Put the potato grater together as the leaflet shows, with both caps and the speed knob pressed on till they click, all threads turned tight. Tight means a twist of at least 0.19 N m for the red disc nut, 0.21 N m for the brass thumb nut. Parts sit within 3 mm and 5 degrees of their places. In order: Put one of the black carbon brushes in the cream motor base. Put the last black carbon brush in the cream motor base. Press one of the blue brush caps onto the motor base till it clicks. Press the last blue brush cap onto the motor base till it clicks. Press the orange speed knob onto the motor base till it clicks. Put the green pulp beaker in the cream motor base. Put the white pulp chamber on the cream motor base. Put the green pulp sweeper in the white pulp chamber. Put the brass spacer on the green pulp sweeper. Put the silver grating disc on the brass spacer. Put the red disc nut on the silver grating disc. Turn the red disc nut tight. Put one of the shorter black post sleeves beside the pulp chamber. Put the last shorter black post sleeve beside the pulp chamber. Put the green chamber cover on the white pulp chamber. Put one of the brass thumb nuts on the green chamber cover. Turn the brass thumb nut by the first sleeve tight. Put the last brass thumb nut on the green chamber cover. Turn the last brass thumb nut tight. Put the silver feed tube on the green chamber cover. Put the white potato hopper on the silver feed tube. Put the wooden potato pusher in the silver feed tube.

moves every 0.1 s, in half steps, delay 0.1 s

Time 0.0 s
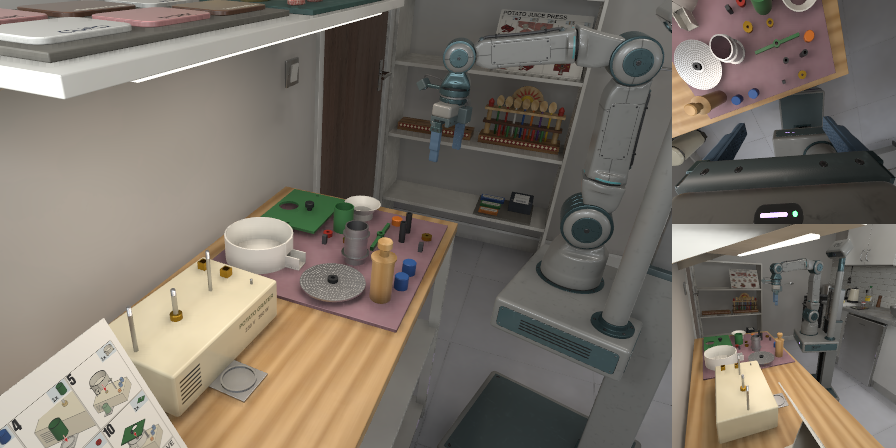C527 R571606554499600500562501579110e655541532

hold
B500500497
B501500491
B502500481
B503500470
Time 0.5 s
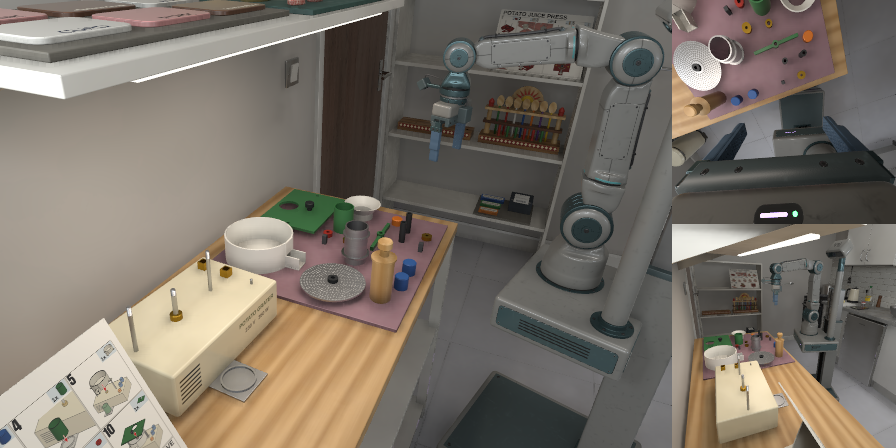C527 R571606555499600500563501578110e655541532

R500500503 B503500460
B504500451
B505500444
B506500437
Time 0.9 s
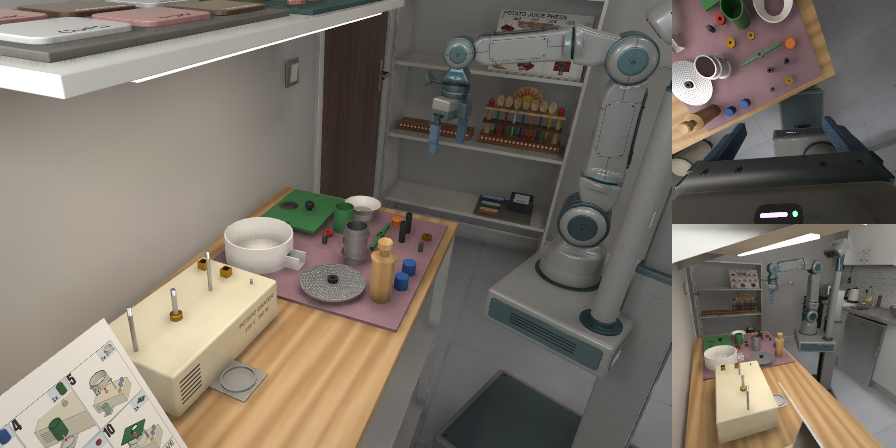C527 R574606568499600500572501570110e655541534

R501500502 B507500431
B507500424
B507499420
B507499416
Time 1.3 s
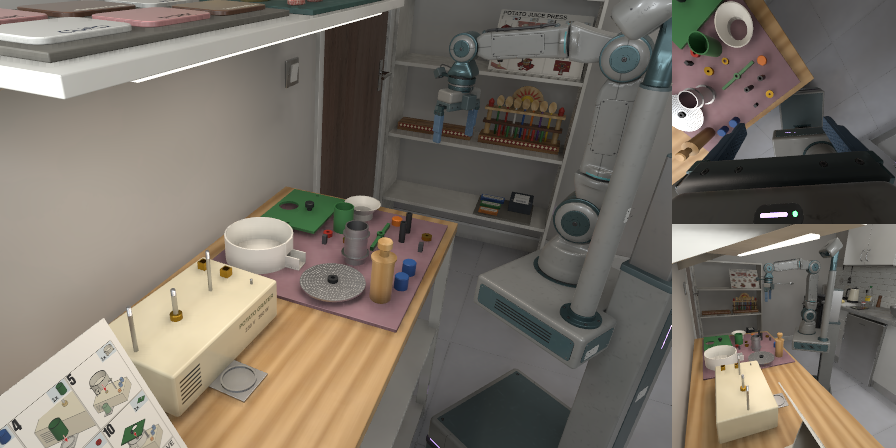C527 R583606588499600500584501554110e655541539

B508499414
B508499413
B508499413
B508499415
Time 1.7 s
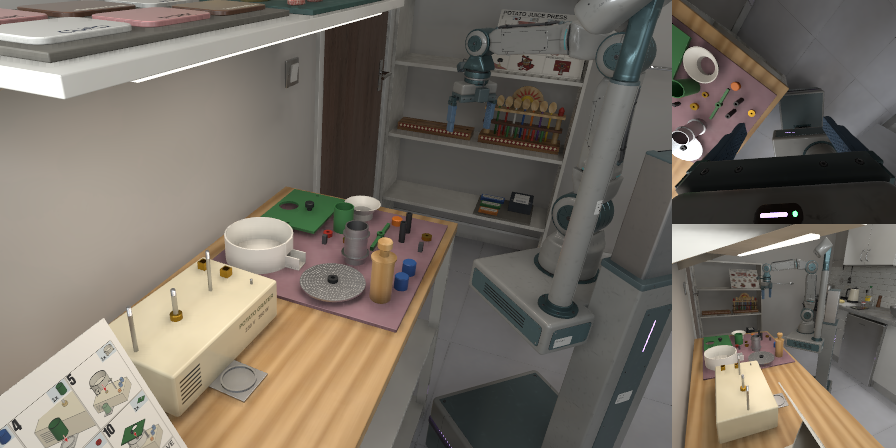C527 R599606609499600500595501532110e657541544

B508499417
B507499421
B507499425
B506499432
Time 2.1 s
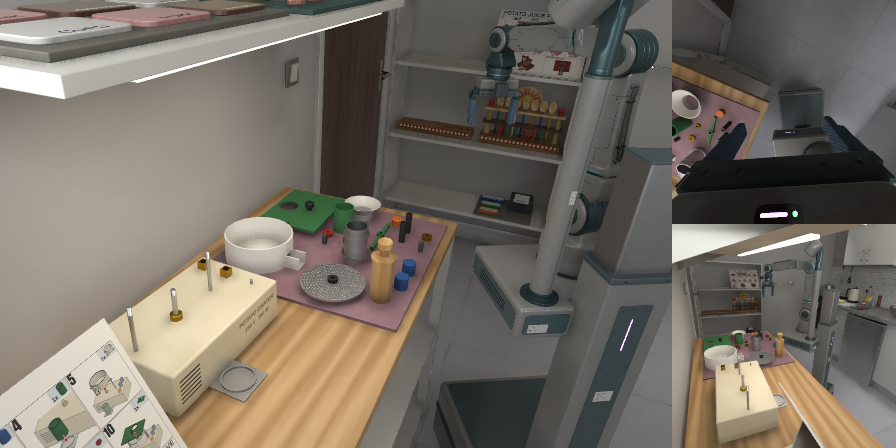C527 R618606625499600500600501509110e660541548

B506499438
B505500446
B504500454
B503500463
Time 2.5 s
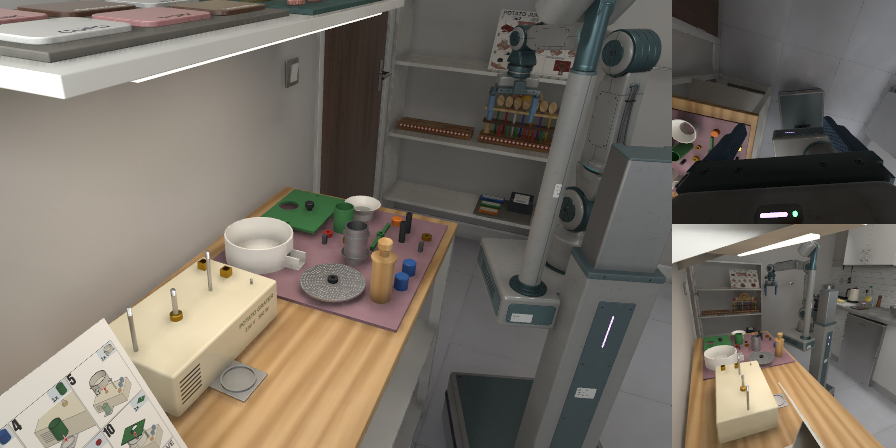C527 R635606634499600500600501492110e663541551

R499500498 B502500472
B502500481
hold
R497500500 B498500498
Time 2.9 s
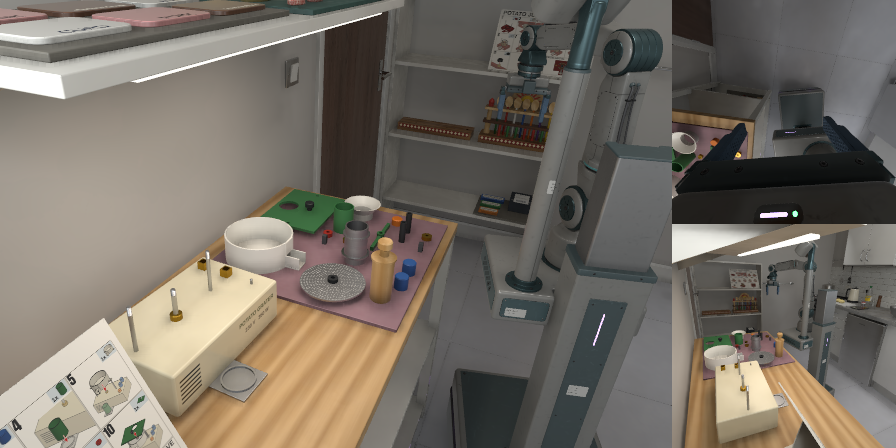C527 R642606636499600501599501484110e664541552

B492500501
B485500501
B479500500
B473500500
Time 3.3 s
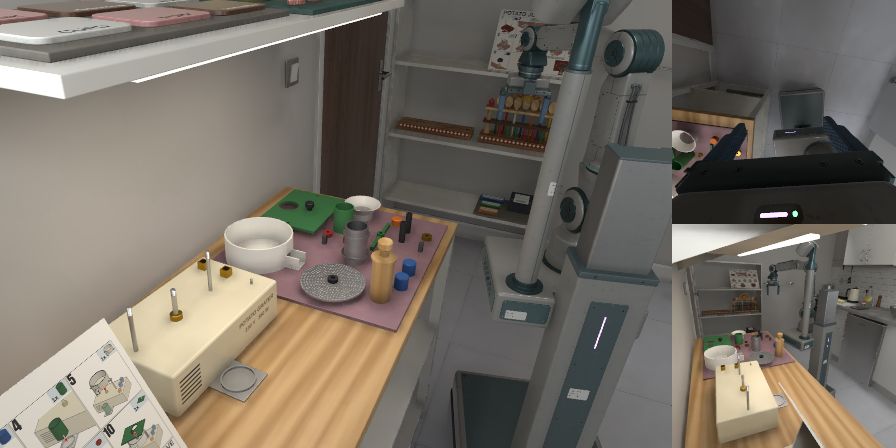C527 R641606632499600500599501485110e664541549

B466500500
B460500500
R500498497 B454500500
B450500500
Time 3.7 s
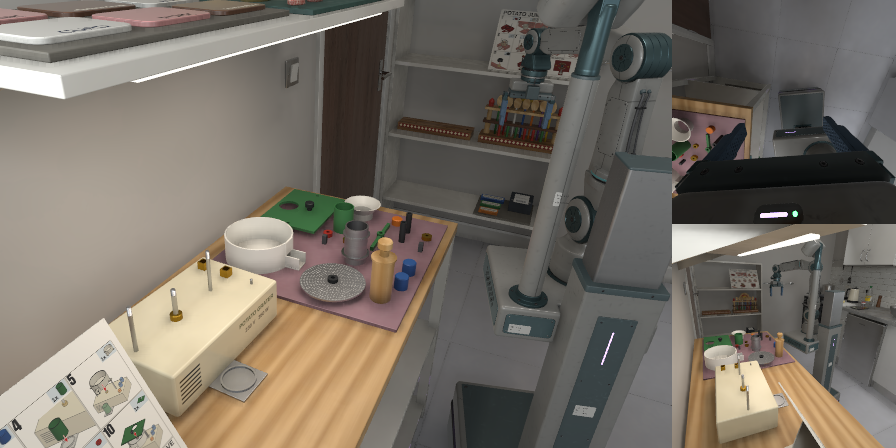C527 R639606618499600500599501485110e662541536

B445500500
B440500500
B436500500
B432500501
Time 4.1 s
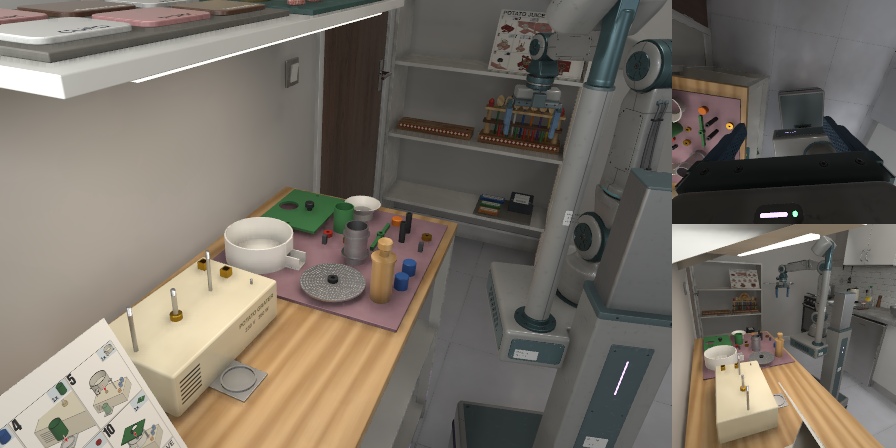C527 R635606595499600500599501485110e658541514

B429500501
B427500501
B425500501
B424500501
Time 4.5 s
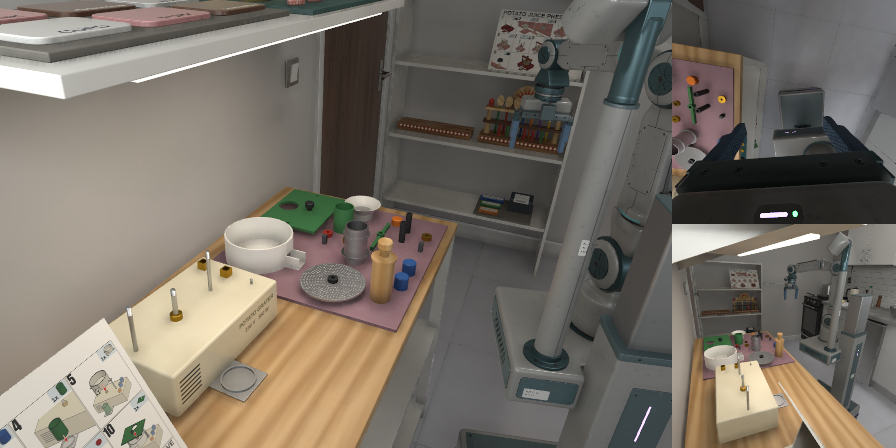C527 R631606566499600501599501485110e654541485

B423500501
B423500501
B423500501
B424500501
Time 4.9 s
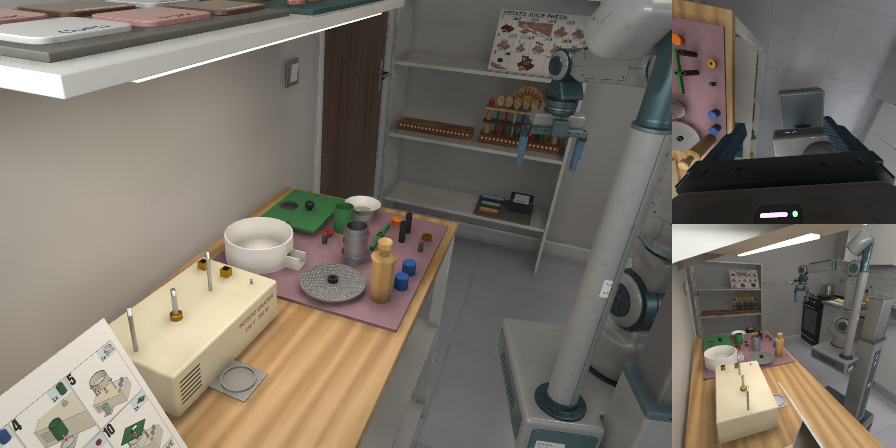C527 R626606534499600501599501485110e649541454

B425500501
B427500501
B430500501
B434500501
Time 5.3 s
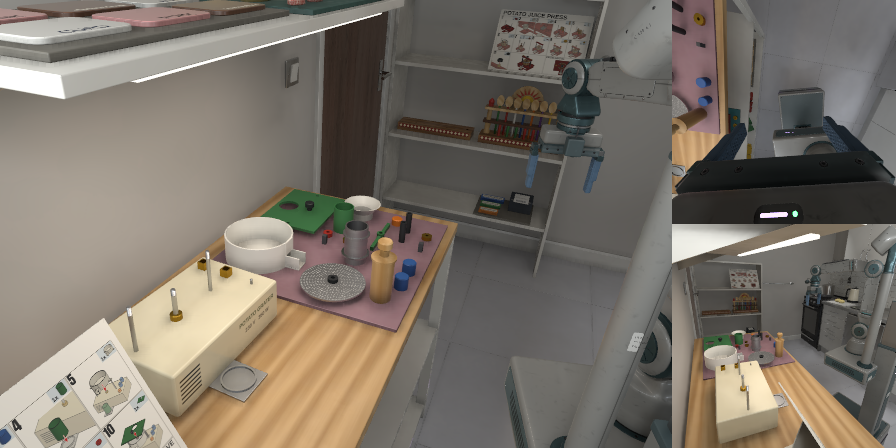C527 R621606503499600501599501485110e645541423

B437500501
B441500501
B446500501
B451500501
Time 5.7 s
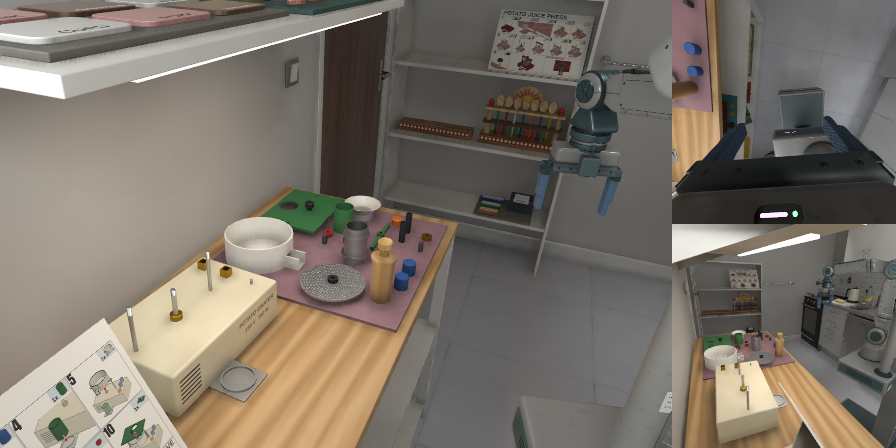C527 R618606478500600501599501486110e641541397

B457500500
B462500500
B468500500
B474500500
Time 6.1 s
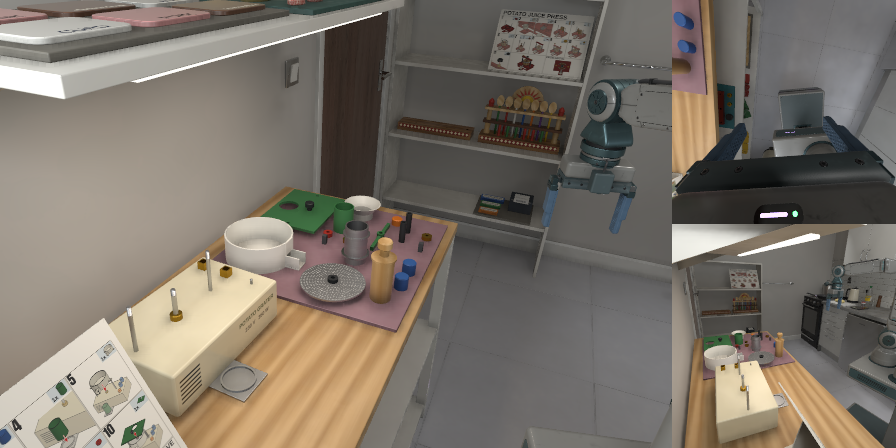C527 R615606461499600501599501486110e639541378

B481500500
B488500500
hold
B500500503
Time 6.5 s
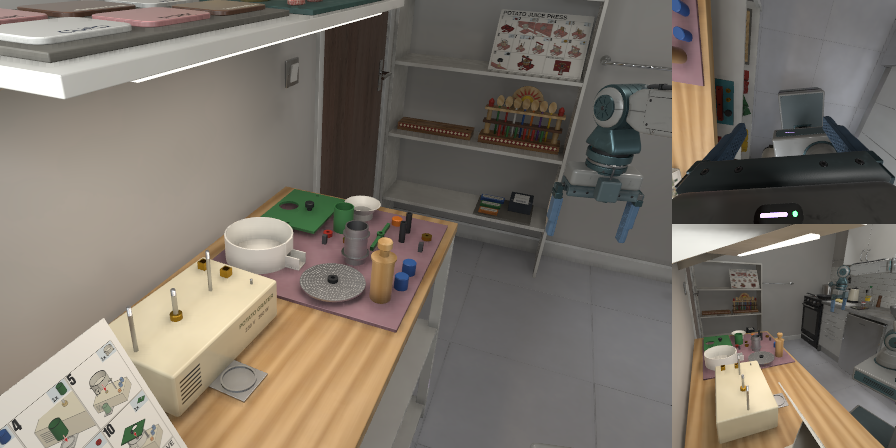C527 R614606454500600501599501486110e637541370

B504500510
B508500519
B513500529
B516500537
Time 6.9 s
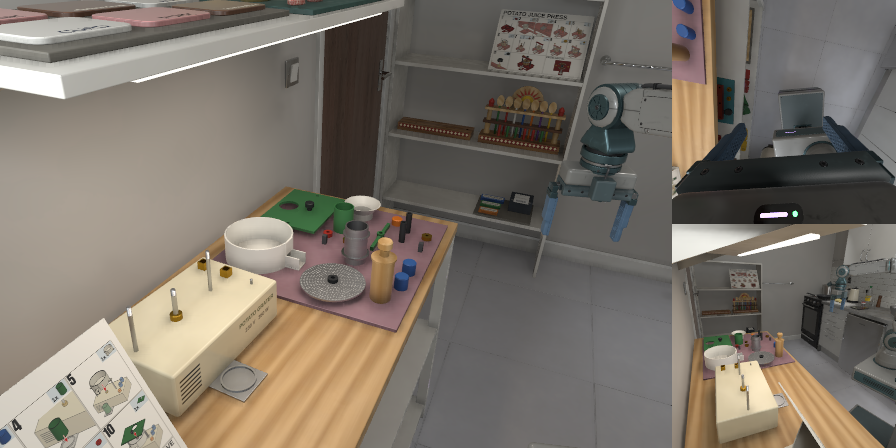C527 R611606455499600501599501489110e637541371

B520501544
R499500498 B523501551
B526501557
B529501563
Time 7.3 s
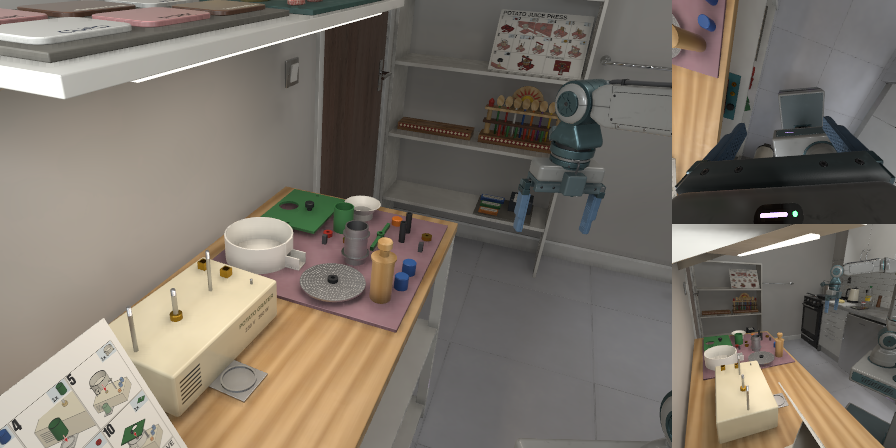C527 R599606459499600500600501502110e636541379

B531502570
R498500501 B534502576
B536503580
B538503583
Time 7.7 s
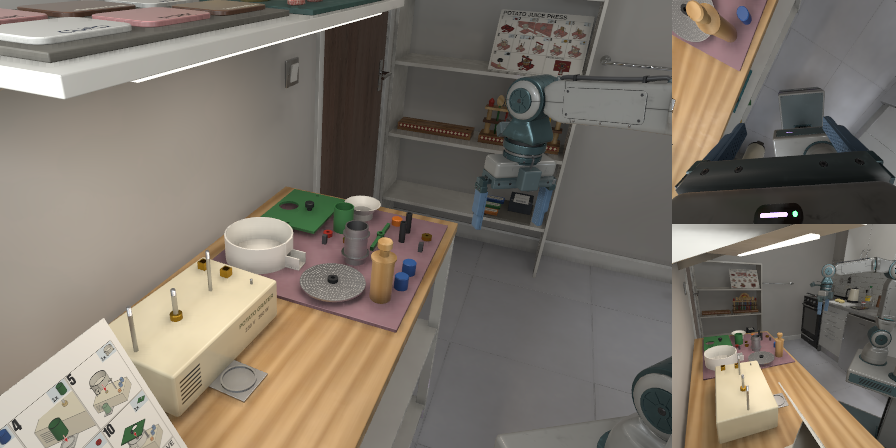C527 R579606463499600500598501522110e632541391

B538503586
B539503587
B540504588
B541504589
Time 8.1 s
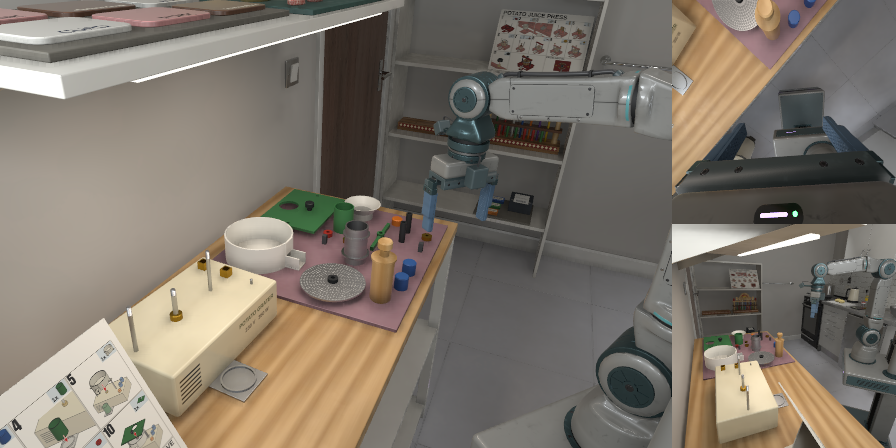C527 R555606462499600500589501545110e623541404

B540504587
B539504584
B538504582
B537503579
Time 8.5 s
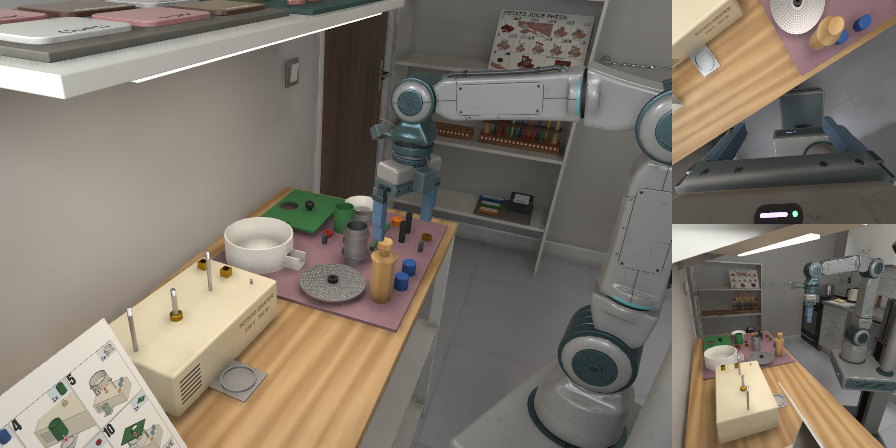C527 R531606454499600500575501566110e611541416

B535503574
B533503570
B530503566
B528502559
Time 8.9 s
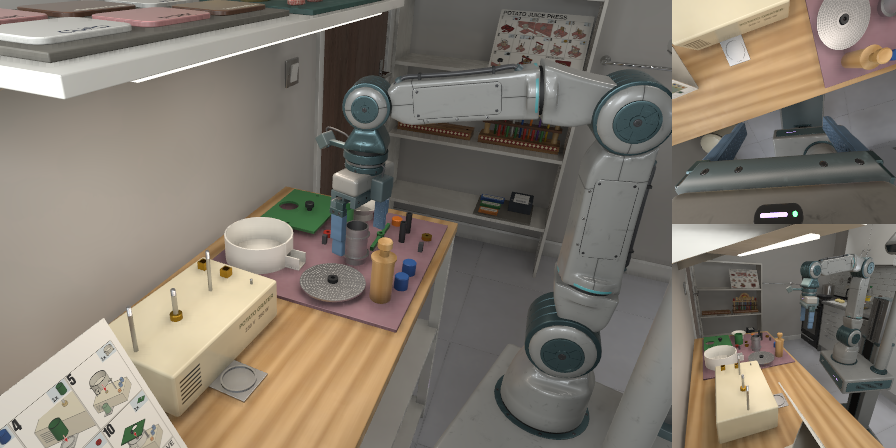C527 R512606443499600500559501581110e598541424

B525502551
B521502545
B518502539
B514501531
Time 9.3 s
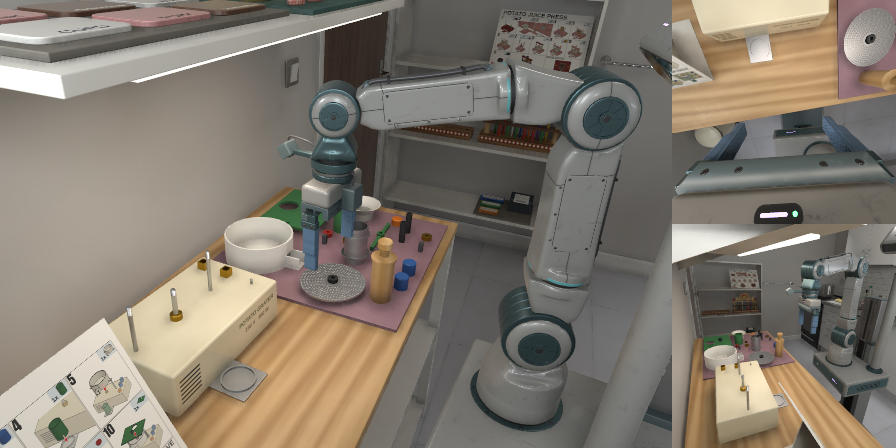C527 R500606433499600500547501589110e588541427

R501500502 B511501523
B506501515
R501500502 B503501509
hold
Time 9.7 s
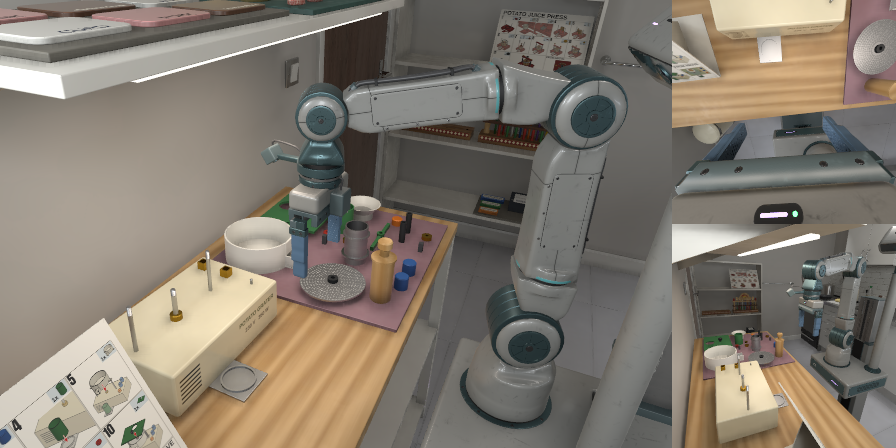C527 R496606430499600500541501591110e584541428

hold
hold
B500500500
R500492500e500492500
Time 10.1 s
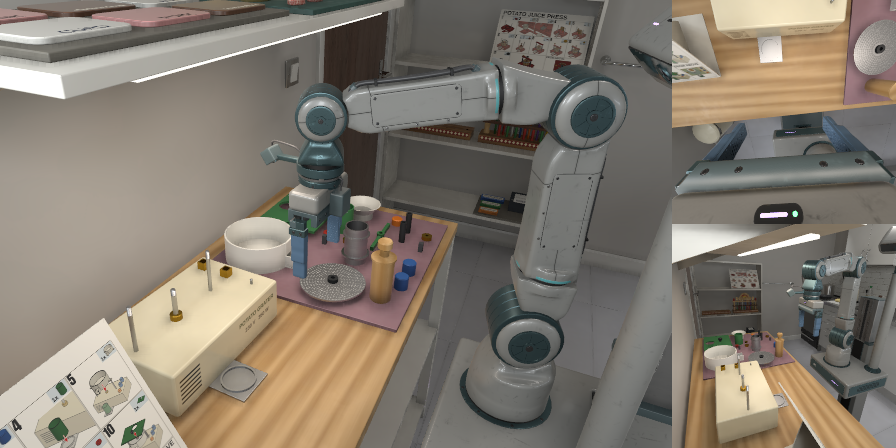C527 R496606429499600500541501591110e583541428

R500480500e500480500
R500464500e500466500
R500452500e500458500
R500444500e500456500
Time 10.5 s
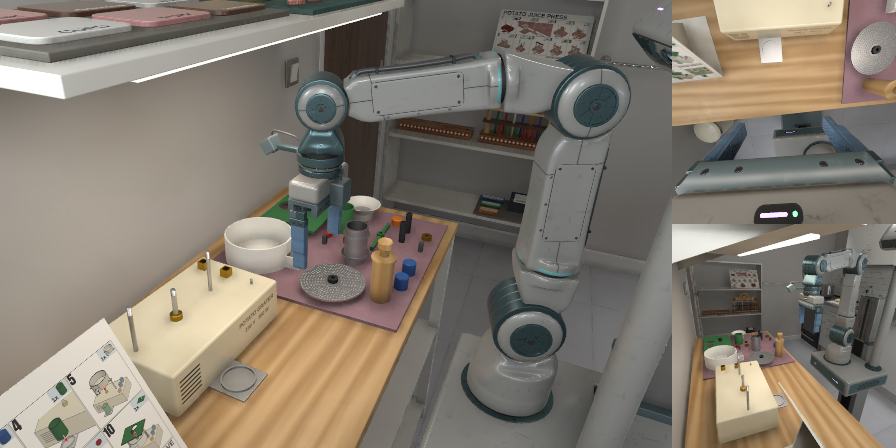C527 R496600429499600500541501591110e583538428

R501450502e500456500
R501454502e500456500
R500458500e500456500
R500460500e500456500
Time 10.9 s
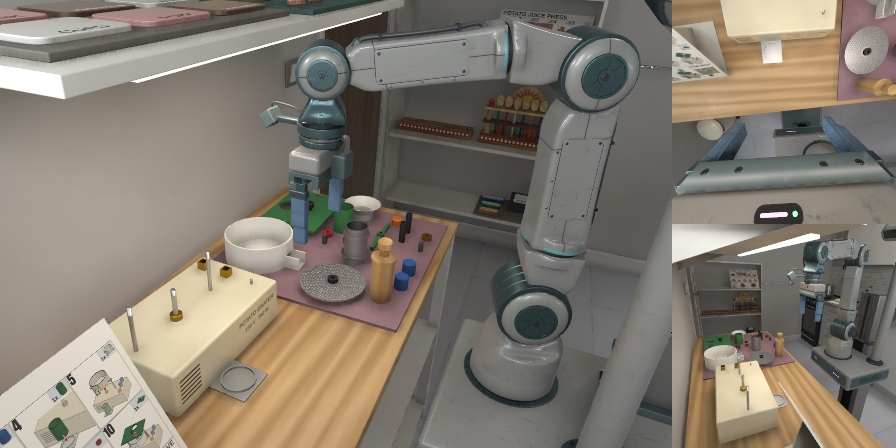C527 R496590430499600500541501591110e584529428

R500458500e500456500
R500456500e500456500
R500456500e500456500
R500464500e500456500
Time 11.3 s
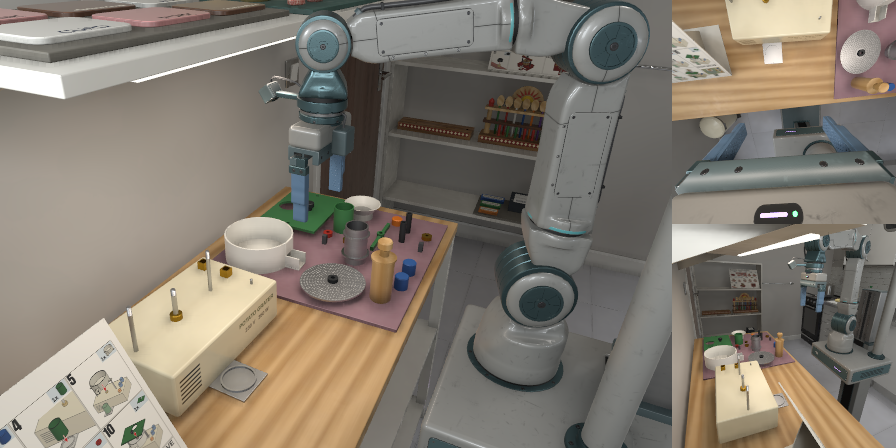C527 R496581430499600500541501591110e583520428

R500478500e500464500
hold
hold
hold
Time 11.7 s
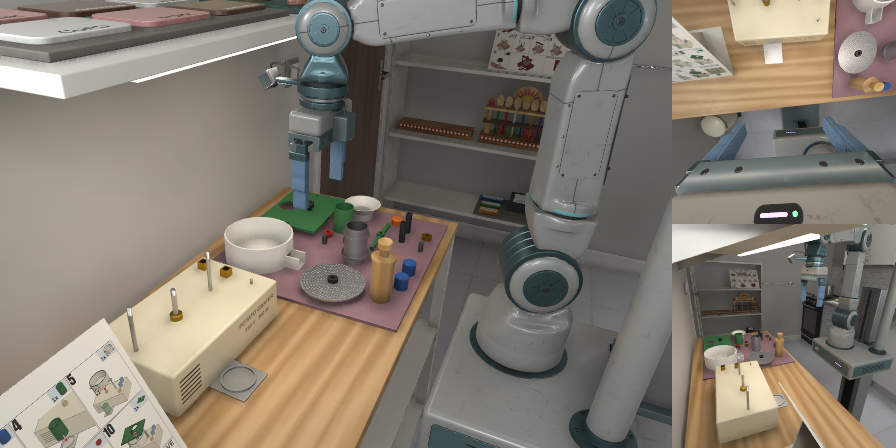C527 R496577430499600500541501591110e583512428

hold
hold
R501490502
R505484509
R515494530
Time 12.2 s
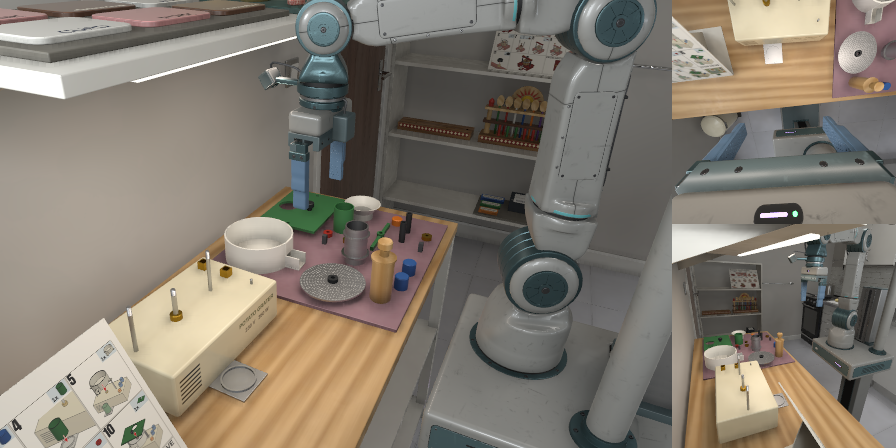C527 R496577430499600500541501591110e583513428

R527512550
R537532571
R543544584
R547552589
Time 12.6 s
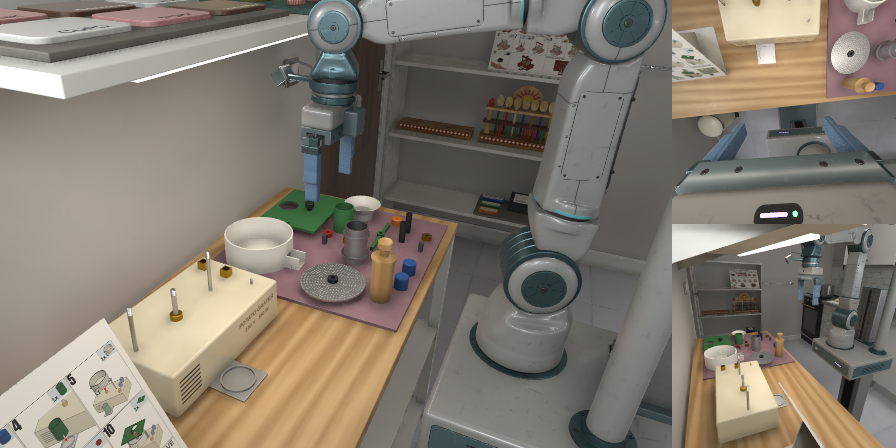C527 R501579439499600499541501591110e587513428

R548556590500498500500
R547560589
R547560589502498499489
R546560587502498499500
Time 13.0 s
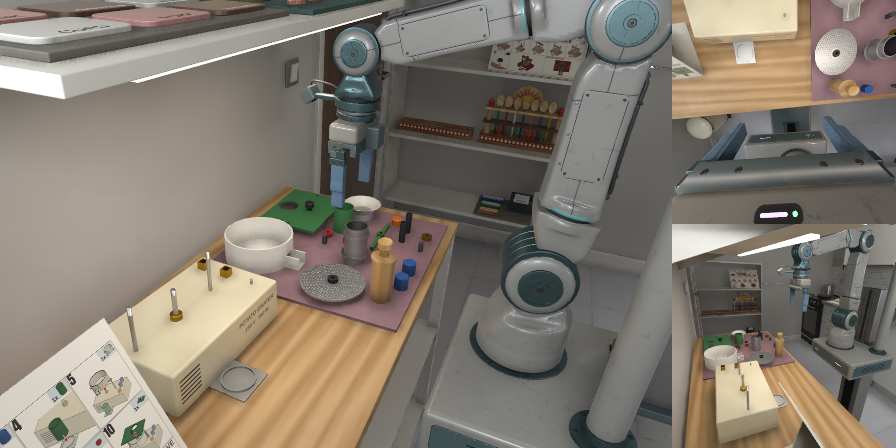C527 R511590457499600499541501591110e591513428

R547560589502498499480
R547560589
R546560587500498500491
R546560587
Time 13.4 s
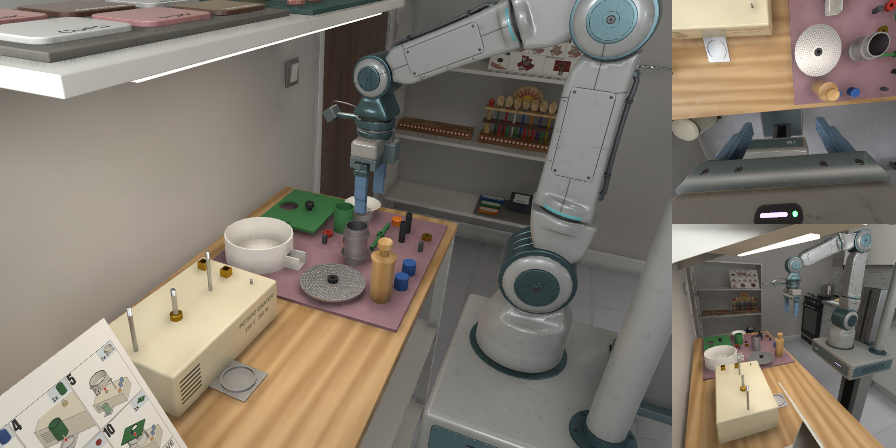C527 R520603475500600499539501592090e588513430

R546562587502498499490
R546562587502498499500
R546562587500498500491
R546560587
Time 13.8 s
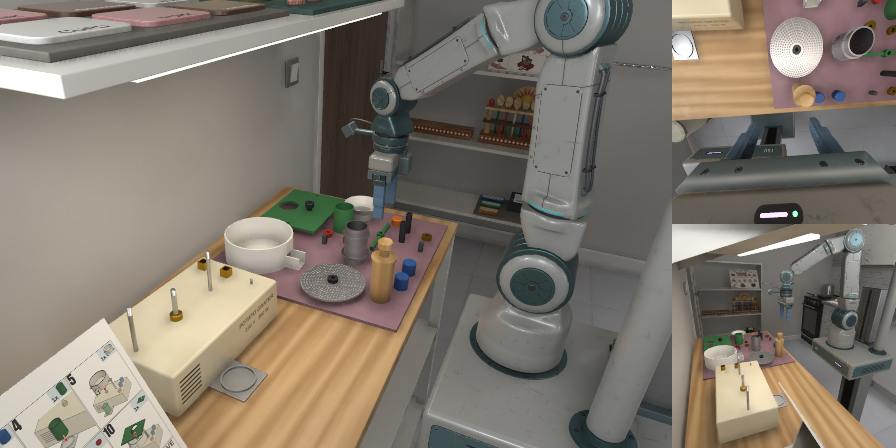C527 R530616493500600499538501593071e579513436

R546560587502498499491
R546562587
R546562587501498502491
R546562587501498502500
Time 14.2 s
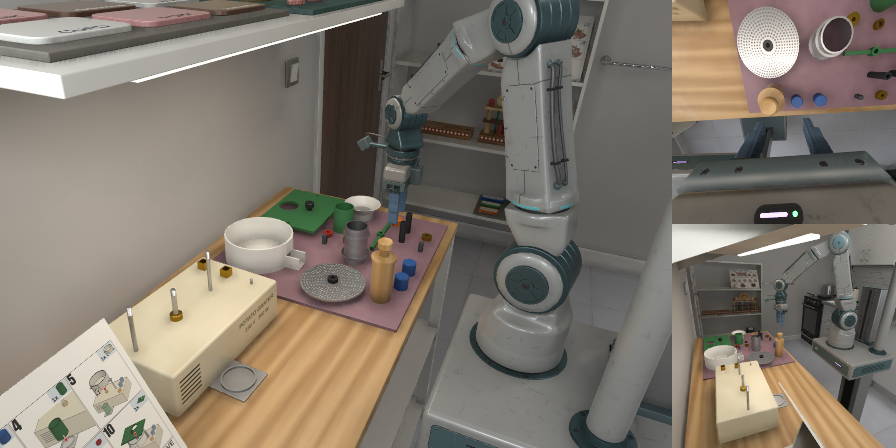C527 R539628511500600499537501593053e566516448

R546560587500498500491
R544562586500498500500
R544562586500498500497
R546562584e482552587
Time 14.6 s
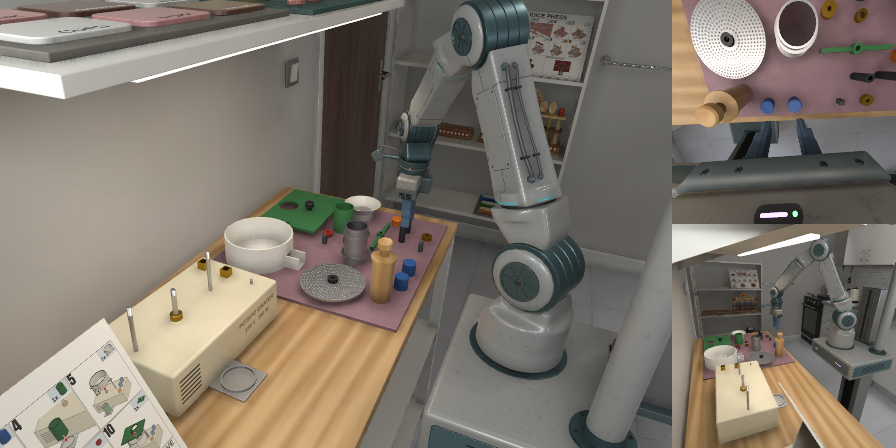C527 R548641529500600499535501593035e558524466

R544562586
R543564581503498500500
R541562576
R533552564
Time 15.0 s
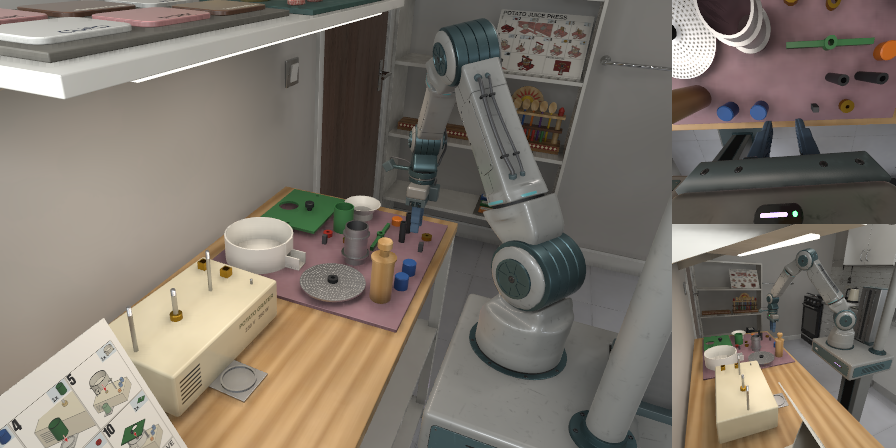C527 R558654547500600499534501594032e556536484

R525542550
R516530531
R509520516
R502510506
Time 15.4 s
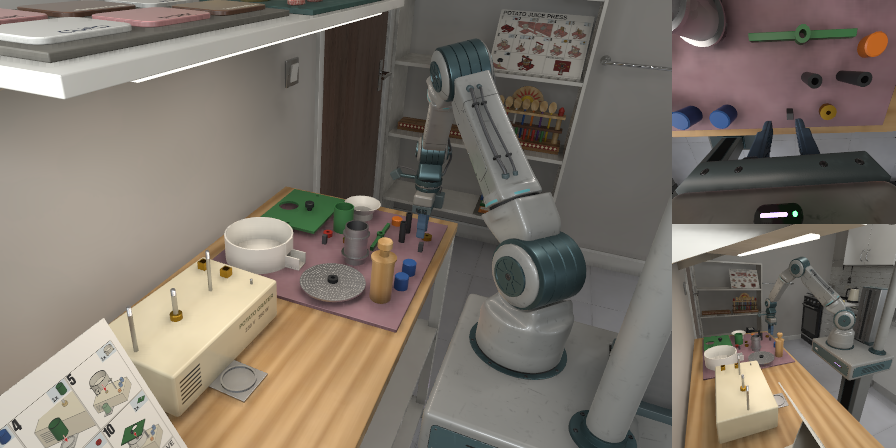C527 R563663558500600500534500594032e558545495

hold
hold
hold
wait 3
R503510503498504501500
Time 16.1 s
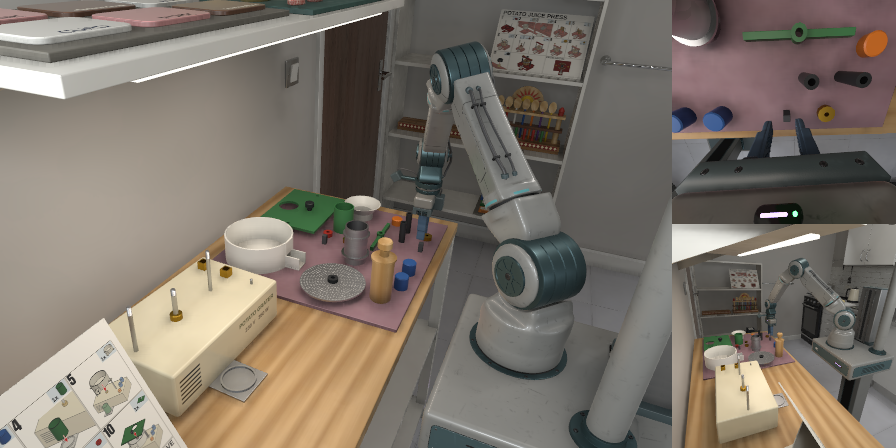C527 R564665559500600500534500594032e558546496

R504522505498506501500
R502534506500506500500
R501536504500504500500
R501528502
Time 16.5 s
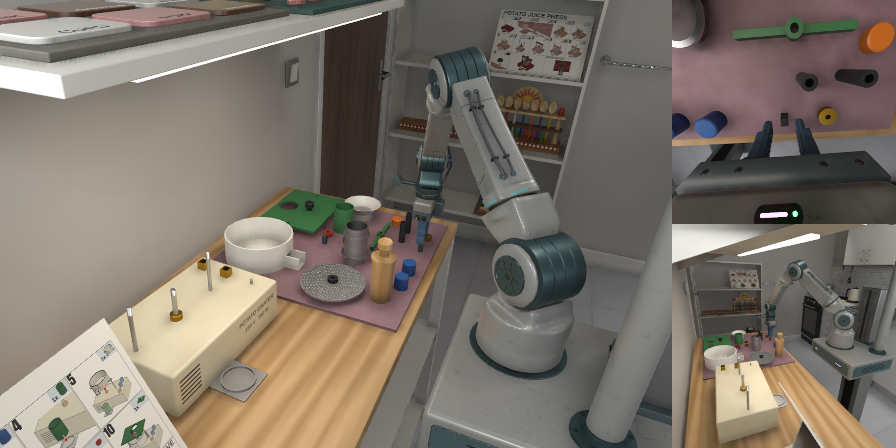C527 R564670560500600500537500593032e558548499

R501518502500502500500
R500508500
hold
hold
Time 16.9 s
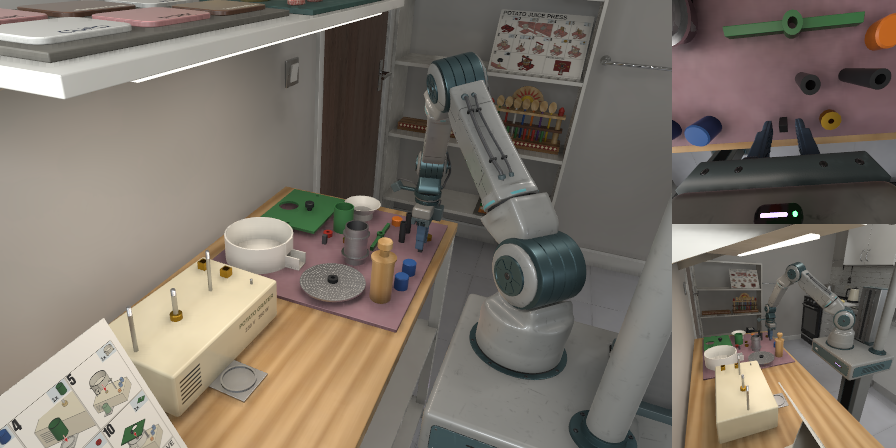C527 R564673560500600500539500592032e558551501

R499500498500500500468
hold
hold
hold
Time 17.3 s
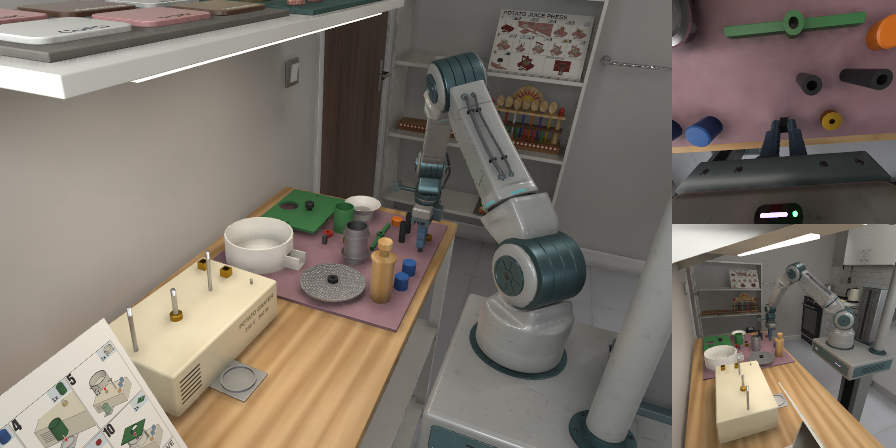C527 R564673560500600500539500592011e558551501

R502498499
R500488500
R495476497
R475466480
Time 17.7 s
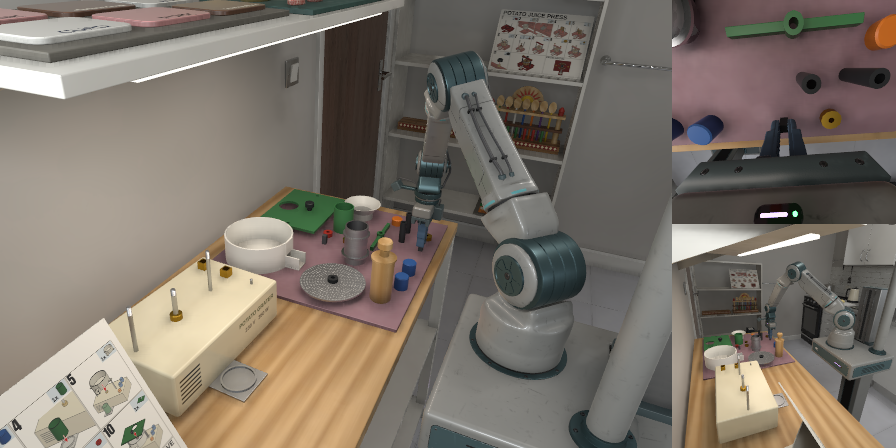C527 R564671560500600500539500592011e558550500

R453462461
R433464444e462462446
R421468436e456464440
R415472431e457466437
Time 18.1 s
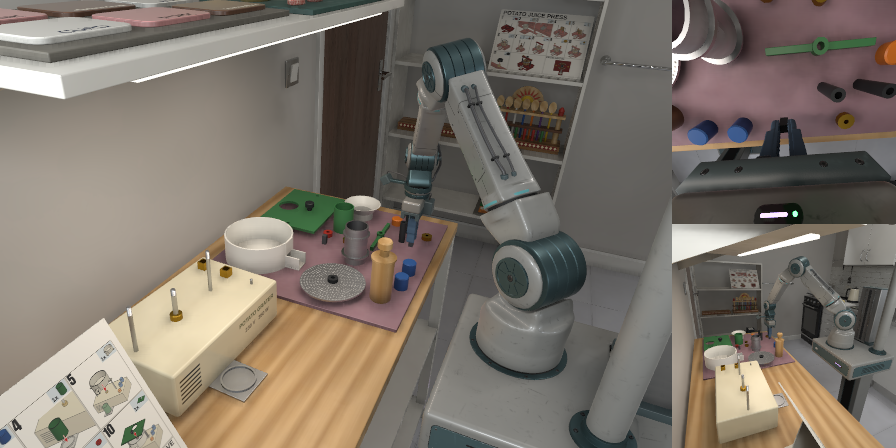C527 R554664551500600500539500592011e553544492

R413474429
R415476428500502500500
R412478428
R410478429
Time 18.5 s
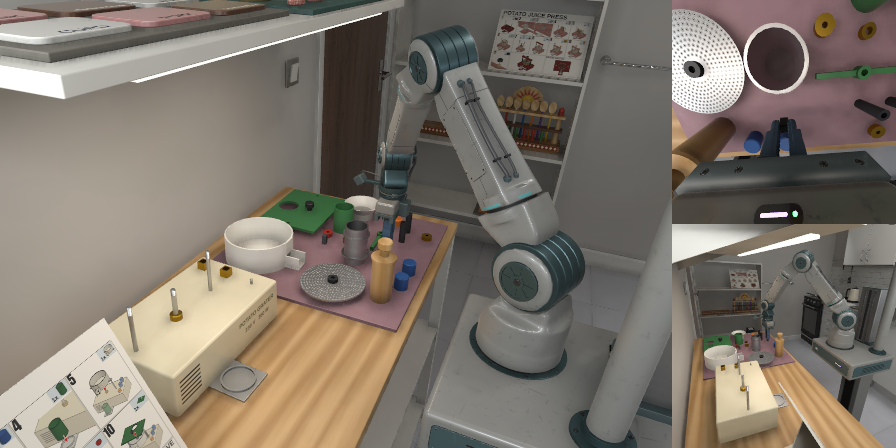C527 R536659536500600500539500592011e545537479

R409478433
R407480438500502500500
R407480440
R404480443
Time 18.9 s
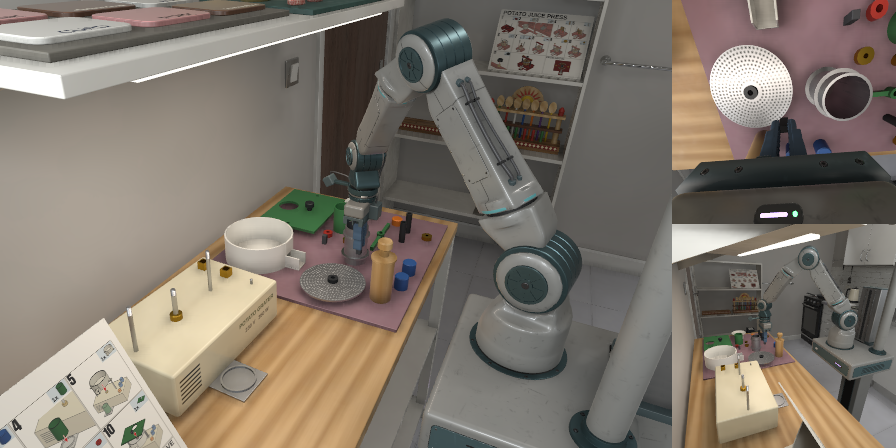C527 R517655523500600500540500592011e539534467

R400478448500502500500
R399478452
R397480454
R395482458
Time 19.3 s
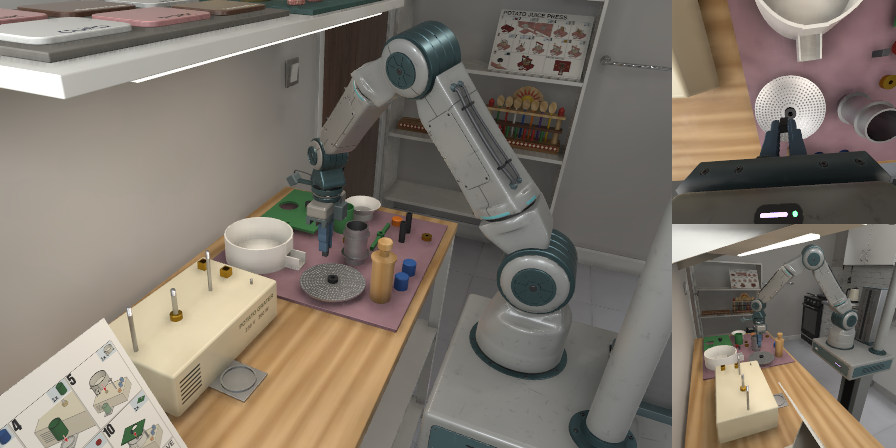C527 R496650512500600500541500591011e532534458

R394480462500502500500
R392480469e455528472
R392480472500502500500e454534477
R390482473e454538484
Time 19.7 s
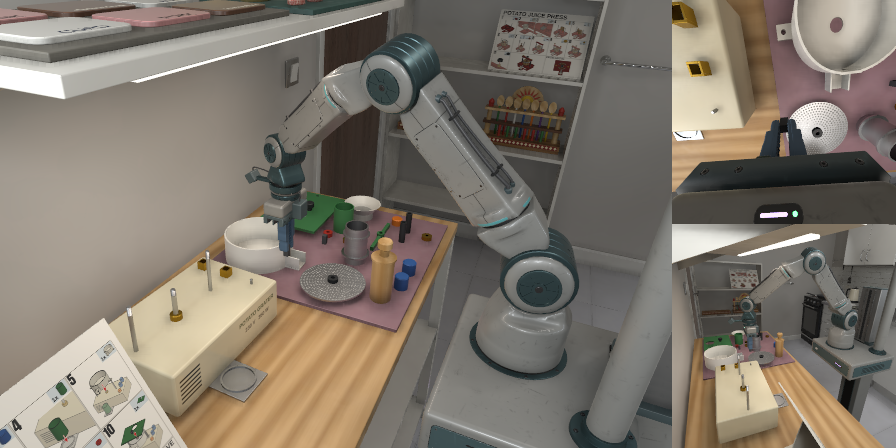C527 R474646504500600500542500591011e524538452

R391482475498502501500e454542489
R394484475
R398486477
R409488480
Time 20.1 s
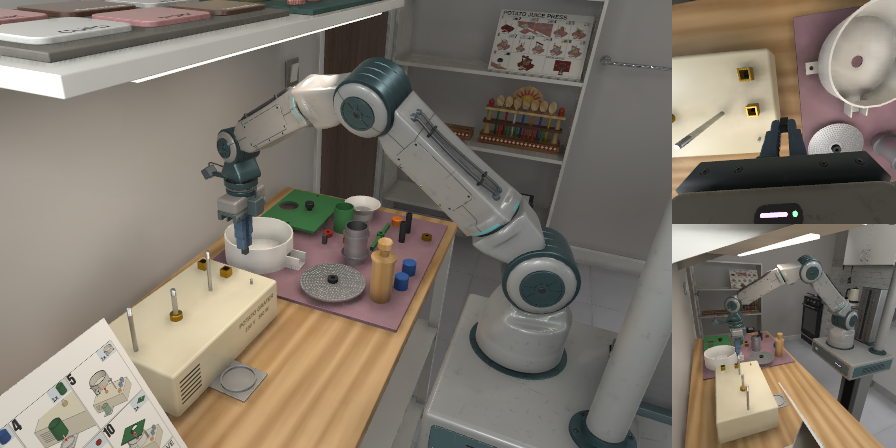C527 R452642499500600499543500590011e514547449

R420492484
R436496487
R450500488
R468502493
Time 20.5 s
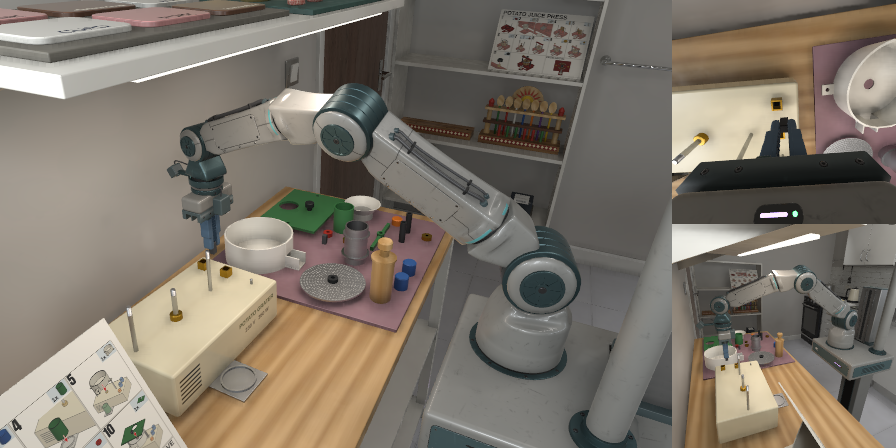C527 R436641496500600500543500590011e507557450

R483506496
hold
R497502500
hold
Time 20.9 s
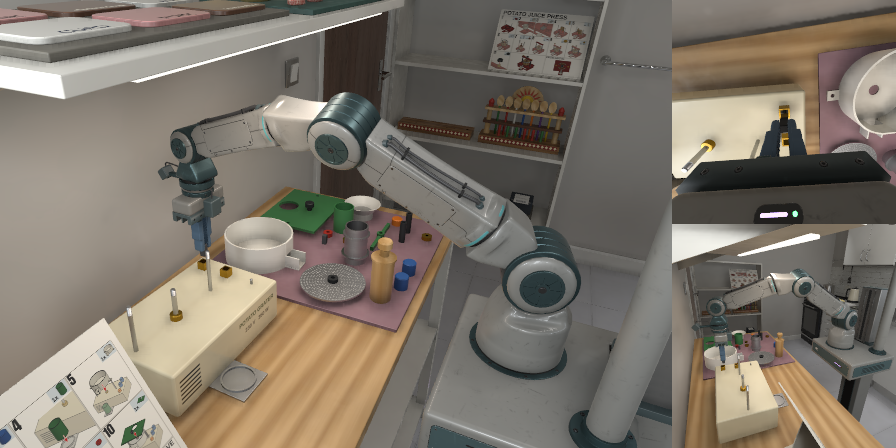C527 R433641495500600499543501590011e505561450

hold
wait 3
R501502502500502500500
R500504503
R497508503500502503500
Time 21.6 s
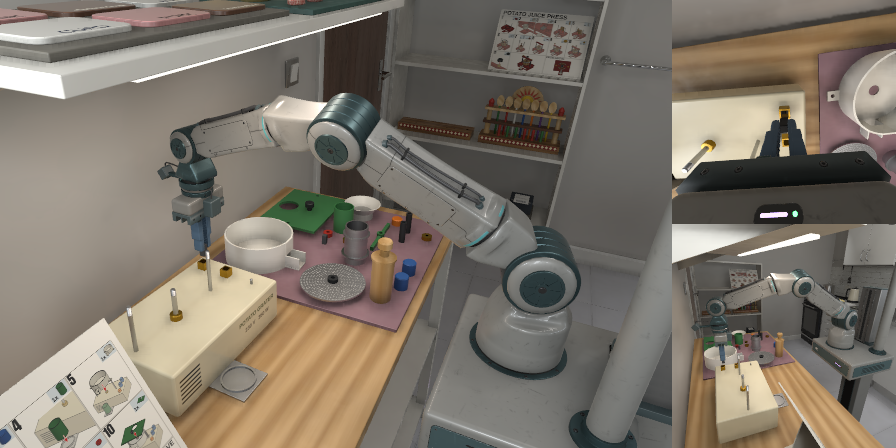C527 R433642495500600500543501590011e504561450

R497508503
R498508501
R500510500
R500512500
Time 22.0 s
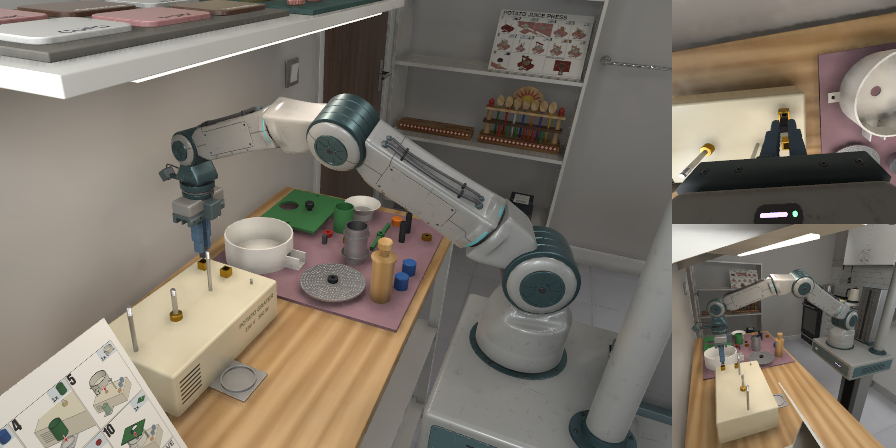C527 R432643495499600499544501590011e504562451

R500510500
R500510500
R500512500
R500512500
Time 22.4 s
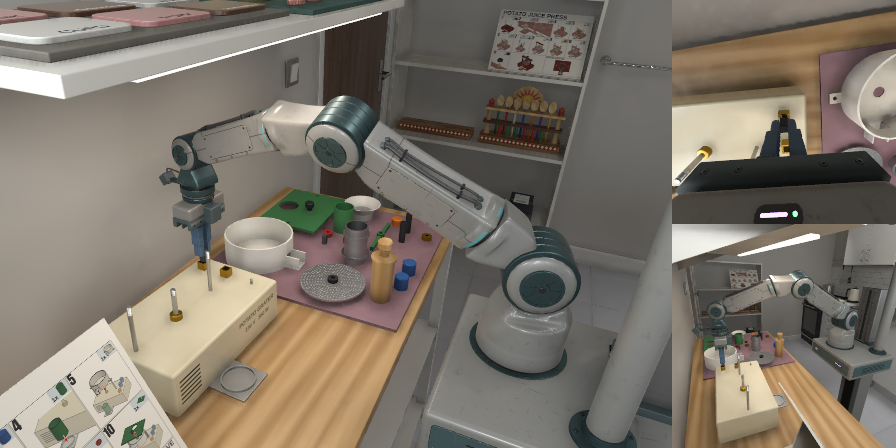C527 R432646495499600499544501590011e504562451

R502514499
R502512499
R502512499
R503512500
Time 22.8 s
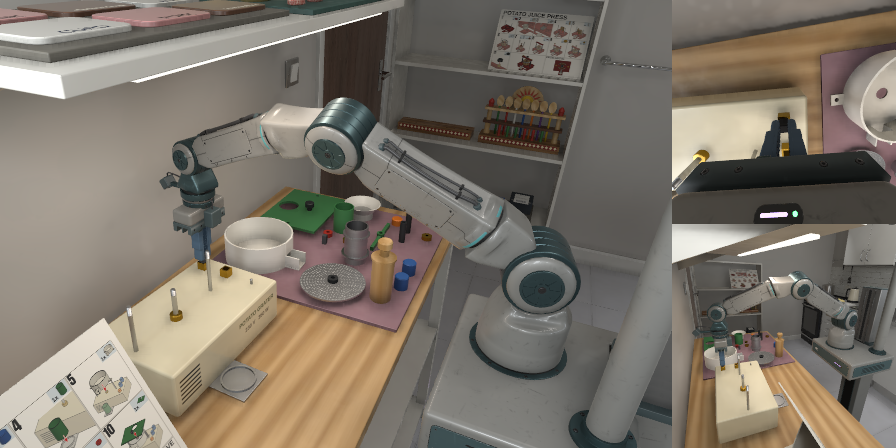C527 R432648495498600500544501590011e503563451

R503512500
R503510500
hold
hold
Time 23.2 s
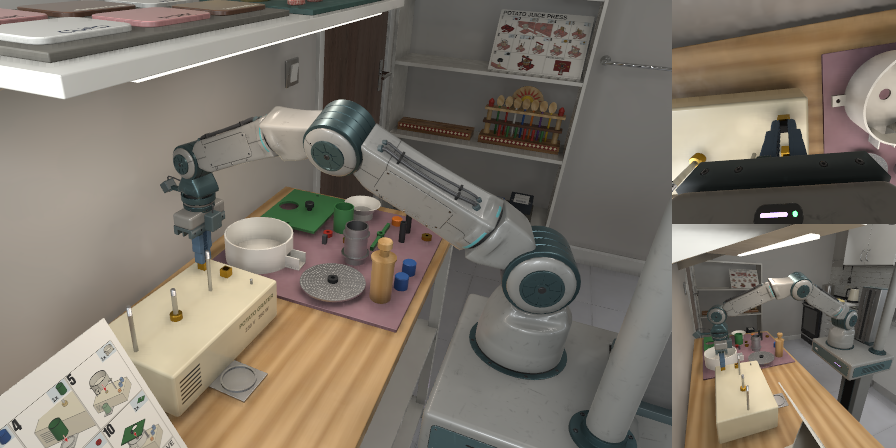C527 R432650495498600500544501590011e503564451

R502500499499502498512
hold
R500500500
hold
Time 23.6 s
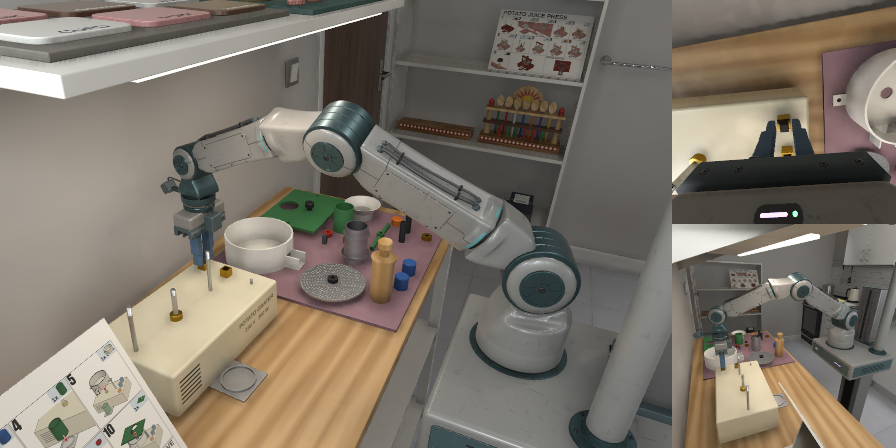C527 R432650495499600499545501590023e503564451

R500498500
R500488500
R501476502
R508468509
R518472518
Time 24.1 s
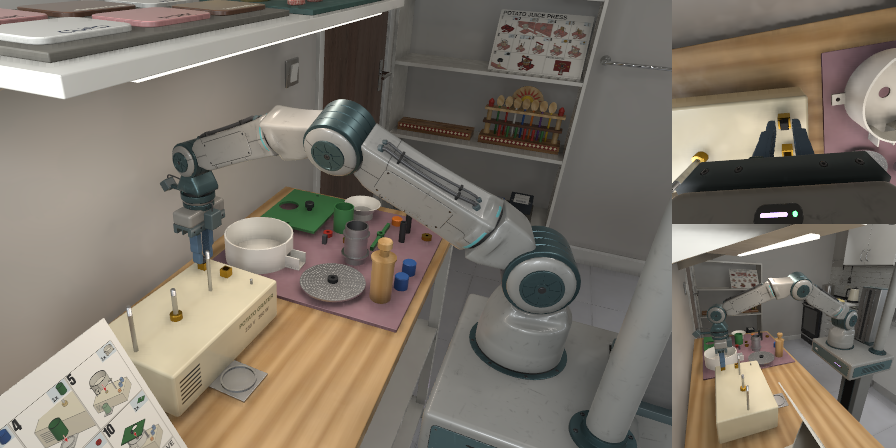C527 R432648495499600499545501590023e503563451

R537484540500498500500
R555496558501498502500
R568506573501496504500
R572510578502496506500
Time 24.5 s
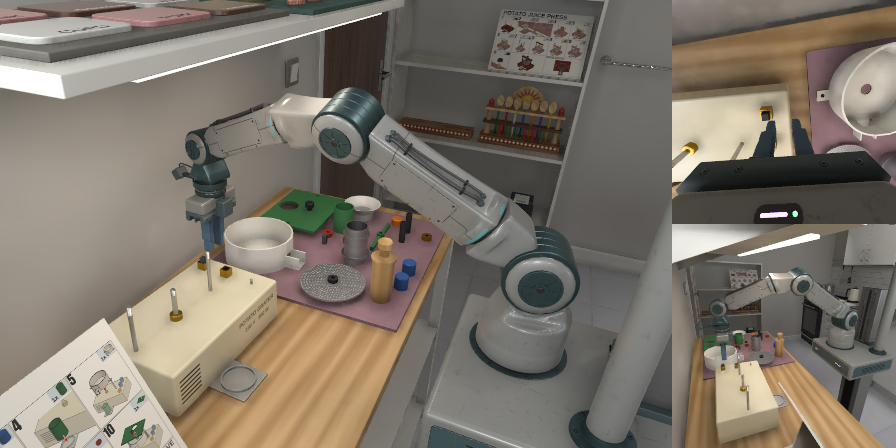C527 R439645503498600499544501590023e507559454

R575516578502496506500e529478533
R575518578504494505500
R573520579504494505500
R573520579502494506503
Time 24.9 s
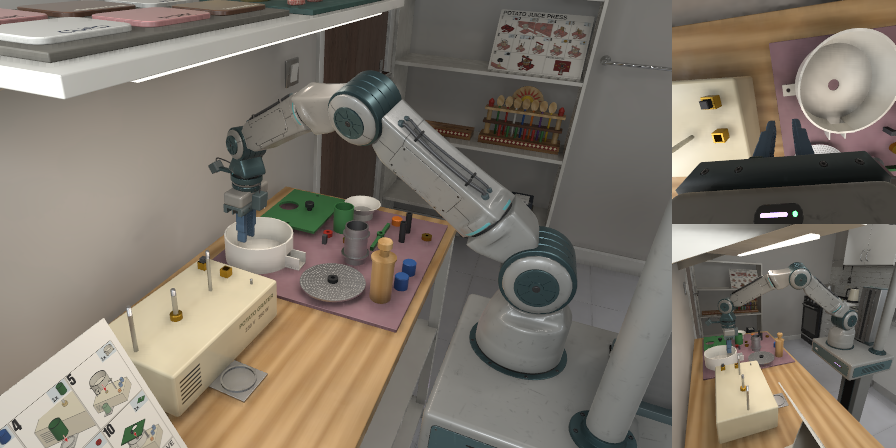C527 R454648519494600501541501591023e513554461

R573522579502494506500
R573522579504494507500
R573522579504494507500
R575522578504494507505
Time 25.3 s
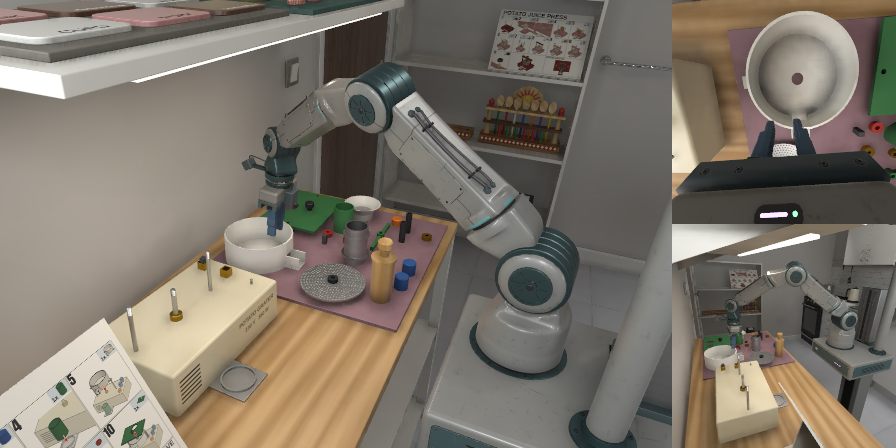C527 R469652535490599503537501593026e520552472

R575522578502494506500
R574524577502496506500
R569524575502496506500e531518552
R564526569
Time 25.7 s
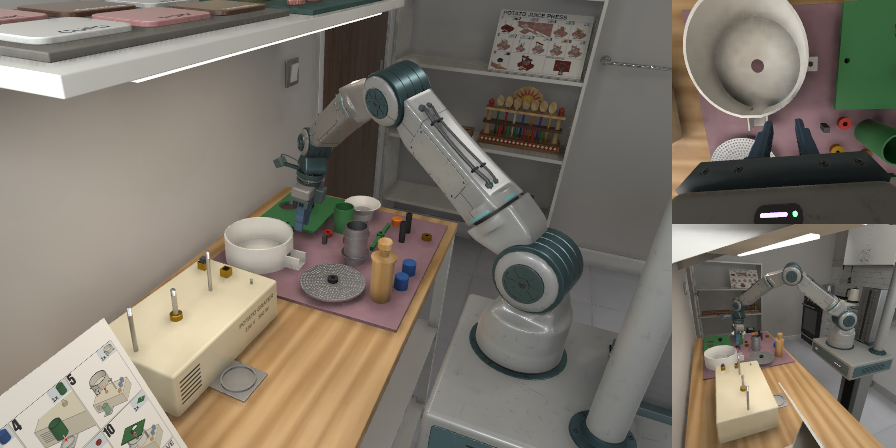C527 R485657552485599505533501594031e529553484

R554524557501498502500
R543522544
R528516529
R514512517
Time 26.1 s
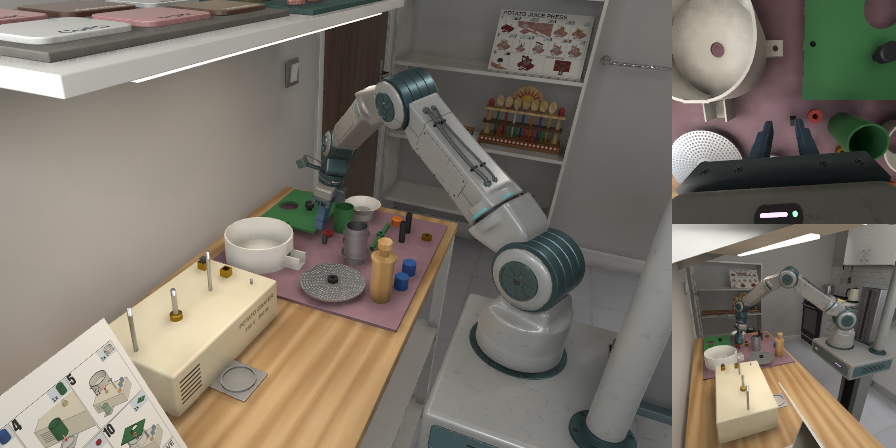C527 R496662564483599505531500595031e534558492

R504508505
hold
hold
hold
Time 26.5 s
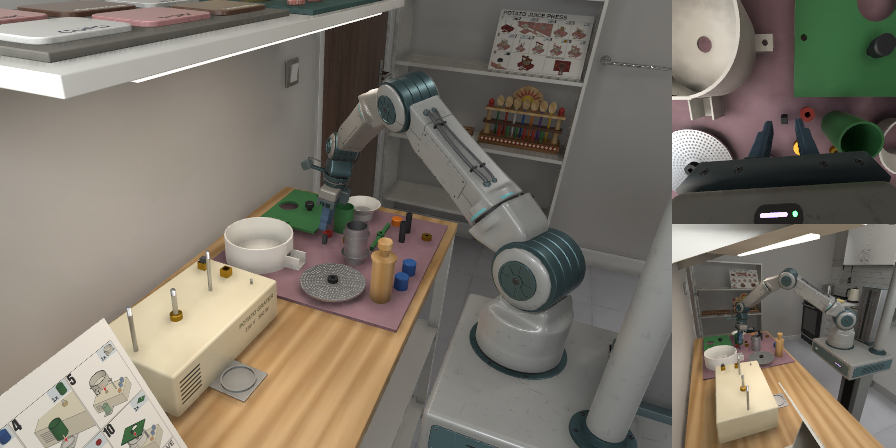C527 R498664566483598505531500595031e535559494

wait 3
R500512500500502500495
R500524500500504500500
R500534500500506500500
R500534500
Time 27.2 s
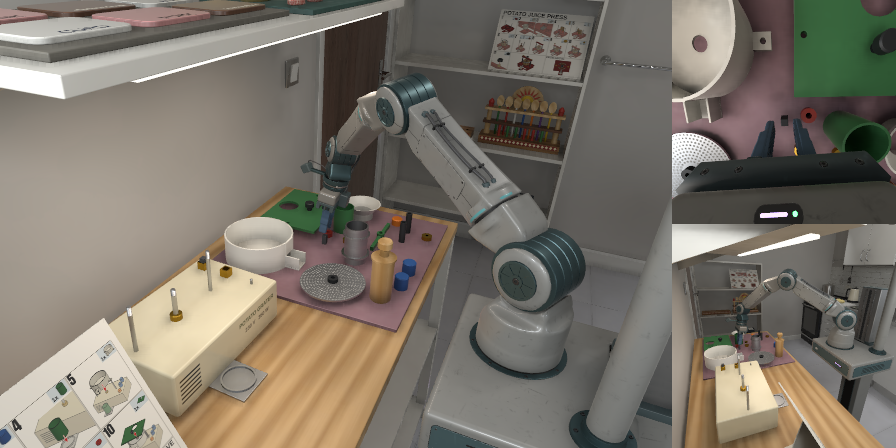C527 R498667566484598506533500594026e534561495

R500530500500502500500
R498518501
R500508500
hold
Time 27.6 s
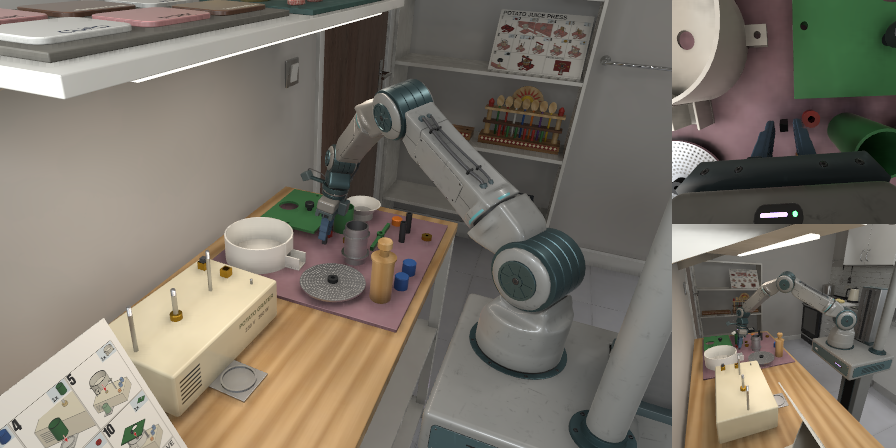C527 R498672566484598506534500594026e533564496

hold
R500500500500500500474
hold
hold
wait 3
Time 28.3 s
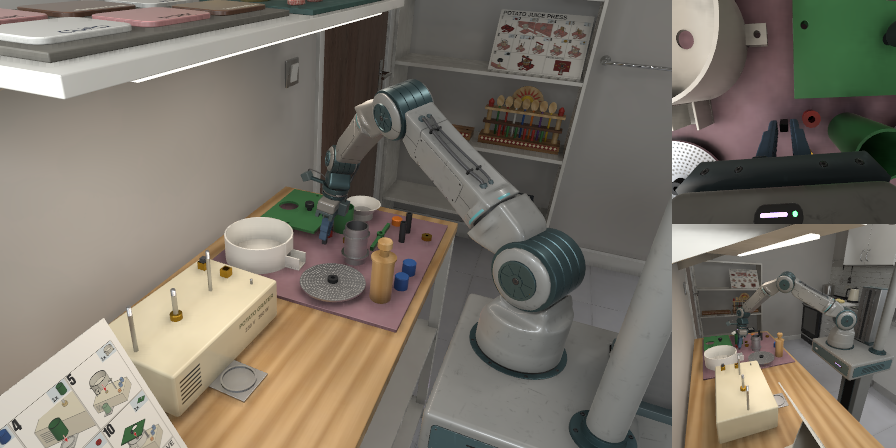C527 R498672566484598506534500594011e533564496

R500498500
R500488500
R499472498
R494450490
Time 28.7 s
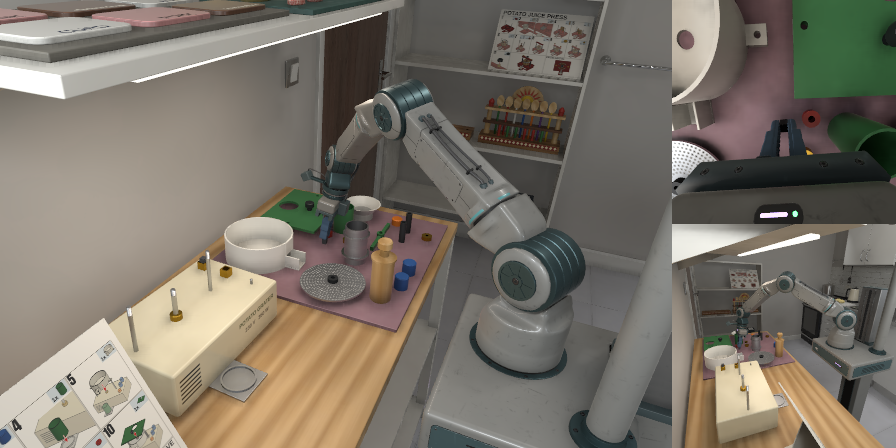C527 R498671566484598506534500594011e533563496

R483436477
R469432455
R454440434500502500500
R445452421500504500500
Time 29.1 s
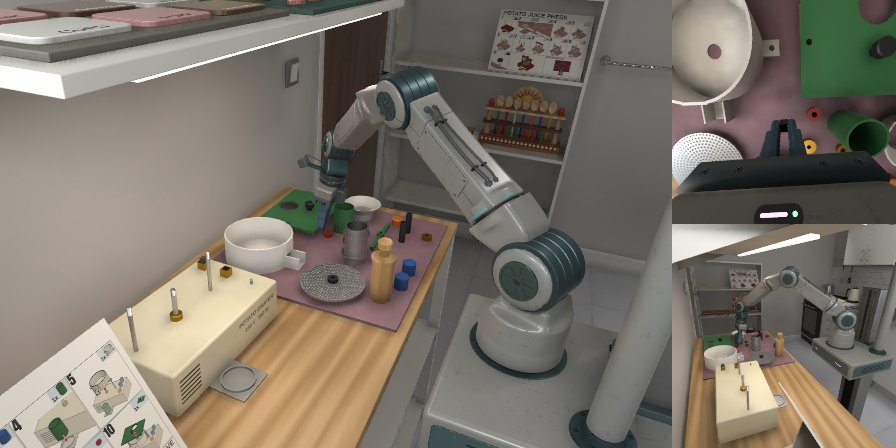C527 R495660561483598506534500594011e533555490

R440460415500504500500
R440468412499504498500e473468431
R439472410
R438476409500504500500
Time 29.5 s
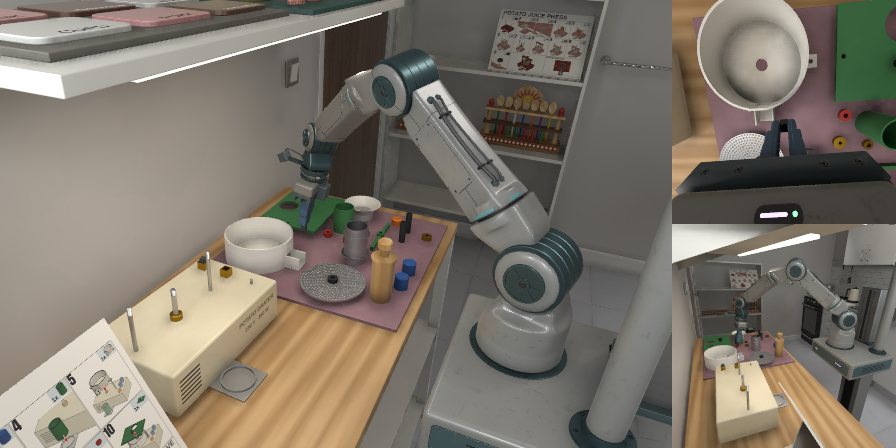C527 R483651544483598506537500593011e529547477

R438478409500504500500
R439480410500504500500
R439482410500504500500
R438482409500504500500
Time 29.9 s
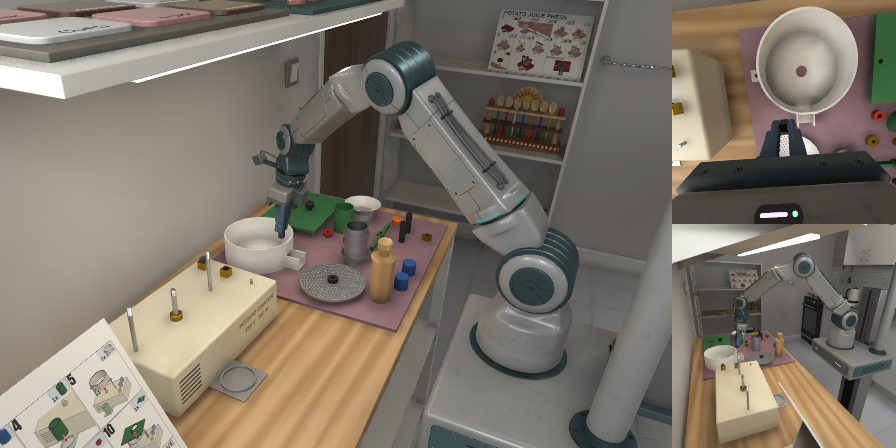C527 R470646525484598507540500592011e525542463

R438482409
R440484412500502500500
R443486418500504500500
R449488425e480504449
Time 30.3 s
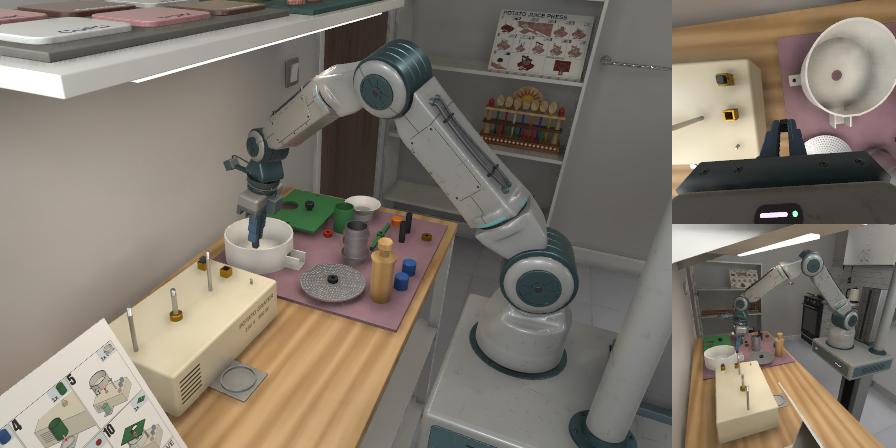C527 R457643507484598507542500591011e522540452

R455492436
R464496449
R473500460
R482504473
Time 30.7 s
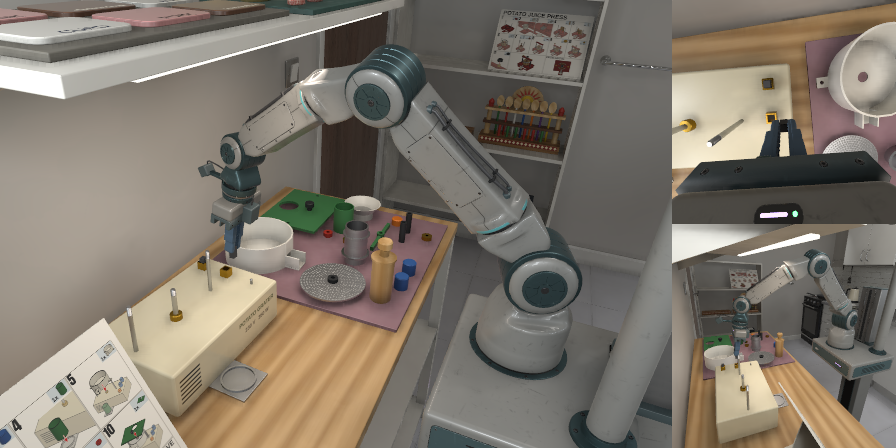C527 R448641493484598507543500590011e518541443

R490506485
hold
R499502498
hold
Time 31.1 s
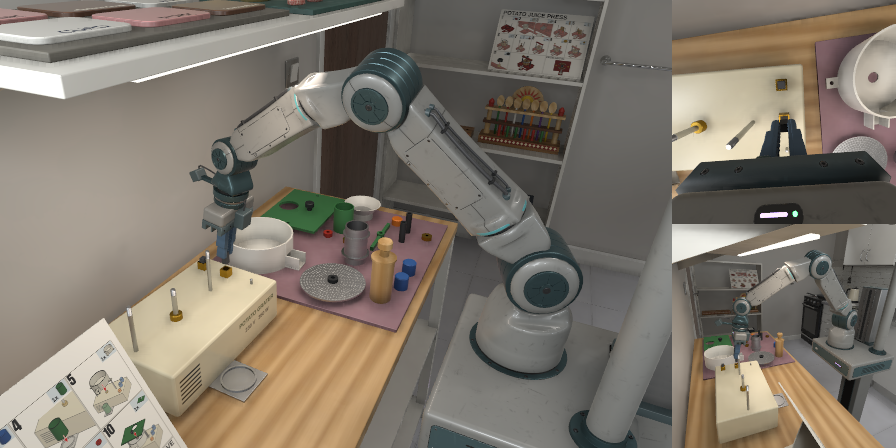C527 R445642489484598507543500590011e517542441

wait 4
R500500500500502500500
R501504502500504500500
R501508502
R501510502500502500500
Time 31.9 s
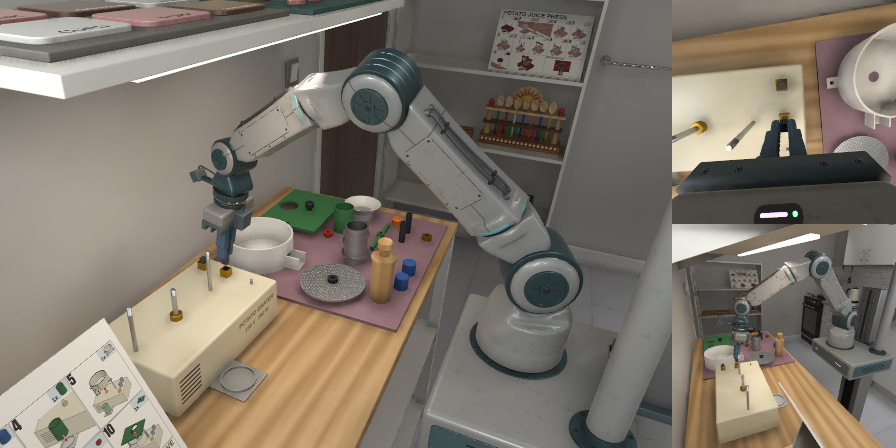C527 R445642489484598507544500590011e517542441

R500510500
R500510500
R500510500
R500508500
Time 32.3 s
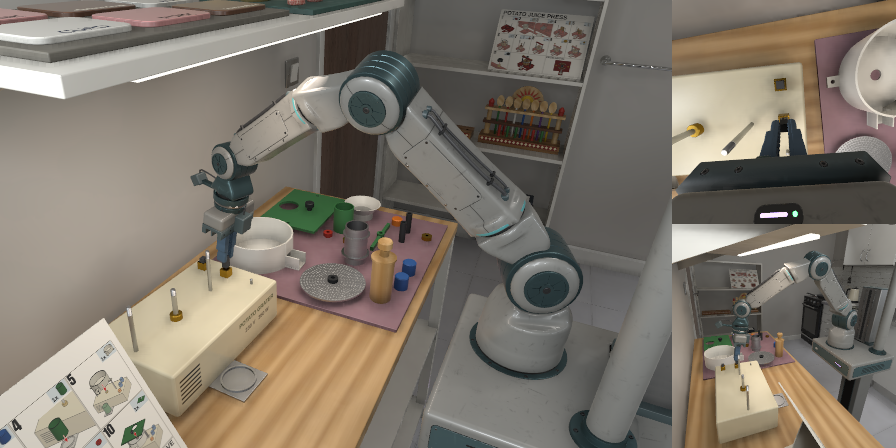C527 R445644489484598508545500589011e516543441

R500508500
R500510500
R500512500
R500510500
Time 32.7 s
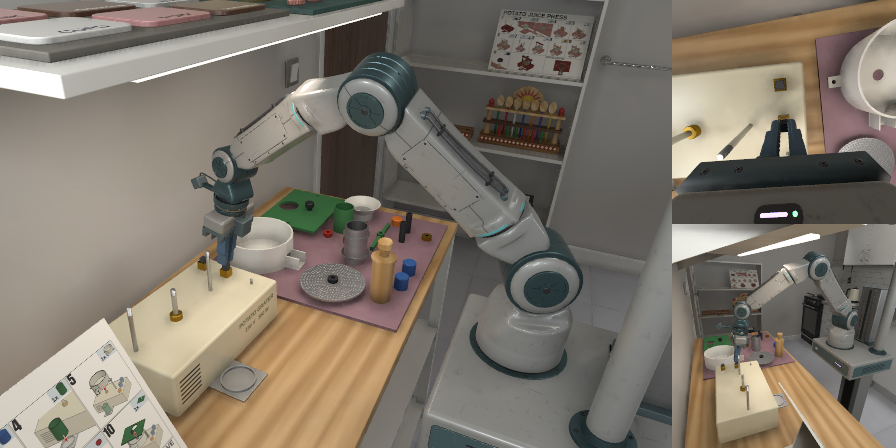C527 R445646489484598508545500589011e515544441

R502510499
R502510499
R501510502
R501510502
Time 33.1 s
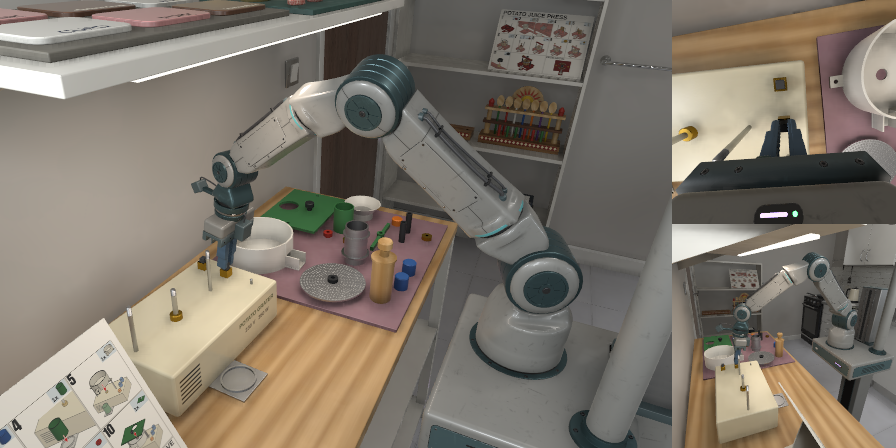C527 R445648489484598508545500589011e515544441

hold
R502502499
hold
hold
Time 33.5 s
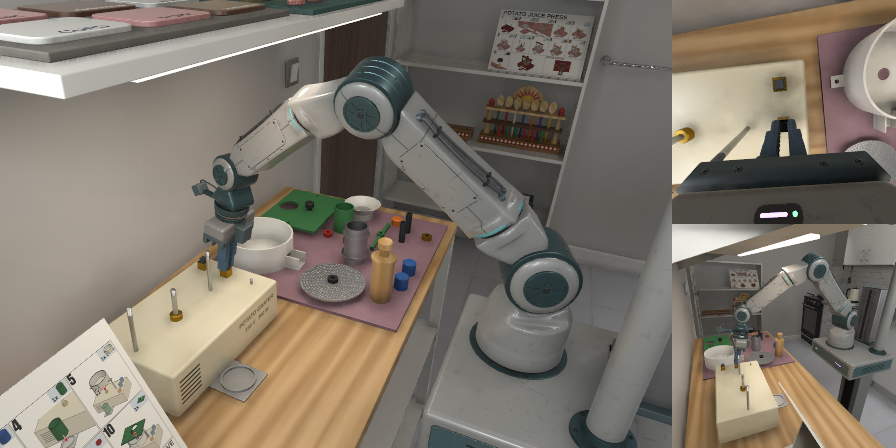C527 R445650489484598508545500589011e514545442

R500502500500500500512
hold
R500500500
hold
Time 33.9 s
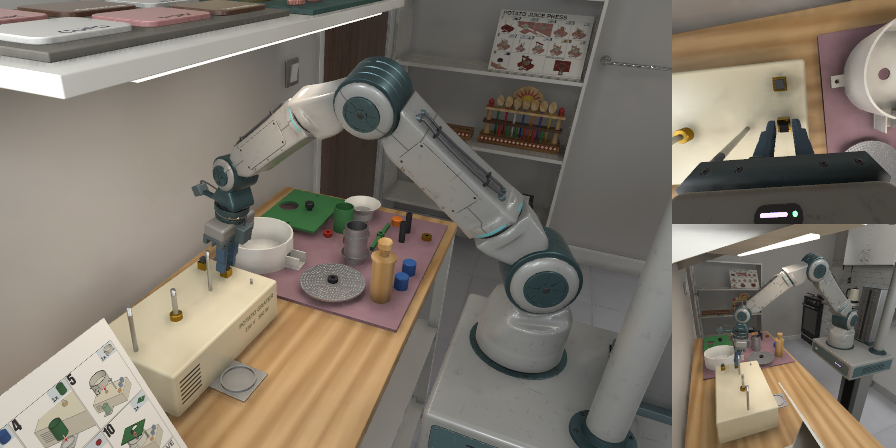C527 R445650489484598508545500589023e514545442

R500492500
R500480500
R505470503
R518468508
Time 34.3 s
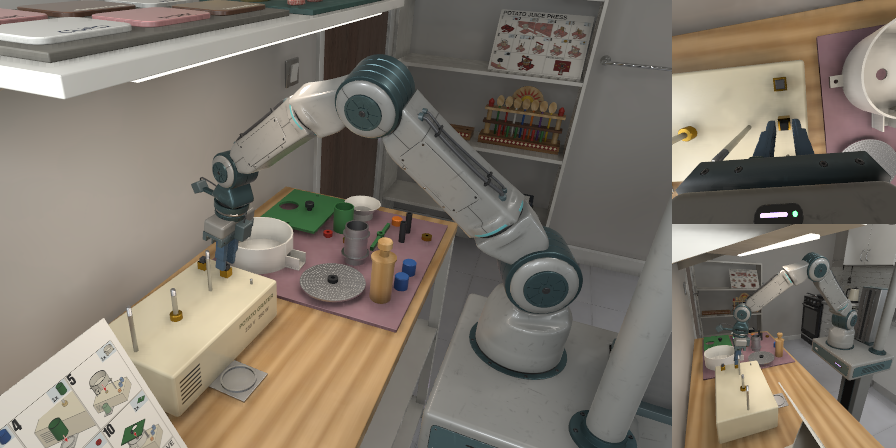C527 R445647489484598508545500589023e515544442

R541478517502502499500
R570488530500504497500
R592500537499508498500
R603506543497514497500
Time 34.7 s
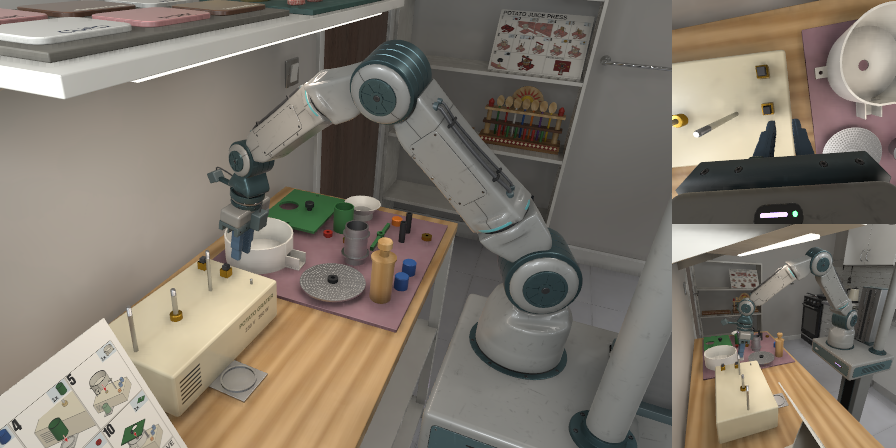C527 R456644493485598508547500588023e520539442

R606512544498518494500
R607514542498522494500
R609516544496522495505
R609516544495522494500
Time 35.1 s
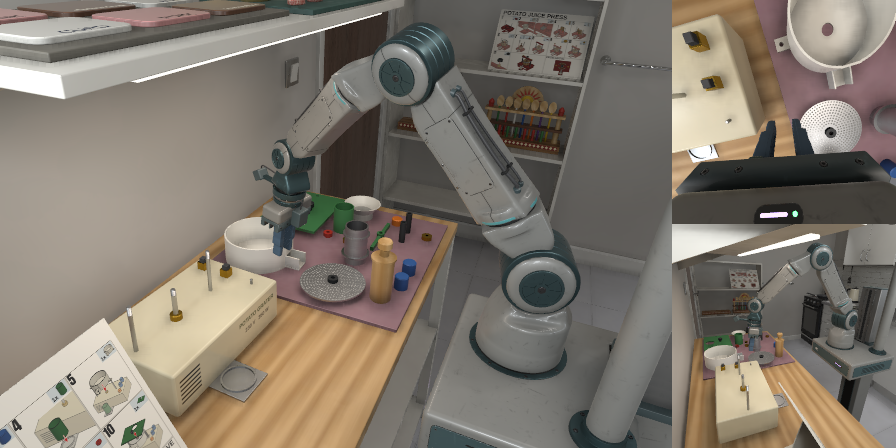C527 R478646502489599508558500581023e528533446

R606518544495524494509e520492523
R605520542495524494500
R607518542496522495506
R609518544496522495500
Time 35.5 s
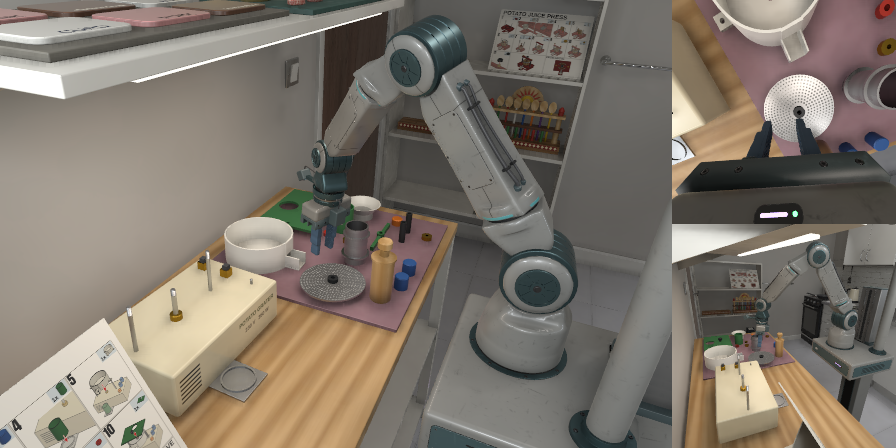C527 R500650511493600506571501571040e533531452

R607518542495524494506
R605518542495524494500
R605520542496522495506
R607520542496522495500
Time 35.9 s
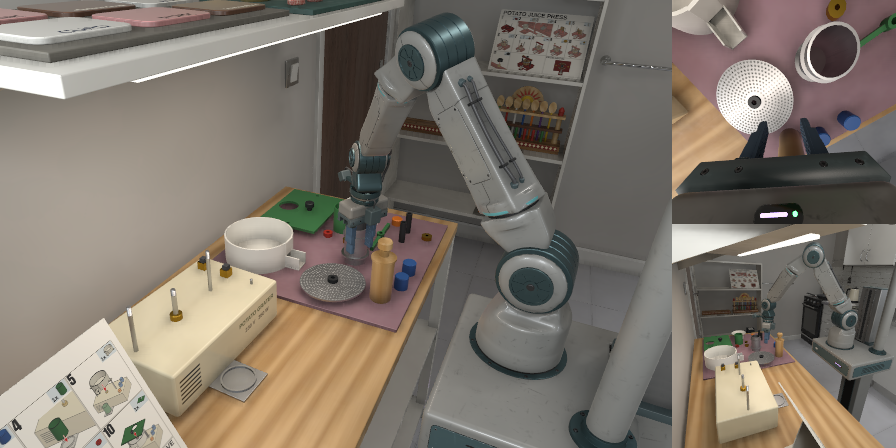C527 R522654520497600503582500558052e538531460

R603522541495520497503
R598522540496516498500
R587522536499510498500
R573520530499504498500
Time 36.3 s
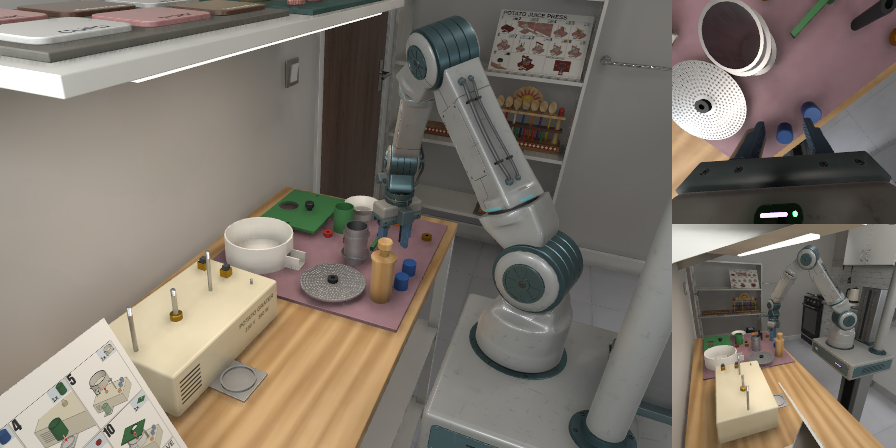C527 R543659528499600501588500547055e543533471

R551518520499502498500e510514531
R530516511e503512519
R515510505
hold
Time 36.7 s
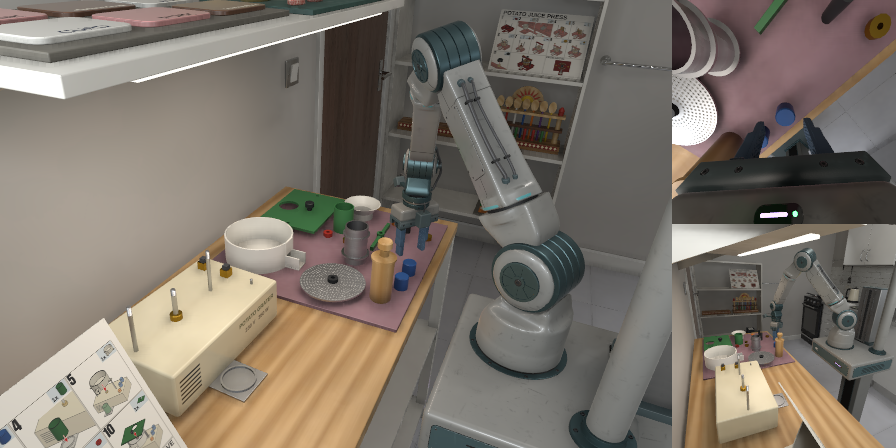C527 R552662532500600500589500546055e546535478

R501500502
hold
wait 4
R500510500
R500520500
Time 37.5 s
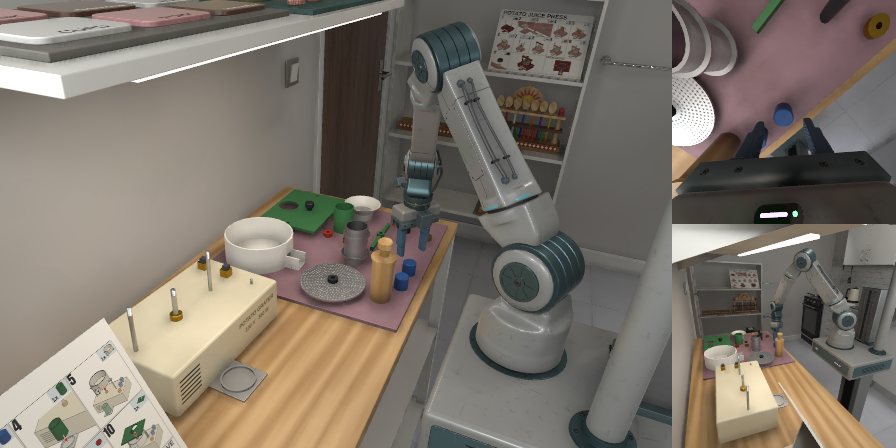C527 R553663532500600500589500546055e546536478

R500534497
R500542497
R500542497
R500536500
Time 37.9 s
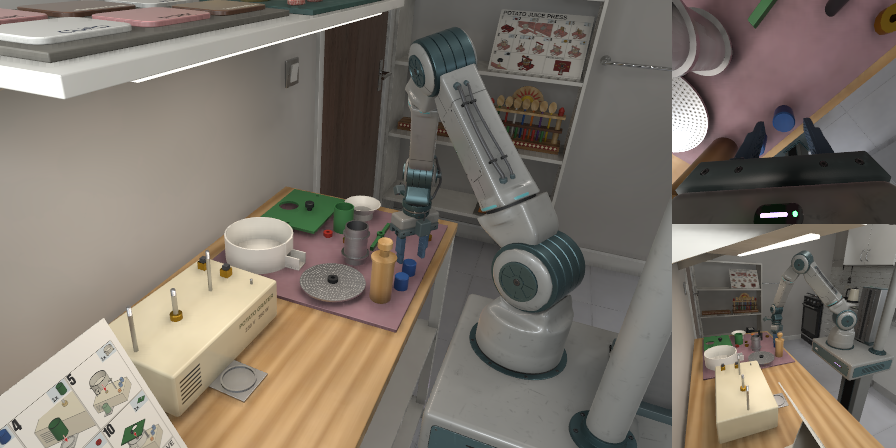C527 R553669532500600500589500546055e545539482

R500524500
R500514500
R500506500
hold
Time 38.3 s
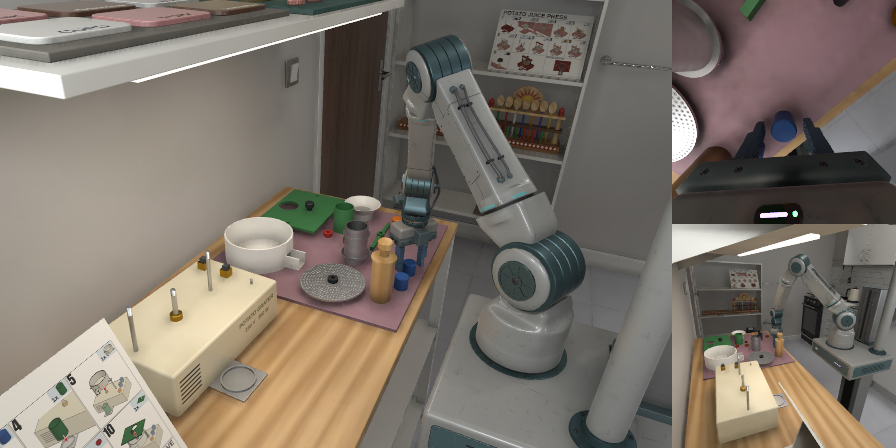C527 R553674532500600500589500546055e545542486

hold
R500500500500500500460
R500500500500500500460
R500500500500500500460
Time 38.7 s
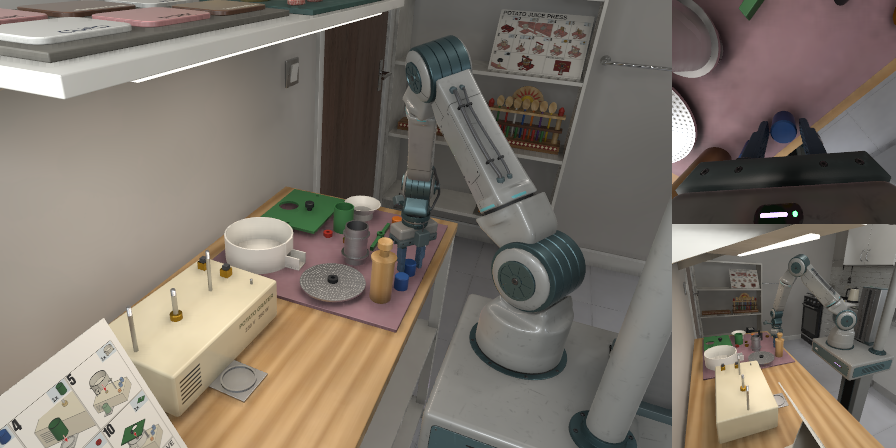C527 R553675532500600500589500546034e545542486

R500500500500500500490
R500498500500500500490
R497488500500500500490
R492476497
R470466489
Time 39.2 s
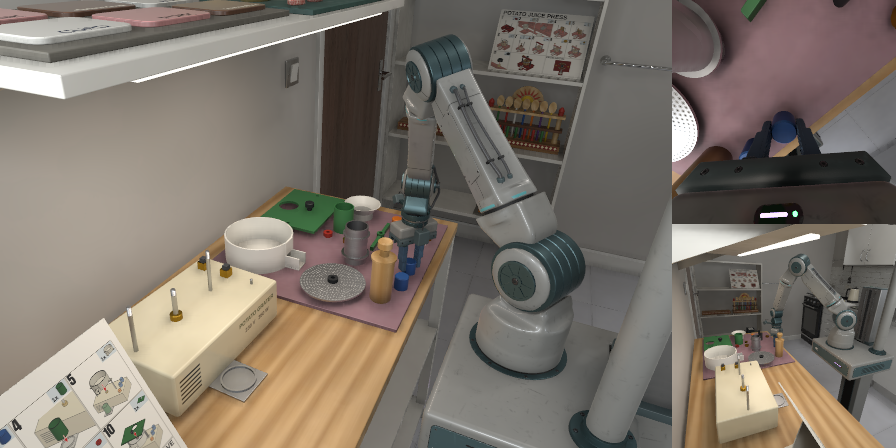C527 R552673532500600500589500546034e545542485

R443460483500498500500
R417460477500494500500
R402464471500492500500
R395468469500488500500
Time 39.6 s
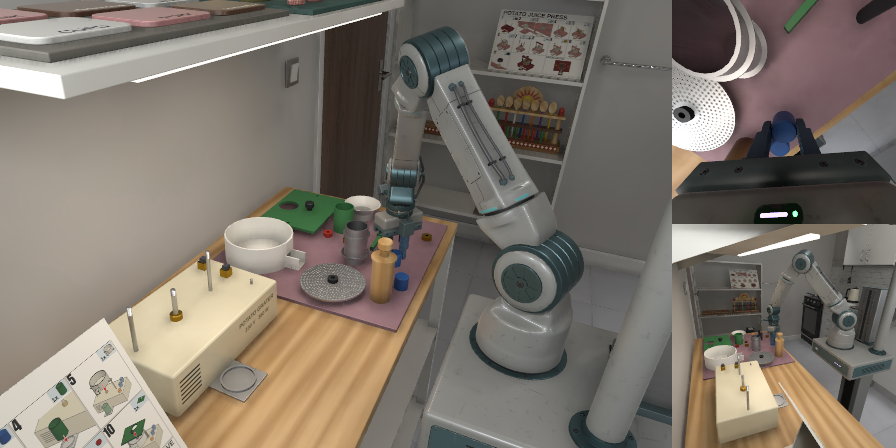C527 R540665528500600500588500548034e541538477

R393470468500486500500
R393472468500484500500
R392472466500484500500e464502452
R392474466500484500500e464506455
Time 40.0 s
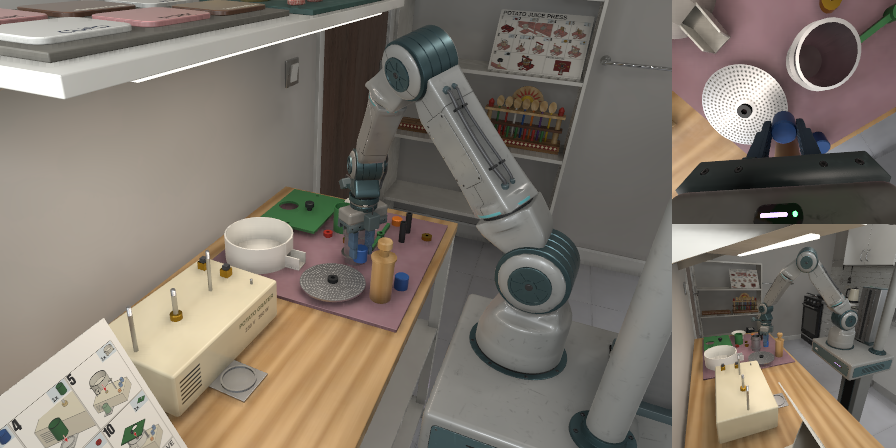C527 R518659521500600500583500556034e533536465

R393474468498484501500e466508461
R395476469498482501500e470510468
R393476468500482500500
R392476466500484500500
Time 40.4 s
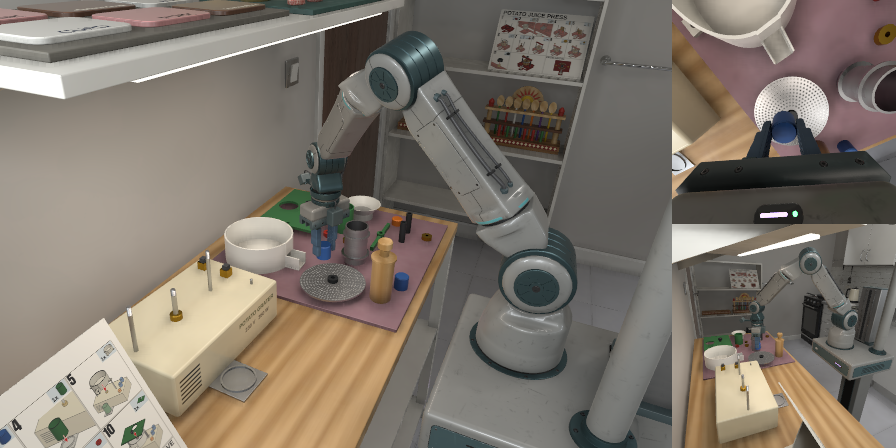C527 R495654515500600500575500566034e526538457

R390474467500484500500
R395476469500484500500
R393476468500484503500
R393476468500484503500
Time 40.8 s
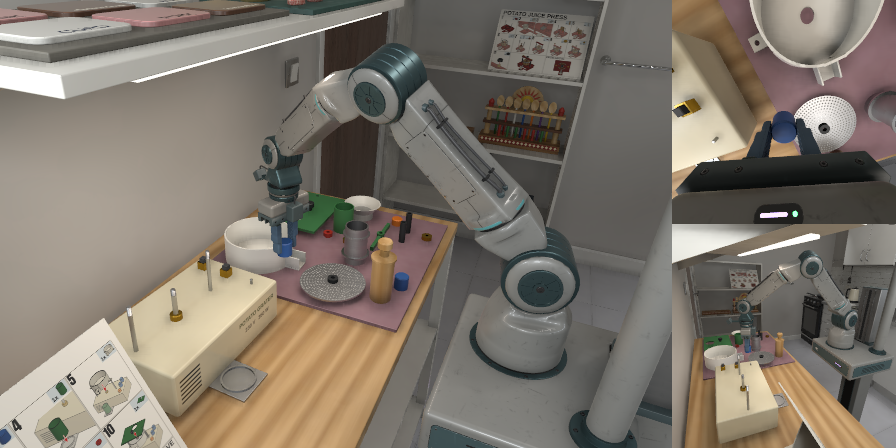C527 R473648508501600500567499574034e520542452

R392476469500484500500
R393478468500486500500
R399480468500488500500
R411484473498492501500
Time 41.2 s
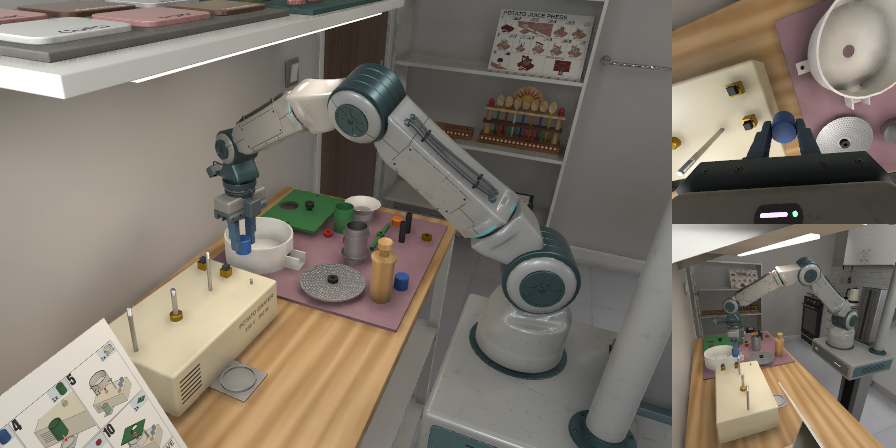C527 R451643501500600500559500581034e512549449

R422488477500494503500
R438494482
R453496485
R468502490500500500500
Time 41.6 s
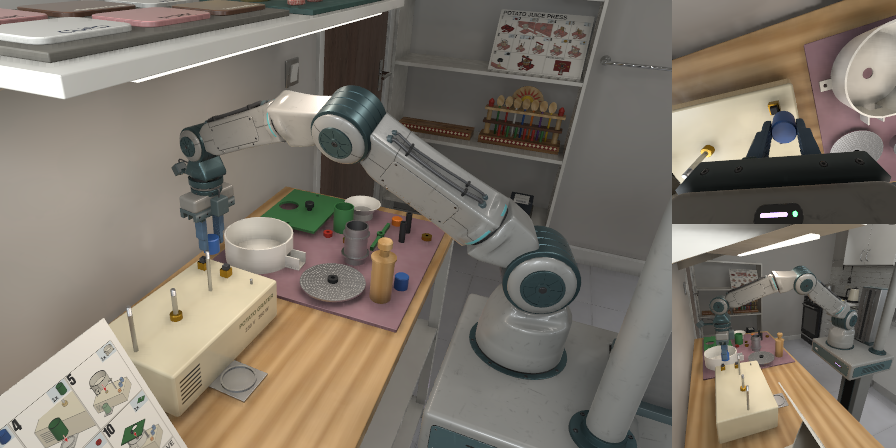C527 R436641496500600500555500583034e506558449

R480504496
R492504499
hold
hold
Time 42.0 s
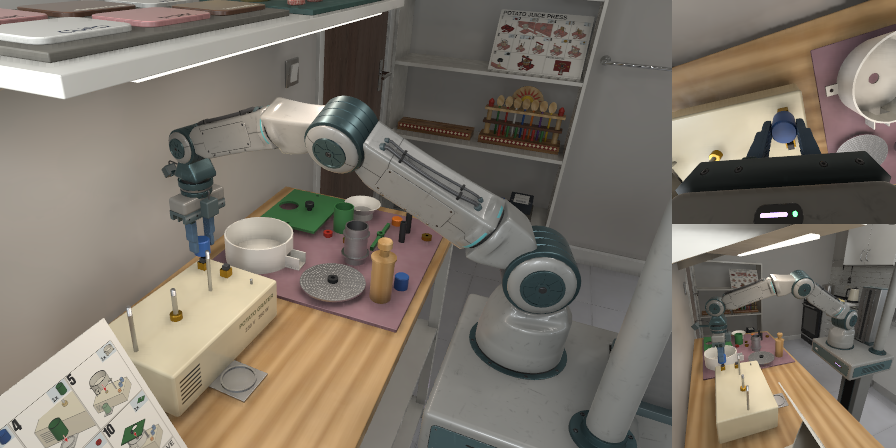C527 R432642495500600500555500583034e504562450

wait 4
R500502500
R502504499
R500508497500500497500
R499510498
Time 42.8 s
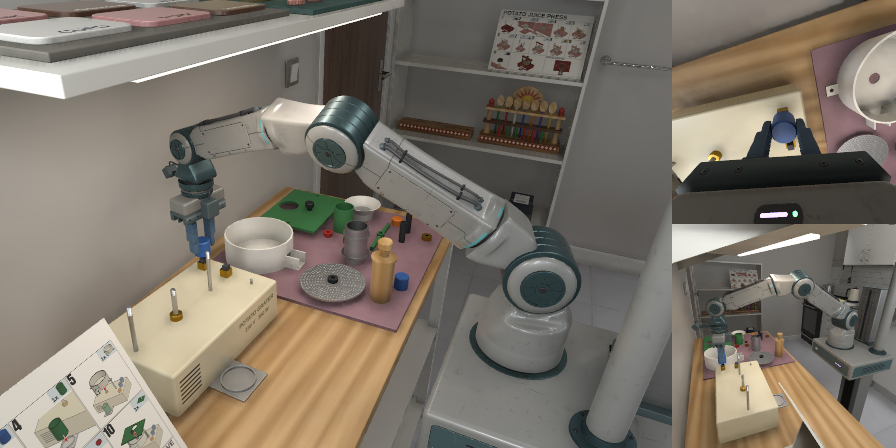C527 R432642495500600500555500583034e504562450

R500512500
R501510502
R503510500
R500512500
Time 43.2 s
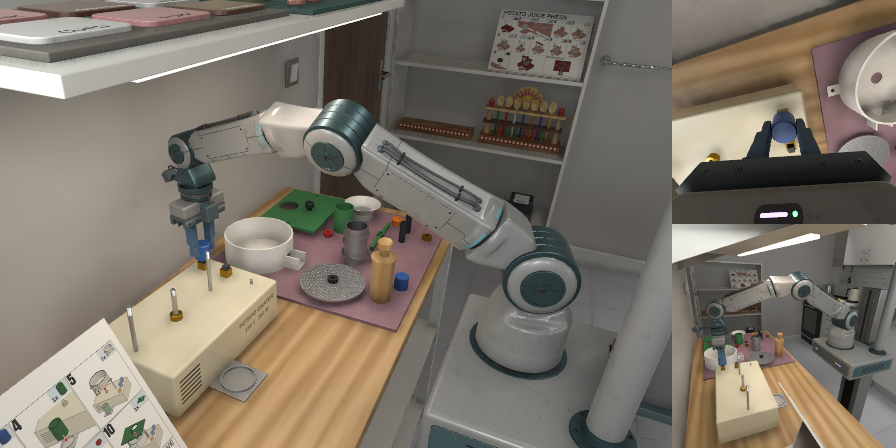C527 R432644495501600500555499583034e503563450

R500512500
R500510500
R500510500
R500510500
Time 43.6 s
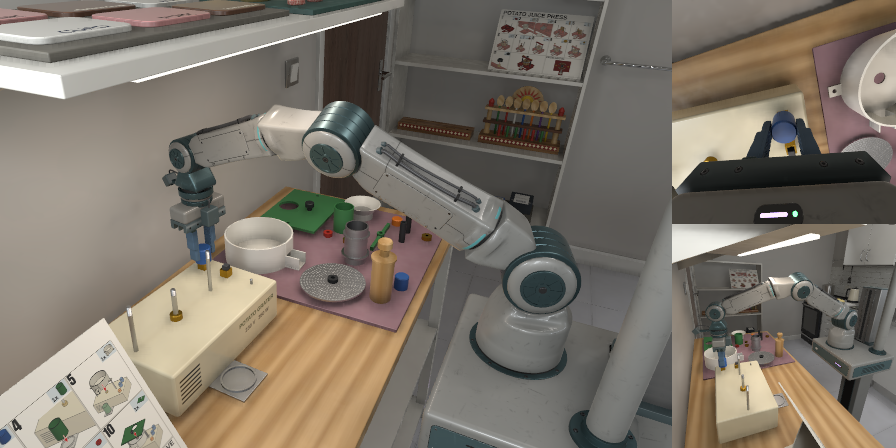C527 R432647495501600500555499583034e503564450

R500510500
R500510500
R500510500
R500510500
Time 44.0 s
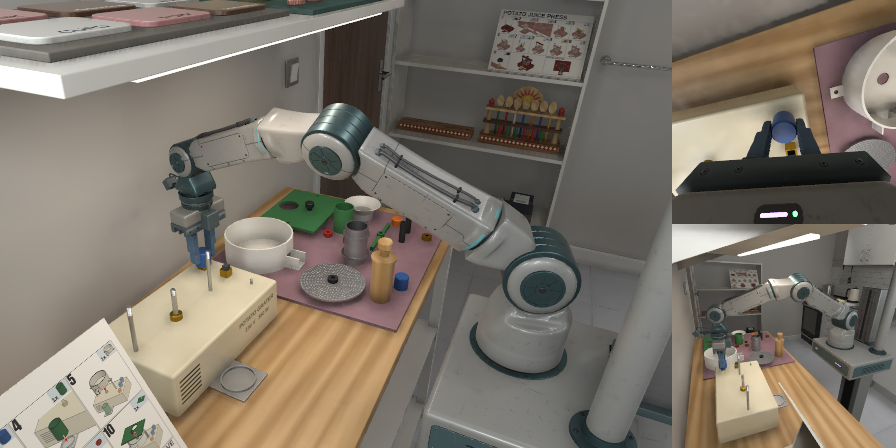C527 R432649495501600500555499583034e502565450

R500512500
R502512499
R502512499
R500510500
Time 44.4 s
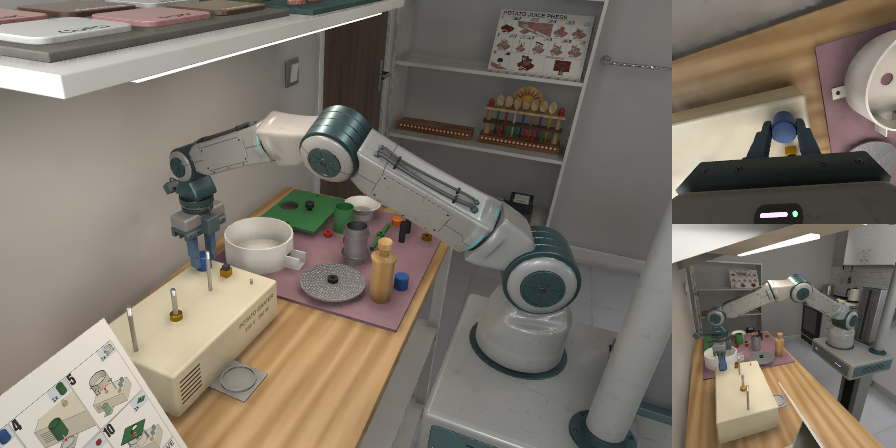C527 R432651495501600500555499583034e502566450

R500512500
R500518500
R500522500
R500526500e493512495
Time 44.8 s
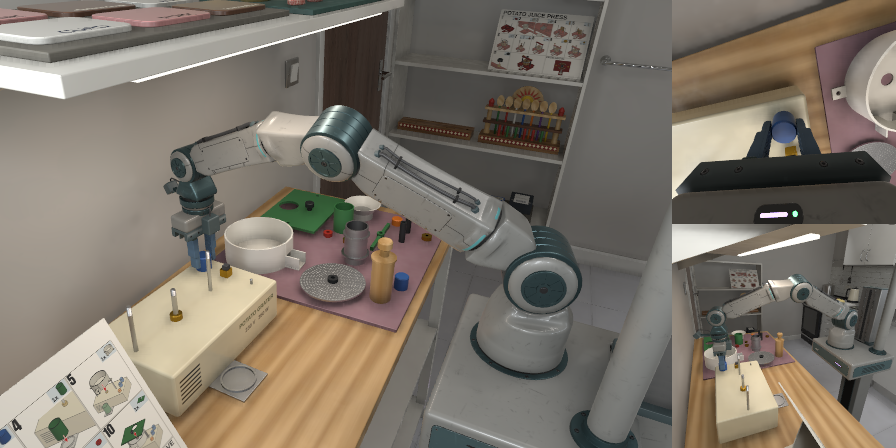C527 R432651495500600501555499583034e502566450

R500530500e493514495
R500536500499500498500e493516498
R498502501e503498503
hold
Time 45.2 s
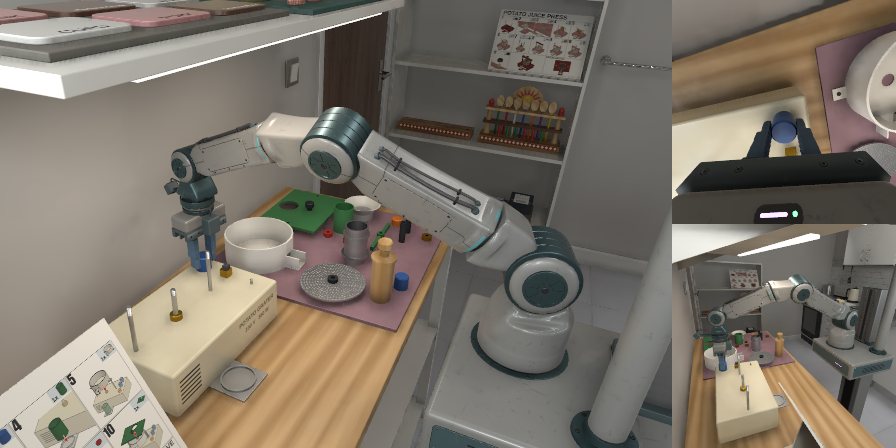C527 R432652495500600500555500583034e501567450

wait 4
R500500500
hold
hold
hold
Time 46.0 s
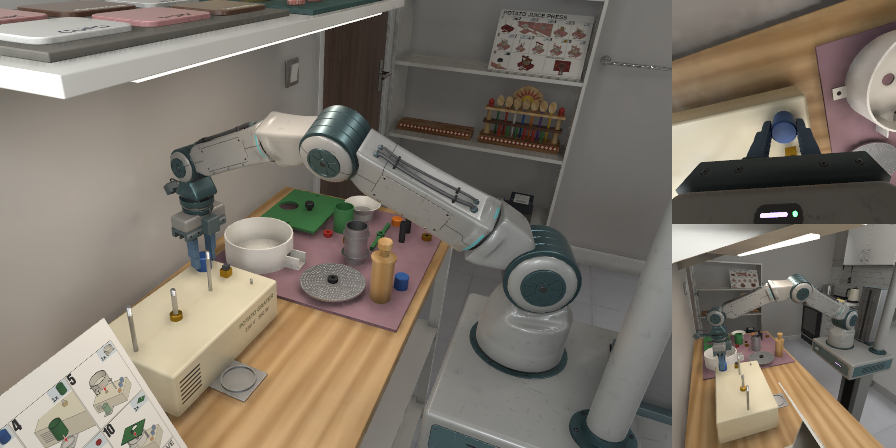C527 R432652495501600500555500583034e501566450

R500500500500500500512
hold
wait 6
R500496500
R500484500
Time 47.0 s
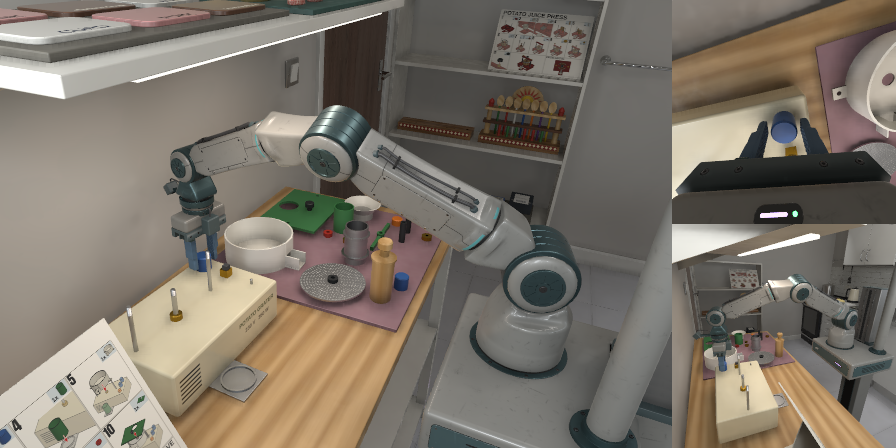C527 R432652495501600500555500583046e501566450

R501468502
R504452502
R515448508
R538452520500502500500
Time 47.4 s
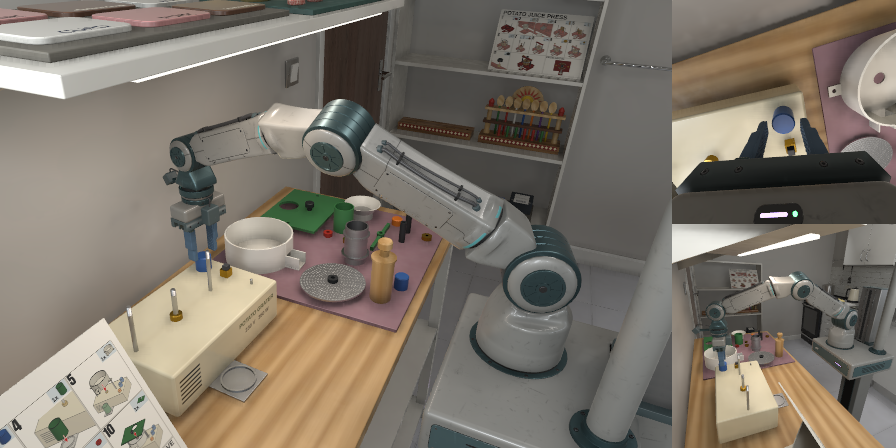C527 R432644495501600500555500583046e503564450

R564468532499506498500
R585486541499514498500
R597506546499520496500
R603518549498528494500
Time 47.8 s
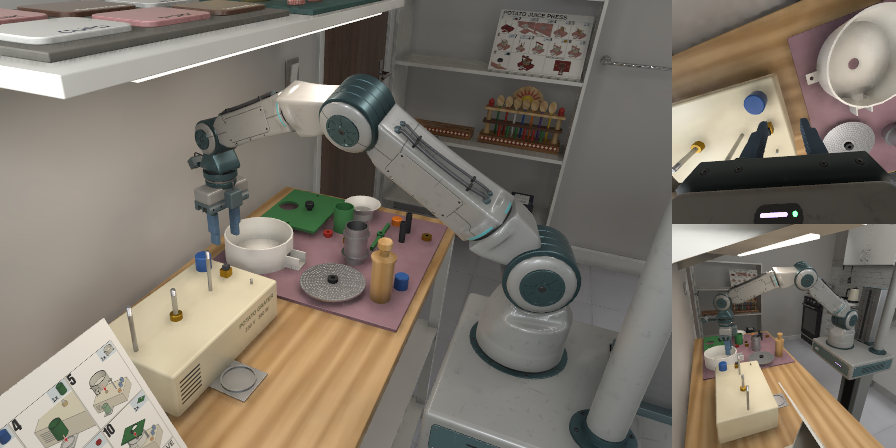C527 R447639502501600499561500579046e509554451

R604522548495534494500
R604522545495536494500
R606522541496538495503e524480516
R608524534495538497500e523482515
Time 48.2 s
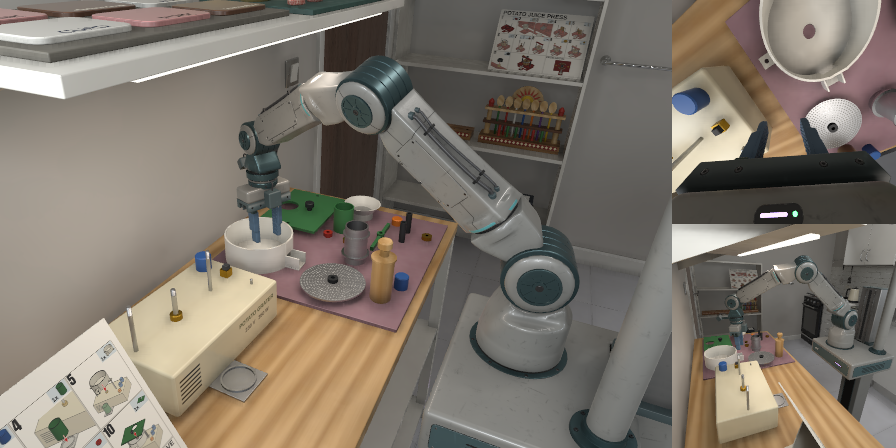C527 R468644512504600495578500563046e515547455

R608522528493538495500
R610520527493536495500
R610520521495536497500
R614518516495538497500
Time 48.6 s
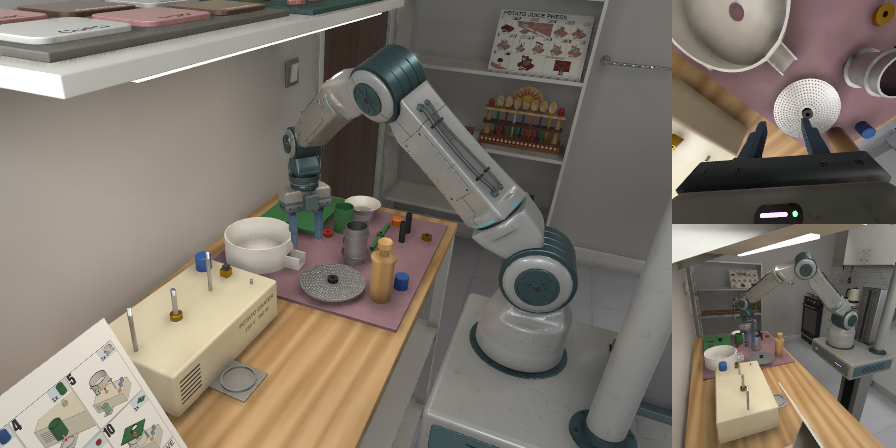C527 R491649518504599490592500540049e521543458

R613516509493538498504
R612516507493536498500
R613516503493536498504
R613514503493536498500
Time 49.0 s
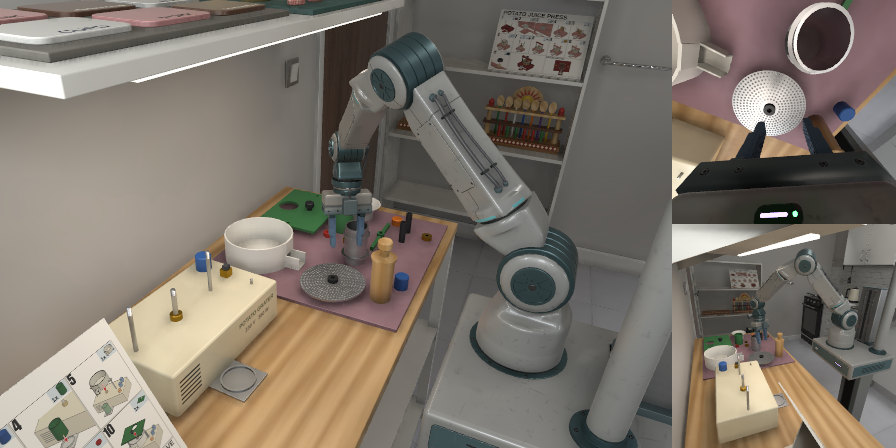C527 R514652520502599484599500514055e528539463

R611514497494532500500
R603520491494526500500e528492523
R591528483497518500500e521498521
R571532479499510498500
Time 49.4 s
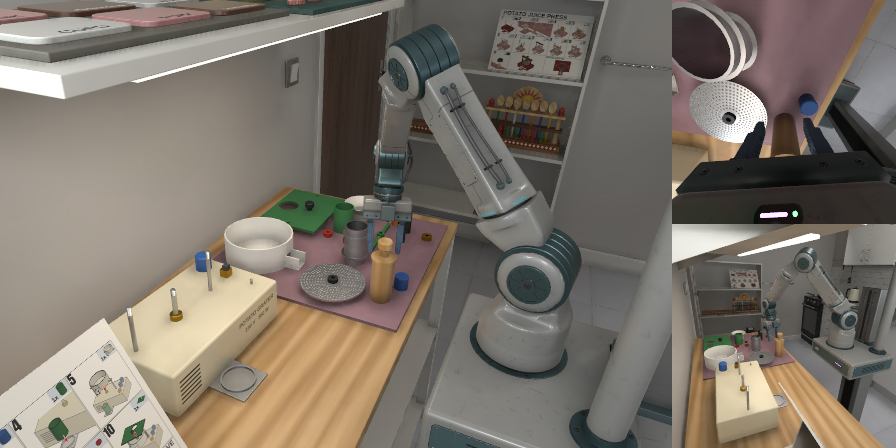C527 R536656519498598480600500492055e535537469

R550530478
R532524485
R518516493
hold
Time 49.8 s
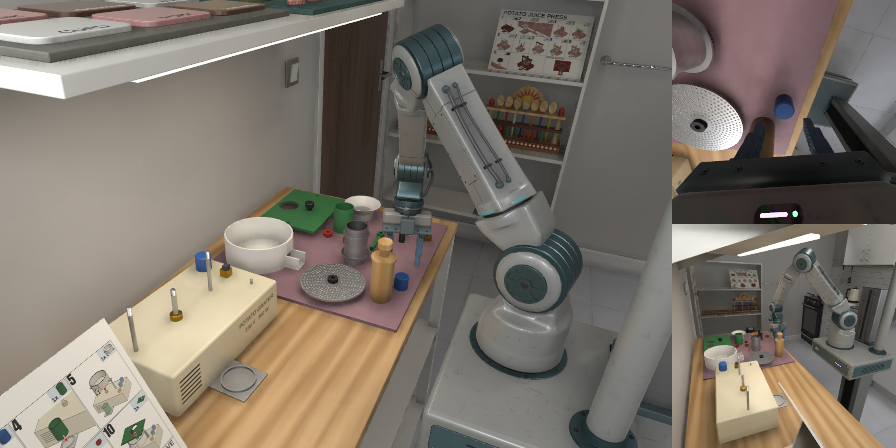C527 R546662515498598480599500489055e538537472

hold
hold
hold
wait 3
R500510500
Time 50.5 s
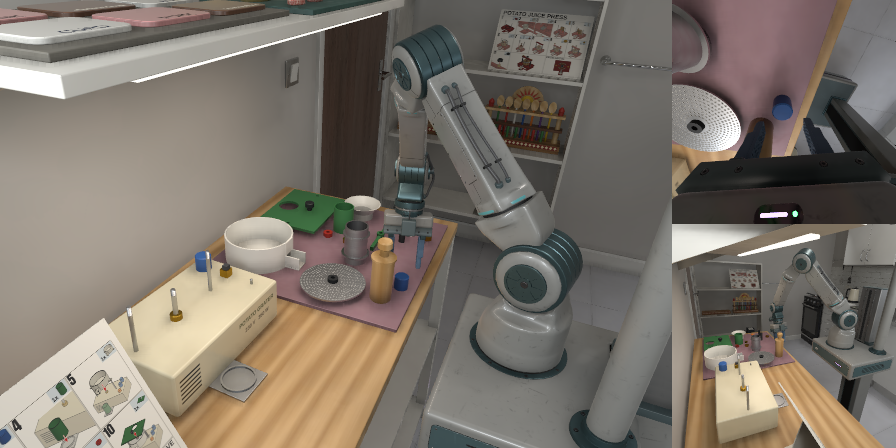C527 R546662515498598480599500490055e538537473

R500520500
R498534501498500501500
R498542501
R500542500
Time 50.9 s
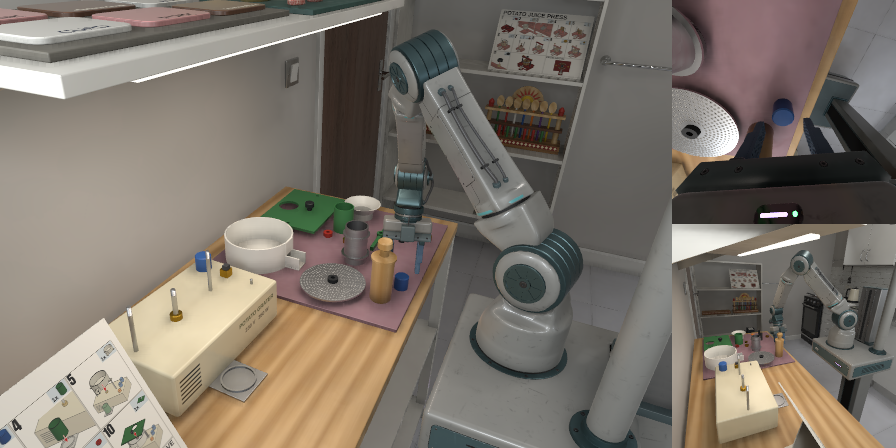C527 R546667515498598479599500490055e537539475

R500534500
R500522500
R500514500
R500506500
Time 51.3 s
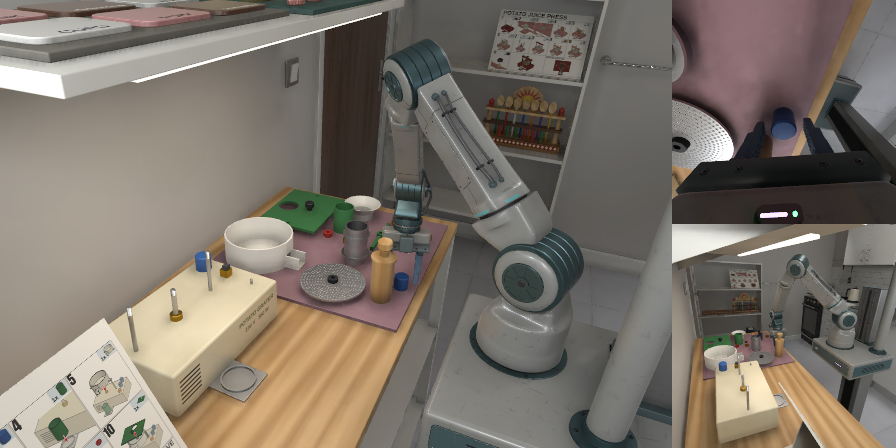C527 R546674515498598479599500490055e535544480

hold
R500500500
R500500500500500500460
R500500500500500500460
R500500500500500500460
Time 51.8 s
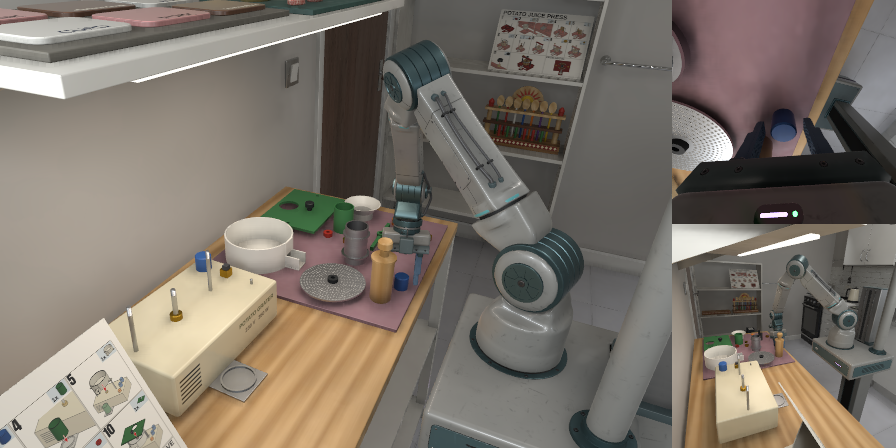C527 R546674515498598479599500490043e535544481

R500500500500500500490
R500494500500500500490
R500482500500500500490
R494466502
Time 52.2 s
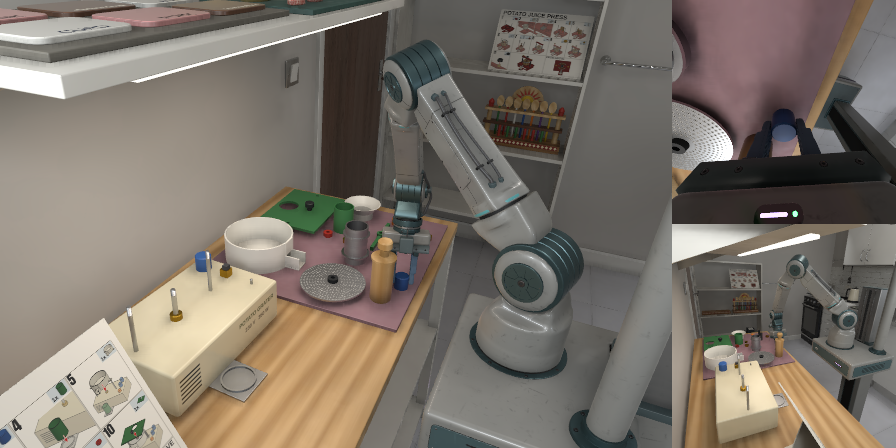C527 R546674515498598479599500490034e535544480

R483454504
R462448511500496500500
R438444519500490500500
R416452519500482500500
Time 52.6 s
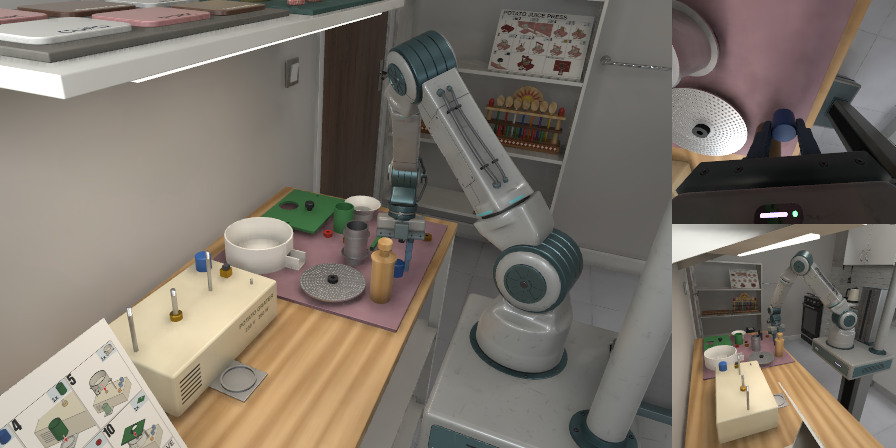C527 R541664517498598479600500491034e536540475

R403464512500474500500e464506467
R398474503500468500500
R398478498500466500500
R401478492500464500500
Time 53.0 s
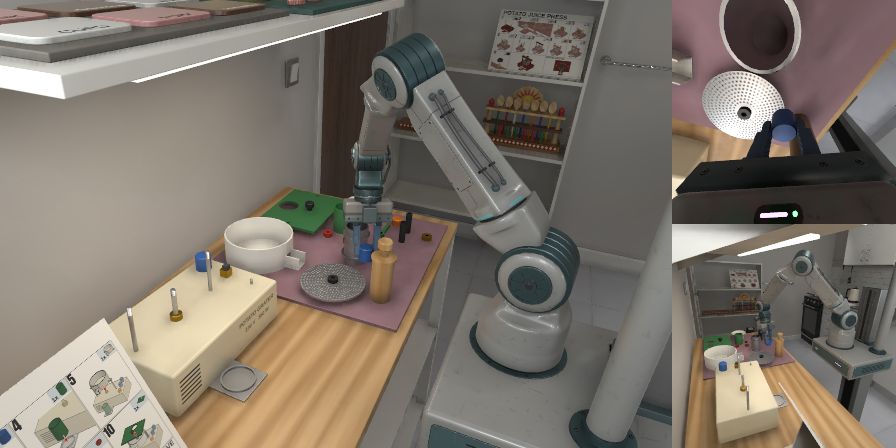C527 R521656519502598479599500511034e530540468

R402478487500464500500
R402476481500464500500
R403476475500464500500
R404476471498464501500
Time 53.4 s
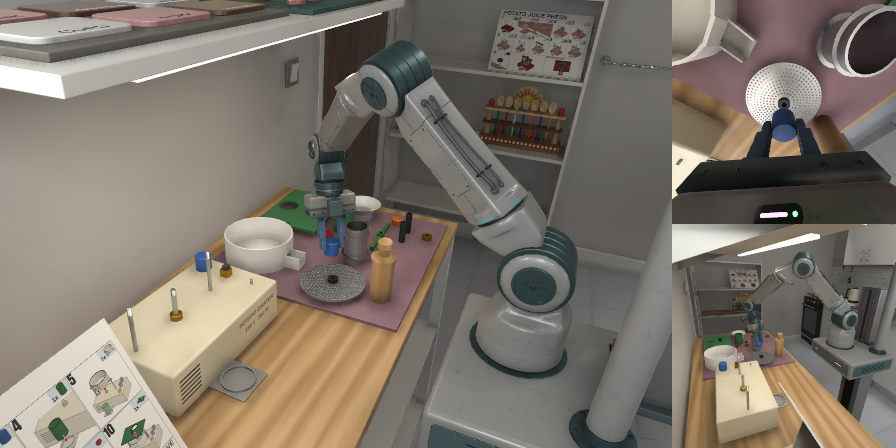C527 R500651516508598481593499536034e524542463

R406476467498464501500
R409474465498464501500
R409474462501464502500
R411474458501464502500
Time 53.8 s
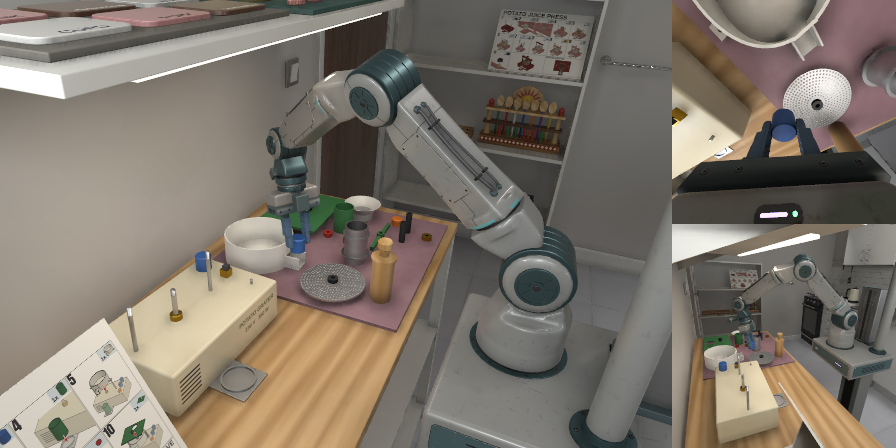C527 R481646509512598483581500559034e519545459

R413472454500464500500
R416470451500466500500
R417472450500470500500e472524474
R423482453498476501500e471528478
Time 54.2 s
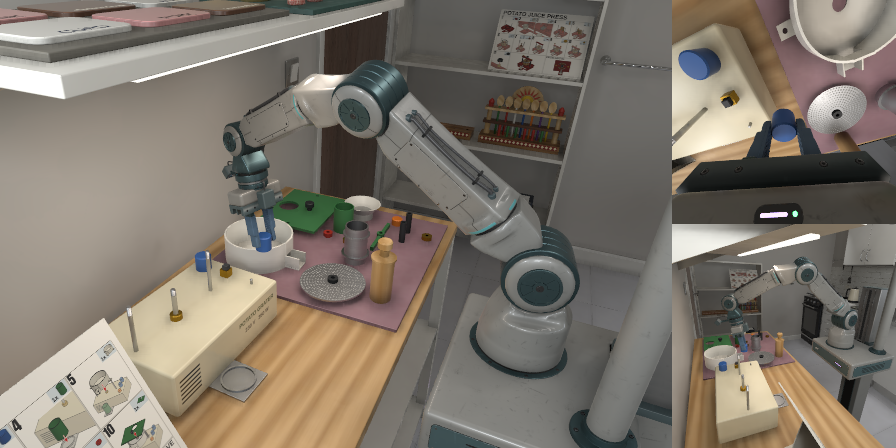C527 R463640499516598487564500577034e514549454

R432494458498484501500
R443506464500492500500
R457510471500496500500
R469512479
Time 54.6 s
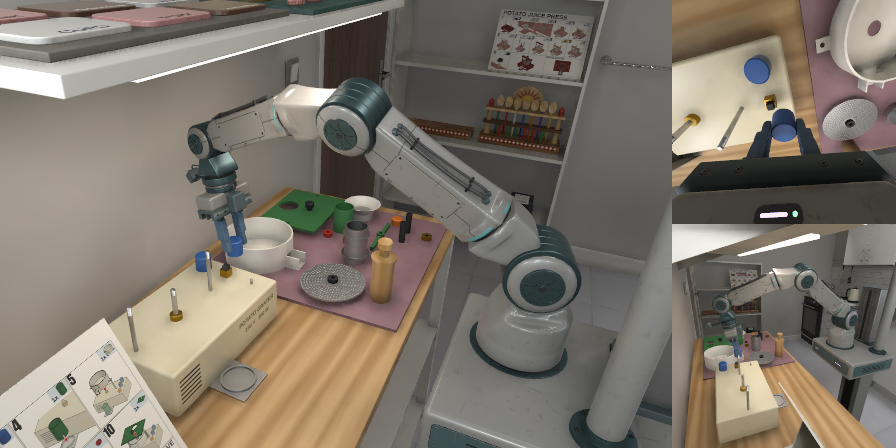C527 R450639491518598489555499583034e508555450

R481510487
R492508494
hold
R500500500
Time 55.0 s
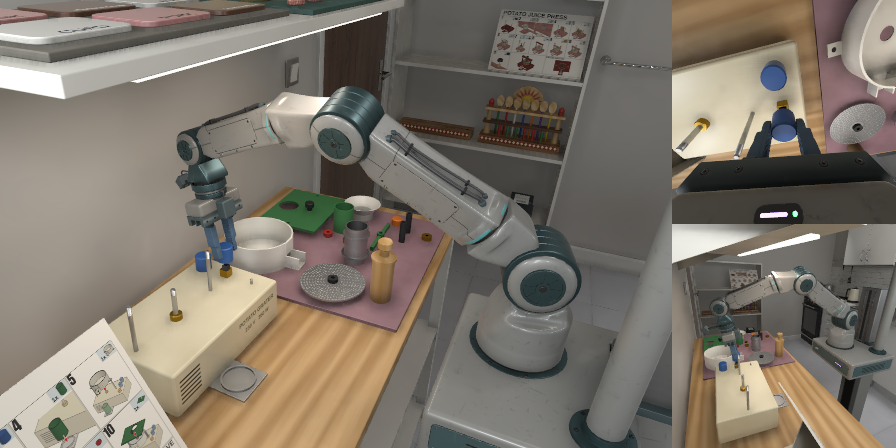C527 R446641488518598489555500584034e506558449

hold
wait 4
R500502500
R500504500502500499500
R500508500
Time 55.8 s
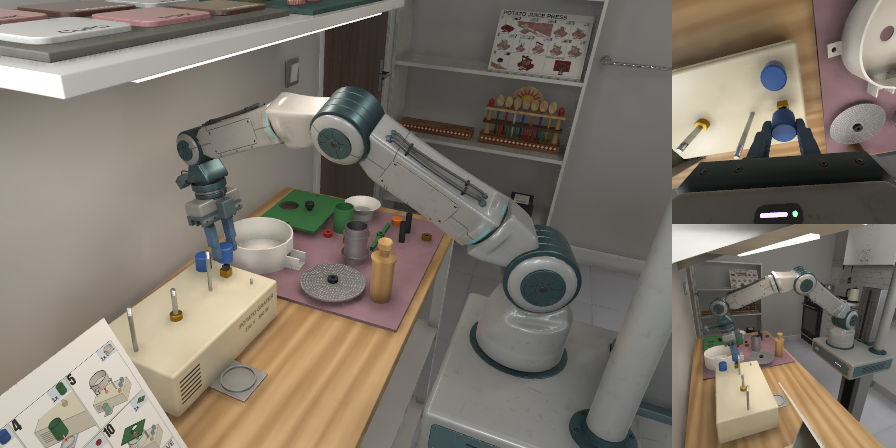C527 R446641489517598489555500584034e506558449

R500510500
R501510502
R501510502
R500512500
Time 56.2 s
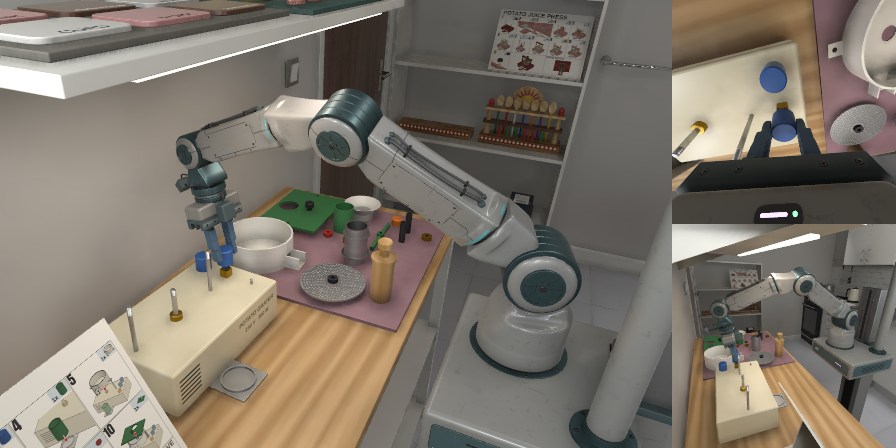C527 R446643489518598489555499584034e505559449

R500512500
R500512500
R500510500
R500510500
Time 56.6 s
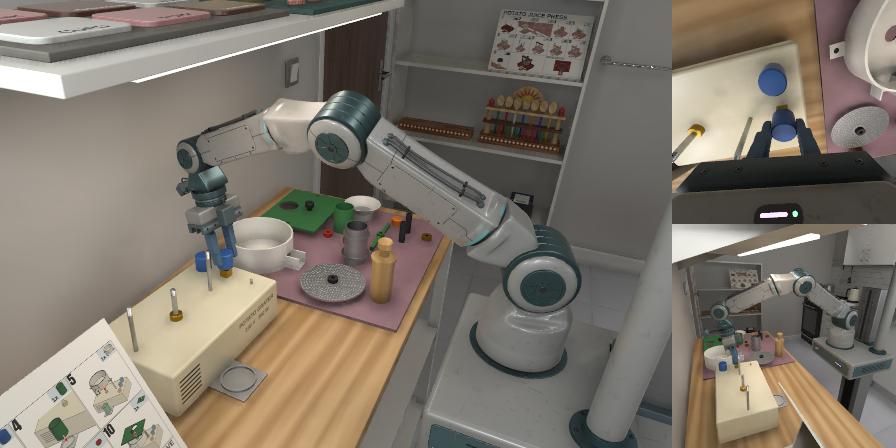C527 R446645489518598489555499584034e504560450

R500510500
R502512499
R502512499
R500510500
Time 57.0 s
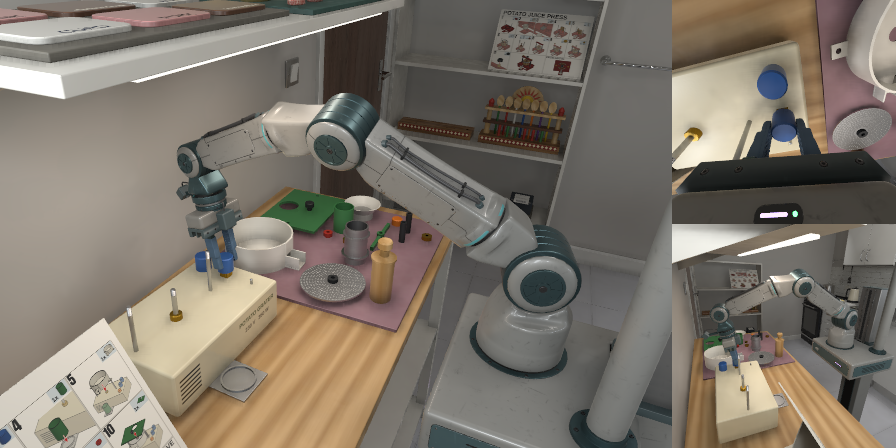C527 R446648489518598489555499584034e504561450

R500510500
R501510502
R501510502
R500510500
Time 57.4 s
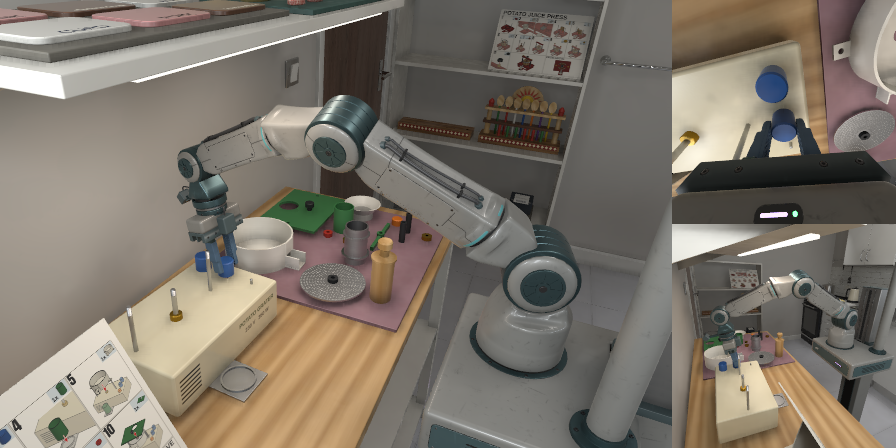C527 R446650488518598489555499584034e504562450

R500512500
R500512500
R500518500
R500522500
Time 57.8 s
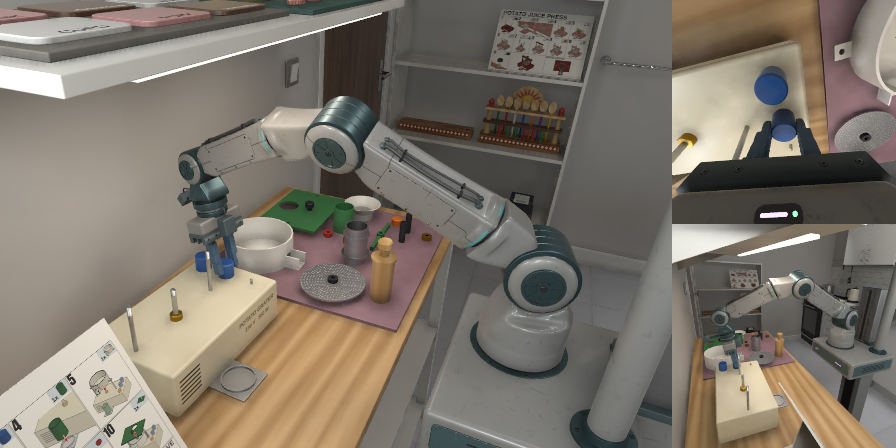C527 R446651489518598489555499584034e503562450

R500526500
R500530500
R498502501
hold
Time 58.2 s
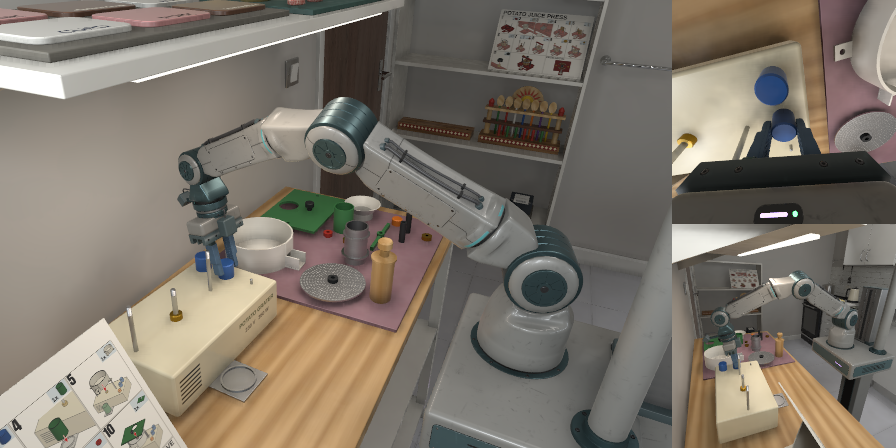C527 R446651489518598489555499584034e503563450

hold
hold
hold
hold
R500500500
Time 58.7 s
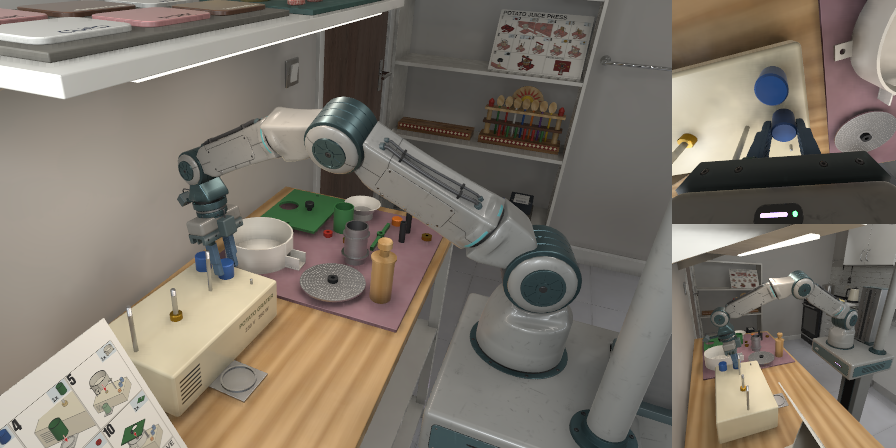C527 R446651489518598489555499584034e503563450

hold
hold
hold
R498500501500500500512
hold
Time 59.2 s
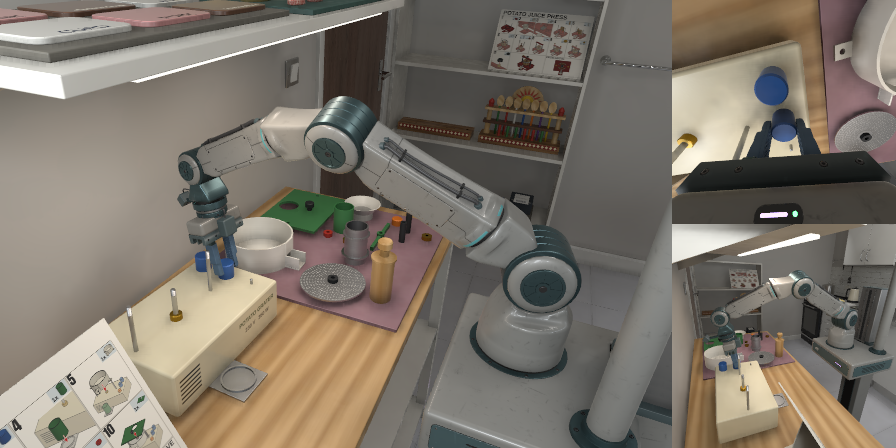C527 R446651489518598489555499584034e503562450

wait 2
R502500499
R502490499
R503478500
R507460508
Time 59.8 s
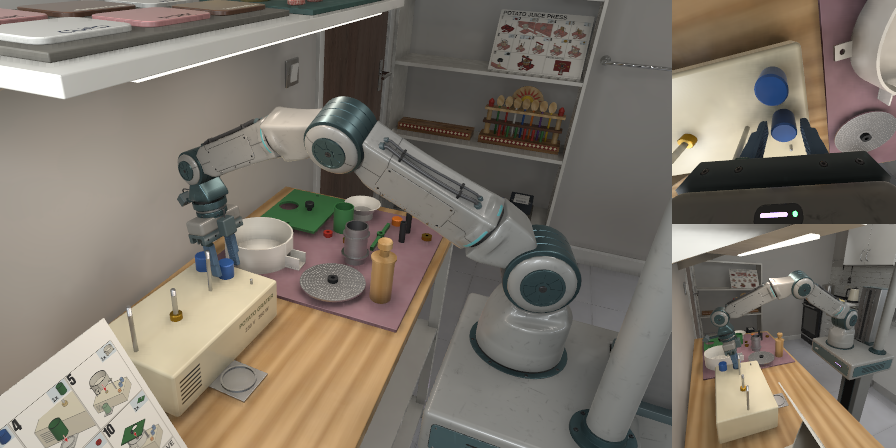C527 R446651489518598489555499584046e503562450

R514446517
R534448537500502500500
R555462555500506500500
R570480572503510503500
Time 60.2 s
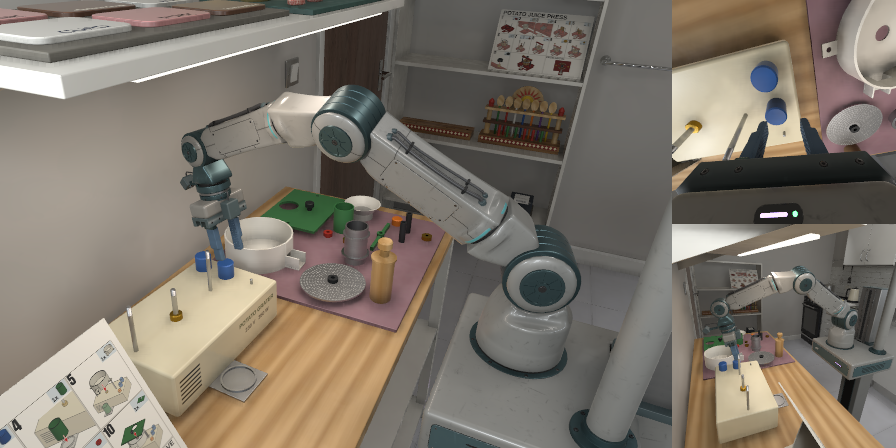C527 R449641492518598489555499583046e507557451

R574490577504514505500
R575500578505518506500
R576506580505522506500
R576512580505524506500
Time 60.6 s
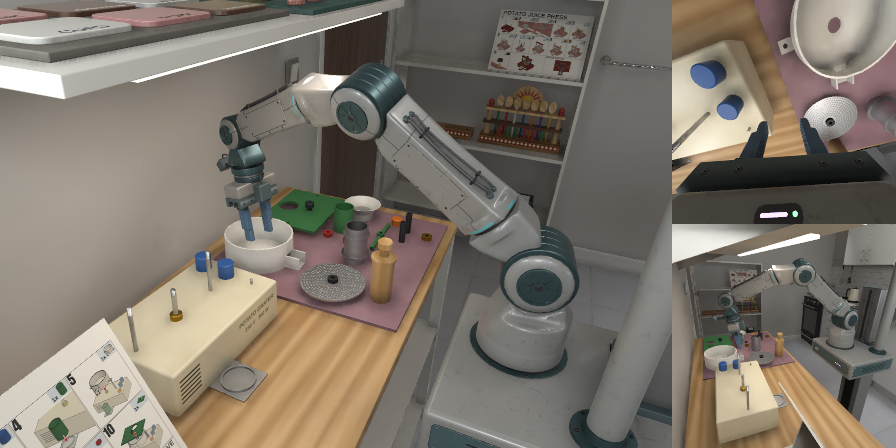C527 R464639507514599490563499578046e514549457

R575514581507524508500e523488527
R573516579508524506500
R575514581508524506503
R576514580508524506500
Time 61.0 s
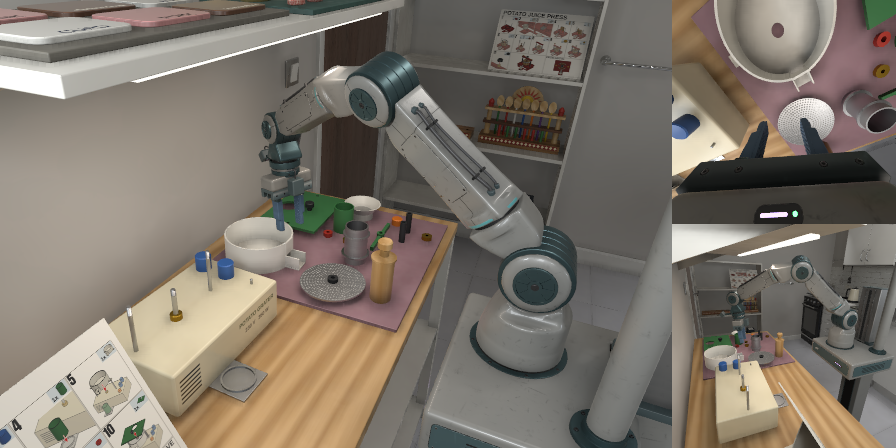C527 R480642524507599492576499566046e520547463

R577516581508524506500
R575516578510524505500
R576516580510524505500
R576516580510524505500
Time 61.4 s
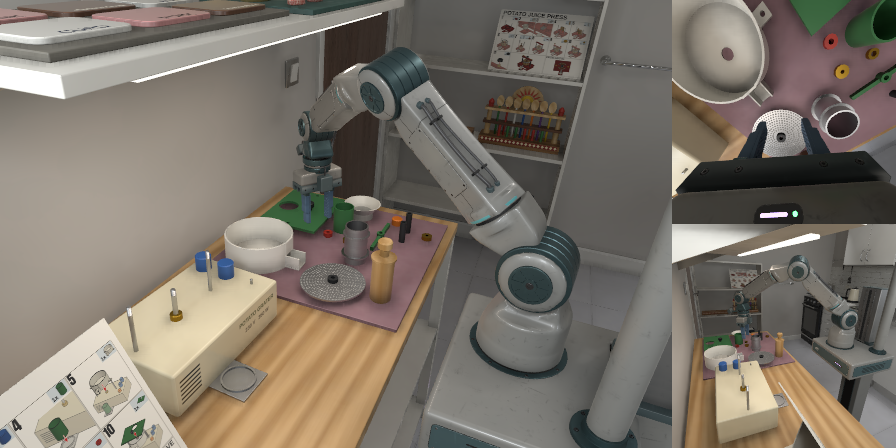C527 R495645540502600497586500552049e525546471

R577516581508526503500
R575516581508526503500
R575516581508524503503e519522544
R577516581511524504500
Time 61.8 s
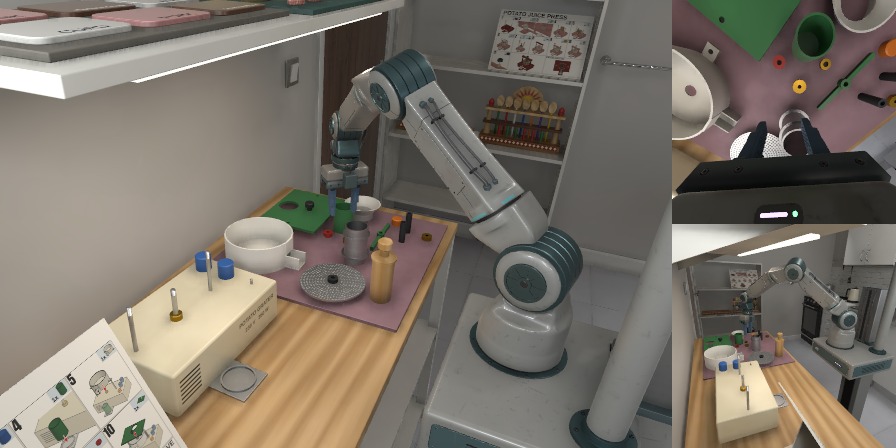C527 R511648557499600503594500535049e530549481

R579516580511524504500
R576516580510524502500
R576520580510524502500
R576524580510522502500
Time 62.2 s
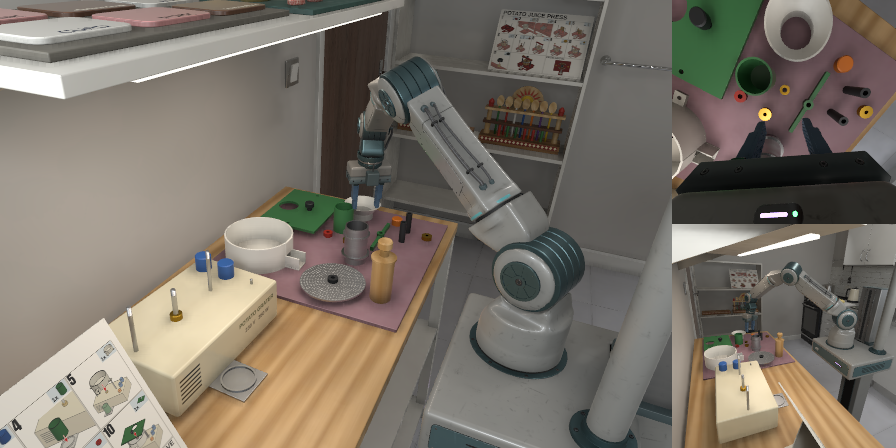C527 R527651574498599510598500518052e535554490

R578526578508520501500
R574530574507514499500
R566536567506510500500
R552538555503506500500
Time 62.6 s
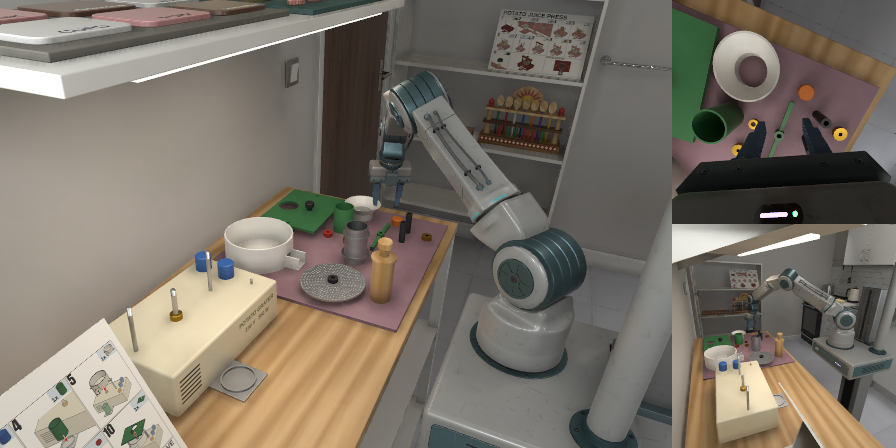C527 R543657590499599516600500505052e542562501

R539540540
R521534521
R509524508
R503512503
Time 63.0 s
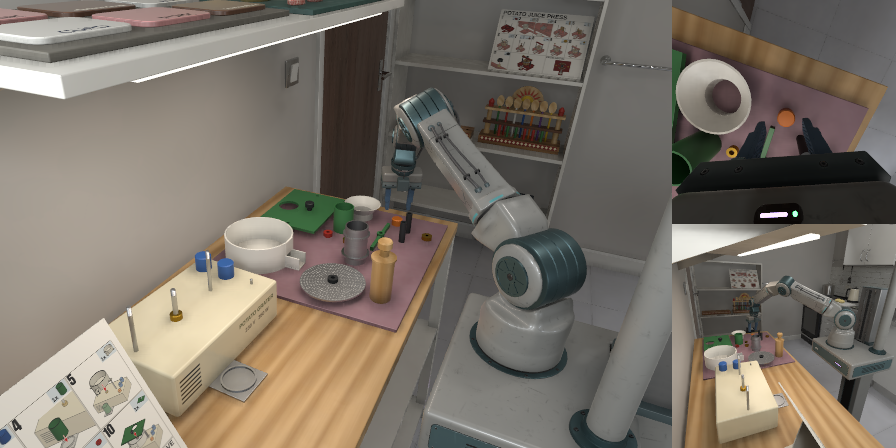C527 R551665599500599517600500502052e547572509

hold
R500500500501502502500
hold
R500500500500500500500
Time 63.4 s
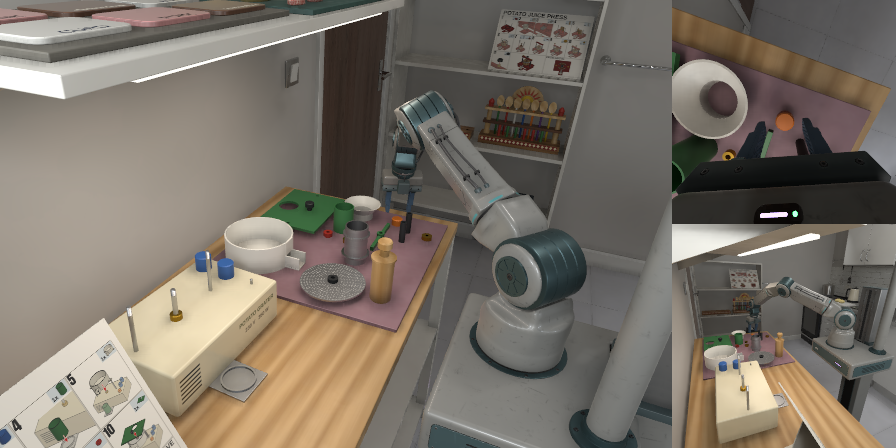C527 R552666599500599517600500502052e547572510

R500500500
hold
hold
hold
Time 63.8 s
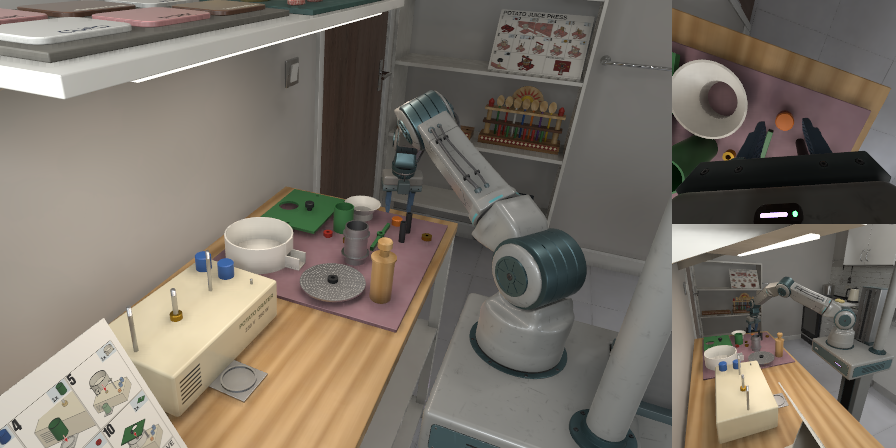C527 R552666599500599517600500502052e548572510

R500512500
R502524499e493516504
R503536500
R501540502
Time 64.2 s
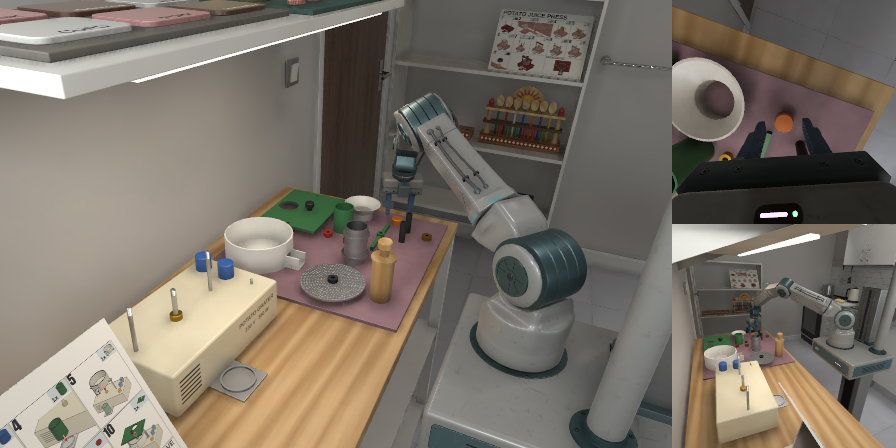C527 R552669599500599517600500502052e547574510

R500532500
R500520500
hold
R500502500
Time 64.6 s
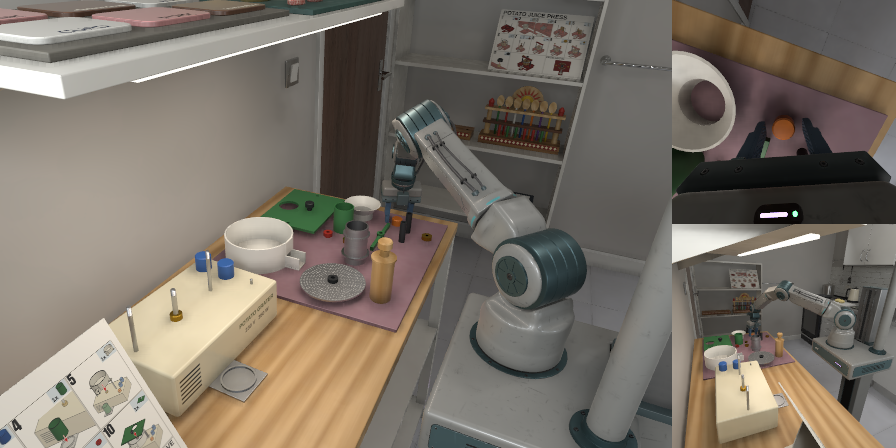C527 R552675599500599517600500502052e547578512

R500500500500500500460
R500500500500500500460
R500500500500500500463
hold
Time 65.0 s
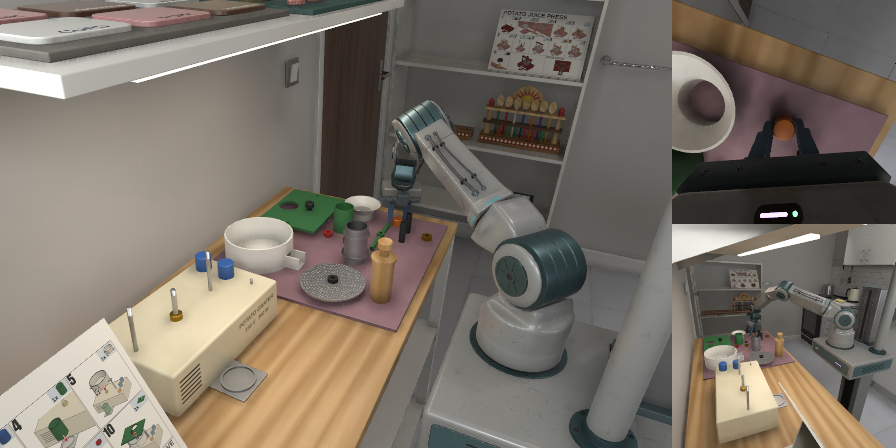C527 R552675600500599517600500502031e547578512

R502498499
R502486499
R499472498
R489452493
R479438484
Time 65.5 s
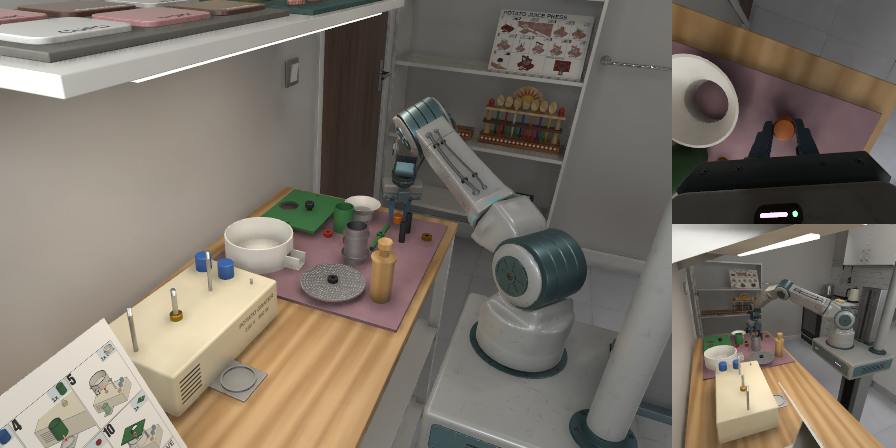C527 R552672599500599517600500502031e547576511

R459436467500496500500
R439446450500492500500
R422458440499488498500
R416468435499484498500
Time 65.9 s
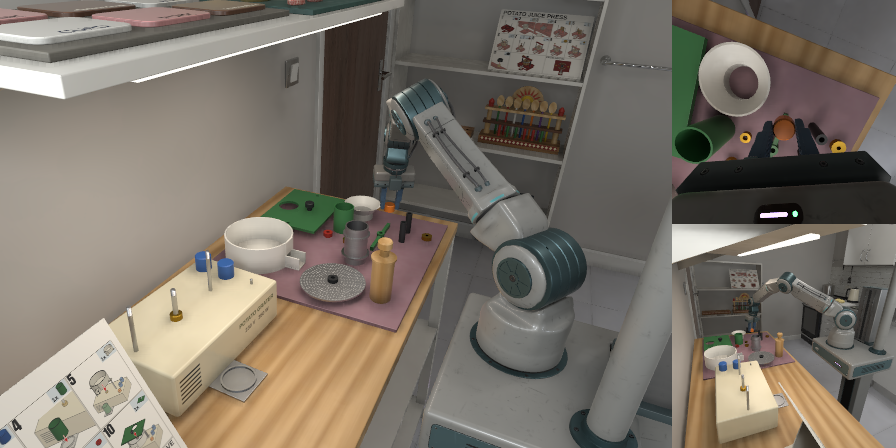C527 R542660591499598518600500505031e543566504

R413476432500480500500
R413482429500476500500
R413486429500474500500e464468446
R413488429500474500500
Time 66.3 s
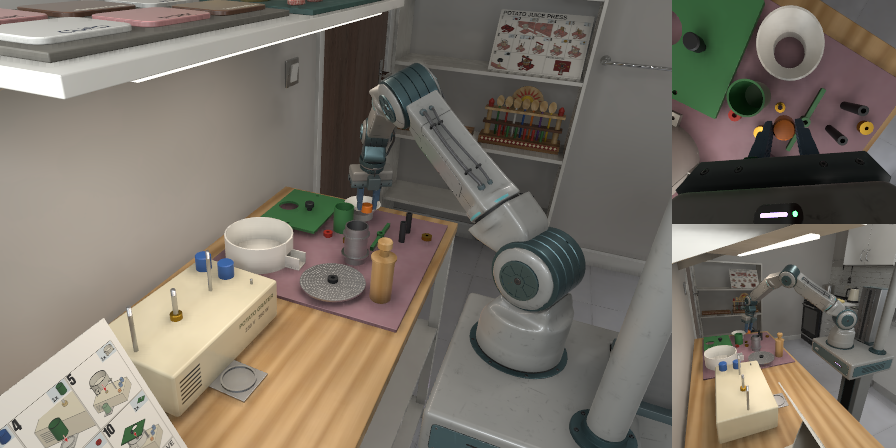C527 R525655577497598517598500520031e535556493

R415488428500474500500
R418488423500474500500
R421490420498476501500
R423490419498476501500
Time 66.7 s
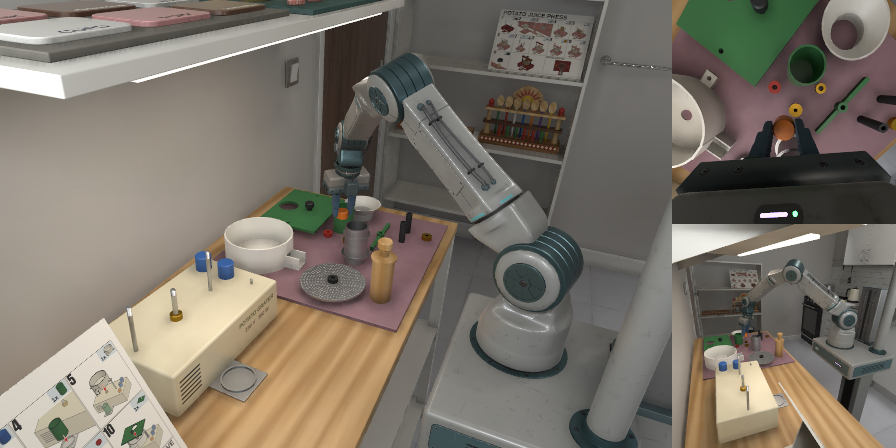C527 R507653562493598517593500538031e529550481

R428490416499474498500
R430488412500474500500
R432488408500474500500
R435488408500474500500
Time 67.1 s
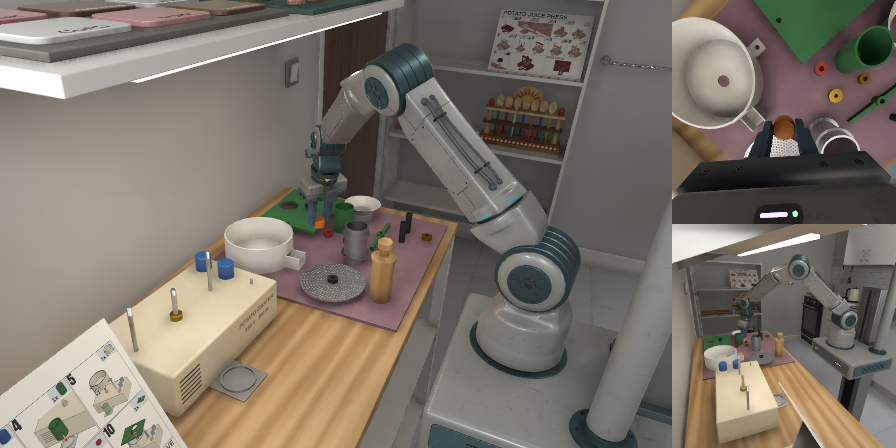C527 R492651544490598515584500554031e526545471

R439490407500474500500e490480443
R444490403498474501500
R447488401498476501500
R449488401500476500500
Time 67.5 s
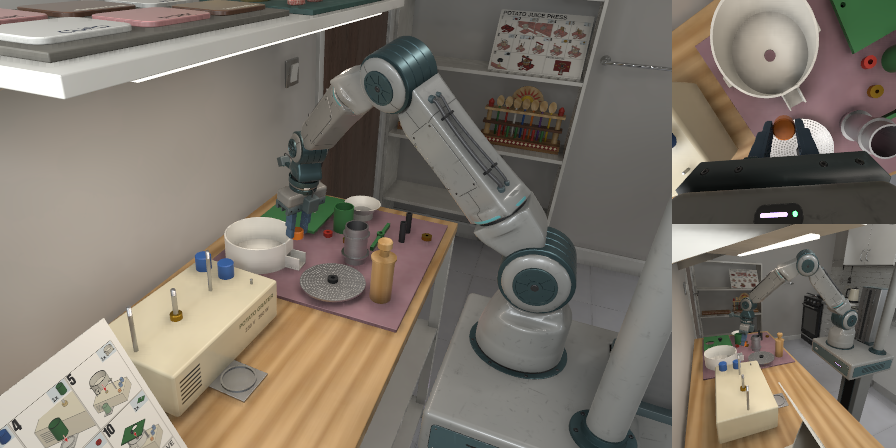C527 R480649525488598513572500569031e525540459

R451490400499476498500
R453490398499476498500
R455492402500480500500
R458494407500486500500
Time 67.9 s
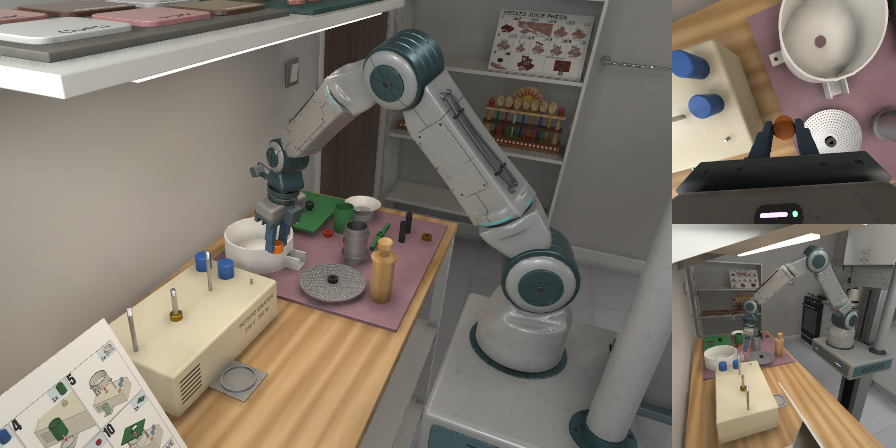C527 R470647504486599510560500580031e525536449

R461496418500490500500
R467498431500494500500
R475502443
R481504456
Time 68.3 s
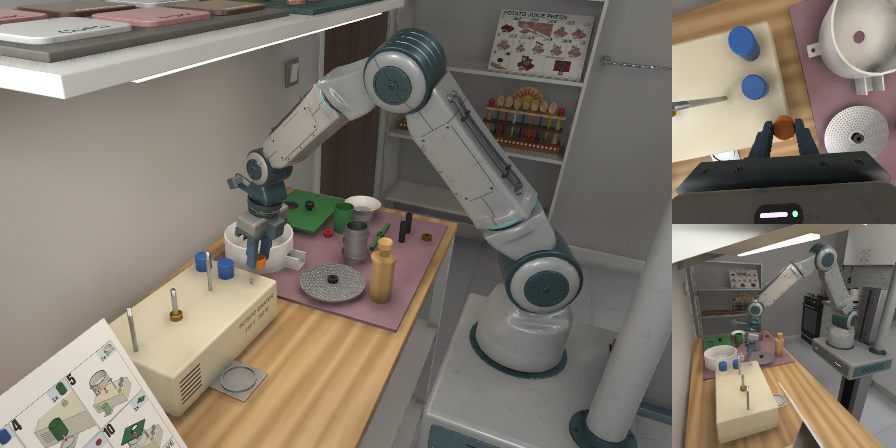C527 R462646488486598510555500584031e525535440

R487506472
R493506485
hold
hold
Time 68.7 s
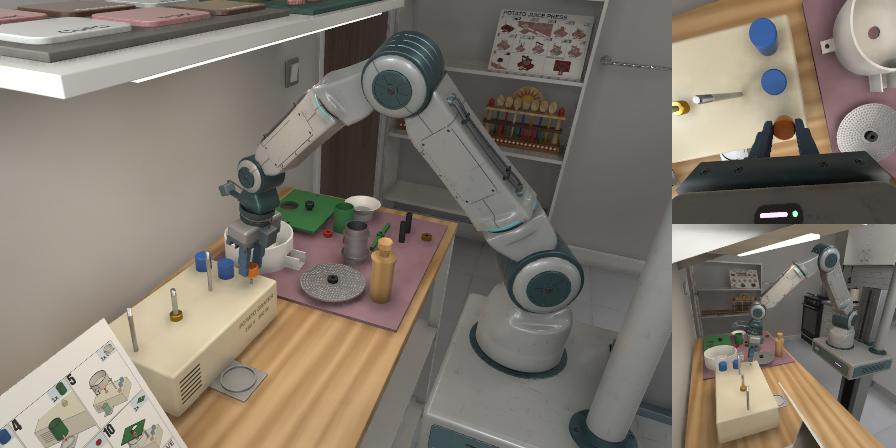C527 R460647482485598510555500584031e523535437

hold
R500500500
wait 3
R500502500
R500506500499498498500
R500510500
R501510502
R501510502
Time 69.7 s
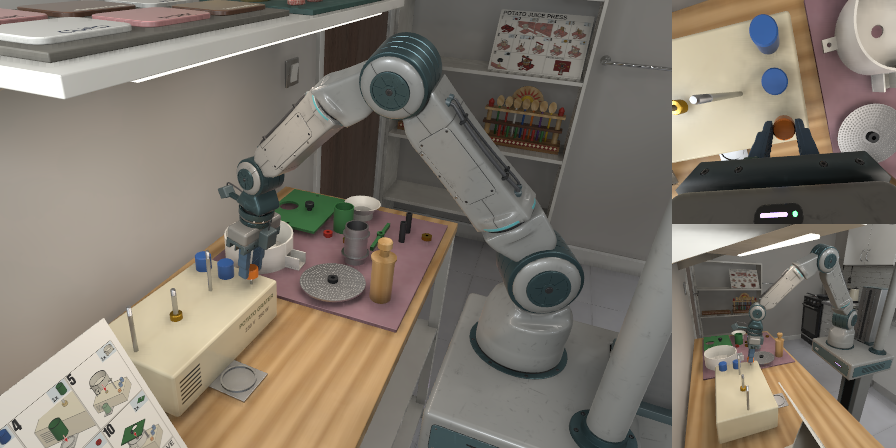C527 R460648482486599509554500584031e523536437

R500510500
R500512500
R500512500
R500512500e490508495
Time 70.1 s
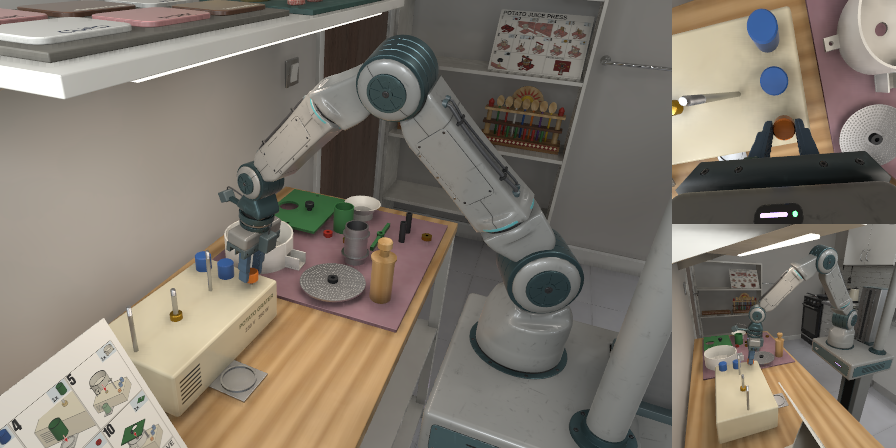C527 R460651482486599509554500584031e522537438

R500512500
R500512500
R502510499
R500512500
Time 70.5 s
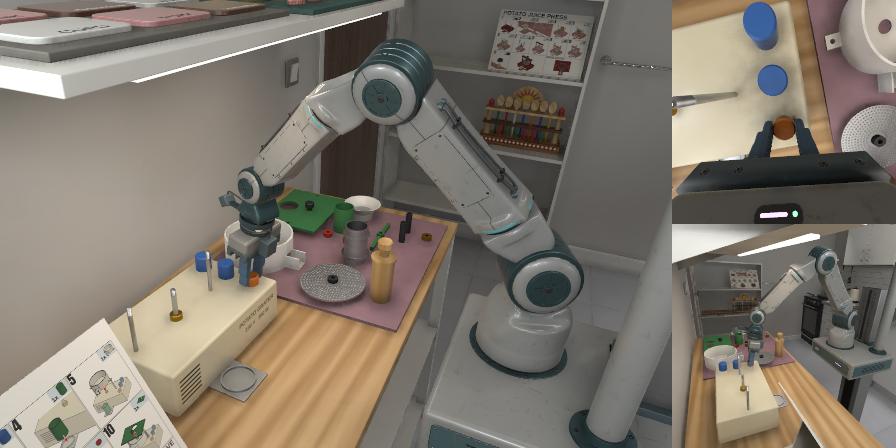C527 R460653482486599509554500584031e520538437

R500516500
R502520499
R502526499
R502530499
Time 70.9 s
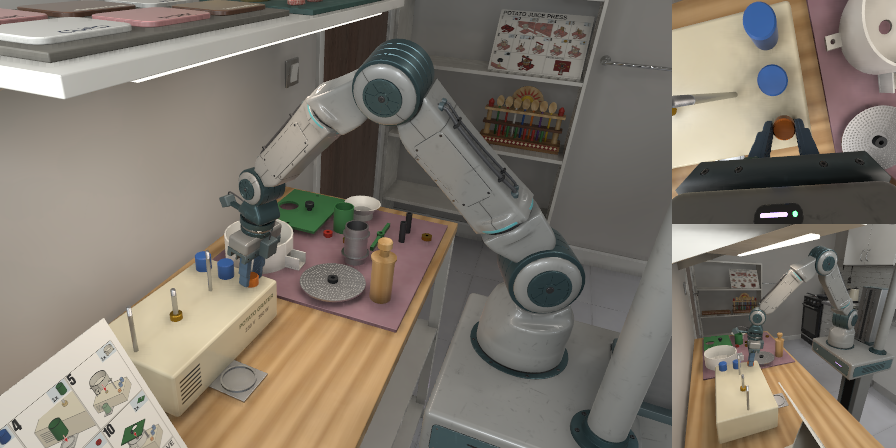C527 R460653482485598509554500584031e520538437

R497500500500500500500
R497500500499500498500
hold
hold
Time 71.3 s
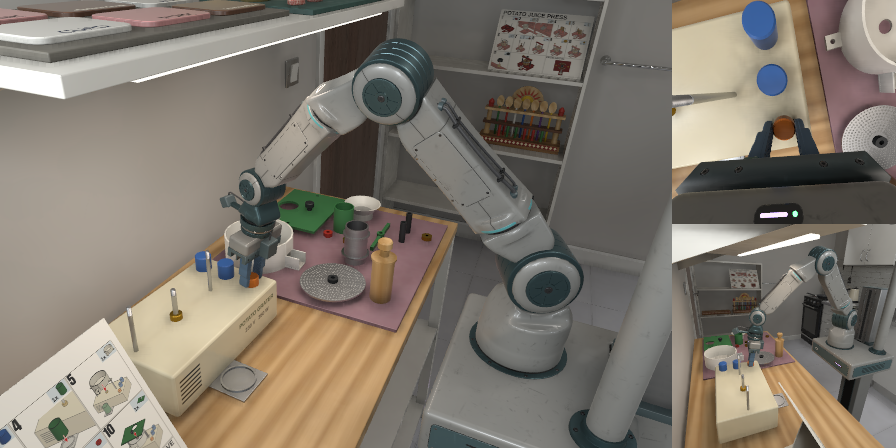C527 R460653482486599509554500584031e520538437

hold
R498500501500500500500
R500500500500500500512
hold
R502498499499500498500
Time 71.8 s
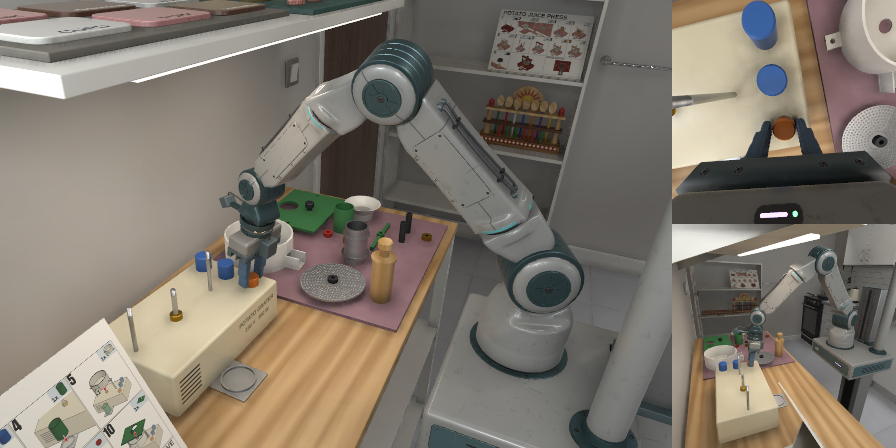C527 R460653482486599509554500584043e520538437

R500488500
R501476502
R505468512
R512466526
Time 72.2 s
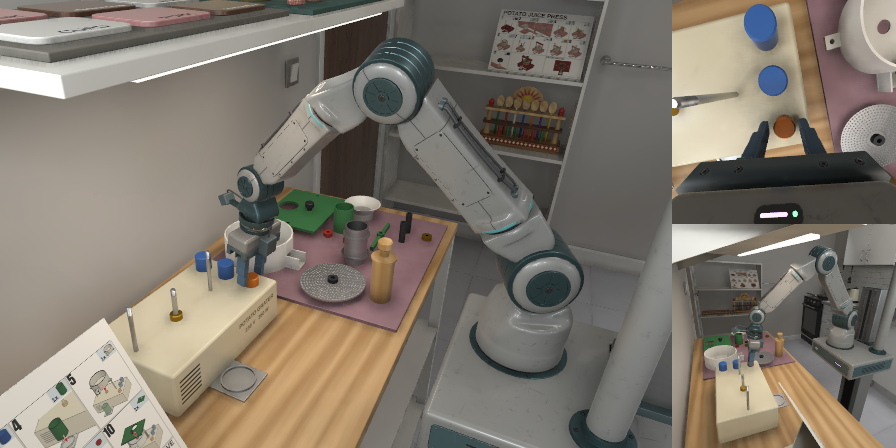C527 R460651482486599509554500584043e521537437

R526474554500502500500
R539482580500504500500
R548492596500508500500
R549496603500510500500
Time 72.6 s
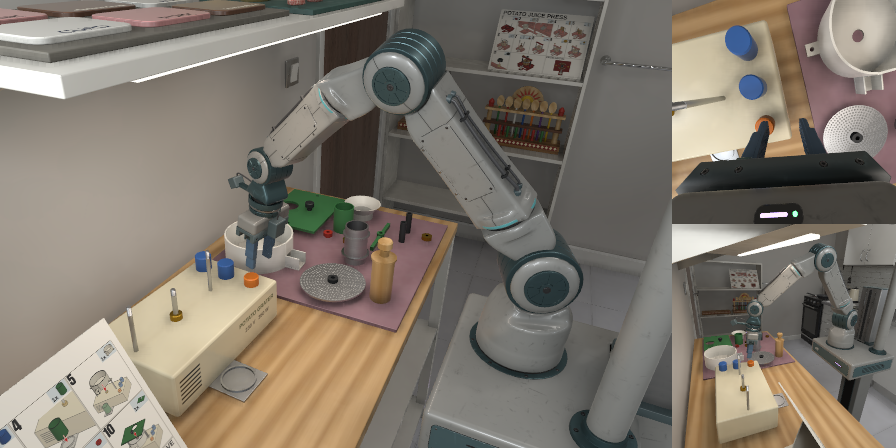C527 R465646492486599509555500583043e525535442

R550500605500512500500
R551502606500514500506
R551502606501514502500
R552502603501514502507e500518550
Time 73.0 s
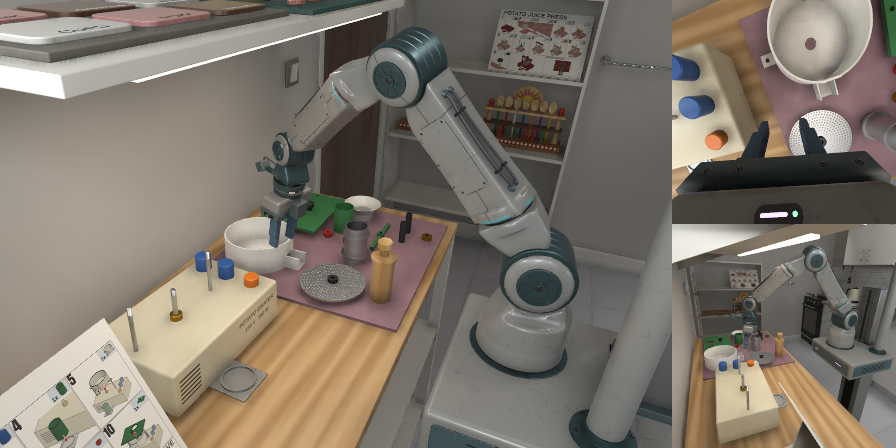C527 R475645514487599510562500578048e527536453

R552504603500514500500e499522551
R550506602502514499507
R550504605500514500500
R552504603501514502506
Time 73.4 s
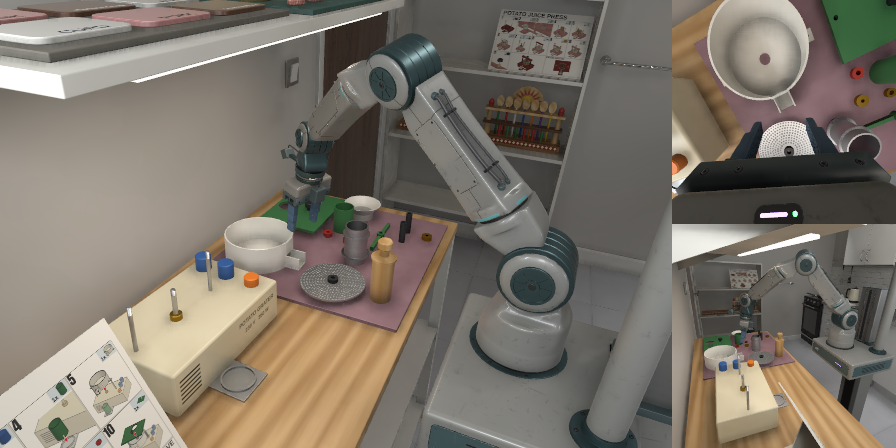C527 R486646535488599511570500572062e527540464

R553504605501514502500
R550506605500514500507
R550506605500514500500
R552508603500514500503
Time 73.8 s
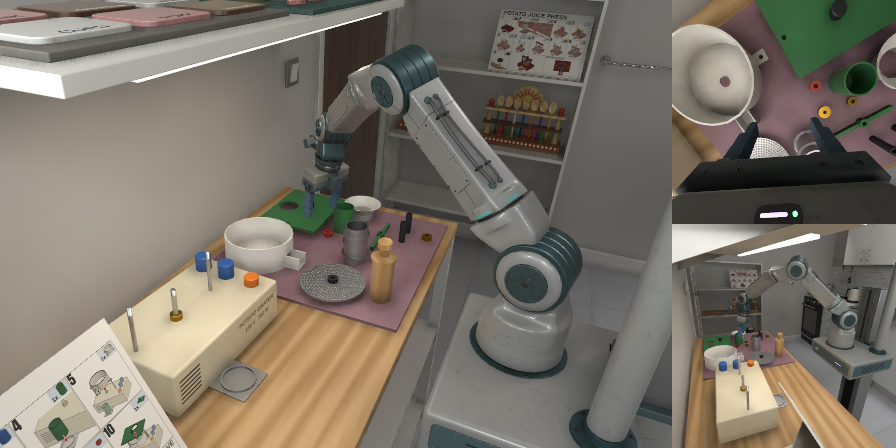C527 R496647557489599513576500565075e530547478

R551508599503512500500
R547508594503508500500
R538510581501504502500
R532512565
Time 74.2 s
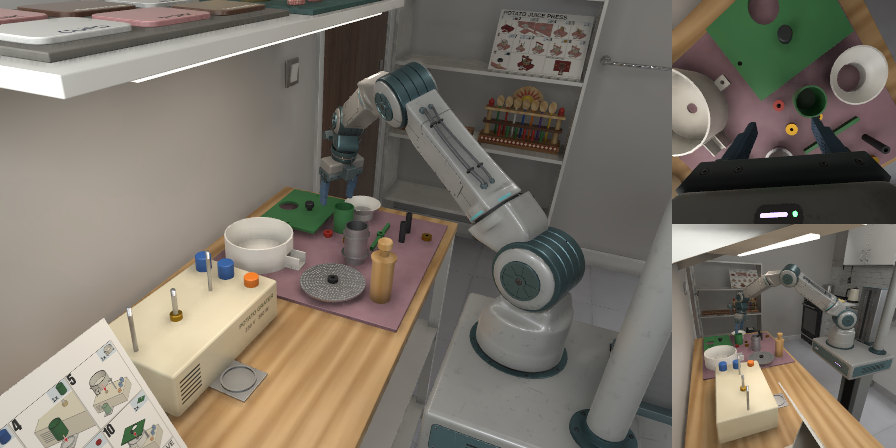C527 R506648577490599514581500558078e533557491

R521512543500502500500
R511510525
R503506510
R503502503
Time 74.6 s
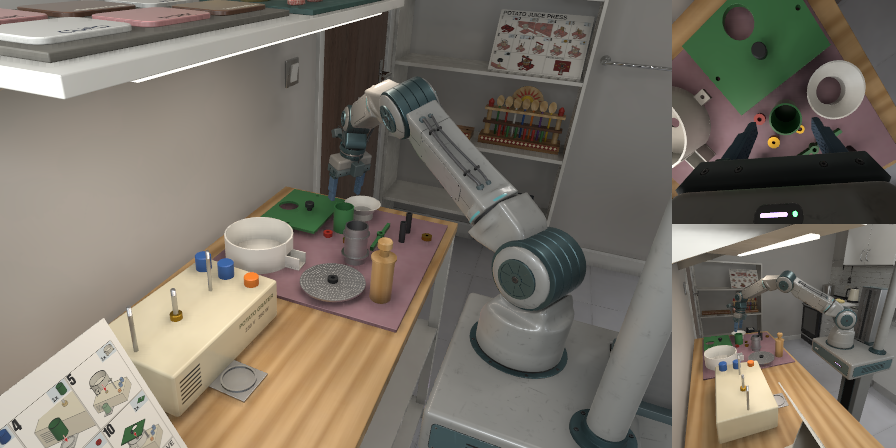C527 R511651587490599514582500557078e536564499

hold
hold
hold
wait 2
R500510500
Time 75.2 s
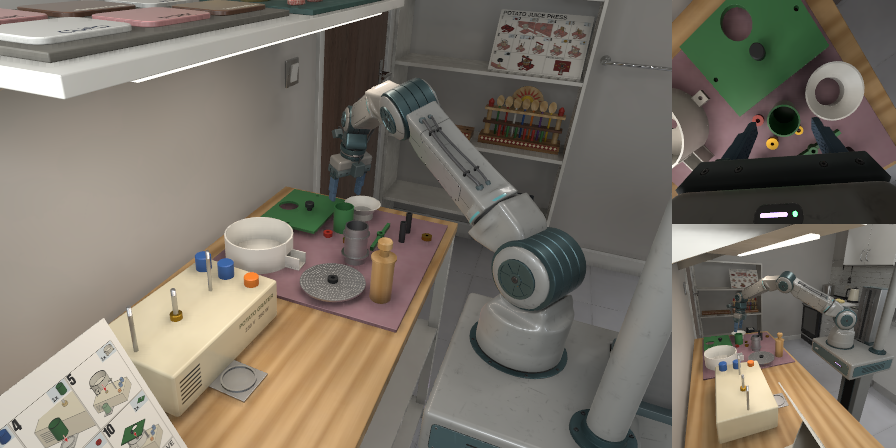C527 R511651588490599514582500557078e537564499

R499522498
R499538498
R497548500
R500548500e490526506
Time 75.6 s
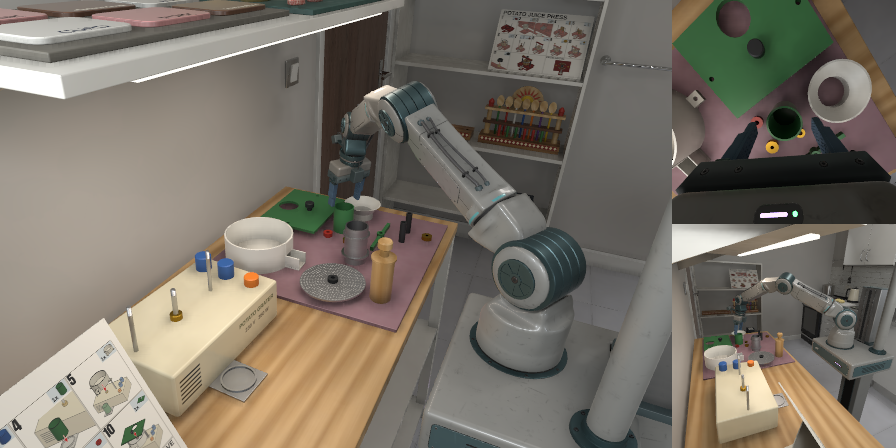C527 R511656588490599514582500557078e536566500

R500540500
R500526500
R500516500
hold
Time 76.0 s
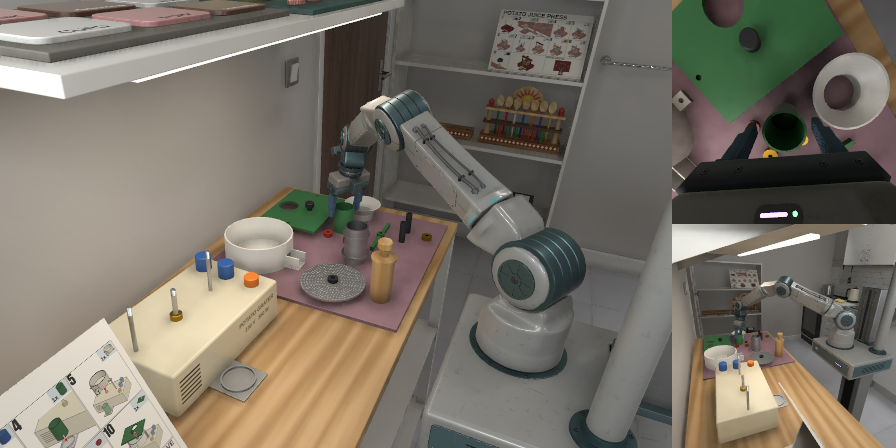C527 R511663588490599514582500557078e535571502

hold
hold
R500500500500500500476
hold
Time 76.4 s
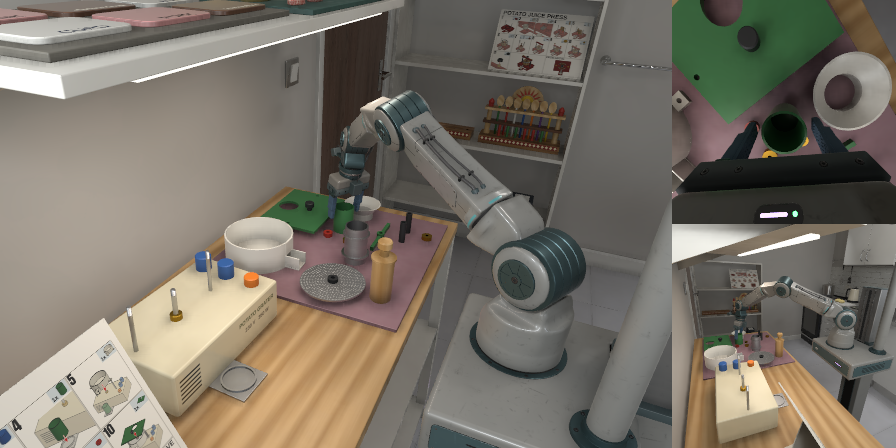C527 R511664588490599514582500557077e535571502

hold
hold
R500492500
R500480497
R501460492
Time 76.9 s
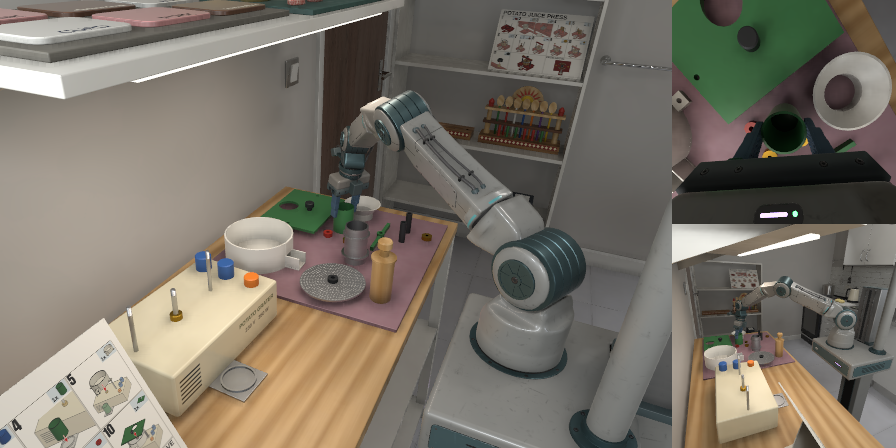C527 R511664588490599514582500557057e535571502

R503442485
R500436476
R493448464500498500500
R480466443
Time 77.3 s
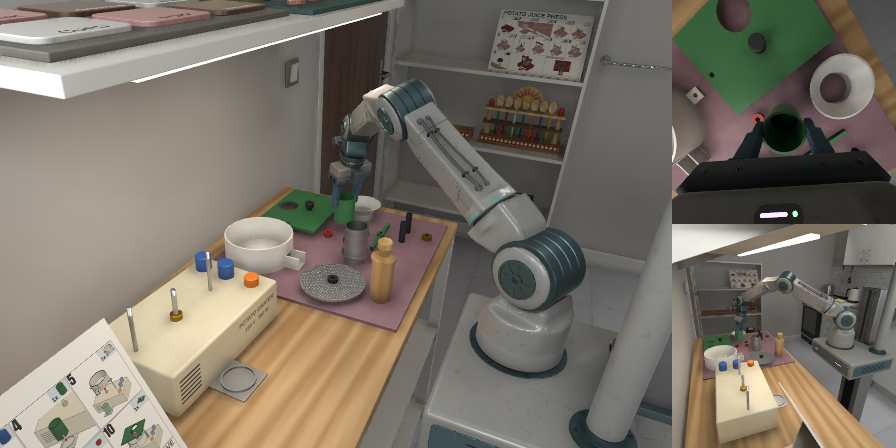C527 R511654585490598514582500557057e535563498

R468480420500496500500
R458488402500494500500
R454492394500492500500
R453494393499492498500e477454427
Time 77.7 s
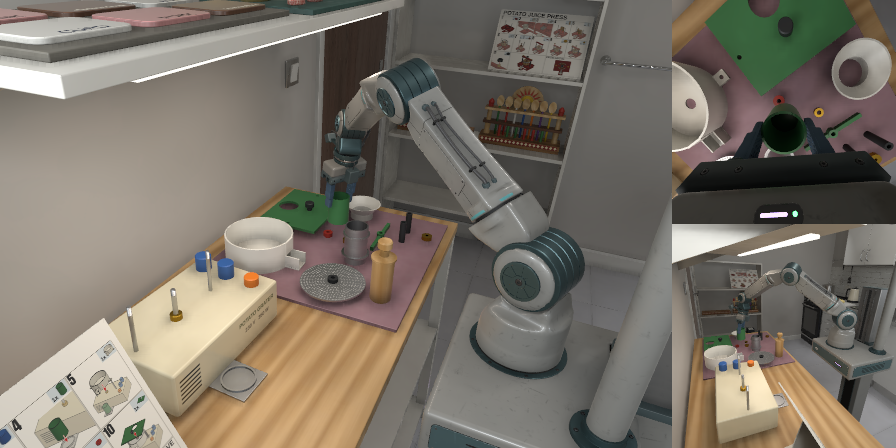C527 R505649570489598514581500559057e533552487

R456492393499492498500
R457490392500492500500
R460486392500492500500
R460484392500490500500
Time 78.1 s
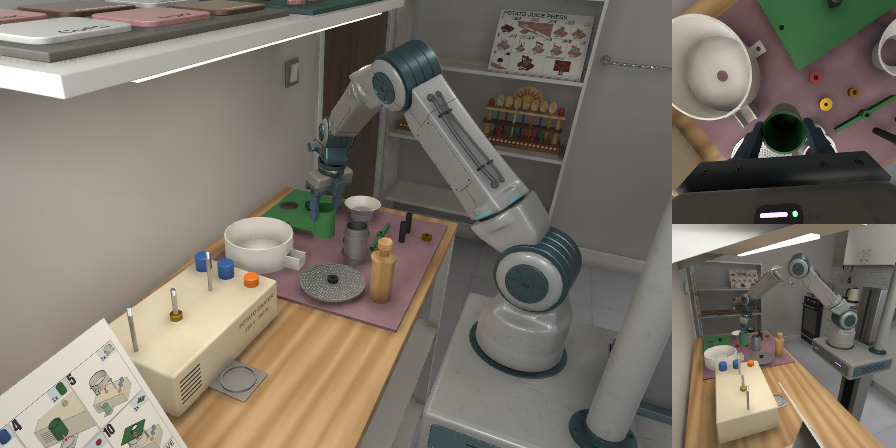C527 R496647548489598514577500564057e530542472

R463482392499490498500
R464480391499490498500
R466478392500492500500
R464480391500492500500
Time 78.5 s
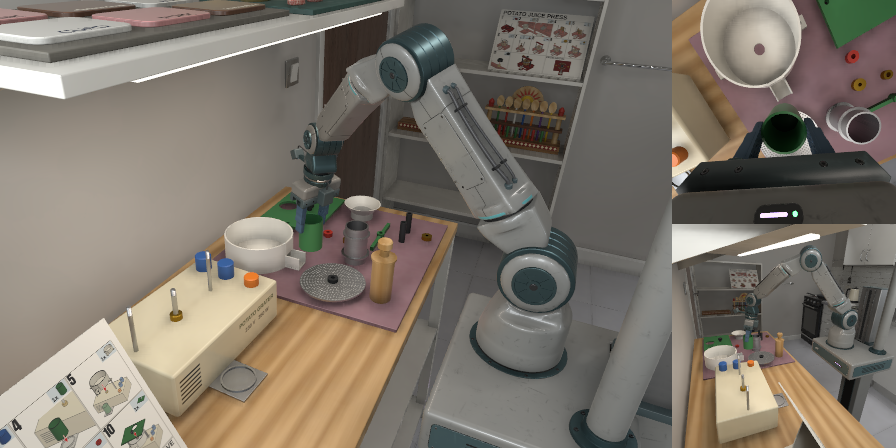C527 R489644525488598513573500569057e531534457

R467480391500490500500
R467482391500490500500e512478434
R467484391500492500500e511482436
R466486390499492498500e512484440
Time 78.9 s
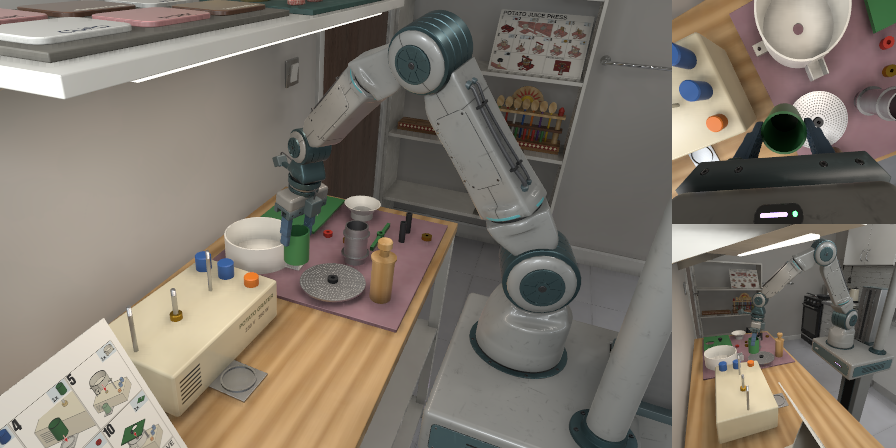C527 R482640503487598512568500573057e534528443

R467488391499490498500e514486446
R467488391500490500500
R467492388500492500500
R467496388498492501500
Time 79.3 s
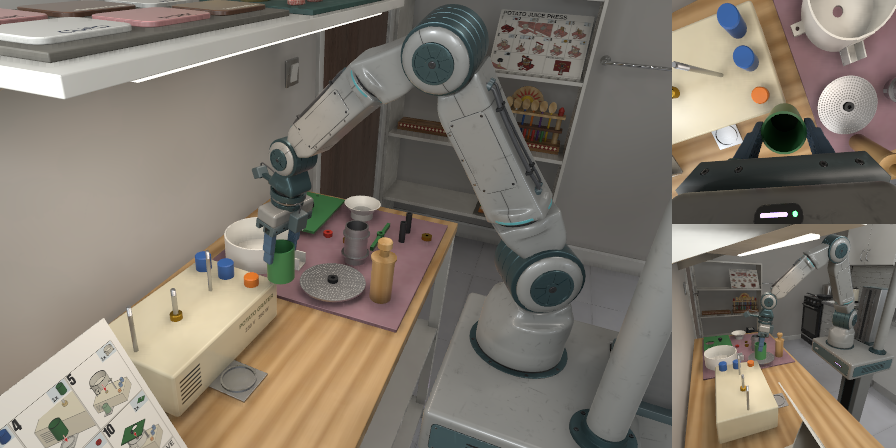C527 R475638480487598511563499578057e536525431

R467502388498490501500
R470512391500490500500
R473524394500492500500
R475538406500494500500
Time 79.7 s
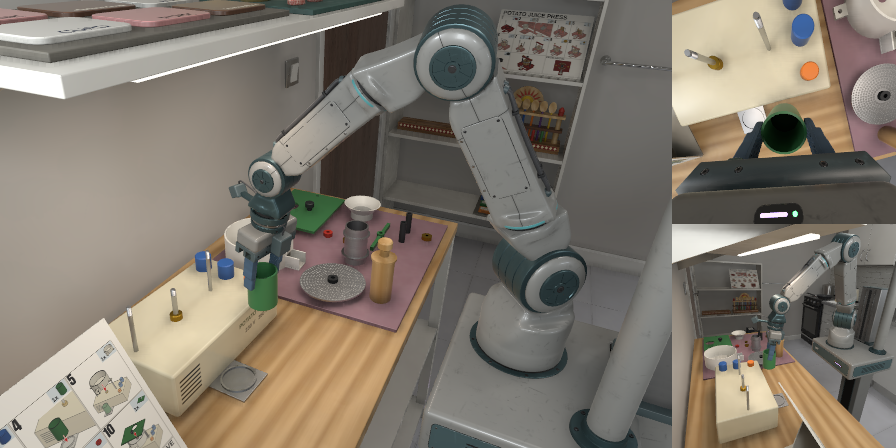C527 R468638457486598510558500581057e537525422

R479552420
R480564440499496498500
R476568460
R476564478498498501500
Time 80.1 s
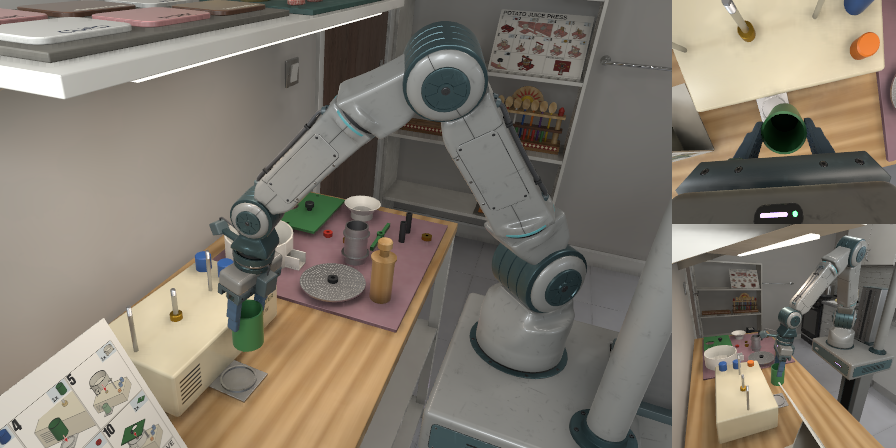C527 R463648440486599510555499583057e531530414

R481554490
R489540496
R496526498
R500514500
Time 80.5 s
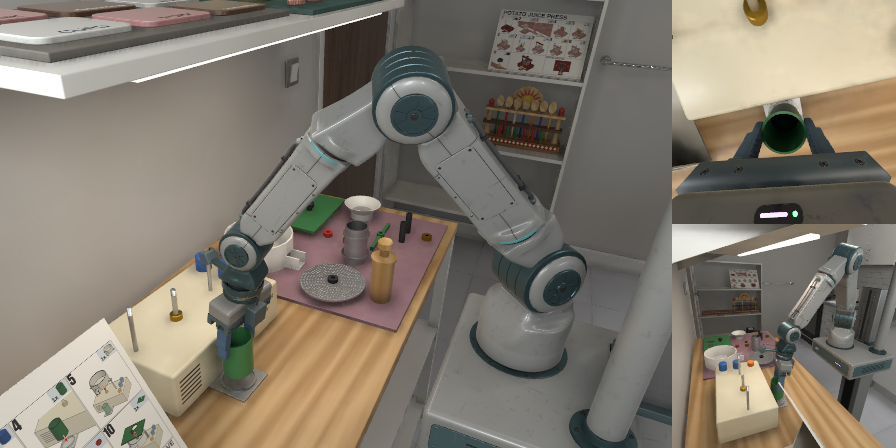C527 R459659437486598510555500584057e523537413

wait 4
R500500500
hold
hold
R500502500
R502506499499500498500
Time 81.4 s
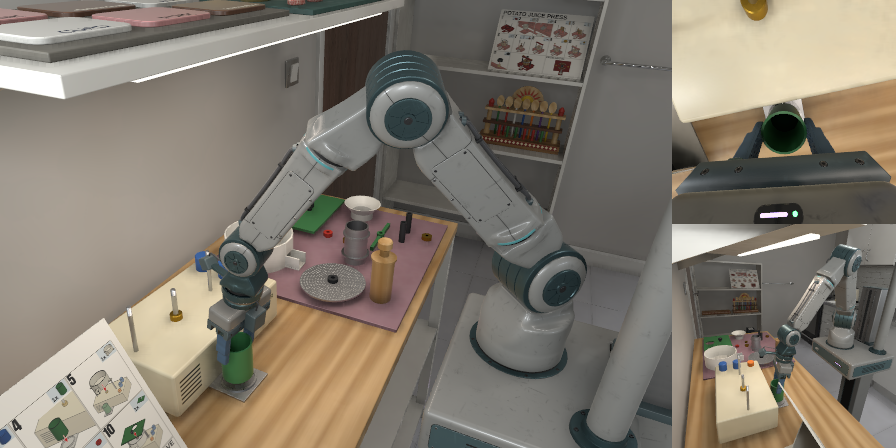C527 R459661437485598509555500584057e522538413

R503508500
R503510500
R502510499
R500510500
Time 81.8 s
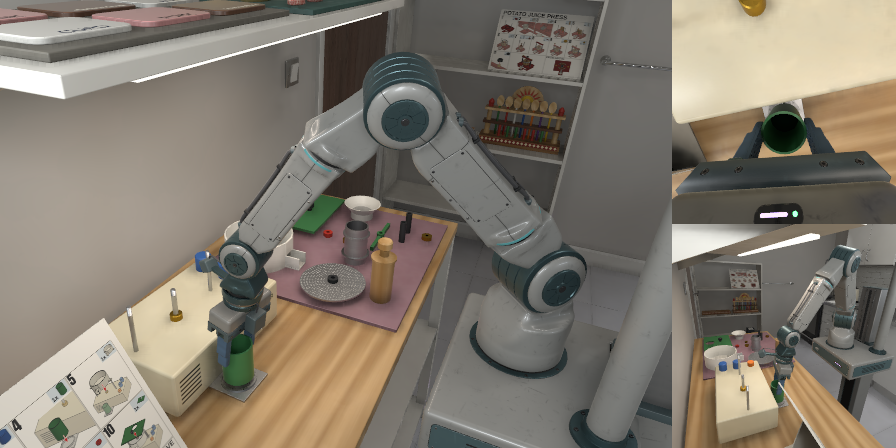C527 R459663437486599509555500584057e521539414

R498508501
R498506504
R498506501
R500506500
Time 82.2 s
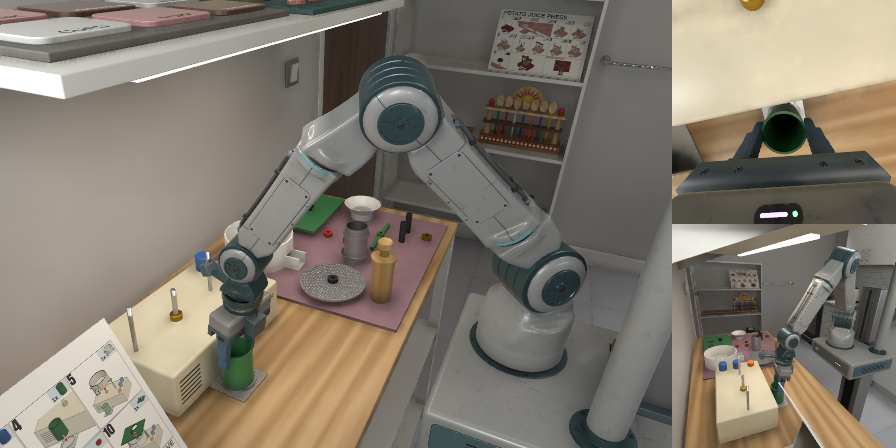C527 R459665437486599509555500584057e520540414

hold
R501504502
R500504500
hold
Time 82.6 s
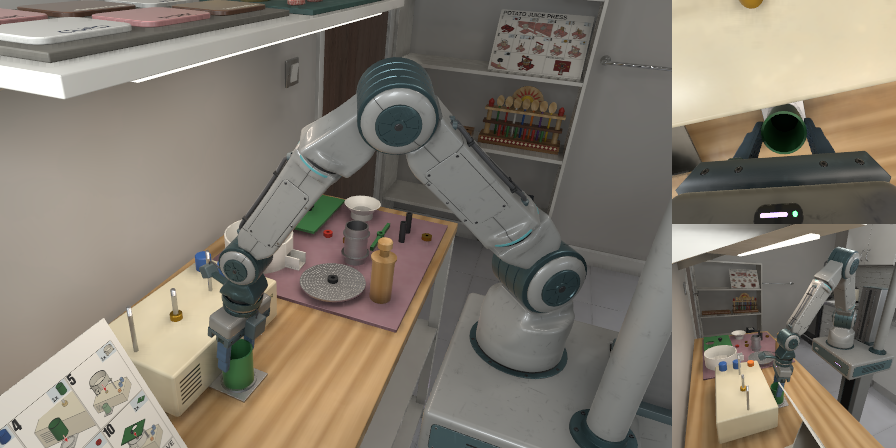C527 R459666437486599509555500584057e519540414

hold
R500500500
hold
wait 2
R500500500500500500512
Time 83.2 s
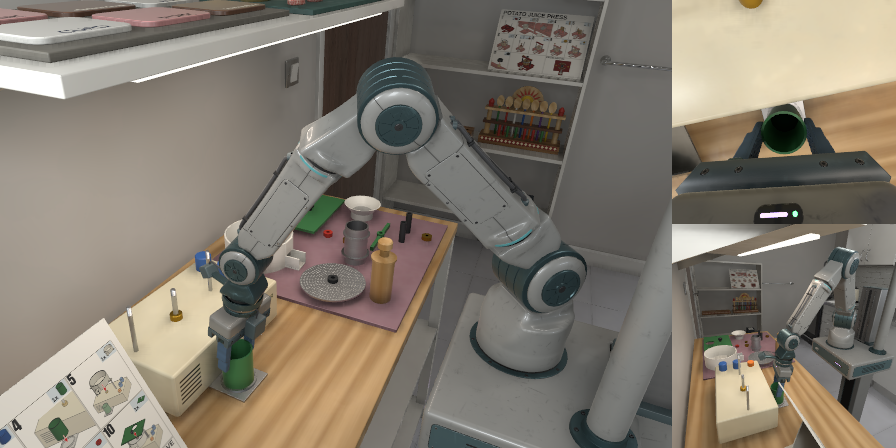C527 R459666437486599509555500584057e519540414

hold
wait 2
R500496500
R500488500
R500470503
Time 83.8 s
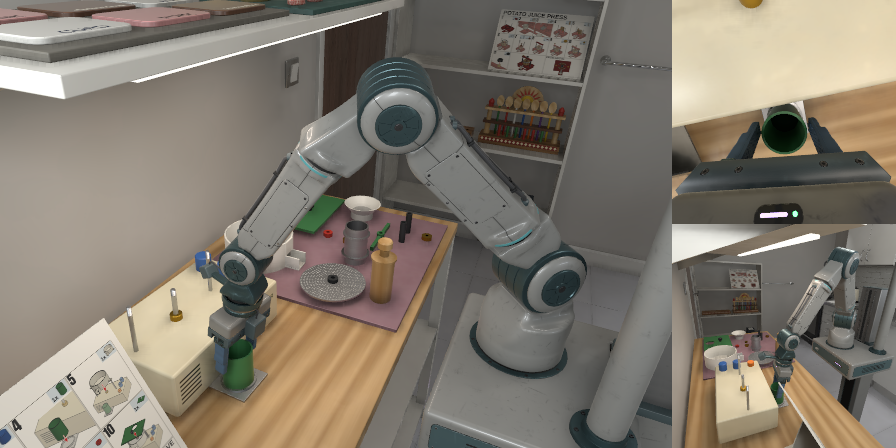C527 R459666437486599509555500584069e519540414

R501446507
R500432518499498498500
R499430535499494498500
R495438559499492498500
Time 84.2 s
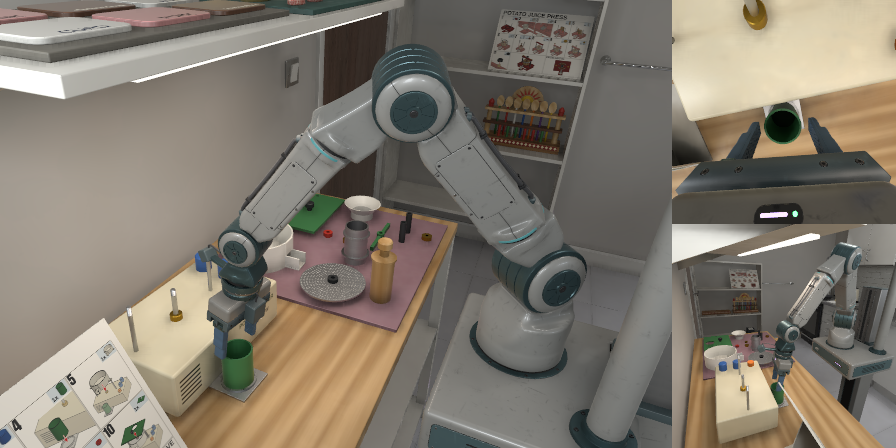C527 R459656438486599509554500584069e524535415

R495452578499486496500
R496466593498482494500
R495482602496480493500
R495492605496480493492
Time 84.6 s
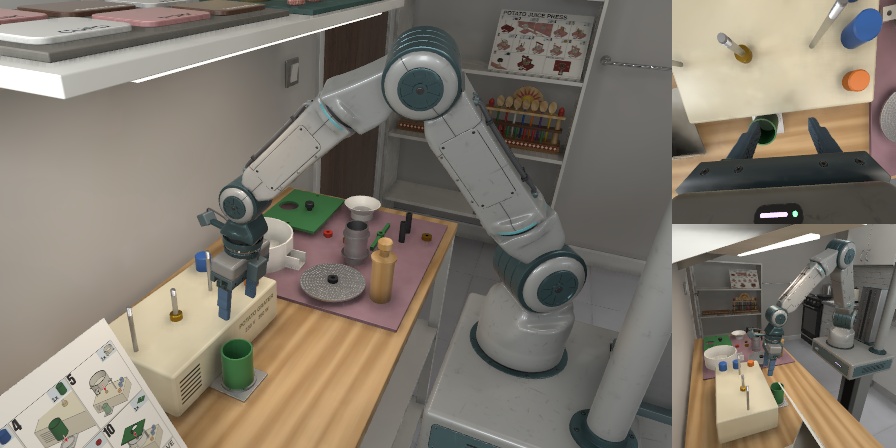C527 R458646453488599506546500589069e527531424

R496502606498478494500
R496506606498478494488
R496510606498478494500
R495512607498480494490e472536563
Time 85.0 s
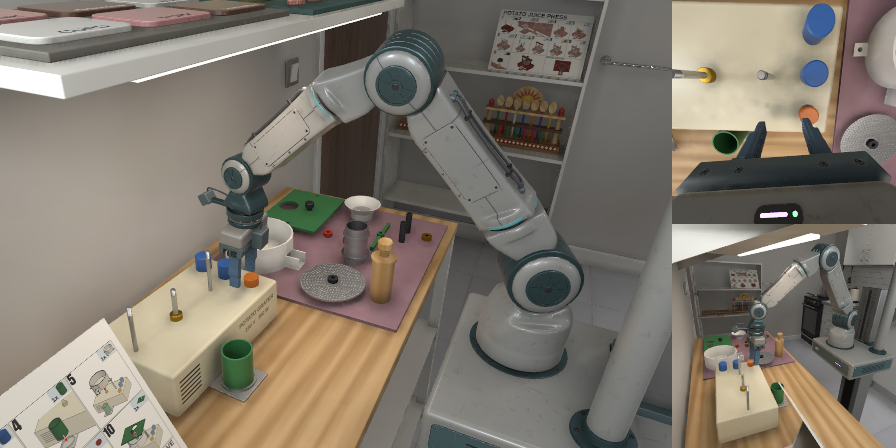C527 R457645475492600503532500595051e523535439

R496514606498480494500e474540562
R496514606498478494490
R496514606499478496500
R496516606500482494493
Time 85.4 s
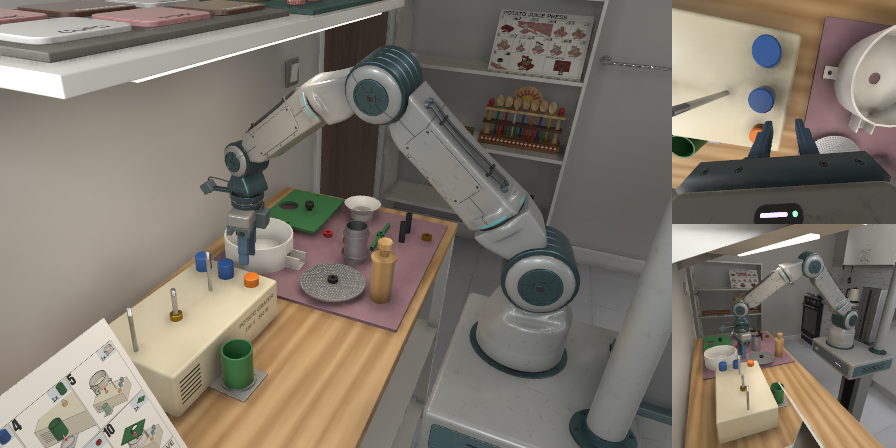C527 R456648497496600500517500599031e518543452

R497516598500486494500
R495516586500490497500
R496516572500494500500
R499516554
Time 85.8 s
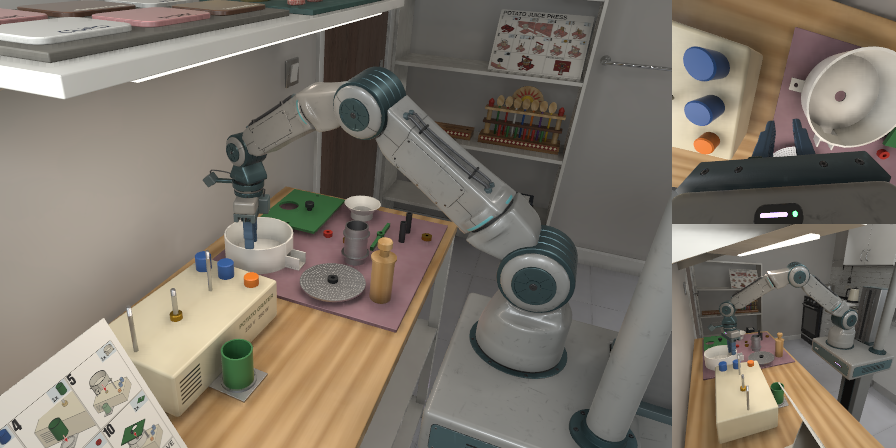C527 R455651517500600500506500600024e515554465

R499514533
R499510517
hold
hold
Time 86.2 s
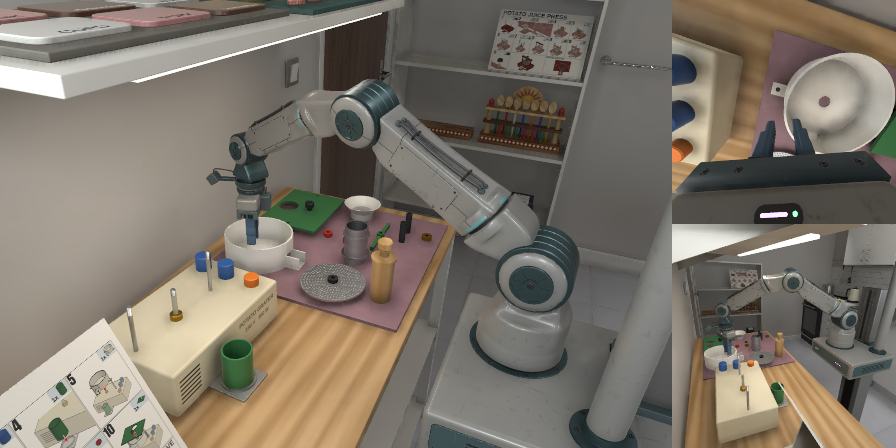C527 R455654525500600500505500600024e514560471

hold
hold
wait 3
R500510500
R498520501
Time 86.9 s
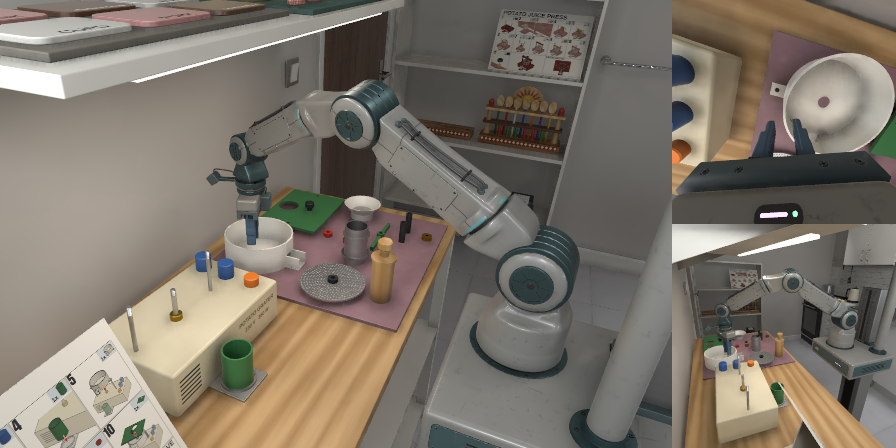C527 R455654525500600500505500600024e514560471

R498536501
R497544500
R499546498
R500536500
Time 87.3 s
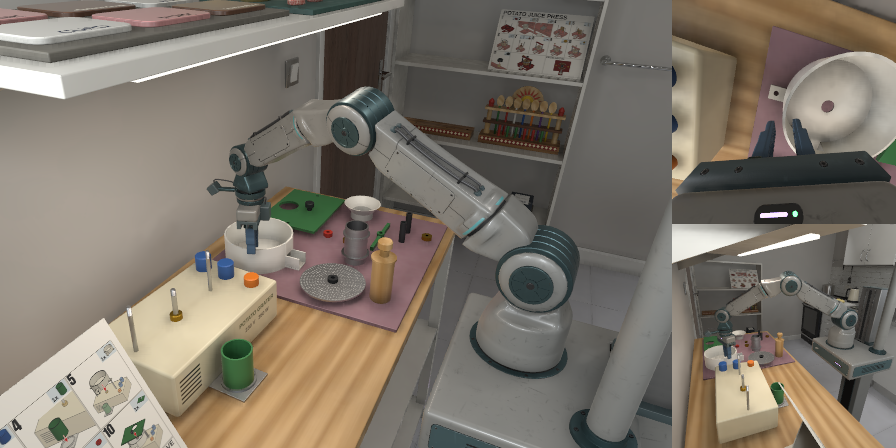C527 R454661525500600500505500600024e512563472

R501526502
R500514500
R502508499
hold
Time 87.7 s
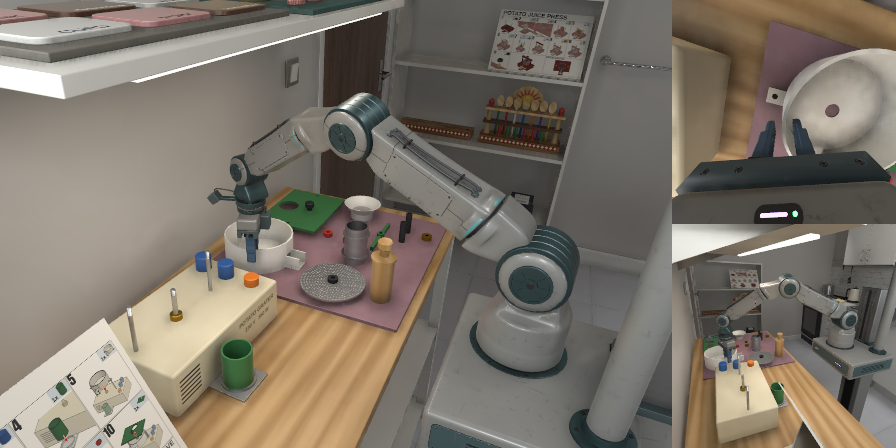C527 R454666525500600500505500600024e511566473

R500500500
R500498500500500500476
R500500500
hold
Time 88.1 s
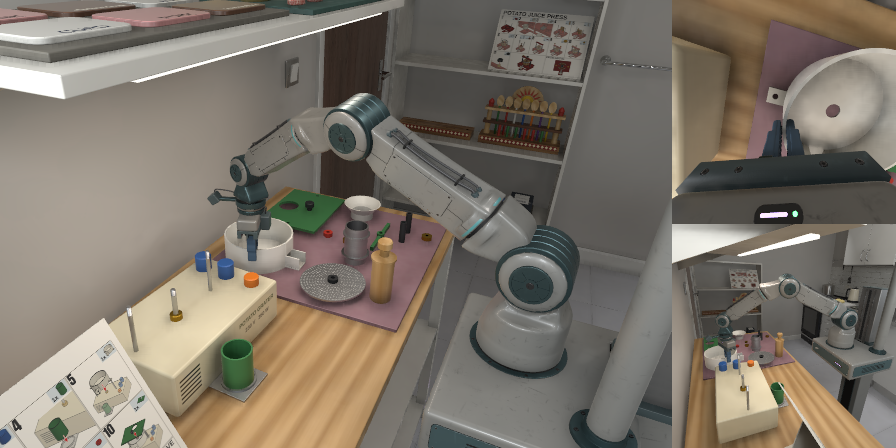C527 R455666525500600500505500600004e511566473

hold
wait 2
R501490502
R500478500
R499454498
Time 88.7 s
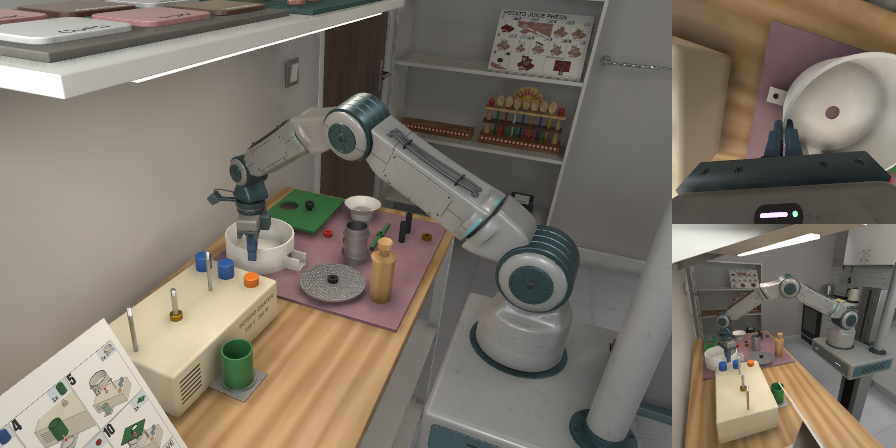C527 R455666525500600500504500600004e511566473

R498434494
R493410485
R488398474
R482394463e509454458
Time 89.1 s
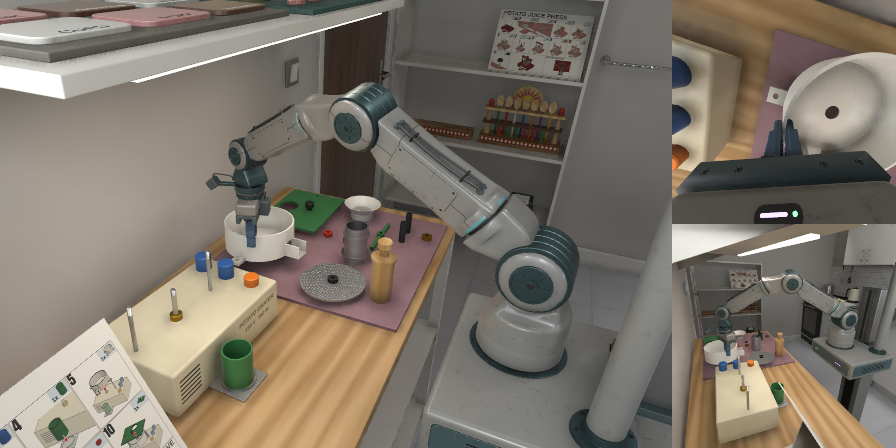C527 R454654524500600499505501600003e514560471

R478402453502500499500
R472412440
R470422431
R464430421
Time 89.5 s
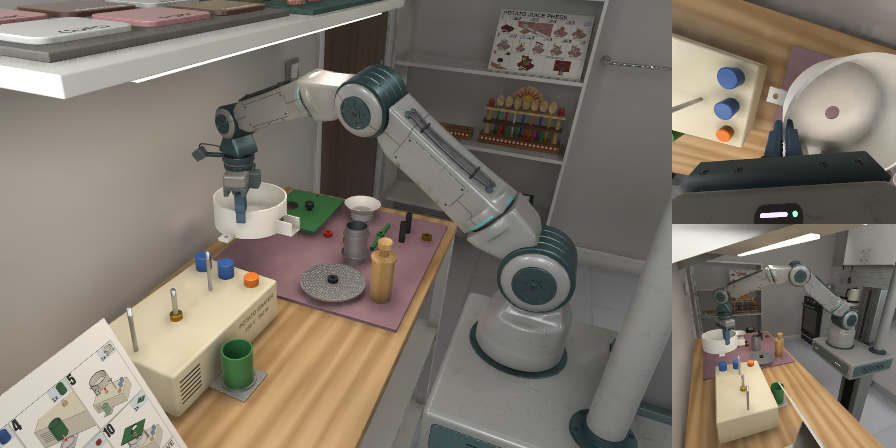C527 R450634514500600499505501600003e515551463

R459440412
R455452407
R454462403
R454470400503502500500
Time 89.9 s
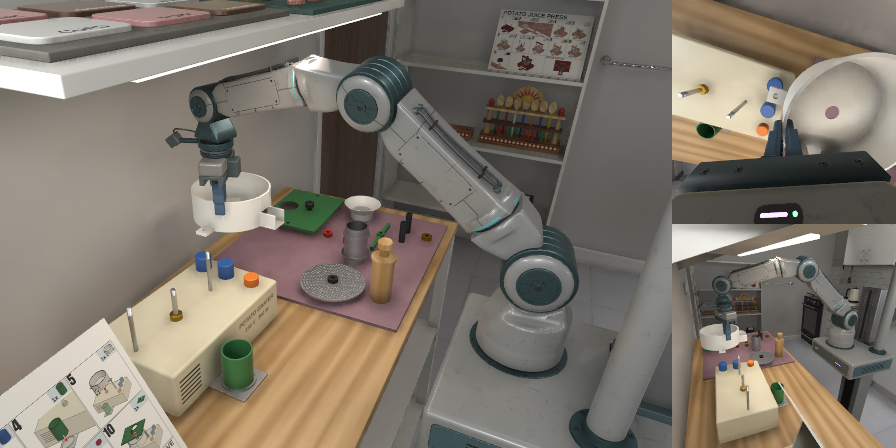C527 R442621496500600499505501600003e515546453

R456476396
R461484393500500500500
R467490391
R474496390500500500500
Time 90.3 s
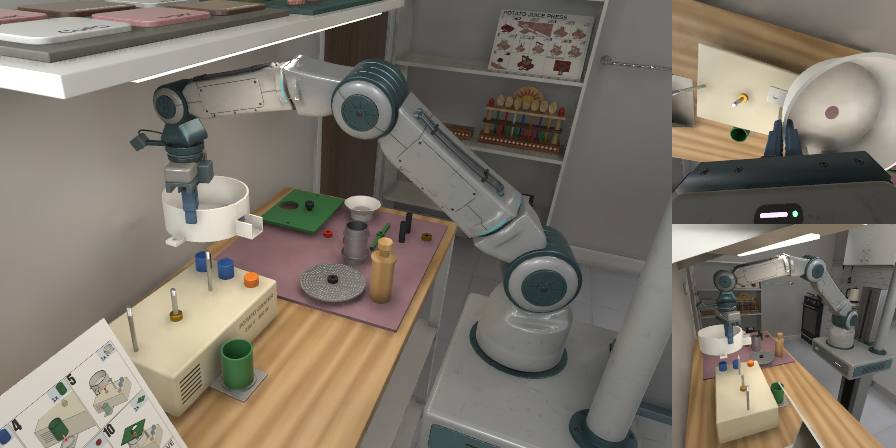C527 R433616475500600500506500600003e513546443

R479496386
R483494388
R488494394
R494494407
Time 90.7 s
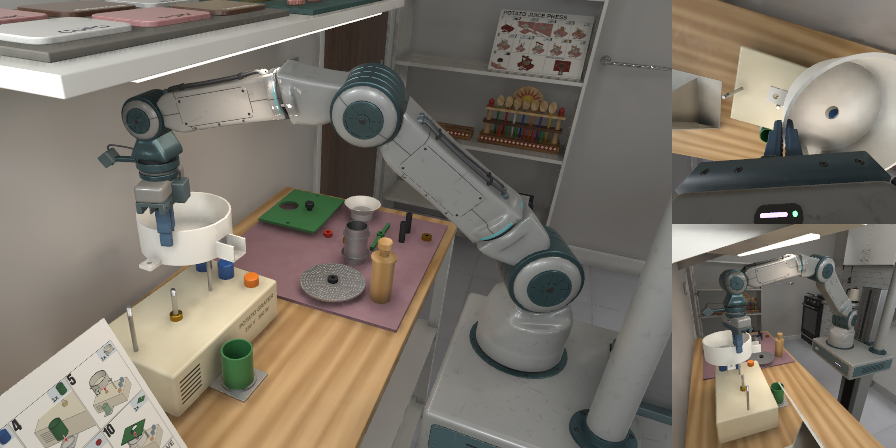C527 R428616452500600499506501600003e512546433

R501496418
R499500435e502500462
R497502450
R495506470
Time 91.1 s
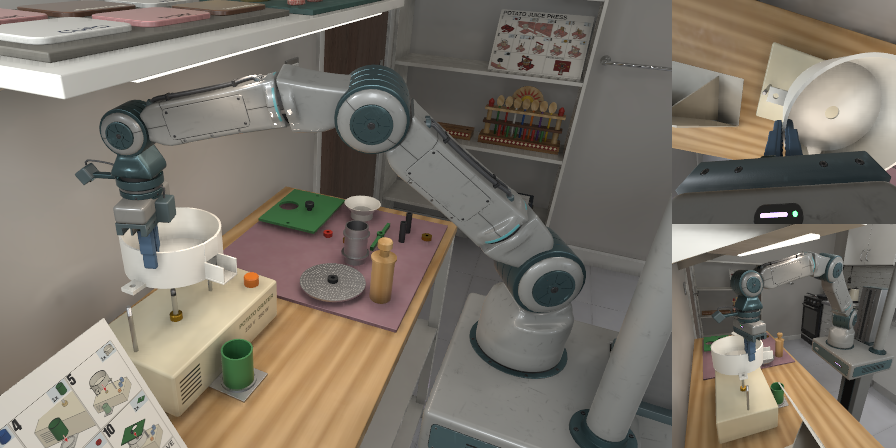C527 R427615434500600499506501600003e513545425

R497506484
hold
R500500497
R500498500503502500500
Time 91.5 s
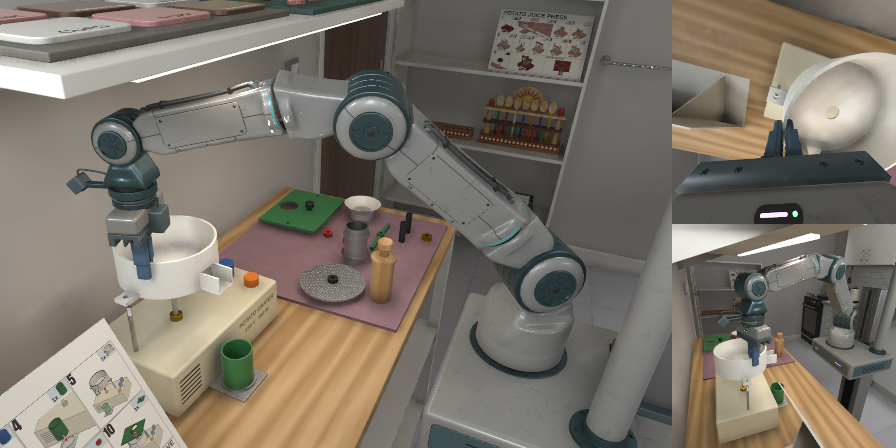C527 R426617430500600499506501600003e512546423

hold
hold
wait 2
R503500500
R503504500503498500500
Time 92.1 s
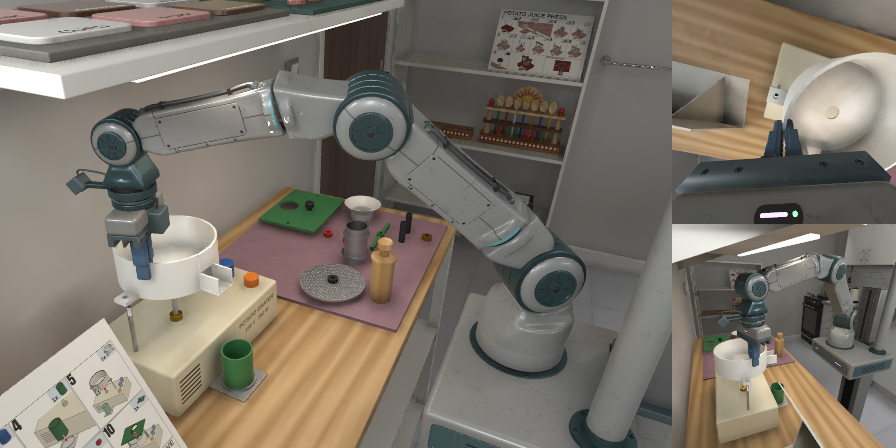C527 R426617430500600499507501600003e512546422

R503508500504498502500
R503510500
R503510500504500502500
R502508499504500505500
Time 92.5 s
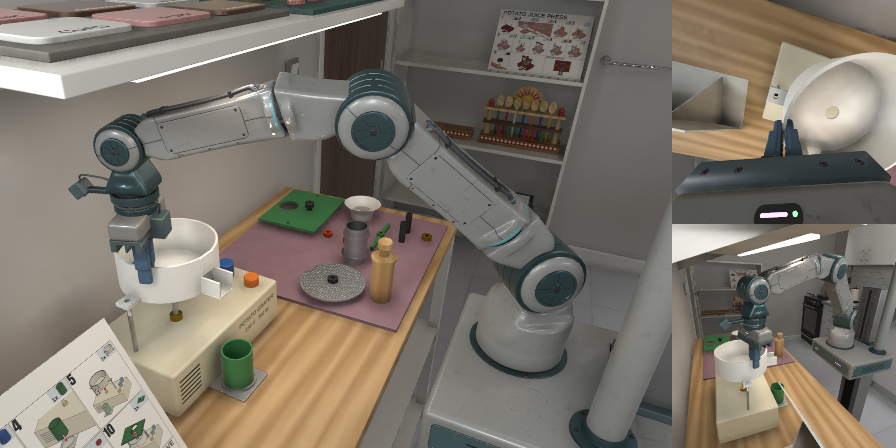C527 R427619430499600501506499600003e513545422

R502510499
R504508499503500503500
R504510499503500503500
R503508497
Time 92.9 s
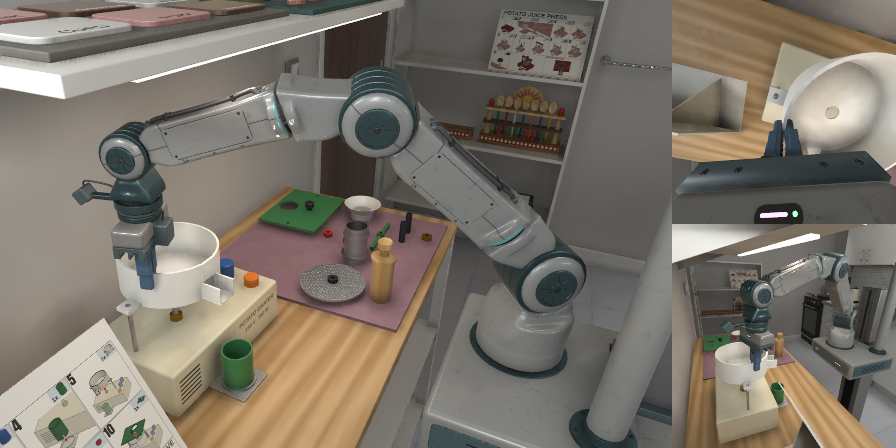C527 R427622429496600502506499600003e514544421

R503508497504500502500
R503510497504500502500
R503510497
R503510500
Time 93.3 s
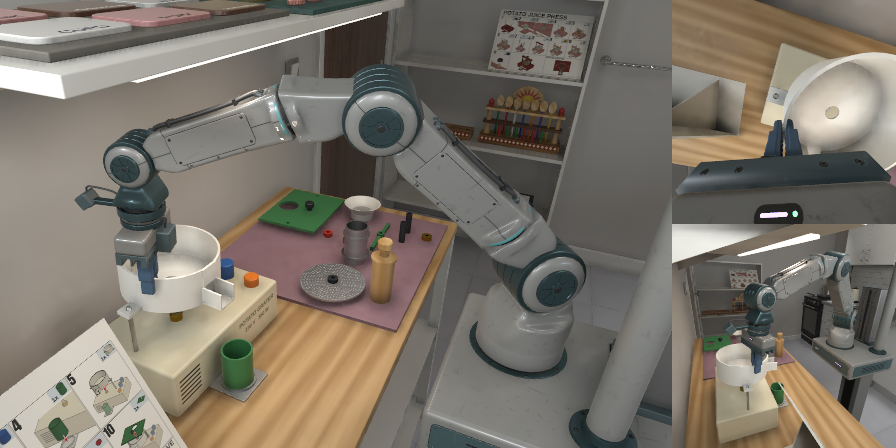C527 R427624429494600504506496600003e515543420

R503508500
R504506502
R505502503
R504500505500500497500
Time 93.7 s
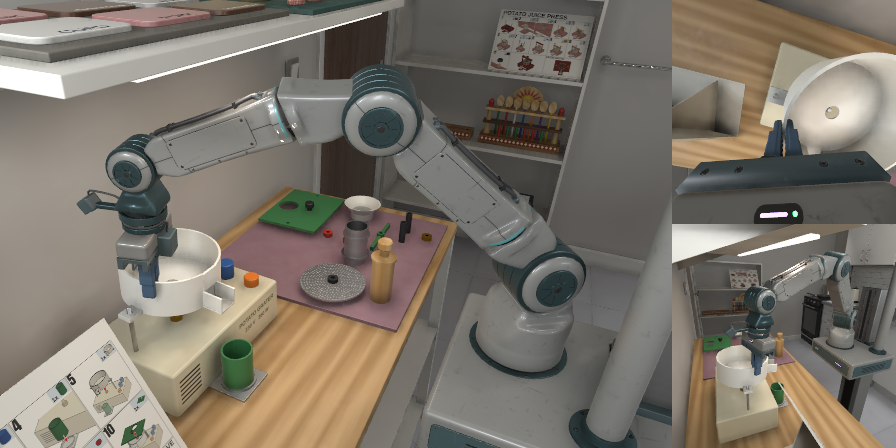C527 R427625429493600504506497600003e515543420

R501502504498500494500
R498504501498500491500
R496506501498500489500
R496504501498500491500
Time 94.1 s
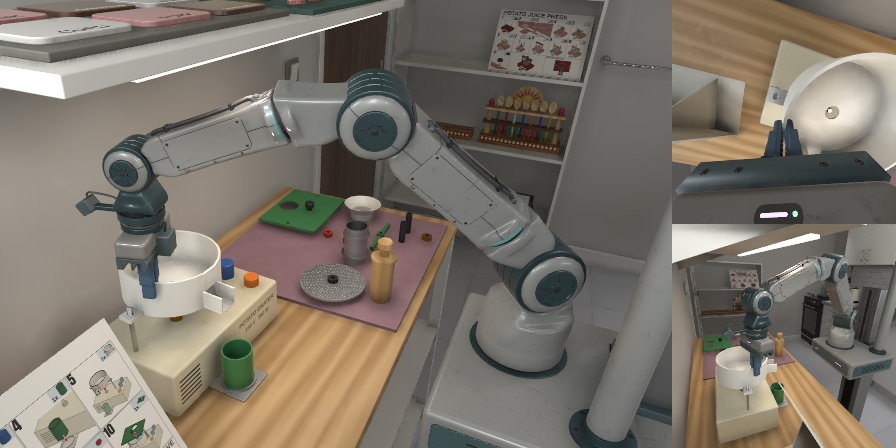C527 R427626430497600502506499600003e513545421

R498502501499500496500
hold
hold
hold
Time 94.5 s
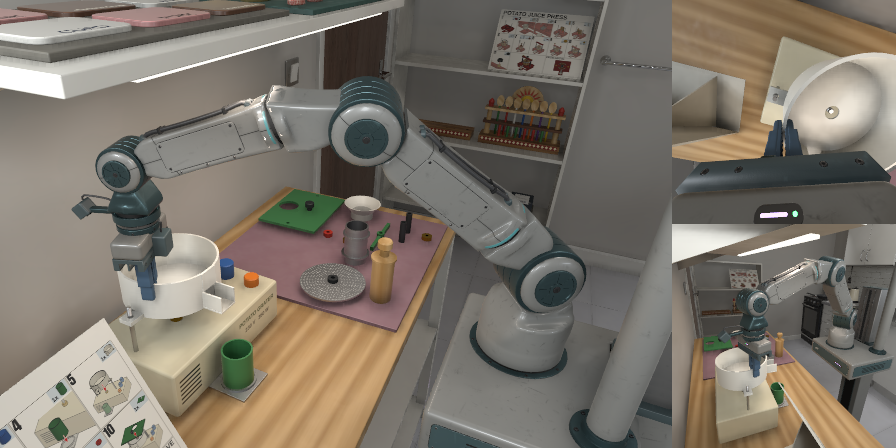C527 R427627430500600500506500600003e511548422

R500506500
R501516502
R501532502
R501544502
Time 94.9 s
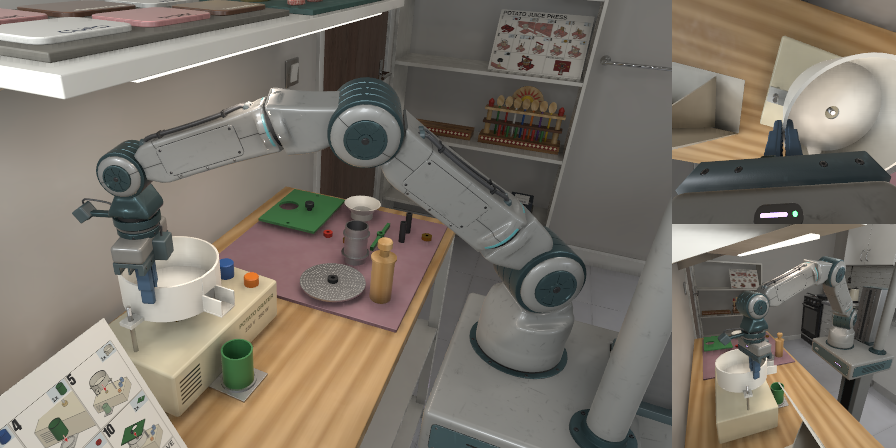C527 R427629430500600500506500600003e510548422

R500550500
R500548500
R501542502
R501532502
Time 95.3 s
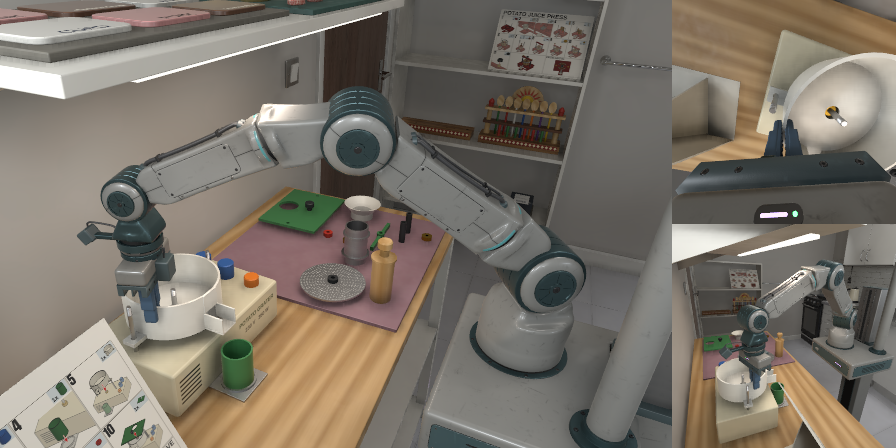C527 R426640430500600500506500600003e508551422

R500520500
R503512500
hold
R501504502499500498512
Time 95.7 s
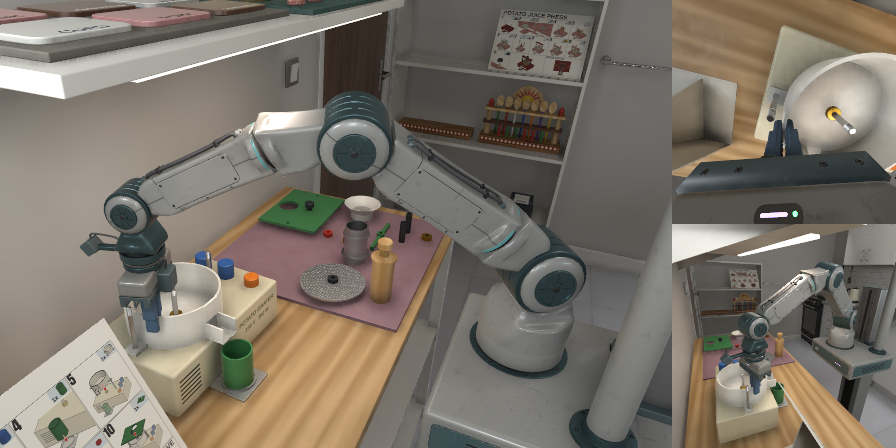C527 R426644430500600500506500600003e507553421

hold
hold
hold
hold
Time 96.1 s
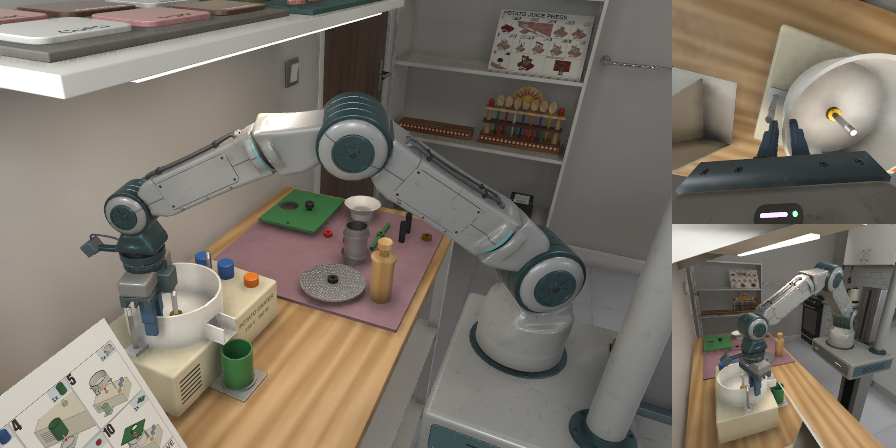C527 R426644430500600499506501600015e507553422

hold
R500486500
R500470500
R501456502
R507452508
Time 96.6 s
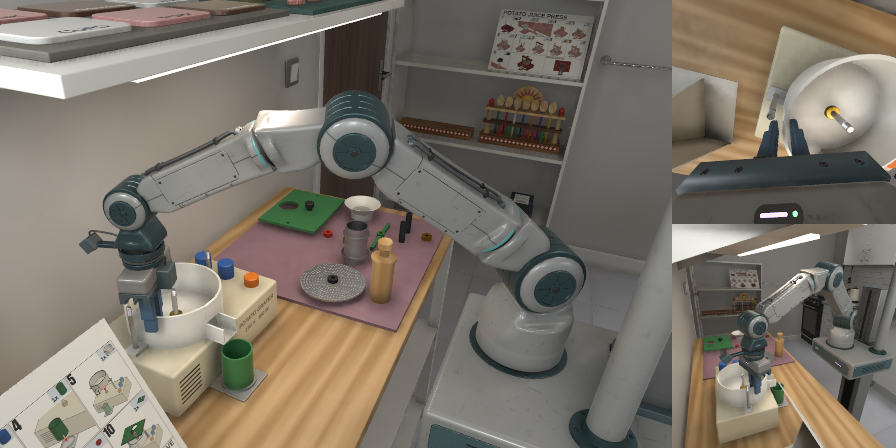C527 R426642430501600500506500600015e507552422

R521460527
R537474550
R554488572501502502500
R564494584
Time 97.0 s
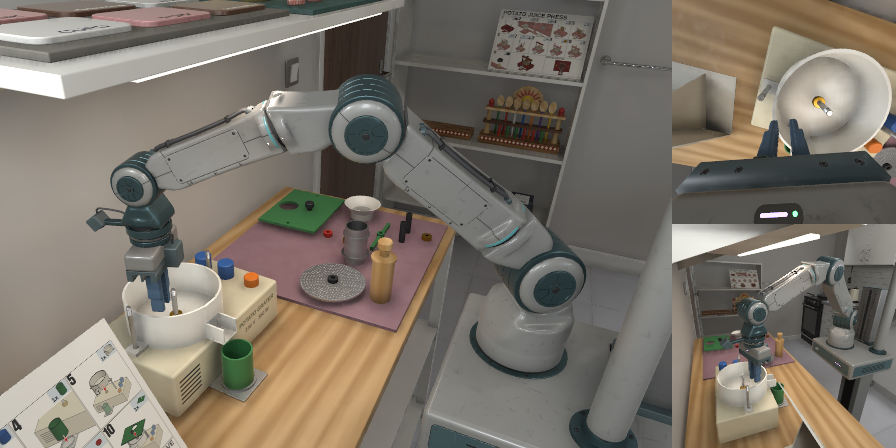C527 R430634435500600500506500600015e512546424

R570500590501504502500e540458529
R571502592500504503500e539462530
R570506590500506503500
R569506593500506503503
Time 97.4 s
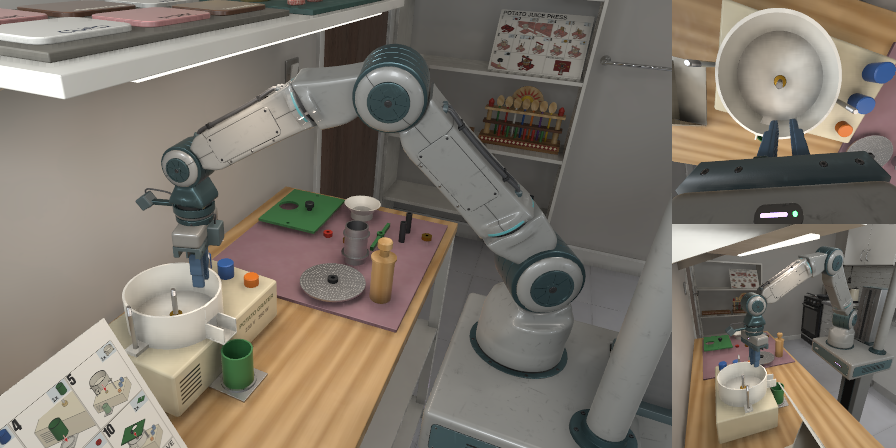C527 R444634453499600500509500600015e520537431

R569508593500506503500
R568508592501506502505
R570508590501508502500
R568508592501508504500
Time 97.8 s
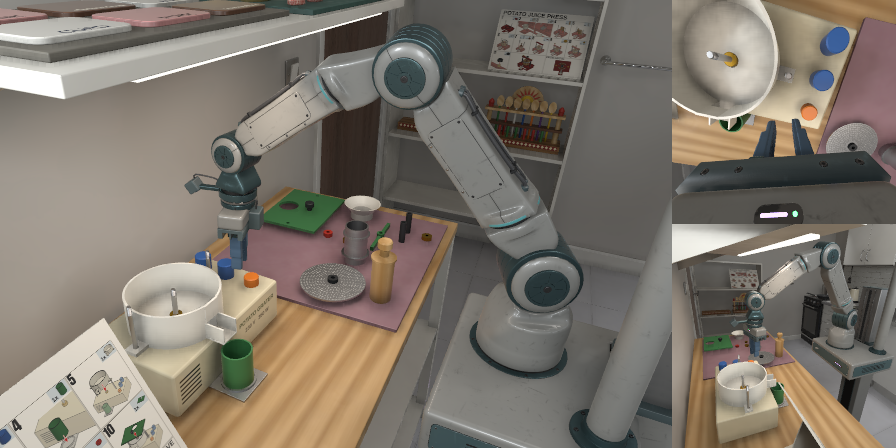C527 R459635472497600500513500599022e527532439

R569508593501508504500
R568506592501506504505
R568508592500506503500
R570508590500508503503
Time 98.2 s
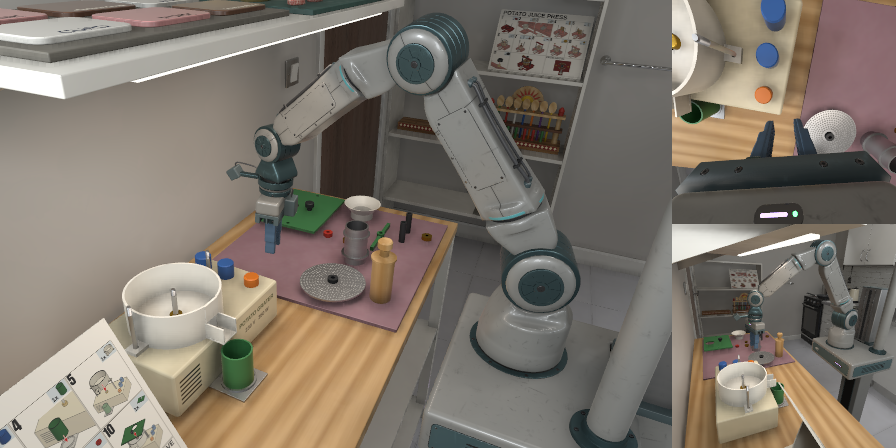C527 R473637491494600501518500598027e533529447

R568508592501508504500
R570508590503508503500e517502538
R568508592503506503500e514506541
R568510592501506504505e515508545
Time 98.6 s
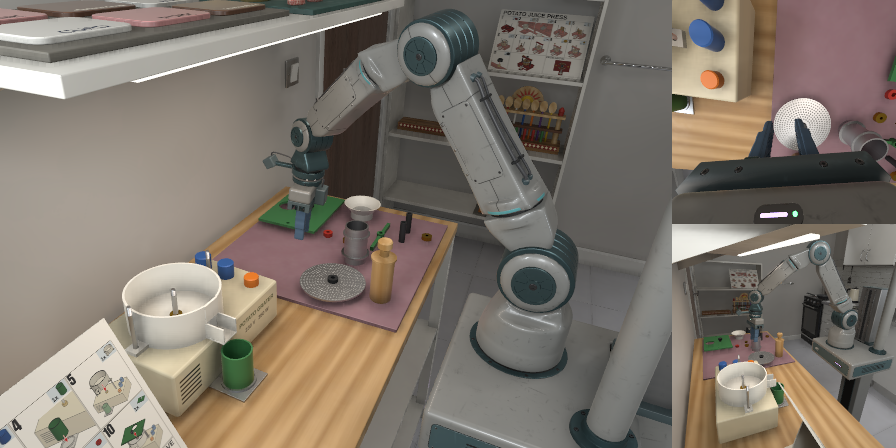C527 R487639510491600502523500597030e538529456

R569510593501508504500
R571510592500508503503
R570508590501508502500
R568508592503508503500
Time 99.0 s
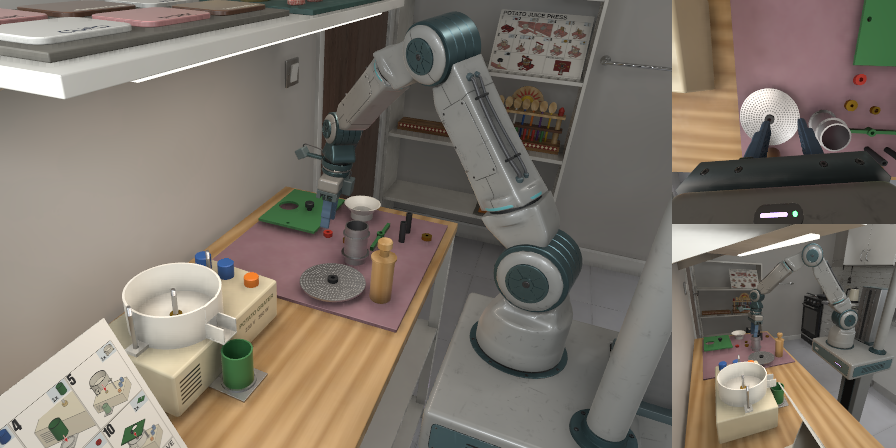C527 R502641529489599503528500596038e542531466

R568510592501506504500
R568512592501506504504
R570518590501508504500
R568522589503508503500
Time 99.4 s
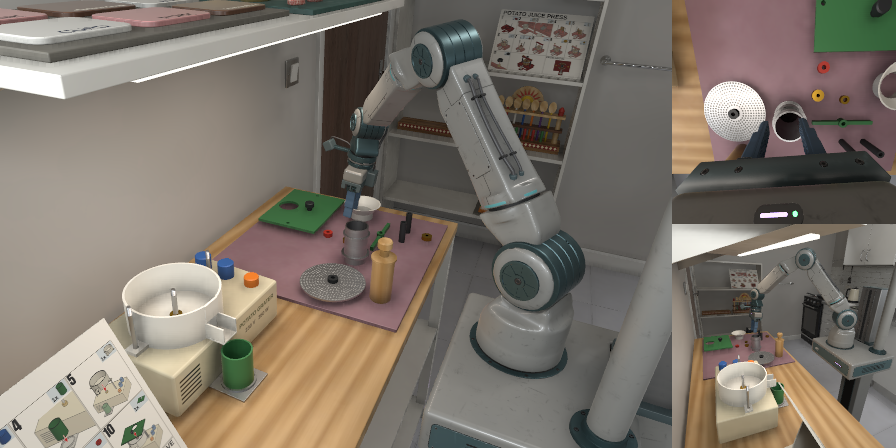C527 R516643548486599504533500594042e546535478

R567530587503506503500
R564540584503504503500
R557554575501504502500
R548562562501504502500
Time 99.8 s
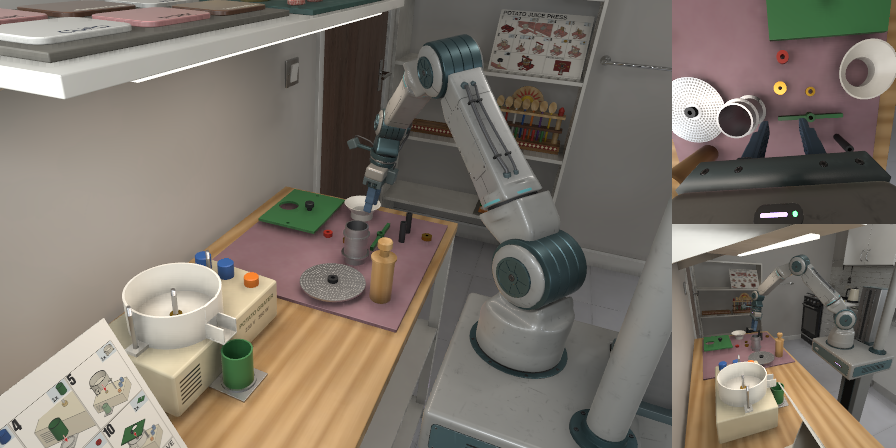C527 R530649566485599506537500593042e552543491

R531564542e505550546
R520558523
R508544509
R503528503
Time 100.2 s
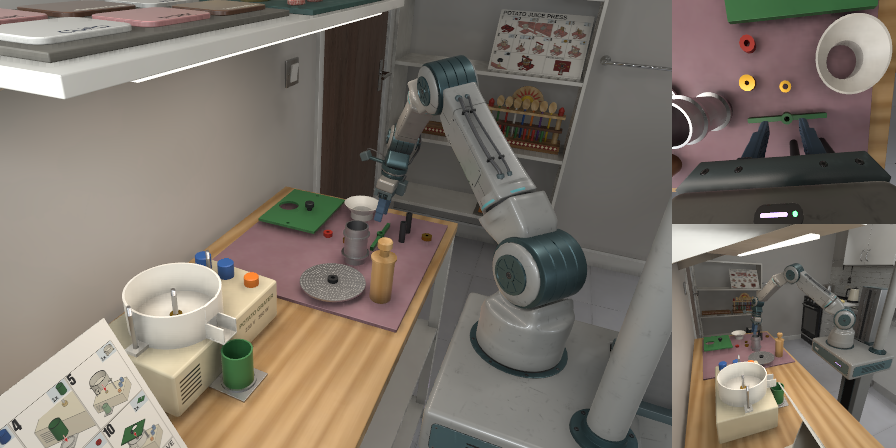C527 R537661576484599506538500592042e553553501

R500512500
R500504500
hold
R500500500
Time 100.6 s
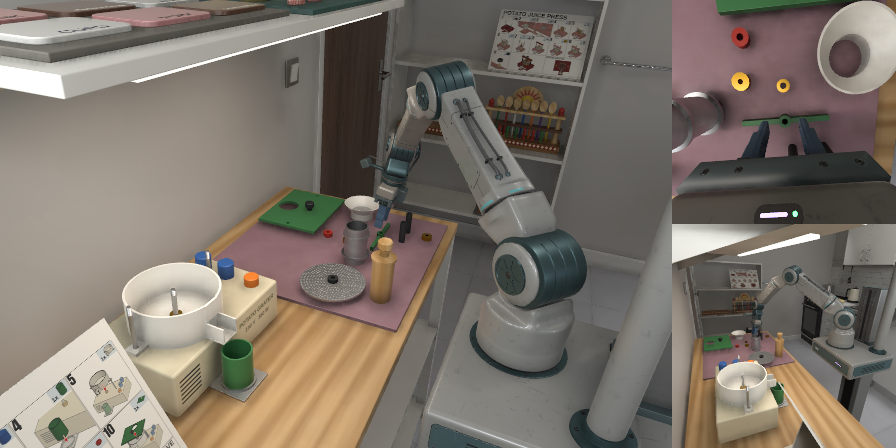C527 R537665576484599507538500592042e553555503

hold
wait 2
R502510499
R504524499
R504534499
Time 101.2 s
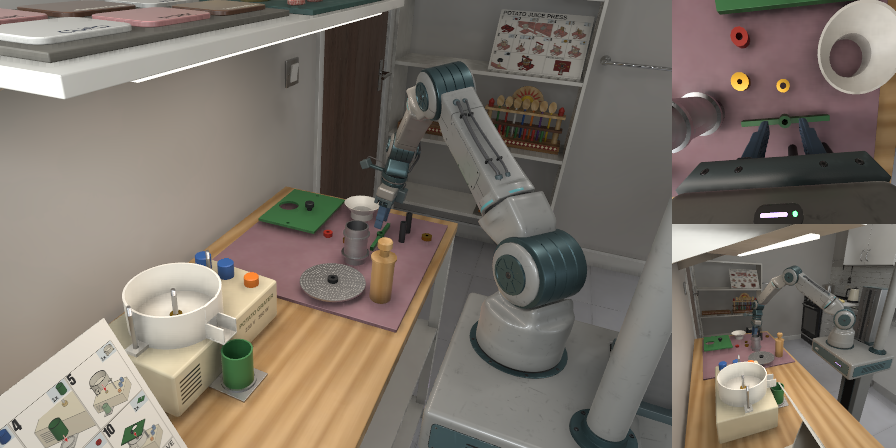C527 R537667576484599507538500592042e553556503

R502536499
R500528500
R500520500
hold
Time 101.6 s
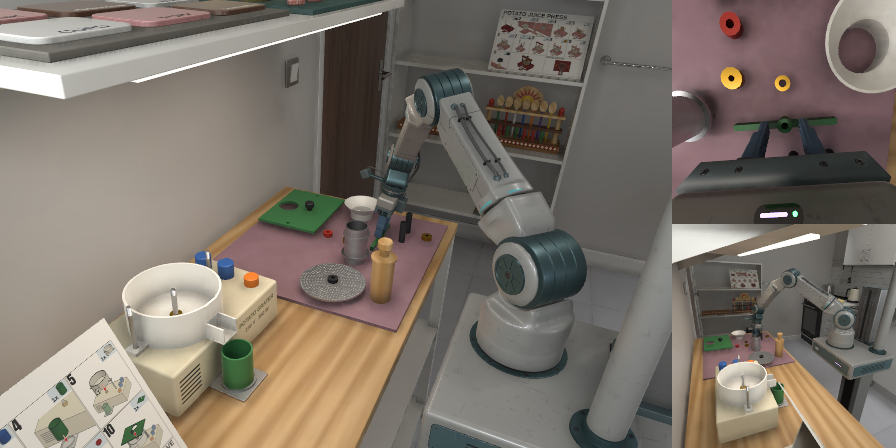C527 R538673576484599507538500592042e554559506

hold
R499500498500500500460
R500500500498500501460
R500500500498500501463
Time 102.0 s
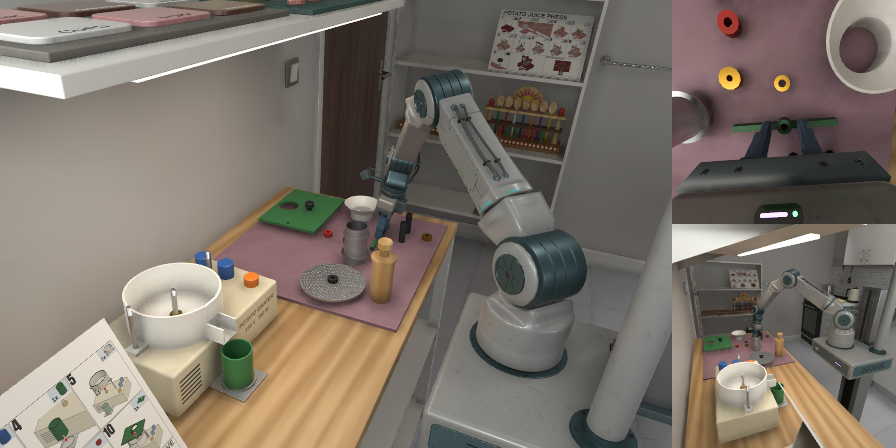C527 R538674576484599507538500592023e554560506

R500500500500500500500
R500498500
R500488500
R500470500
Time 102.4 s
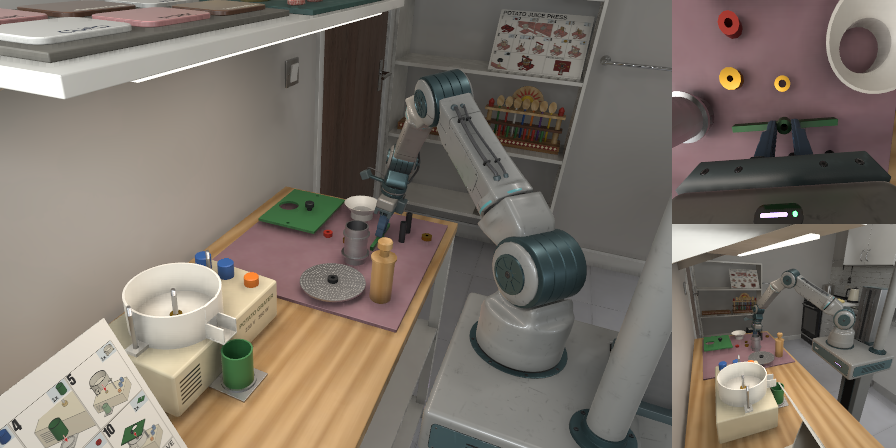C527 R538674576484599507538500592021e554560506

R500440500
R499414498
R495400494
R487400485
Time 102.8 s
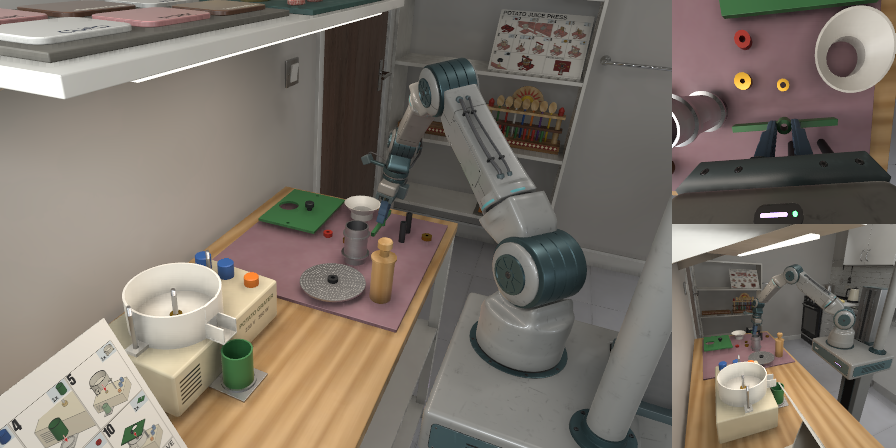C527 R538660576484598507538500592021e554554502

R474410470
R458424454
R443440436e475452437
R433454425
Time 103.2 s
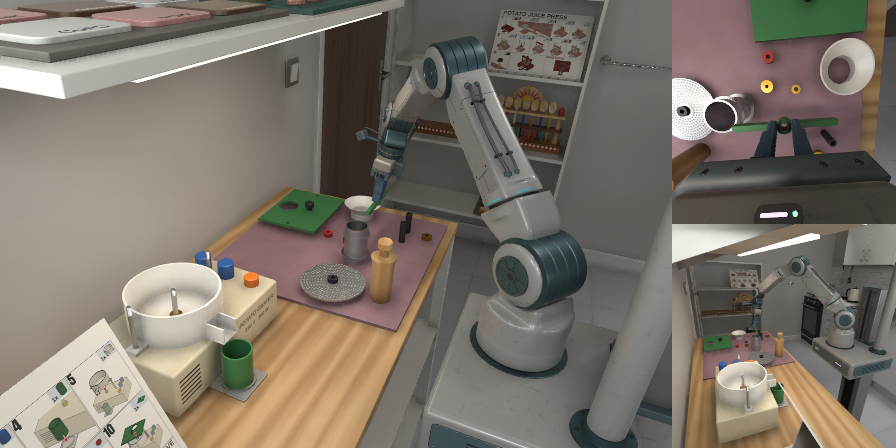C527 R531643569484598507538500592021e554543492

R427466418
R427474415499502498500
R426484413
R426490413
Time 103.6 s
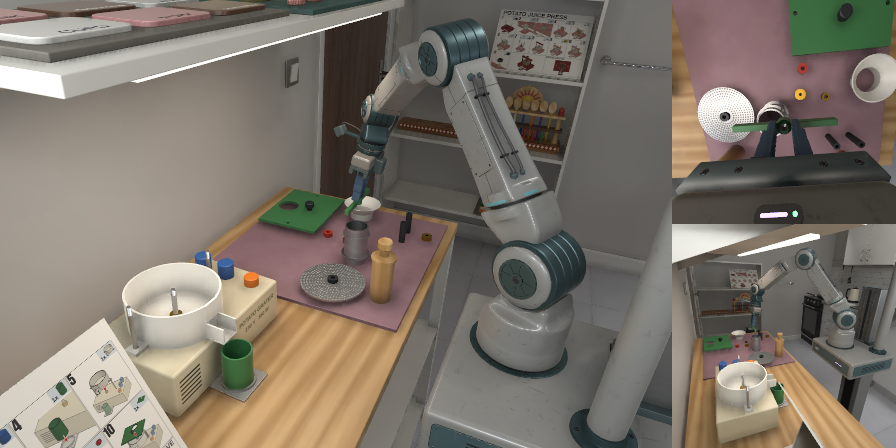C527 R517636552484599507539500592021e549534478

R426492413500500500500
R426492413
R425494412500502500500
R425496412
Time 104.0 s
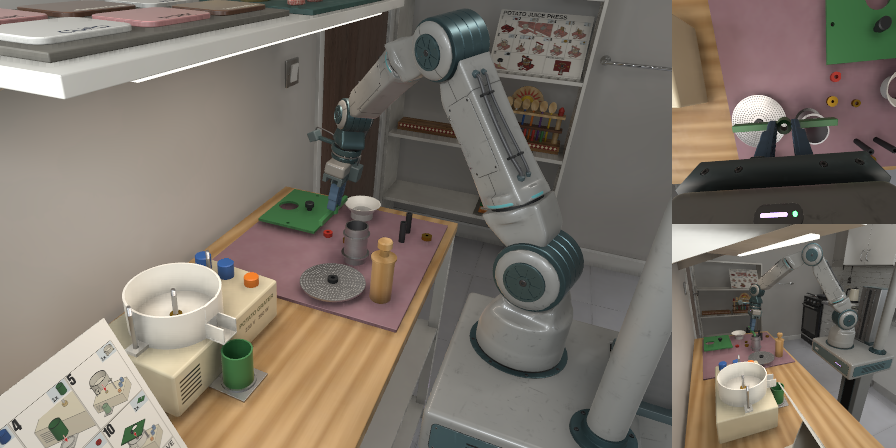C527 R501635534484599507540500592021e545529467

R426496411
R426494411
R427494412500502500500
R427494412
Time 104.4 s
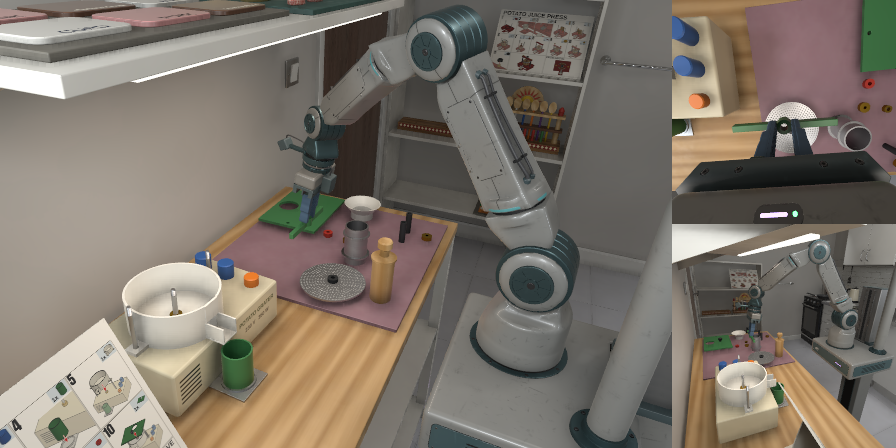C527 R486634515484599507540500591021e541527457

R426494411e475502450
R426492411
R427492412500502500500
R427492412
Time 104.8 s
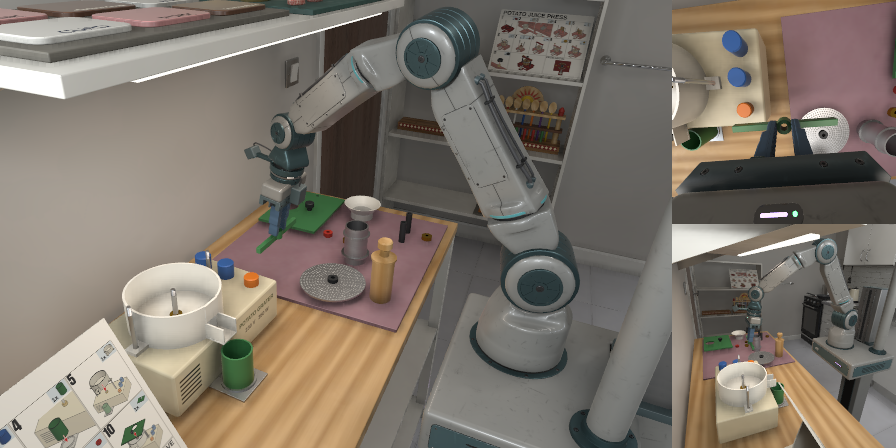C527 R471632497484599507541500591021e536527447

R427492412
R429492411
R429488411
R429486411501502502500
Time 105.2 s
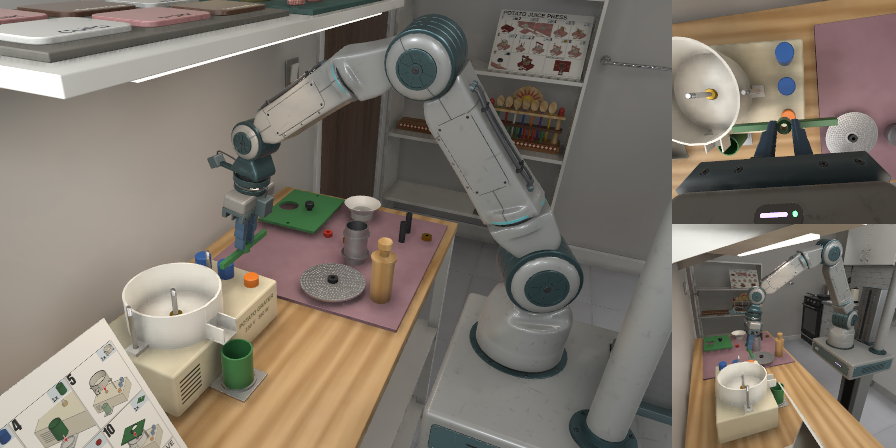C527 R456630479485599507542500591021e531529438

R432486411
R434486414
R441490424
R448492436
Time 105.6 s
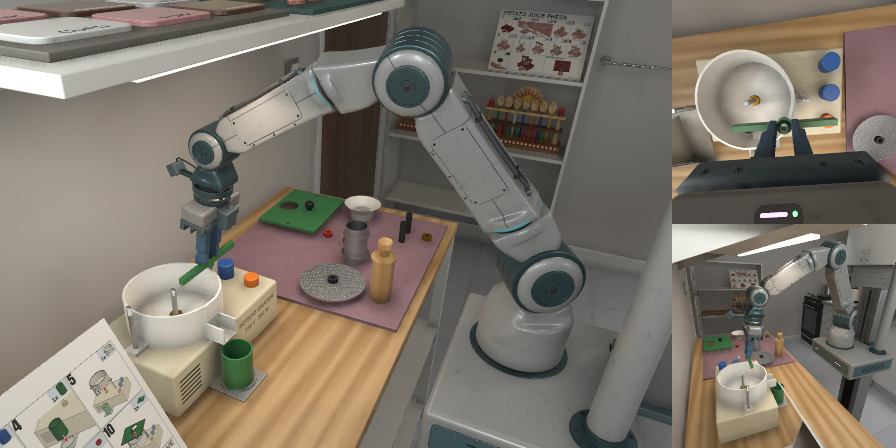C527 R442627461484598508543500590021e526533430

R455500454
R461508470
R466520487
R469526498
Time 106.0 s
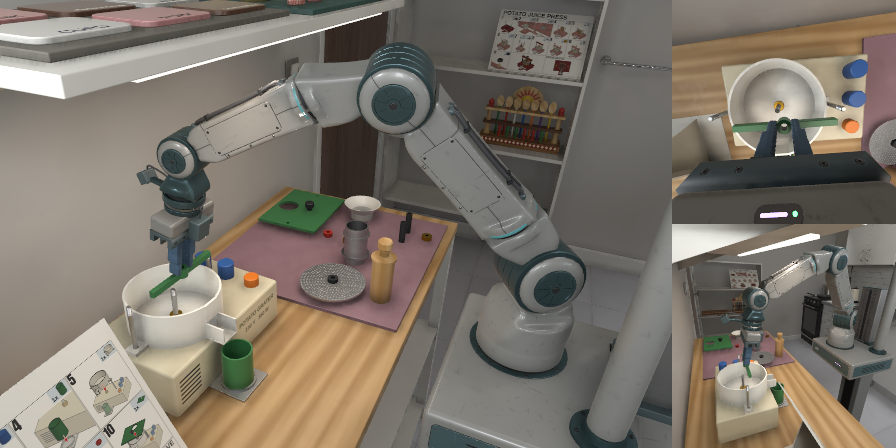C527 R433628452484598508543500590021e520537426

R479520500
R486512496
R496504495
hold
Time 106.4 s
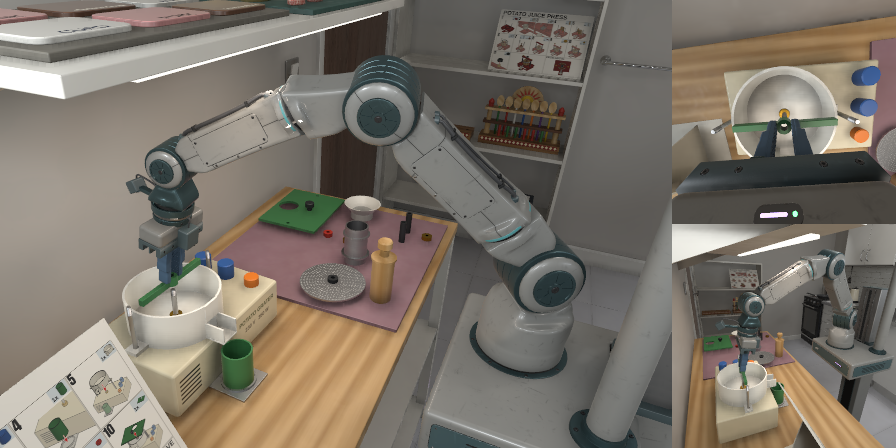C527 R428632451484598508543500590021e516542426

hold
R500500500
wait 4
R501504502499502498500
R500508503
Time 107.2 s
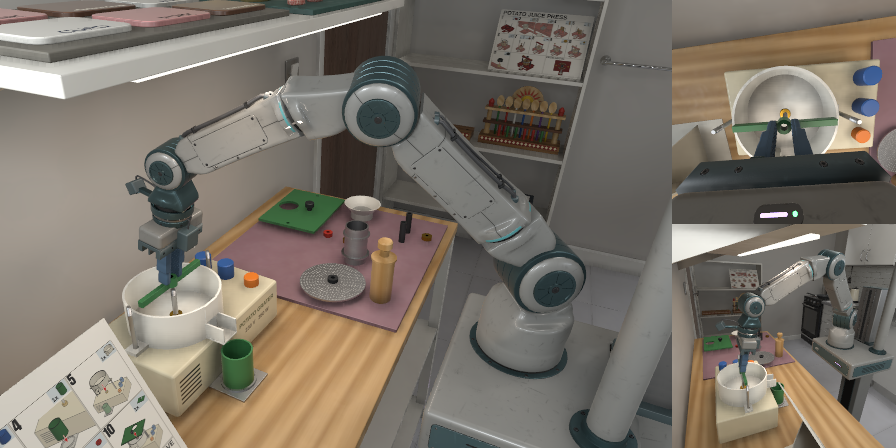C527 R428632451484598508543500590021e516542425

R500510503
R500510500
R500510500
R500510500
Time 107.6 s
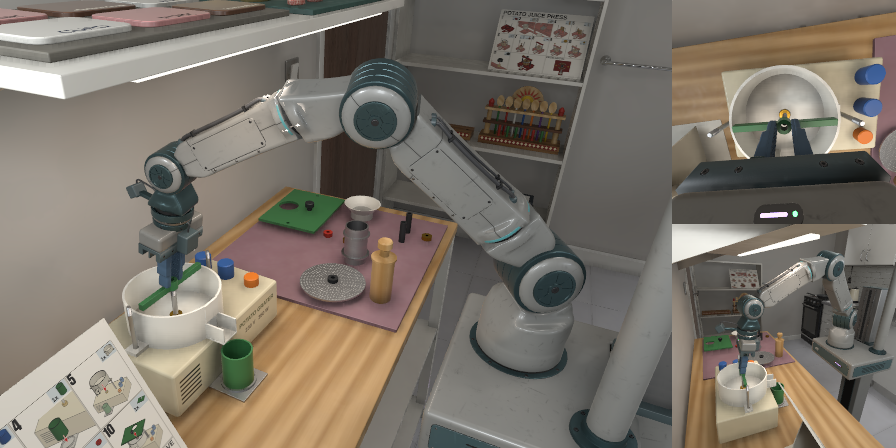C527 R428634451485599507544500590021e515543426

R500510500502500499500
R500510497503500497500e493508485
R499510498506500498500
R499510498
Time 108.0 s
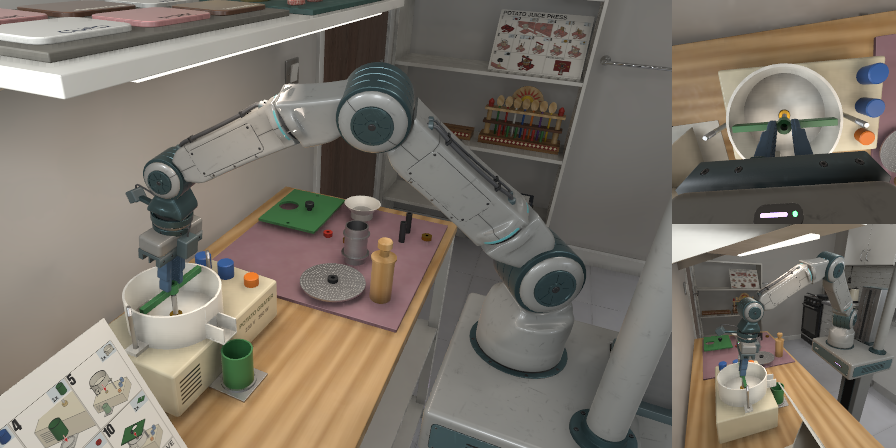C527 R428636451486599509544498590021e514544425

R499510498503498500500
R499512498
R499510498498500501500
R500510500494500502500
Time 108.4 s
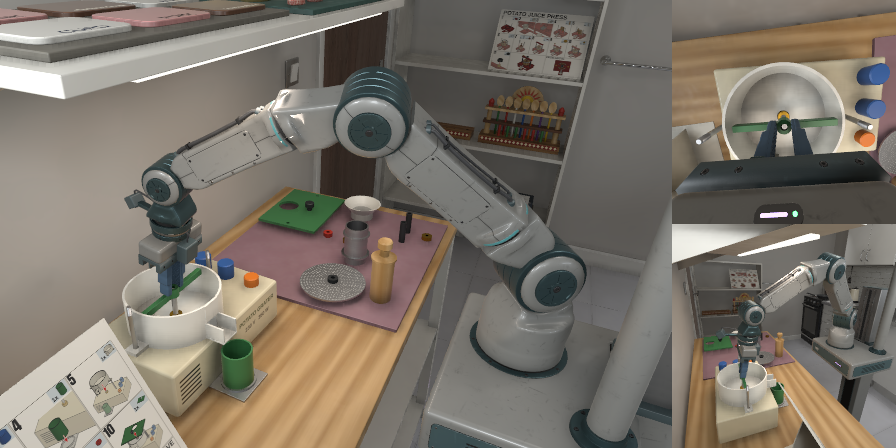C527 R428638451487598511543496590021e513545423

R500510500493500504500
R500510500494500502500
hold
R500502500
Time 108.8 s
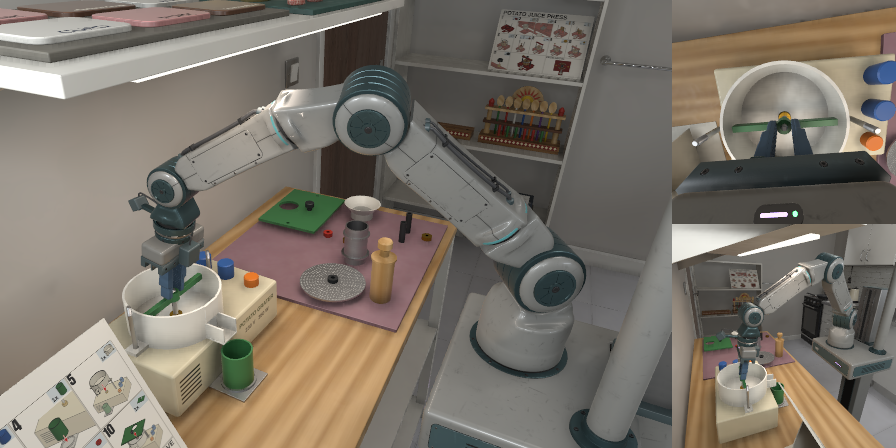C527 R428640451485599507543500590021e513545425

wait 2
R500510500
R500522500
R500534500
R500536500
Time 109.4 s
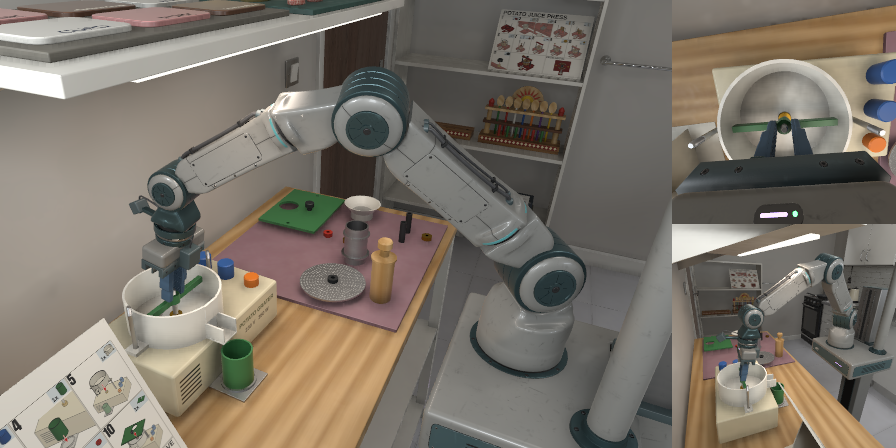C527 R428642451485599507543500590021e512546425

R500528500
R500518500
hold
R500502500500500500512
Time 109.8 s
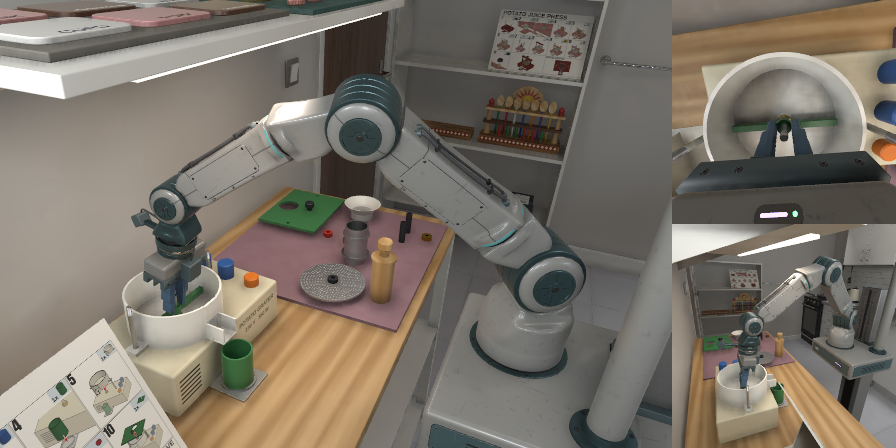C527 R428648451485599507543500590021e510548425

hold
hold
R500502500
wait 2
R500488500
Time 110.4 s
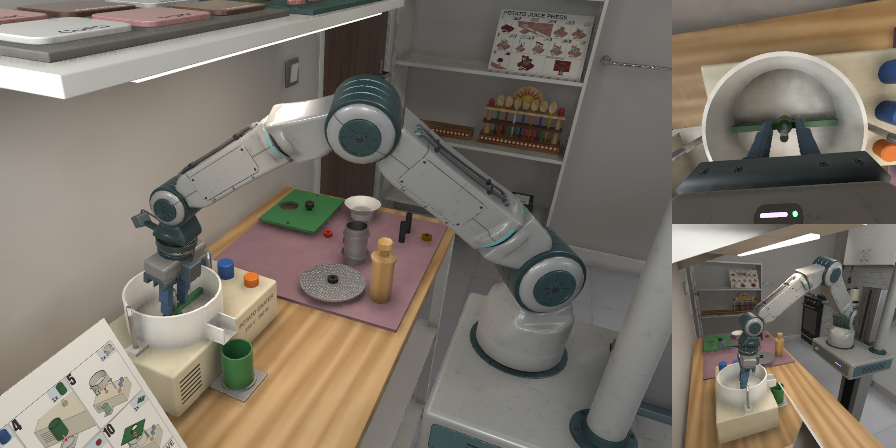C527 R428648451485599507543500590033e510548425

R500470500
R501442502
R507422505
R519418516
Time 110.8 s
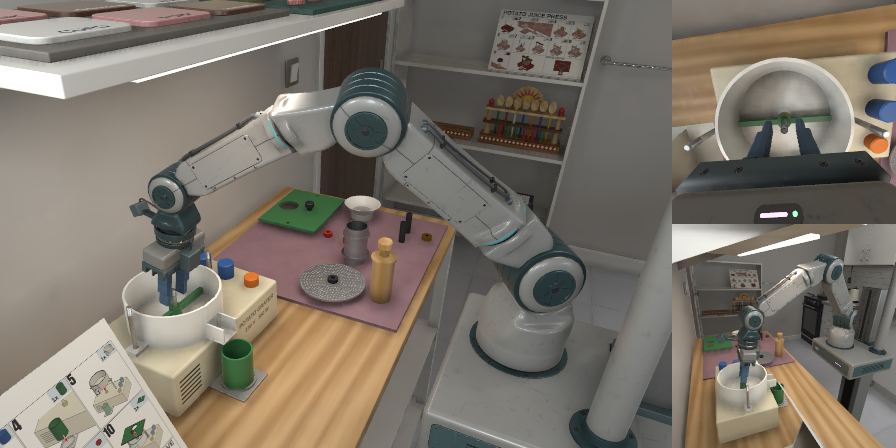C527 R429641451485599507543500590033e512546425

R533430532500502500500
R548452556499504498500
R556472578499506498500
R564492590499510496500
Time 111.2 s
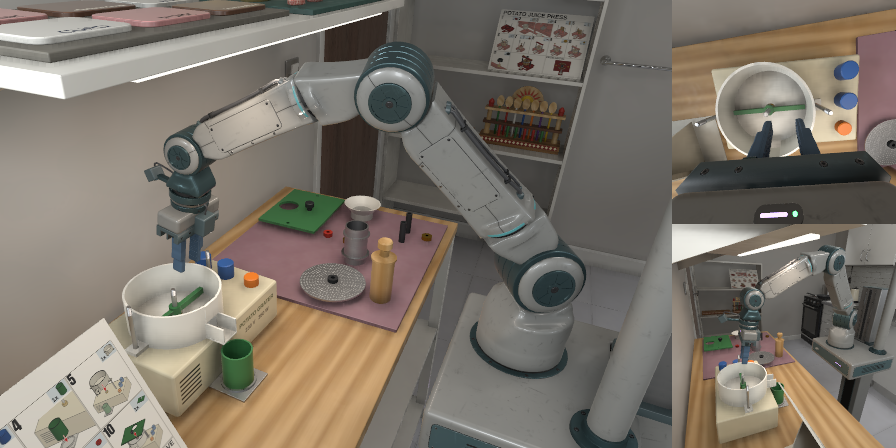C527 R436628460485599507545501589033e520537428

R565504594499512496500
R565516594499512496500
R565522594497512497503
R567526593497514497500e507500536
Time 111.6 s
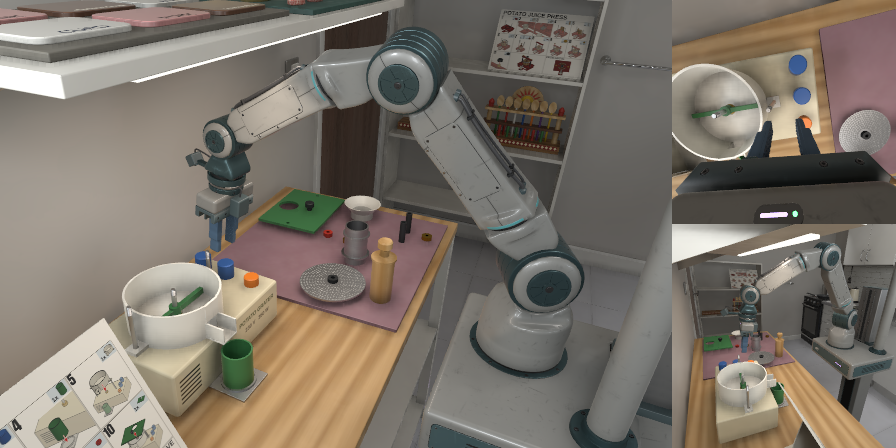C527 R450629479488599507552500585033e525533436

R567528593497514497500
R565530592499514496500
R565530594499514496500
R565530592497514497500
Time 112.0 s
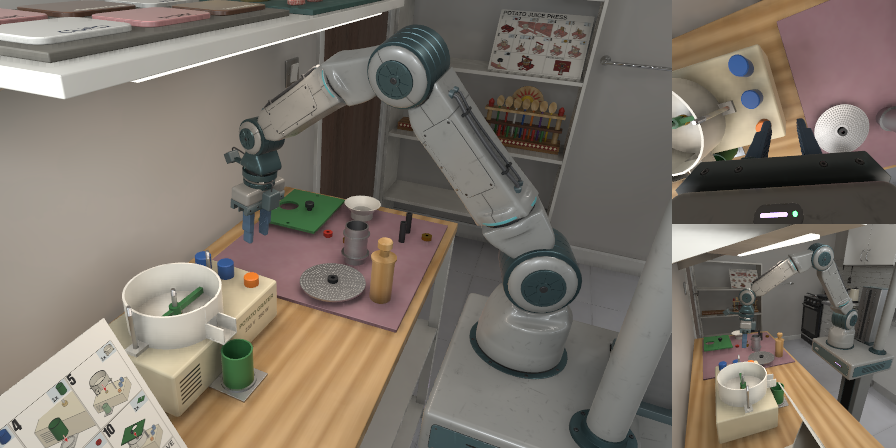C527 R463635498491599506560501580036e526534444

R565530592497514497503
R567532590497514497500
R565532592497514497500
R565530592497514497500
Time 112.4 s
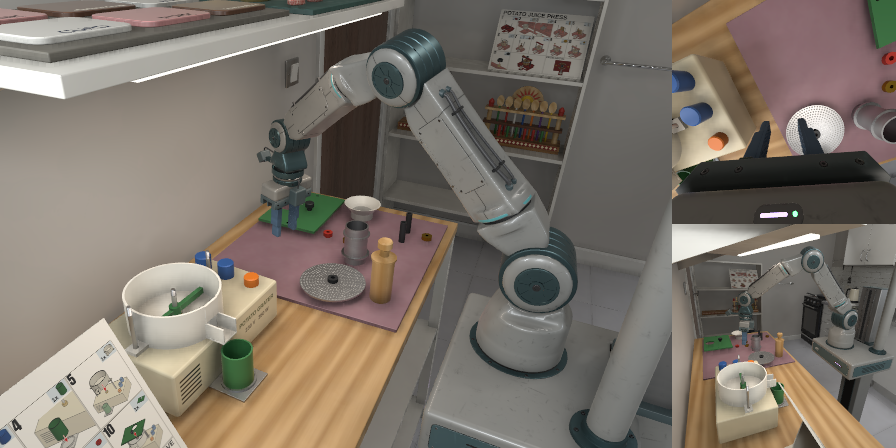C527 R477642517494600505568501573039e527537455

R565530592497514497500
R567528590497514497500
R567530590497514497500e501532557
R567528590497514497503
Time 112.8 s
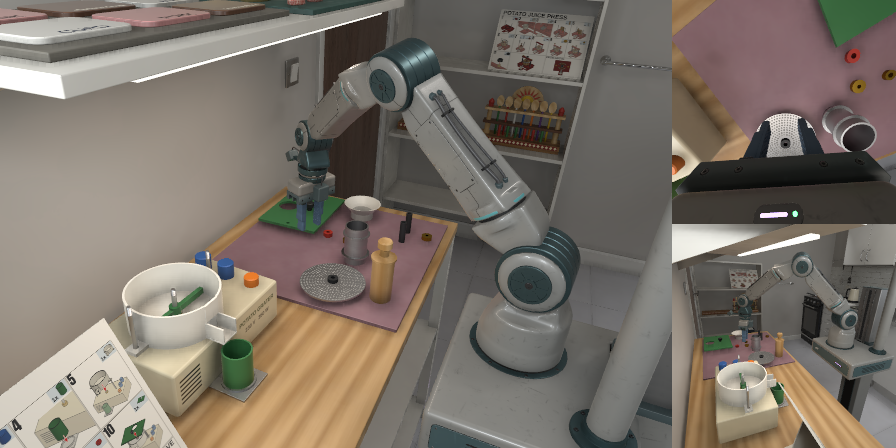C527 R490648536496600503575501566039e528542468

R565528592497512497500
R567526590497512497500
R567526590499514498500
R567528590499512498500
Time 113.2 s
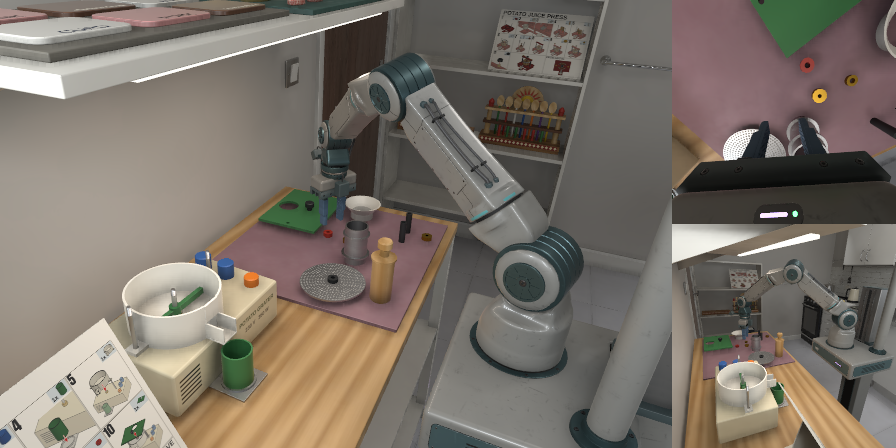C527 R504653555499600501581500559042e529550481

R567530590499510498500
R563536586499508498500
R558540577499506498500
R546542563500504500500
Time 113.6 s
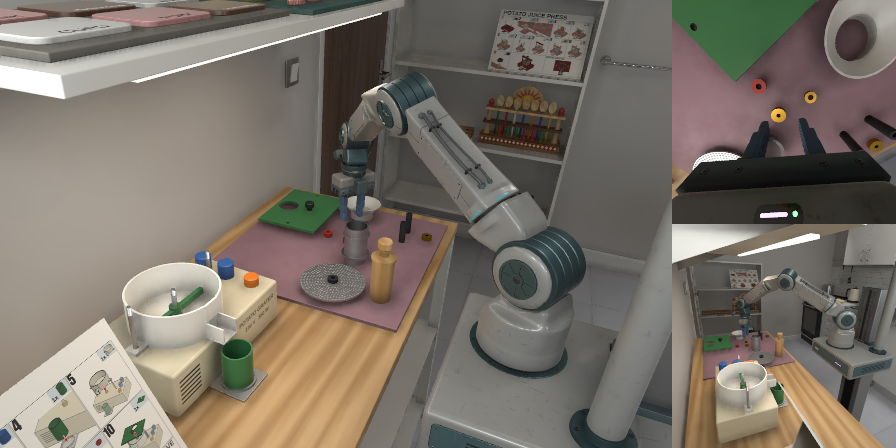C527 R517660573500600500585500553042e534561496

R535538547
R520530530
R511520516
hold
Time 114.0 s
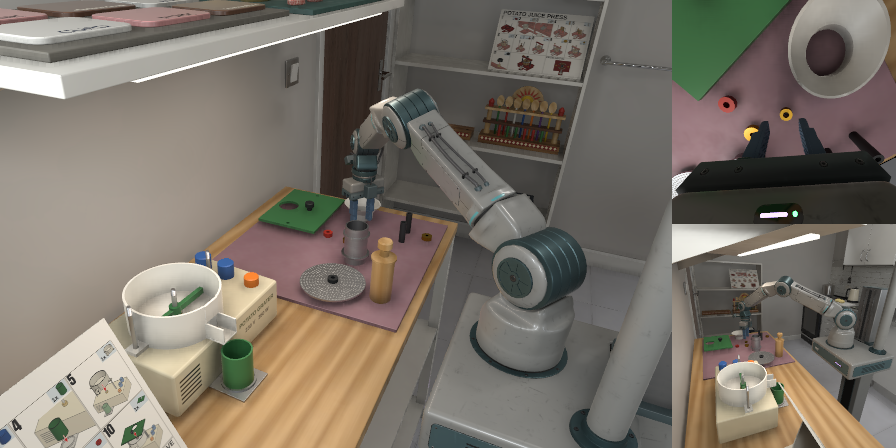C527 R524667582500600500585500552042e539571504

R501502502
hold
R500500500
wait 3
R500510500
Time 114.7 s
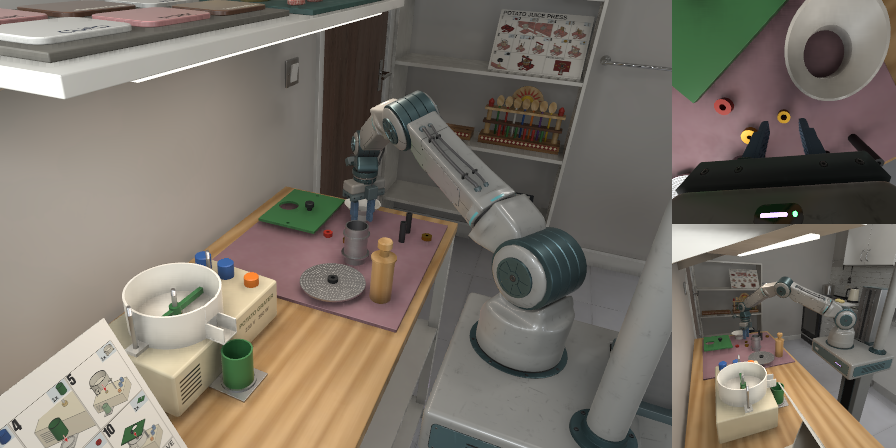C527 R524668582500600500585500552042e539572505

R500524500
R500536503
R500536503
R500530500
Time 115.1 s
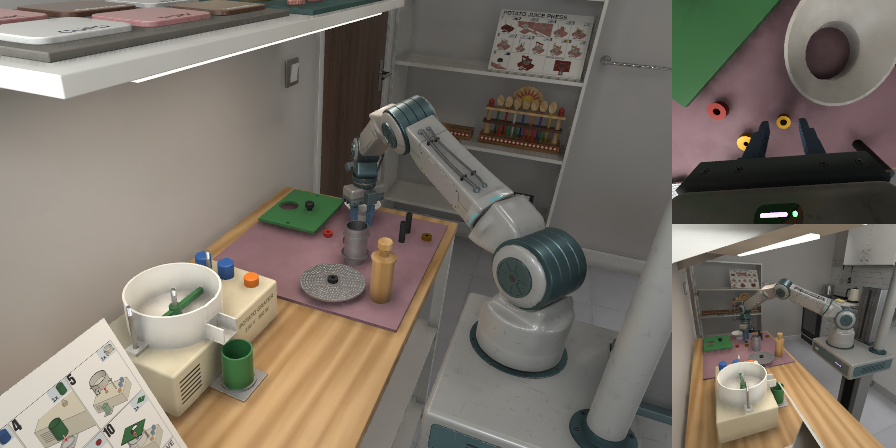C527 R524673583500600500585500552042e539574506

R499518498
R500510497
hold
R500500500
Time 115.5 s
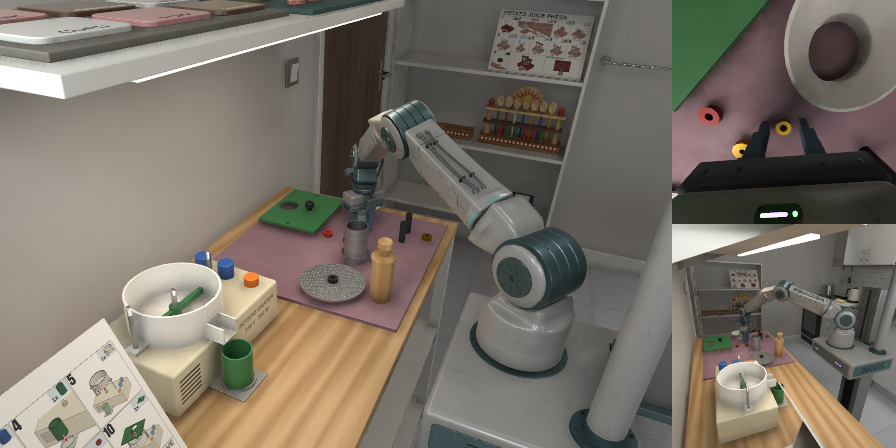C527 R524677583500600500585500552042e539577507

R500498500500500500460
R500500500500500500460
R500500500500500500470
hold
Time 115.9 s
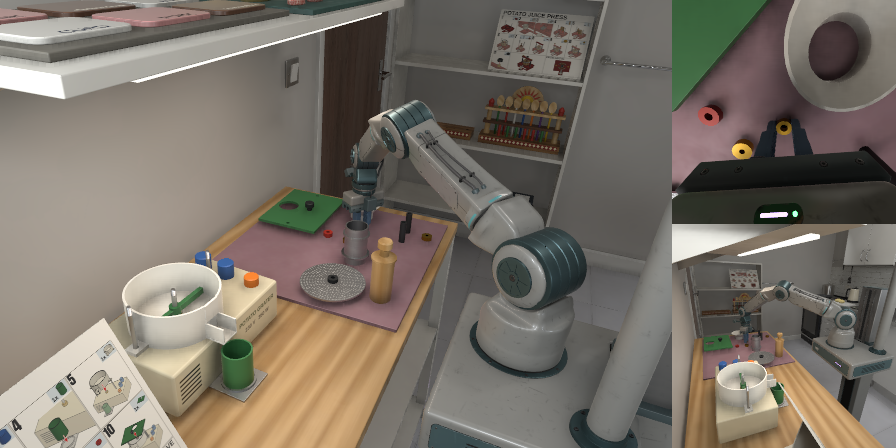C527 R524677583500600500585500552021e539577507

R500498500
R500488500
R499474498
R494462490
R483456477e485464473
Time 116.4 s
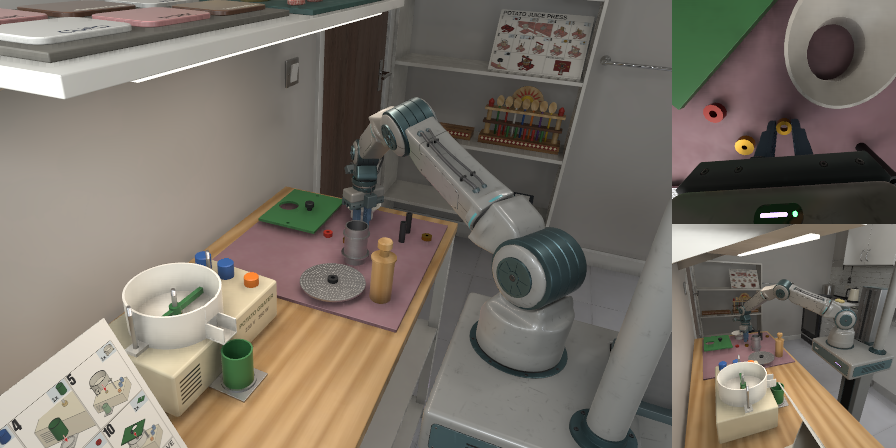C527 R524674582500600500585500552021e539575507

R465452456500498500500
R451452434500496500500
R442454420499494498500
R440458417499492498500
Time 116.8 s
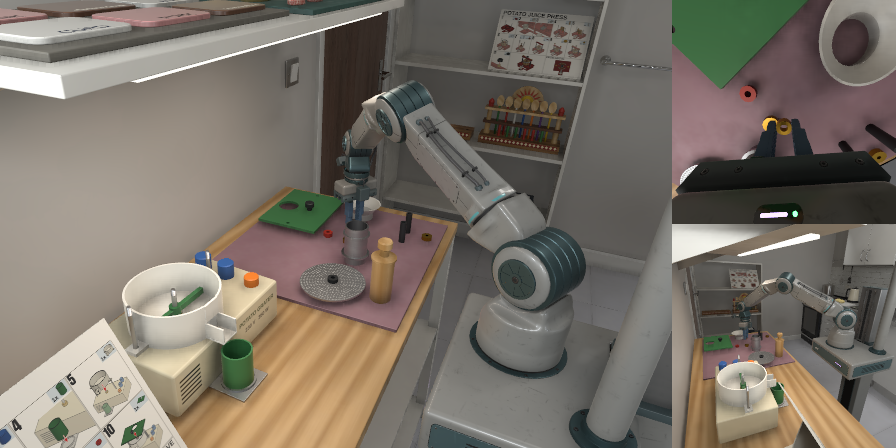C527 R516664572500600500584500554021e535565499

R438460416499488498500
R437462414500486500500
R437462414500486500500
R437464414500484500500
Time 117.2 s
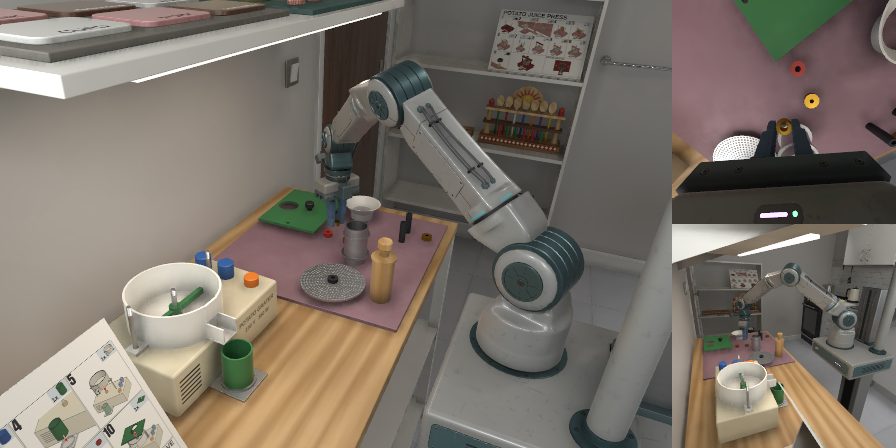C527 R504656554500600500580500561021e529554486

R437466414500484500500
R439466413500484500500e484468438
R439466413499484498500e485472439
R437464414499484498500e489474441
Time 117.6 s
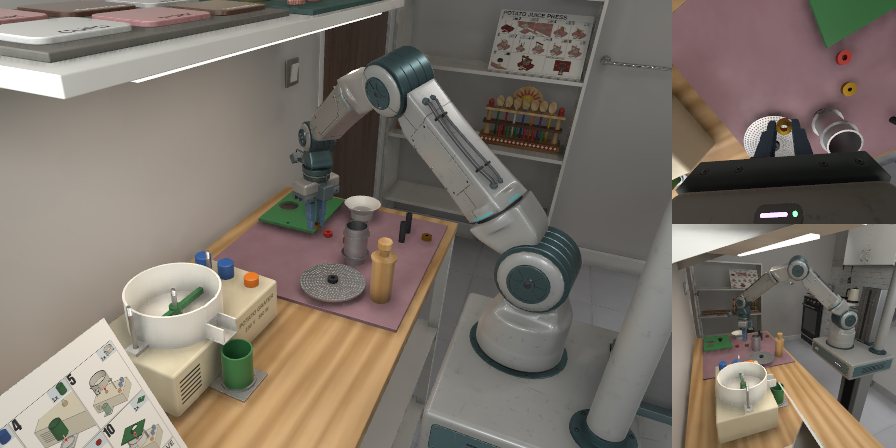C527 R491649537500600501572500569021e526546473

R437464414498484501500e493476446
R437466414498484501500
R437466414500484500500
R437466414500484500500
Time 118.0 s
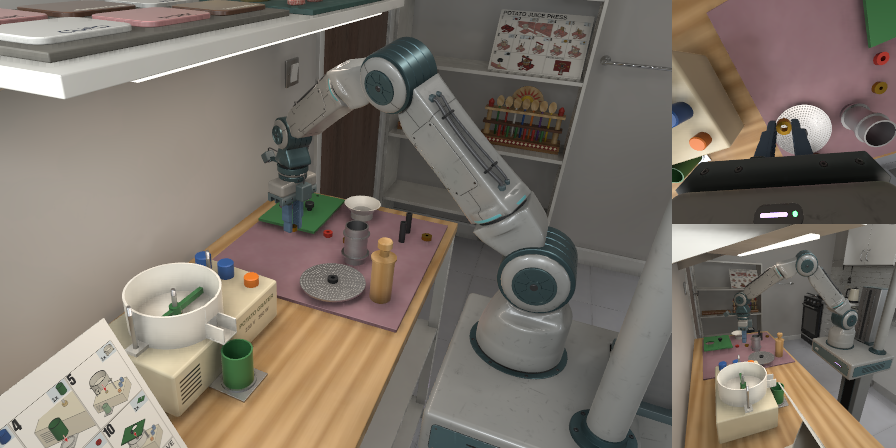C527 R478642519500600500564500577021e525540461

R438464416500482500500
R438466416500482500500
R437466414500484500500
R436466413500484500500
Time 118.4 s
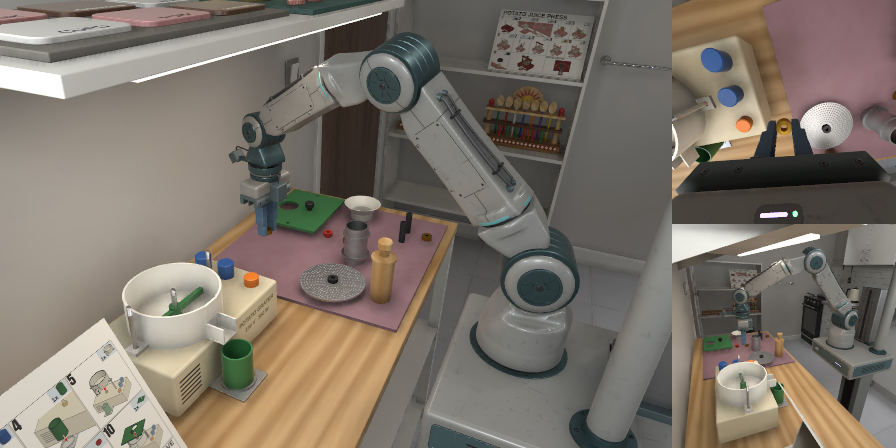C527 R465635501500600500554500584021e524537451

R437466414500484500500
R438466416498484501500
R437468414498484501500
R437470414500484500500
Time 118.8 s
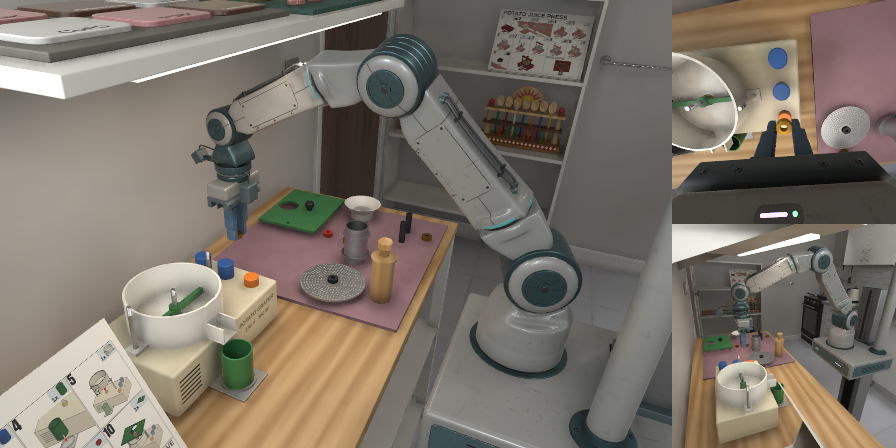C527 R452628483500600500544500590021e522537443

R437476411499486498500
R436484410499488498500
R437494414500490500500
R442508420501492502500
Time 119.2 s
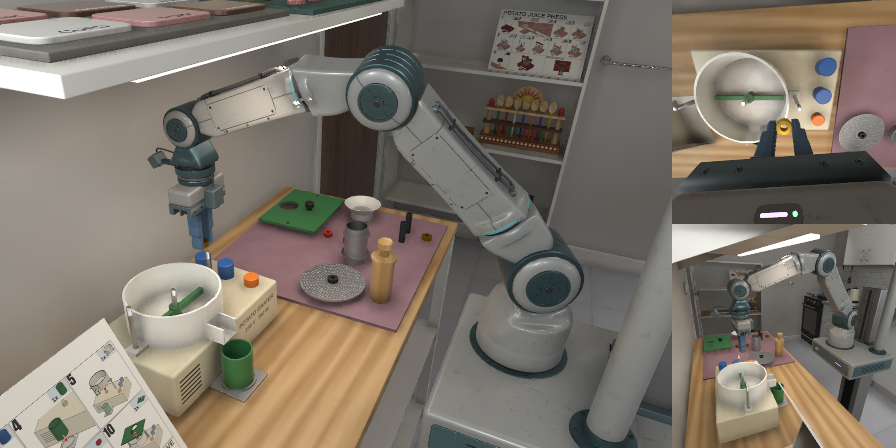C527 R439623465501600500535500594021e518540437

R453526435498494501500e468532469
R464540452498496501500e469532476
R477546470
R489542484
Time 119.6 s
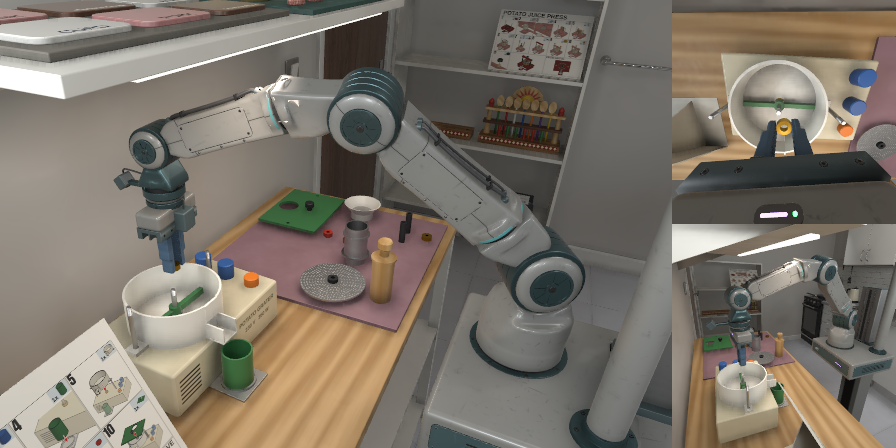C527 R429629452500600500531500595021e511547431

R498530494
R500520500
hold
R501502502
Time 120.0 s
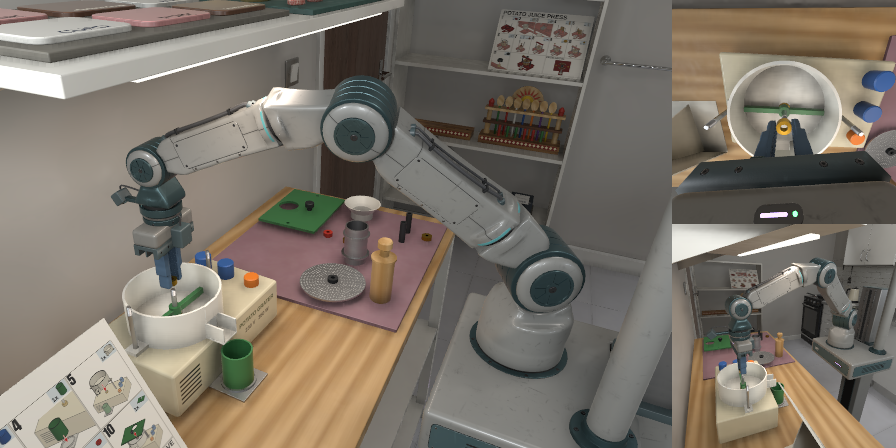C527 R429635451500600500531500595021e509549430

hold
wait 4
R500502500
R500506500500500497500
R502510499
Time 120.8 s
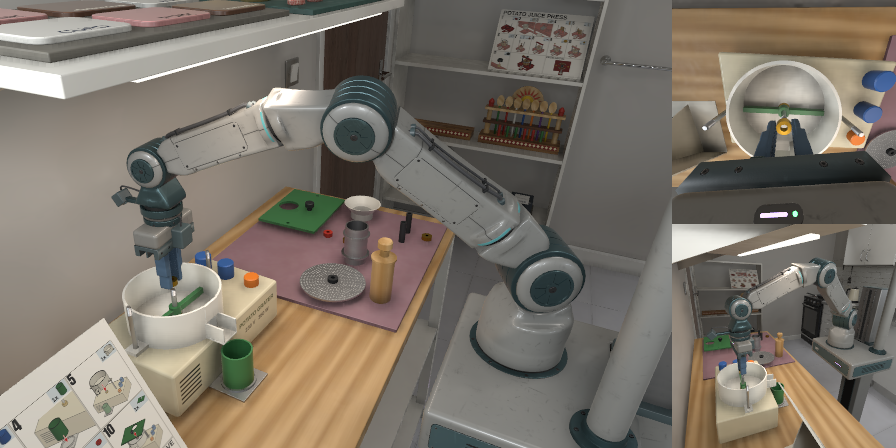C527 R429635451500600500531500595021e509550430

R500510500
R503510500
R501510502
R500512500
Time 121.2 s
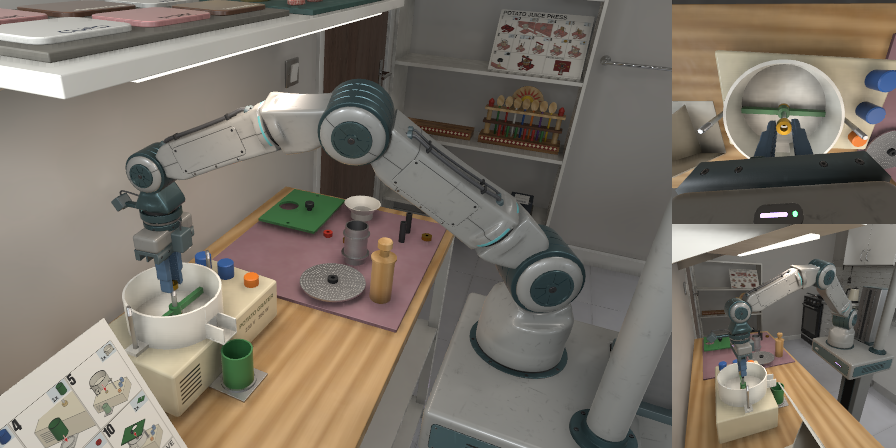C527 R429637451501600500531500595021e508551430

R499510498503500500500
R500510497507500499500
R500510497
R500510497504500499500
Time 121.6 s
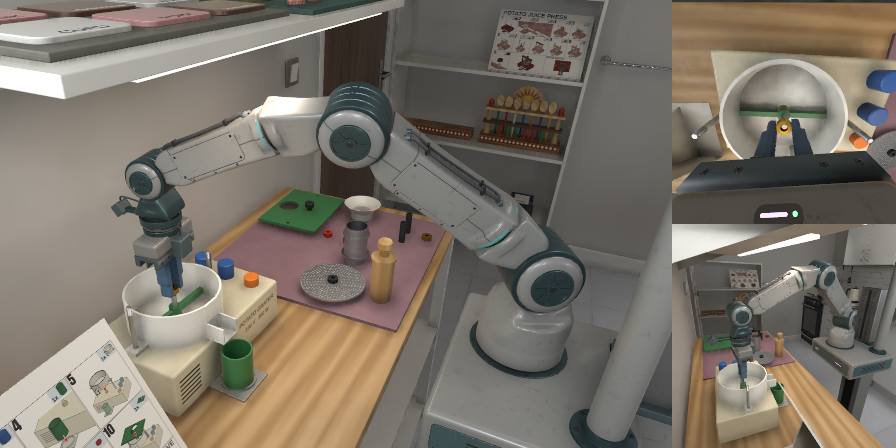C527 R429639451502600503531497595021e507552429

R500510497502500499500
R500510497
R499510498496500501500
R500510500493500501500
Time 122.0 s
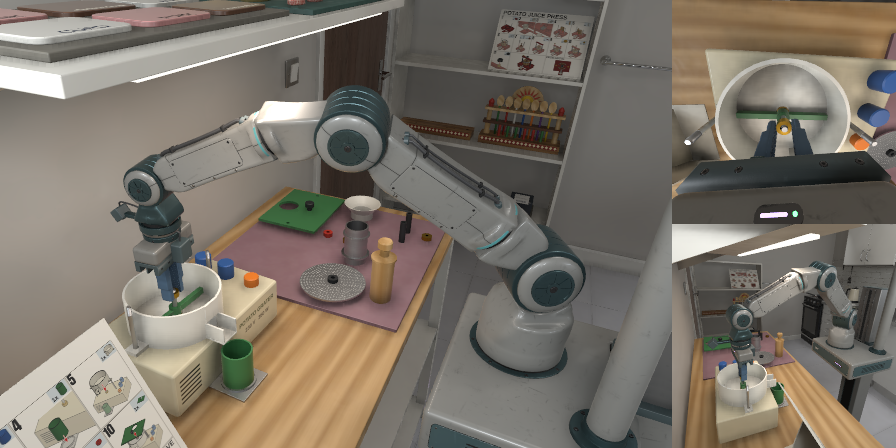C527 R429641451502600504531495595021e507553428

R500510500491500502500
R501510502
R500510500
R500510500
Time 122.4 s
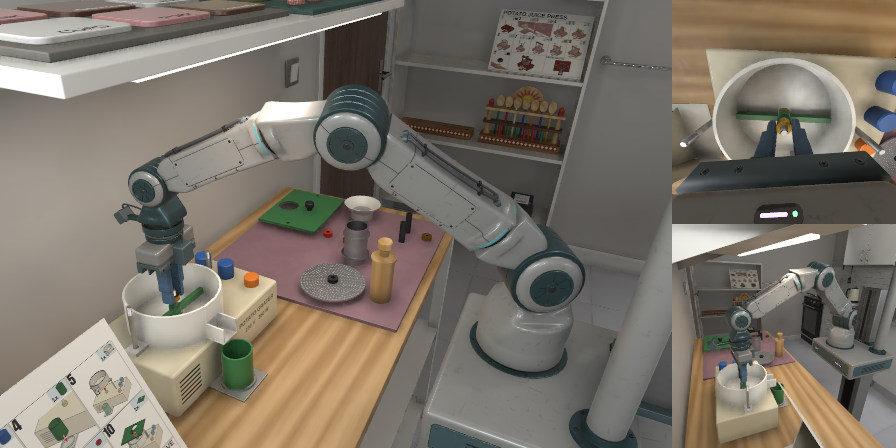C527 R429643451501600500531500595021e507553430

R500510500
R500508500
R500510500
R500510500
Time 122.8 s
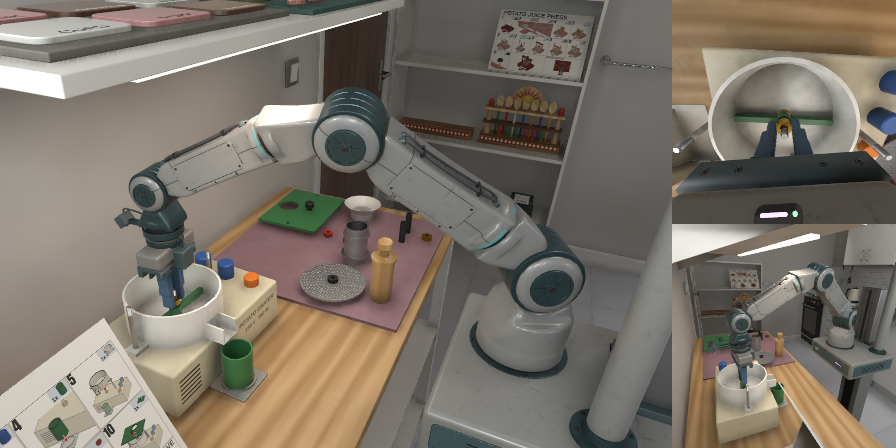C527 R429646451501600500531500595021e506554430

R500510500
R500506500
hold
hold
R500504500500500500512
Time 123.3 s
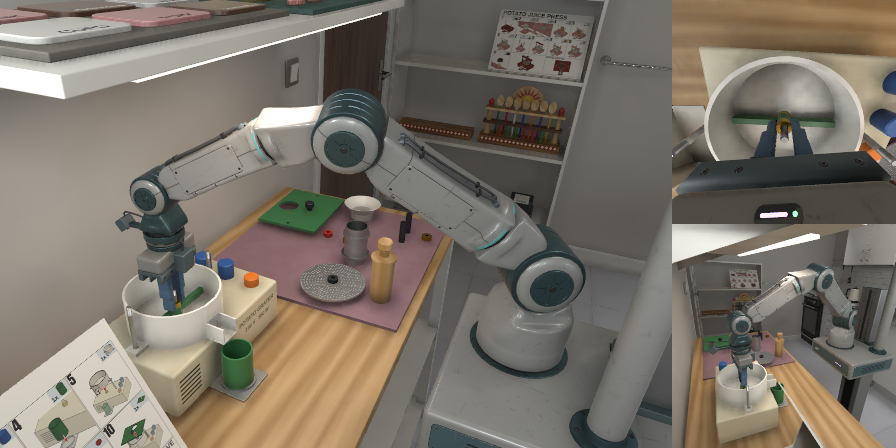C527 R429647451501600500531500595021e506554430

hold
hold
hold
R500490500
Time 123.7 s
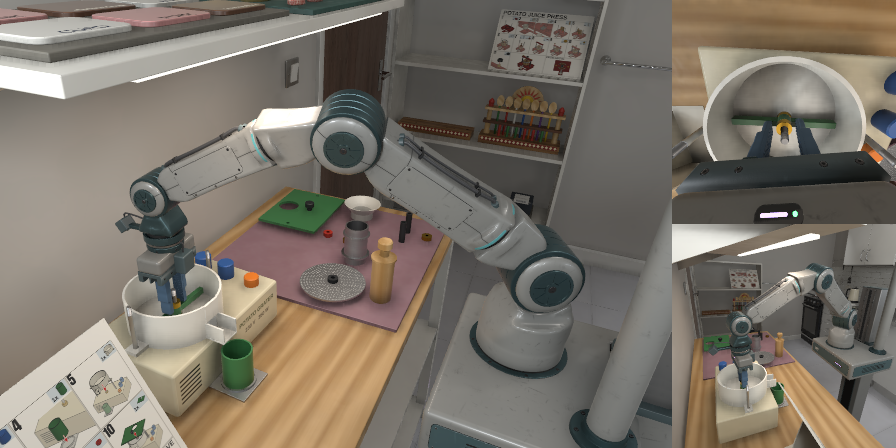C527 R429648451501600500531500595033e505554430

R500478500
R501456502
R503434503
R512424511
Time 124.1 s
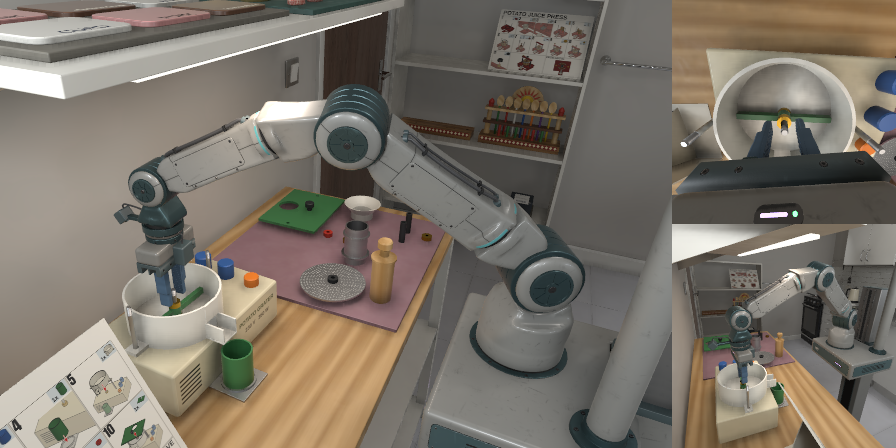C527 R429641451501600500531500595033e507553430

R524428522
R543448537500504500500
R561470550500506500500
R575494562500508500500
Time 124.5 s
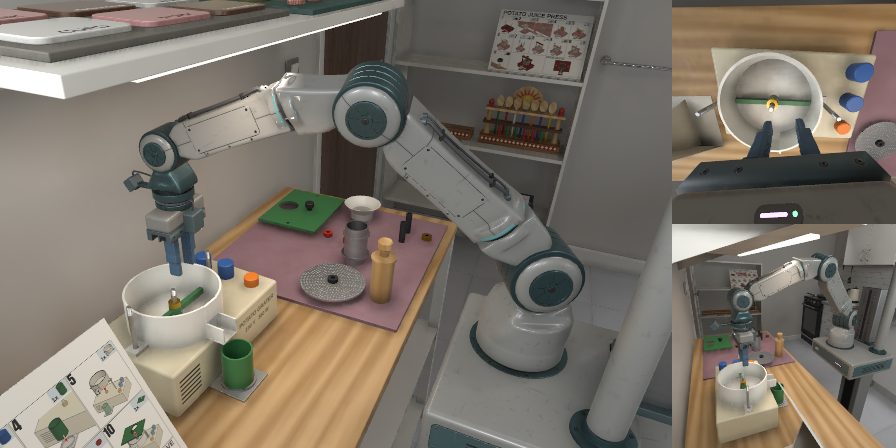C527 R435629457500600500533500595033e513545432

R583512569500510500500
R584526570500512500500
R584534570500512500500
R583540569500512500504e523484520
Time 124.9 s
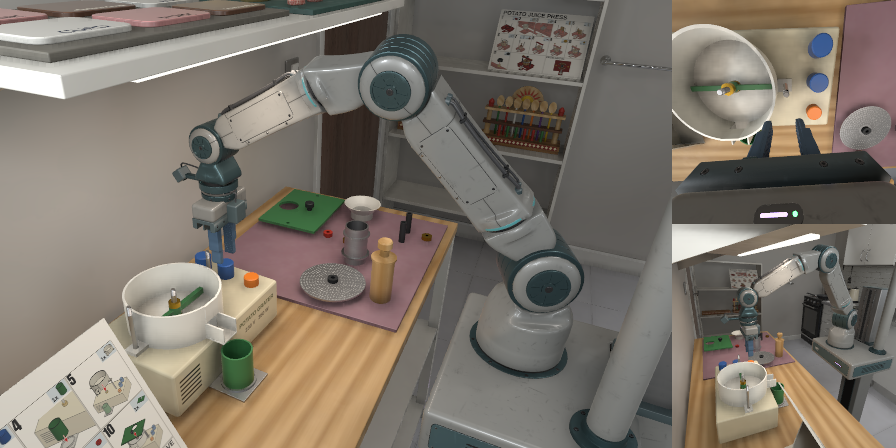C527 R452632470500600500540500592033e522536436

R583544569502512499500
R581544567502512499500
R581544567500512500503
R580544569500512500505
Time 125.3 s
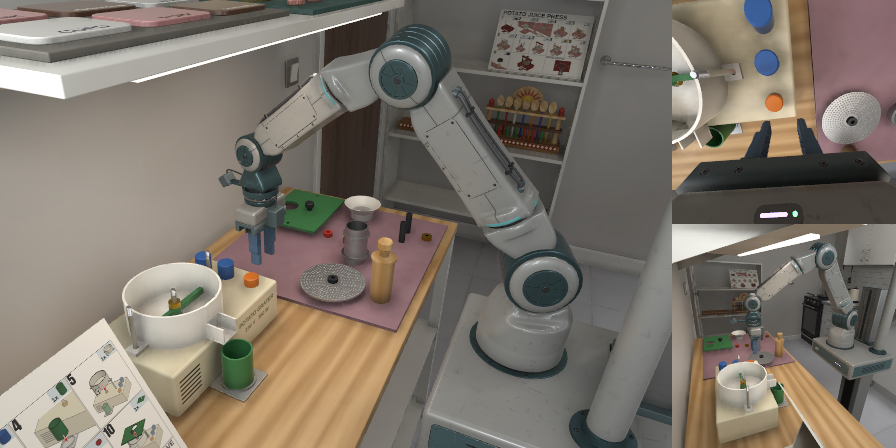C527 R469641485500600500547500588040e526533441

R580546569500512500500
R580546566500512500503
R581546567500512500500
R580546566500512500500
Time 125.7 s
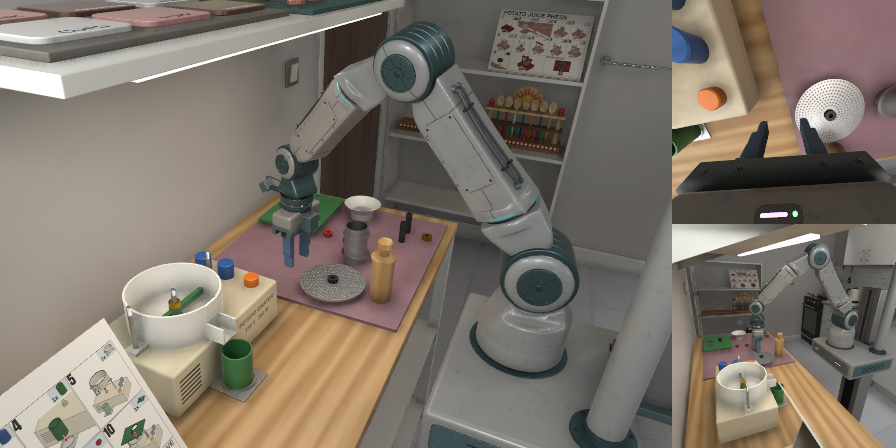C527 R485650499500600500555500584045e529533450

R575548562500510500500
R565544555
R553538544
R539530530
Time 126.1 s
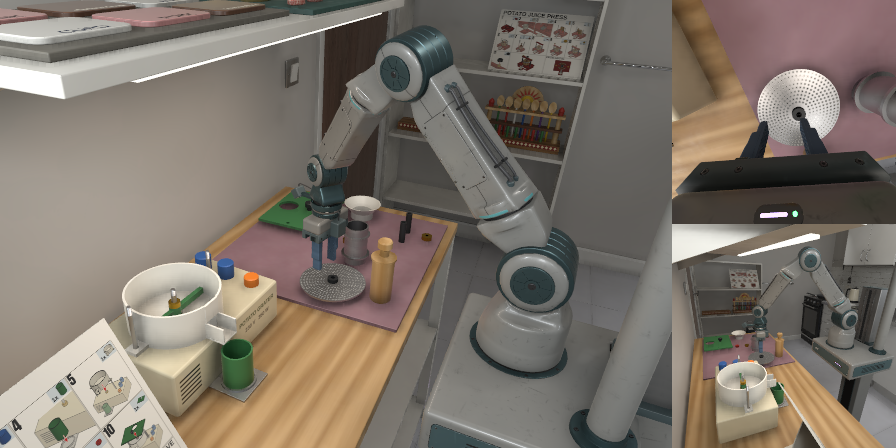C527 R500660511500600500559500580045e530536461

R524522519500502500500
R511514509
hold
hold
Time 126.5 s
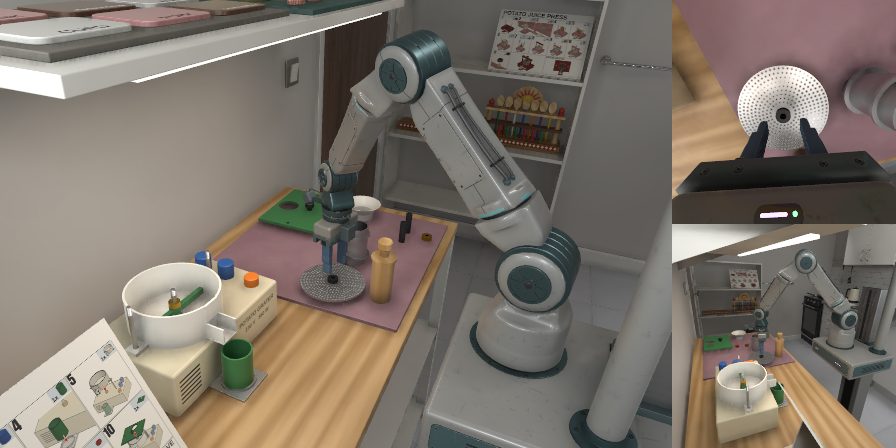C527 R505664515500600500560500580045e531538466

hold
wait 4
R498512501
R497526500
R497538500
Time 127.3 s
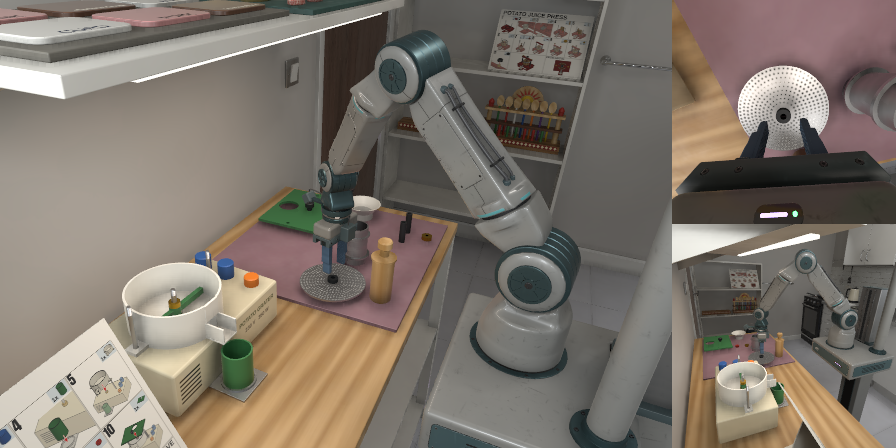C527 R504665515500600500560500580045e530538466

R499540498
R500532500
R500520500
R500508500
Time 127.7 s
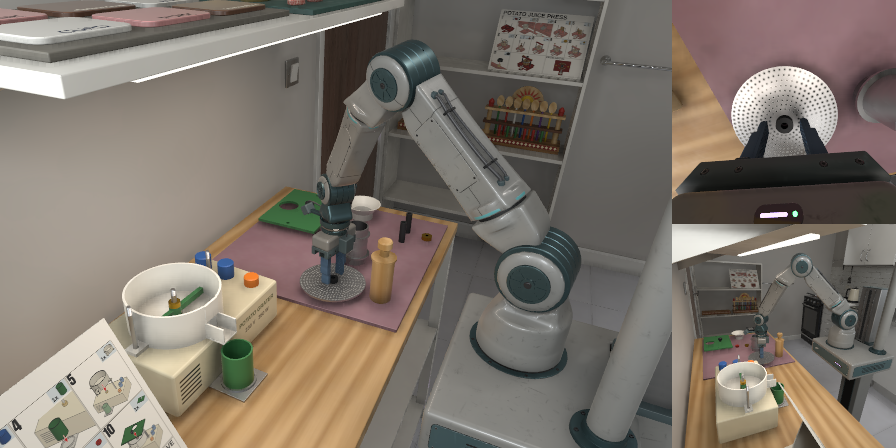C527 R504672514500600500560500580045e528543470

hold
hold
R500500500500500500460
R500500500500500500460
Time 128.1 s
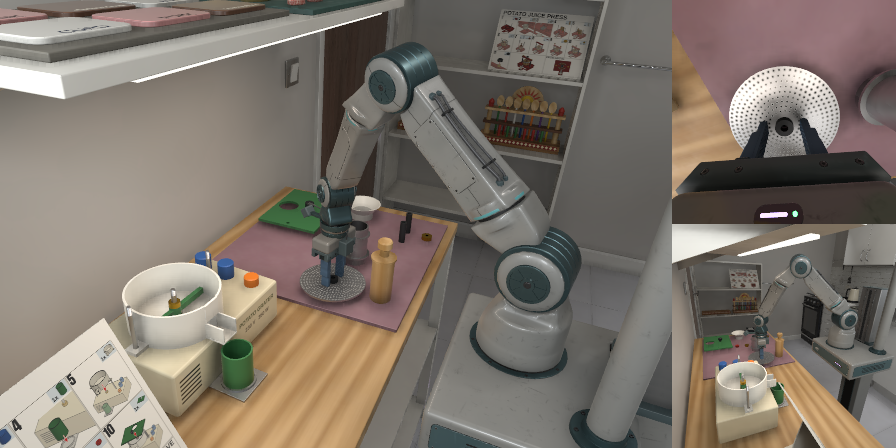C527 R504673515500600500560500580045e527543470

R500500500500500500467
hold
R500496500
R500486500
R499468498
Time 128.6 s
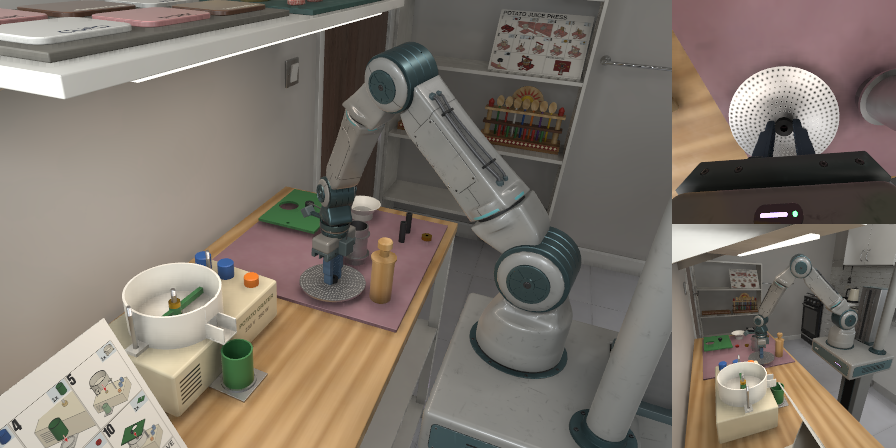C527 R504673514500600500560500580025e527543470

R495448494
R483432486502498499500e511466454
R465420472502496499500e509464443
R451418458500494500500e509464437
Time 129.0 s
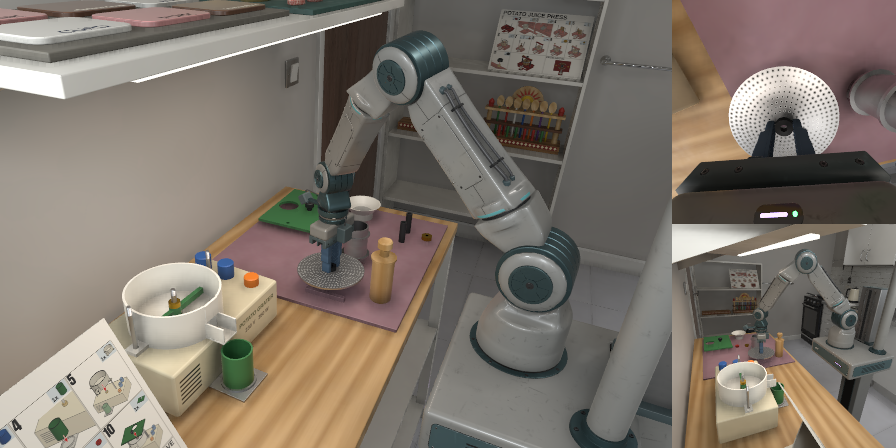C527 R502662513500600500559500580025e530538465

R442424447500492500500e510470441
R435432442500492500500
R430436439500490500500
R430438436500490500500
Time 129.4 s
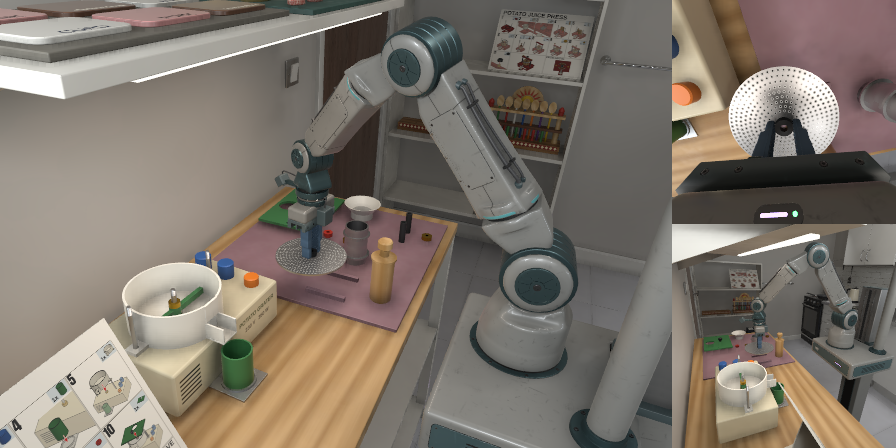C527 R489647501500600500555500584025e532532452

R430440436500488500500
R430442436500488500500
R428444435500488500500
R426448435500490500500
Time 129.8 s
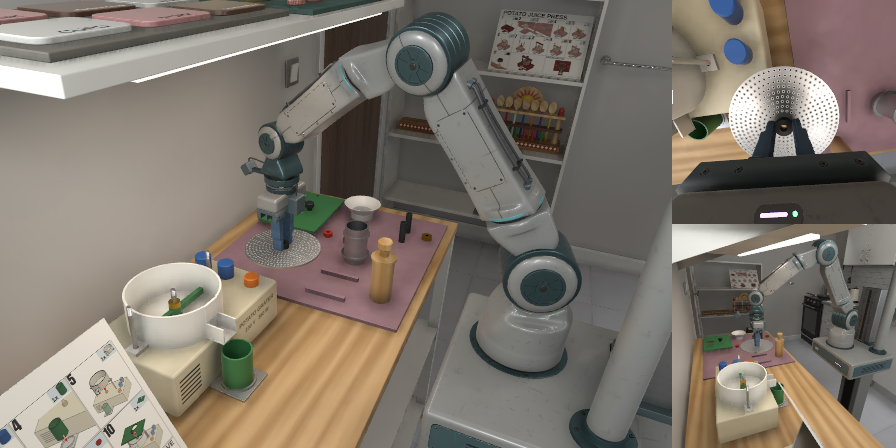C527 R475635488500600500548500588024e532529444

R423452434500490500500
R420460434498488501500
R417466434498488501500
R416474433500490500500
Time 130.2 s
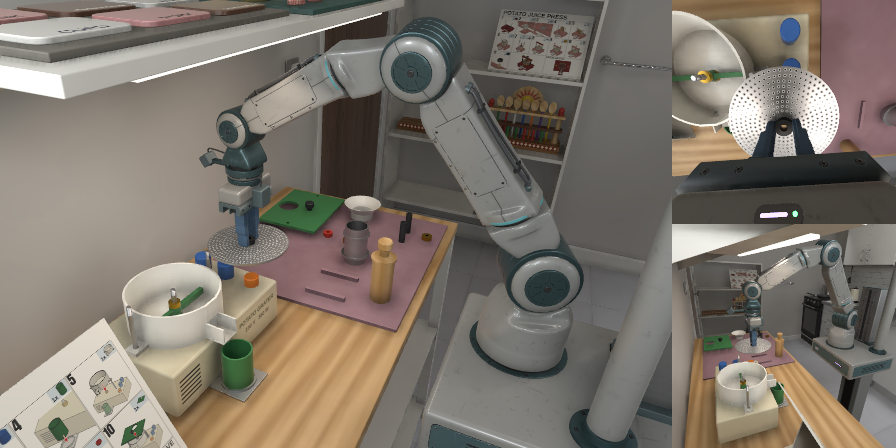C527 R459625474500600500540500591024e530530438

R413484432500490500500
R413494432500490500500
R417504437498490501500
R428516443
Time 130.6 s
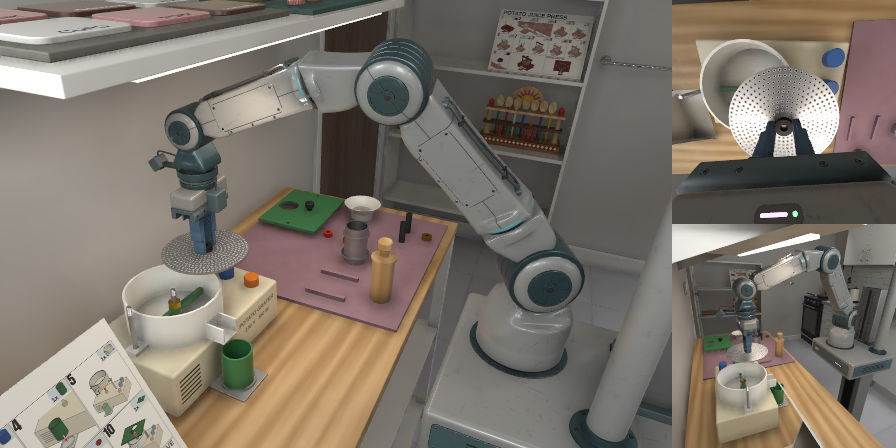C527 R441622460501600500534499594024e521537434

R441530453500496503500
R459538467501496502500
R477540483500498500500
R489534493
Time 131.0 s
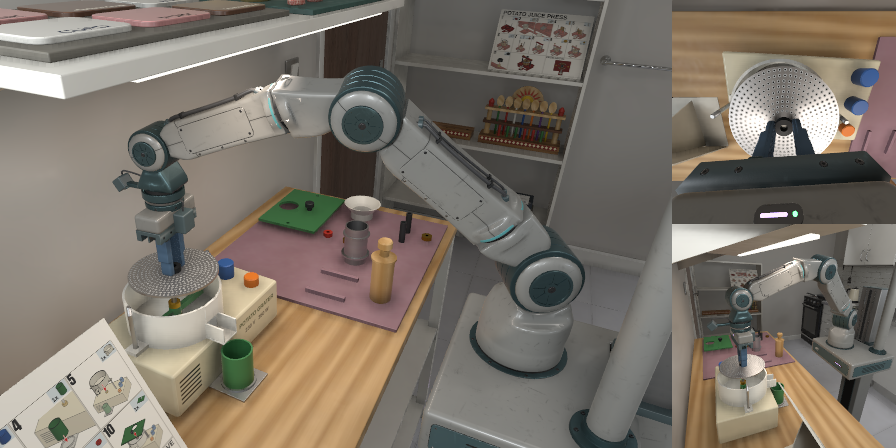C527 R429629452500600500530500595024e512546431

R496524498e491512492
R500512500
R502504499
hold
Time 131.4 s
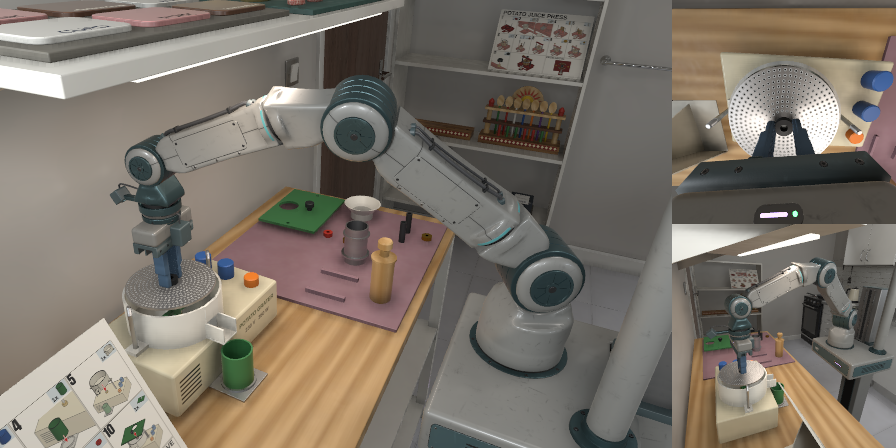C527 R429634451500600500531500595024e509549430

hold
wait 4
R500500500
R500504500
R501508502
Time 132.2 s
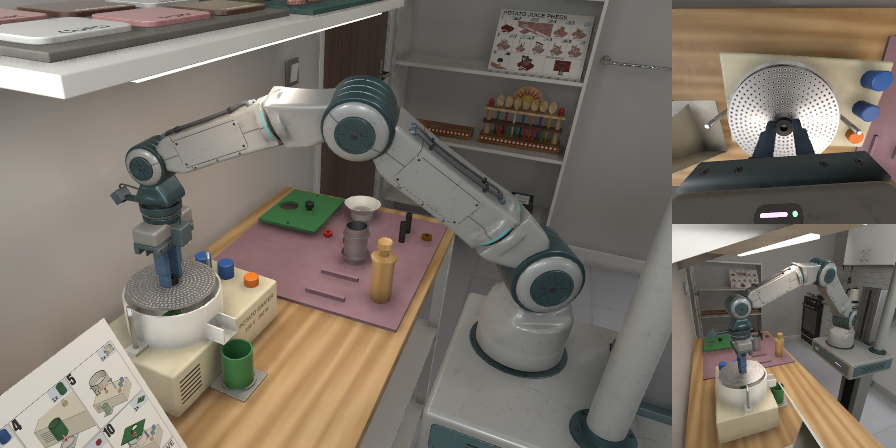C527 R429634451500600500531500595024e509549430

R503510500500500497500
R503508500
R500508500
R500510500
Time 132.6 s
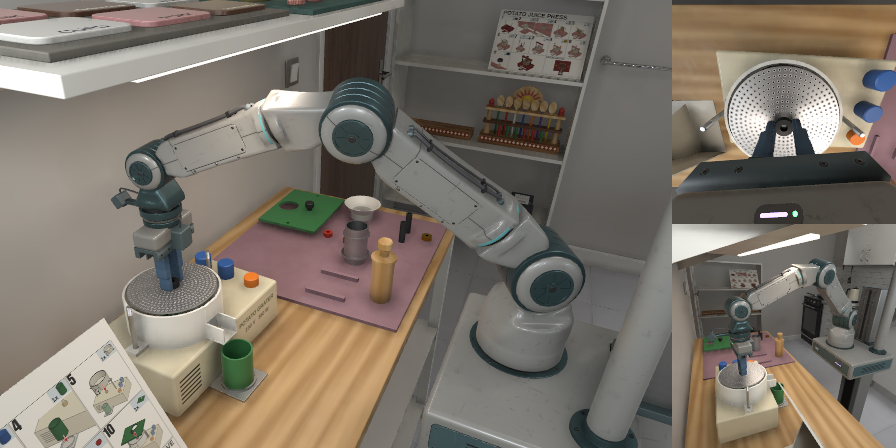C527 R429636451502600500531499595024e508550430

R500510500503500500500
R500508497506500500500
R500508497507500499500
R500508497
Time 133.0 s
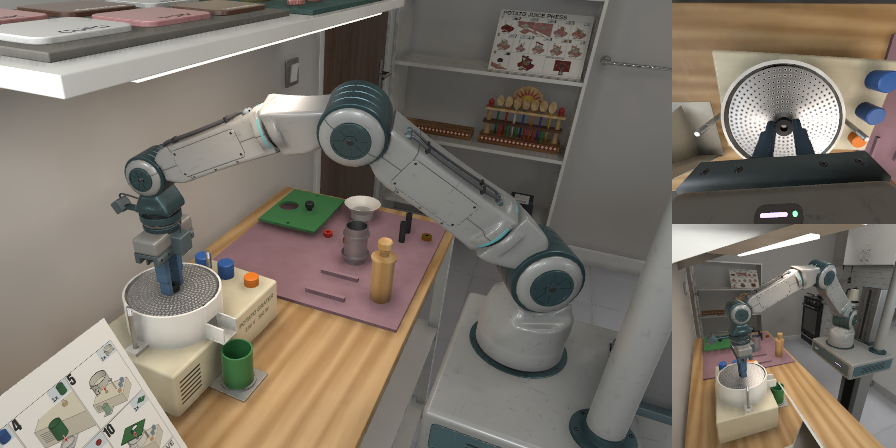C527 R429638451502600502531498595024e508551429

R499510498502500499500
R499508498
R500508500496500501500
R500508500494500502500
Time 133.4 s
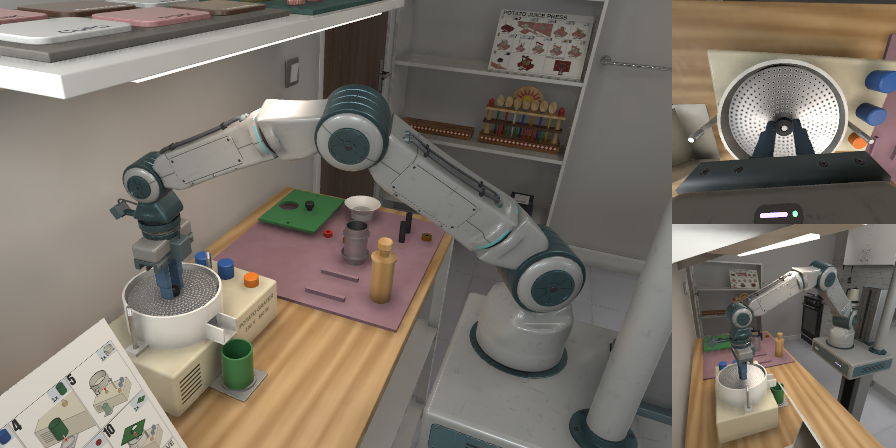C527 R429640451502600504531495595024e507552428

R501508502493500501500
R501506502496500501500
R501506502
R501506502
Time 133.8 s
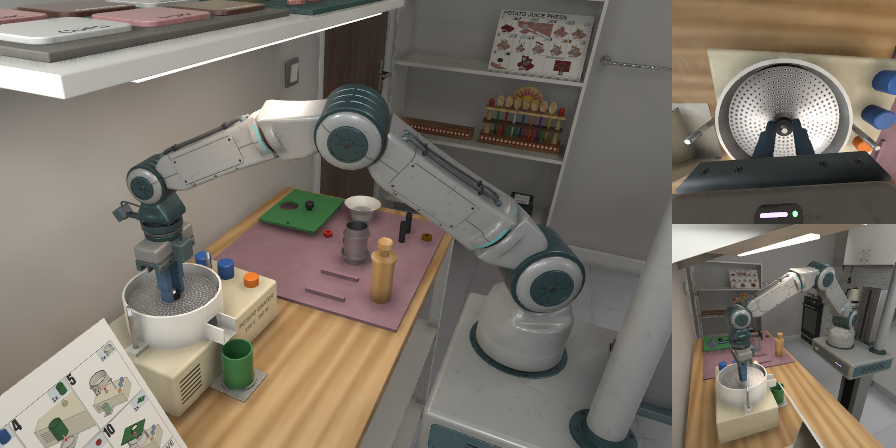C527 R429642451501600500531499595024e507553430

R501506502
R501506502
hold
hold
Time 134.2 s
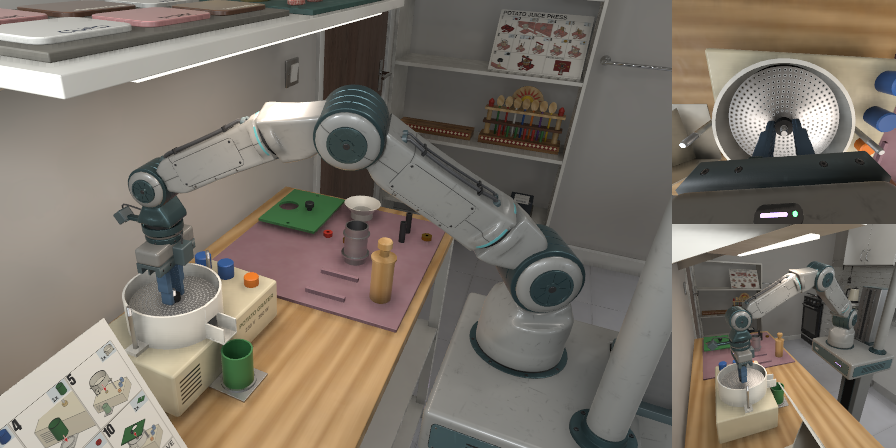C527 R429643451501600500531500595024e506553430

R502502499500500500512
hold
hold
hold
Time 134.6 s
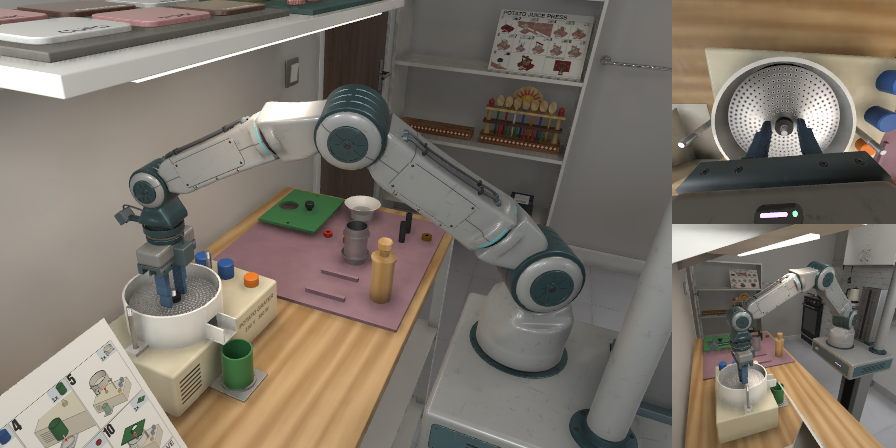C527 R429644451501600500531500595036e507553430

hold
R498492501
R498480501
R501458504
R505438509
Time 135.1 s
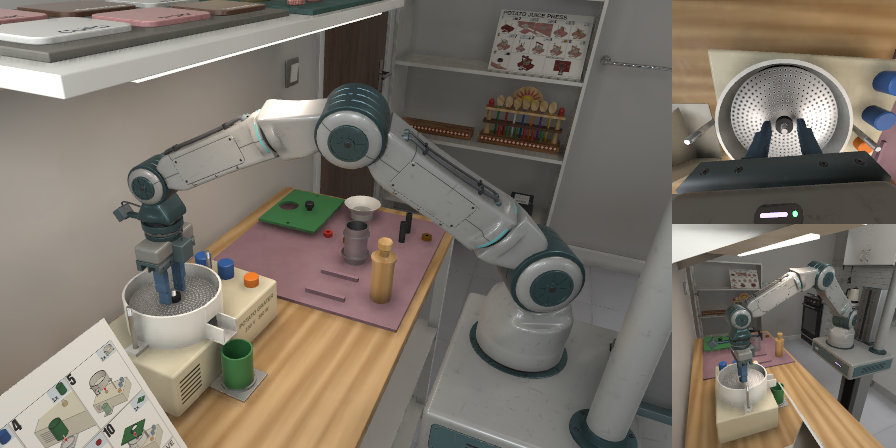C527 R429641451501600500531500595036e507552430

R514430522
R524436540
R534452561
R544470579
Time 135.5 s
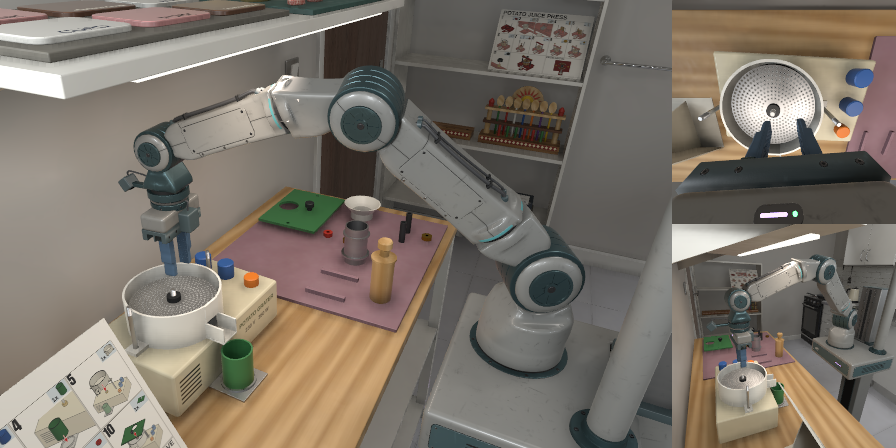C527 R432628457500600500531500595036e511546432

R551490590
R555504595
R556514597
R555520595500500500503
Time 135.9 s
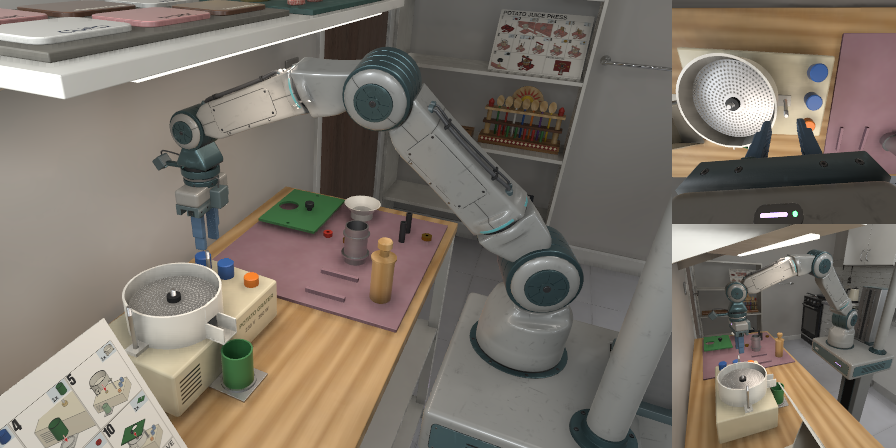C527 R443626476501600500531500595036e517541440

R552524595
R554528594e507504539
R554530594
R554530594
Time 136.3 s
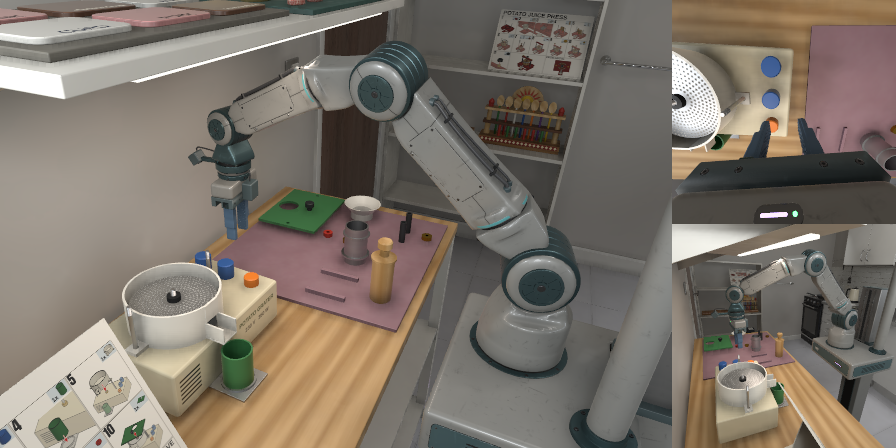C527 R454632495501600500531500595039e520540449

R555528595
R555530595500498500504
R554530594
R554528594500500500500
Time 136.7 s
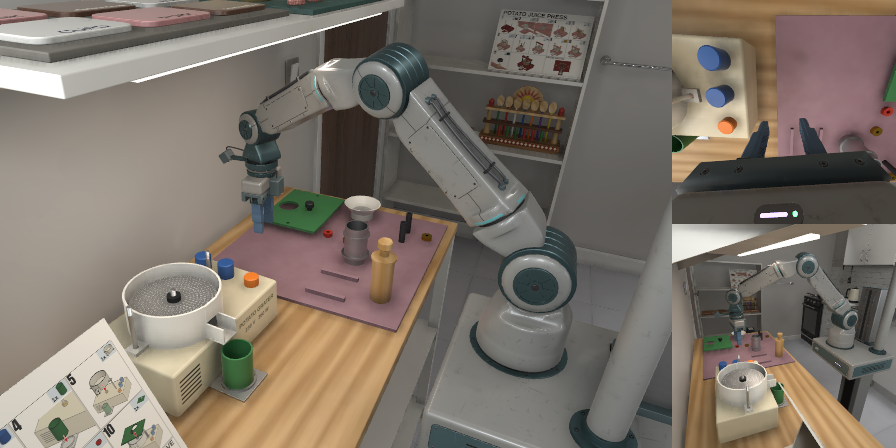C527 R465638515501600500530500595043e522542459

R554528594
R554530594
R552530592
R552530592501500502504
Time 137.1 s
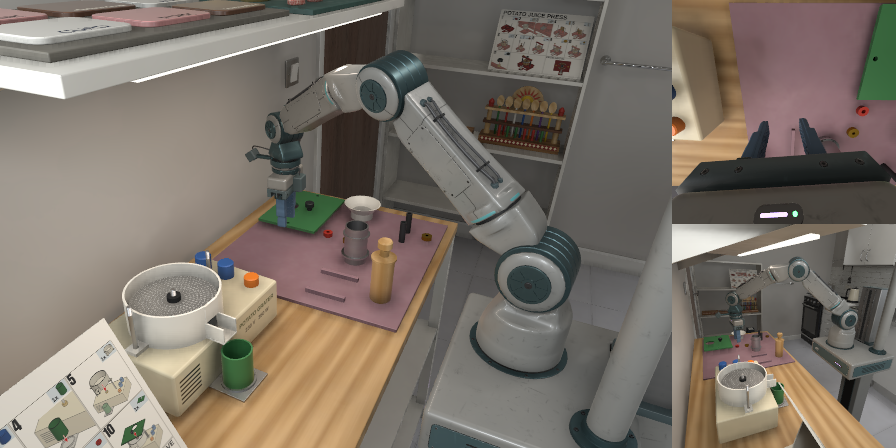C527 R476644534501600500530500595043e524547471

R554530594
R554532594
R554536591e512548561
R553538589e514552559
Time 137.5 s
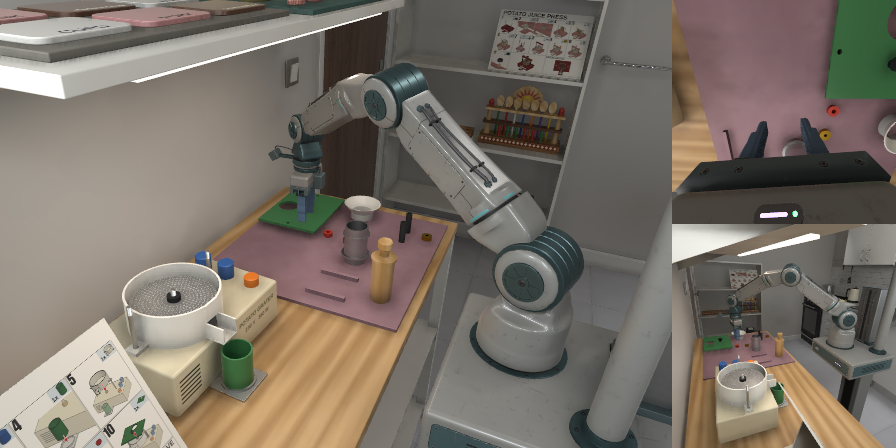C527 R487650553500600500530500595047e527554484

R550542586500500500500e517558559
R546546582
R538548565
R528546548
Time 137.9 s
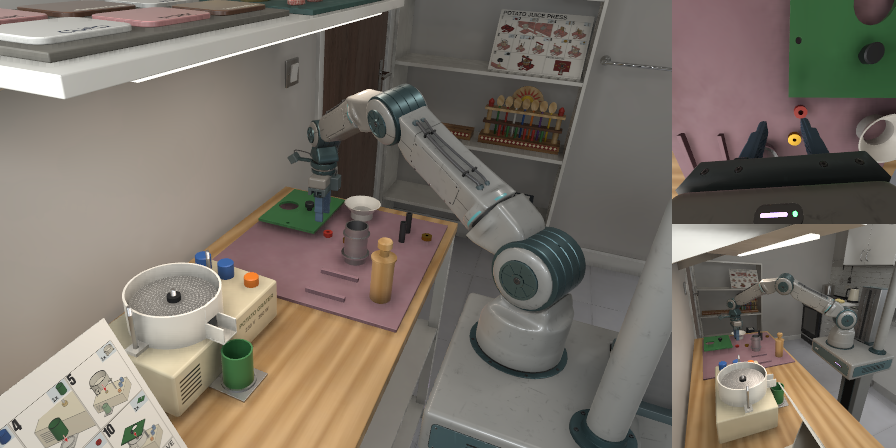C527 R497659571501600500530500595047e530566496

R516538528501500502500
R509530513
R504516505
R500506500
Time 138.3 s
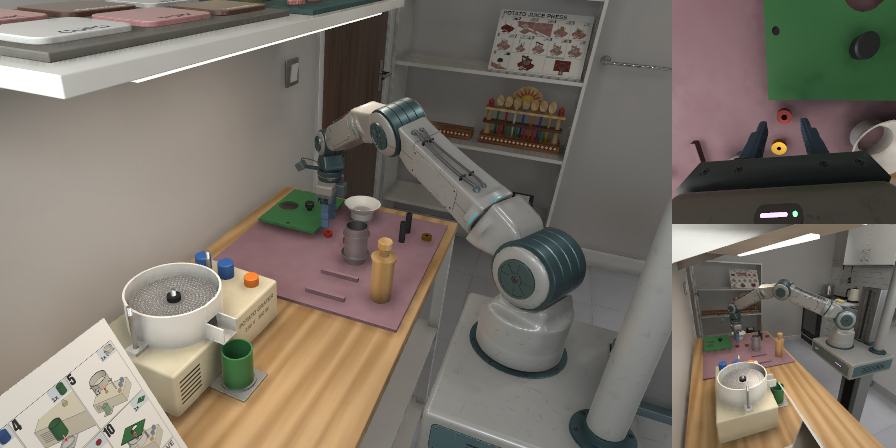C527 R500667576500600500530500595047e533574502

hold
hold
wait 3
R502512499
R502526499
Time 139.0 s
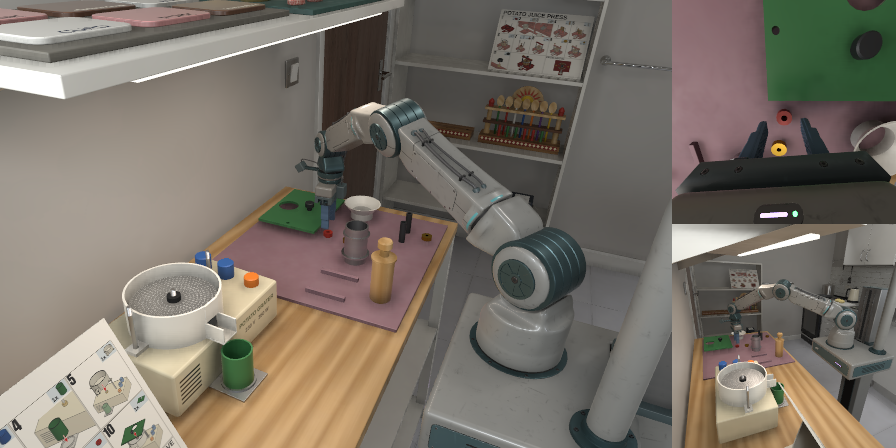C527 R500667576500600500530500595047e532575502

R502540499
R500540500
R500532500
R500520500500500500460
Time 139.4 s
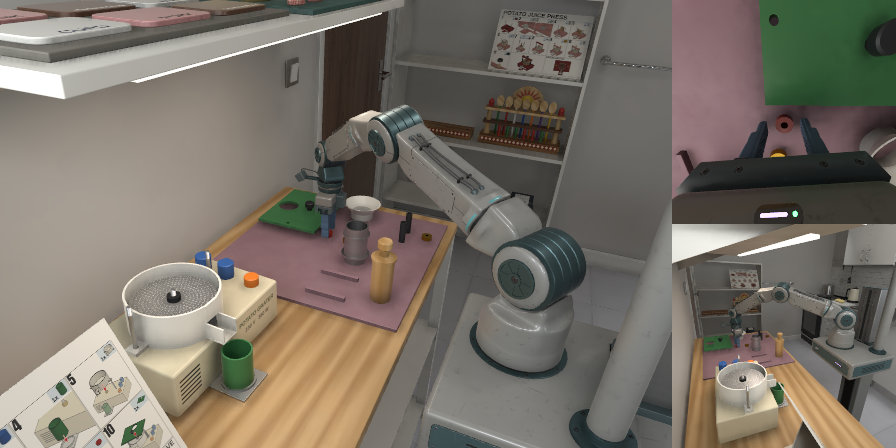C527 R501675576500600500530500595047e532578503

R500510500500500500460
R500504500500500500460
R500500500500500500475
R500498500
R500488500
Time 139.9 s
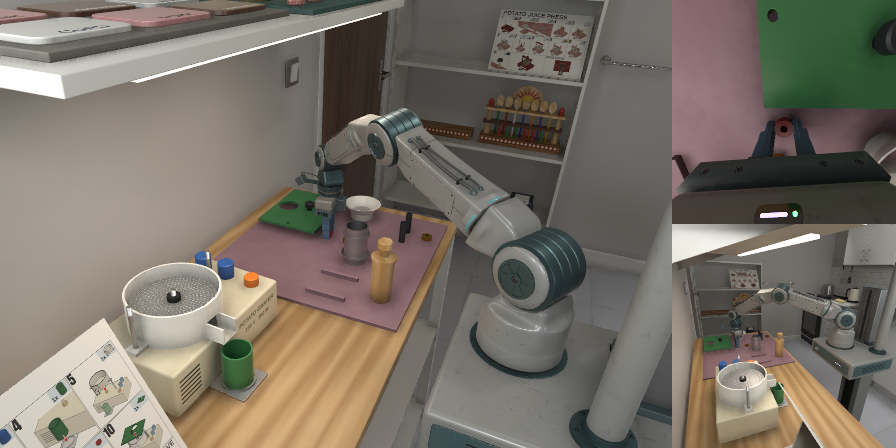C527 R500676576500600500530500595025e532580504

R499474498
R492460488
R485452473500498500500
R470450447500492500500
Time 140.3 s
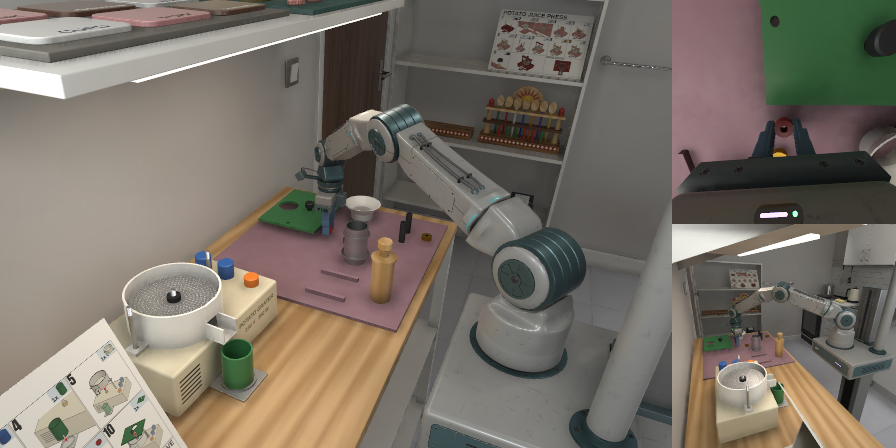C527 R500672575500600500530500595025e532577503

R457448426500486500500
R449450412500474500500
R447452411499464498500
R446456409499454498500e485444442
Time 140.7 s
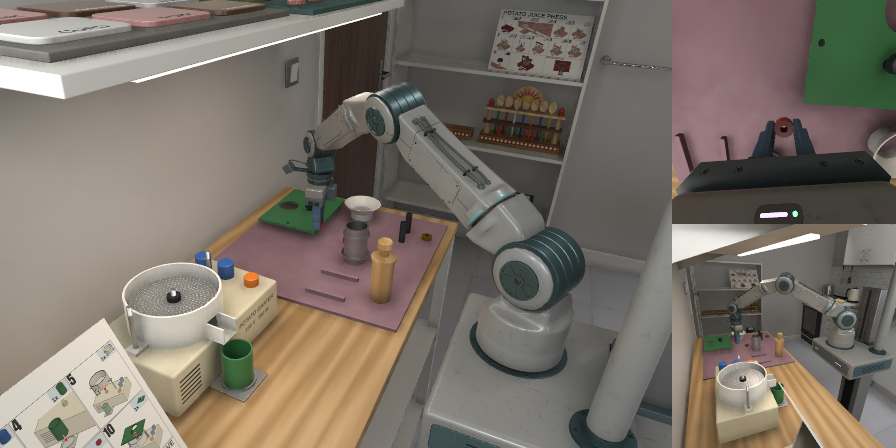C527 R492662562500600501520500598025e529563493

R446458406499446498500e487448442
R446460406500442500500e493452446
R448460408498442501500e498456449
R446460406498442501500
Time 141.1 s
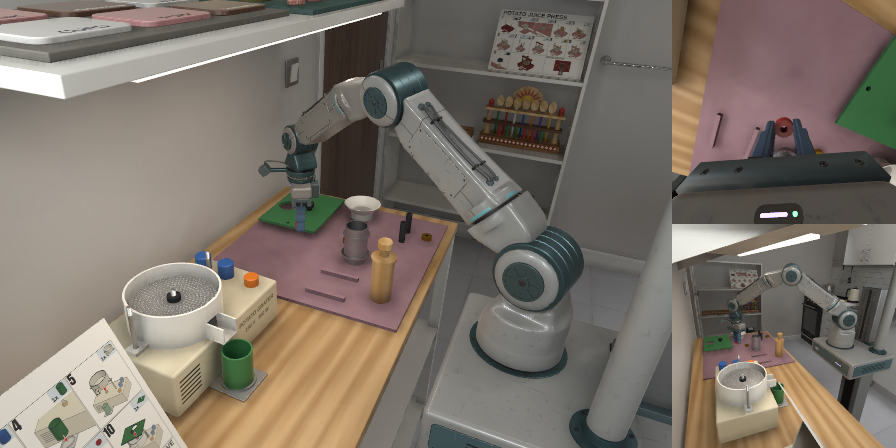C527 R481653542500600501484500599025e527552481

R446460406500440500500
R446460406500440500500
R446460406500440500500
R445460408498442501500
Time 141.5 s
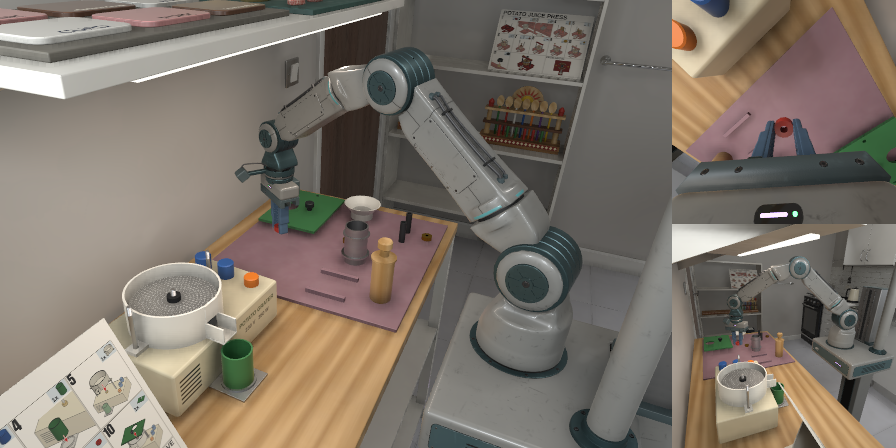C527 R470645523500600501444500583025e527544471

R446460406497442500500
R446460406499440498500
R446462406500440500500
R446460406500442500500
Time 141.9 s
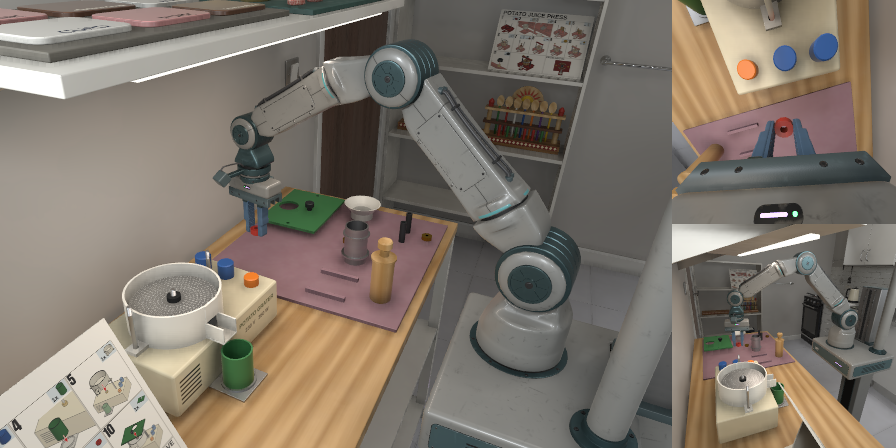C527 R459637504500600500415500552025e526540464

R446460406498442501500
R445462408498442501500
R446466406500442500500
R446470406500442500500
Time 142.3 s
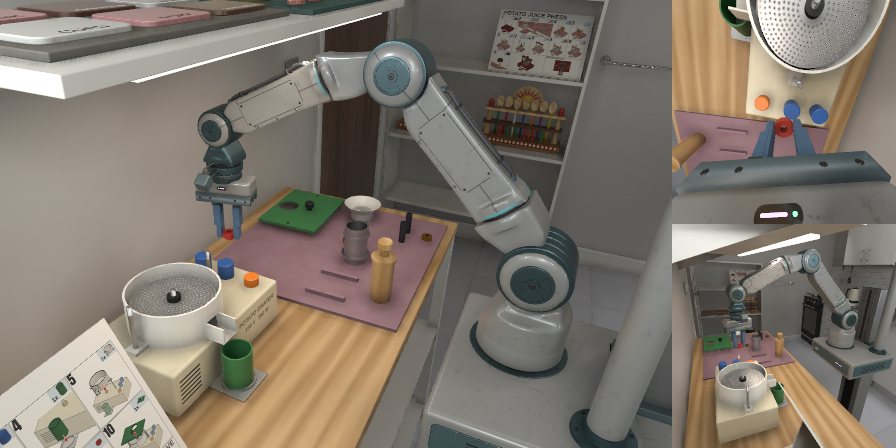C527 R448629484500600500401500512025e525539458

R445476405500446500500
R445486405498456501500
R449500410498466501500
R457520426500476500500
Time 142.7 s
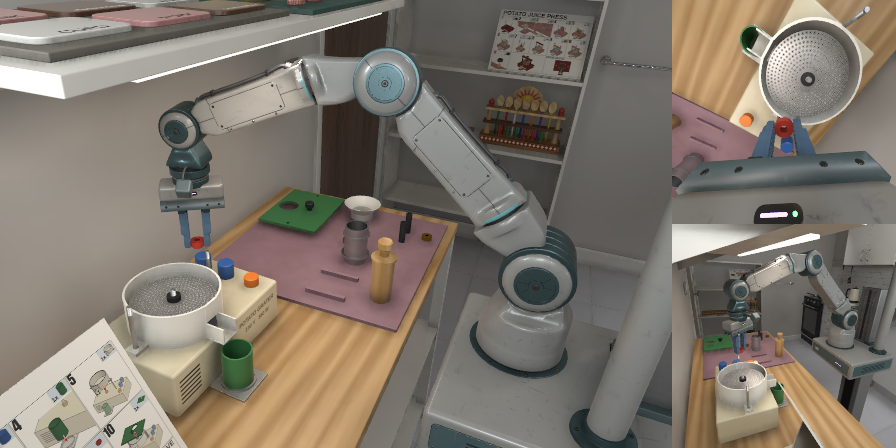C527 R437624465500600500403500475025e520542452

R467536444500486500500
R480544464498494501500
R489544481498498501500
R496532493
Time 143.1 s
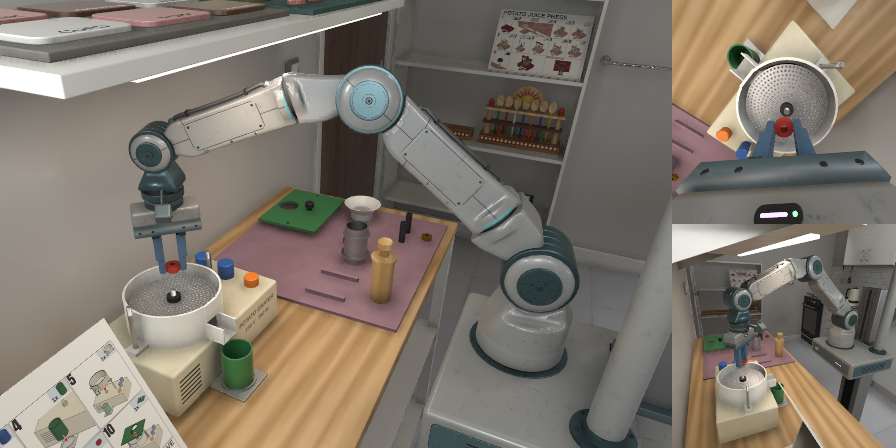C527 R429630452500600500407500463025e513547448

R499522498
hold
R501502502
hold
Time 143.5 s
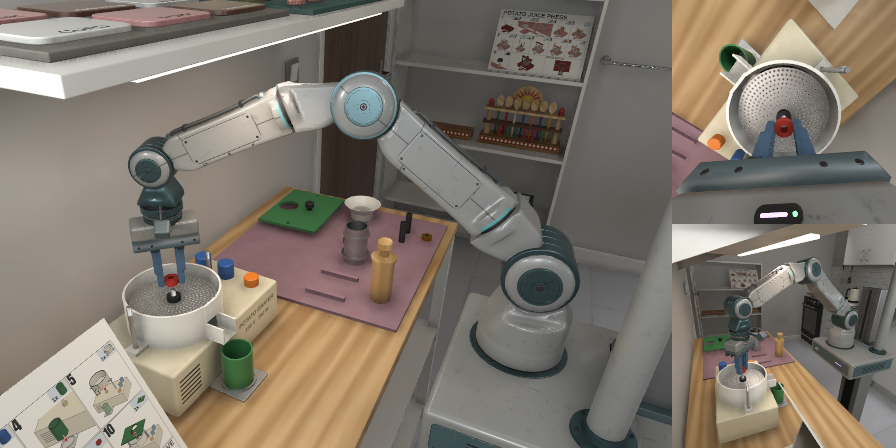C527 R429635451500600500407500463025e512549448

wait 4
R500502500
R498504501501498502500
R500508503
R501510502
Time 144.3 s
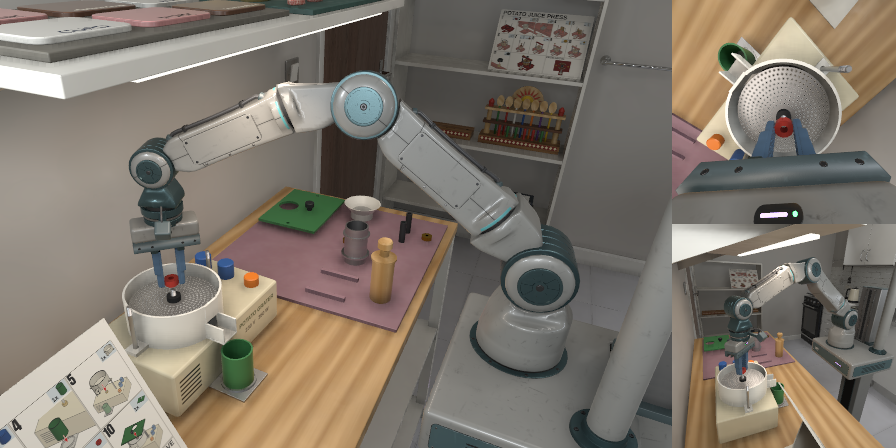C527 R429635451499600500407500462025e512549448

R501512502
R500512500e496504493
R500510500
R502510499
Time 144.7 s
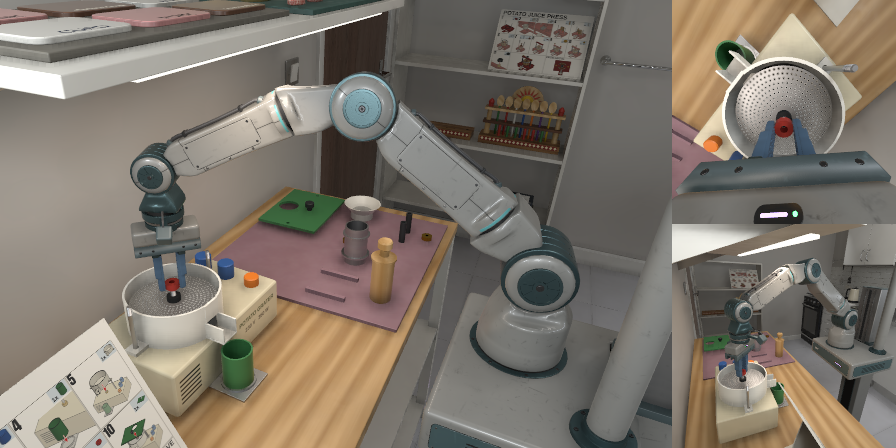C527 R429638452499600500408500462025e511549448

R500510500
R500510500
R500508500
hold
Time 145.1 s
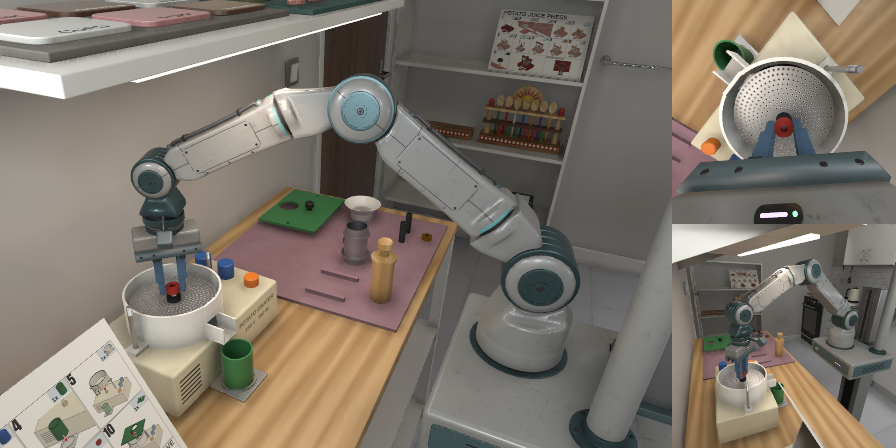C527 R429639451499600500408500462025e511550447

hold
R500506500500508500500
R500506500500518500500
R500506500500540500500
R503506500500570500500
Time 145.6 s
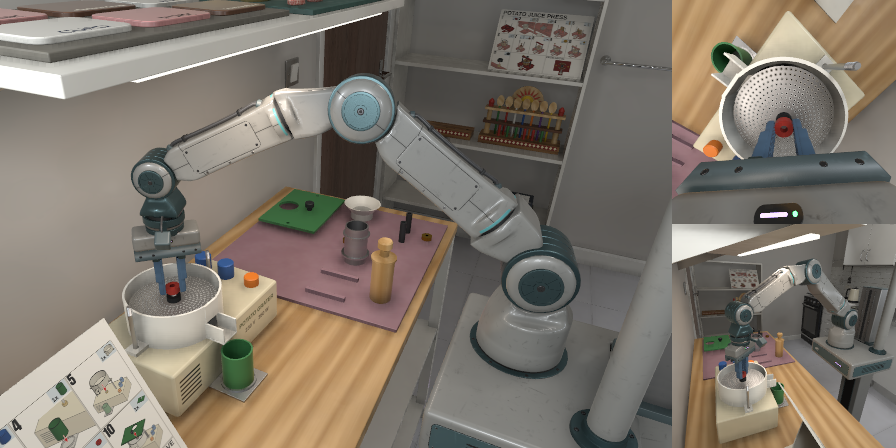C527 R429639451499600501405499468024e511550447

R503506500502592499500
R503506500502598499500
R503508500502600499500
R503506500500600497500
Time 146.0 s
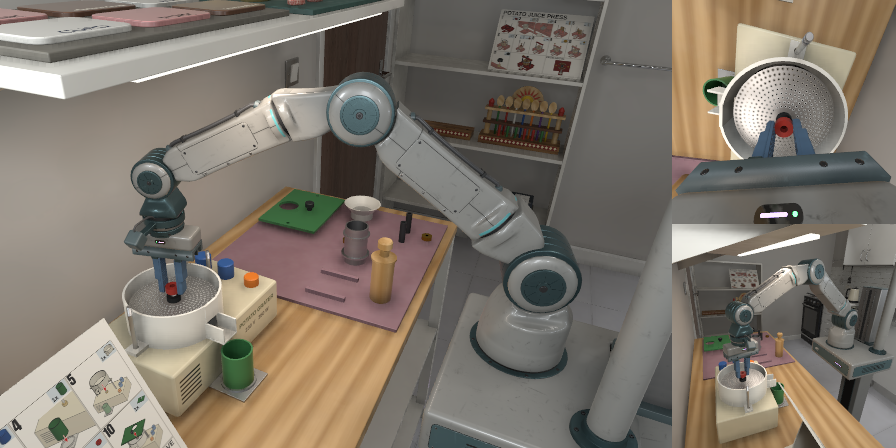C527 R429639451499600501403499524024e510549443

R503506500499600498500
R503508500499600498500
R502508499500602497500
R502508499502600499500
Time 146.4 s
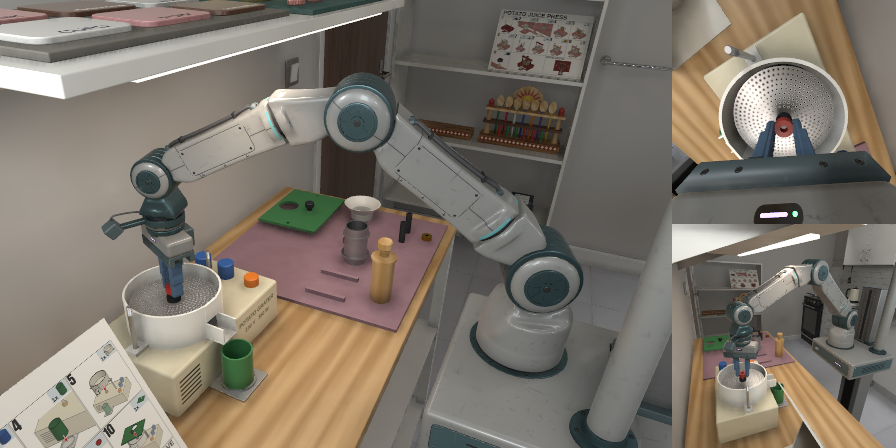C527 R429639451499600500441499581024e509550438

R502508499502600499500
R502508499500600500500
R502506499500600500500
R502506499499600498500
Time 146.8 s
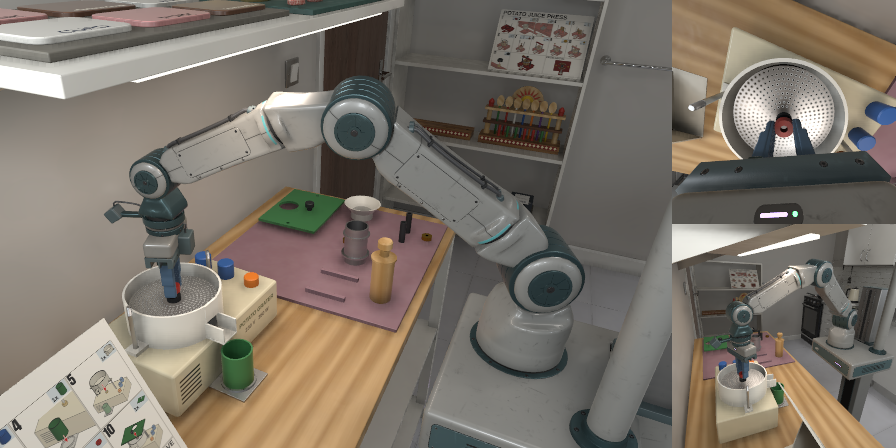C527 R429639451499600500508500600024e509550433

R502506499499602498500
R502506499502602499500
R502508499502600499500
R502508499500600500500
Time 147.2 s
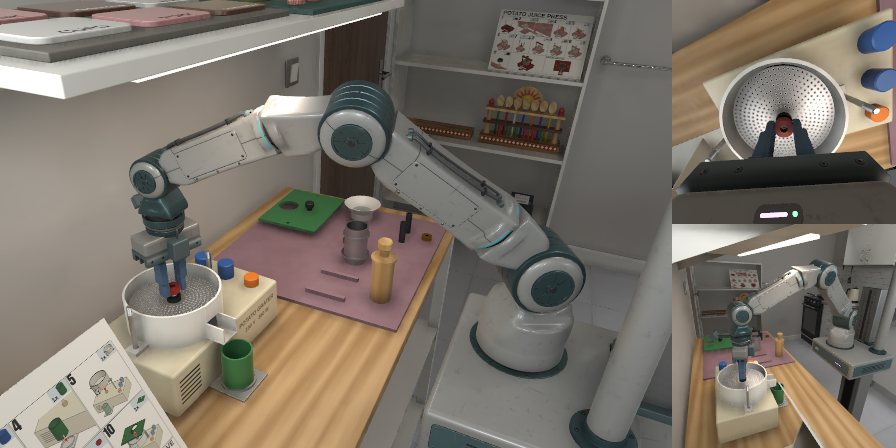C527 R429639451499600500571500570024e508551428

R502508499502600499500
R502508499502600499500
R502506499502600499500
R500508500500600497500
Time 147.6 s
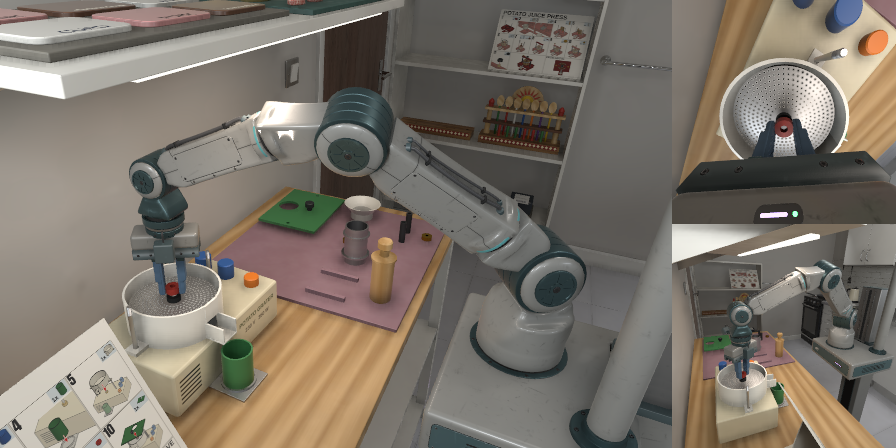C527 R429639451499600500600501508024e507553423

R500508500500600500500
R500508500500600500500
R500508500500602500500
R500508500502602499500
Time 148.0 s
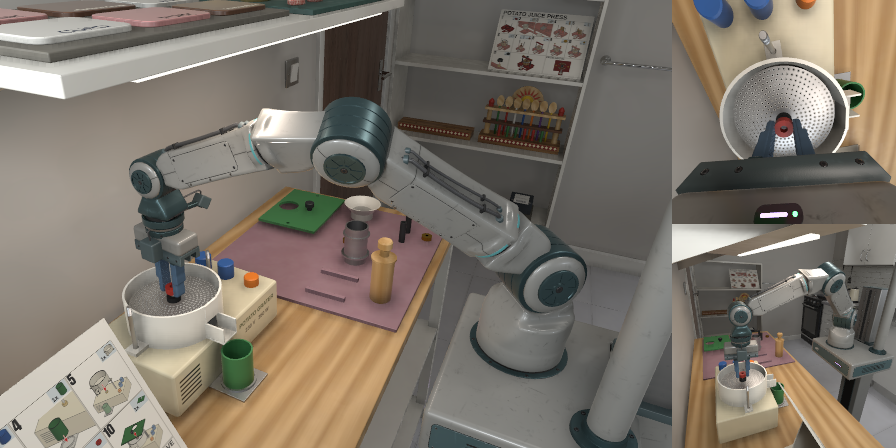C527 R429639451499600500581501442024e506555419

R501508502502594499500
R501508502502570499500
R501506502500542500500
R500506500500520500500
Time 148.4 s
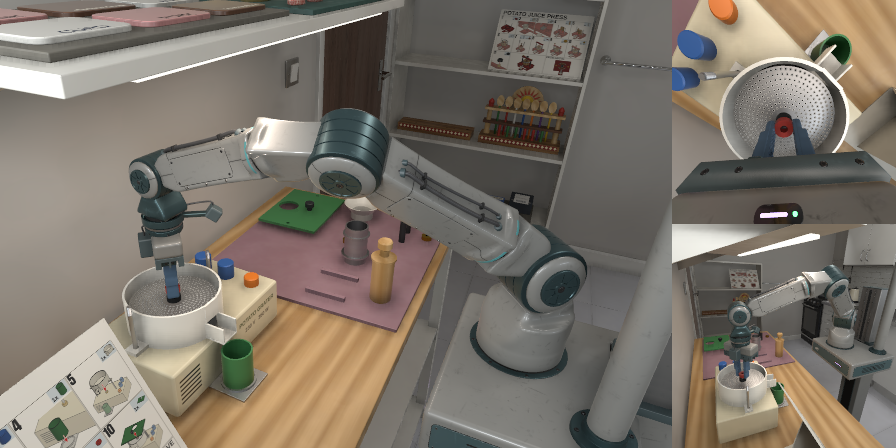C527 R428639451499600500531500405024e505557415

hold
hold
R502506499500498500513
R503508500500488497500
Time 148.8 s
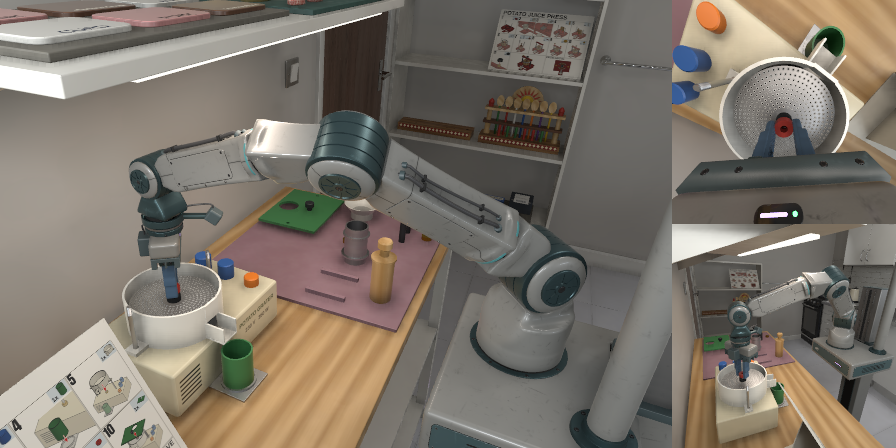C527 R428639451499600500523500403024e505558415

R504506499500470497500
R503500500499442498500
R503498500500416500500
R501500502500404500500
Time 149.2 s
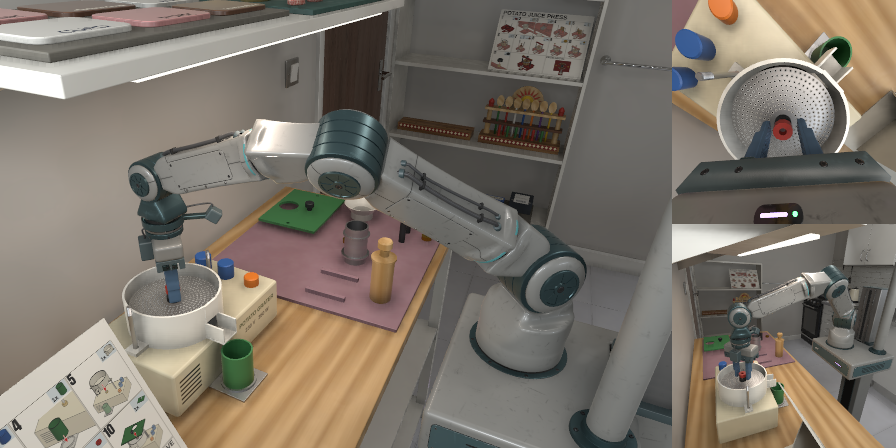C527 R429640451501600500544500410037e505557416

R500502500498400501500
R500502500497400500500
R500500500499402498500
R500502500500402500500
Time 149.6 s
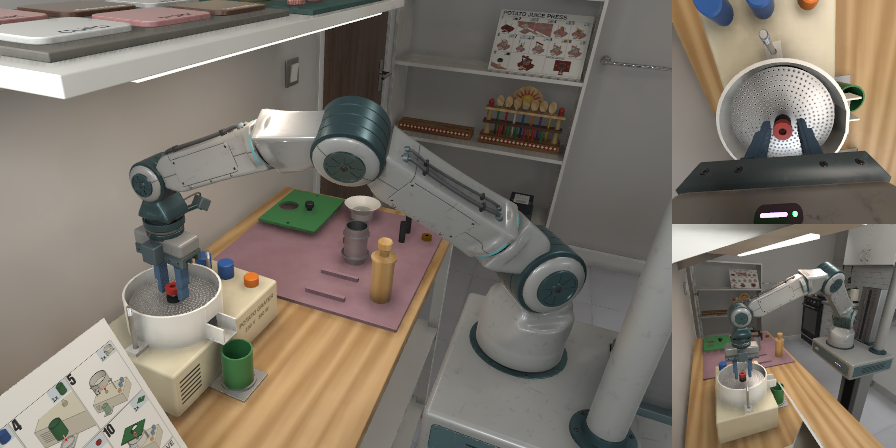C527 R429641451500600500591500459037e506554421

R499500498498402501500
R500500500497400500500
R500500500497400500500
R500502500500402500500
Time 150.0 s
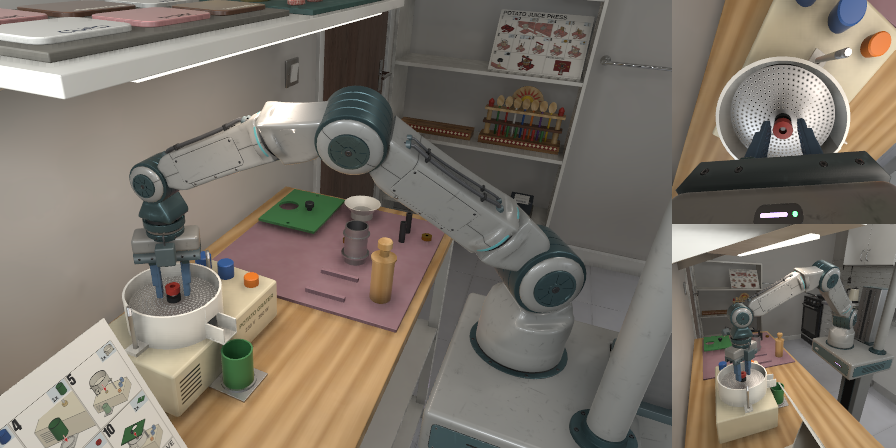C527 R429641451500600500596500528037e507552426

R500500500500402500500
R500502500500402500500
R500502500498402501500
R500502500498400501500
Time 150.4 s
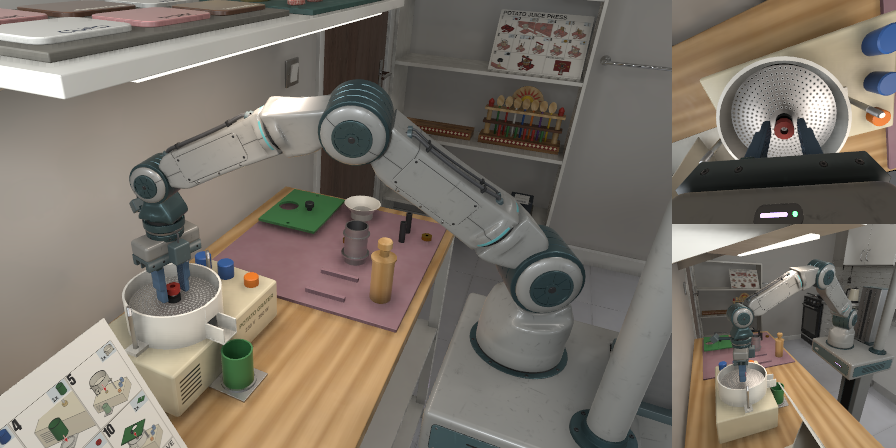C527 R429641451500600501555500584037e508551431

R500500500499400498500
R500502500499402498500
R500502500498402501500
R500502500498402501500
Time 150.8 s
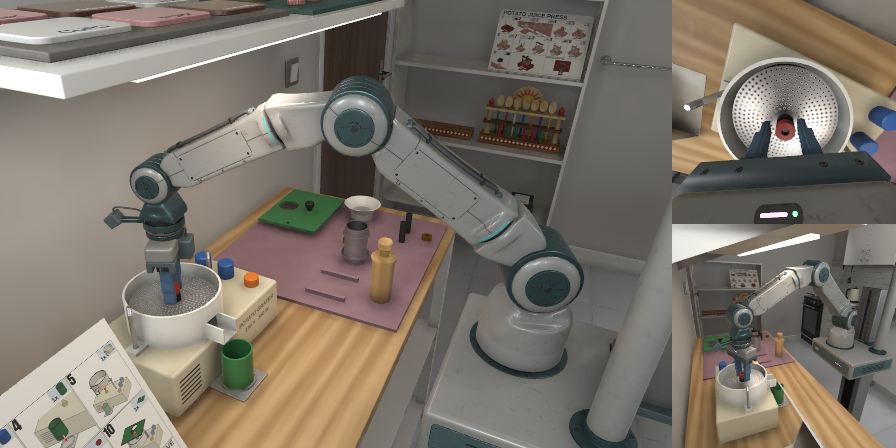C527 R429642451500600500487500599037e509550437

R500502500500400500500
R500502500500400500500
R500500500498402501500
R503500500498402501500
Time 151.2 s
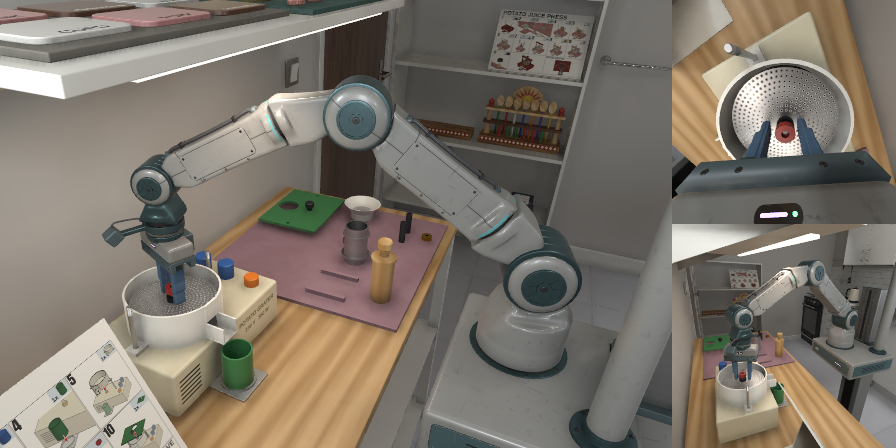C527 R429642451500600500425500567037e509551443

R500502500500402500500
R500502500500402500500
R500502500498402501500
R500500500498400501500
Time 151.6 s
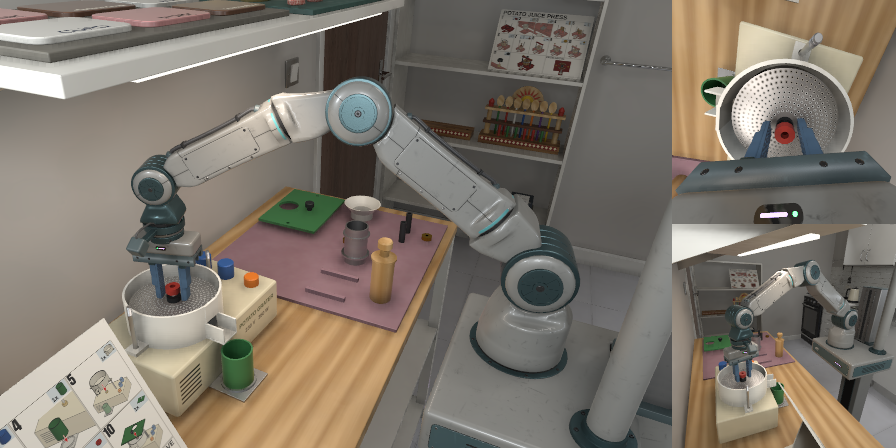C527 R429643451500600500400500503037e510552449

R500500500500400500500
R500502500500402500500
R501502502498410501500
R501500502498434501500
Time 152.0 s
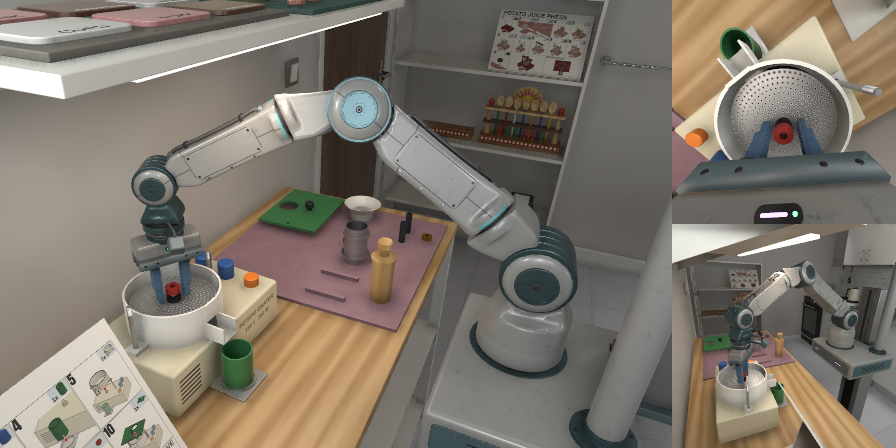C527 R429643451501600500422501437037e510553454

R500500500500464500463
R499502498500498500500
R499504498500528500500
R499504498500562500500
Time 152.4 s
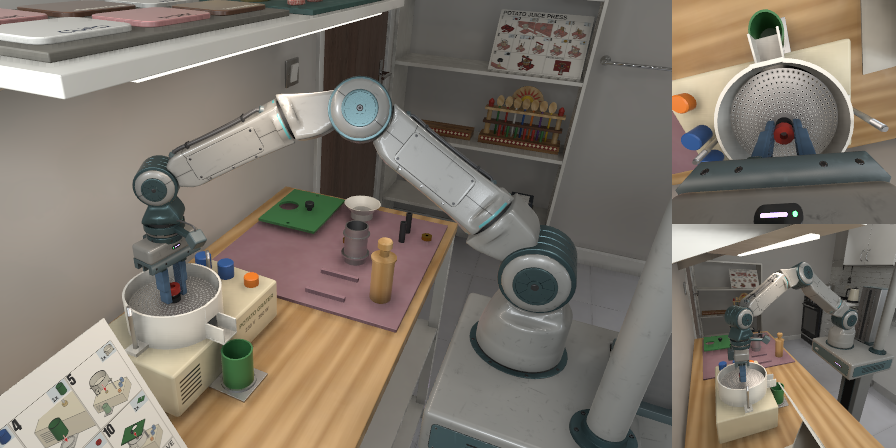C527 R429643451501600500444500417025e510554456

R500504497500586500500
R500504497500598500500
R502504499502602499500
R502504499500602497500
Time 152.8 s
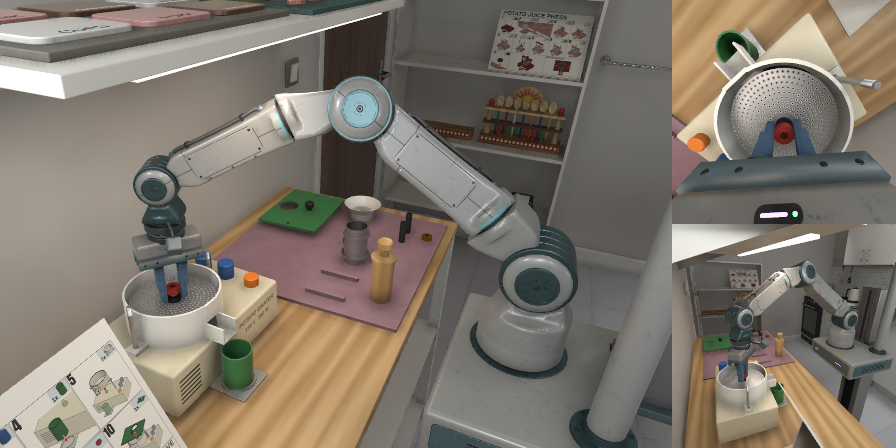C527 R429643451500600500410500457025e510552453

R500506500499600498500
R503506500500600500500
R503506500502600499500
R503506500500600497500
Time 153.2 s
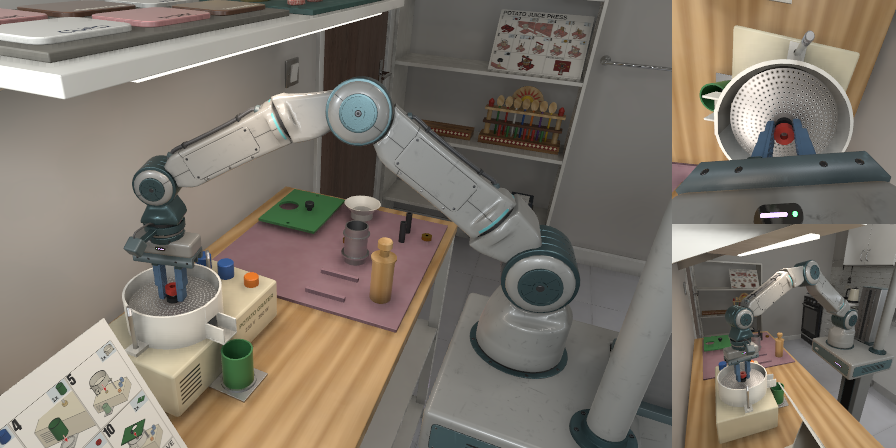C527 R429643451499600499403499526025e510551447

R504506499500600497500
R504506499500602497500
R503506497500602497500
R503506497499600498500
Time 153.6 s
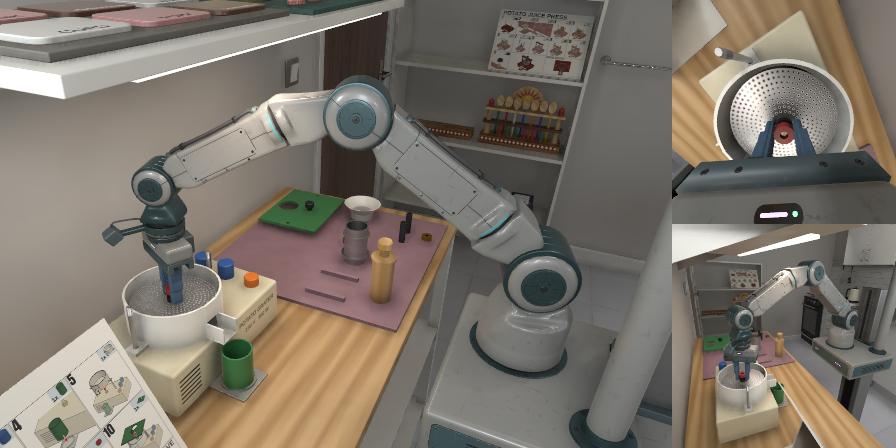C527 R429643451499600500444499583025e509551442

R503506497500600500500
R503506497502600499500
R503508497500600497500
R503508497500600497500
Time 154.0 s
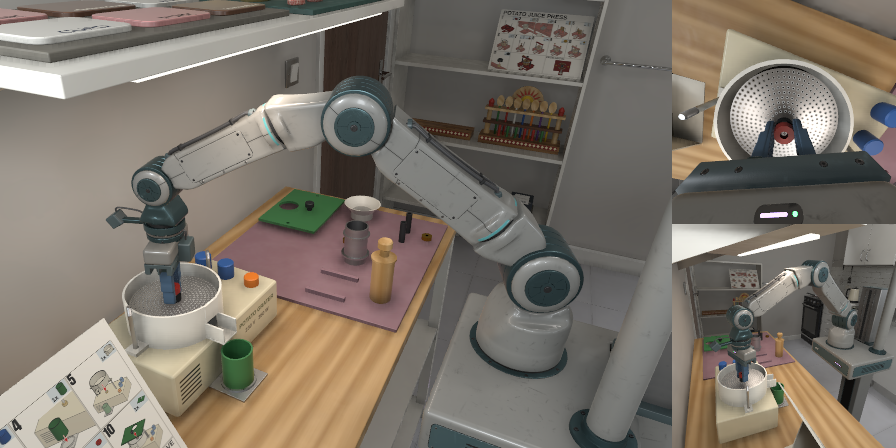C527 R428643451498600500511500599025e509551437

R503508497500602497500
R503508497500602497500
R502508496499600498500
R502508496500600500500
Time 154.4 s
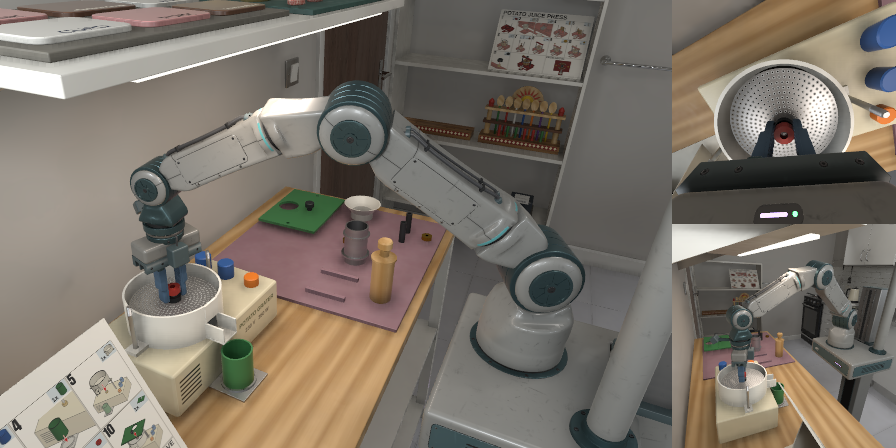C527 R428643451499600501573500568025e507552431

R502508496502600499500
R502508496502600499500
R502508496499600498500
R502508496499602498500
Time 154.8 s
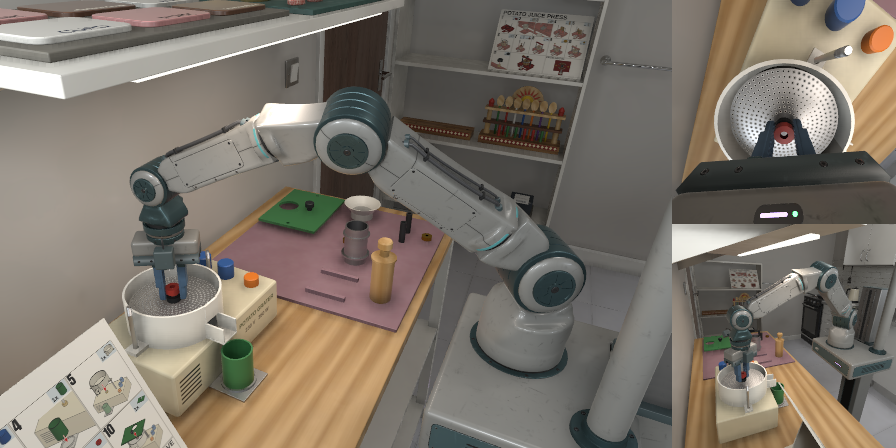C527 R429643452499600501600501505025e506553426

R500508497500602497500
R499508496502600499500
R499508496502600499500
R500506497500600500500
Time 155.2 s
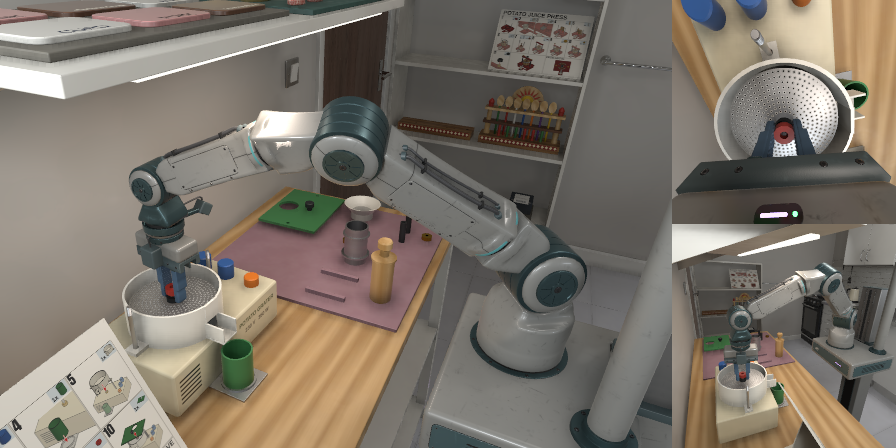C527 R429643451500600501579500438025e505555421

R500506497500590500500
R500506497500566500500
R499506498500538500500
R499506498500516500500
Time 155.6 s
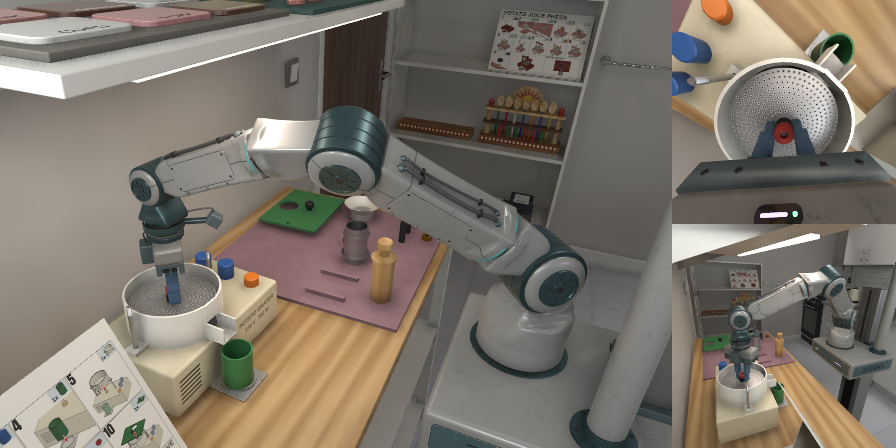C527 R429643451501600500530500405025e504557418

hold
hold
R499502498500496500512
R500492497500486500500
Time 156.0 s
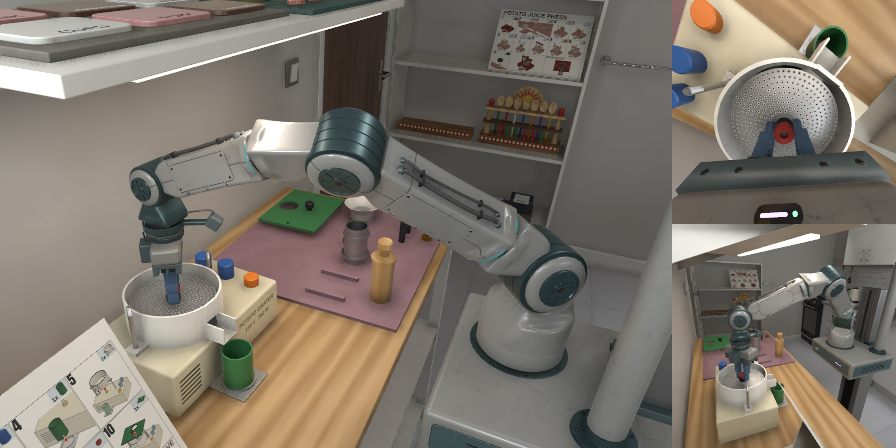C527 R429643451501600500523500403025e504558417

R500484497498466501500
R500484500498436501500
R501494502498412501500
R499500498500402500500
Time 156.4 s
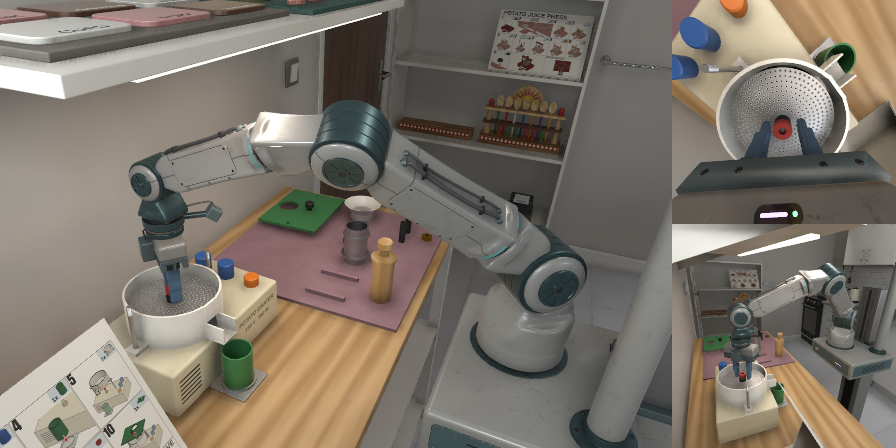C527 R429641451500600500553500415037e505556419

R500500500500402500500
R500498500500402500500
R500498500497402500500
R500500500497400500500
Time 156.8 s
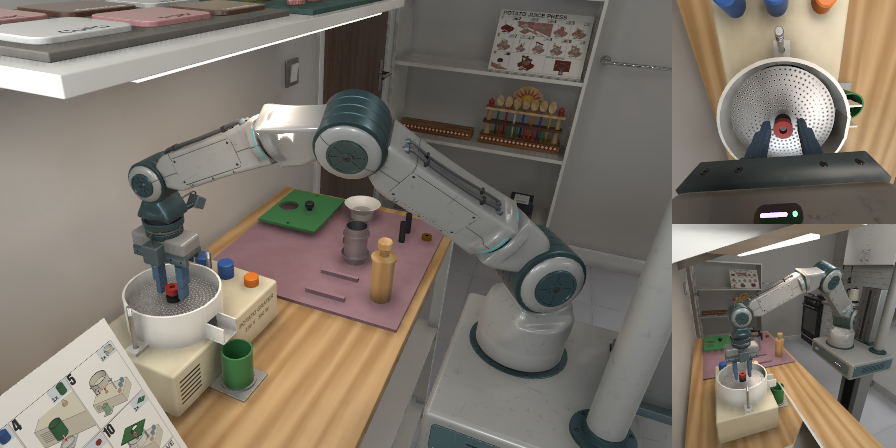C527 R429641451500600501595500470037e507553423

R498500501500400500500
R500500500500402500500
R502498499498402501500
R501500502497400500500
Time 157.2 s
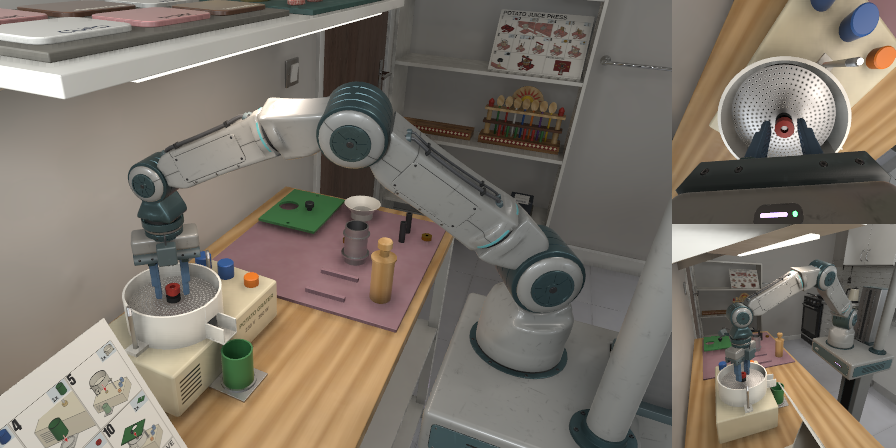C527 R429641451500600501592500539037e508551429

R500500503499400498500
R500500500500402500500
R500500497498402501500
R502500499498402501500
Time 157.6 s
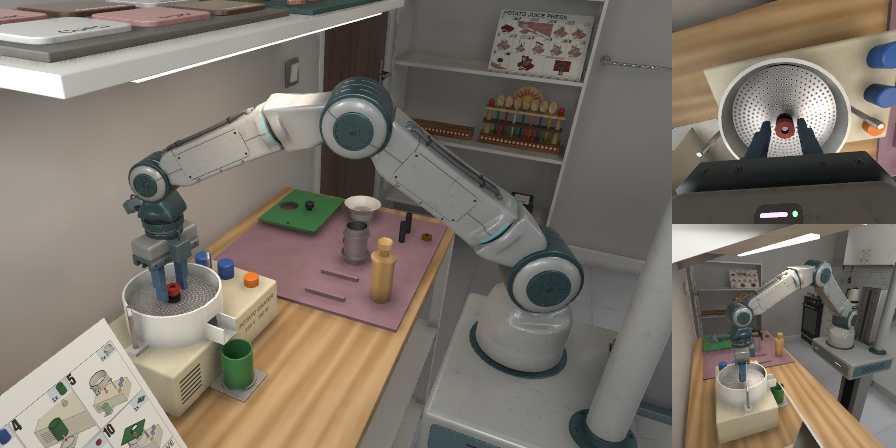C527 R429641451500600500544500590037e508550435

R498500501500402500500
R498500501500400500500
R500498500498400501500
R501498502498402501500
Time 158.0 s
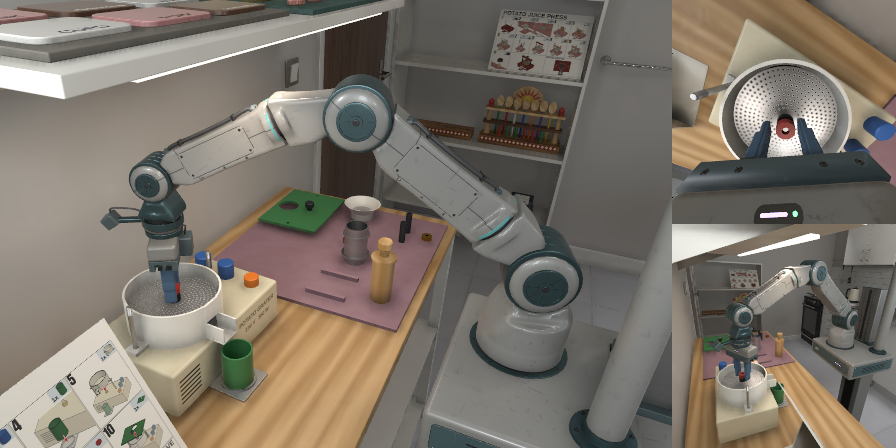C527 R429641451500600500475500597037e509550440

R500498500500402500500
R500500500500402500500
R500500500500400500500
R501500502498400501500
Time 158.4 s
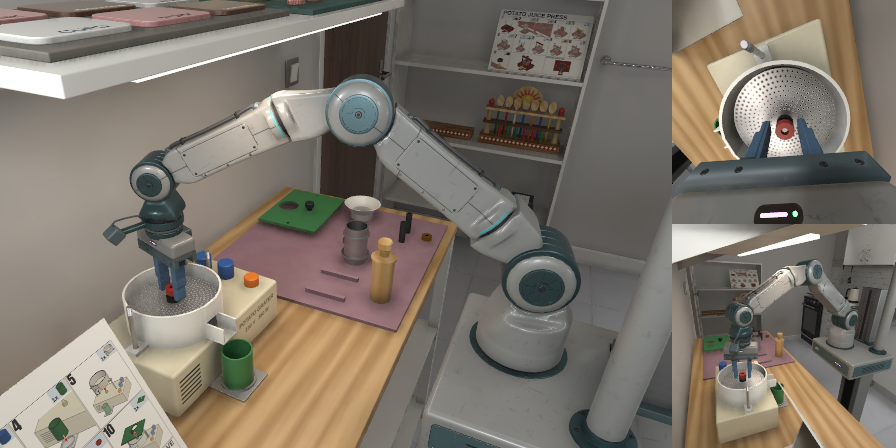C527 R429640451500600500418500558037e510550445

R500500500498402501500
R500500500500402500500
R500500500500402500500
R500500500500402500500
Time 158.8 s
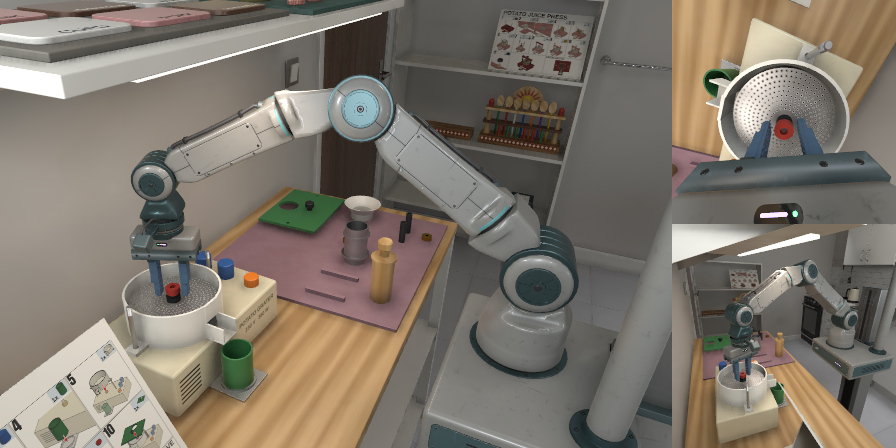C527 R429641451500600500400500490037e511551451

R500500500498400501500
R500500500498400501500
R501500502500414500500
R500498500500440500500
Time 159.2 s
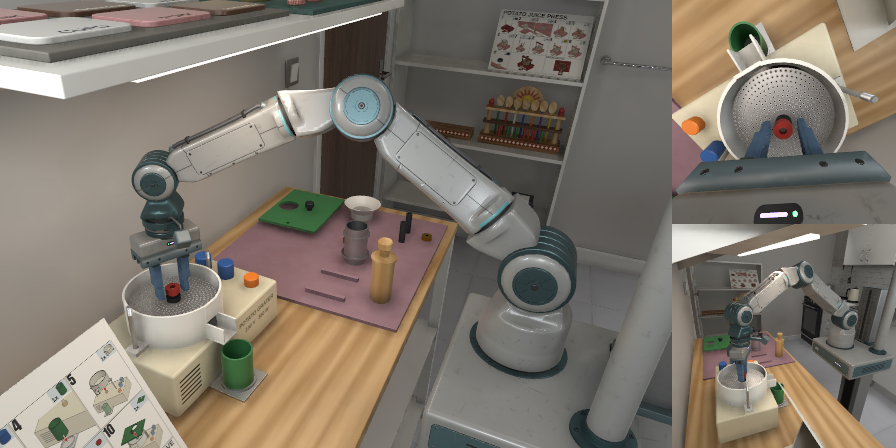C527 R429641451500600500430500428037e511553456

R500498500500472500463
R500500500500502500500
R499500498500534500500
R499502498500568500500
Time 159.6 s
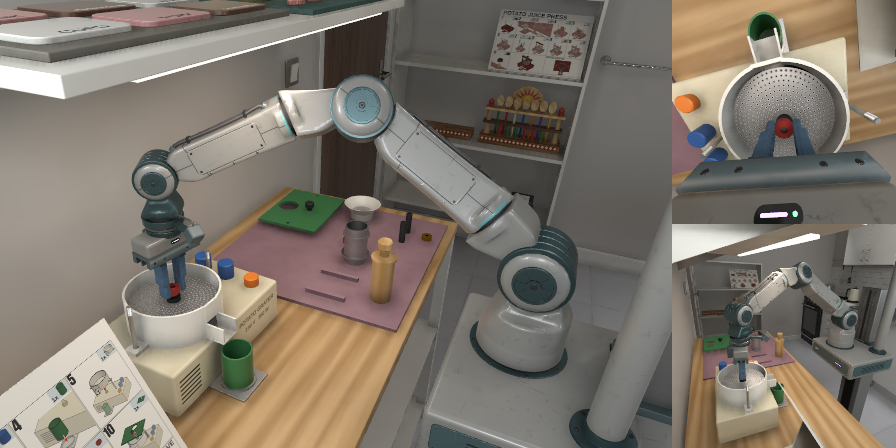C527 R429640451501600500441501419024e511554458

R499502498500590500500
R500502497500600500500
R500502497500600500500
R500502497502600499500
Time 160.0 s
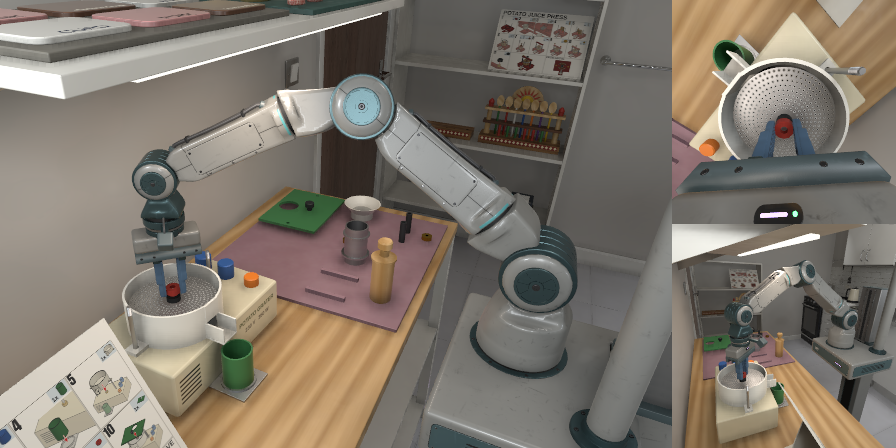C527 R429640451500600500405500470024e511552454

R500502497502600499500
R500502497502600499500
R500502497500598500500
R502502499500598500500
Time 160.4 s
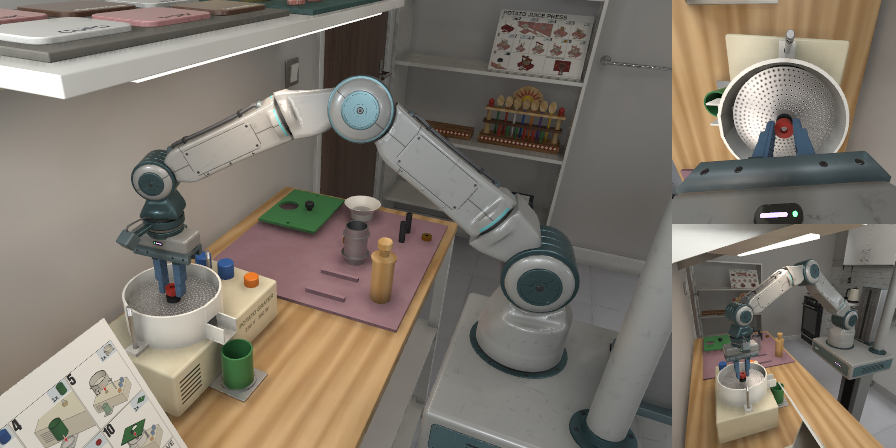C527 R429640451500600500408500539024e511551449

R502502499499600498500
R502504499500600497500
R500504497502600499500
R500502497502600499500
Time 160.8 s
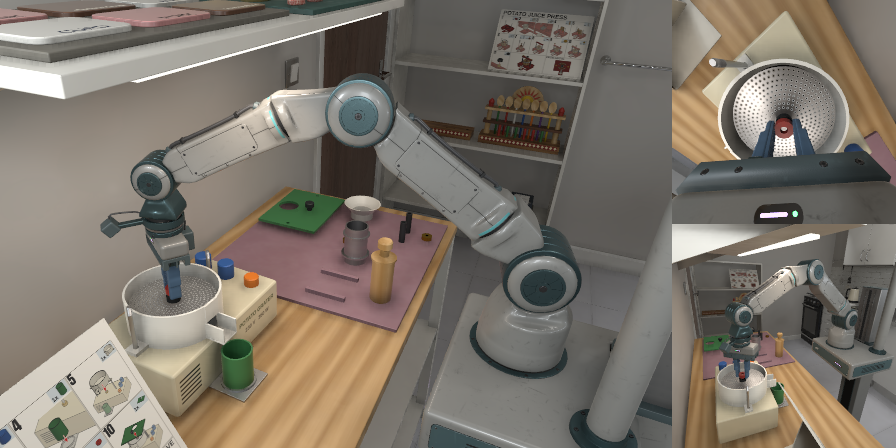C527 R429640451500600500455500589024e510550444

R502502499500600500500
R502502499500598500500
R502502499500598500500
R502502499500600500500
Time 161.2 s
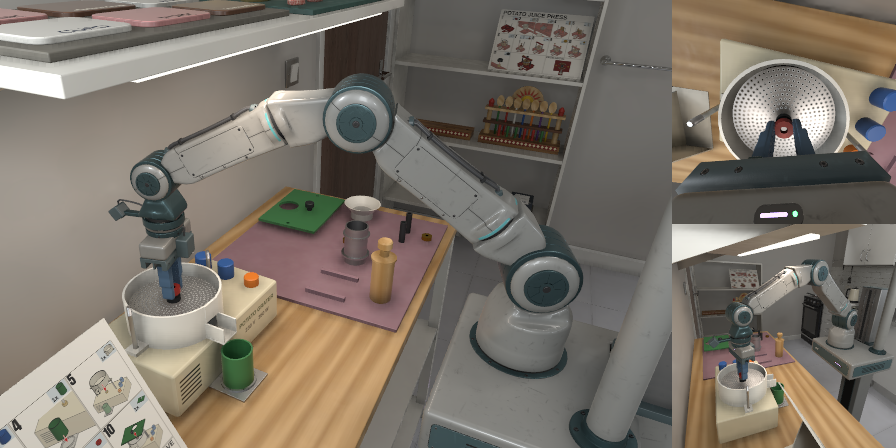C527 R429640451499600500524500597024e509550438

R500502497500600497500
R500502497500600497500
R500504497500598500500
R502502499500598500500
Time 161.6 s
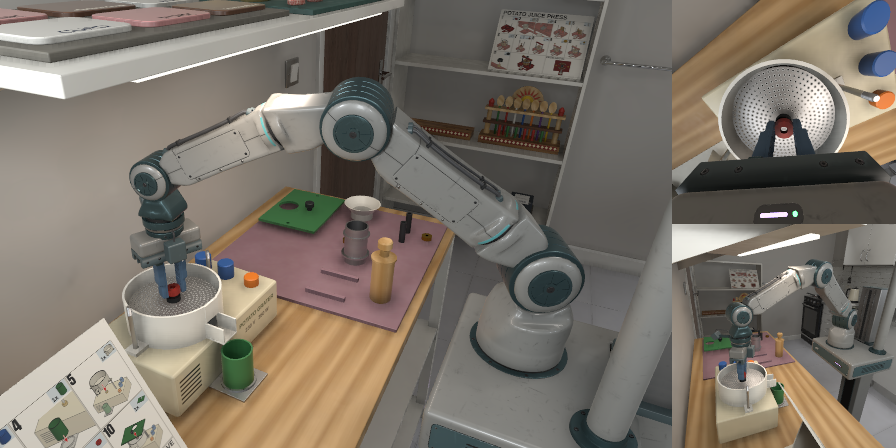C527 R429640451499600500582500558024e508551433

R502502499502600499500
R502502499502600499500
R502504499502600499500
R502502499502598499500
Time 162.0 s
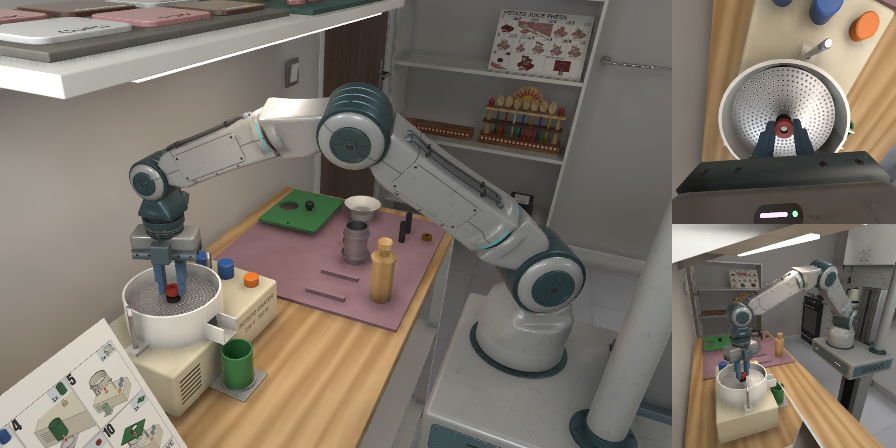C527 R429640451500600500600501491024e508552428

R502502499502598499500
R500502500500600500500
R500502500500600500500
R500502500502600499500
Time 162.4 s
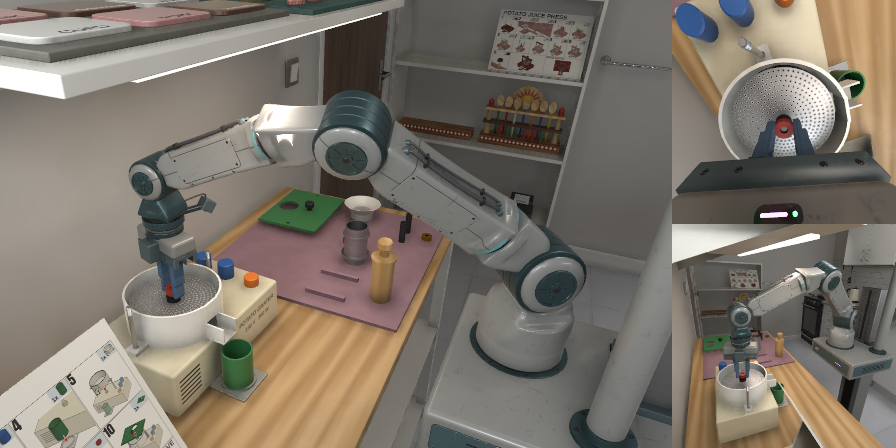C527 R429640451500600500570500428024e506553423

R500502500502584499500
R500502500500558500500
R500502500500532500500
hold
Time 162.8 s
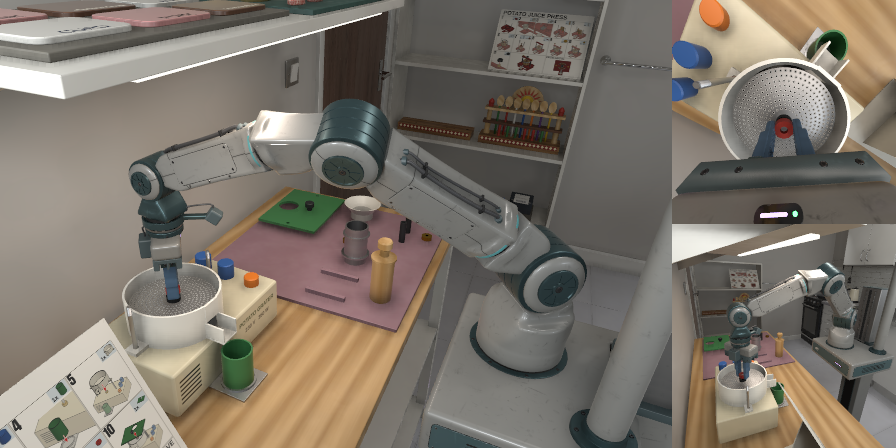C527 R429640451500600500525500403024e506555419

hold
hold
R502502499500494500513
R502502499500482500500
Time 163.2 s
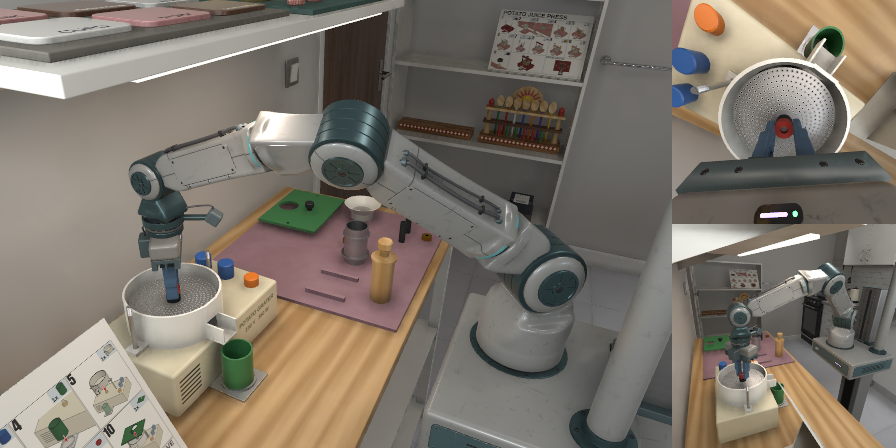C527 R429640451500600500522500402029e505555419

R502500499500458500500
R501498502500428500500
R501498502500408500500
R500498500500402500500
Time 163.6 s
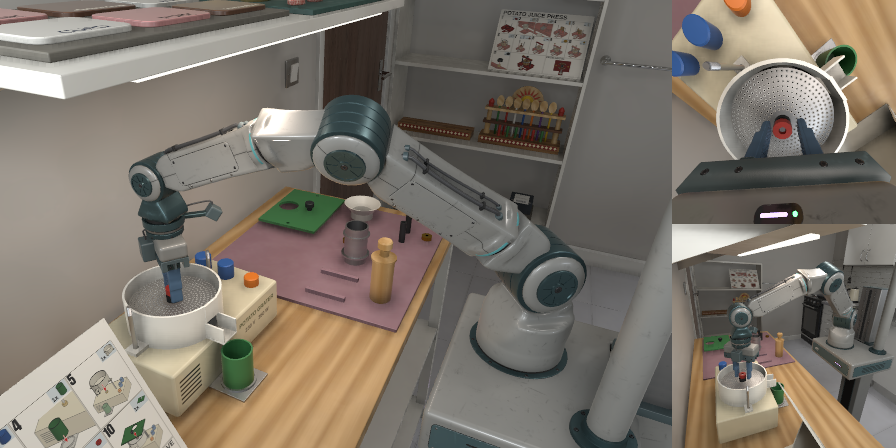C527 R429640451500600500556500417037e506554421

R500498500498402501500
R500498500498400501500
R498500501498400501500
R499500498498402501500
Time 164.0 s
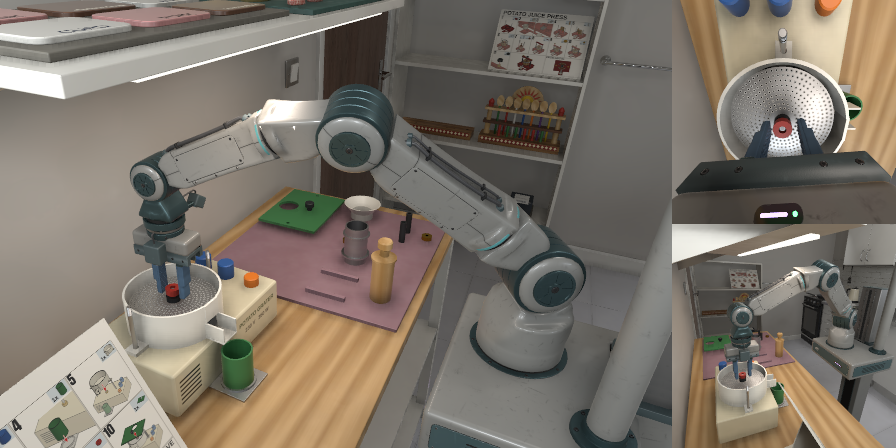C527 R429640451499600500597501474037e507552426

R500500500499402498500
R501500502499400498500
R500500500500400500500
R500498500498402501500
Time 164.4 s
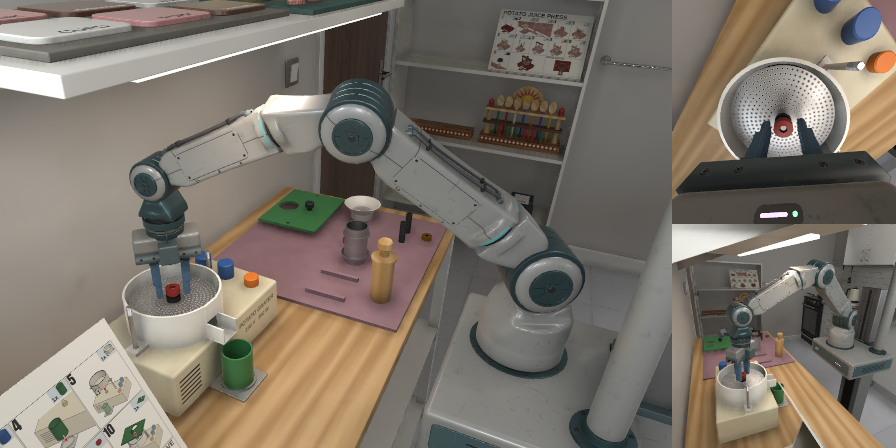C527 R429641451500600500590500543037e508551431

R502498499498402501500
R500500500498402501500
R500500500500400500500
R500500500500400500500
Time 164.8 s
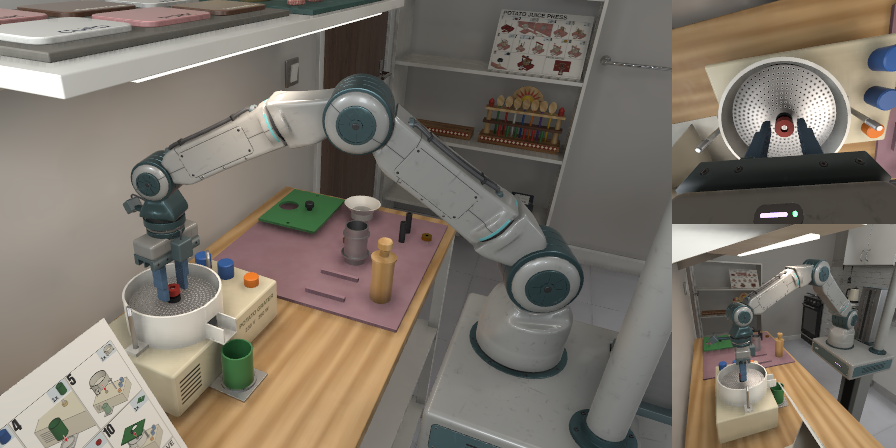C527 R429640451499600499541501591037e509550437

R500500500500402500500
R498500501498402501500
R500498500498400501500
R501498502500400500500
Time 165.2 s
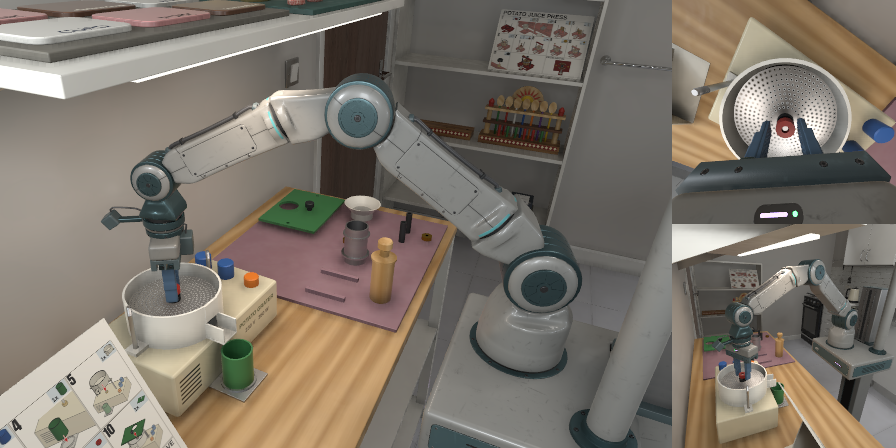C527 R429640451500600499472501596037e510550442

R501500502500402500500
R500500500500402500500
R500500500500400500500
R500500500500400500500
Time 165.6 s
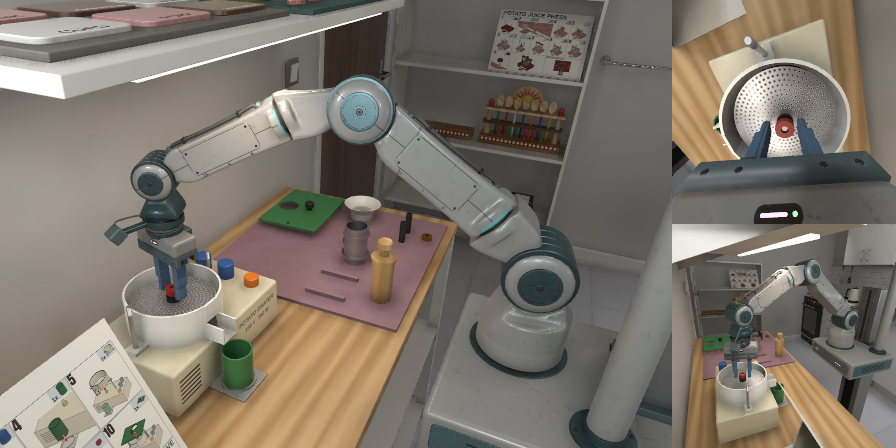C527 R429640451500600500416500554037e510551448

R500500500498402501500
R500500500498402501500
R501498502500402500500
R500498500500400500500
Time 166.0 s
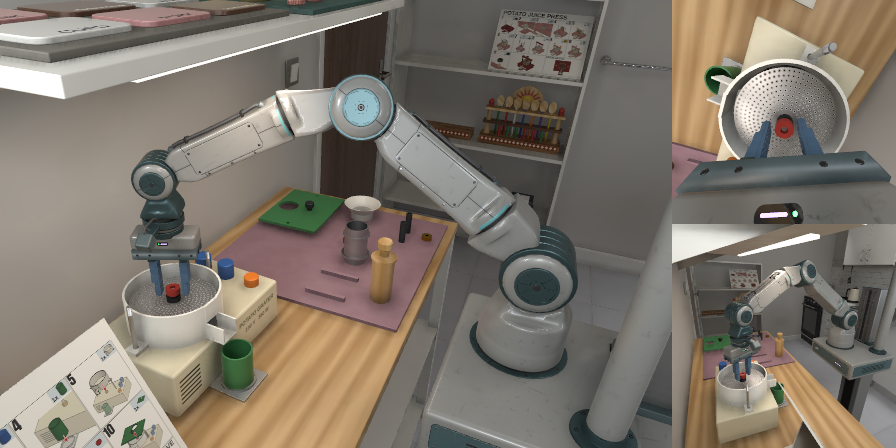C527 R429640451500600500401500487037e511552453

R500500500498400501500
R501500502498402501500
R501500502500420500500
R499500498500446500463
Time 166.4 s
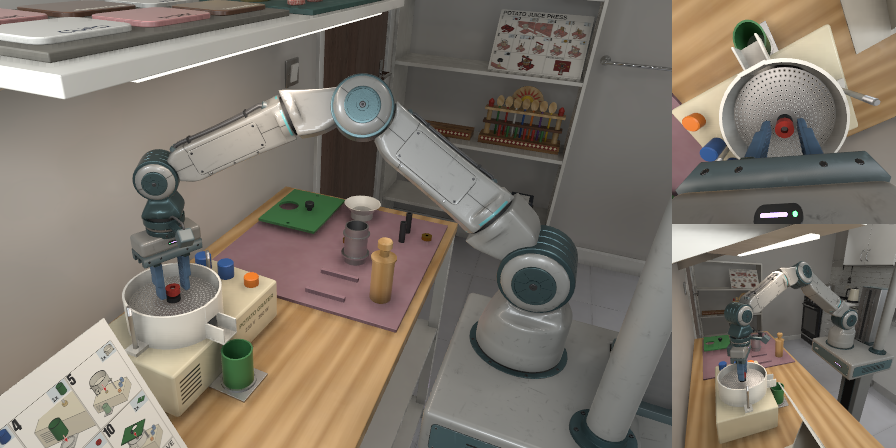C527 R429640451500600500433500426037e511554458

R499500498500478500500
R500500500500508500500
R500500500500542500500
R500500500500574500500
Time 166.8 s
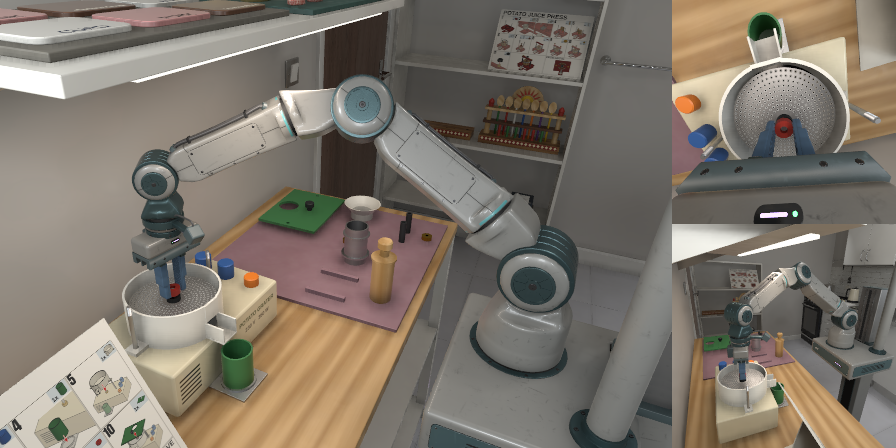C527 R429640451501600500440501420024e511554459

R500500500500592500500
R500500500500598500500
R502500499502600499500
R502500499502600499500
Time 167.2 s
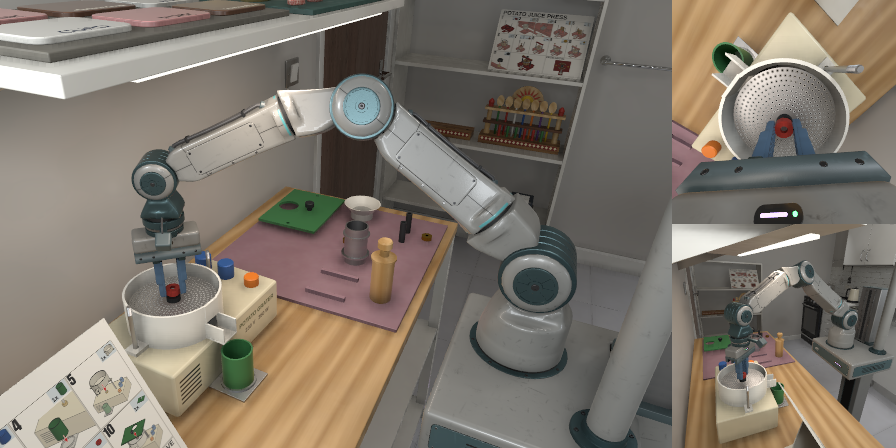C527 R429640451500600500404500472024e511553455

R502500499500598497500
R502502499500598497500
R502502499500600497500
R502502499500600497500
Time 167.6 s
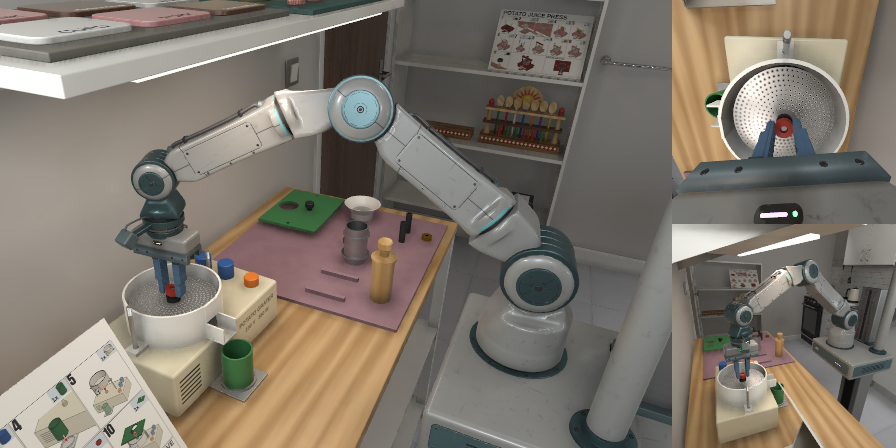C527 R429640451500600500409500541024e511551450

R502502499500598497500
R502502499499598498500
R502502499500600500500
R502502499500600500500
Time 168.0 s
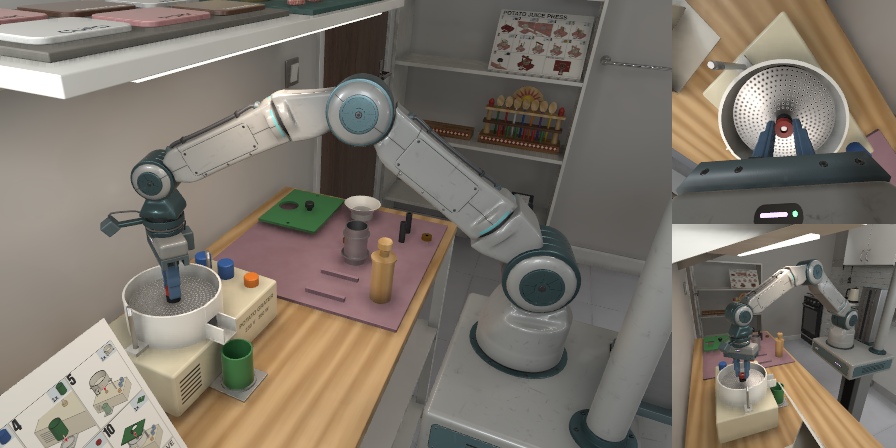C527 R429640451499600500458500591024e510550445

R503502497500598500500
R502502499502598499500
R502502499500600497500
R502502499500600497500
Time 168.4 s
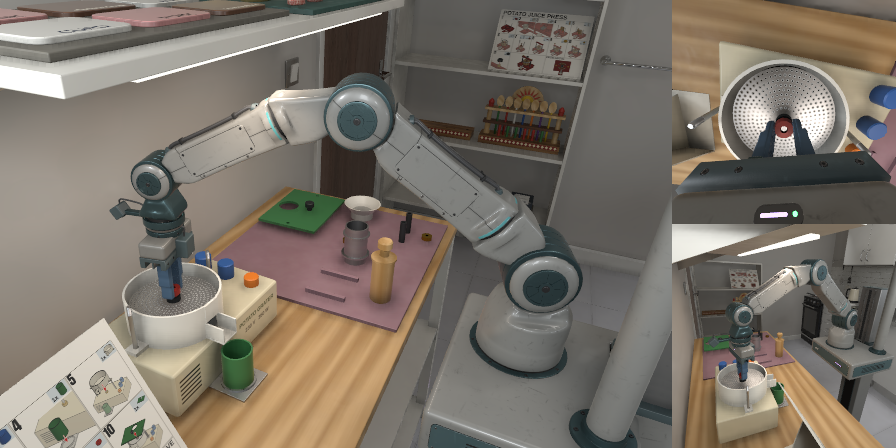C527 R429640451499600500527500596024e510550440

R502502499502598499500
R502502499500598500500
R502502499500600500500
R502502499502600499500
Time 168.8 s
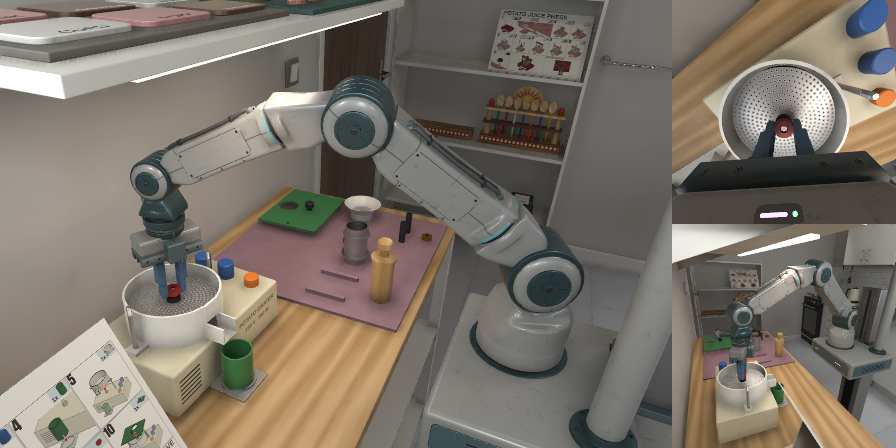C527 R429640451499600500583501556024e509550434

R502502499502598499500
R500500500502598499500
R500500500502600499500
R500502500502600499500
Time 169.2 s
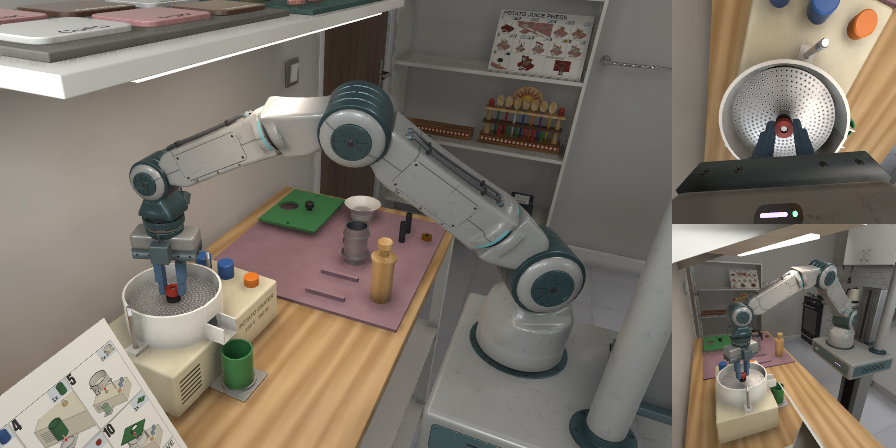C527 R429640451499600501599501488024e508551429

R500502500502598499500
R500502500502598499500
R500502500502600499500
R500502500502598499500
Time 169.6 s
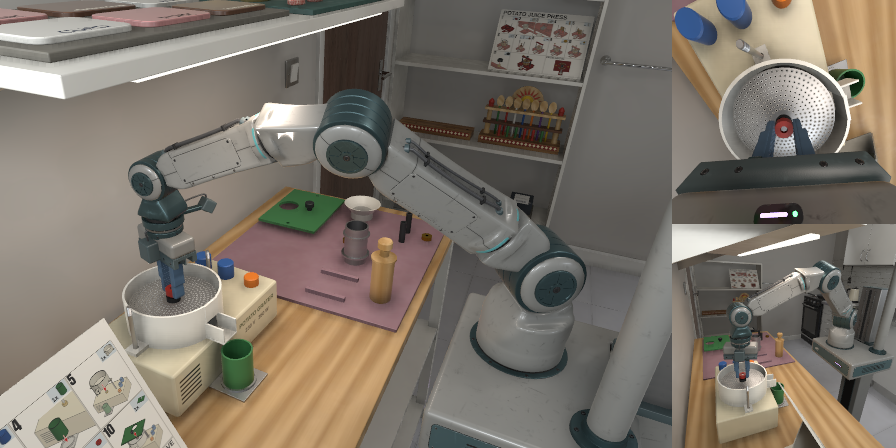C527 R429640451500600501568500427024e507553424

R500502500502580499500
R500500500502552499500
R500500500502526499500
hold
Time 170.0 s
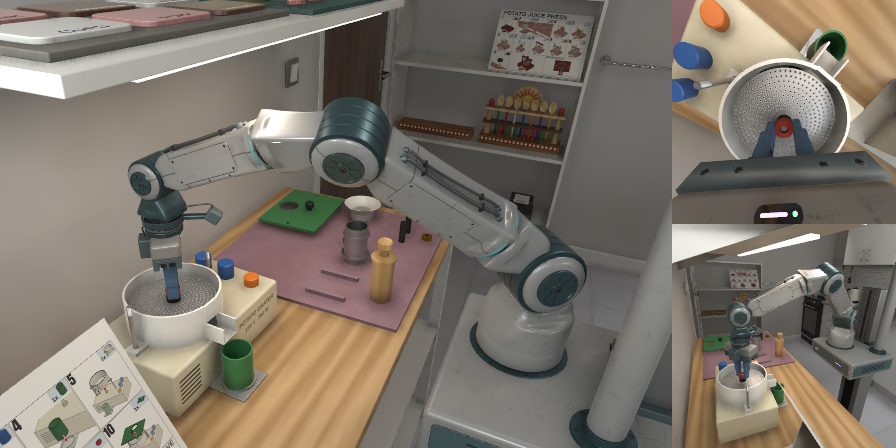C527 R429640451501600500525500403024e506555420

hold
R500500500501500502513
R500502500501492502500
R502502499500480500500
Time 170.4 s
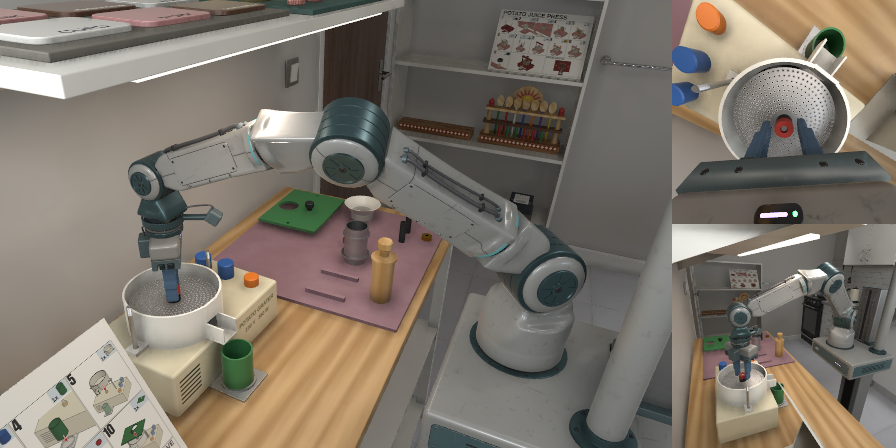C527 R429640451500600500523500403037e506555420

R503502500500452500500
R501500502500424500500
R500498500498406501500
R500498500498402501500
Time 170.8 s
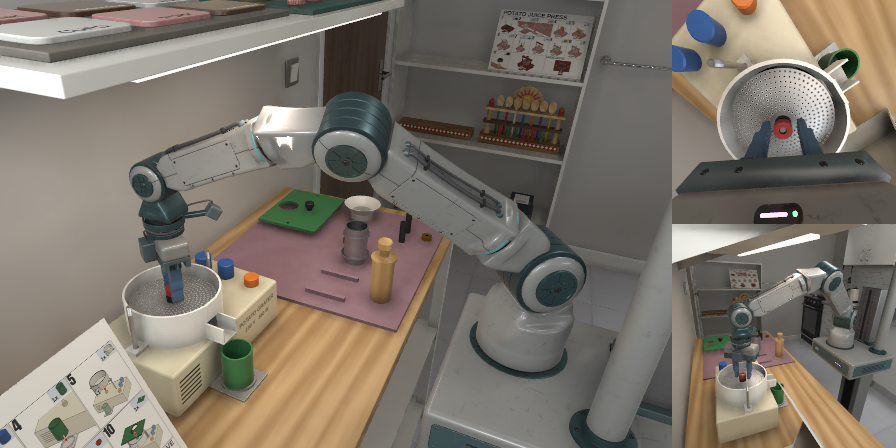C527 R429641451500600501560501420037e506554422

R500498500500402500500
R500500500500402500500
R500500500499400498500
R501500502499400498500
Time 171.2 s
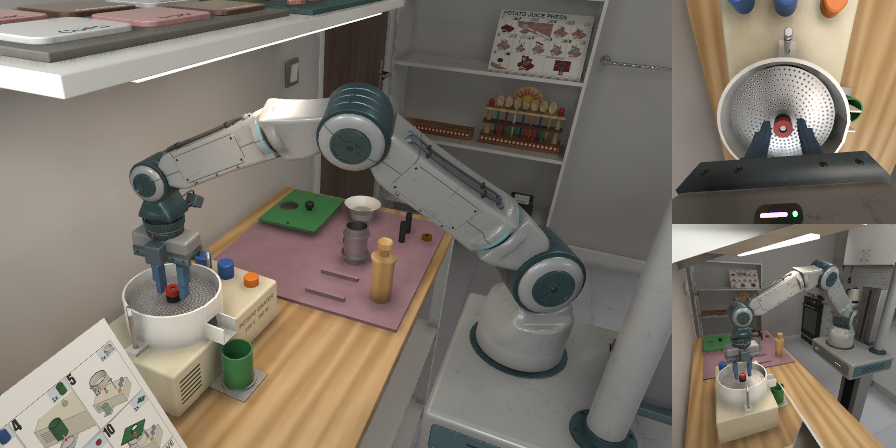C527 R429641451499600501597501477037e508551427

R500498500500402500500
R499498498498402501500
R500500500497402500500
R500500503500402500500
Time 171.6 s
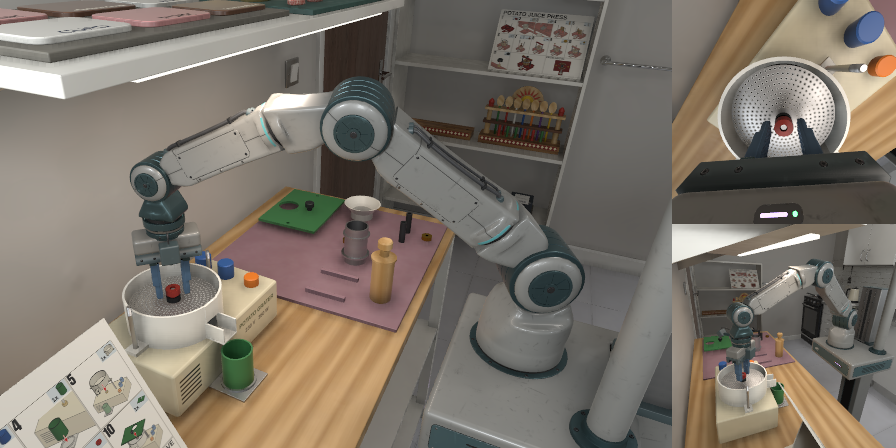C527 R429640451499600500589501546037e509550433

R500500500500400500500
R500498497500400500500
R500500500500402500500
R500500503498402501500
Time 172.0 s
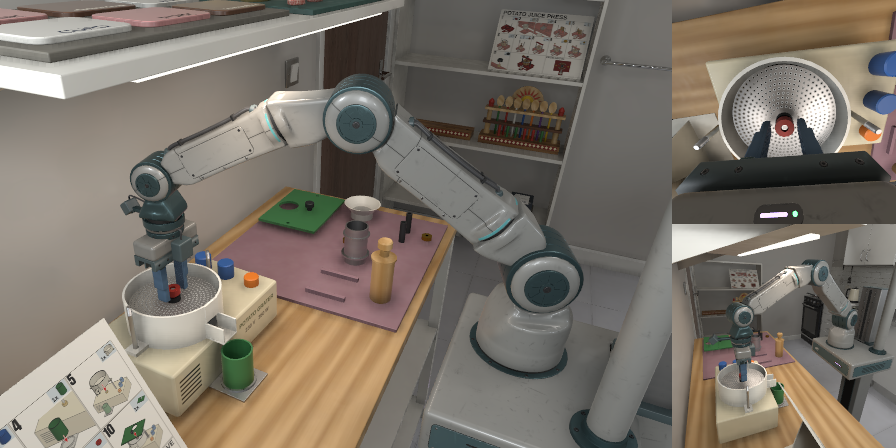C527 R429640451500600500537500593037e509550438

R500500500497400500500
R500498500500400500500
R500498500500402500500
R500500500500402500500
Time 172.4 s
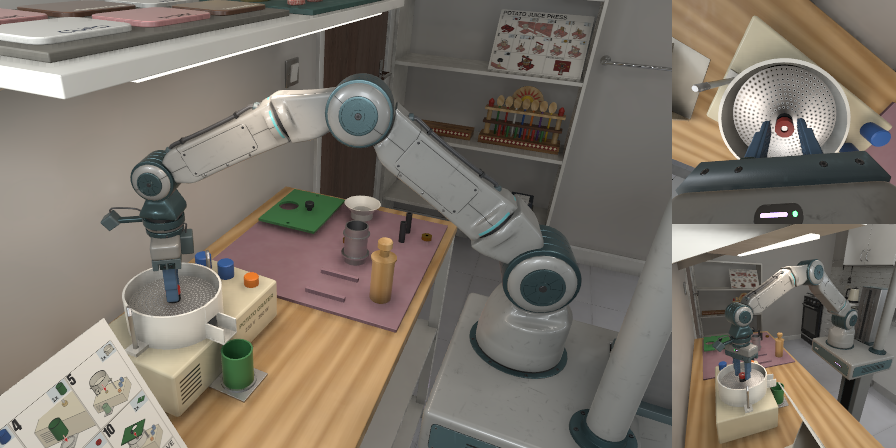C527 R429640451500600500468500595037e510550444

R501500502500402500500
R500500500500400500500
R500500500498402501500
R500500500498402501500
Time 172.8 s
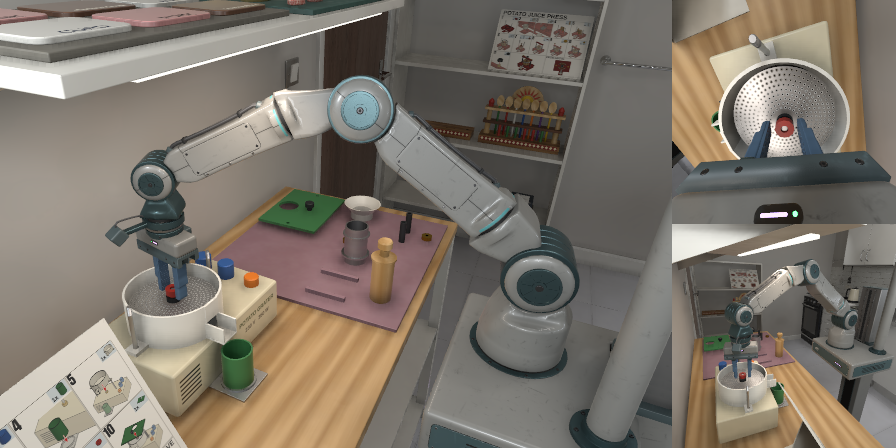C527 R429640451500600500414500551037e510551449

R501500502500402500500
R500498500500400500500
R500498500500400500500
R500500500498402501500
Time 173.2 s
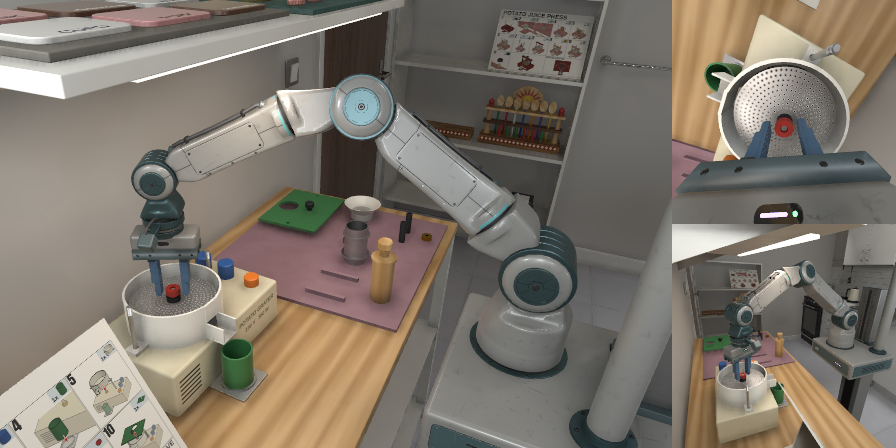C527 R429640451500600500402500483037e511552454

R501500502500402500500
R500500500500404500500
R500500500500424500500
R500500500500452500463
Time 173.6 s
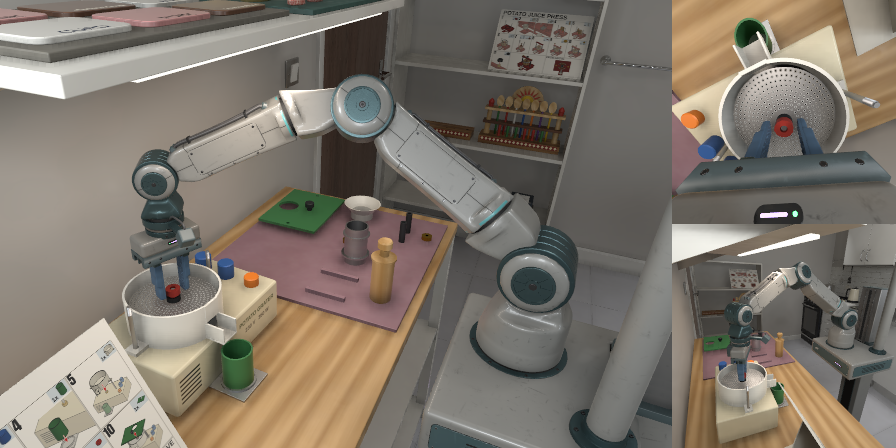C527 R429640451500600501435501424037e511554459

R500500500500484500500
R500500500500514500500
R500500500500550500500
R500500500500580500500
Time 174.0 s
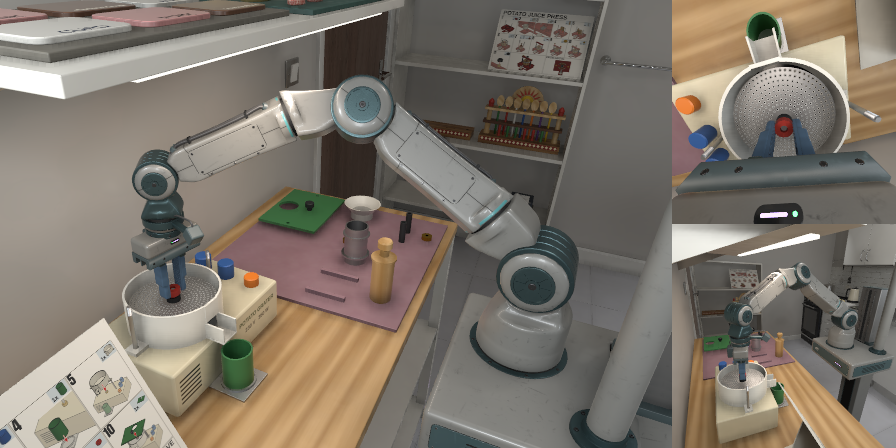C527 R429640451500600501439501421024e511555460

R502500499500596500500
R502500499500600500500
R502500499502588499500
R502500499502552499500
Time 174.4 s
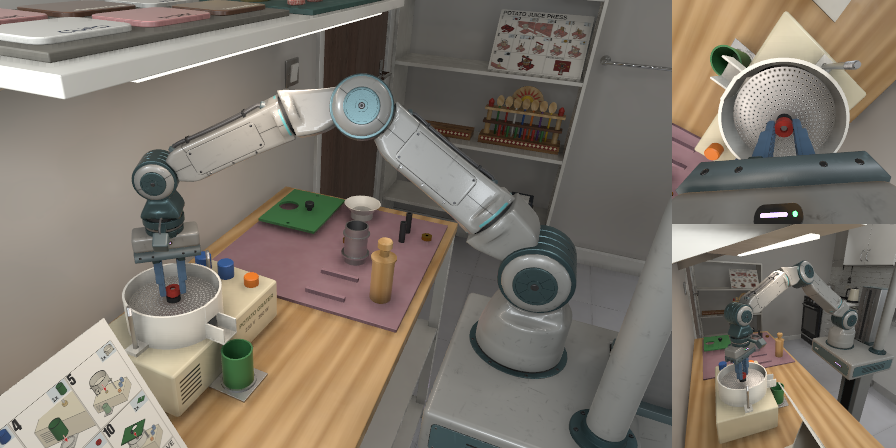C527 R429640451500600500403500476024e511553456

hold
hold
R503500500500502500500
R503500500499528498500
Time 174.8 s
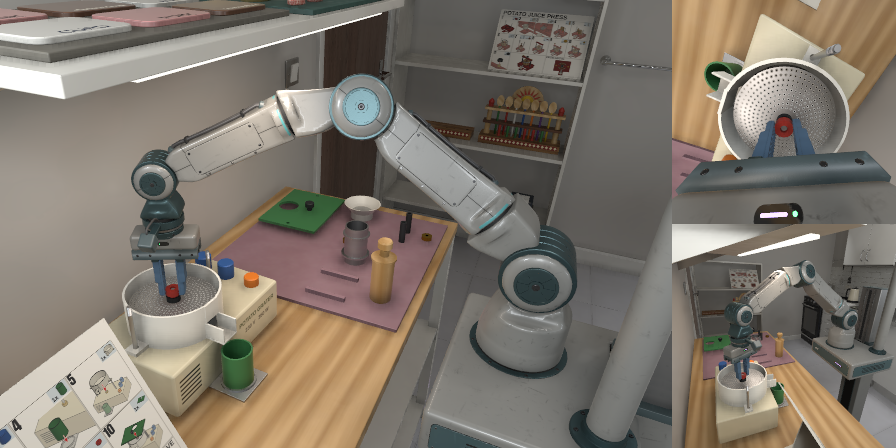C527 R429640451500600500400500491024e511552454

R502500499499566498500
R502502499499592498500
R503502497499600498500
R502502499500600497500
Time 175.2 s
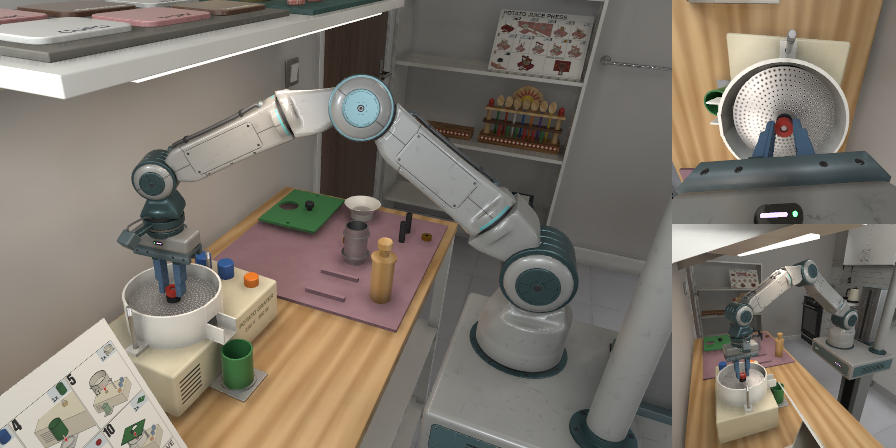C527 R429640451500600500407500538024e511551451

R502502499500600497500
R502502499502600499500
R502502499502600499500
R502502499502600499500
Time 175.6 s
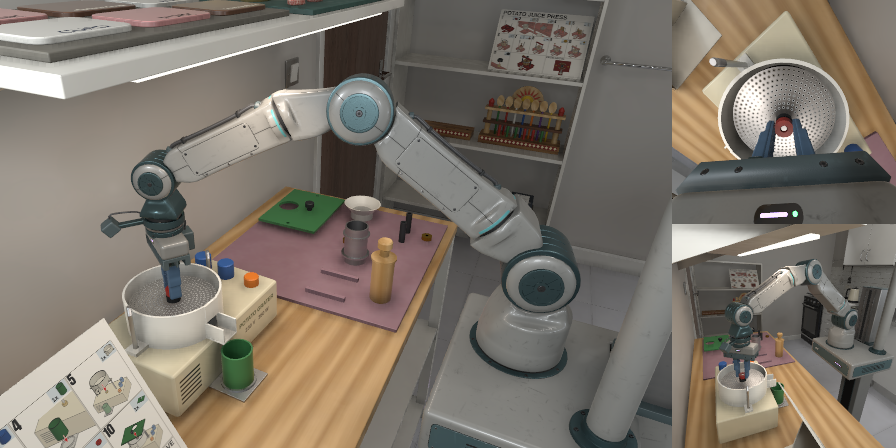C527 R429640451499600500455500589024e510550446

R502502499502600499500
R502502499502600499500
R503502500502600499500
R503502500500600497500
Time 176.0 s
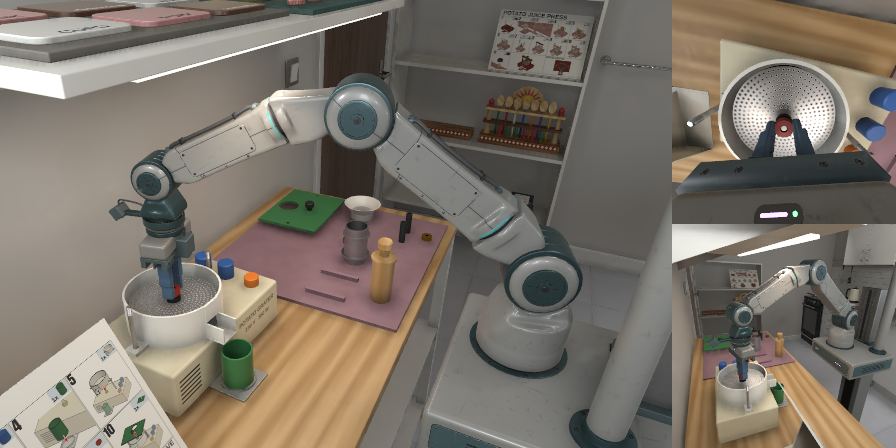C527 R429640451499600500524500597024e510550441

R502500499500598497500
R502500499500580497500
R502500499502562499500
R502500499502550499500
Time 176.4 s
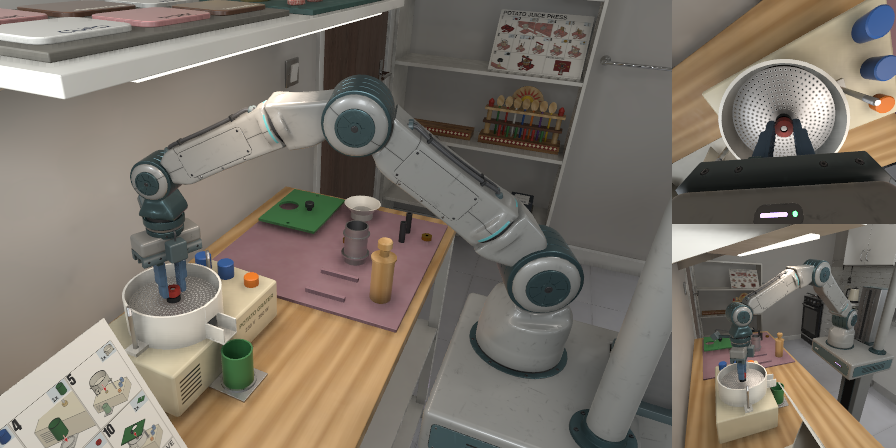C527 R429640451499600500577501564024e509550436

R502500499500548497500
R502500499500548497500
R502500499502548499500
R502500499502548499500
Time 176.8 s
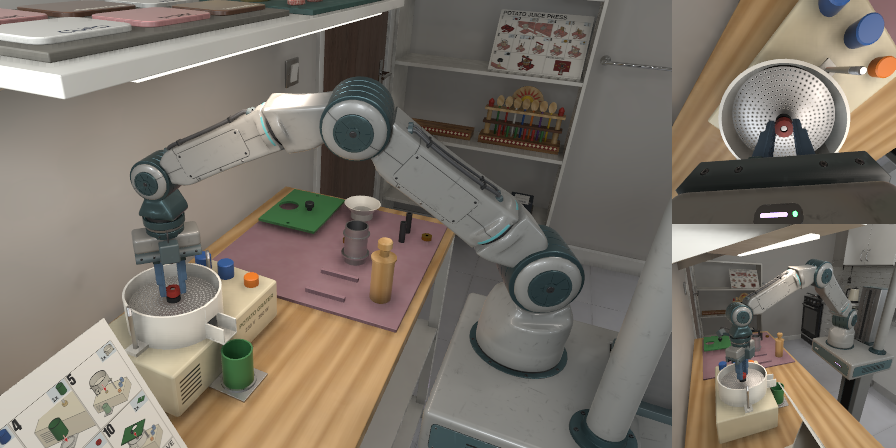C527 R429640451499600500594501534024e509550433

R502500499502548499500
R502500499502538499500
R500500500500488500500
hold
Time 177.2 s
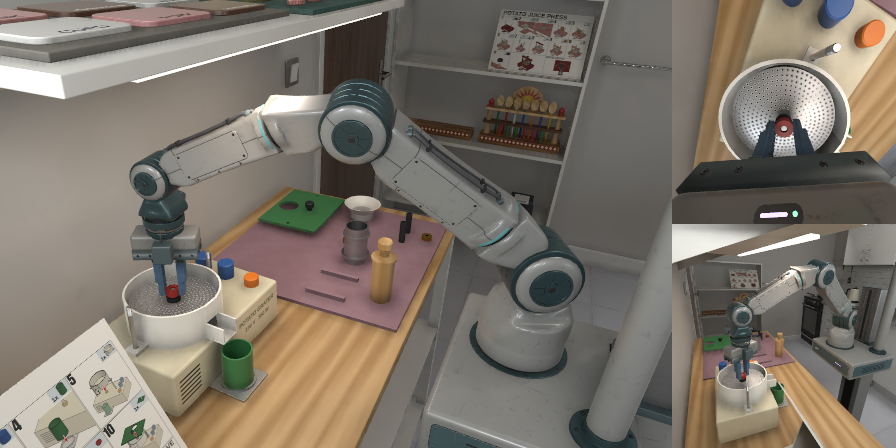C527 R429640451499600500600501508024e508551431

hold
hold
hold
R500500500500512500500
R500500500500522500500
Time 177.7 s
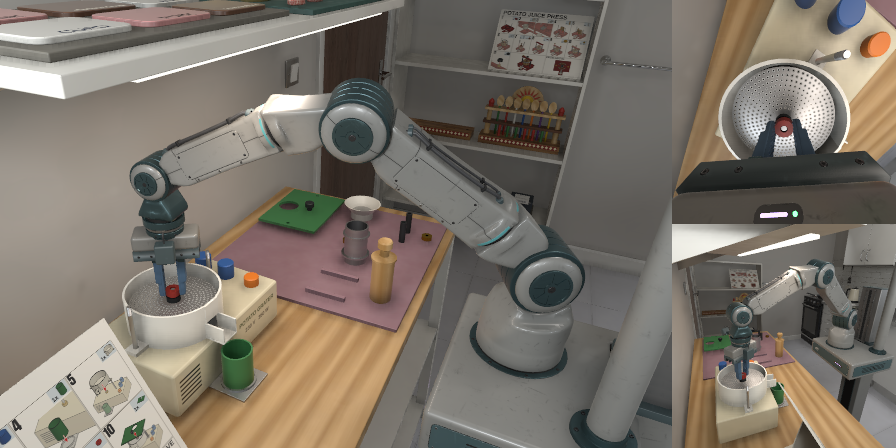C527 R429640451499600500598501518024e508551431

R500500500500520500500
hold
hold
R500500500500502500512
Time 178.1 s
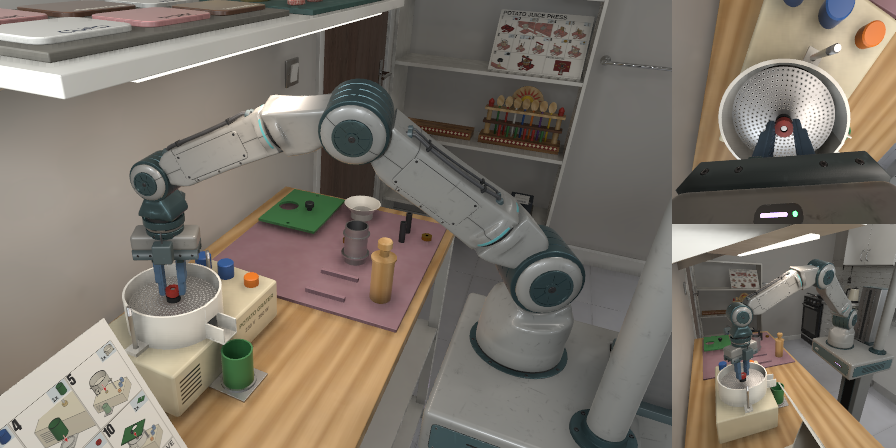C527 R429640451499600500600501508024e508551431

hold
hold
hold
R500498500
R500486500
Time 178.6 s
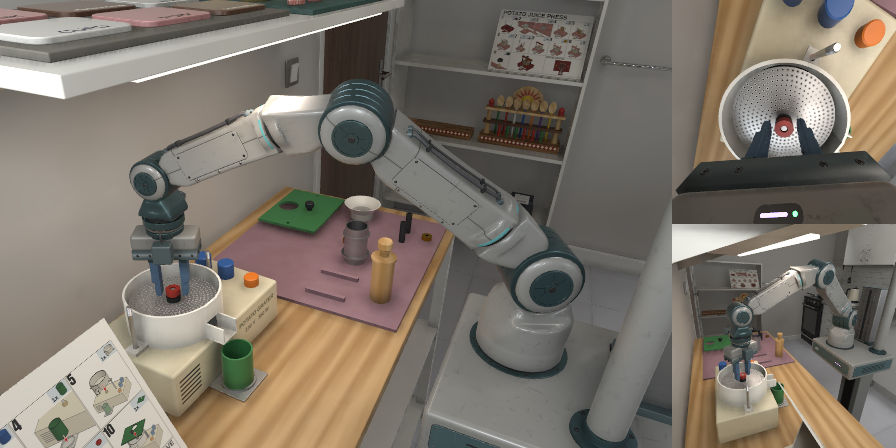C527 R429640451499600500600501508036e508551431

R501470502
R511454509
R521446521
R542452543500498500500
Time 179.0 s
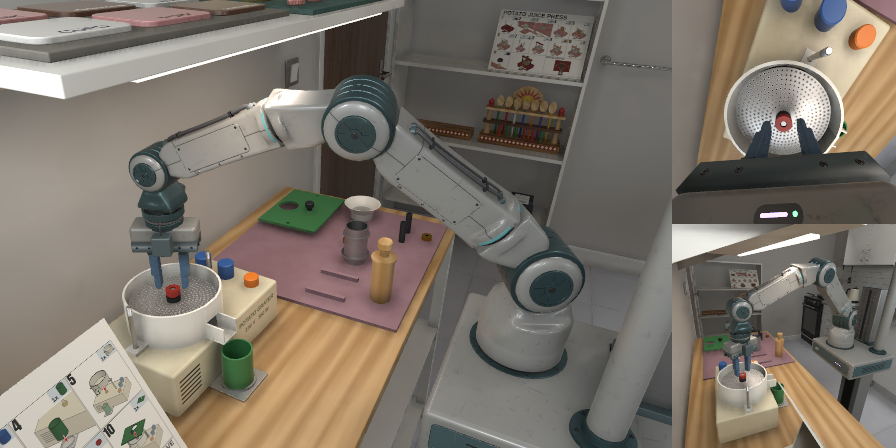C527 R429635452499600500600501508036e510548431

R561466561497496500500
R575484575497492500500
R582496580497488500500
R583506579496486498500
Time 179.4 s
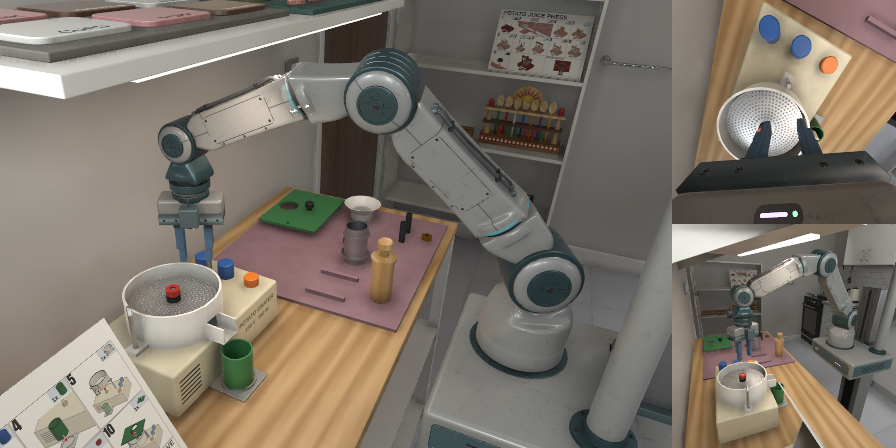C527 R441628463499600499599501510036e518539436

R583510579496484498500
R580514579496480498500
R580516579496480498500
R582518580495480497500
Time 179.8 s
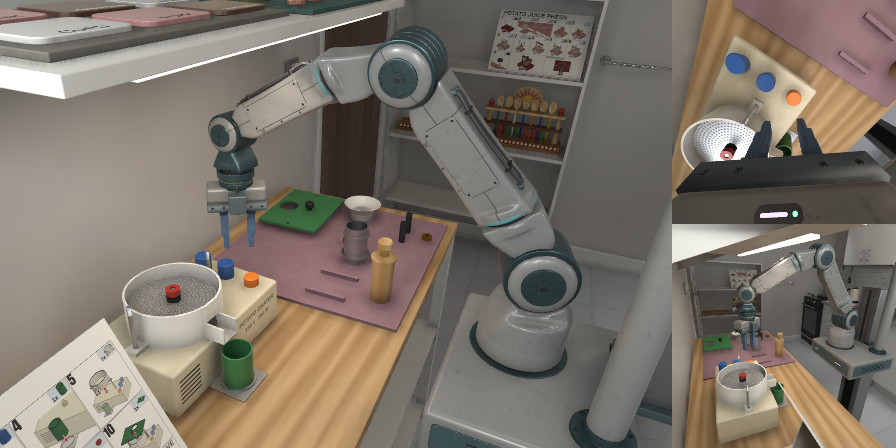C527 R458630479500600496598501522036e527533444

R582518580496480498500
R580518579496480498500
R582516577496480498500
R582518580495480497500
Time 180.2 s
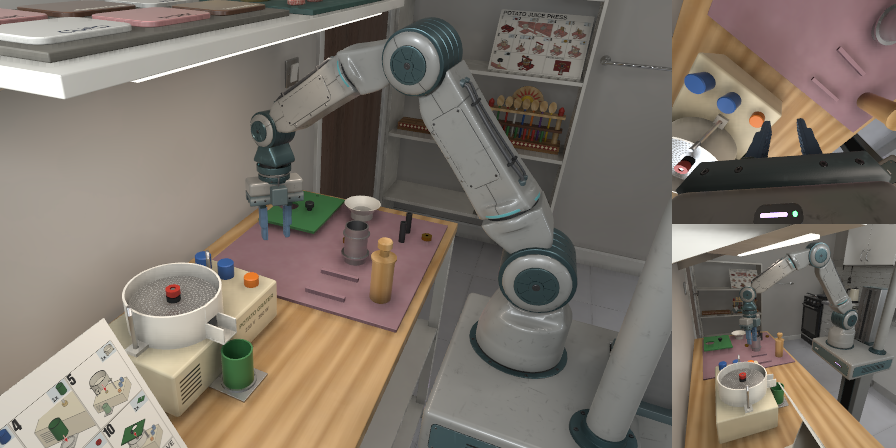C527 R475634496502600493593501536036e533531453

R582518580495480497500
R582518580495480497500
R582518577496480498500
R583518579497480497500
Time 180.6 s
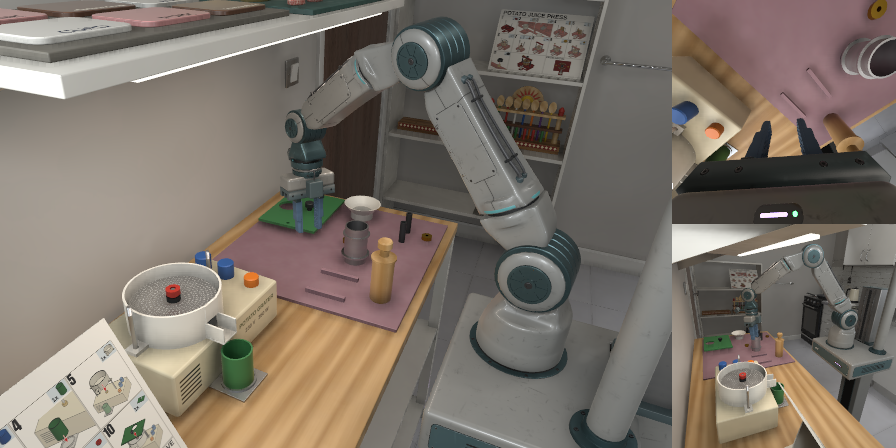C527 R491637512505599490587501549036e537532463

R582518580497480497500
R580518579496480495500
R580518579496482495503
R582518580497482497500
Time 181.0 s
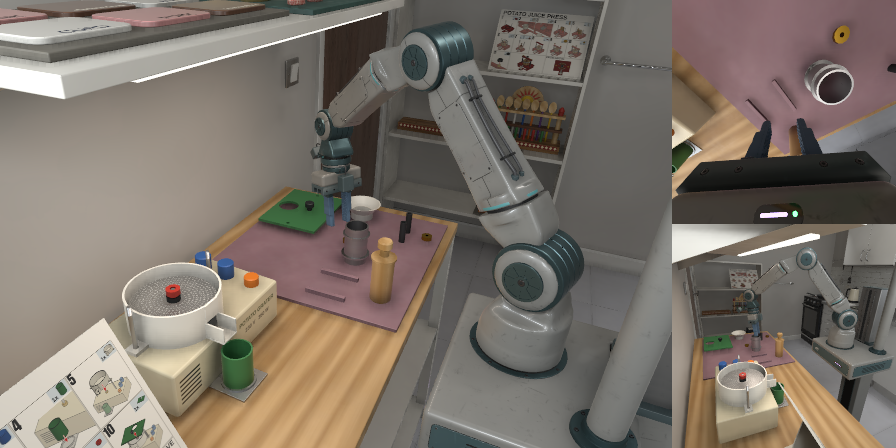C527 R508641528508599488579501561036e541535473

R583518579497480497500
R583520579497480497500
R582520580497480497500
R582520580497484497500
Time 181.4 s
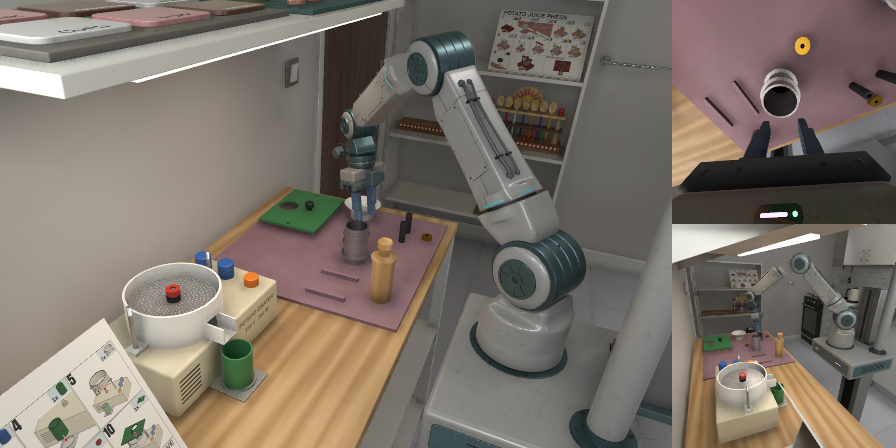C527 R525645545512598487570500572039e546540484

R580520579497486497500
R578522576499490498500
R571522571499492498500
R562520560
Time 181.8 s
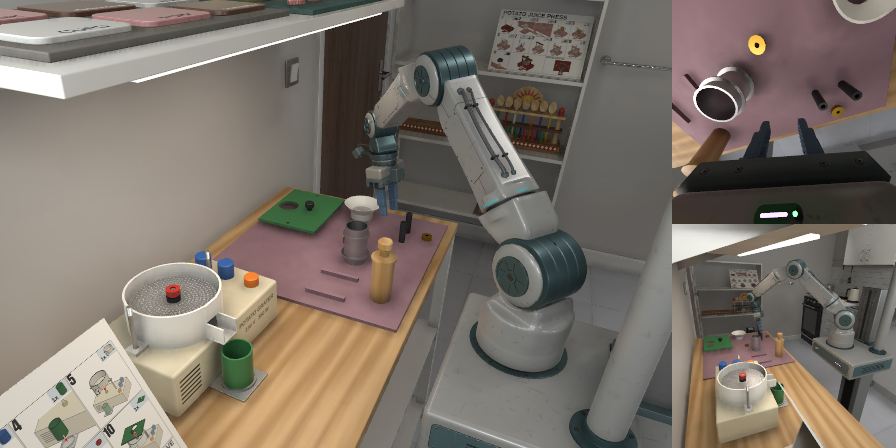C527 R542649561516598487562501578039e551548496

R549520548
R532518531
R517514517
hold
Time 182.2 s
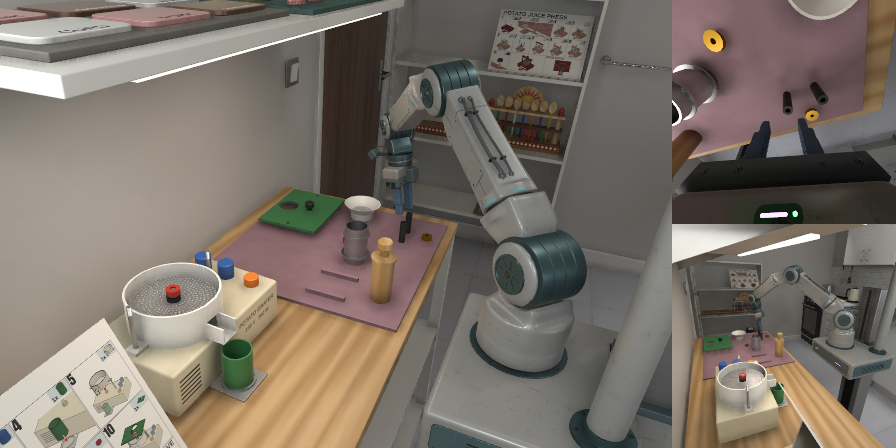C527 R553653571516598486561501580039e556555504

R501502502
hold
hold
hold
hold
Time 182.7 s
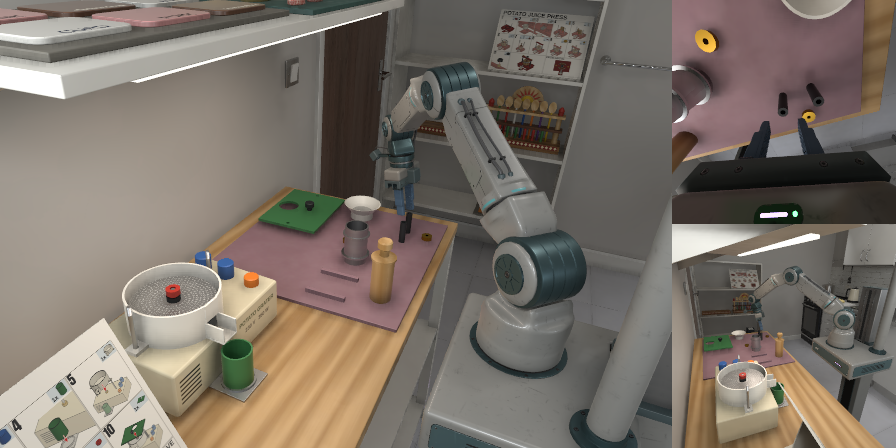C527 R553654572517598487561500580039e556556504

hold
R499510498
R500522497
R500538497
R500546497
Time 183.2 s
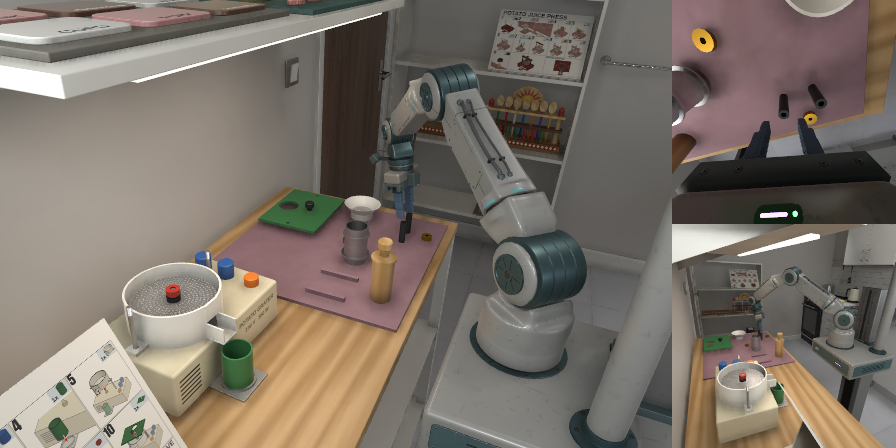C527 R553657572517598487561500580039e556557505

R500546497
R502540499
R500526500
R500518500
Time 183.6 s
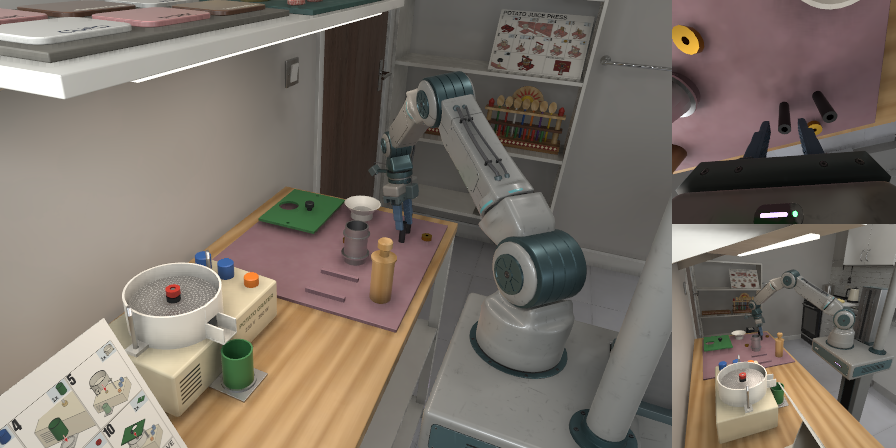C527 R554666572517598487561500580039e555561507

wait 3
R500500500500500500461
R500500500
hold
hold
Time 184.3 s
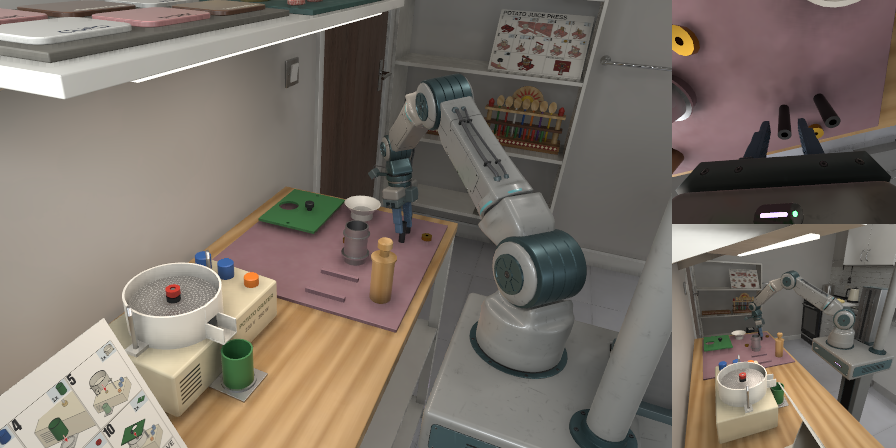C527 R553668572517598487561500580039e555562508

hold
hold
hold
hold
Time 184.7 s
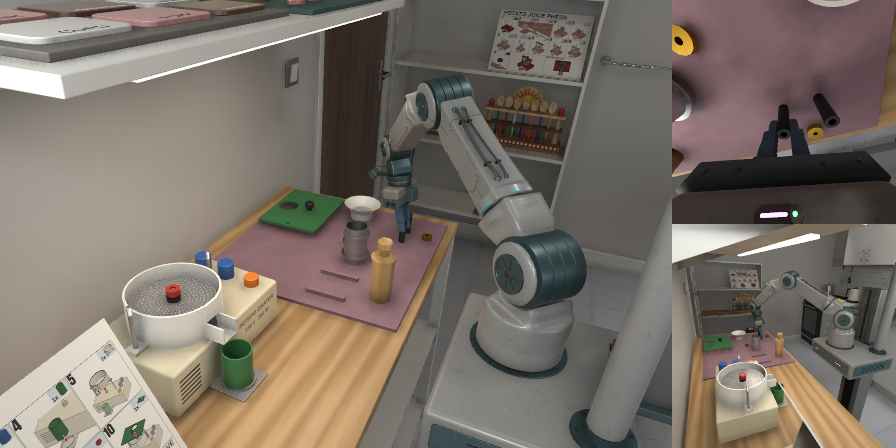C527 R554668572517598487561500580016e555562508

R500492500
R500480500
R493466498
R479460494
R453458488501496502500
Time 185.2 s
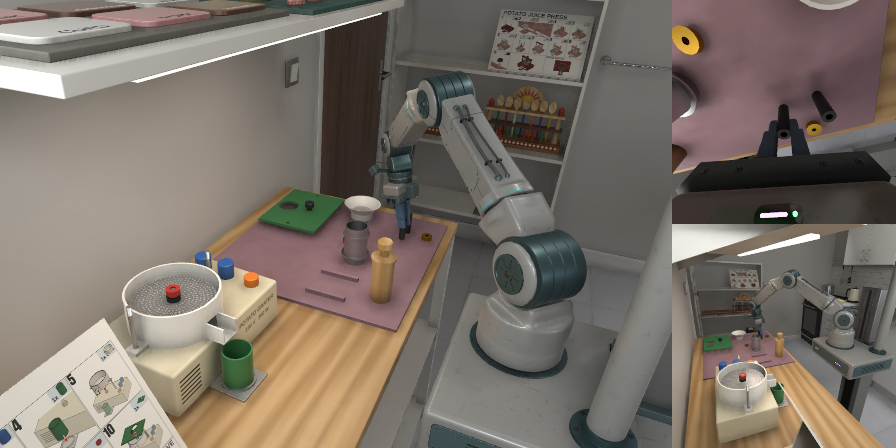C527 R554664572517598487561500579016e555560507

R425456480500494500500
R407458474500488500500
R398462474500482500500
R396466474500474500500
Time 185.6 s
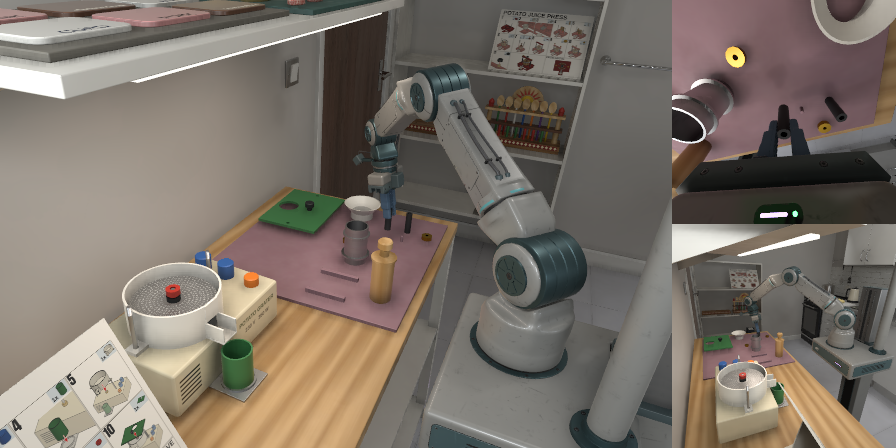C527 R540655568517598488557500582016e550556501

R396470474500468500500
R396472474500464500500
R396470474500464500500
R397472472500464500500
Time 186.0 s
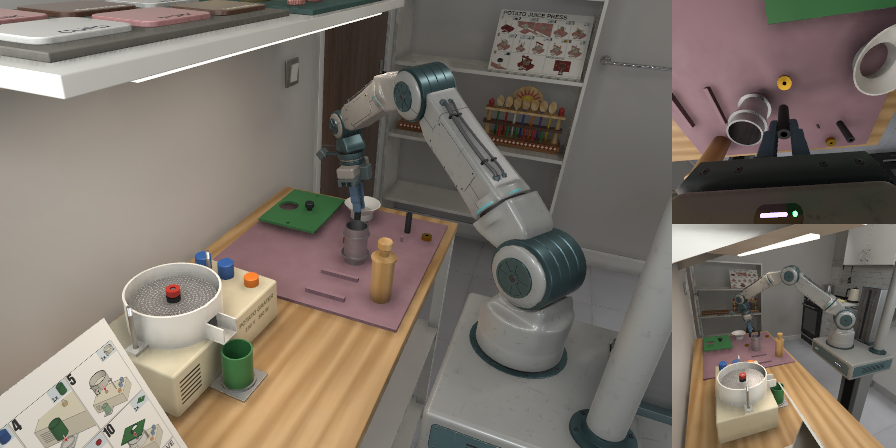C527 R518649563519598492538500593016e541555496

R399472468500462500500
R402472460500462500500
R404470456500462500500
R409470449500462500500
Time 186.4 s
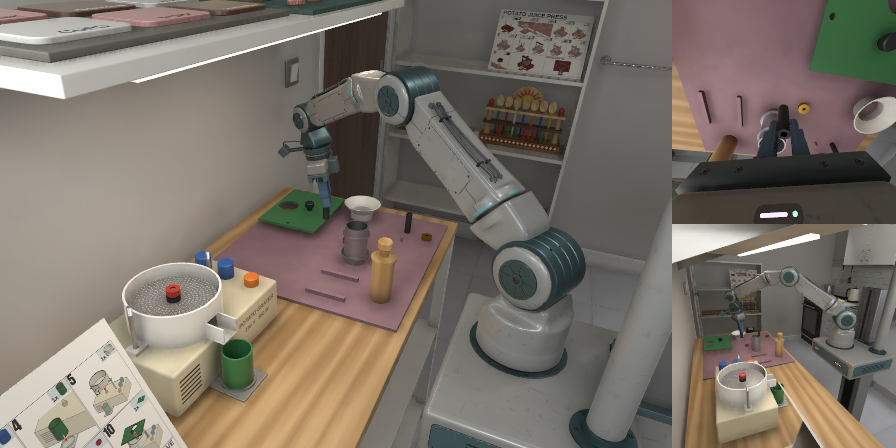C527 R497643556521598498512500599016e533556491

R412470444498462501500
R417470437498462501500
R420470431501462502500
R426470423501462502500
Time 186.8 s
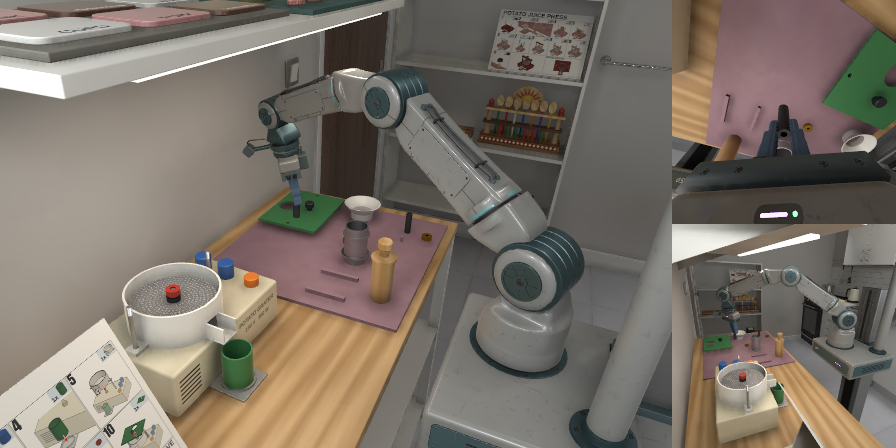C527 R479636544521598503484500599016e526555484

R433468418500464500500
R438470416500464500500
R443472412500462500500
R449470407500462500500
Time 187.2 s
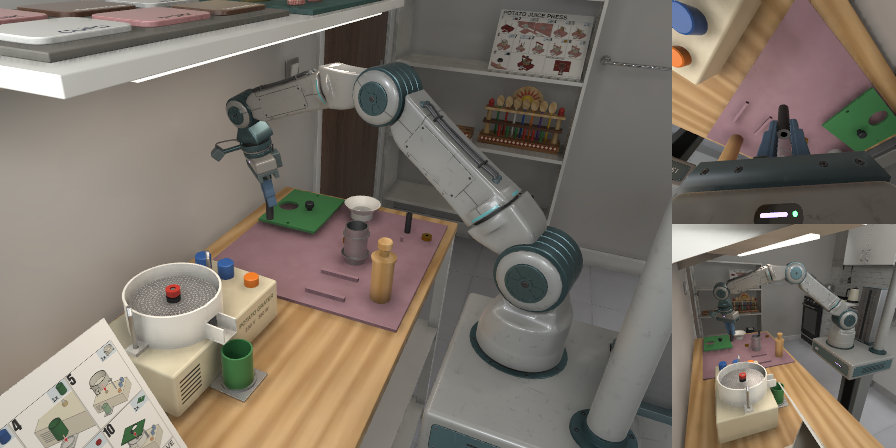C527 R464630528519598509459500591016e523551474

R454470403498462501500
R456472403498464501500
R457472400499464498500
R458474399499468498500
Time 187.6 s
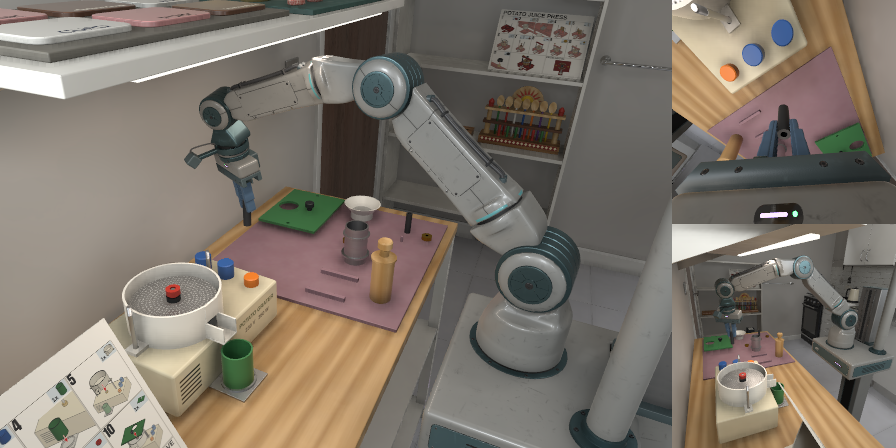C527 R455624508515598513436500577016e522545464

R459476400500474500500
R463478411500482500500
R466482421500488500500
R471488433
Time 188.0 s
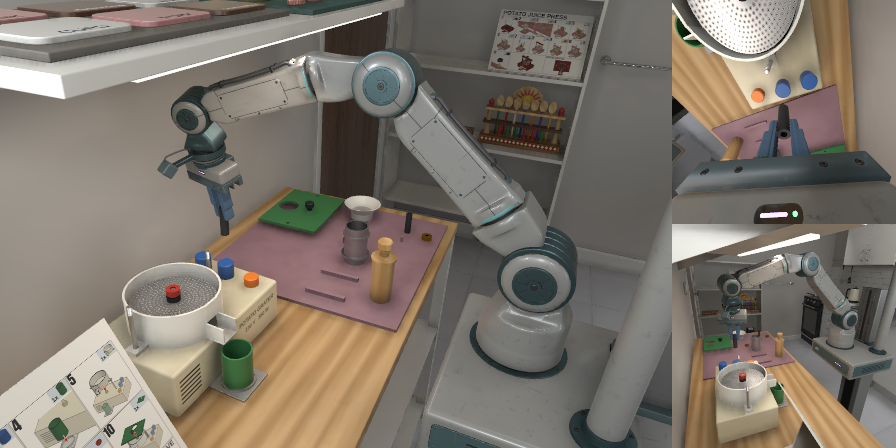C527 R446619488513598516422500563016e520542455

R477494446500498500500
R485496461
R490502477
R495504488
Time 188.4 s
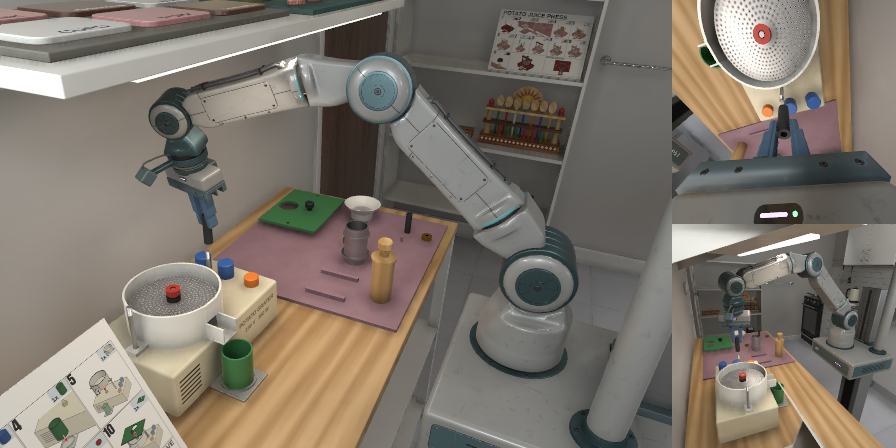C527 R441618476513598517421500561016e518543451

hold
hold
hold
R501500502500498500500
hold
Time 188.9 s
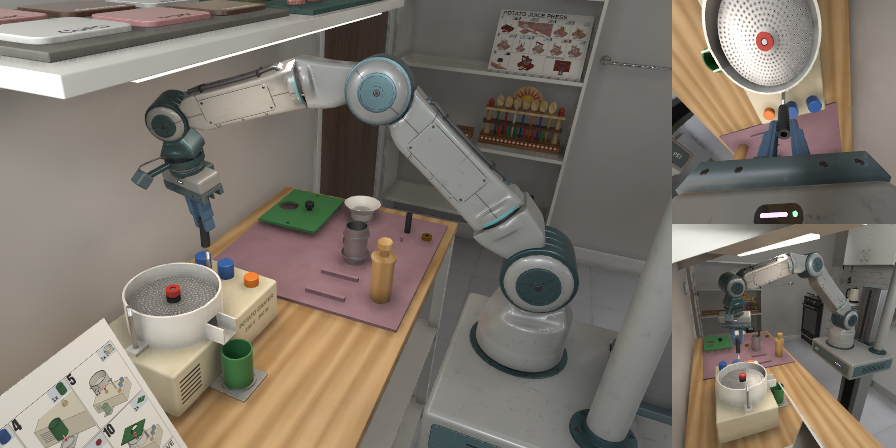C527 R441618475513598517421500561016e517543450

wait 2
R500502500
R501506502
R501510502
R501512502
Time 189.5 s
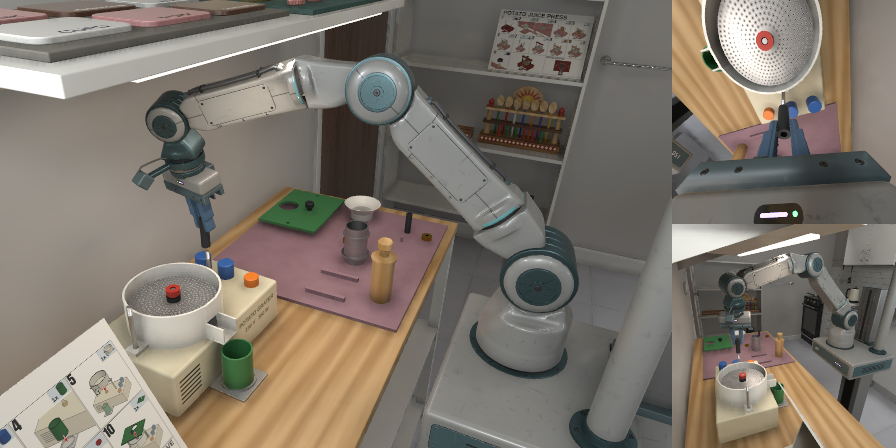C527 R441619475513598517420500560016e517543450

R501512502
R501510502
R500510500
R502510499501500502500
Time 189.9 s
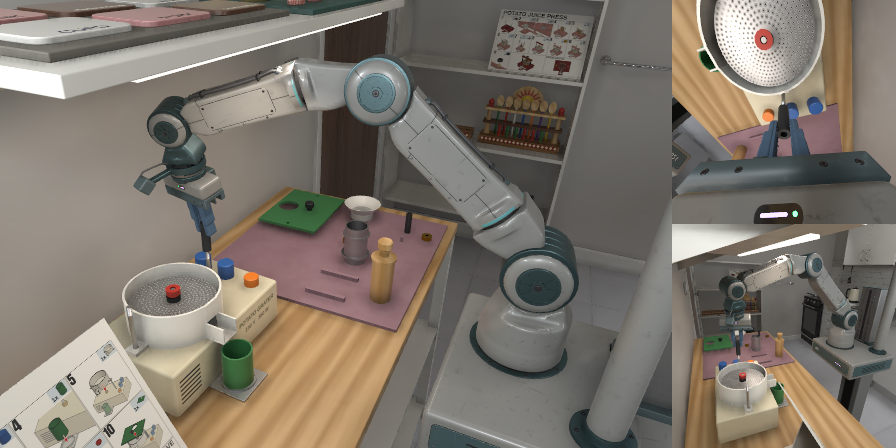C527 R441621475513598517420500560016e517544450

R502512499503500503500
R503510497503500503500
R503510497503500503500e504492489
R503510497503500503500e504492489
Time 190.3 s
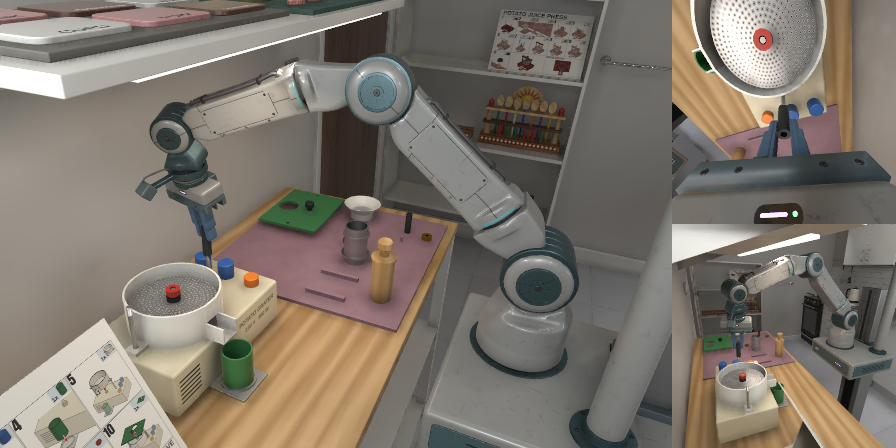C527 R441623475511598518420498560016e517543450

R503510497e502496493
R503512497500500500500
R502512499
R500512500496500495500
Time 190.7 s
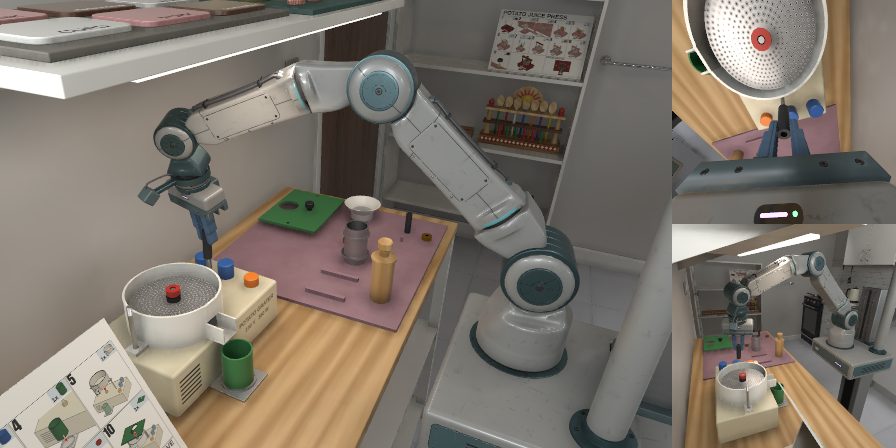C527 R441625475509598520420495560016e518542448

R498510501495500494500
R498510501495500494500
R498508501497500497500
hold
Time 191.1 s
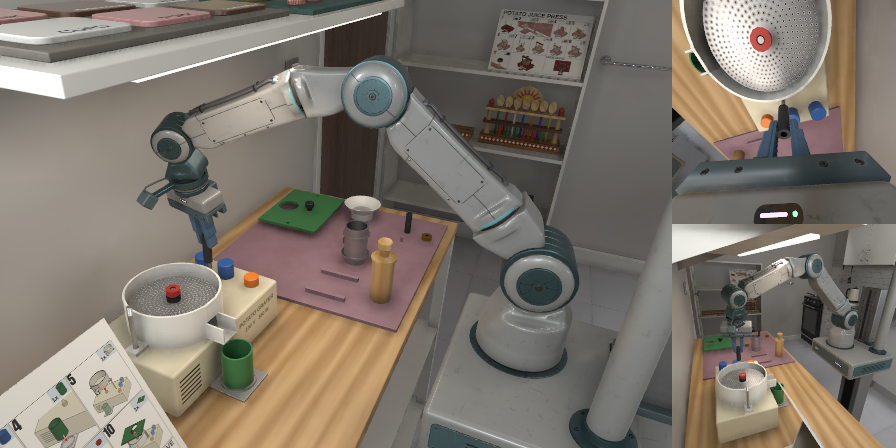C527 R441628475512598517420499560016e516545449

hold
R500500500
hold
R500504500
R500510500
R500522500
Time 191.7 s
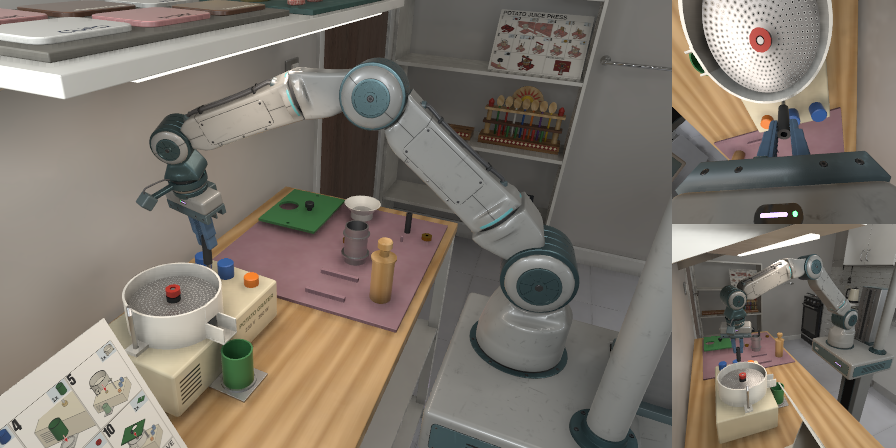C527 R441628475512598517420500560016e515545450

R500536500
R500546500
R500548500
R502542499
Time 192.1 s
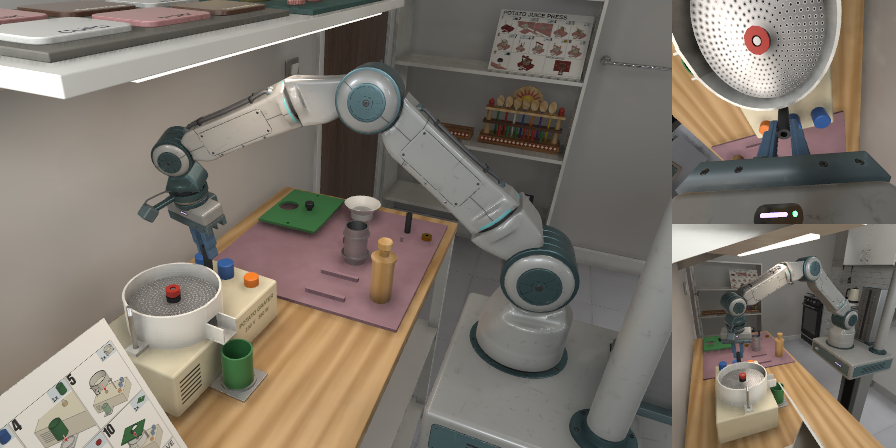C527 R441635475513598517420500560016e514547450

R502534499
R500524500
R500516500
R500508500
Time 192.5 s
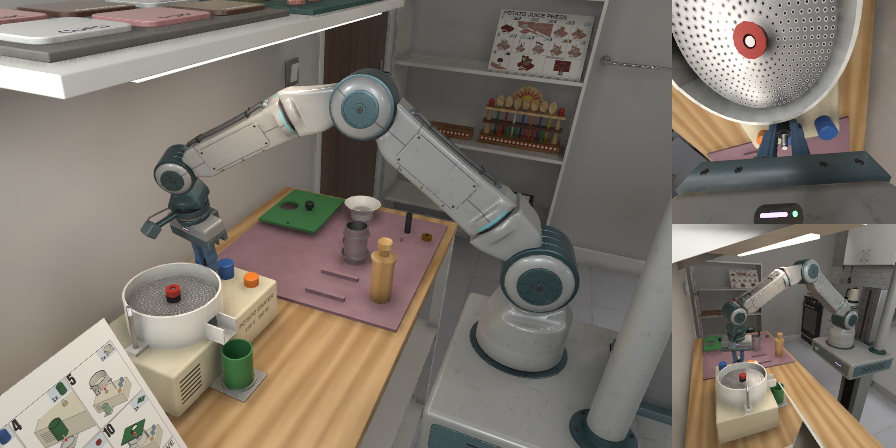C527 R441642475513598517420500560016e512550451

hold
R500502500500500500512
hold
hold
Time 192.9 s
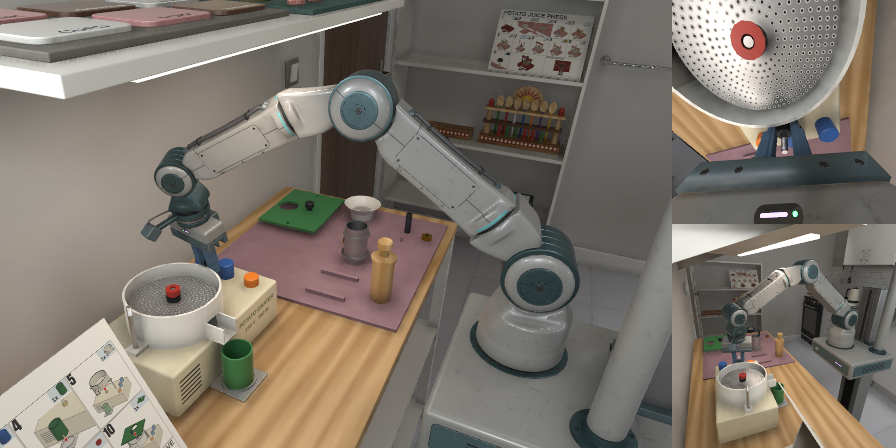C527 R441643475512598517420500560028e511550451

hold
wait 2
R501486502
R501470502
R500448500
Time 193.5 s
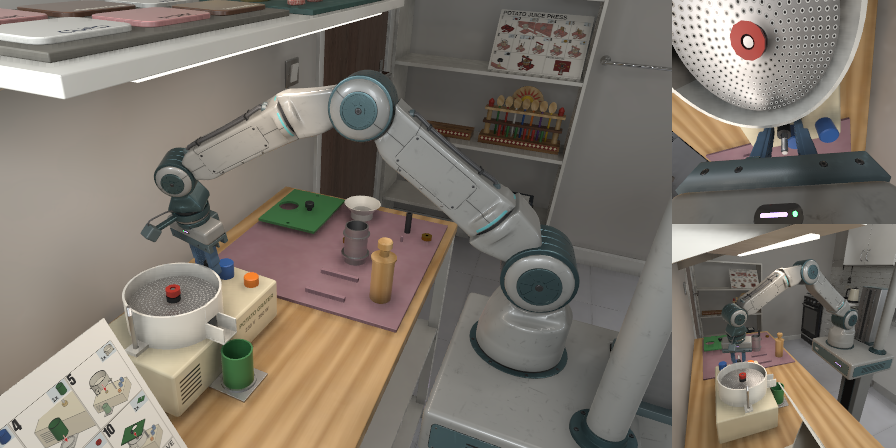C527 R441643475513598517420500560028e512550451

R501438502
R508444509
R520460520
R544480539499504498500
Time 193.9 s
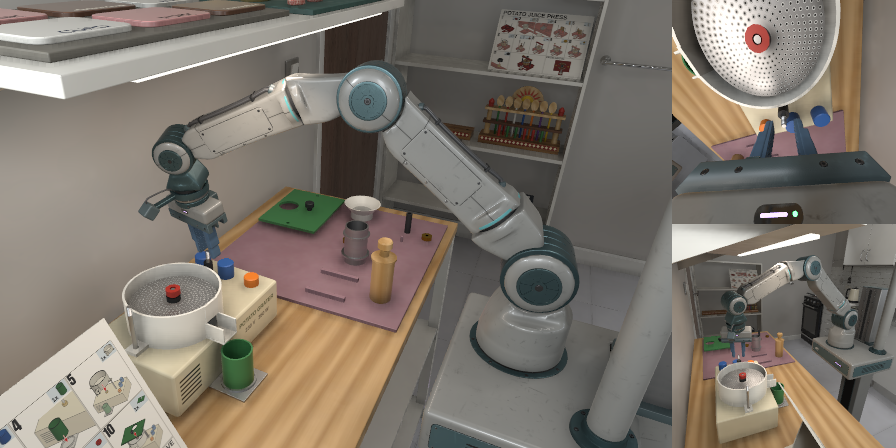C527 R441632476512598517420499560028e515546450

R564492559497510500500
R578502573497516503500
R582508577495524504500
R585514577495532504500
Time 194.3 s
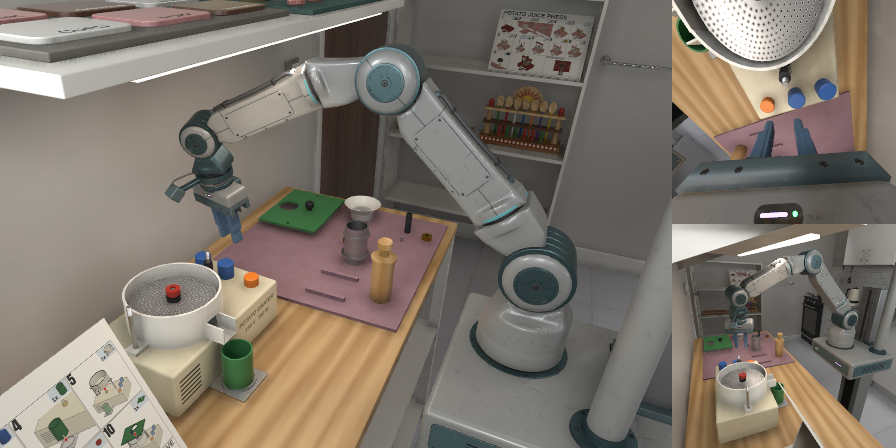C527 R453629487513598515424500565028e523539455

R584516576495538507500
R584516576495544507500
R584516576494546508503
R582518577495546507500
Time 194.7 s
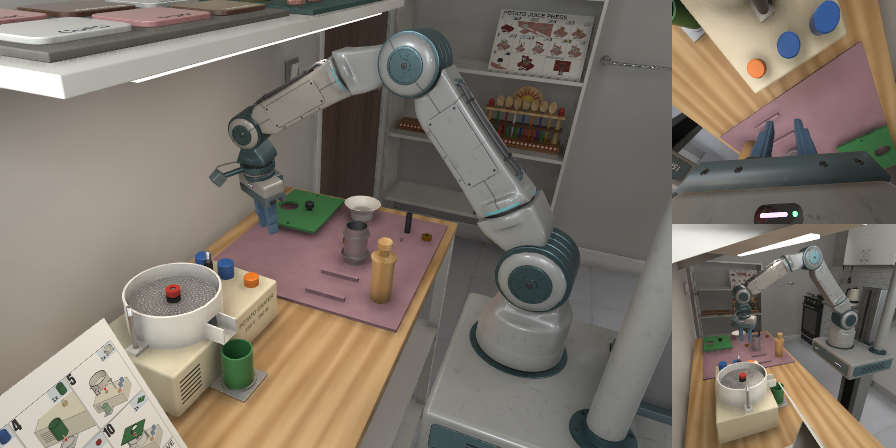C527 R470632502511599508444500583028e532535461

R582518577497546508500
R581518576498546510500
R581518576498546510505
R582518577498546510500
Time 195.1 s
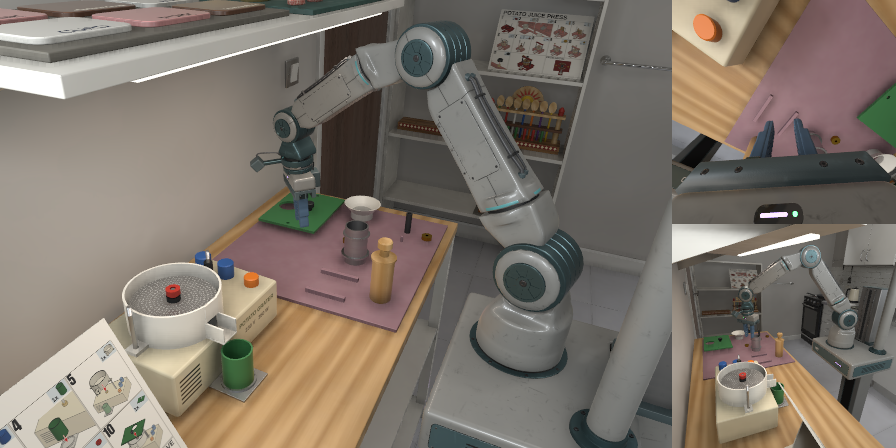C527 R487636518507600502474500597028e540533468

R582518577499546508500
R580516579501546510500
R580516579501546510500
R582518580502546509500
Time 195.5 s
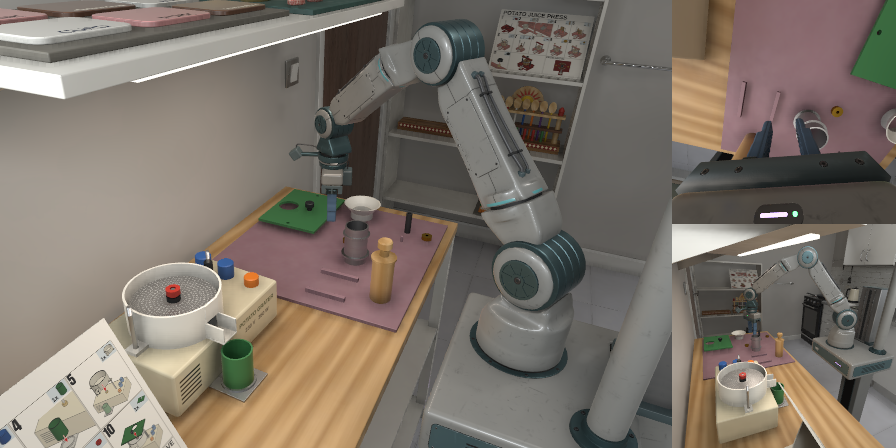C527 R504640534500600500507500600033e546533475

R582520580502546509504
R580518579505546509500
R582516580505546509500
R582518580505546509500
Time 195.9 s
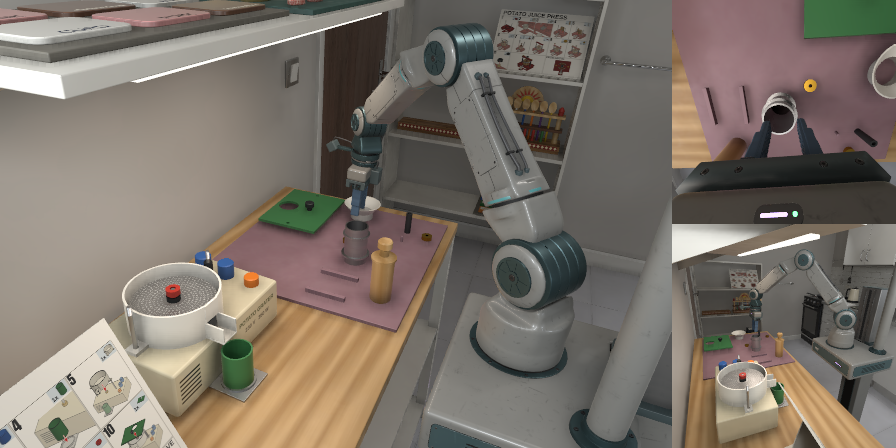C527 R521644551493600503539500592037e553536483

R583520582507546508500
R582520580505542506500
R580518579505536506500
R579520577504526505500
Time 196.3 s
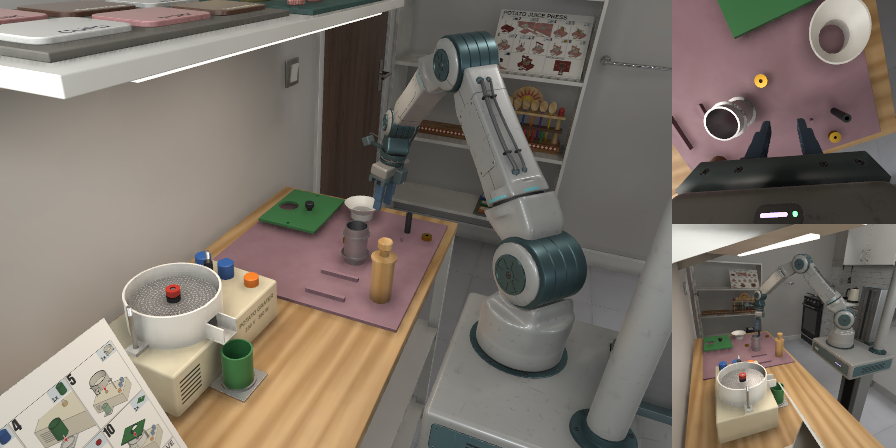C527 R538647568490599509566500575037e559540492

R575522572504518502500
R565522560504512502500
R550520546
R533516530
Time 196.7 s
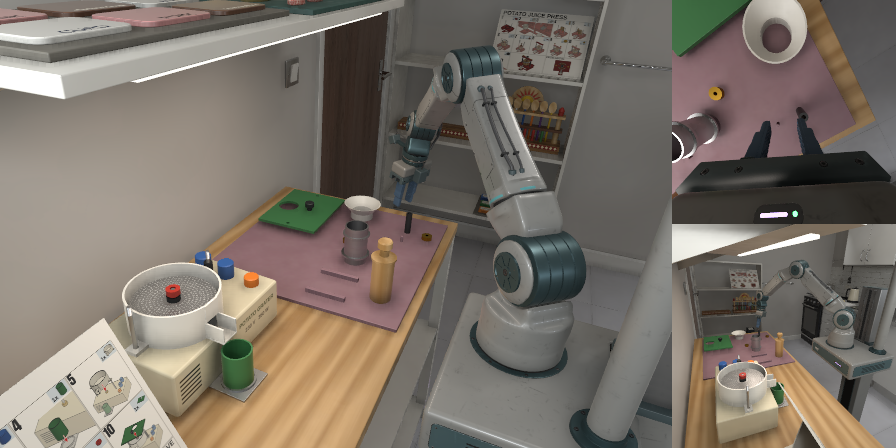C527 R553652582489599513577500564037e565548501

R517514517
R505508506
hold
hold
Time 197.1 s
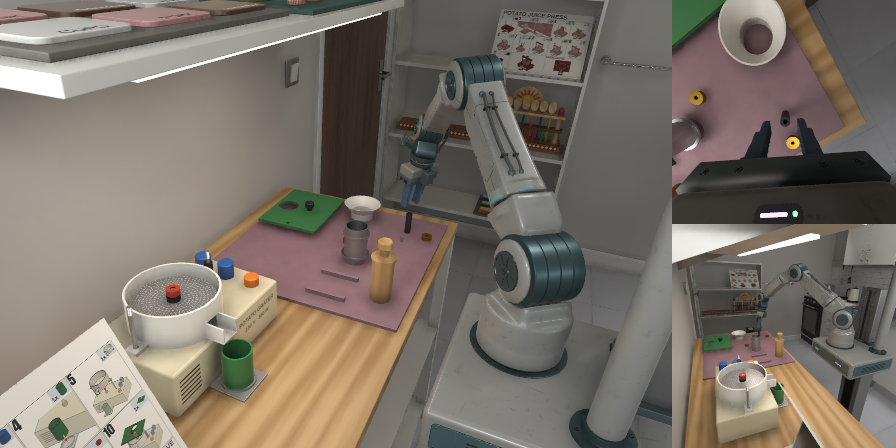C527 R558655587489598514577500564037e568551505

hold
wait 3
R500510500
R501522502
R501536502
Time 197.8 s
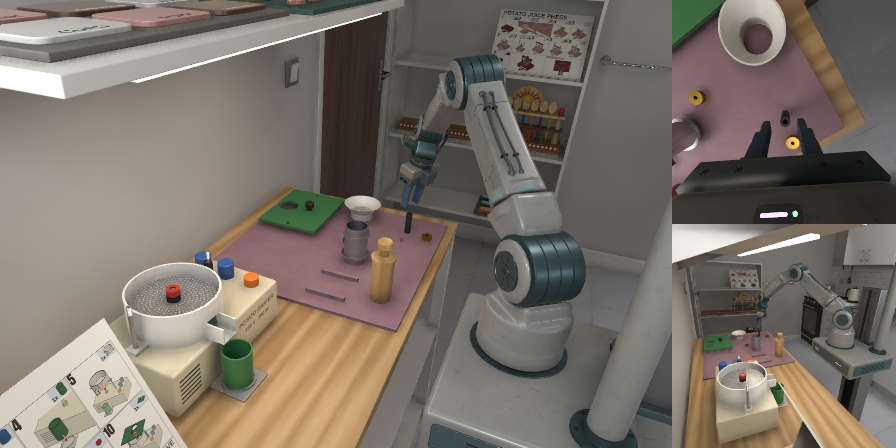C527 R558655587489598514577500564037e567552505

R501544502
R502546499
R500538500
R499526498
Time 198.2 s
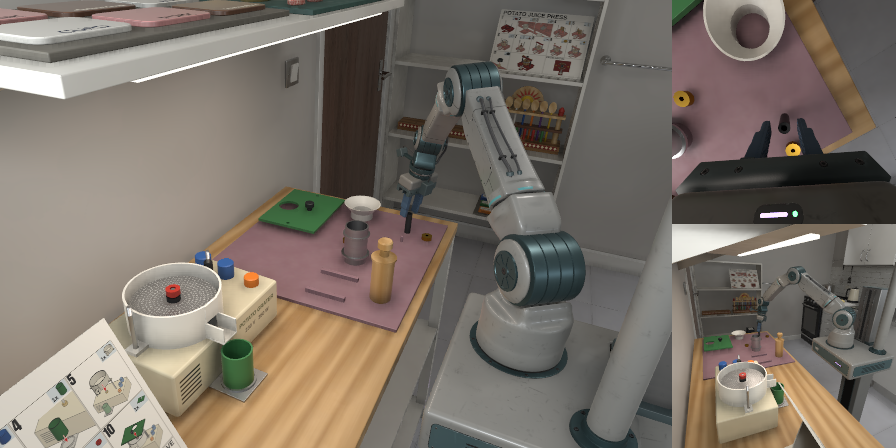C527 R558664587489598514577500564037e568556508

R499516498
hold
hold
hold
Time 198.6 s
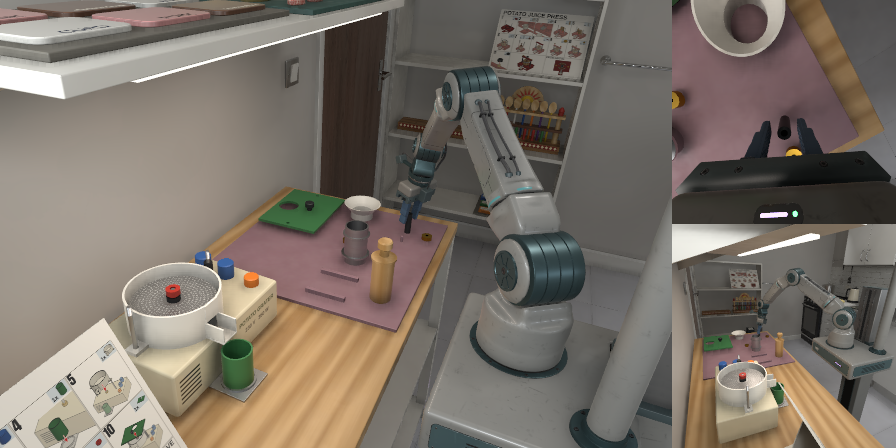C527 R558668587489598514577500564037e568558509

R500500500500500500463
hold
hold
hold
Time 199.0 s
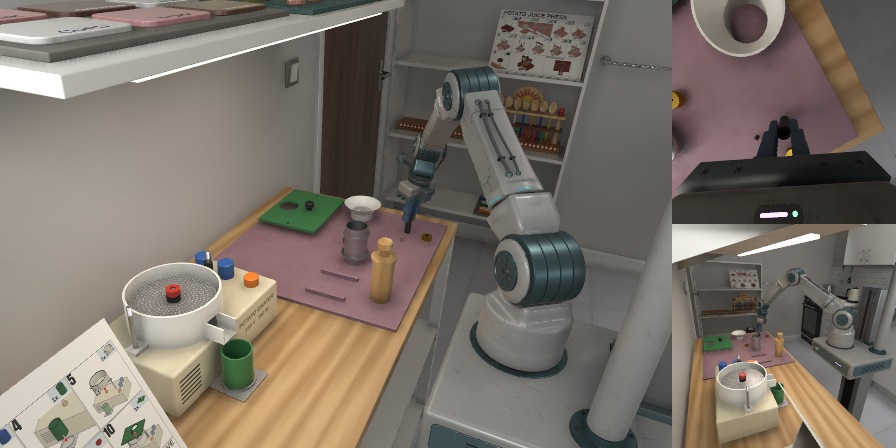C527 R558668587489598514577500564016e568558509

R500492500
R500480500
R497456497e491478484
R493432492
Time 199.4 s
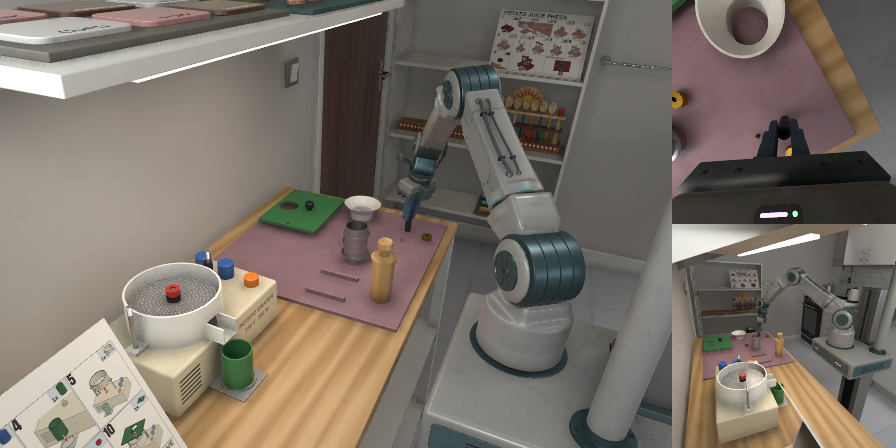C527 R558665587489598514577500564016e568557508

R482418482499498498500
R469418466499494498500
R453426448500490500500
R440436433500486500500
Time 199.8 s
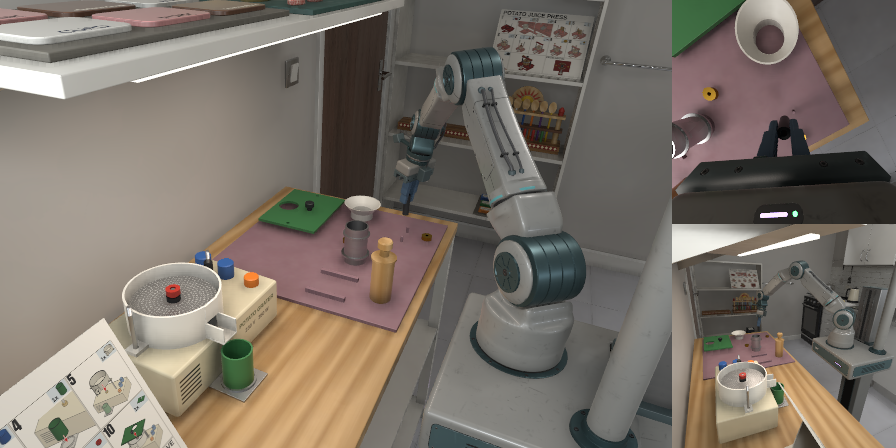C527 R554649582489598513575500566016e565548501

R431448422500480500500
R427460418497474500500
R426470416497470500500
R424476415500466500500
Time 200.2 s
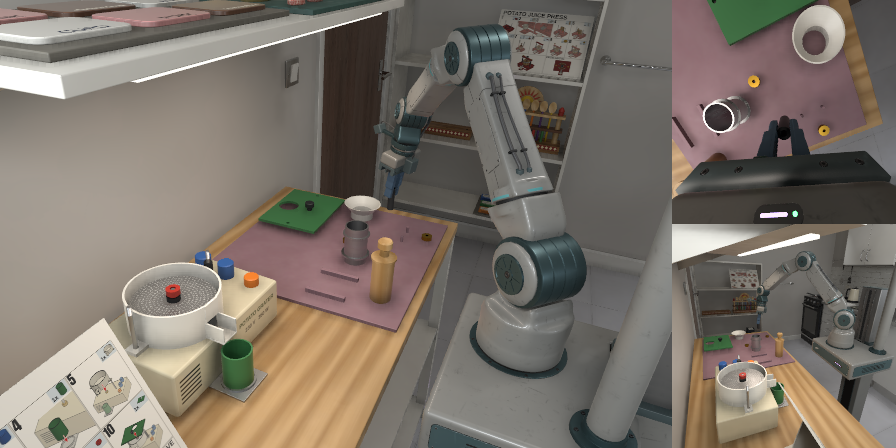C527 R540639566487599511565500576016e562536488

R423480413500464500500
R422482412500464500500
R423484413498464501500
R422486412498462501500
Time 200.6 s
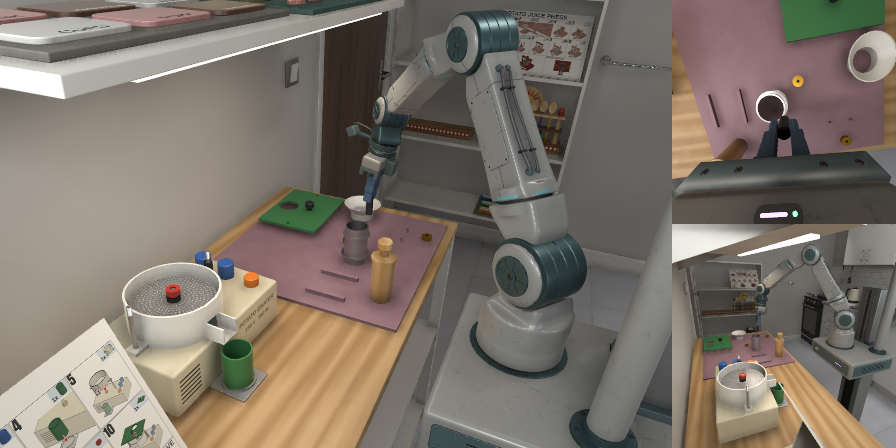C527 R523635548485598508543499590016e560529478

R423486413498462501500
R423486413500464500500
R423486413500464500500
R422484412500464500500
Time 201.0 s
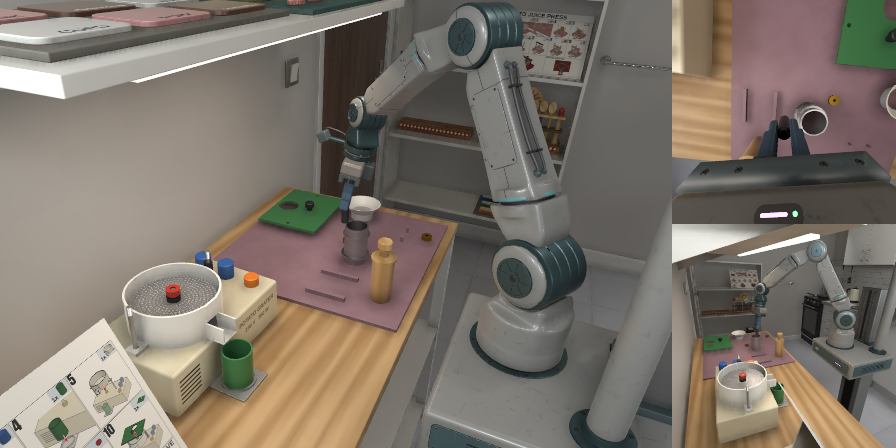C527 R508632530483598504518500598016e558525469

R423484413500464500500
R425484412500464500500
R423486410497464500500
R425486412498464501500
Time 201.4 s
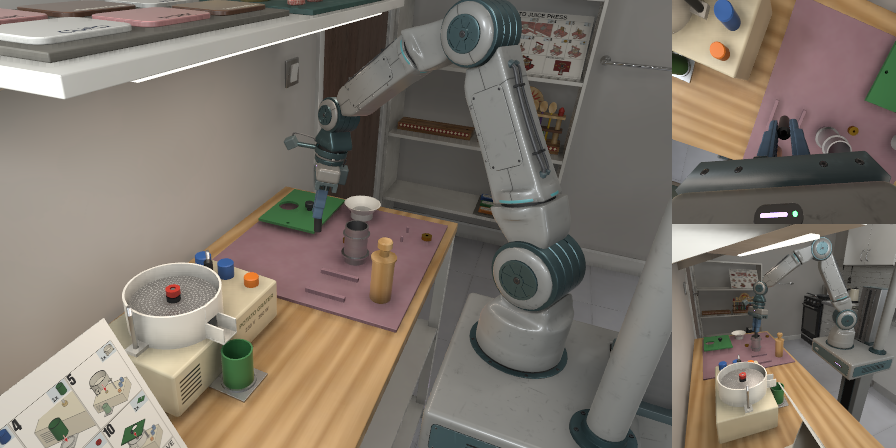C527 R492629511483599499492499600016e555523463

R423486413500464500500
R425484412500462500500
R423486413498462501500
R424486415498464501500
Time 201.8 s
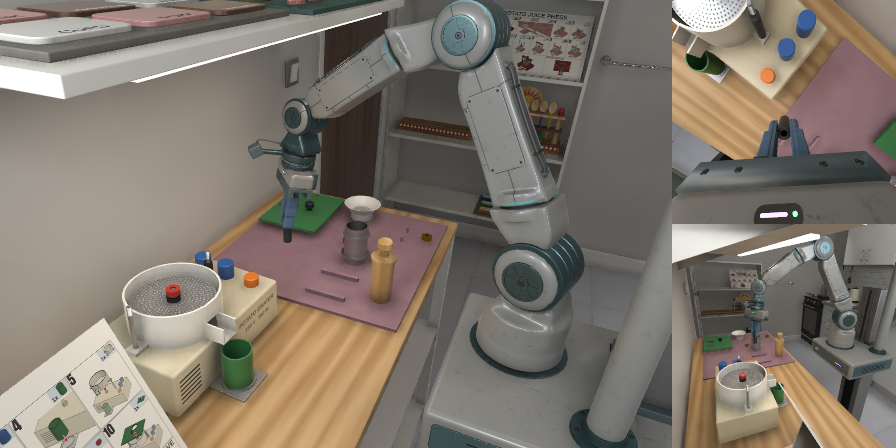C527 R476626493484599494466500594016e550524459

R426486413500464500500
R425484412500464500500
R425486412498464501500
R423486413498464501500
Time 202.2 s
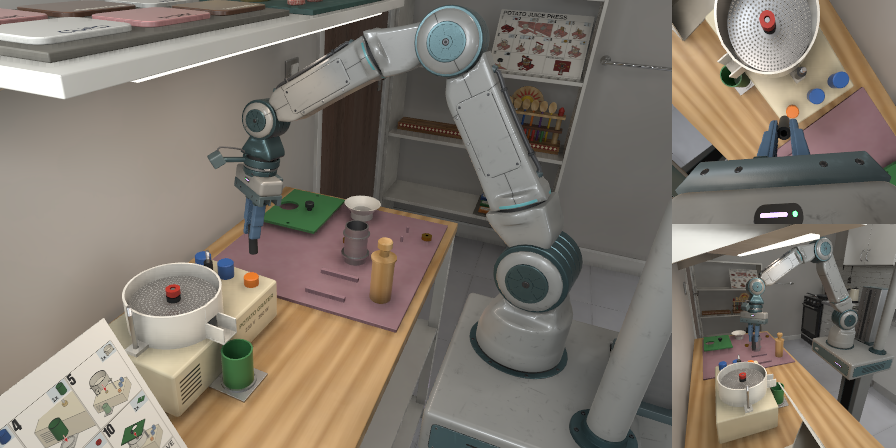C527 R460623475486599490443500582016e543526456

R425486412498464501500
R425486412500466500500
R426486413500468500500
R424486415500472500500
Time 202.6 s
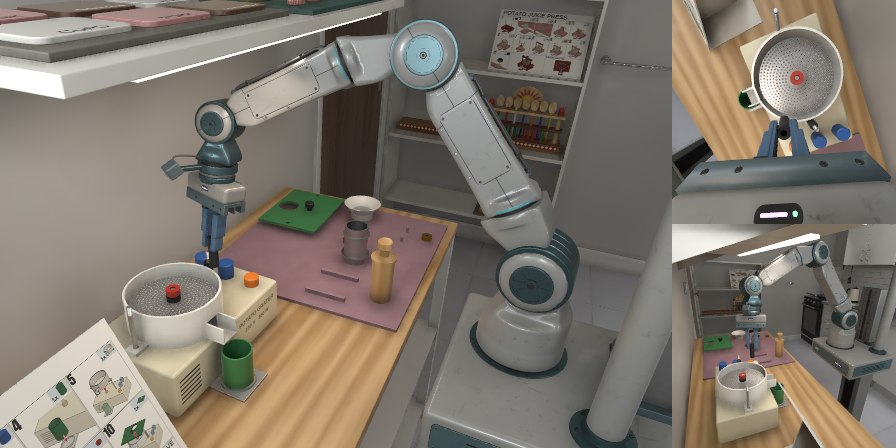C527 R445620457489599487424500565016e533531454

R426488416500476503500
R427490418500482503500
R434492423498488501500
R440494430500492500500
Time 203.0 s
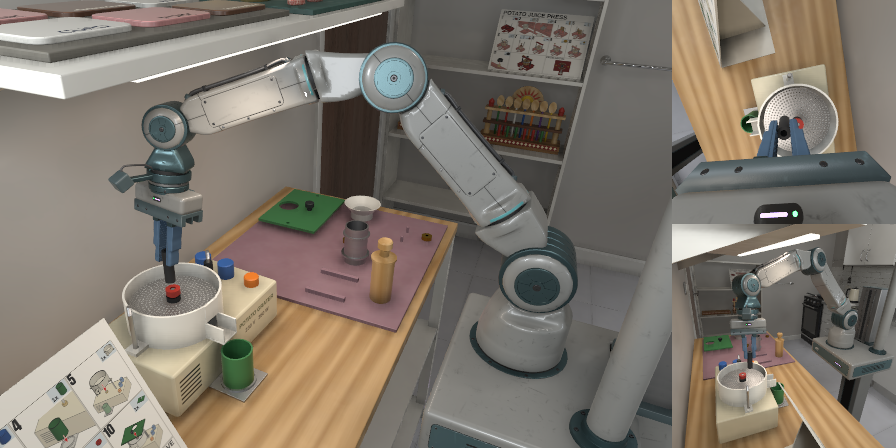C527 R429618440491598485415500552016e521539449

R449498444
R459500456500498500500
R471504469
R484506482
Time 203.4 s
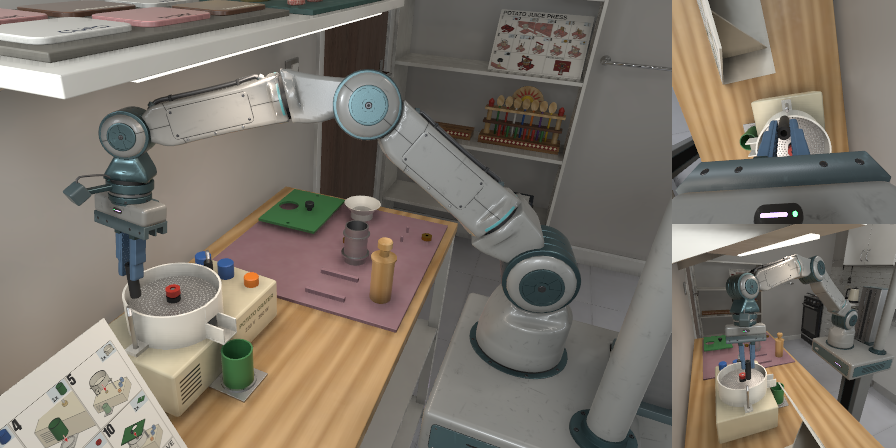C527 R419617428492599485413500549016e512548443

R492504491
hold
hold
hold
hold
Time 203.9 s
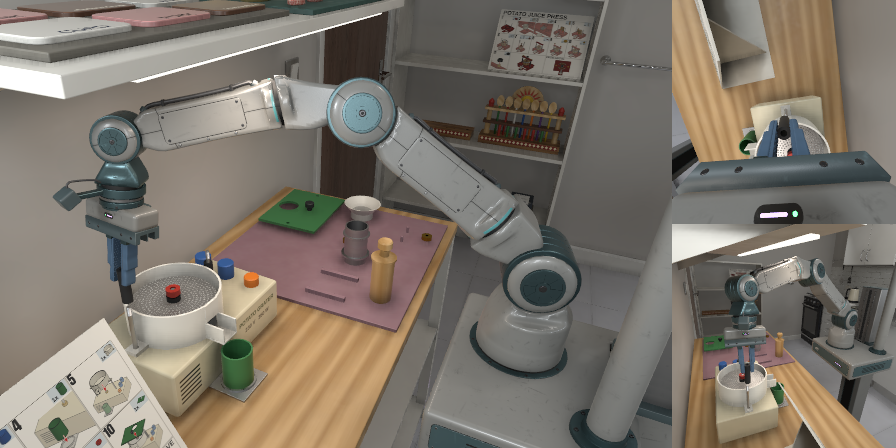C527 R418618427492598485413500549016e509550442

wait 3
R500502500
R498506501
R497510503
R497512503
R498512501
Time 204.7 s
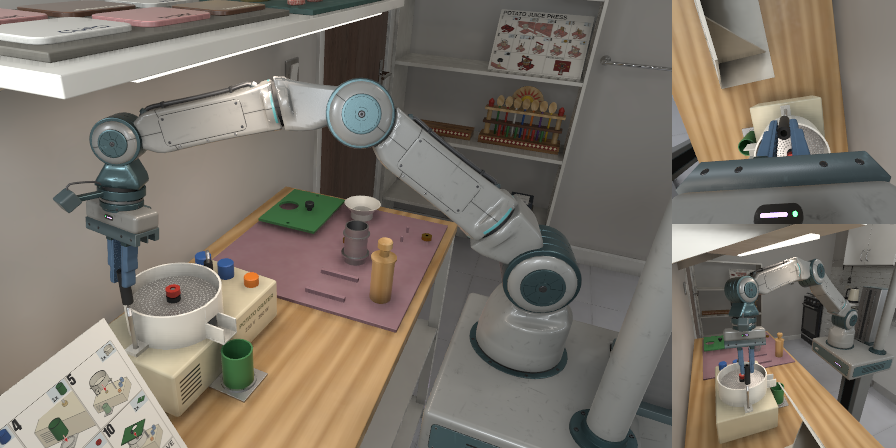C527 R417619427492598485413500549016e509551442

R500510500
R500510500501500502500
R502510499
R502510499503500503500
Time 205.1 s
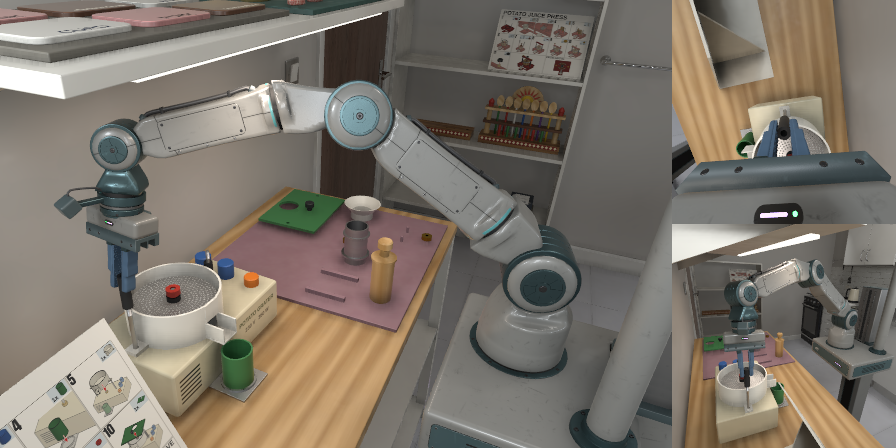C527 R417622427491599485413500549016e509552442

R502508499
R503510497501500504500
R503510497501500504500
R504510499
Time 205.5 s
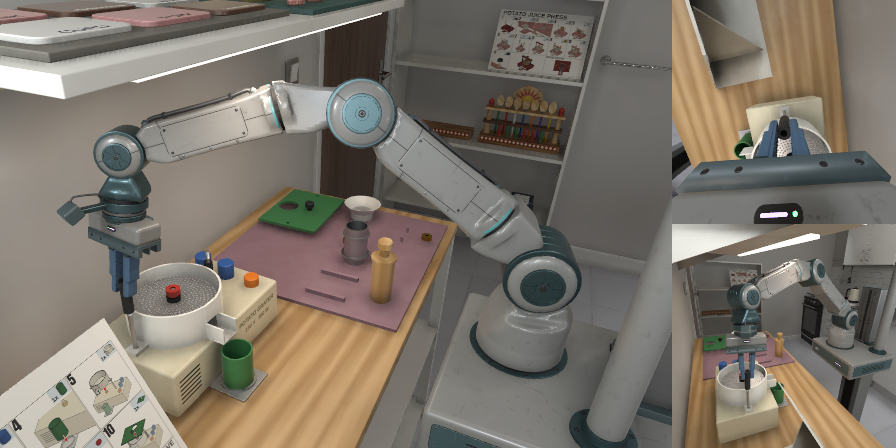C527 R417624427489598487413497549016e509550442

R502510499501500502500
R502512499499500498500
R500510500498500494500
R498510501496500493500
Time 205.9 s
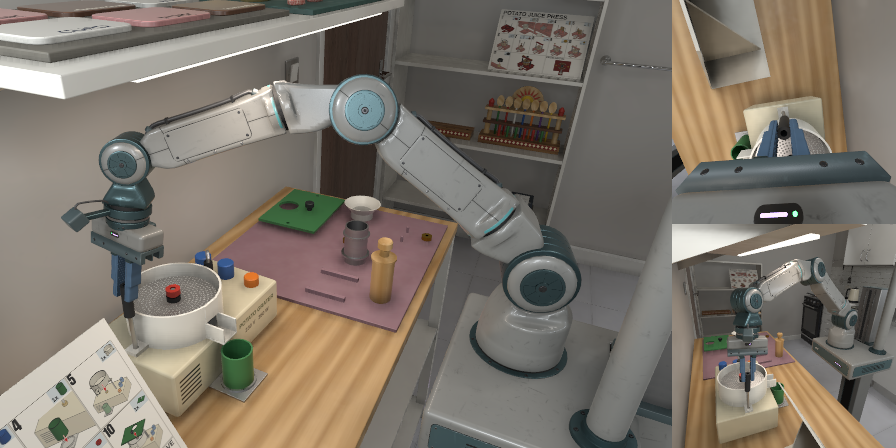C527 R418626427487598487413495549016e510549442

R497512503498500494500
R498508501497500497500
hold
hold
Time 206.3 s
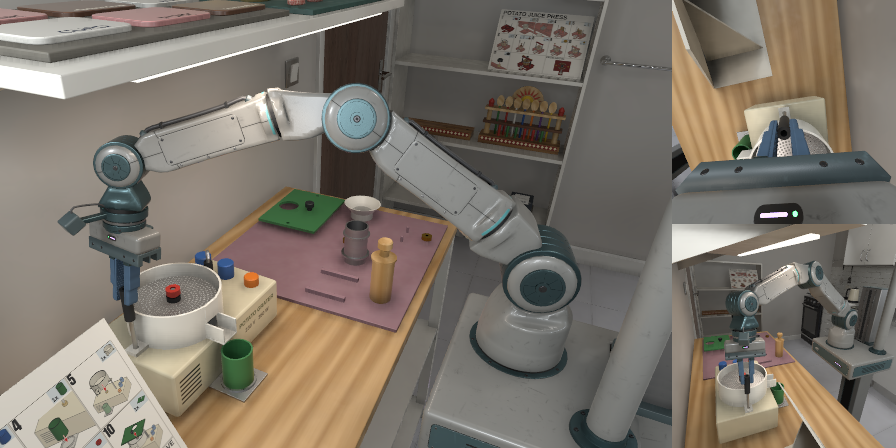C527 R417628427491599485413500549016e508553442

hold
R500508500
R500516500
R500530500
R500540500
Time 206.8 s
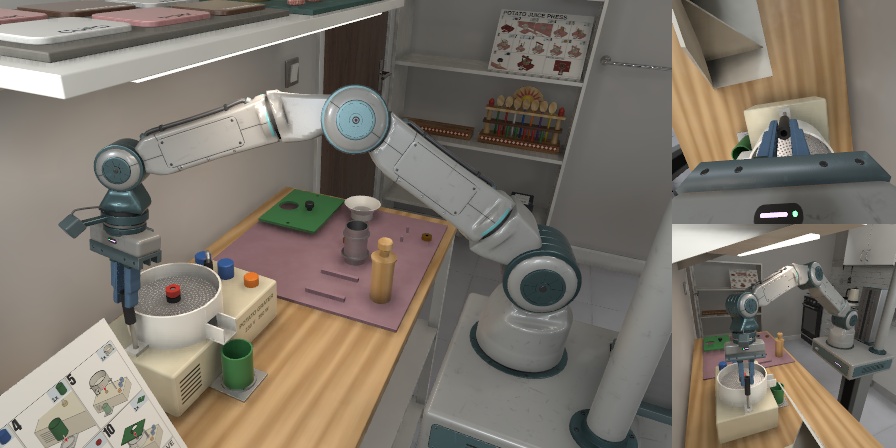C527 R417630427492599485413500549016e507553443

R500548500
R500546500
R500538500
R500528500
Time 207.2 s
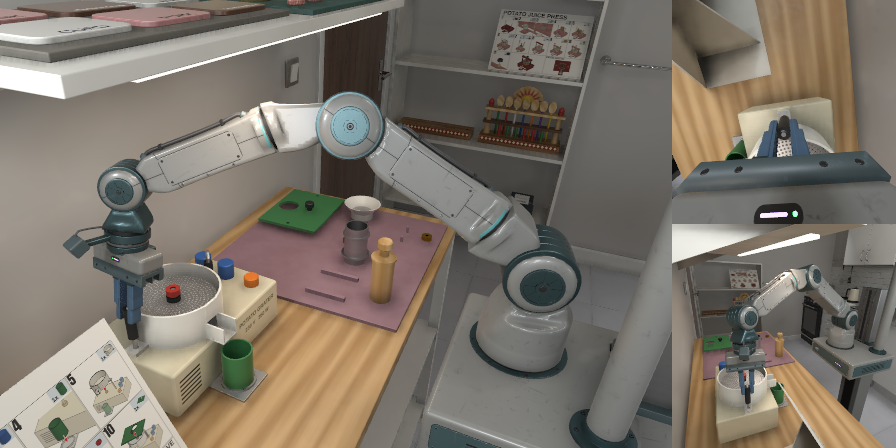C527 R417639427492599485413500549016e505556443

R500518500
R500512500
R500506500
R500502500500500500512
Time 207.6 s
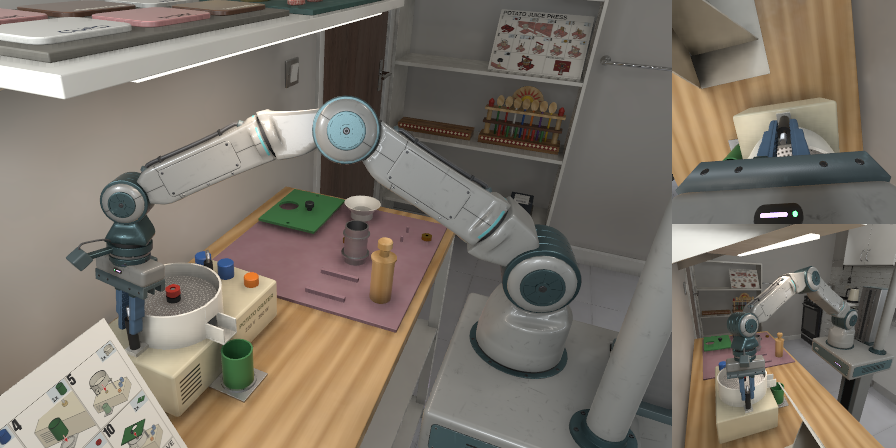C527 R417643427492599485413500549016e505558443

hold
hold
hold
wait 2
R501486502
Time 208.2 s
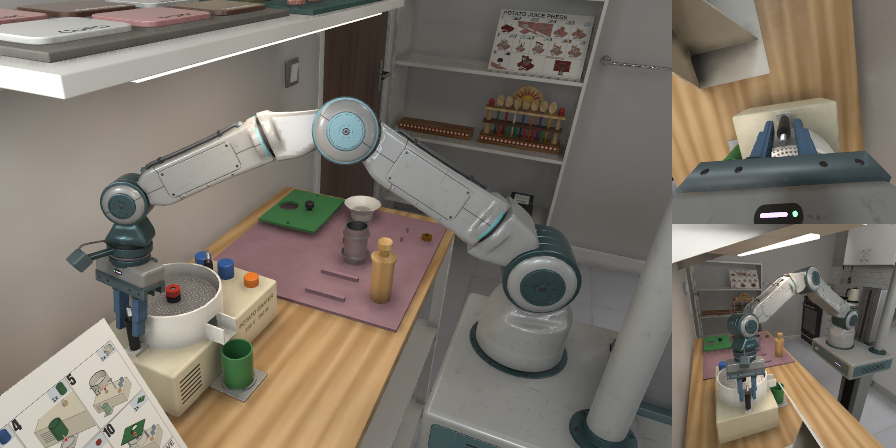C527 R417643427492599485413500549028e504558443

R501470502
R500450500
R501438502
R502444511
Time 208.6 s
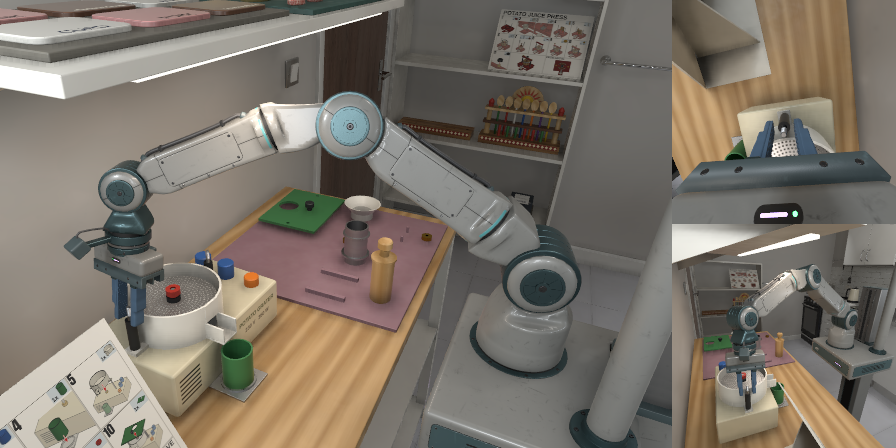C527 R417636427491598485413500549028e506556443

R505460527
R510478557500502500500
R515492585498506501500
R520504604497512500500
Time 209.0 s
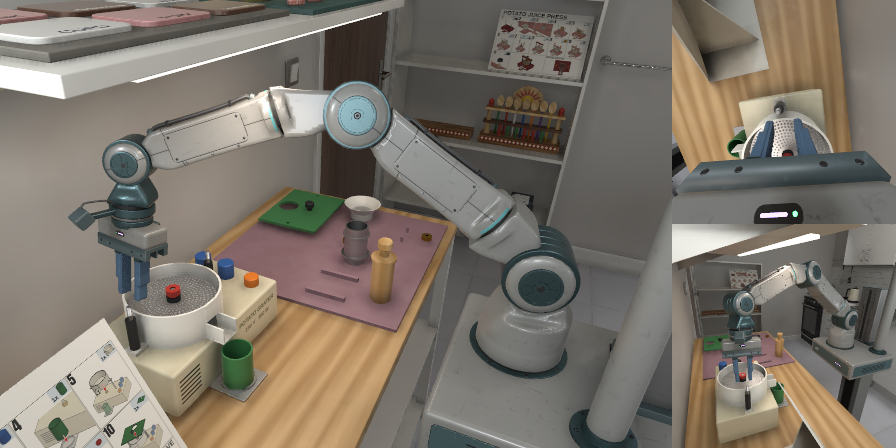C527 R419629435491599485413500550028e508552445

R521508611496518501500
R521512611495524504500
R521514611495530504500
R520516607495534504500
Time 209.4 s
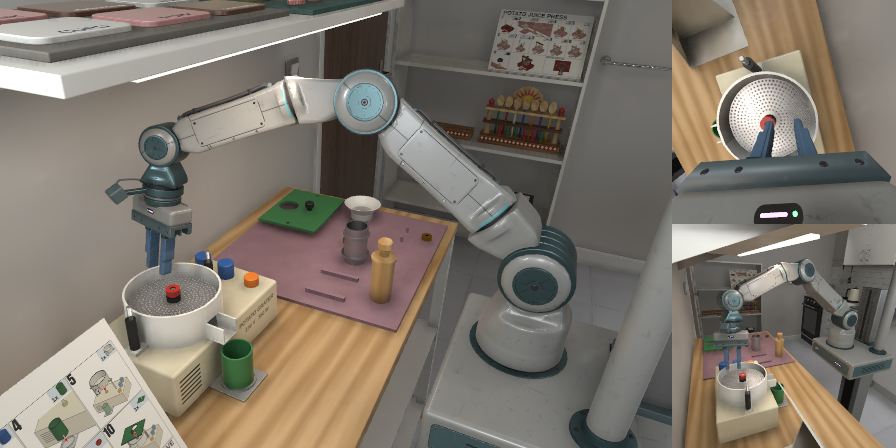C527 R423631458487598484421500562028e513550456

R516516602494538505504
R516514599495538507500
R518514598495538507500
R518514598497536505500
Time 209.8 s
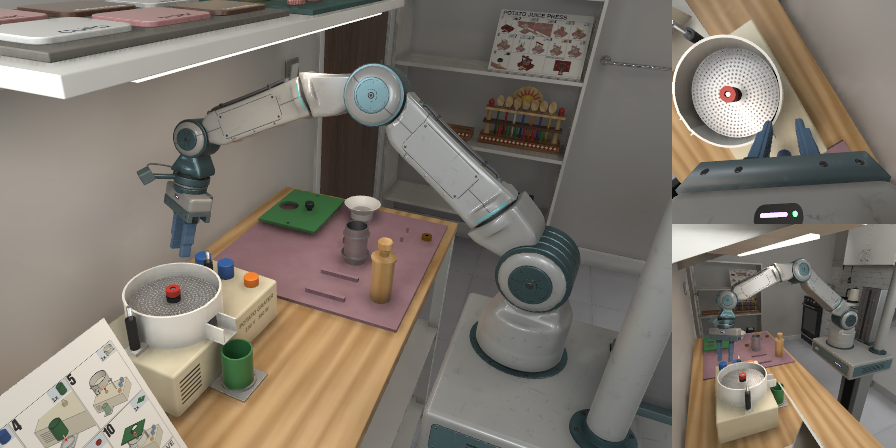C527 R426634479479597484440500580032e518550465

R521516598497536505503
R522516597497538508500
R524516598497538508500
R526514598498538507500
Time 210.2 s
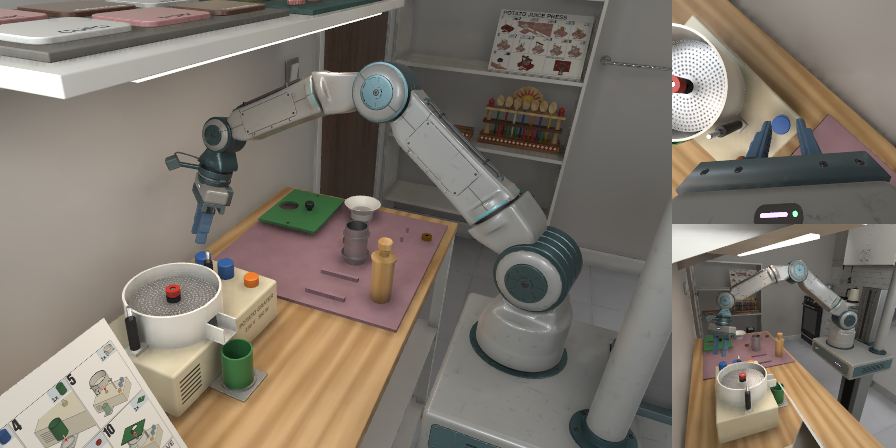C527 R431637499470595488464500593035e522550473

R528516597498536507504
R532516596499536508500
R534516595499538508500
R535514596501538507500
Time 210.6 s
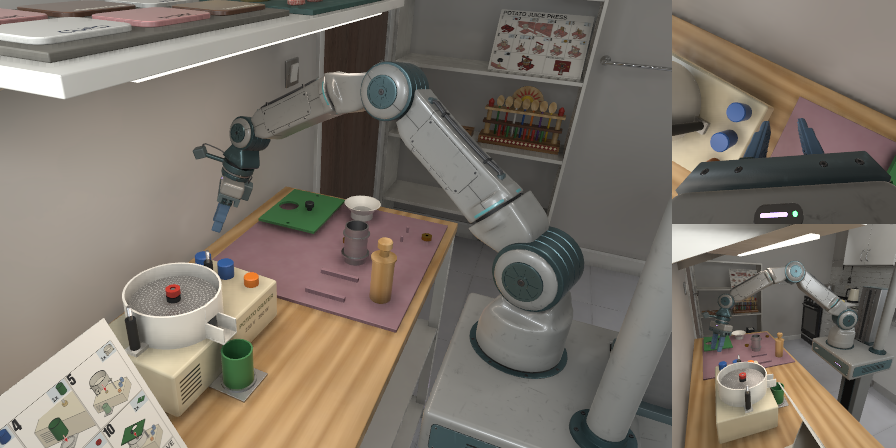C527 R437640519463593496490500599039e526551480

R537514595501538507504
R538514594501536507500
R544516594502536509500
R545514593502538509500
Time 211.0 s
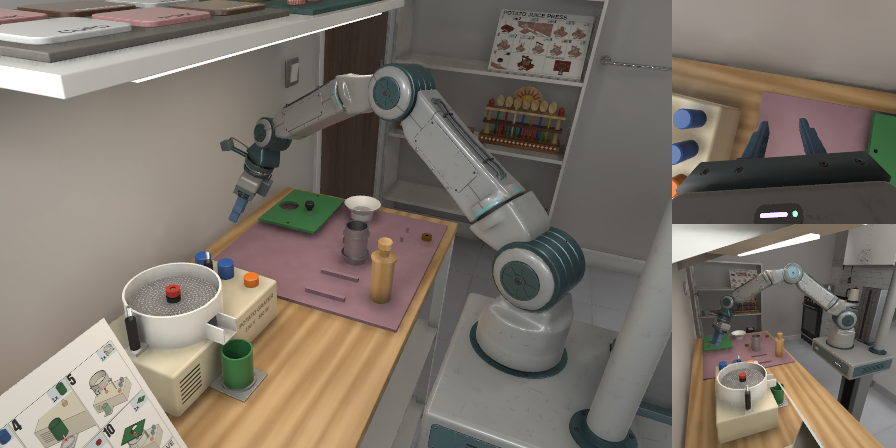C527 R445643539459591506516500599043e530553485

R548516593504538507503
R548514590504538507500
R550514589504536507500
R553514589505536506500
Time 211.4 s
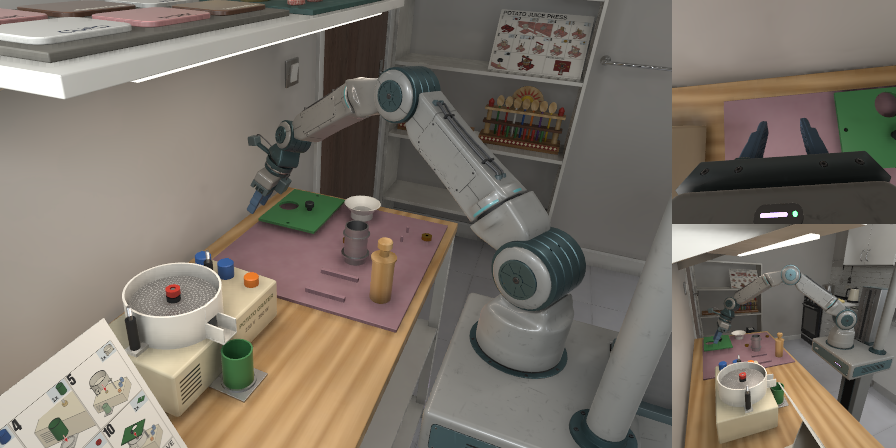C527 R454647558457588520542500591046e533555490

R556516589505538506500e499518514
R557516591505538506500
R558516592505536506503
R562518597504532505500
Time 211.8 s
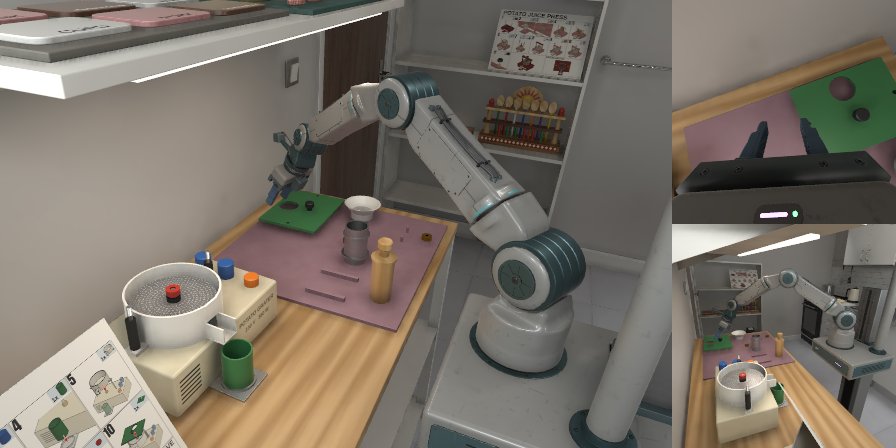C527 R466650577460585534565500576047e534558494

R562520600505528503500
R561522595504522502500
R557522588503516503500
R548520575
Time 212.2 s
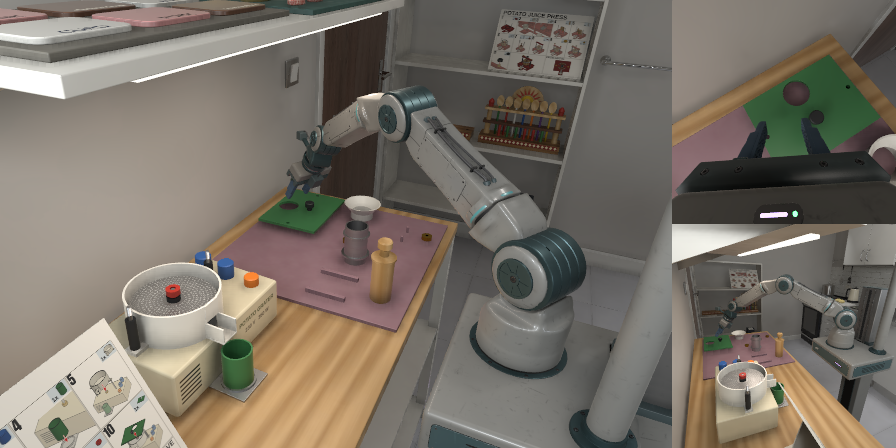C527 R478654597465583543578500563049e536567501

R537518558501504502500
R524516537
R513514521
hold
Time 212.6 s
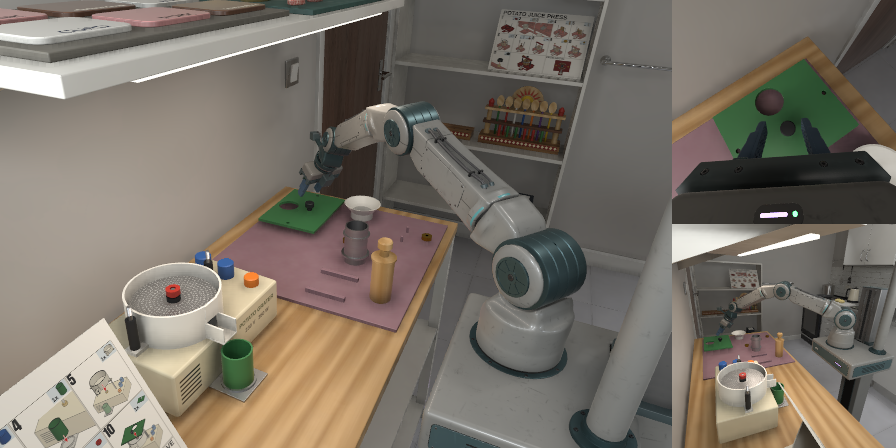C527 R485658607466583544579500561049e540576508

hold
hold
hold
hold
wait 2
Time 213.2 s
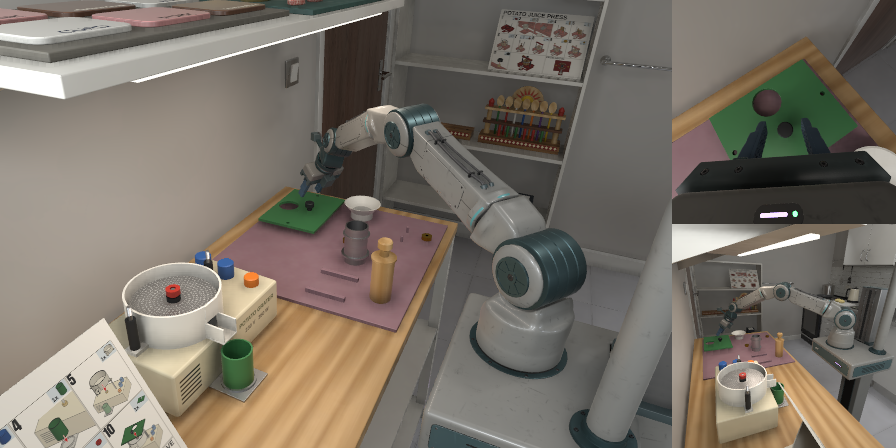C527 R485658608466583544579500561049e541578509

R500508500
R501520502
R500534503
R500540503
R500540500
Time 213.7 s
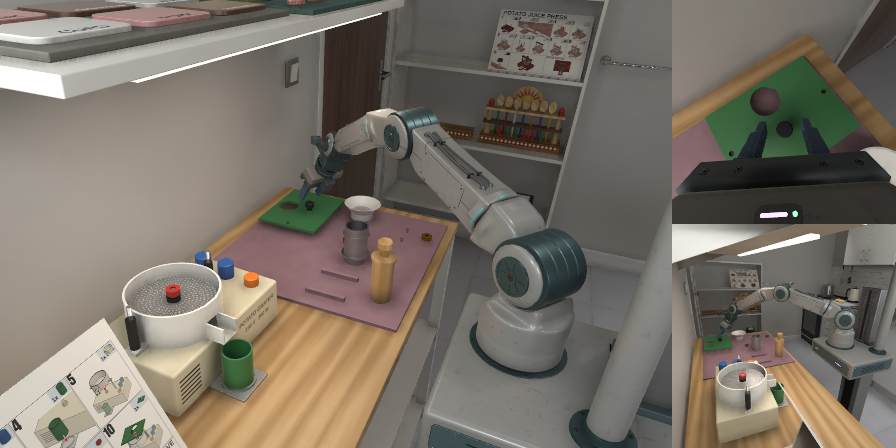C527 R485662608466583544579500561049e540580509

R500532500
R500522500
R500514500
R500506500
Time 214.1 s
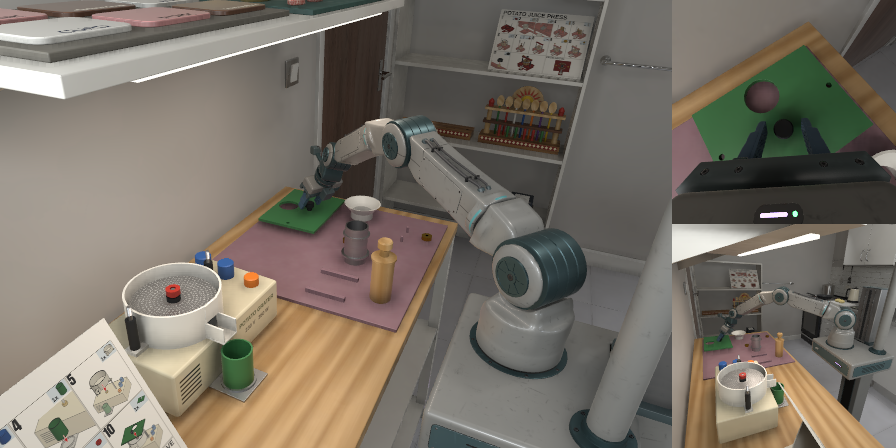C527 R485669609466583544579500561049e540585511

hold
R500500500500500500460
R500500500500500500460
R502500499500500500460
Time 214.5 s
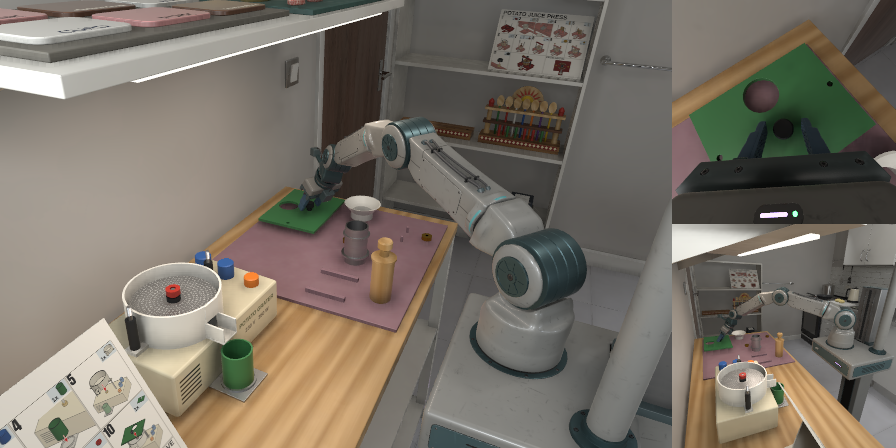C527 R485669609466583544579500561047e540585511

R502500499500500500490
R500498500500500500490
R500490500500500500490
R500478500
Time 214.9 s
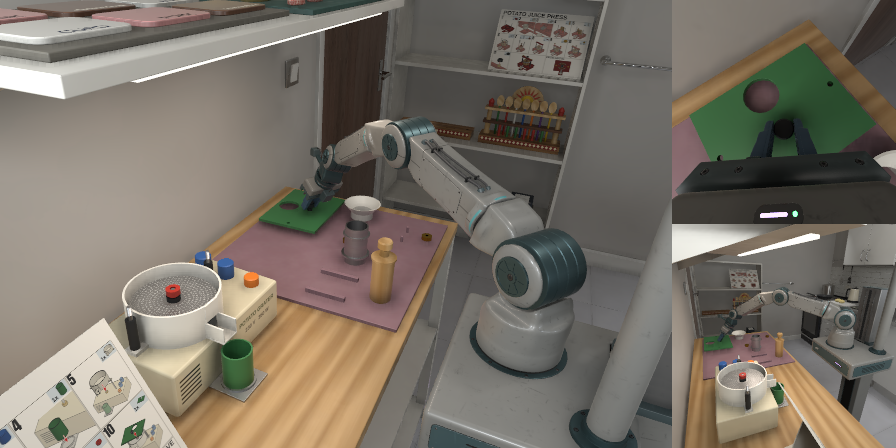C527 R485669609466583544579500561027e540585511

R499454496
R495436488
R488420471
R481416450
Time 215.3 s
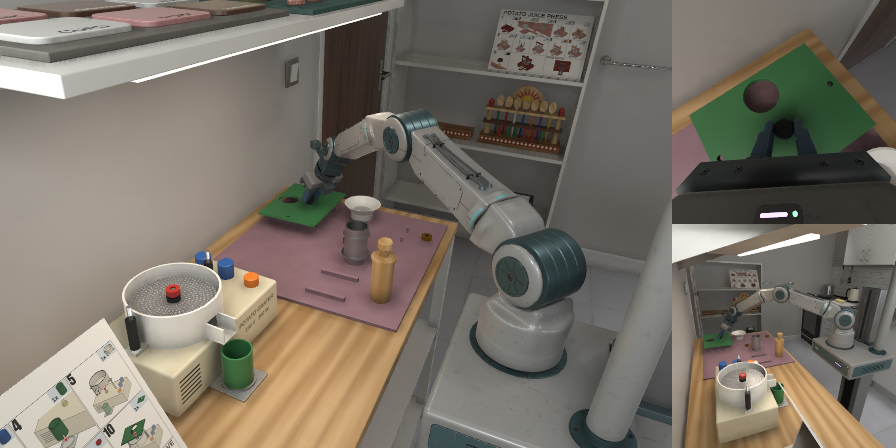C527 R485662608466583544579500561027e540579509

R474420427499500498500
R471432414497500497500
R468446404496500495500
R468456398493500495500
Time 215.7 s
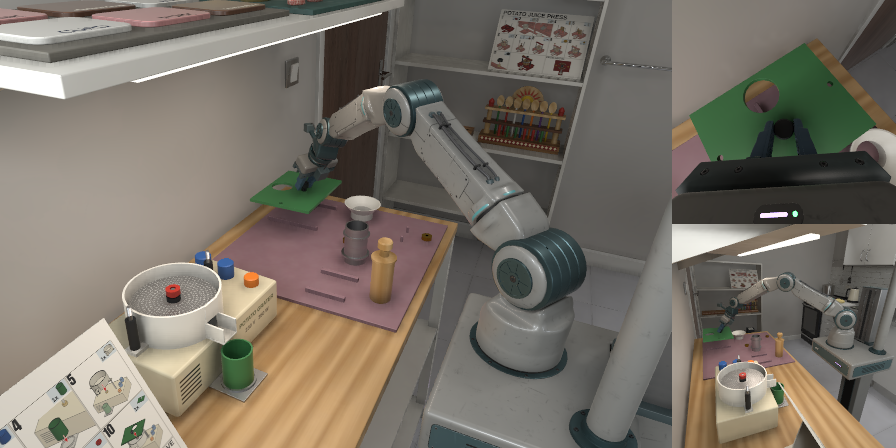C527 R481647594467583544579500561027e538562498

R467464394491500492500
R467470391488502489500
R466476390488502489500
R466478390487500490500
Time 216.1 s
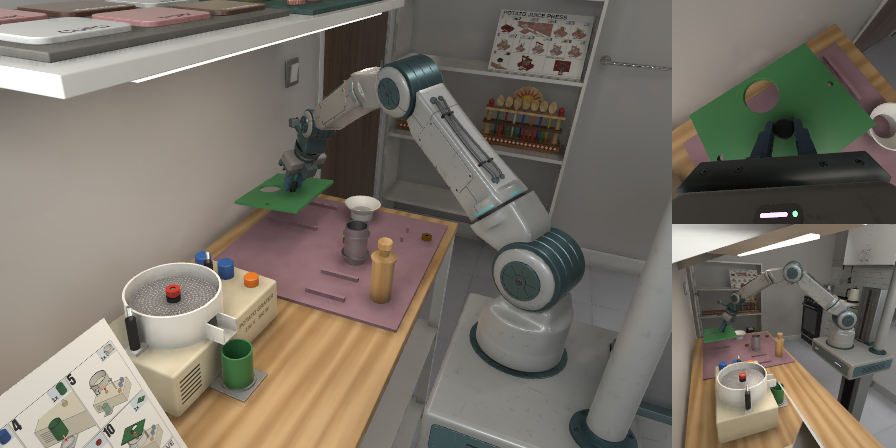C527 R474639573471588539580500560027e532549484

R466478390487500490500
R467478391489502491500e477472430
R466478390492502494500e480472428
R464478391493500495500
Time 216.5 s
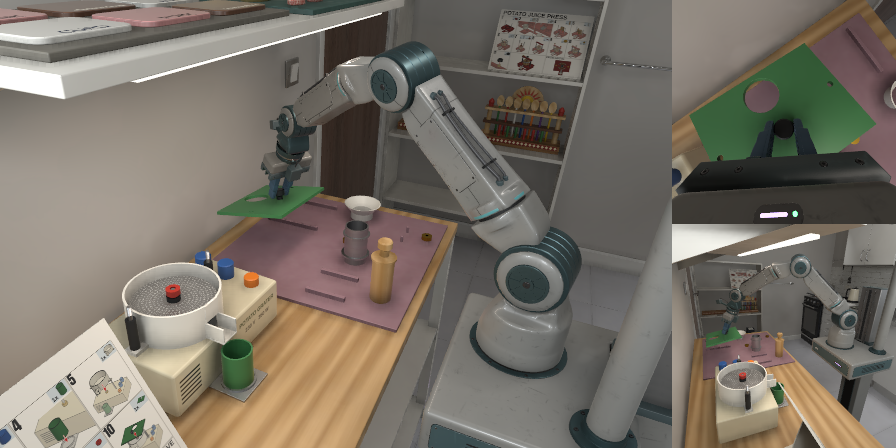C527 R467635550478592531580499559027e528543469

R466476392
R464476394500502500500
R464476394505502503500
R463476395507500505500
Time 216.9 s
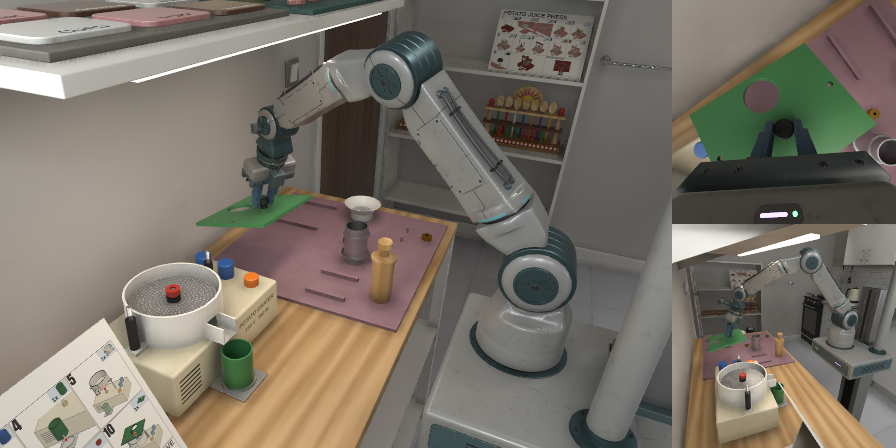C527 R460630528480594529581500559027e526537455

R464474397509500508500
R464474397512500508500
R463474395512500508500
R463474395513502510500
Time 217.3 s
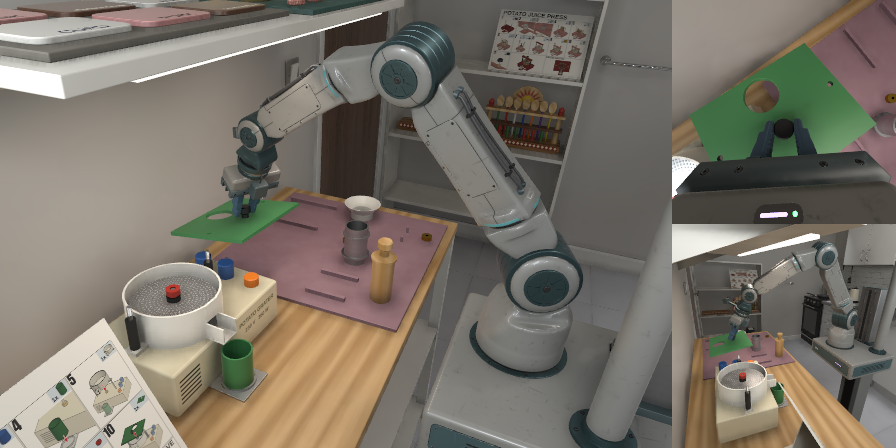C527 R452626506475590535581500558027e527532438

R462474398513502510500
R463476395512500508500
R463478395508500506500
R464482394507500505500
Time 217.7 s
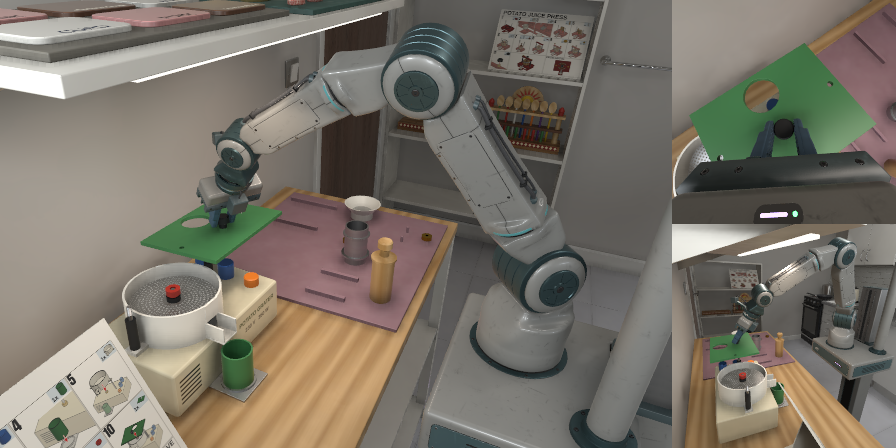C527 R445621485471585543582500557027e529531420

R467486397505500503500
R467492400
R470498413501500502500
R475506424
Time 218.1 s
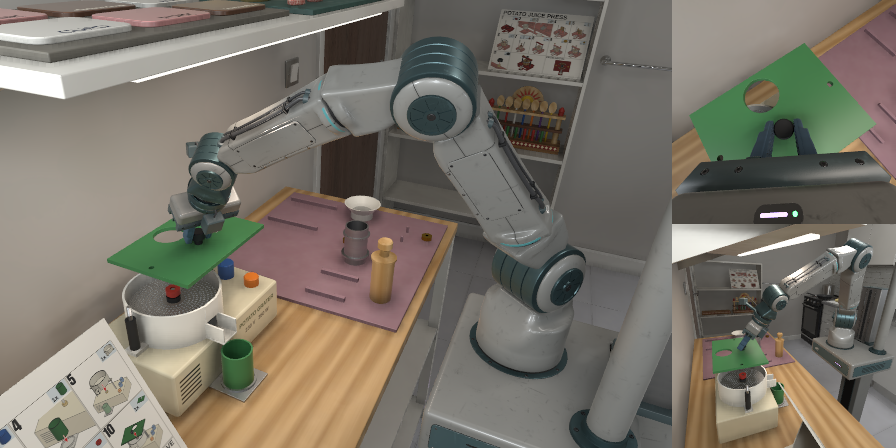C527 R437618463469583546582499557027e529533406

R483516443
R489522459
R493522480
R498514491
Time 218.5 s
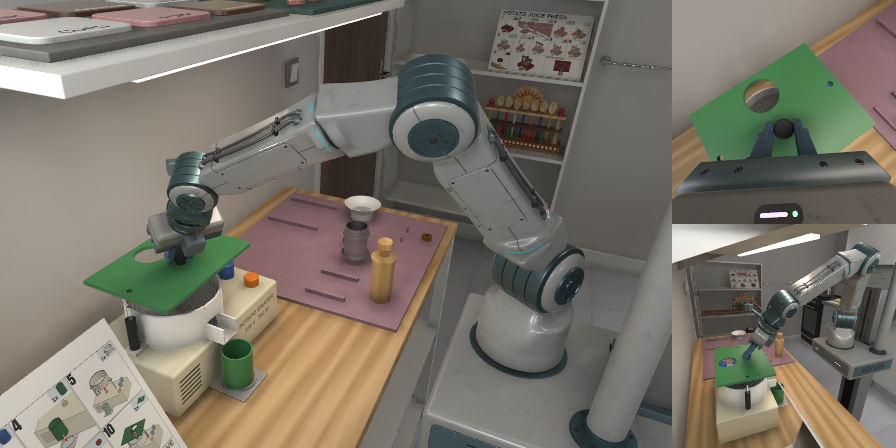C527 R433621451469583546582499557027e528537399

R500508500
hold
R500498500
hold
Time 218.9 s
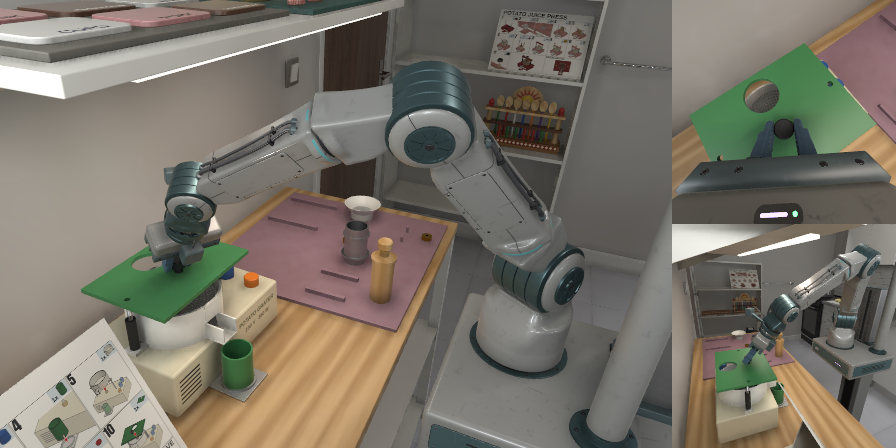C527 R433624450469583546582500557027e527538399

hold
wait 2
R501500502500502503500
R501504502
R501508502501502504500
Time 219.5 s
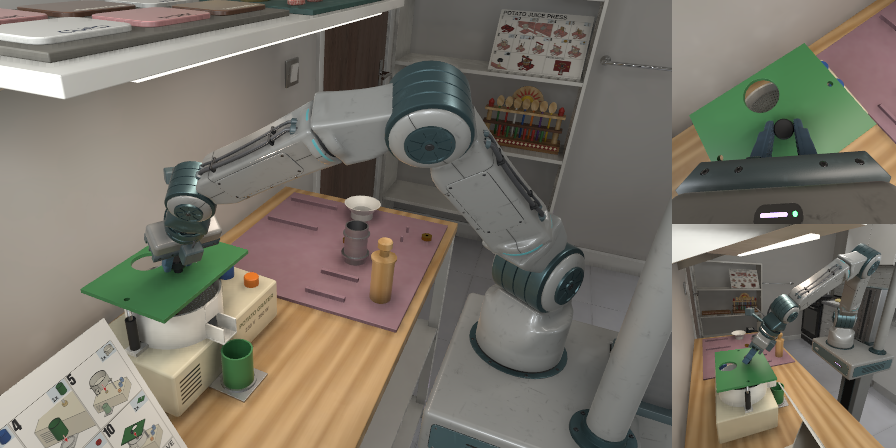C527 R433624450468583546582500557027e527538399

R500508503
R501508502501500504500
R501508502
R502508499
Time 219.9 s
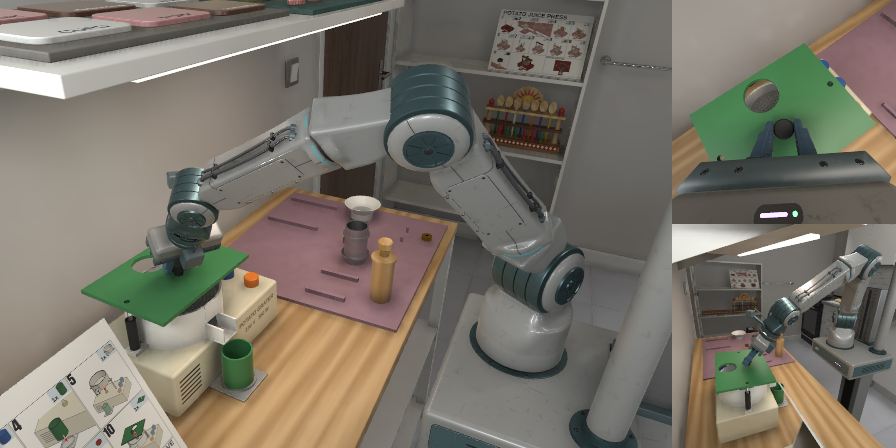C527 R433626450467582547583502556027e526539398

R502508499501500502500
R502510499503500503500
R502508499
R502508499501500504500
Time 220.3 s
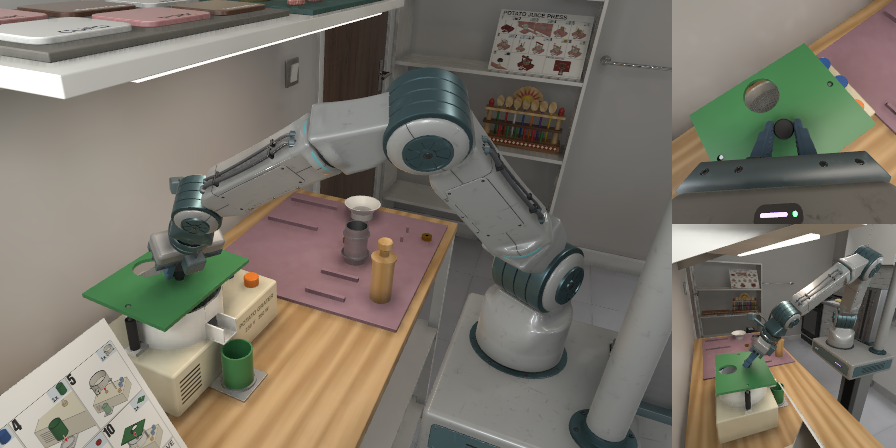C527 R433628450465581547583503556027e526540396

R502508499
R503508497
R502508496
R503508497
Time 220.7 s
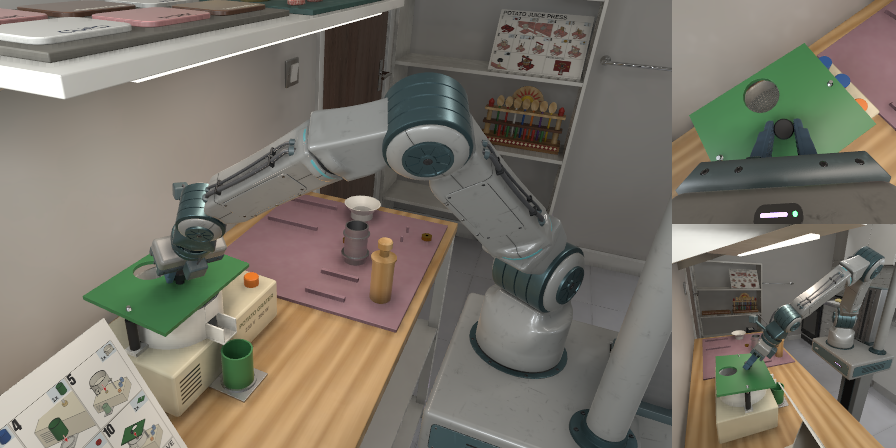C527 R433630450464580548583504556027e526541395

R502508499500500500500
R503506500
R504504502
R504506505
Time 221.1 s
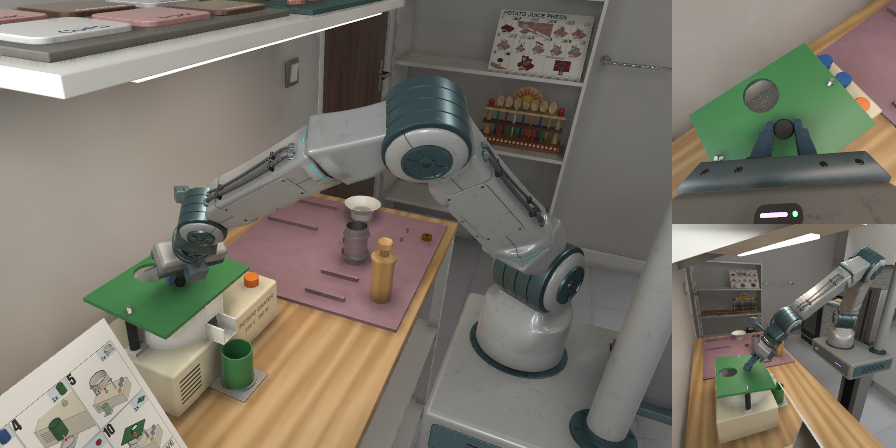C527 R433631450463580548583505556027e525541395

R503508503499500493500
R501512502498500491500
R498516501495500488500
R498518501497498490500
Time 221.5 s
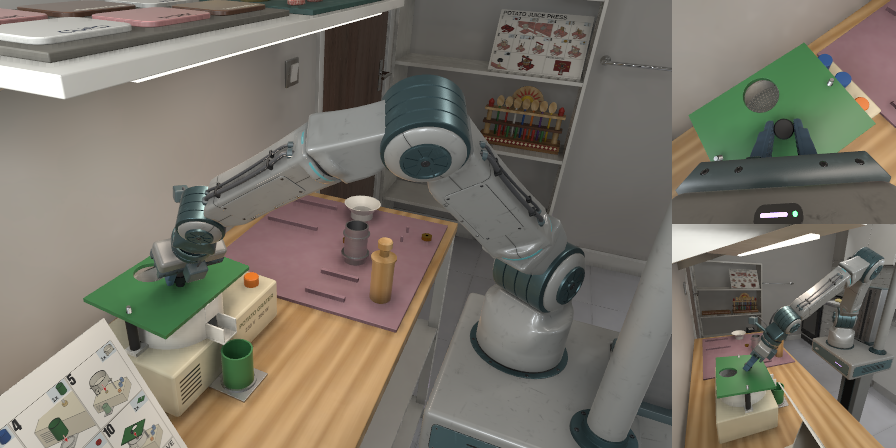C527 R433631450464581547583504556027e525541395

R498500501501500502500
hold
hold
hold
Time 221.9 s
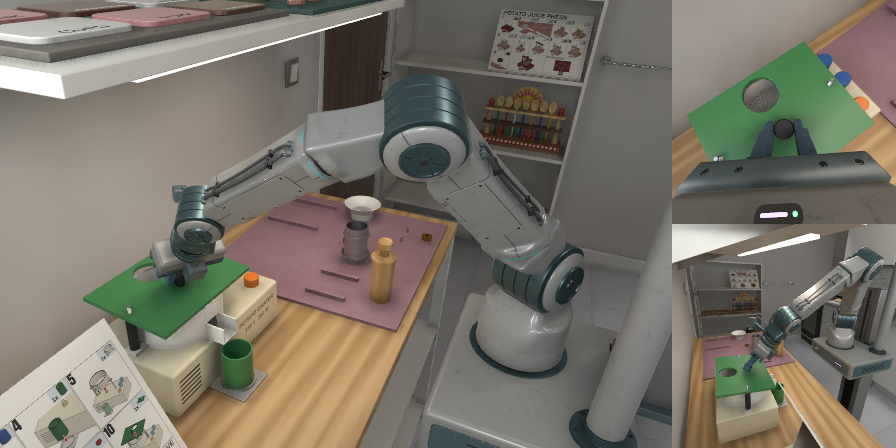C527 R433631450465581547583504555027e525541396

hold
hold
hold
R500492500
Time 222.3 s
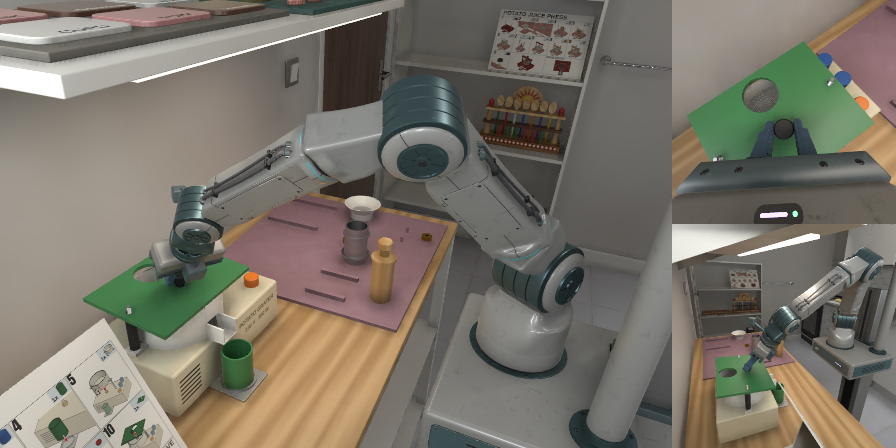C527 R433632450465581547583503555027e525542396

R498490501
hold
R501498502
R501502502
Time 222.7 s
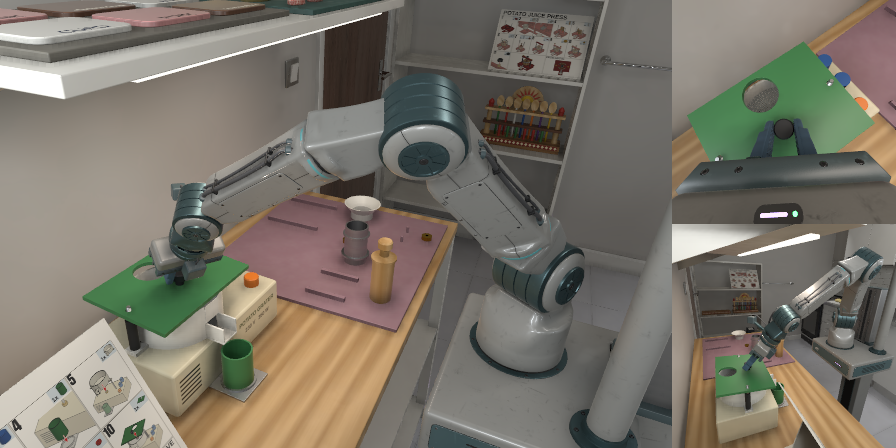C527 R433631450465581547583503555027e525541396

R500504500
R499504496
R498502494
R497504497499498498500
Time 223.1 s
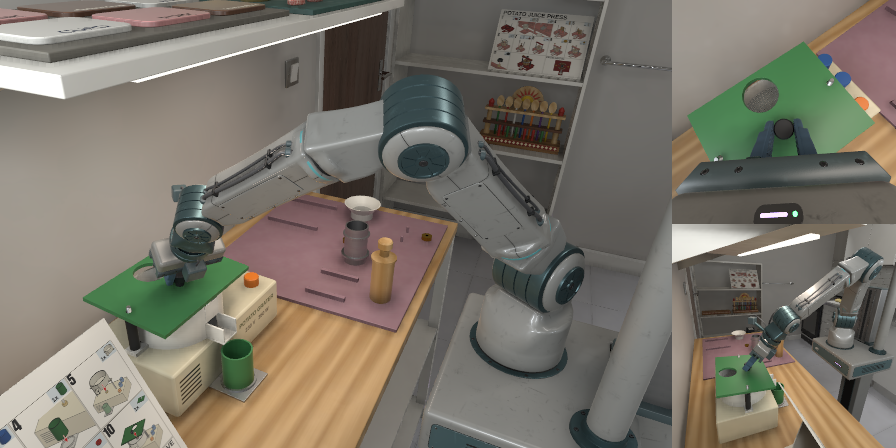C527 R433631450465581547583504555027e525542396

R497506497498498494500
R497510500496498493500
R496514501495498491500
R496516501
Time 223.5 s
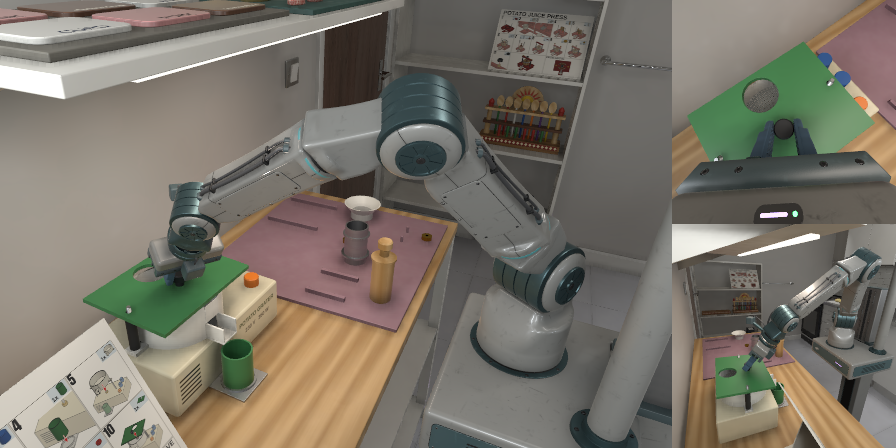C527 R433631450468583546583502555027e524542397

hold
R497500500500500500500
hold
hold
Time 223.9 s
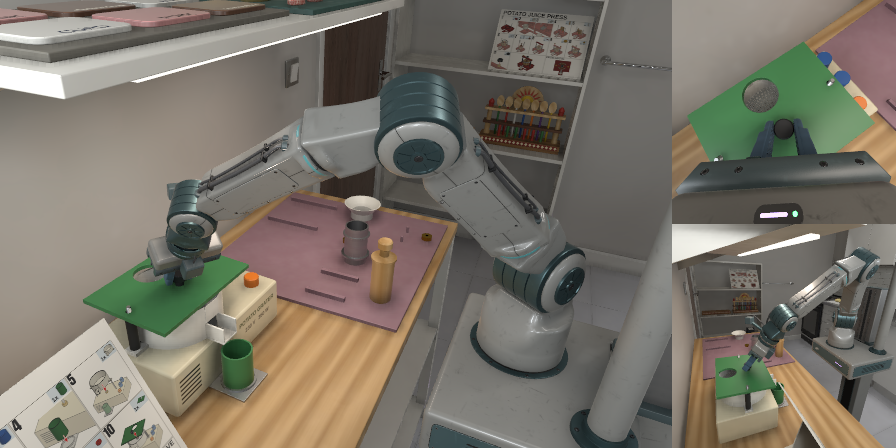C527 R432631450469583546583501555027e523541398

hold
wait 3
R494502500499500496500
R492502499495500488500
R490502501491500484500
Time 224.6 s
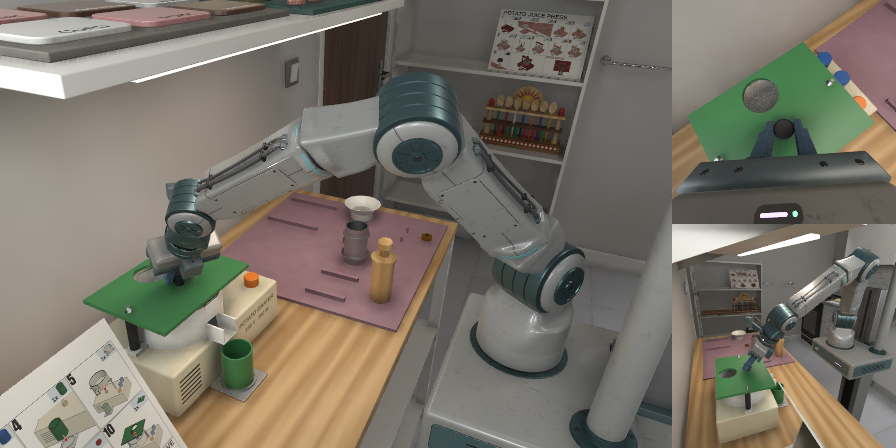C527 R432631450470584545584500555027e523542399

R489504499493498485500
R490508501
R491508502
R493510504
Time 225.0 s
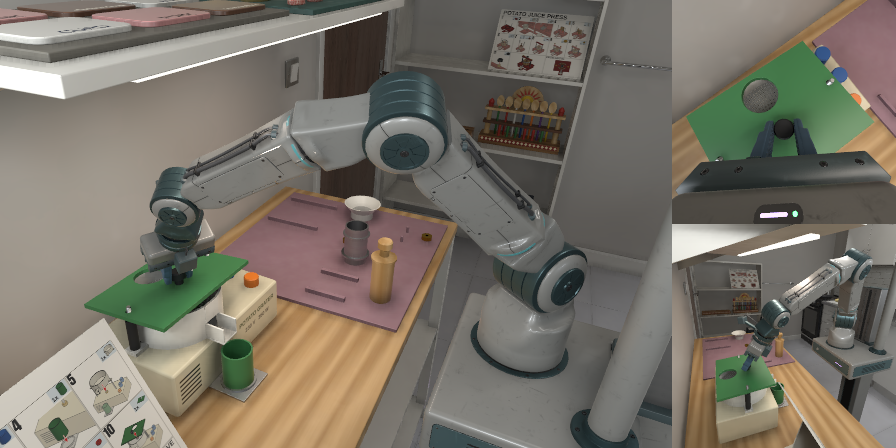C527 R432631450478588542584495554027e520543403

R494512505
R494516502501496502500
R494518502502496506500
R494522500504496507500
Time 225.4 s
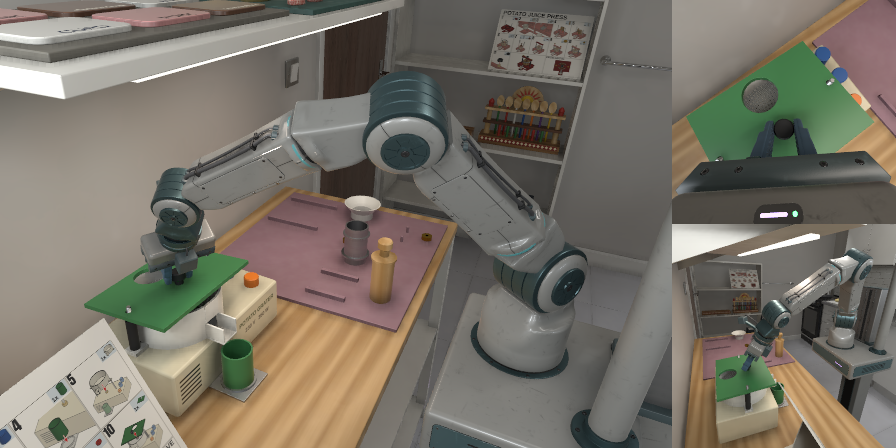C527 R432631450477588542584496554027e520542403

R496526498502498506500
R496502501500500500500
hold
hold
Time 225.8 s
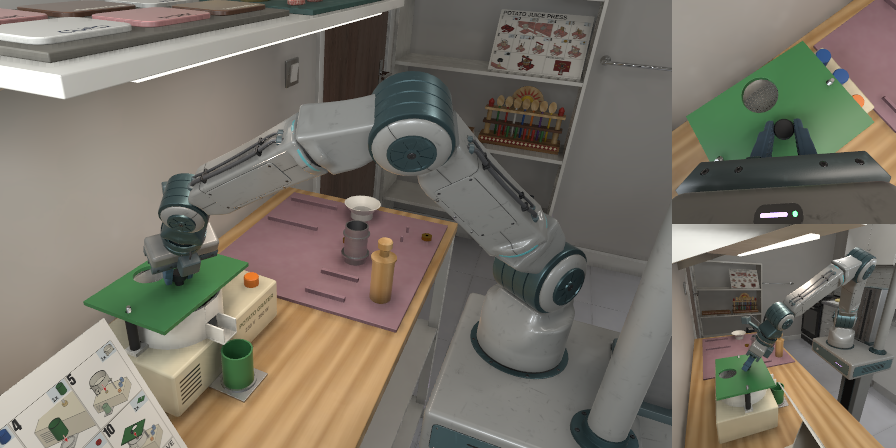C527 R432631450475587543584497554027e522542401

hold
hold
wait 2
R497500503500500500500
R498498504499500498500
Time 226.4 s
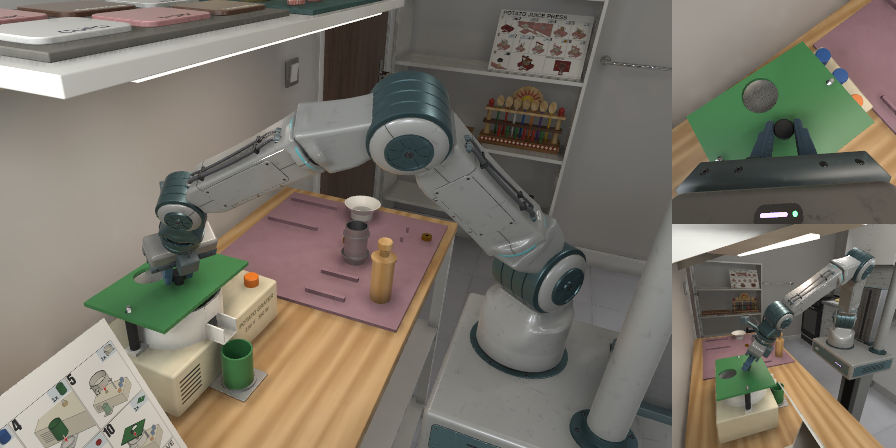C527 R432631450475587543584497554027e521542401

R497500505
R498502507
R497504505
R495506504
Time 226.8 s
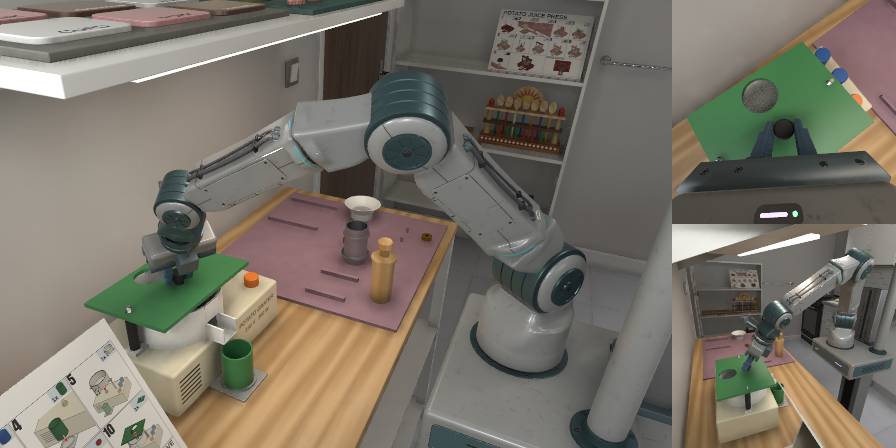C527 R432631451476587543584496554027e521542402

R494504500
R493506498500498500500
R495508497501498502500
R496510498503498503500
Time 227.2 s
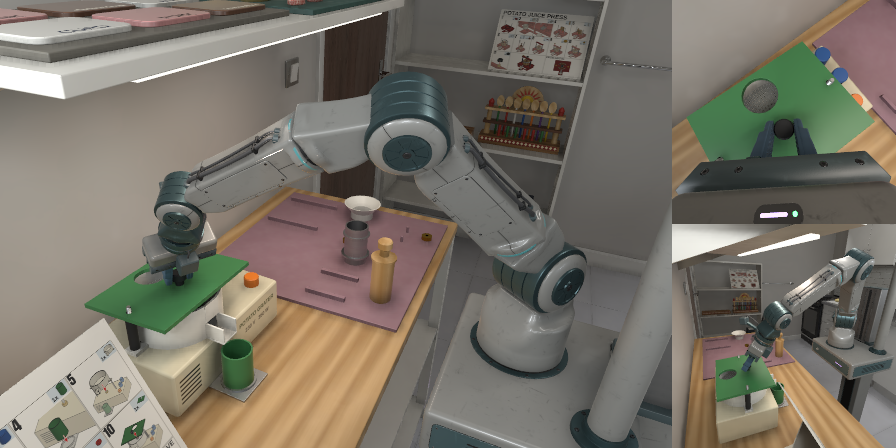C527 R432631450476587543584497554027e521542402

R498512501502498506500
R500512500502498506500
R500512500502498506500
R500510500
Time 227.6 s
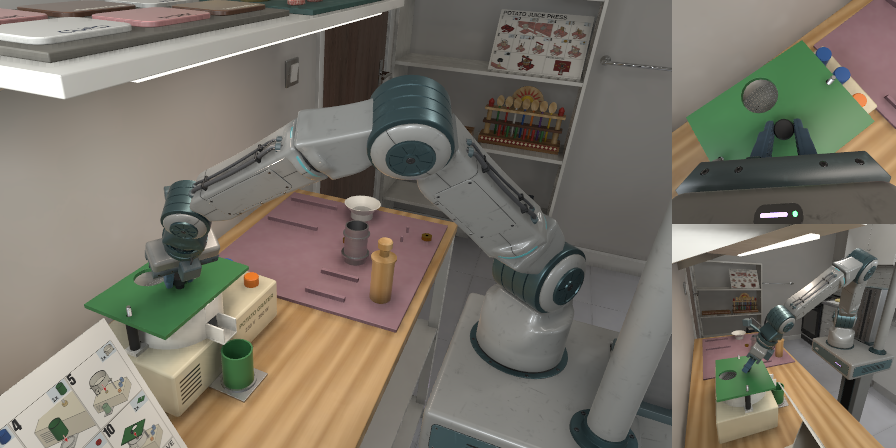C527 R432633450472585545584500554027e522543399

hold
hold
R500500500500500500500
hold
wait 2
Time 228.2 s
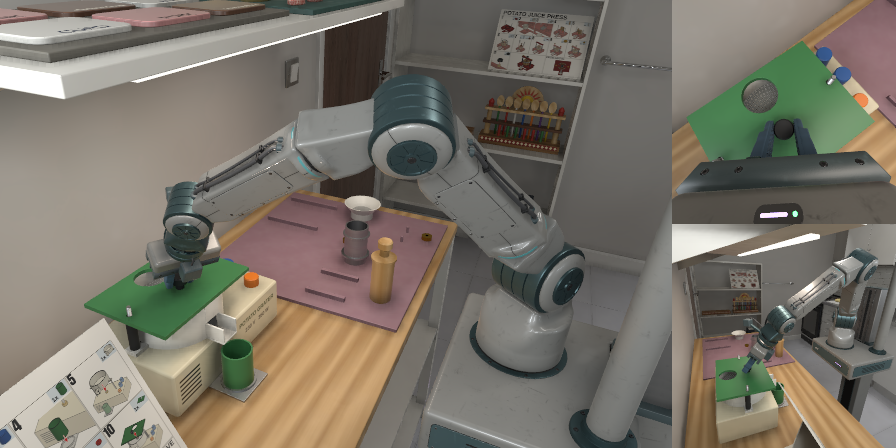C527 R432633450471585545584500554027e522542399

R500498500
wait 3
R500500500500500500512
hold
hold
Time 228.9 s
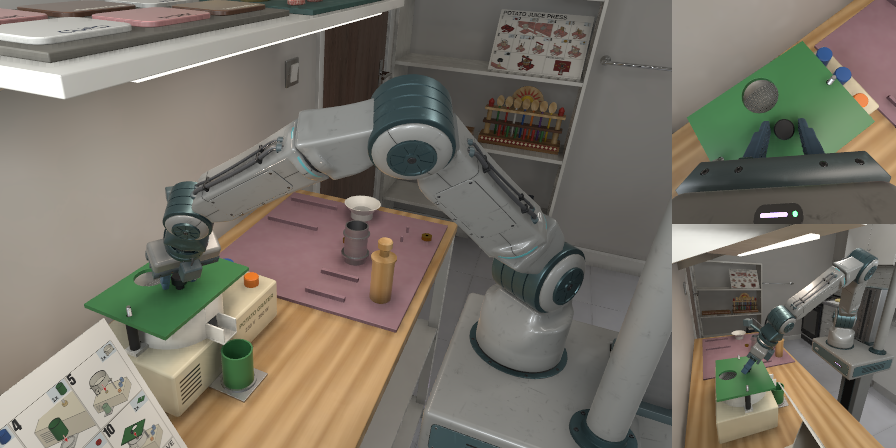C527 R432633450471585545584500554039e522542399

R501494502502498499500
R501486502
R505470506
R515452514
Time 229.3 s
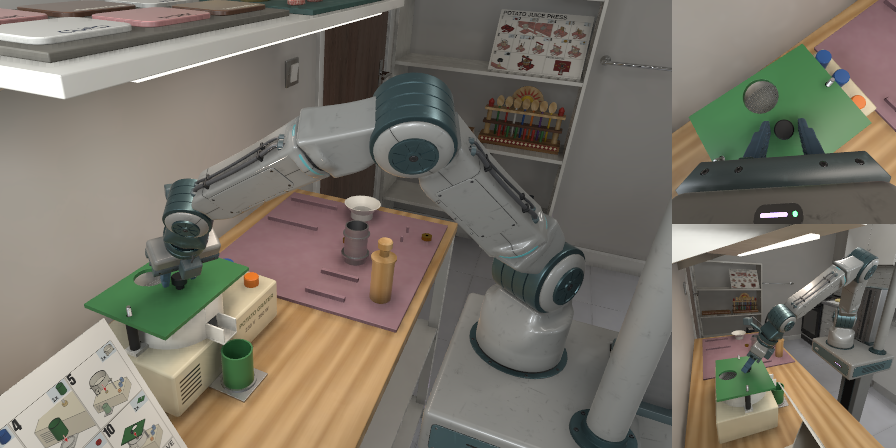C527 R432631450471584545584499554039e523542399

R533452532499500498500
R556466553499498498500
R570488569496498498500
R579502574493498495500
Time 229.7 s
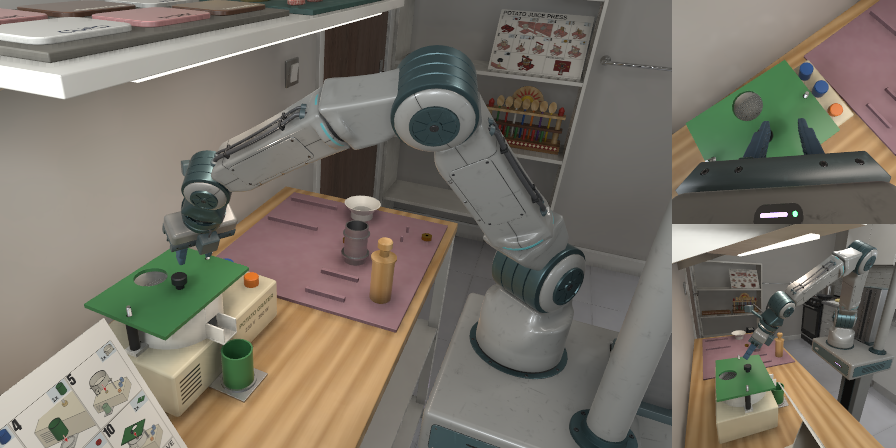C527 R441623458471585544583499555039e529535403

R581512576492496494500
R581518573489494491500
R582522572485494489500
R581526573484494487503
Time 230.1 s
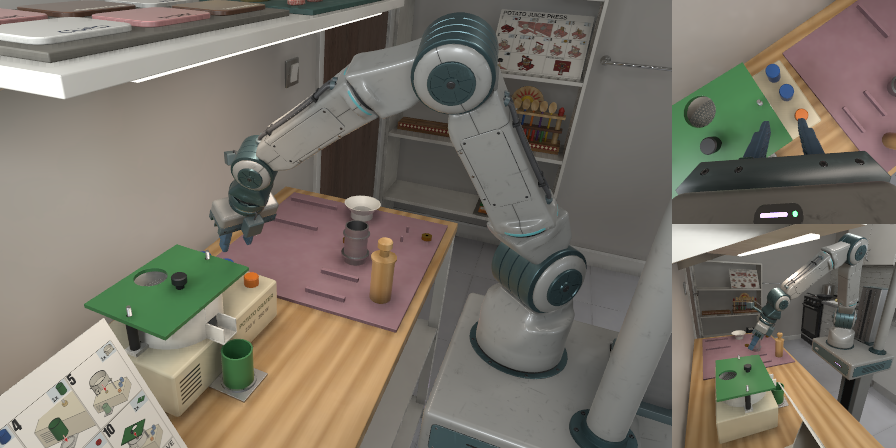C527 R457626473474589538581499558039e536527415

R581528573483494486500
R581528570483494486500
R582528572483494486500
R582528572484492487500
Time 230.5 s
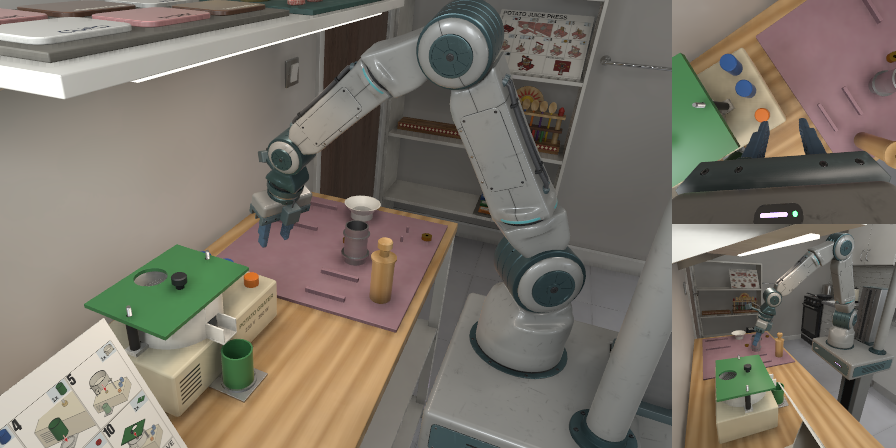C527 R474632488482595526579499562042e541523431

R582528572487492488500
R582526572488492489503
R580526571489494491500
R581526573491494492500
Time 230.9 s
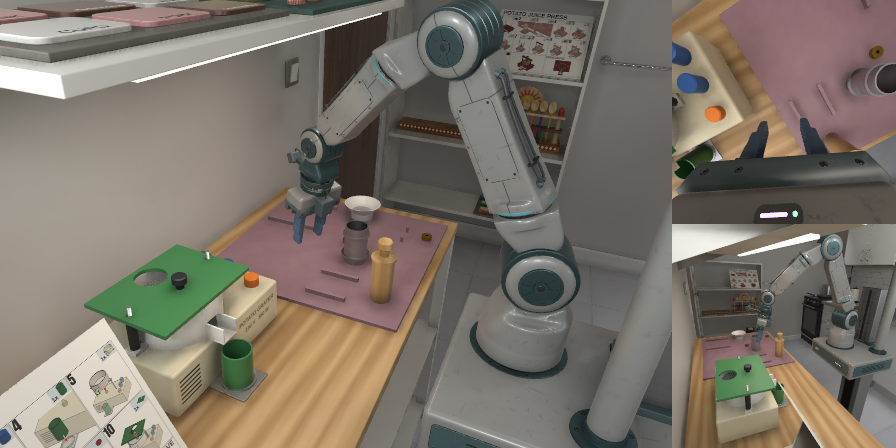C527 R491637503488598516575498566045e543523444

R581528573493492492500
R579526574495492494500
R578526573496492495500
R579526574497494497503e509516553
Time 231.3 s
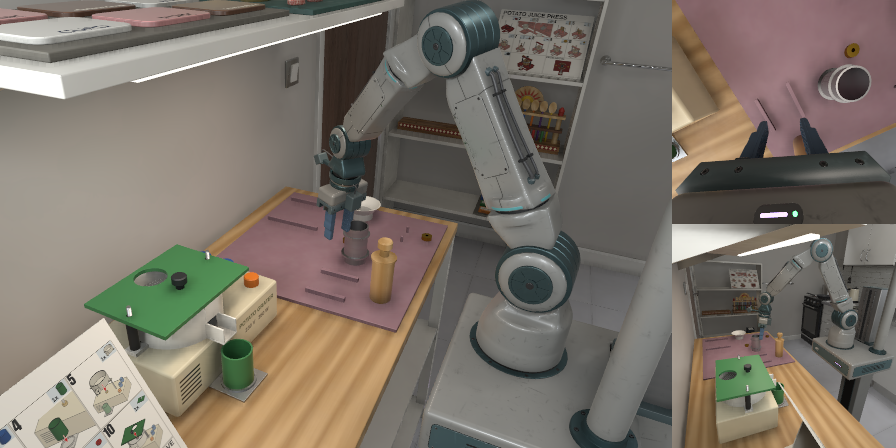C527 R507643518492599510571498570045e545525456

R579526574497494497500
R579526574497492497500
R579526574497492497500
R581526573496494495500
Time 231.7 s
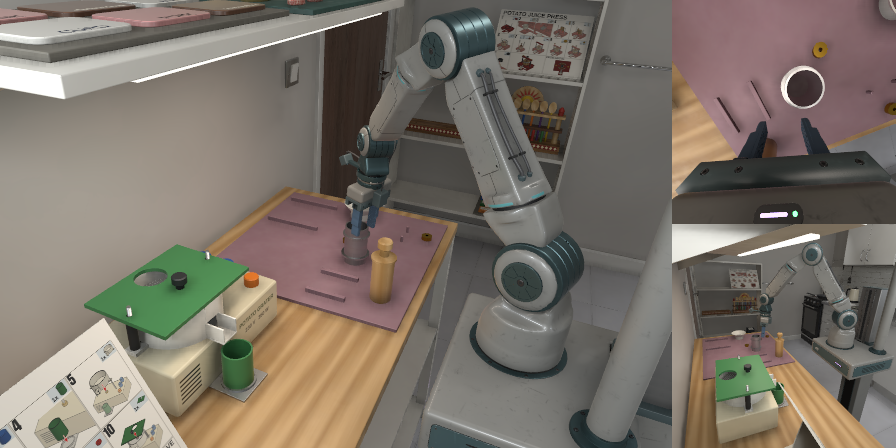C527 R524648534494599508567498574048e548529468

R581528573495494494500
R579528574495492494500
R579528574496492493500
R581526573496494493500
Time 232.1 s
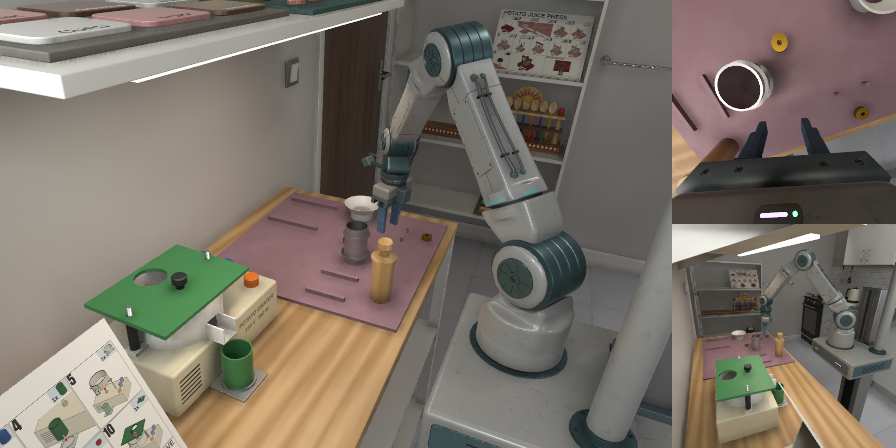C527 R540654549498600504563498577048e552535482

R580526571495496494500
R579528574495496494500
R577530571498496494500
R573530567
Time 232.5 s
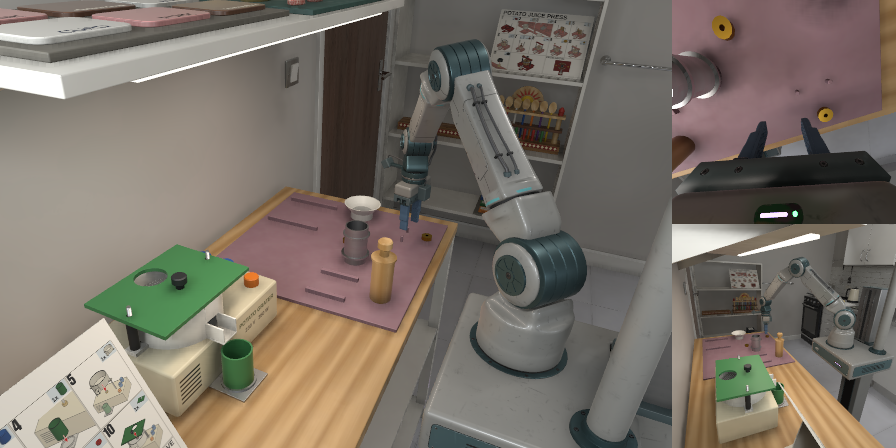C527 R557660564502600500560498580048e557544495

R562528557499498498500
R550526546
R532520531
R518516518
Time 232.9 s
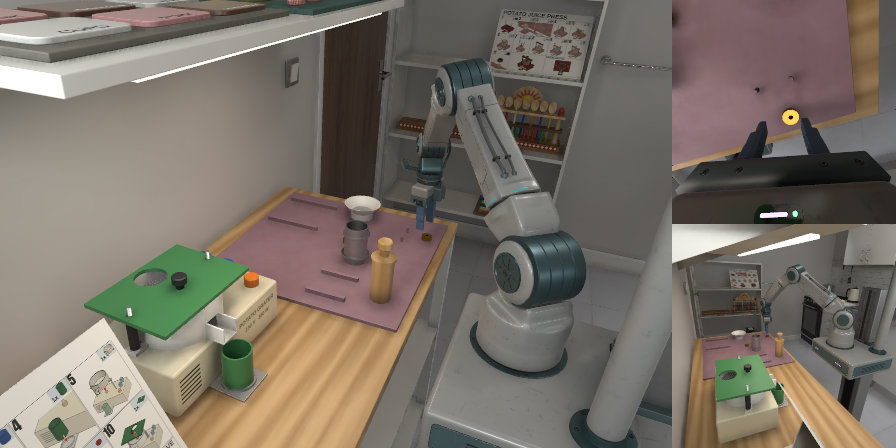C527 R569665575504600499559498581048e563554505

R508508509
R503504503
hold
hold
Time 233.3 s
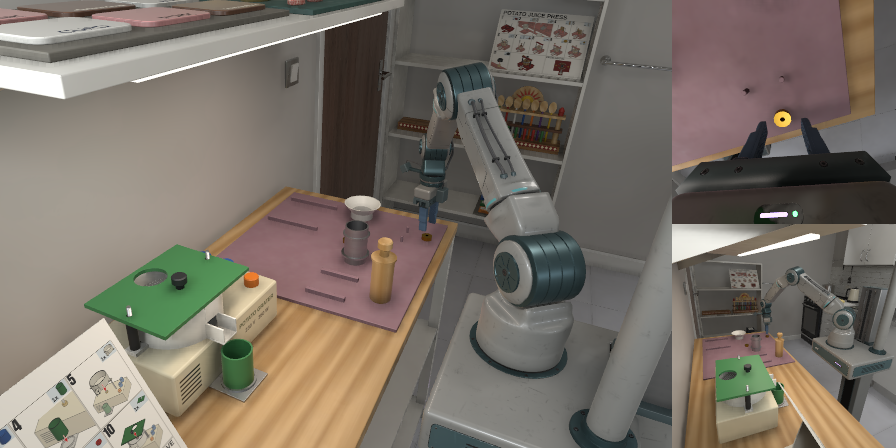C527 R571667577504600500559498581048e564556507

hold
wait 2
R500514497501502502500
R502528496501504504500
R500540494500504506500
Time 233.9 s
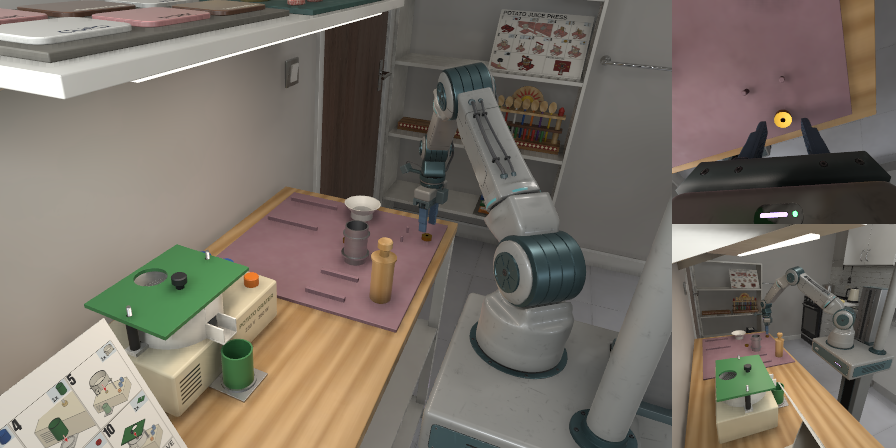C527 R571669576503600500560498580048e564556507

R502542496500502506500e502522514
R500536497e499520511
R500524500501500502460
R500510500500500500460
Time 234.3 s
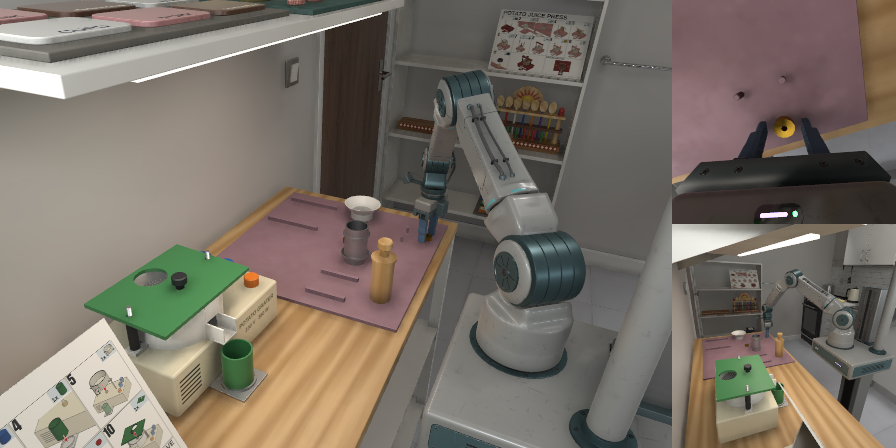C527 R571676576500600500561500579047e565560510

R502504499500500500466
hold
R499500498
R499490498
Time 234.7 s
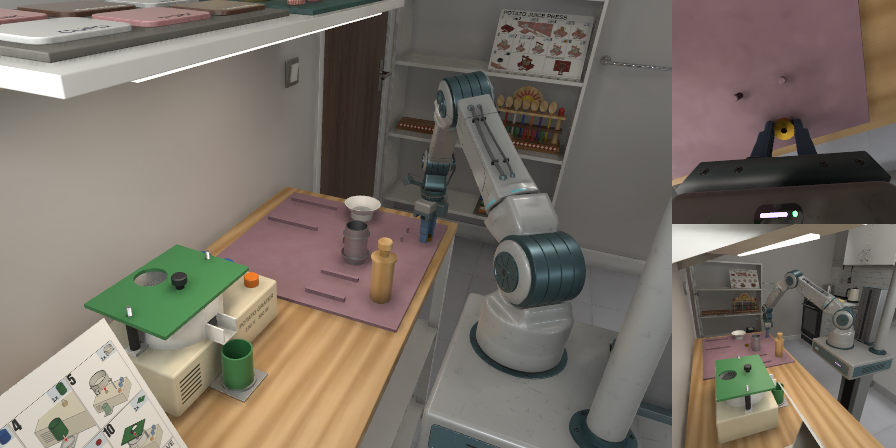C527 R571677576500600500561500579027e566561510

R495478494
R480464477
R462456456500496500500
R445454436500488500500
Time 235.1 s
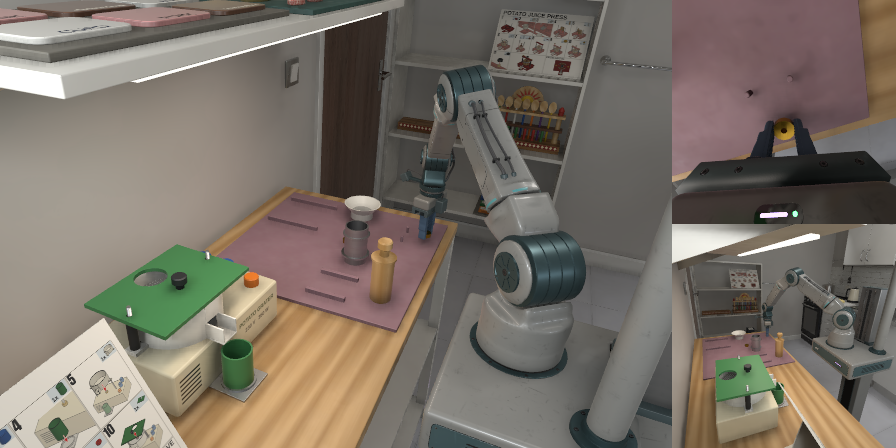C527 R568672573500600500561500579027e565558508

R435458424500478500500
R431462420499468498500
R428464416499460498500
R428466416500452500500
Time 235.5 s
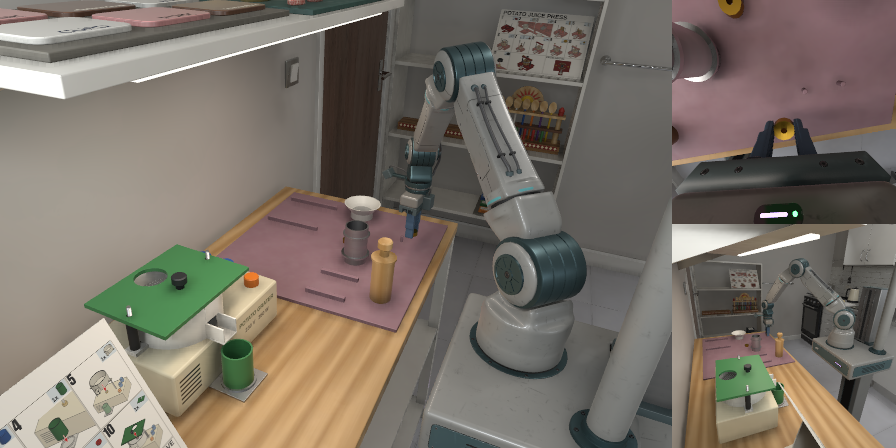C527 R555664557500600501546499589027e560545497

R431468417500446500500
R428470416498444501500
R427470418498442501500
R425468419500442500500
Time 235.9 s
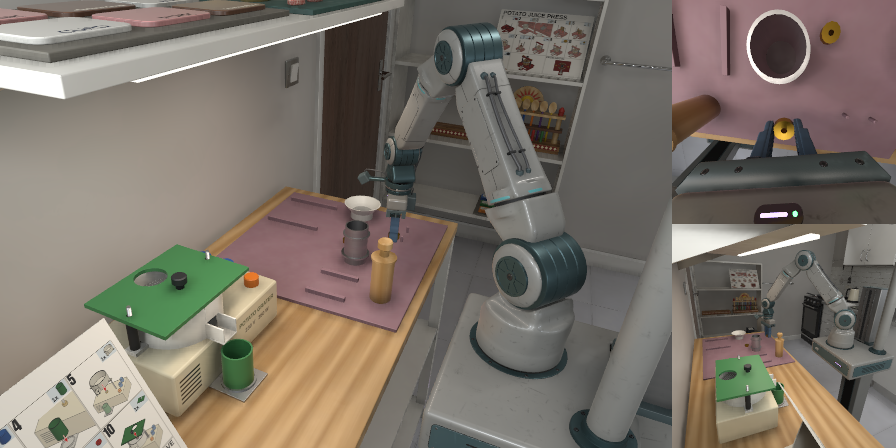C527 R540658540500600501509499600027e557535485

R425468422500442500500
R419470424498442501500
R419470427498442501500
R418470428500442500500
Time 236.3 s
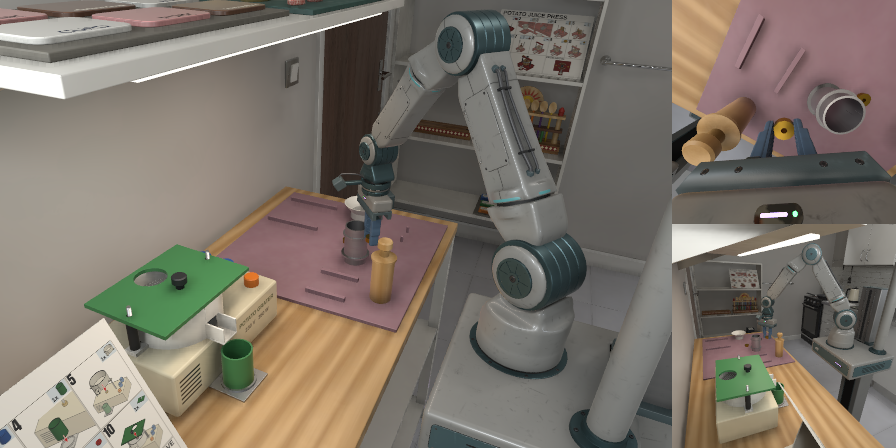C527 R524651524499600500468499595027e555529474

R415470431500444500500
R412470434500444500500
R411470436498442501500
R411470439498442501500e476498475
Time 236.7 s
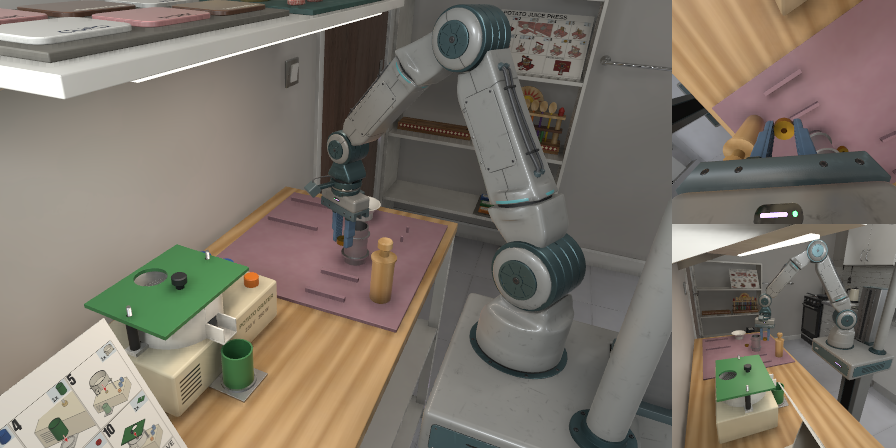C527 R507645510500600501432499574027e553526467

R408468442500442500500
R405470444500442500500
R405470447500442500500
R405472450498444501500
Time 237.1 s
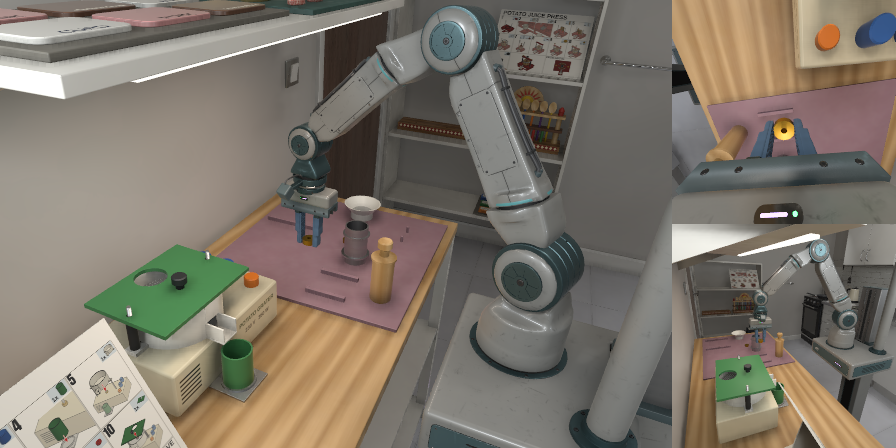C527 R487639498500600500408500539027e547526463

R400472451498444501500
R400472451498446501500
R402472453500450500500
R406474454500460500500
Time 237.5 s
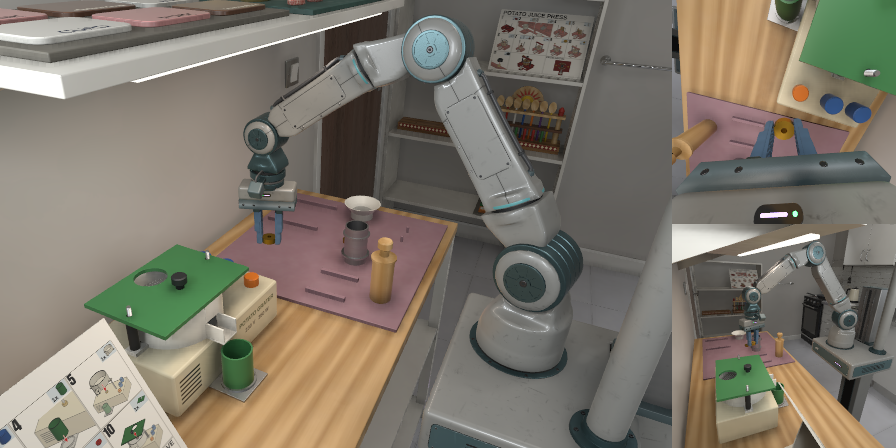C527 R467633488500600499400500501027e540530463

R407476456500470500500
R416480461500480503500
R428484465500488503500
R444490472500494500500
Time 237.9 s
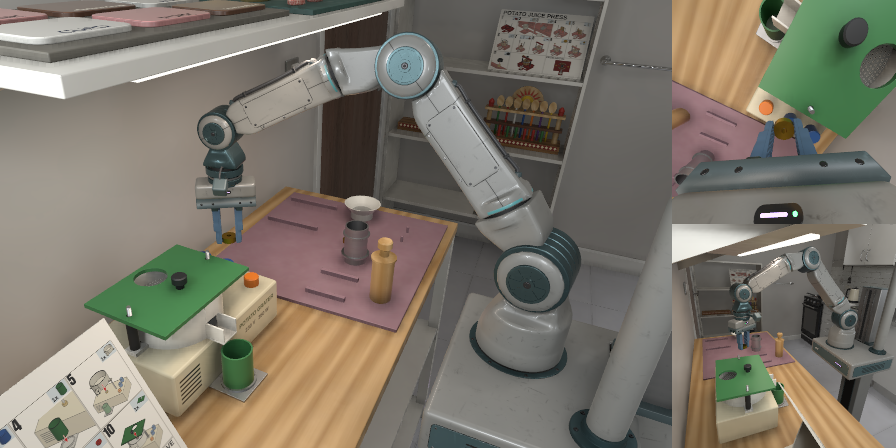C527 R449628479500600500402500480027e529537462

R456494480
R471500488
R484504493
hold
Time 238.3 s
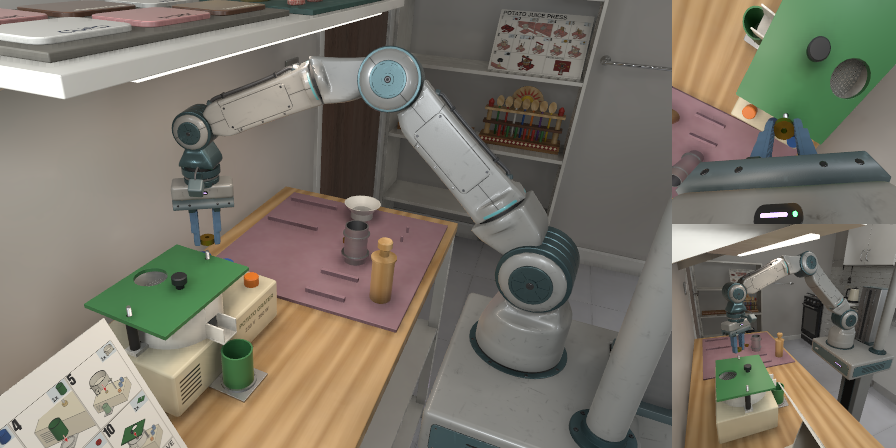C527 R441627475500600500402500479027e523542461

hold
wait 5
R500500500
R502504499
R503508497
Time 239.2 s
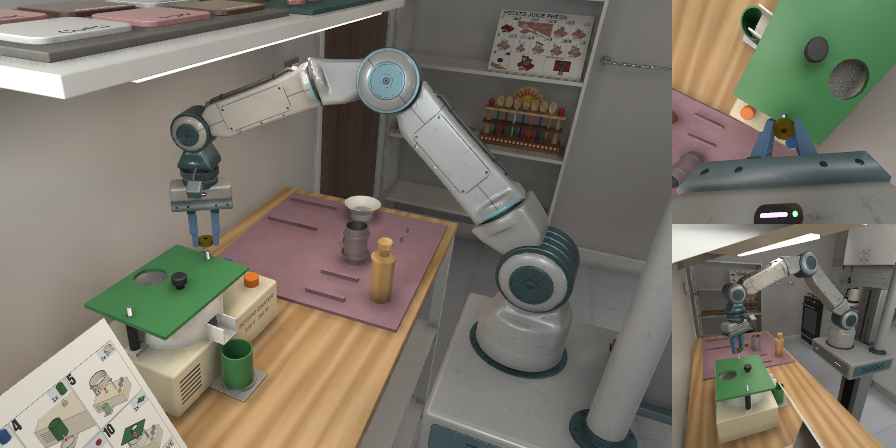C527 R440628475500600500402500479027e522543461

R502510499
R500508500
R500510500
R500510500
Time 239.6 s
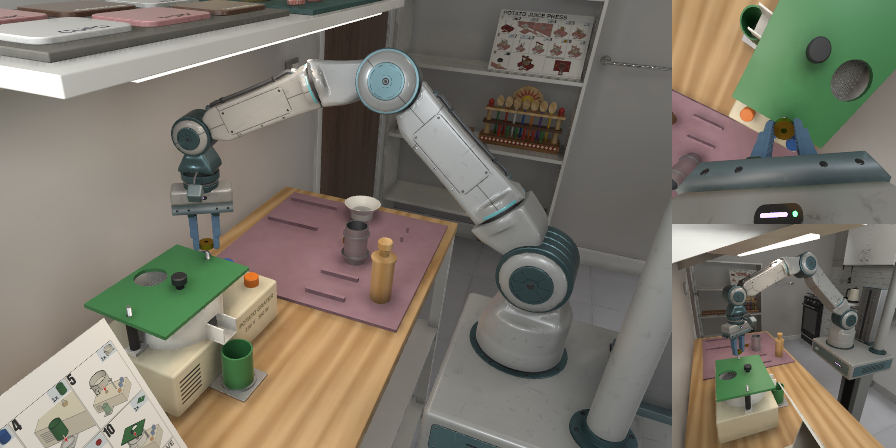C527 R440630474500600500402500479027e522543461

R500510500
R500510500
R502510499
R502508499
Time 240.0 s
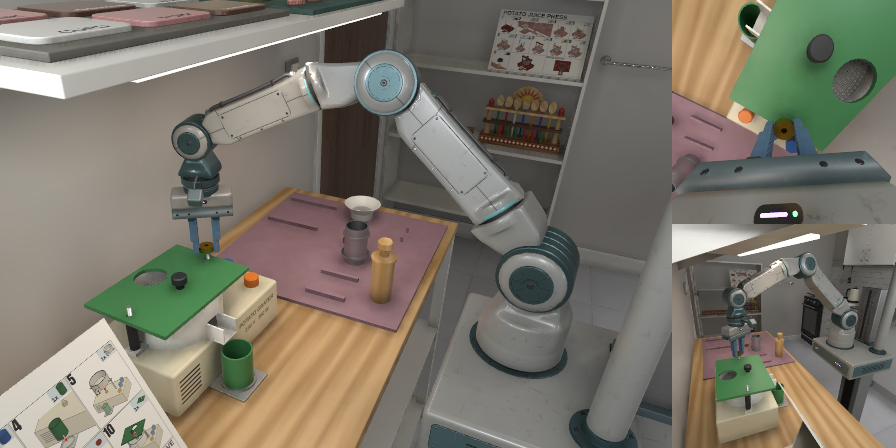C527 R440632474500600500402500479027e521544461

R500508500
R500508500
R500510500
R500506500
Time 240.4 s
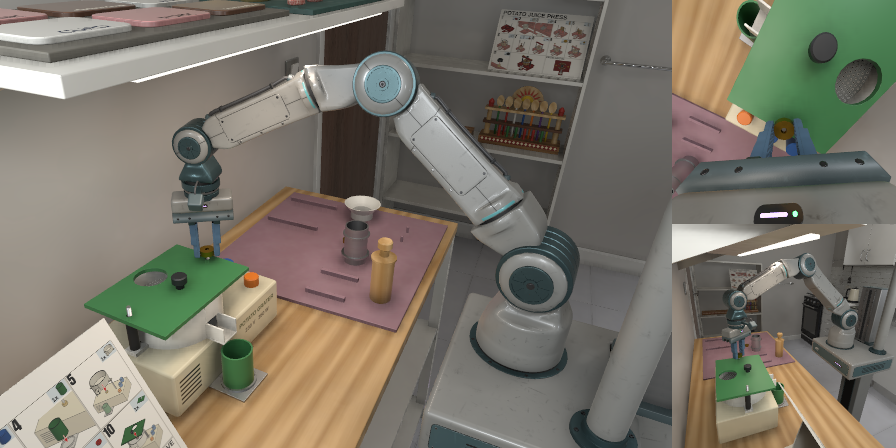C527 R440634474500600500402500479027e521544461

R500506500
hold
R500500500
hold
hold
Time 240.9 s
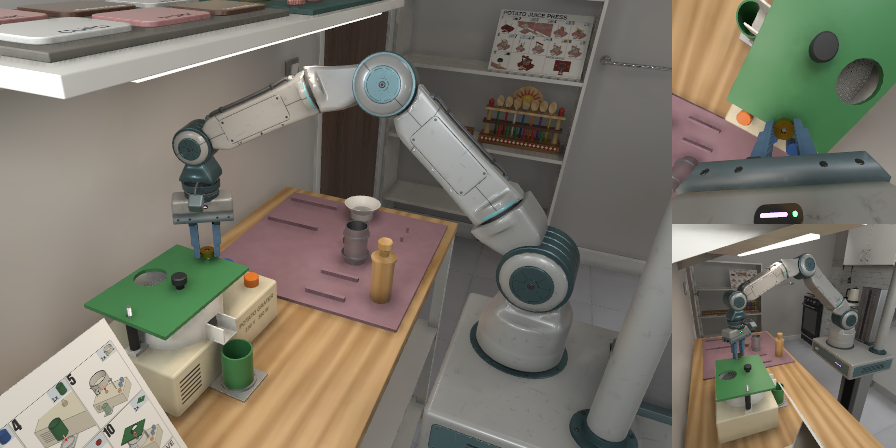C527 R440634474500600500402500479027e521544461

hold
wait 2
R500500500500506500500
R500500500500516500500
R500502500500540500500
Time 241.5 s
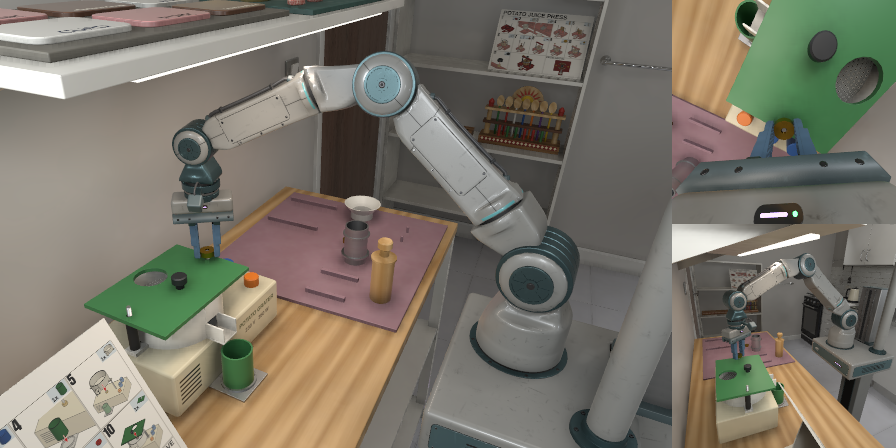C527 R440634474500600500402500482027e521544461

R500502500500570500500
R500502500500590500500
R500502500500596500500
R500502500500596500500
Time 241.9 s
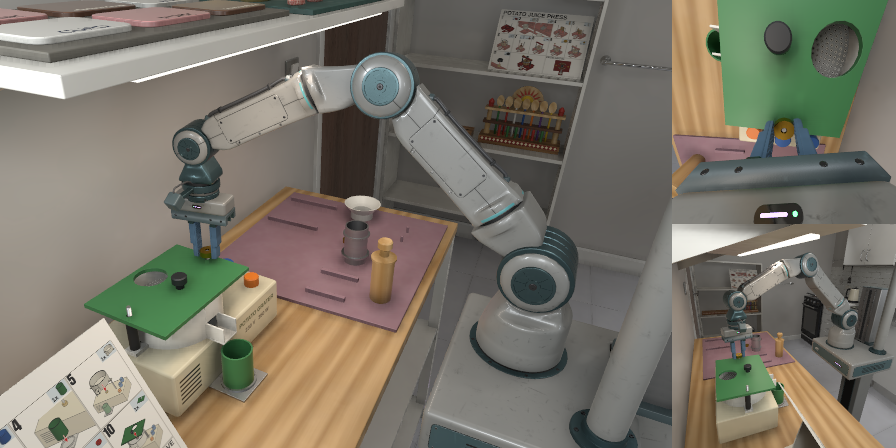C527 R440634474500600500405500532027e520544458

R501502502502596499500
R501502502502598499500
R503502500500598500500
R503502500502598499500
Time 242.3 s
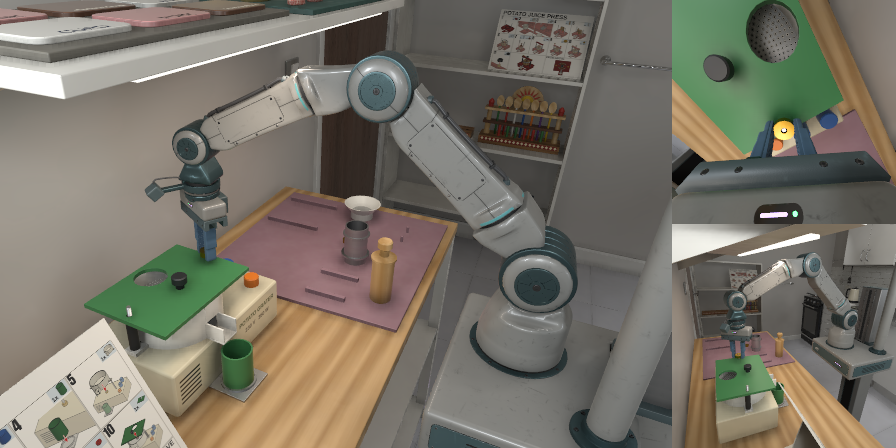C527 R440634474499600500448500585027e519543453

R503502500500598497500
R502502499499598498500
R502502499502596499500
R502502499502596499500
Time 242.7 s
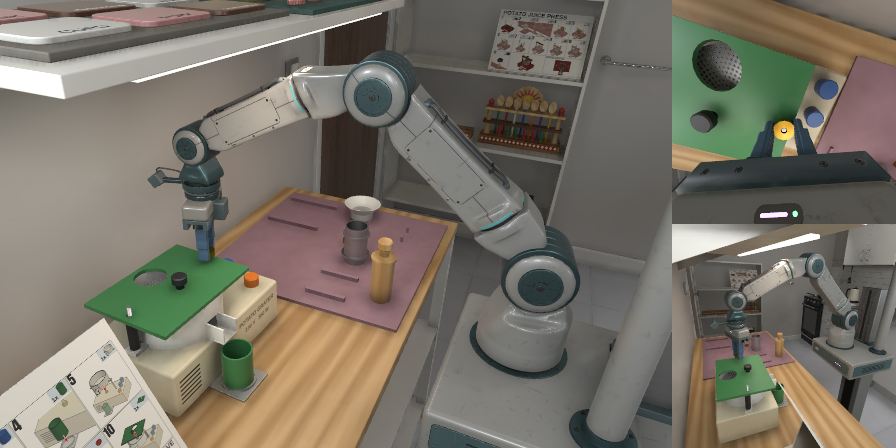C527 R440634475499600500514500599027e517543448

R503502497500598500500
R503502497500598500500
R503502497500598500500
R503502497500596500500
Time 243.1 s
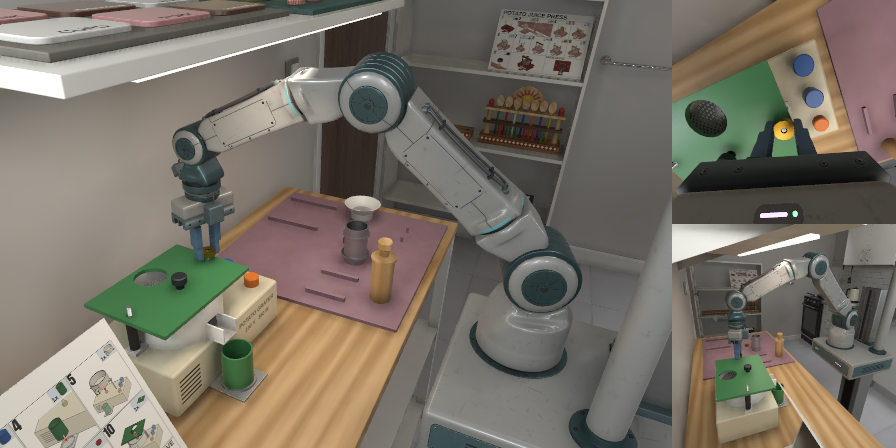C527 R440634475498600501575501567027e516543443

R503502497502596499500
R503502497502598499500
R500502497502598499500
R500502497502598499500
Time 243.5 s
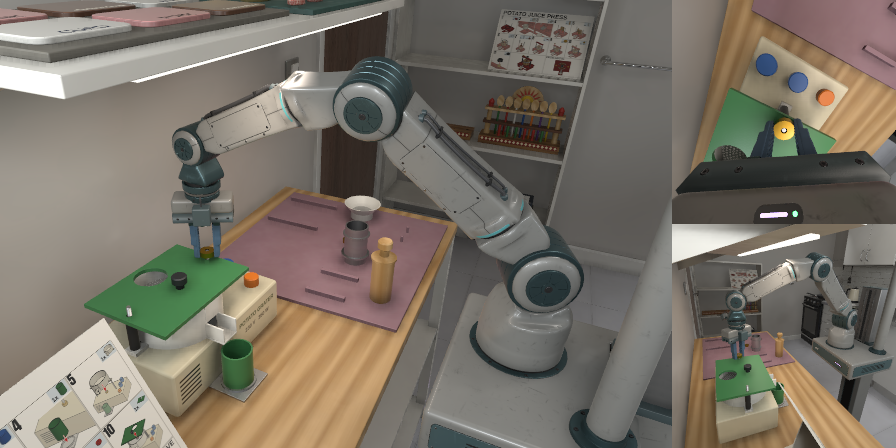C527 R440634475499600501600501503027e514544438

R500502497500596500500
R500504497500596500500
R500504497502598499500
R499504496502598499500
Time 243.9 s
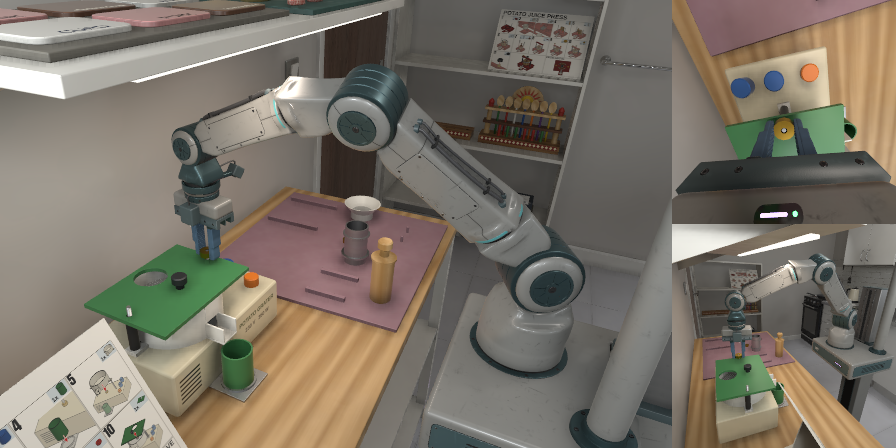C527 R440634475500600501579501439027e512546433

R499504496502598499500
R499502496502590499500
R497502497502568499500
R497502497500542500500
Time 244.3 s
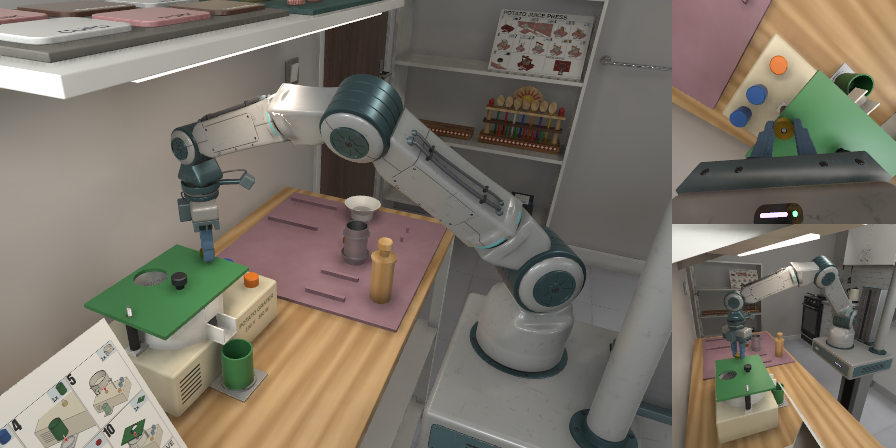C527 R440634475501600501525500403027e509549428

hold
hold
R497502497500500500513
R497502497501492502500
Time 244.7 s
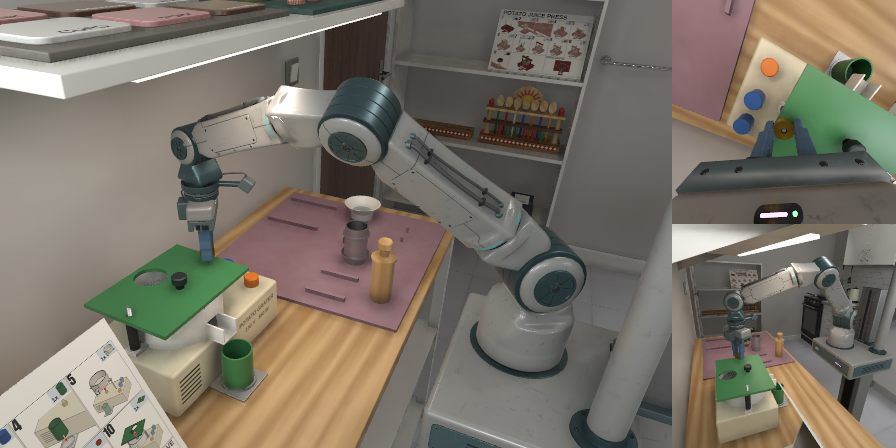C527 R440634475501600500512500401027e509550427

R500502497500480503500
R502500499498456501500
R500500500498426501500
R497500500500406500500
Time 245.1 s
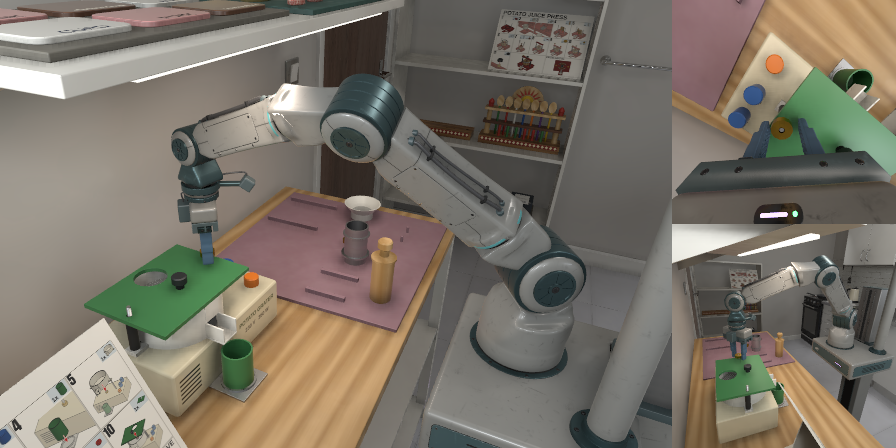C527 R440634474500600500533500406040e510549428

R501498502500402500500
R500498500498402501500
R499502498497400500500
R497500500499400498500
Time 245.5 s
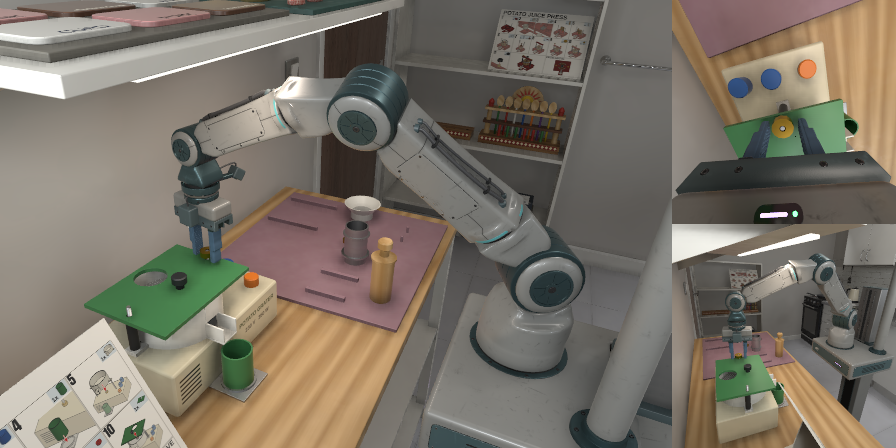C527 R440634474499600500586501450040e512546433

R498500501500400500500
R500498500498402501500
R500500500498402501500
R499500498500400500500
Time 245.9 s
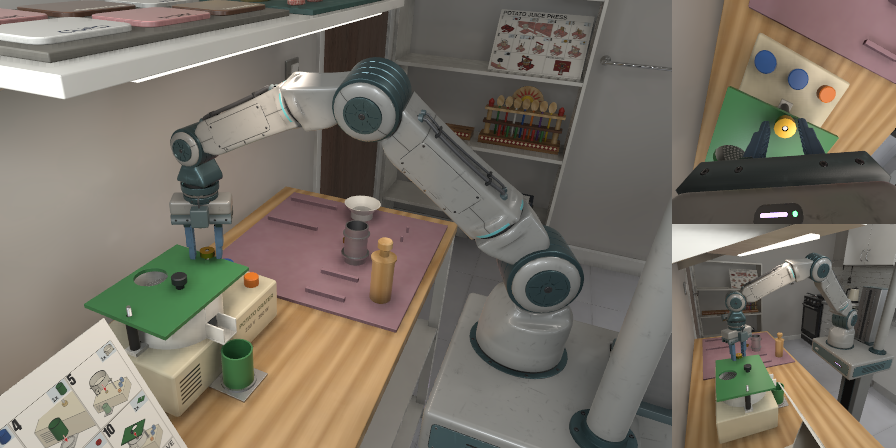C527 R440634474499600500598501518040e514545439

R499500498500400500500
R500498500499402498500
R500500500497402500500
R500502500498400501500
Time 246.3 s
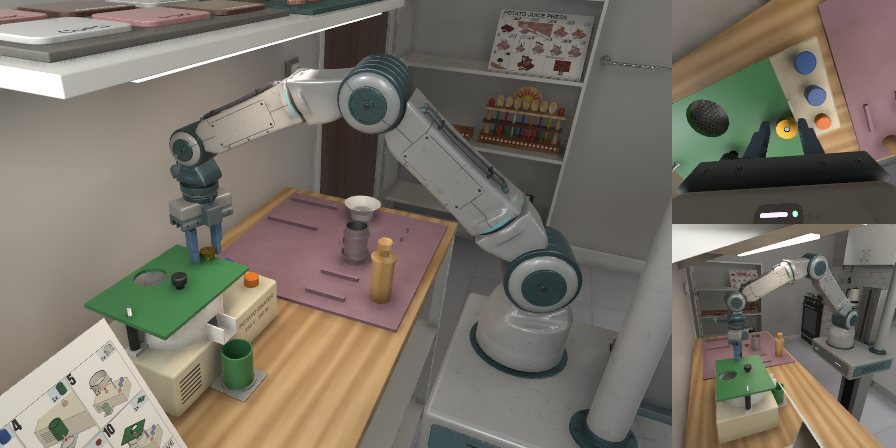C527 R440634474500600500563500578040e515544444

R499502498500400500500
R499500498500400500500
R498500501500402500500
R501500502498402501500
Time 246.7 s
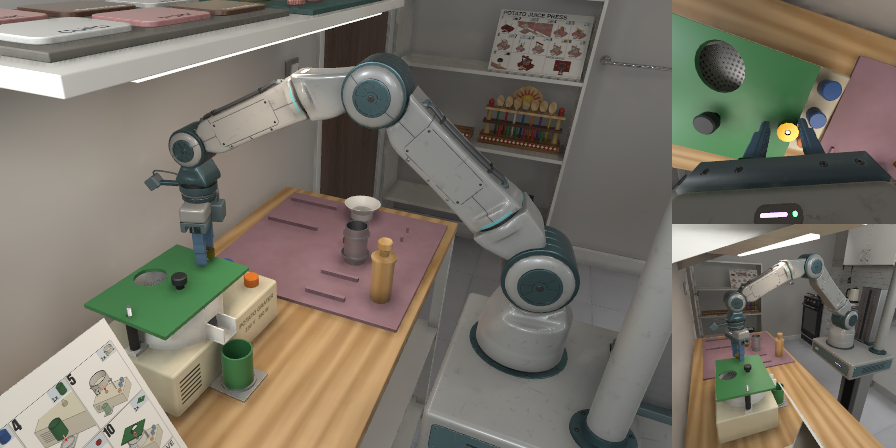C527 R439635473500600500496500600040e517544449

R500498500498402501500
R499500498500400500500
R499500498500400500500
R499500498500400500500
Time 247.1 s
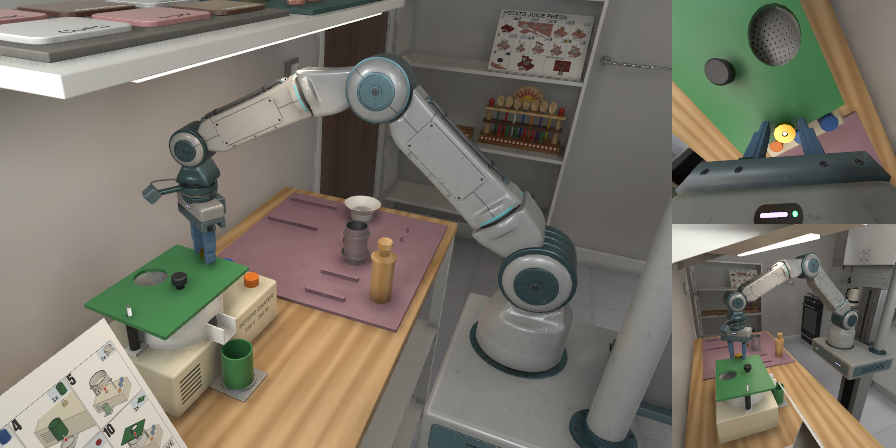C527 R439635473500600500432500573040e518544454

R500498500498402501500
R500500500498402501500
R500500500500402500500
R500500500500400500500
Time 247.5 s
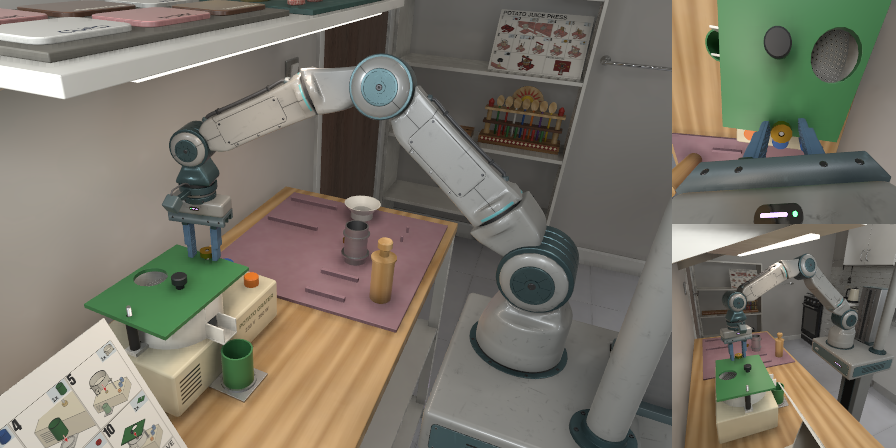C527 R439635473500600500401500512040e519545460

R497500500498400501500
R498500501498402501500
R497500500498402501500
R499500498500420500500
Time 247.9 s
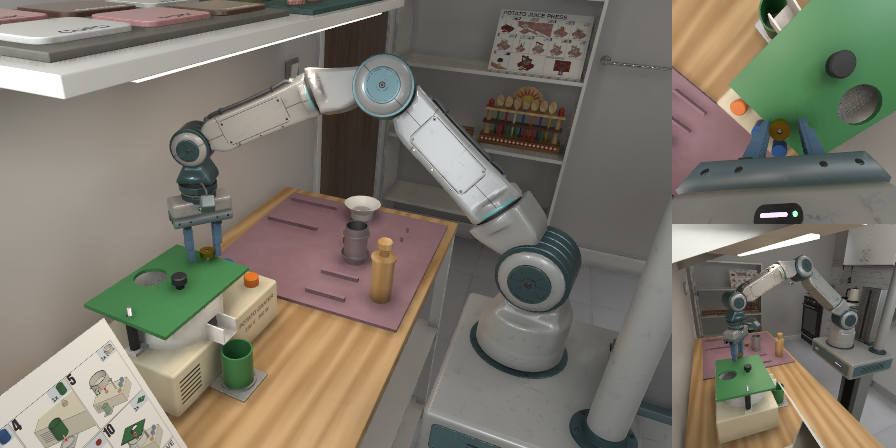C527 R439635474500600500417500444040e521547465

R497500500501448502460
R497500500501482502500
R492500491498510501500
R491500489498546501500
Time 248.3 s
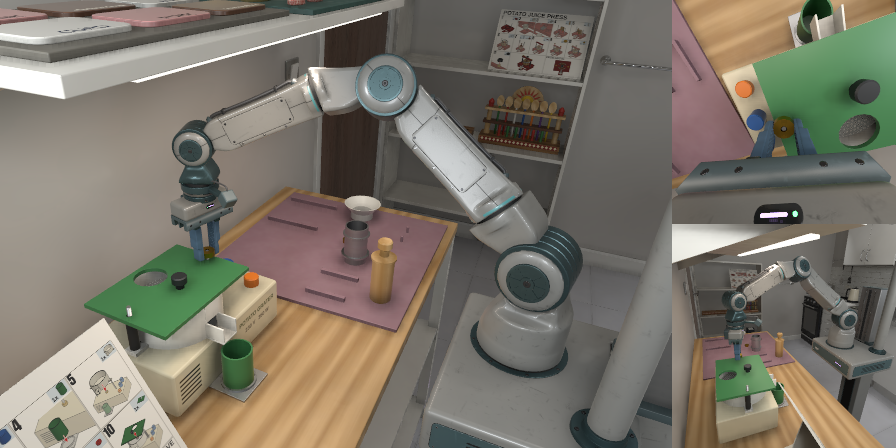C527 R440635475501600501437502422027e521548468

R492500488498576501500
R494502490500594500500
R494502490500600500500
R494502490500602500500
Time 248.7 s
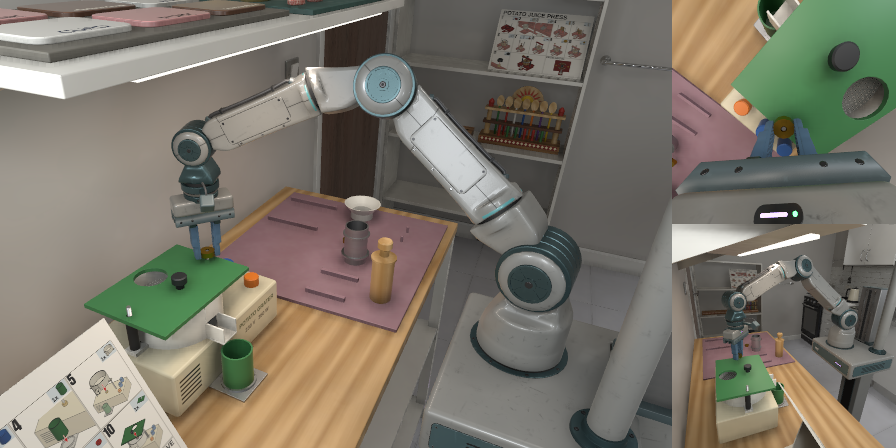C527 R440635475501600500406501465027e521546465

R494502490500602500500
R494502490500602500500
R494502490500602500500
R492502491500602500500
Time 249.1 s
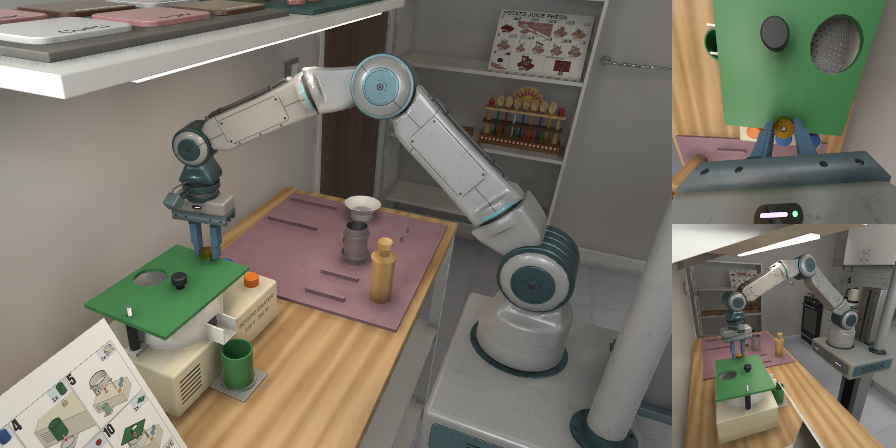C527 R440634475501600500406501534027e520545460

R493502492500602500500
R493502492500602500500
R493502492500602500500
R493502495500602500500
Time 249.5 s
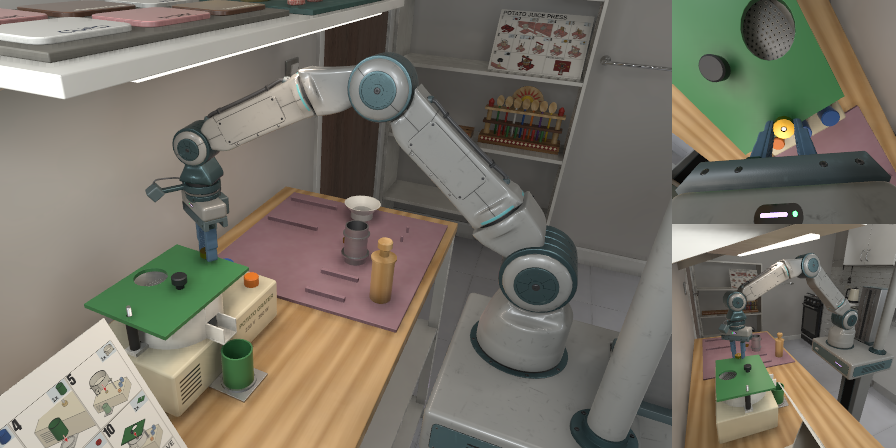C527 R441634475500600500451501587027e519544455

R493504495500602500500
R493504495502602499500
R495504497502604499500
R496504498500604500500
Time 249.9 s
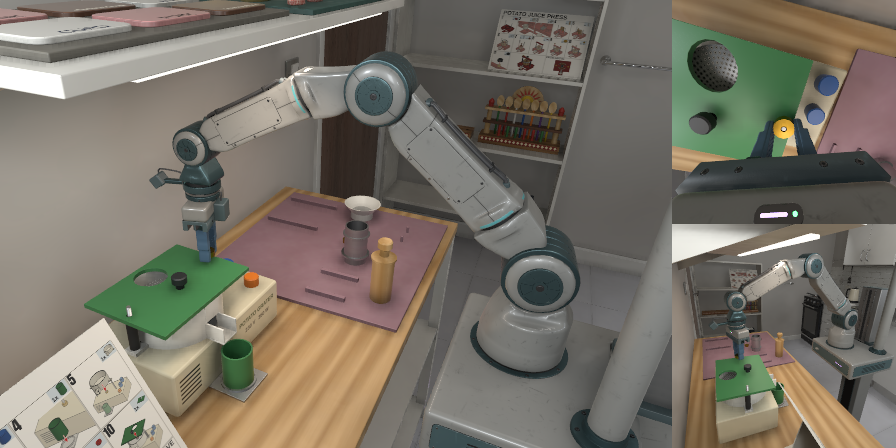C527 R441634474500600499519501598027e517543450

R494504500501602502500
R496504501503602500500
R496504501503602500500
R497504500503602500500
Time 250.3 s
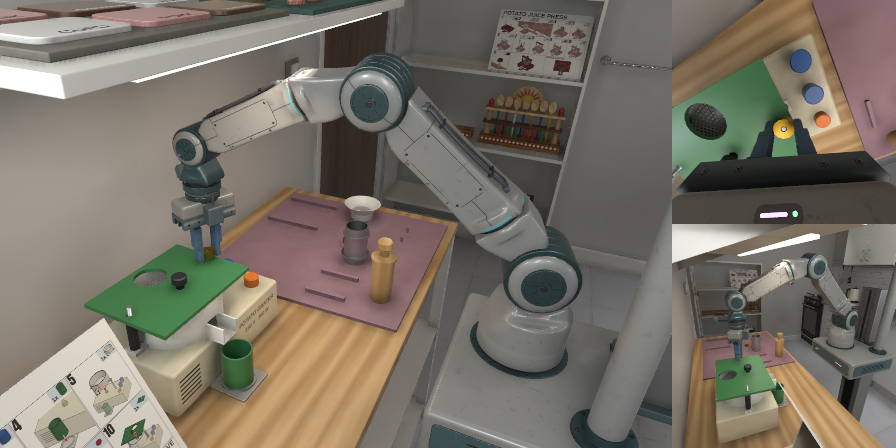C527 R440634474500600499579501562027e516544445

R498504501502602499500
R498504501502604499500
R498504501502604499500
R498504501502602499500
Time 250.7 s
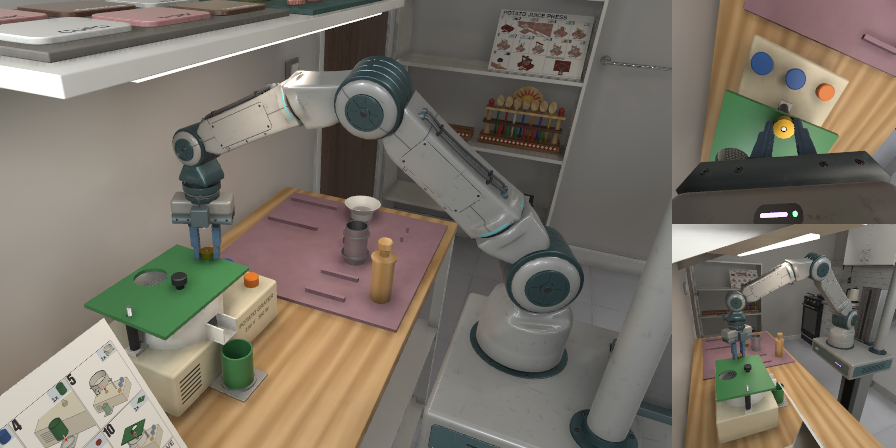C527 R440634474499600499600501495027e514544440

R498502501502602499500
R500502500502602499500
R500502500502602499500
R500502500502602499500
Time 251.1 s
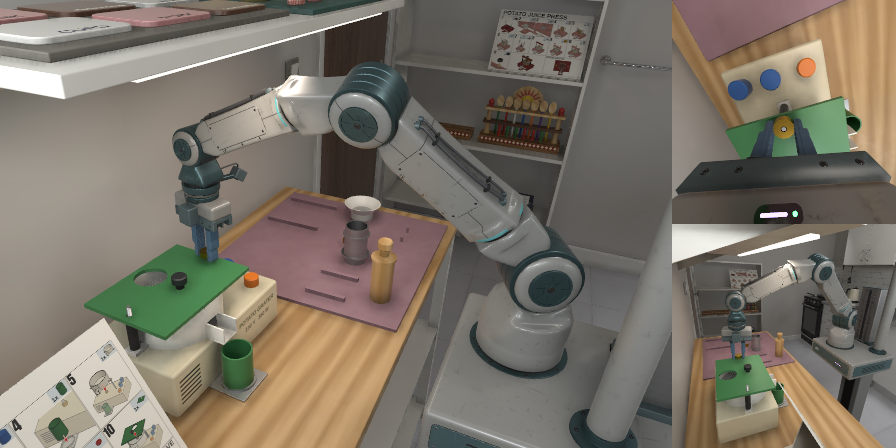C527 R440634474499600500573501431027e512546434

R500502500502602499500
R502502499502580499500
R500502497502552499500
R500502497502526499500
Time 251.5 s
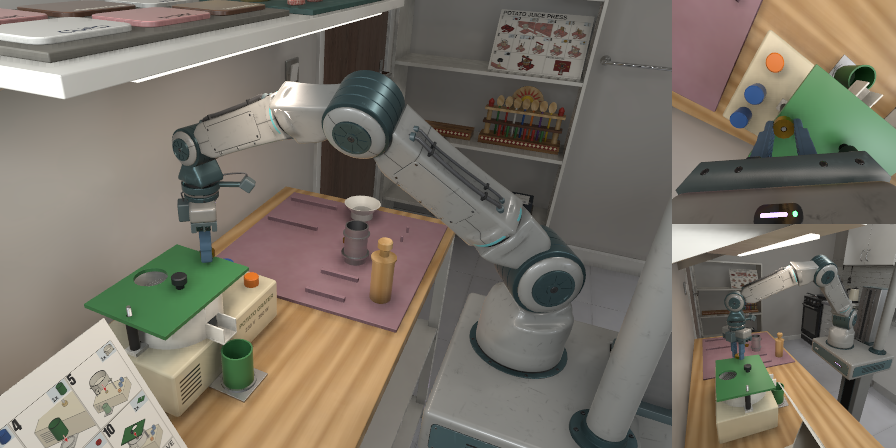C527 R440634474499600500521501402027e510548430

hold
hold
R500500497502502499513
R503500497500494497500
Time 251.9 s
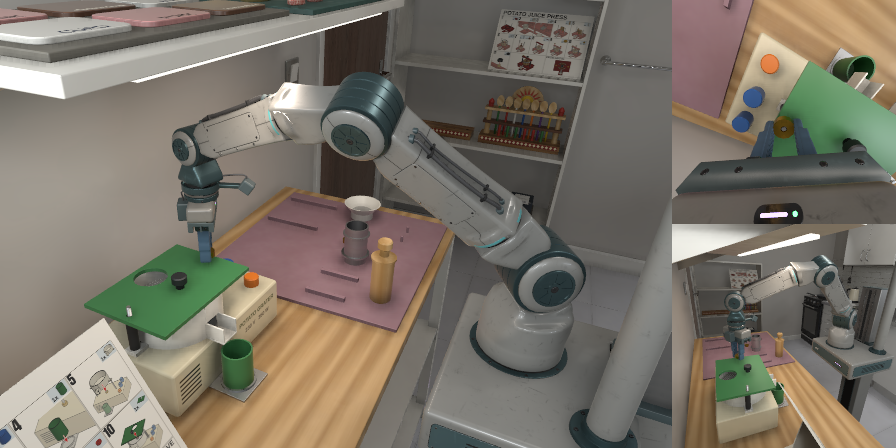C527 R440634475499600500514501401027e510548429

R506498498500480497500
R504498499499450498500
R503498500499422498500
R500498500500406500500
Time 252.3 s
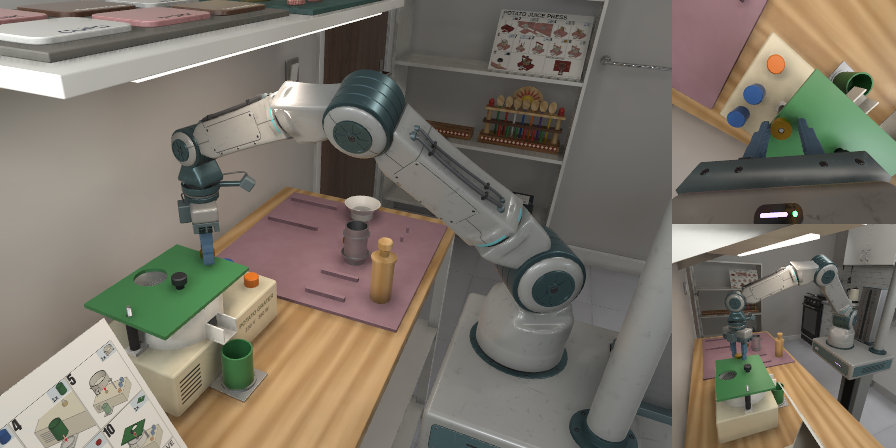C527 R440634474500600500537500407040e510548430

R500498500500402500500
R500500500498402501500
R500500500497402500500
R500500503499400498500
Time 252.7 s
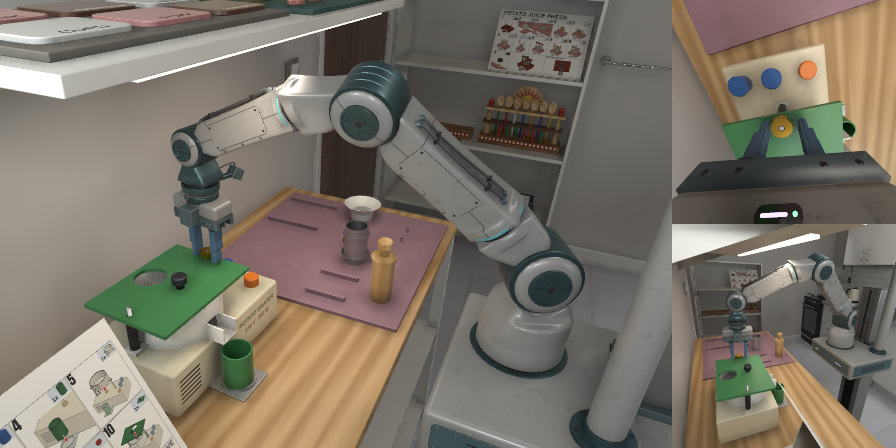C527 R440634474500600500588500453040e512545435

R500498500500400500500
R500498500498402501500
R500498500498402501500
R500500500498402501500
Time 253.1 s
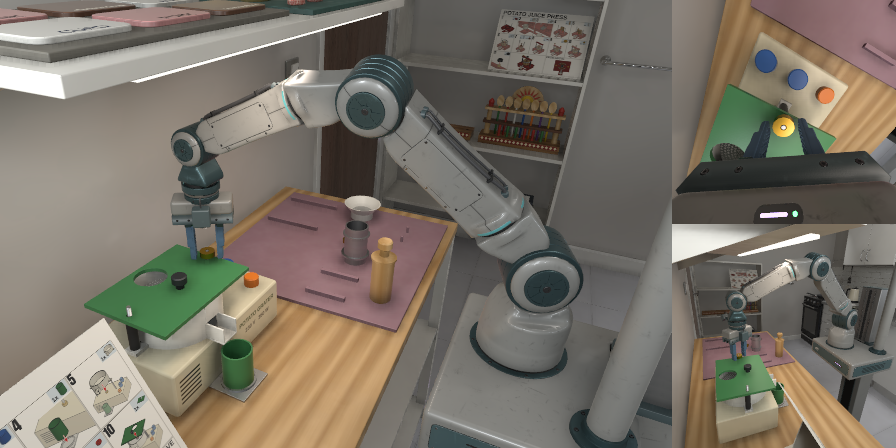C527 R440634474500600500598500521040e515544440

R500502500500400500500
R500500500500400500500
R500500500500402500500
R500498500497402500500
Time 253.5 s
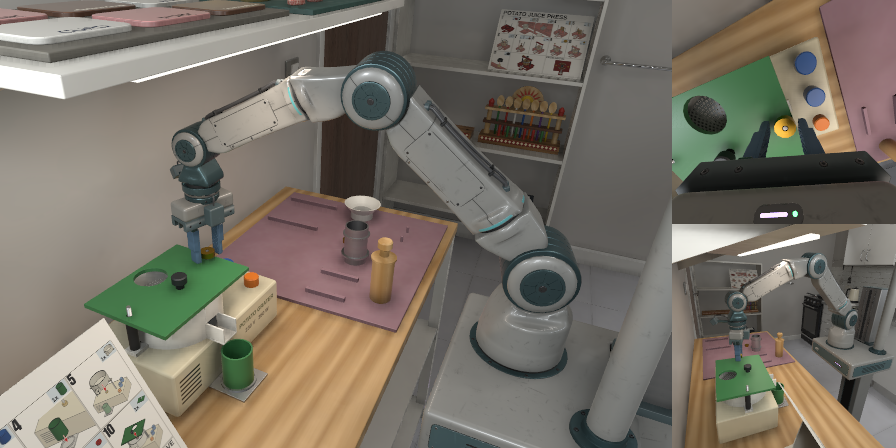C527 R440634474499600501560500580040e516543445

R501500502497400500500
R501500502500400500500
R500500500501402502500
R499498498498402501500
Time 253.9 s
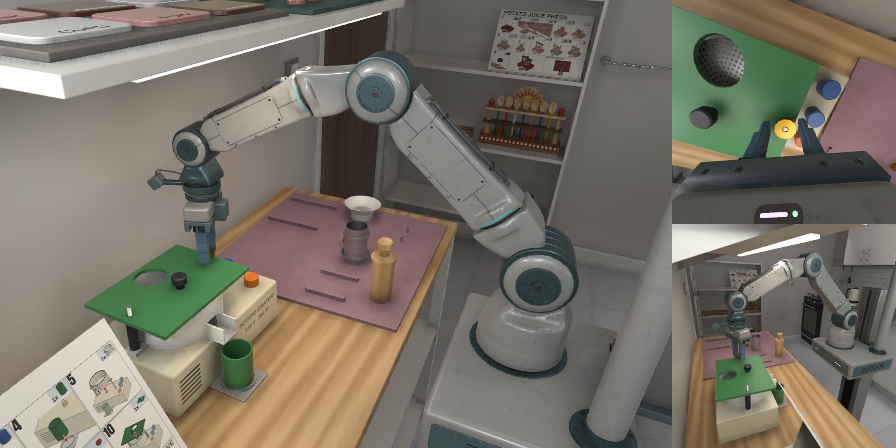C527 R440634474500600500493500600040e518543451

R500500500498402501500
R501500502500402500500
R500500500500400500500
R500498500500400500500
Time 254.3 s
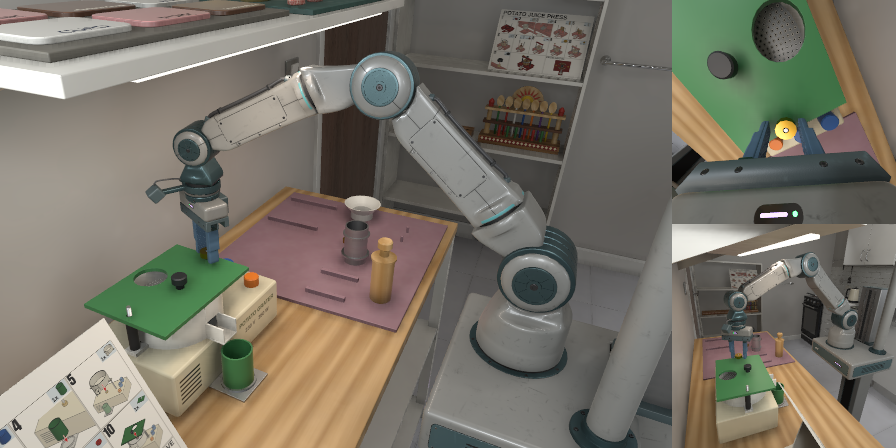C527 R440634474500600500430500572040e520543456

R500500500498402501500
R500500500498402501500
R500500500500402500500
R500498500500400500500
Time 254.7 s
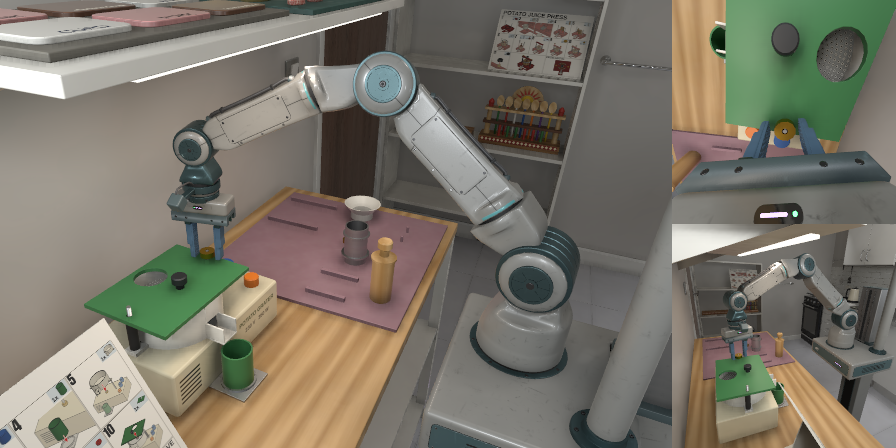C527 R440634474500600499400500509040e521545462

R500498500498400501500
R501500502498402501500
R501500502500406500500
R500500500500426500500
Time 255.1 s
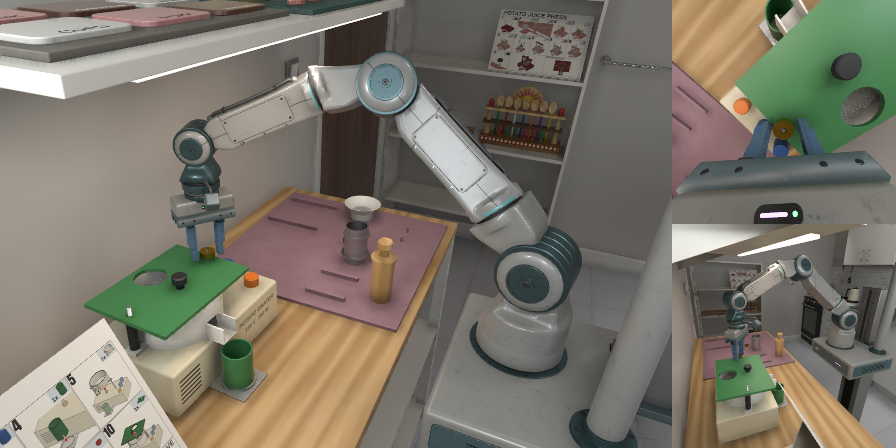C527 R440634474501600500418500442040e522546467

R499500498501454502460
R500500500500488500500
R499500498498516501500
R499500498500552500500
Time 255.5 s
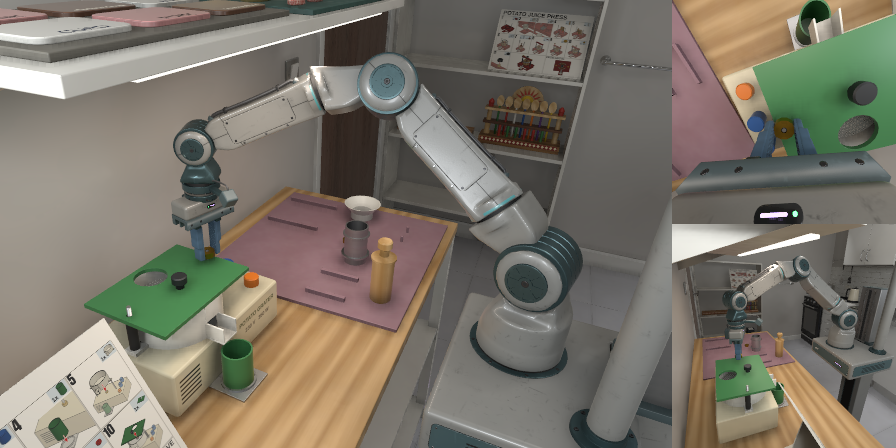C527 R441634474501600500436501423027e523547469

R499500498500582500500
R500500497500598500500
R500500497502600499500
R500500497502600499500
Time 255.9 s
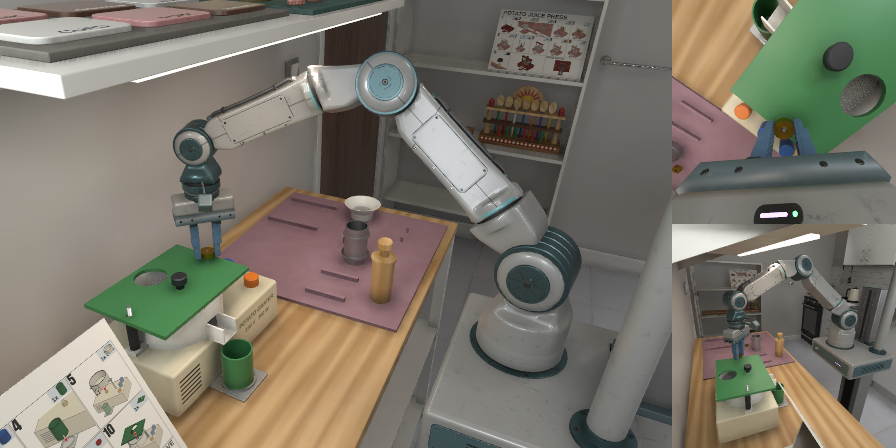C527 R440634474500600500404500471027e522546466

R500502497502600499500
R502502499499600498500
R502502499499598498500
R503502497499598498500
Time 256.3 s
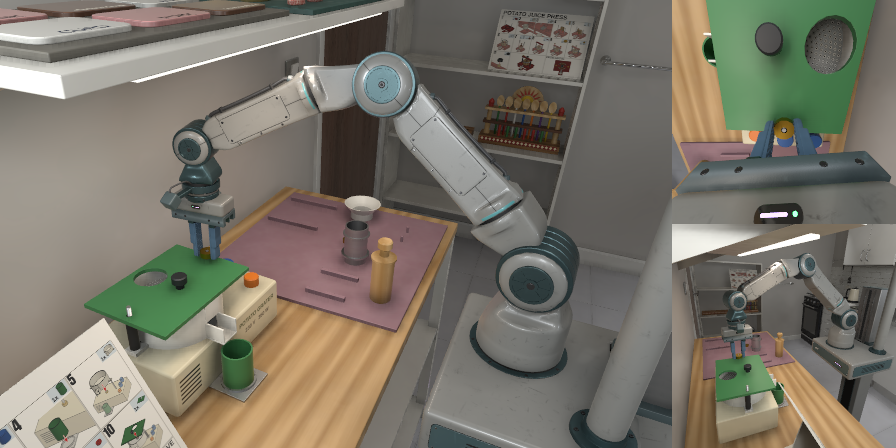C527 R440634474500600499408500540027e521544461

R503502497499600498500
R503502497500600497500
R503502497500600497500
R503502497499600498500
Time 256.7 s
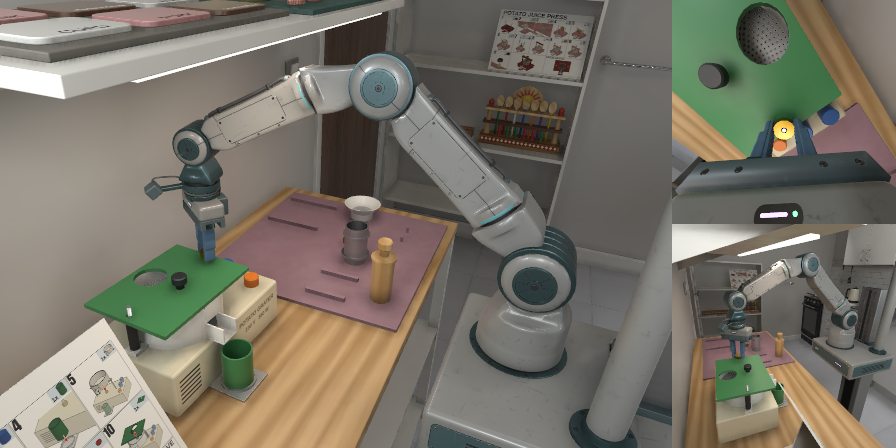C527 R440634474499600500456500590027e519543456

R503502497500600500500
R503502497502600499500
R502502496499598498500
R502502496499598498500
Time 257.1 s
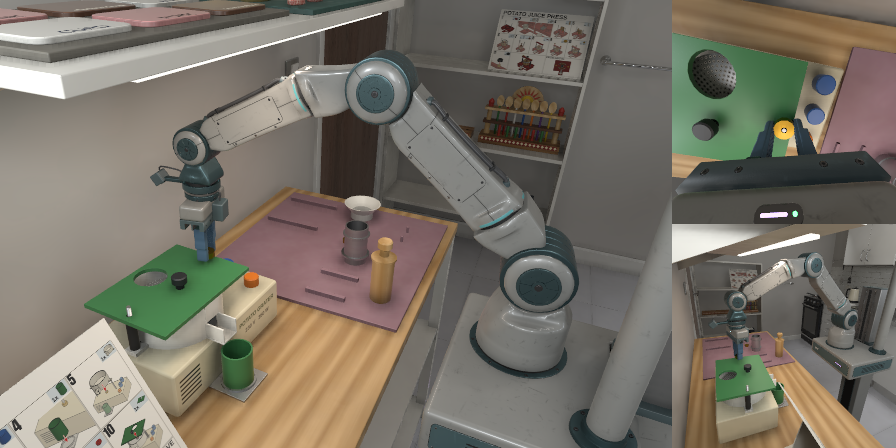C527 R440634475498600500526500597027e518543450

R500502497500600497500
R500502497502600499500
R500502497502600499500
R500502497502598499500
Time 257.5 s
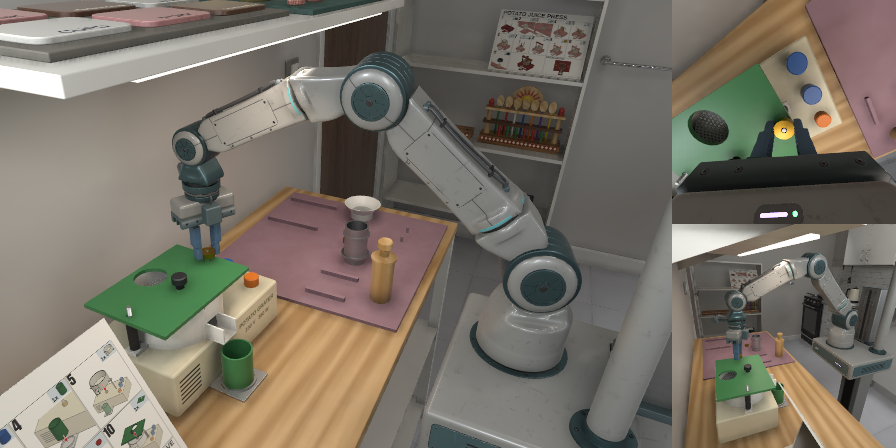C527 R440634475499600501582500557027e516543445

R500502497502598499500
R500502497500600500500
R500502497500600500500
R500502497500600500500
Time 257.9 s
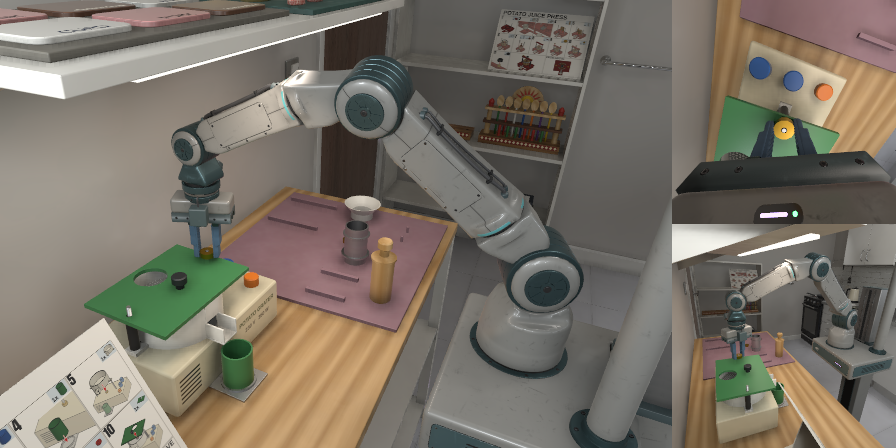C527 R440634475500600501599501489027e514544440

R500502497500600500500
R500502497502600499500
R500502497502598499500
R499502498502598499500
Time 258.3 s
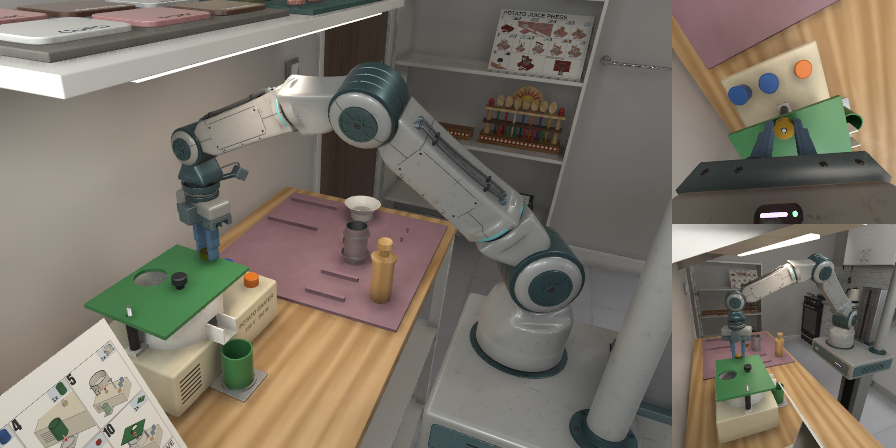C527 R440634475501600501568500427027e512546435

R499502498500594500500
R499502498500572500500
R499502498500546500500
R499502498500522500500
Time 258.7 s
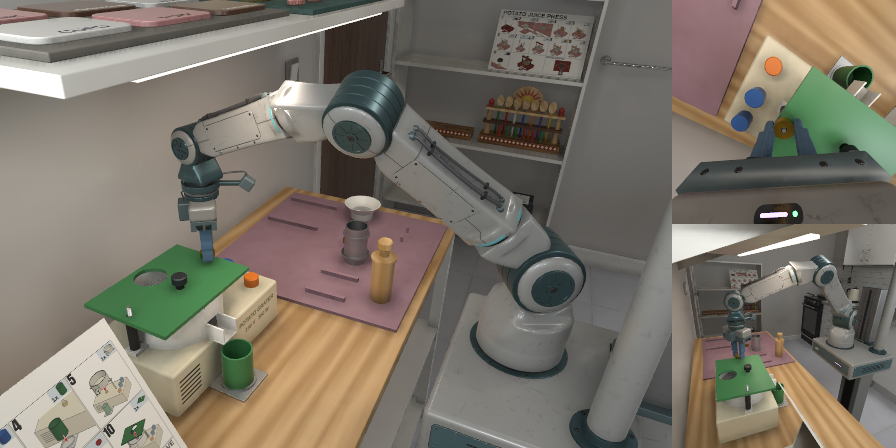C527 R440634475501600500517500402027e510548431

hold
hold
R498502501500496500513
R499504498501486502500
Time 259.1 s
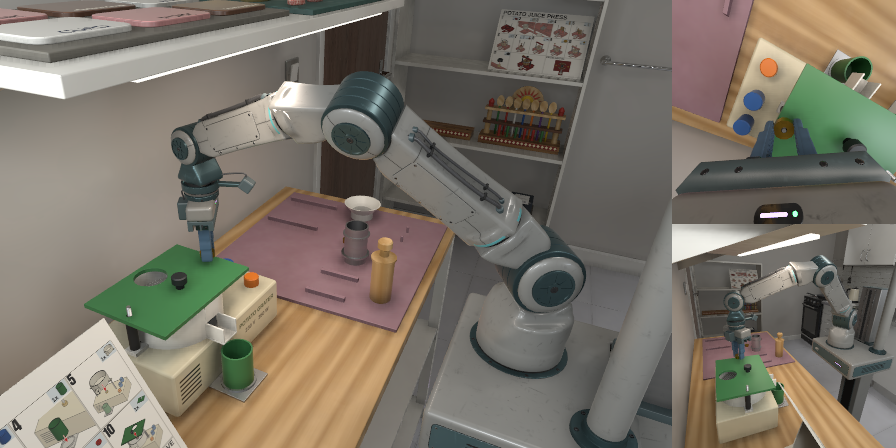C527 R440634475501600500511500401027e510548430

R499504498500472503500
R502502499498444501500
R501500502498418501500
R501500502500402500500
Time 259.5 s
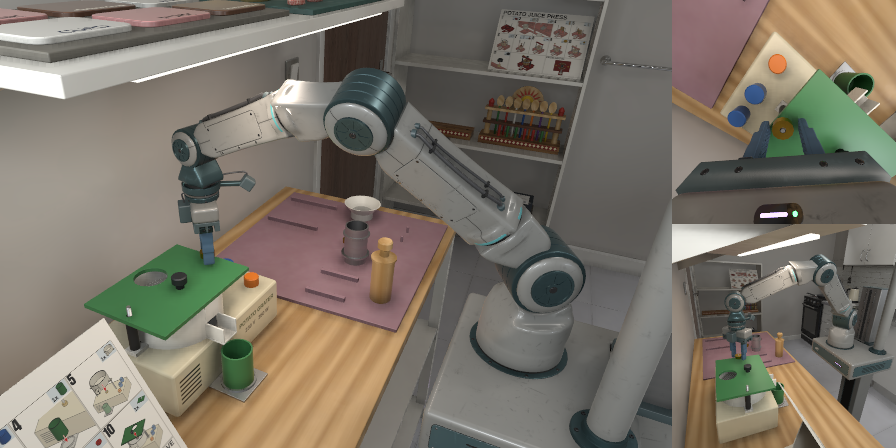C527 R440635474500600500539500408040e511547431

R500498500500400500500
R500498500498400501500
R500500500497400500500
R501500502499400498500
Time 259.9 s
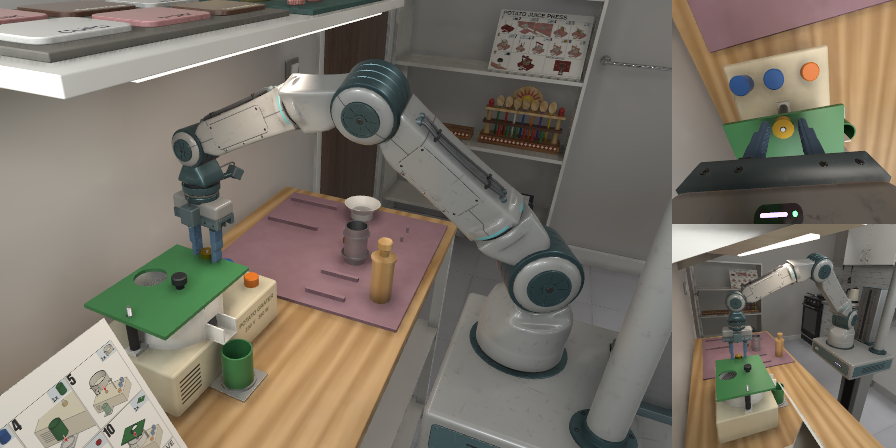C527 R440634474499600500590501456040e513545436

R500500500500402500500
R500498500498402501500
R500498500498400501500
R500500500500400500500
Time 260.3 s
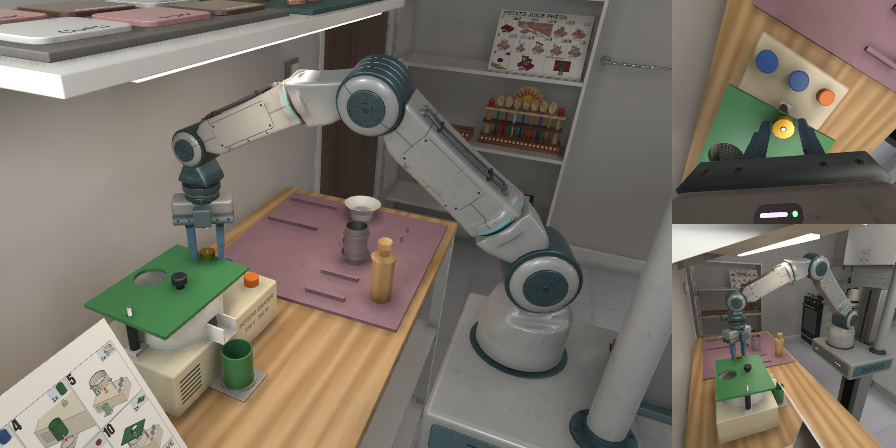C527 R440634474500600500597500525040e515544442

R500502500500400500500
R500500500500400500500
R501498502498402501500
R500498500498402501500
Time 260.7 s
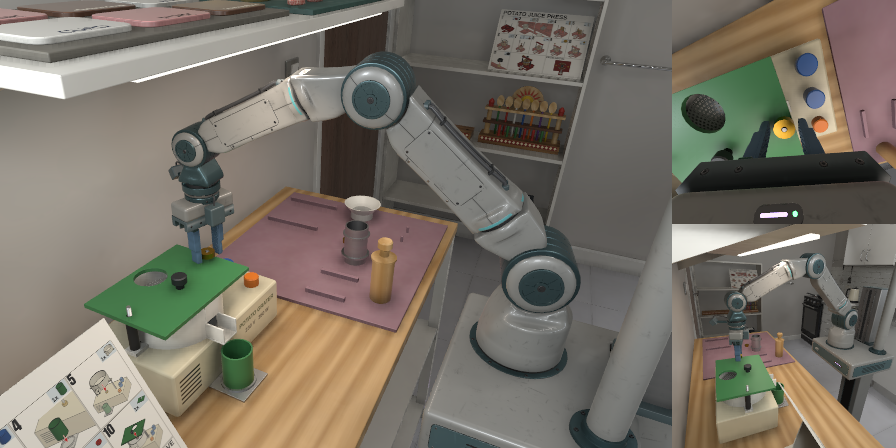C527 R440635474500600500557500582040e516543447

R500500500500400500500
R500500500500400500500
R500500500500400500500
R501500502500400500500
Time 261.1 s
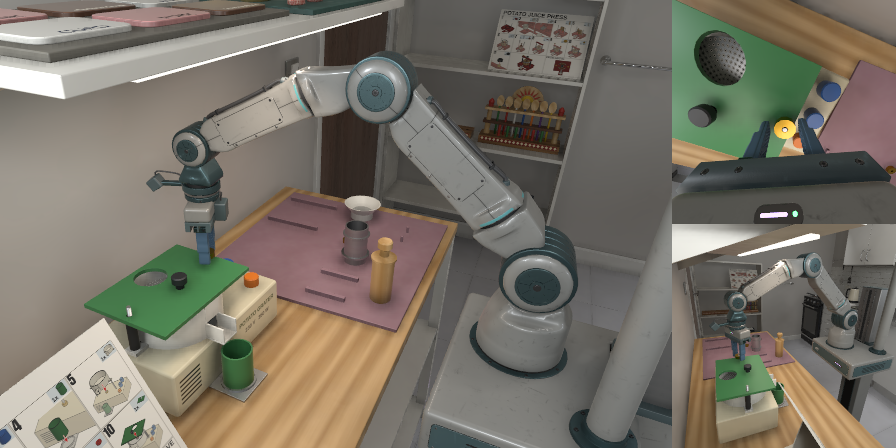C527 R440634474500600500490500599040e518543452

R500500500500400500500
R500500500497402500500
R500498500498402501500
R501500502500400500500
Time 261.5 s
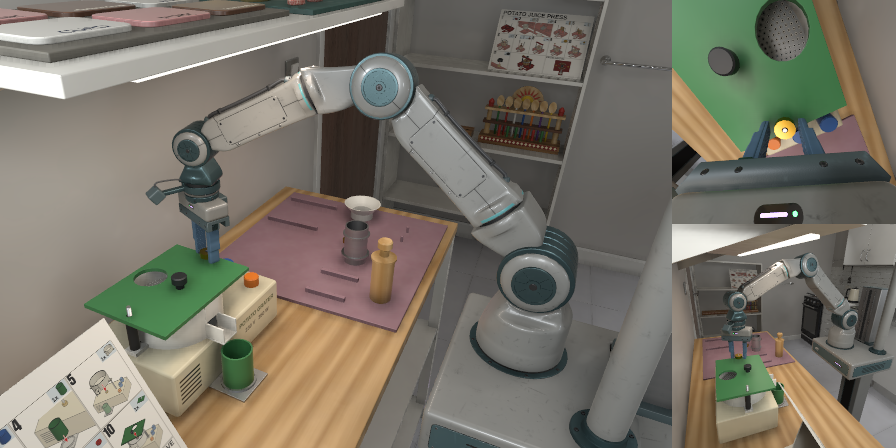C527 R440635474500600499427501569040e520544458

R500498500500400500500
R500500500500402500500
R498500501498402501500
R500500500498400501500
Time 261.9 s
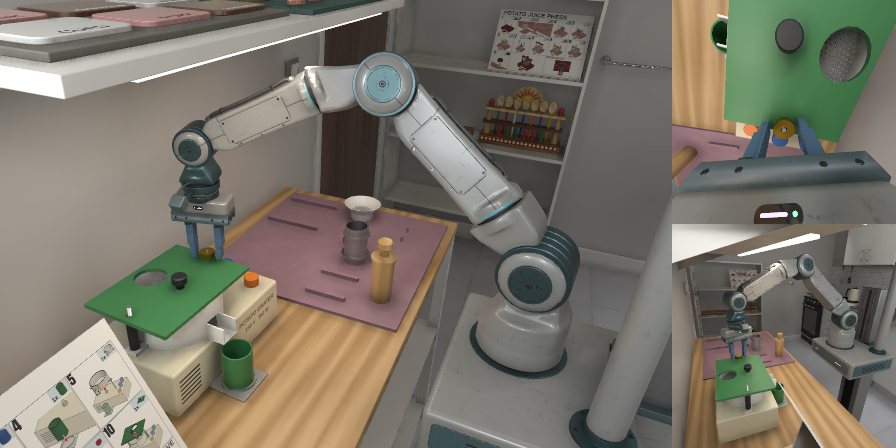C527 R440635474501600500400501505040e521545463

R500500500498400501500
R500500500500400500500
R500498500500408500500
R500498500498432501500
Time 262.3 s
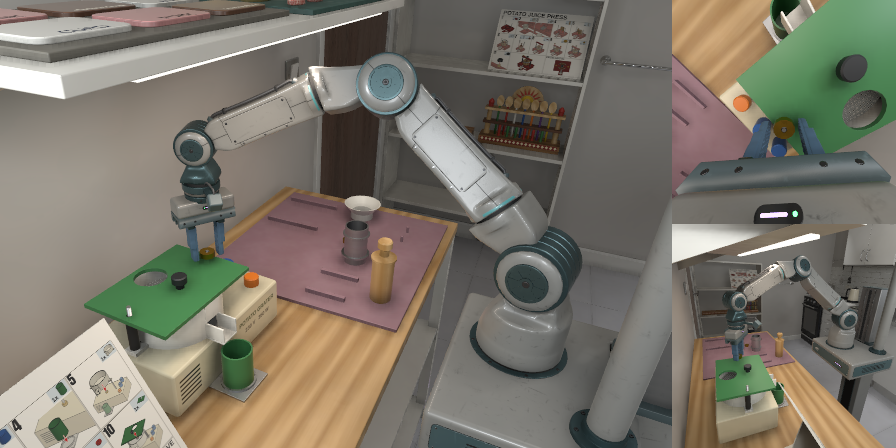C527 R440635474501600500421501438040e522547468

R501500502498462501460
R500500500500494500500
R500500500500524500500
R500500500500558500500
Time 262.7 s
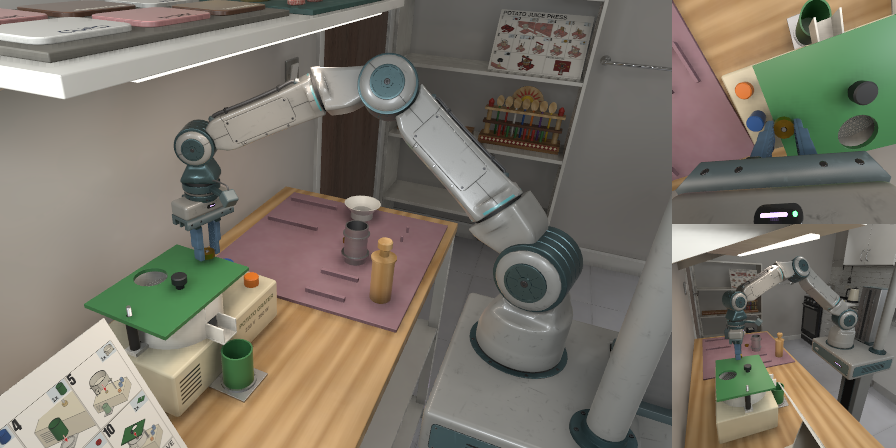C527 R440634474500600500436500423027e523548471

R500500500502584499500
R502502499502598499500
R502502499502600499500
R502502499502600499500
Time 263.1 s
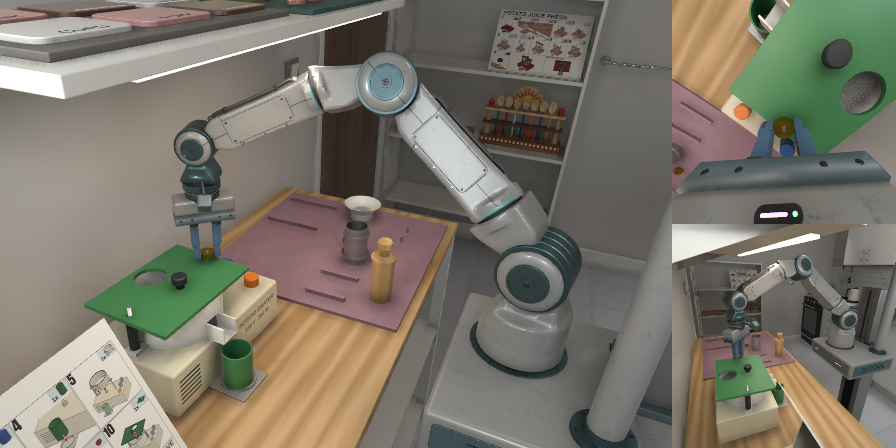C527 R440634474500600500404500472027e522546467

R502502499500598497500
R502502499500598497500
R502502499500600497500
R502502499500600497500
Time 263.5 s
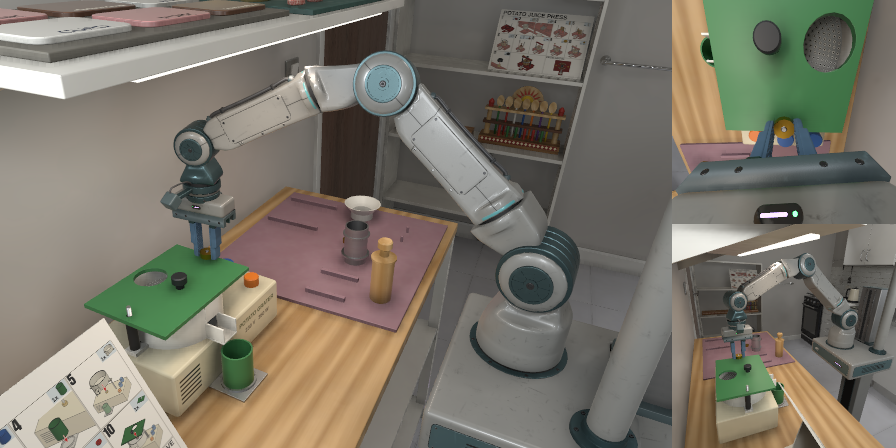C527 R440634475499600500409499541027e521544461

R500502500500600497500
R500502500500598497500
R500502500499598498500
R502502499500600500500
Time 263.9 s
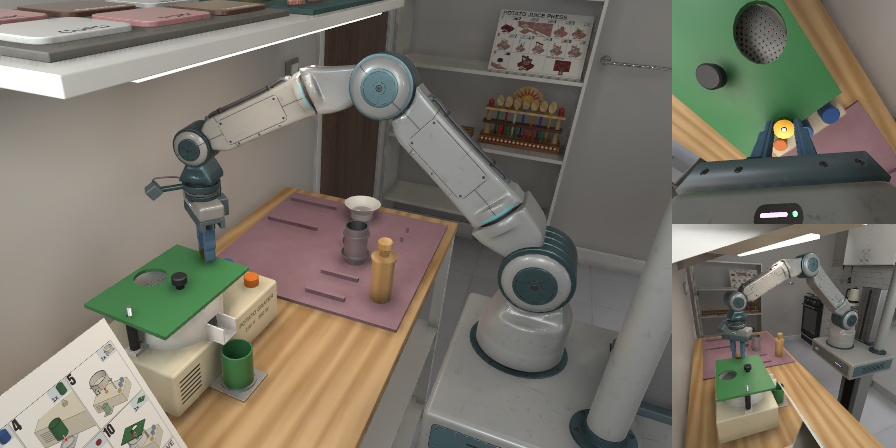C527 R440634475499600500458500591027e519543456

R502502499500600500500
R502502499502600499500
R500502500502598499500
R500502500502598499500
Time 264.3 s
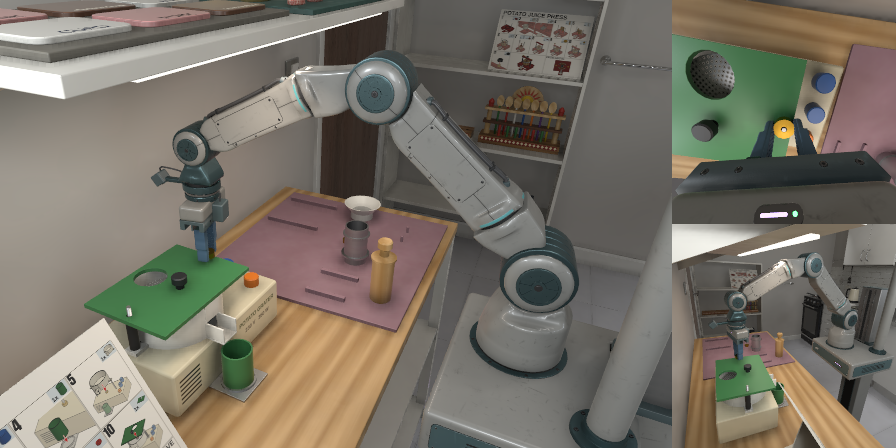C527 R440634475499600500528500596027e518543451

R500502500500600497500
R500502500499600498500
R500502500500600500500
R500500500502598499500
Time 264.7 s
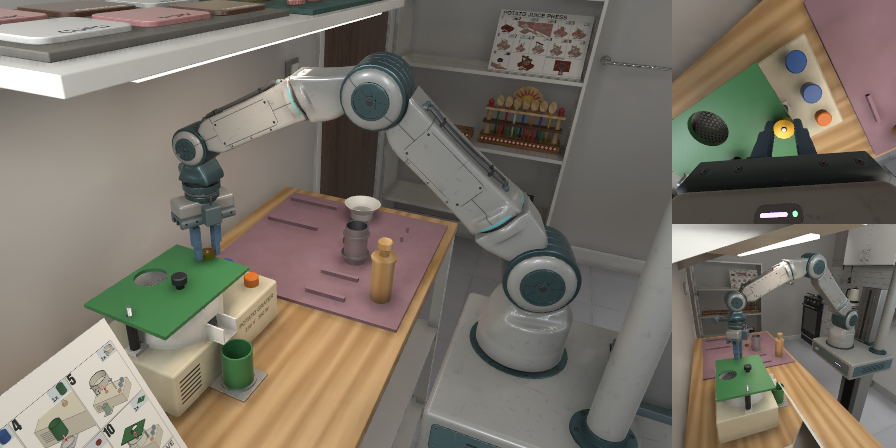C527 R440634475499600500584500555027e516543446

R500500500502598499500
R500502500502600499500
R500502500502600499500
R500502500502600499500
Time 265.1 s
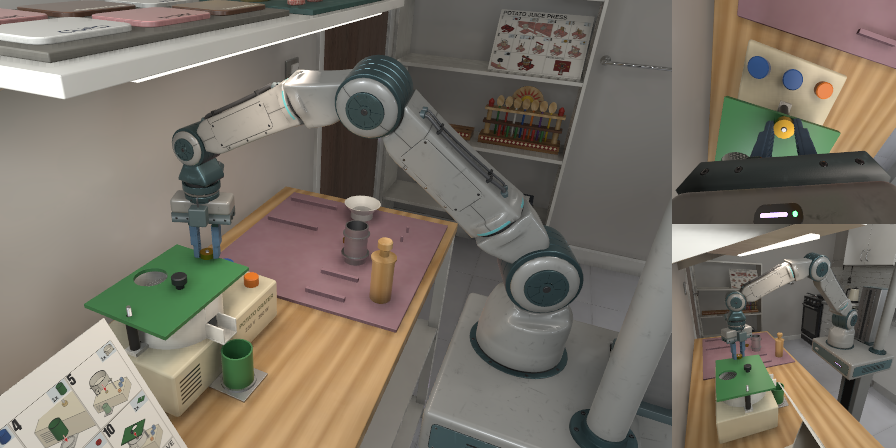C527 R440634475499600500599501487027e514544441

R500502500502598499500
R500500500502598499500
R500500500502600499500
R500500500502600499500
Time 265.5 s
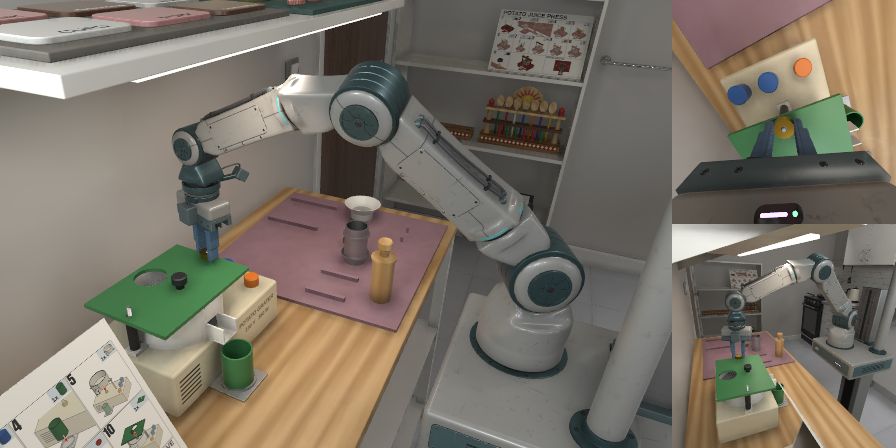C527 R440634475499600500567501426027e512546436

R500500500502592499500
R500500500500566500500
R500500500500538500500
R500500500500516500500
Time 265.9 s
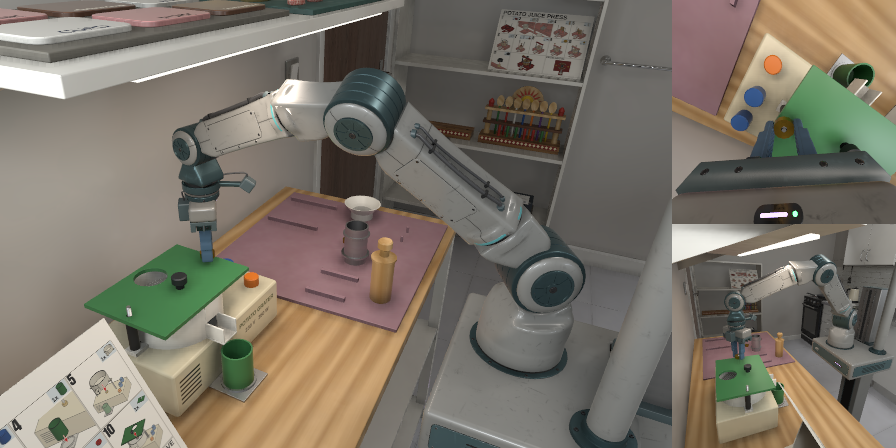C527 R440634475500600500517500402027e511547431

hold
hold
R500500500500496500513
R502502499500486500500
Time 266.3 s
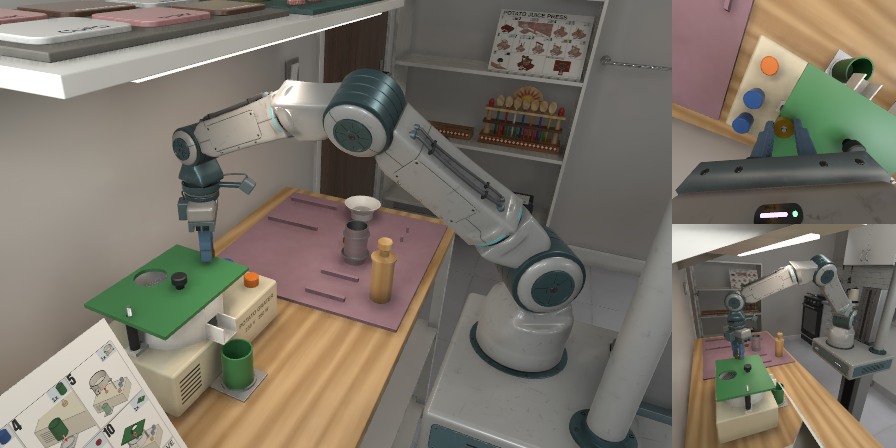C527 R440634475500600500513500401030e510548431

R504504499499468498500
R504502499499438498500
R500500500500414500500
R500498500500404500500
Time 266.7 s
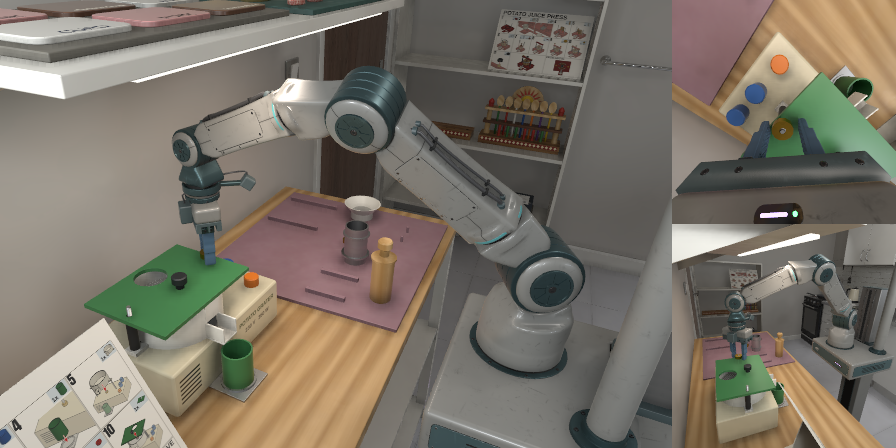C527 R441635474500600500544500410040e511547432

R500500500500402500500
R501500502498400501500
R501500502498400501500
R500498500499400498500
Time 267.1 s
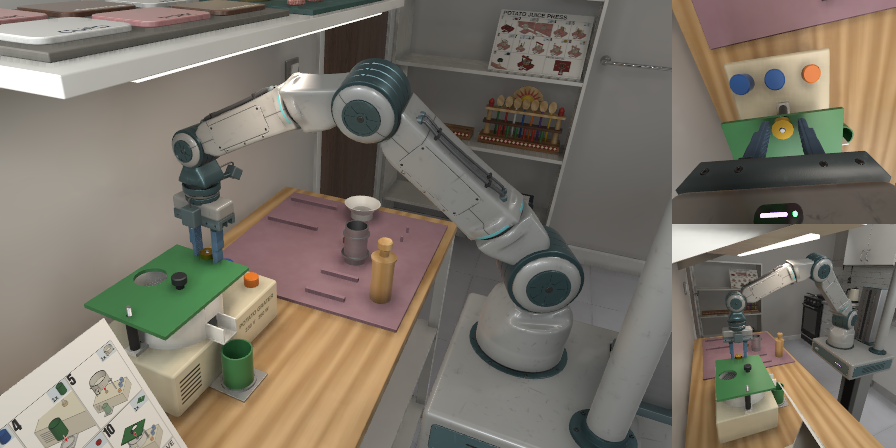C527 R441635474500600500592500460040e513545437

R499498498499402498500
R500500500498402501500
R501500502498402501500
R500500500500400500500
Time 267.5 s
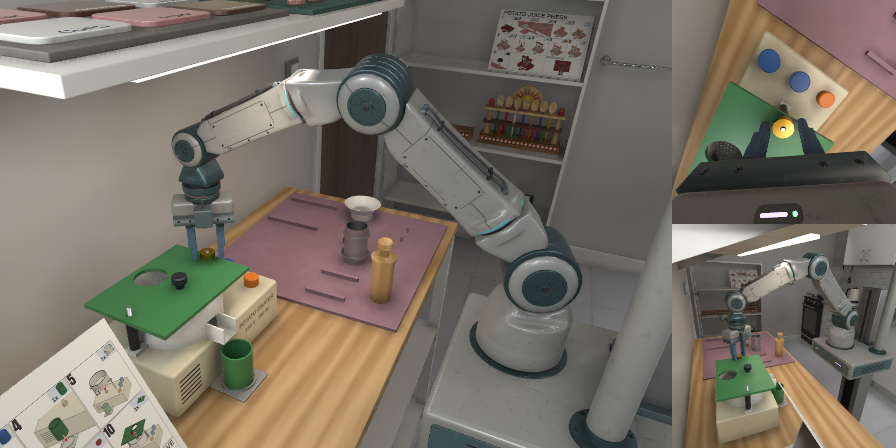C527 R441635474500600500596500529040e515544443

R499500498500400500500
R500500500498402501500
R501498502498402501500
R500498500500400500500
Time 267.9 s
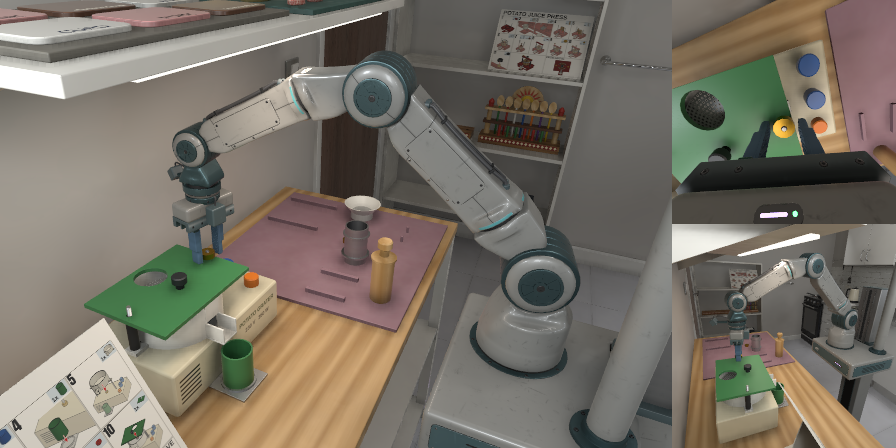C527 R441635474499600500554500584040e517543448

R500500500500400500500
R500500500500402500500
R501500502500402500500
R500500500500402500500
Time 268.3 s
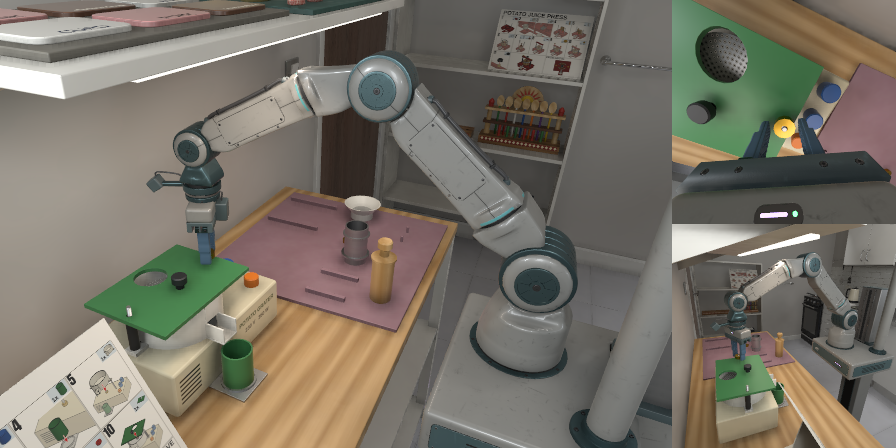C527 R441635474500600500486500599040e519543453

R500500500499402498500
R500500500497400500500
R500500500498400501500
R500498500500402503500
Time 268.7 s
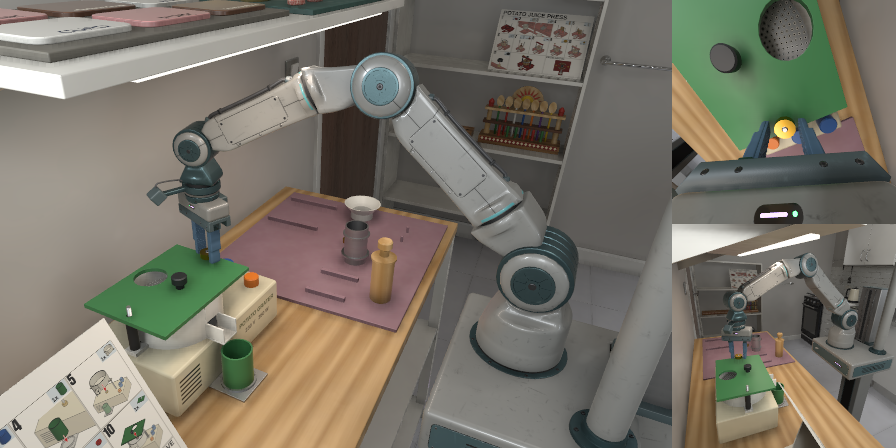C527 R441635474500600500425500566040e520544459

R500498500501402502500
R500500500500400500500
R500500500500400500500
R500500500498402501500
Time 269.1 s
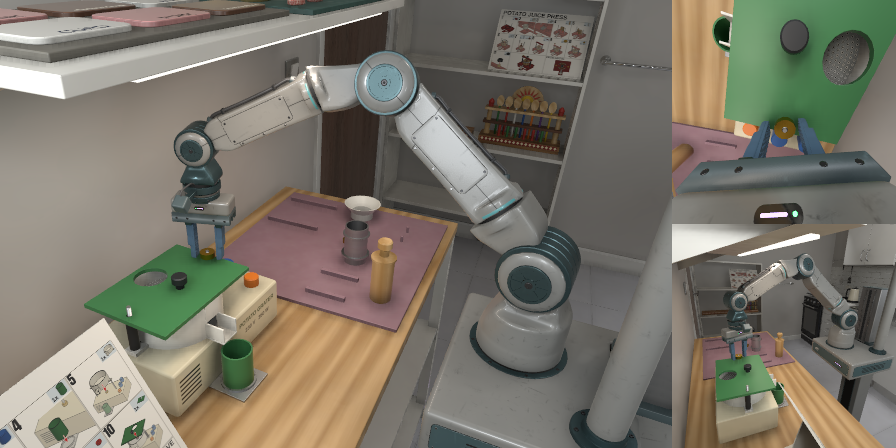C527 R441635474500600500400500501040e521545464

R500500500498402501500
R500500500500402500500
R500498500500412500500
R500498500500436500500
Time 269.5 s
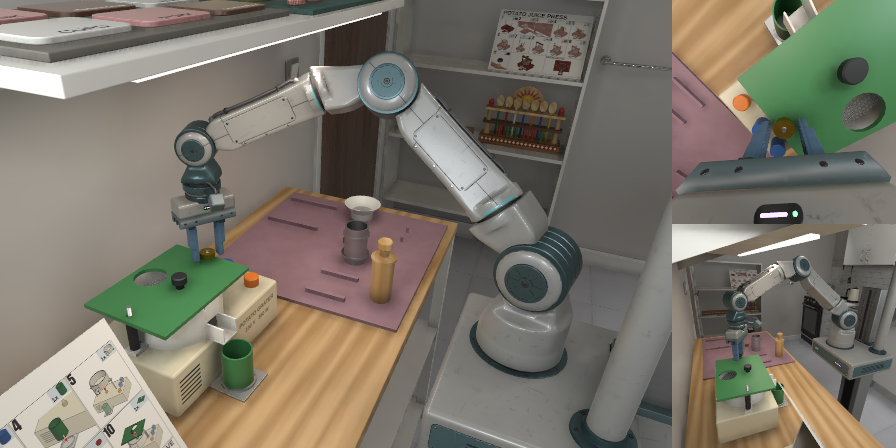C527 R441635474500600500423500436040e523547469

R500500500498468501460
R500500500500500500500
R500500500500530500500
R500500500500564500500
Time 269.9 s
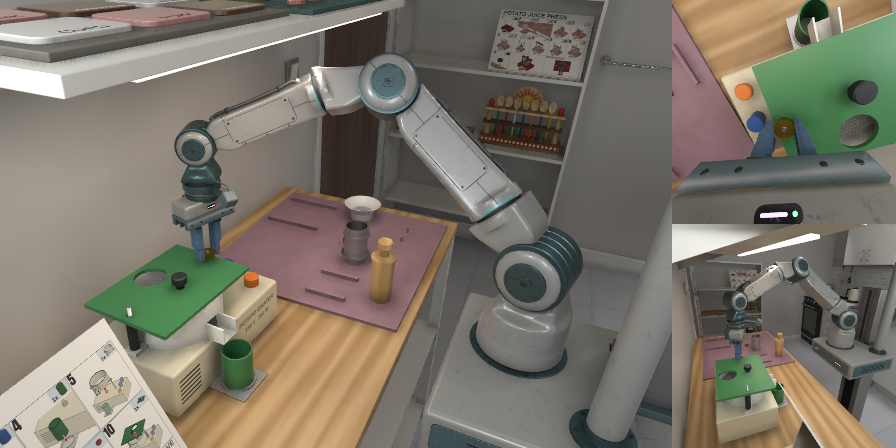C527 R441635474500600500435500424027e523548471

R500500500500588500500
R500500500502598499500
R500502500502598499500
R503500500502570499500
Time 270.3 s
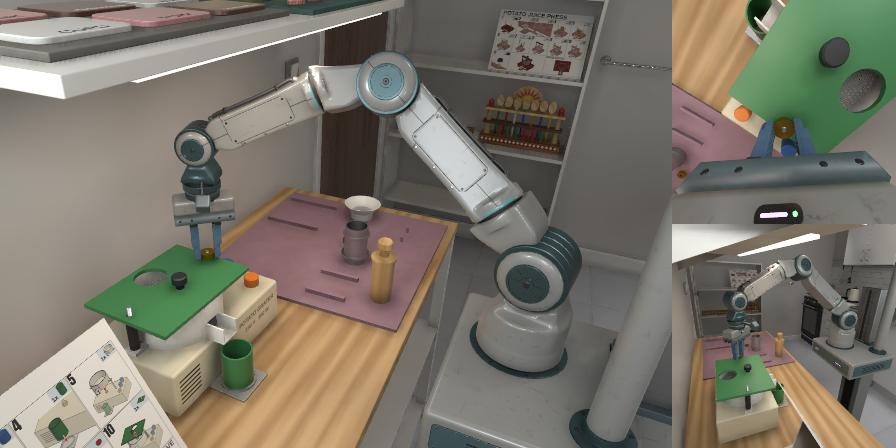C527 R440635474500600500403500476027e522546467

R503500500502532499500
hold
hold
R503500500500500500500
R503502500499526498500
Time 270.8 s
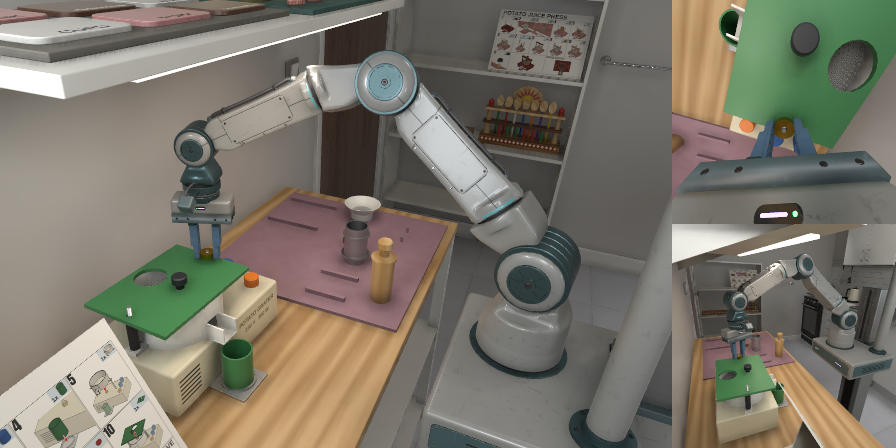C527 R440635474499600500400499499027e522545464

R503502500500564497500
R504502502500588497500
R503502500500596497500
R504502499500598497500
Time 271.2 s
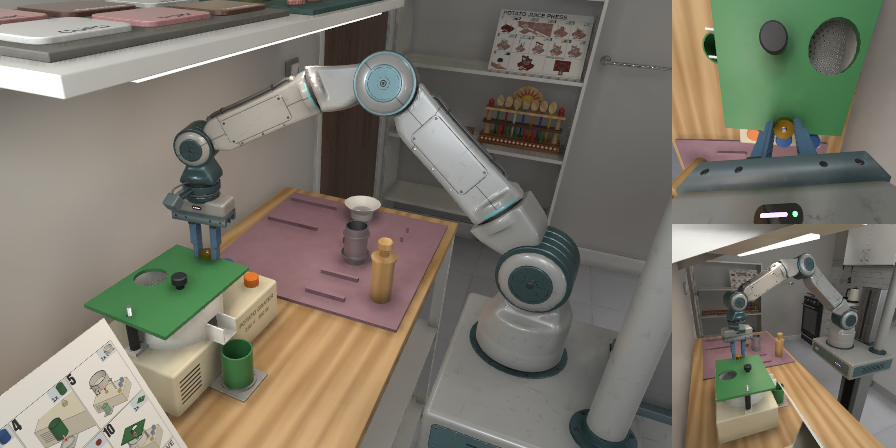C527 R440634474499600500407499535027e521544462

R504502499500598497500
R504502499499598498500
R503502500499598498500
R503502500499598498500
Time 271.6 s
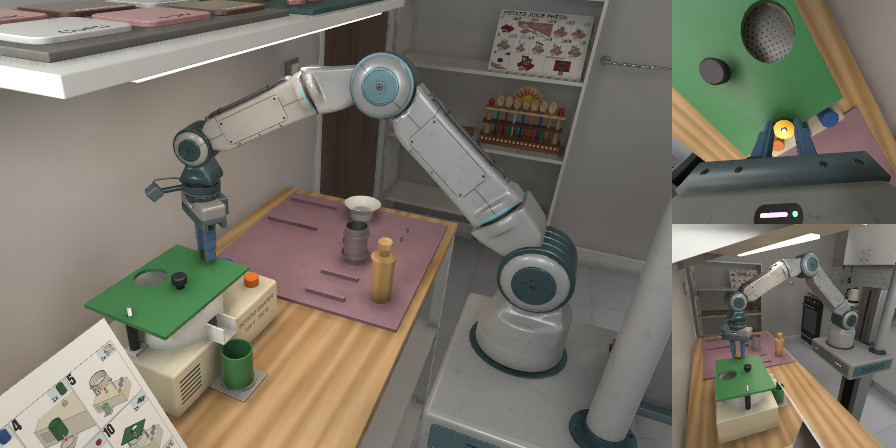C527 R440634474499600500451499587027e520543456

R503502500499598498500
R502502499499598498500
R503502497499600498500
R503502497500598497500
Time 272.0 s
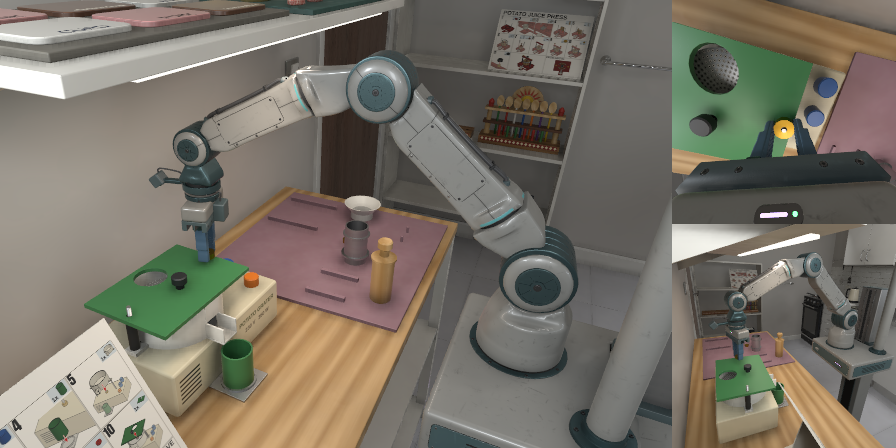C527 R440634475499600501519500598027e518543451

R503502497500598497500
R503504497500598497500
R502504499500598500500
R502502499500584500500
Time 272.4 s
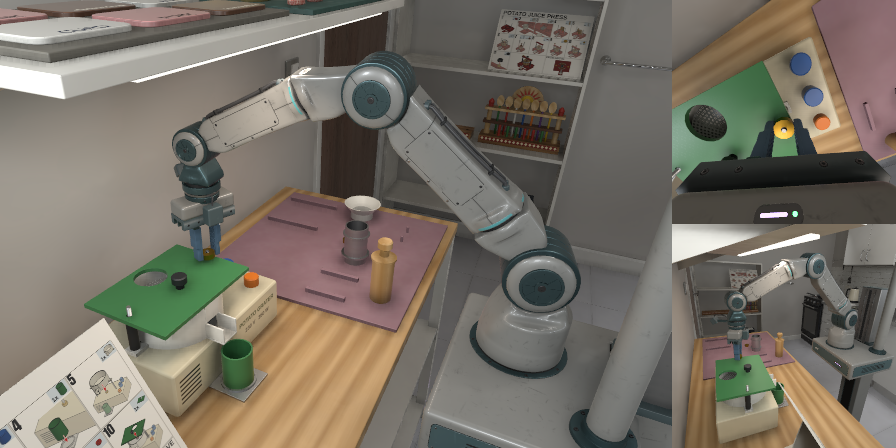C527 R440634475499600501578500562027e516543446

R502502499500564500500
R502502499500550500500
R502502499500546500500
R502502499502544499500
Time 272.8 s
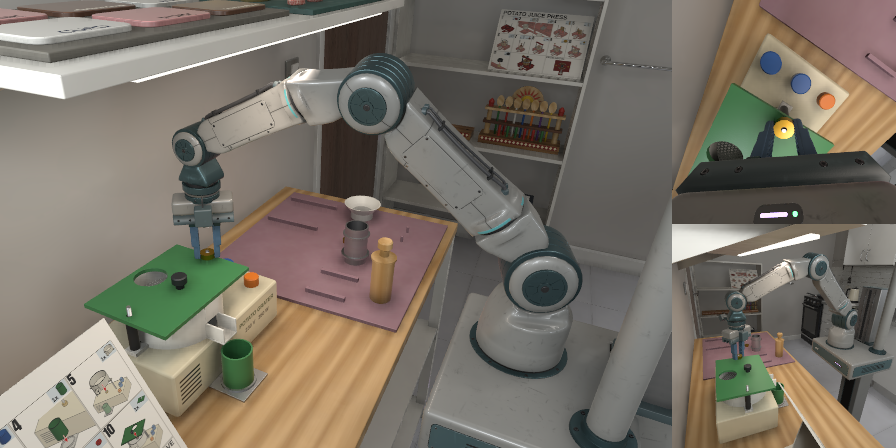C527 R440634475499600501599501517027e515544442

R500502497502544499500
R500502497502544499500
R500502497500544500500
R499502498500544500500
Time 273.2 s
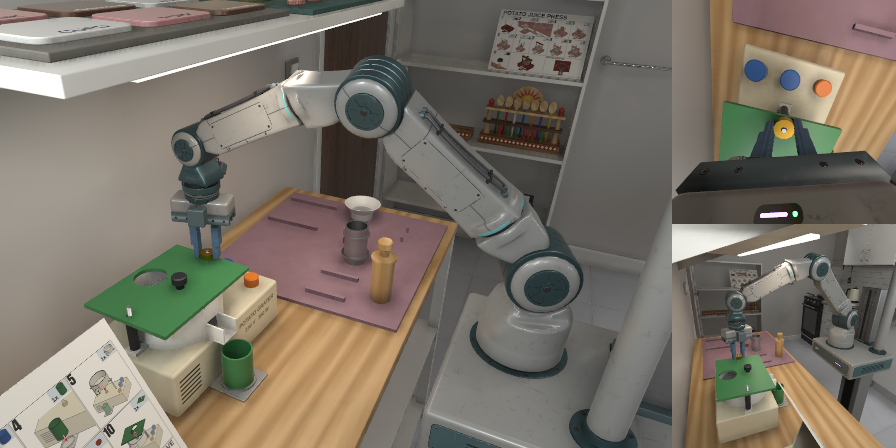C527 R440634475500600501599501485027e514544440

R499502498500544500500
R499502498500544500500
R499502498500544500500
R499502498500544500500
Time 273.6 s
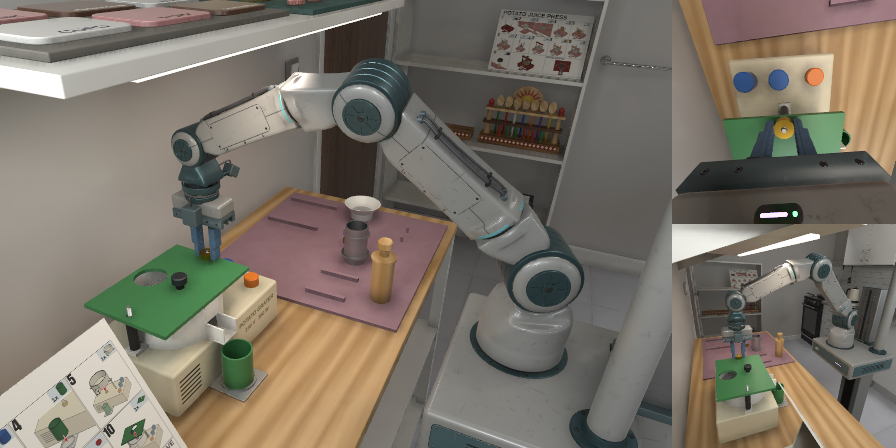C527 R440634475500600501589501455027e513545438

R500502500502544499500
R500502500502544499500
R500502500502544499500
R499502498500538500500
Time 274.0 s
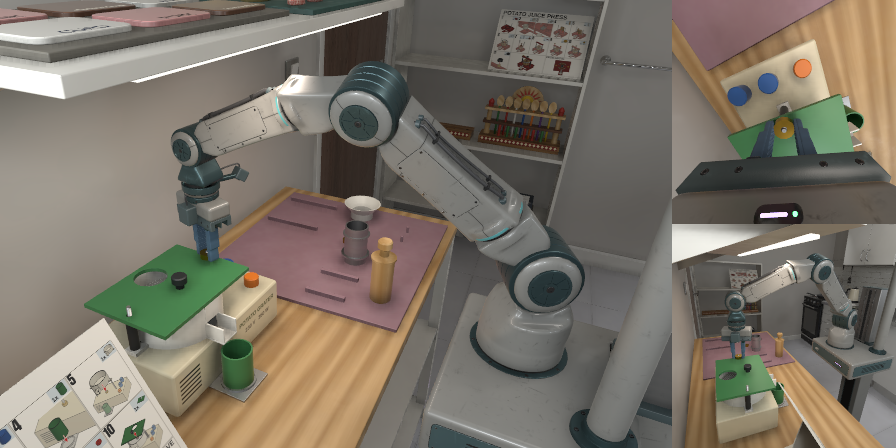C527 R440634475500600501570500429027e512546435

R499502498500526500500
R500500500500498500500
hold
hold
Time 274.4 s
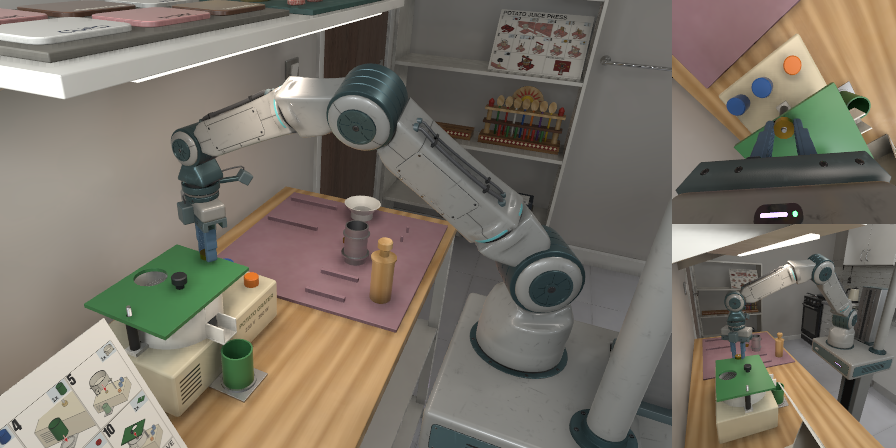C527 R440634475500600501558500418027e512546434

hold
hold
R500500500500512500500
R500500500500522500500
R500500500500520500500
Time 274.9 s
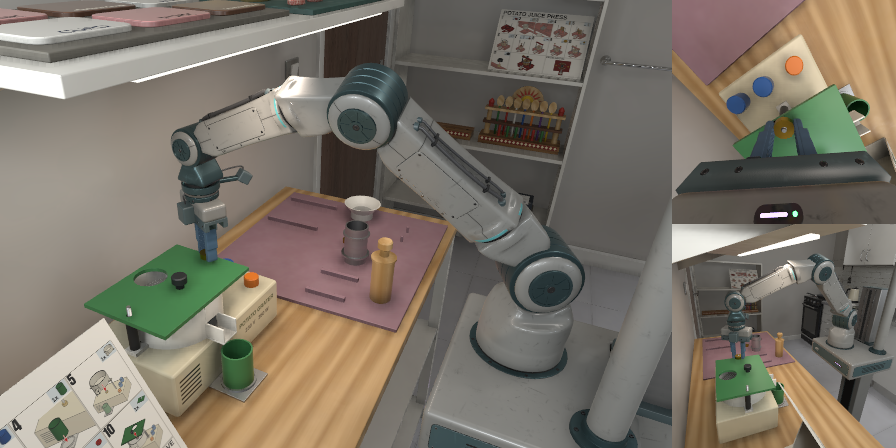C527 R440634475500600501558500419027e512546434

hold
hold
R500500500500502500512
hold
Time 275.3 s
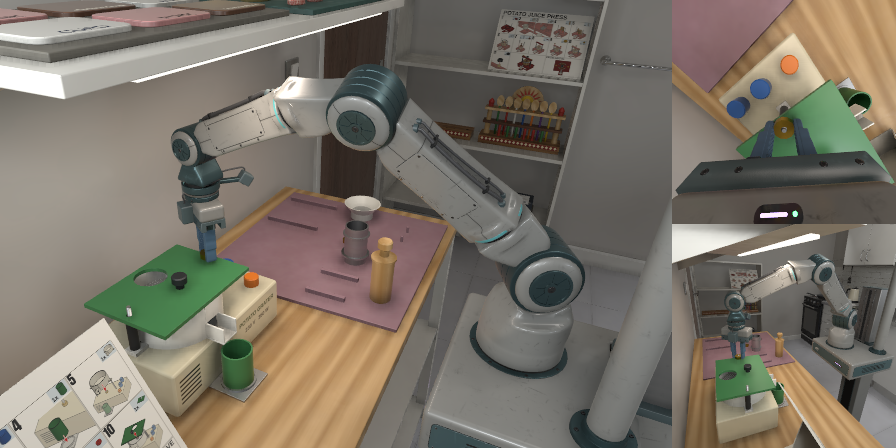C527 R440634475501600501551500414027e511547434

hold
hold
R500498500
R500486500
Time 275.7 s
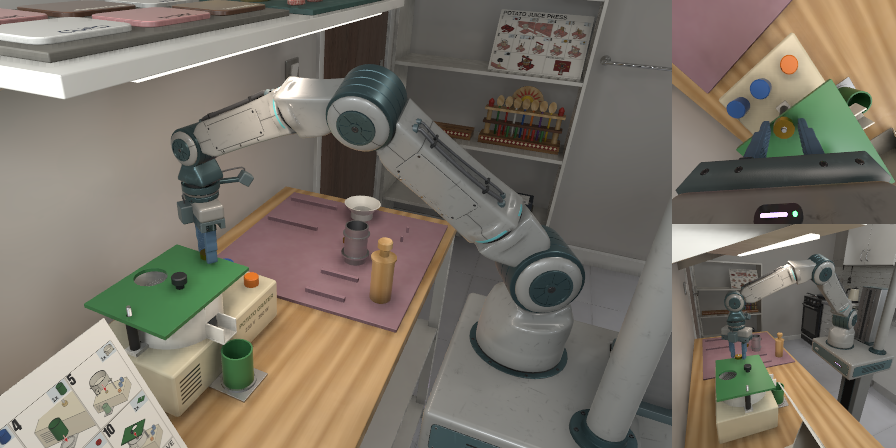C527 R440634475500600500551500414039e511547434

R500474503
R505470512
R512474526
R523490554500494500500
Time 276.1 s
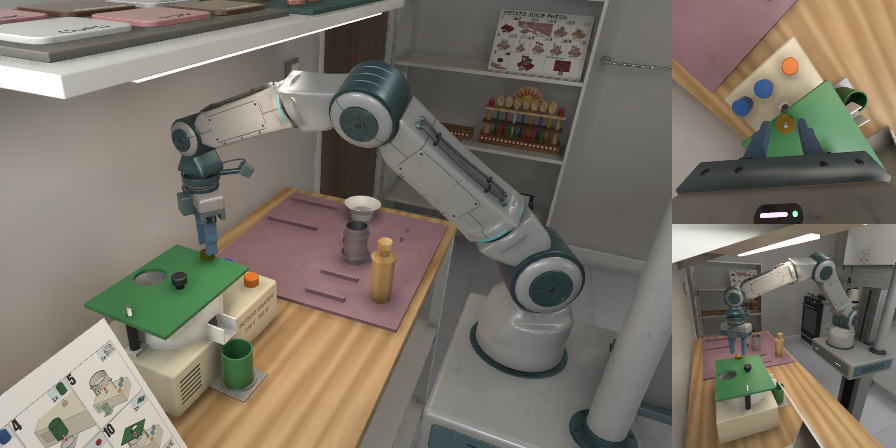C527 R441630476500600501551500414039e513545434

R532506580500488500500
R539522598500476500500
R543528603500466500500
R545532601500456500500
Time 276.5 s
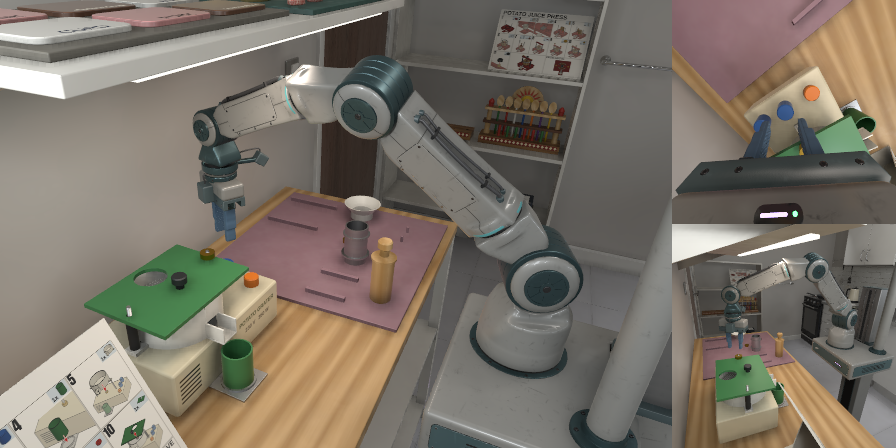C527 R448631493500600501561500421039e514545442

R545534601498450501500
R546534600497446500500
R551534599500446500503
R557536594500446500500
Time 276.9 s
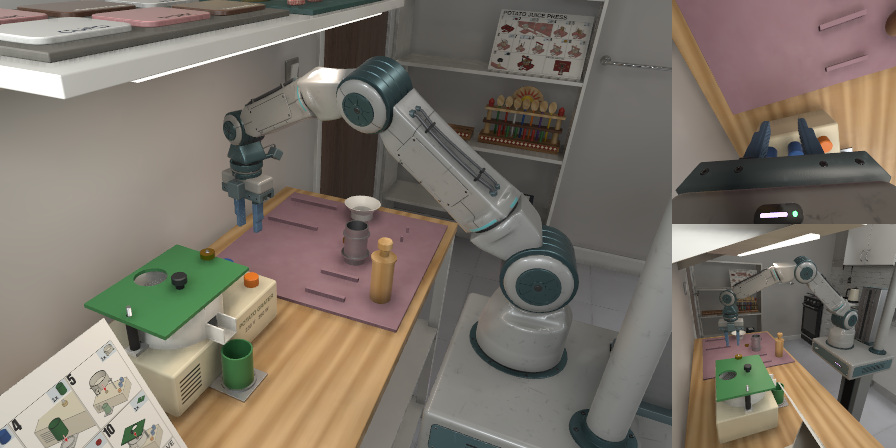C527 R457638514500600500585500447039e516547456

R561536590498446501500
R567534587498446501500
R572534584500446500504
R575536578500446500500
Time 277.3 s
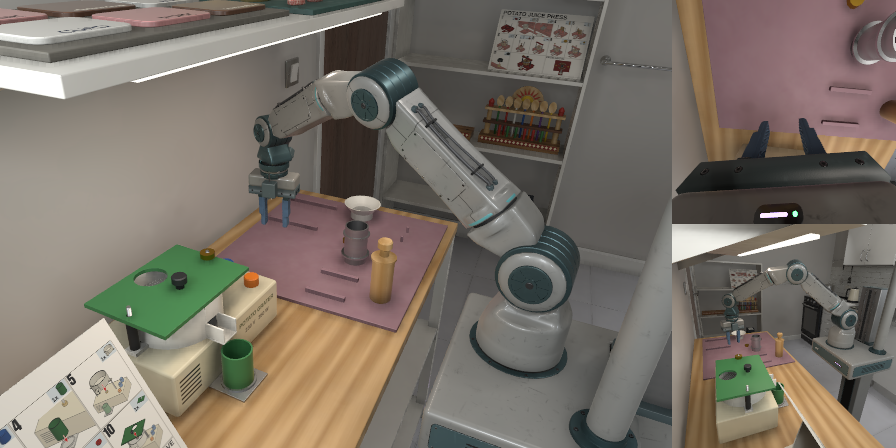C527 R470646532500600500599500483046e520550470

R577536574500446500500
R584536570500448500500
R587534568500448500504
R589534564498448501500
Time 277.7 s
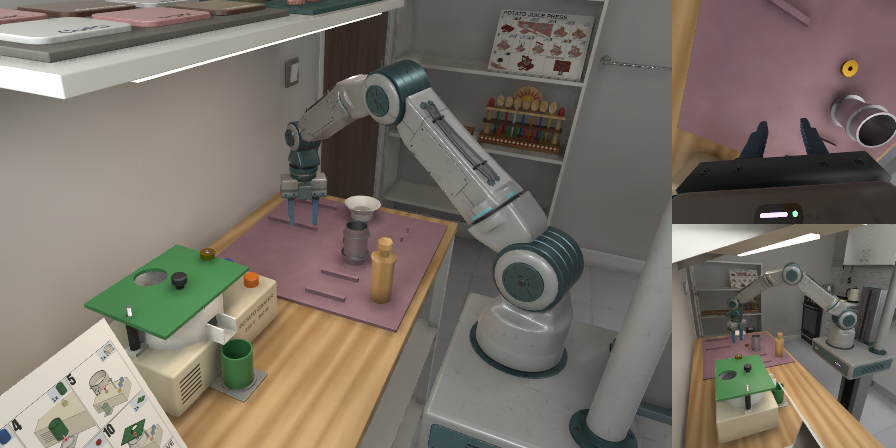C527 R487653548500600500598500521050e528552482

R589536564498452501500
R588536559500460500500
R581534554501472502500
R567532545500482500500
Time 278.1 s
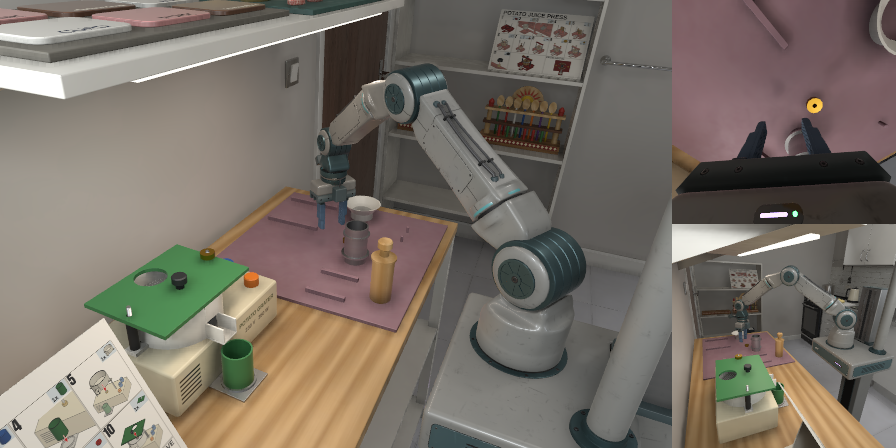C527 R505660560500600500586500550050e537555494

R552530537500492500500
R531524524
R519518513
hold
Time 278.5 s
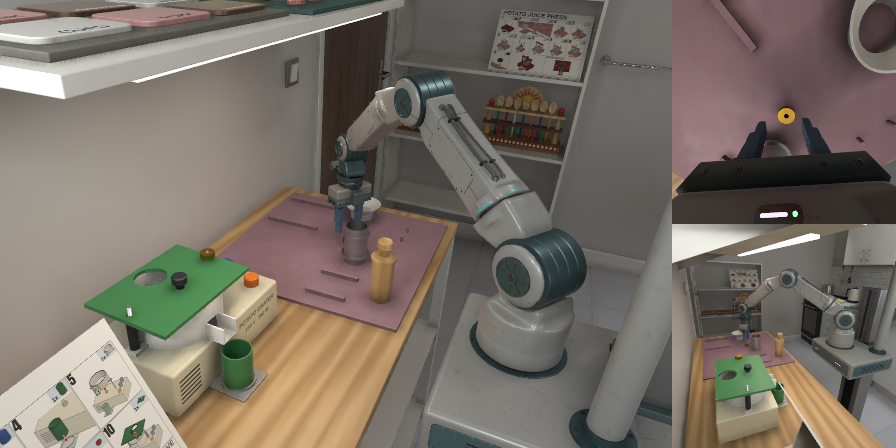C527 R514666567500600500583500555050e543559500

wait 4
R500500500
hold
hold
R501514502500498500500
R501528502500496500500
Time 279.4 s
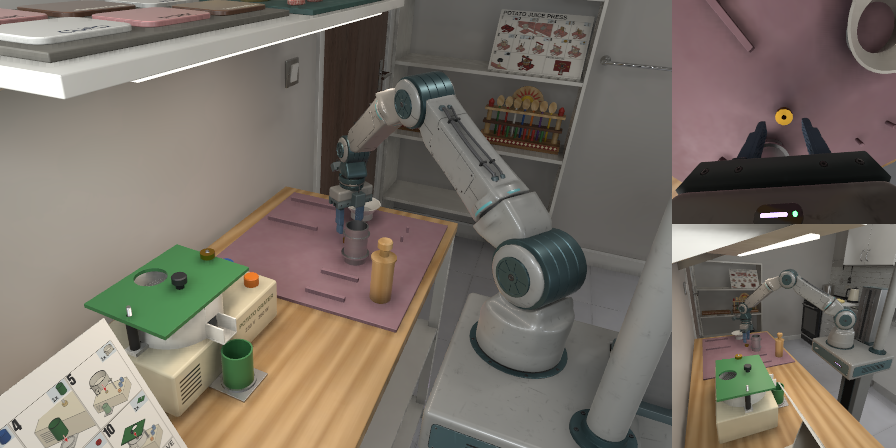C527 R515667567500600500584500555050e543560501

R501540502500496500500
R500542500
R500534500
R500522500500500500460
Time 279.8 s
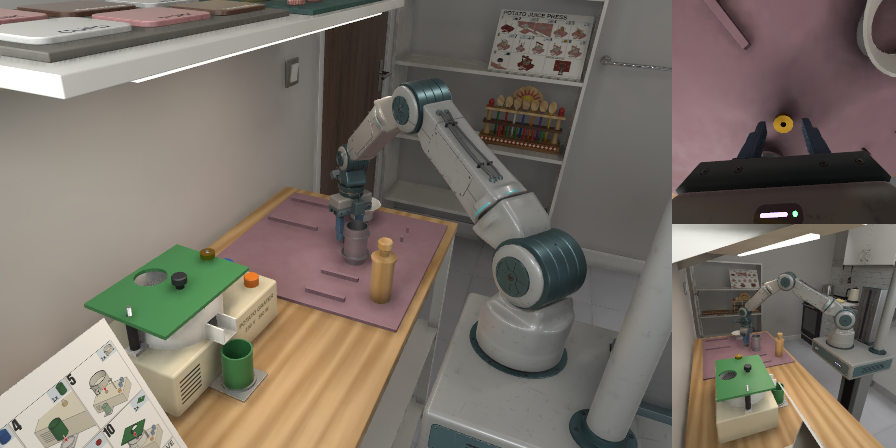C527 R515674568500600500582500557050e543564503

R500510500500500500460
R502504499500500500460
R500500500500500500490
R502498499500500500490
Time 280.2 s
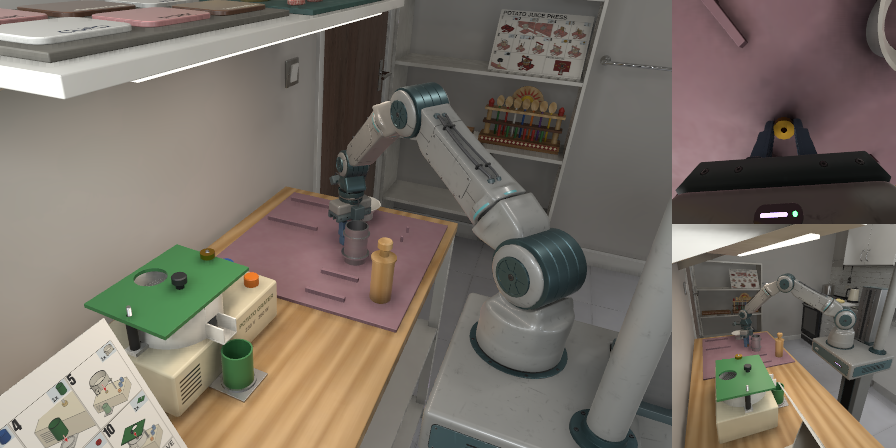C527 R515677568500600500582500557027e542566504

R500486500500500500490
R499470498
R496440495500496500500
R492414488500492500500
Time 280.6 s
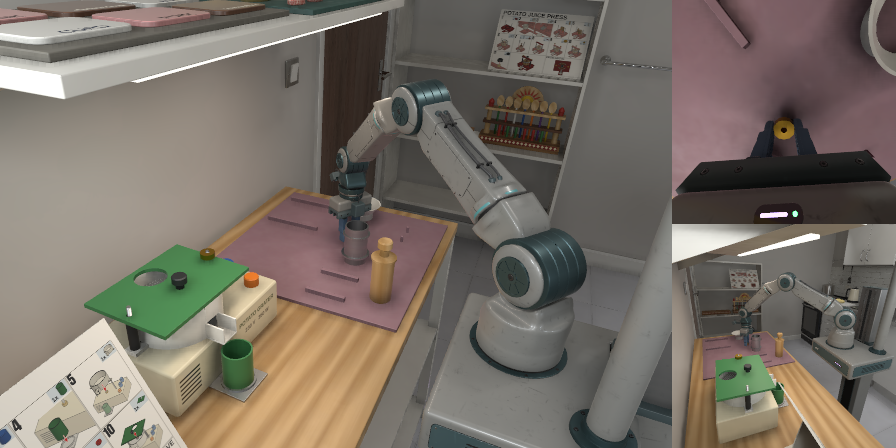C527 R515673567500600500582500557027e543564503

R482400476500486500500
R472402461500478500500
R460412444500468500500
R453422433500458500500
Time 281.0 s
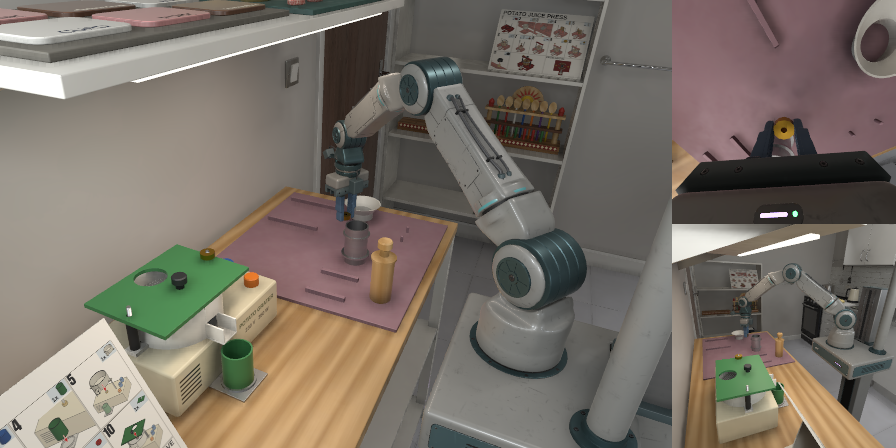C527 R511653562500600500574500567027e544552496

R445436423500448500500
R441446416499442498500
R437458411499438498500
R435468408500436500500
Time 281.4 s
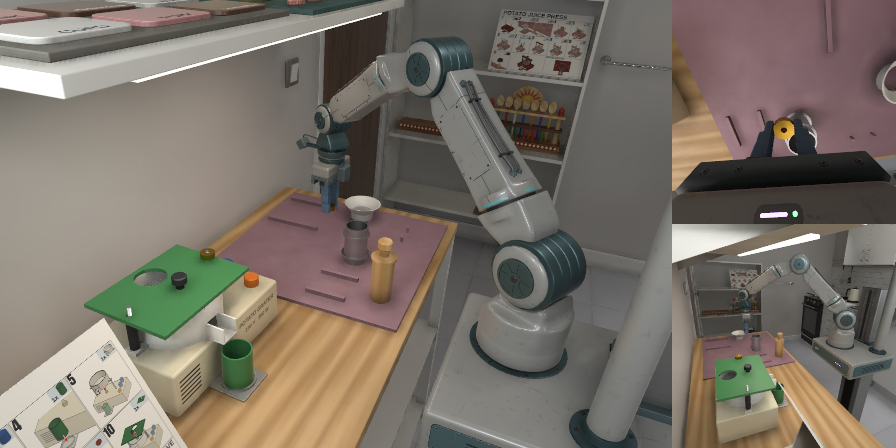C527 R499641545500600500544500590027e545541485

R435476406498436501500
R435478406498438501500
R435480406500438500500
R434482404500436500500
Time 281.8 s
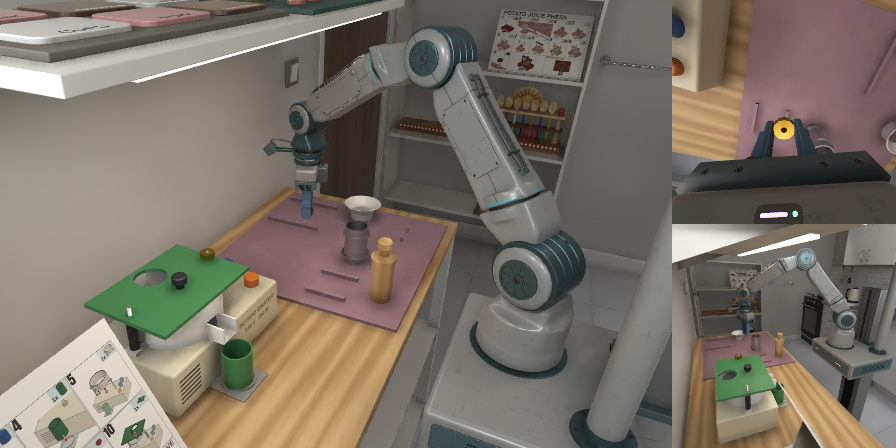C527 R486636526500600500500500600027e544535476

R434482404498436501500
R435482406498436501500
R435482406500438500500
R434482404500438500500
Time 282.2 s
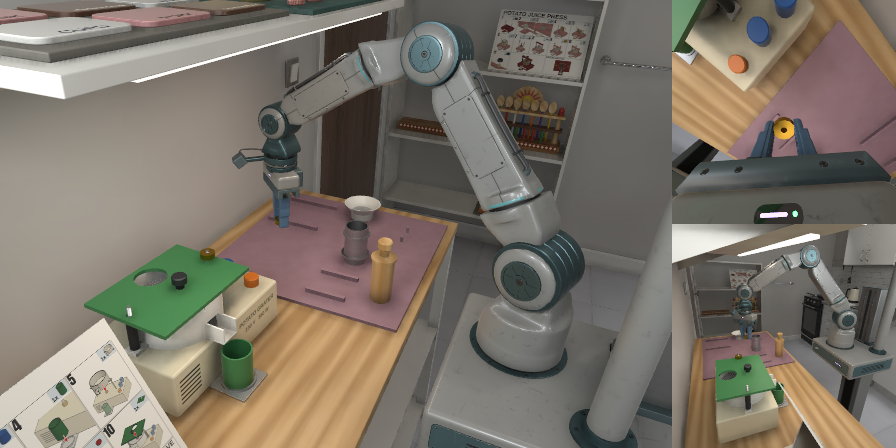C527 R472632506500600500456500590027e541533470

R434482404498436501500
R435482406498436501500
R436482407500436500500
R434482404500438500500
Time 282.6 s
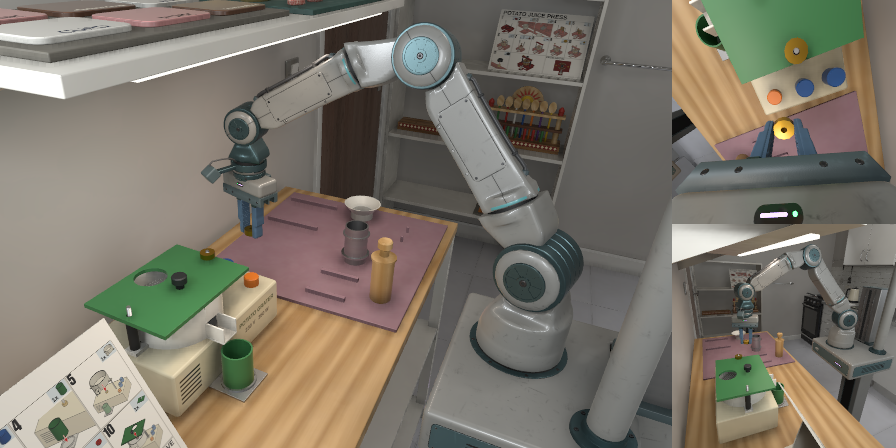C527 R459629486500600500421500561027e536534465

R434482404498438501500
R435482406498438501500
R436482407498436501500
R435484406501438502500
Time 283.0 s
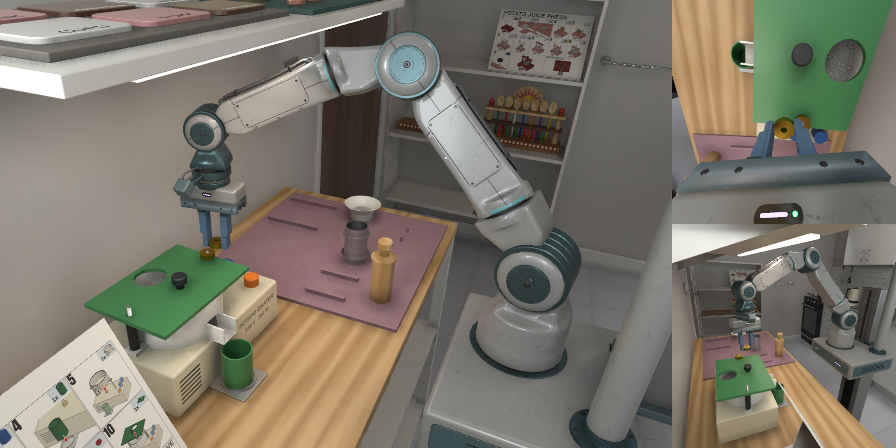C527 R445625467500600500402500520027e529537461

R435486406501442502500
R435488406500448500500
R435492408498458501500
R437496411498468501500
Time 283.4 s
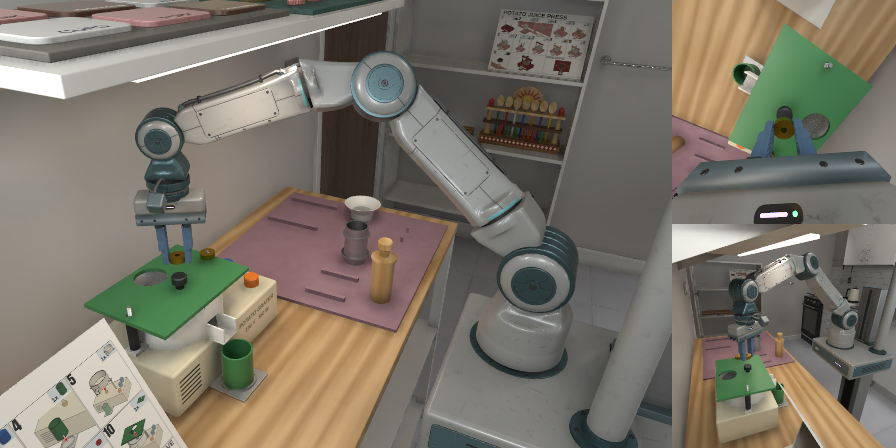C527 R432622447500600500402500479027e518544456

R444504419500478500500
R453512430500486500500
R464520449
R476524466498496501500
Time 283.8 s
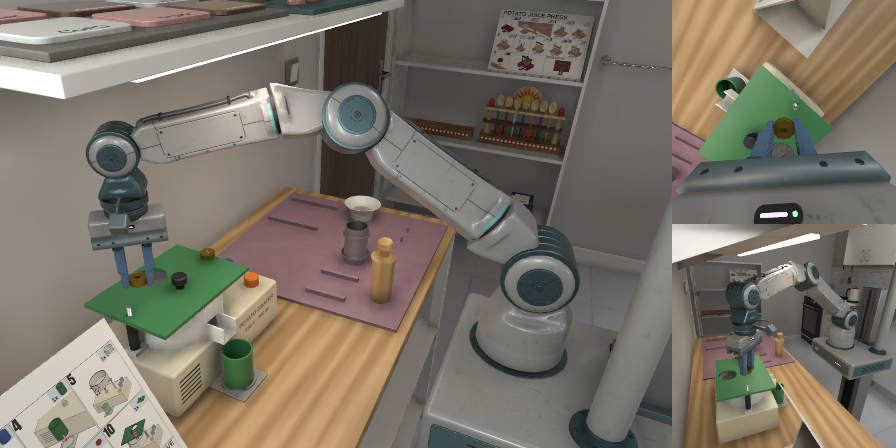C527 R421623431500600500406500465027e507555446

R487522482
R495518494
R499508498
hold
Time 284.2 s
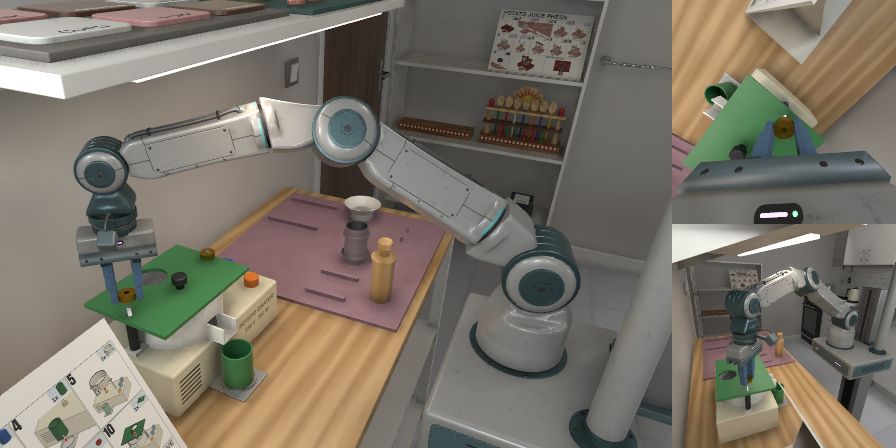C527 R418628427500600499407500464027e504559444

hold
hold
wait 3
R500502500503500500500
R498504501
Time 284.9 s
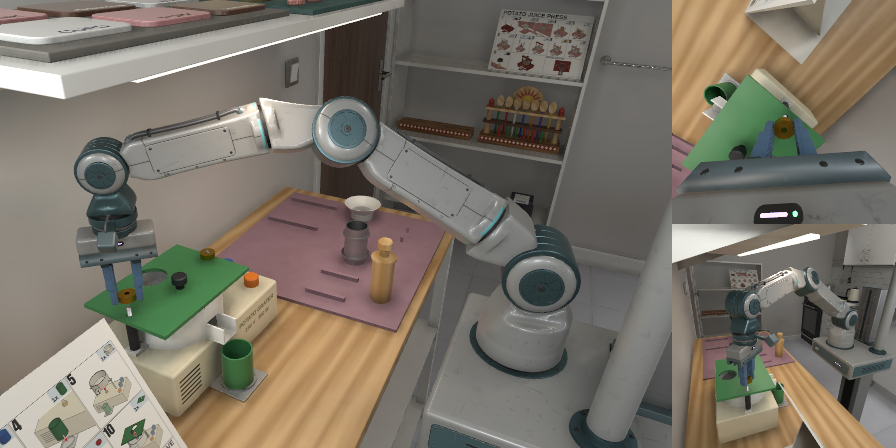C527 R418628427500600499407500464027e504559444

R498508501
R498510501
R501512502
R502510499
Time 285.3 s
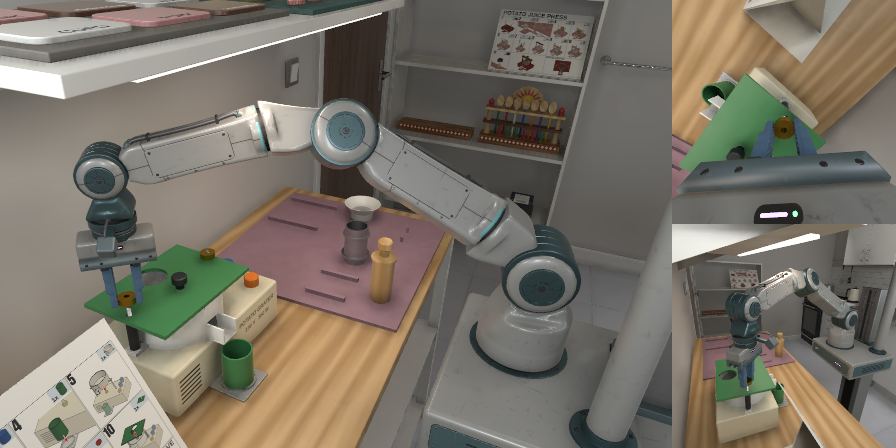C527 R418630428500600500407500464027e503560443

R500510500
R500510500
R500512500
R501510502
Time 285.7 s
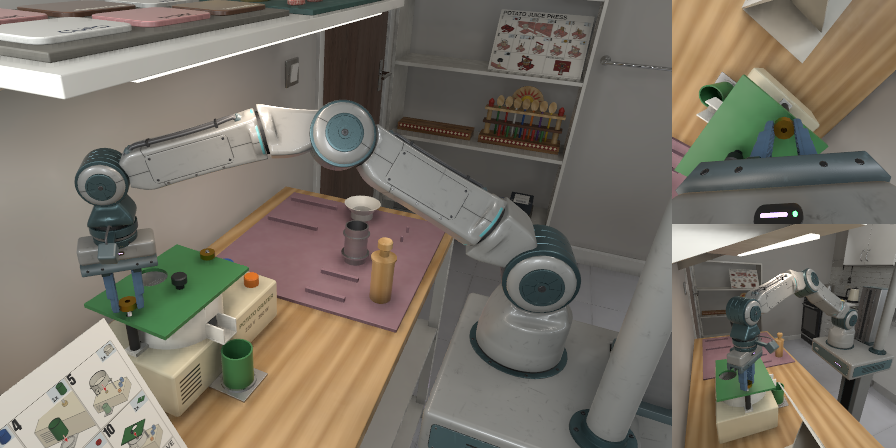C527 R418632427500600501407500464027e503561443

R501510502
R500510500
R500508500
hold
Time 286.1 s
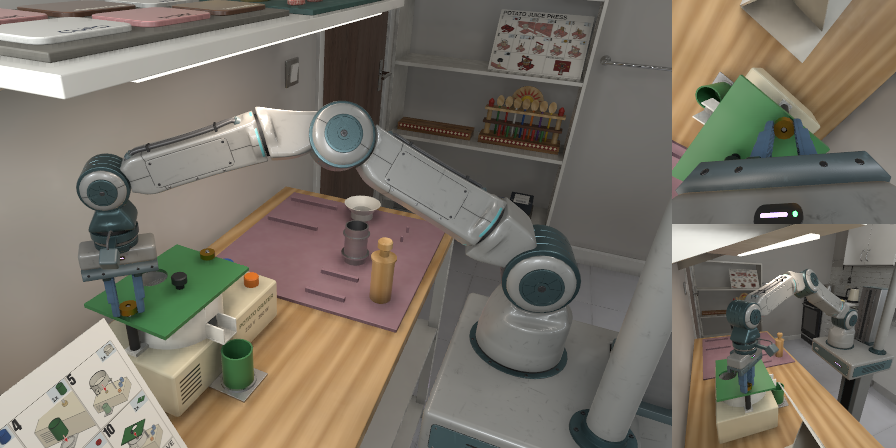C527 R418634428500600500407500464027e503561444

hold
R503504500500506500500
R503506500500518500500
R503506500500542500500
R503506500502572499500
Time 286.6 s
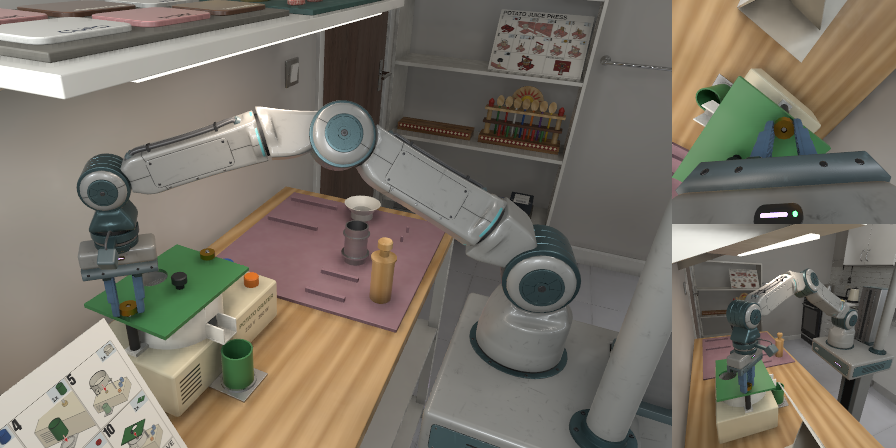C527 R418634428499600500405500469027e503561443

R503506500502592499500
R503506500500600497500
R503506500500602497500
R504506499500602497500
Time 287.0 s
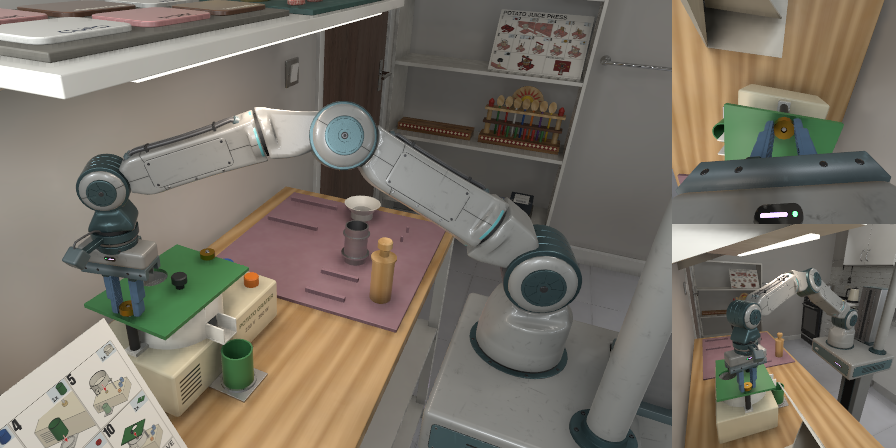C527 R418634428499600500404499527027e503560440

R504506499500602497500
R504506499500602497500
R504506499500602497500
R504506499500602497500
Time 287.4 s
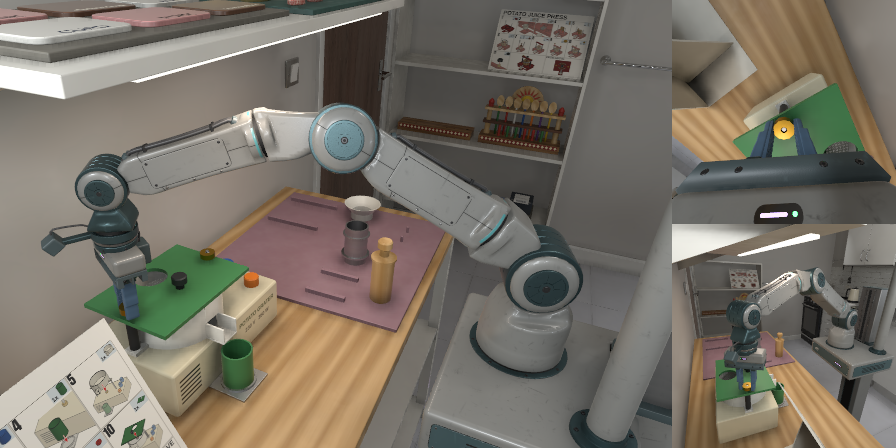C527 R417634428499600500445499584027e503559436

R504506499500602497500
R504506499500602497500
R503506497500602497500
R503506497500602497500
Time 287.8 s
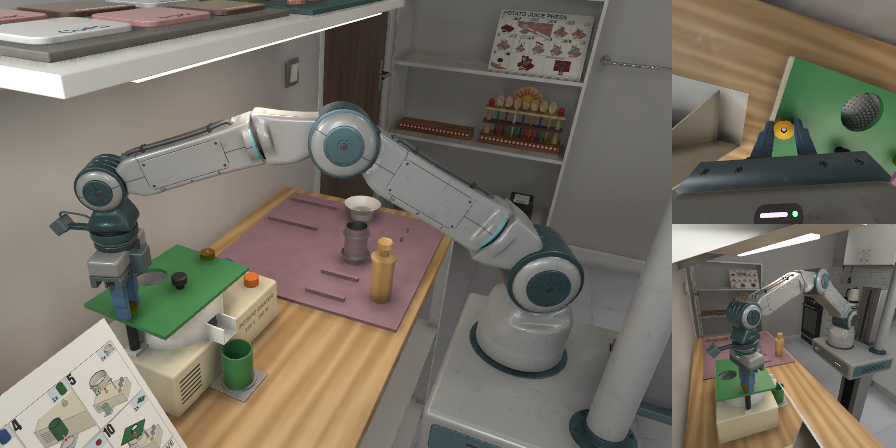C527 R417634428500600500514500599027e503558432

R503508497500602497500
R503508497500602497500
R503508497500602497500
R503508497500602497500
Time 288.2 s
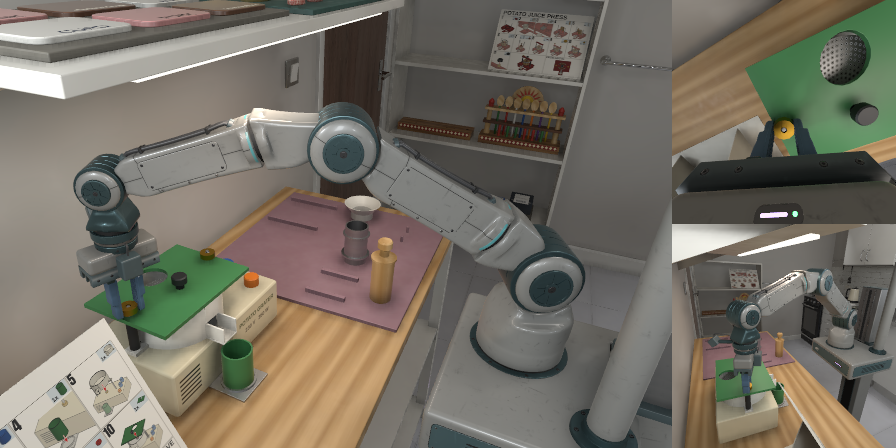C527 R417634428500600500576500565027e503558428

R503508497502602499500
R502508496502602499500
R502508496500602497500
R502508496502602499500
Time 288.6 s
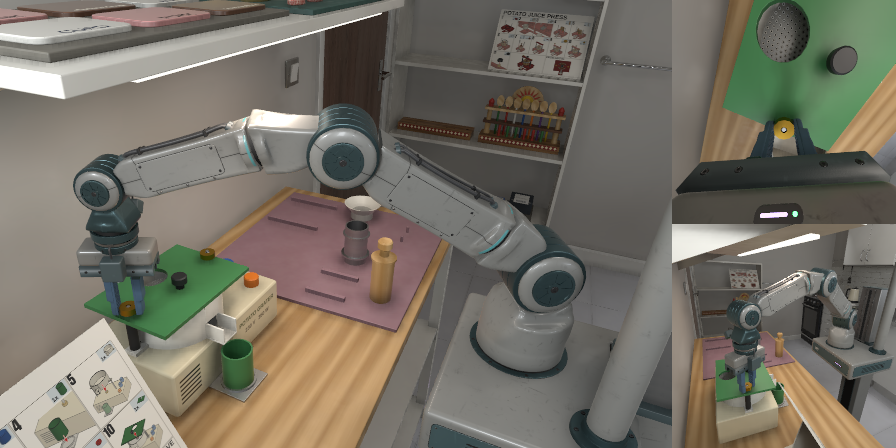C527 R417634428499600500600501499027e503558424

R500508497502602499500
R502506499500602500500
R502506499500592500500
R502506499502566499500
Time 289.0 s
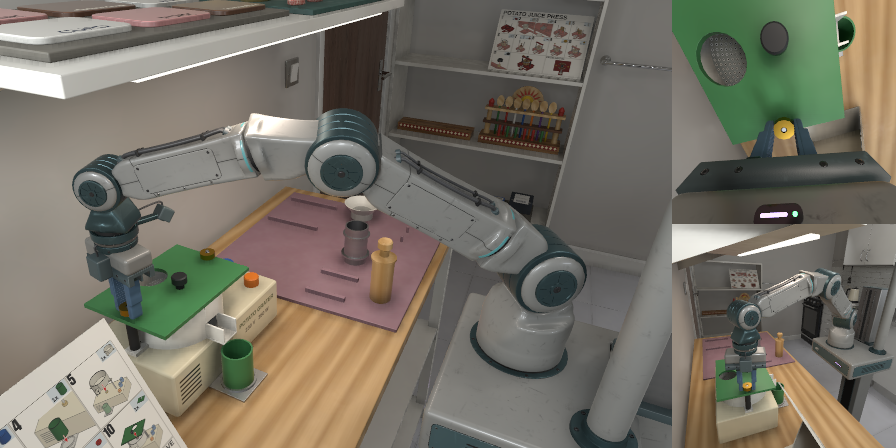C527 R417634428499600500575501434027e503559420

R500506497500538500500
R500506497500516500500
hold
hold
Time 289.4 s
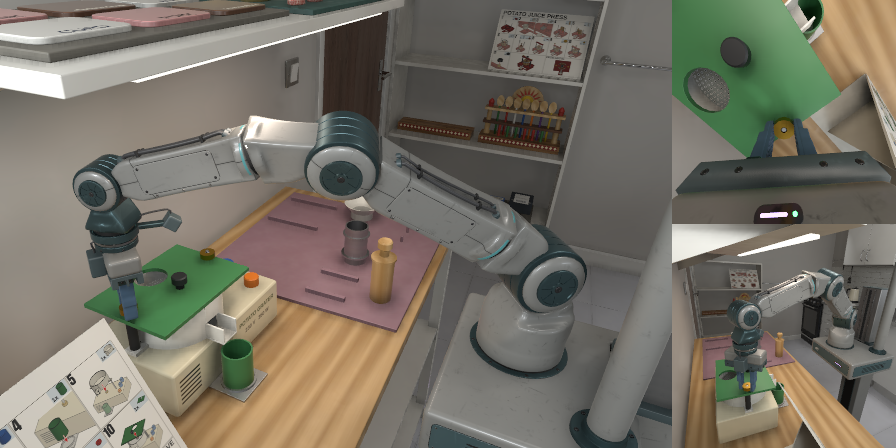C527 R417634428499600500550500413027e503559418

R500506497499496498513
R502506496500486497500
R503502497500466497500
R503498497500434500500
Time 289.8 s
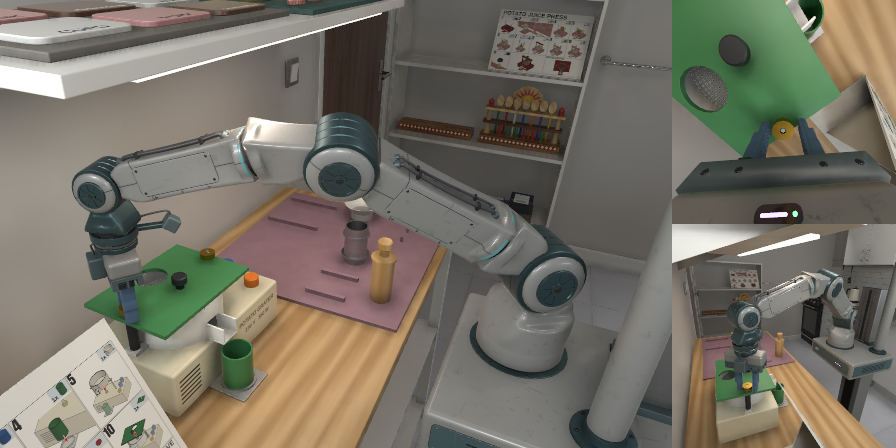C527 R417635427500600500553500415040e503560419

R502500499498412501500
R500502500498402501500
R498502501500402500500
R500500500500400500500
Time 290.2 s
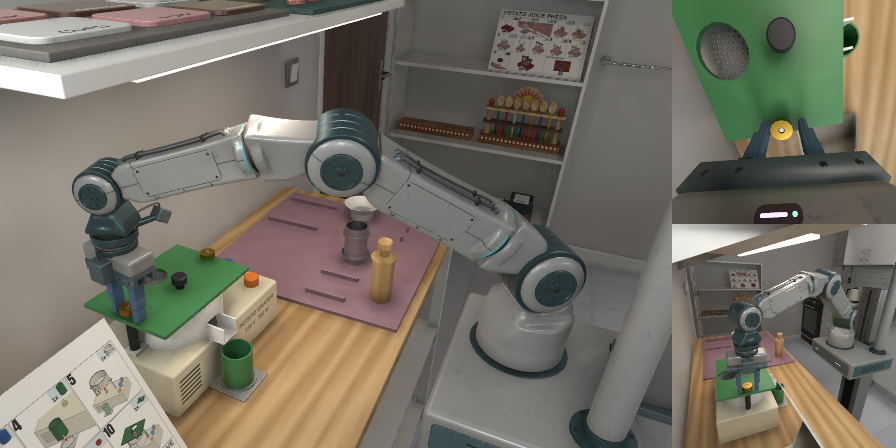C527 R418635427500600500590500456040e503559421

R500502500500400500500
R500500500500400500500
R500502500500402500500
R500502497500402500500
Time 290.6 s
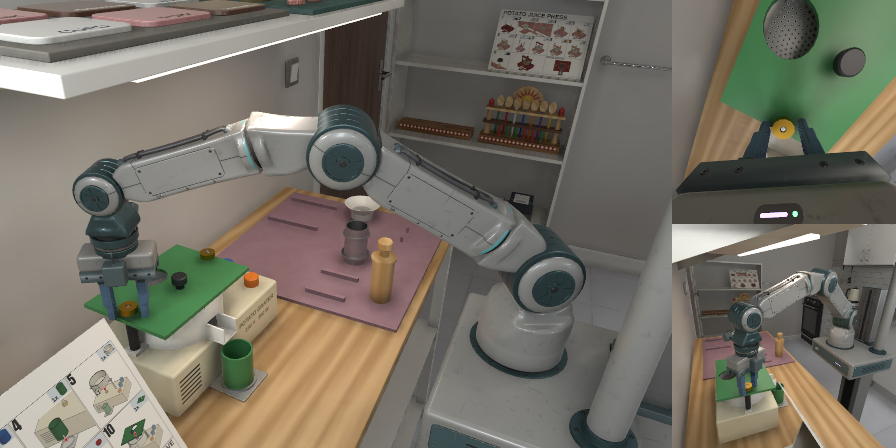C527 R418635427500600501597500526040e503558425

R500502500500402500500
R500500500497400500500
R500500500497400500500
R502502499500400500500
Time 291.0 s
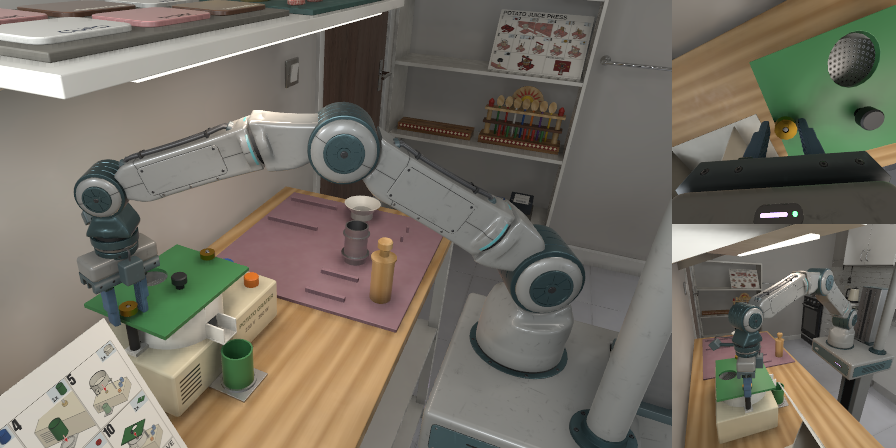C527 R418635427499600501557500582040e503558429

R500502497500402500500
R500502500500402500500
R498502501498400501500
R499502498498400501500
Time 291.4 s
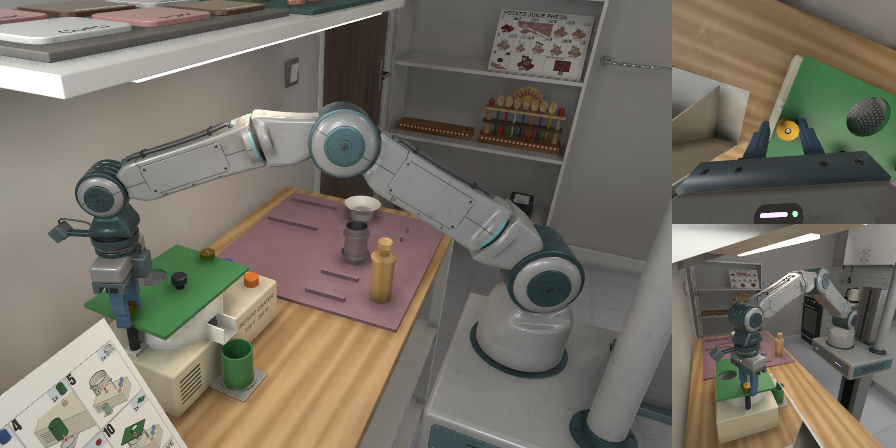C527 R418636426499600500490500599040e503558433

R502504499500400500500
R500504500500402500500
R499504498498400501500
R497504497498400501500
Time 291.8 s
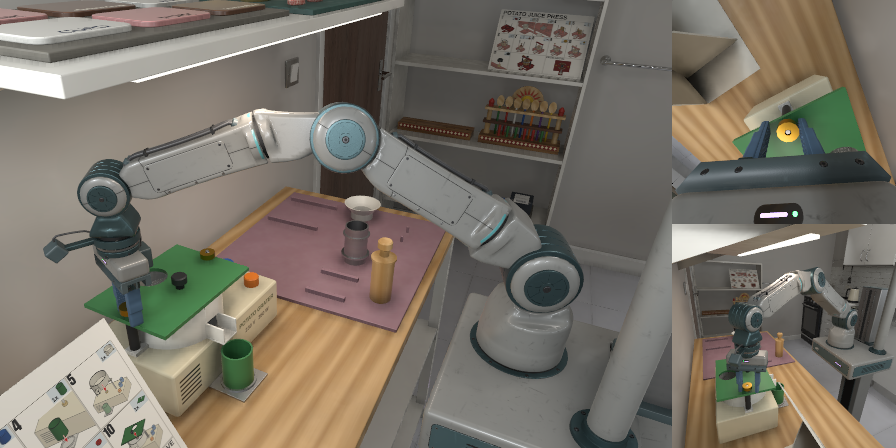C527 R418636427499600500428499569040e503559437

R499504496498400501500
R500504497500400500500
R500504503500400500500
R498504504500400500500
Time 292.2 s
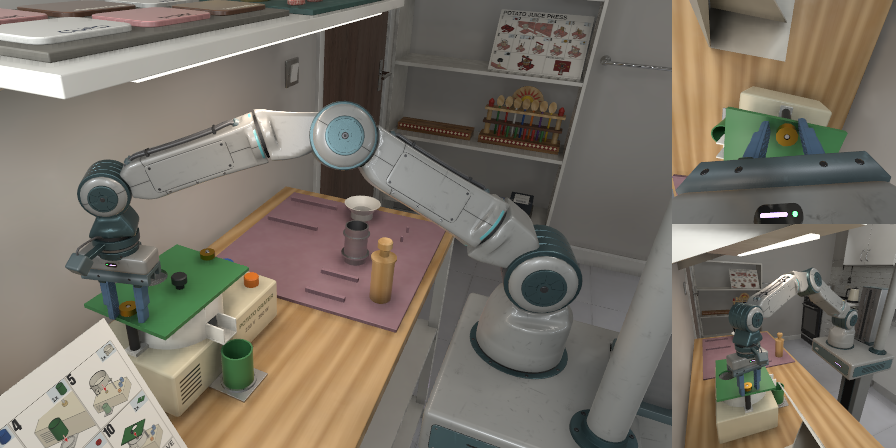C527 R418636426499600500400499505040e503560441

R500504497498400501500
R500504497500400500500
R498504501500402500500
R497504503500402500500
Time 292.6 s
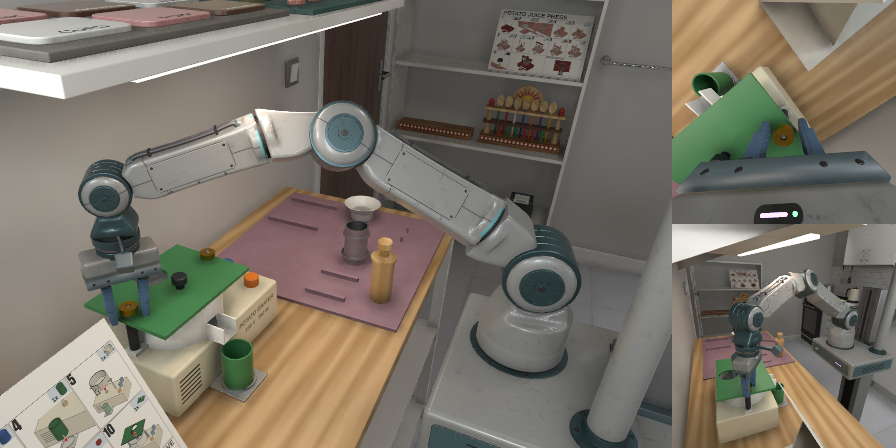C527 R418636426500600500421500438040e502562444

R498504501498414501500
R500504500500438503500
R500504500501470502460
R497504500500502500500
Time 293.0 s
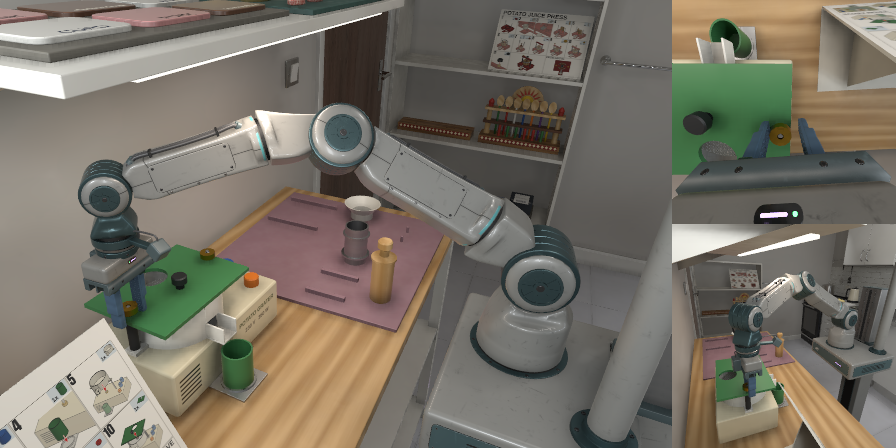C527 R419636426500600500469500405040e502563447

R496504495497534500500
R496504493500568500500
R498504491502590499500
R501506492502600499500
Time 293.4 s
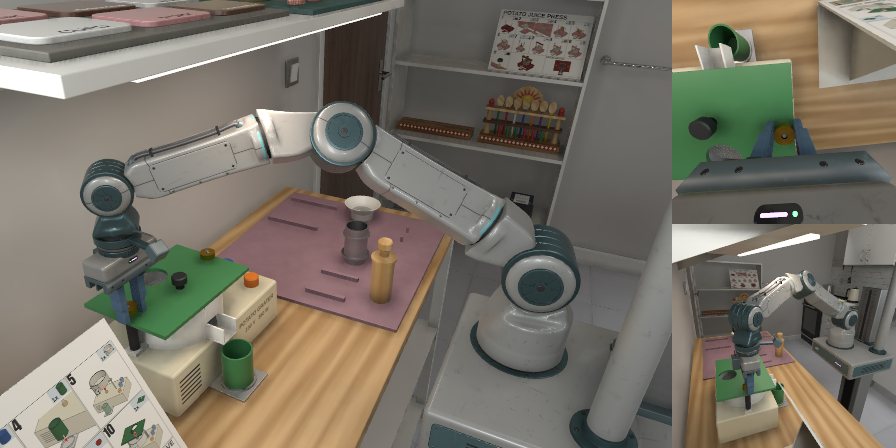C527 R419636427500600501451501413027e502562446

R502506493502602499500
R503506495500602497500
R503506495500602497500
R506506498500602497500
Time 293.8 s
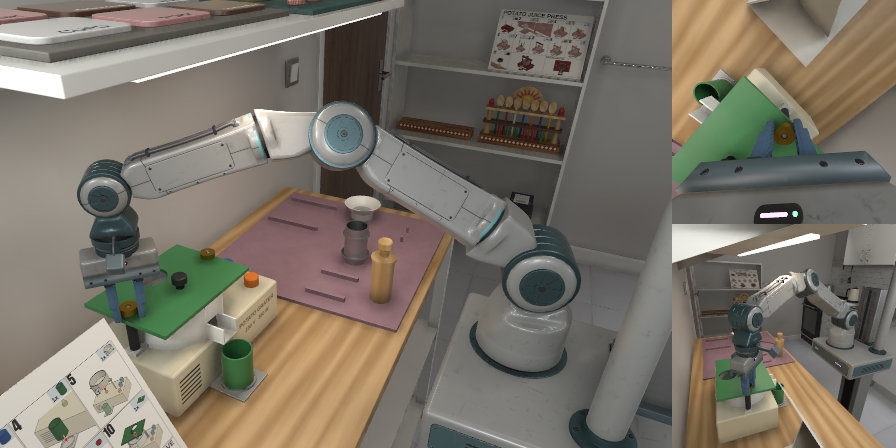C527 R418636426500600500406500465027e503561442

R506506498500604497500
R506506498500604497500
R507506496500604497500
R507506496500600497500
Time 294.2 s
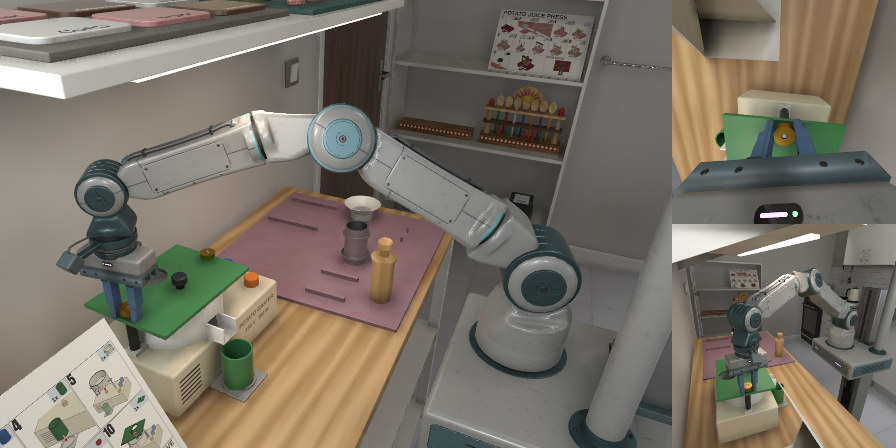C527 R417636426499600500406499534027e503560438

R509506495500580497500
R509506495500554497500
R506506495500540497500
R506506495500536497500
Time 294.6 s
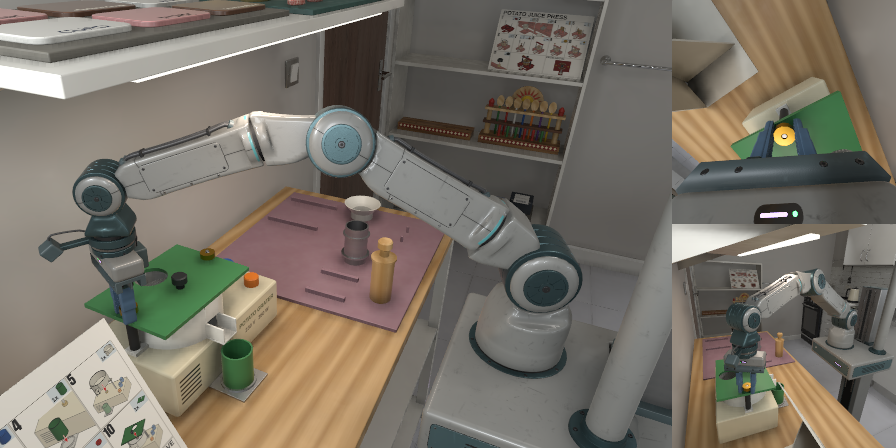C527 R416636427499600500437499578027e503559435

R505506493500536497500
R505506493500536497500
R505506493500538497500
R505506493500560497500
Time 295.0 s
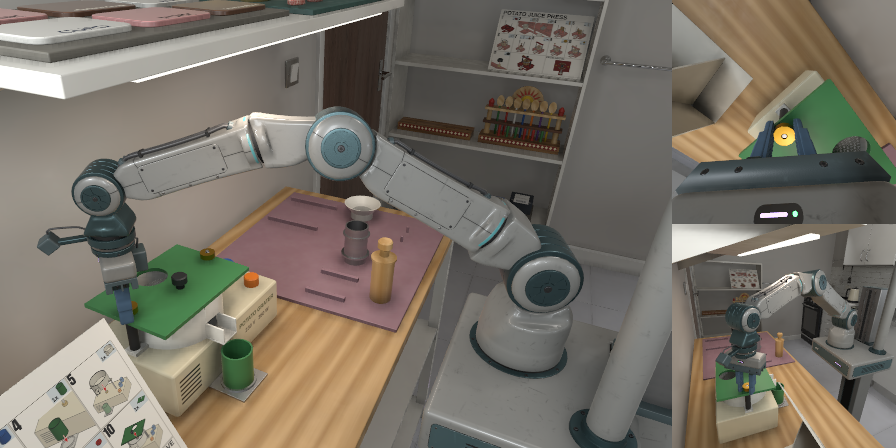C527 R416636427499600500457499591027e502560434

R503506492499584498500
R502506490499582498500
R504506489499560498500
R502506487500542500500
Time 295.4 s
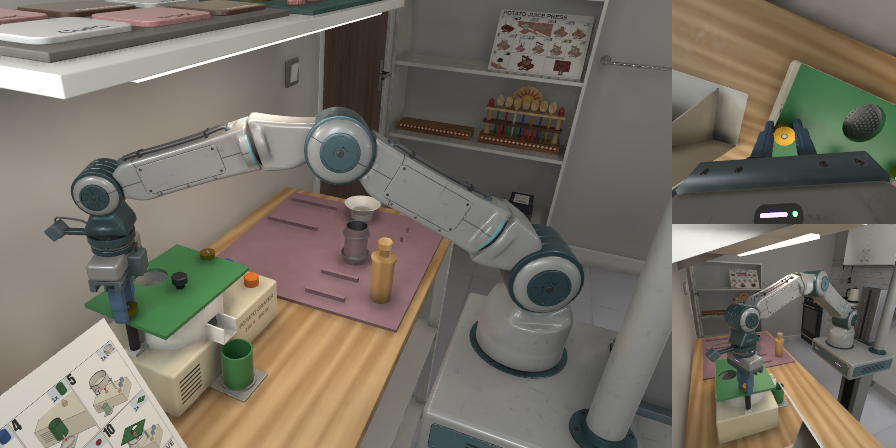C527 R416635428499600500504500600027e502560432

R502506487500536500500
R501506489500536500500
R501506489500536500500
R501506489500534500500
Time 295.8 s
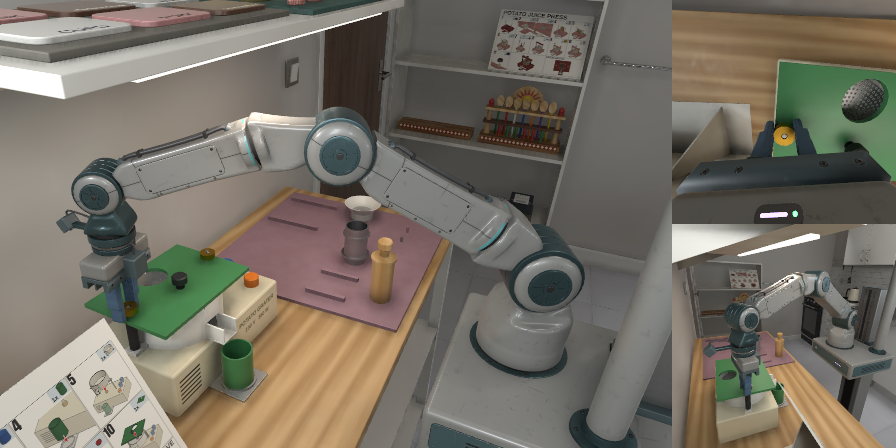C527 R416635428499600500530500595027e502560430

R500506487502550499500
R500508487502578499500
R500508487502596499500
R498508489500602500500
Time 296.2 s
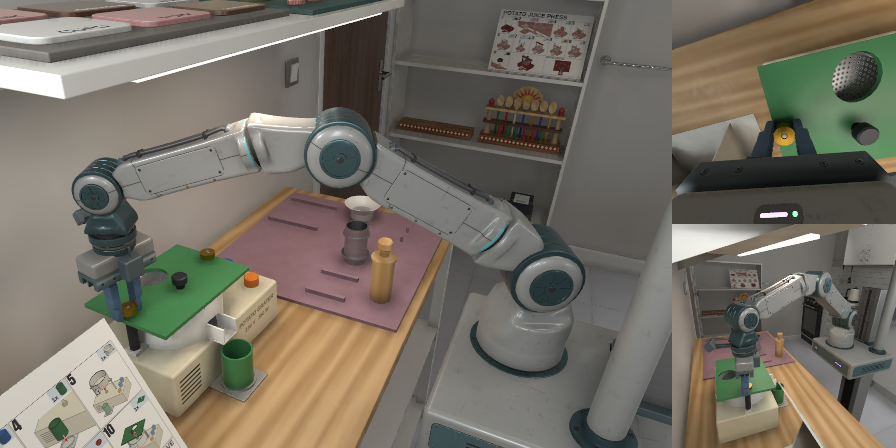C527 R416635429499600501562500579027e502560428

R498508489500600500500
R497508487500576500500
R497508490500552500500
R497508490500540500500
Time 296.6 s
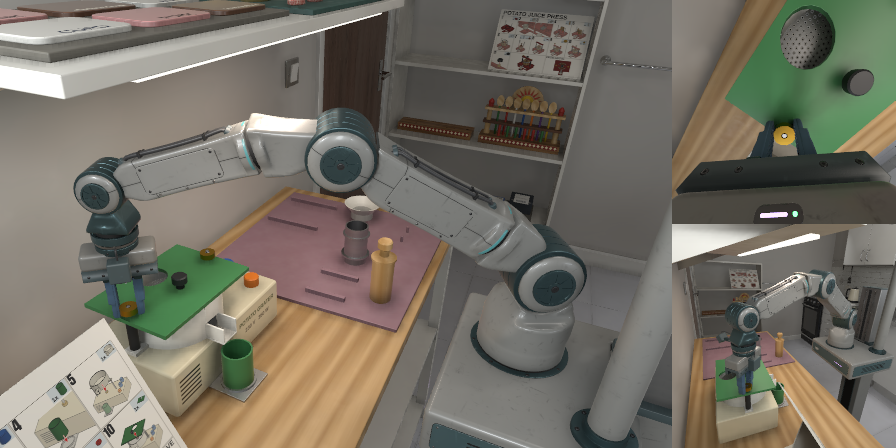C527 R417635429500600501596500527027e502560425

R498506491500536500500
R498506491500536500500
R497506490500536500500
R498506491500540500500
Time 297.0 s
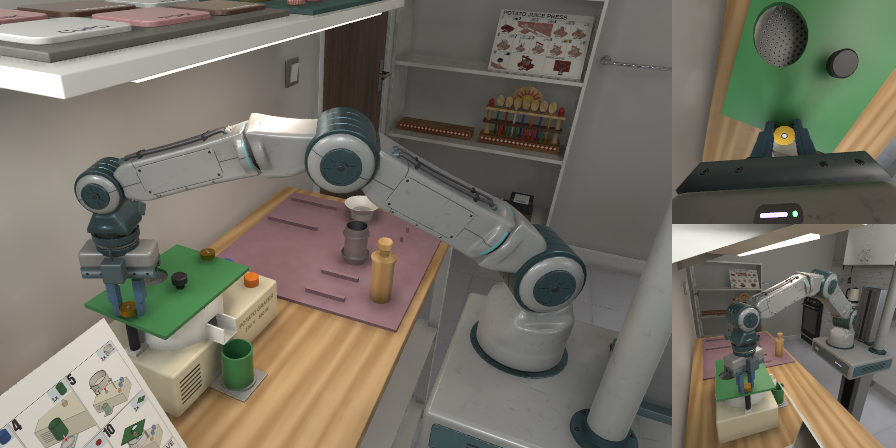C527 R417635429500600501600500502027e503559424

R498506491500560500500
R498506494500586500500
R498506494502600499500
R496506495502602499500
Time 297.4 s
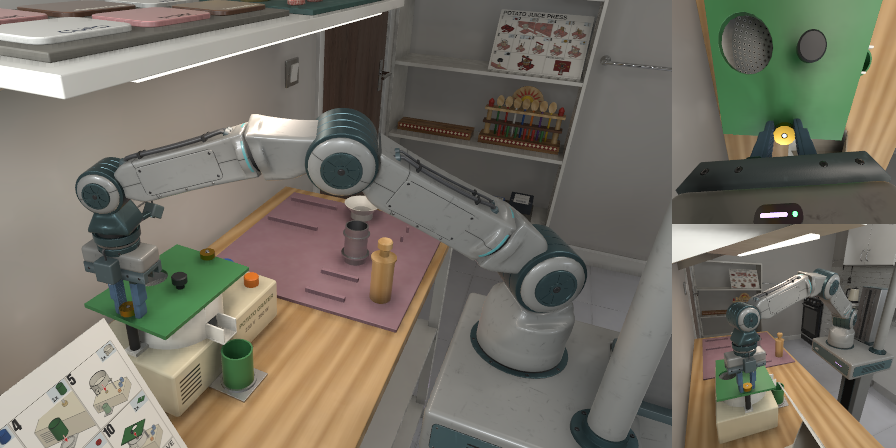C527 R418635429500600500593500463027e503559422

R496506495500590500500
R497506497500566500500
R497506500500540500500
hold
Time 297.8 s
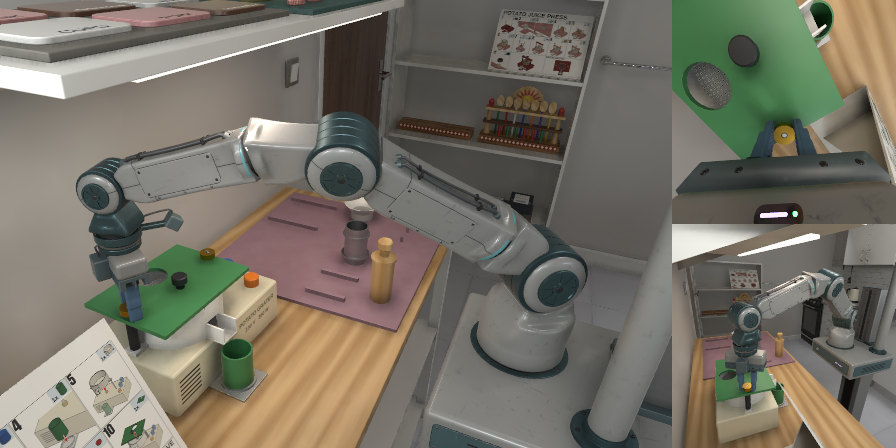C527 R418635428500600500556500417027e503560418

hold
hold
R496506501500516500500
R496506501500526500500
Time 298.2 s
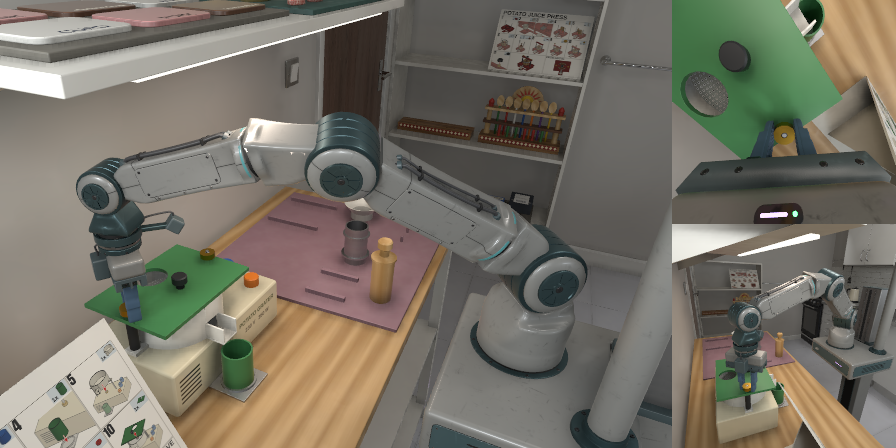C527 R419635428500600500550500414027e503559418

R496506501500522500500
hold
hold
R494506502500518500500
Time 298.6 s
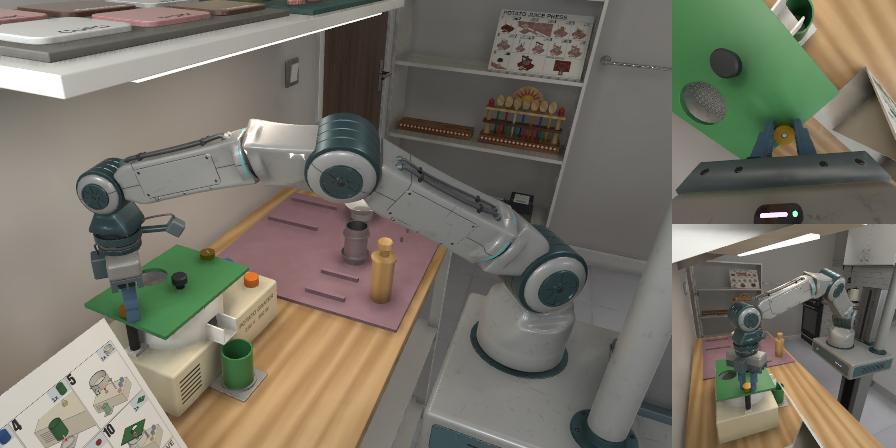C527 R419635428500600500540500409027e503560417

R494506502502532499500
R494506502502528499500
hold
hold
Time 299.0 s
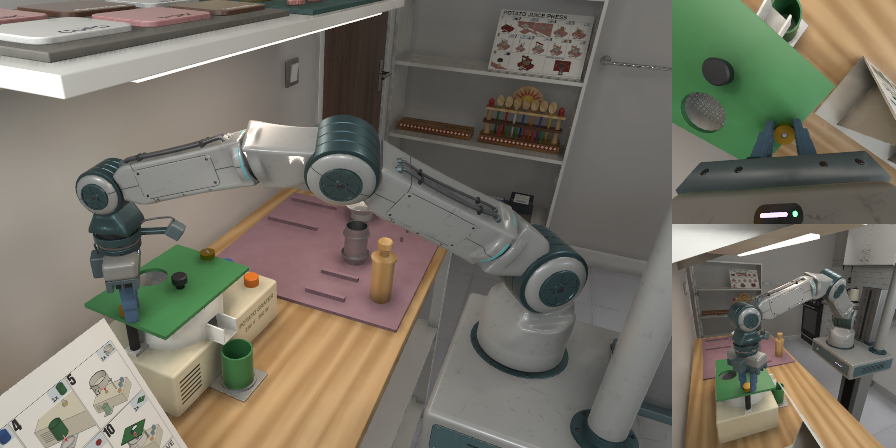C527 R419635428500600500528500404027e503560417

R495506504500516500500
R495506504500526500500
R495506504500522500500
hold
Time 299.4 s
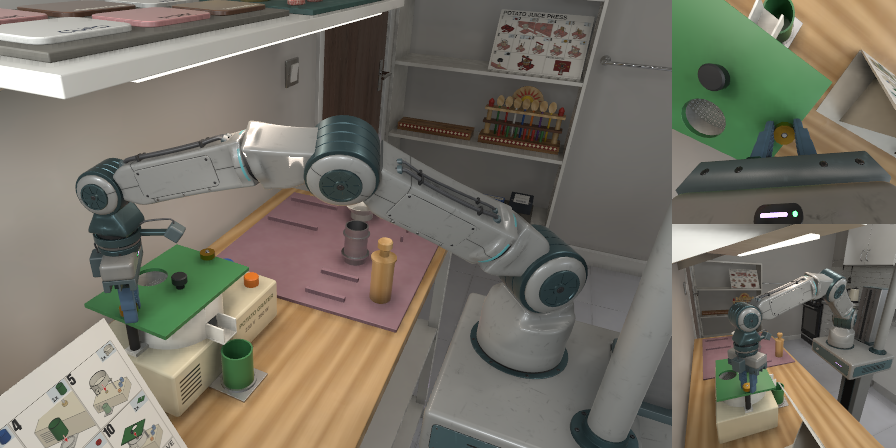C527 R419635428500600500520500402027e503560416

hold
R494506505500516500500
R494506505500526500500
R494506505500522500500
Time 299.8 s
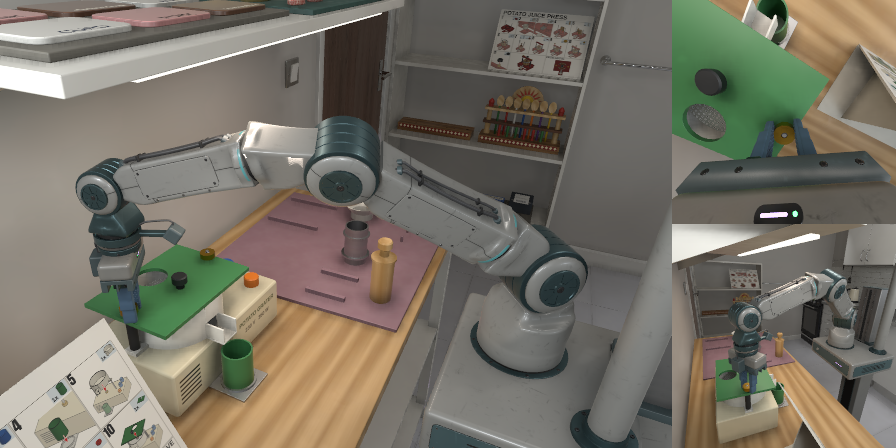C527 R419635428500600500514500401027e503560416

hold
R495506507500506500500
hold
hold
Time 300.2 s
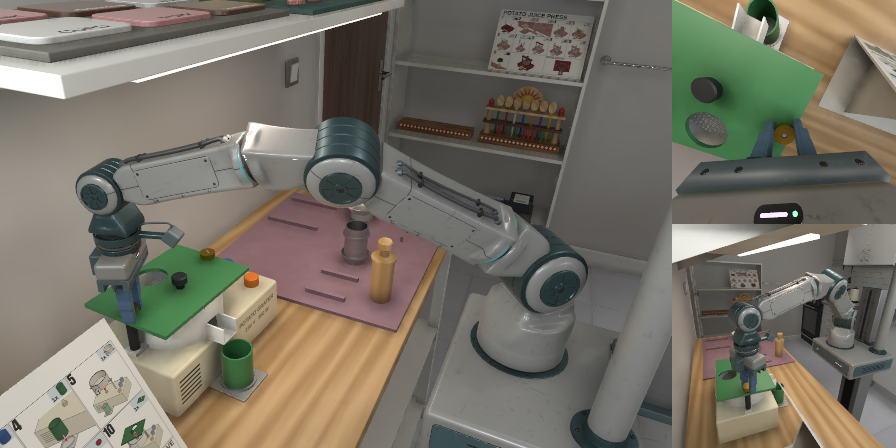C527 R419635428500600500505500400027e503560415

R493504504500498500513
R492498499500486500500
R493494498500462500500
R499494498502430499500
R500494500501410502500
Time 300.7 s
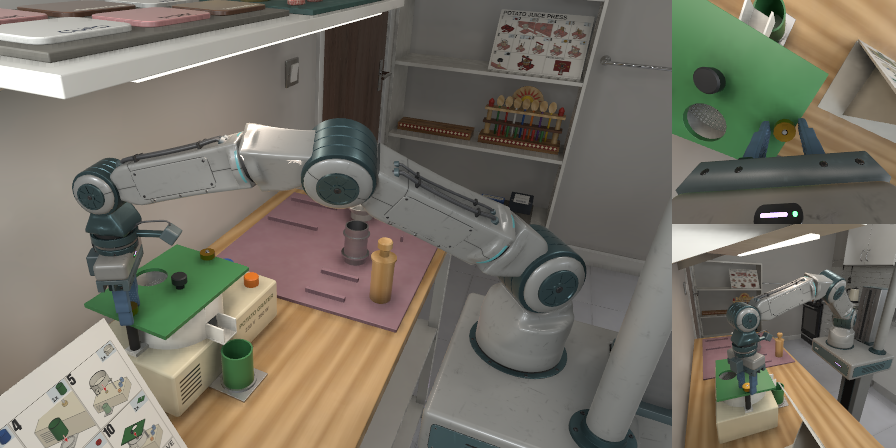C527 R418635428501600500518500402040e503561416

R499498498501400502500
R499500498503400500500
R499500498503400500500
R500500500500400500500
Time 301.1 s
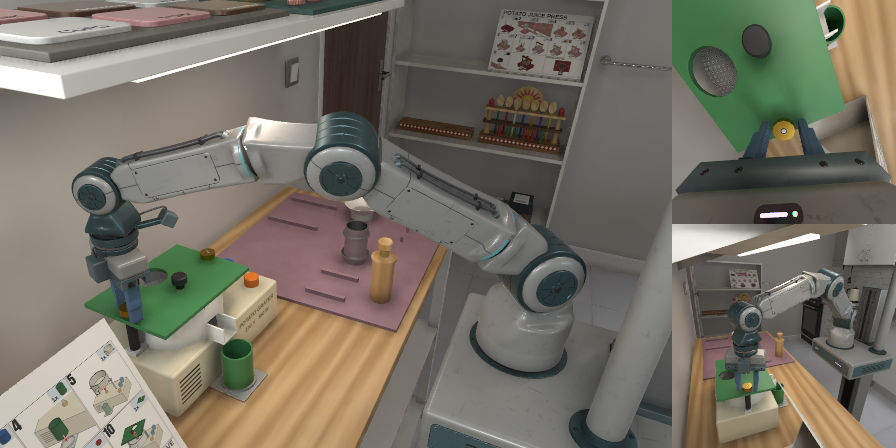C527 R417635428499600502575502434040e503559419

R501498502500400500500
R500498503503400500500
R498500501503400500500
R500500500502400499500
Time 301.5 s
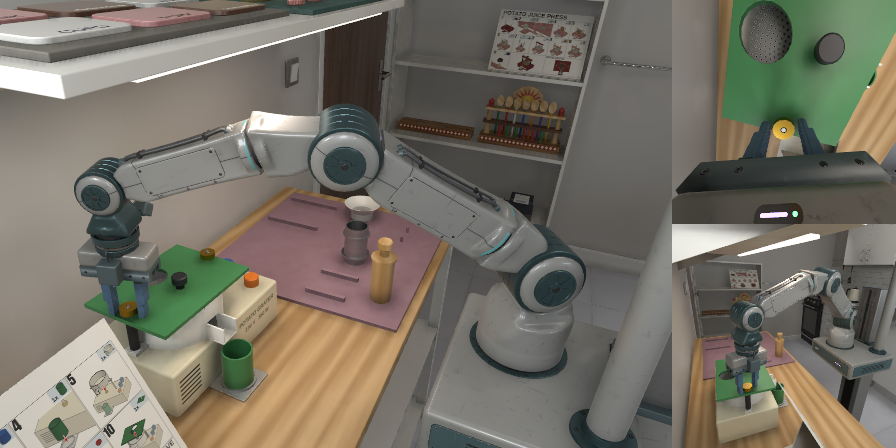C527 R417634428497600503600503500040e504557422

R500500500500400500500
R500498500501400502500
R500500500503400500500
R500500500503400500500
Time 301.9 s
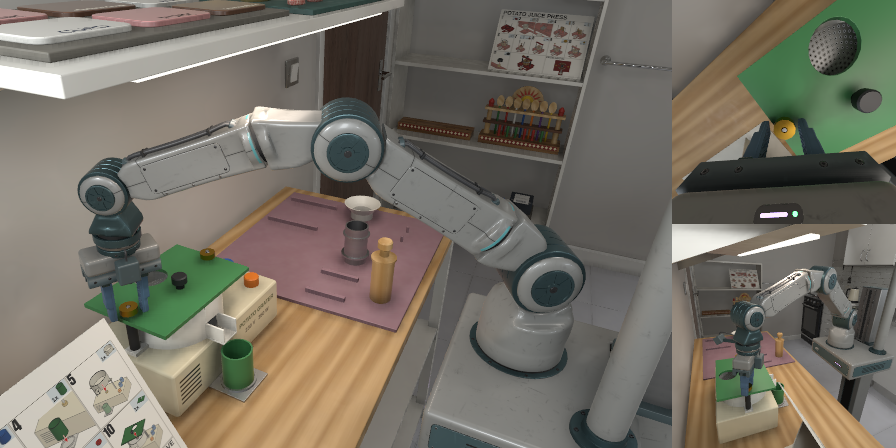C527 R417634428496600502575502566040e505555426

R500500500502400499500
R500498500500400500500
R500500500501400502500
R500500500503400500500
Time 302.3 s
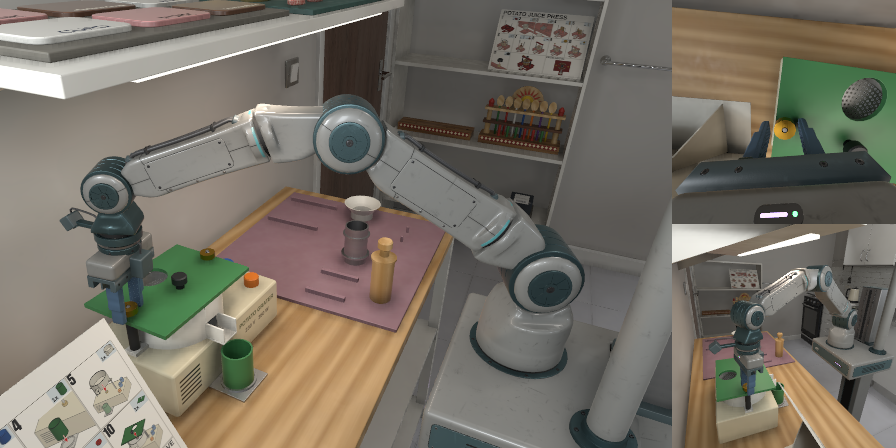C527 R417634427495600501514500599040e505555431

R500500500503398500500
R500500500503400500500
R500500500501400502500
R502498499500400500500
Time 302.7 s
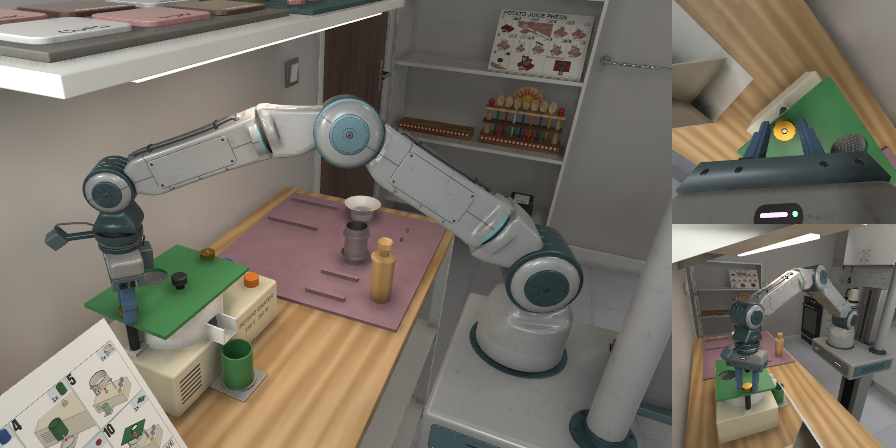C527 R417635427495600499445498584040e505556436

R500500500502400499500
R500500500503400500500
R500500500501400502500
R503498500501400502500
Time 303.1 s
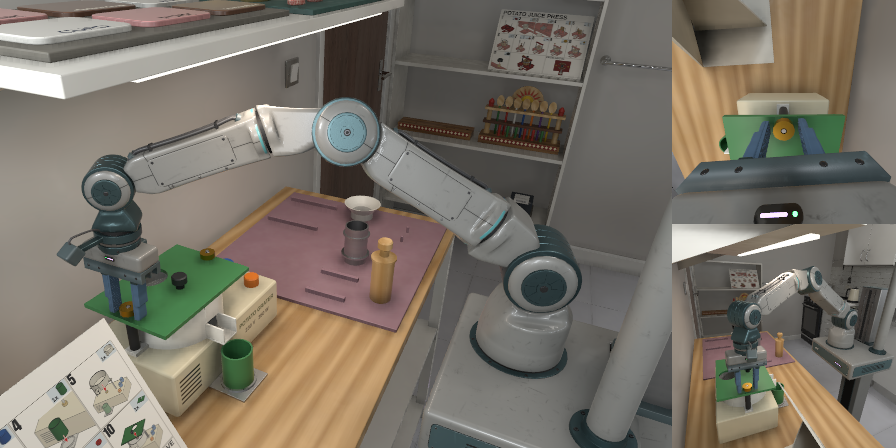C527 R417635427497600497404497527040e504558441

R501500502503400500500
R500500500503400500500
R501500502503400500500
R501498502501400502500
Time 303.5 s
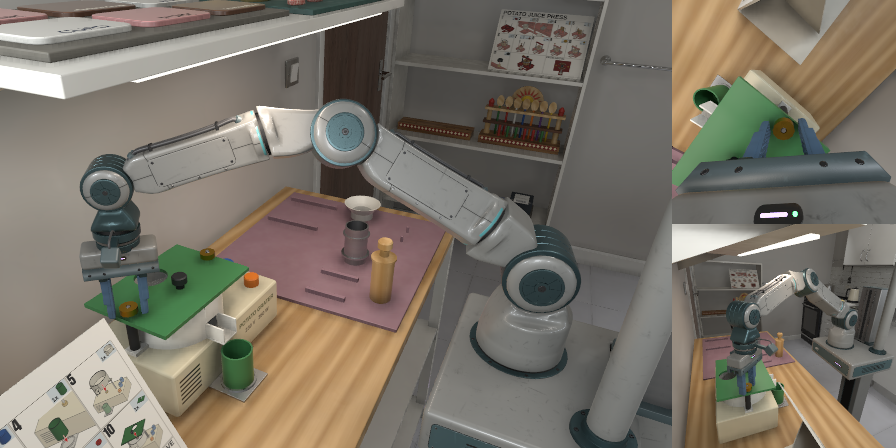C527 R417635427499600498410498457040e503561444

R501500502501400502500
R500500500501410502500
R500500500502436499500
R501500502500468500460
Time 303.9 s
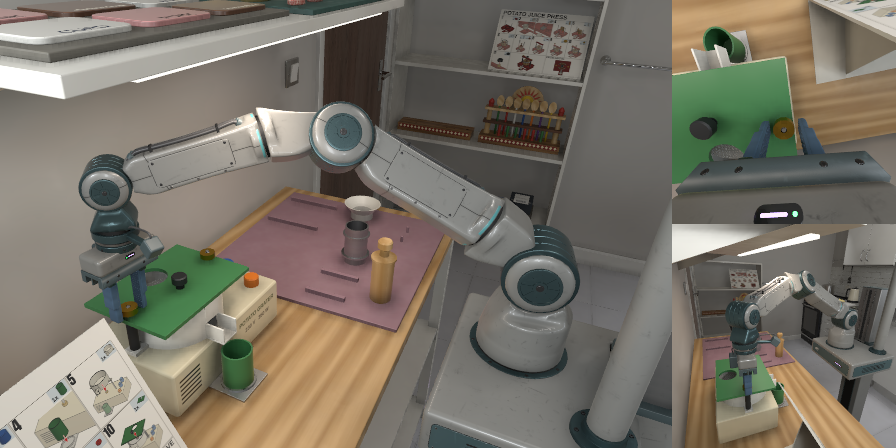C527 R418635427500600499458499409040e502563447

R500500500500500500500
R500500500498530501500
R499500498500564500500
R499500498497588500500
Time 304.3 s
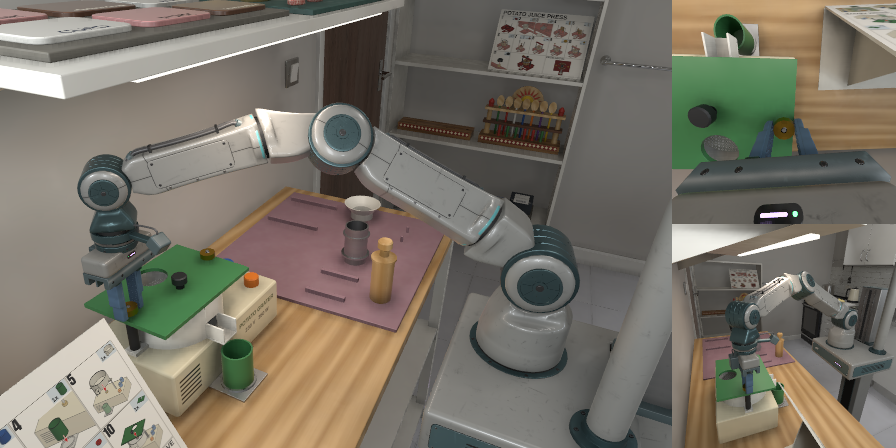C527 R418635427500600499463499407029e502563447

R499500498497598500500
R499500498497600500500
R499500498497600500500
R499500498497600500500
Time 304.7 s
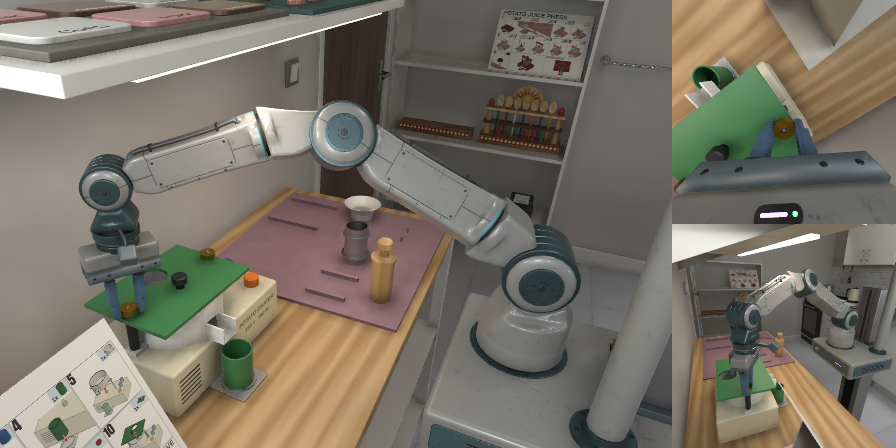C527 R418635427499600498414498449029e503561444

R499500498497600500500
R499502498497600500500
R499502498497598500500
R499502498497598500500
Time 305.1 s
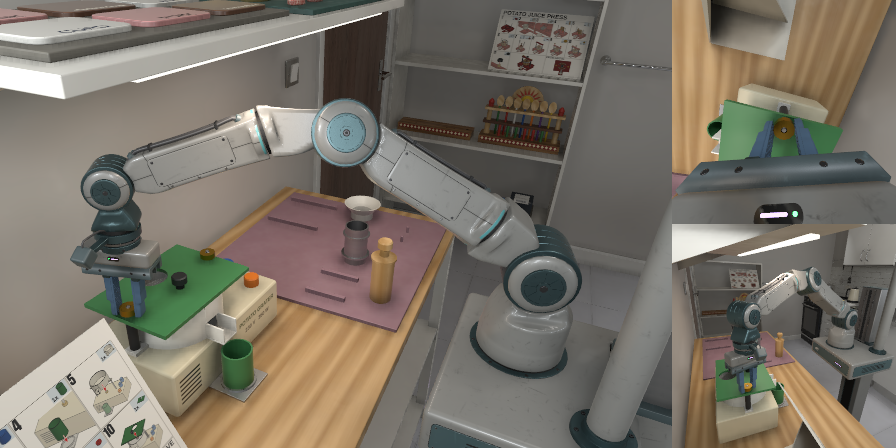C527 R417634427497600498402498518029e504558441

R499502498499600498500
R500502500499600498500
R500502500497598500500
R500502500497598500500
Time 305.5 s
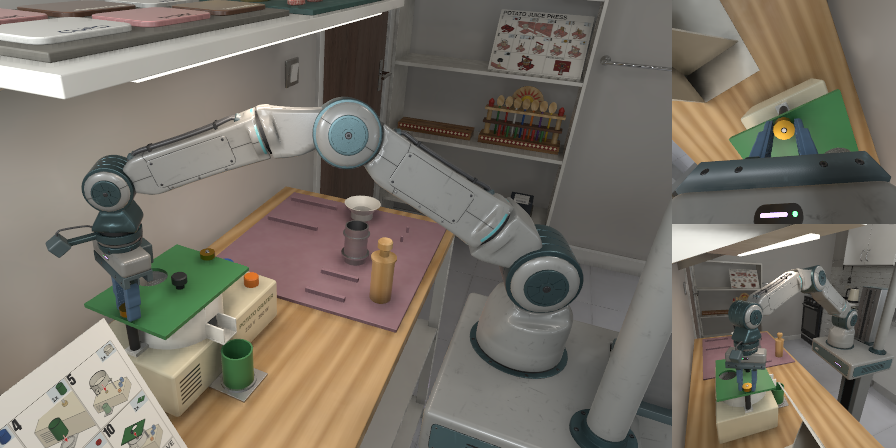C527 R417634428496600499437498578029e504556436

R500502500497600500500
R500502500497600500500
R500502500497600500500
R502502499497600500500
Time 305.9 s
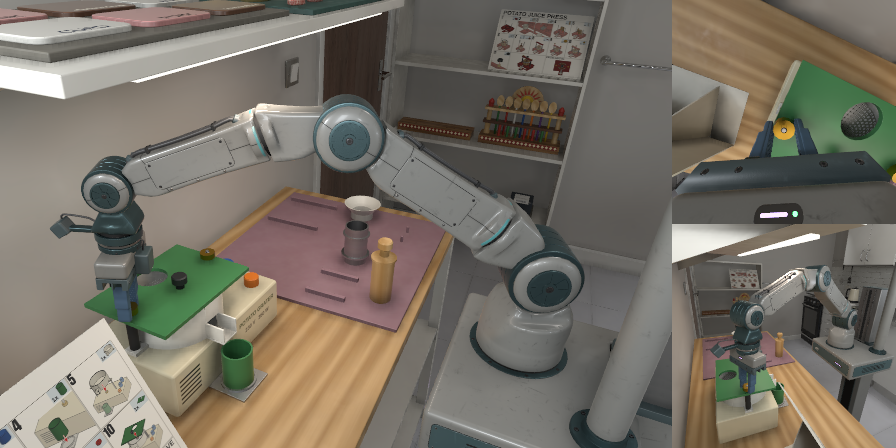C527 R417634428495600501503499600029e505555431

R502502499497600500500
R502502499497598500500
R502502499497598500500
R502502499497600500500
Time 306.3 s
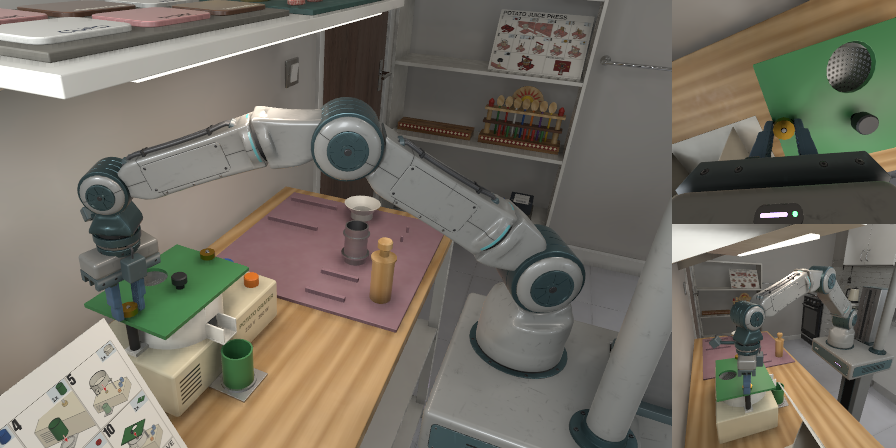C527 R417634428496600503567500574029e505556426

R502502499497600500500
R502502499497600500500
R502502499498600501500
R502502499498598501500
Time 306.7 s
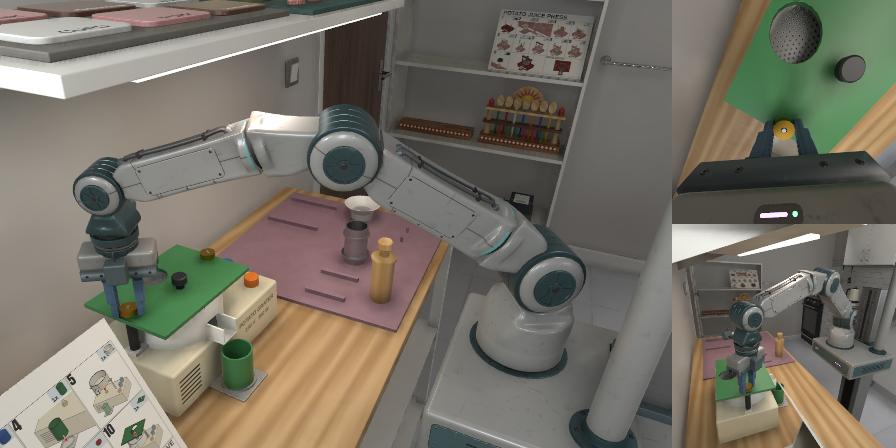C527 R417634428499600503599501512029e504558422

R502502499498598501500
R502502499498600501500
R502502499497600500500
R502502499497586500500
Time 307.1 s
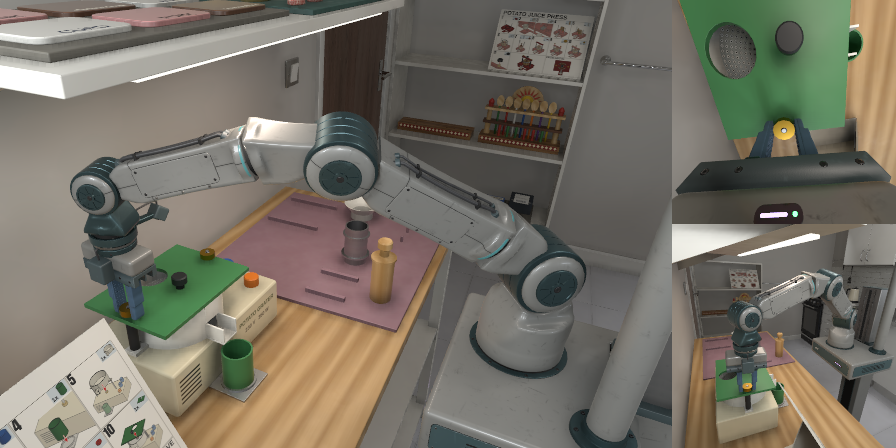C527 R417634428500600502583501445029e503560419

R500502500498560501500
R500502500498534501500
hold
R500502500500504500500
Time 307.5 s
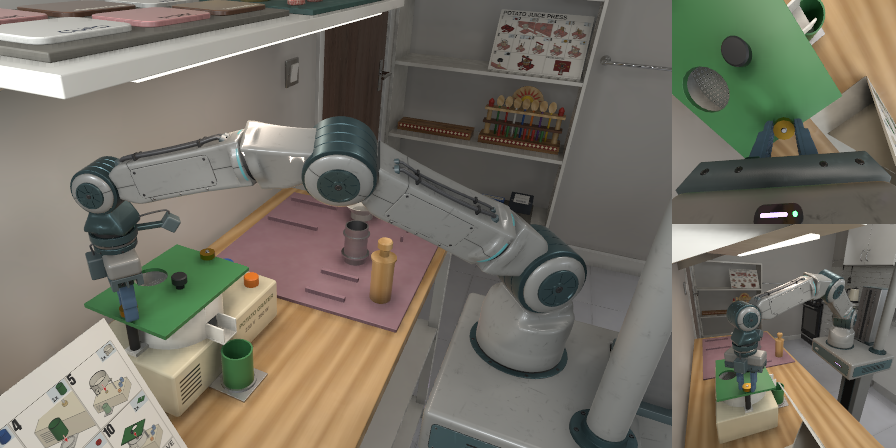C527 R418634428501600501550501413029e503561417

hold
hold
R502502499499494498511
R503502497497482500500
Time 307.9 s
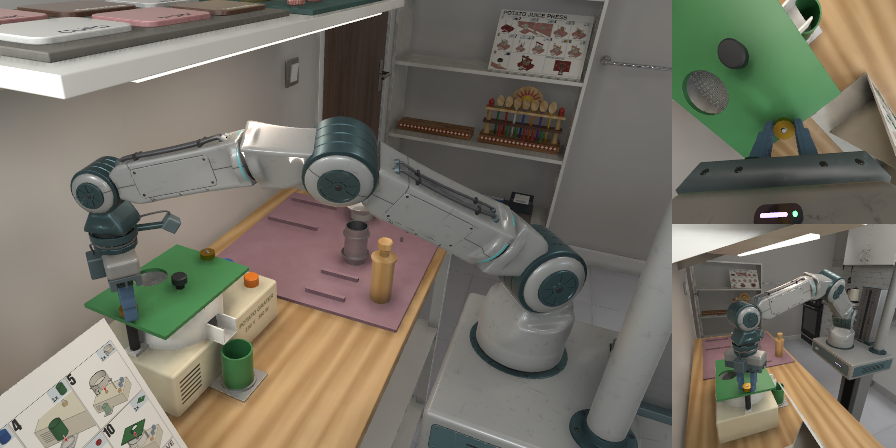C527 R418634428500600501548501412029e503561417

R502500499497462500500
R500496500498432501500
R500498500498410501500
R500500500498400501500
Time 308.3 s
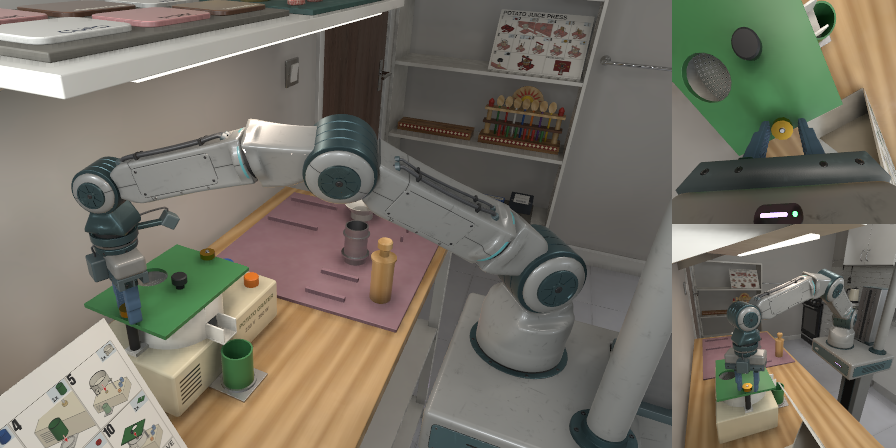C527 R418634427501600500570500428040e503560418

R501500502498400501500
R501498502500400500500
R500498500499402498500
R500500500499402498500
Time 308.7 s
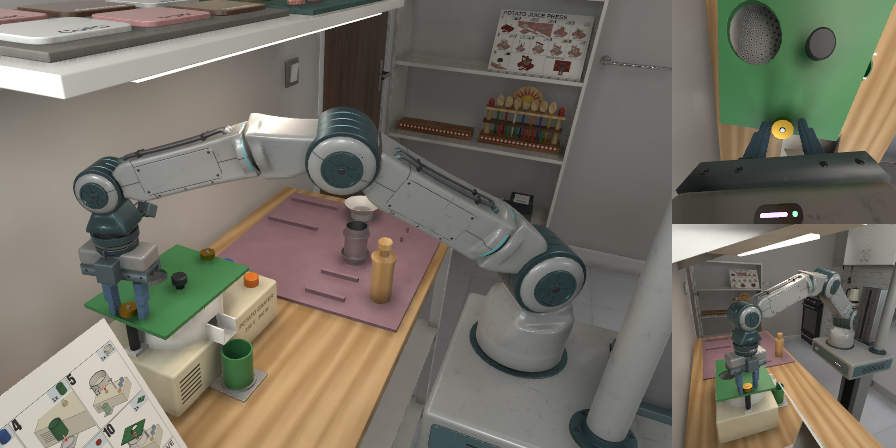C527 R418634427500600500600500491040e503558422

R500502500498400501500
R500498500498400501500
R500498500500400500500
R500500503500400500500
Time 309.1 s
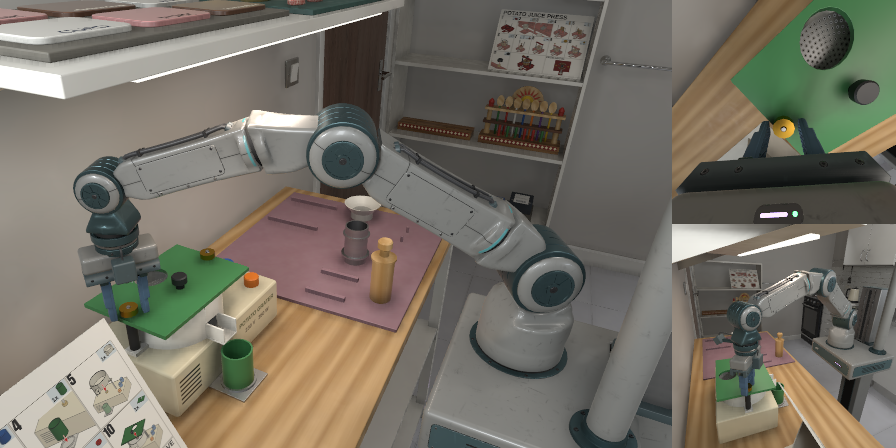C527 R418634427500600500581500558040e503558426

R500500500500400500500
R501498502500402500500
R500500500500402500500
R500500500499400498500
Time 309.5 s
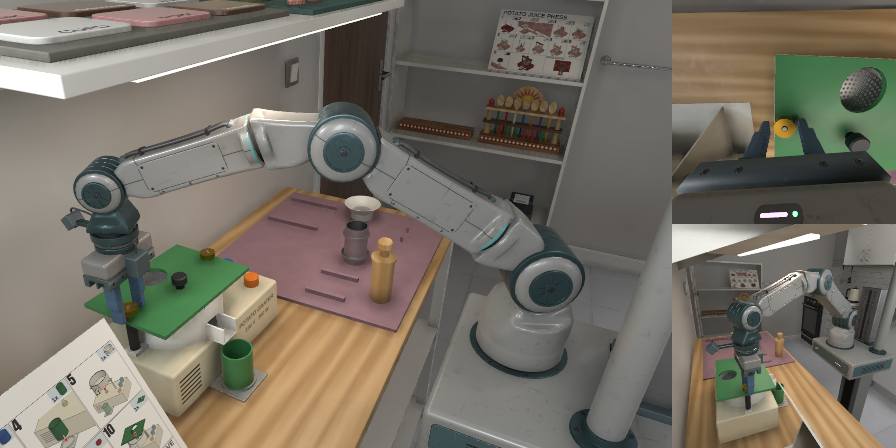C527 R418634427500600501524499597040e503558430

R500500500497400500500
R500500500498400501500
R500500500498400501500
R500498500500400500500
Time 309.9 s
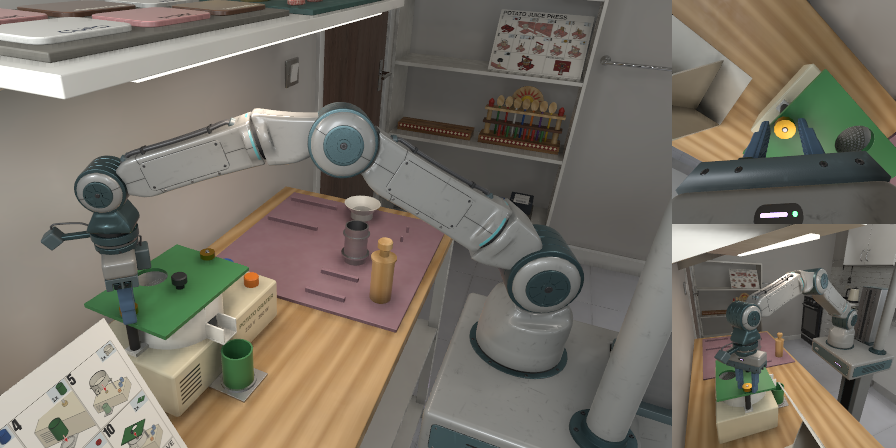C527 R418635427500600500454500589040e503558434

R501500502500402500500
R500500500498402501500
R500500500498400501500
R500498500500400500500
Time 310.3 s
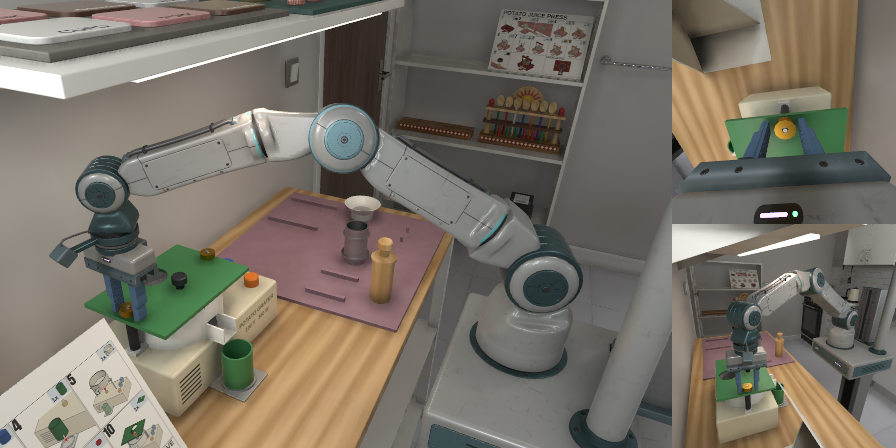C527 R418635427500600500407500538040e503559438

R500498500500400500500
R500500500498400501500
R501500502498400501500
R501500502500402500500
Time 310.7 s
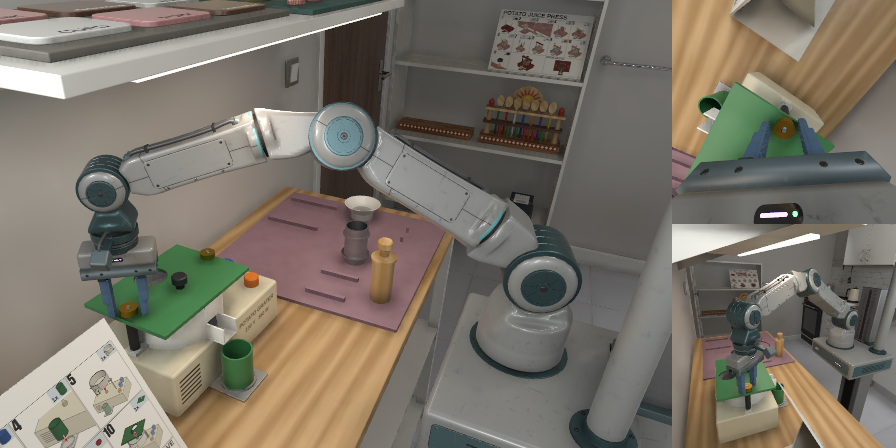C527 R418634427500600500405500468040e503560442

R500500500500402500500
R500500500498400501500
R500500500498416501500
R501500502500442500500
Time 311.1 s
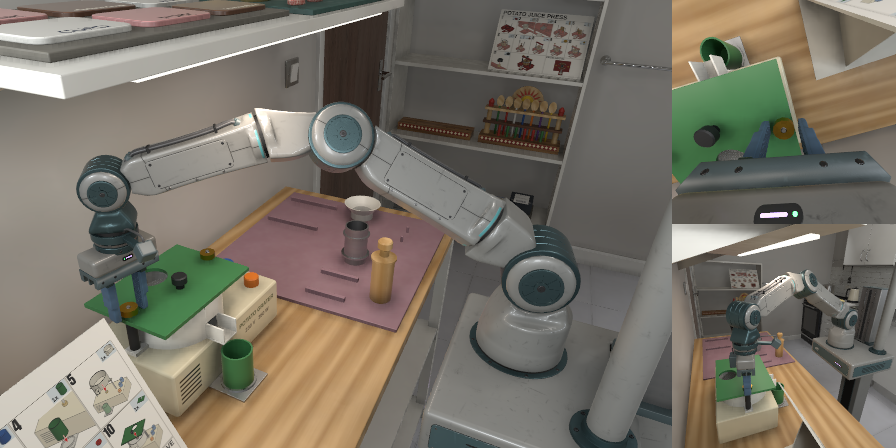C527 R418634427500600500449500414040e502562445

R500500500500474500460
R499500498500504500500
R500498500500538500500
R500498500500572500500
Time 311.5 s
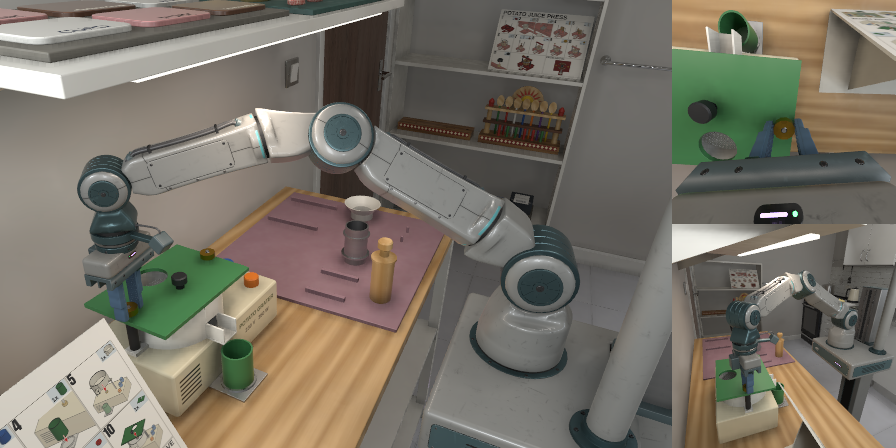C527 R418635427500600500471500404029e502563446

R500500500500592500500
R500500500500600500500
R500500500502600499500
R500500500502600499500
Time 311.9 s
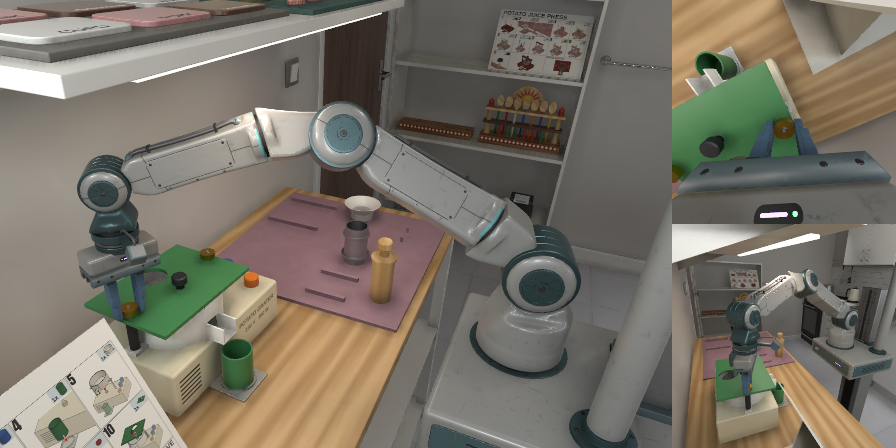C527 R418635427500600499423499437029e503561443

R500500500502598499500
R502500499502598499500
R503500500502600499500
R503500500500600497500
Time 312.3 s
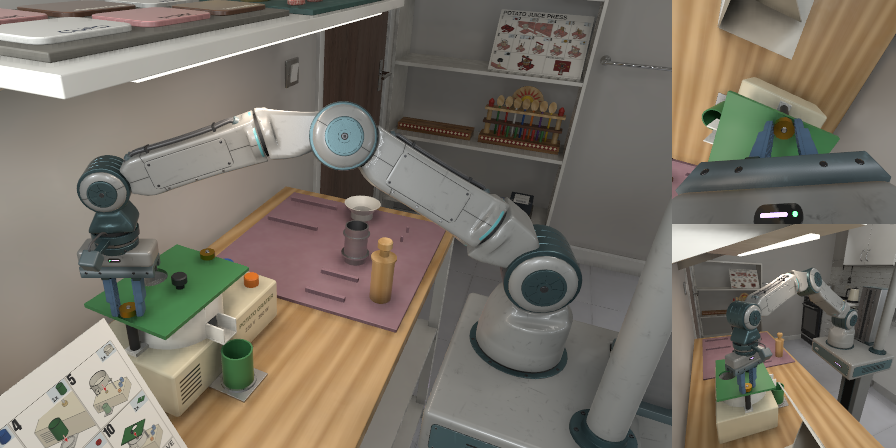C527 R418635427499600500400499502029e503559440

R503500500500600497500
R503500500500600497500
R503500500500600497500
R503500500502598499500
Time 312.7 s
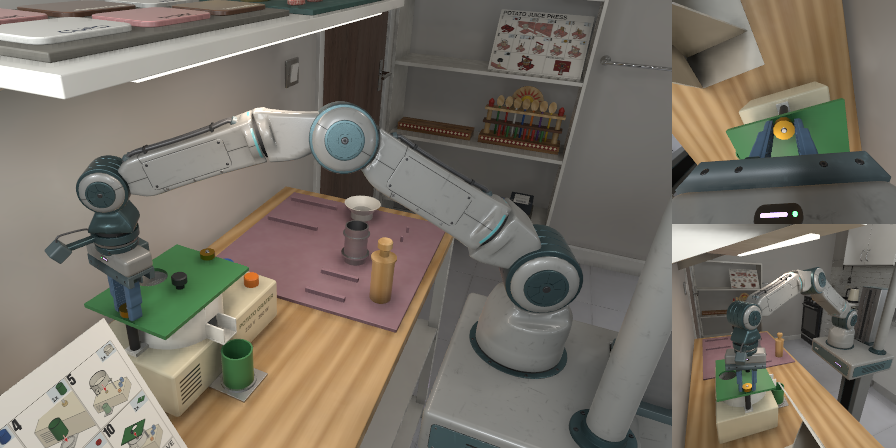C527 R417634427499600500426499567029e503558436

R504502499502598499500
R504502499502600499500
R503502500502600499500
R502502499502600499500
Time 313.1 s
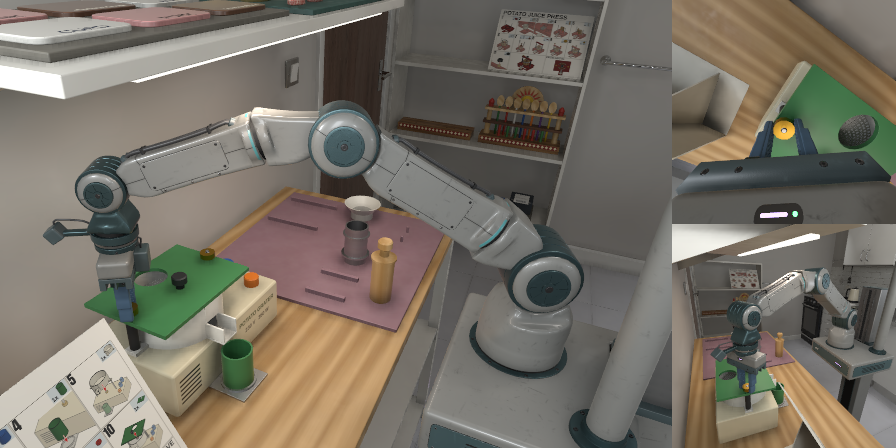C527 R417634428499600501487499599029e503558431

R502502499502598499500
R502502499502598499500
R502502499502600499500
R503502497502600499500
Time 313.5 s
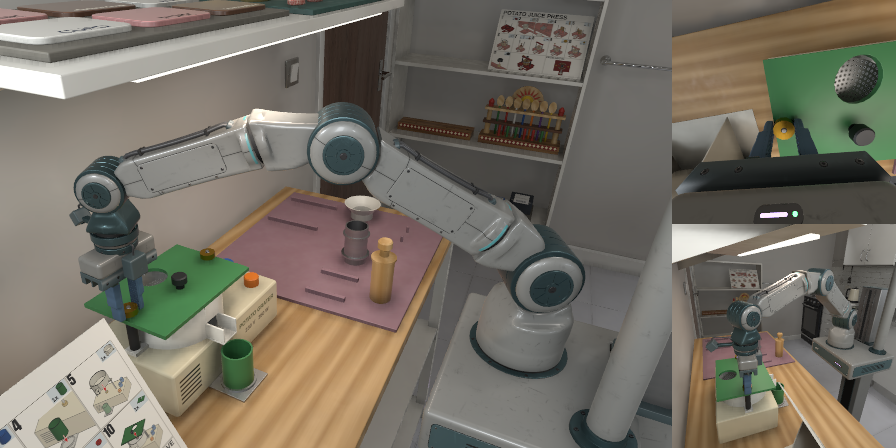C527 R417634428499600501555500584029e503558427

R503502497502598499500
R503502497502598499500
R503502497502600499500
R502502499502600499500
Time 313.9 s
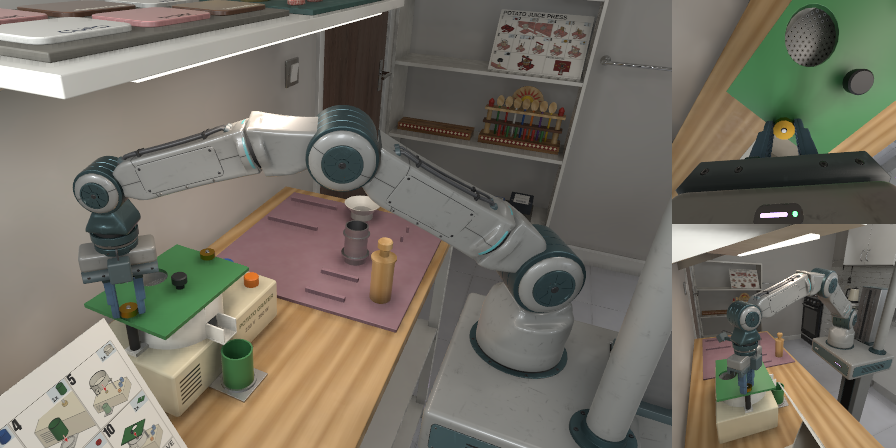C527 R417634428499600501596500528029e503558423

R500502497502600499500
R500502497500600500500
R500502497500598500500
R500502497500598500500
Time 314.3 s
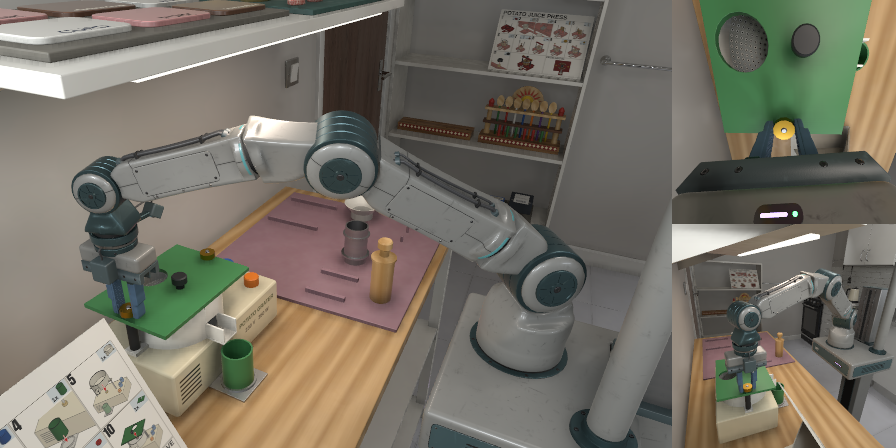C527 R418634428500600501591500458029e503560420

R500502497500582500500
R500502497500556500500
R500502500500528500500
R500500500500510500500
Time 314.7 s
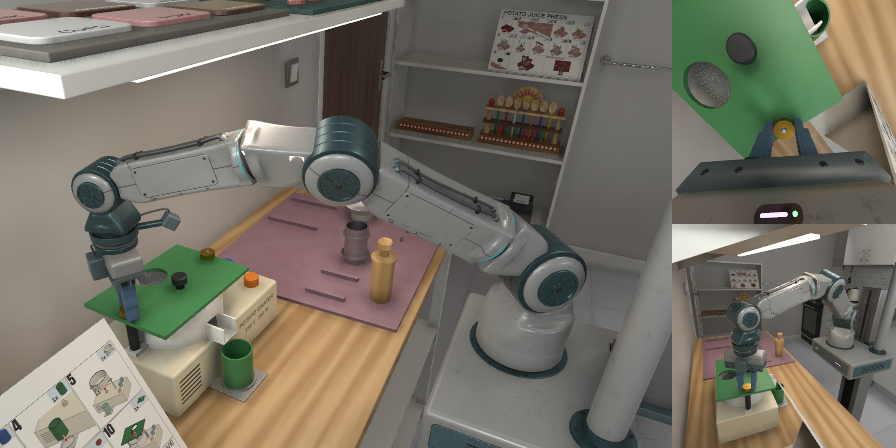C527 R418634428500600500554500416029e503561417

hold
hold
R500502497500498500511
R500502497500488500500
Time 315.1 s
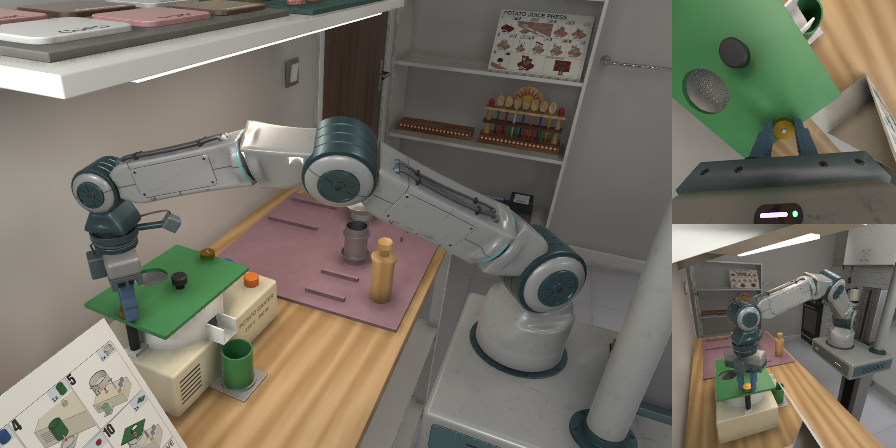C527 R418634428500600500550500413029e503561417

R502502496500470500500
R502500499500440500500
R501498502498416501500
R500498503497404500500
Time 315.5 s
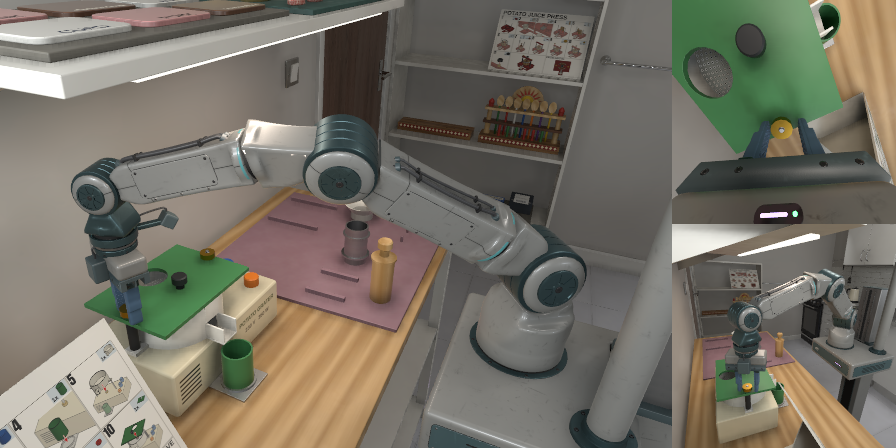C527 R418635427500600501573500432040e503560417

R498498501499400498500
R500500500500400500500
R500500500498400501500
R500498500498402501500
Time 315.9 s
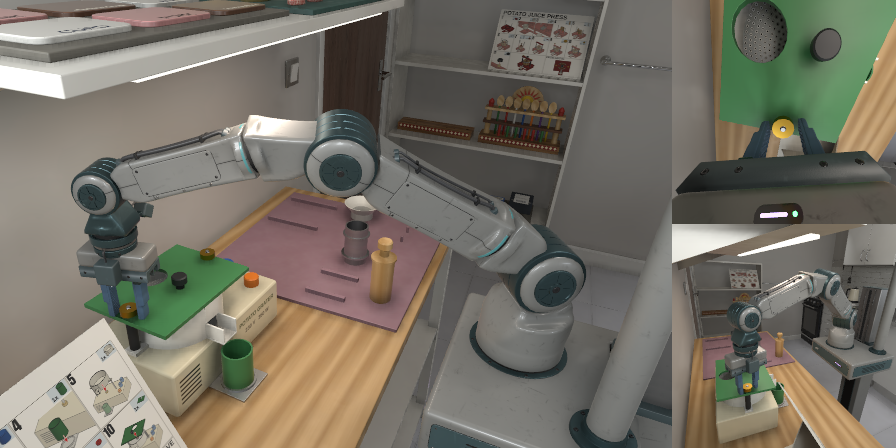C527 R418635427500600501600500496040e503559421

R500500503500402500500
R500500500500400500500
R500500500500400500500
R500498500500402500500
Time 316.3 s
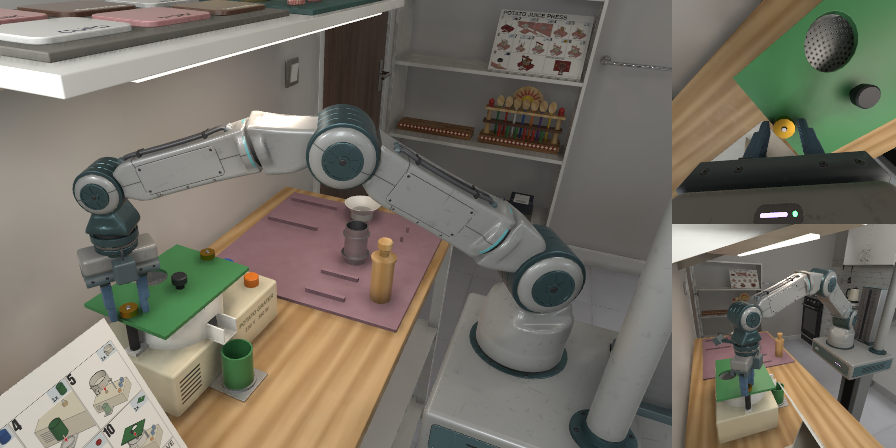C527 R418635427500600501578500562040e503558425

R500500500500402500500
R502500499497400500500
R500500500497400500500
R500498500500402500500
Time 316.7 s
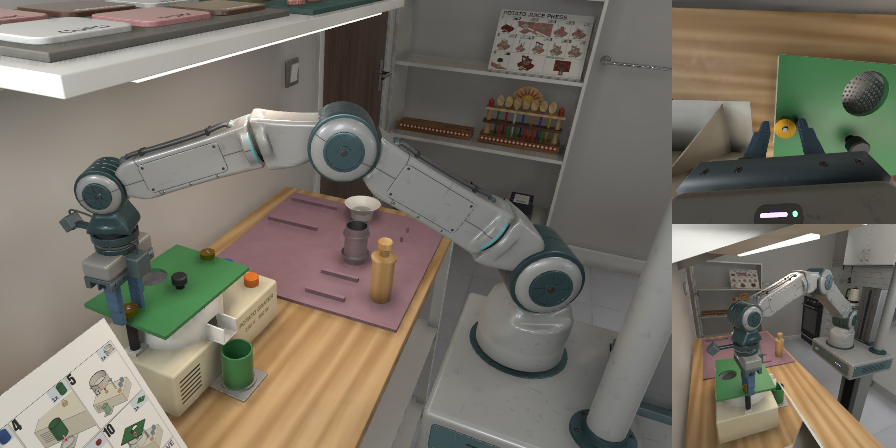C527 R418635427499600500519500598040e503558429

R500500500500402500500
R500500500500400500500
R501500502498400501500
R501500502500402500500
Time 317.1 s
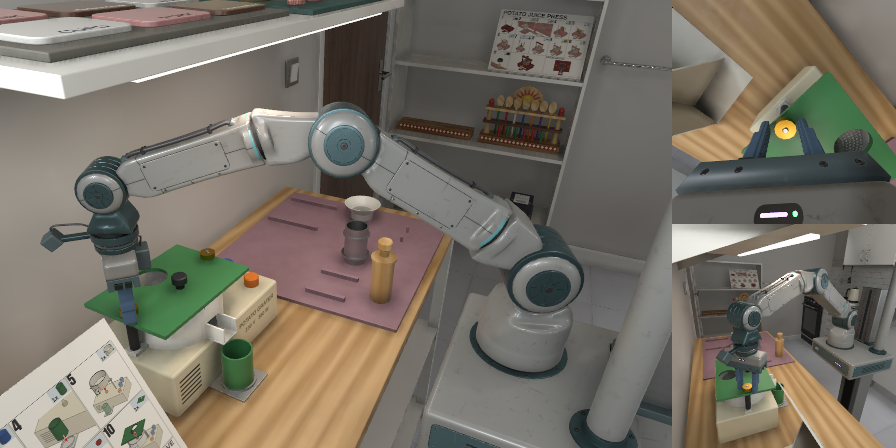C527 R417635427499600500451500587040e503558433

R500498500500402500500
R500500500500400500500
R500500500498400501500
R501498502498402501500
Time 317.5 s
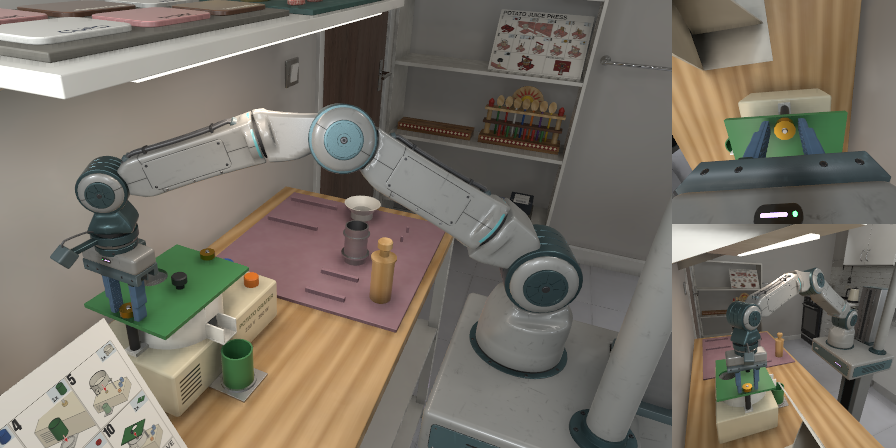C527 R418635427500600500406500534040e503559437

R500498500500402500500
R500500500500400500500
R500500500498400501500
R501500502498402501500
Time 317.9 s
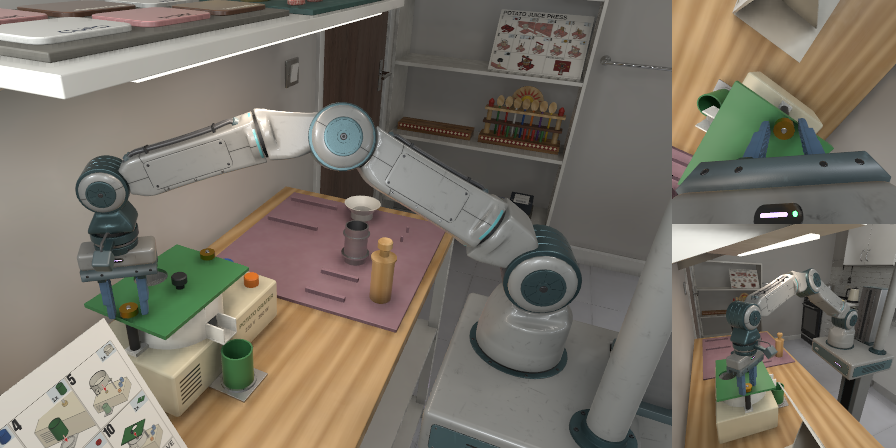C527 R418635427500600500407500464040e503560441

R500500500500402500500
R500500500500400500500
R500500500498408501500
R501500502498434501500
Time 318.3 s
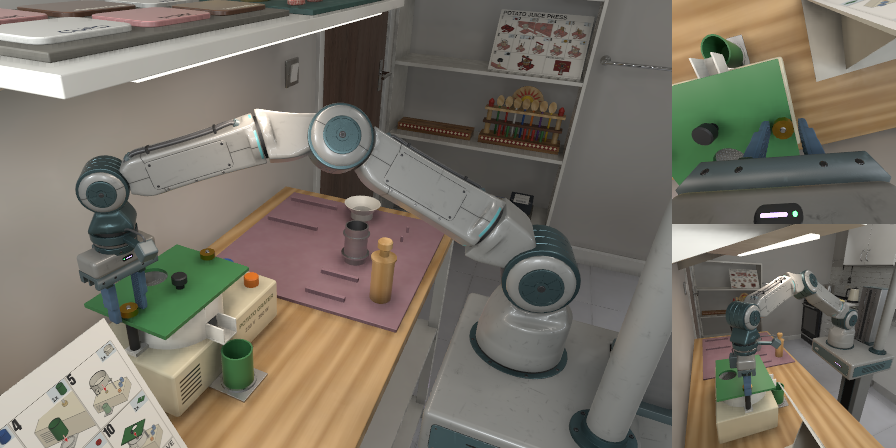C527 R418635427500600500452500412040e502562444

R500500500500466500460
R500500500500498500500
R500498497500526500500
R500498497500562500500
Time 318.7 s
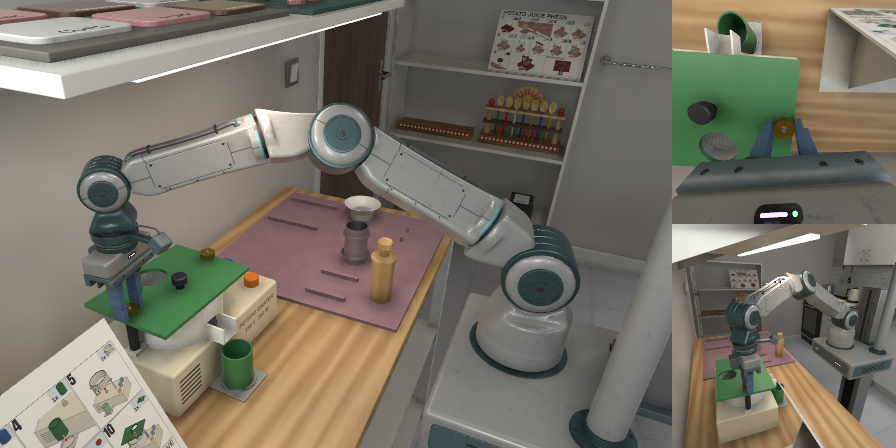C527 R418635427500600500469500405029e502563446

R500498497500588500500
R500500500502600499500
R500500500502600499500
R500500500502600499500
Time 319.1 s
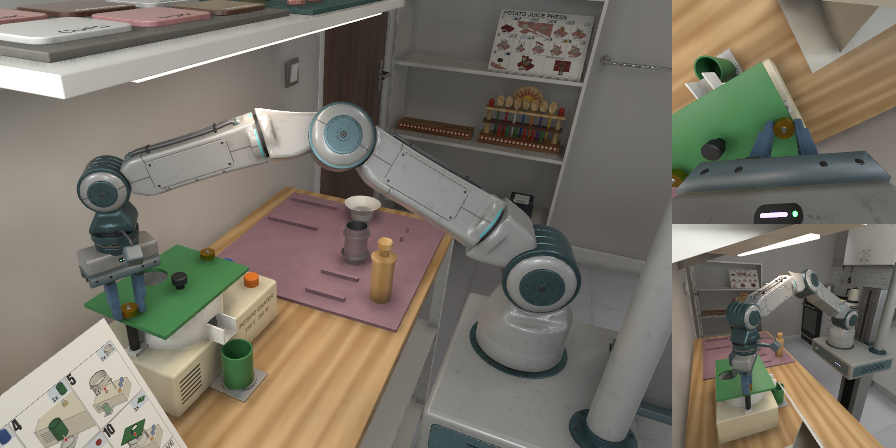C527 R418635427500600499420500440029e502561443

R502500499502596499500
R502500499502564499500
R502500499502528499500
hold
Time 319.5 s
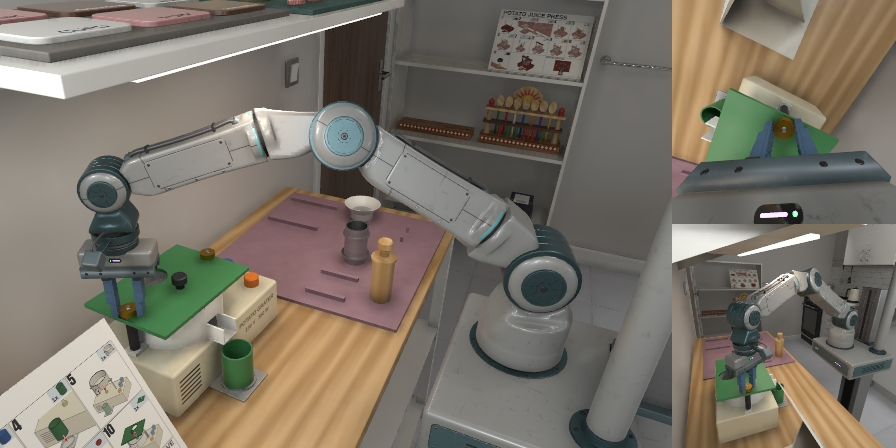C527 R418635427499600500400499491029e503559440

hold
R502500499500502497500
R502500499500534497500
R503498497500572497500
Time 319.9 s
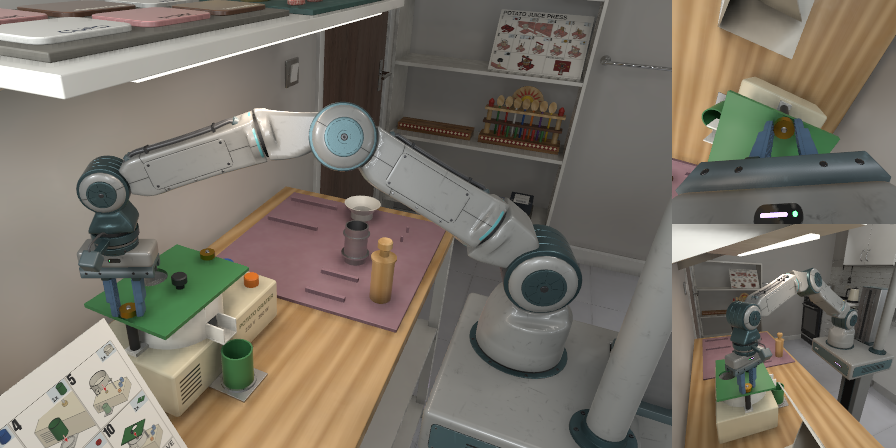C527 R418635427499600500400499495029e503560440

R503498497500594497500
R503498497500600497500
R503500497500600497500
R504500499500600497500
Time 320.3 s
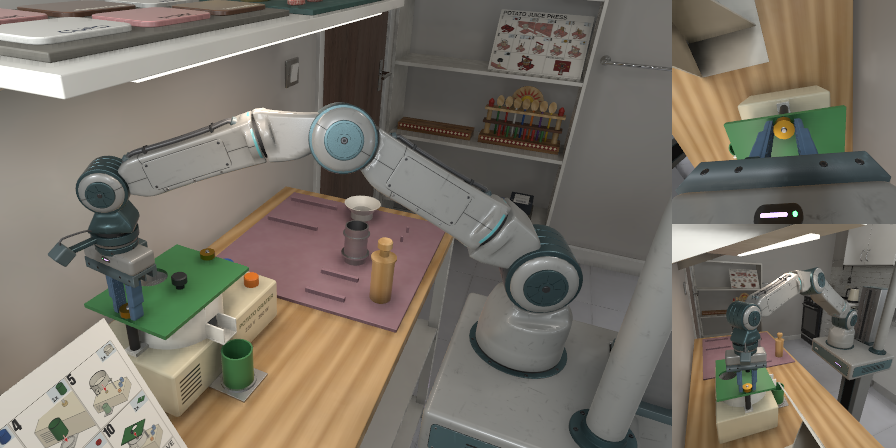C527 R417635427499600500418499557029e503558437

R503500500500600497500
R503500500499602498500
R503500497499602498500
R503500497499600498500
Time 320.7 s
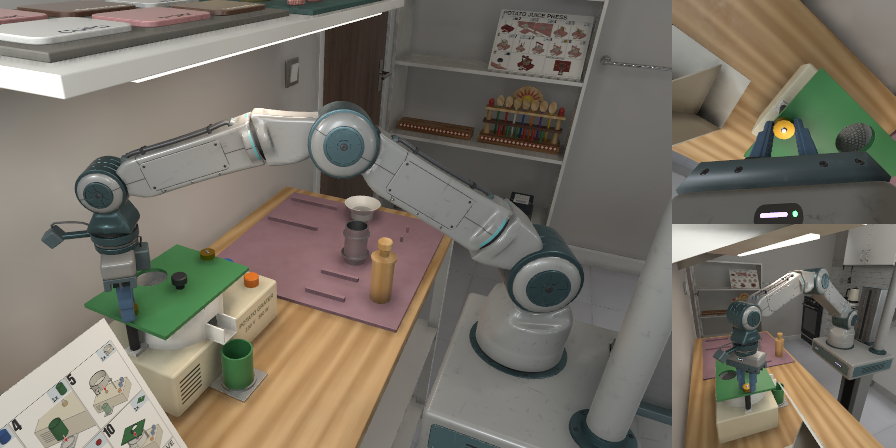C527 R417635428499600500476500597029e503558433

R502500499499600498500
R502500499499602498500
R502500499499594498500
R502500499499574498500
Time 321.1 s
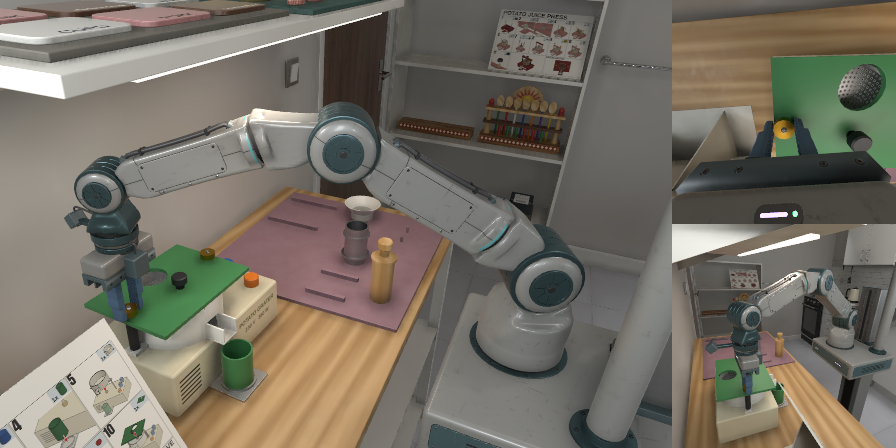C527 R417635428499600500545500589029e503558428

R502500499502550499500
R502500499502532499500
R502500499502520499500
R500500500500498500500
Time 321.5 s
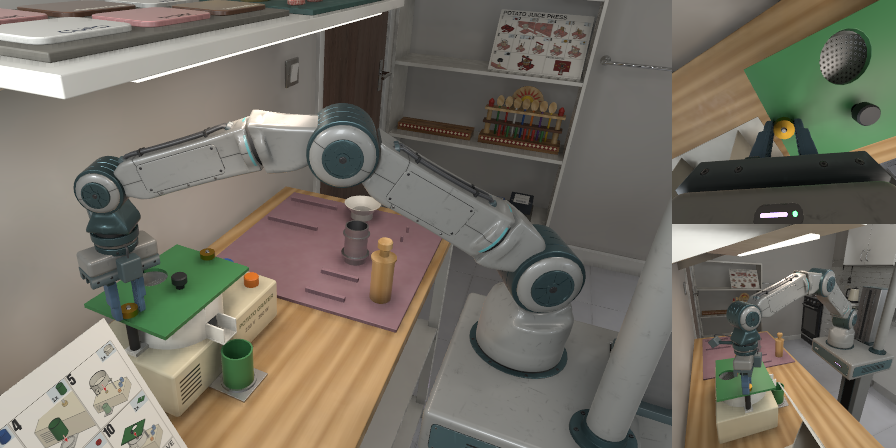C527 R417635428499600500572500570029e503558426

hold
hold
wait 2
R500500500500510500500
R500500500500520500500
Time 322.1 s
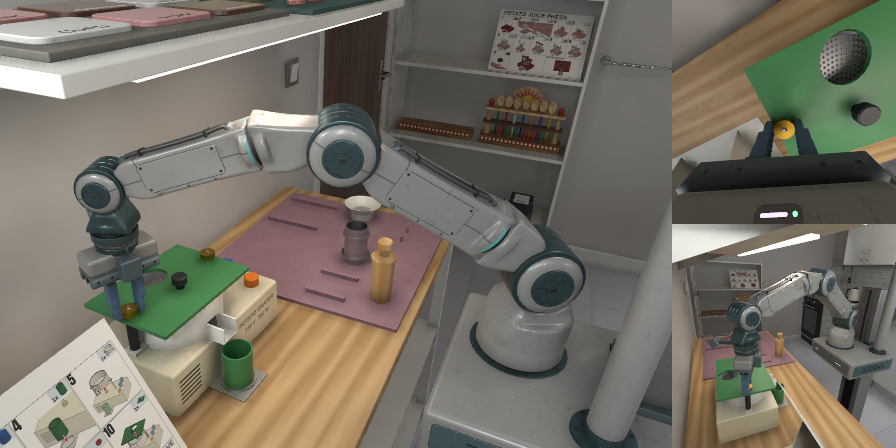C527 R417635428499600500571500571029e503558426

R500500500500520500500
hold
hold
R500500500500510500500
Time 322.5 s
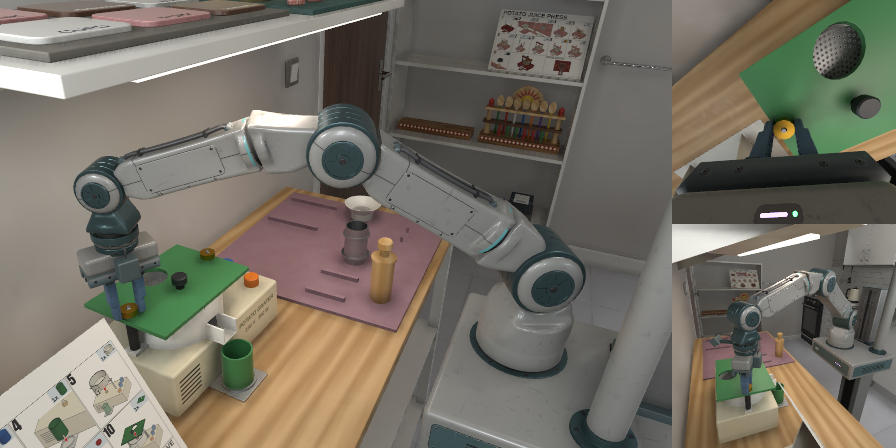C527 R417635428499600500577500564029e503558426

R500500500500518500500
R500500500500516500500
hold
R500500500500504500500
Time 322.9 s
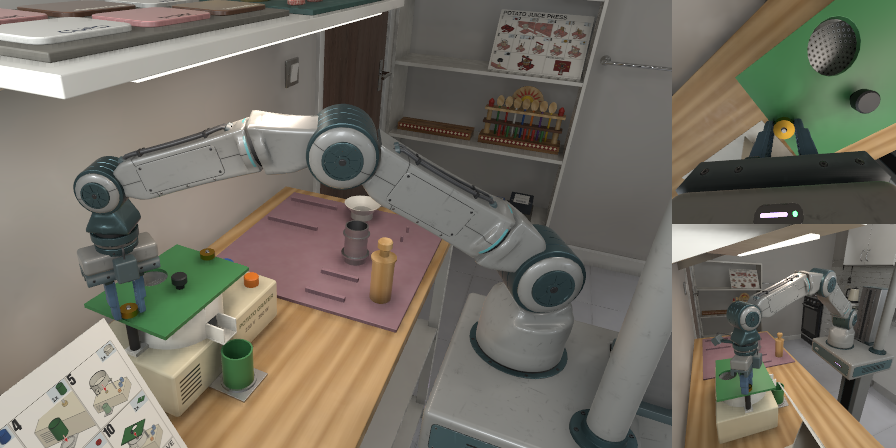C527 R417635428499600500582500558029e503558425

hold
hold
R500500500500502500512
hold
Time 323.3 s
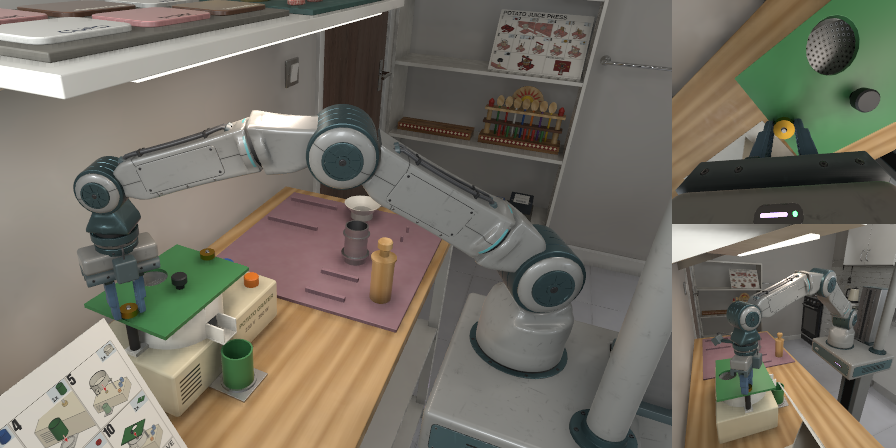C527 R417635428499600500582500557030e503558425

hold
hold
R500492500
R501480502
R510464512
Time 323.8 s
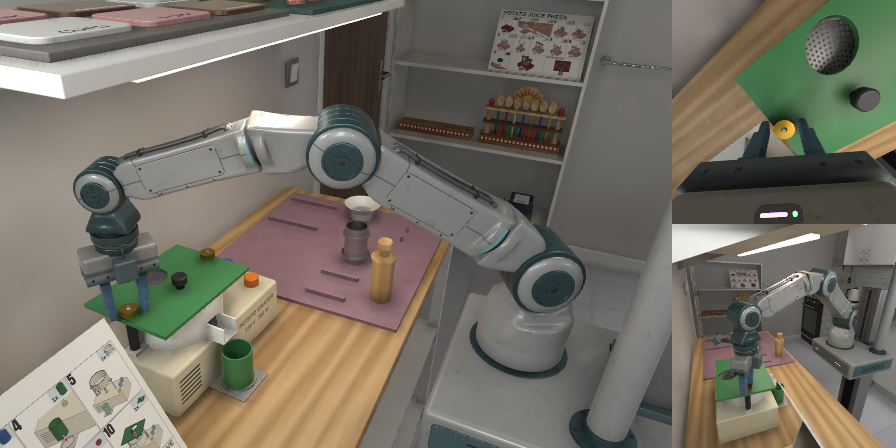C527 R417634428499600500583500556041e503558425

R527454532
R546456553501498502500
R562470573505494503500
R573486582507490505500
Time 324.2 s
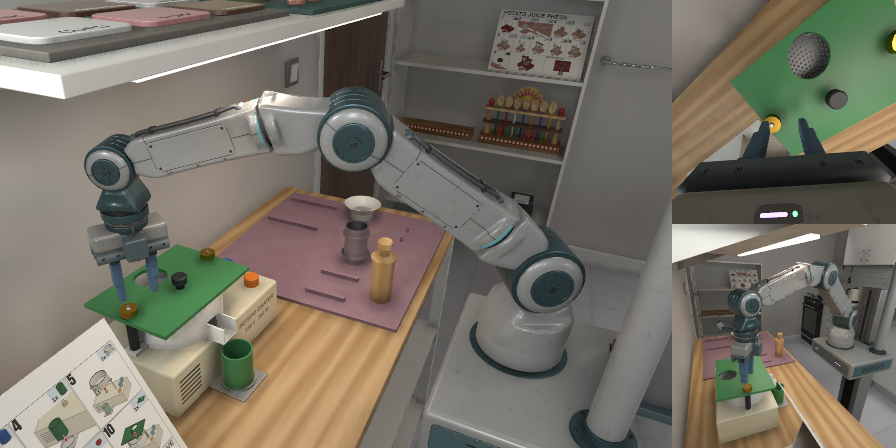C527 R422626434499600501582501557041e508550428

R577496590507488505500
R577504590507486505503
R574508589508484503500
R574512587505484503505
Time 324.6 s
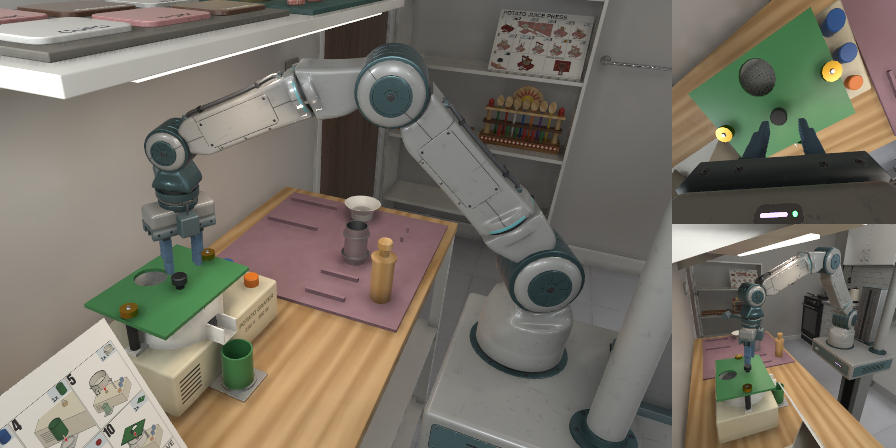C527 R438625451495600505578501563043e521537433

R576514585504484502500
R577514587501484502505
R577514587500484500500
R575514588500484500505
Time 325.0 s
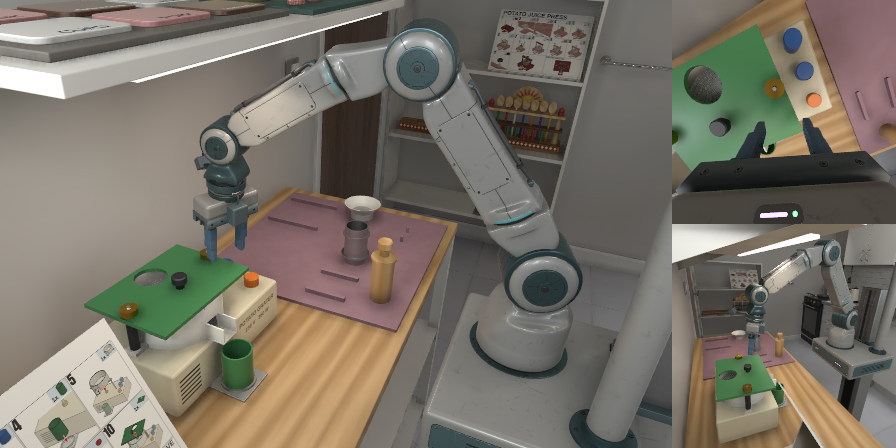C527 R453628469492599507570500572053e531529440

R574514587503484500500
R576514585504484505505
R576514585505484506500
R573514588508484512505
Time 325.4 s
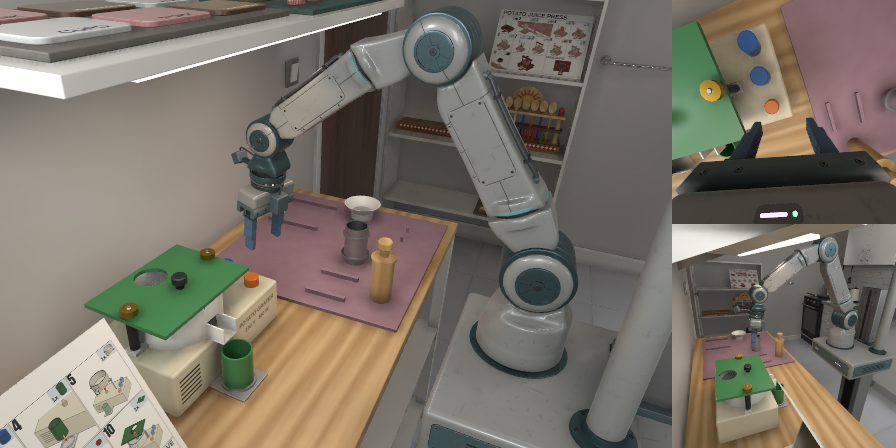C527 R469631487490599508561500579063e539526448

R571516589510484515500
R571514589514484520505
R570512588515484524500
R564512584515484527505
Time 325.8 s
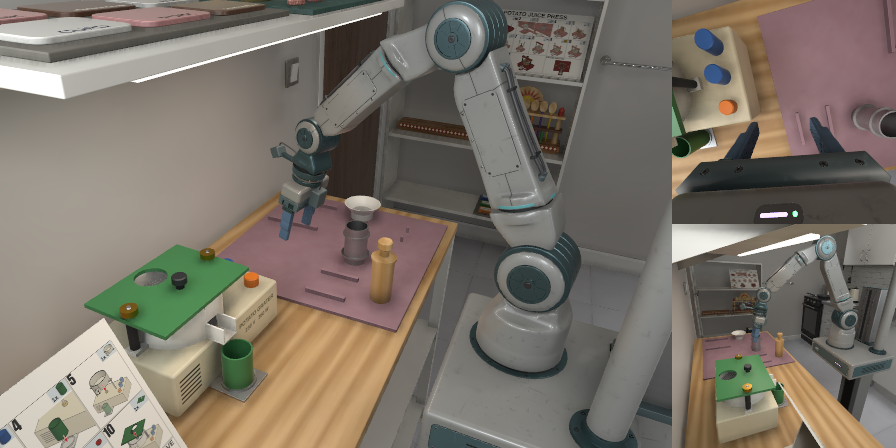C527 R484634505478597513551500586073e549523455

R559510578512486526500e561498553
R557510575511486525500e564504556
R558510574511488522500e566510562
R564512577510488521500e574518568
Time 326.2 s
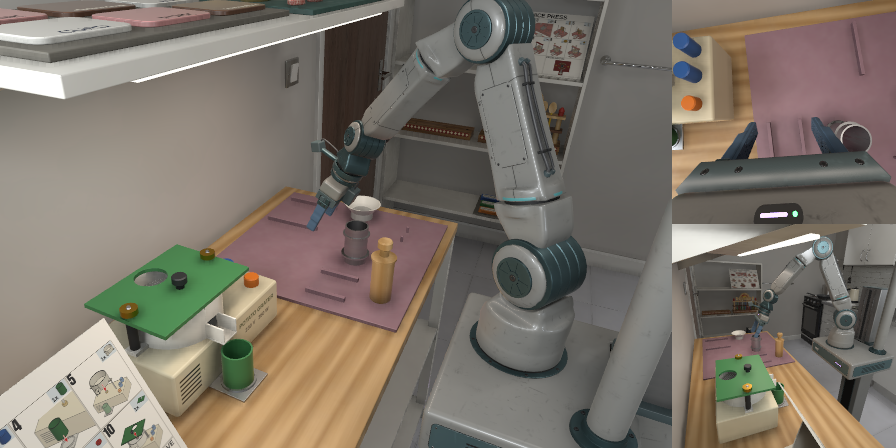C527 R496637522460590518542500591078e562522466

R568514579507490515500
R568516579506492510503
R559518568502494506500
R548518556
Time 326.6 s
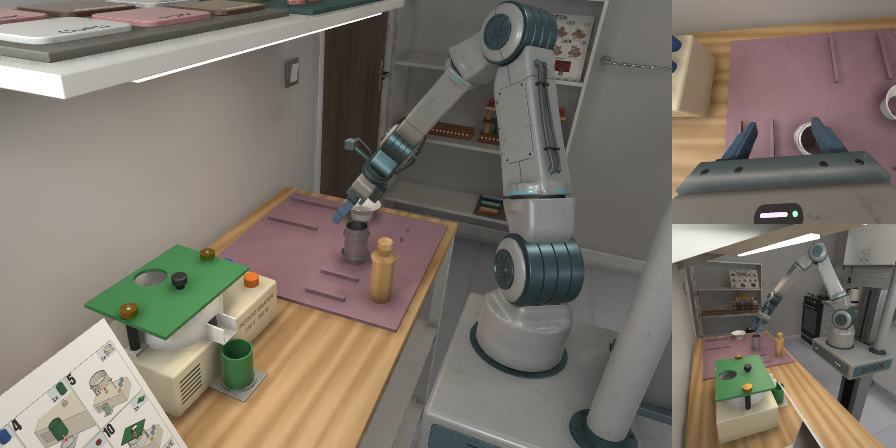C527 R510640538449584520536499593081e576527479

R533516538
R520514523
R508508509
R503504503
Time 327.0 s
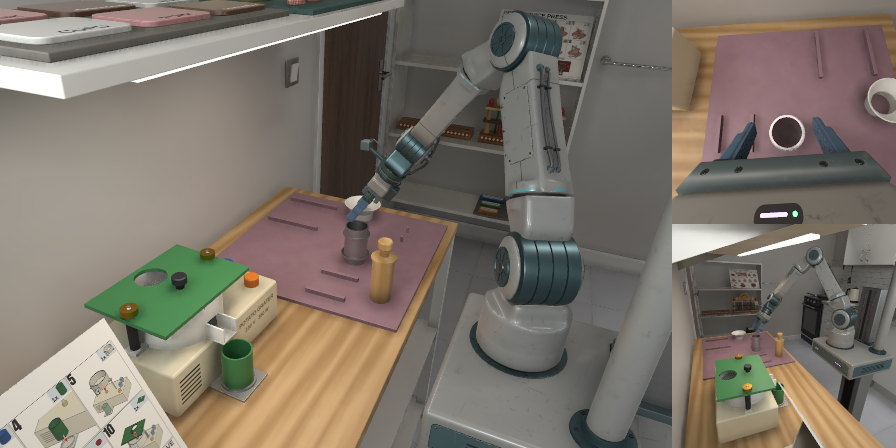C527 R518643547448583519534500594081e581531486

hold
R502500499
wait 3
R500508500
R500518497
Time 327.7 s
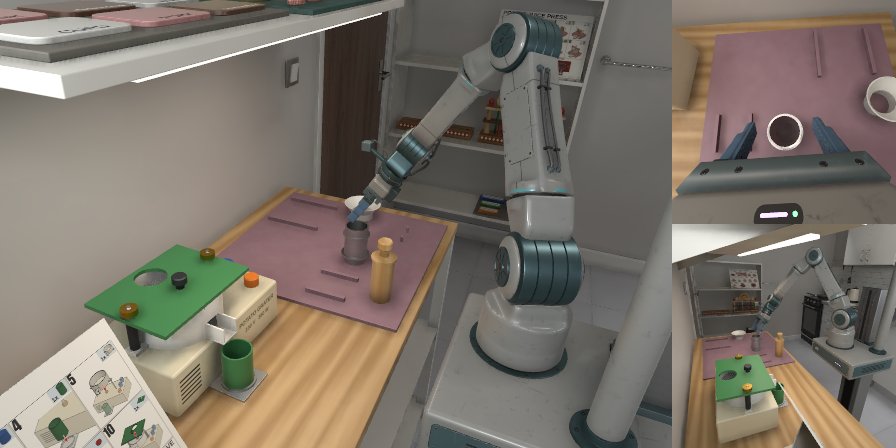C527 R518644547448583520535499594081e581531486

R500534497500502503500
R502542499
R502542499
R500534500
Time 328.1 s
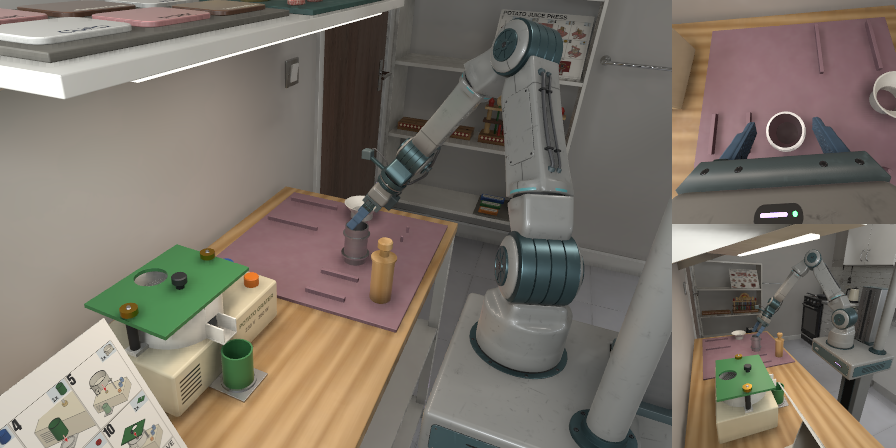C527 R518650547447583520535500594081e584535491

R499522498
R500514500
hold
hold
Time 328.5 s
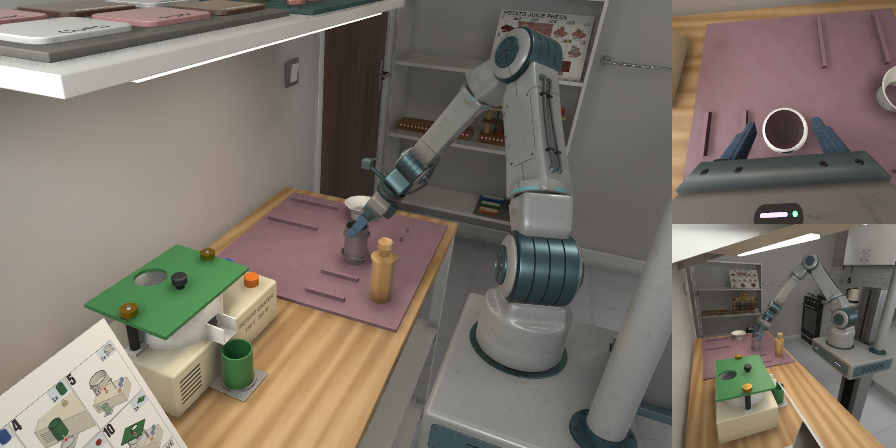C527 R518655546447583520535500594081e587539495

hold
R500500500500500500460
R500500500500500500460
R500500500500500500460
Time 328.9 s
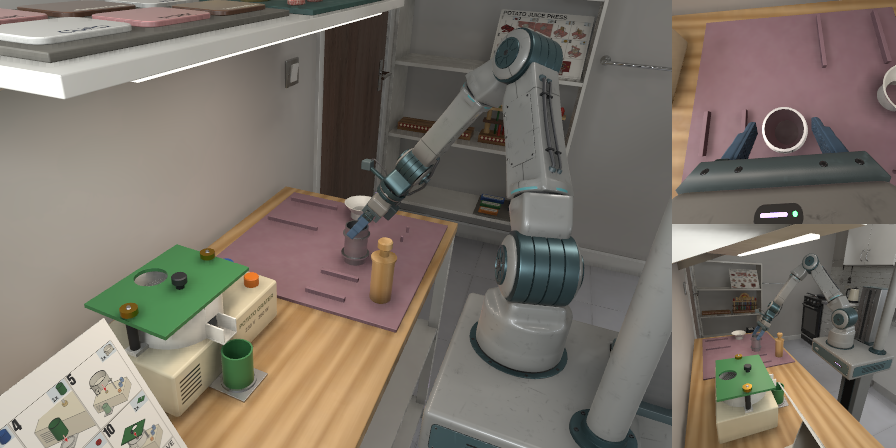C527 R518656546447583520535500594063e587539495

R500500500500500500490
R499494498500500500490
R499480498500500500490
R491460492
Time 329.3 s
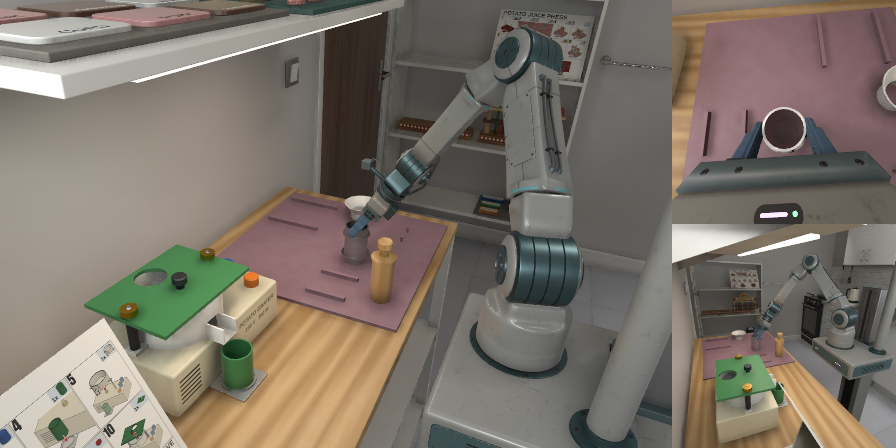C527 R518655546447583520535500594059e587539495

R477438480
R459426461500498500500
R443426446
R433434437500496500500
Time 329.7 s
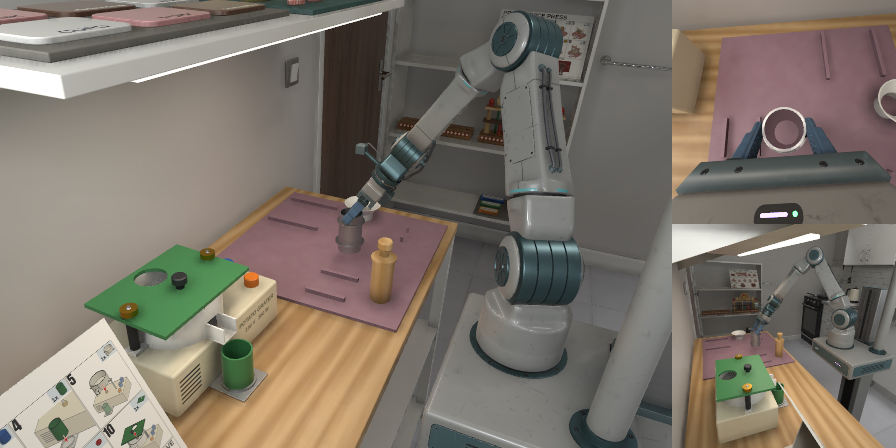C527 R512642541447583520535500594059e581531486

R427442433500496497500
R425448430499494496500
R422452427498494494500
R422456427498494494500
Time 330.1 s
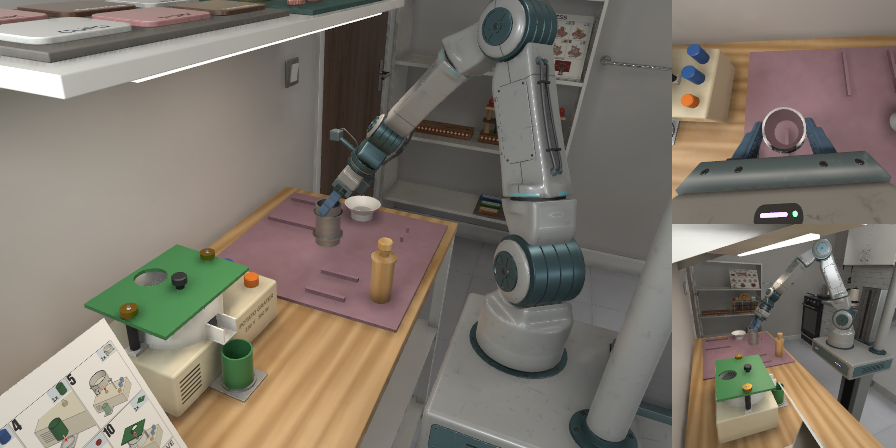C527 R497631527448584517532500595059e571523471

R422458427499494493500
R423460426499494493500
R422458427499494496500
R422460427499496498500
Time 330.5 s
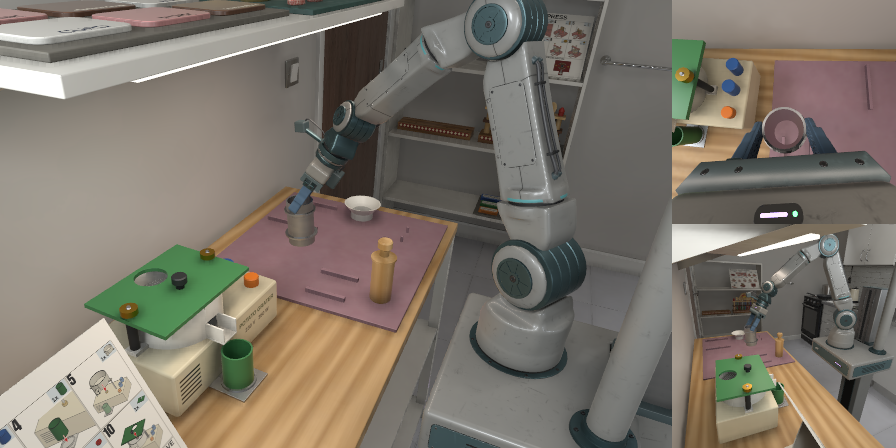C527 R481622512452586514528499596059e563520458

R420458429500496500500
R421458426500494503500
R419456427501494504500
R419458427502494509500
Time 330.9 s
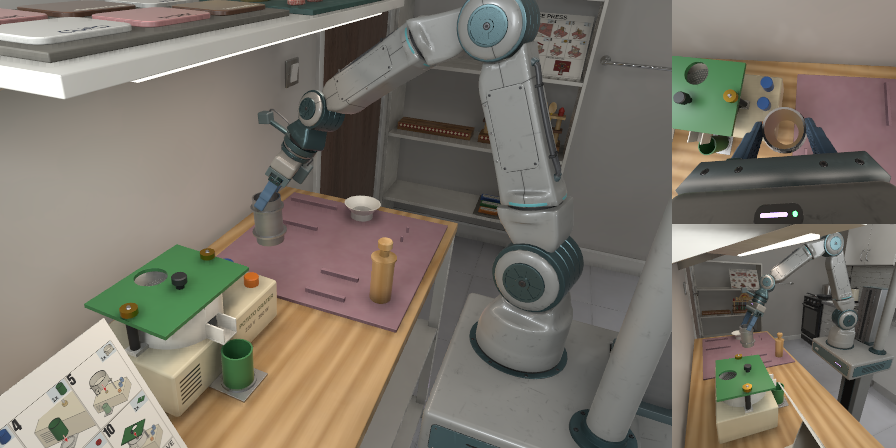C527 R465613497451586512524500597059e558519451

R418458428502494511500
R418458426502494514500
R416458427502494514500
R418462426503494513500
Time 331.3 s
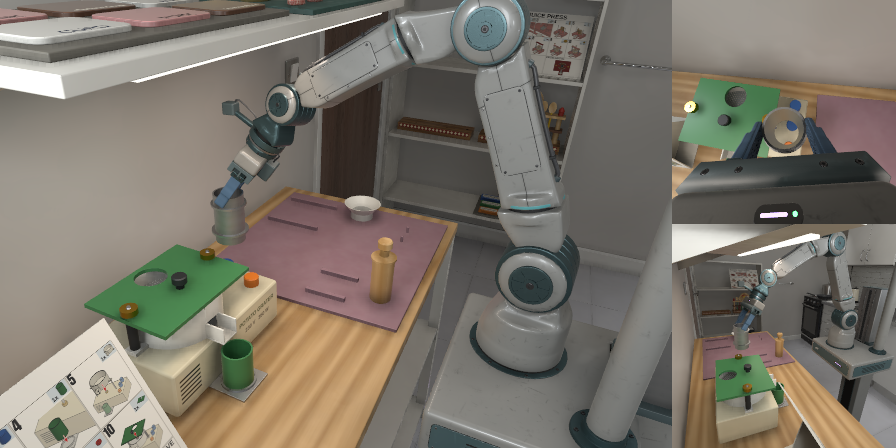C527 R447605482443582512520500598059e554519446

R416466424502496511500
R418476426502496509500
R420490429501496507500
R431508438
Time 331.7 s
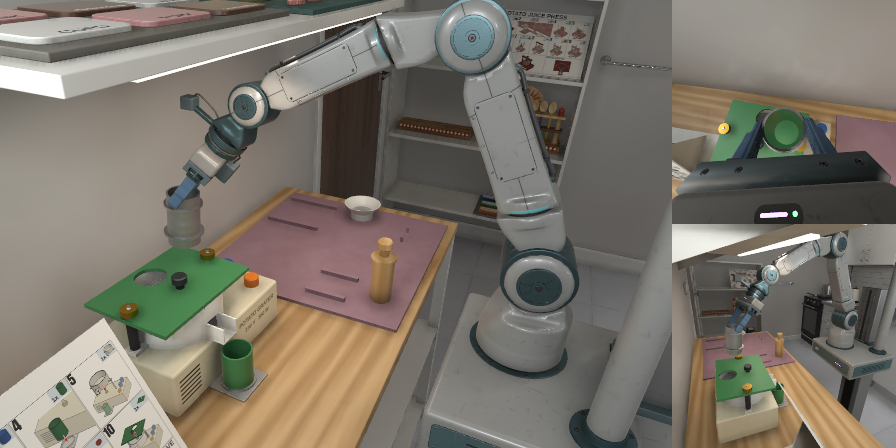C527 R430599466438577511517500599059e547521441

R444526447500498503500
R462538464
R477544480
R492538491
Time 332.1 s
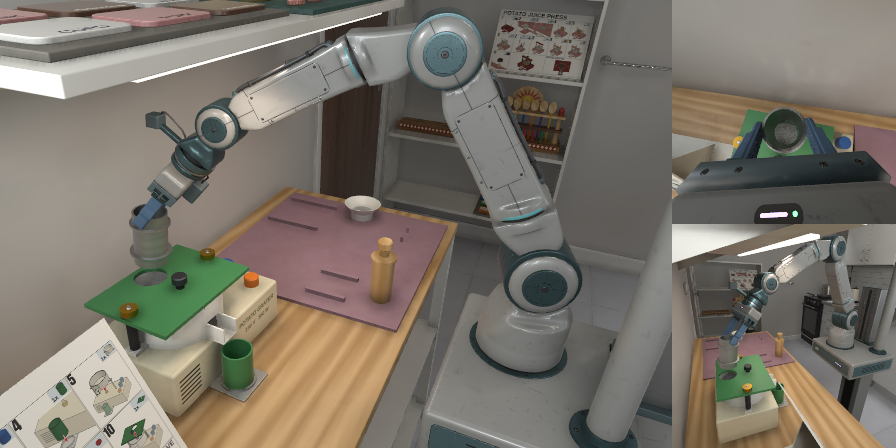C527 R419605457436576510516500599059e537526437

R499526496
R502512499
R500504500
hold
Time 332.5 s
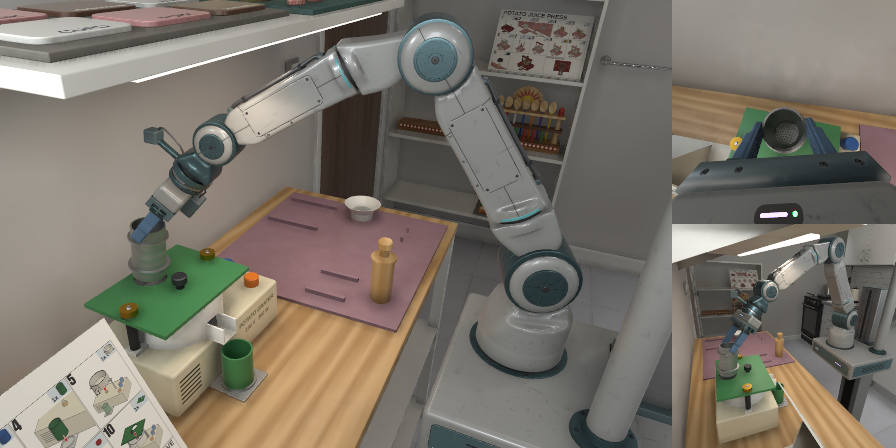C527 R419610456436576510516500599059e534527437

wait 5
R500500503
R498502504498500501500
R497504505
R498506504
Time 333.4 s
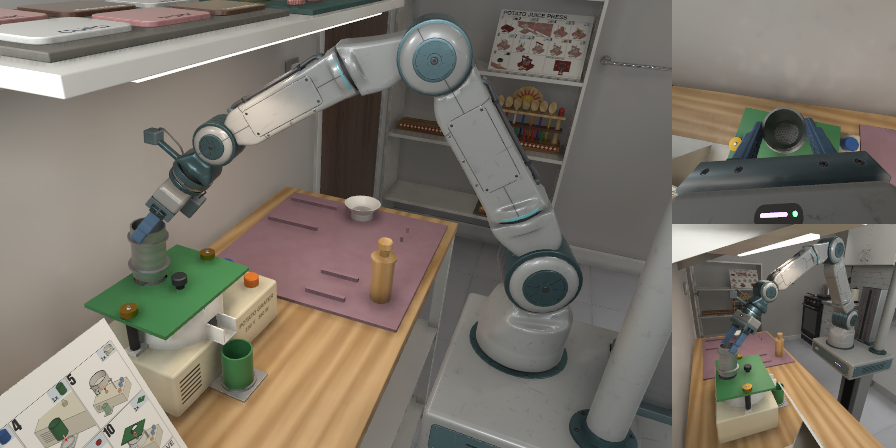C527 R418610456436576510516500599059e533528437

R501506502
R503508500
R503508500
R503508500
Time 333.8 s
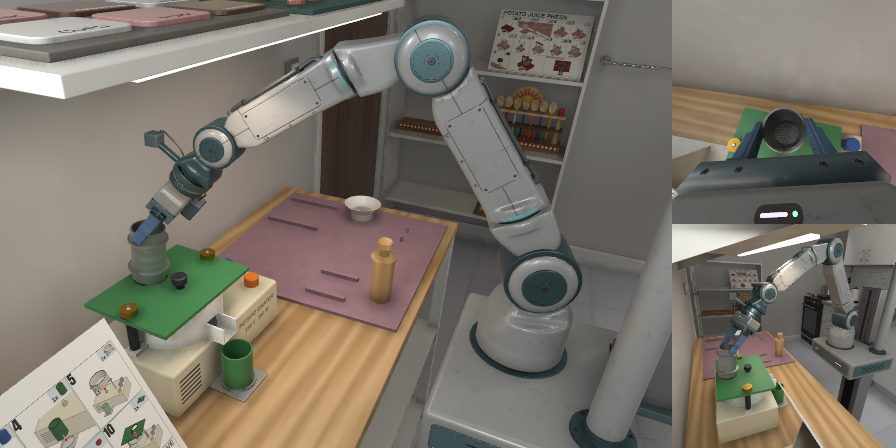C527 R418612457436576510516501599059e533528438

R500506500500500497500
R497506500499500493500
R493504501498500489500
R491504502498500489500
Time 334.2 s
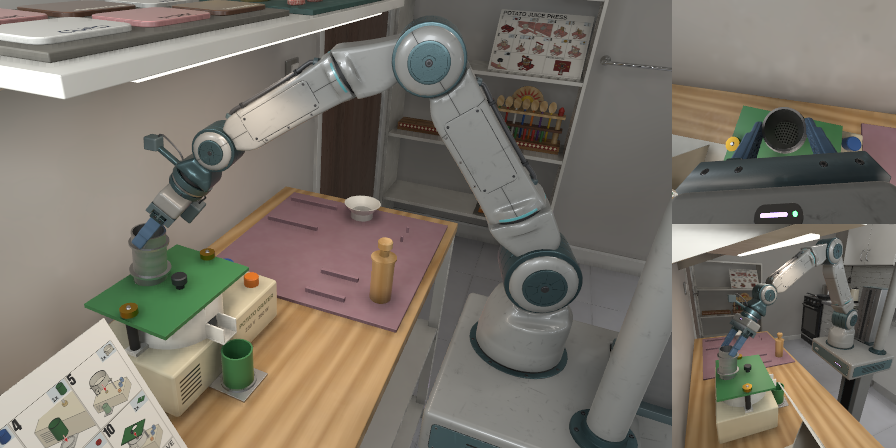C527 R418613457438578509516501599059e532529438

R494504502498500491500
R496508501499500496500
R496508501500500497500
R498508501
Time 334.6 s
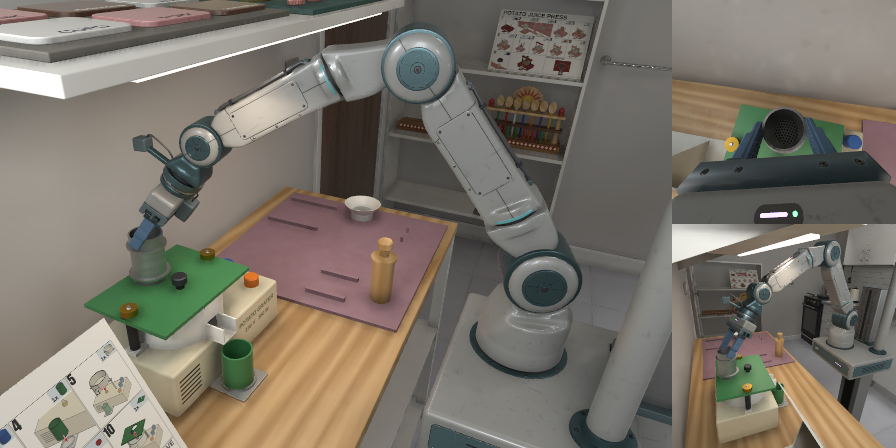C527 R417615457443582508516501599059e528531438

R500508500
R500508500
R500506500
R500506500
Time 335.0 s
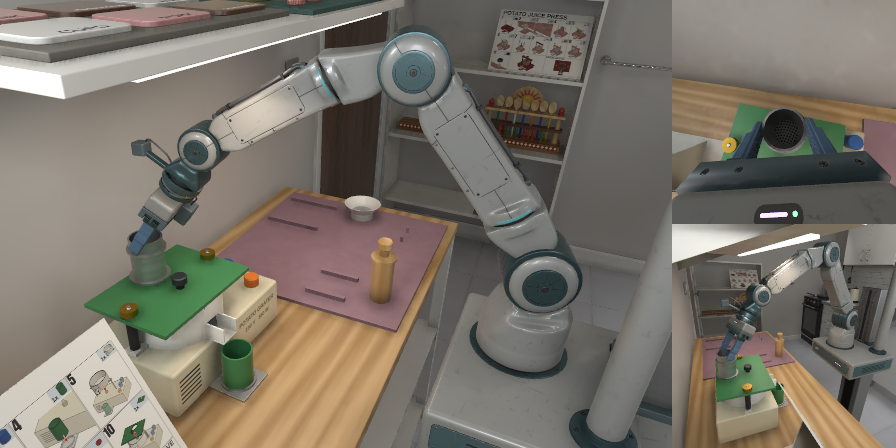C527 R416617457444582509516500599059e527532438

R503504500
hold
R500502500
hold
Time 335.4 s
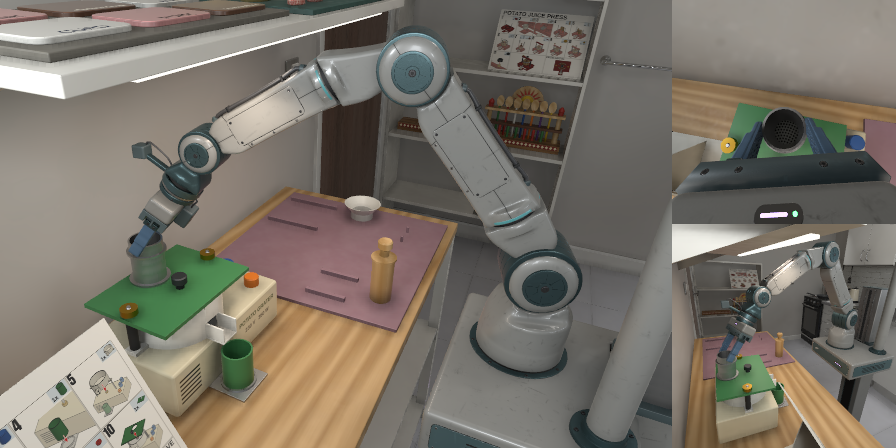C527 R416618457444582508516500599059e527532439

hold
R500500500
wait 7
R500500500500500500512
hold
hold
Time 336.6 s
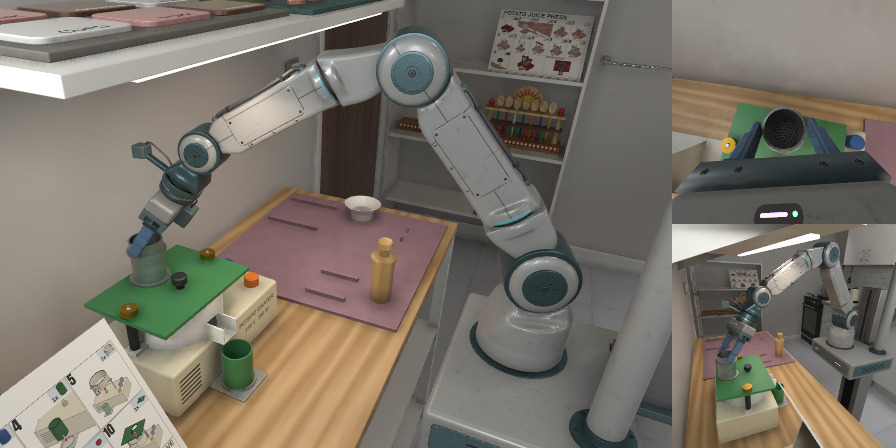C527 R416618457444582508516501599071e527532439

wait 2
R501490502
R503478503
R516466518500502500500
R531462536499502498500
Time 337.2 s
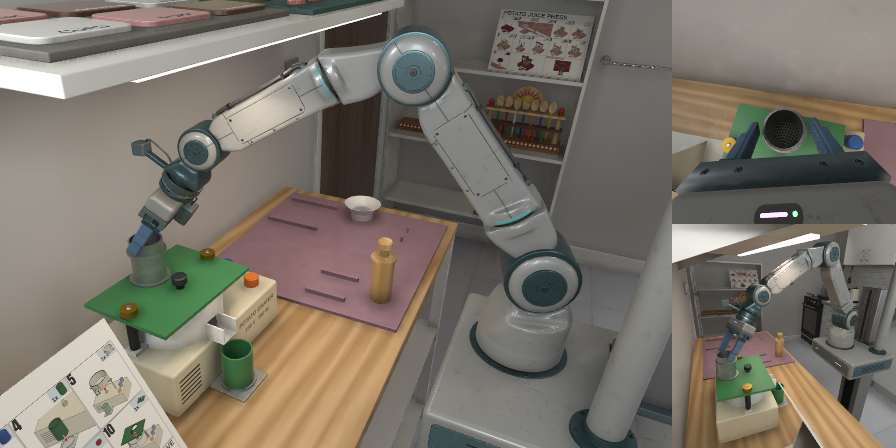C527 R417616457444582508516501599071e528532439

R554474559497506497500
R568492576495512497500
R576510582492520494500
R577520584491524492497
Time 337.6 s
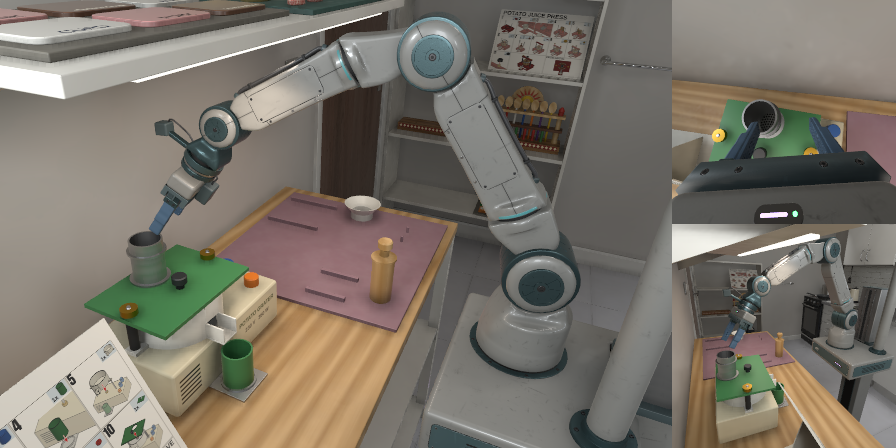C527 R426611468445583510520502598071e536527443

R577530584485530489500
R579532585483536486495
R580534584481542484500
R580536581481542484495
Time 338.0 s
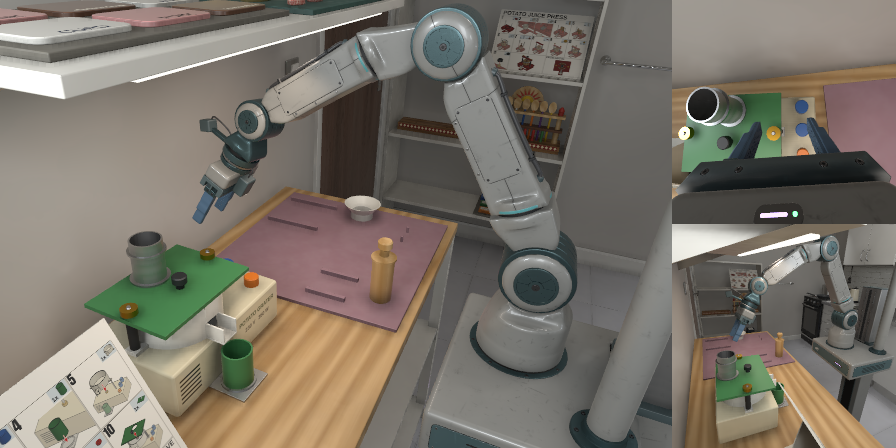C527 R442616486454588512541509591065e541525448

R577536581481542484500
R576536582481544487495
R576536582482544489500
R577534581484544493495
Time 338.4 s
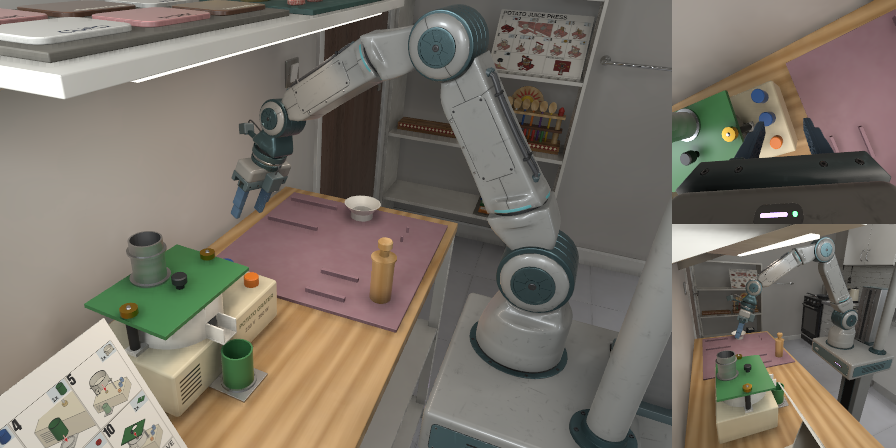C527 R458624502467594511567515572055e541526453

R577534581485544495500
R577534581486544496496
R575534581487544500500
R573534582490544503495
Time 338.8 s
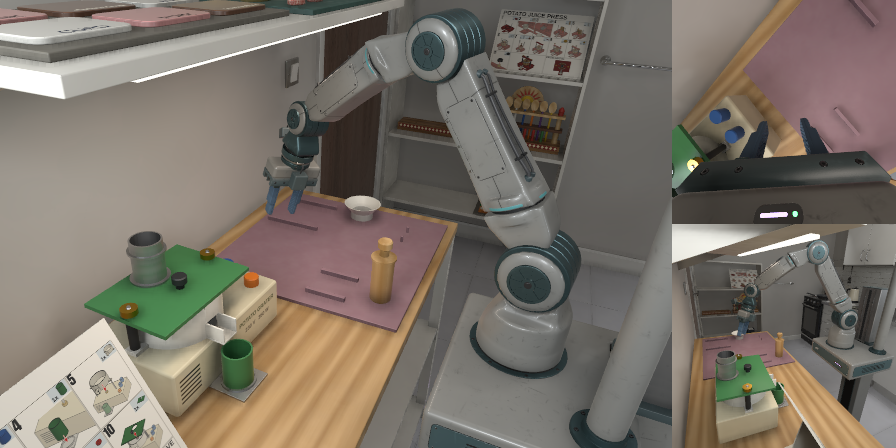C527 R474631519474596510587519546046e541528460

R573534582492544509500
R573534582492544512495
R572532584495544515500
R570530585496544520495
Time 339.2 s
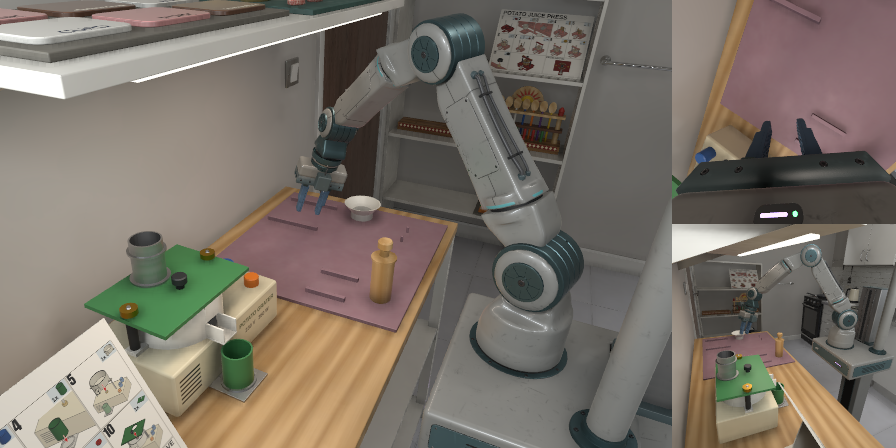C527 R489638536472595512595527515036e544531470

R569532583498544523500
R570530585498544525495
R570532585499542527500
R569530586502542527497
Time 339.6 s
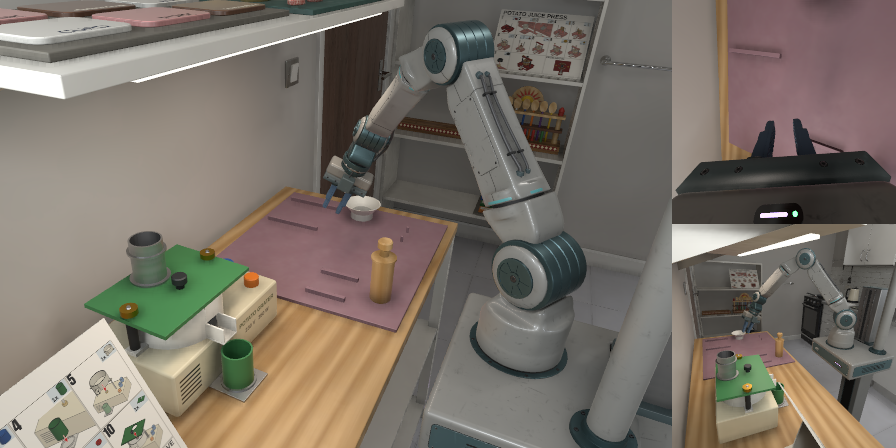C527 R504644554462590520590541484026e553535482

R571530586502542527500
R570528588504540526500e576534561
R571530586503534521500e572542559
R570532585502528517500
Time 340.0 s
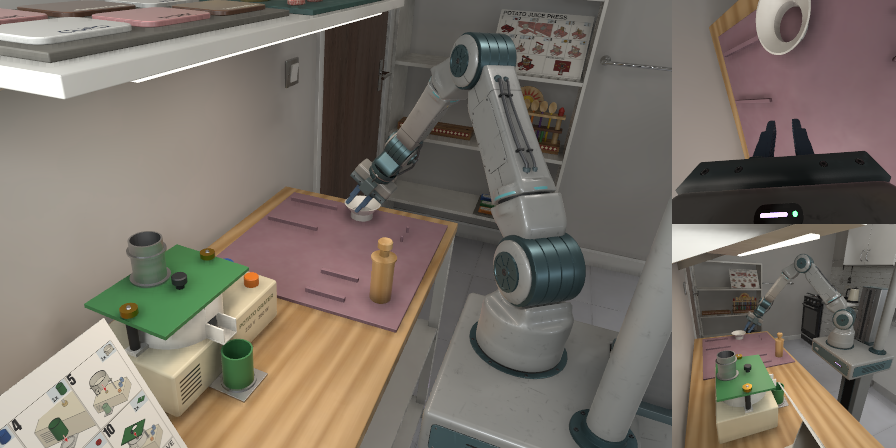C527 R519651572454582533572557460023e568541495

R569532583500522513500
R565534579502516509500
R553532568501510504500
R541528554501506502500
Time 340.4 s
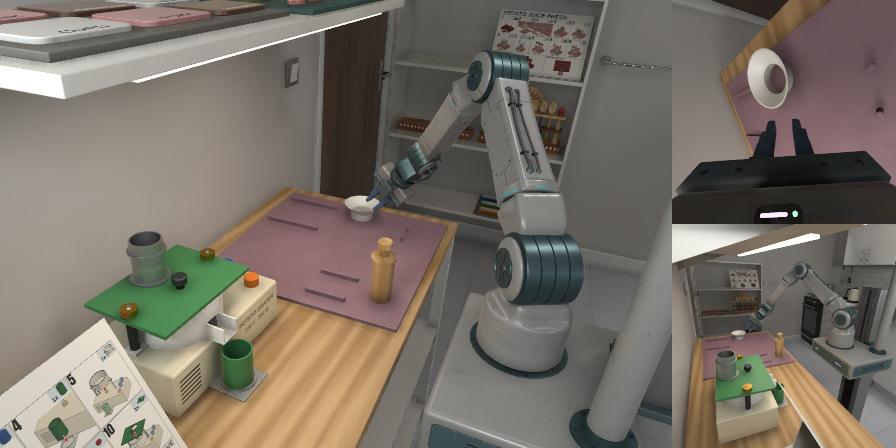C527 R533658589452577542559563450023e579551506

R525520539501502502500
R512514524
R505508512
hold
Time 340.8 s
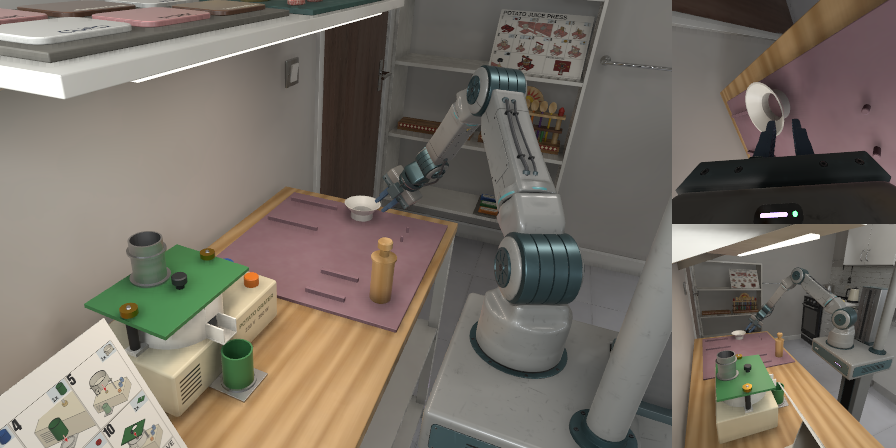C527 R539662598452577543557564449023e580558510

hold
hold
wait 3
R492510507
R486520515
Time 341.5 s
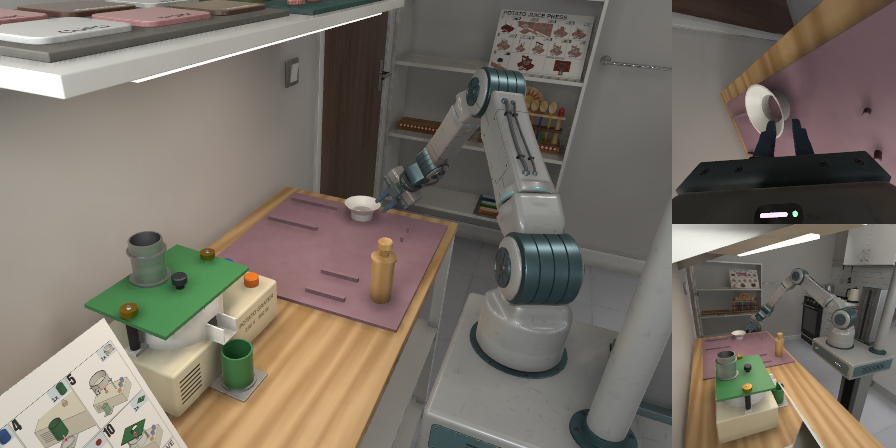C527 R539663598452577543557564449023e580558511

R480530520
R480532520
R486526515
R491516511
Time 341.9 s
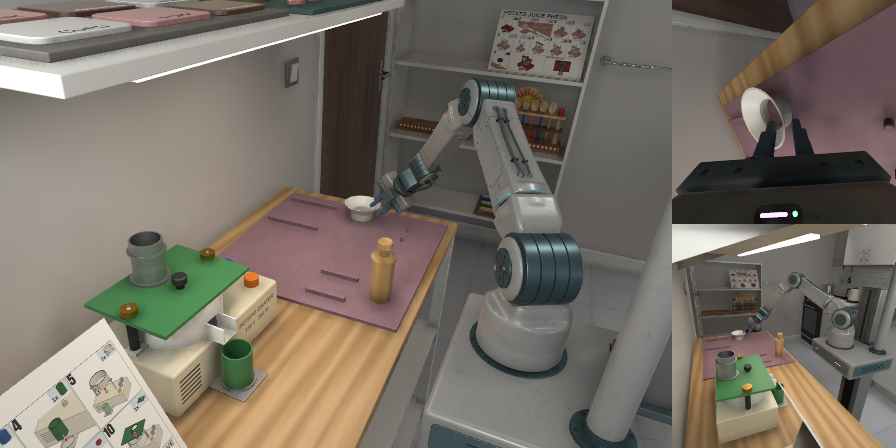C527 R535669602452577543557564449023e578564514

R494506505
hold
hold
R502500499500500500477
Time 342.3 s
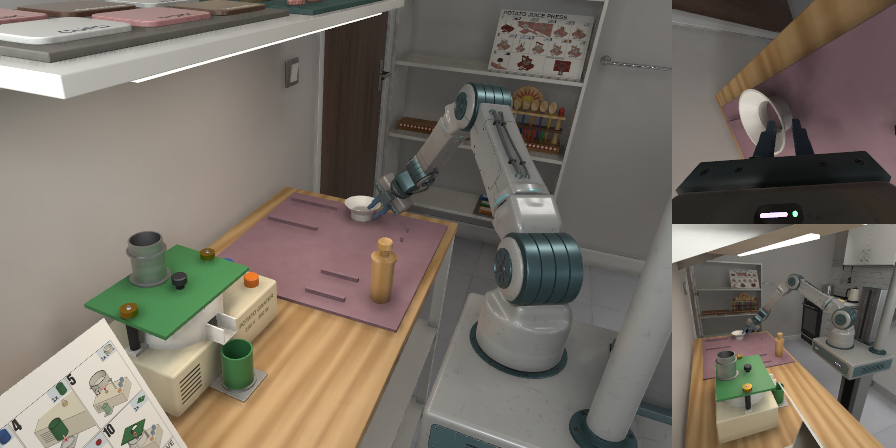C527 R534670603452577543557564449023e577567515

hold
hold
R500500500
R500498500
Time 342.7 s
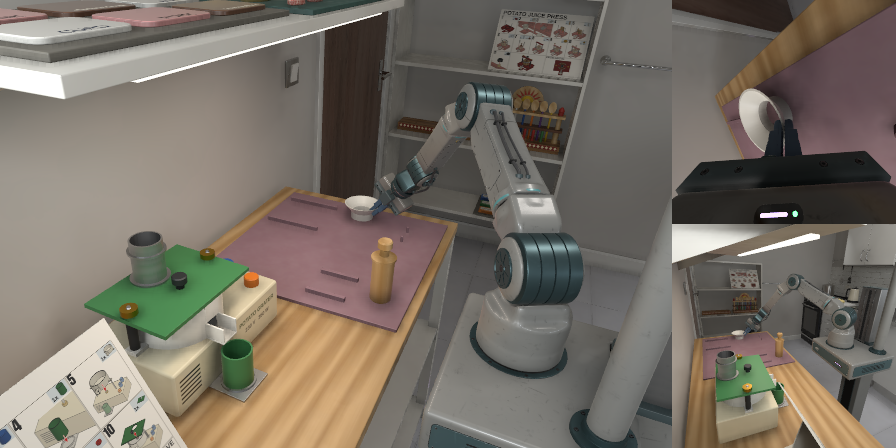C527 R534670603452577543557564449003e577566515

R500490500
R497480497
R491464487
R479450473
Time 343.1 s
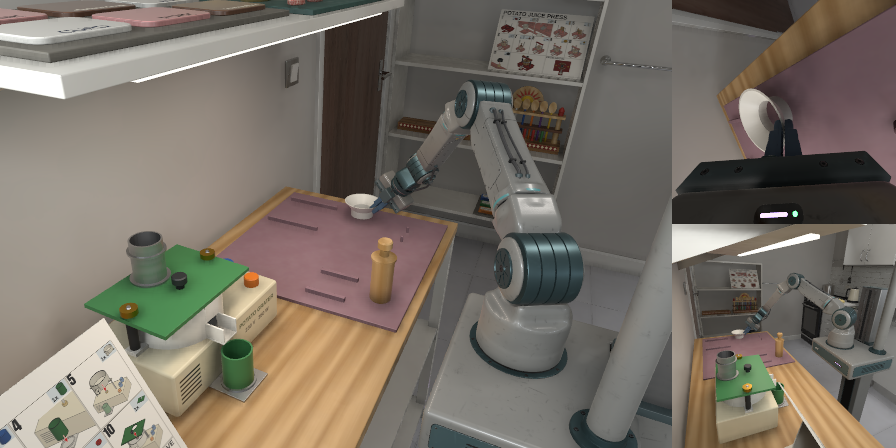C527 R534668602452577543557564449002e576565514

R465438456
R454438440499500498500
R445444426497498497500
R443454418496498495500
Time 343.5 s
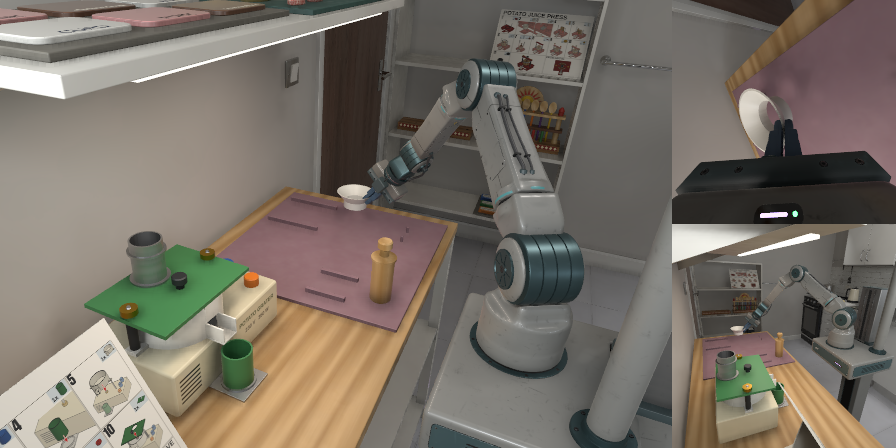C527 R526656593453577543557564449002e574554507

R439460413492496491500
R439464413488496486500
R437466411484494482500
R440468409482494479500
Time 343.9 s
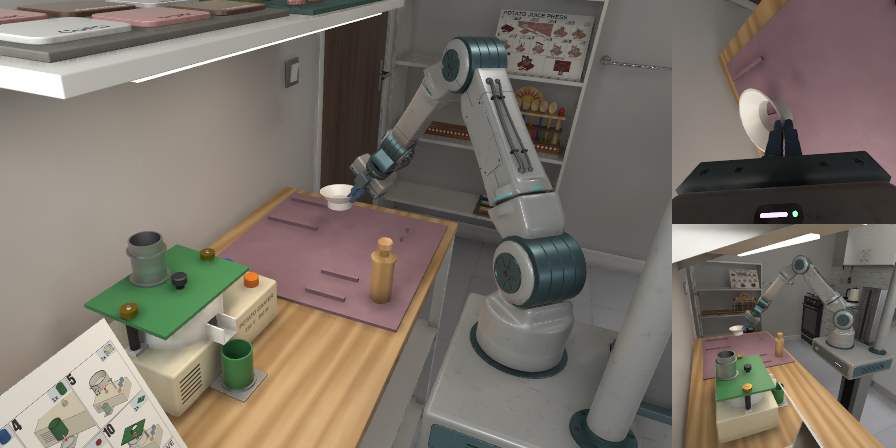C527 R514648575457582537563557447002e563541494

R443466409479496476500
R444464411478496471500
R443462412480496470500
R443462412481496472500
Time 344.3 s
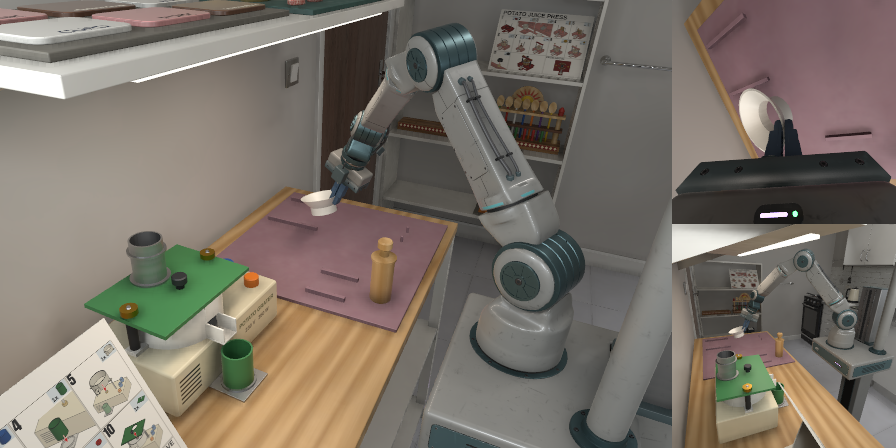C527 R502640556471593523573537442002e544536477

R443460412482496476500
R441460413485496479500
R440458415489496484500
R440458415491494489500
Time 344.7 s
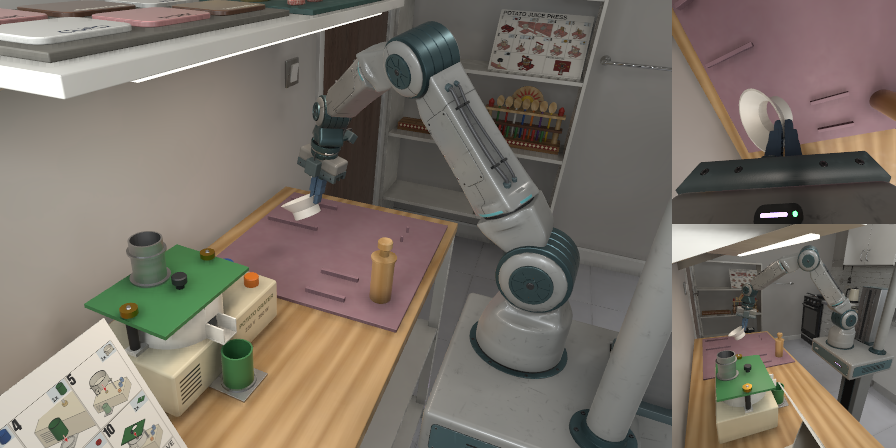C527 R490632538486598511579517441002e533535463

R440454417496494495500
R437452420501496502500
R435450421505496509500
R435450421508494512500
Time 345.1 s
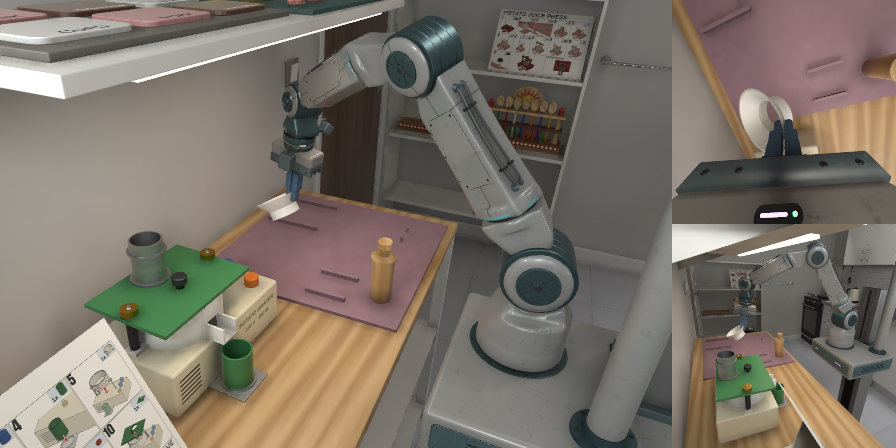C527 R477623521488599509581515443002e532532452

R436448423511494516500
R435450421513496521500
R434450420515496524500
R435452418516496525500
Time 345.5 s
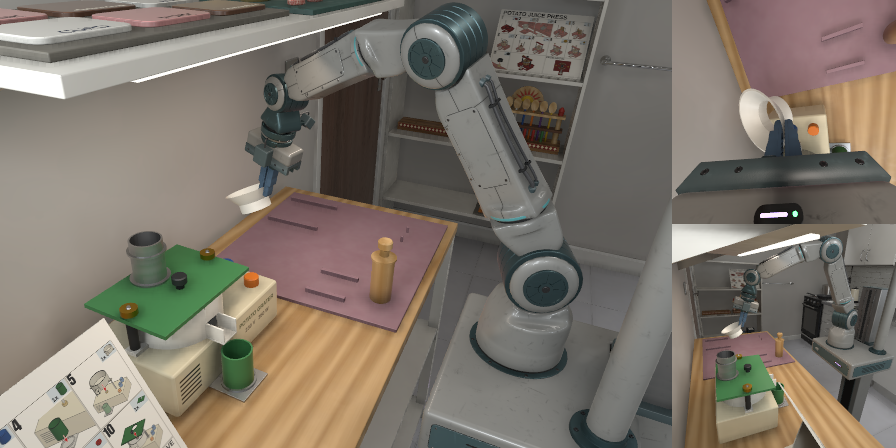C527 R464612504475596516580529448002e537526441

R437454414516494525500
R439460410515494524500
R443468406513496521500
R446478404509496516500
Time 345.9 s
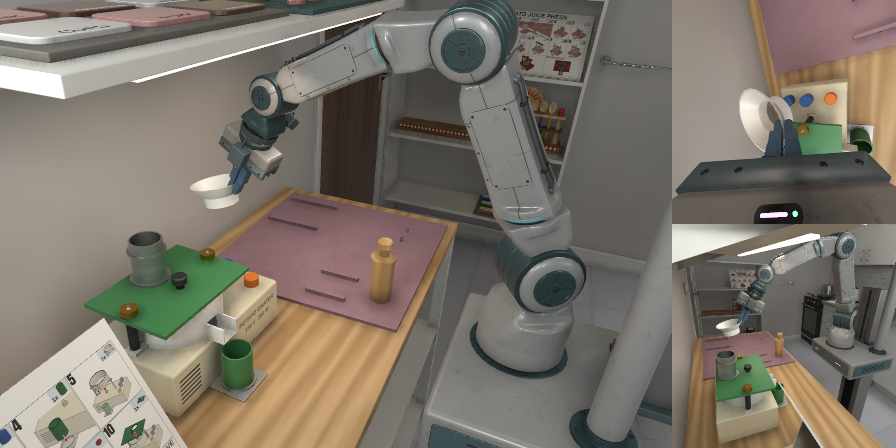C527 R451604487459588525575548455002e544521431

R447488401508496512500
R449498401504496507500
R452504407
R454504418501498502500
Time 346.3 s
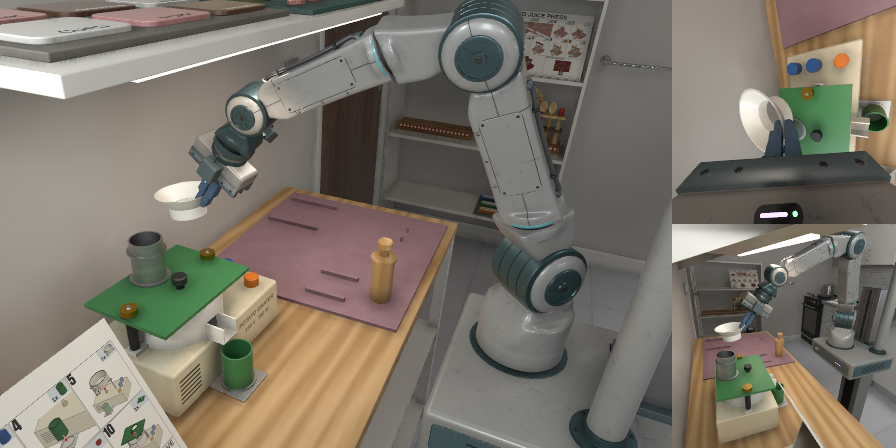C527 R440602466452583528572555459002e545521421

R449500438
R445494457
R449498475
R462504483
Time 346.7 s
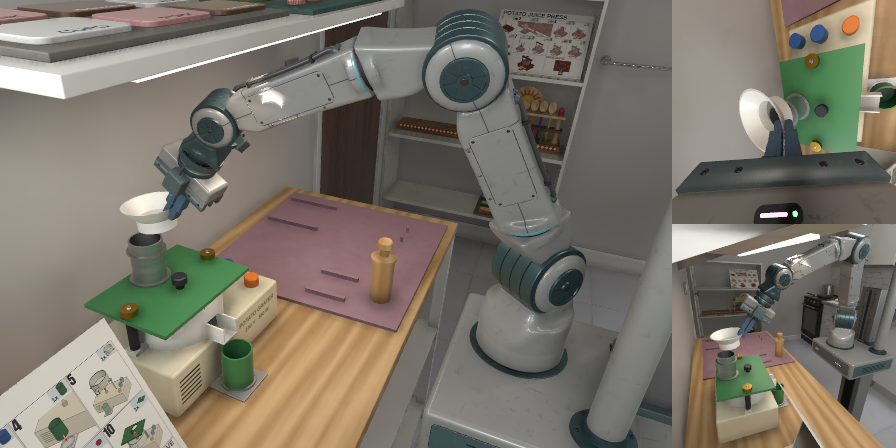C527 R430601454452583528572556459002e539526414

R478510490
R490512495
hold
hold
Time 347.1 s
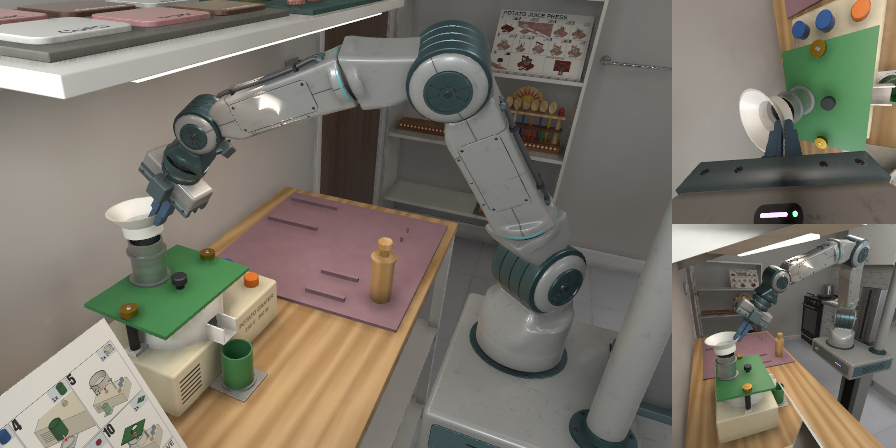C527 R425603452452583528572556459002e534529412

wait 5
R498502501
R497506503
R497510503
R498512501
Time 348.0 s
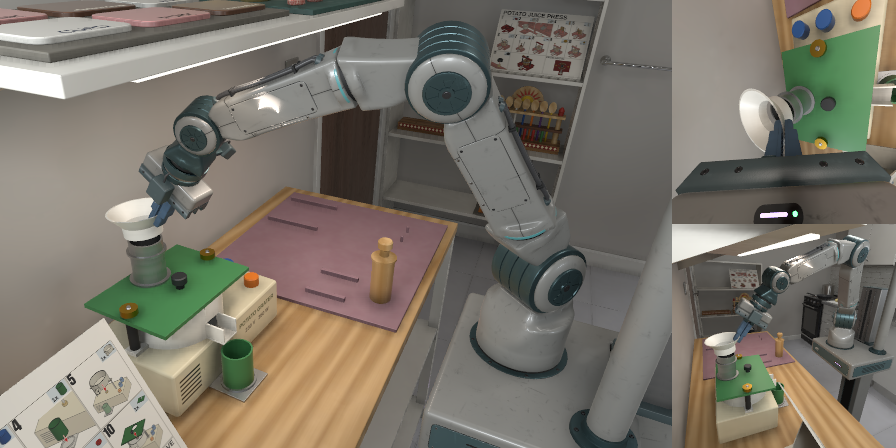C527 R425604453452583528572556459002e533529413

R500510500
R502510499
R504508499
R506508498501498502500
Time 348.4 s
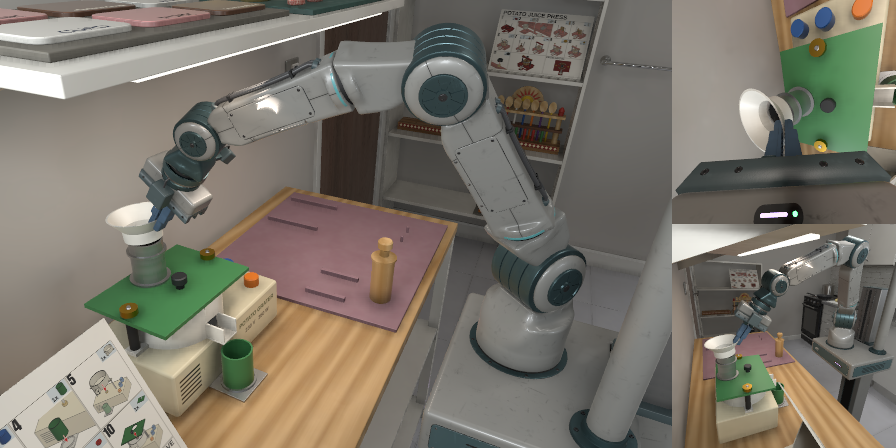C527 R425606453452583528572556459002e533530412

R504508499503500503500
R503508497504500507500
R503508497505500509500
R504508499505500509500
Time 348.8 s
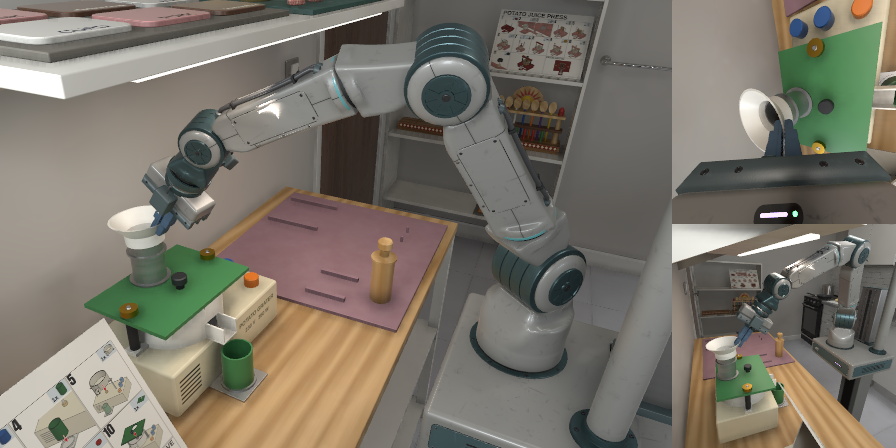C527 R426608452450581529571558460002e533529411

R503510500504500507500
R500510500502500506500
R500512500504500505500
R500510500
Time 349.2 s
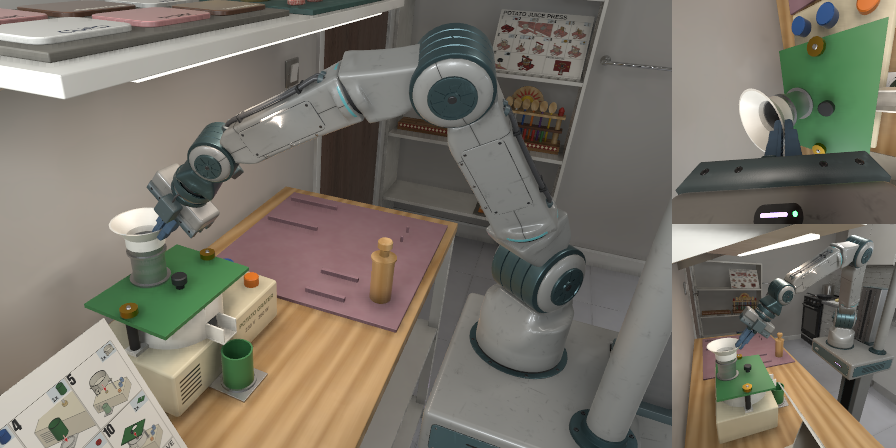C527 R426610452445578531568563462002e534529409

R500508500
R500506500
R501508502
R500508500
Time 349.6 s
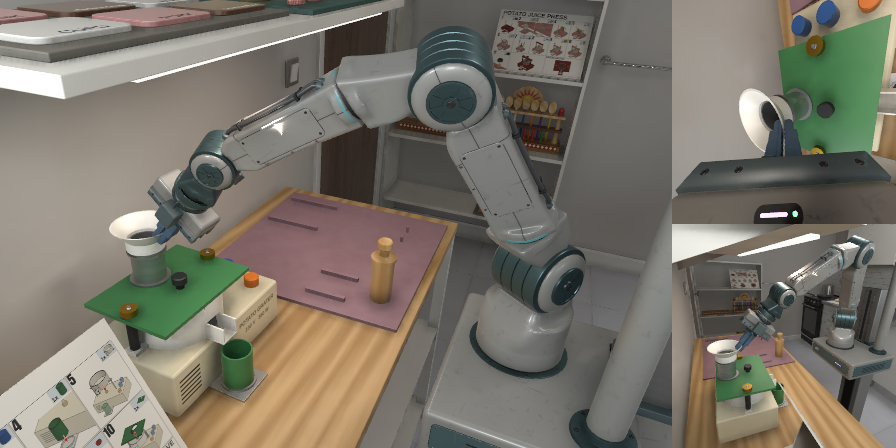C527 R426612452444577532567564463002e534530408

R500508500
hold
hold
hold
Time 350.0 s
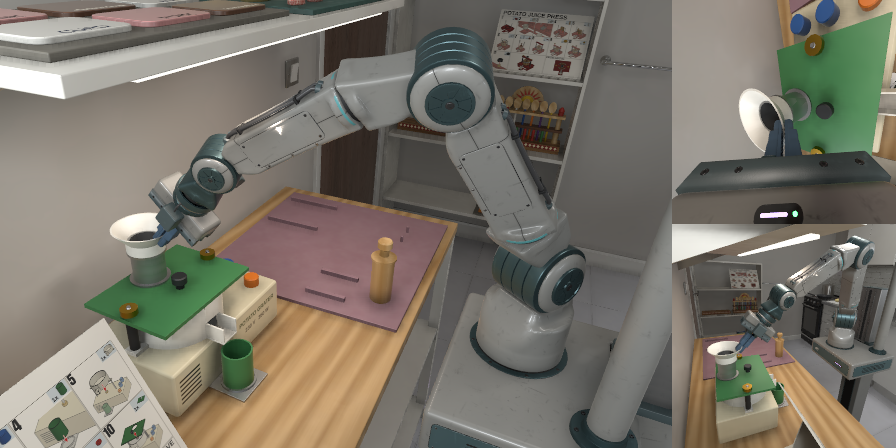C527 R426613452444576532566565463002e533530408

R501504502499500498512
hold
hold
hold
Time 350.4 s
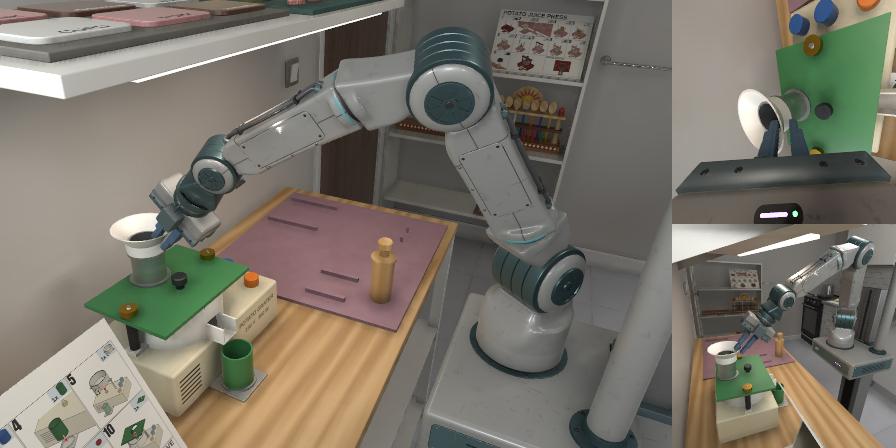C527 R426613452444576532567564462014e533530408

R505494496
R510484494
R519472489
R527464485
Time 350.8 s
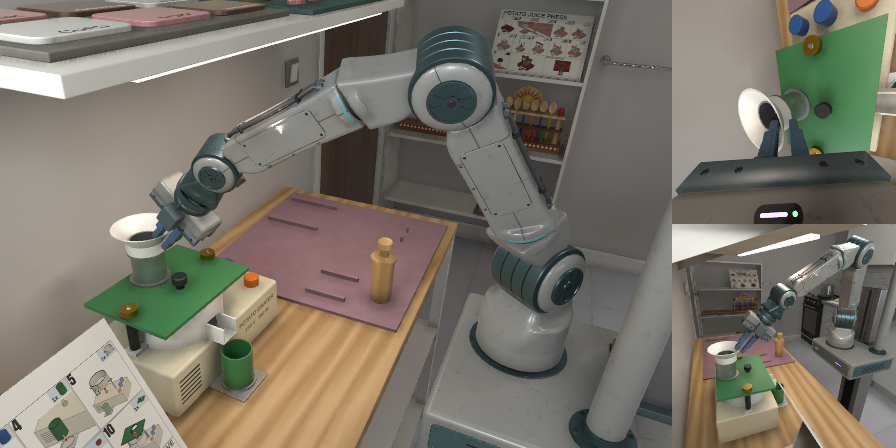C527 R427612452444577532567564463014e535529408

R530470495502498499500
R529484515
R532500544503492495500
R543512571505484490500
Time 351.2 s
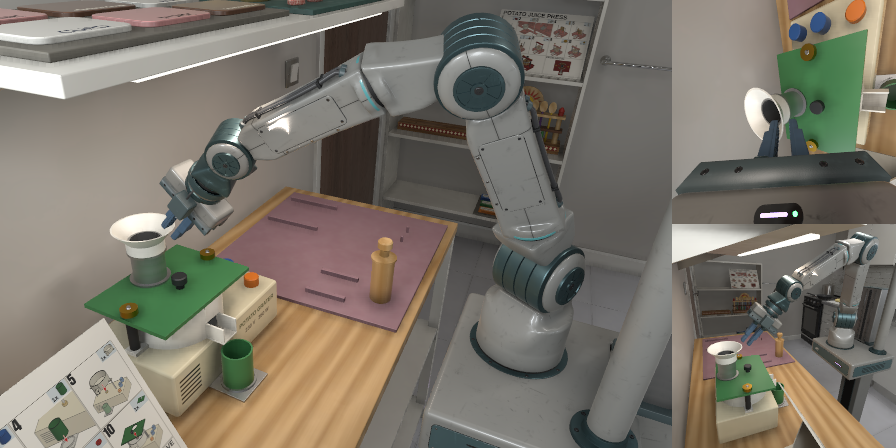C527 R433607451444577532567564463014e541525408

R554518588508472482500
R558522592512462474500
R556522589514452467500
R554524585516446463500
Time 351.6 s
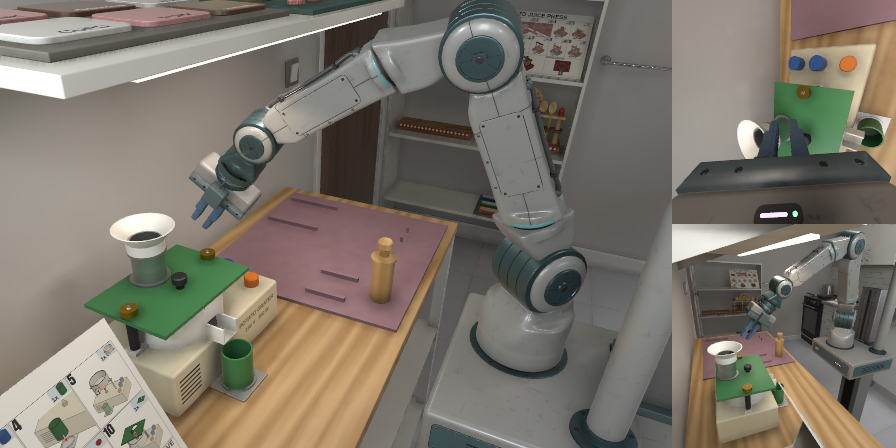C527 R443610467448581527580557481014e545521423

R555522582516442463506
R557522582514440464500
R560524583511438467505
R567524582511434470500
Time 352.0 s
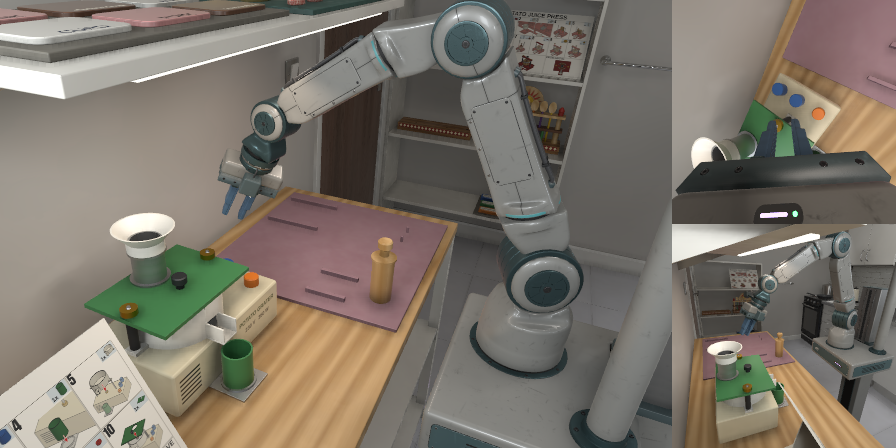C527 R454615484461590519591535521020e546521438

R573524579512432477505
R579524574514428485500
R583524566516430497505
R581522554515432508500
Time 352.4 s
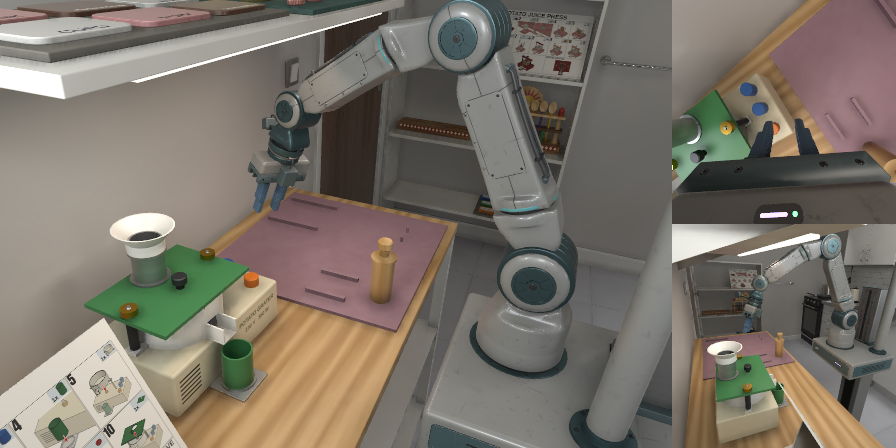C527 R469620500470595511575516564031e548522450

R576518543516438518505
R566514533514446525500
R558512524512454529500e559494531
R552510518512458532505
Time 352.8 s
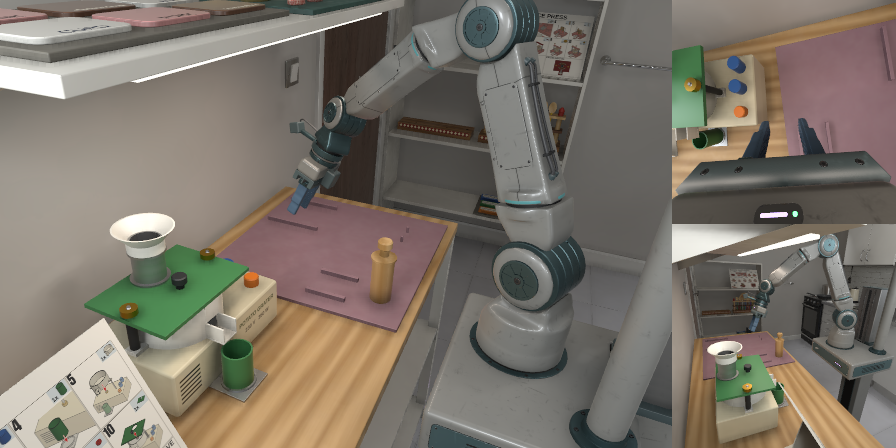C527 R484624509457590505538513591041e561520458

R550508512510462536500
R550506510508464540505
R555504506506462547500
R559502502504458554504
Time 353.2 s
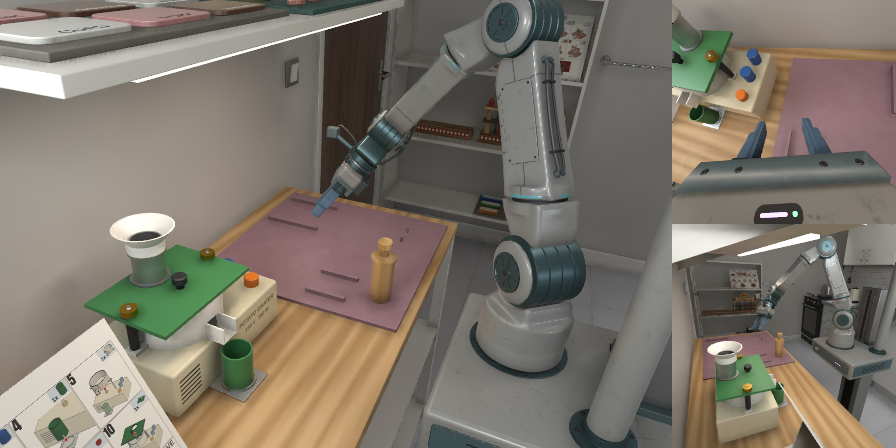C527 R495626512436577496509512599051e572520466

R565502499501456560500
R568500497498456559500
R579502493494456558500
R592506490492456555500
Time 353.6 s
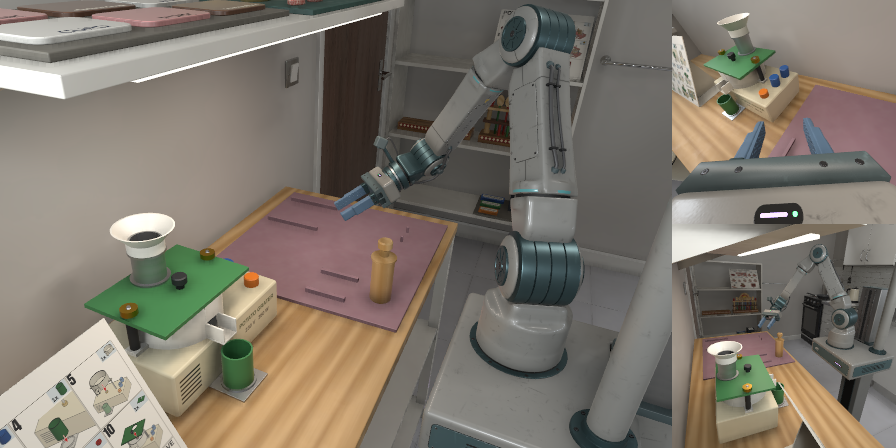C527 R508627512415547474475508596055e585529483

R602514489491460545500
R604518492492468531500
R591518493496478517500
R573518493498488507500
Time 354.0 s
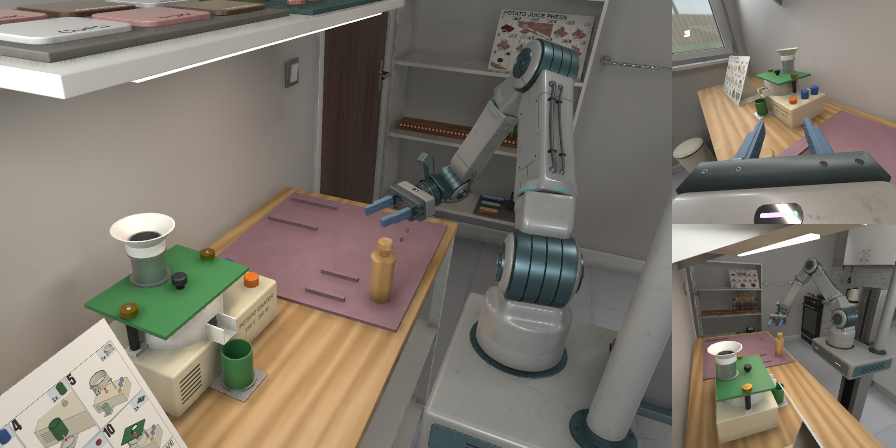C527 R528629510416517449448501586055e599545500

R549518492
R529514494
R512508495500498500500
hold
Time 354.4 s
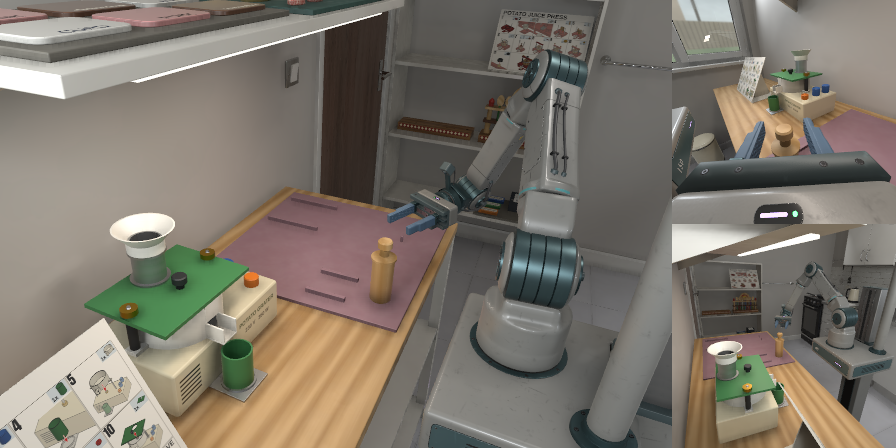C527 R539632509418514444444500583055e604549502

hold
hold
hold
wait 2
R492508494
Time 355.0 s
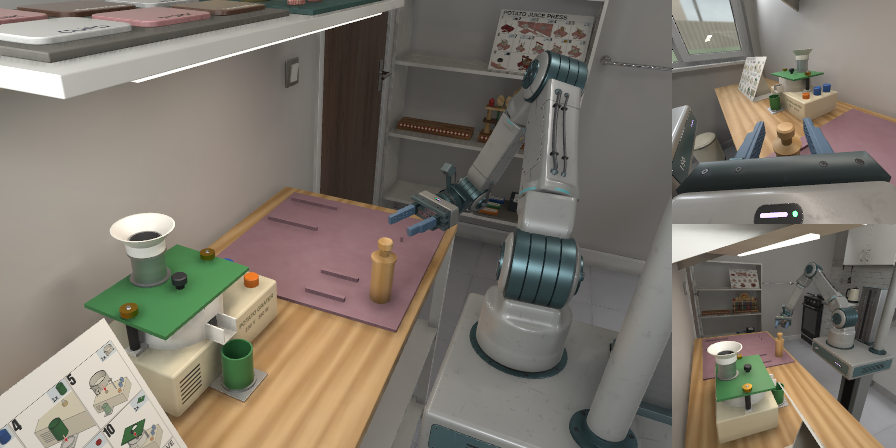C527 R540633509418514444443500582055e604549502

R484516487
R472526479
R465530477e480516517
R465530477
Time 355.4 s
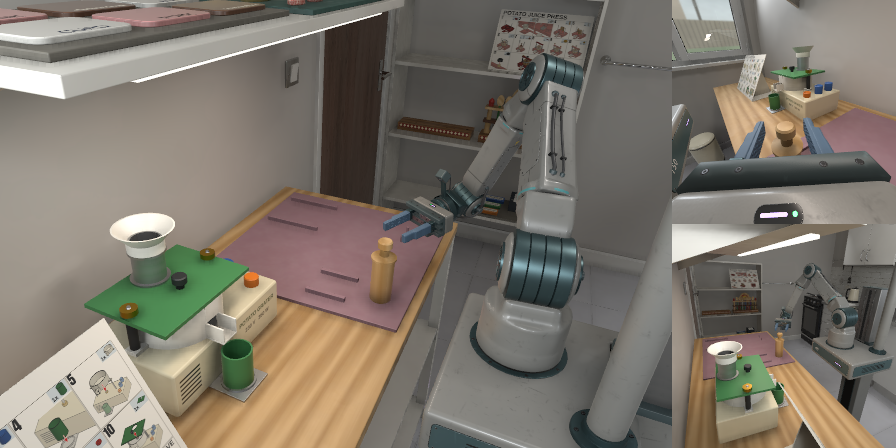C527 R536637506418514444443500582055e603550503

R470528481
R480520486
R487512490
hold
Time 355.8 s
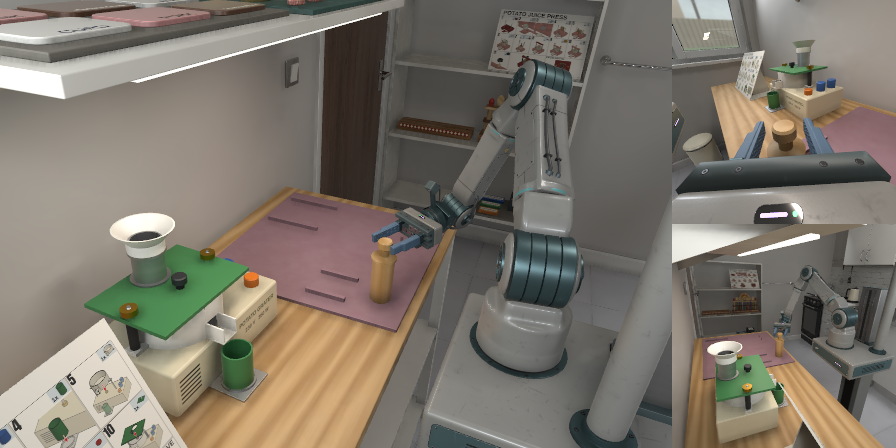C527 R530642502418514444443500582055e600554507

hold
hold
R502500499500500500460
R500500500500500500460
R500500500500500500460
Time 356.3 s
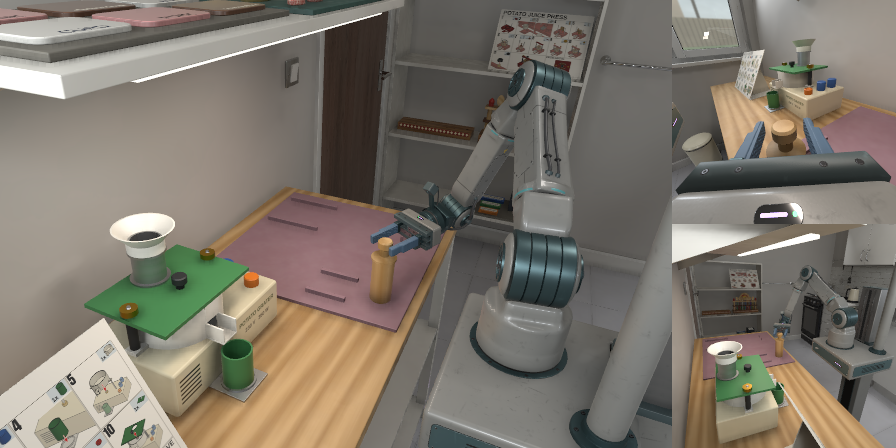C527 R530642502418514444443500582053e600554507

R500500500500500500490
R500494500500500500490
R500486500500500500490
R492470497
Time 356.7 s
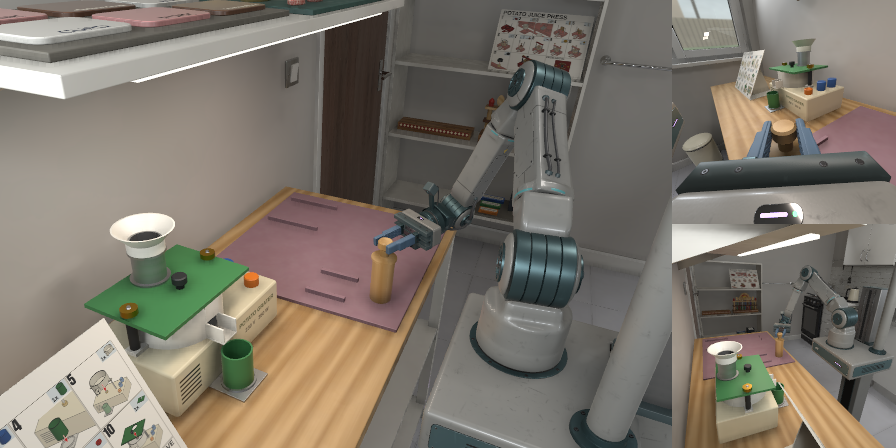C527 R530642502418514444443500582033e600554507

R479454491
R463438484
R446428477498500501500
R430426470
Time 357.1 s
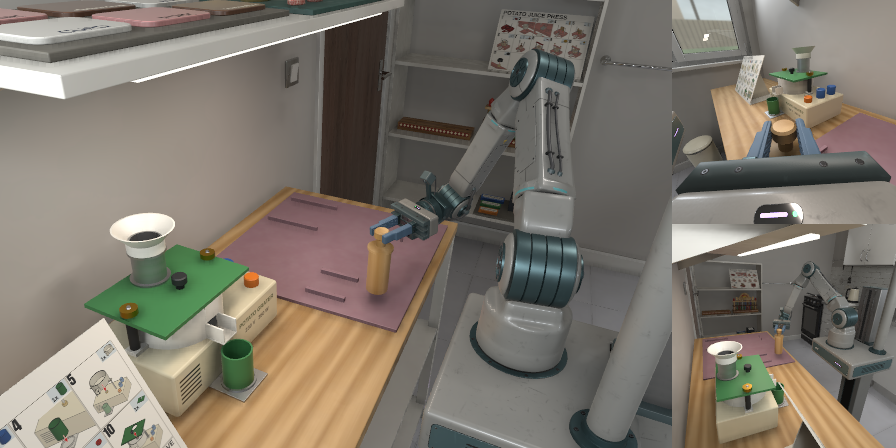C527 R526633500418514444443500582033e598547502

R419430467
R413434466498502501500
R412436465498502504500
R412438465
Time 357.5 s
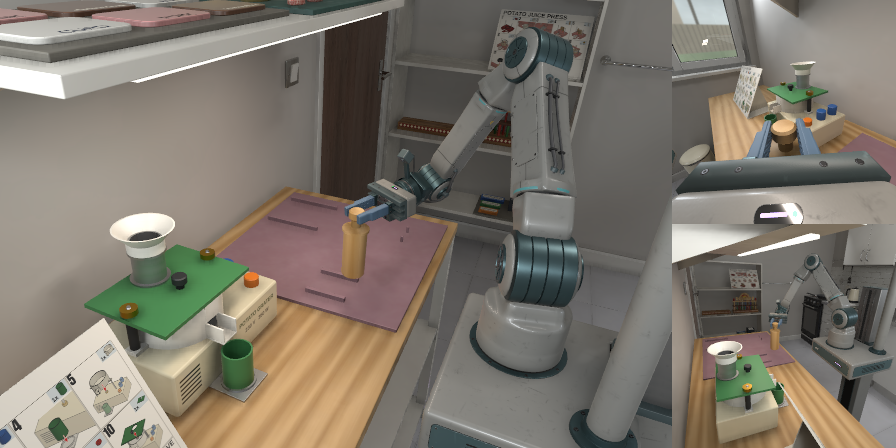C527 R510619494418513444443500582033e590537493

R412438465497502503500
R412436465497502503500
R412436465
R413436466498502504500
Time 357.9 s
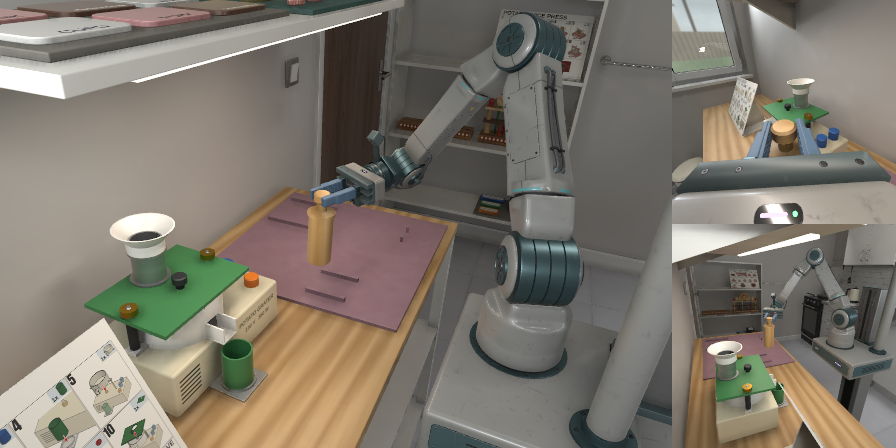C527 R491606486417511444444500583033e582531486

R415434465
R415434465
R413432466498500501500
R413434466497502503500
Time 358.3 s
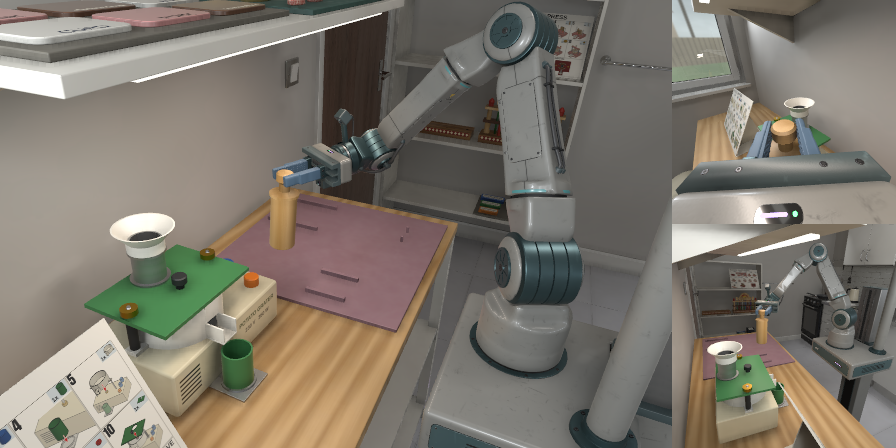C527 R473593479417509445445500583033e576527479

R413436466498502504500
R413438466498502504500
R410440466
R408444466497502503500
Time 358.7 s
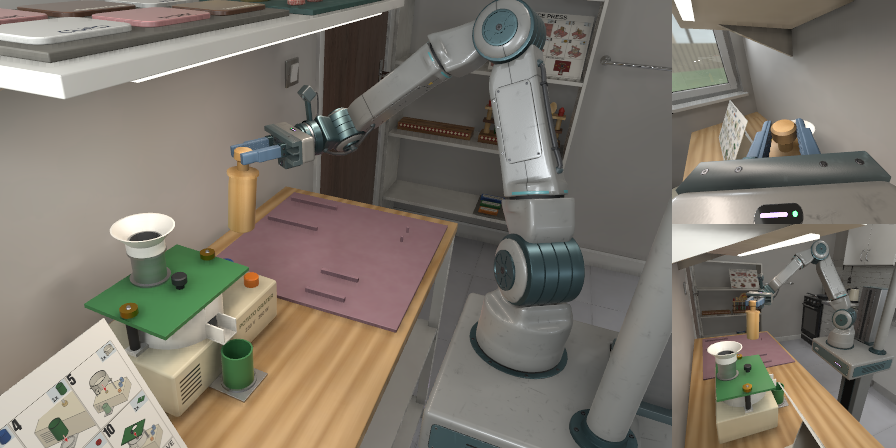C527 R455579472417506445445500584033e569525475

R405450463
R403462464498502501500
R403474464498502501500
R412490468
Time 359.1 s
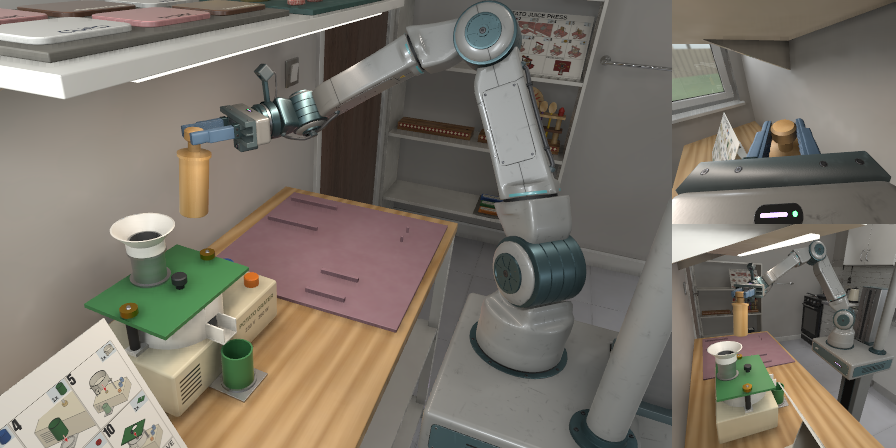C527 R436569464416505445445500584033e560527475

R424508473
R448526482
R471538491
R489538499
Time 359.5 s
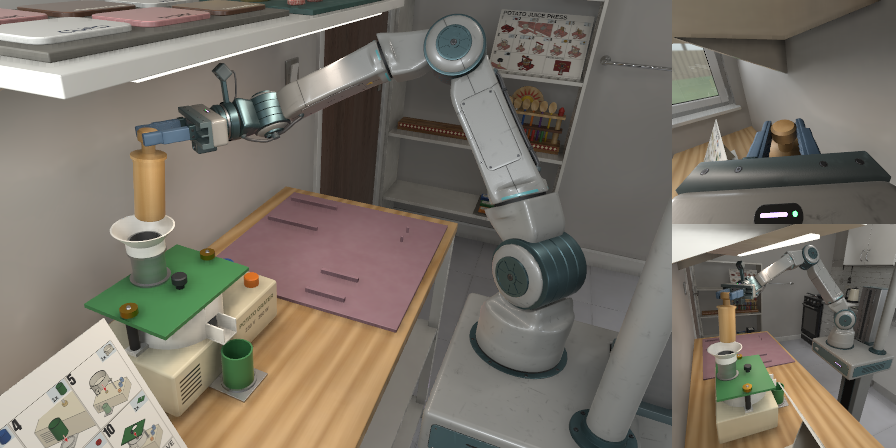C527 R420569457416504446446500584033e549533478

R496528501
R500516500
hold
hold
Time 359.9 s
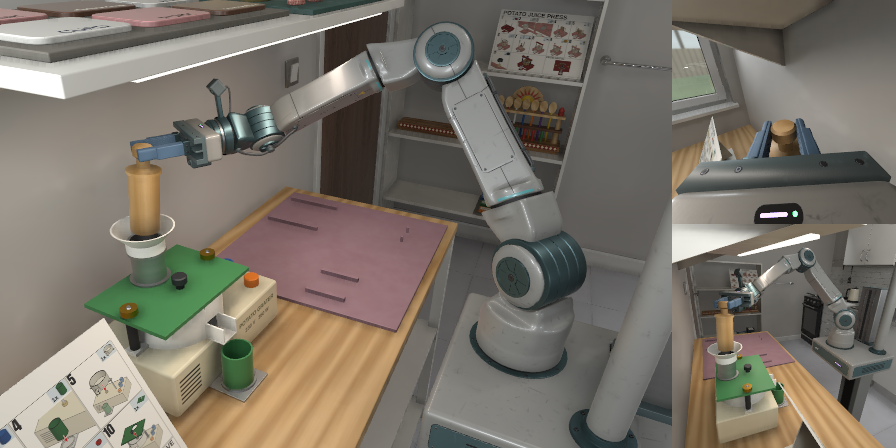C527 R418575457416504446446500584033e546536480

hold
hold
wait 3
R499500498498500501500
R496502495
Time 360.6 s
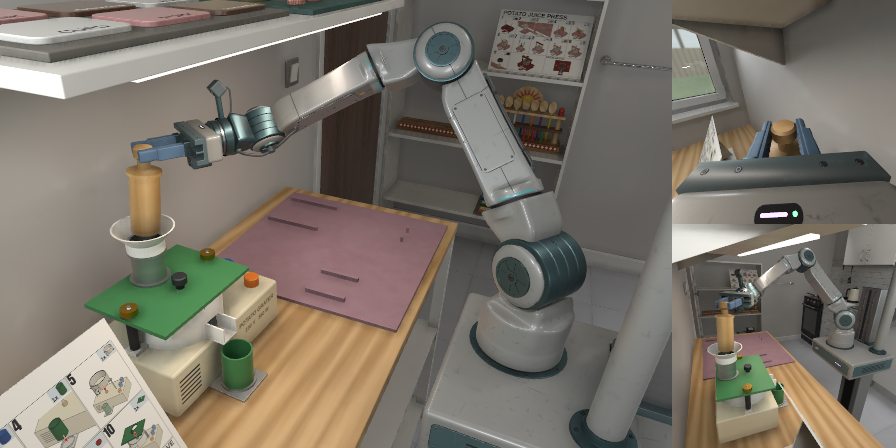C527 R418576457416504446446500584033e546536480

R493506492497500503500
R495506494
R499506498
R501506502
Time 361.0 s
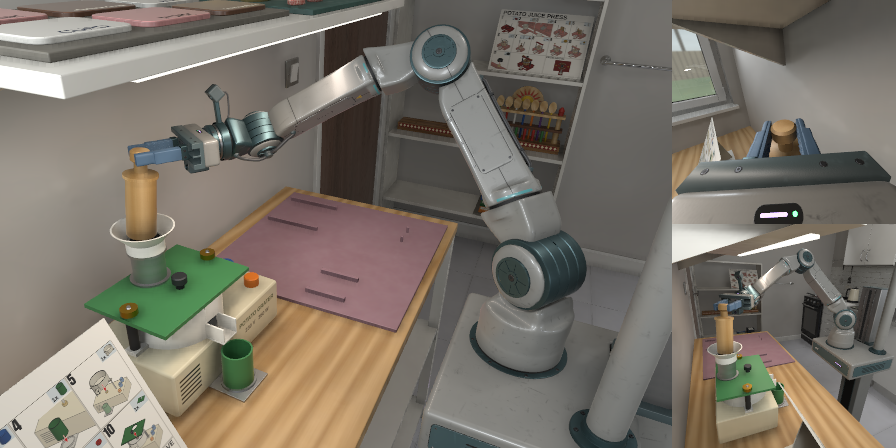C527 R417577456416502446446501584033e545538481

R501508502
R500508500
R501508502
R504506502502500499500
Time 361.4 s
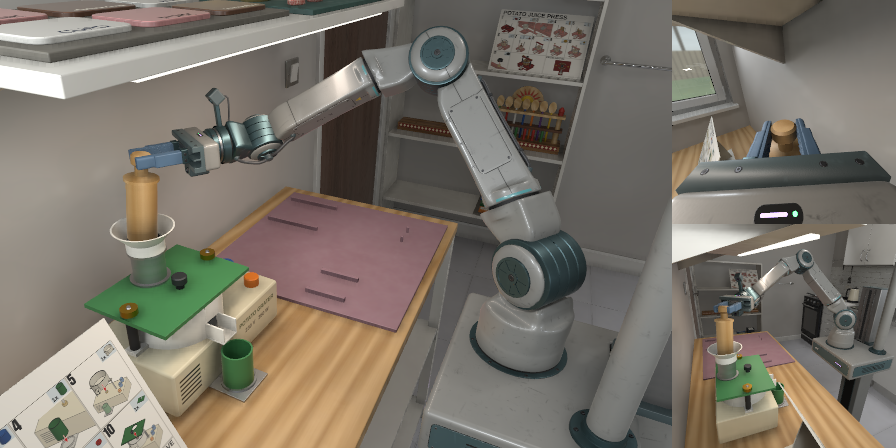C527 R417578456416502446446501584033e545538481

R504506502
R500504497503500497500
R495506497503500495500
R490504495505500493500
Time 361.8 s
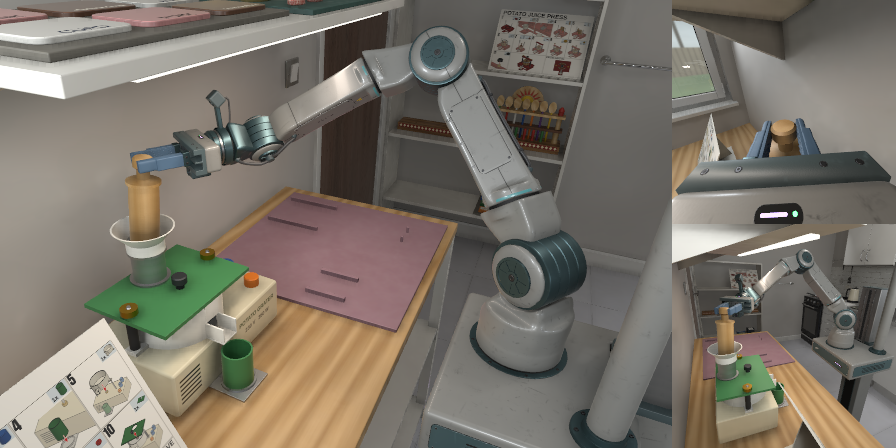C527 R417580456416504446446500584033e545538481

R490504495505500493500
R492504494505500493500
R492508494505500493500
R493510495
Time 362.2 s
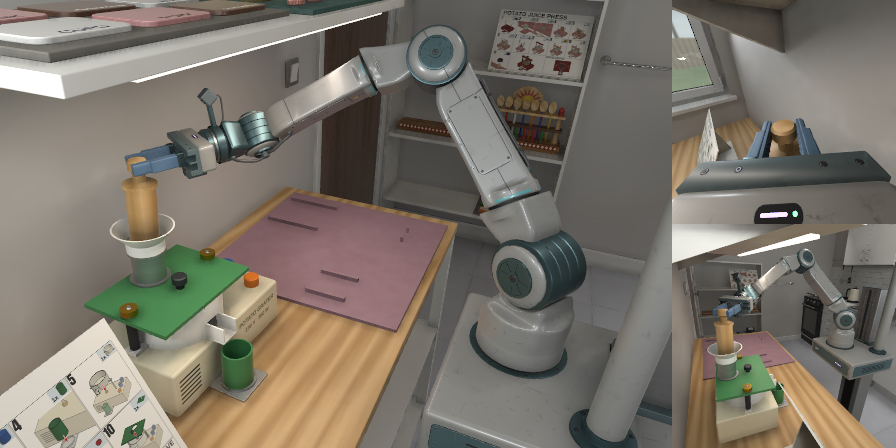C527 R416581455416511446446500584033e544538479

R495508497500500497500
R499504498
hold
hold
hold
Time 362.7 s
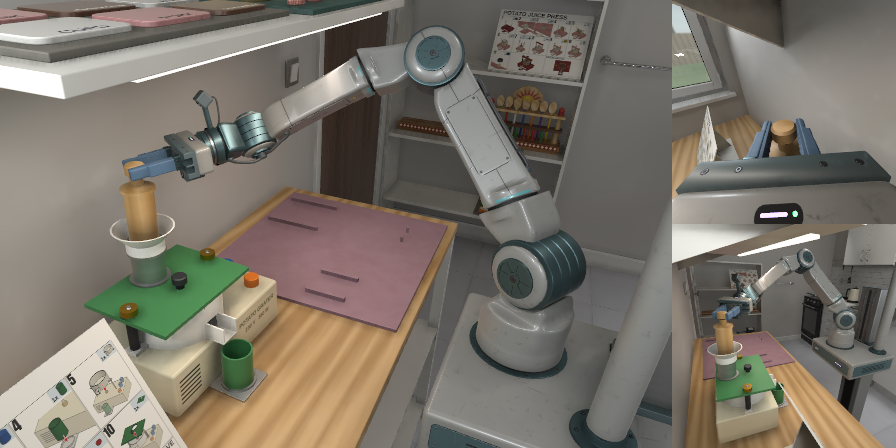C527 R415583454417513446446501584033e542538479

R500508500
R500520500
R500536500
R500548500e491524523
R502556499
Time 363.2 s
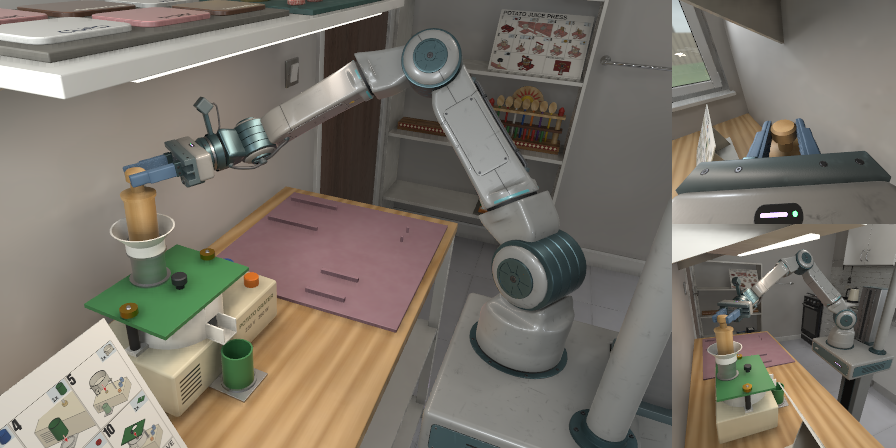C527 R415587454417513446446501584033e541540480

R502558499
R501556502
R500552500
R500546500
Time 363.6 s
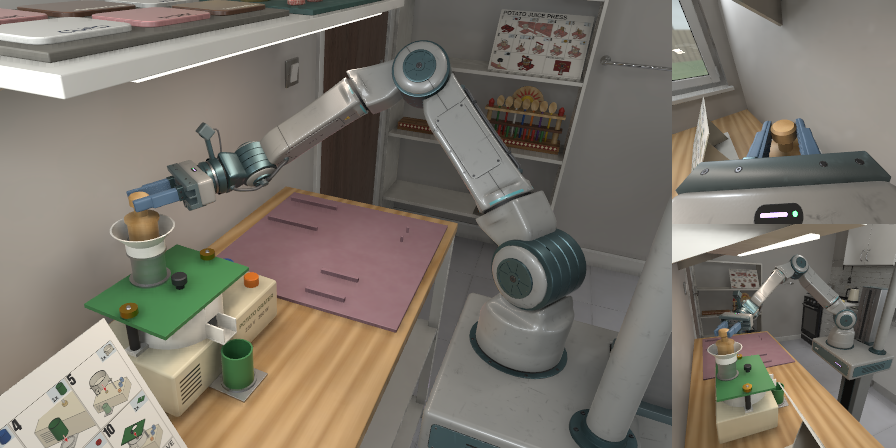C527 R415598454417512446446501584033e538546485

R502536499
R502524499
R502514499
R500506500
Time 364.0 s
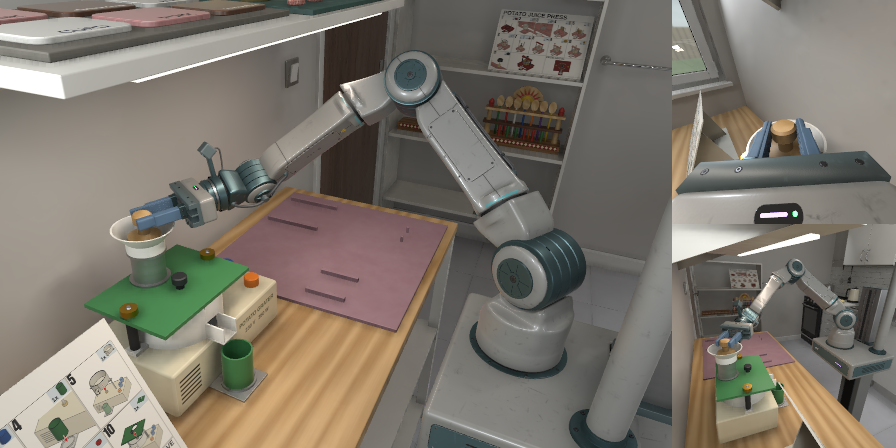C527 R415606454417513446446501584033e536550488

R500502500500500500512
hold
hold
hold
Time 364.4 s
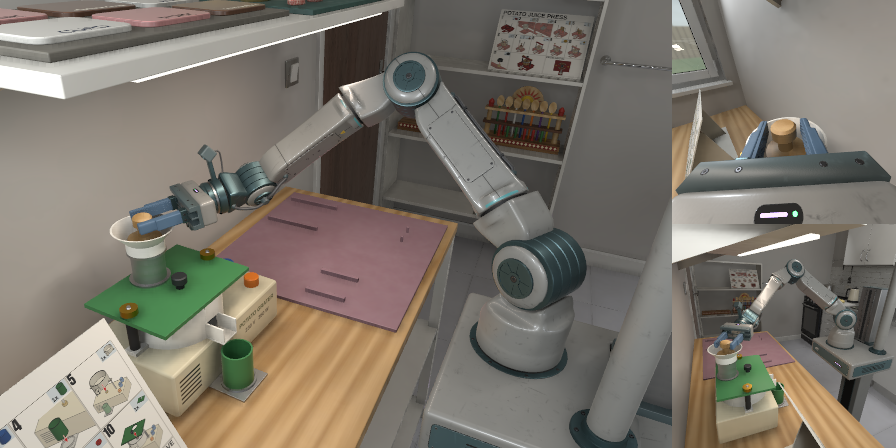C527 R415607454417513446446501584045e536550488

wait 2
R511490507
R522482513
R535472520
R545468522
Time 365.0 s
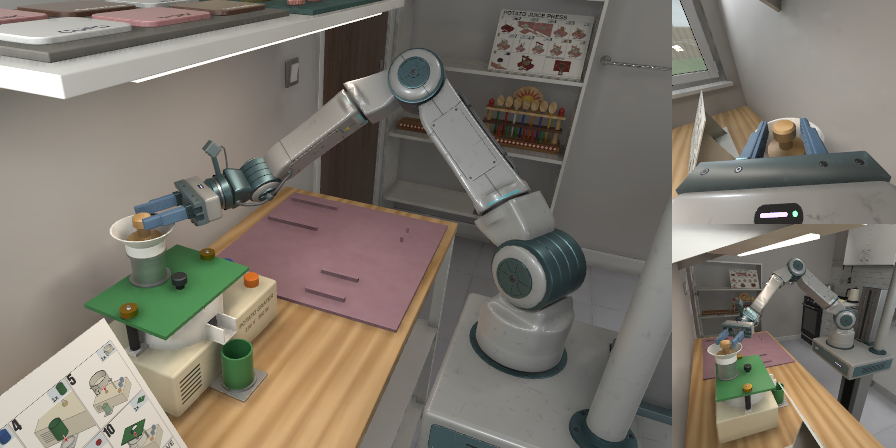C527 R417605456417513446446501584045e538549488

R565466518
R586470511
R599472505
R600474503
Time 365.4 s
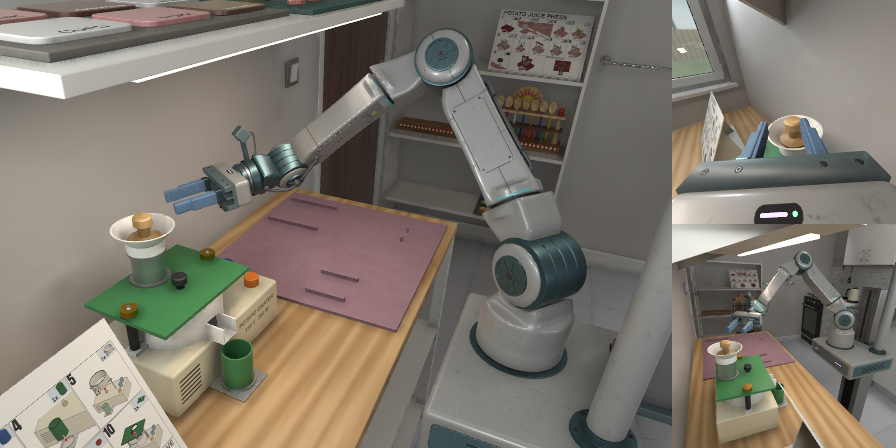C527 R432599459416513447446501584045e549540486

R590478504
R574482503
R549488502
R530494501
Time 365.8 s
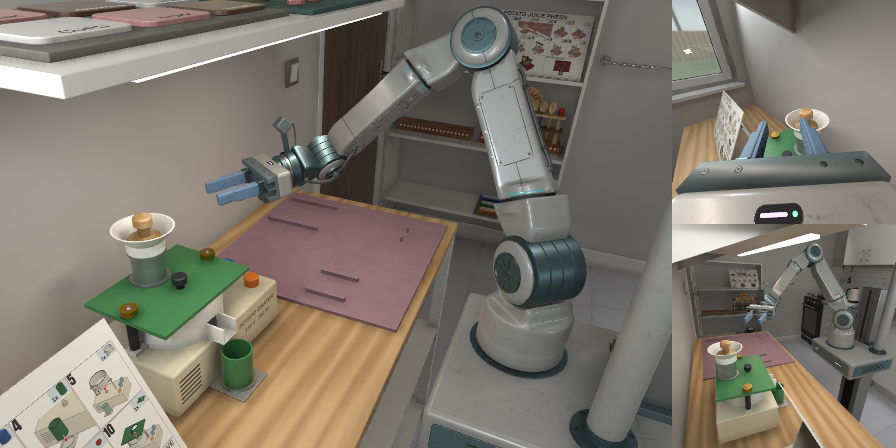C527 R449594460416513447447501585045e562530479

R513498500
hold
hold
hold
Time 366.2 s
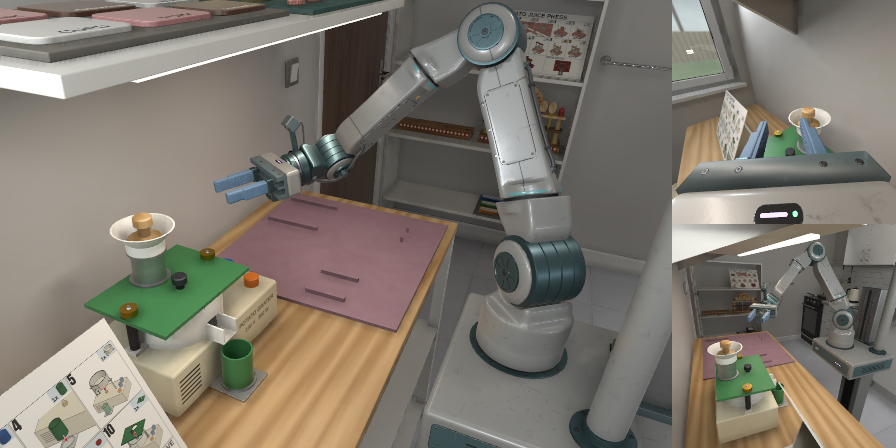C527 R452594460416513447446501584045e564528477

hold
hold
hold
hold
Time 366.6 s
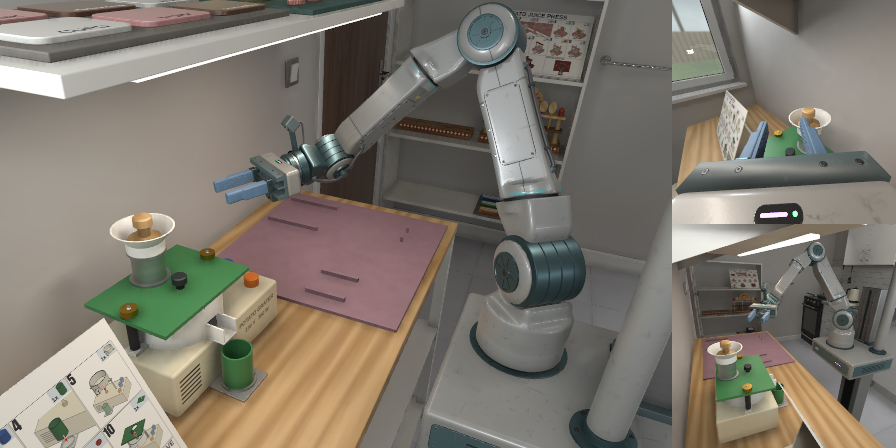C527 R452594460416513446446501584045e564528477

hold
hold
hold
hold
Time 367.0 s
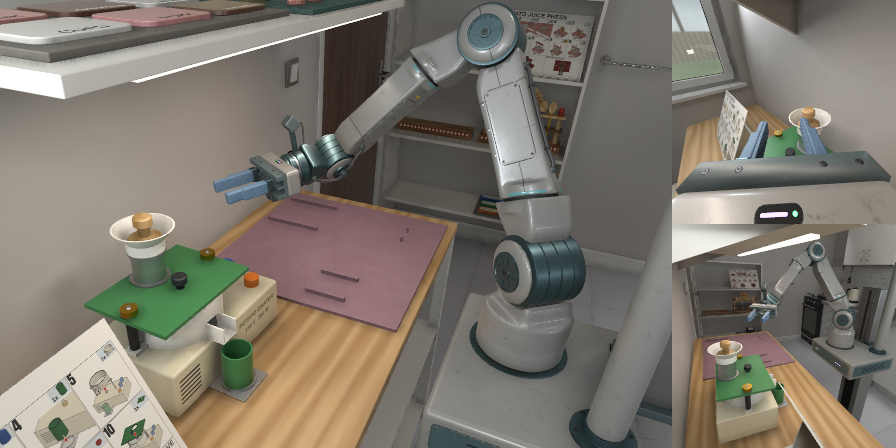C527 R452594460416513446446501584045e564528477

done
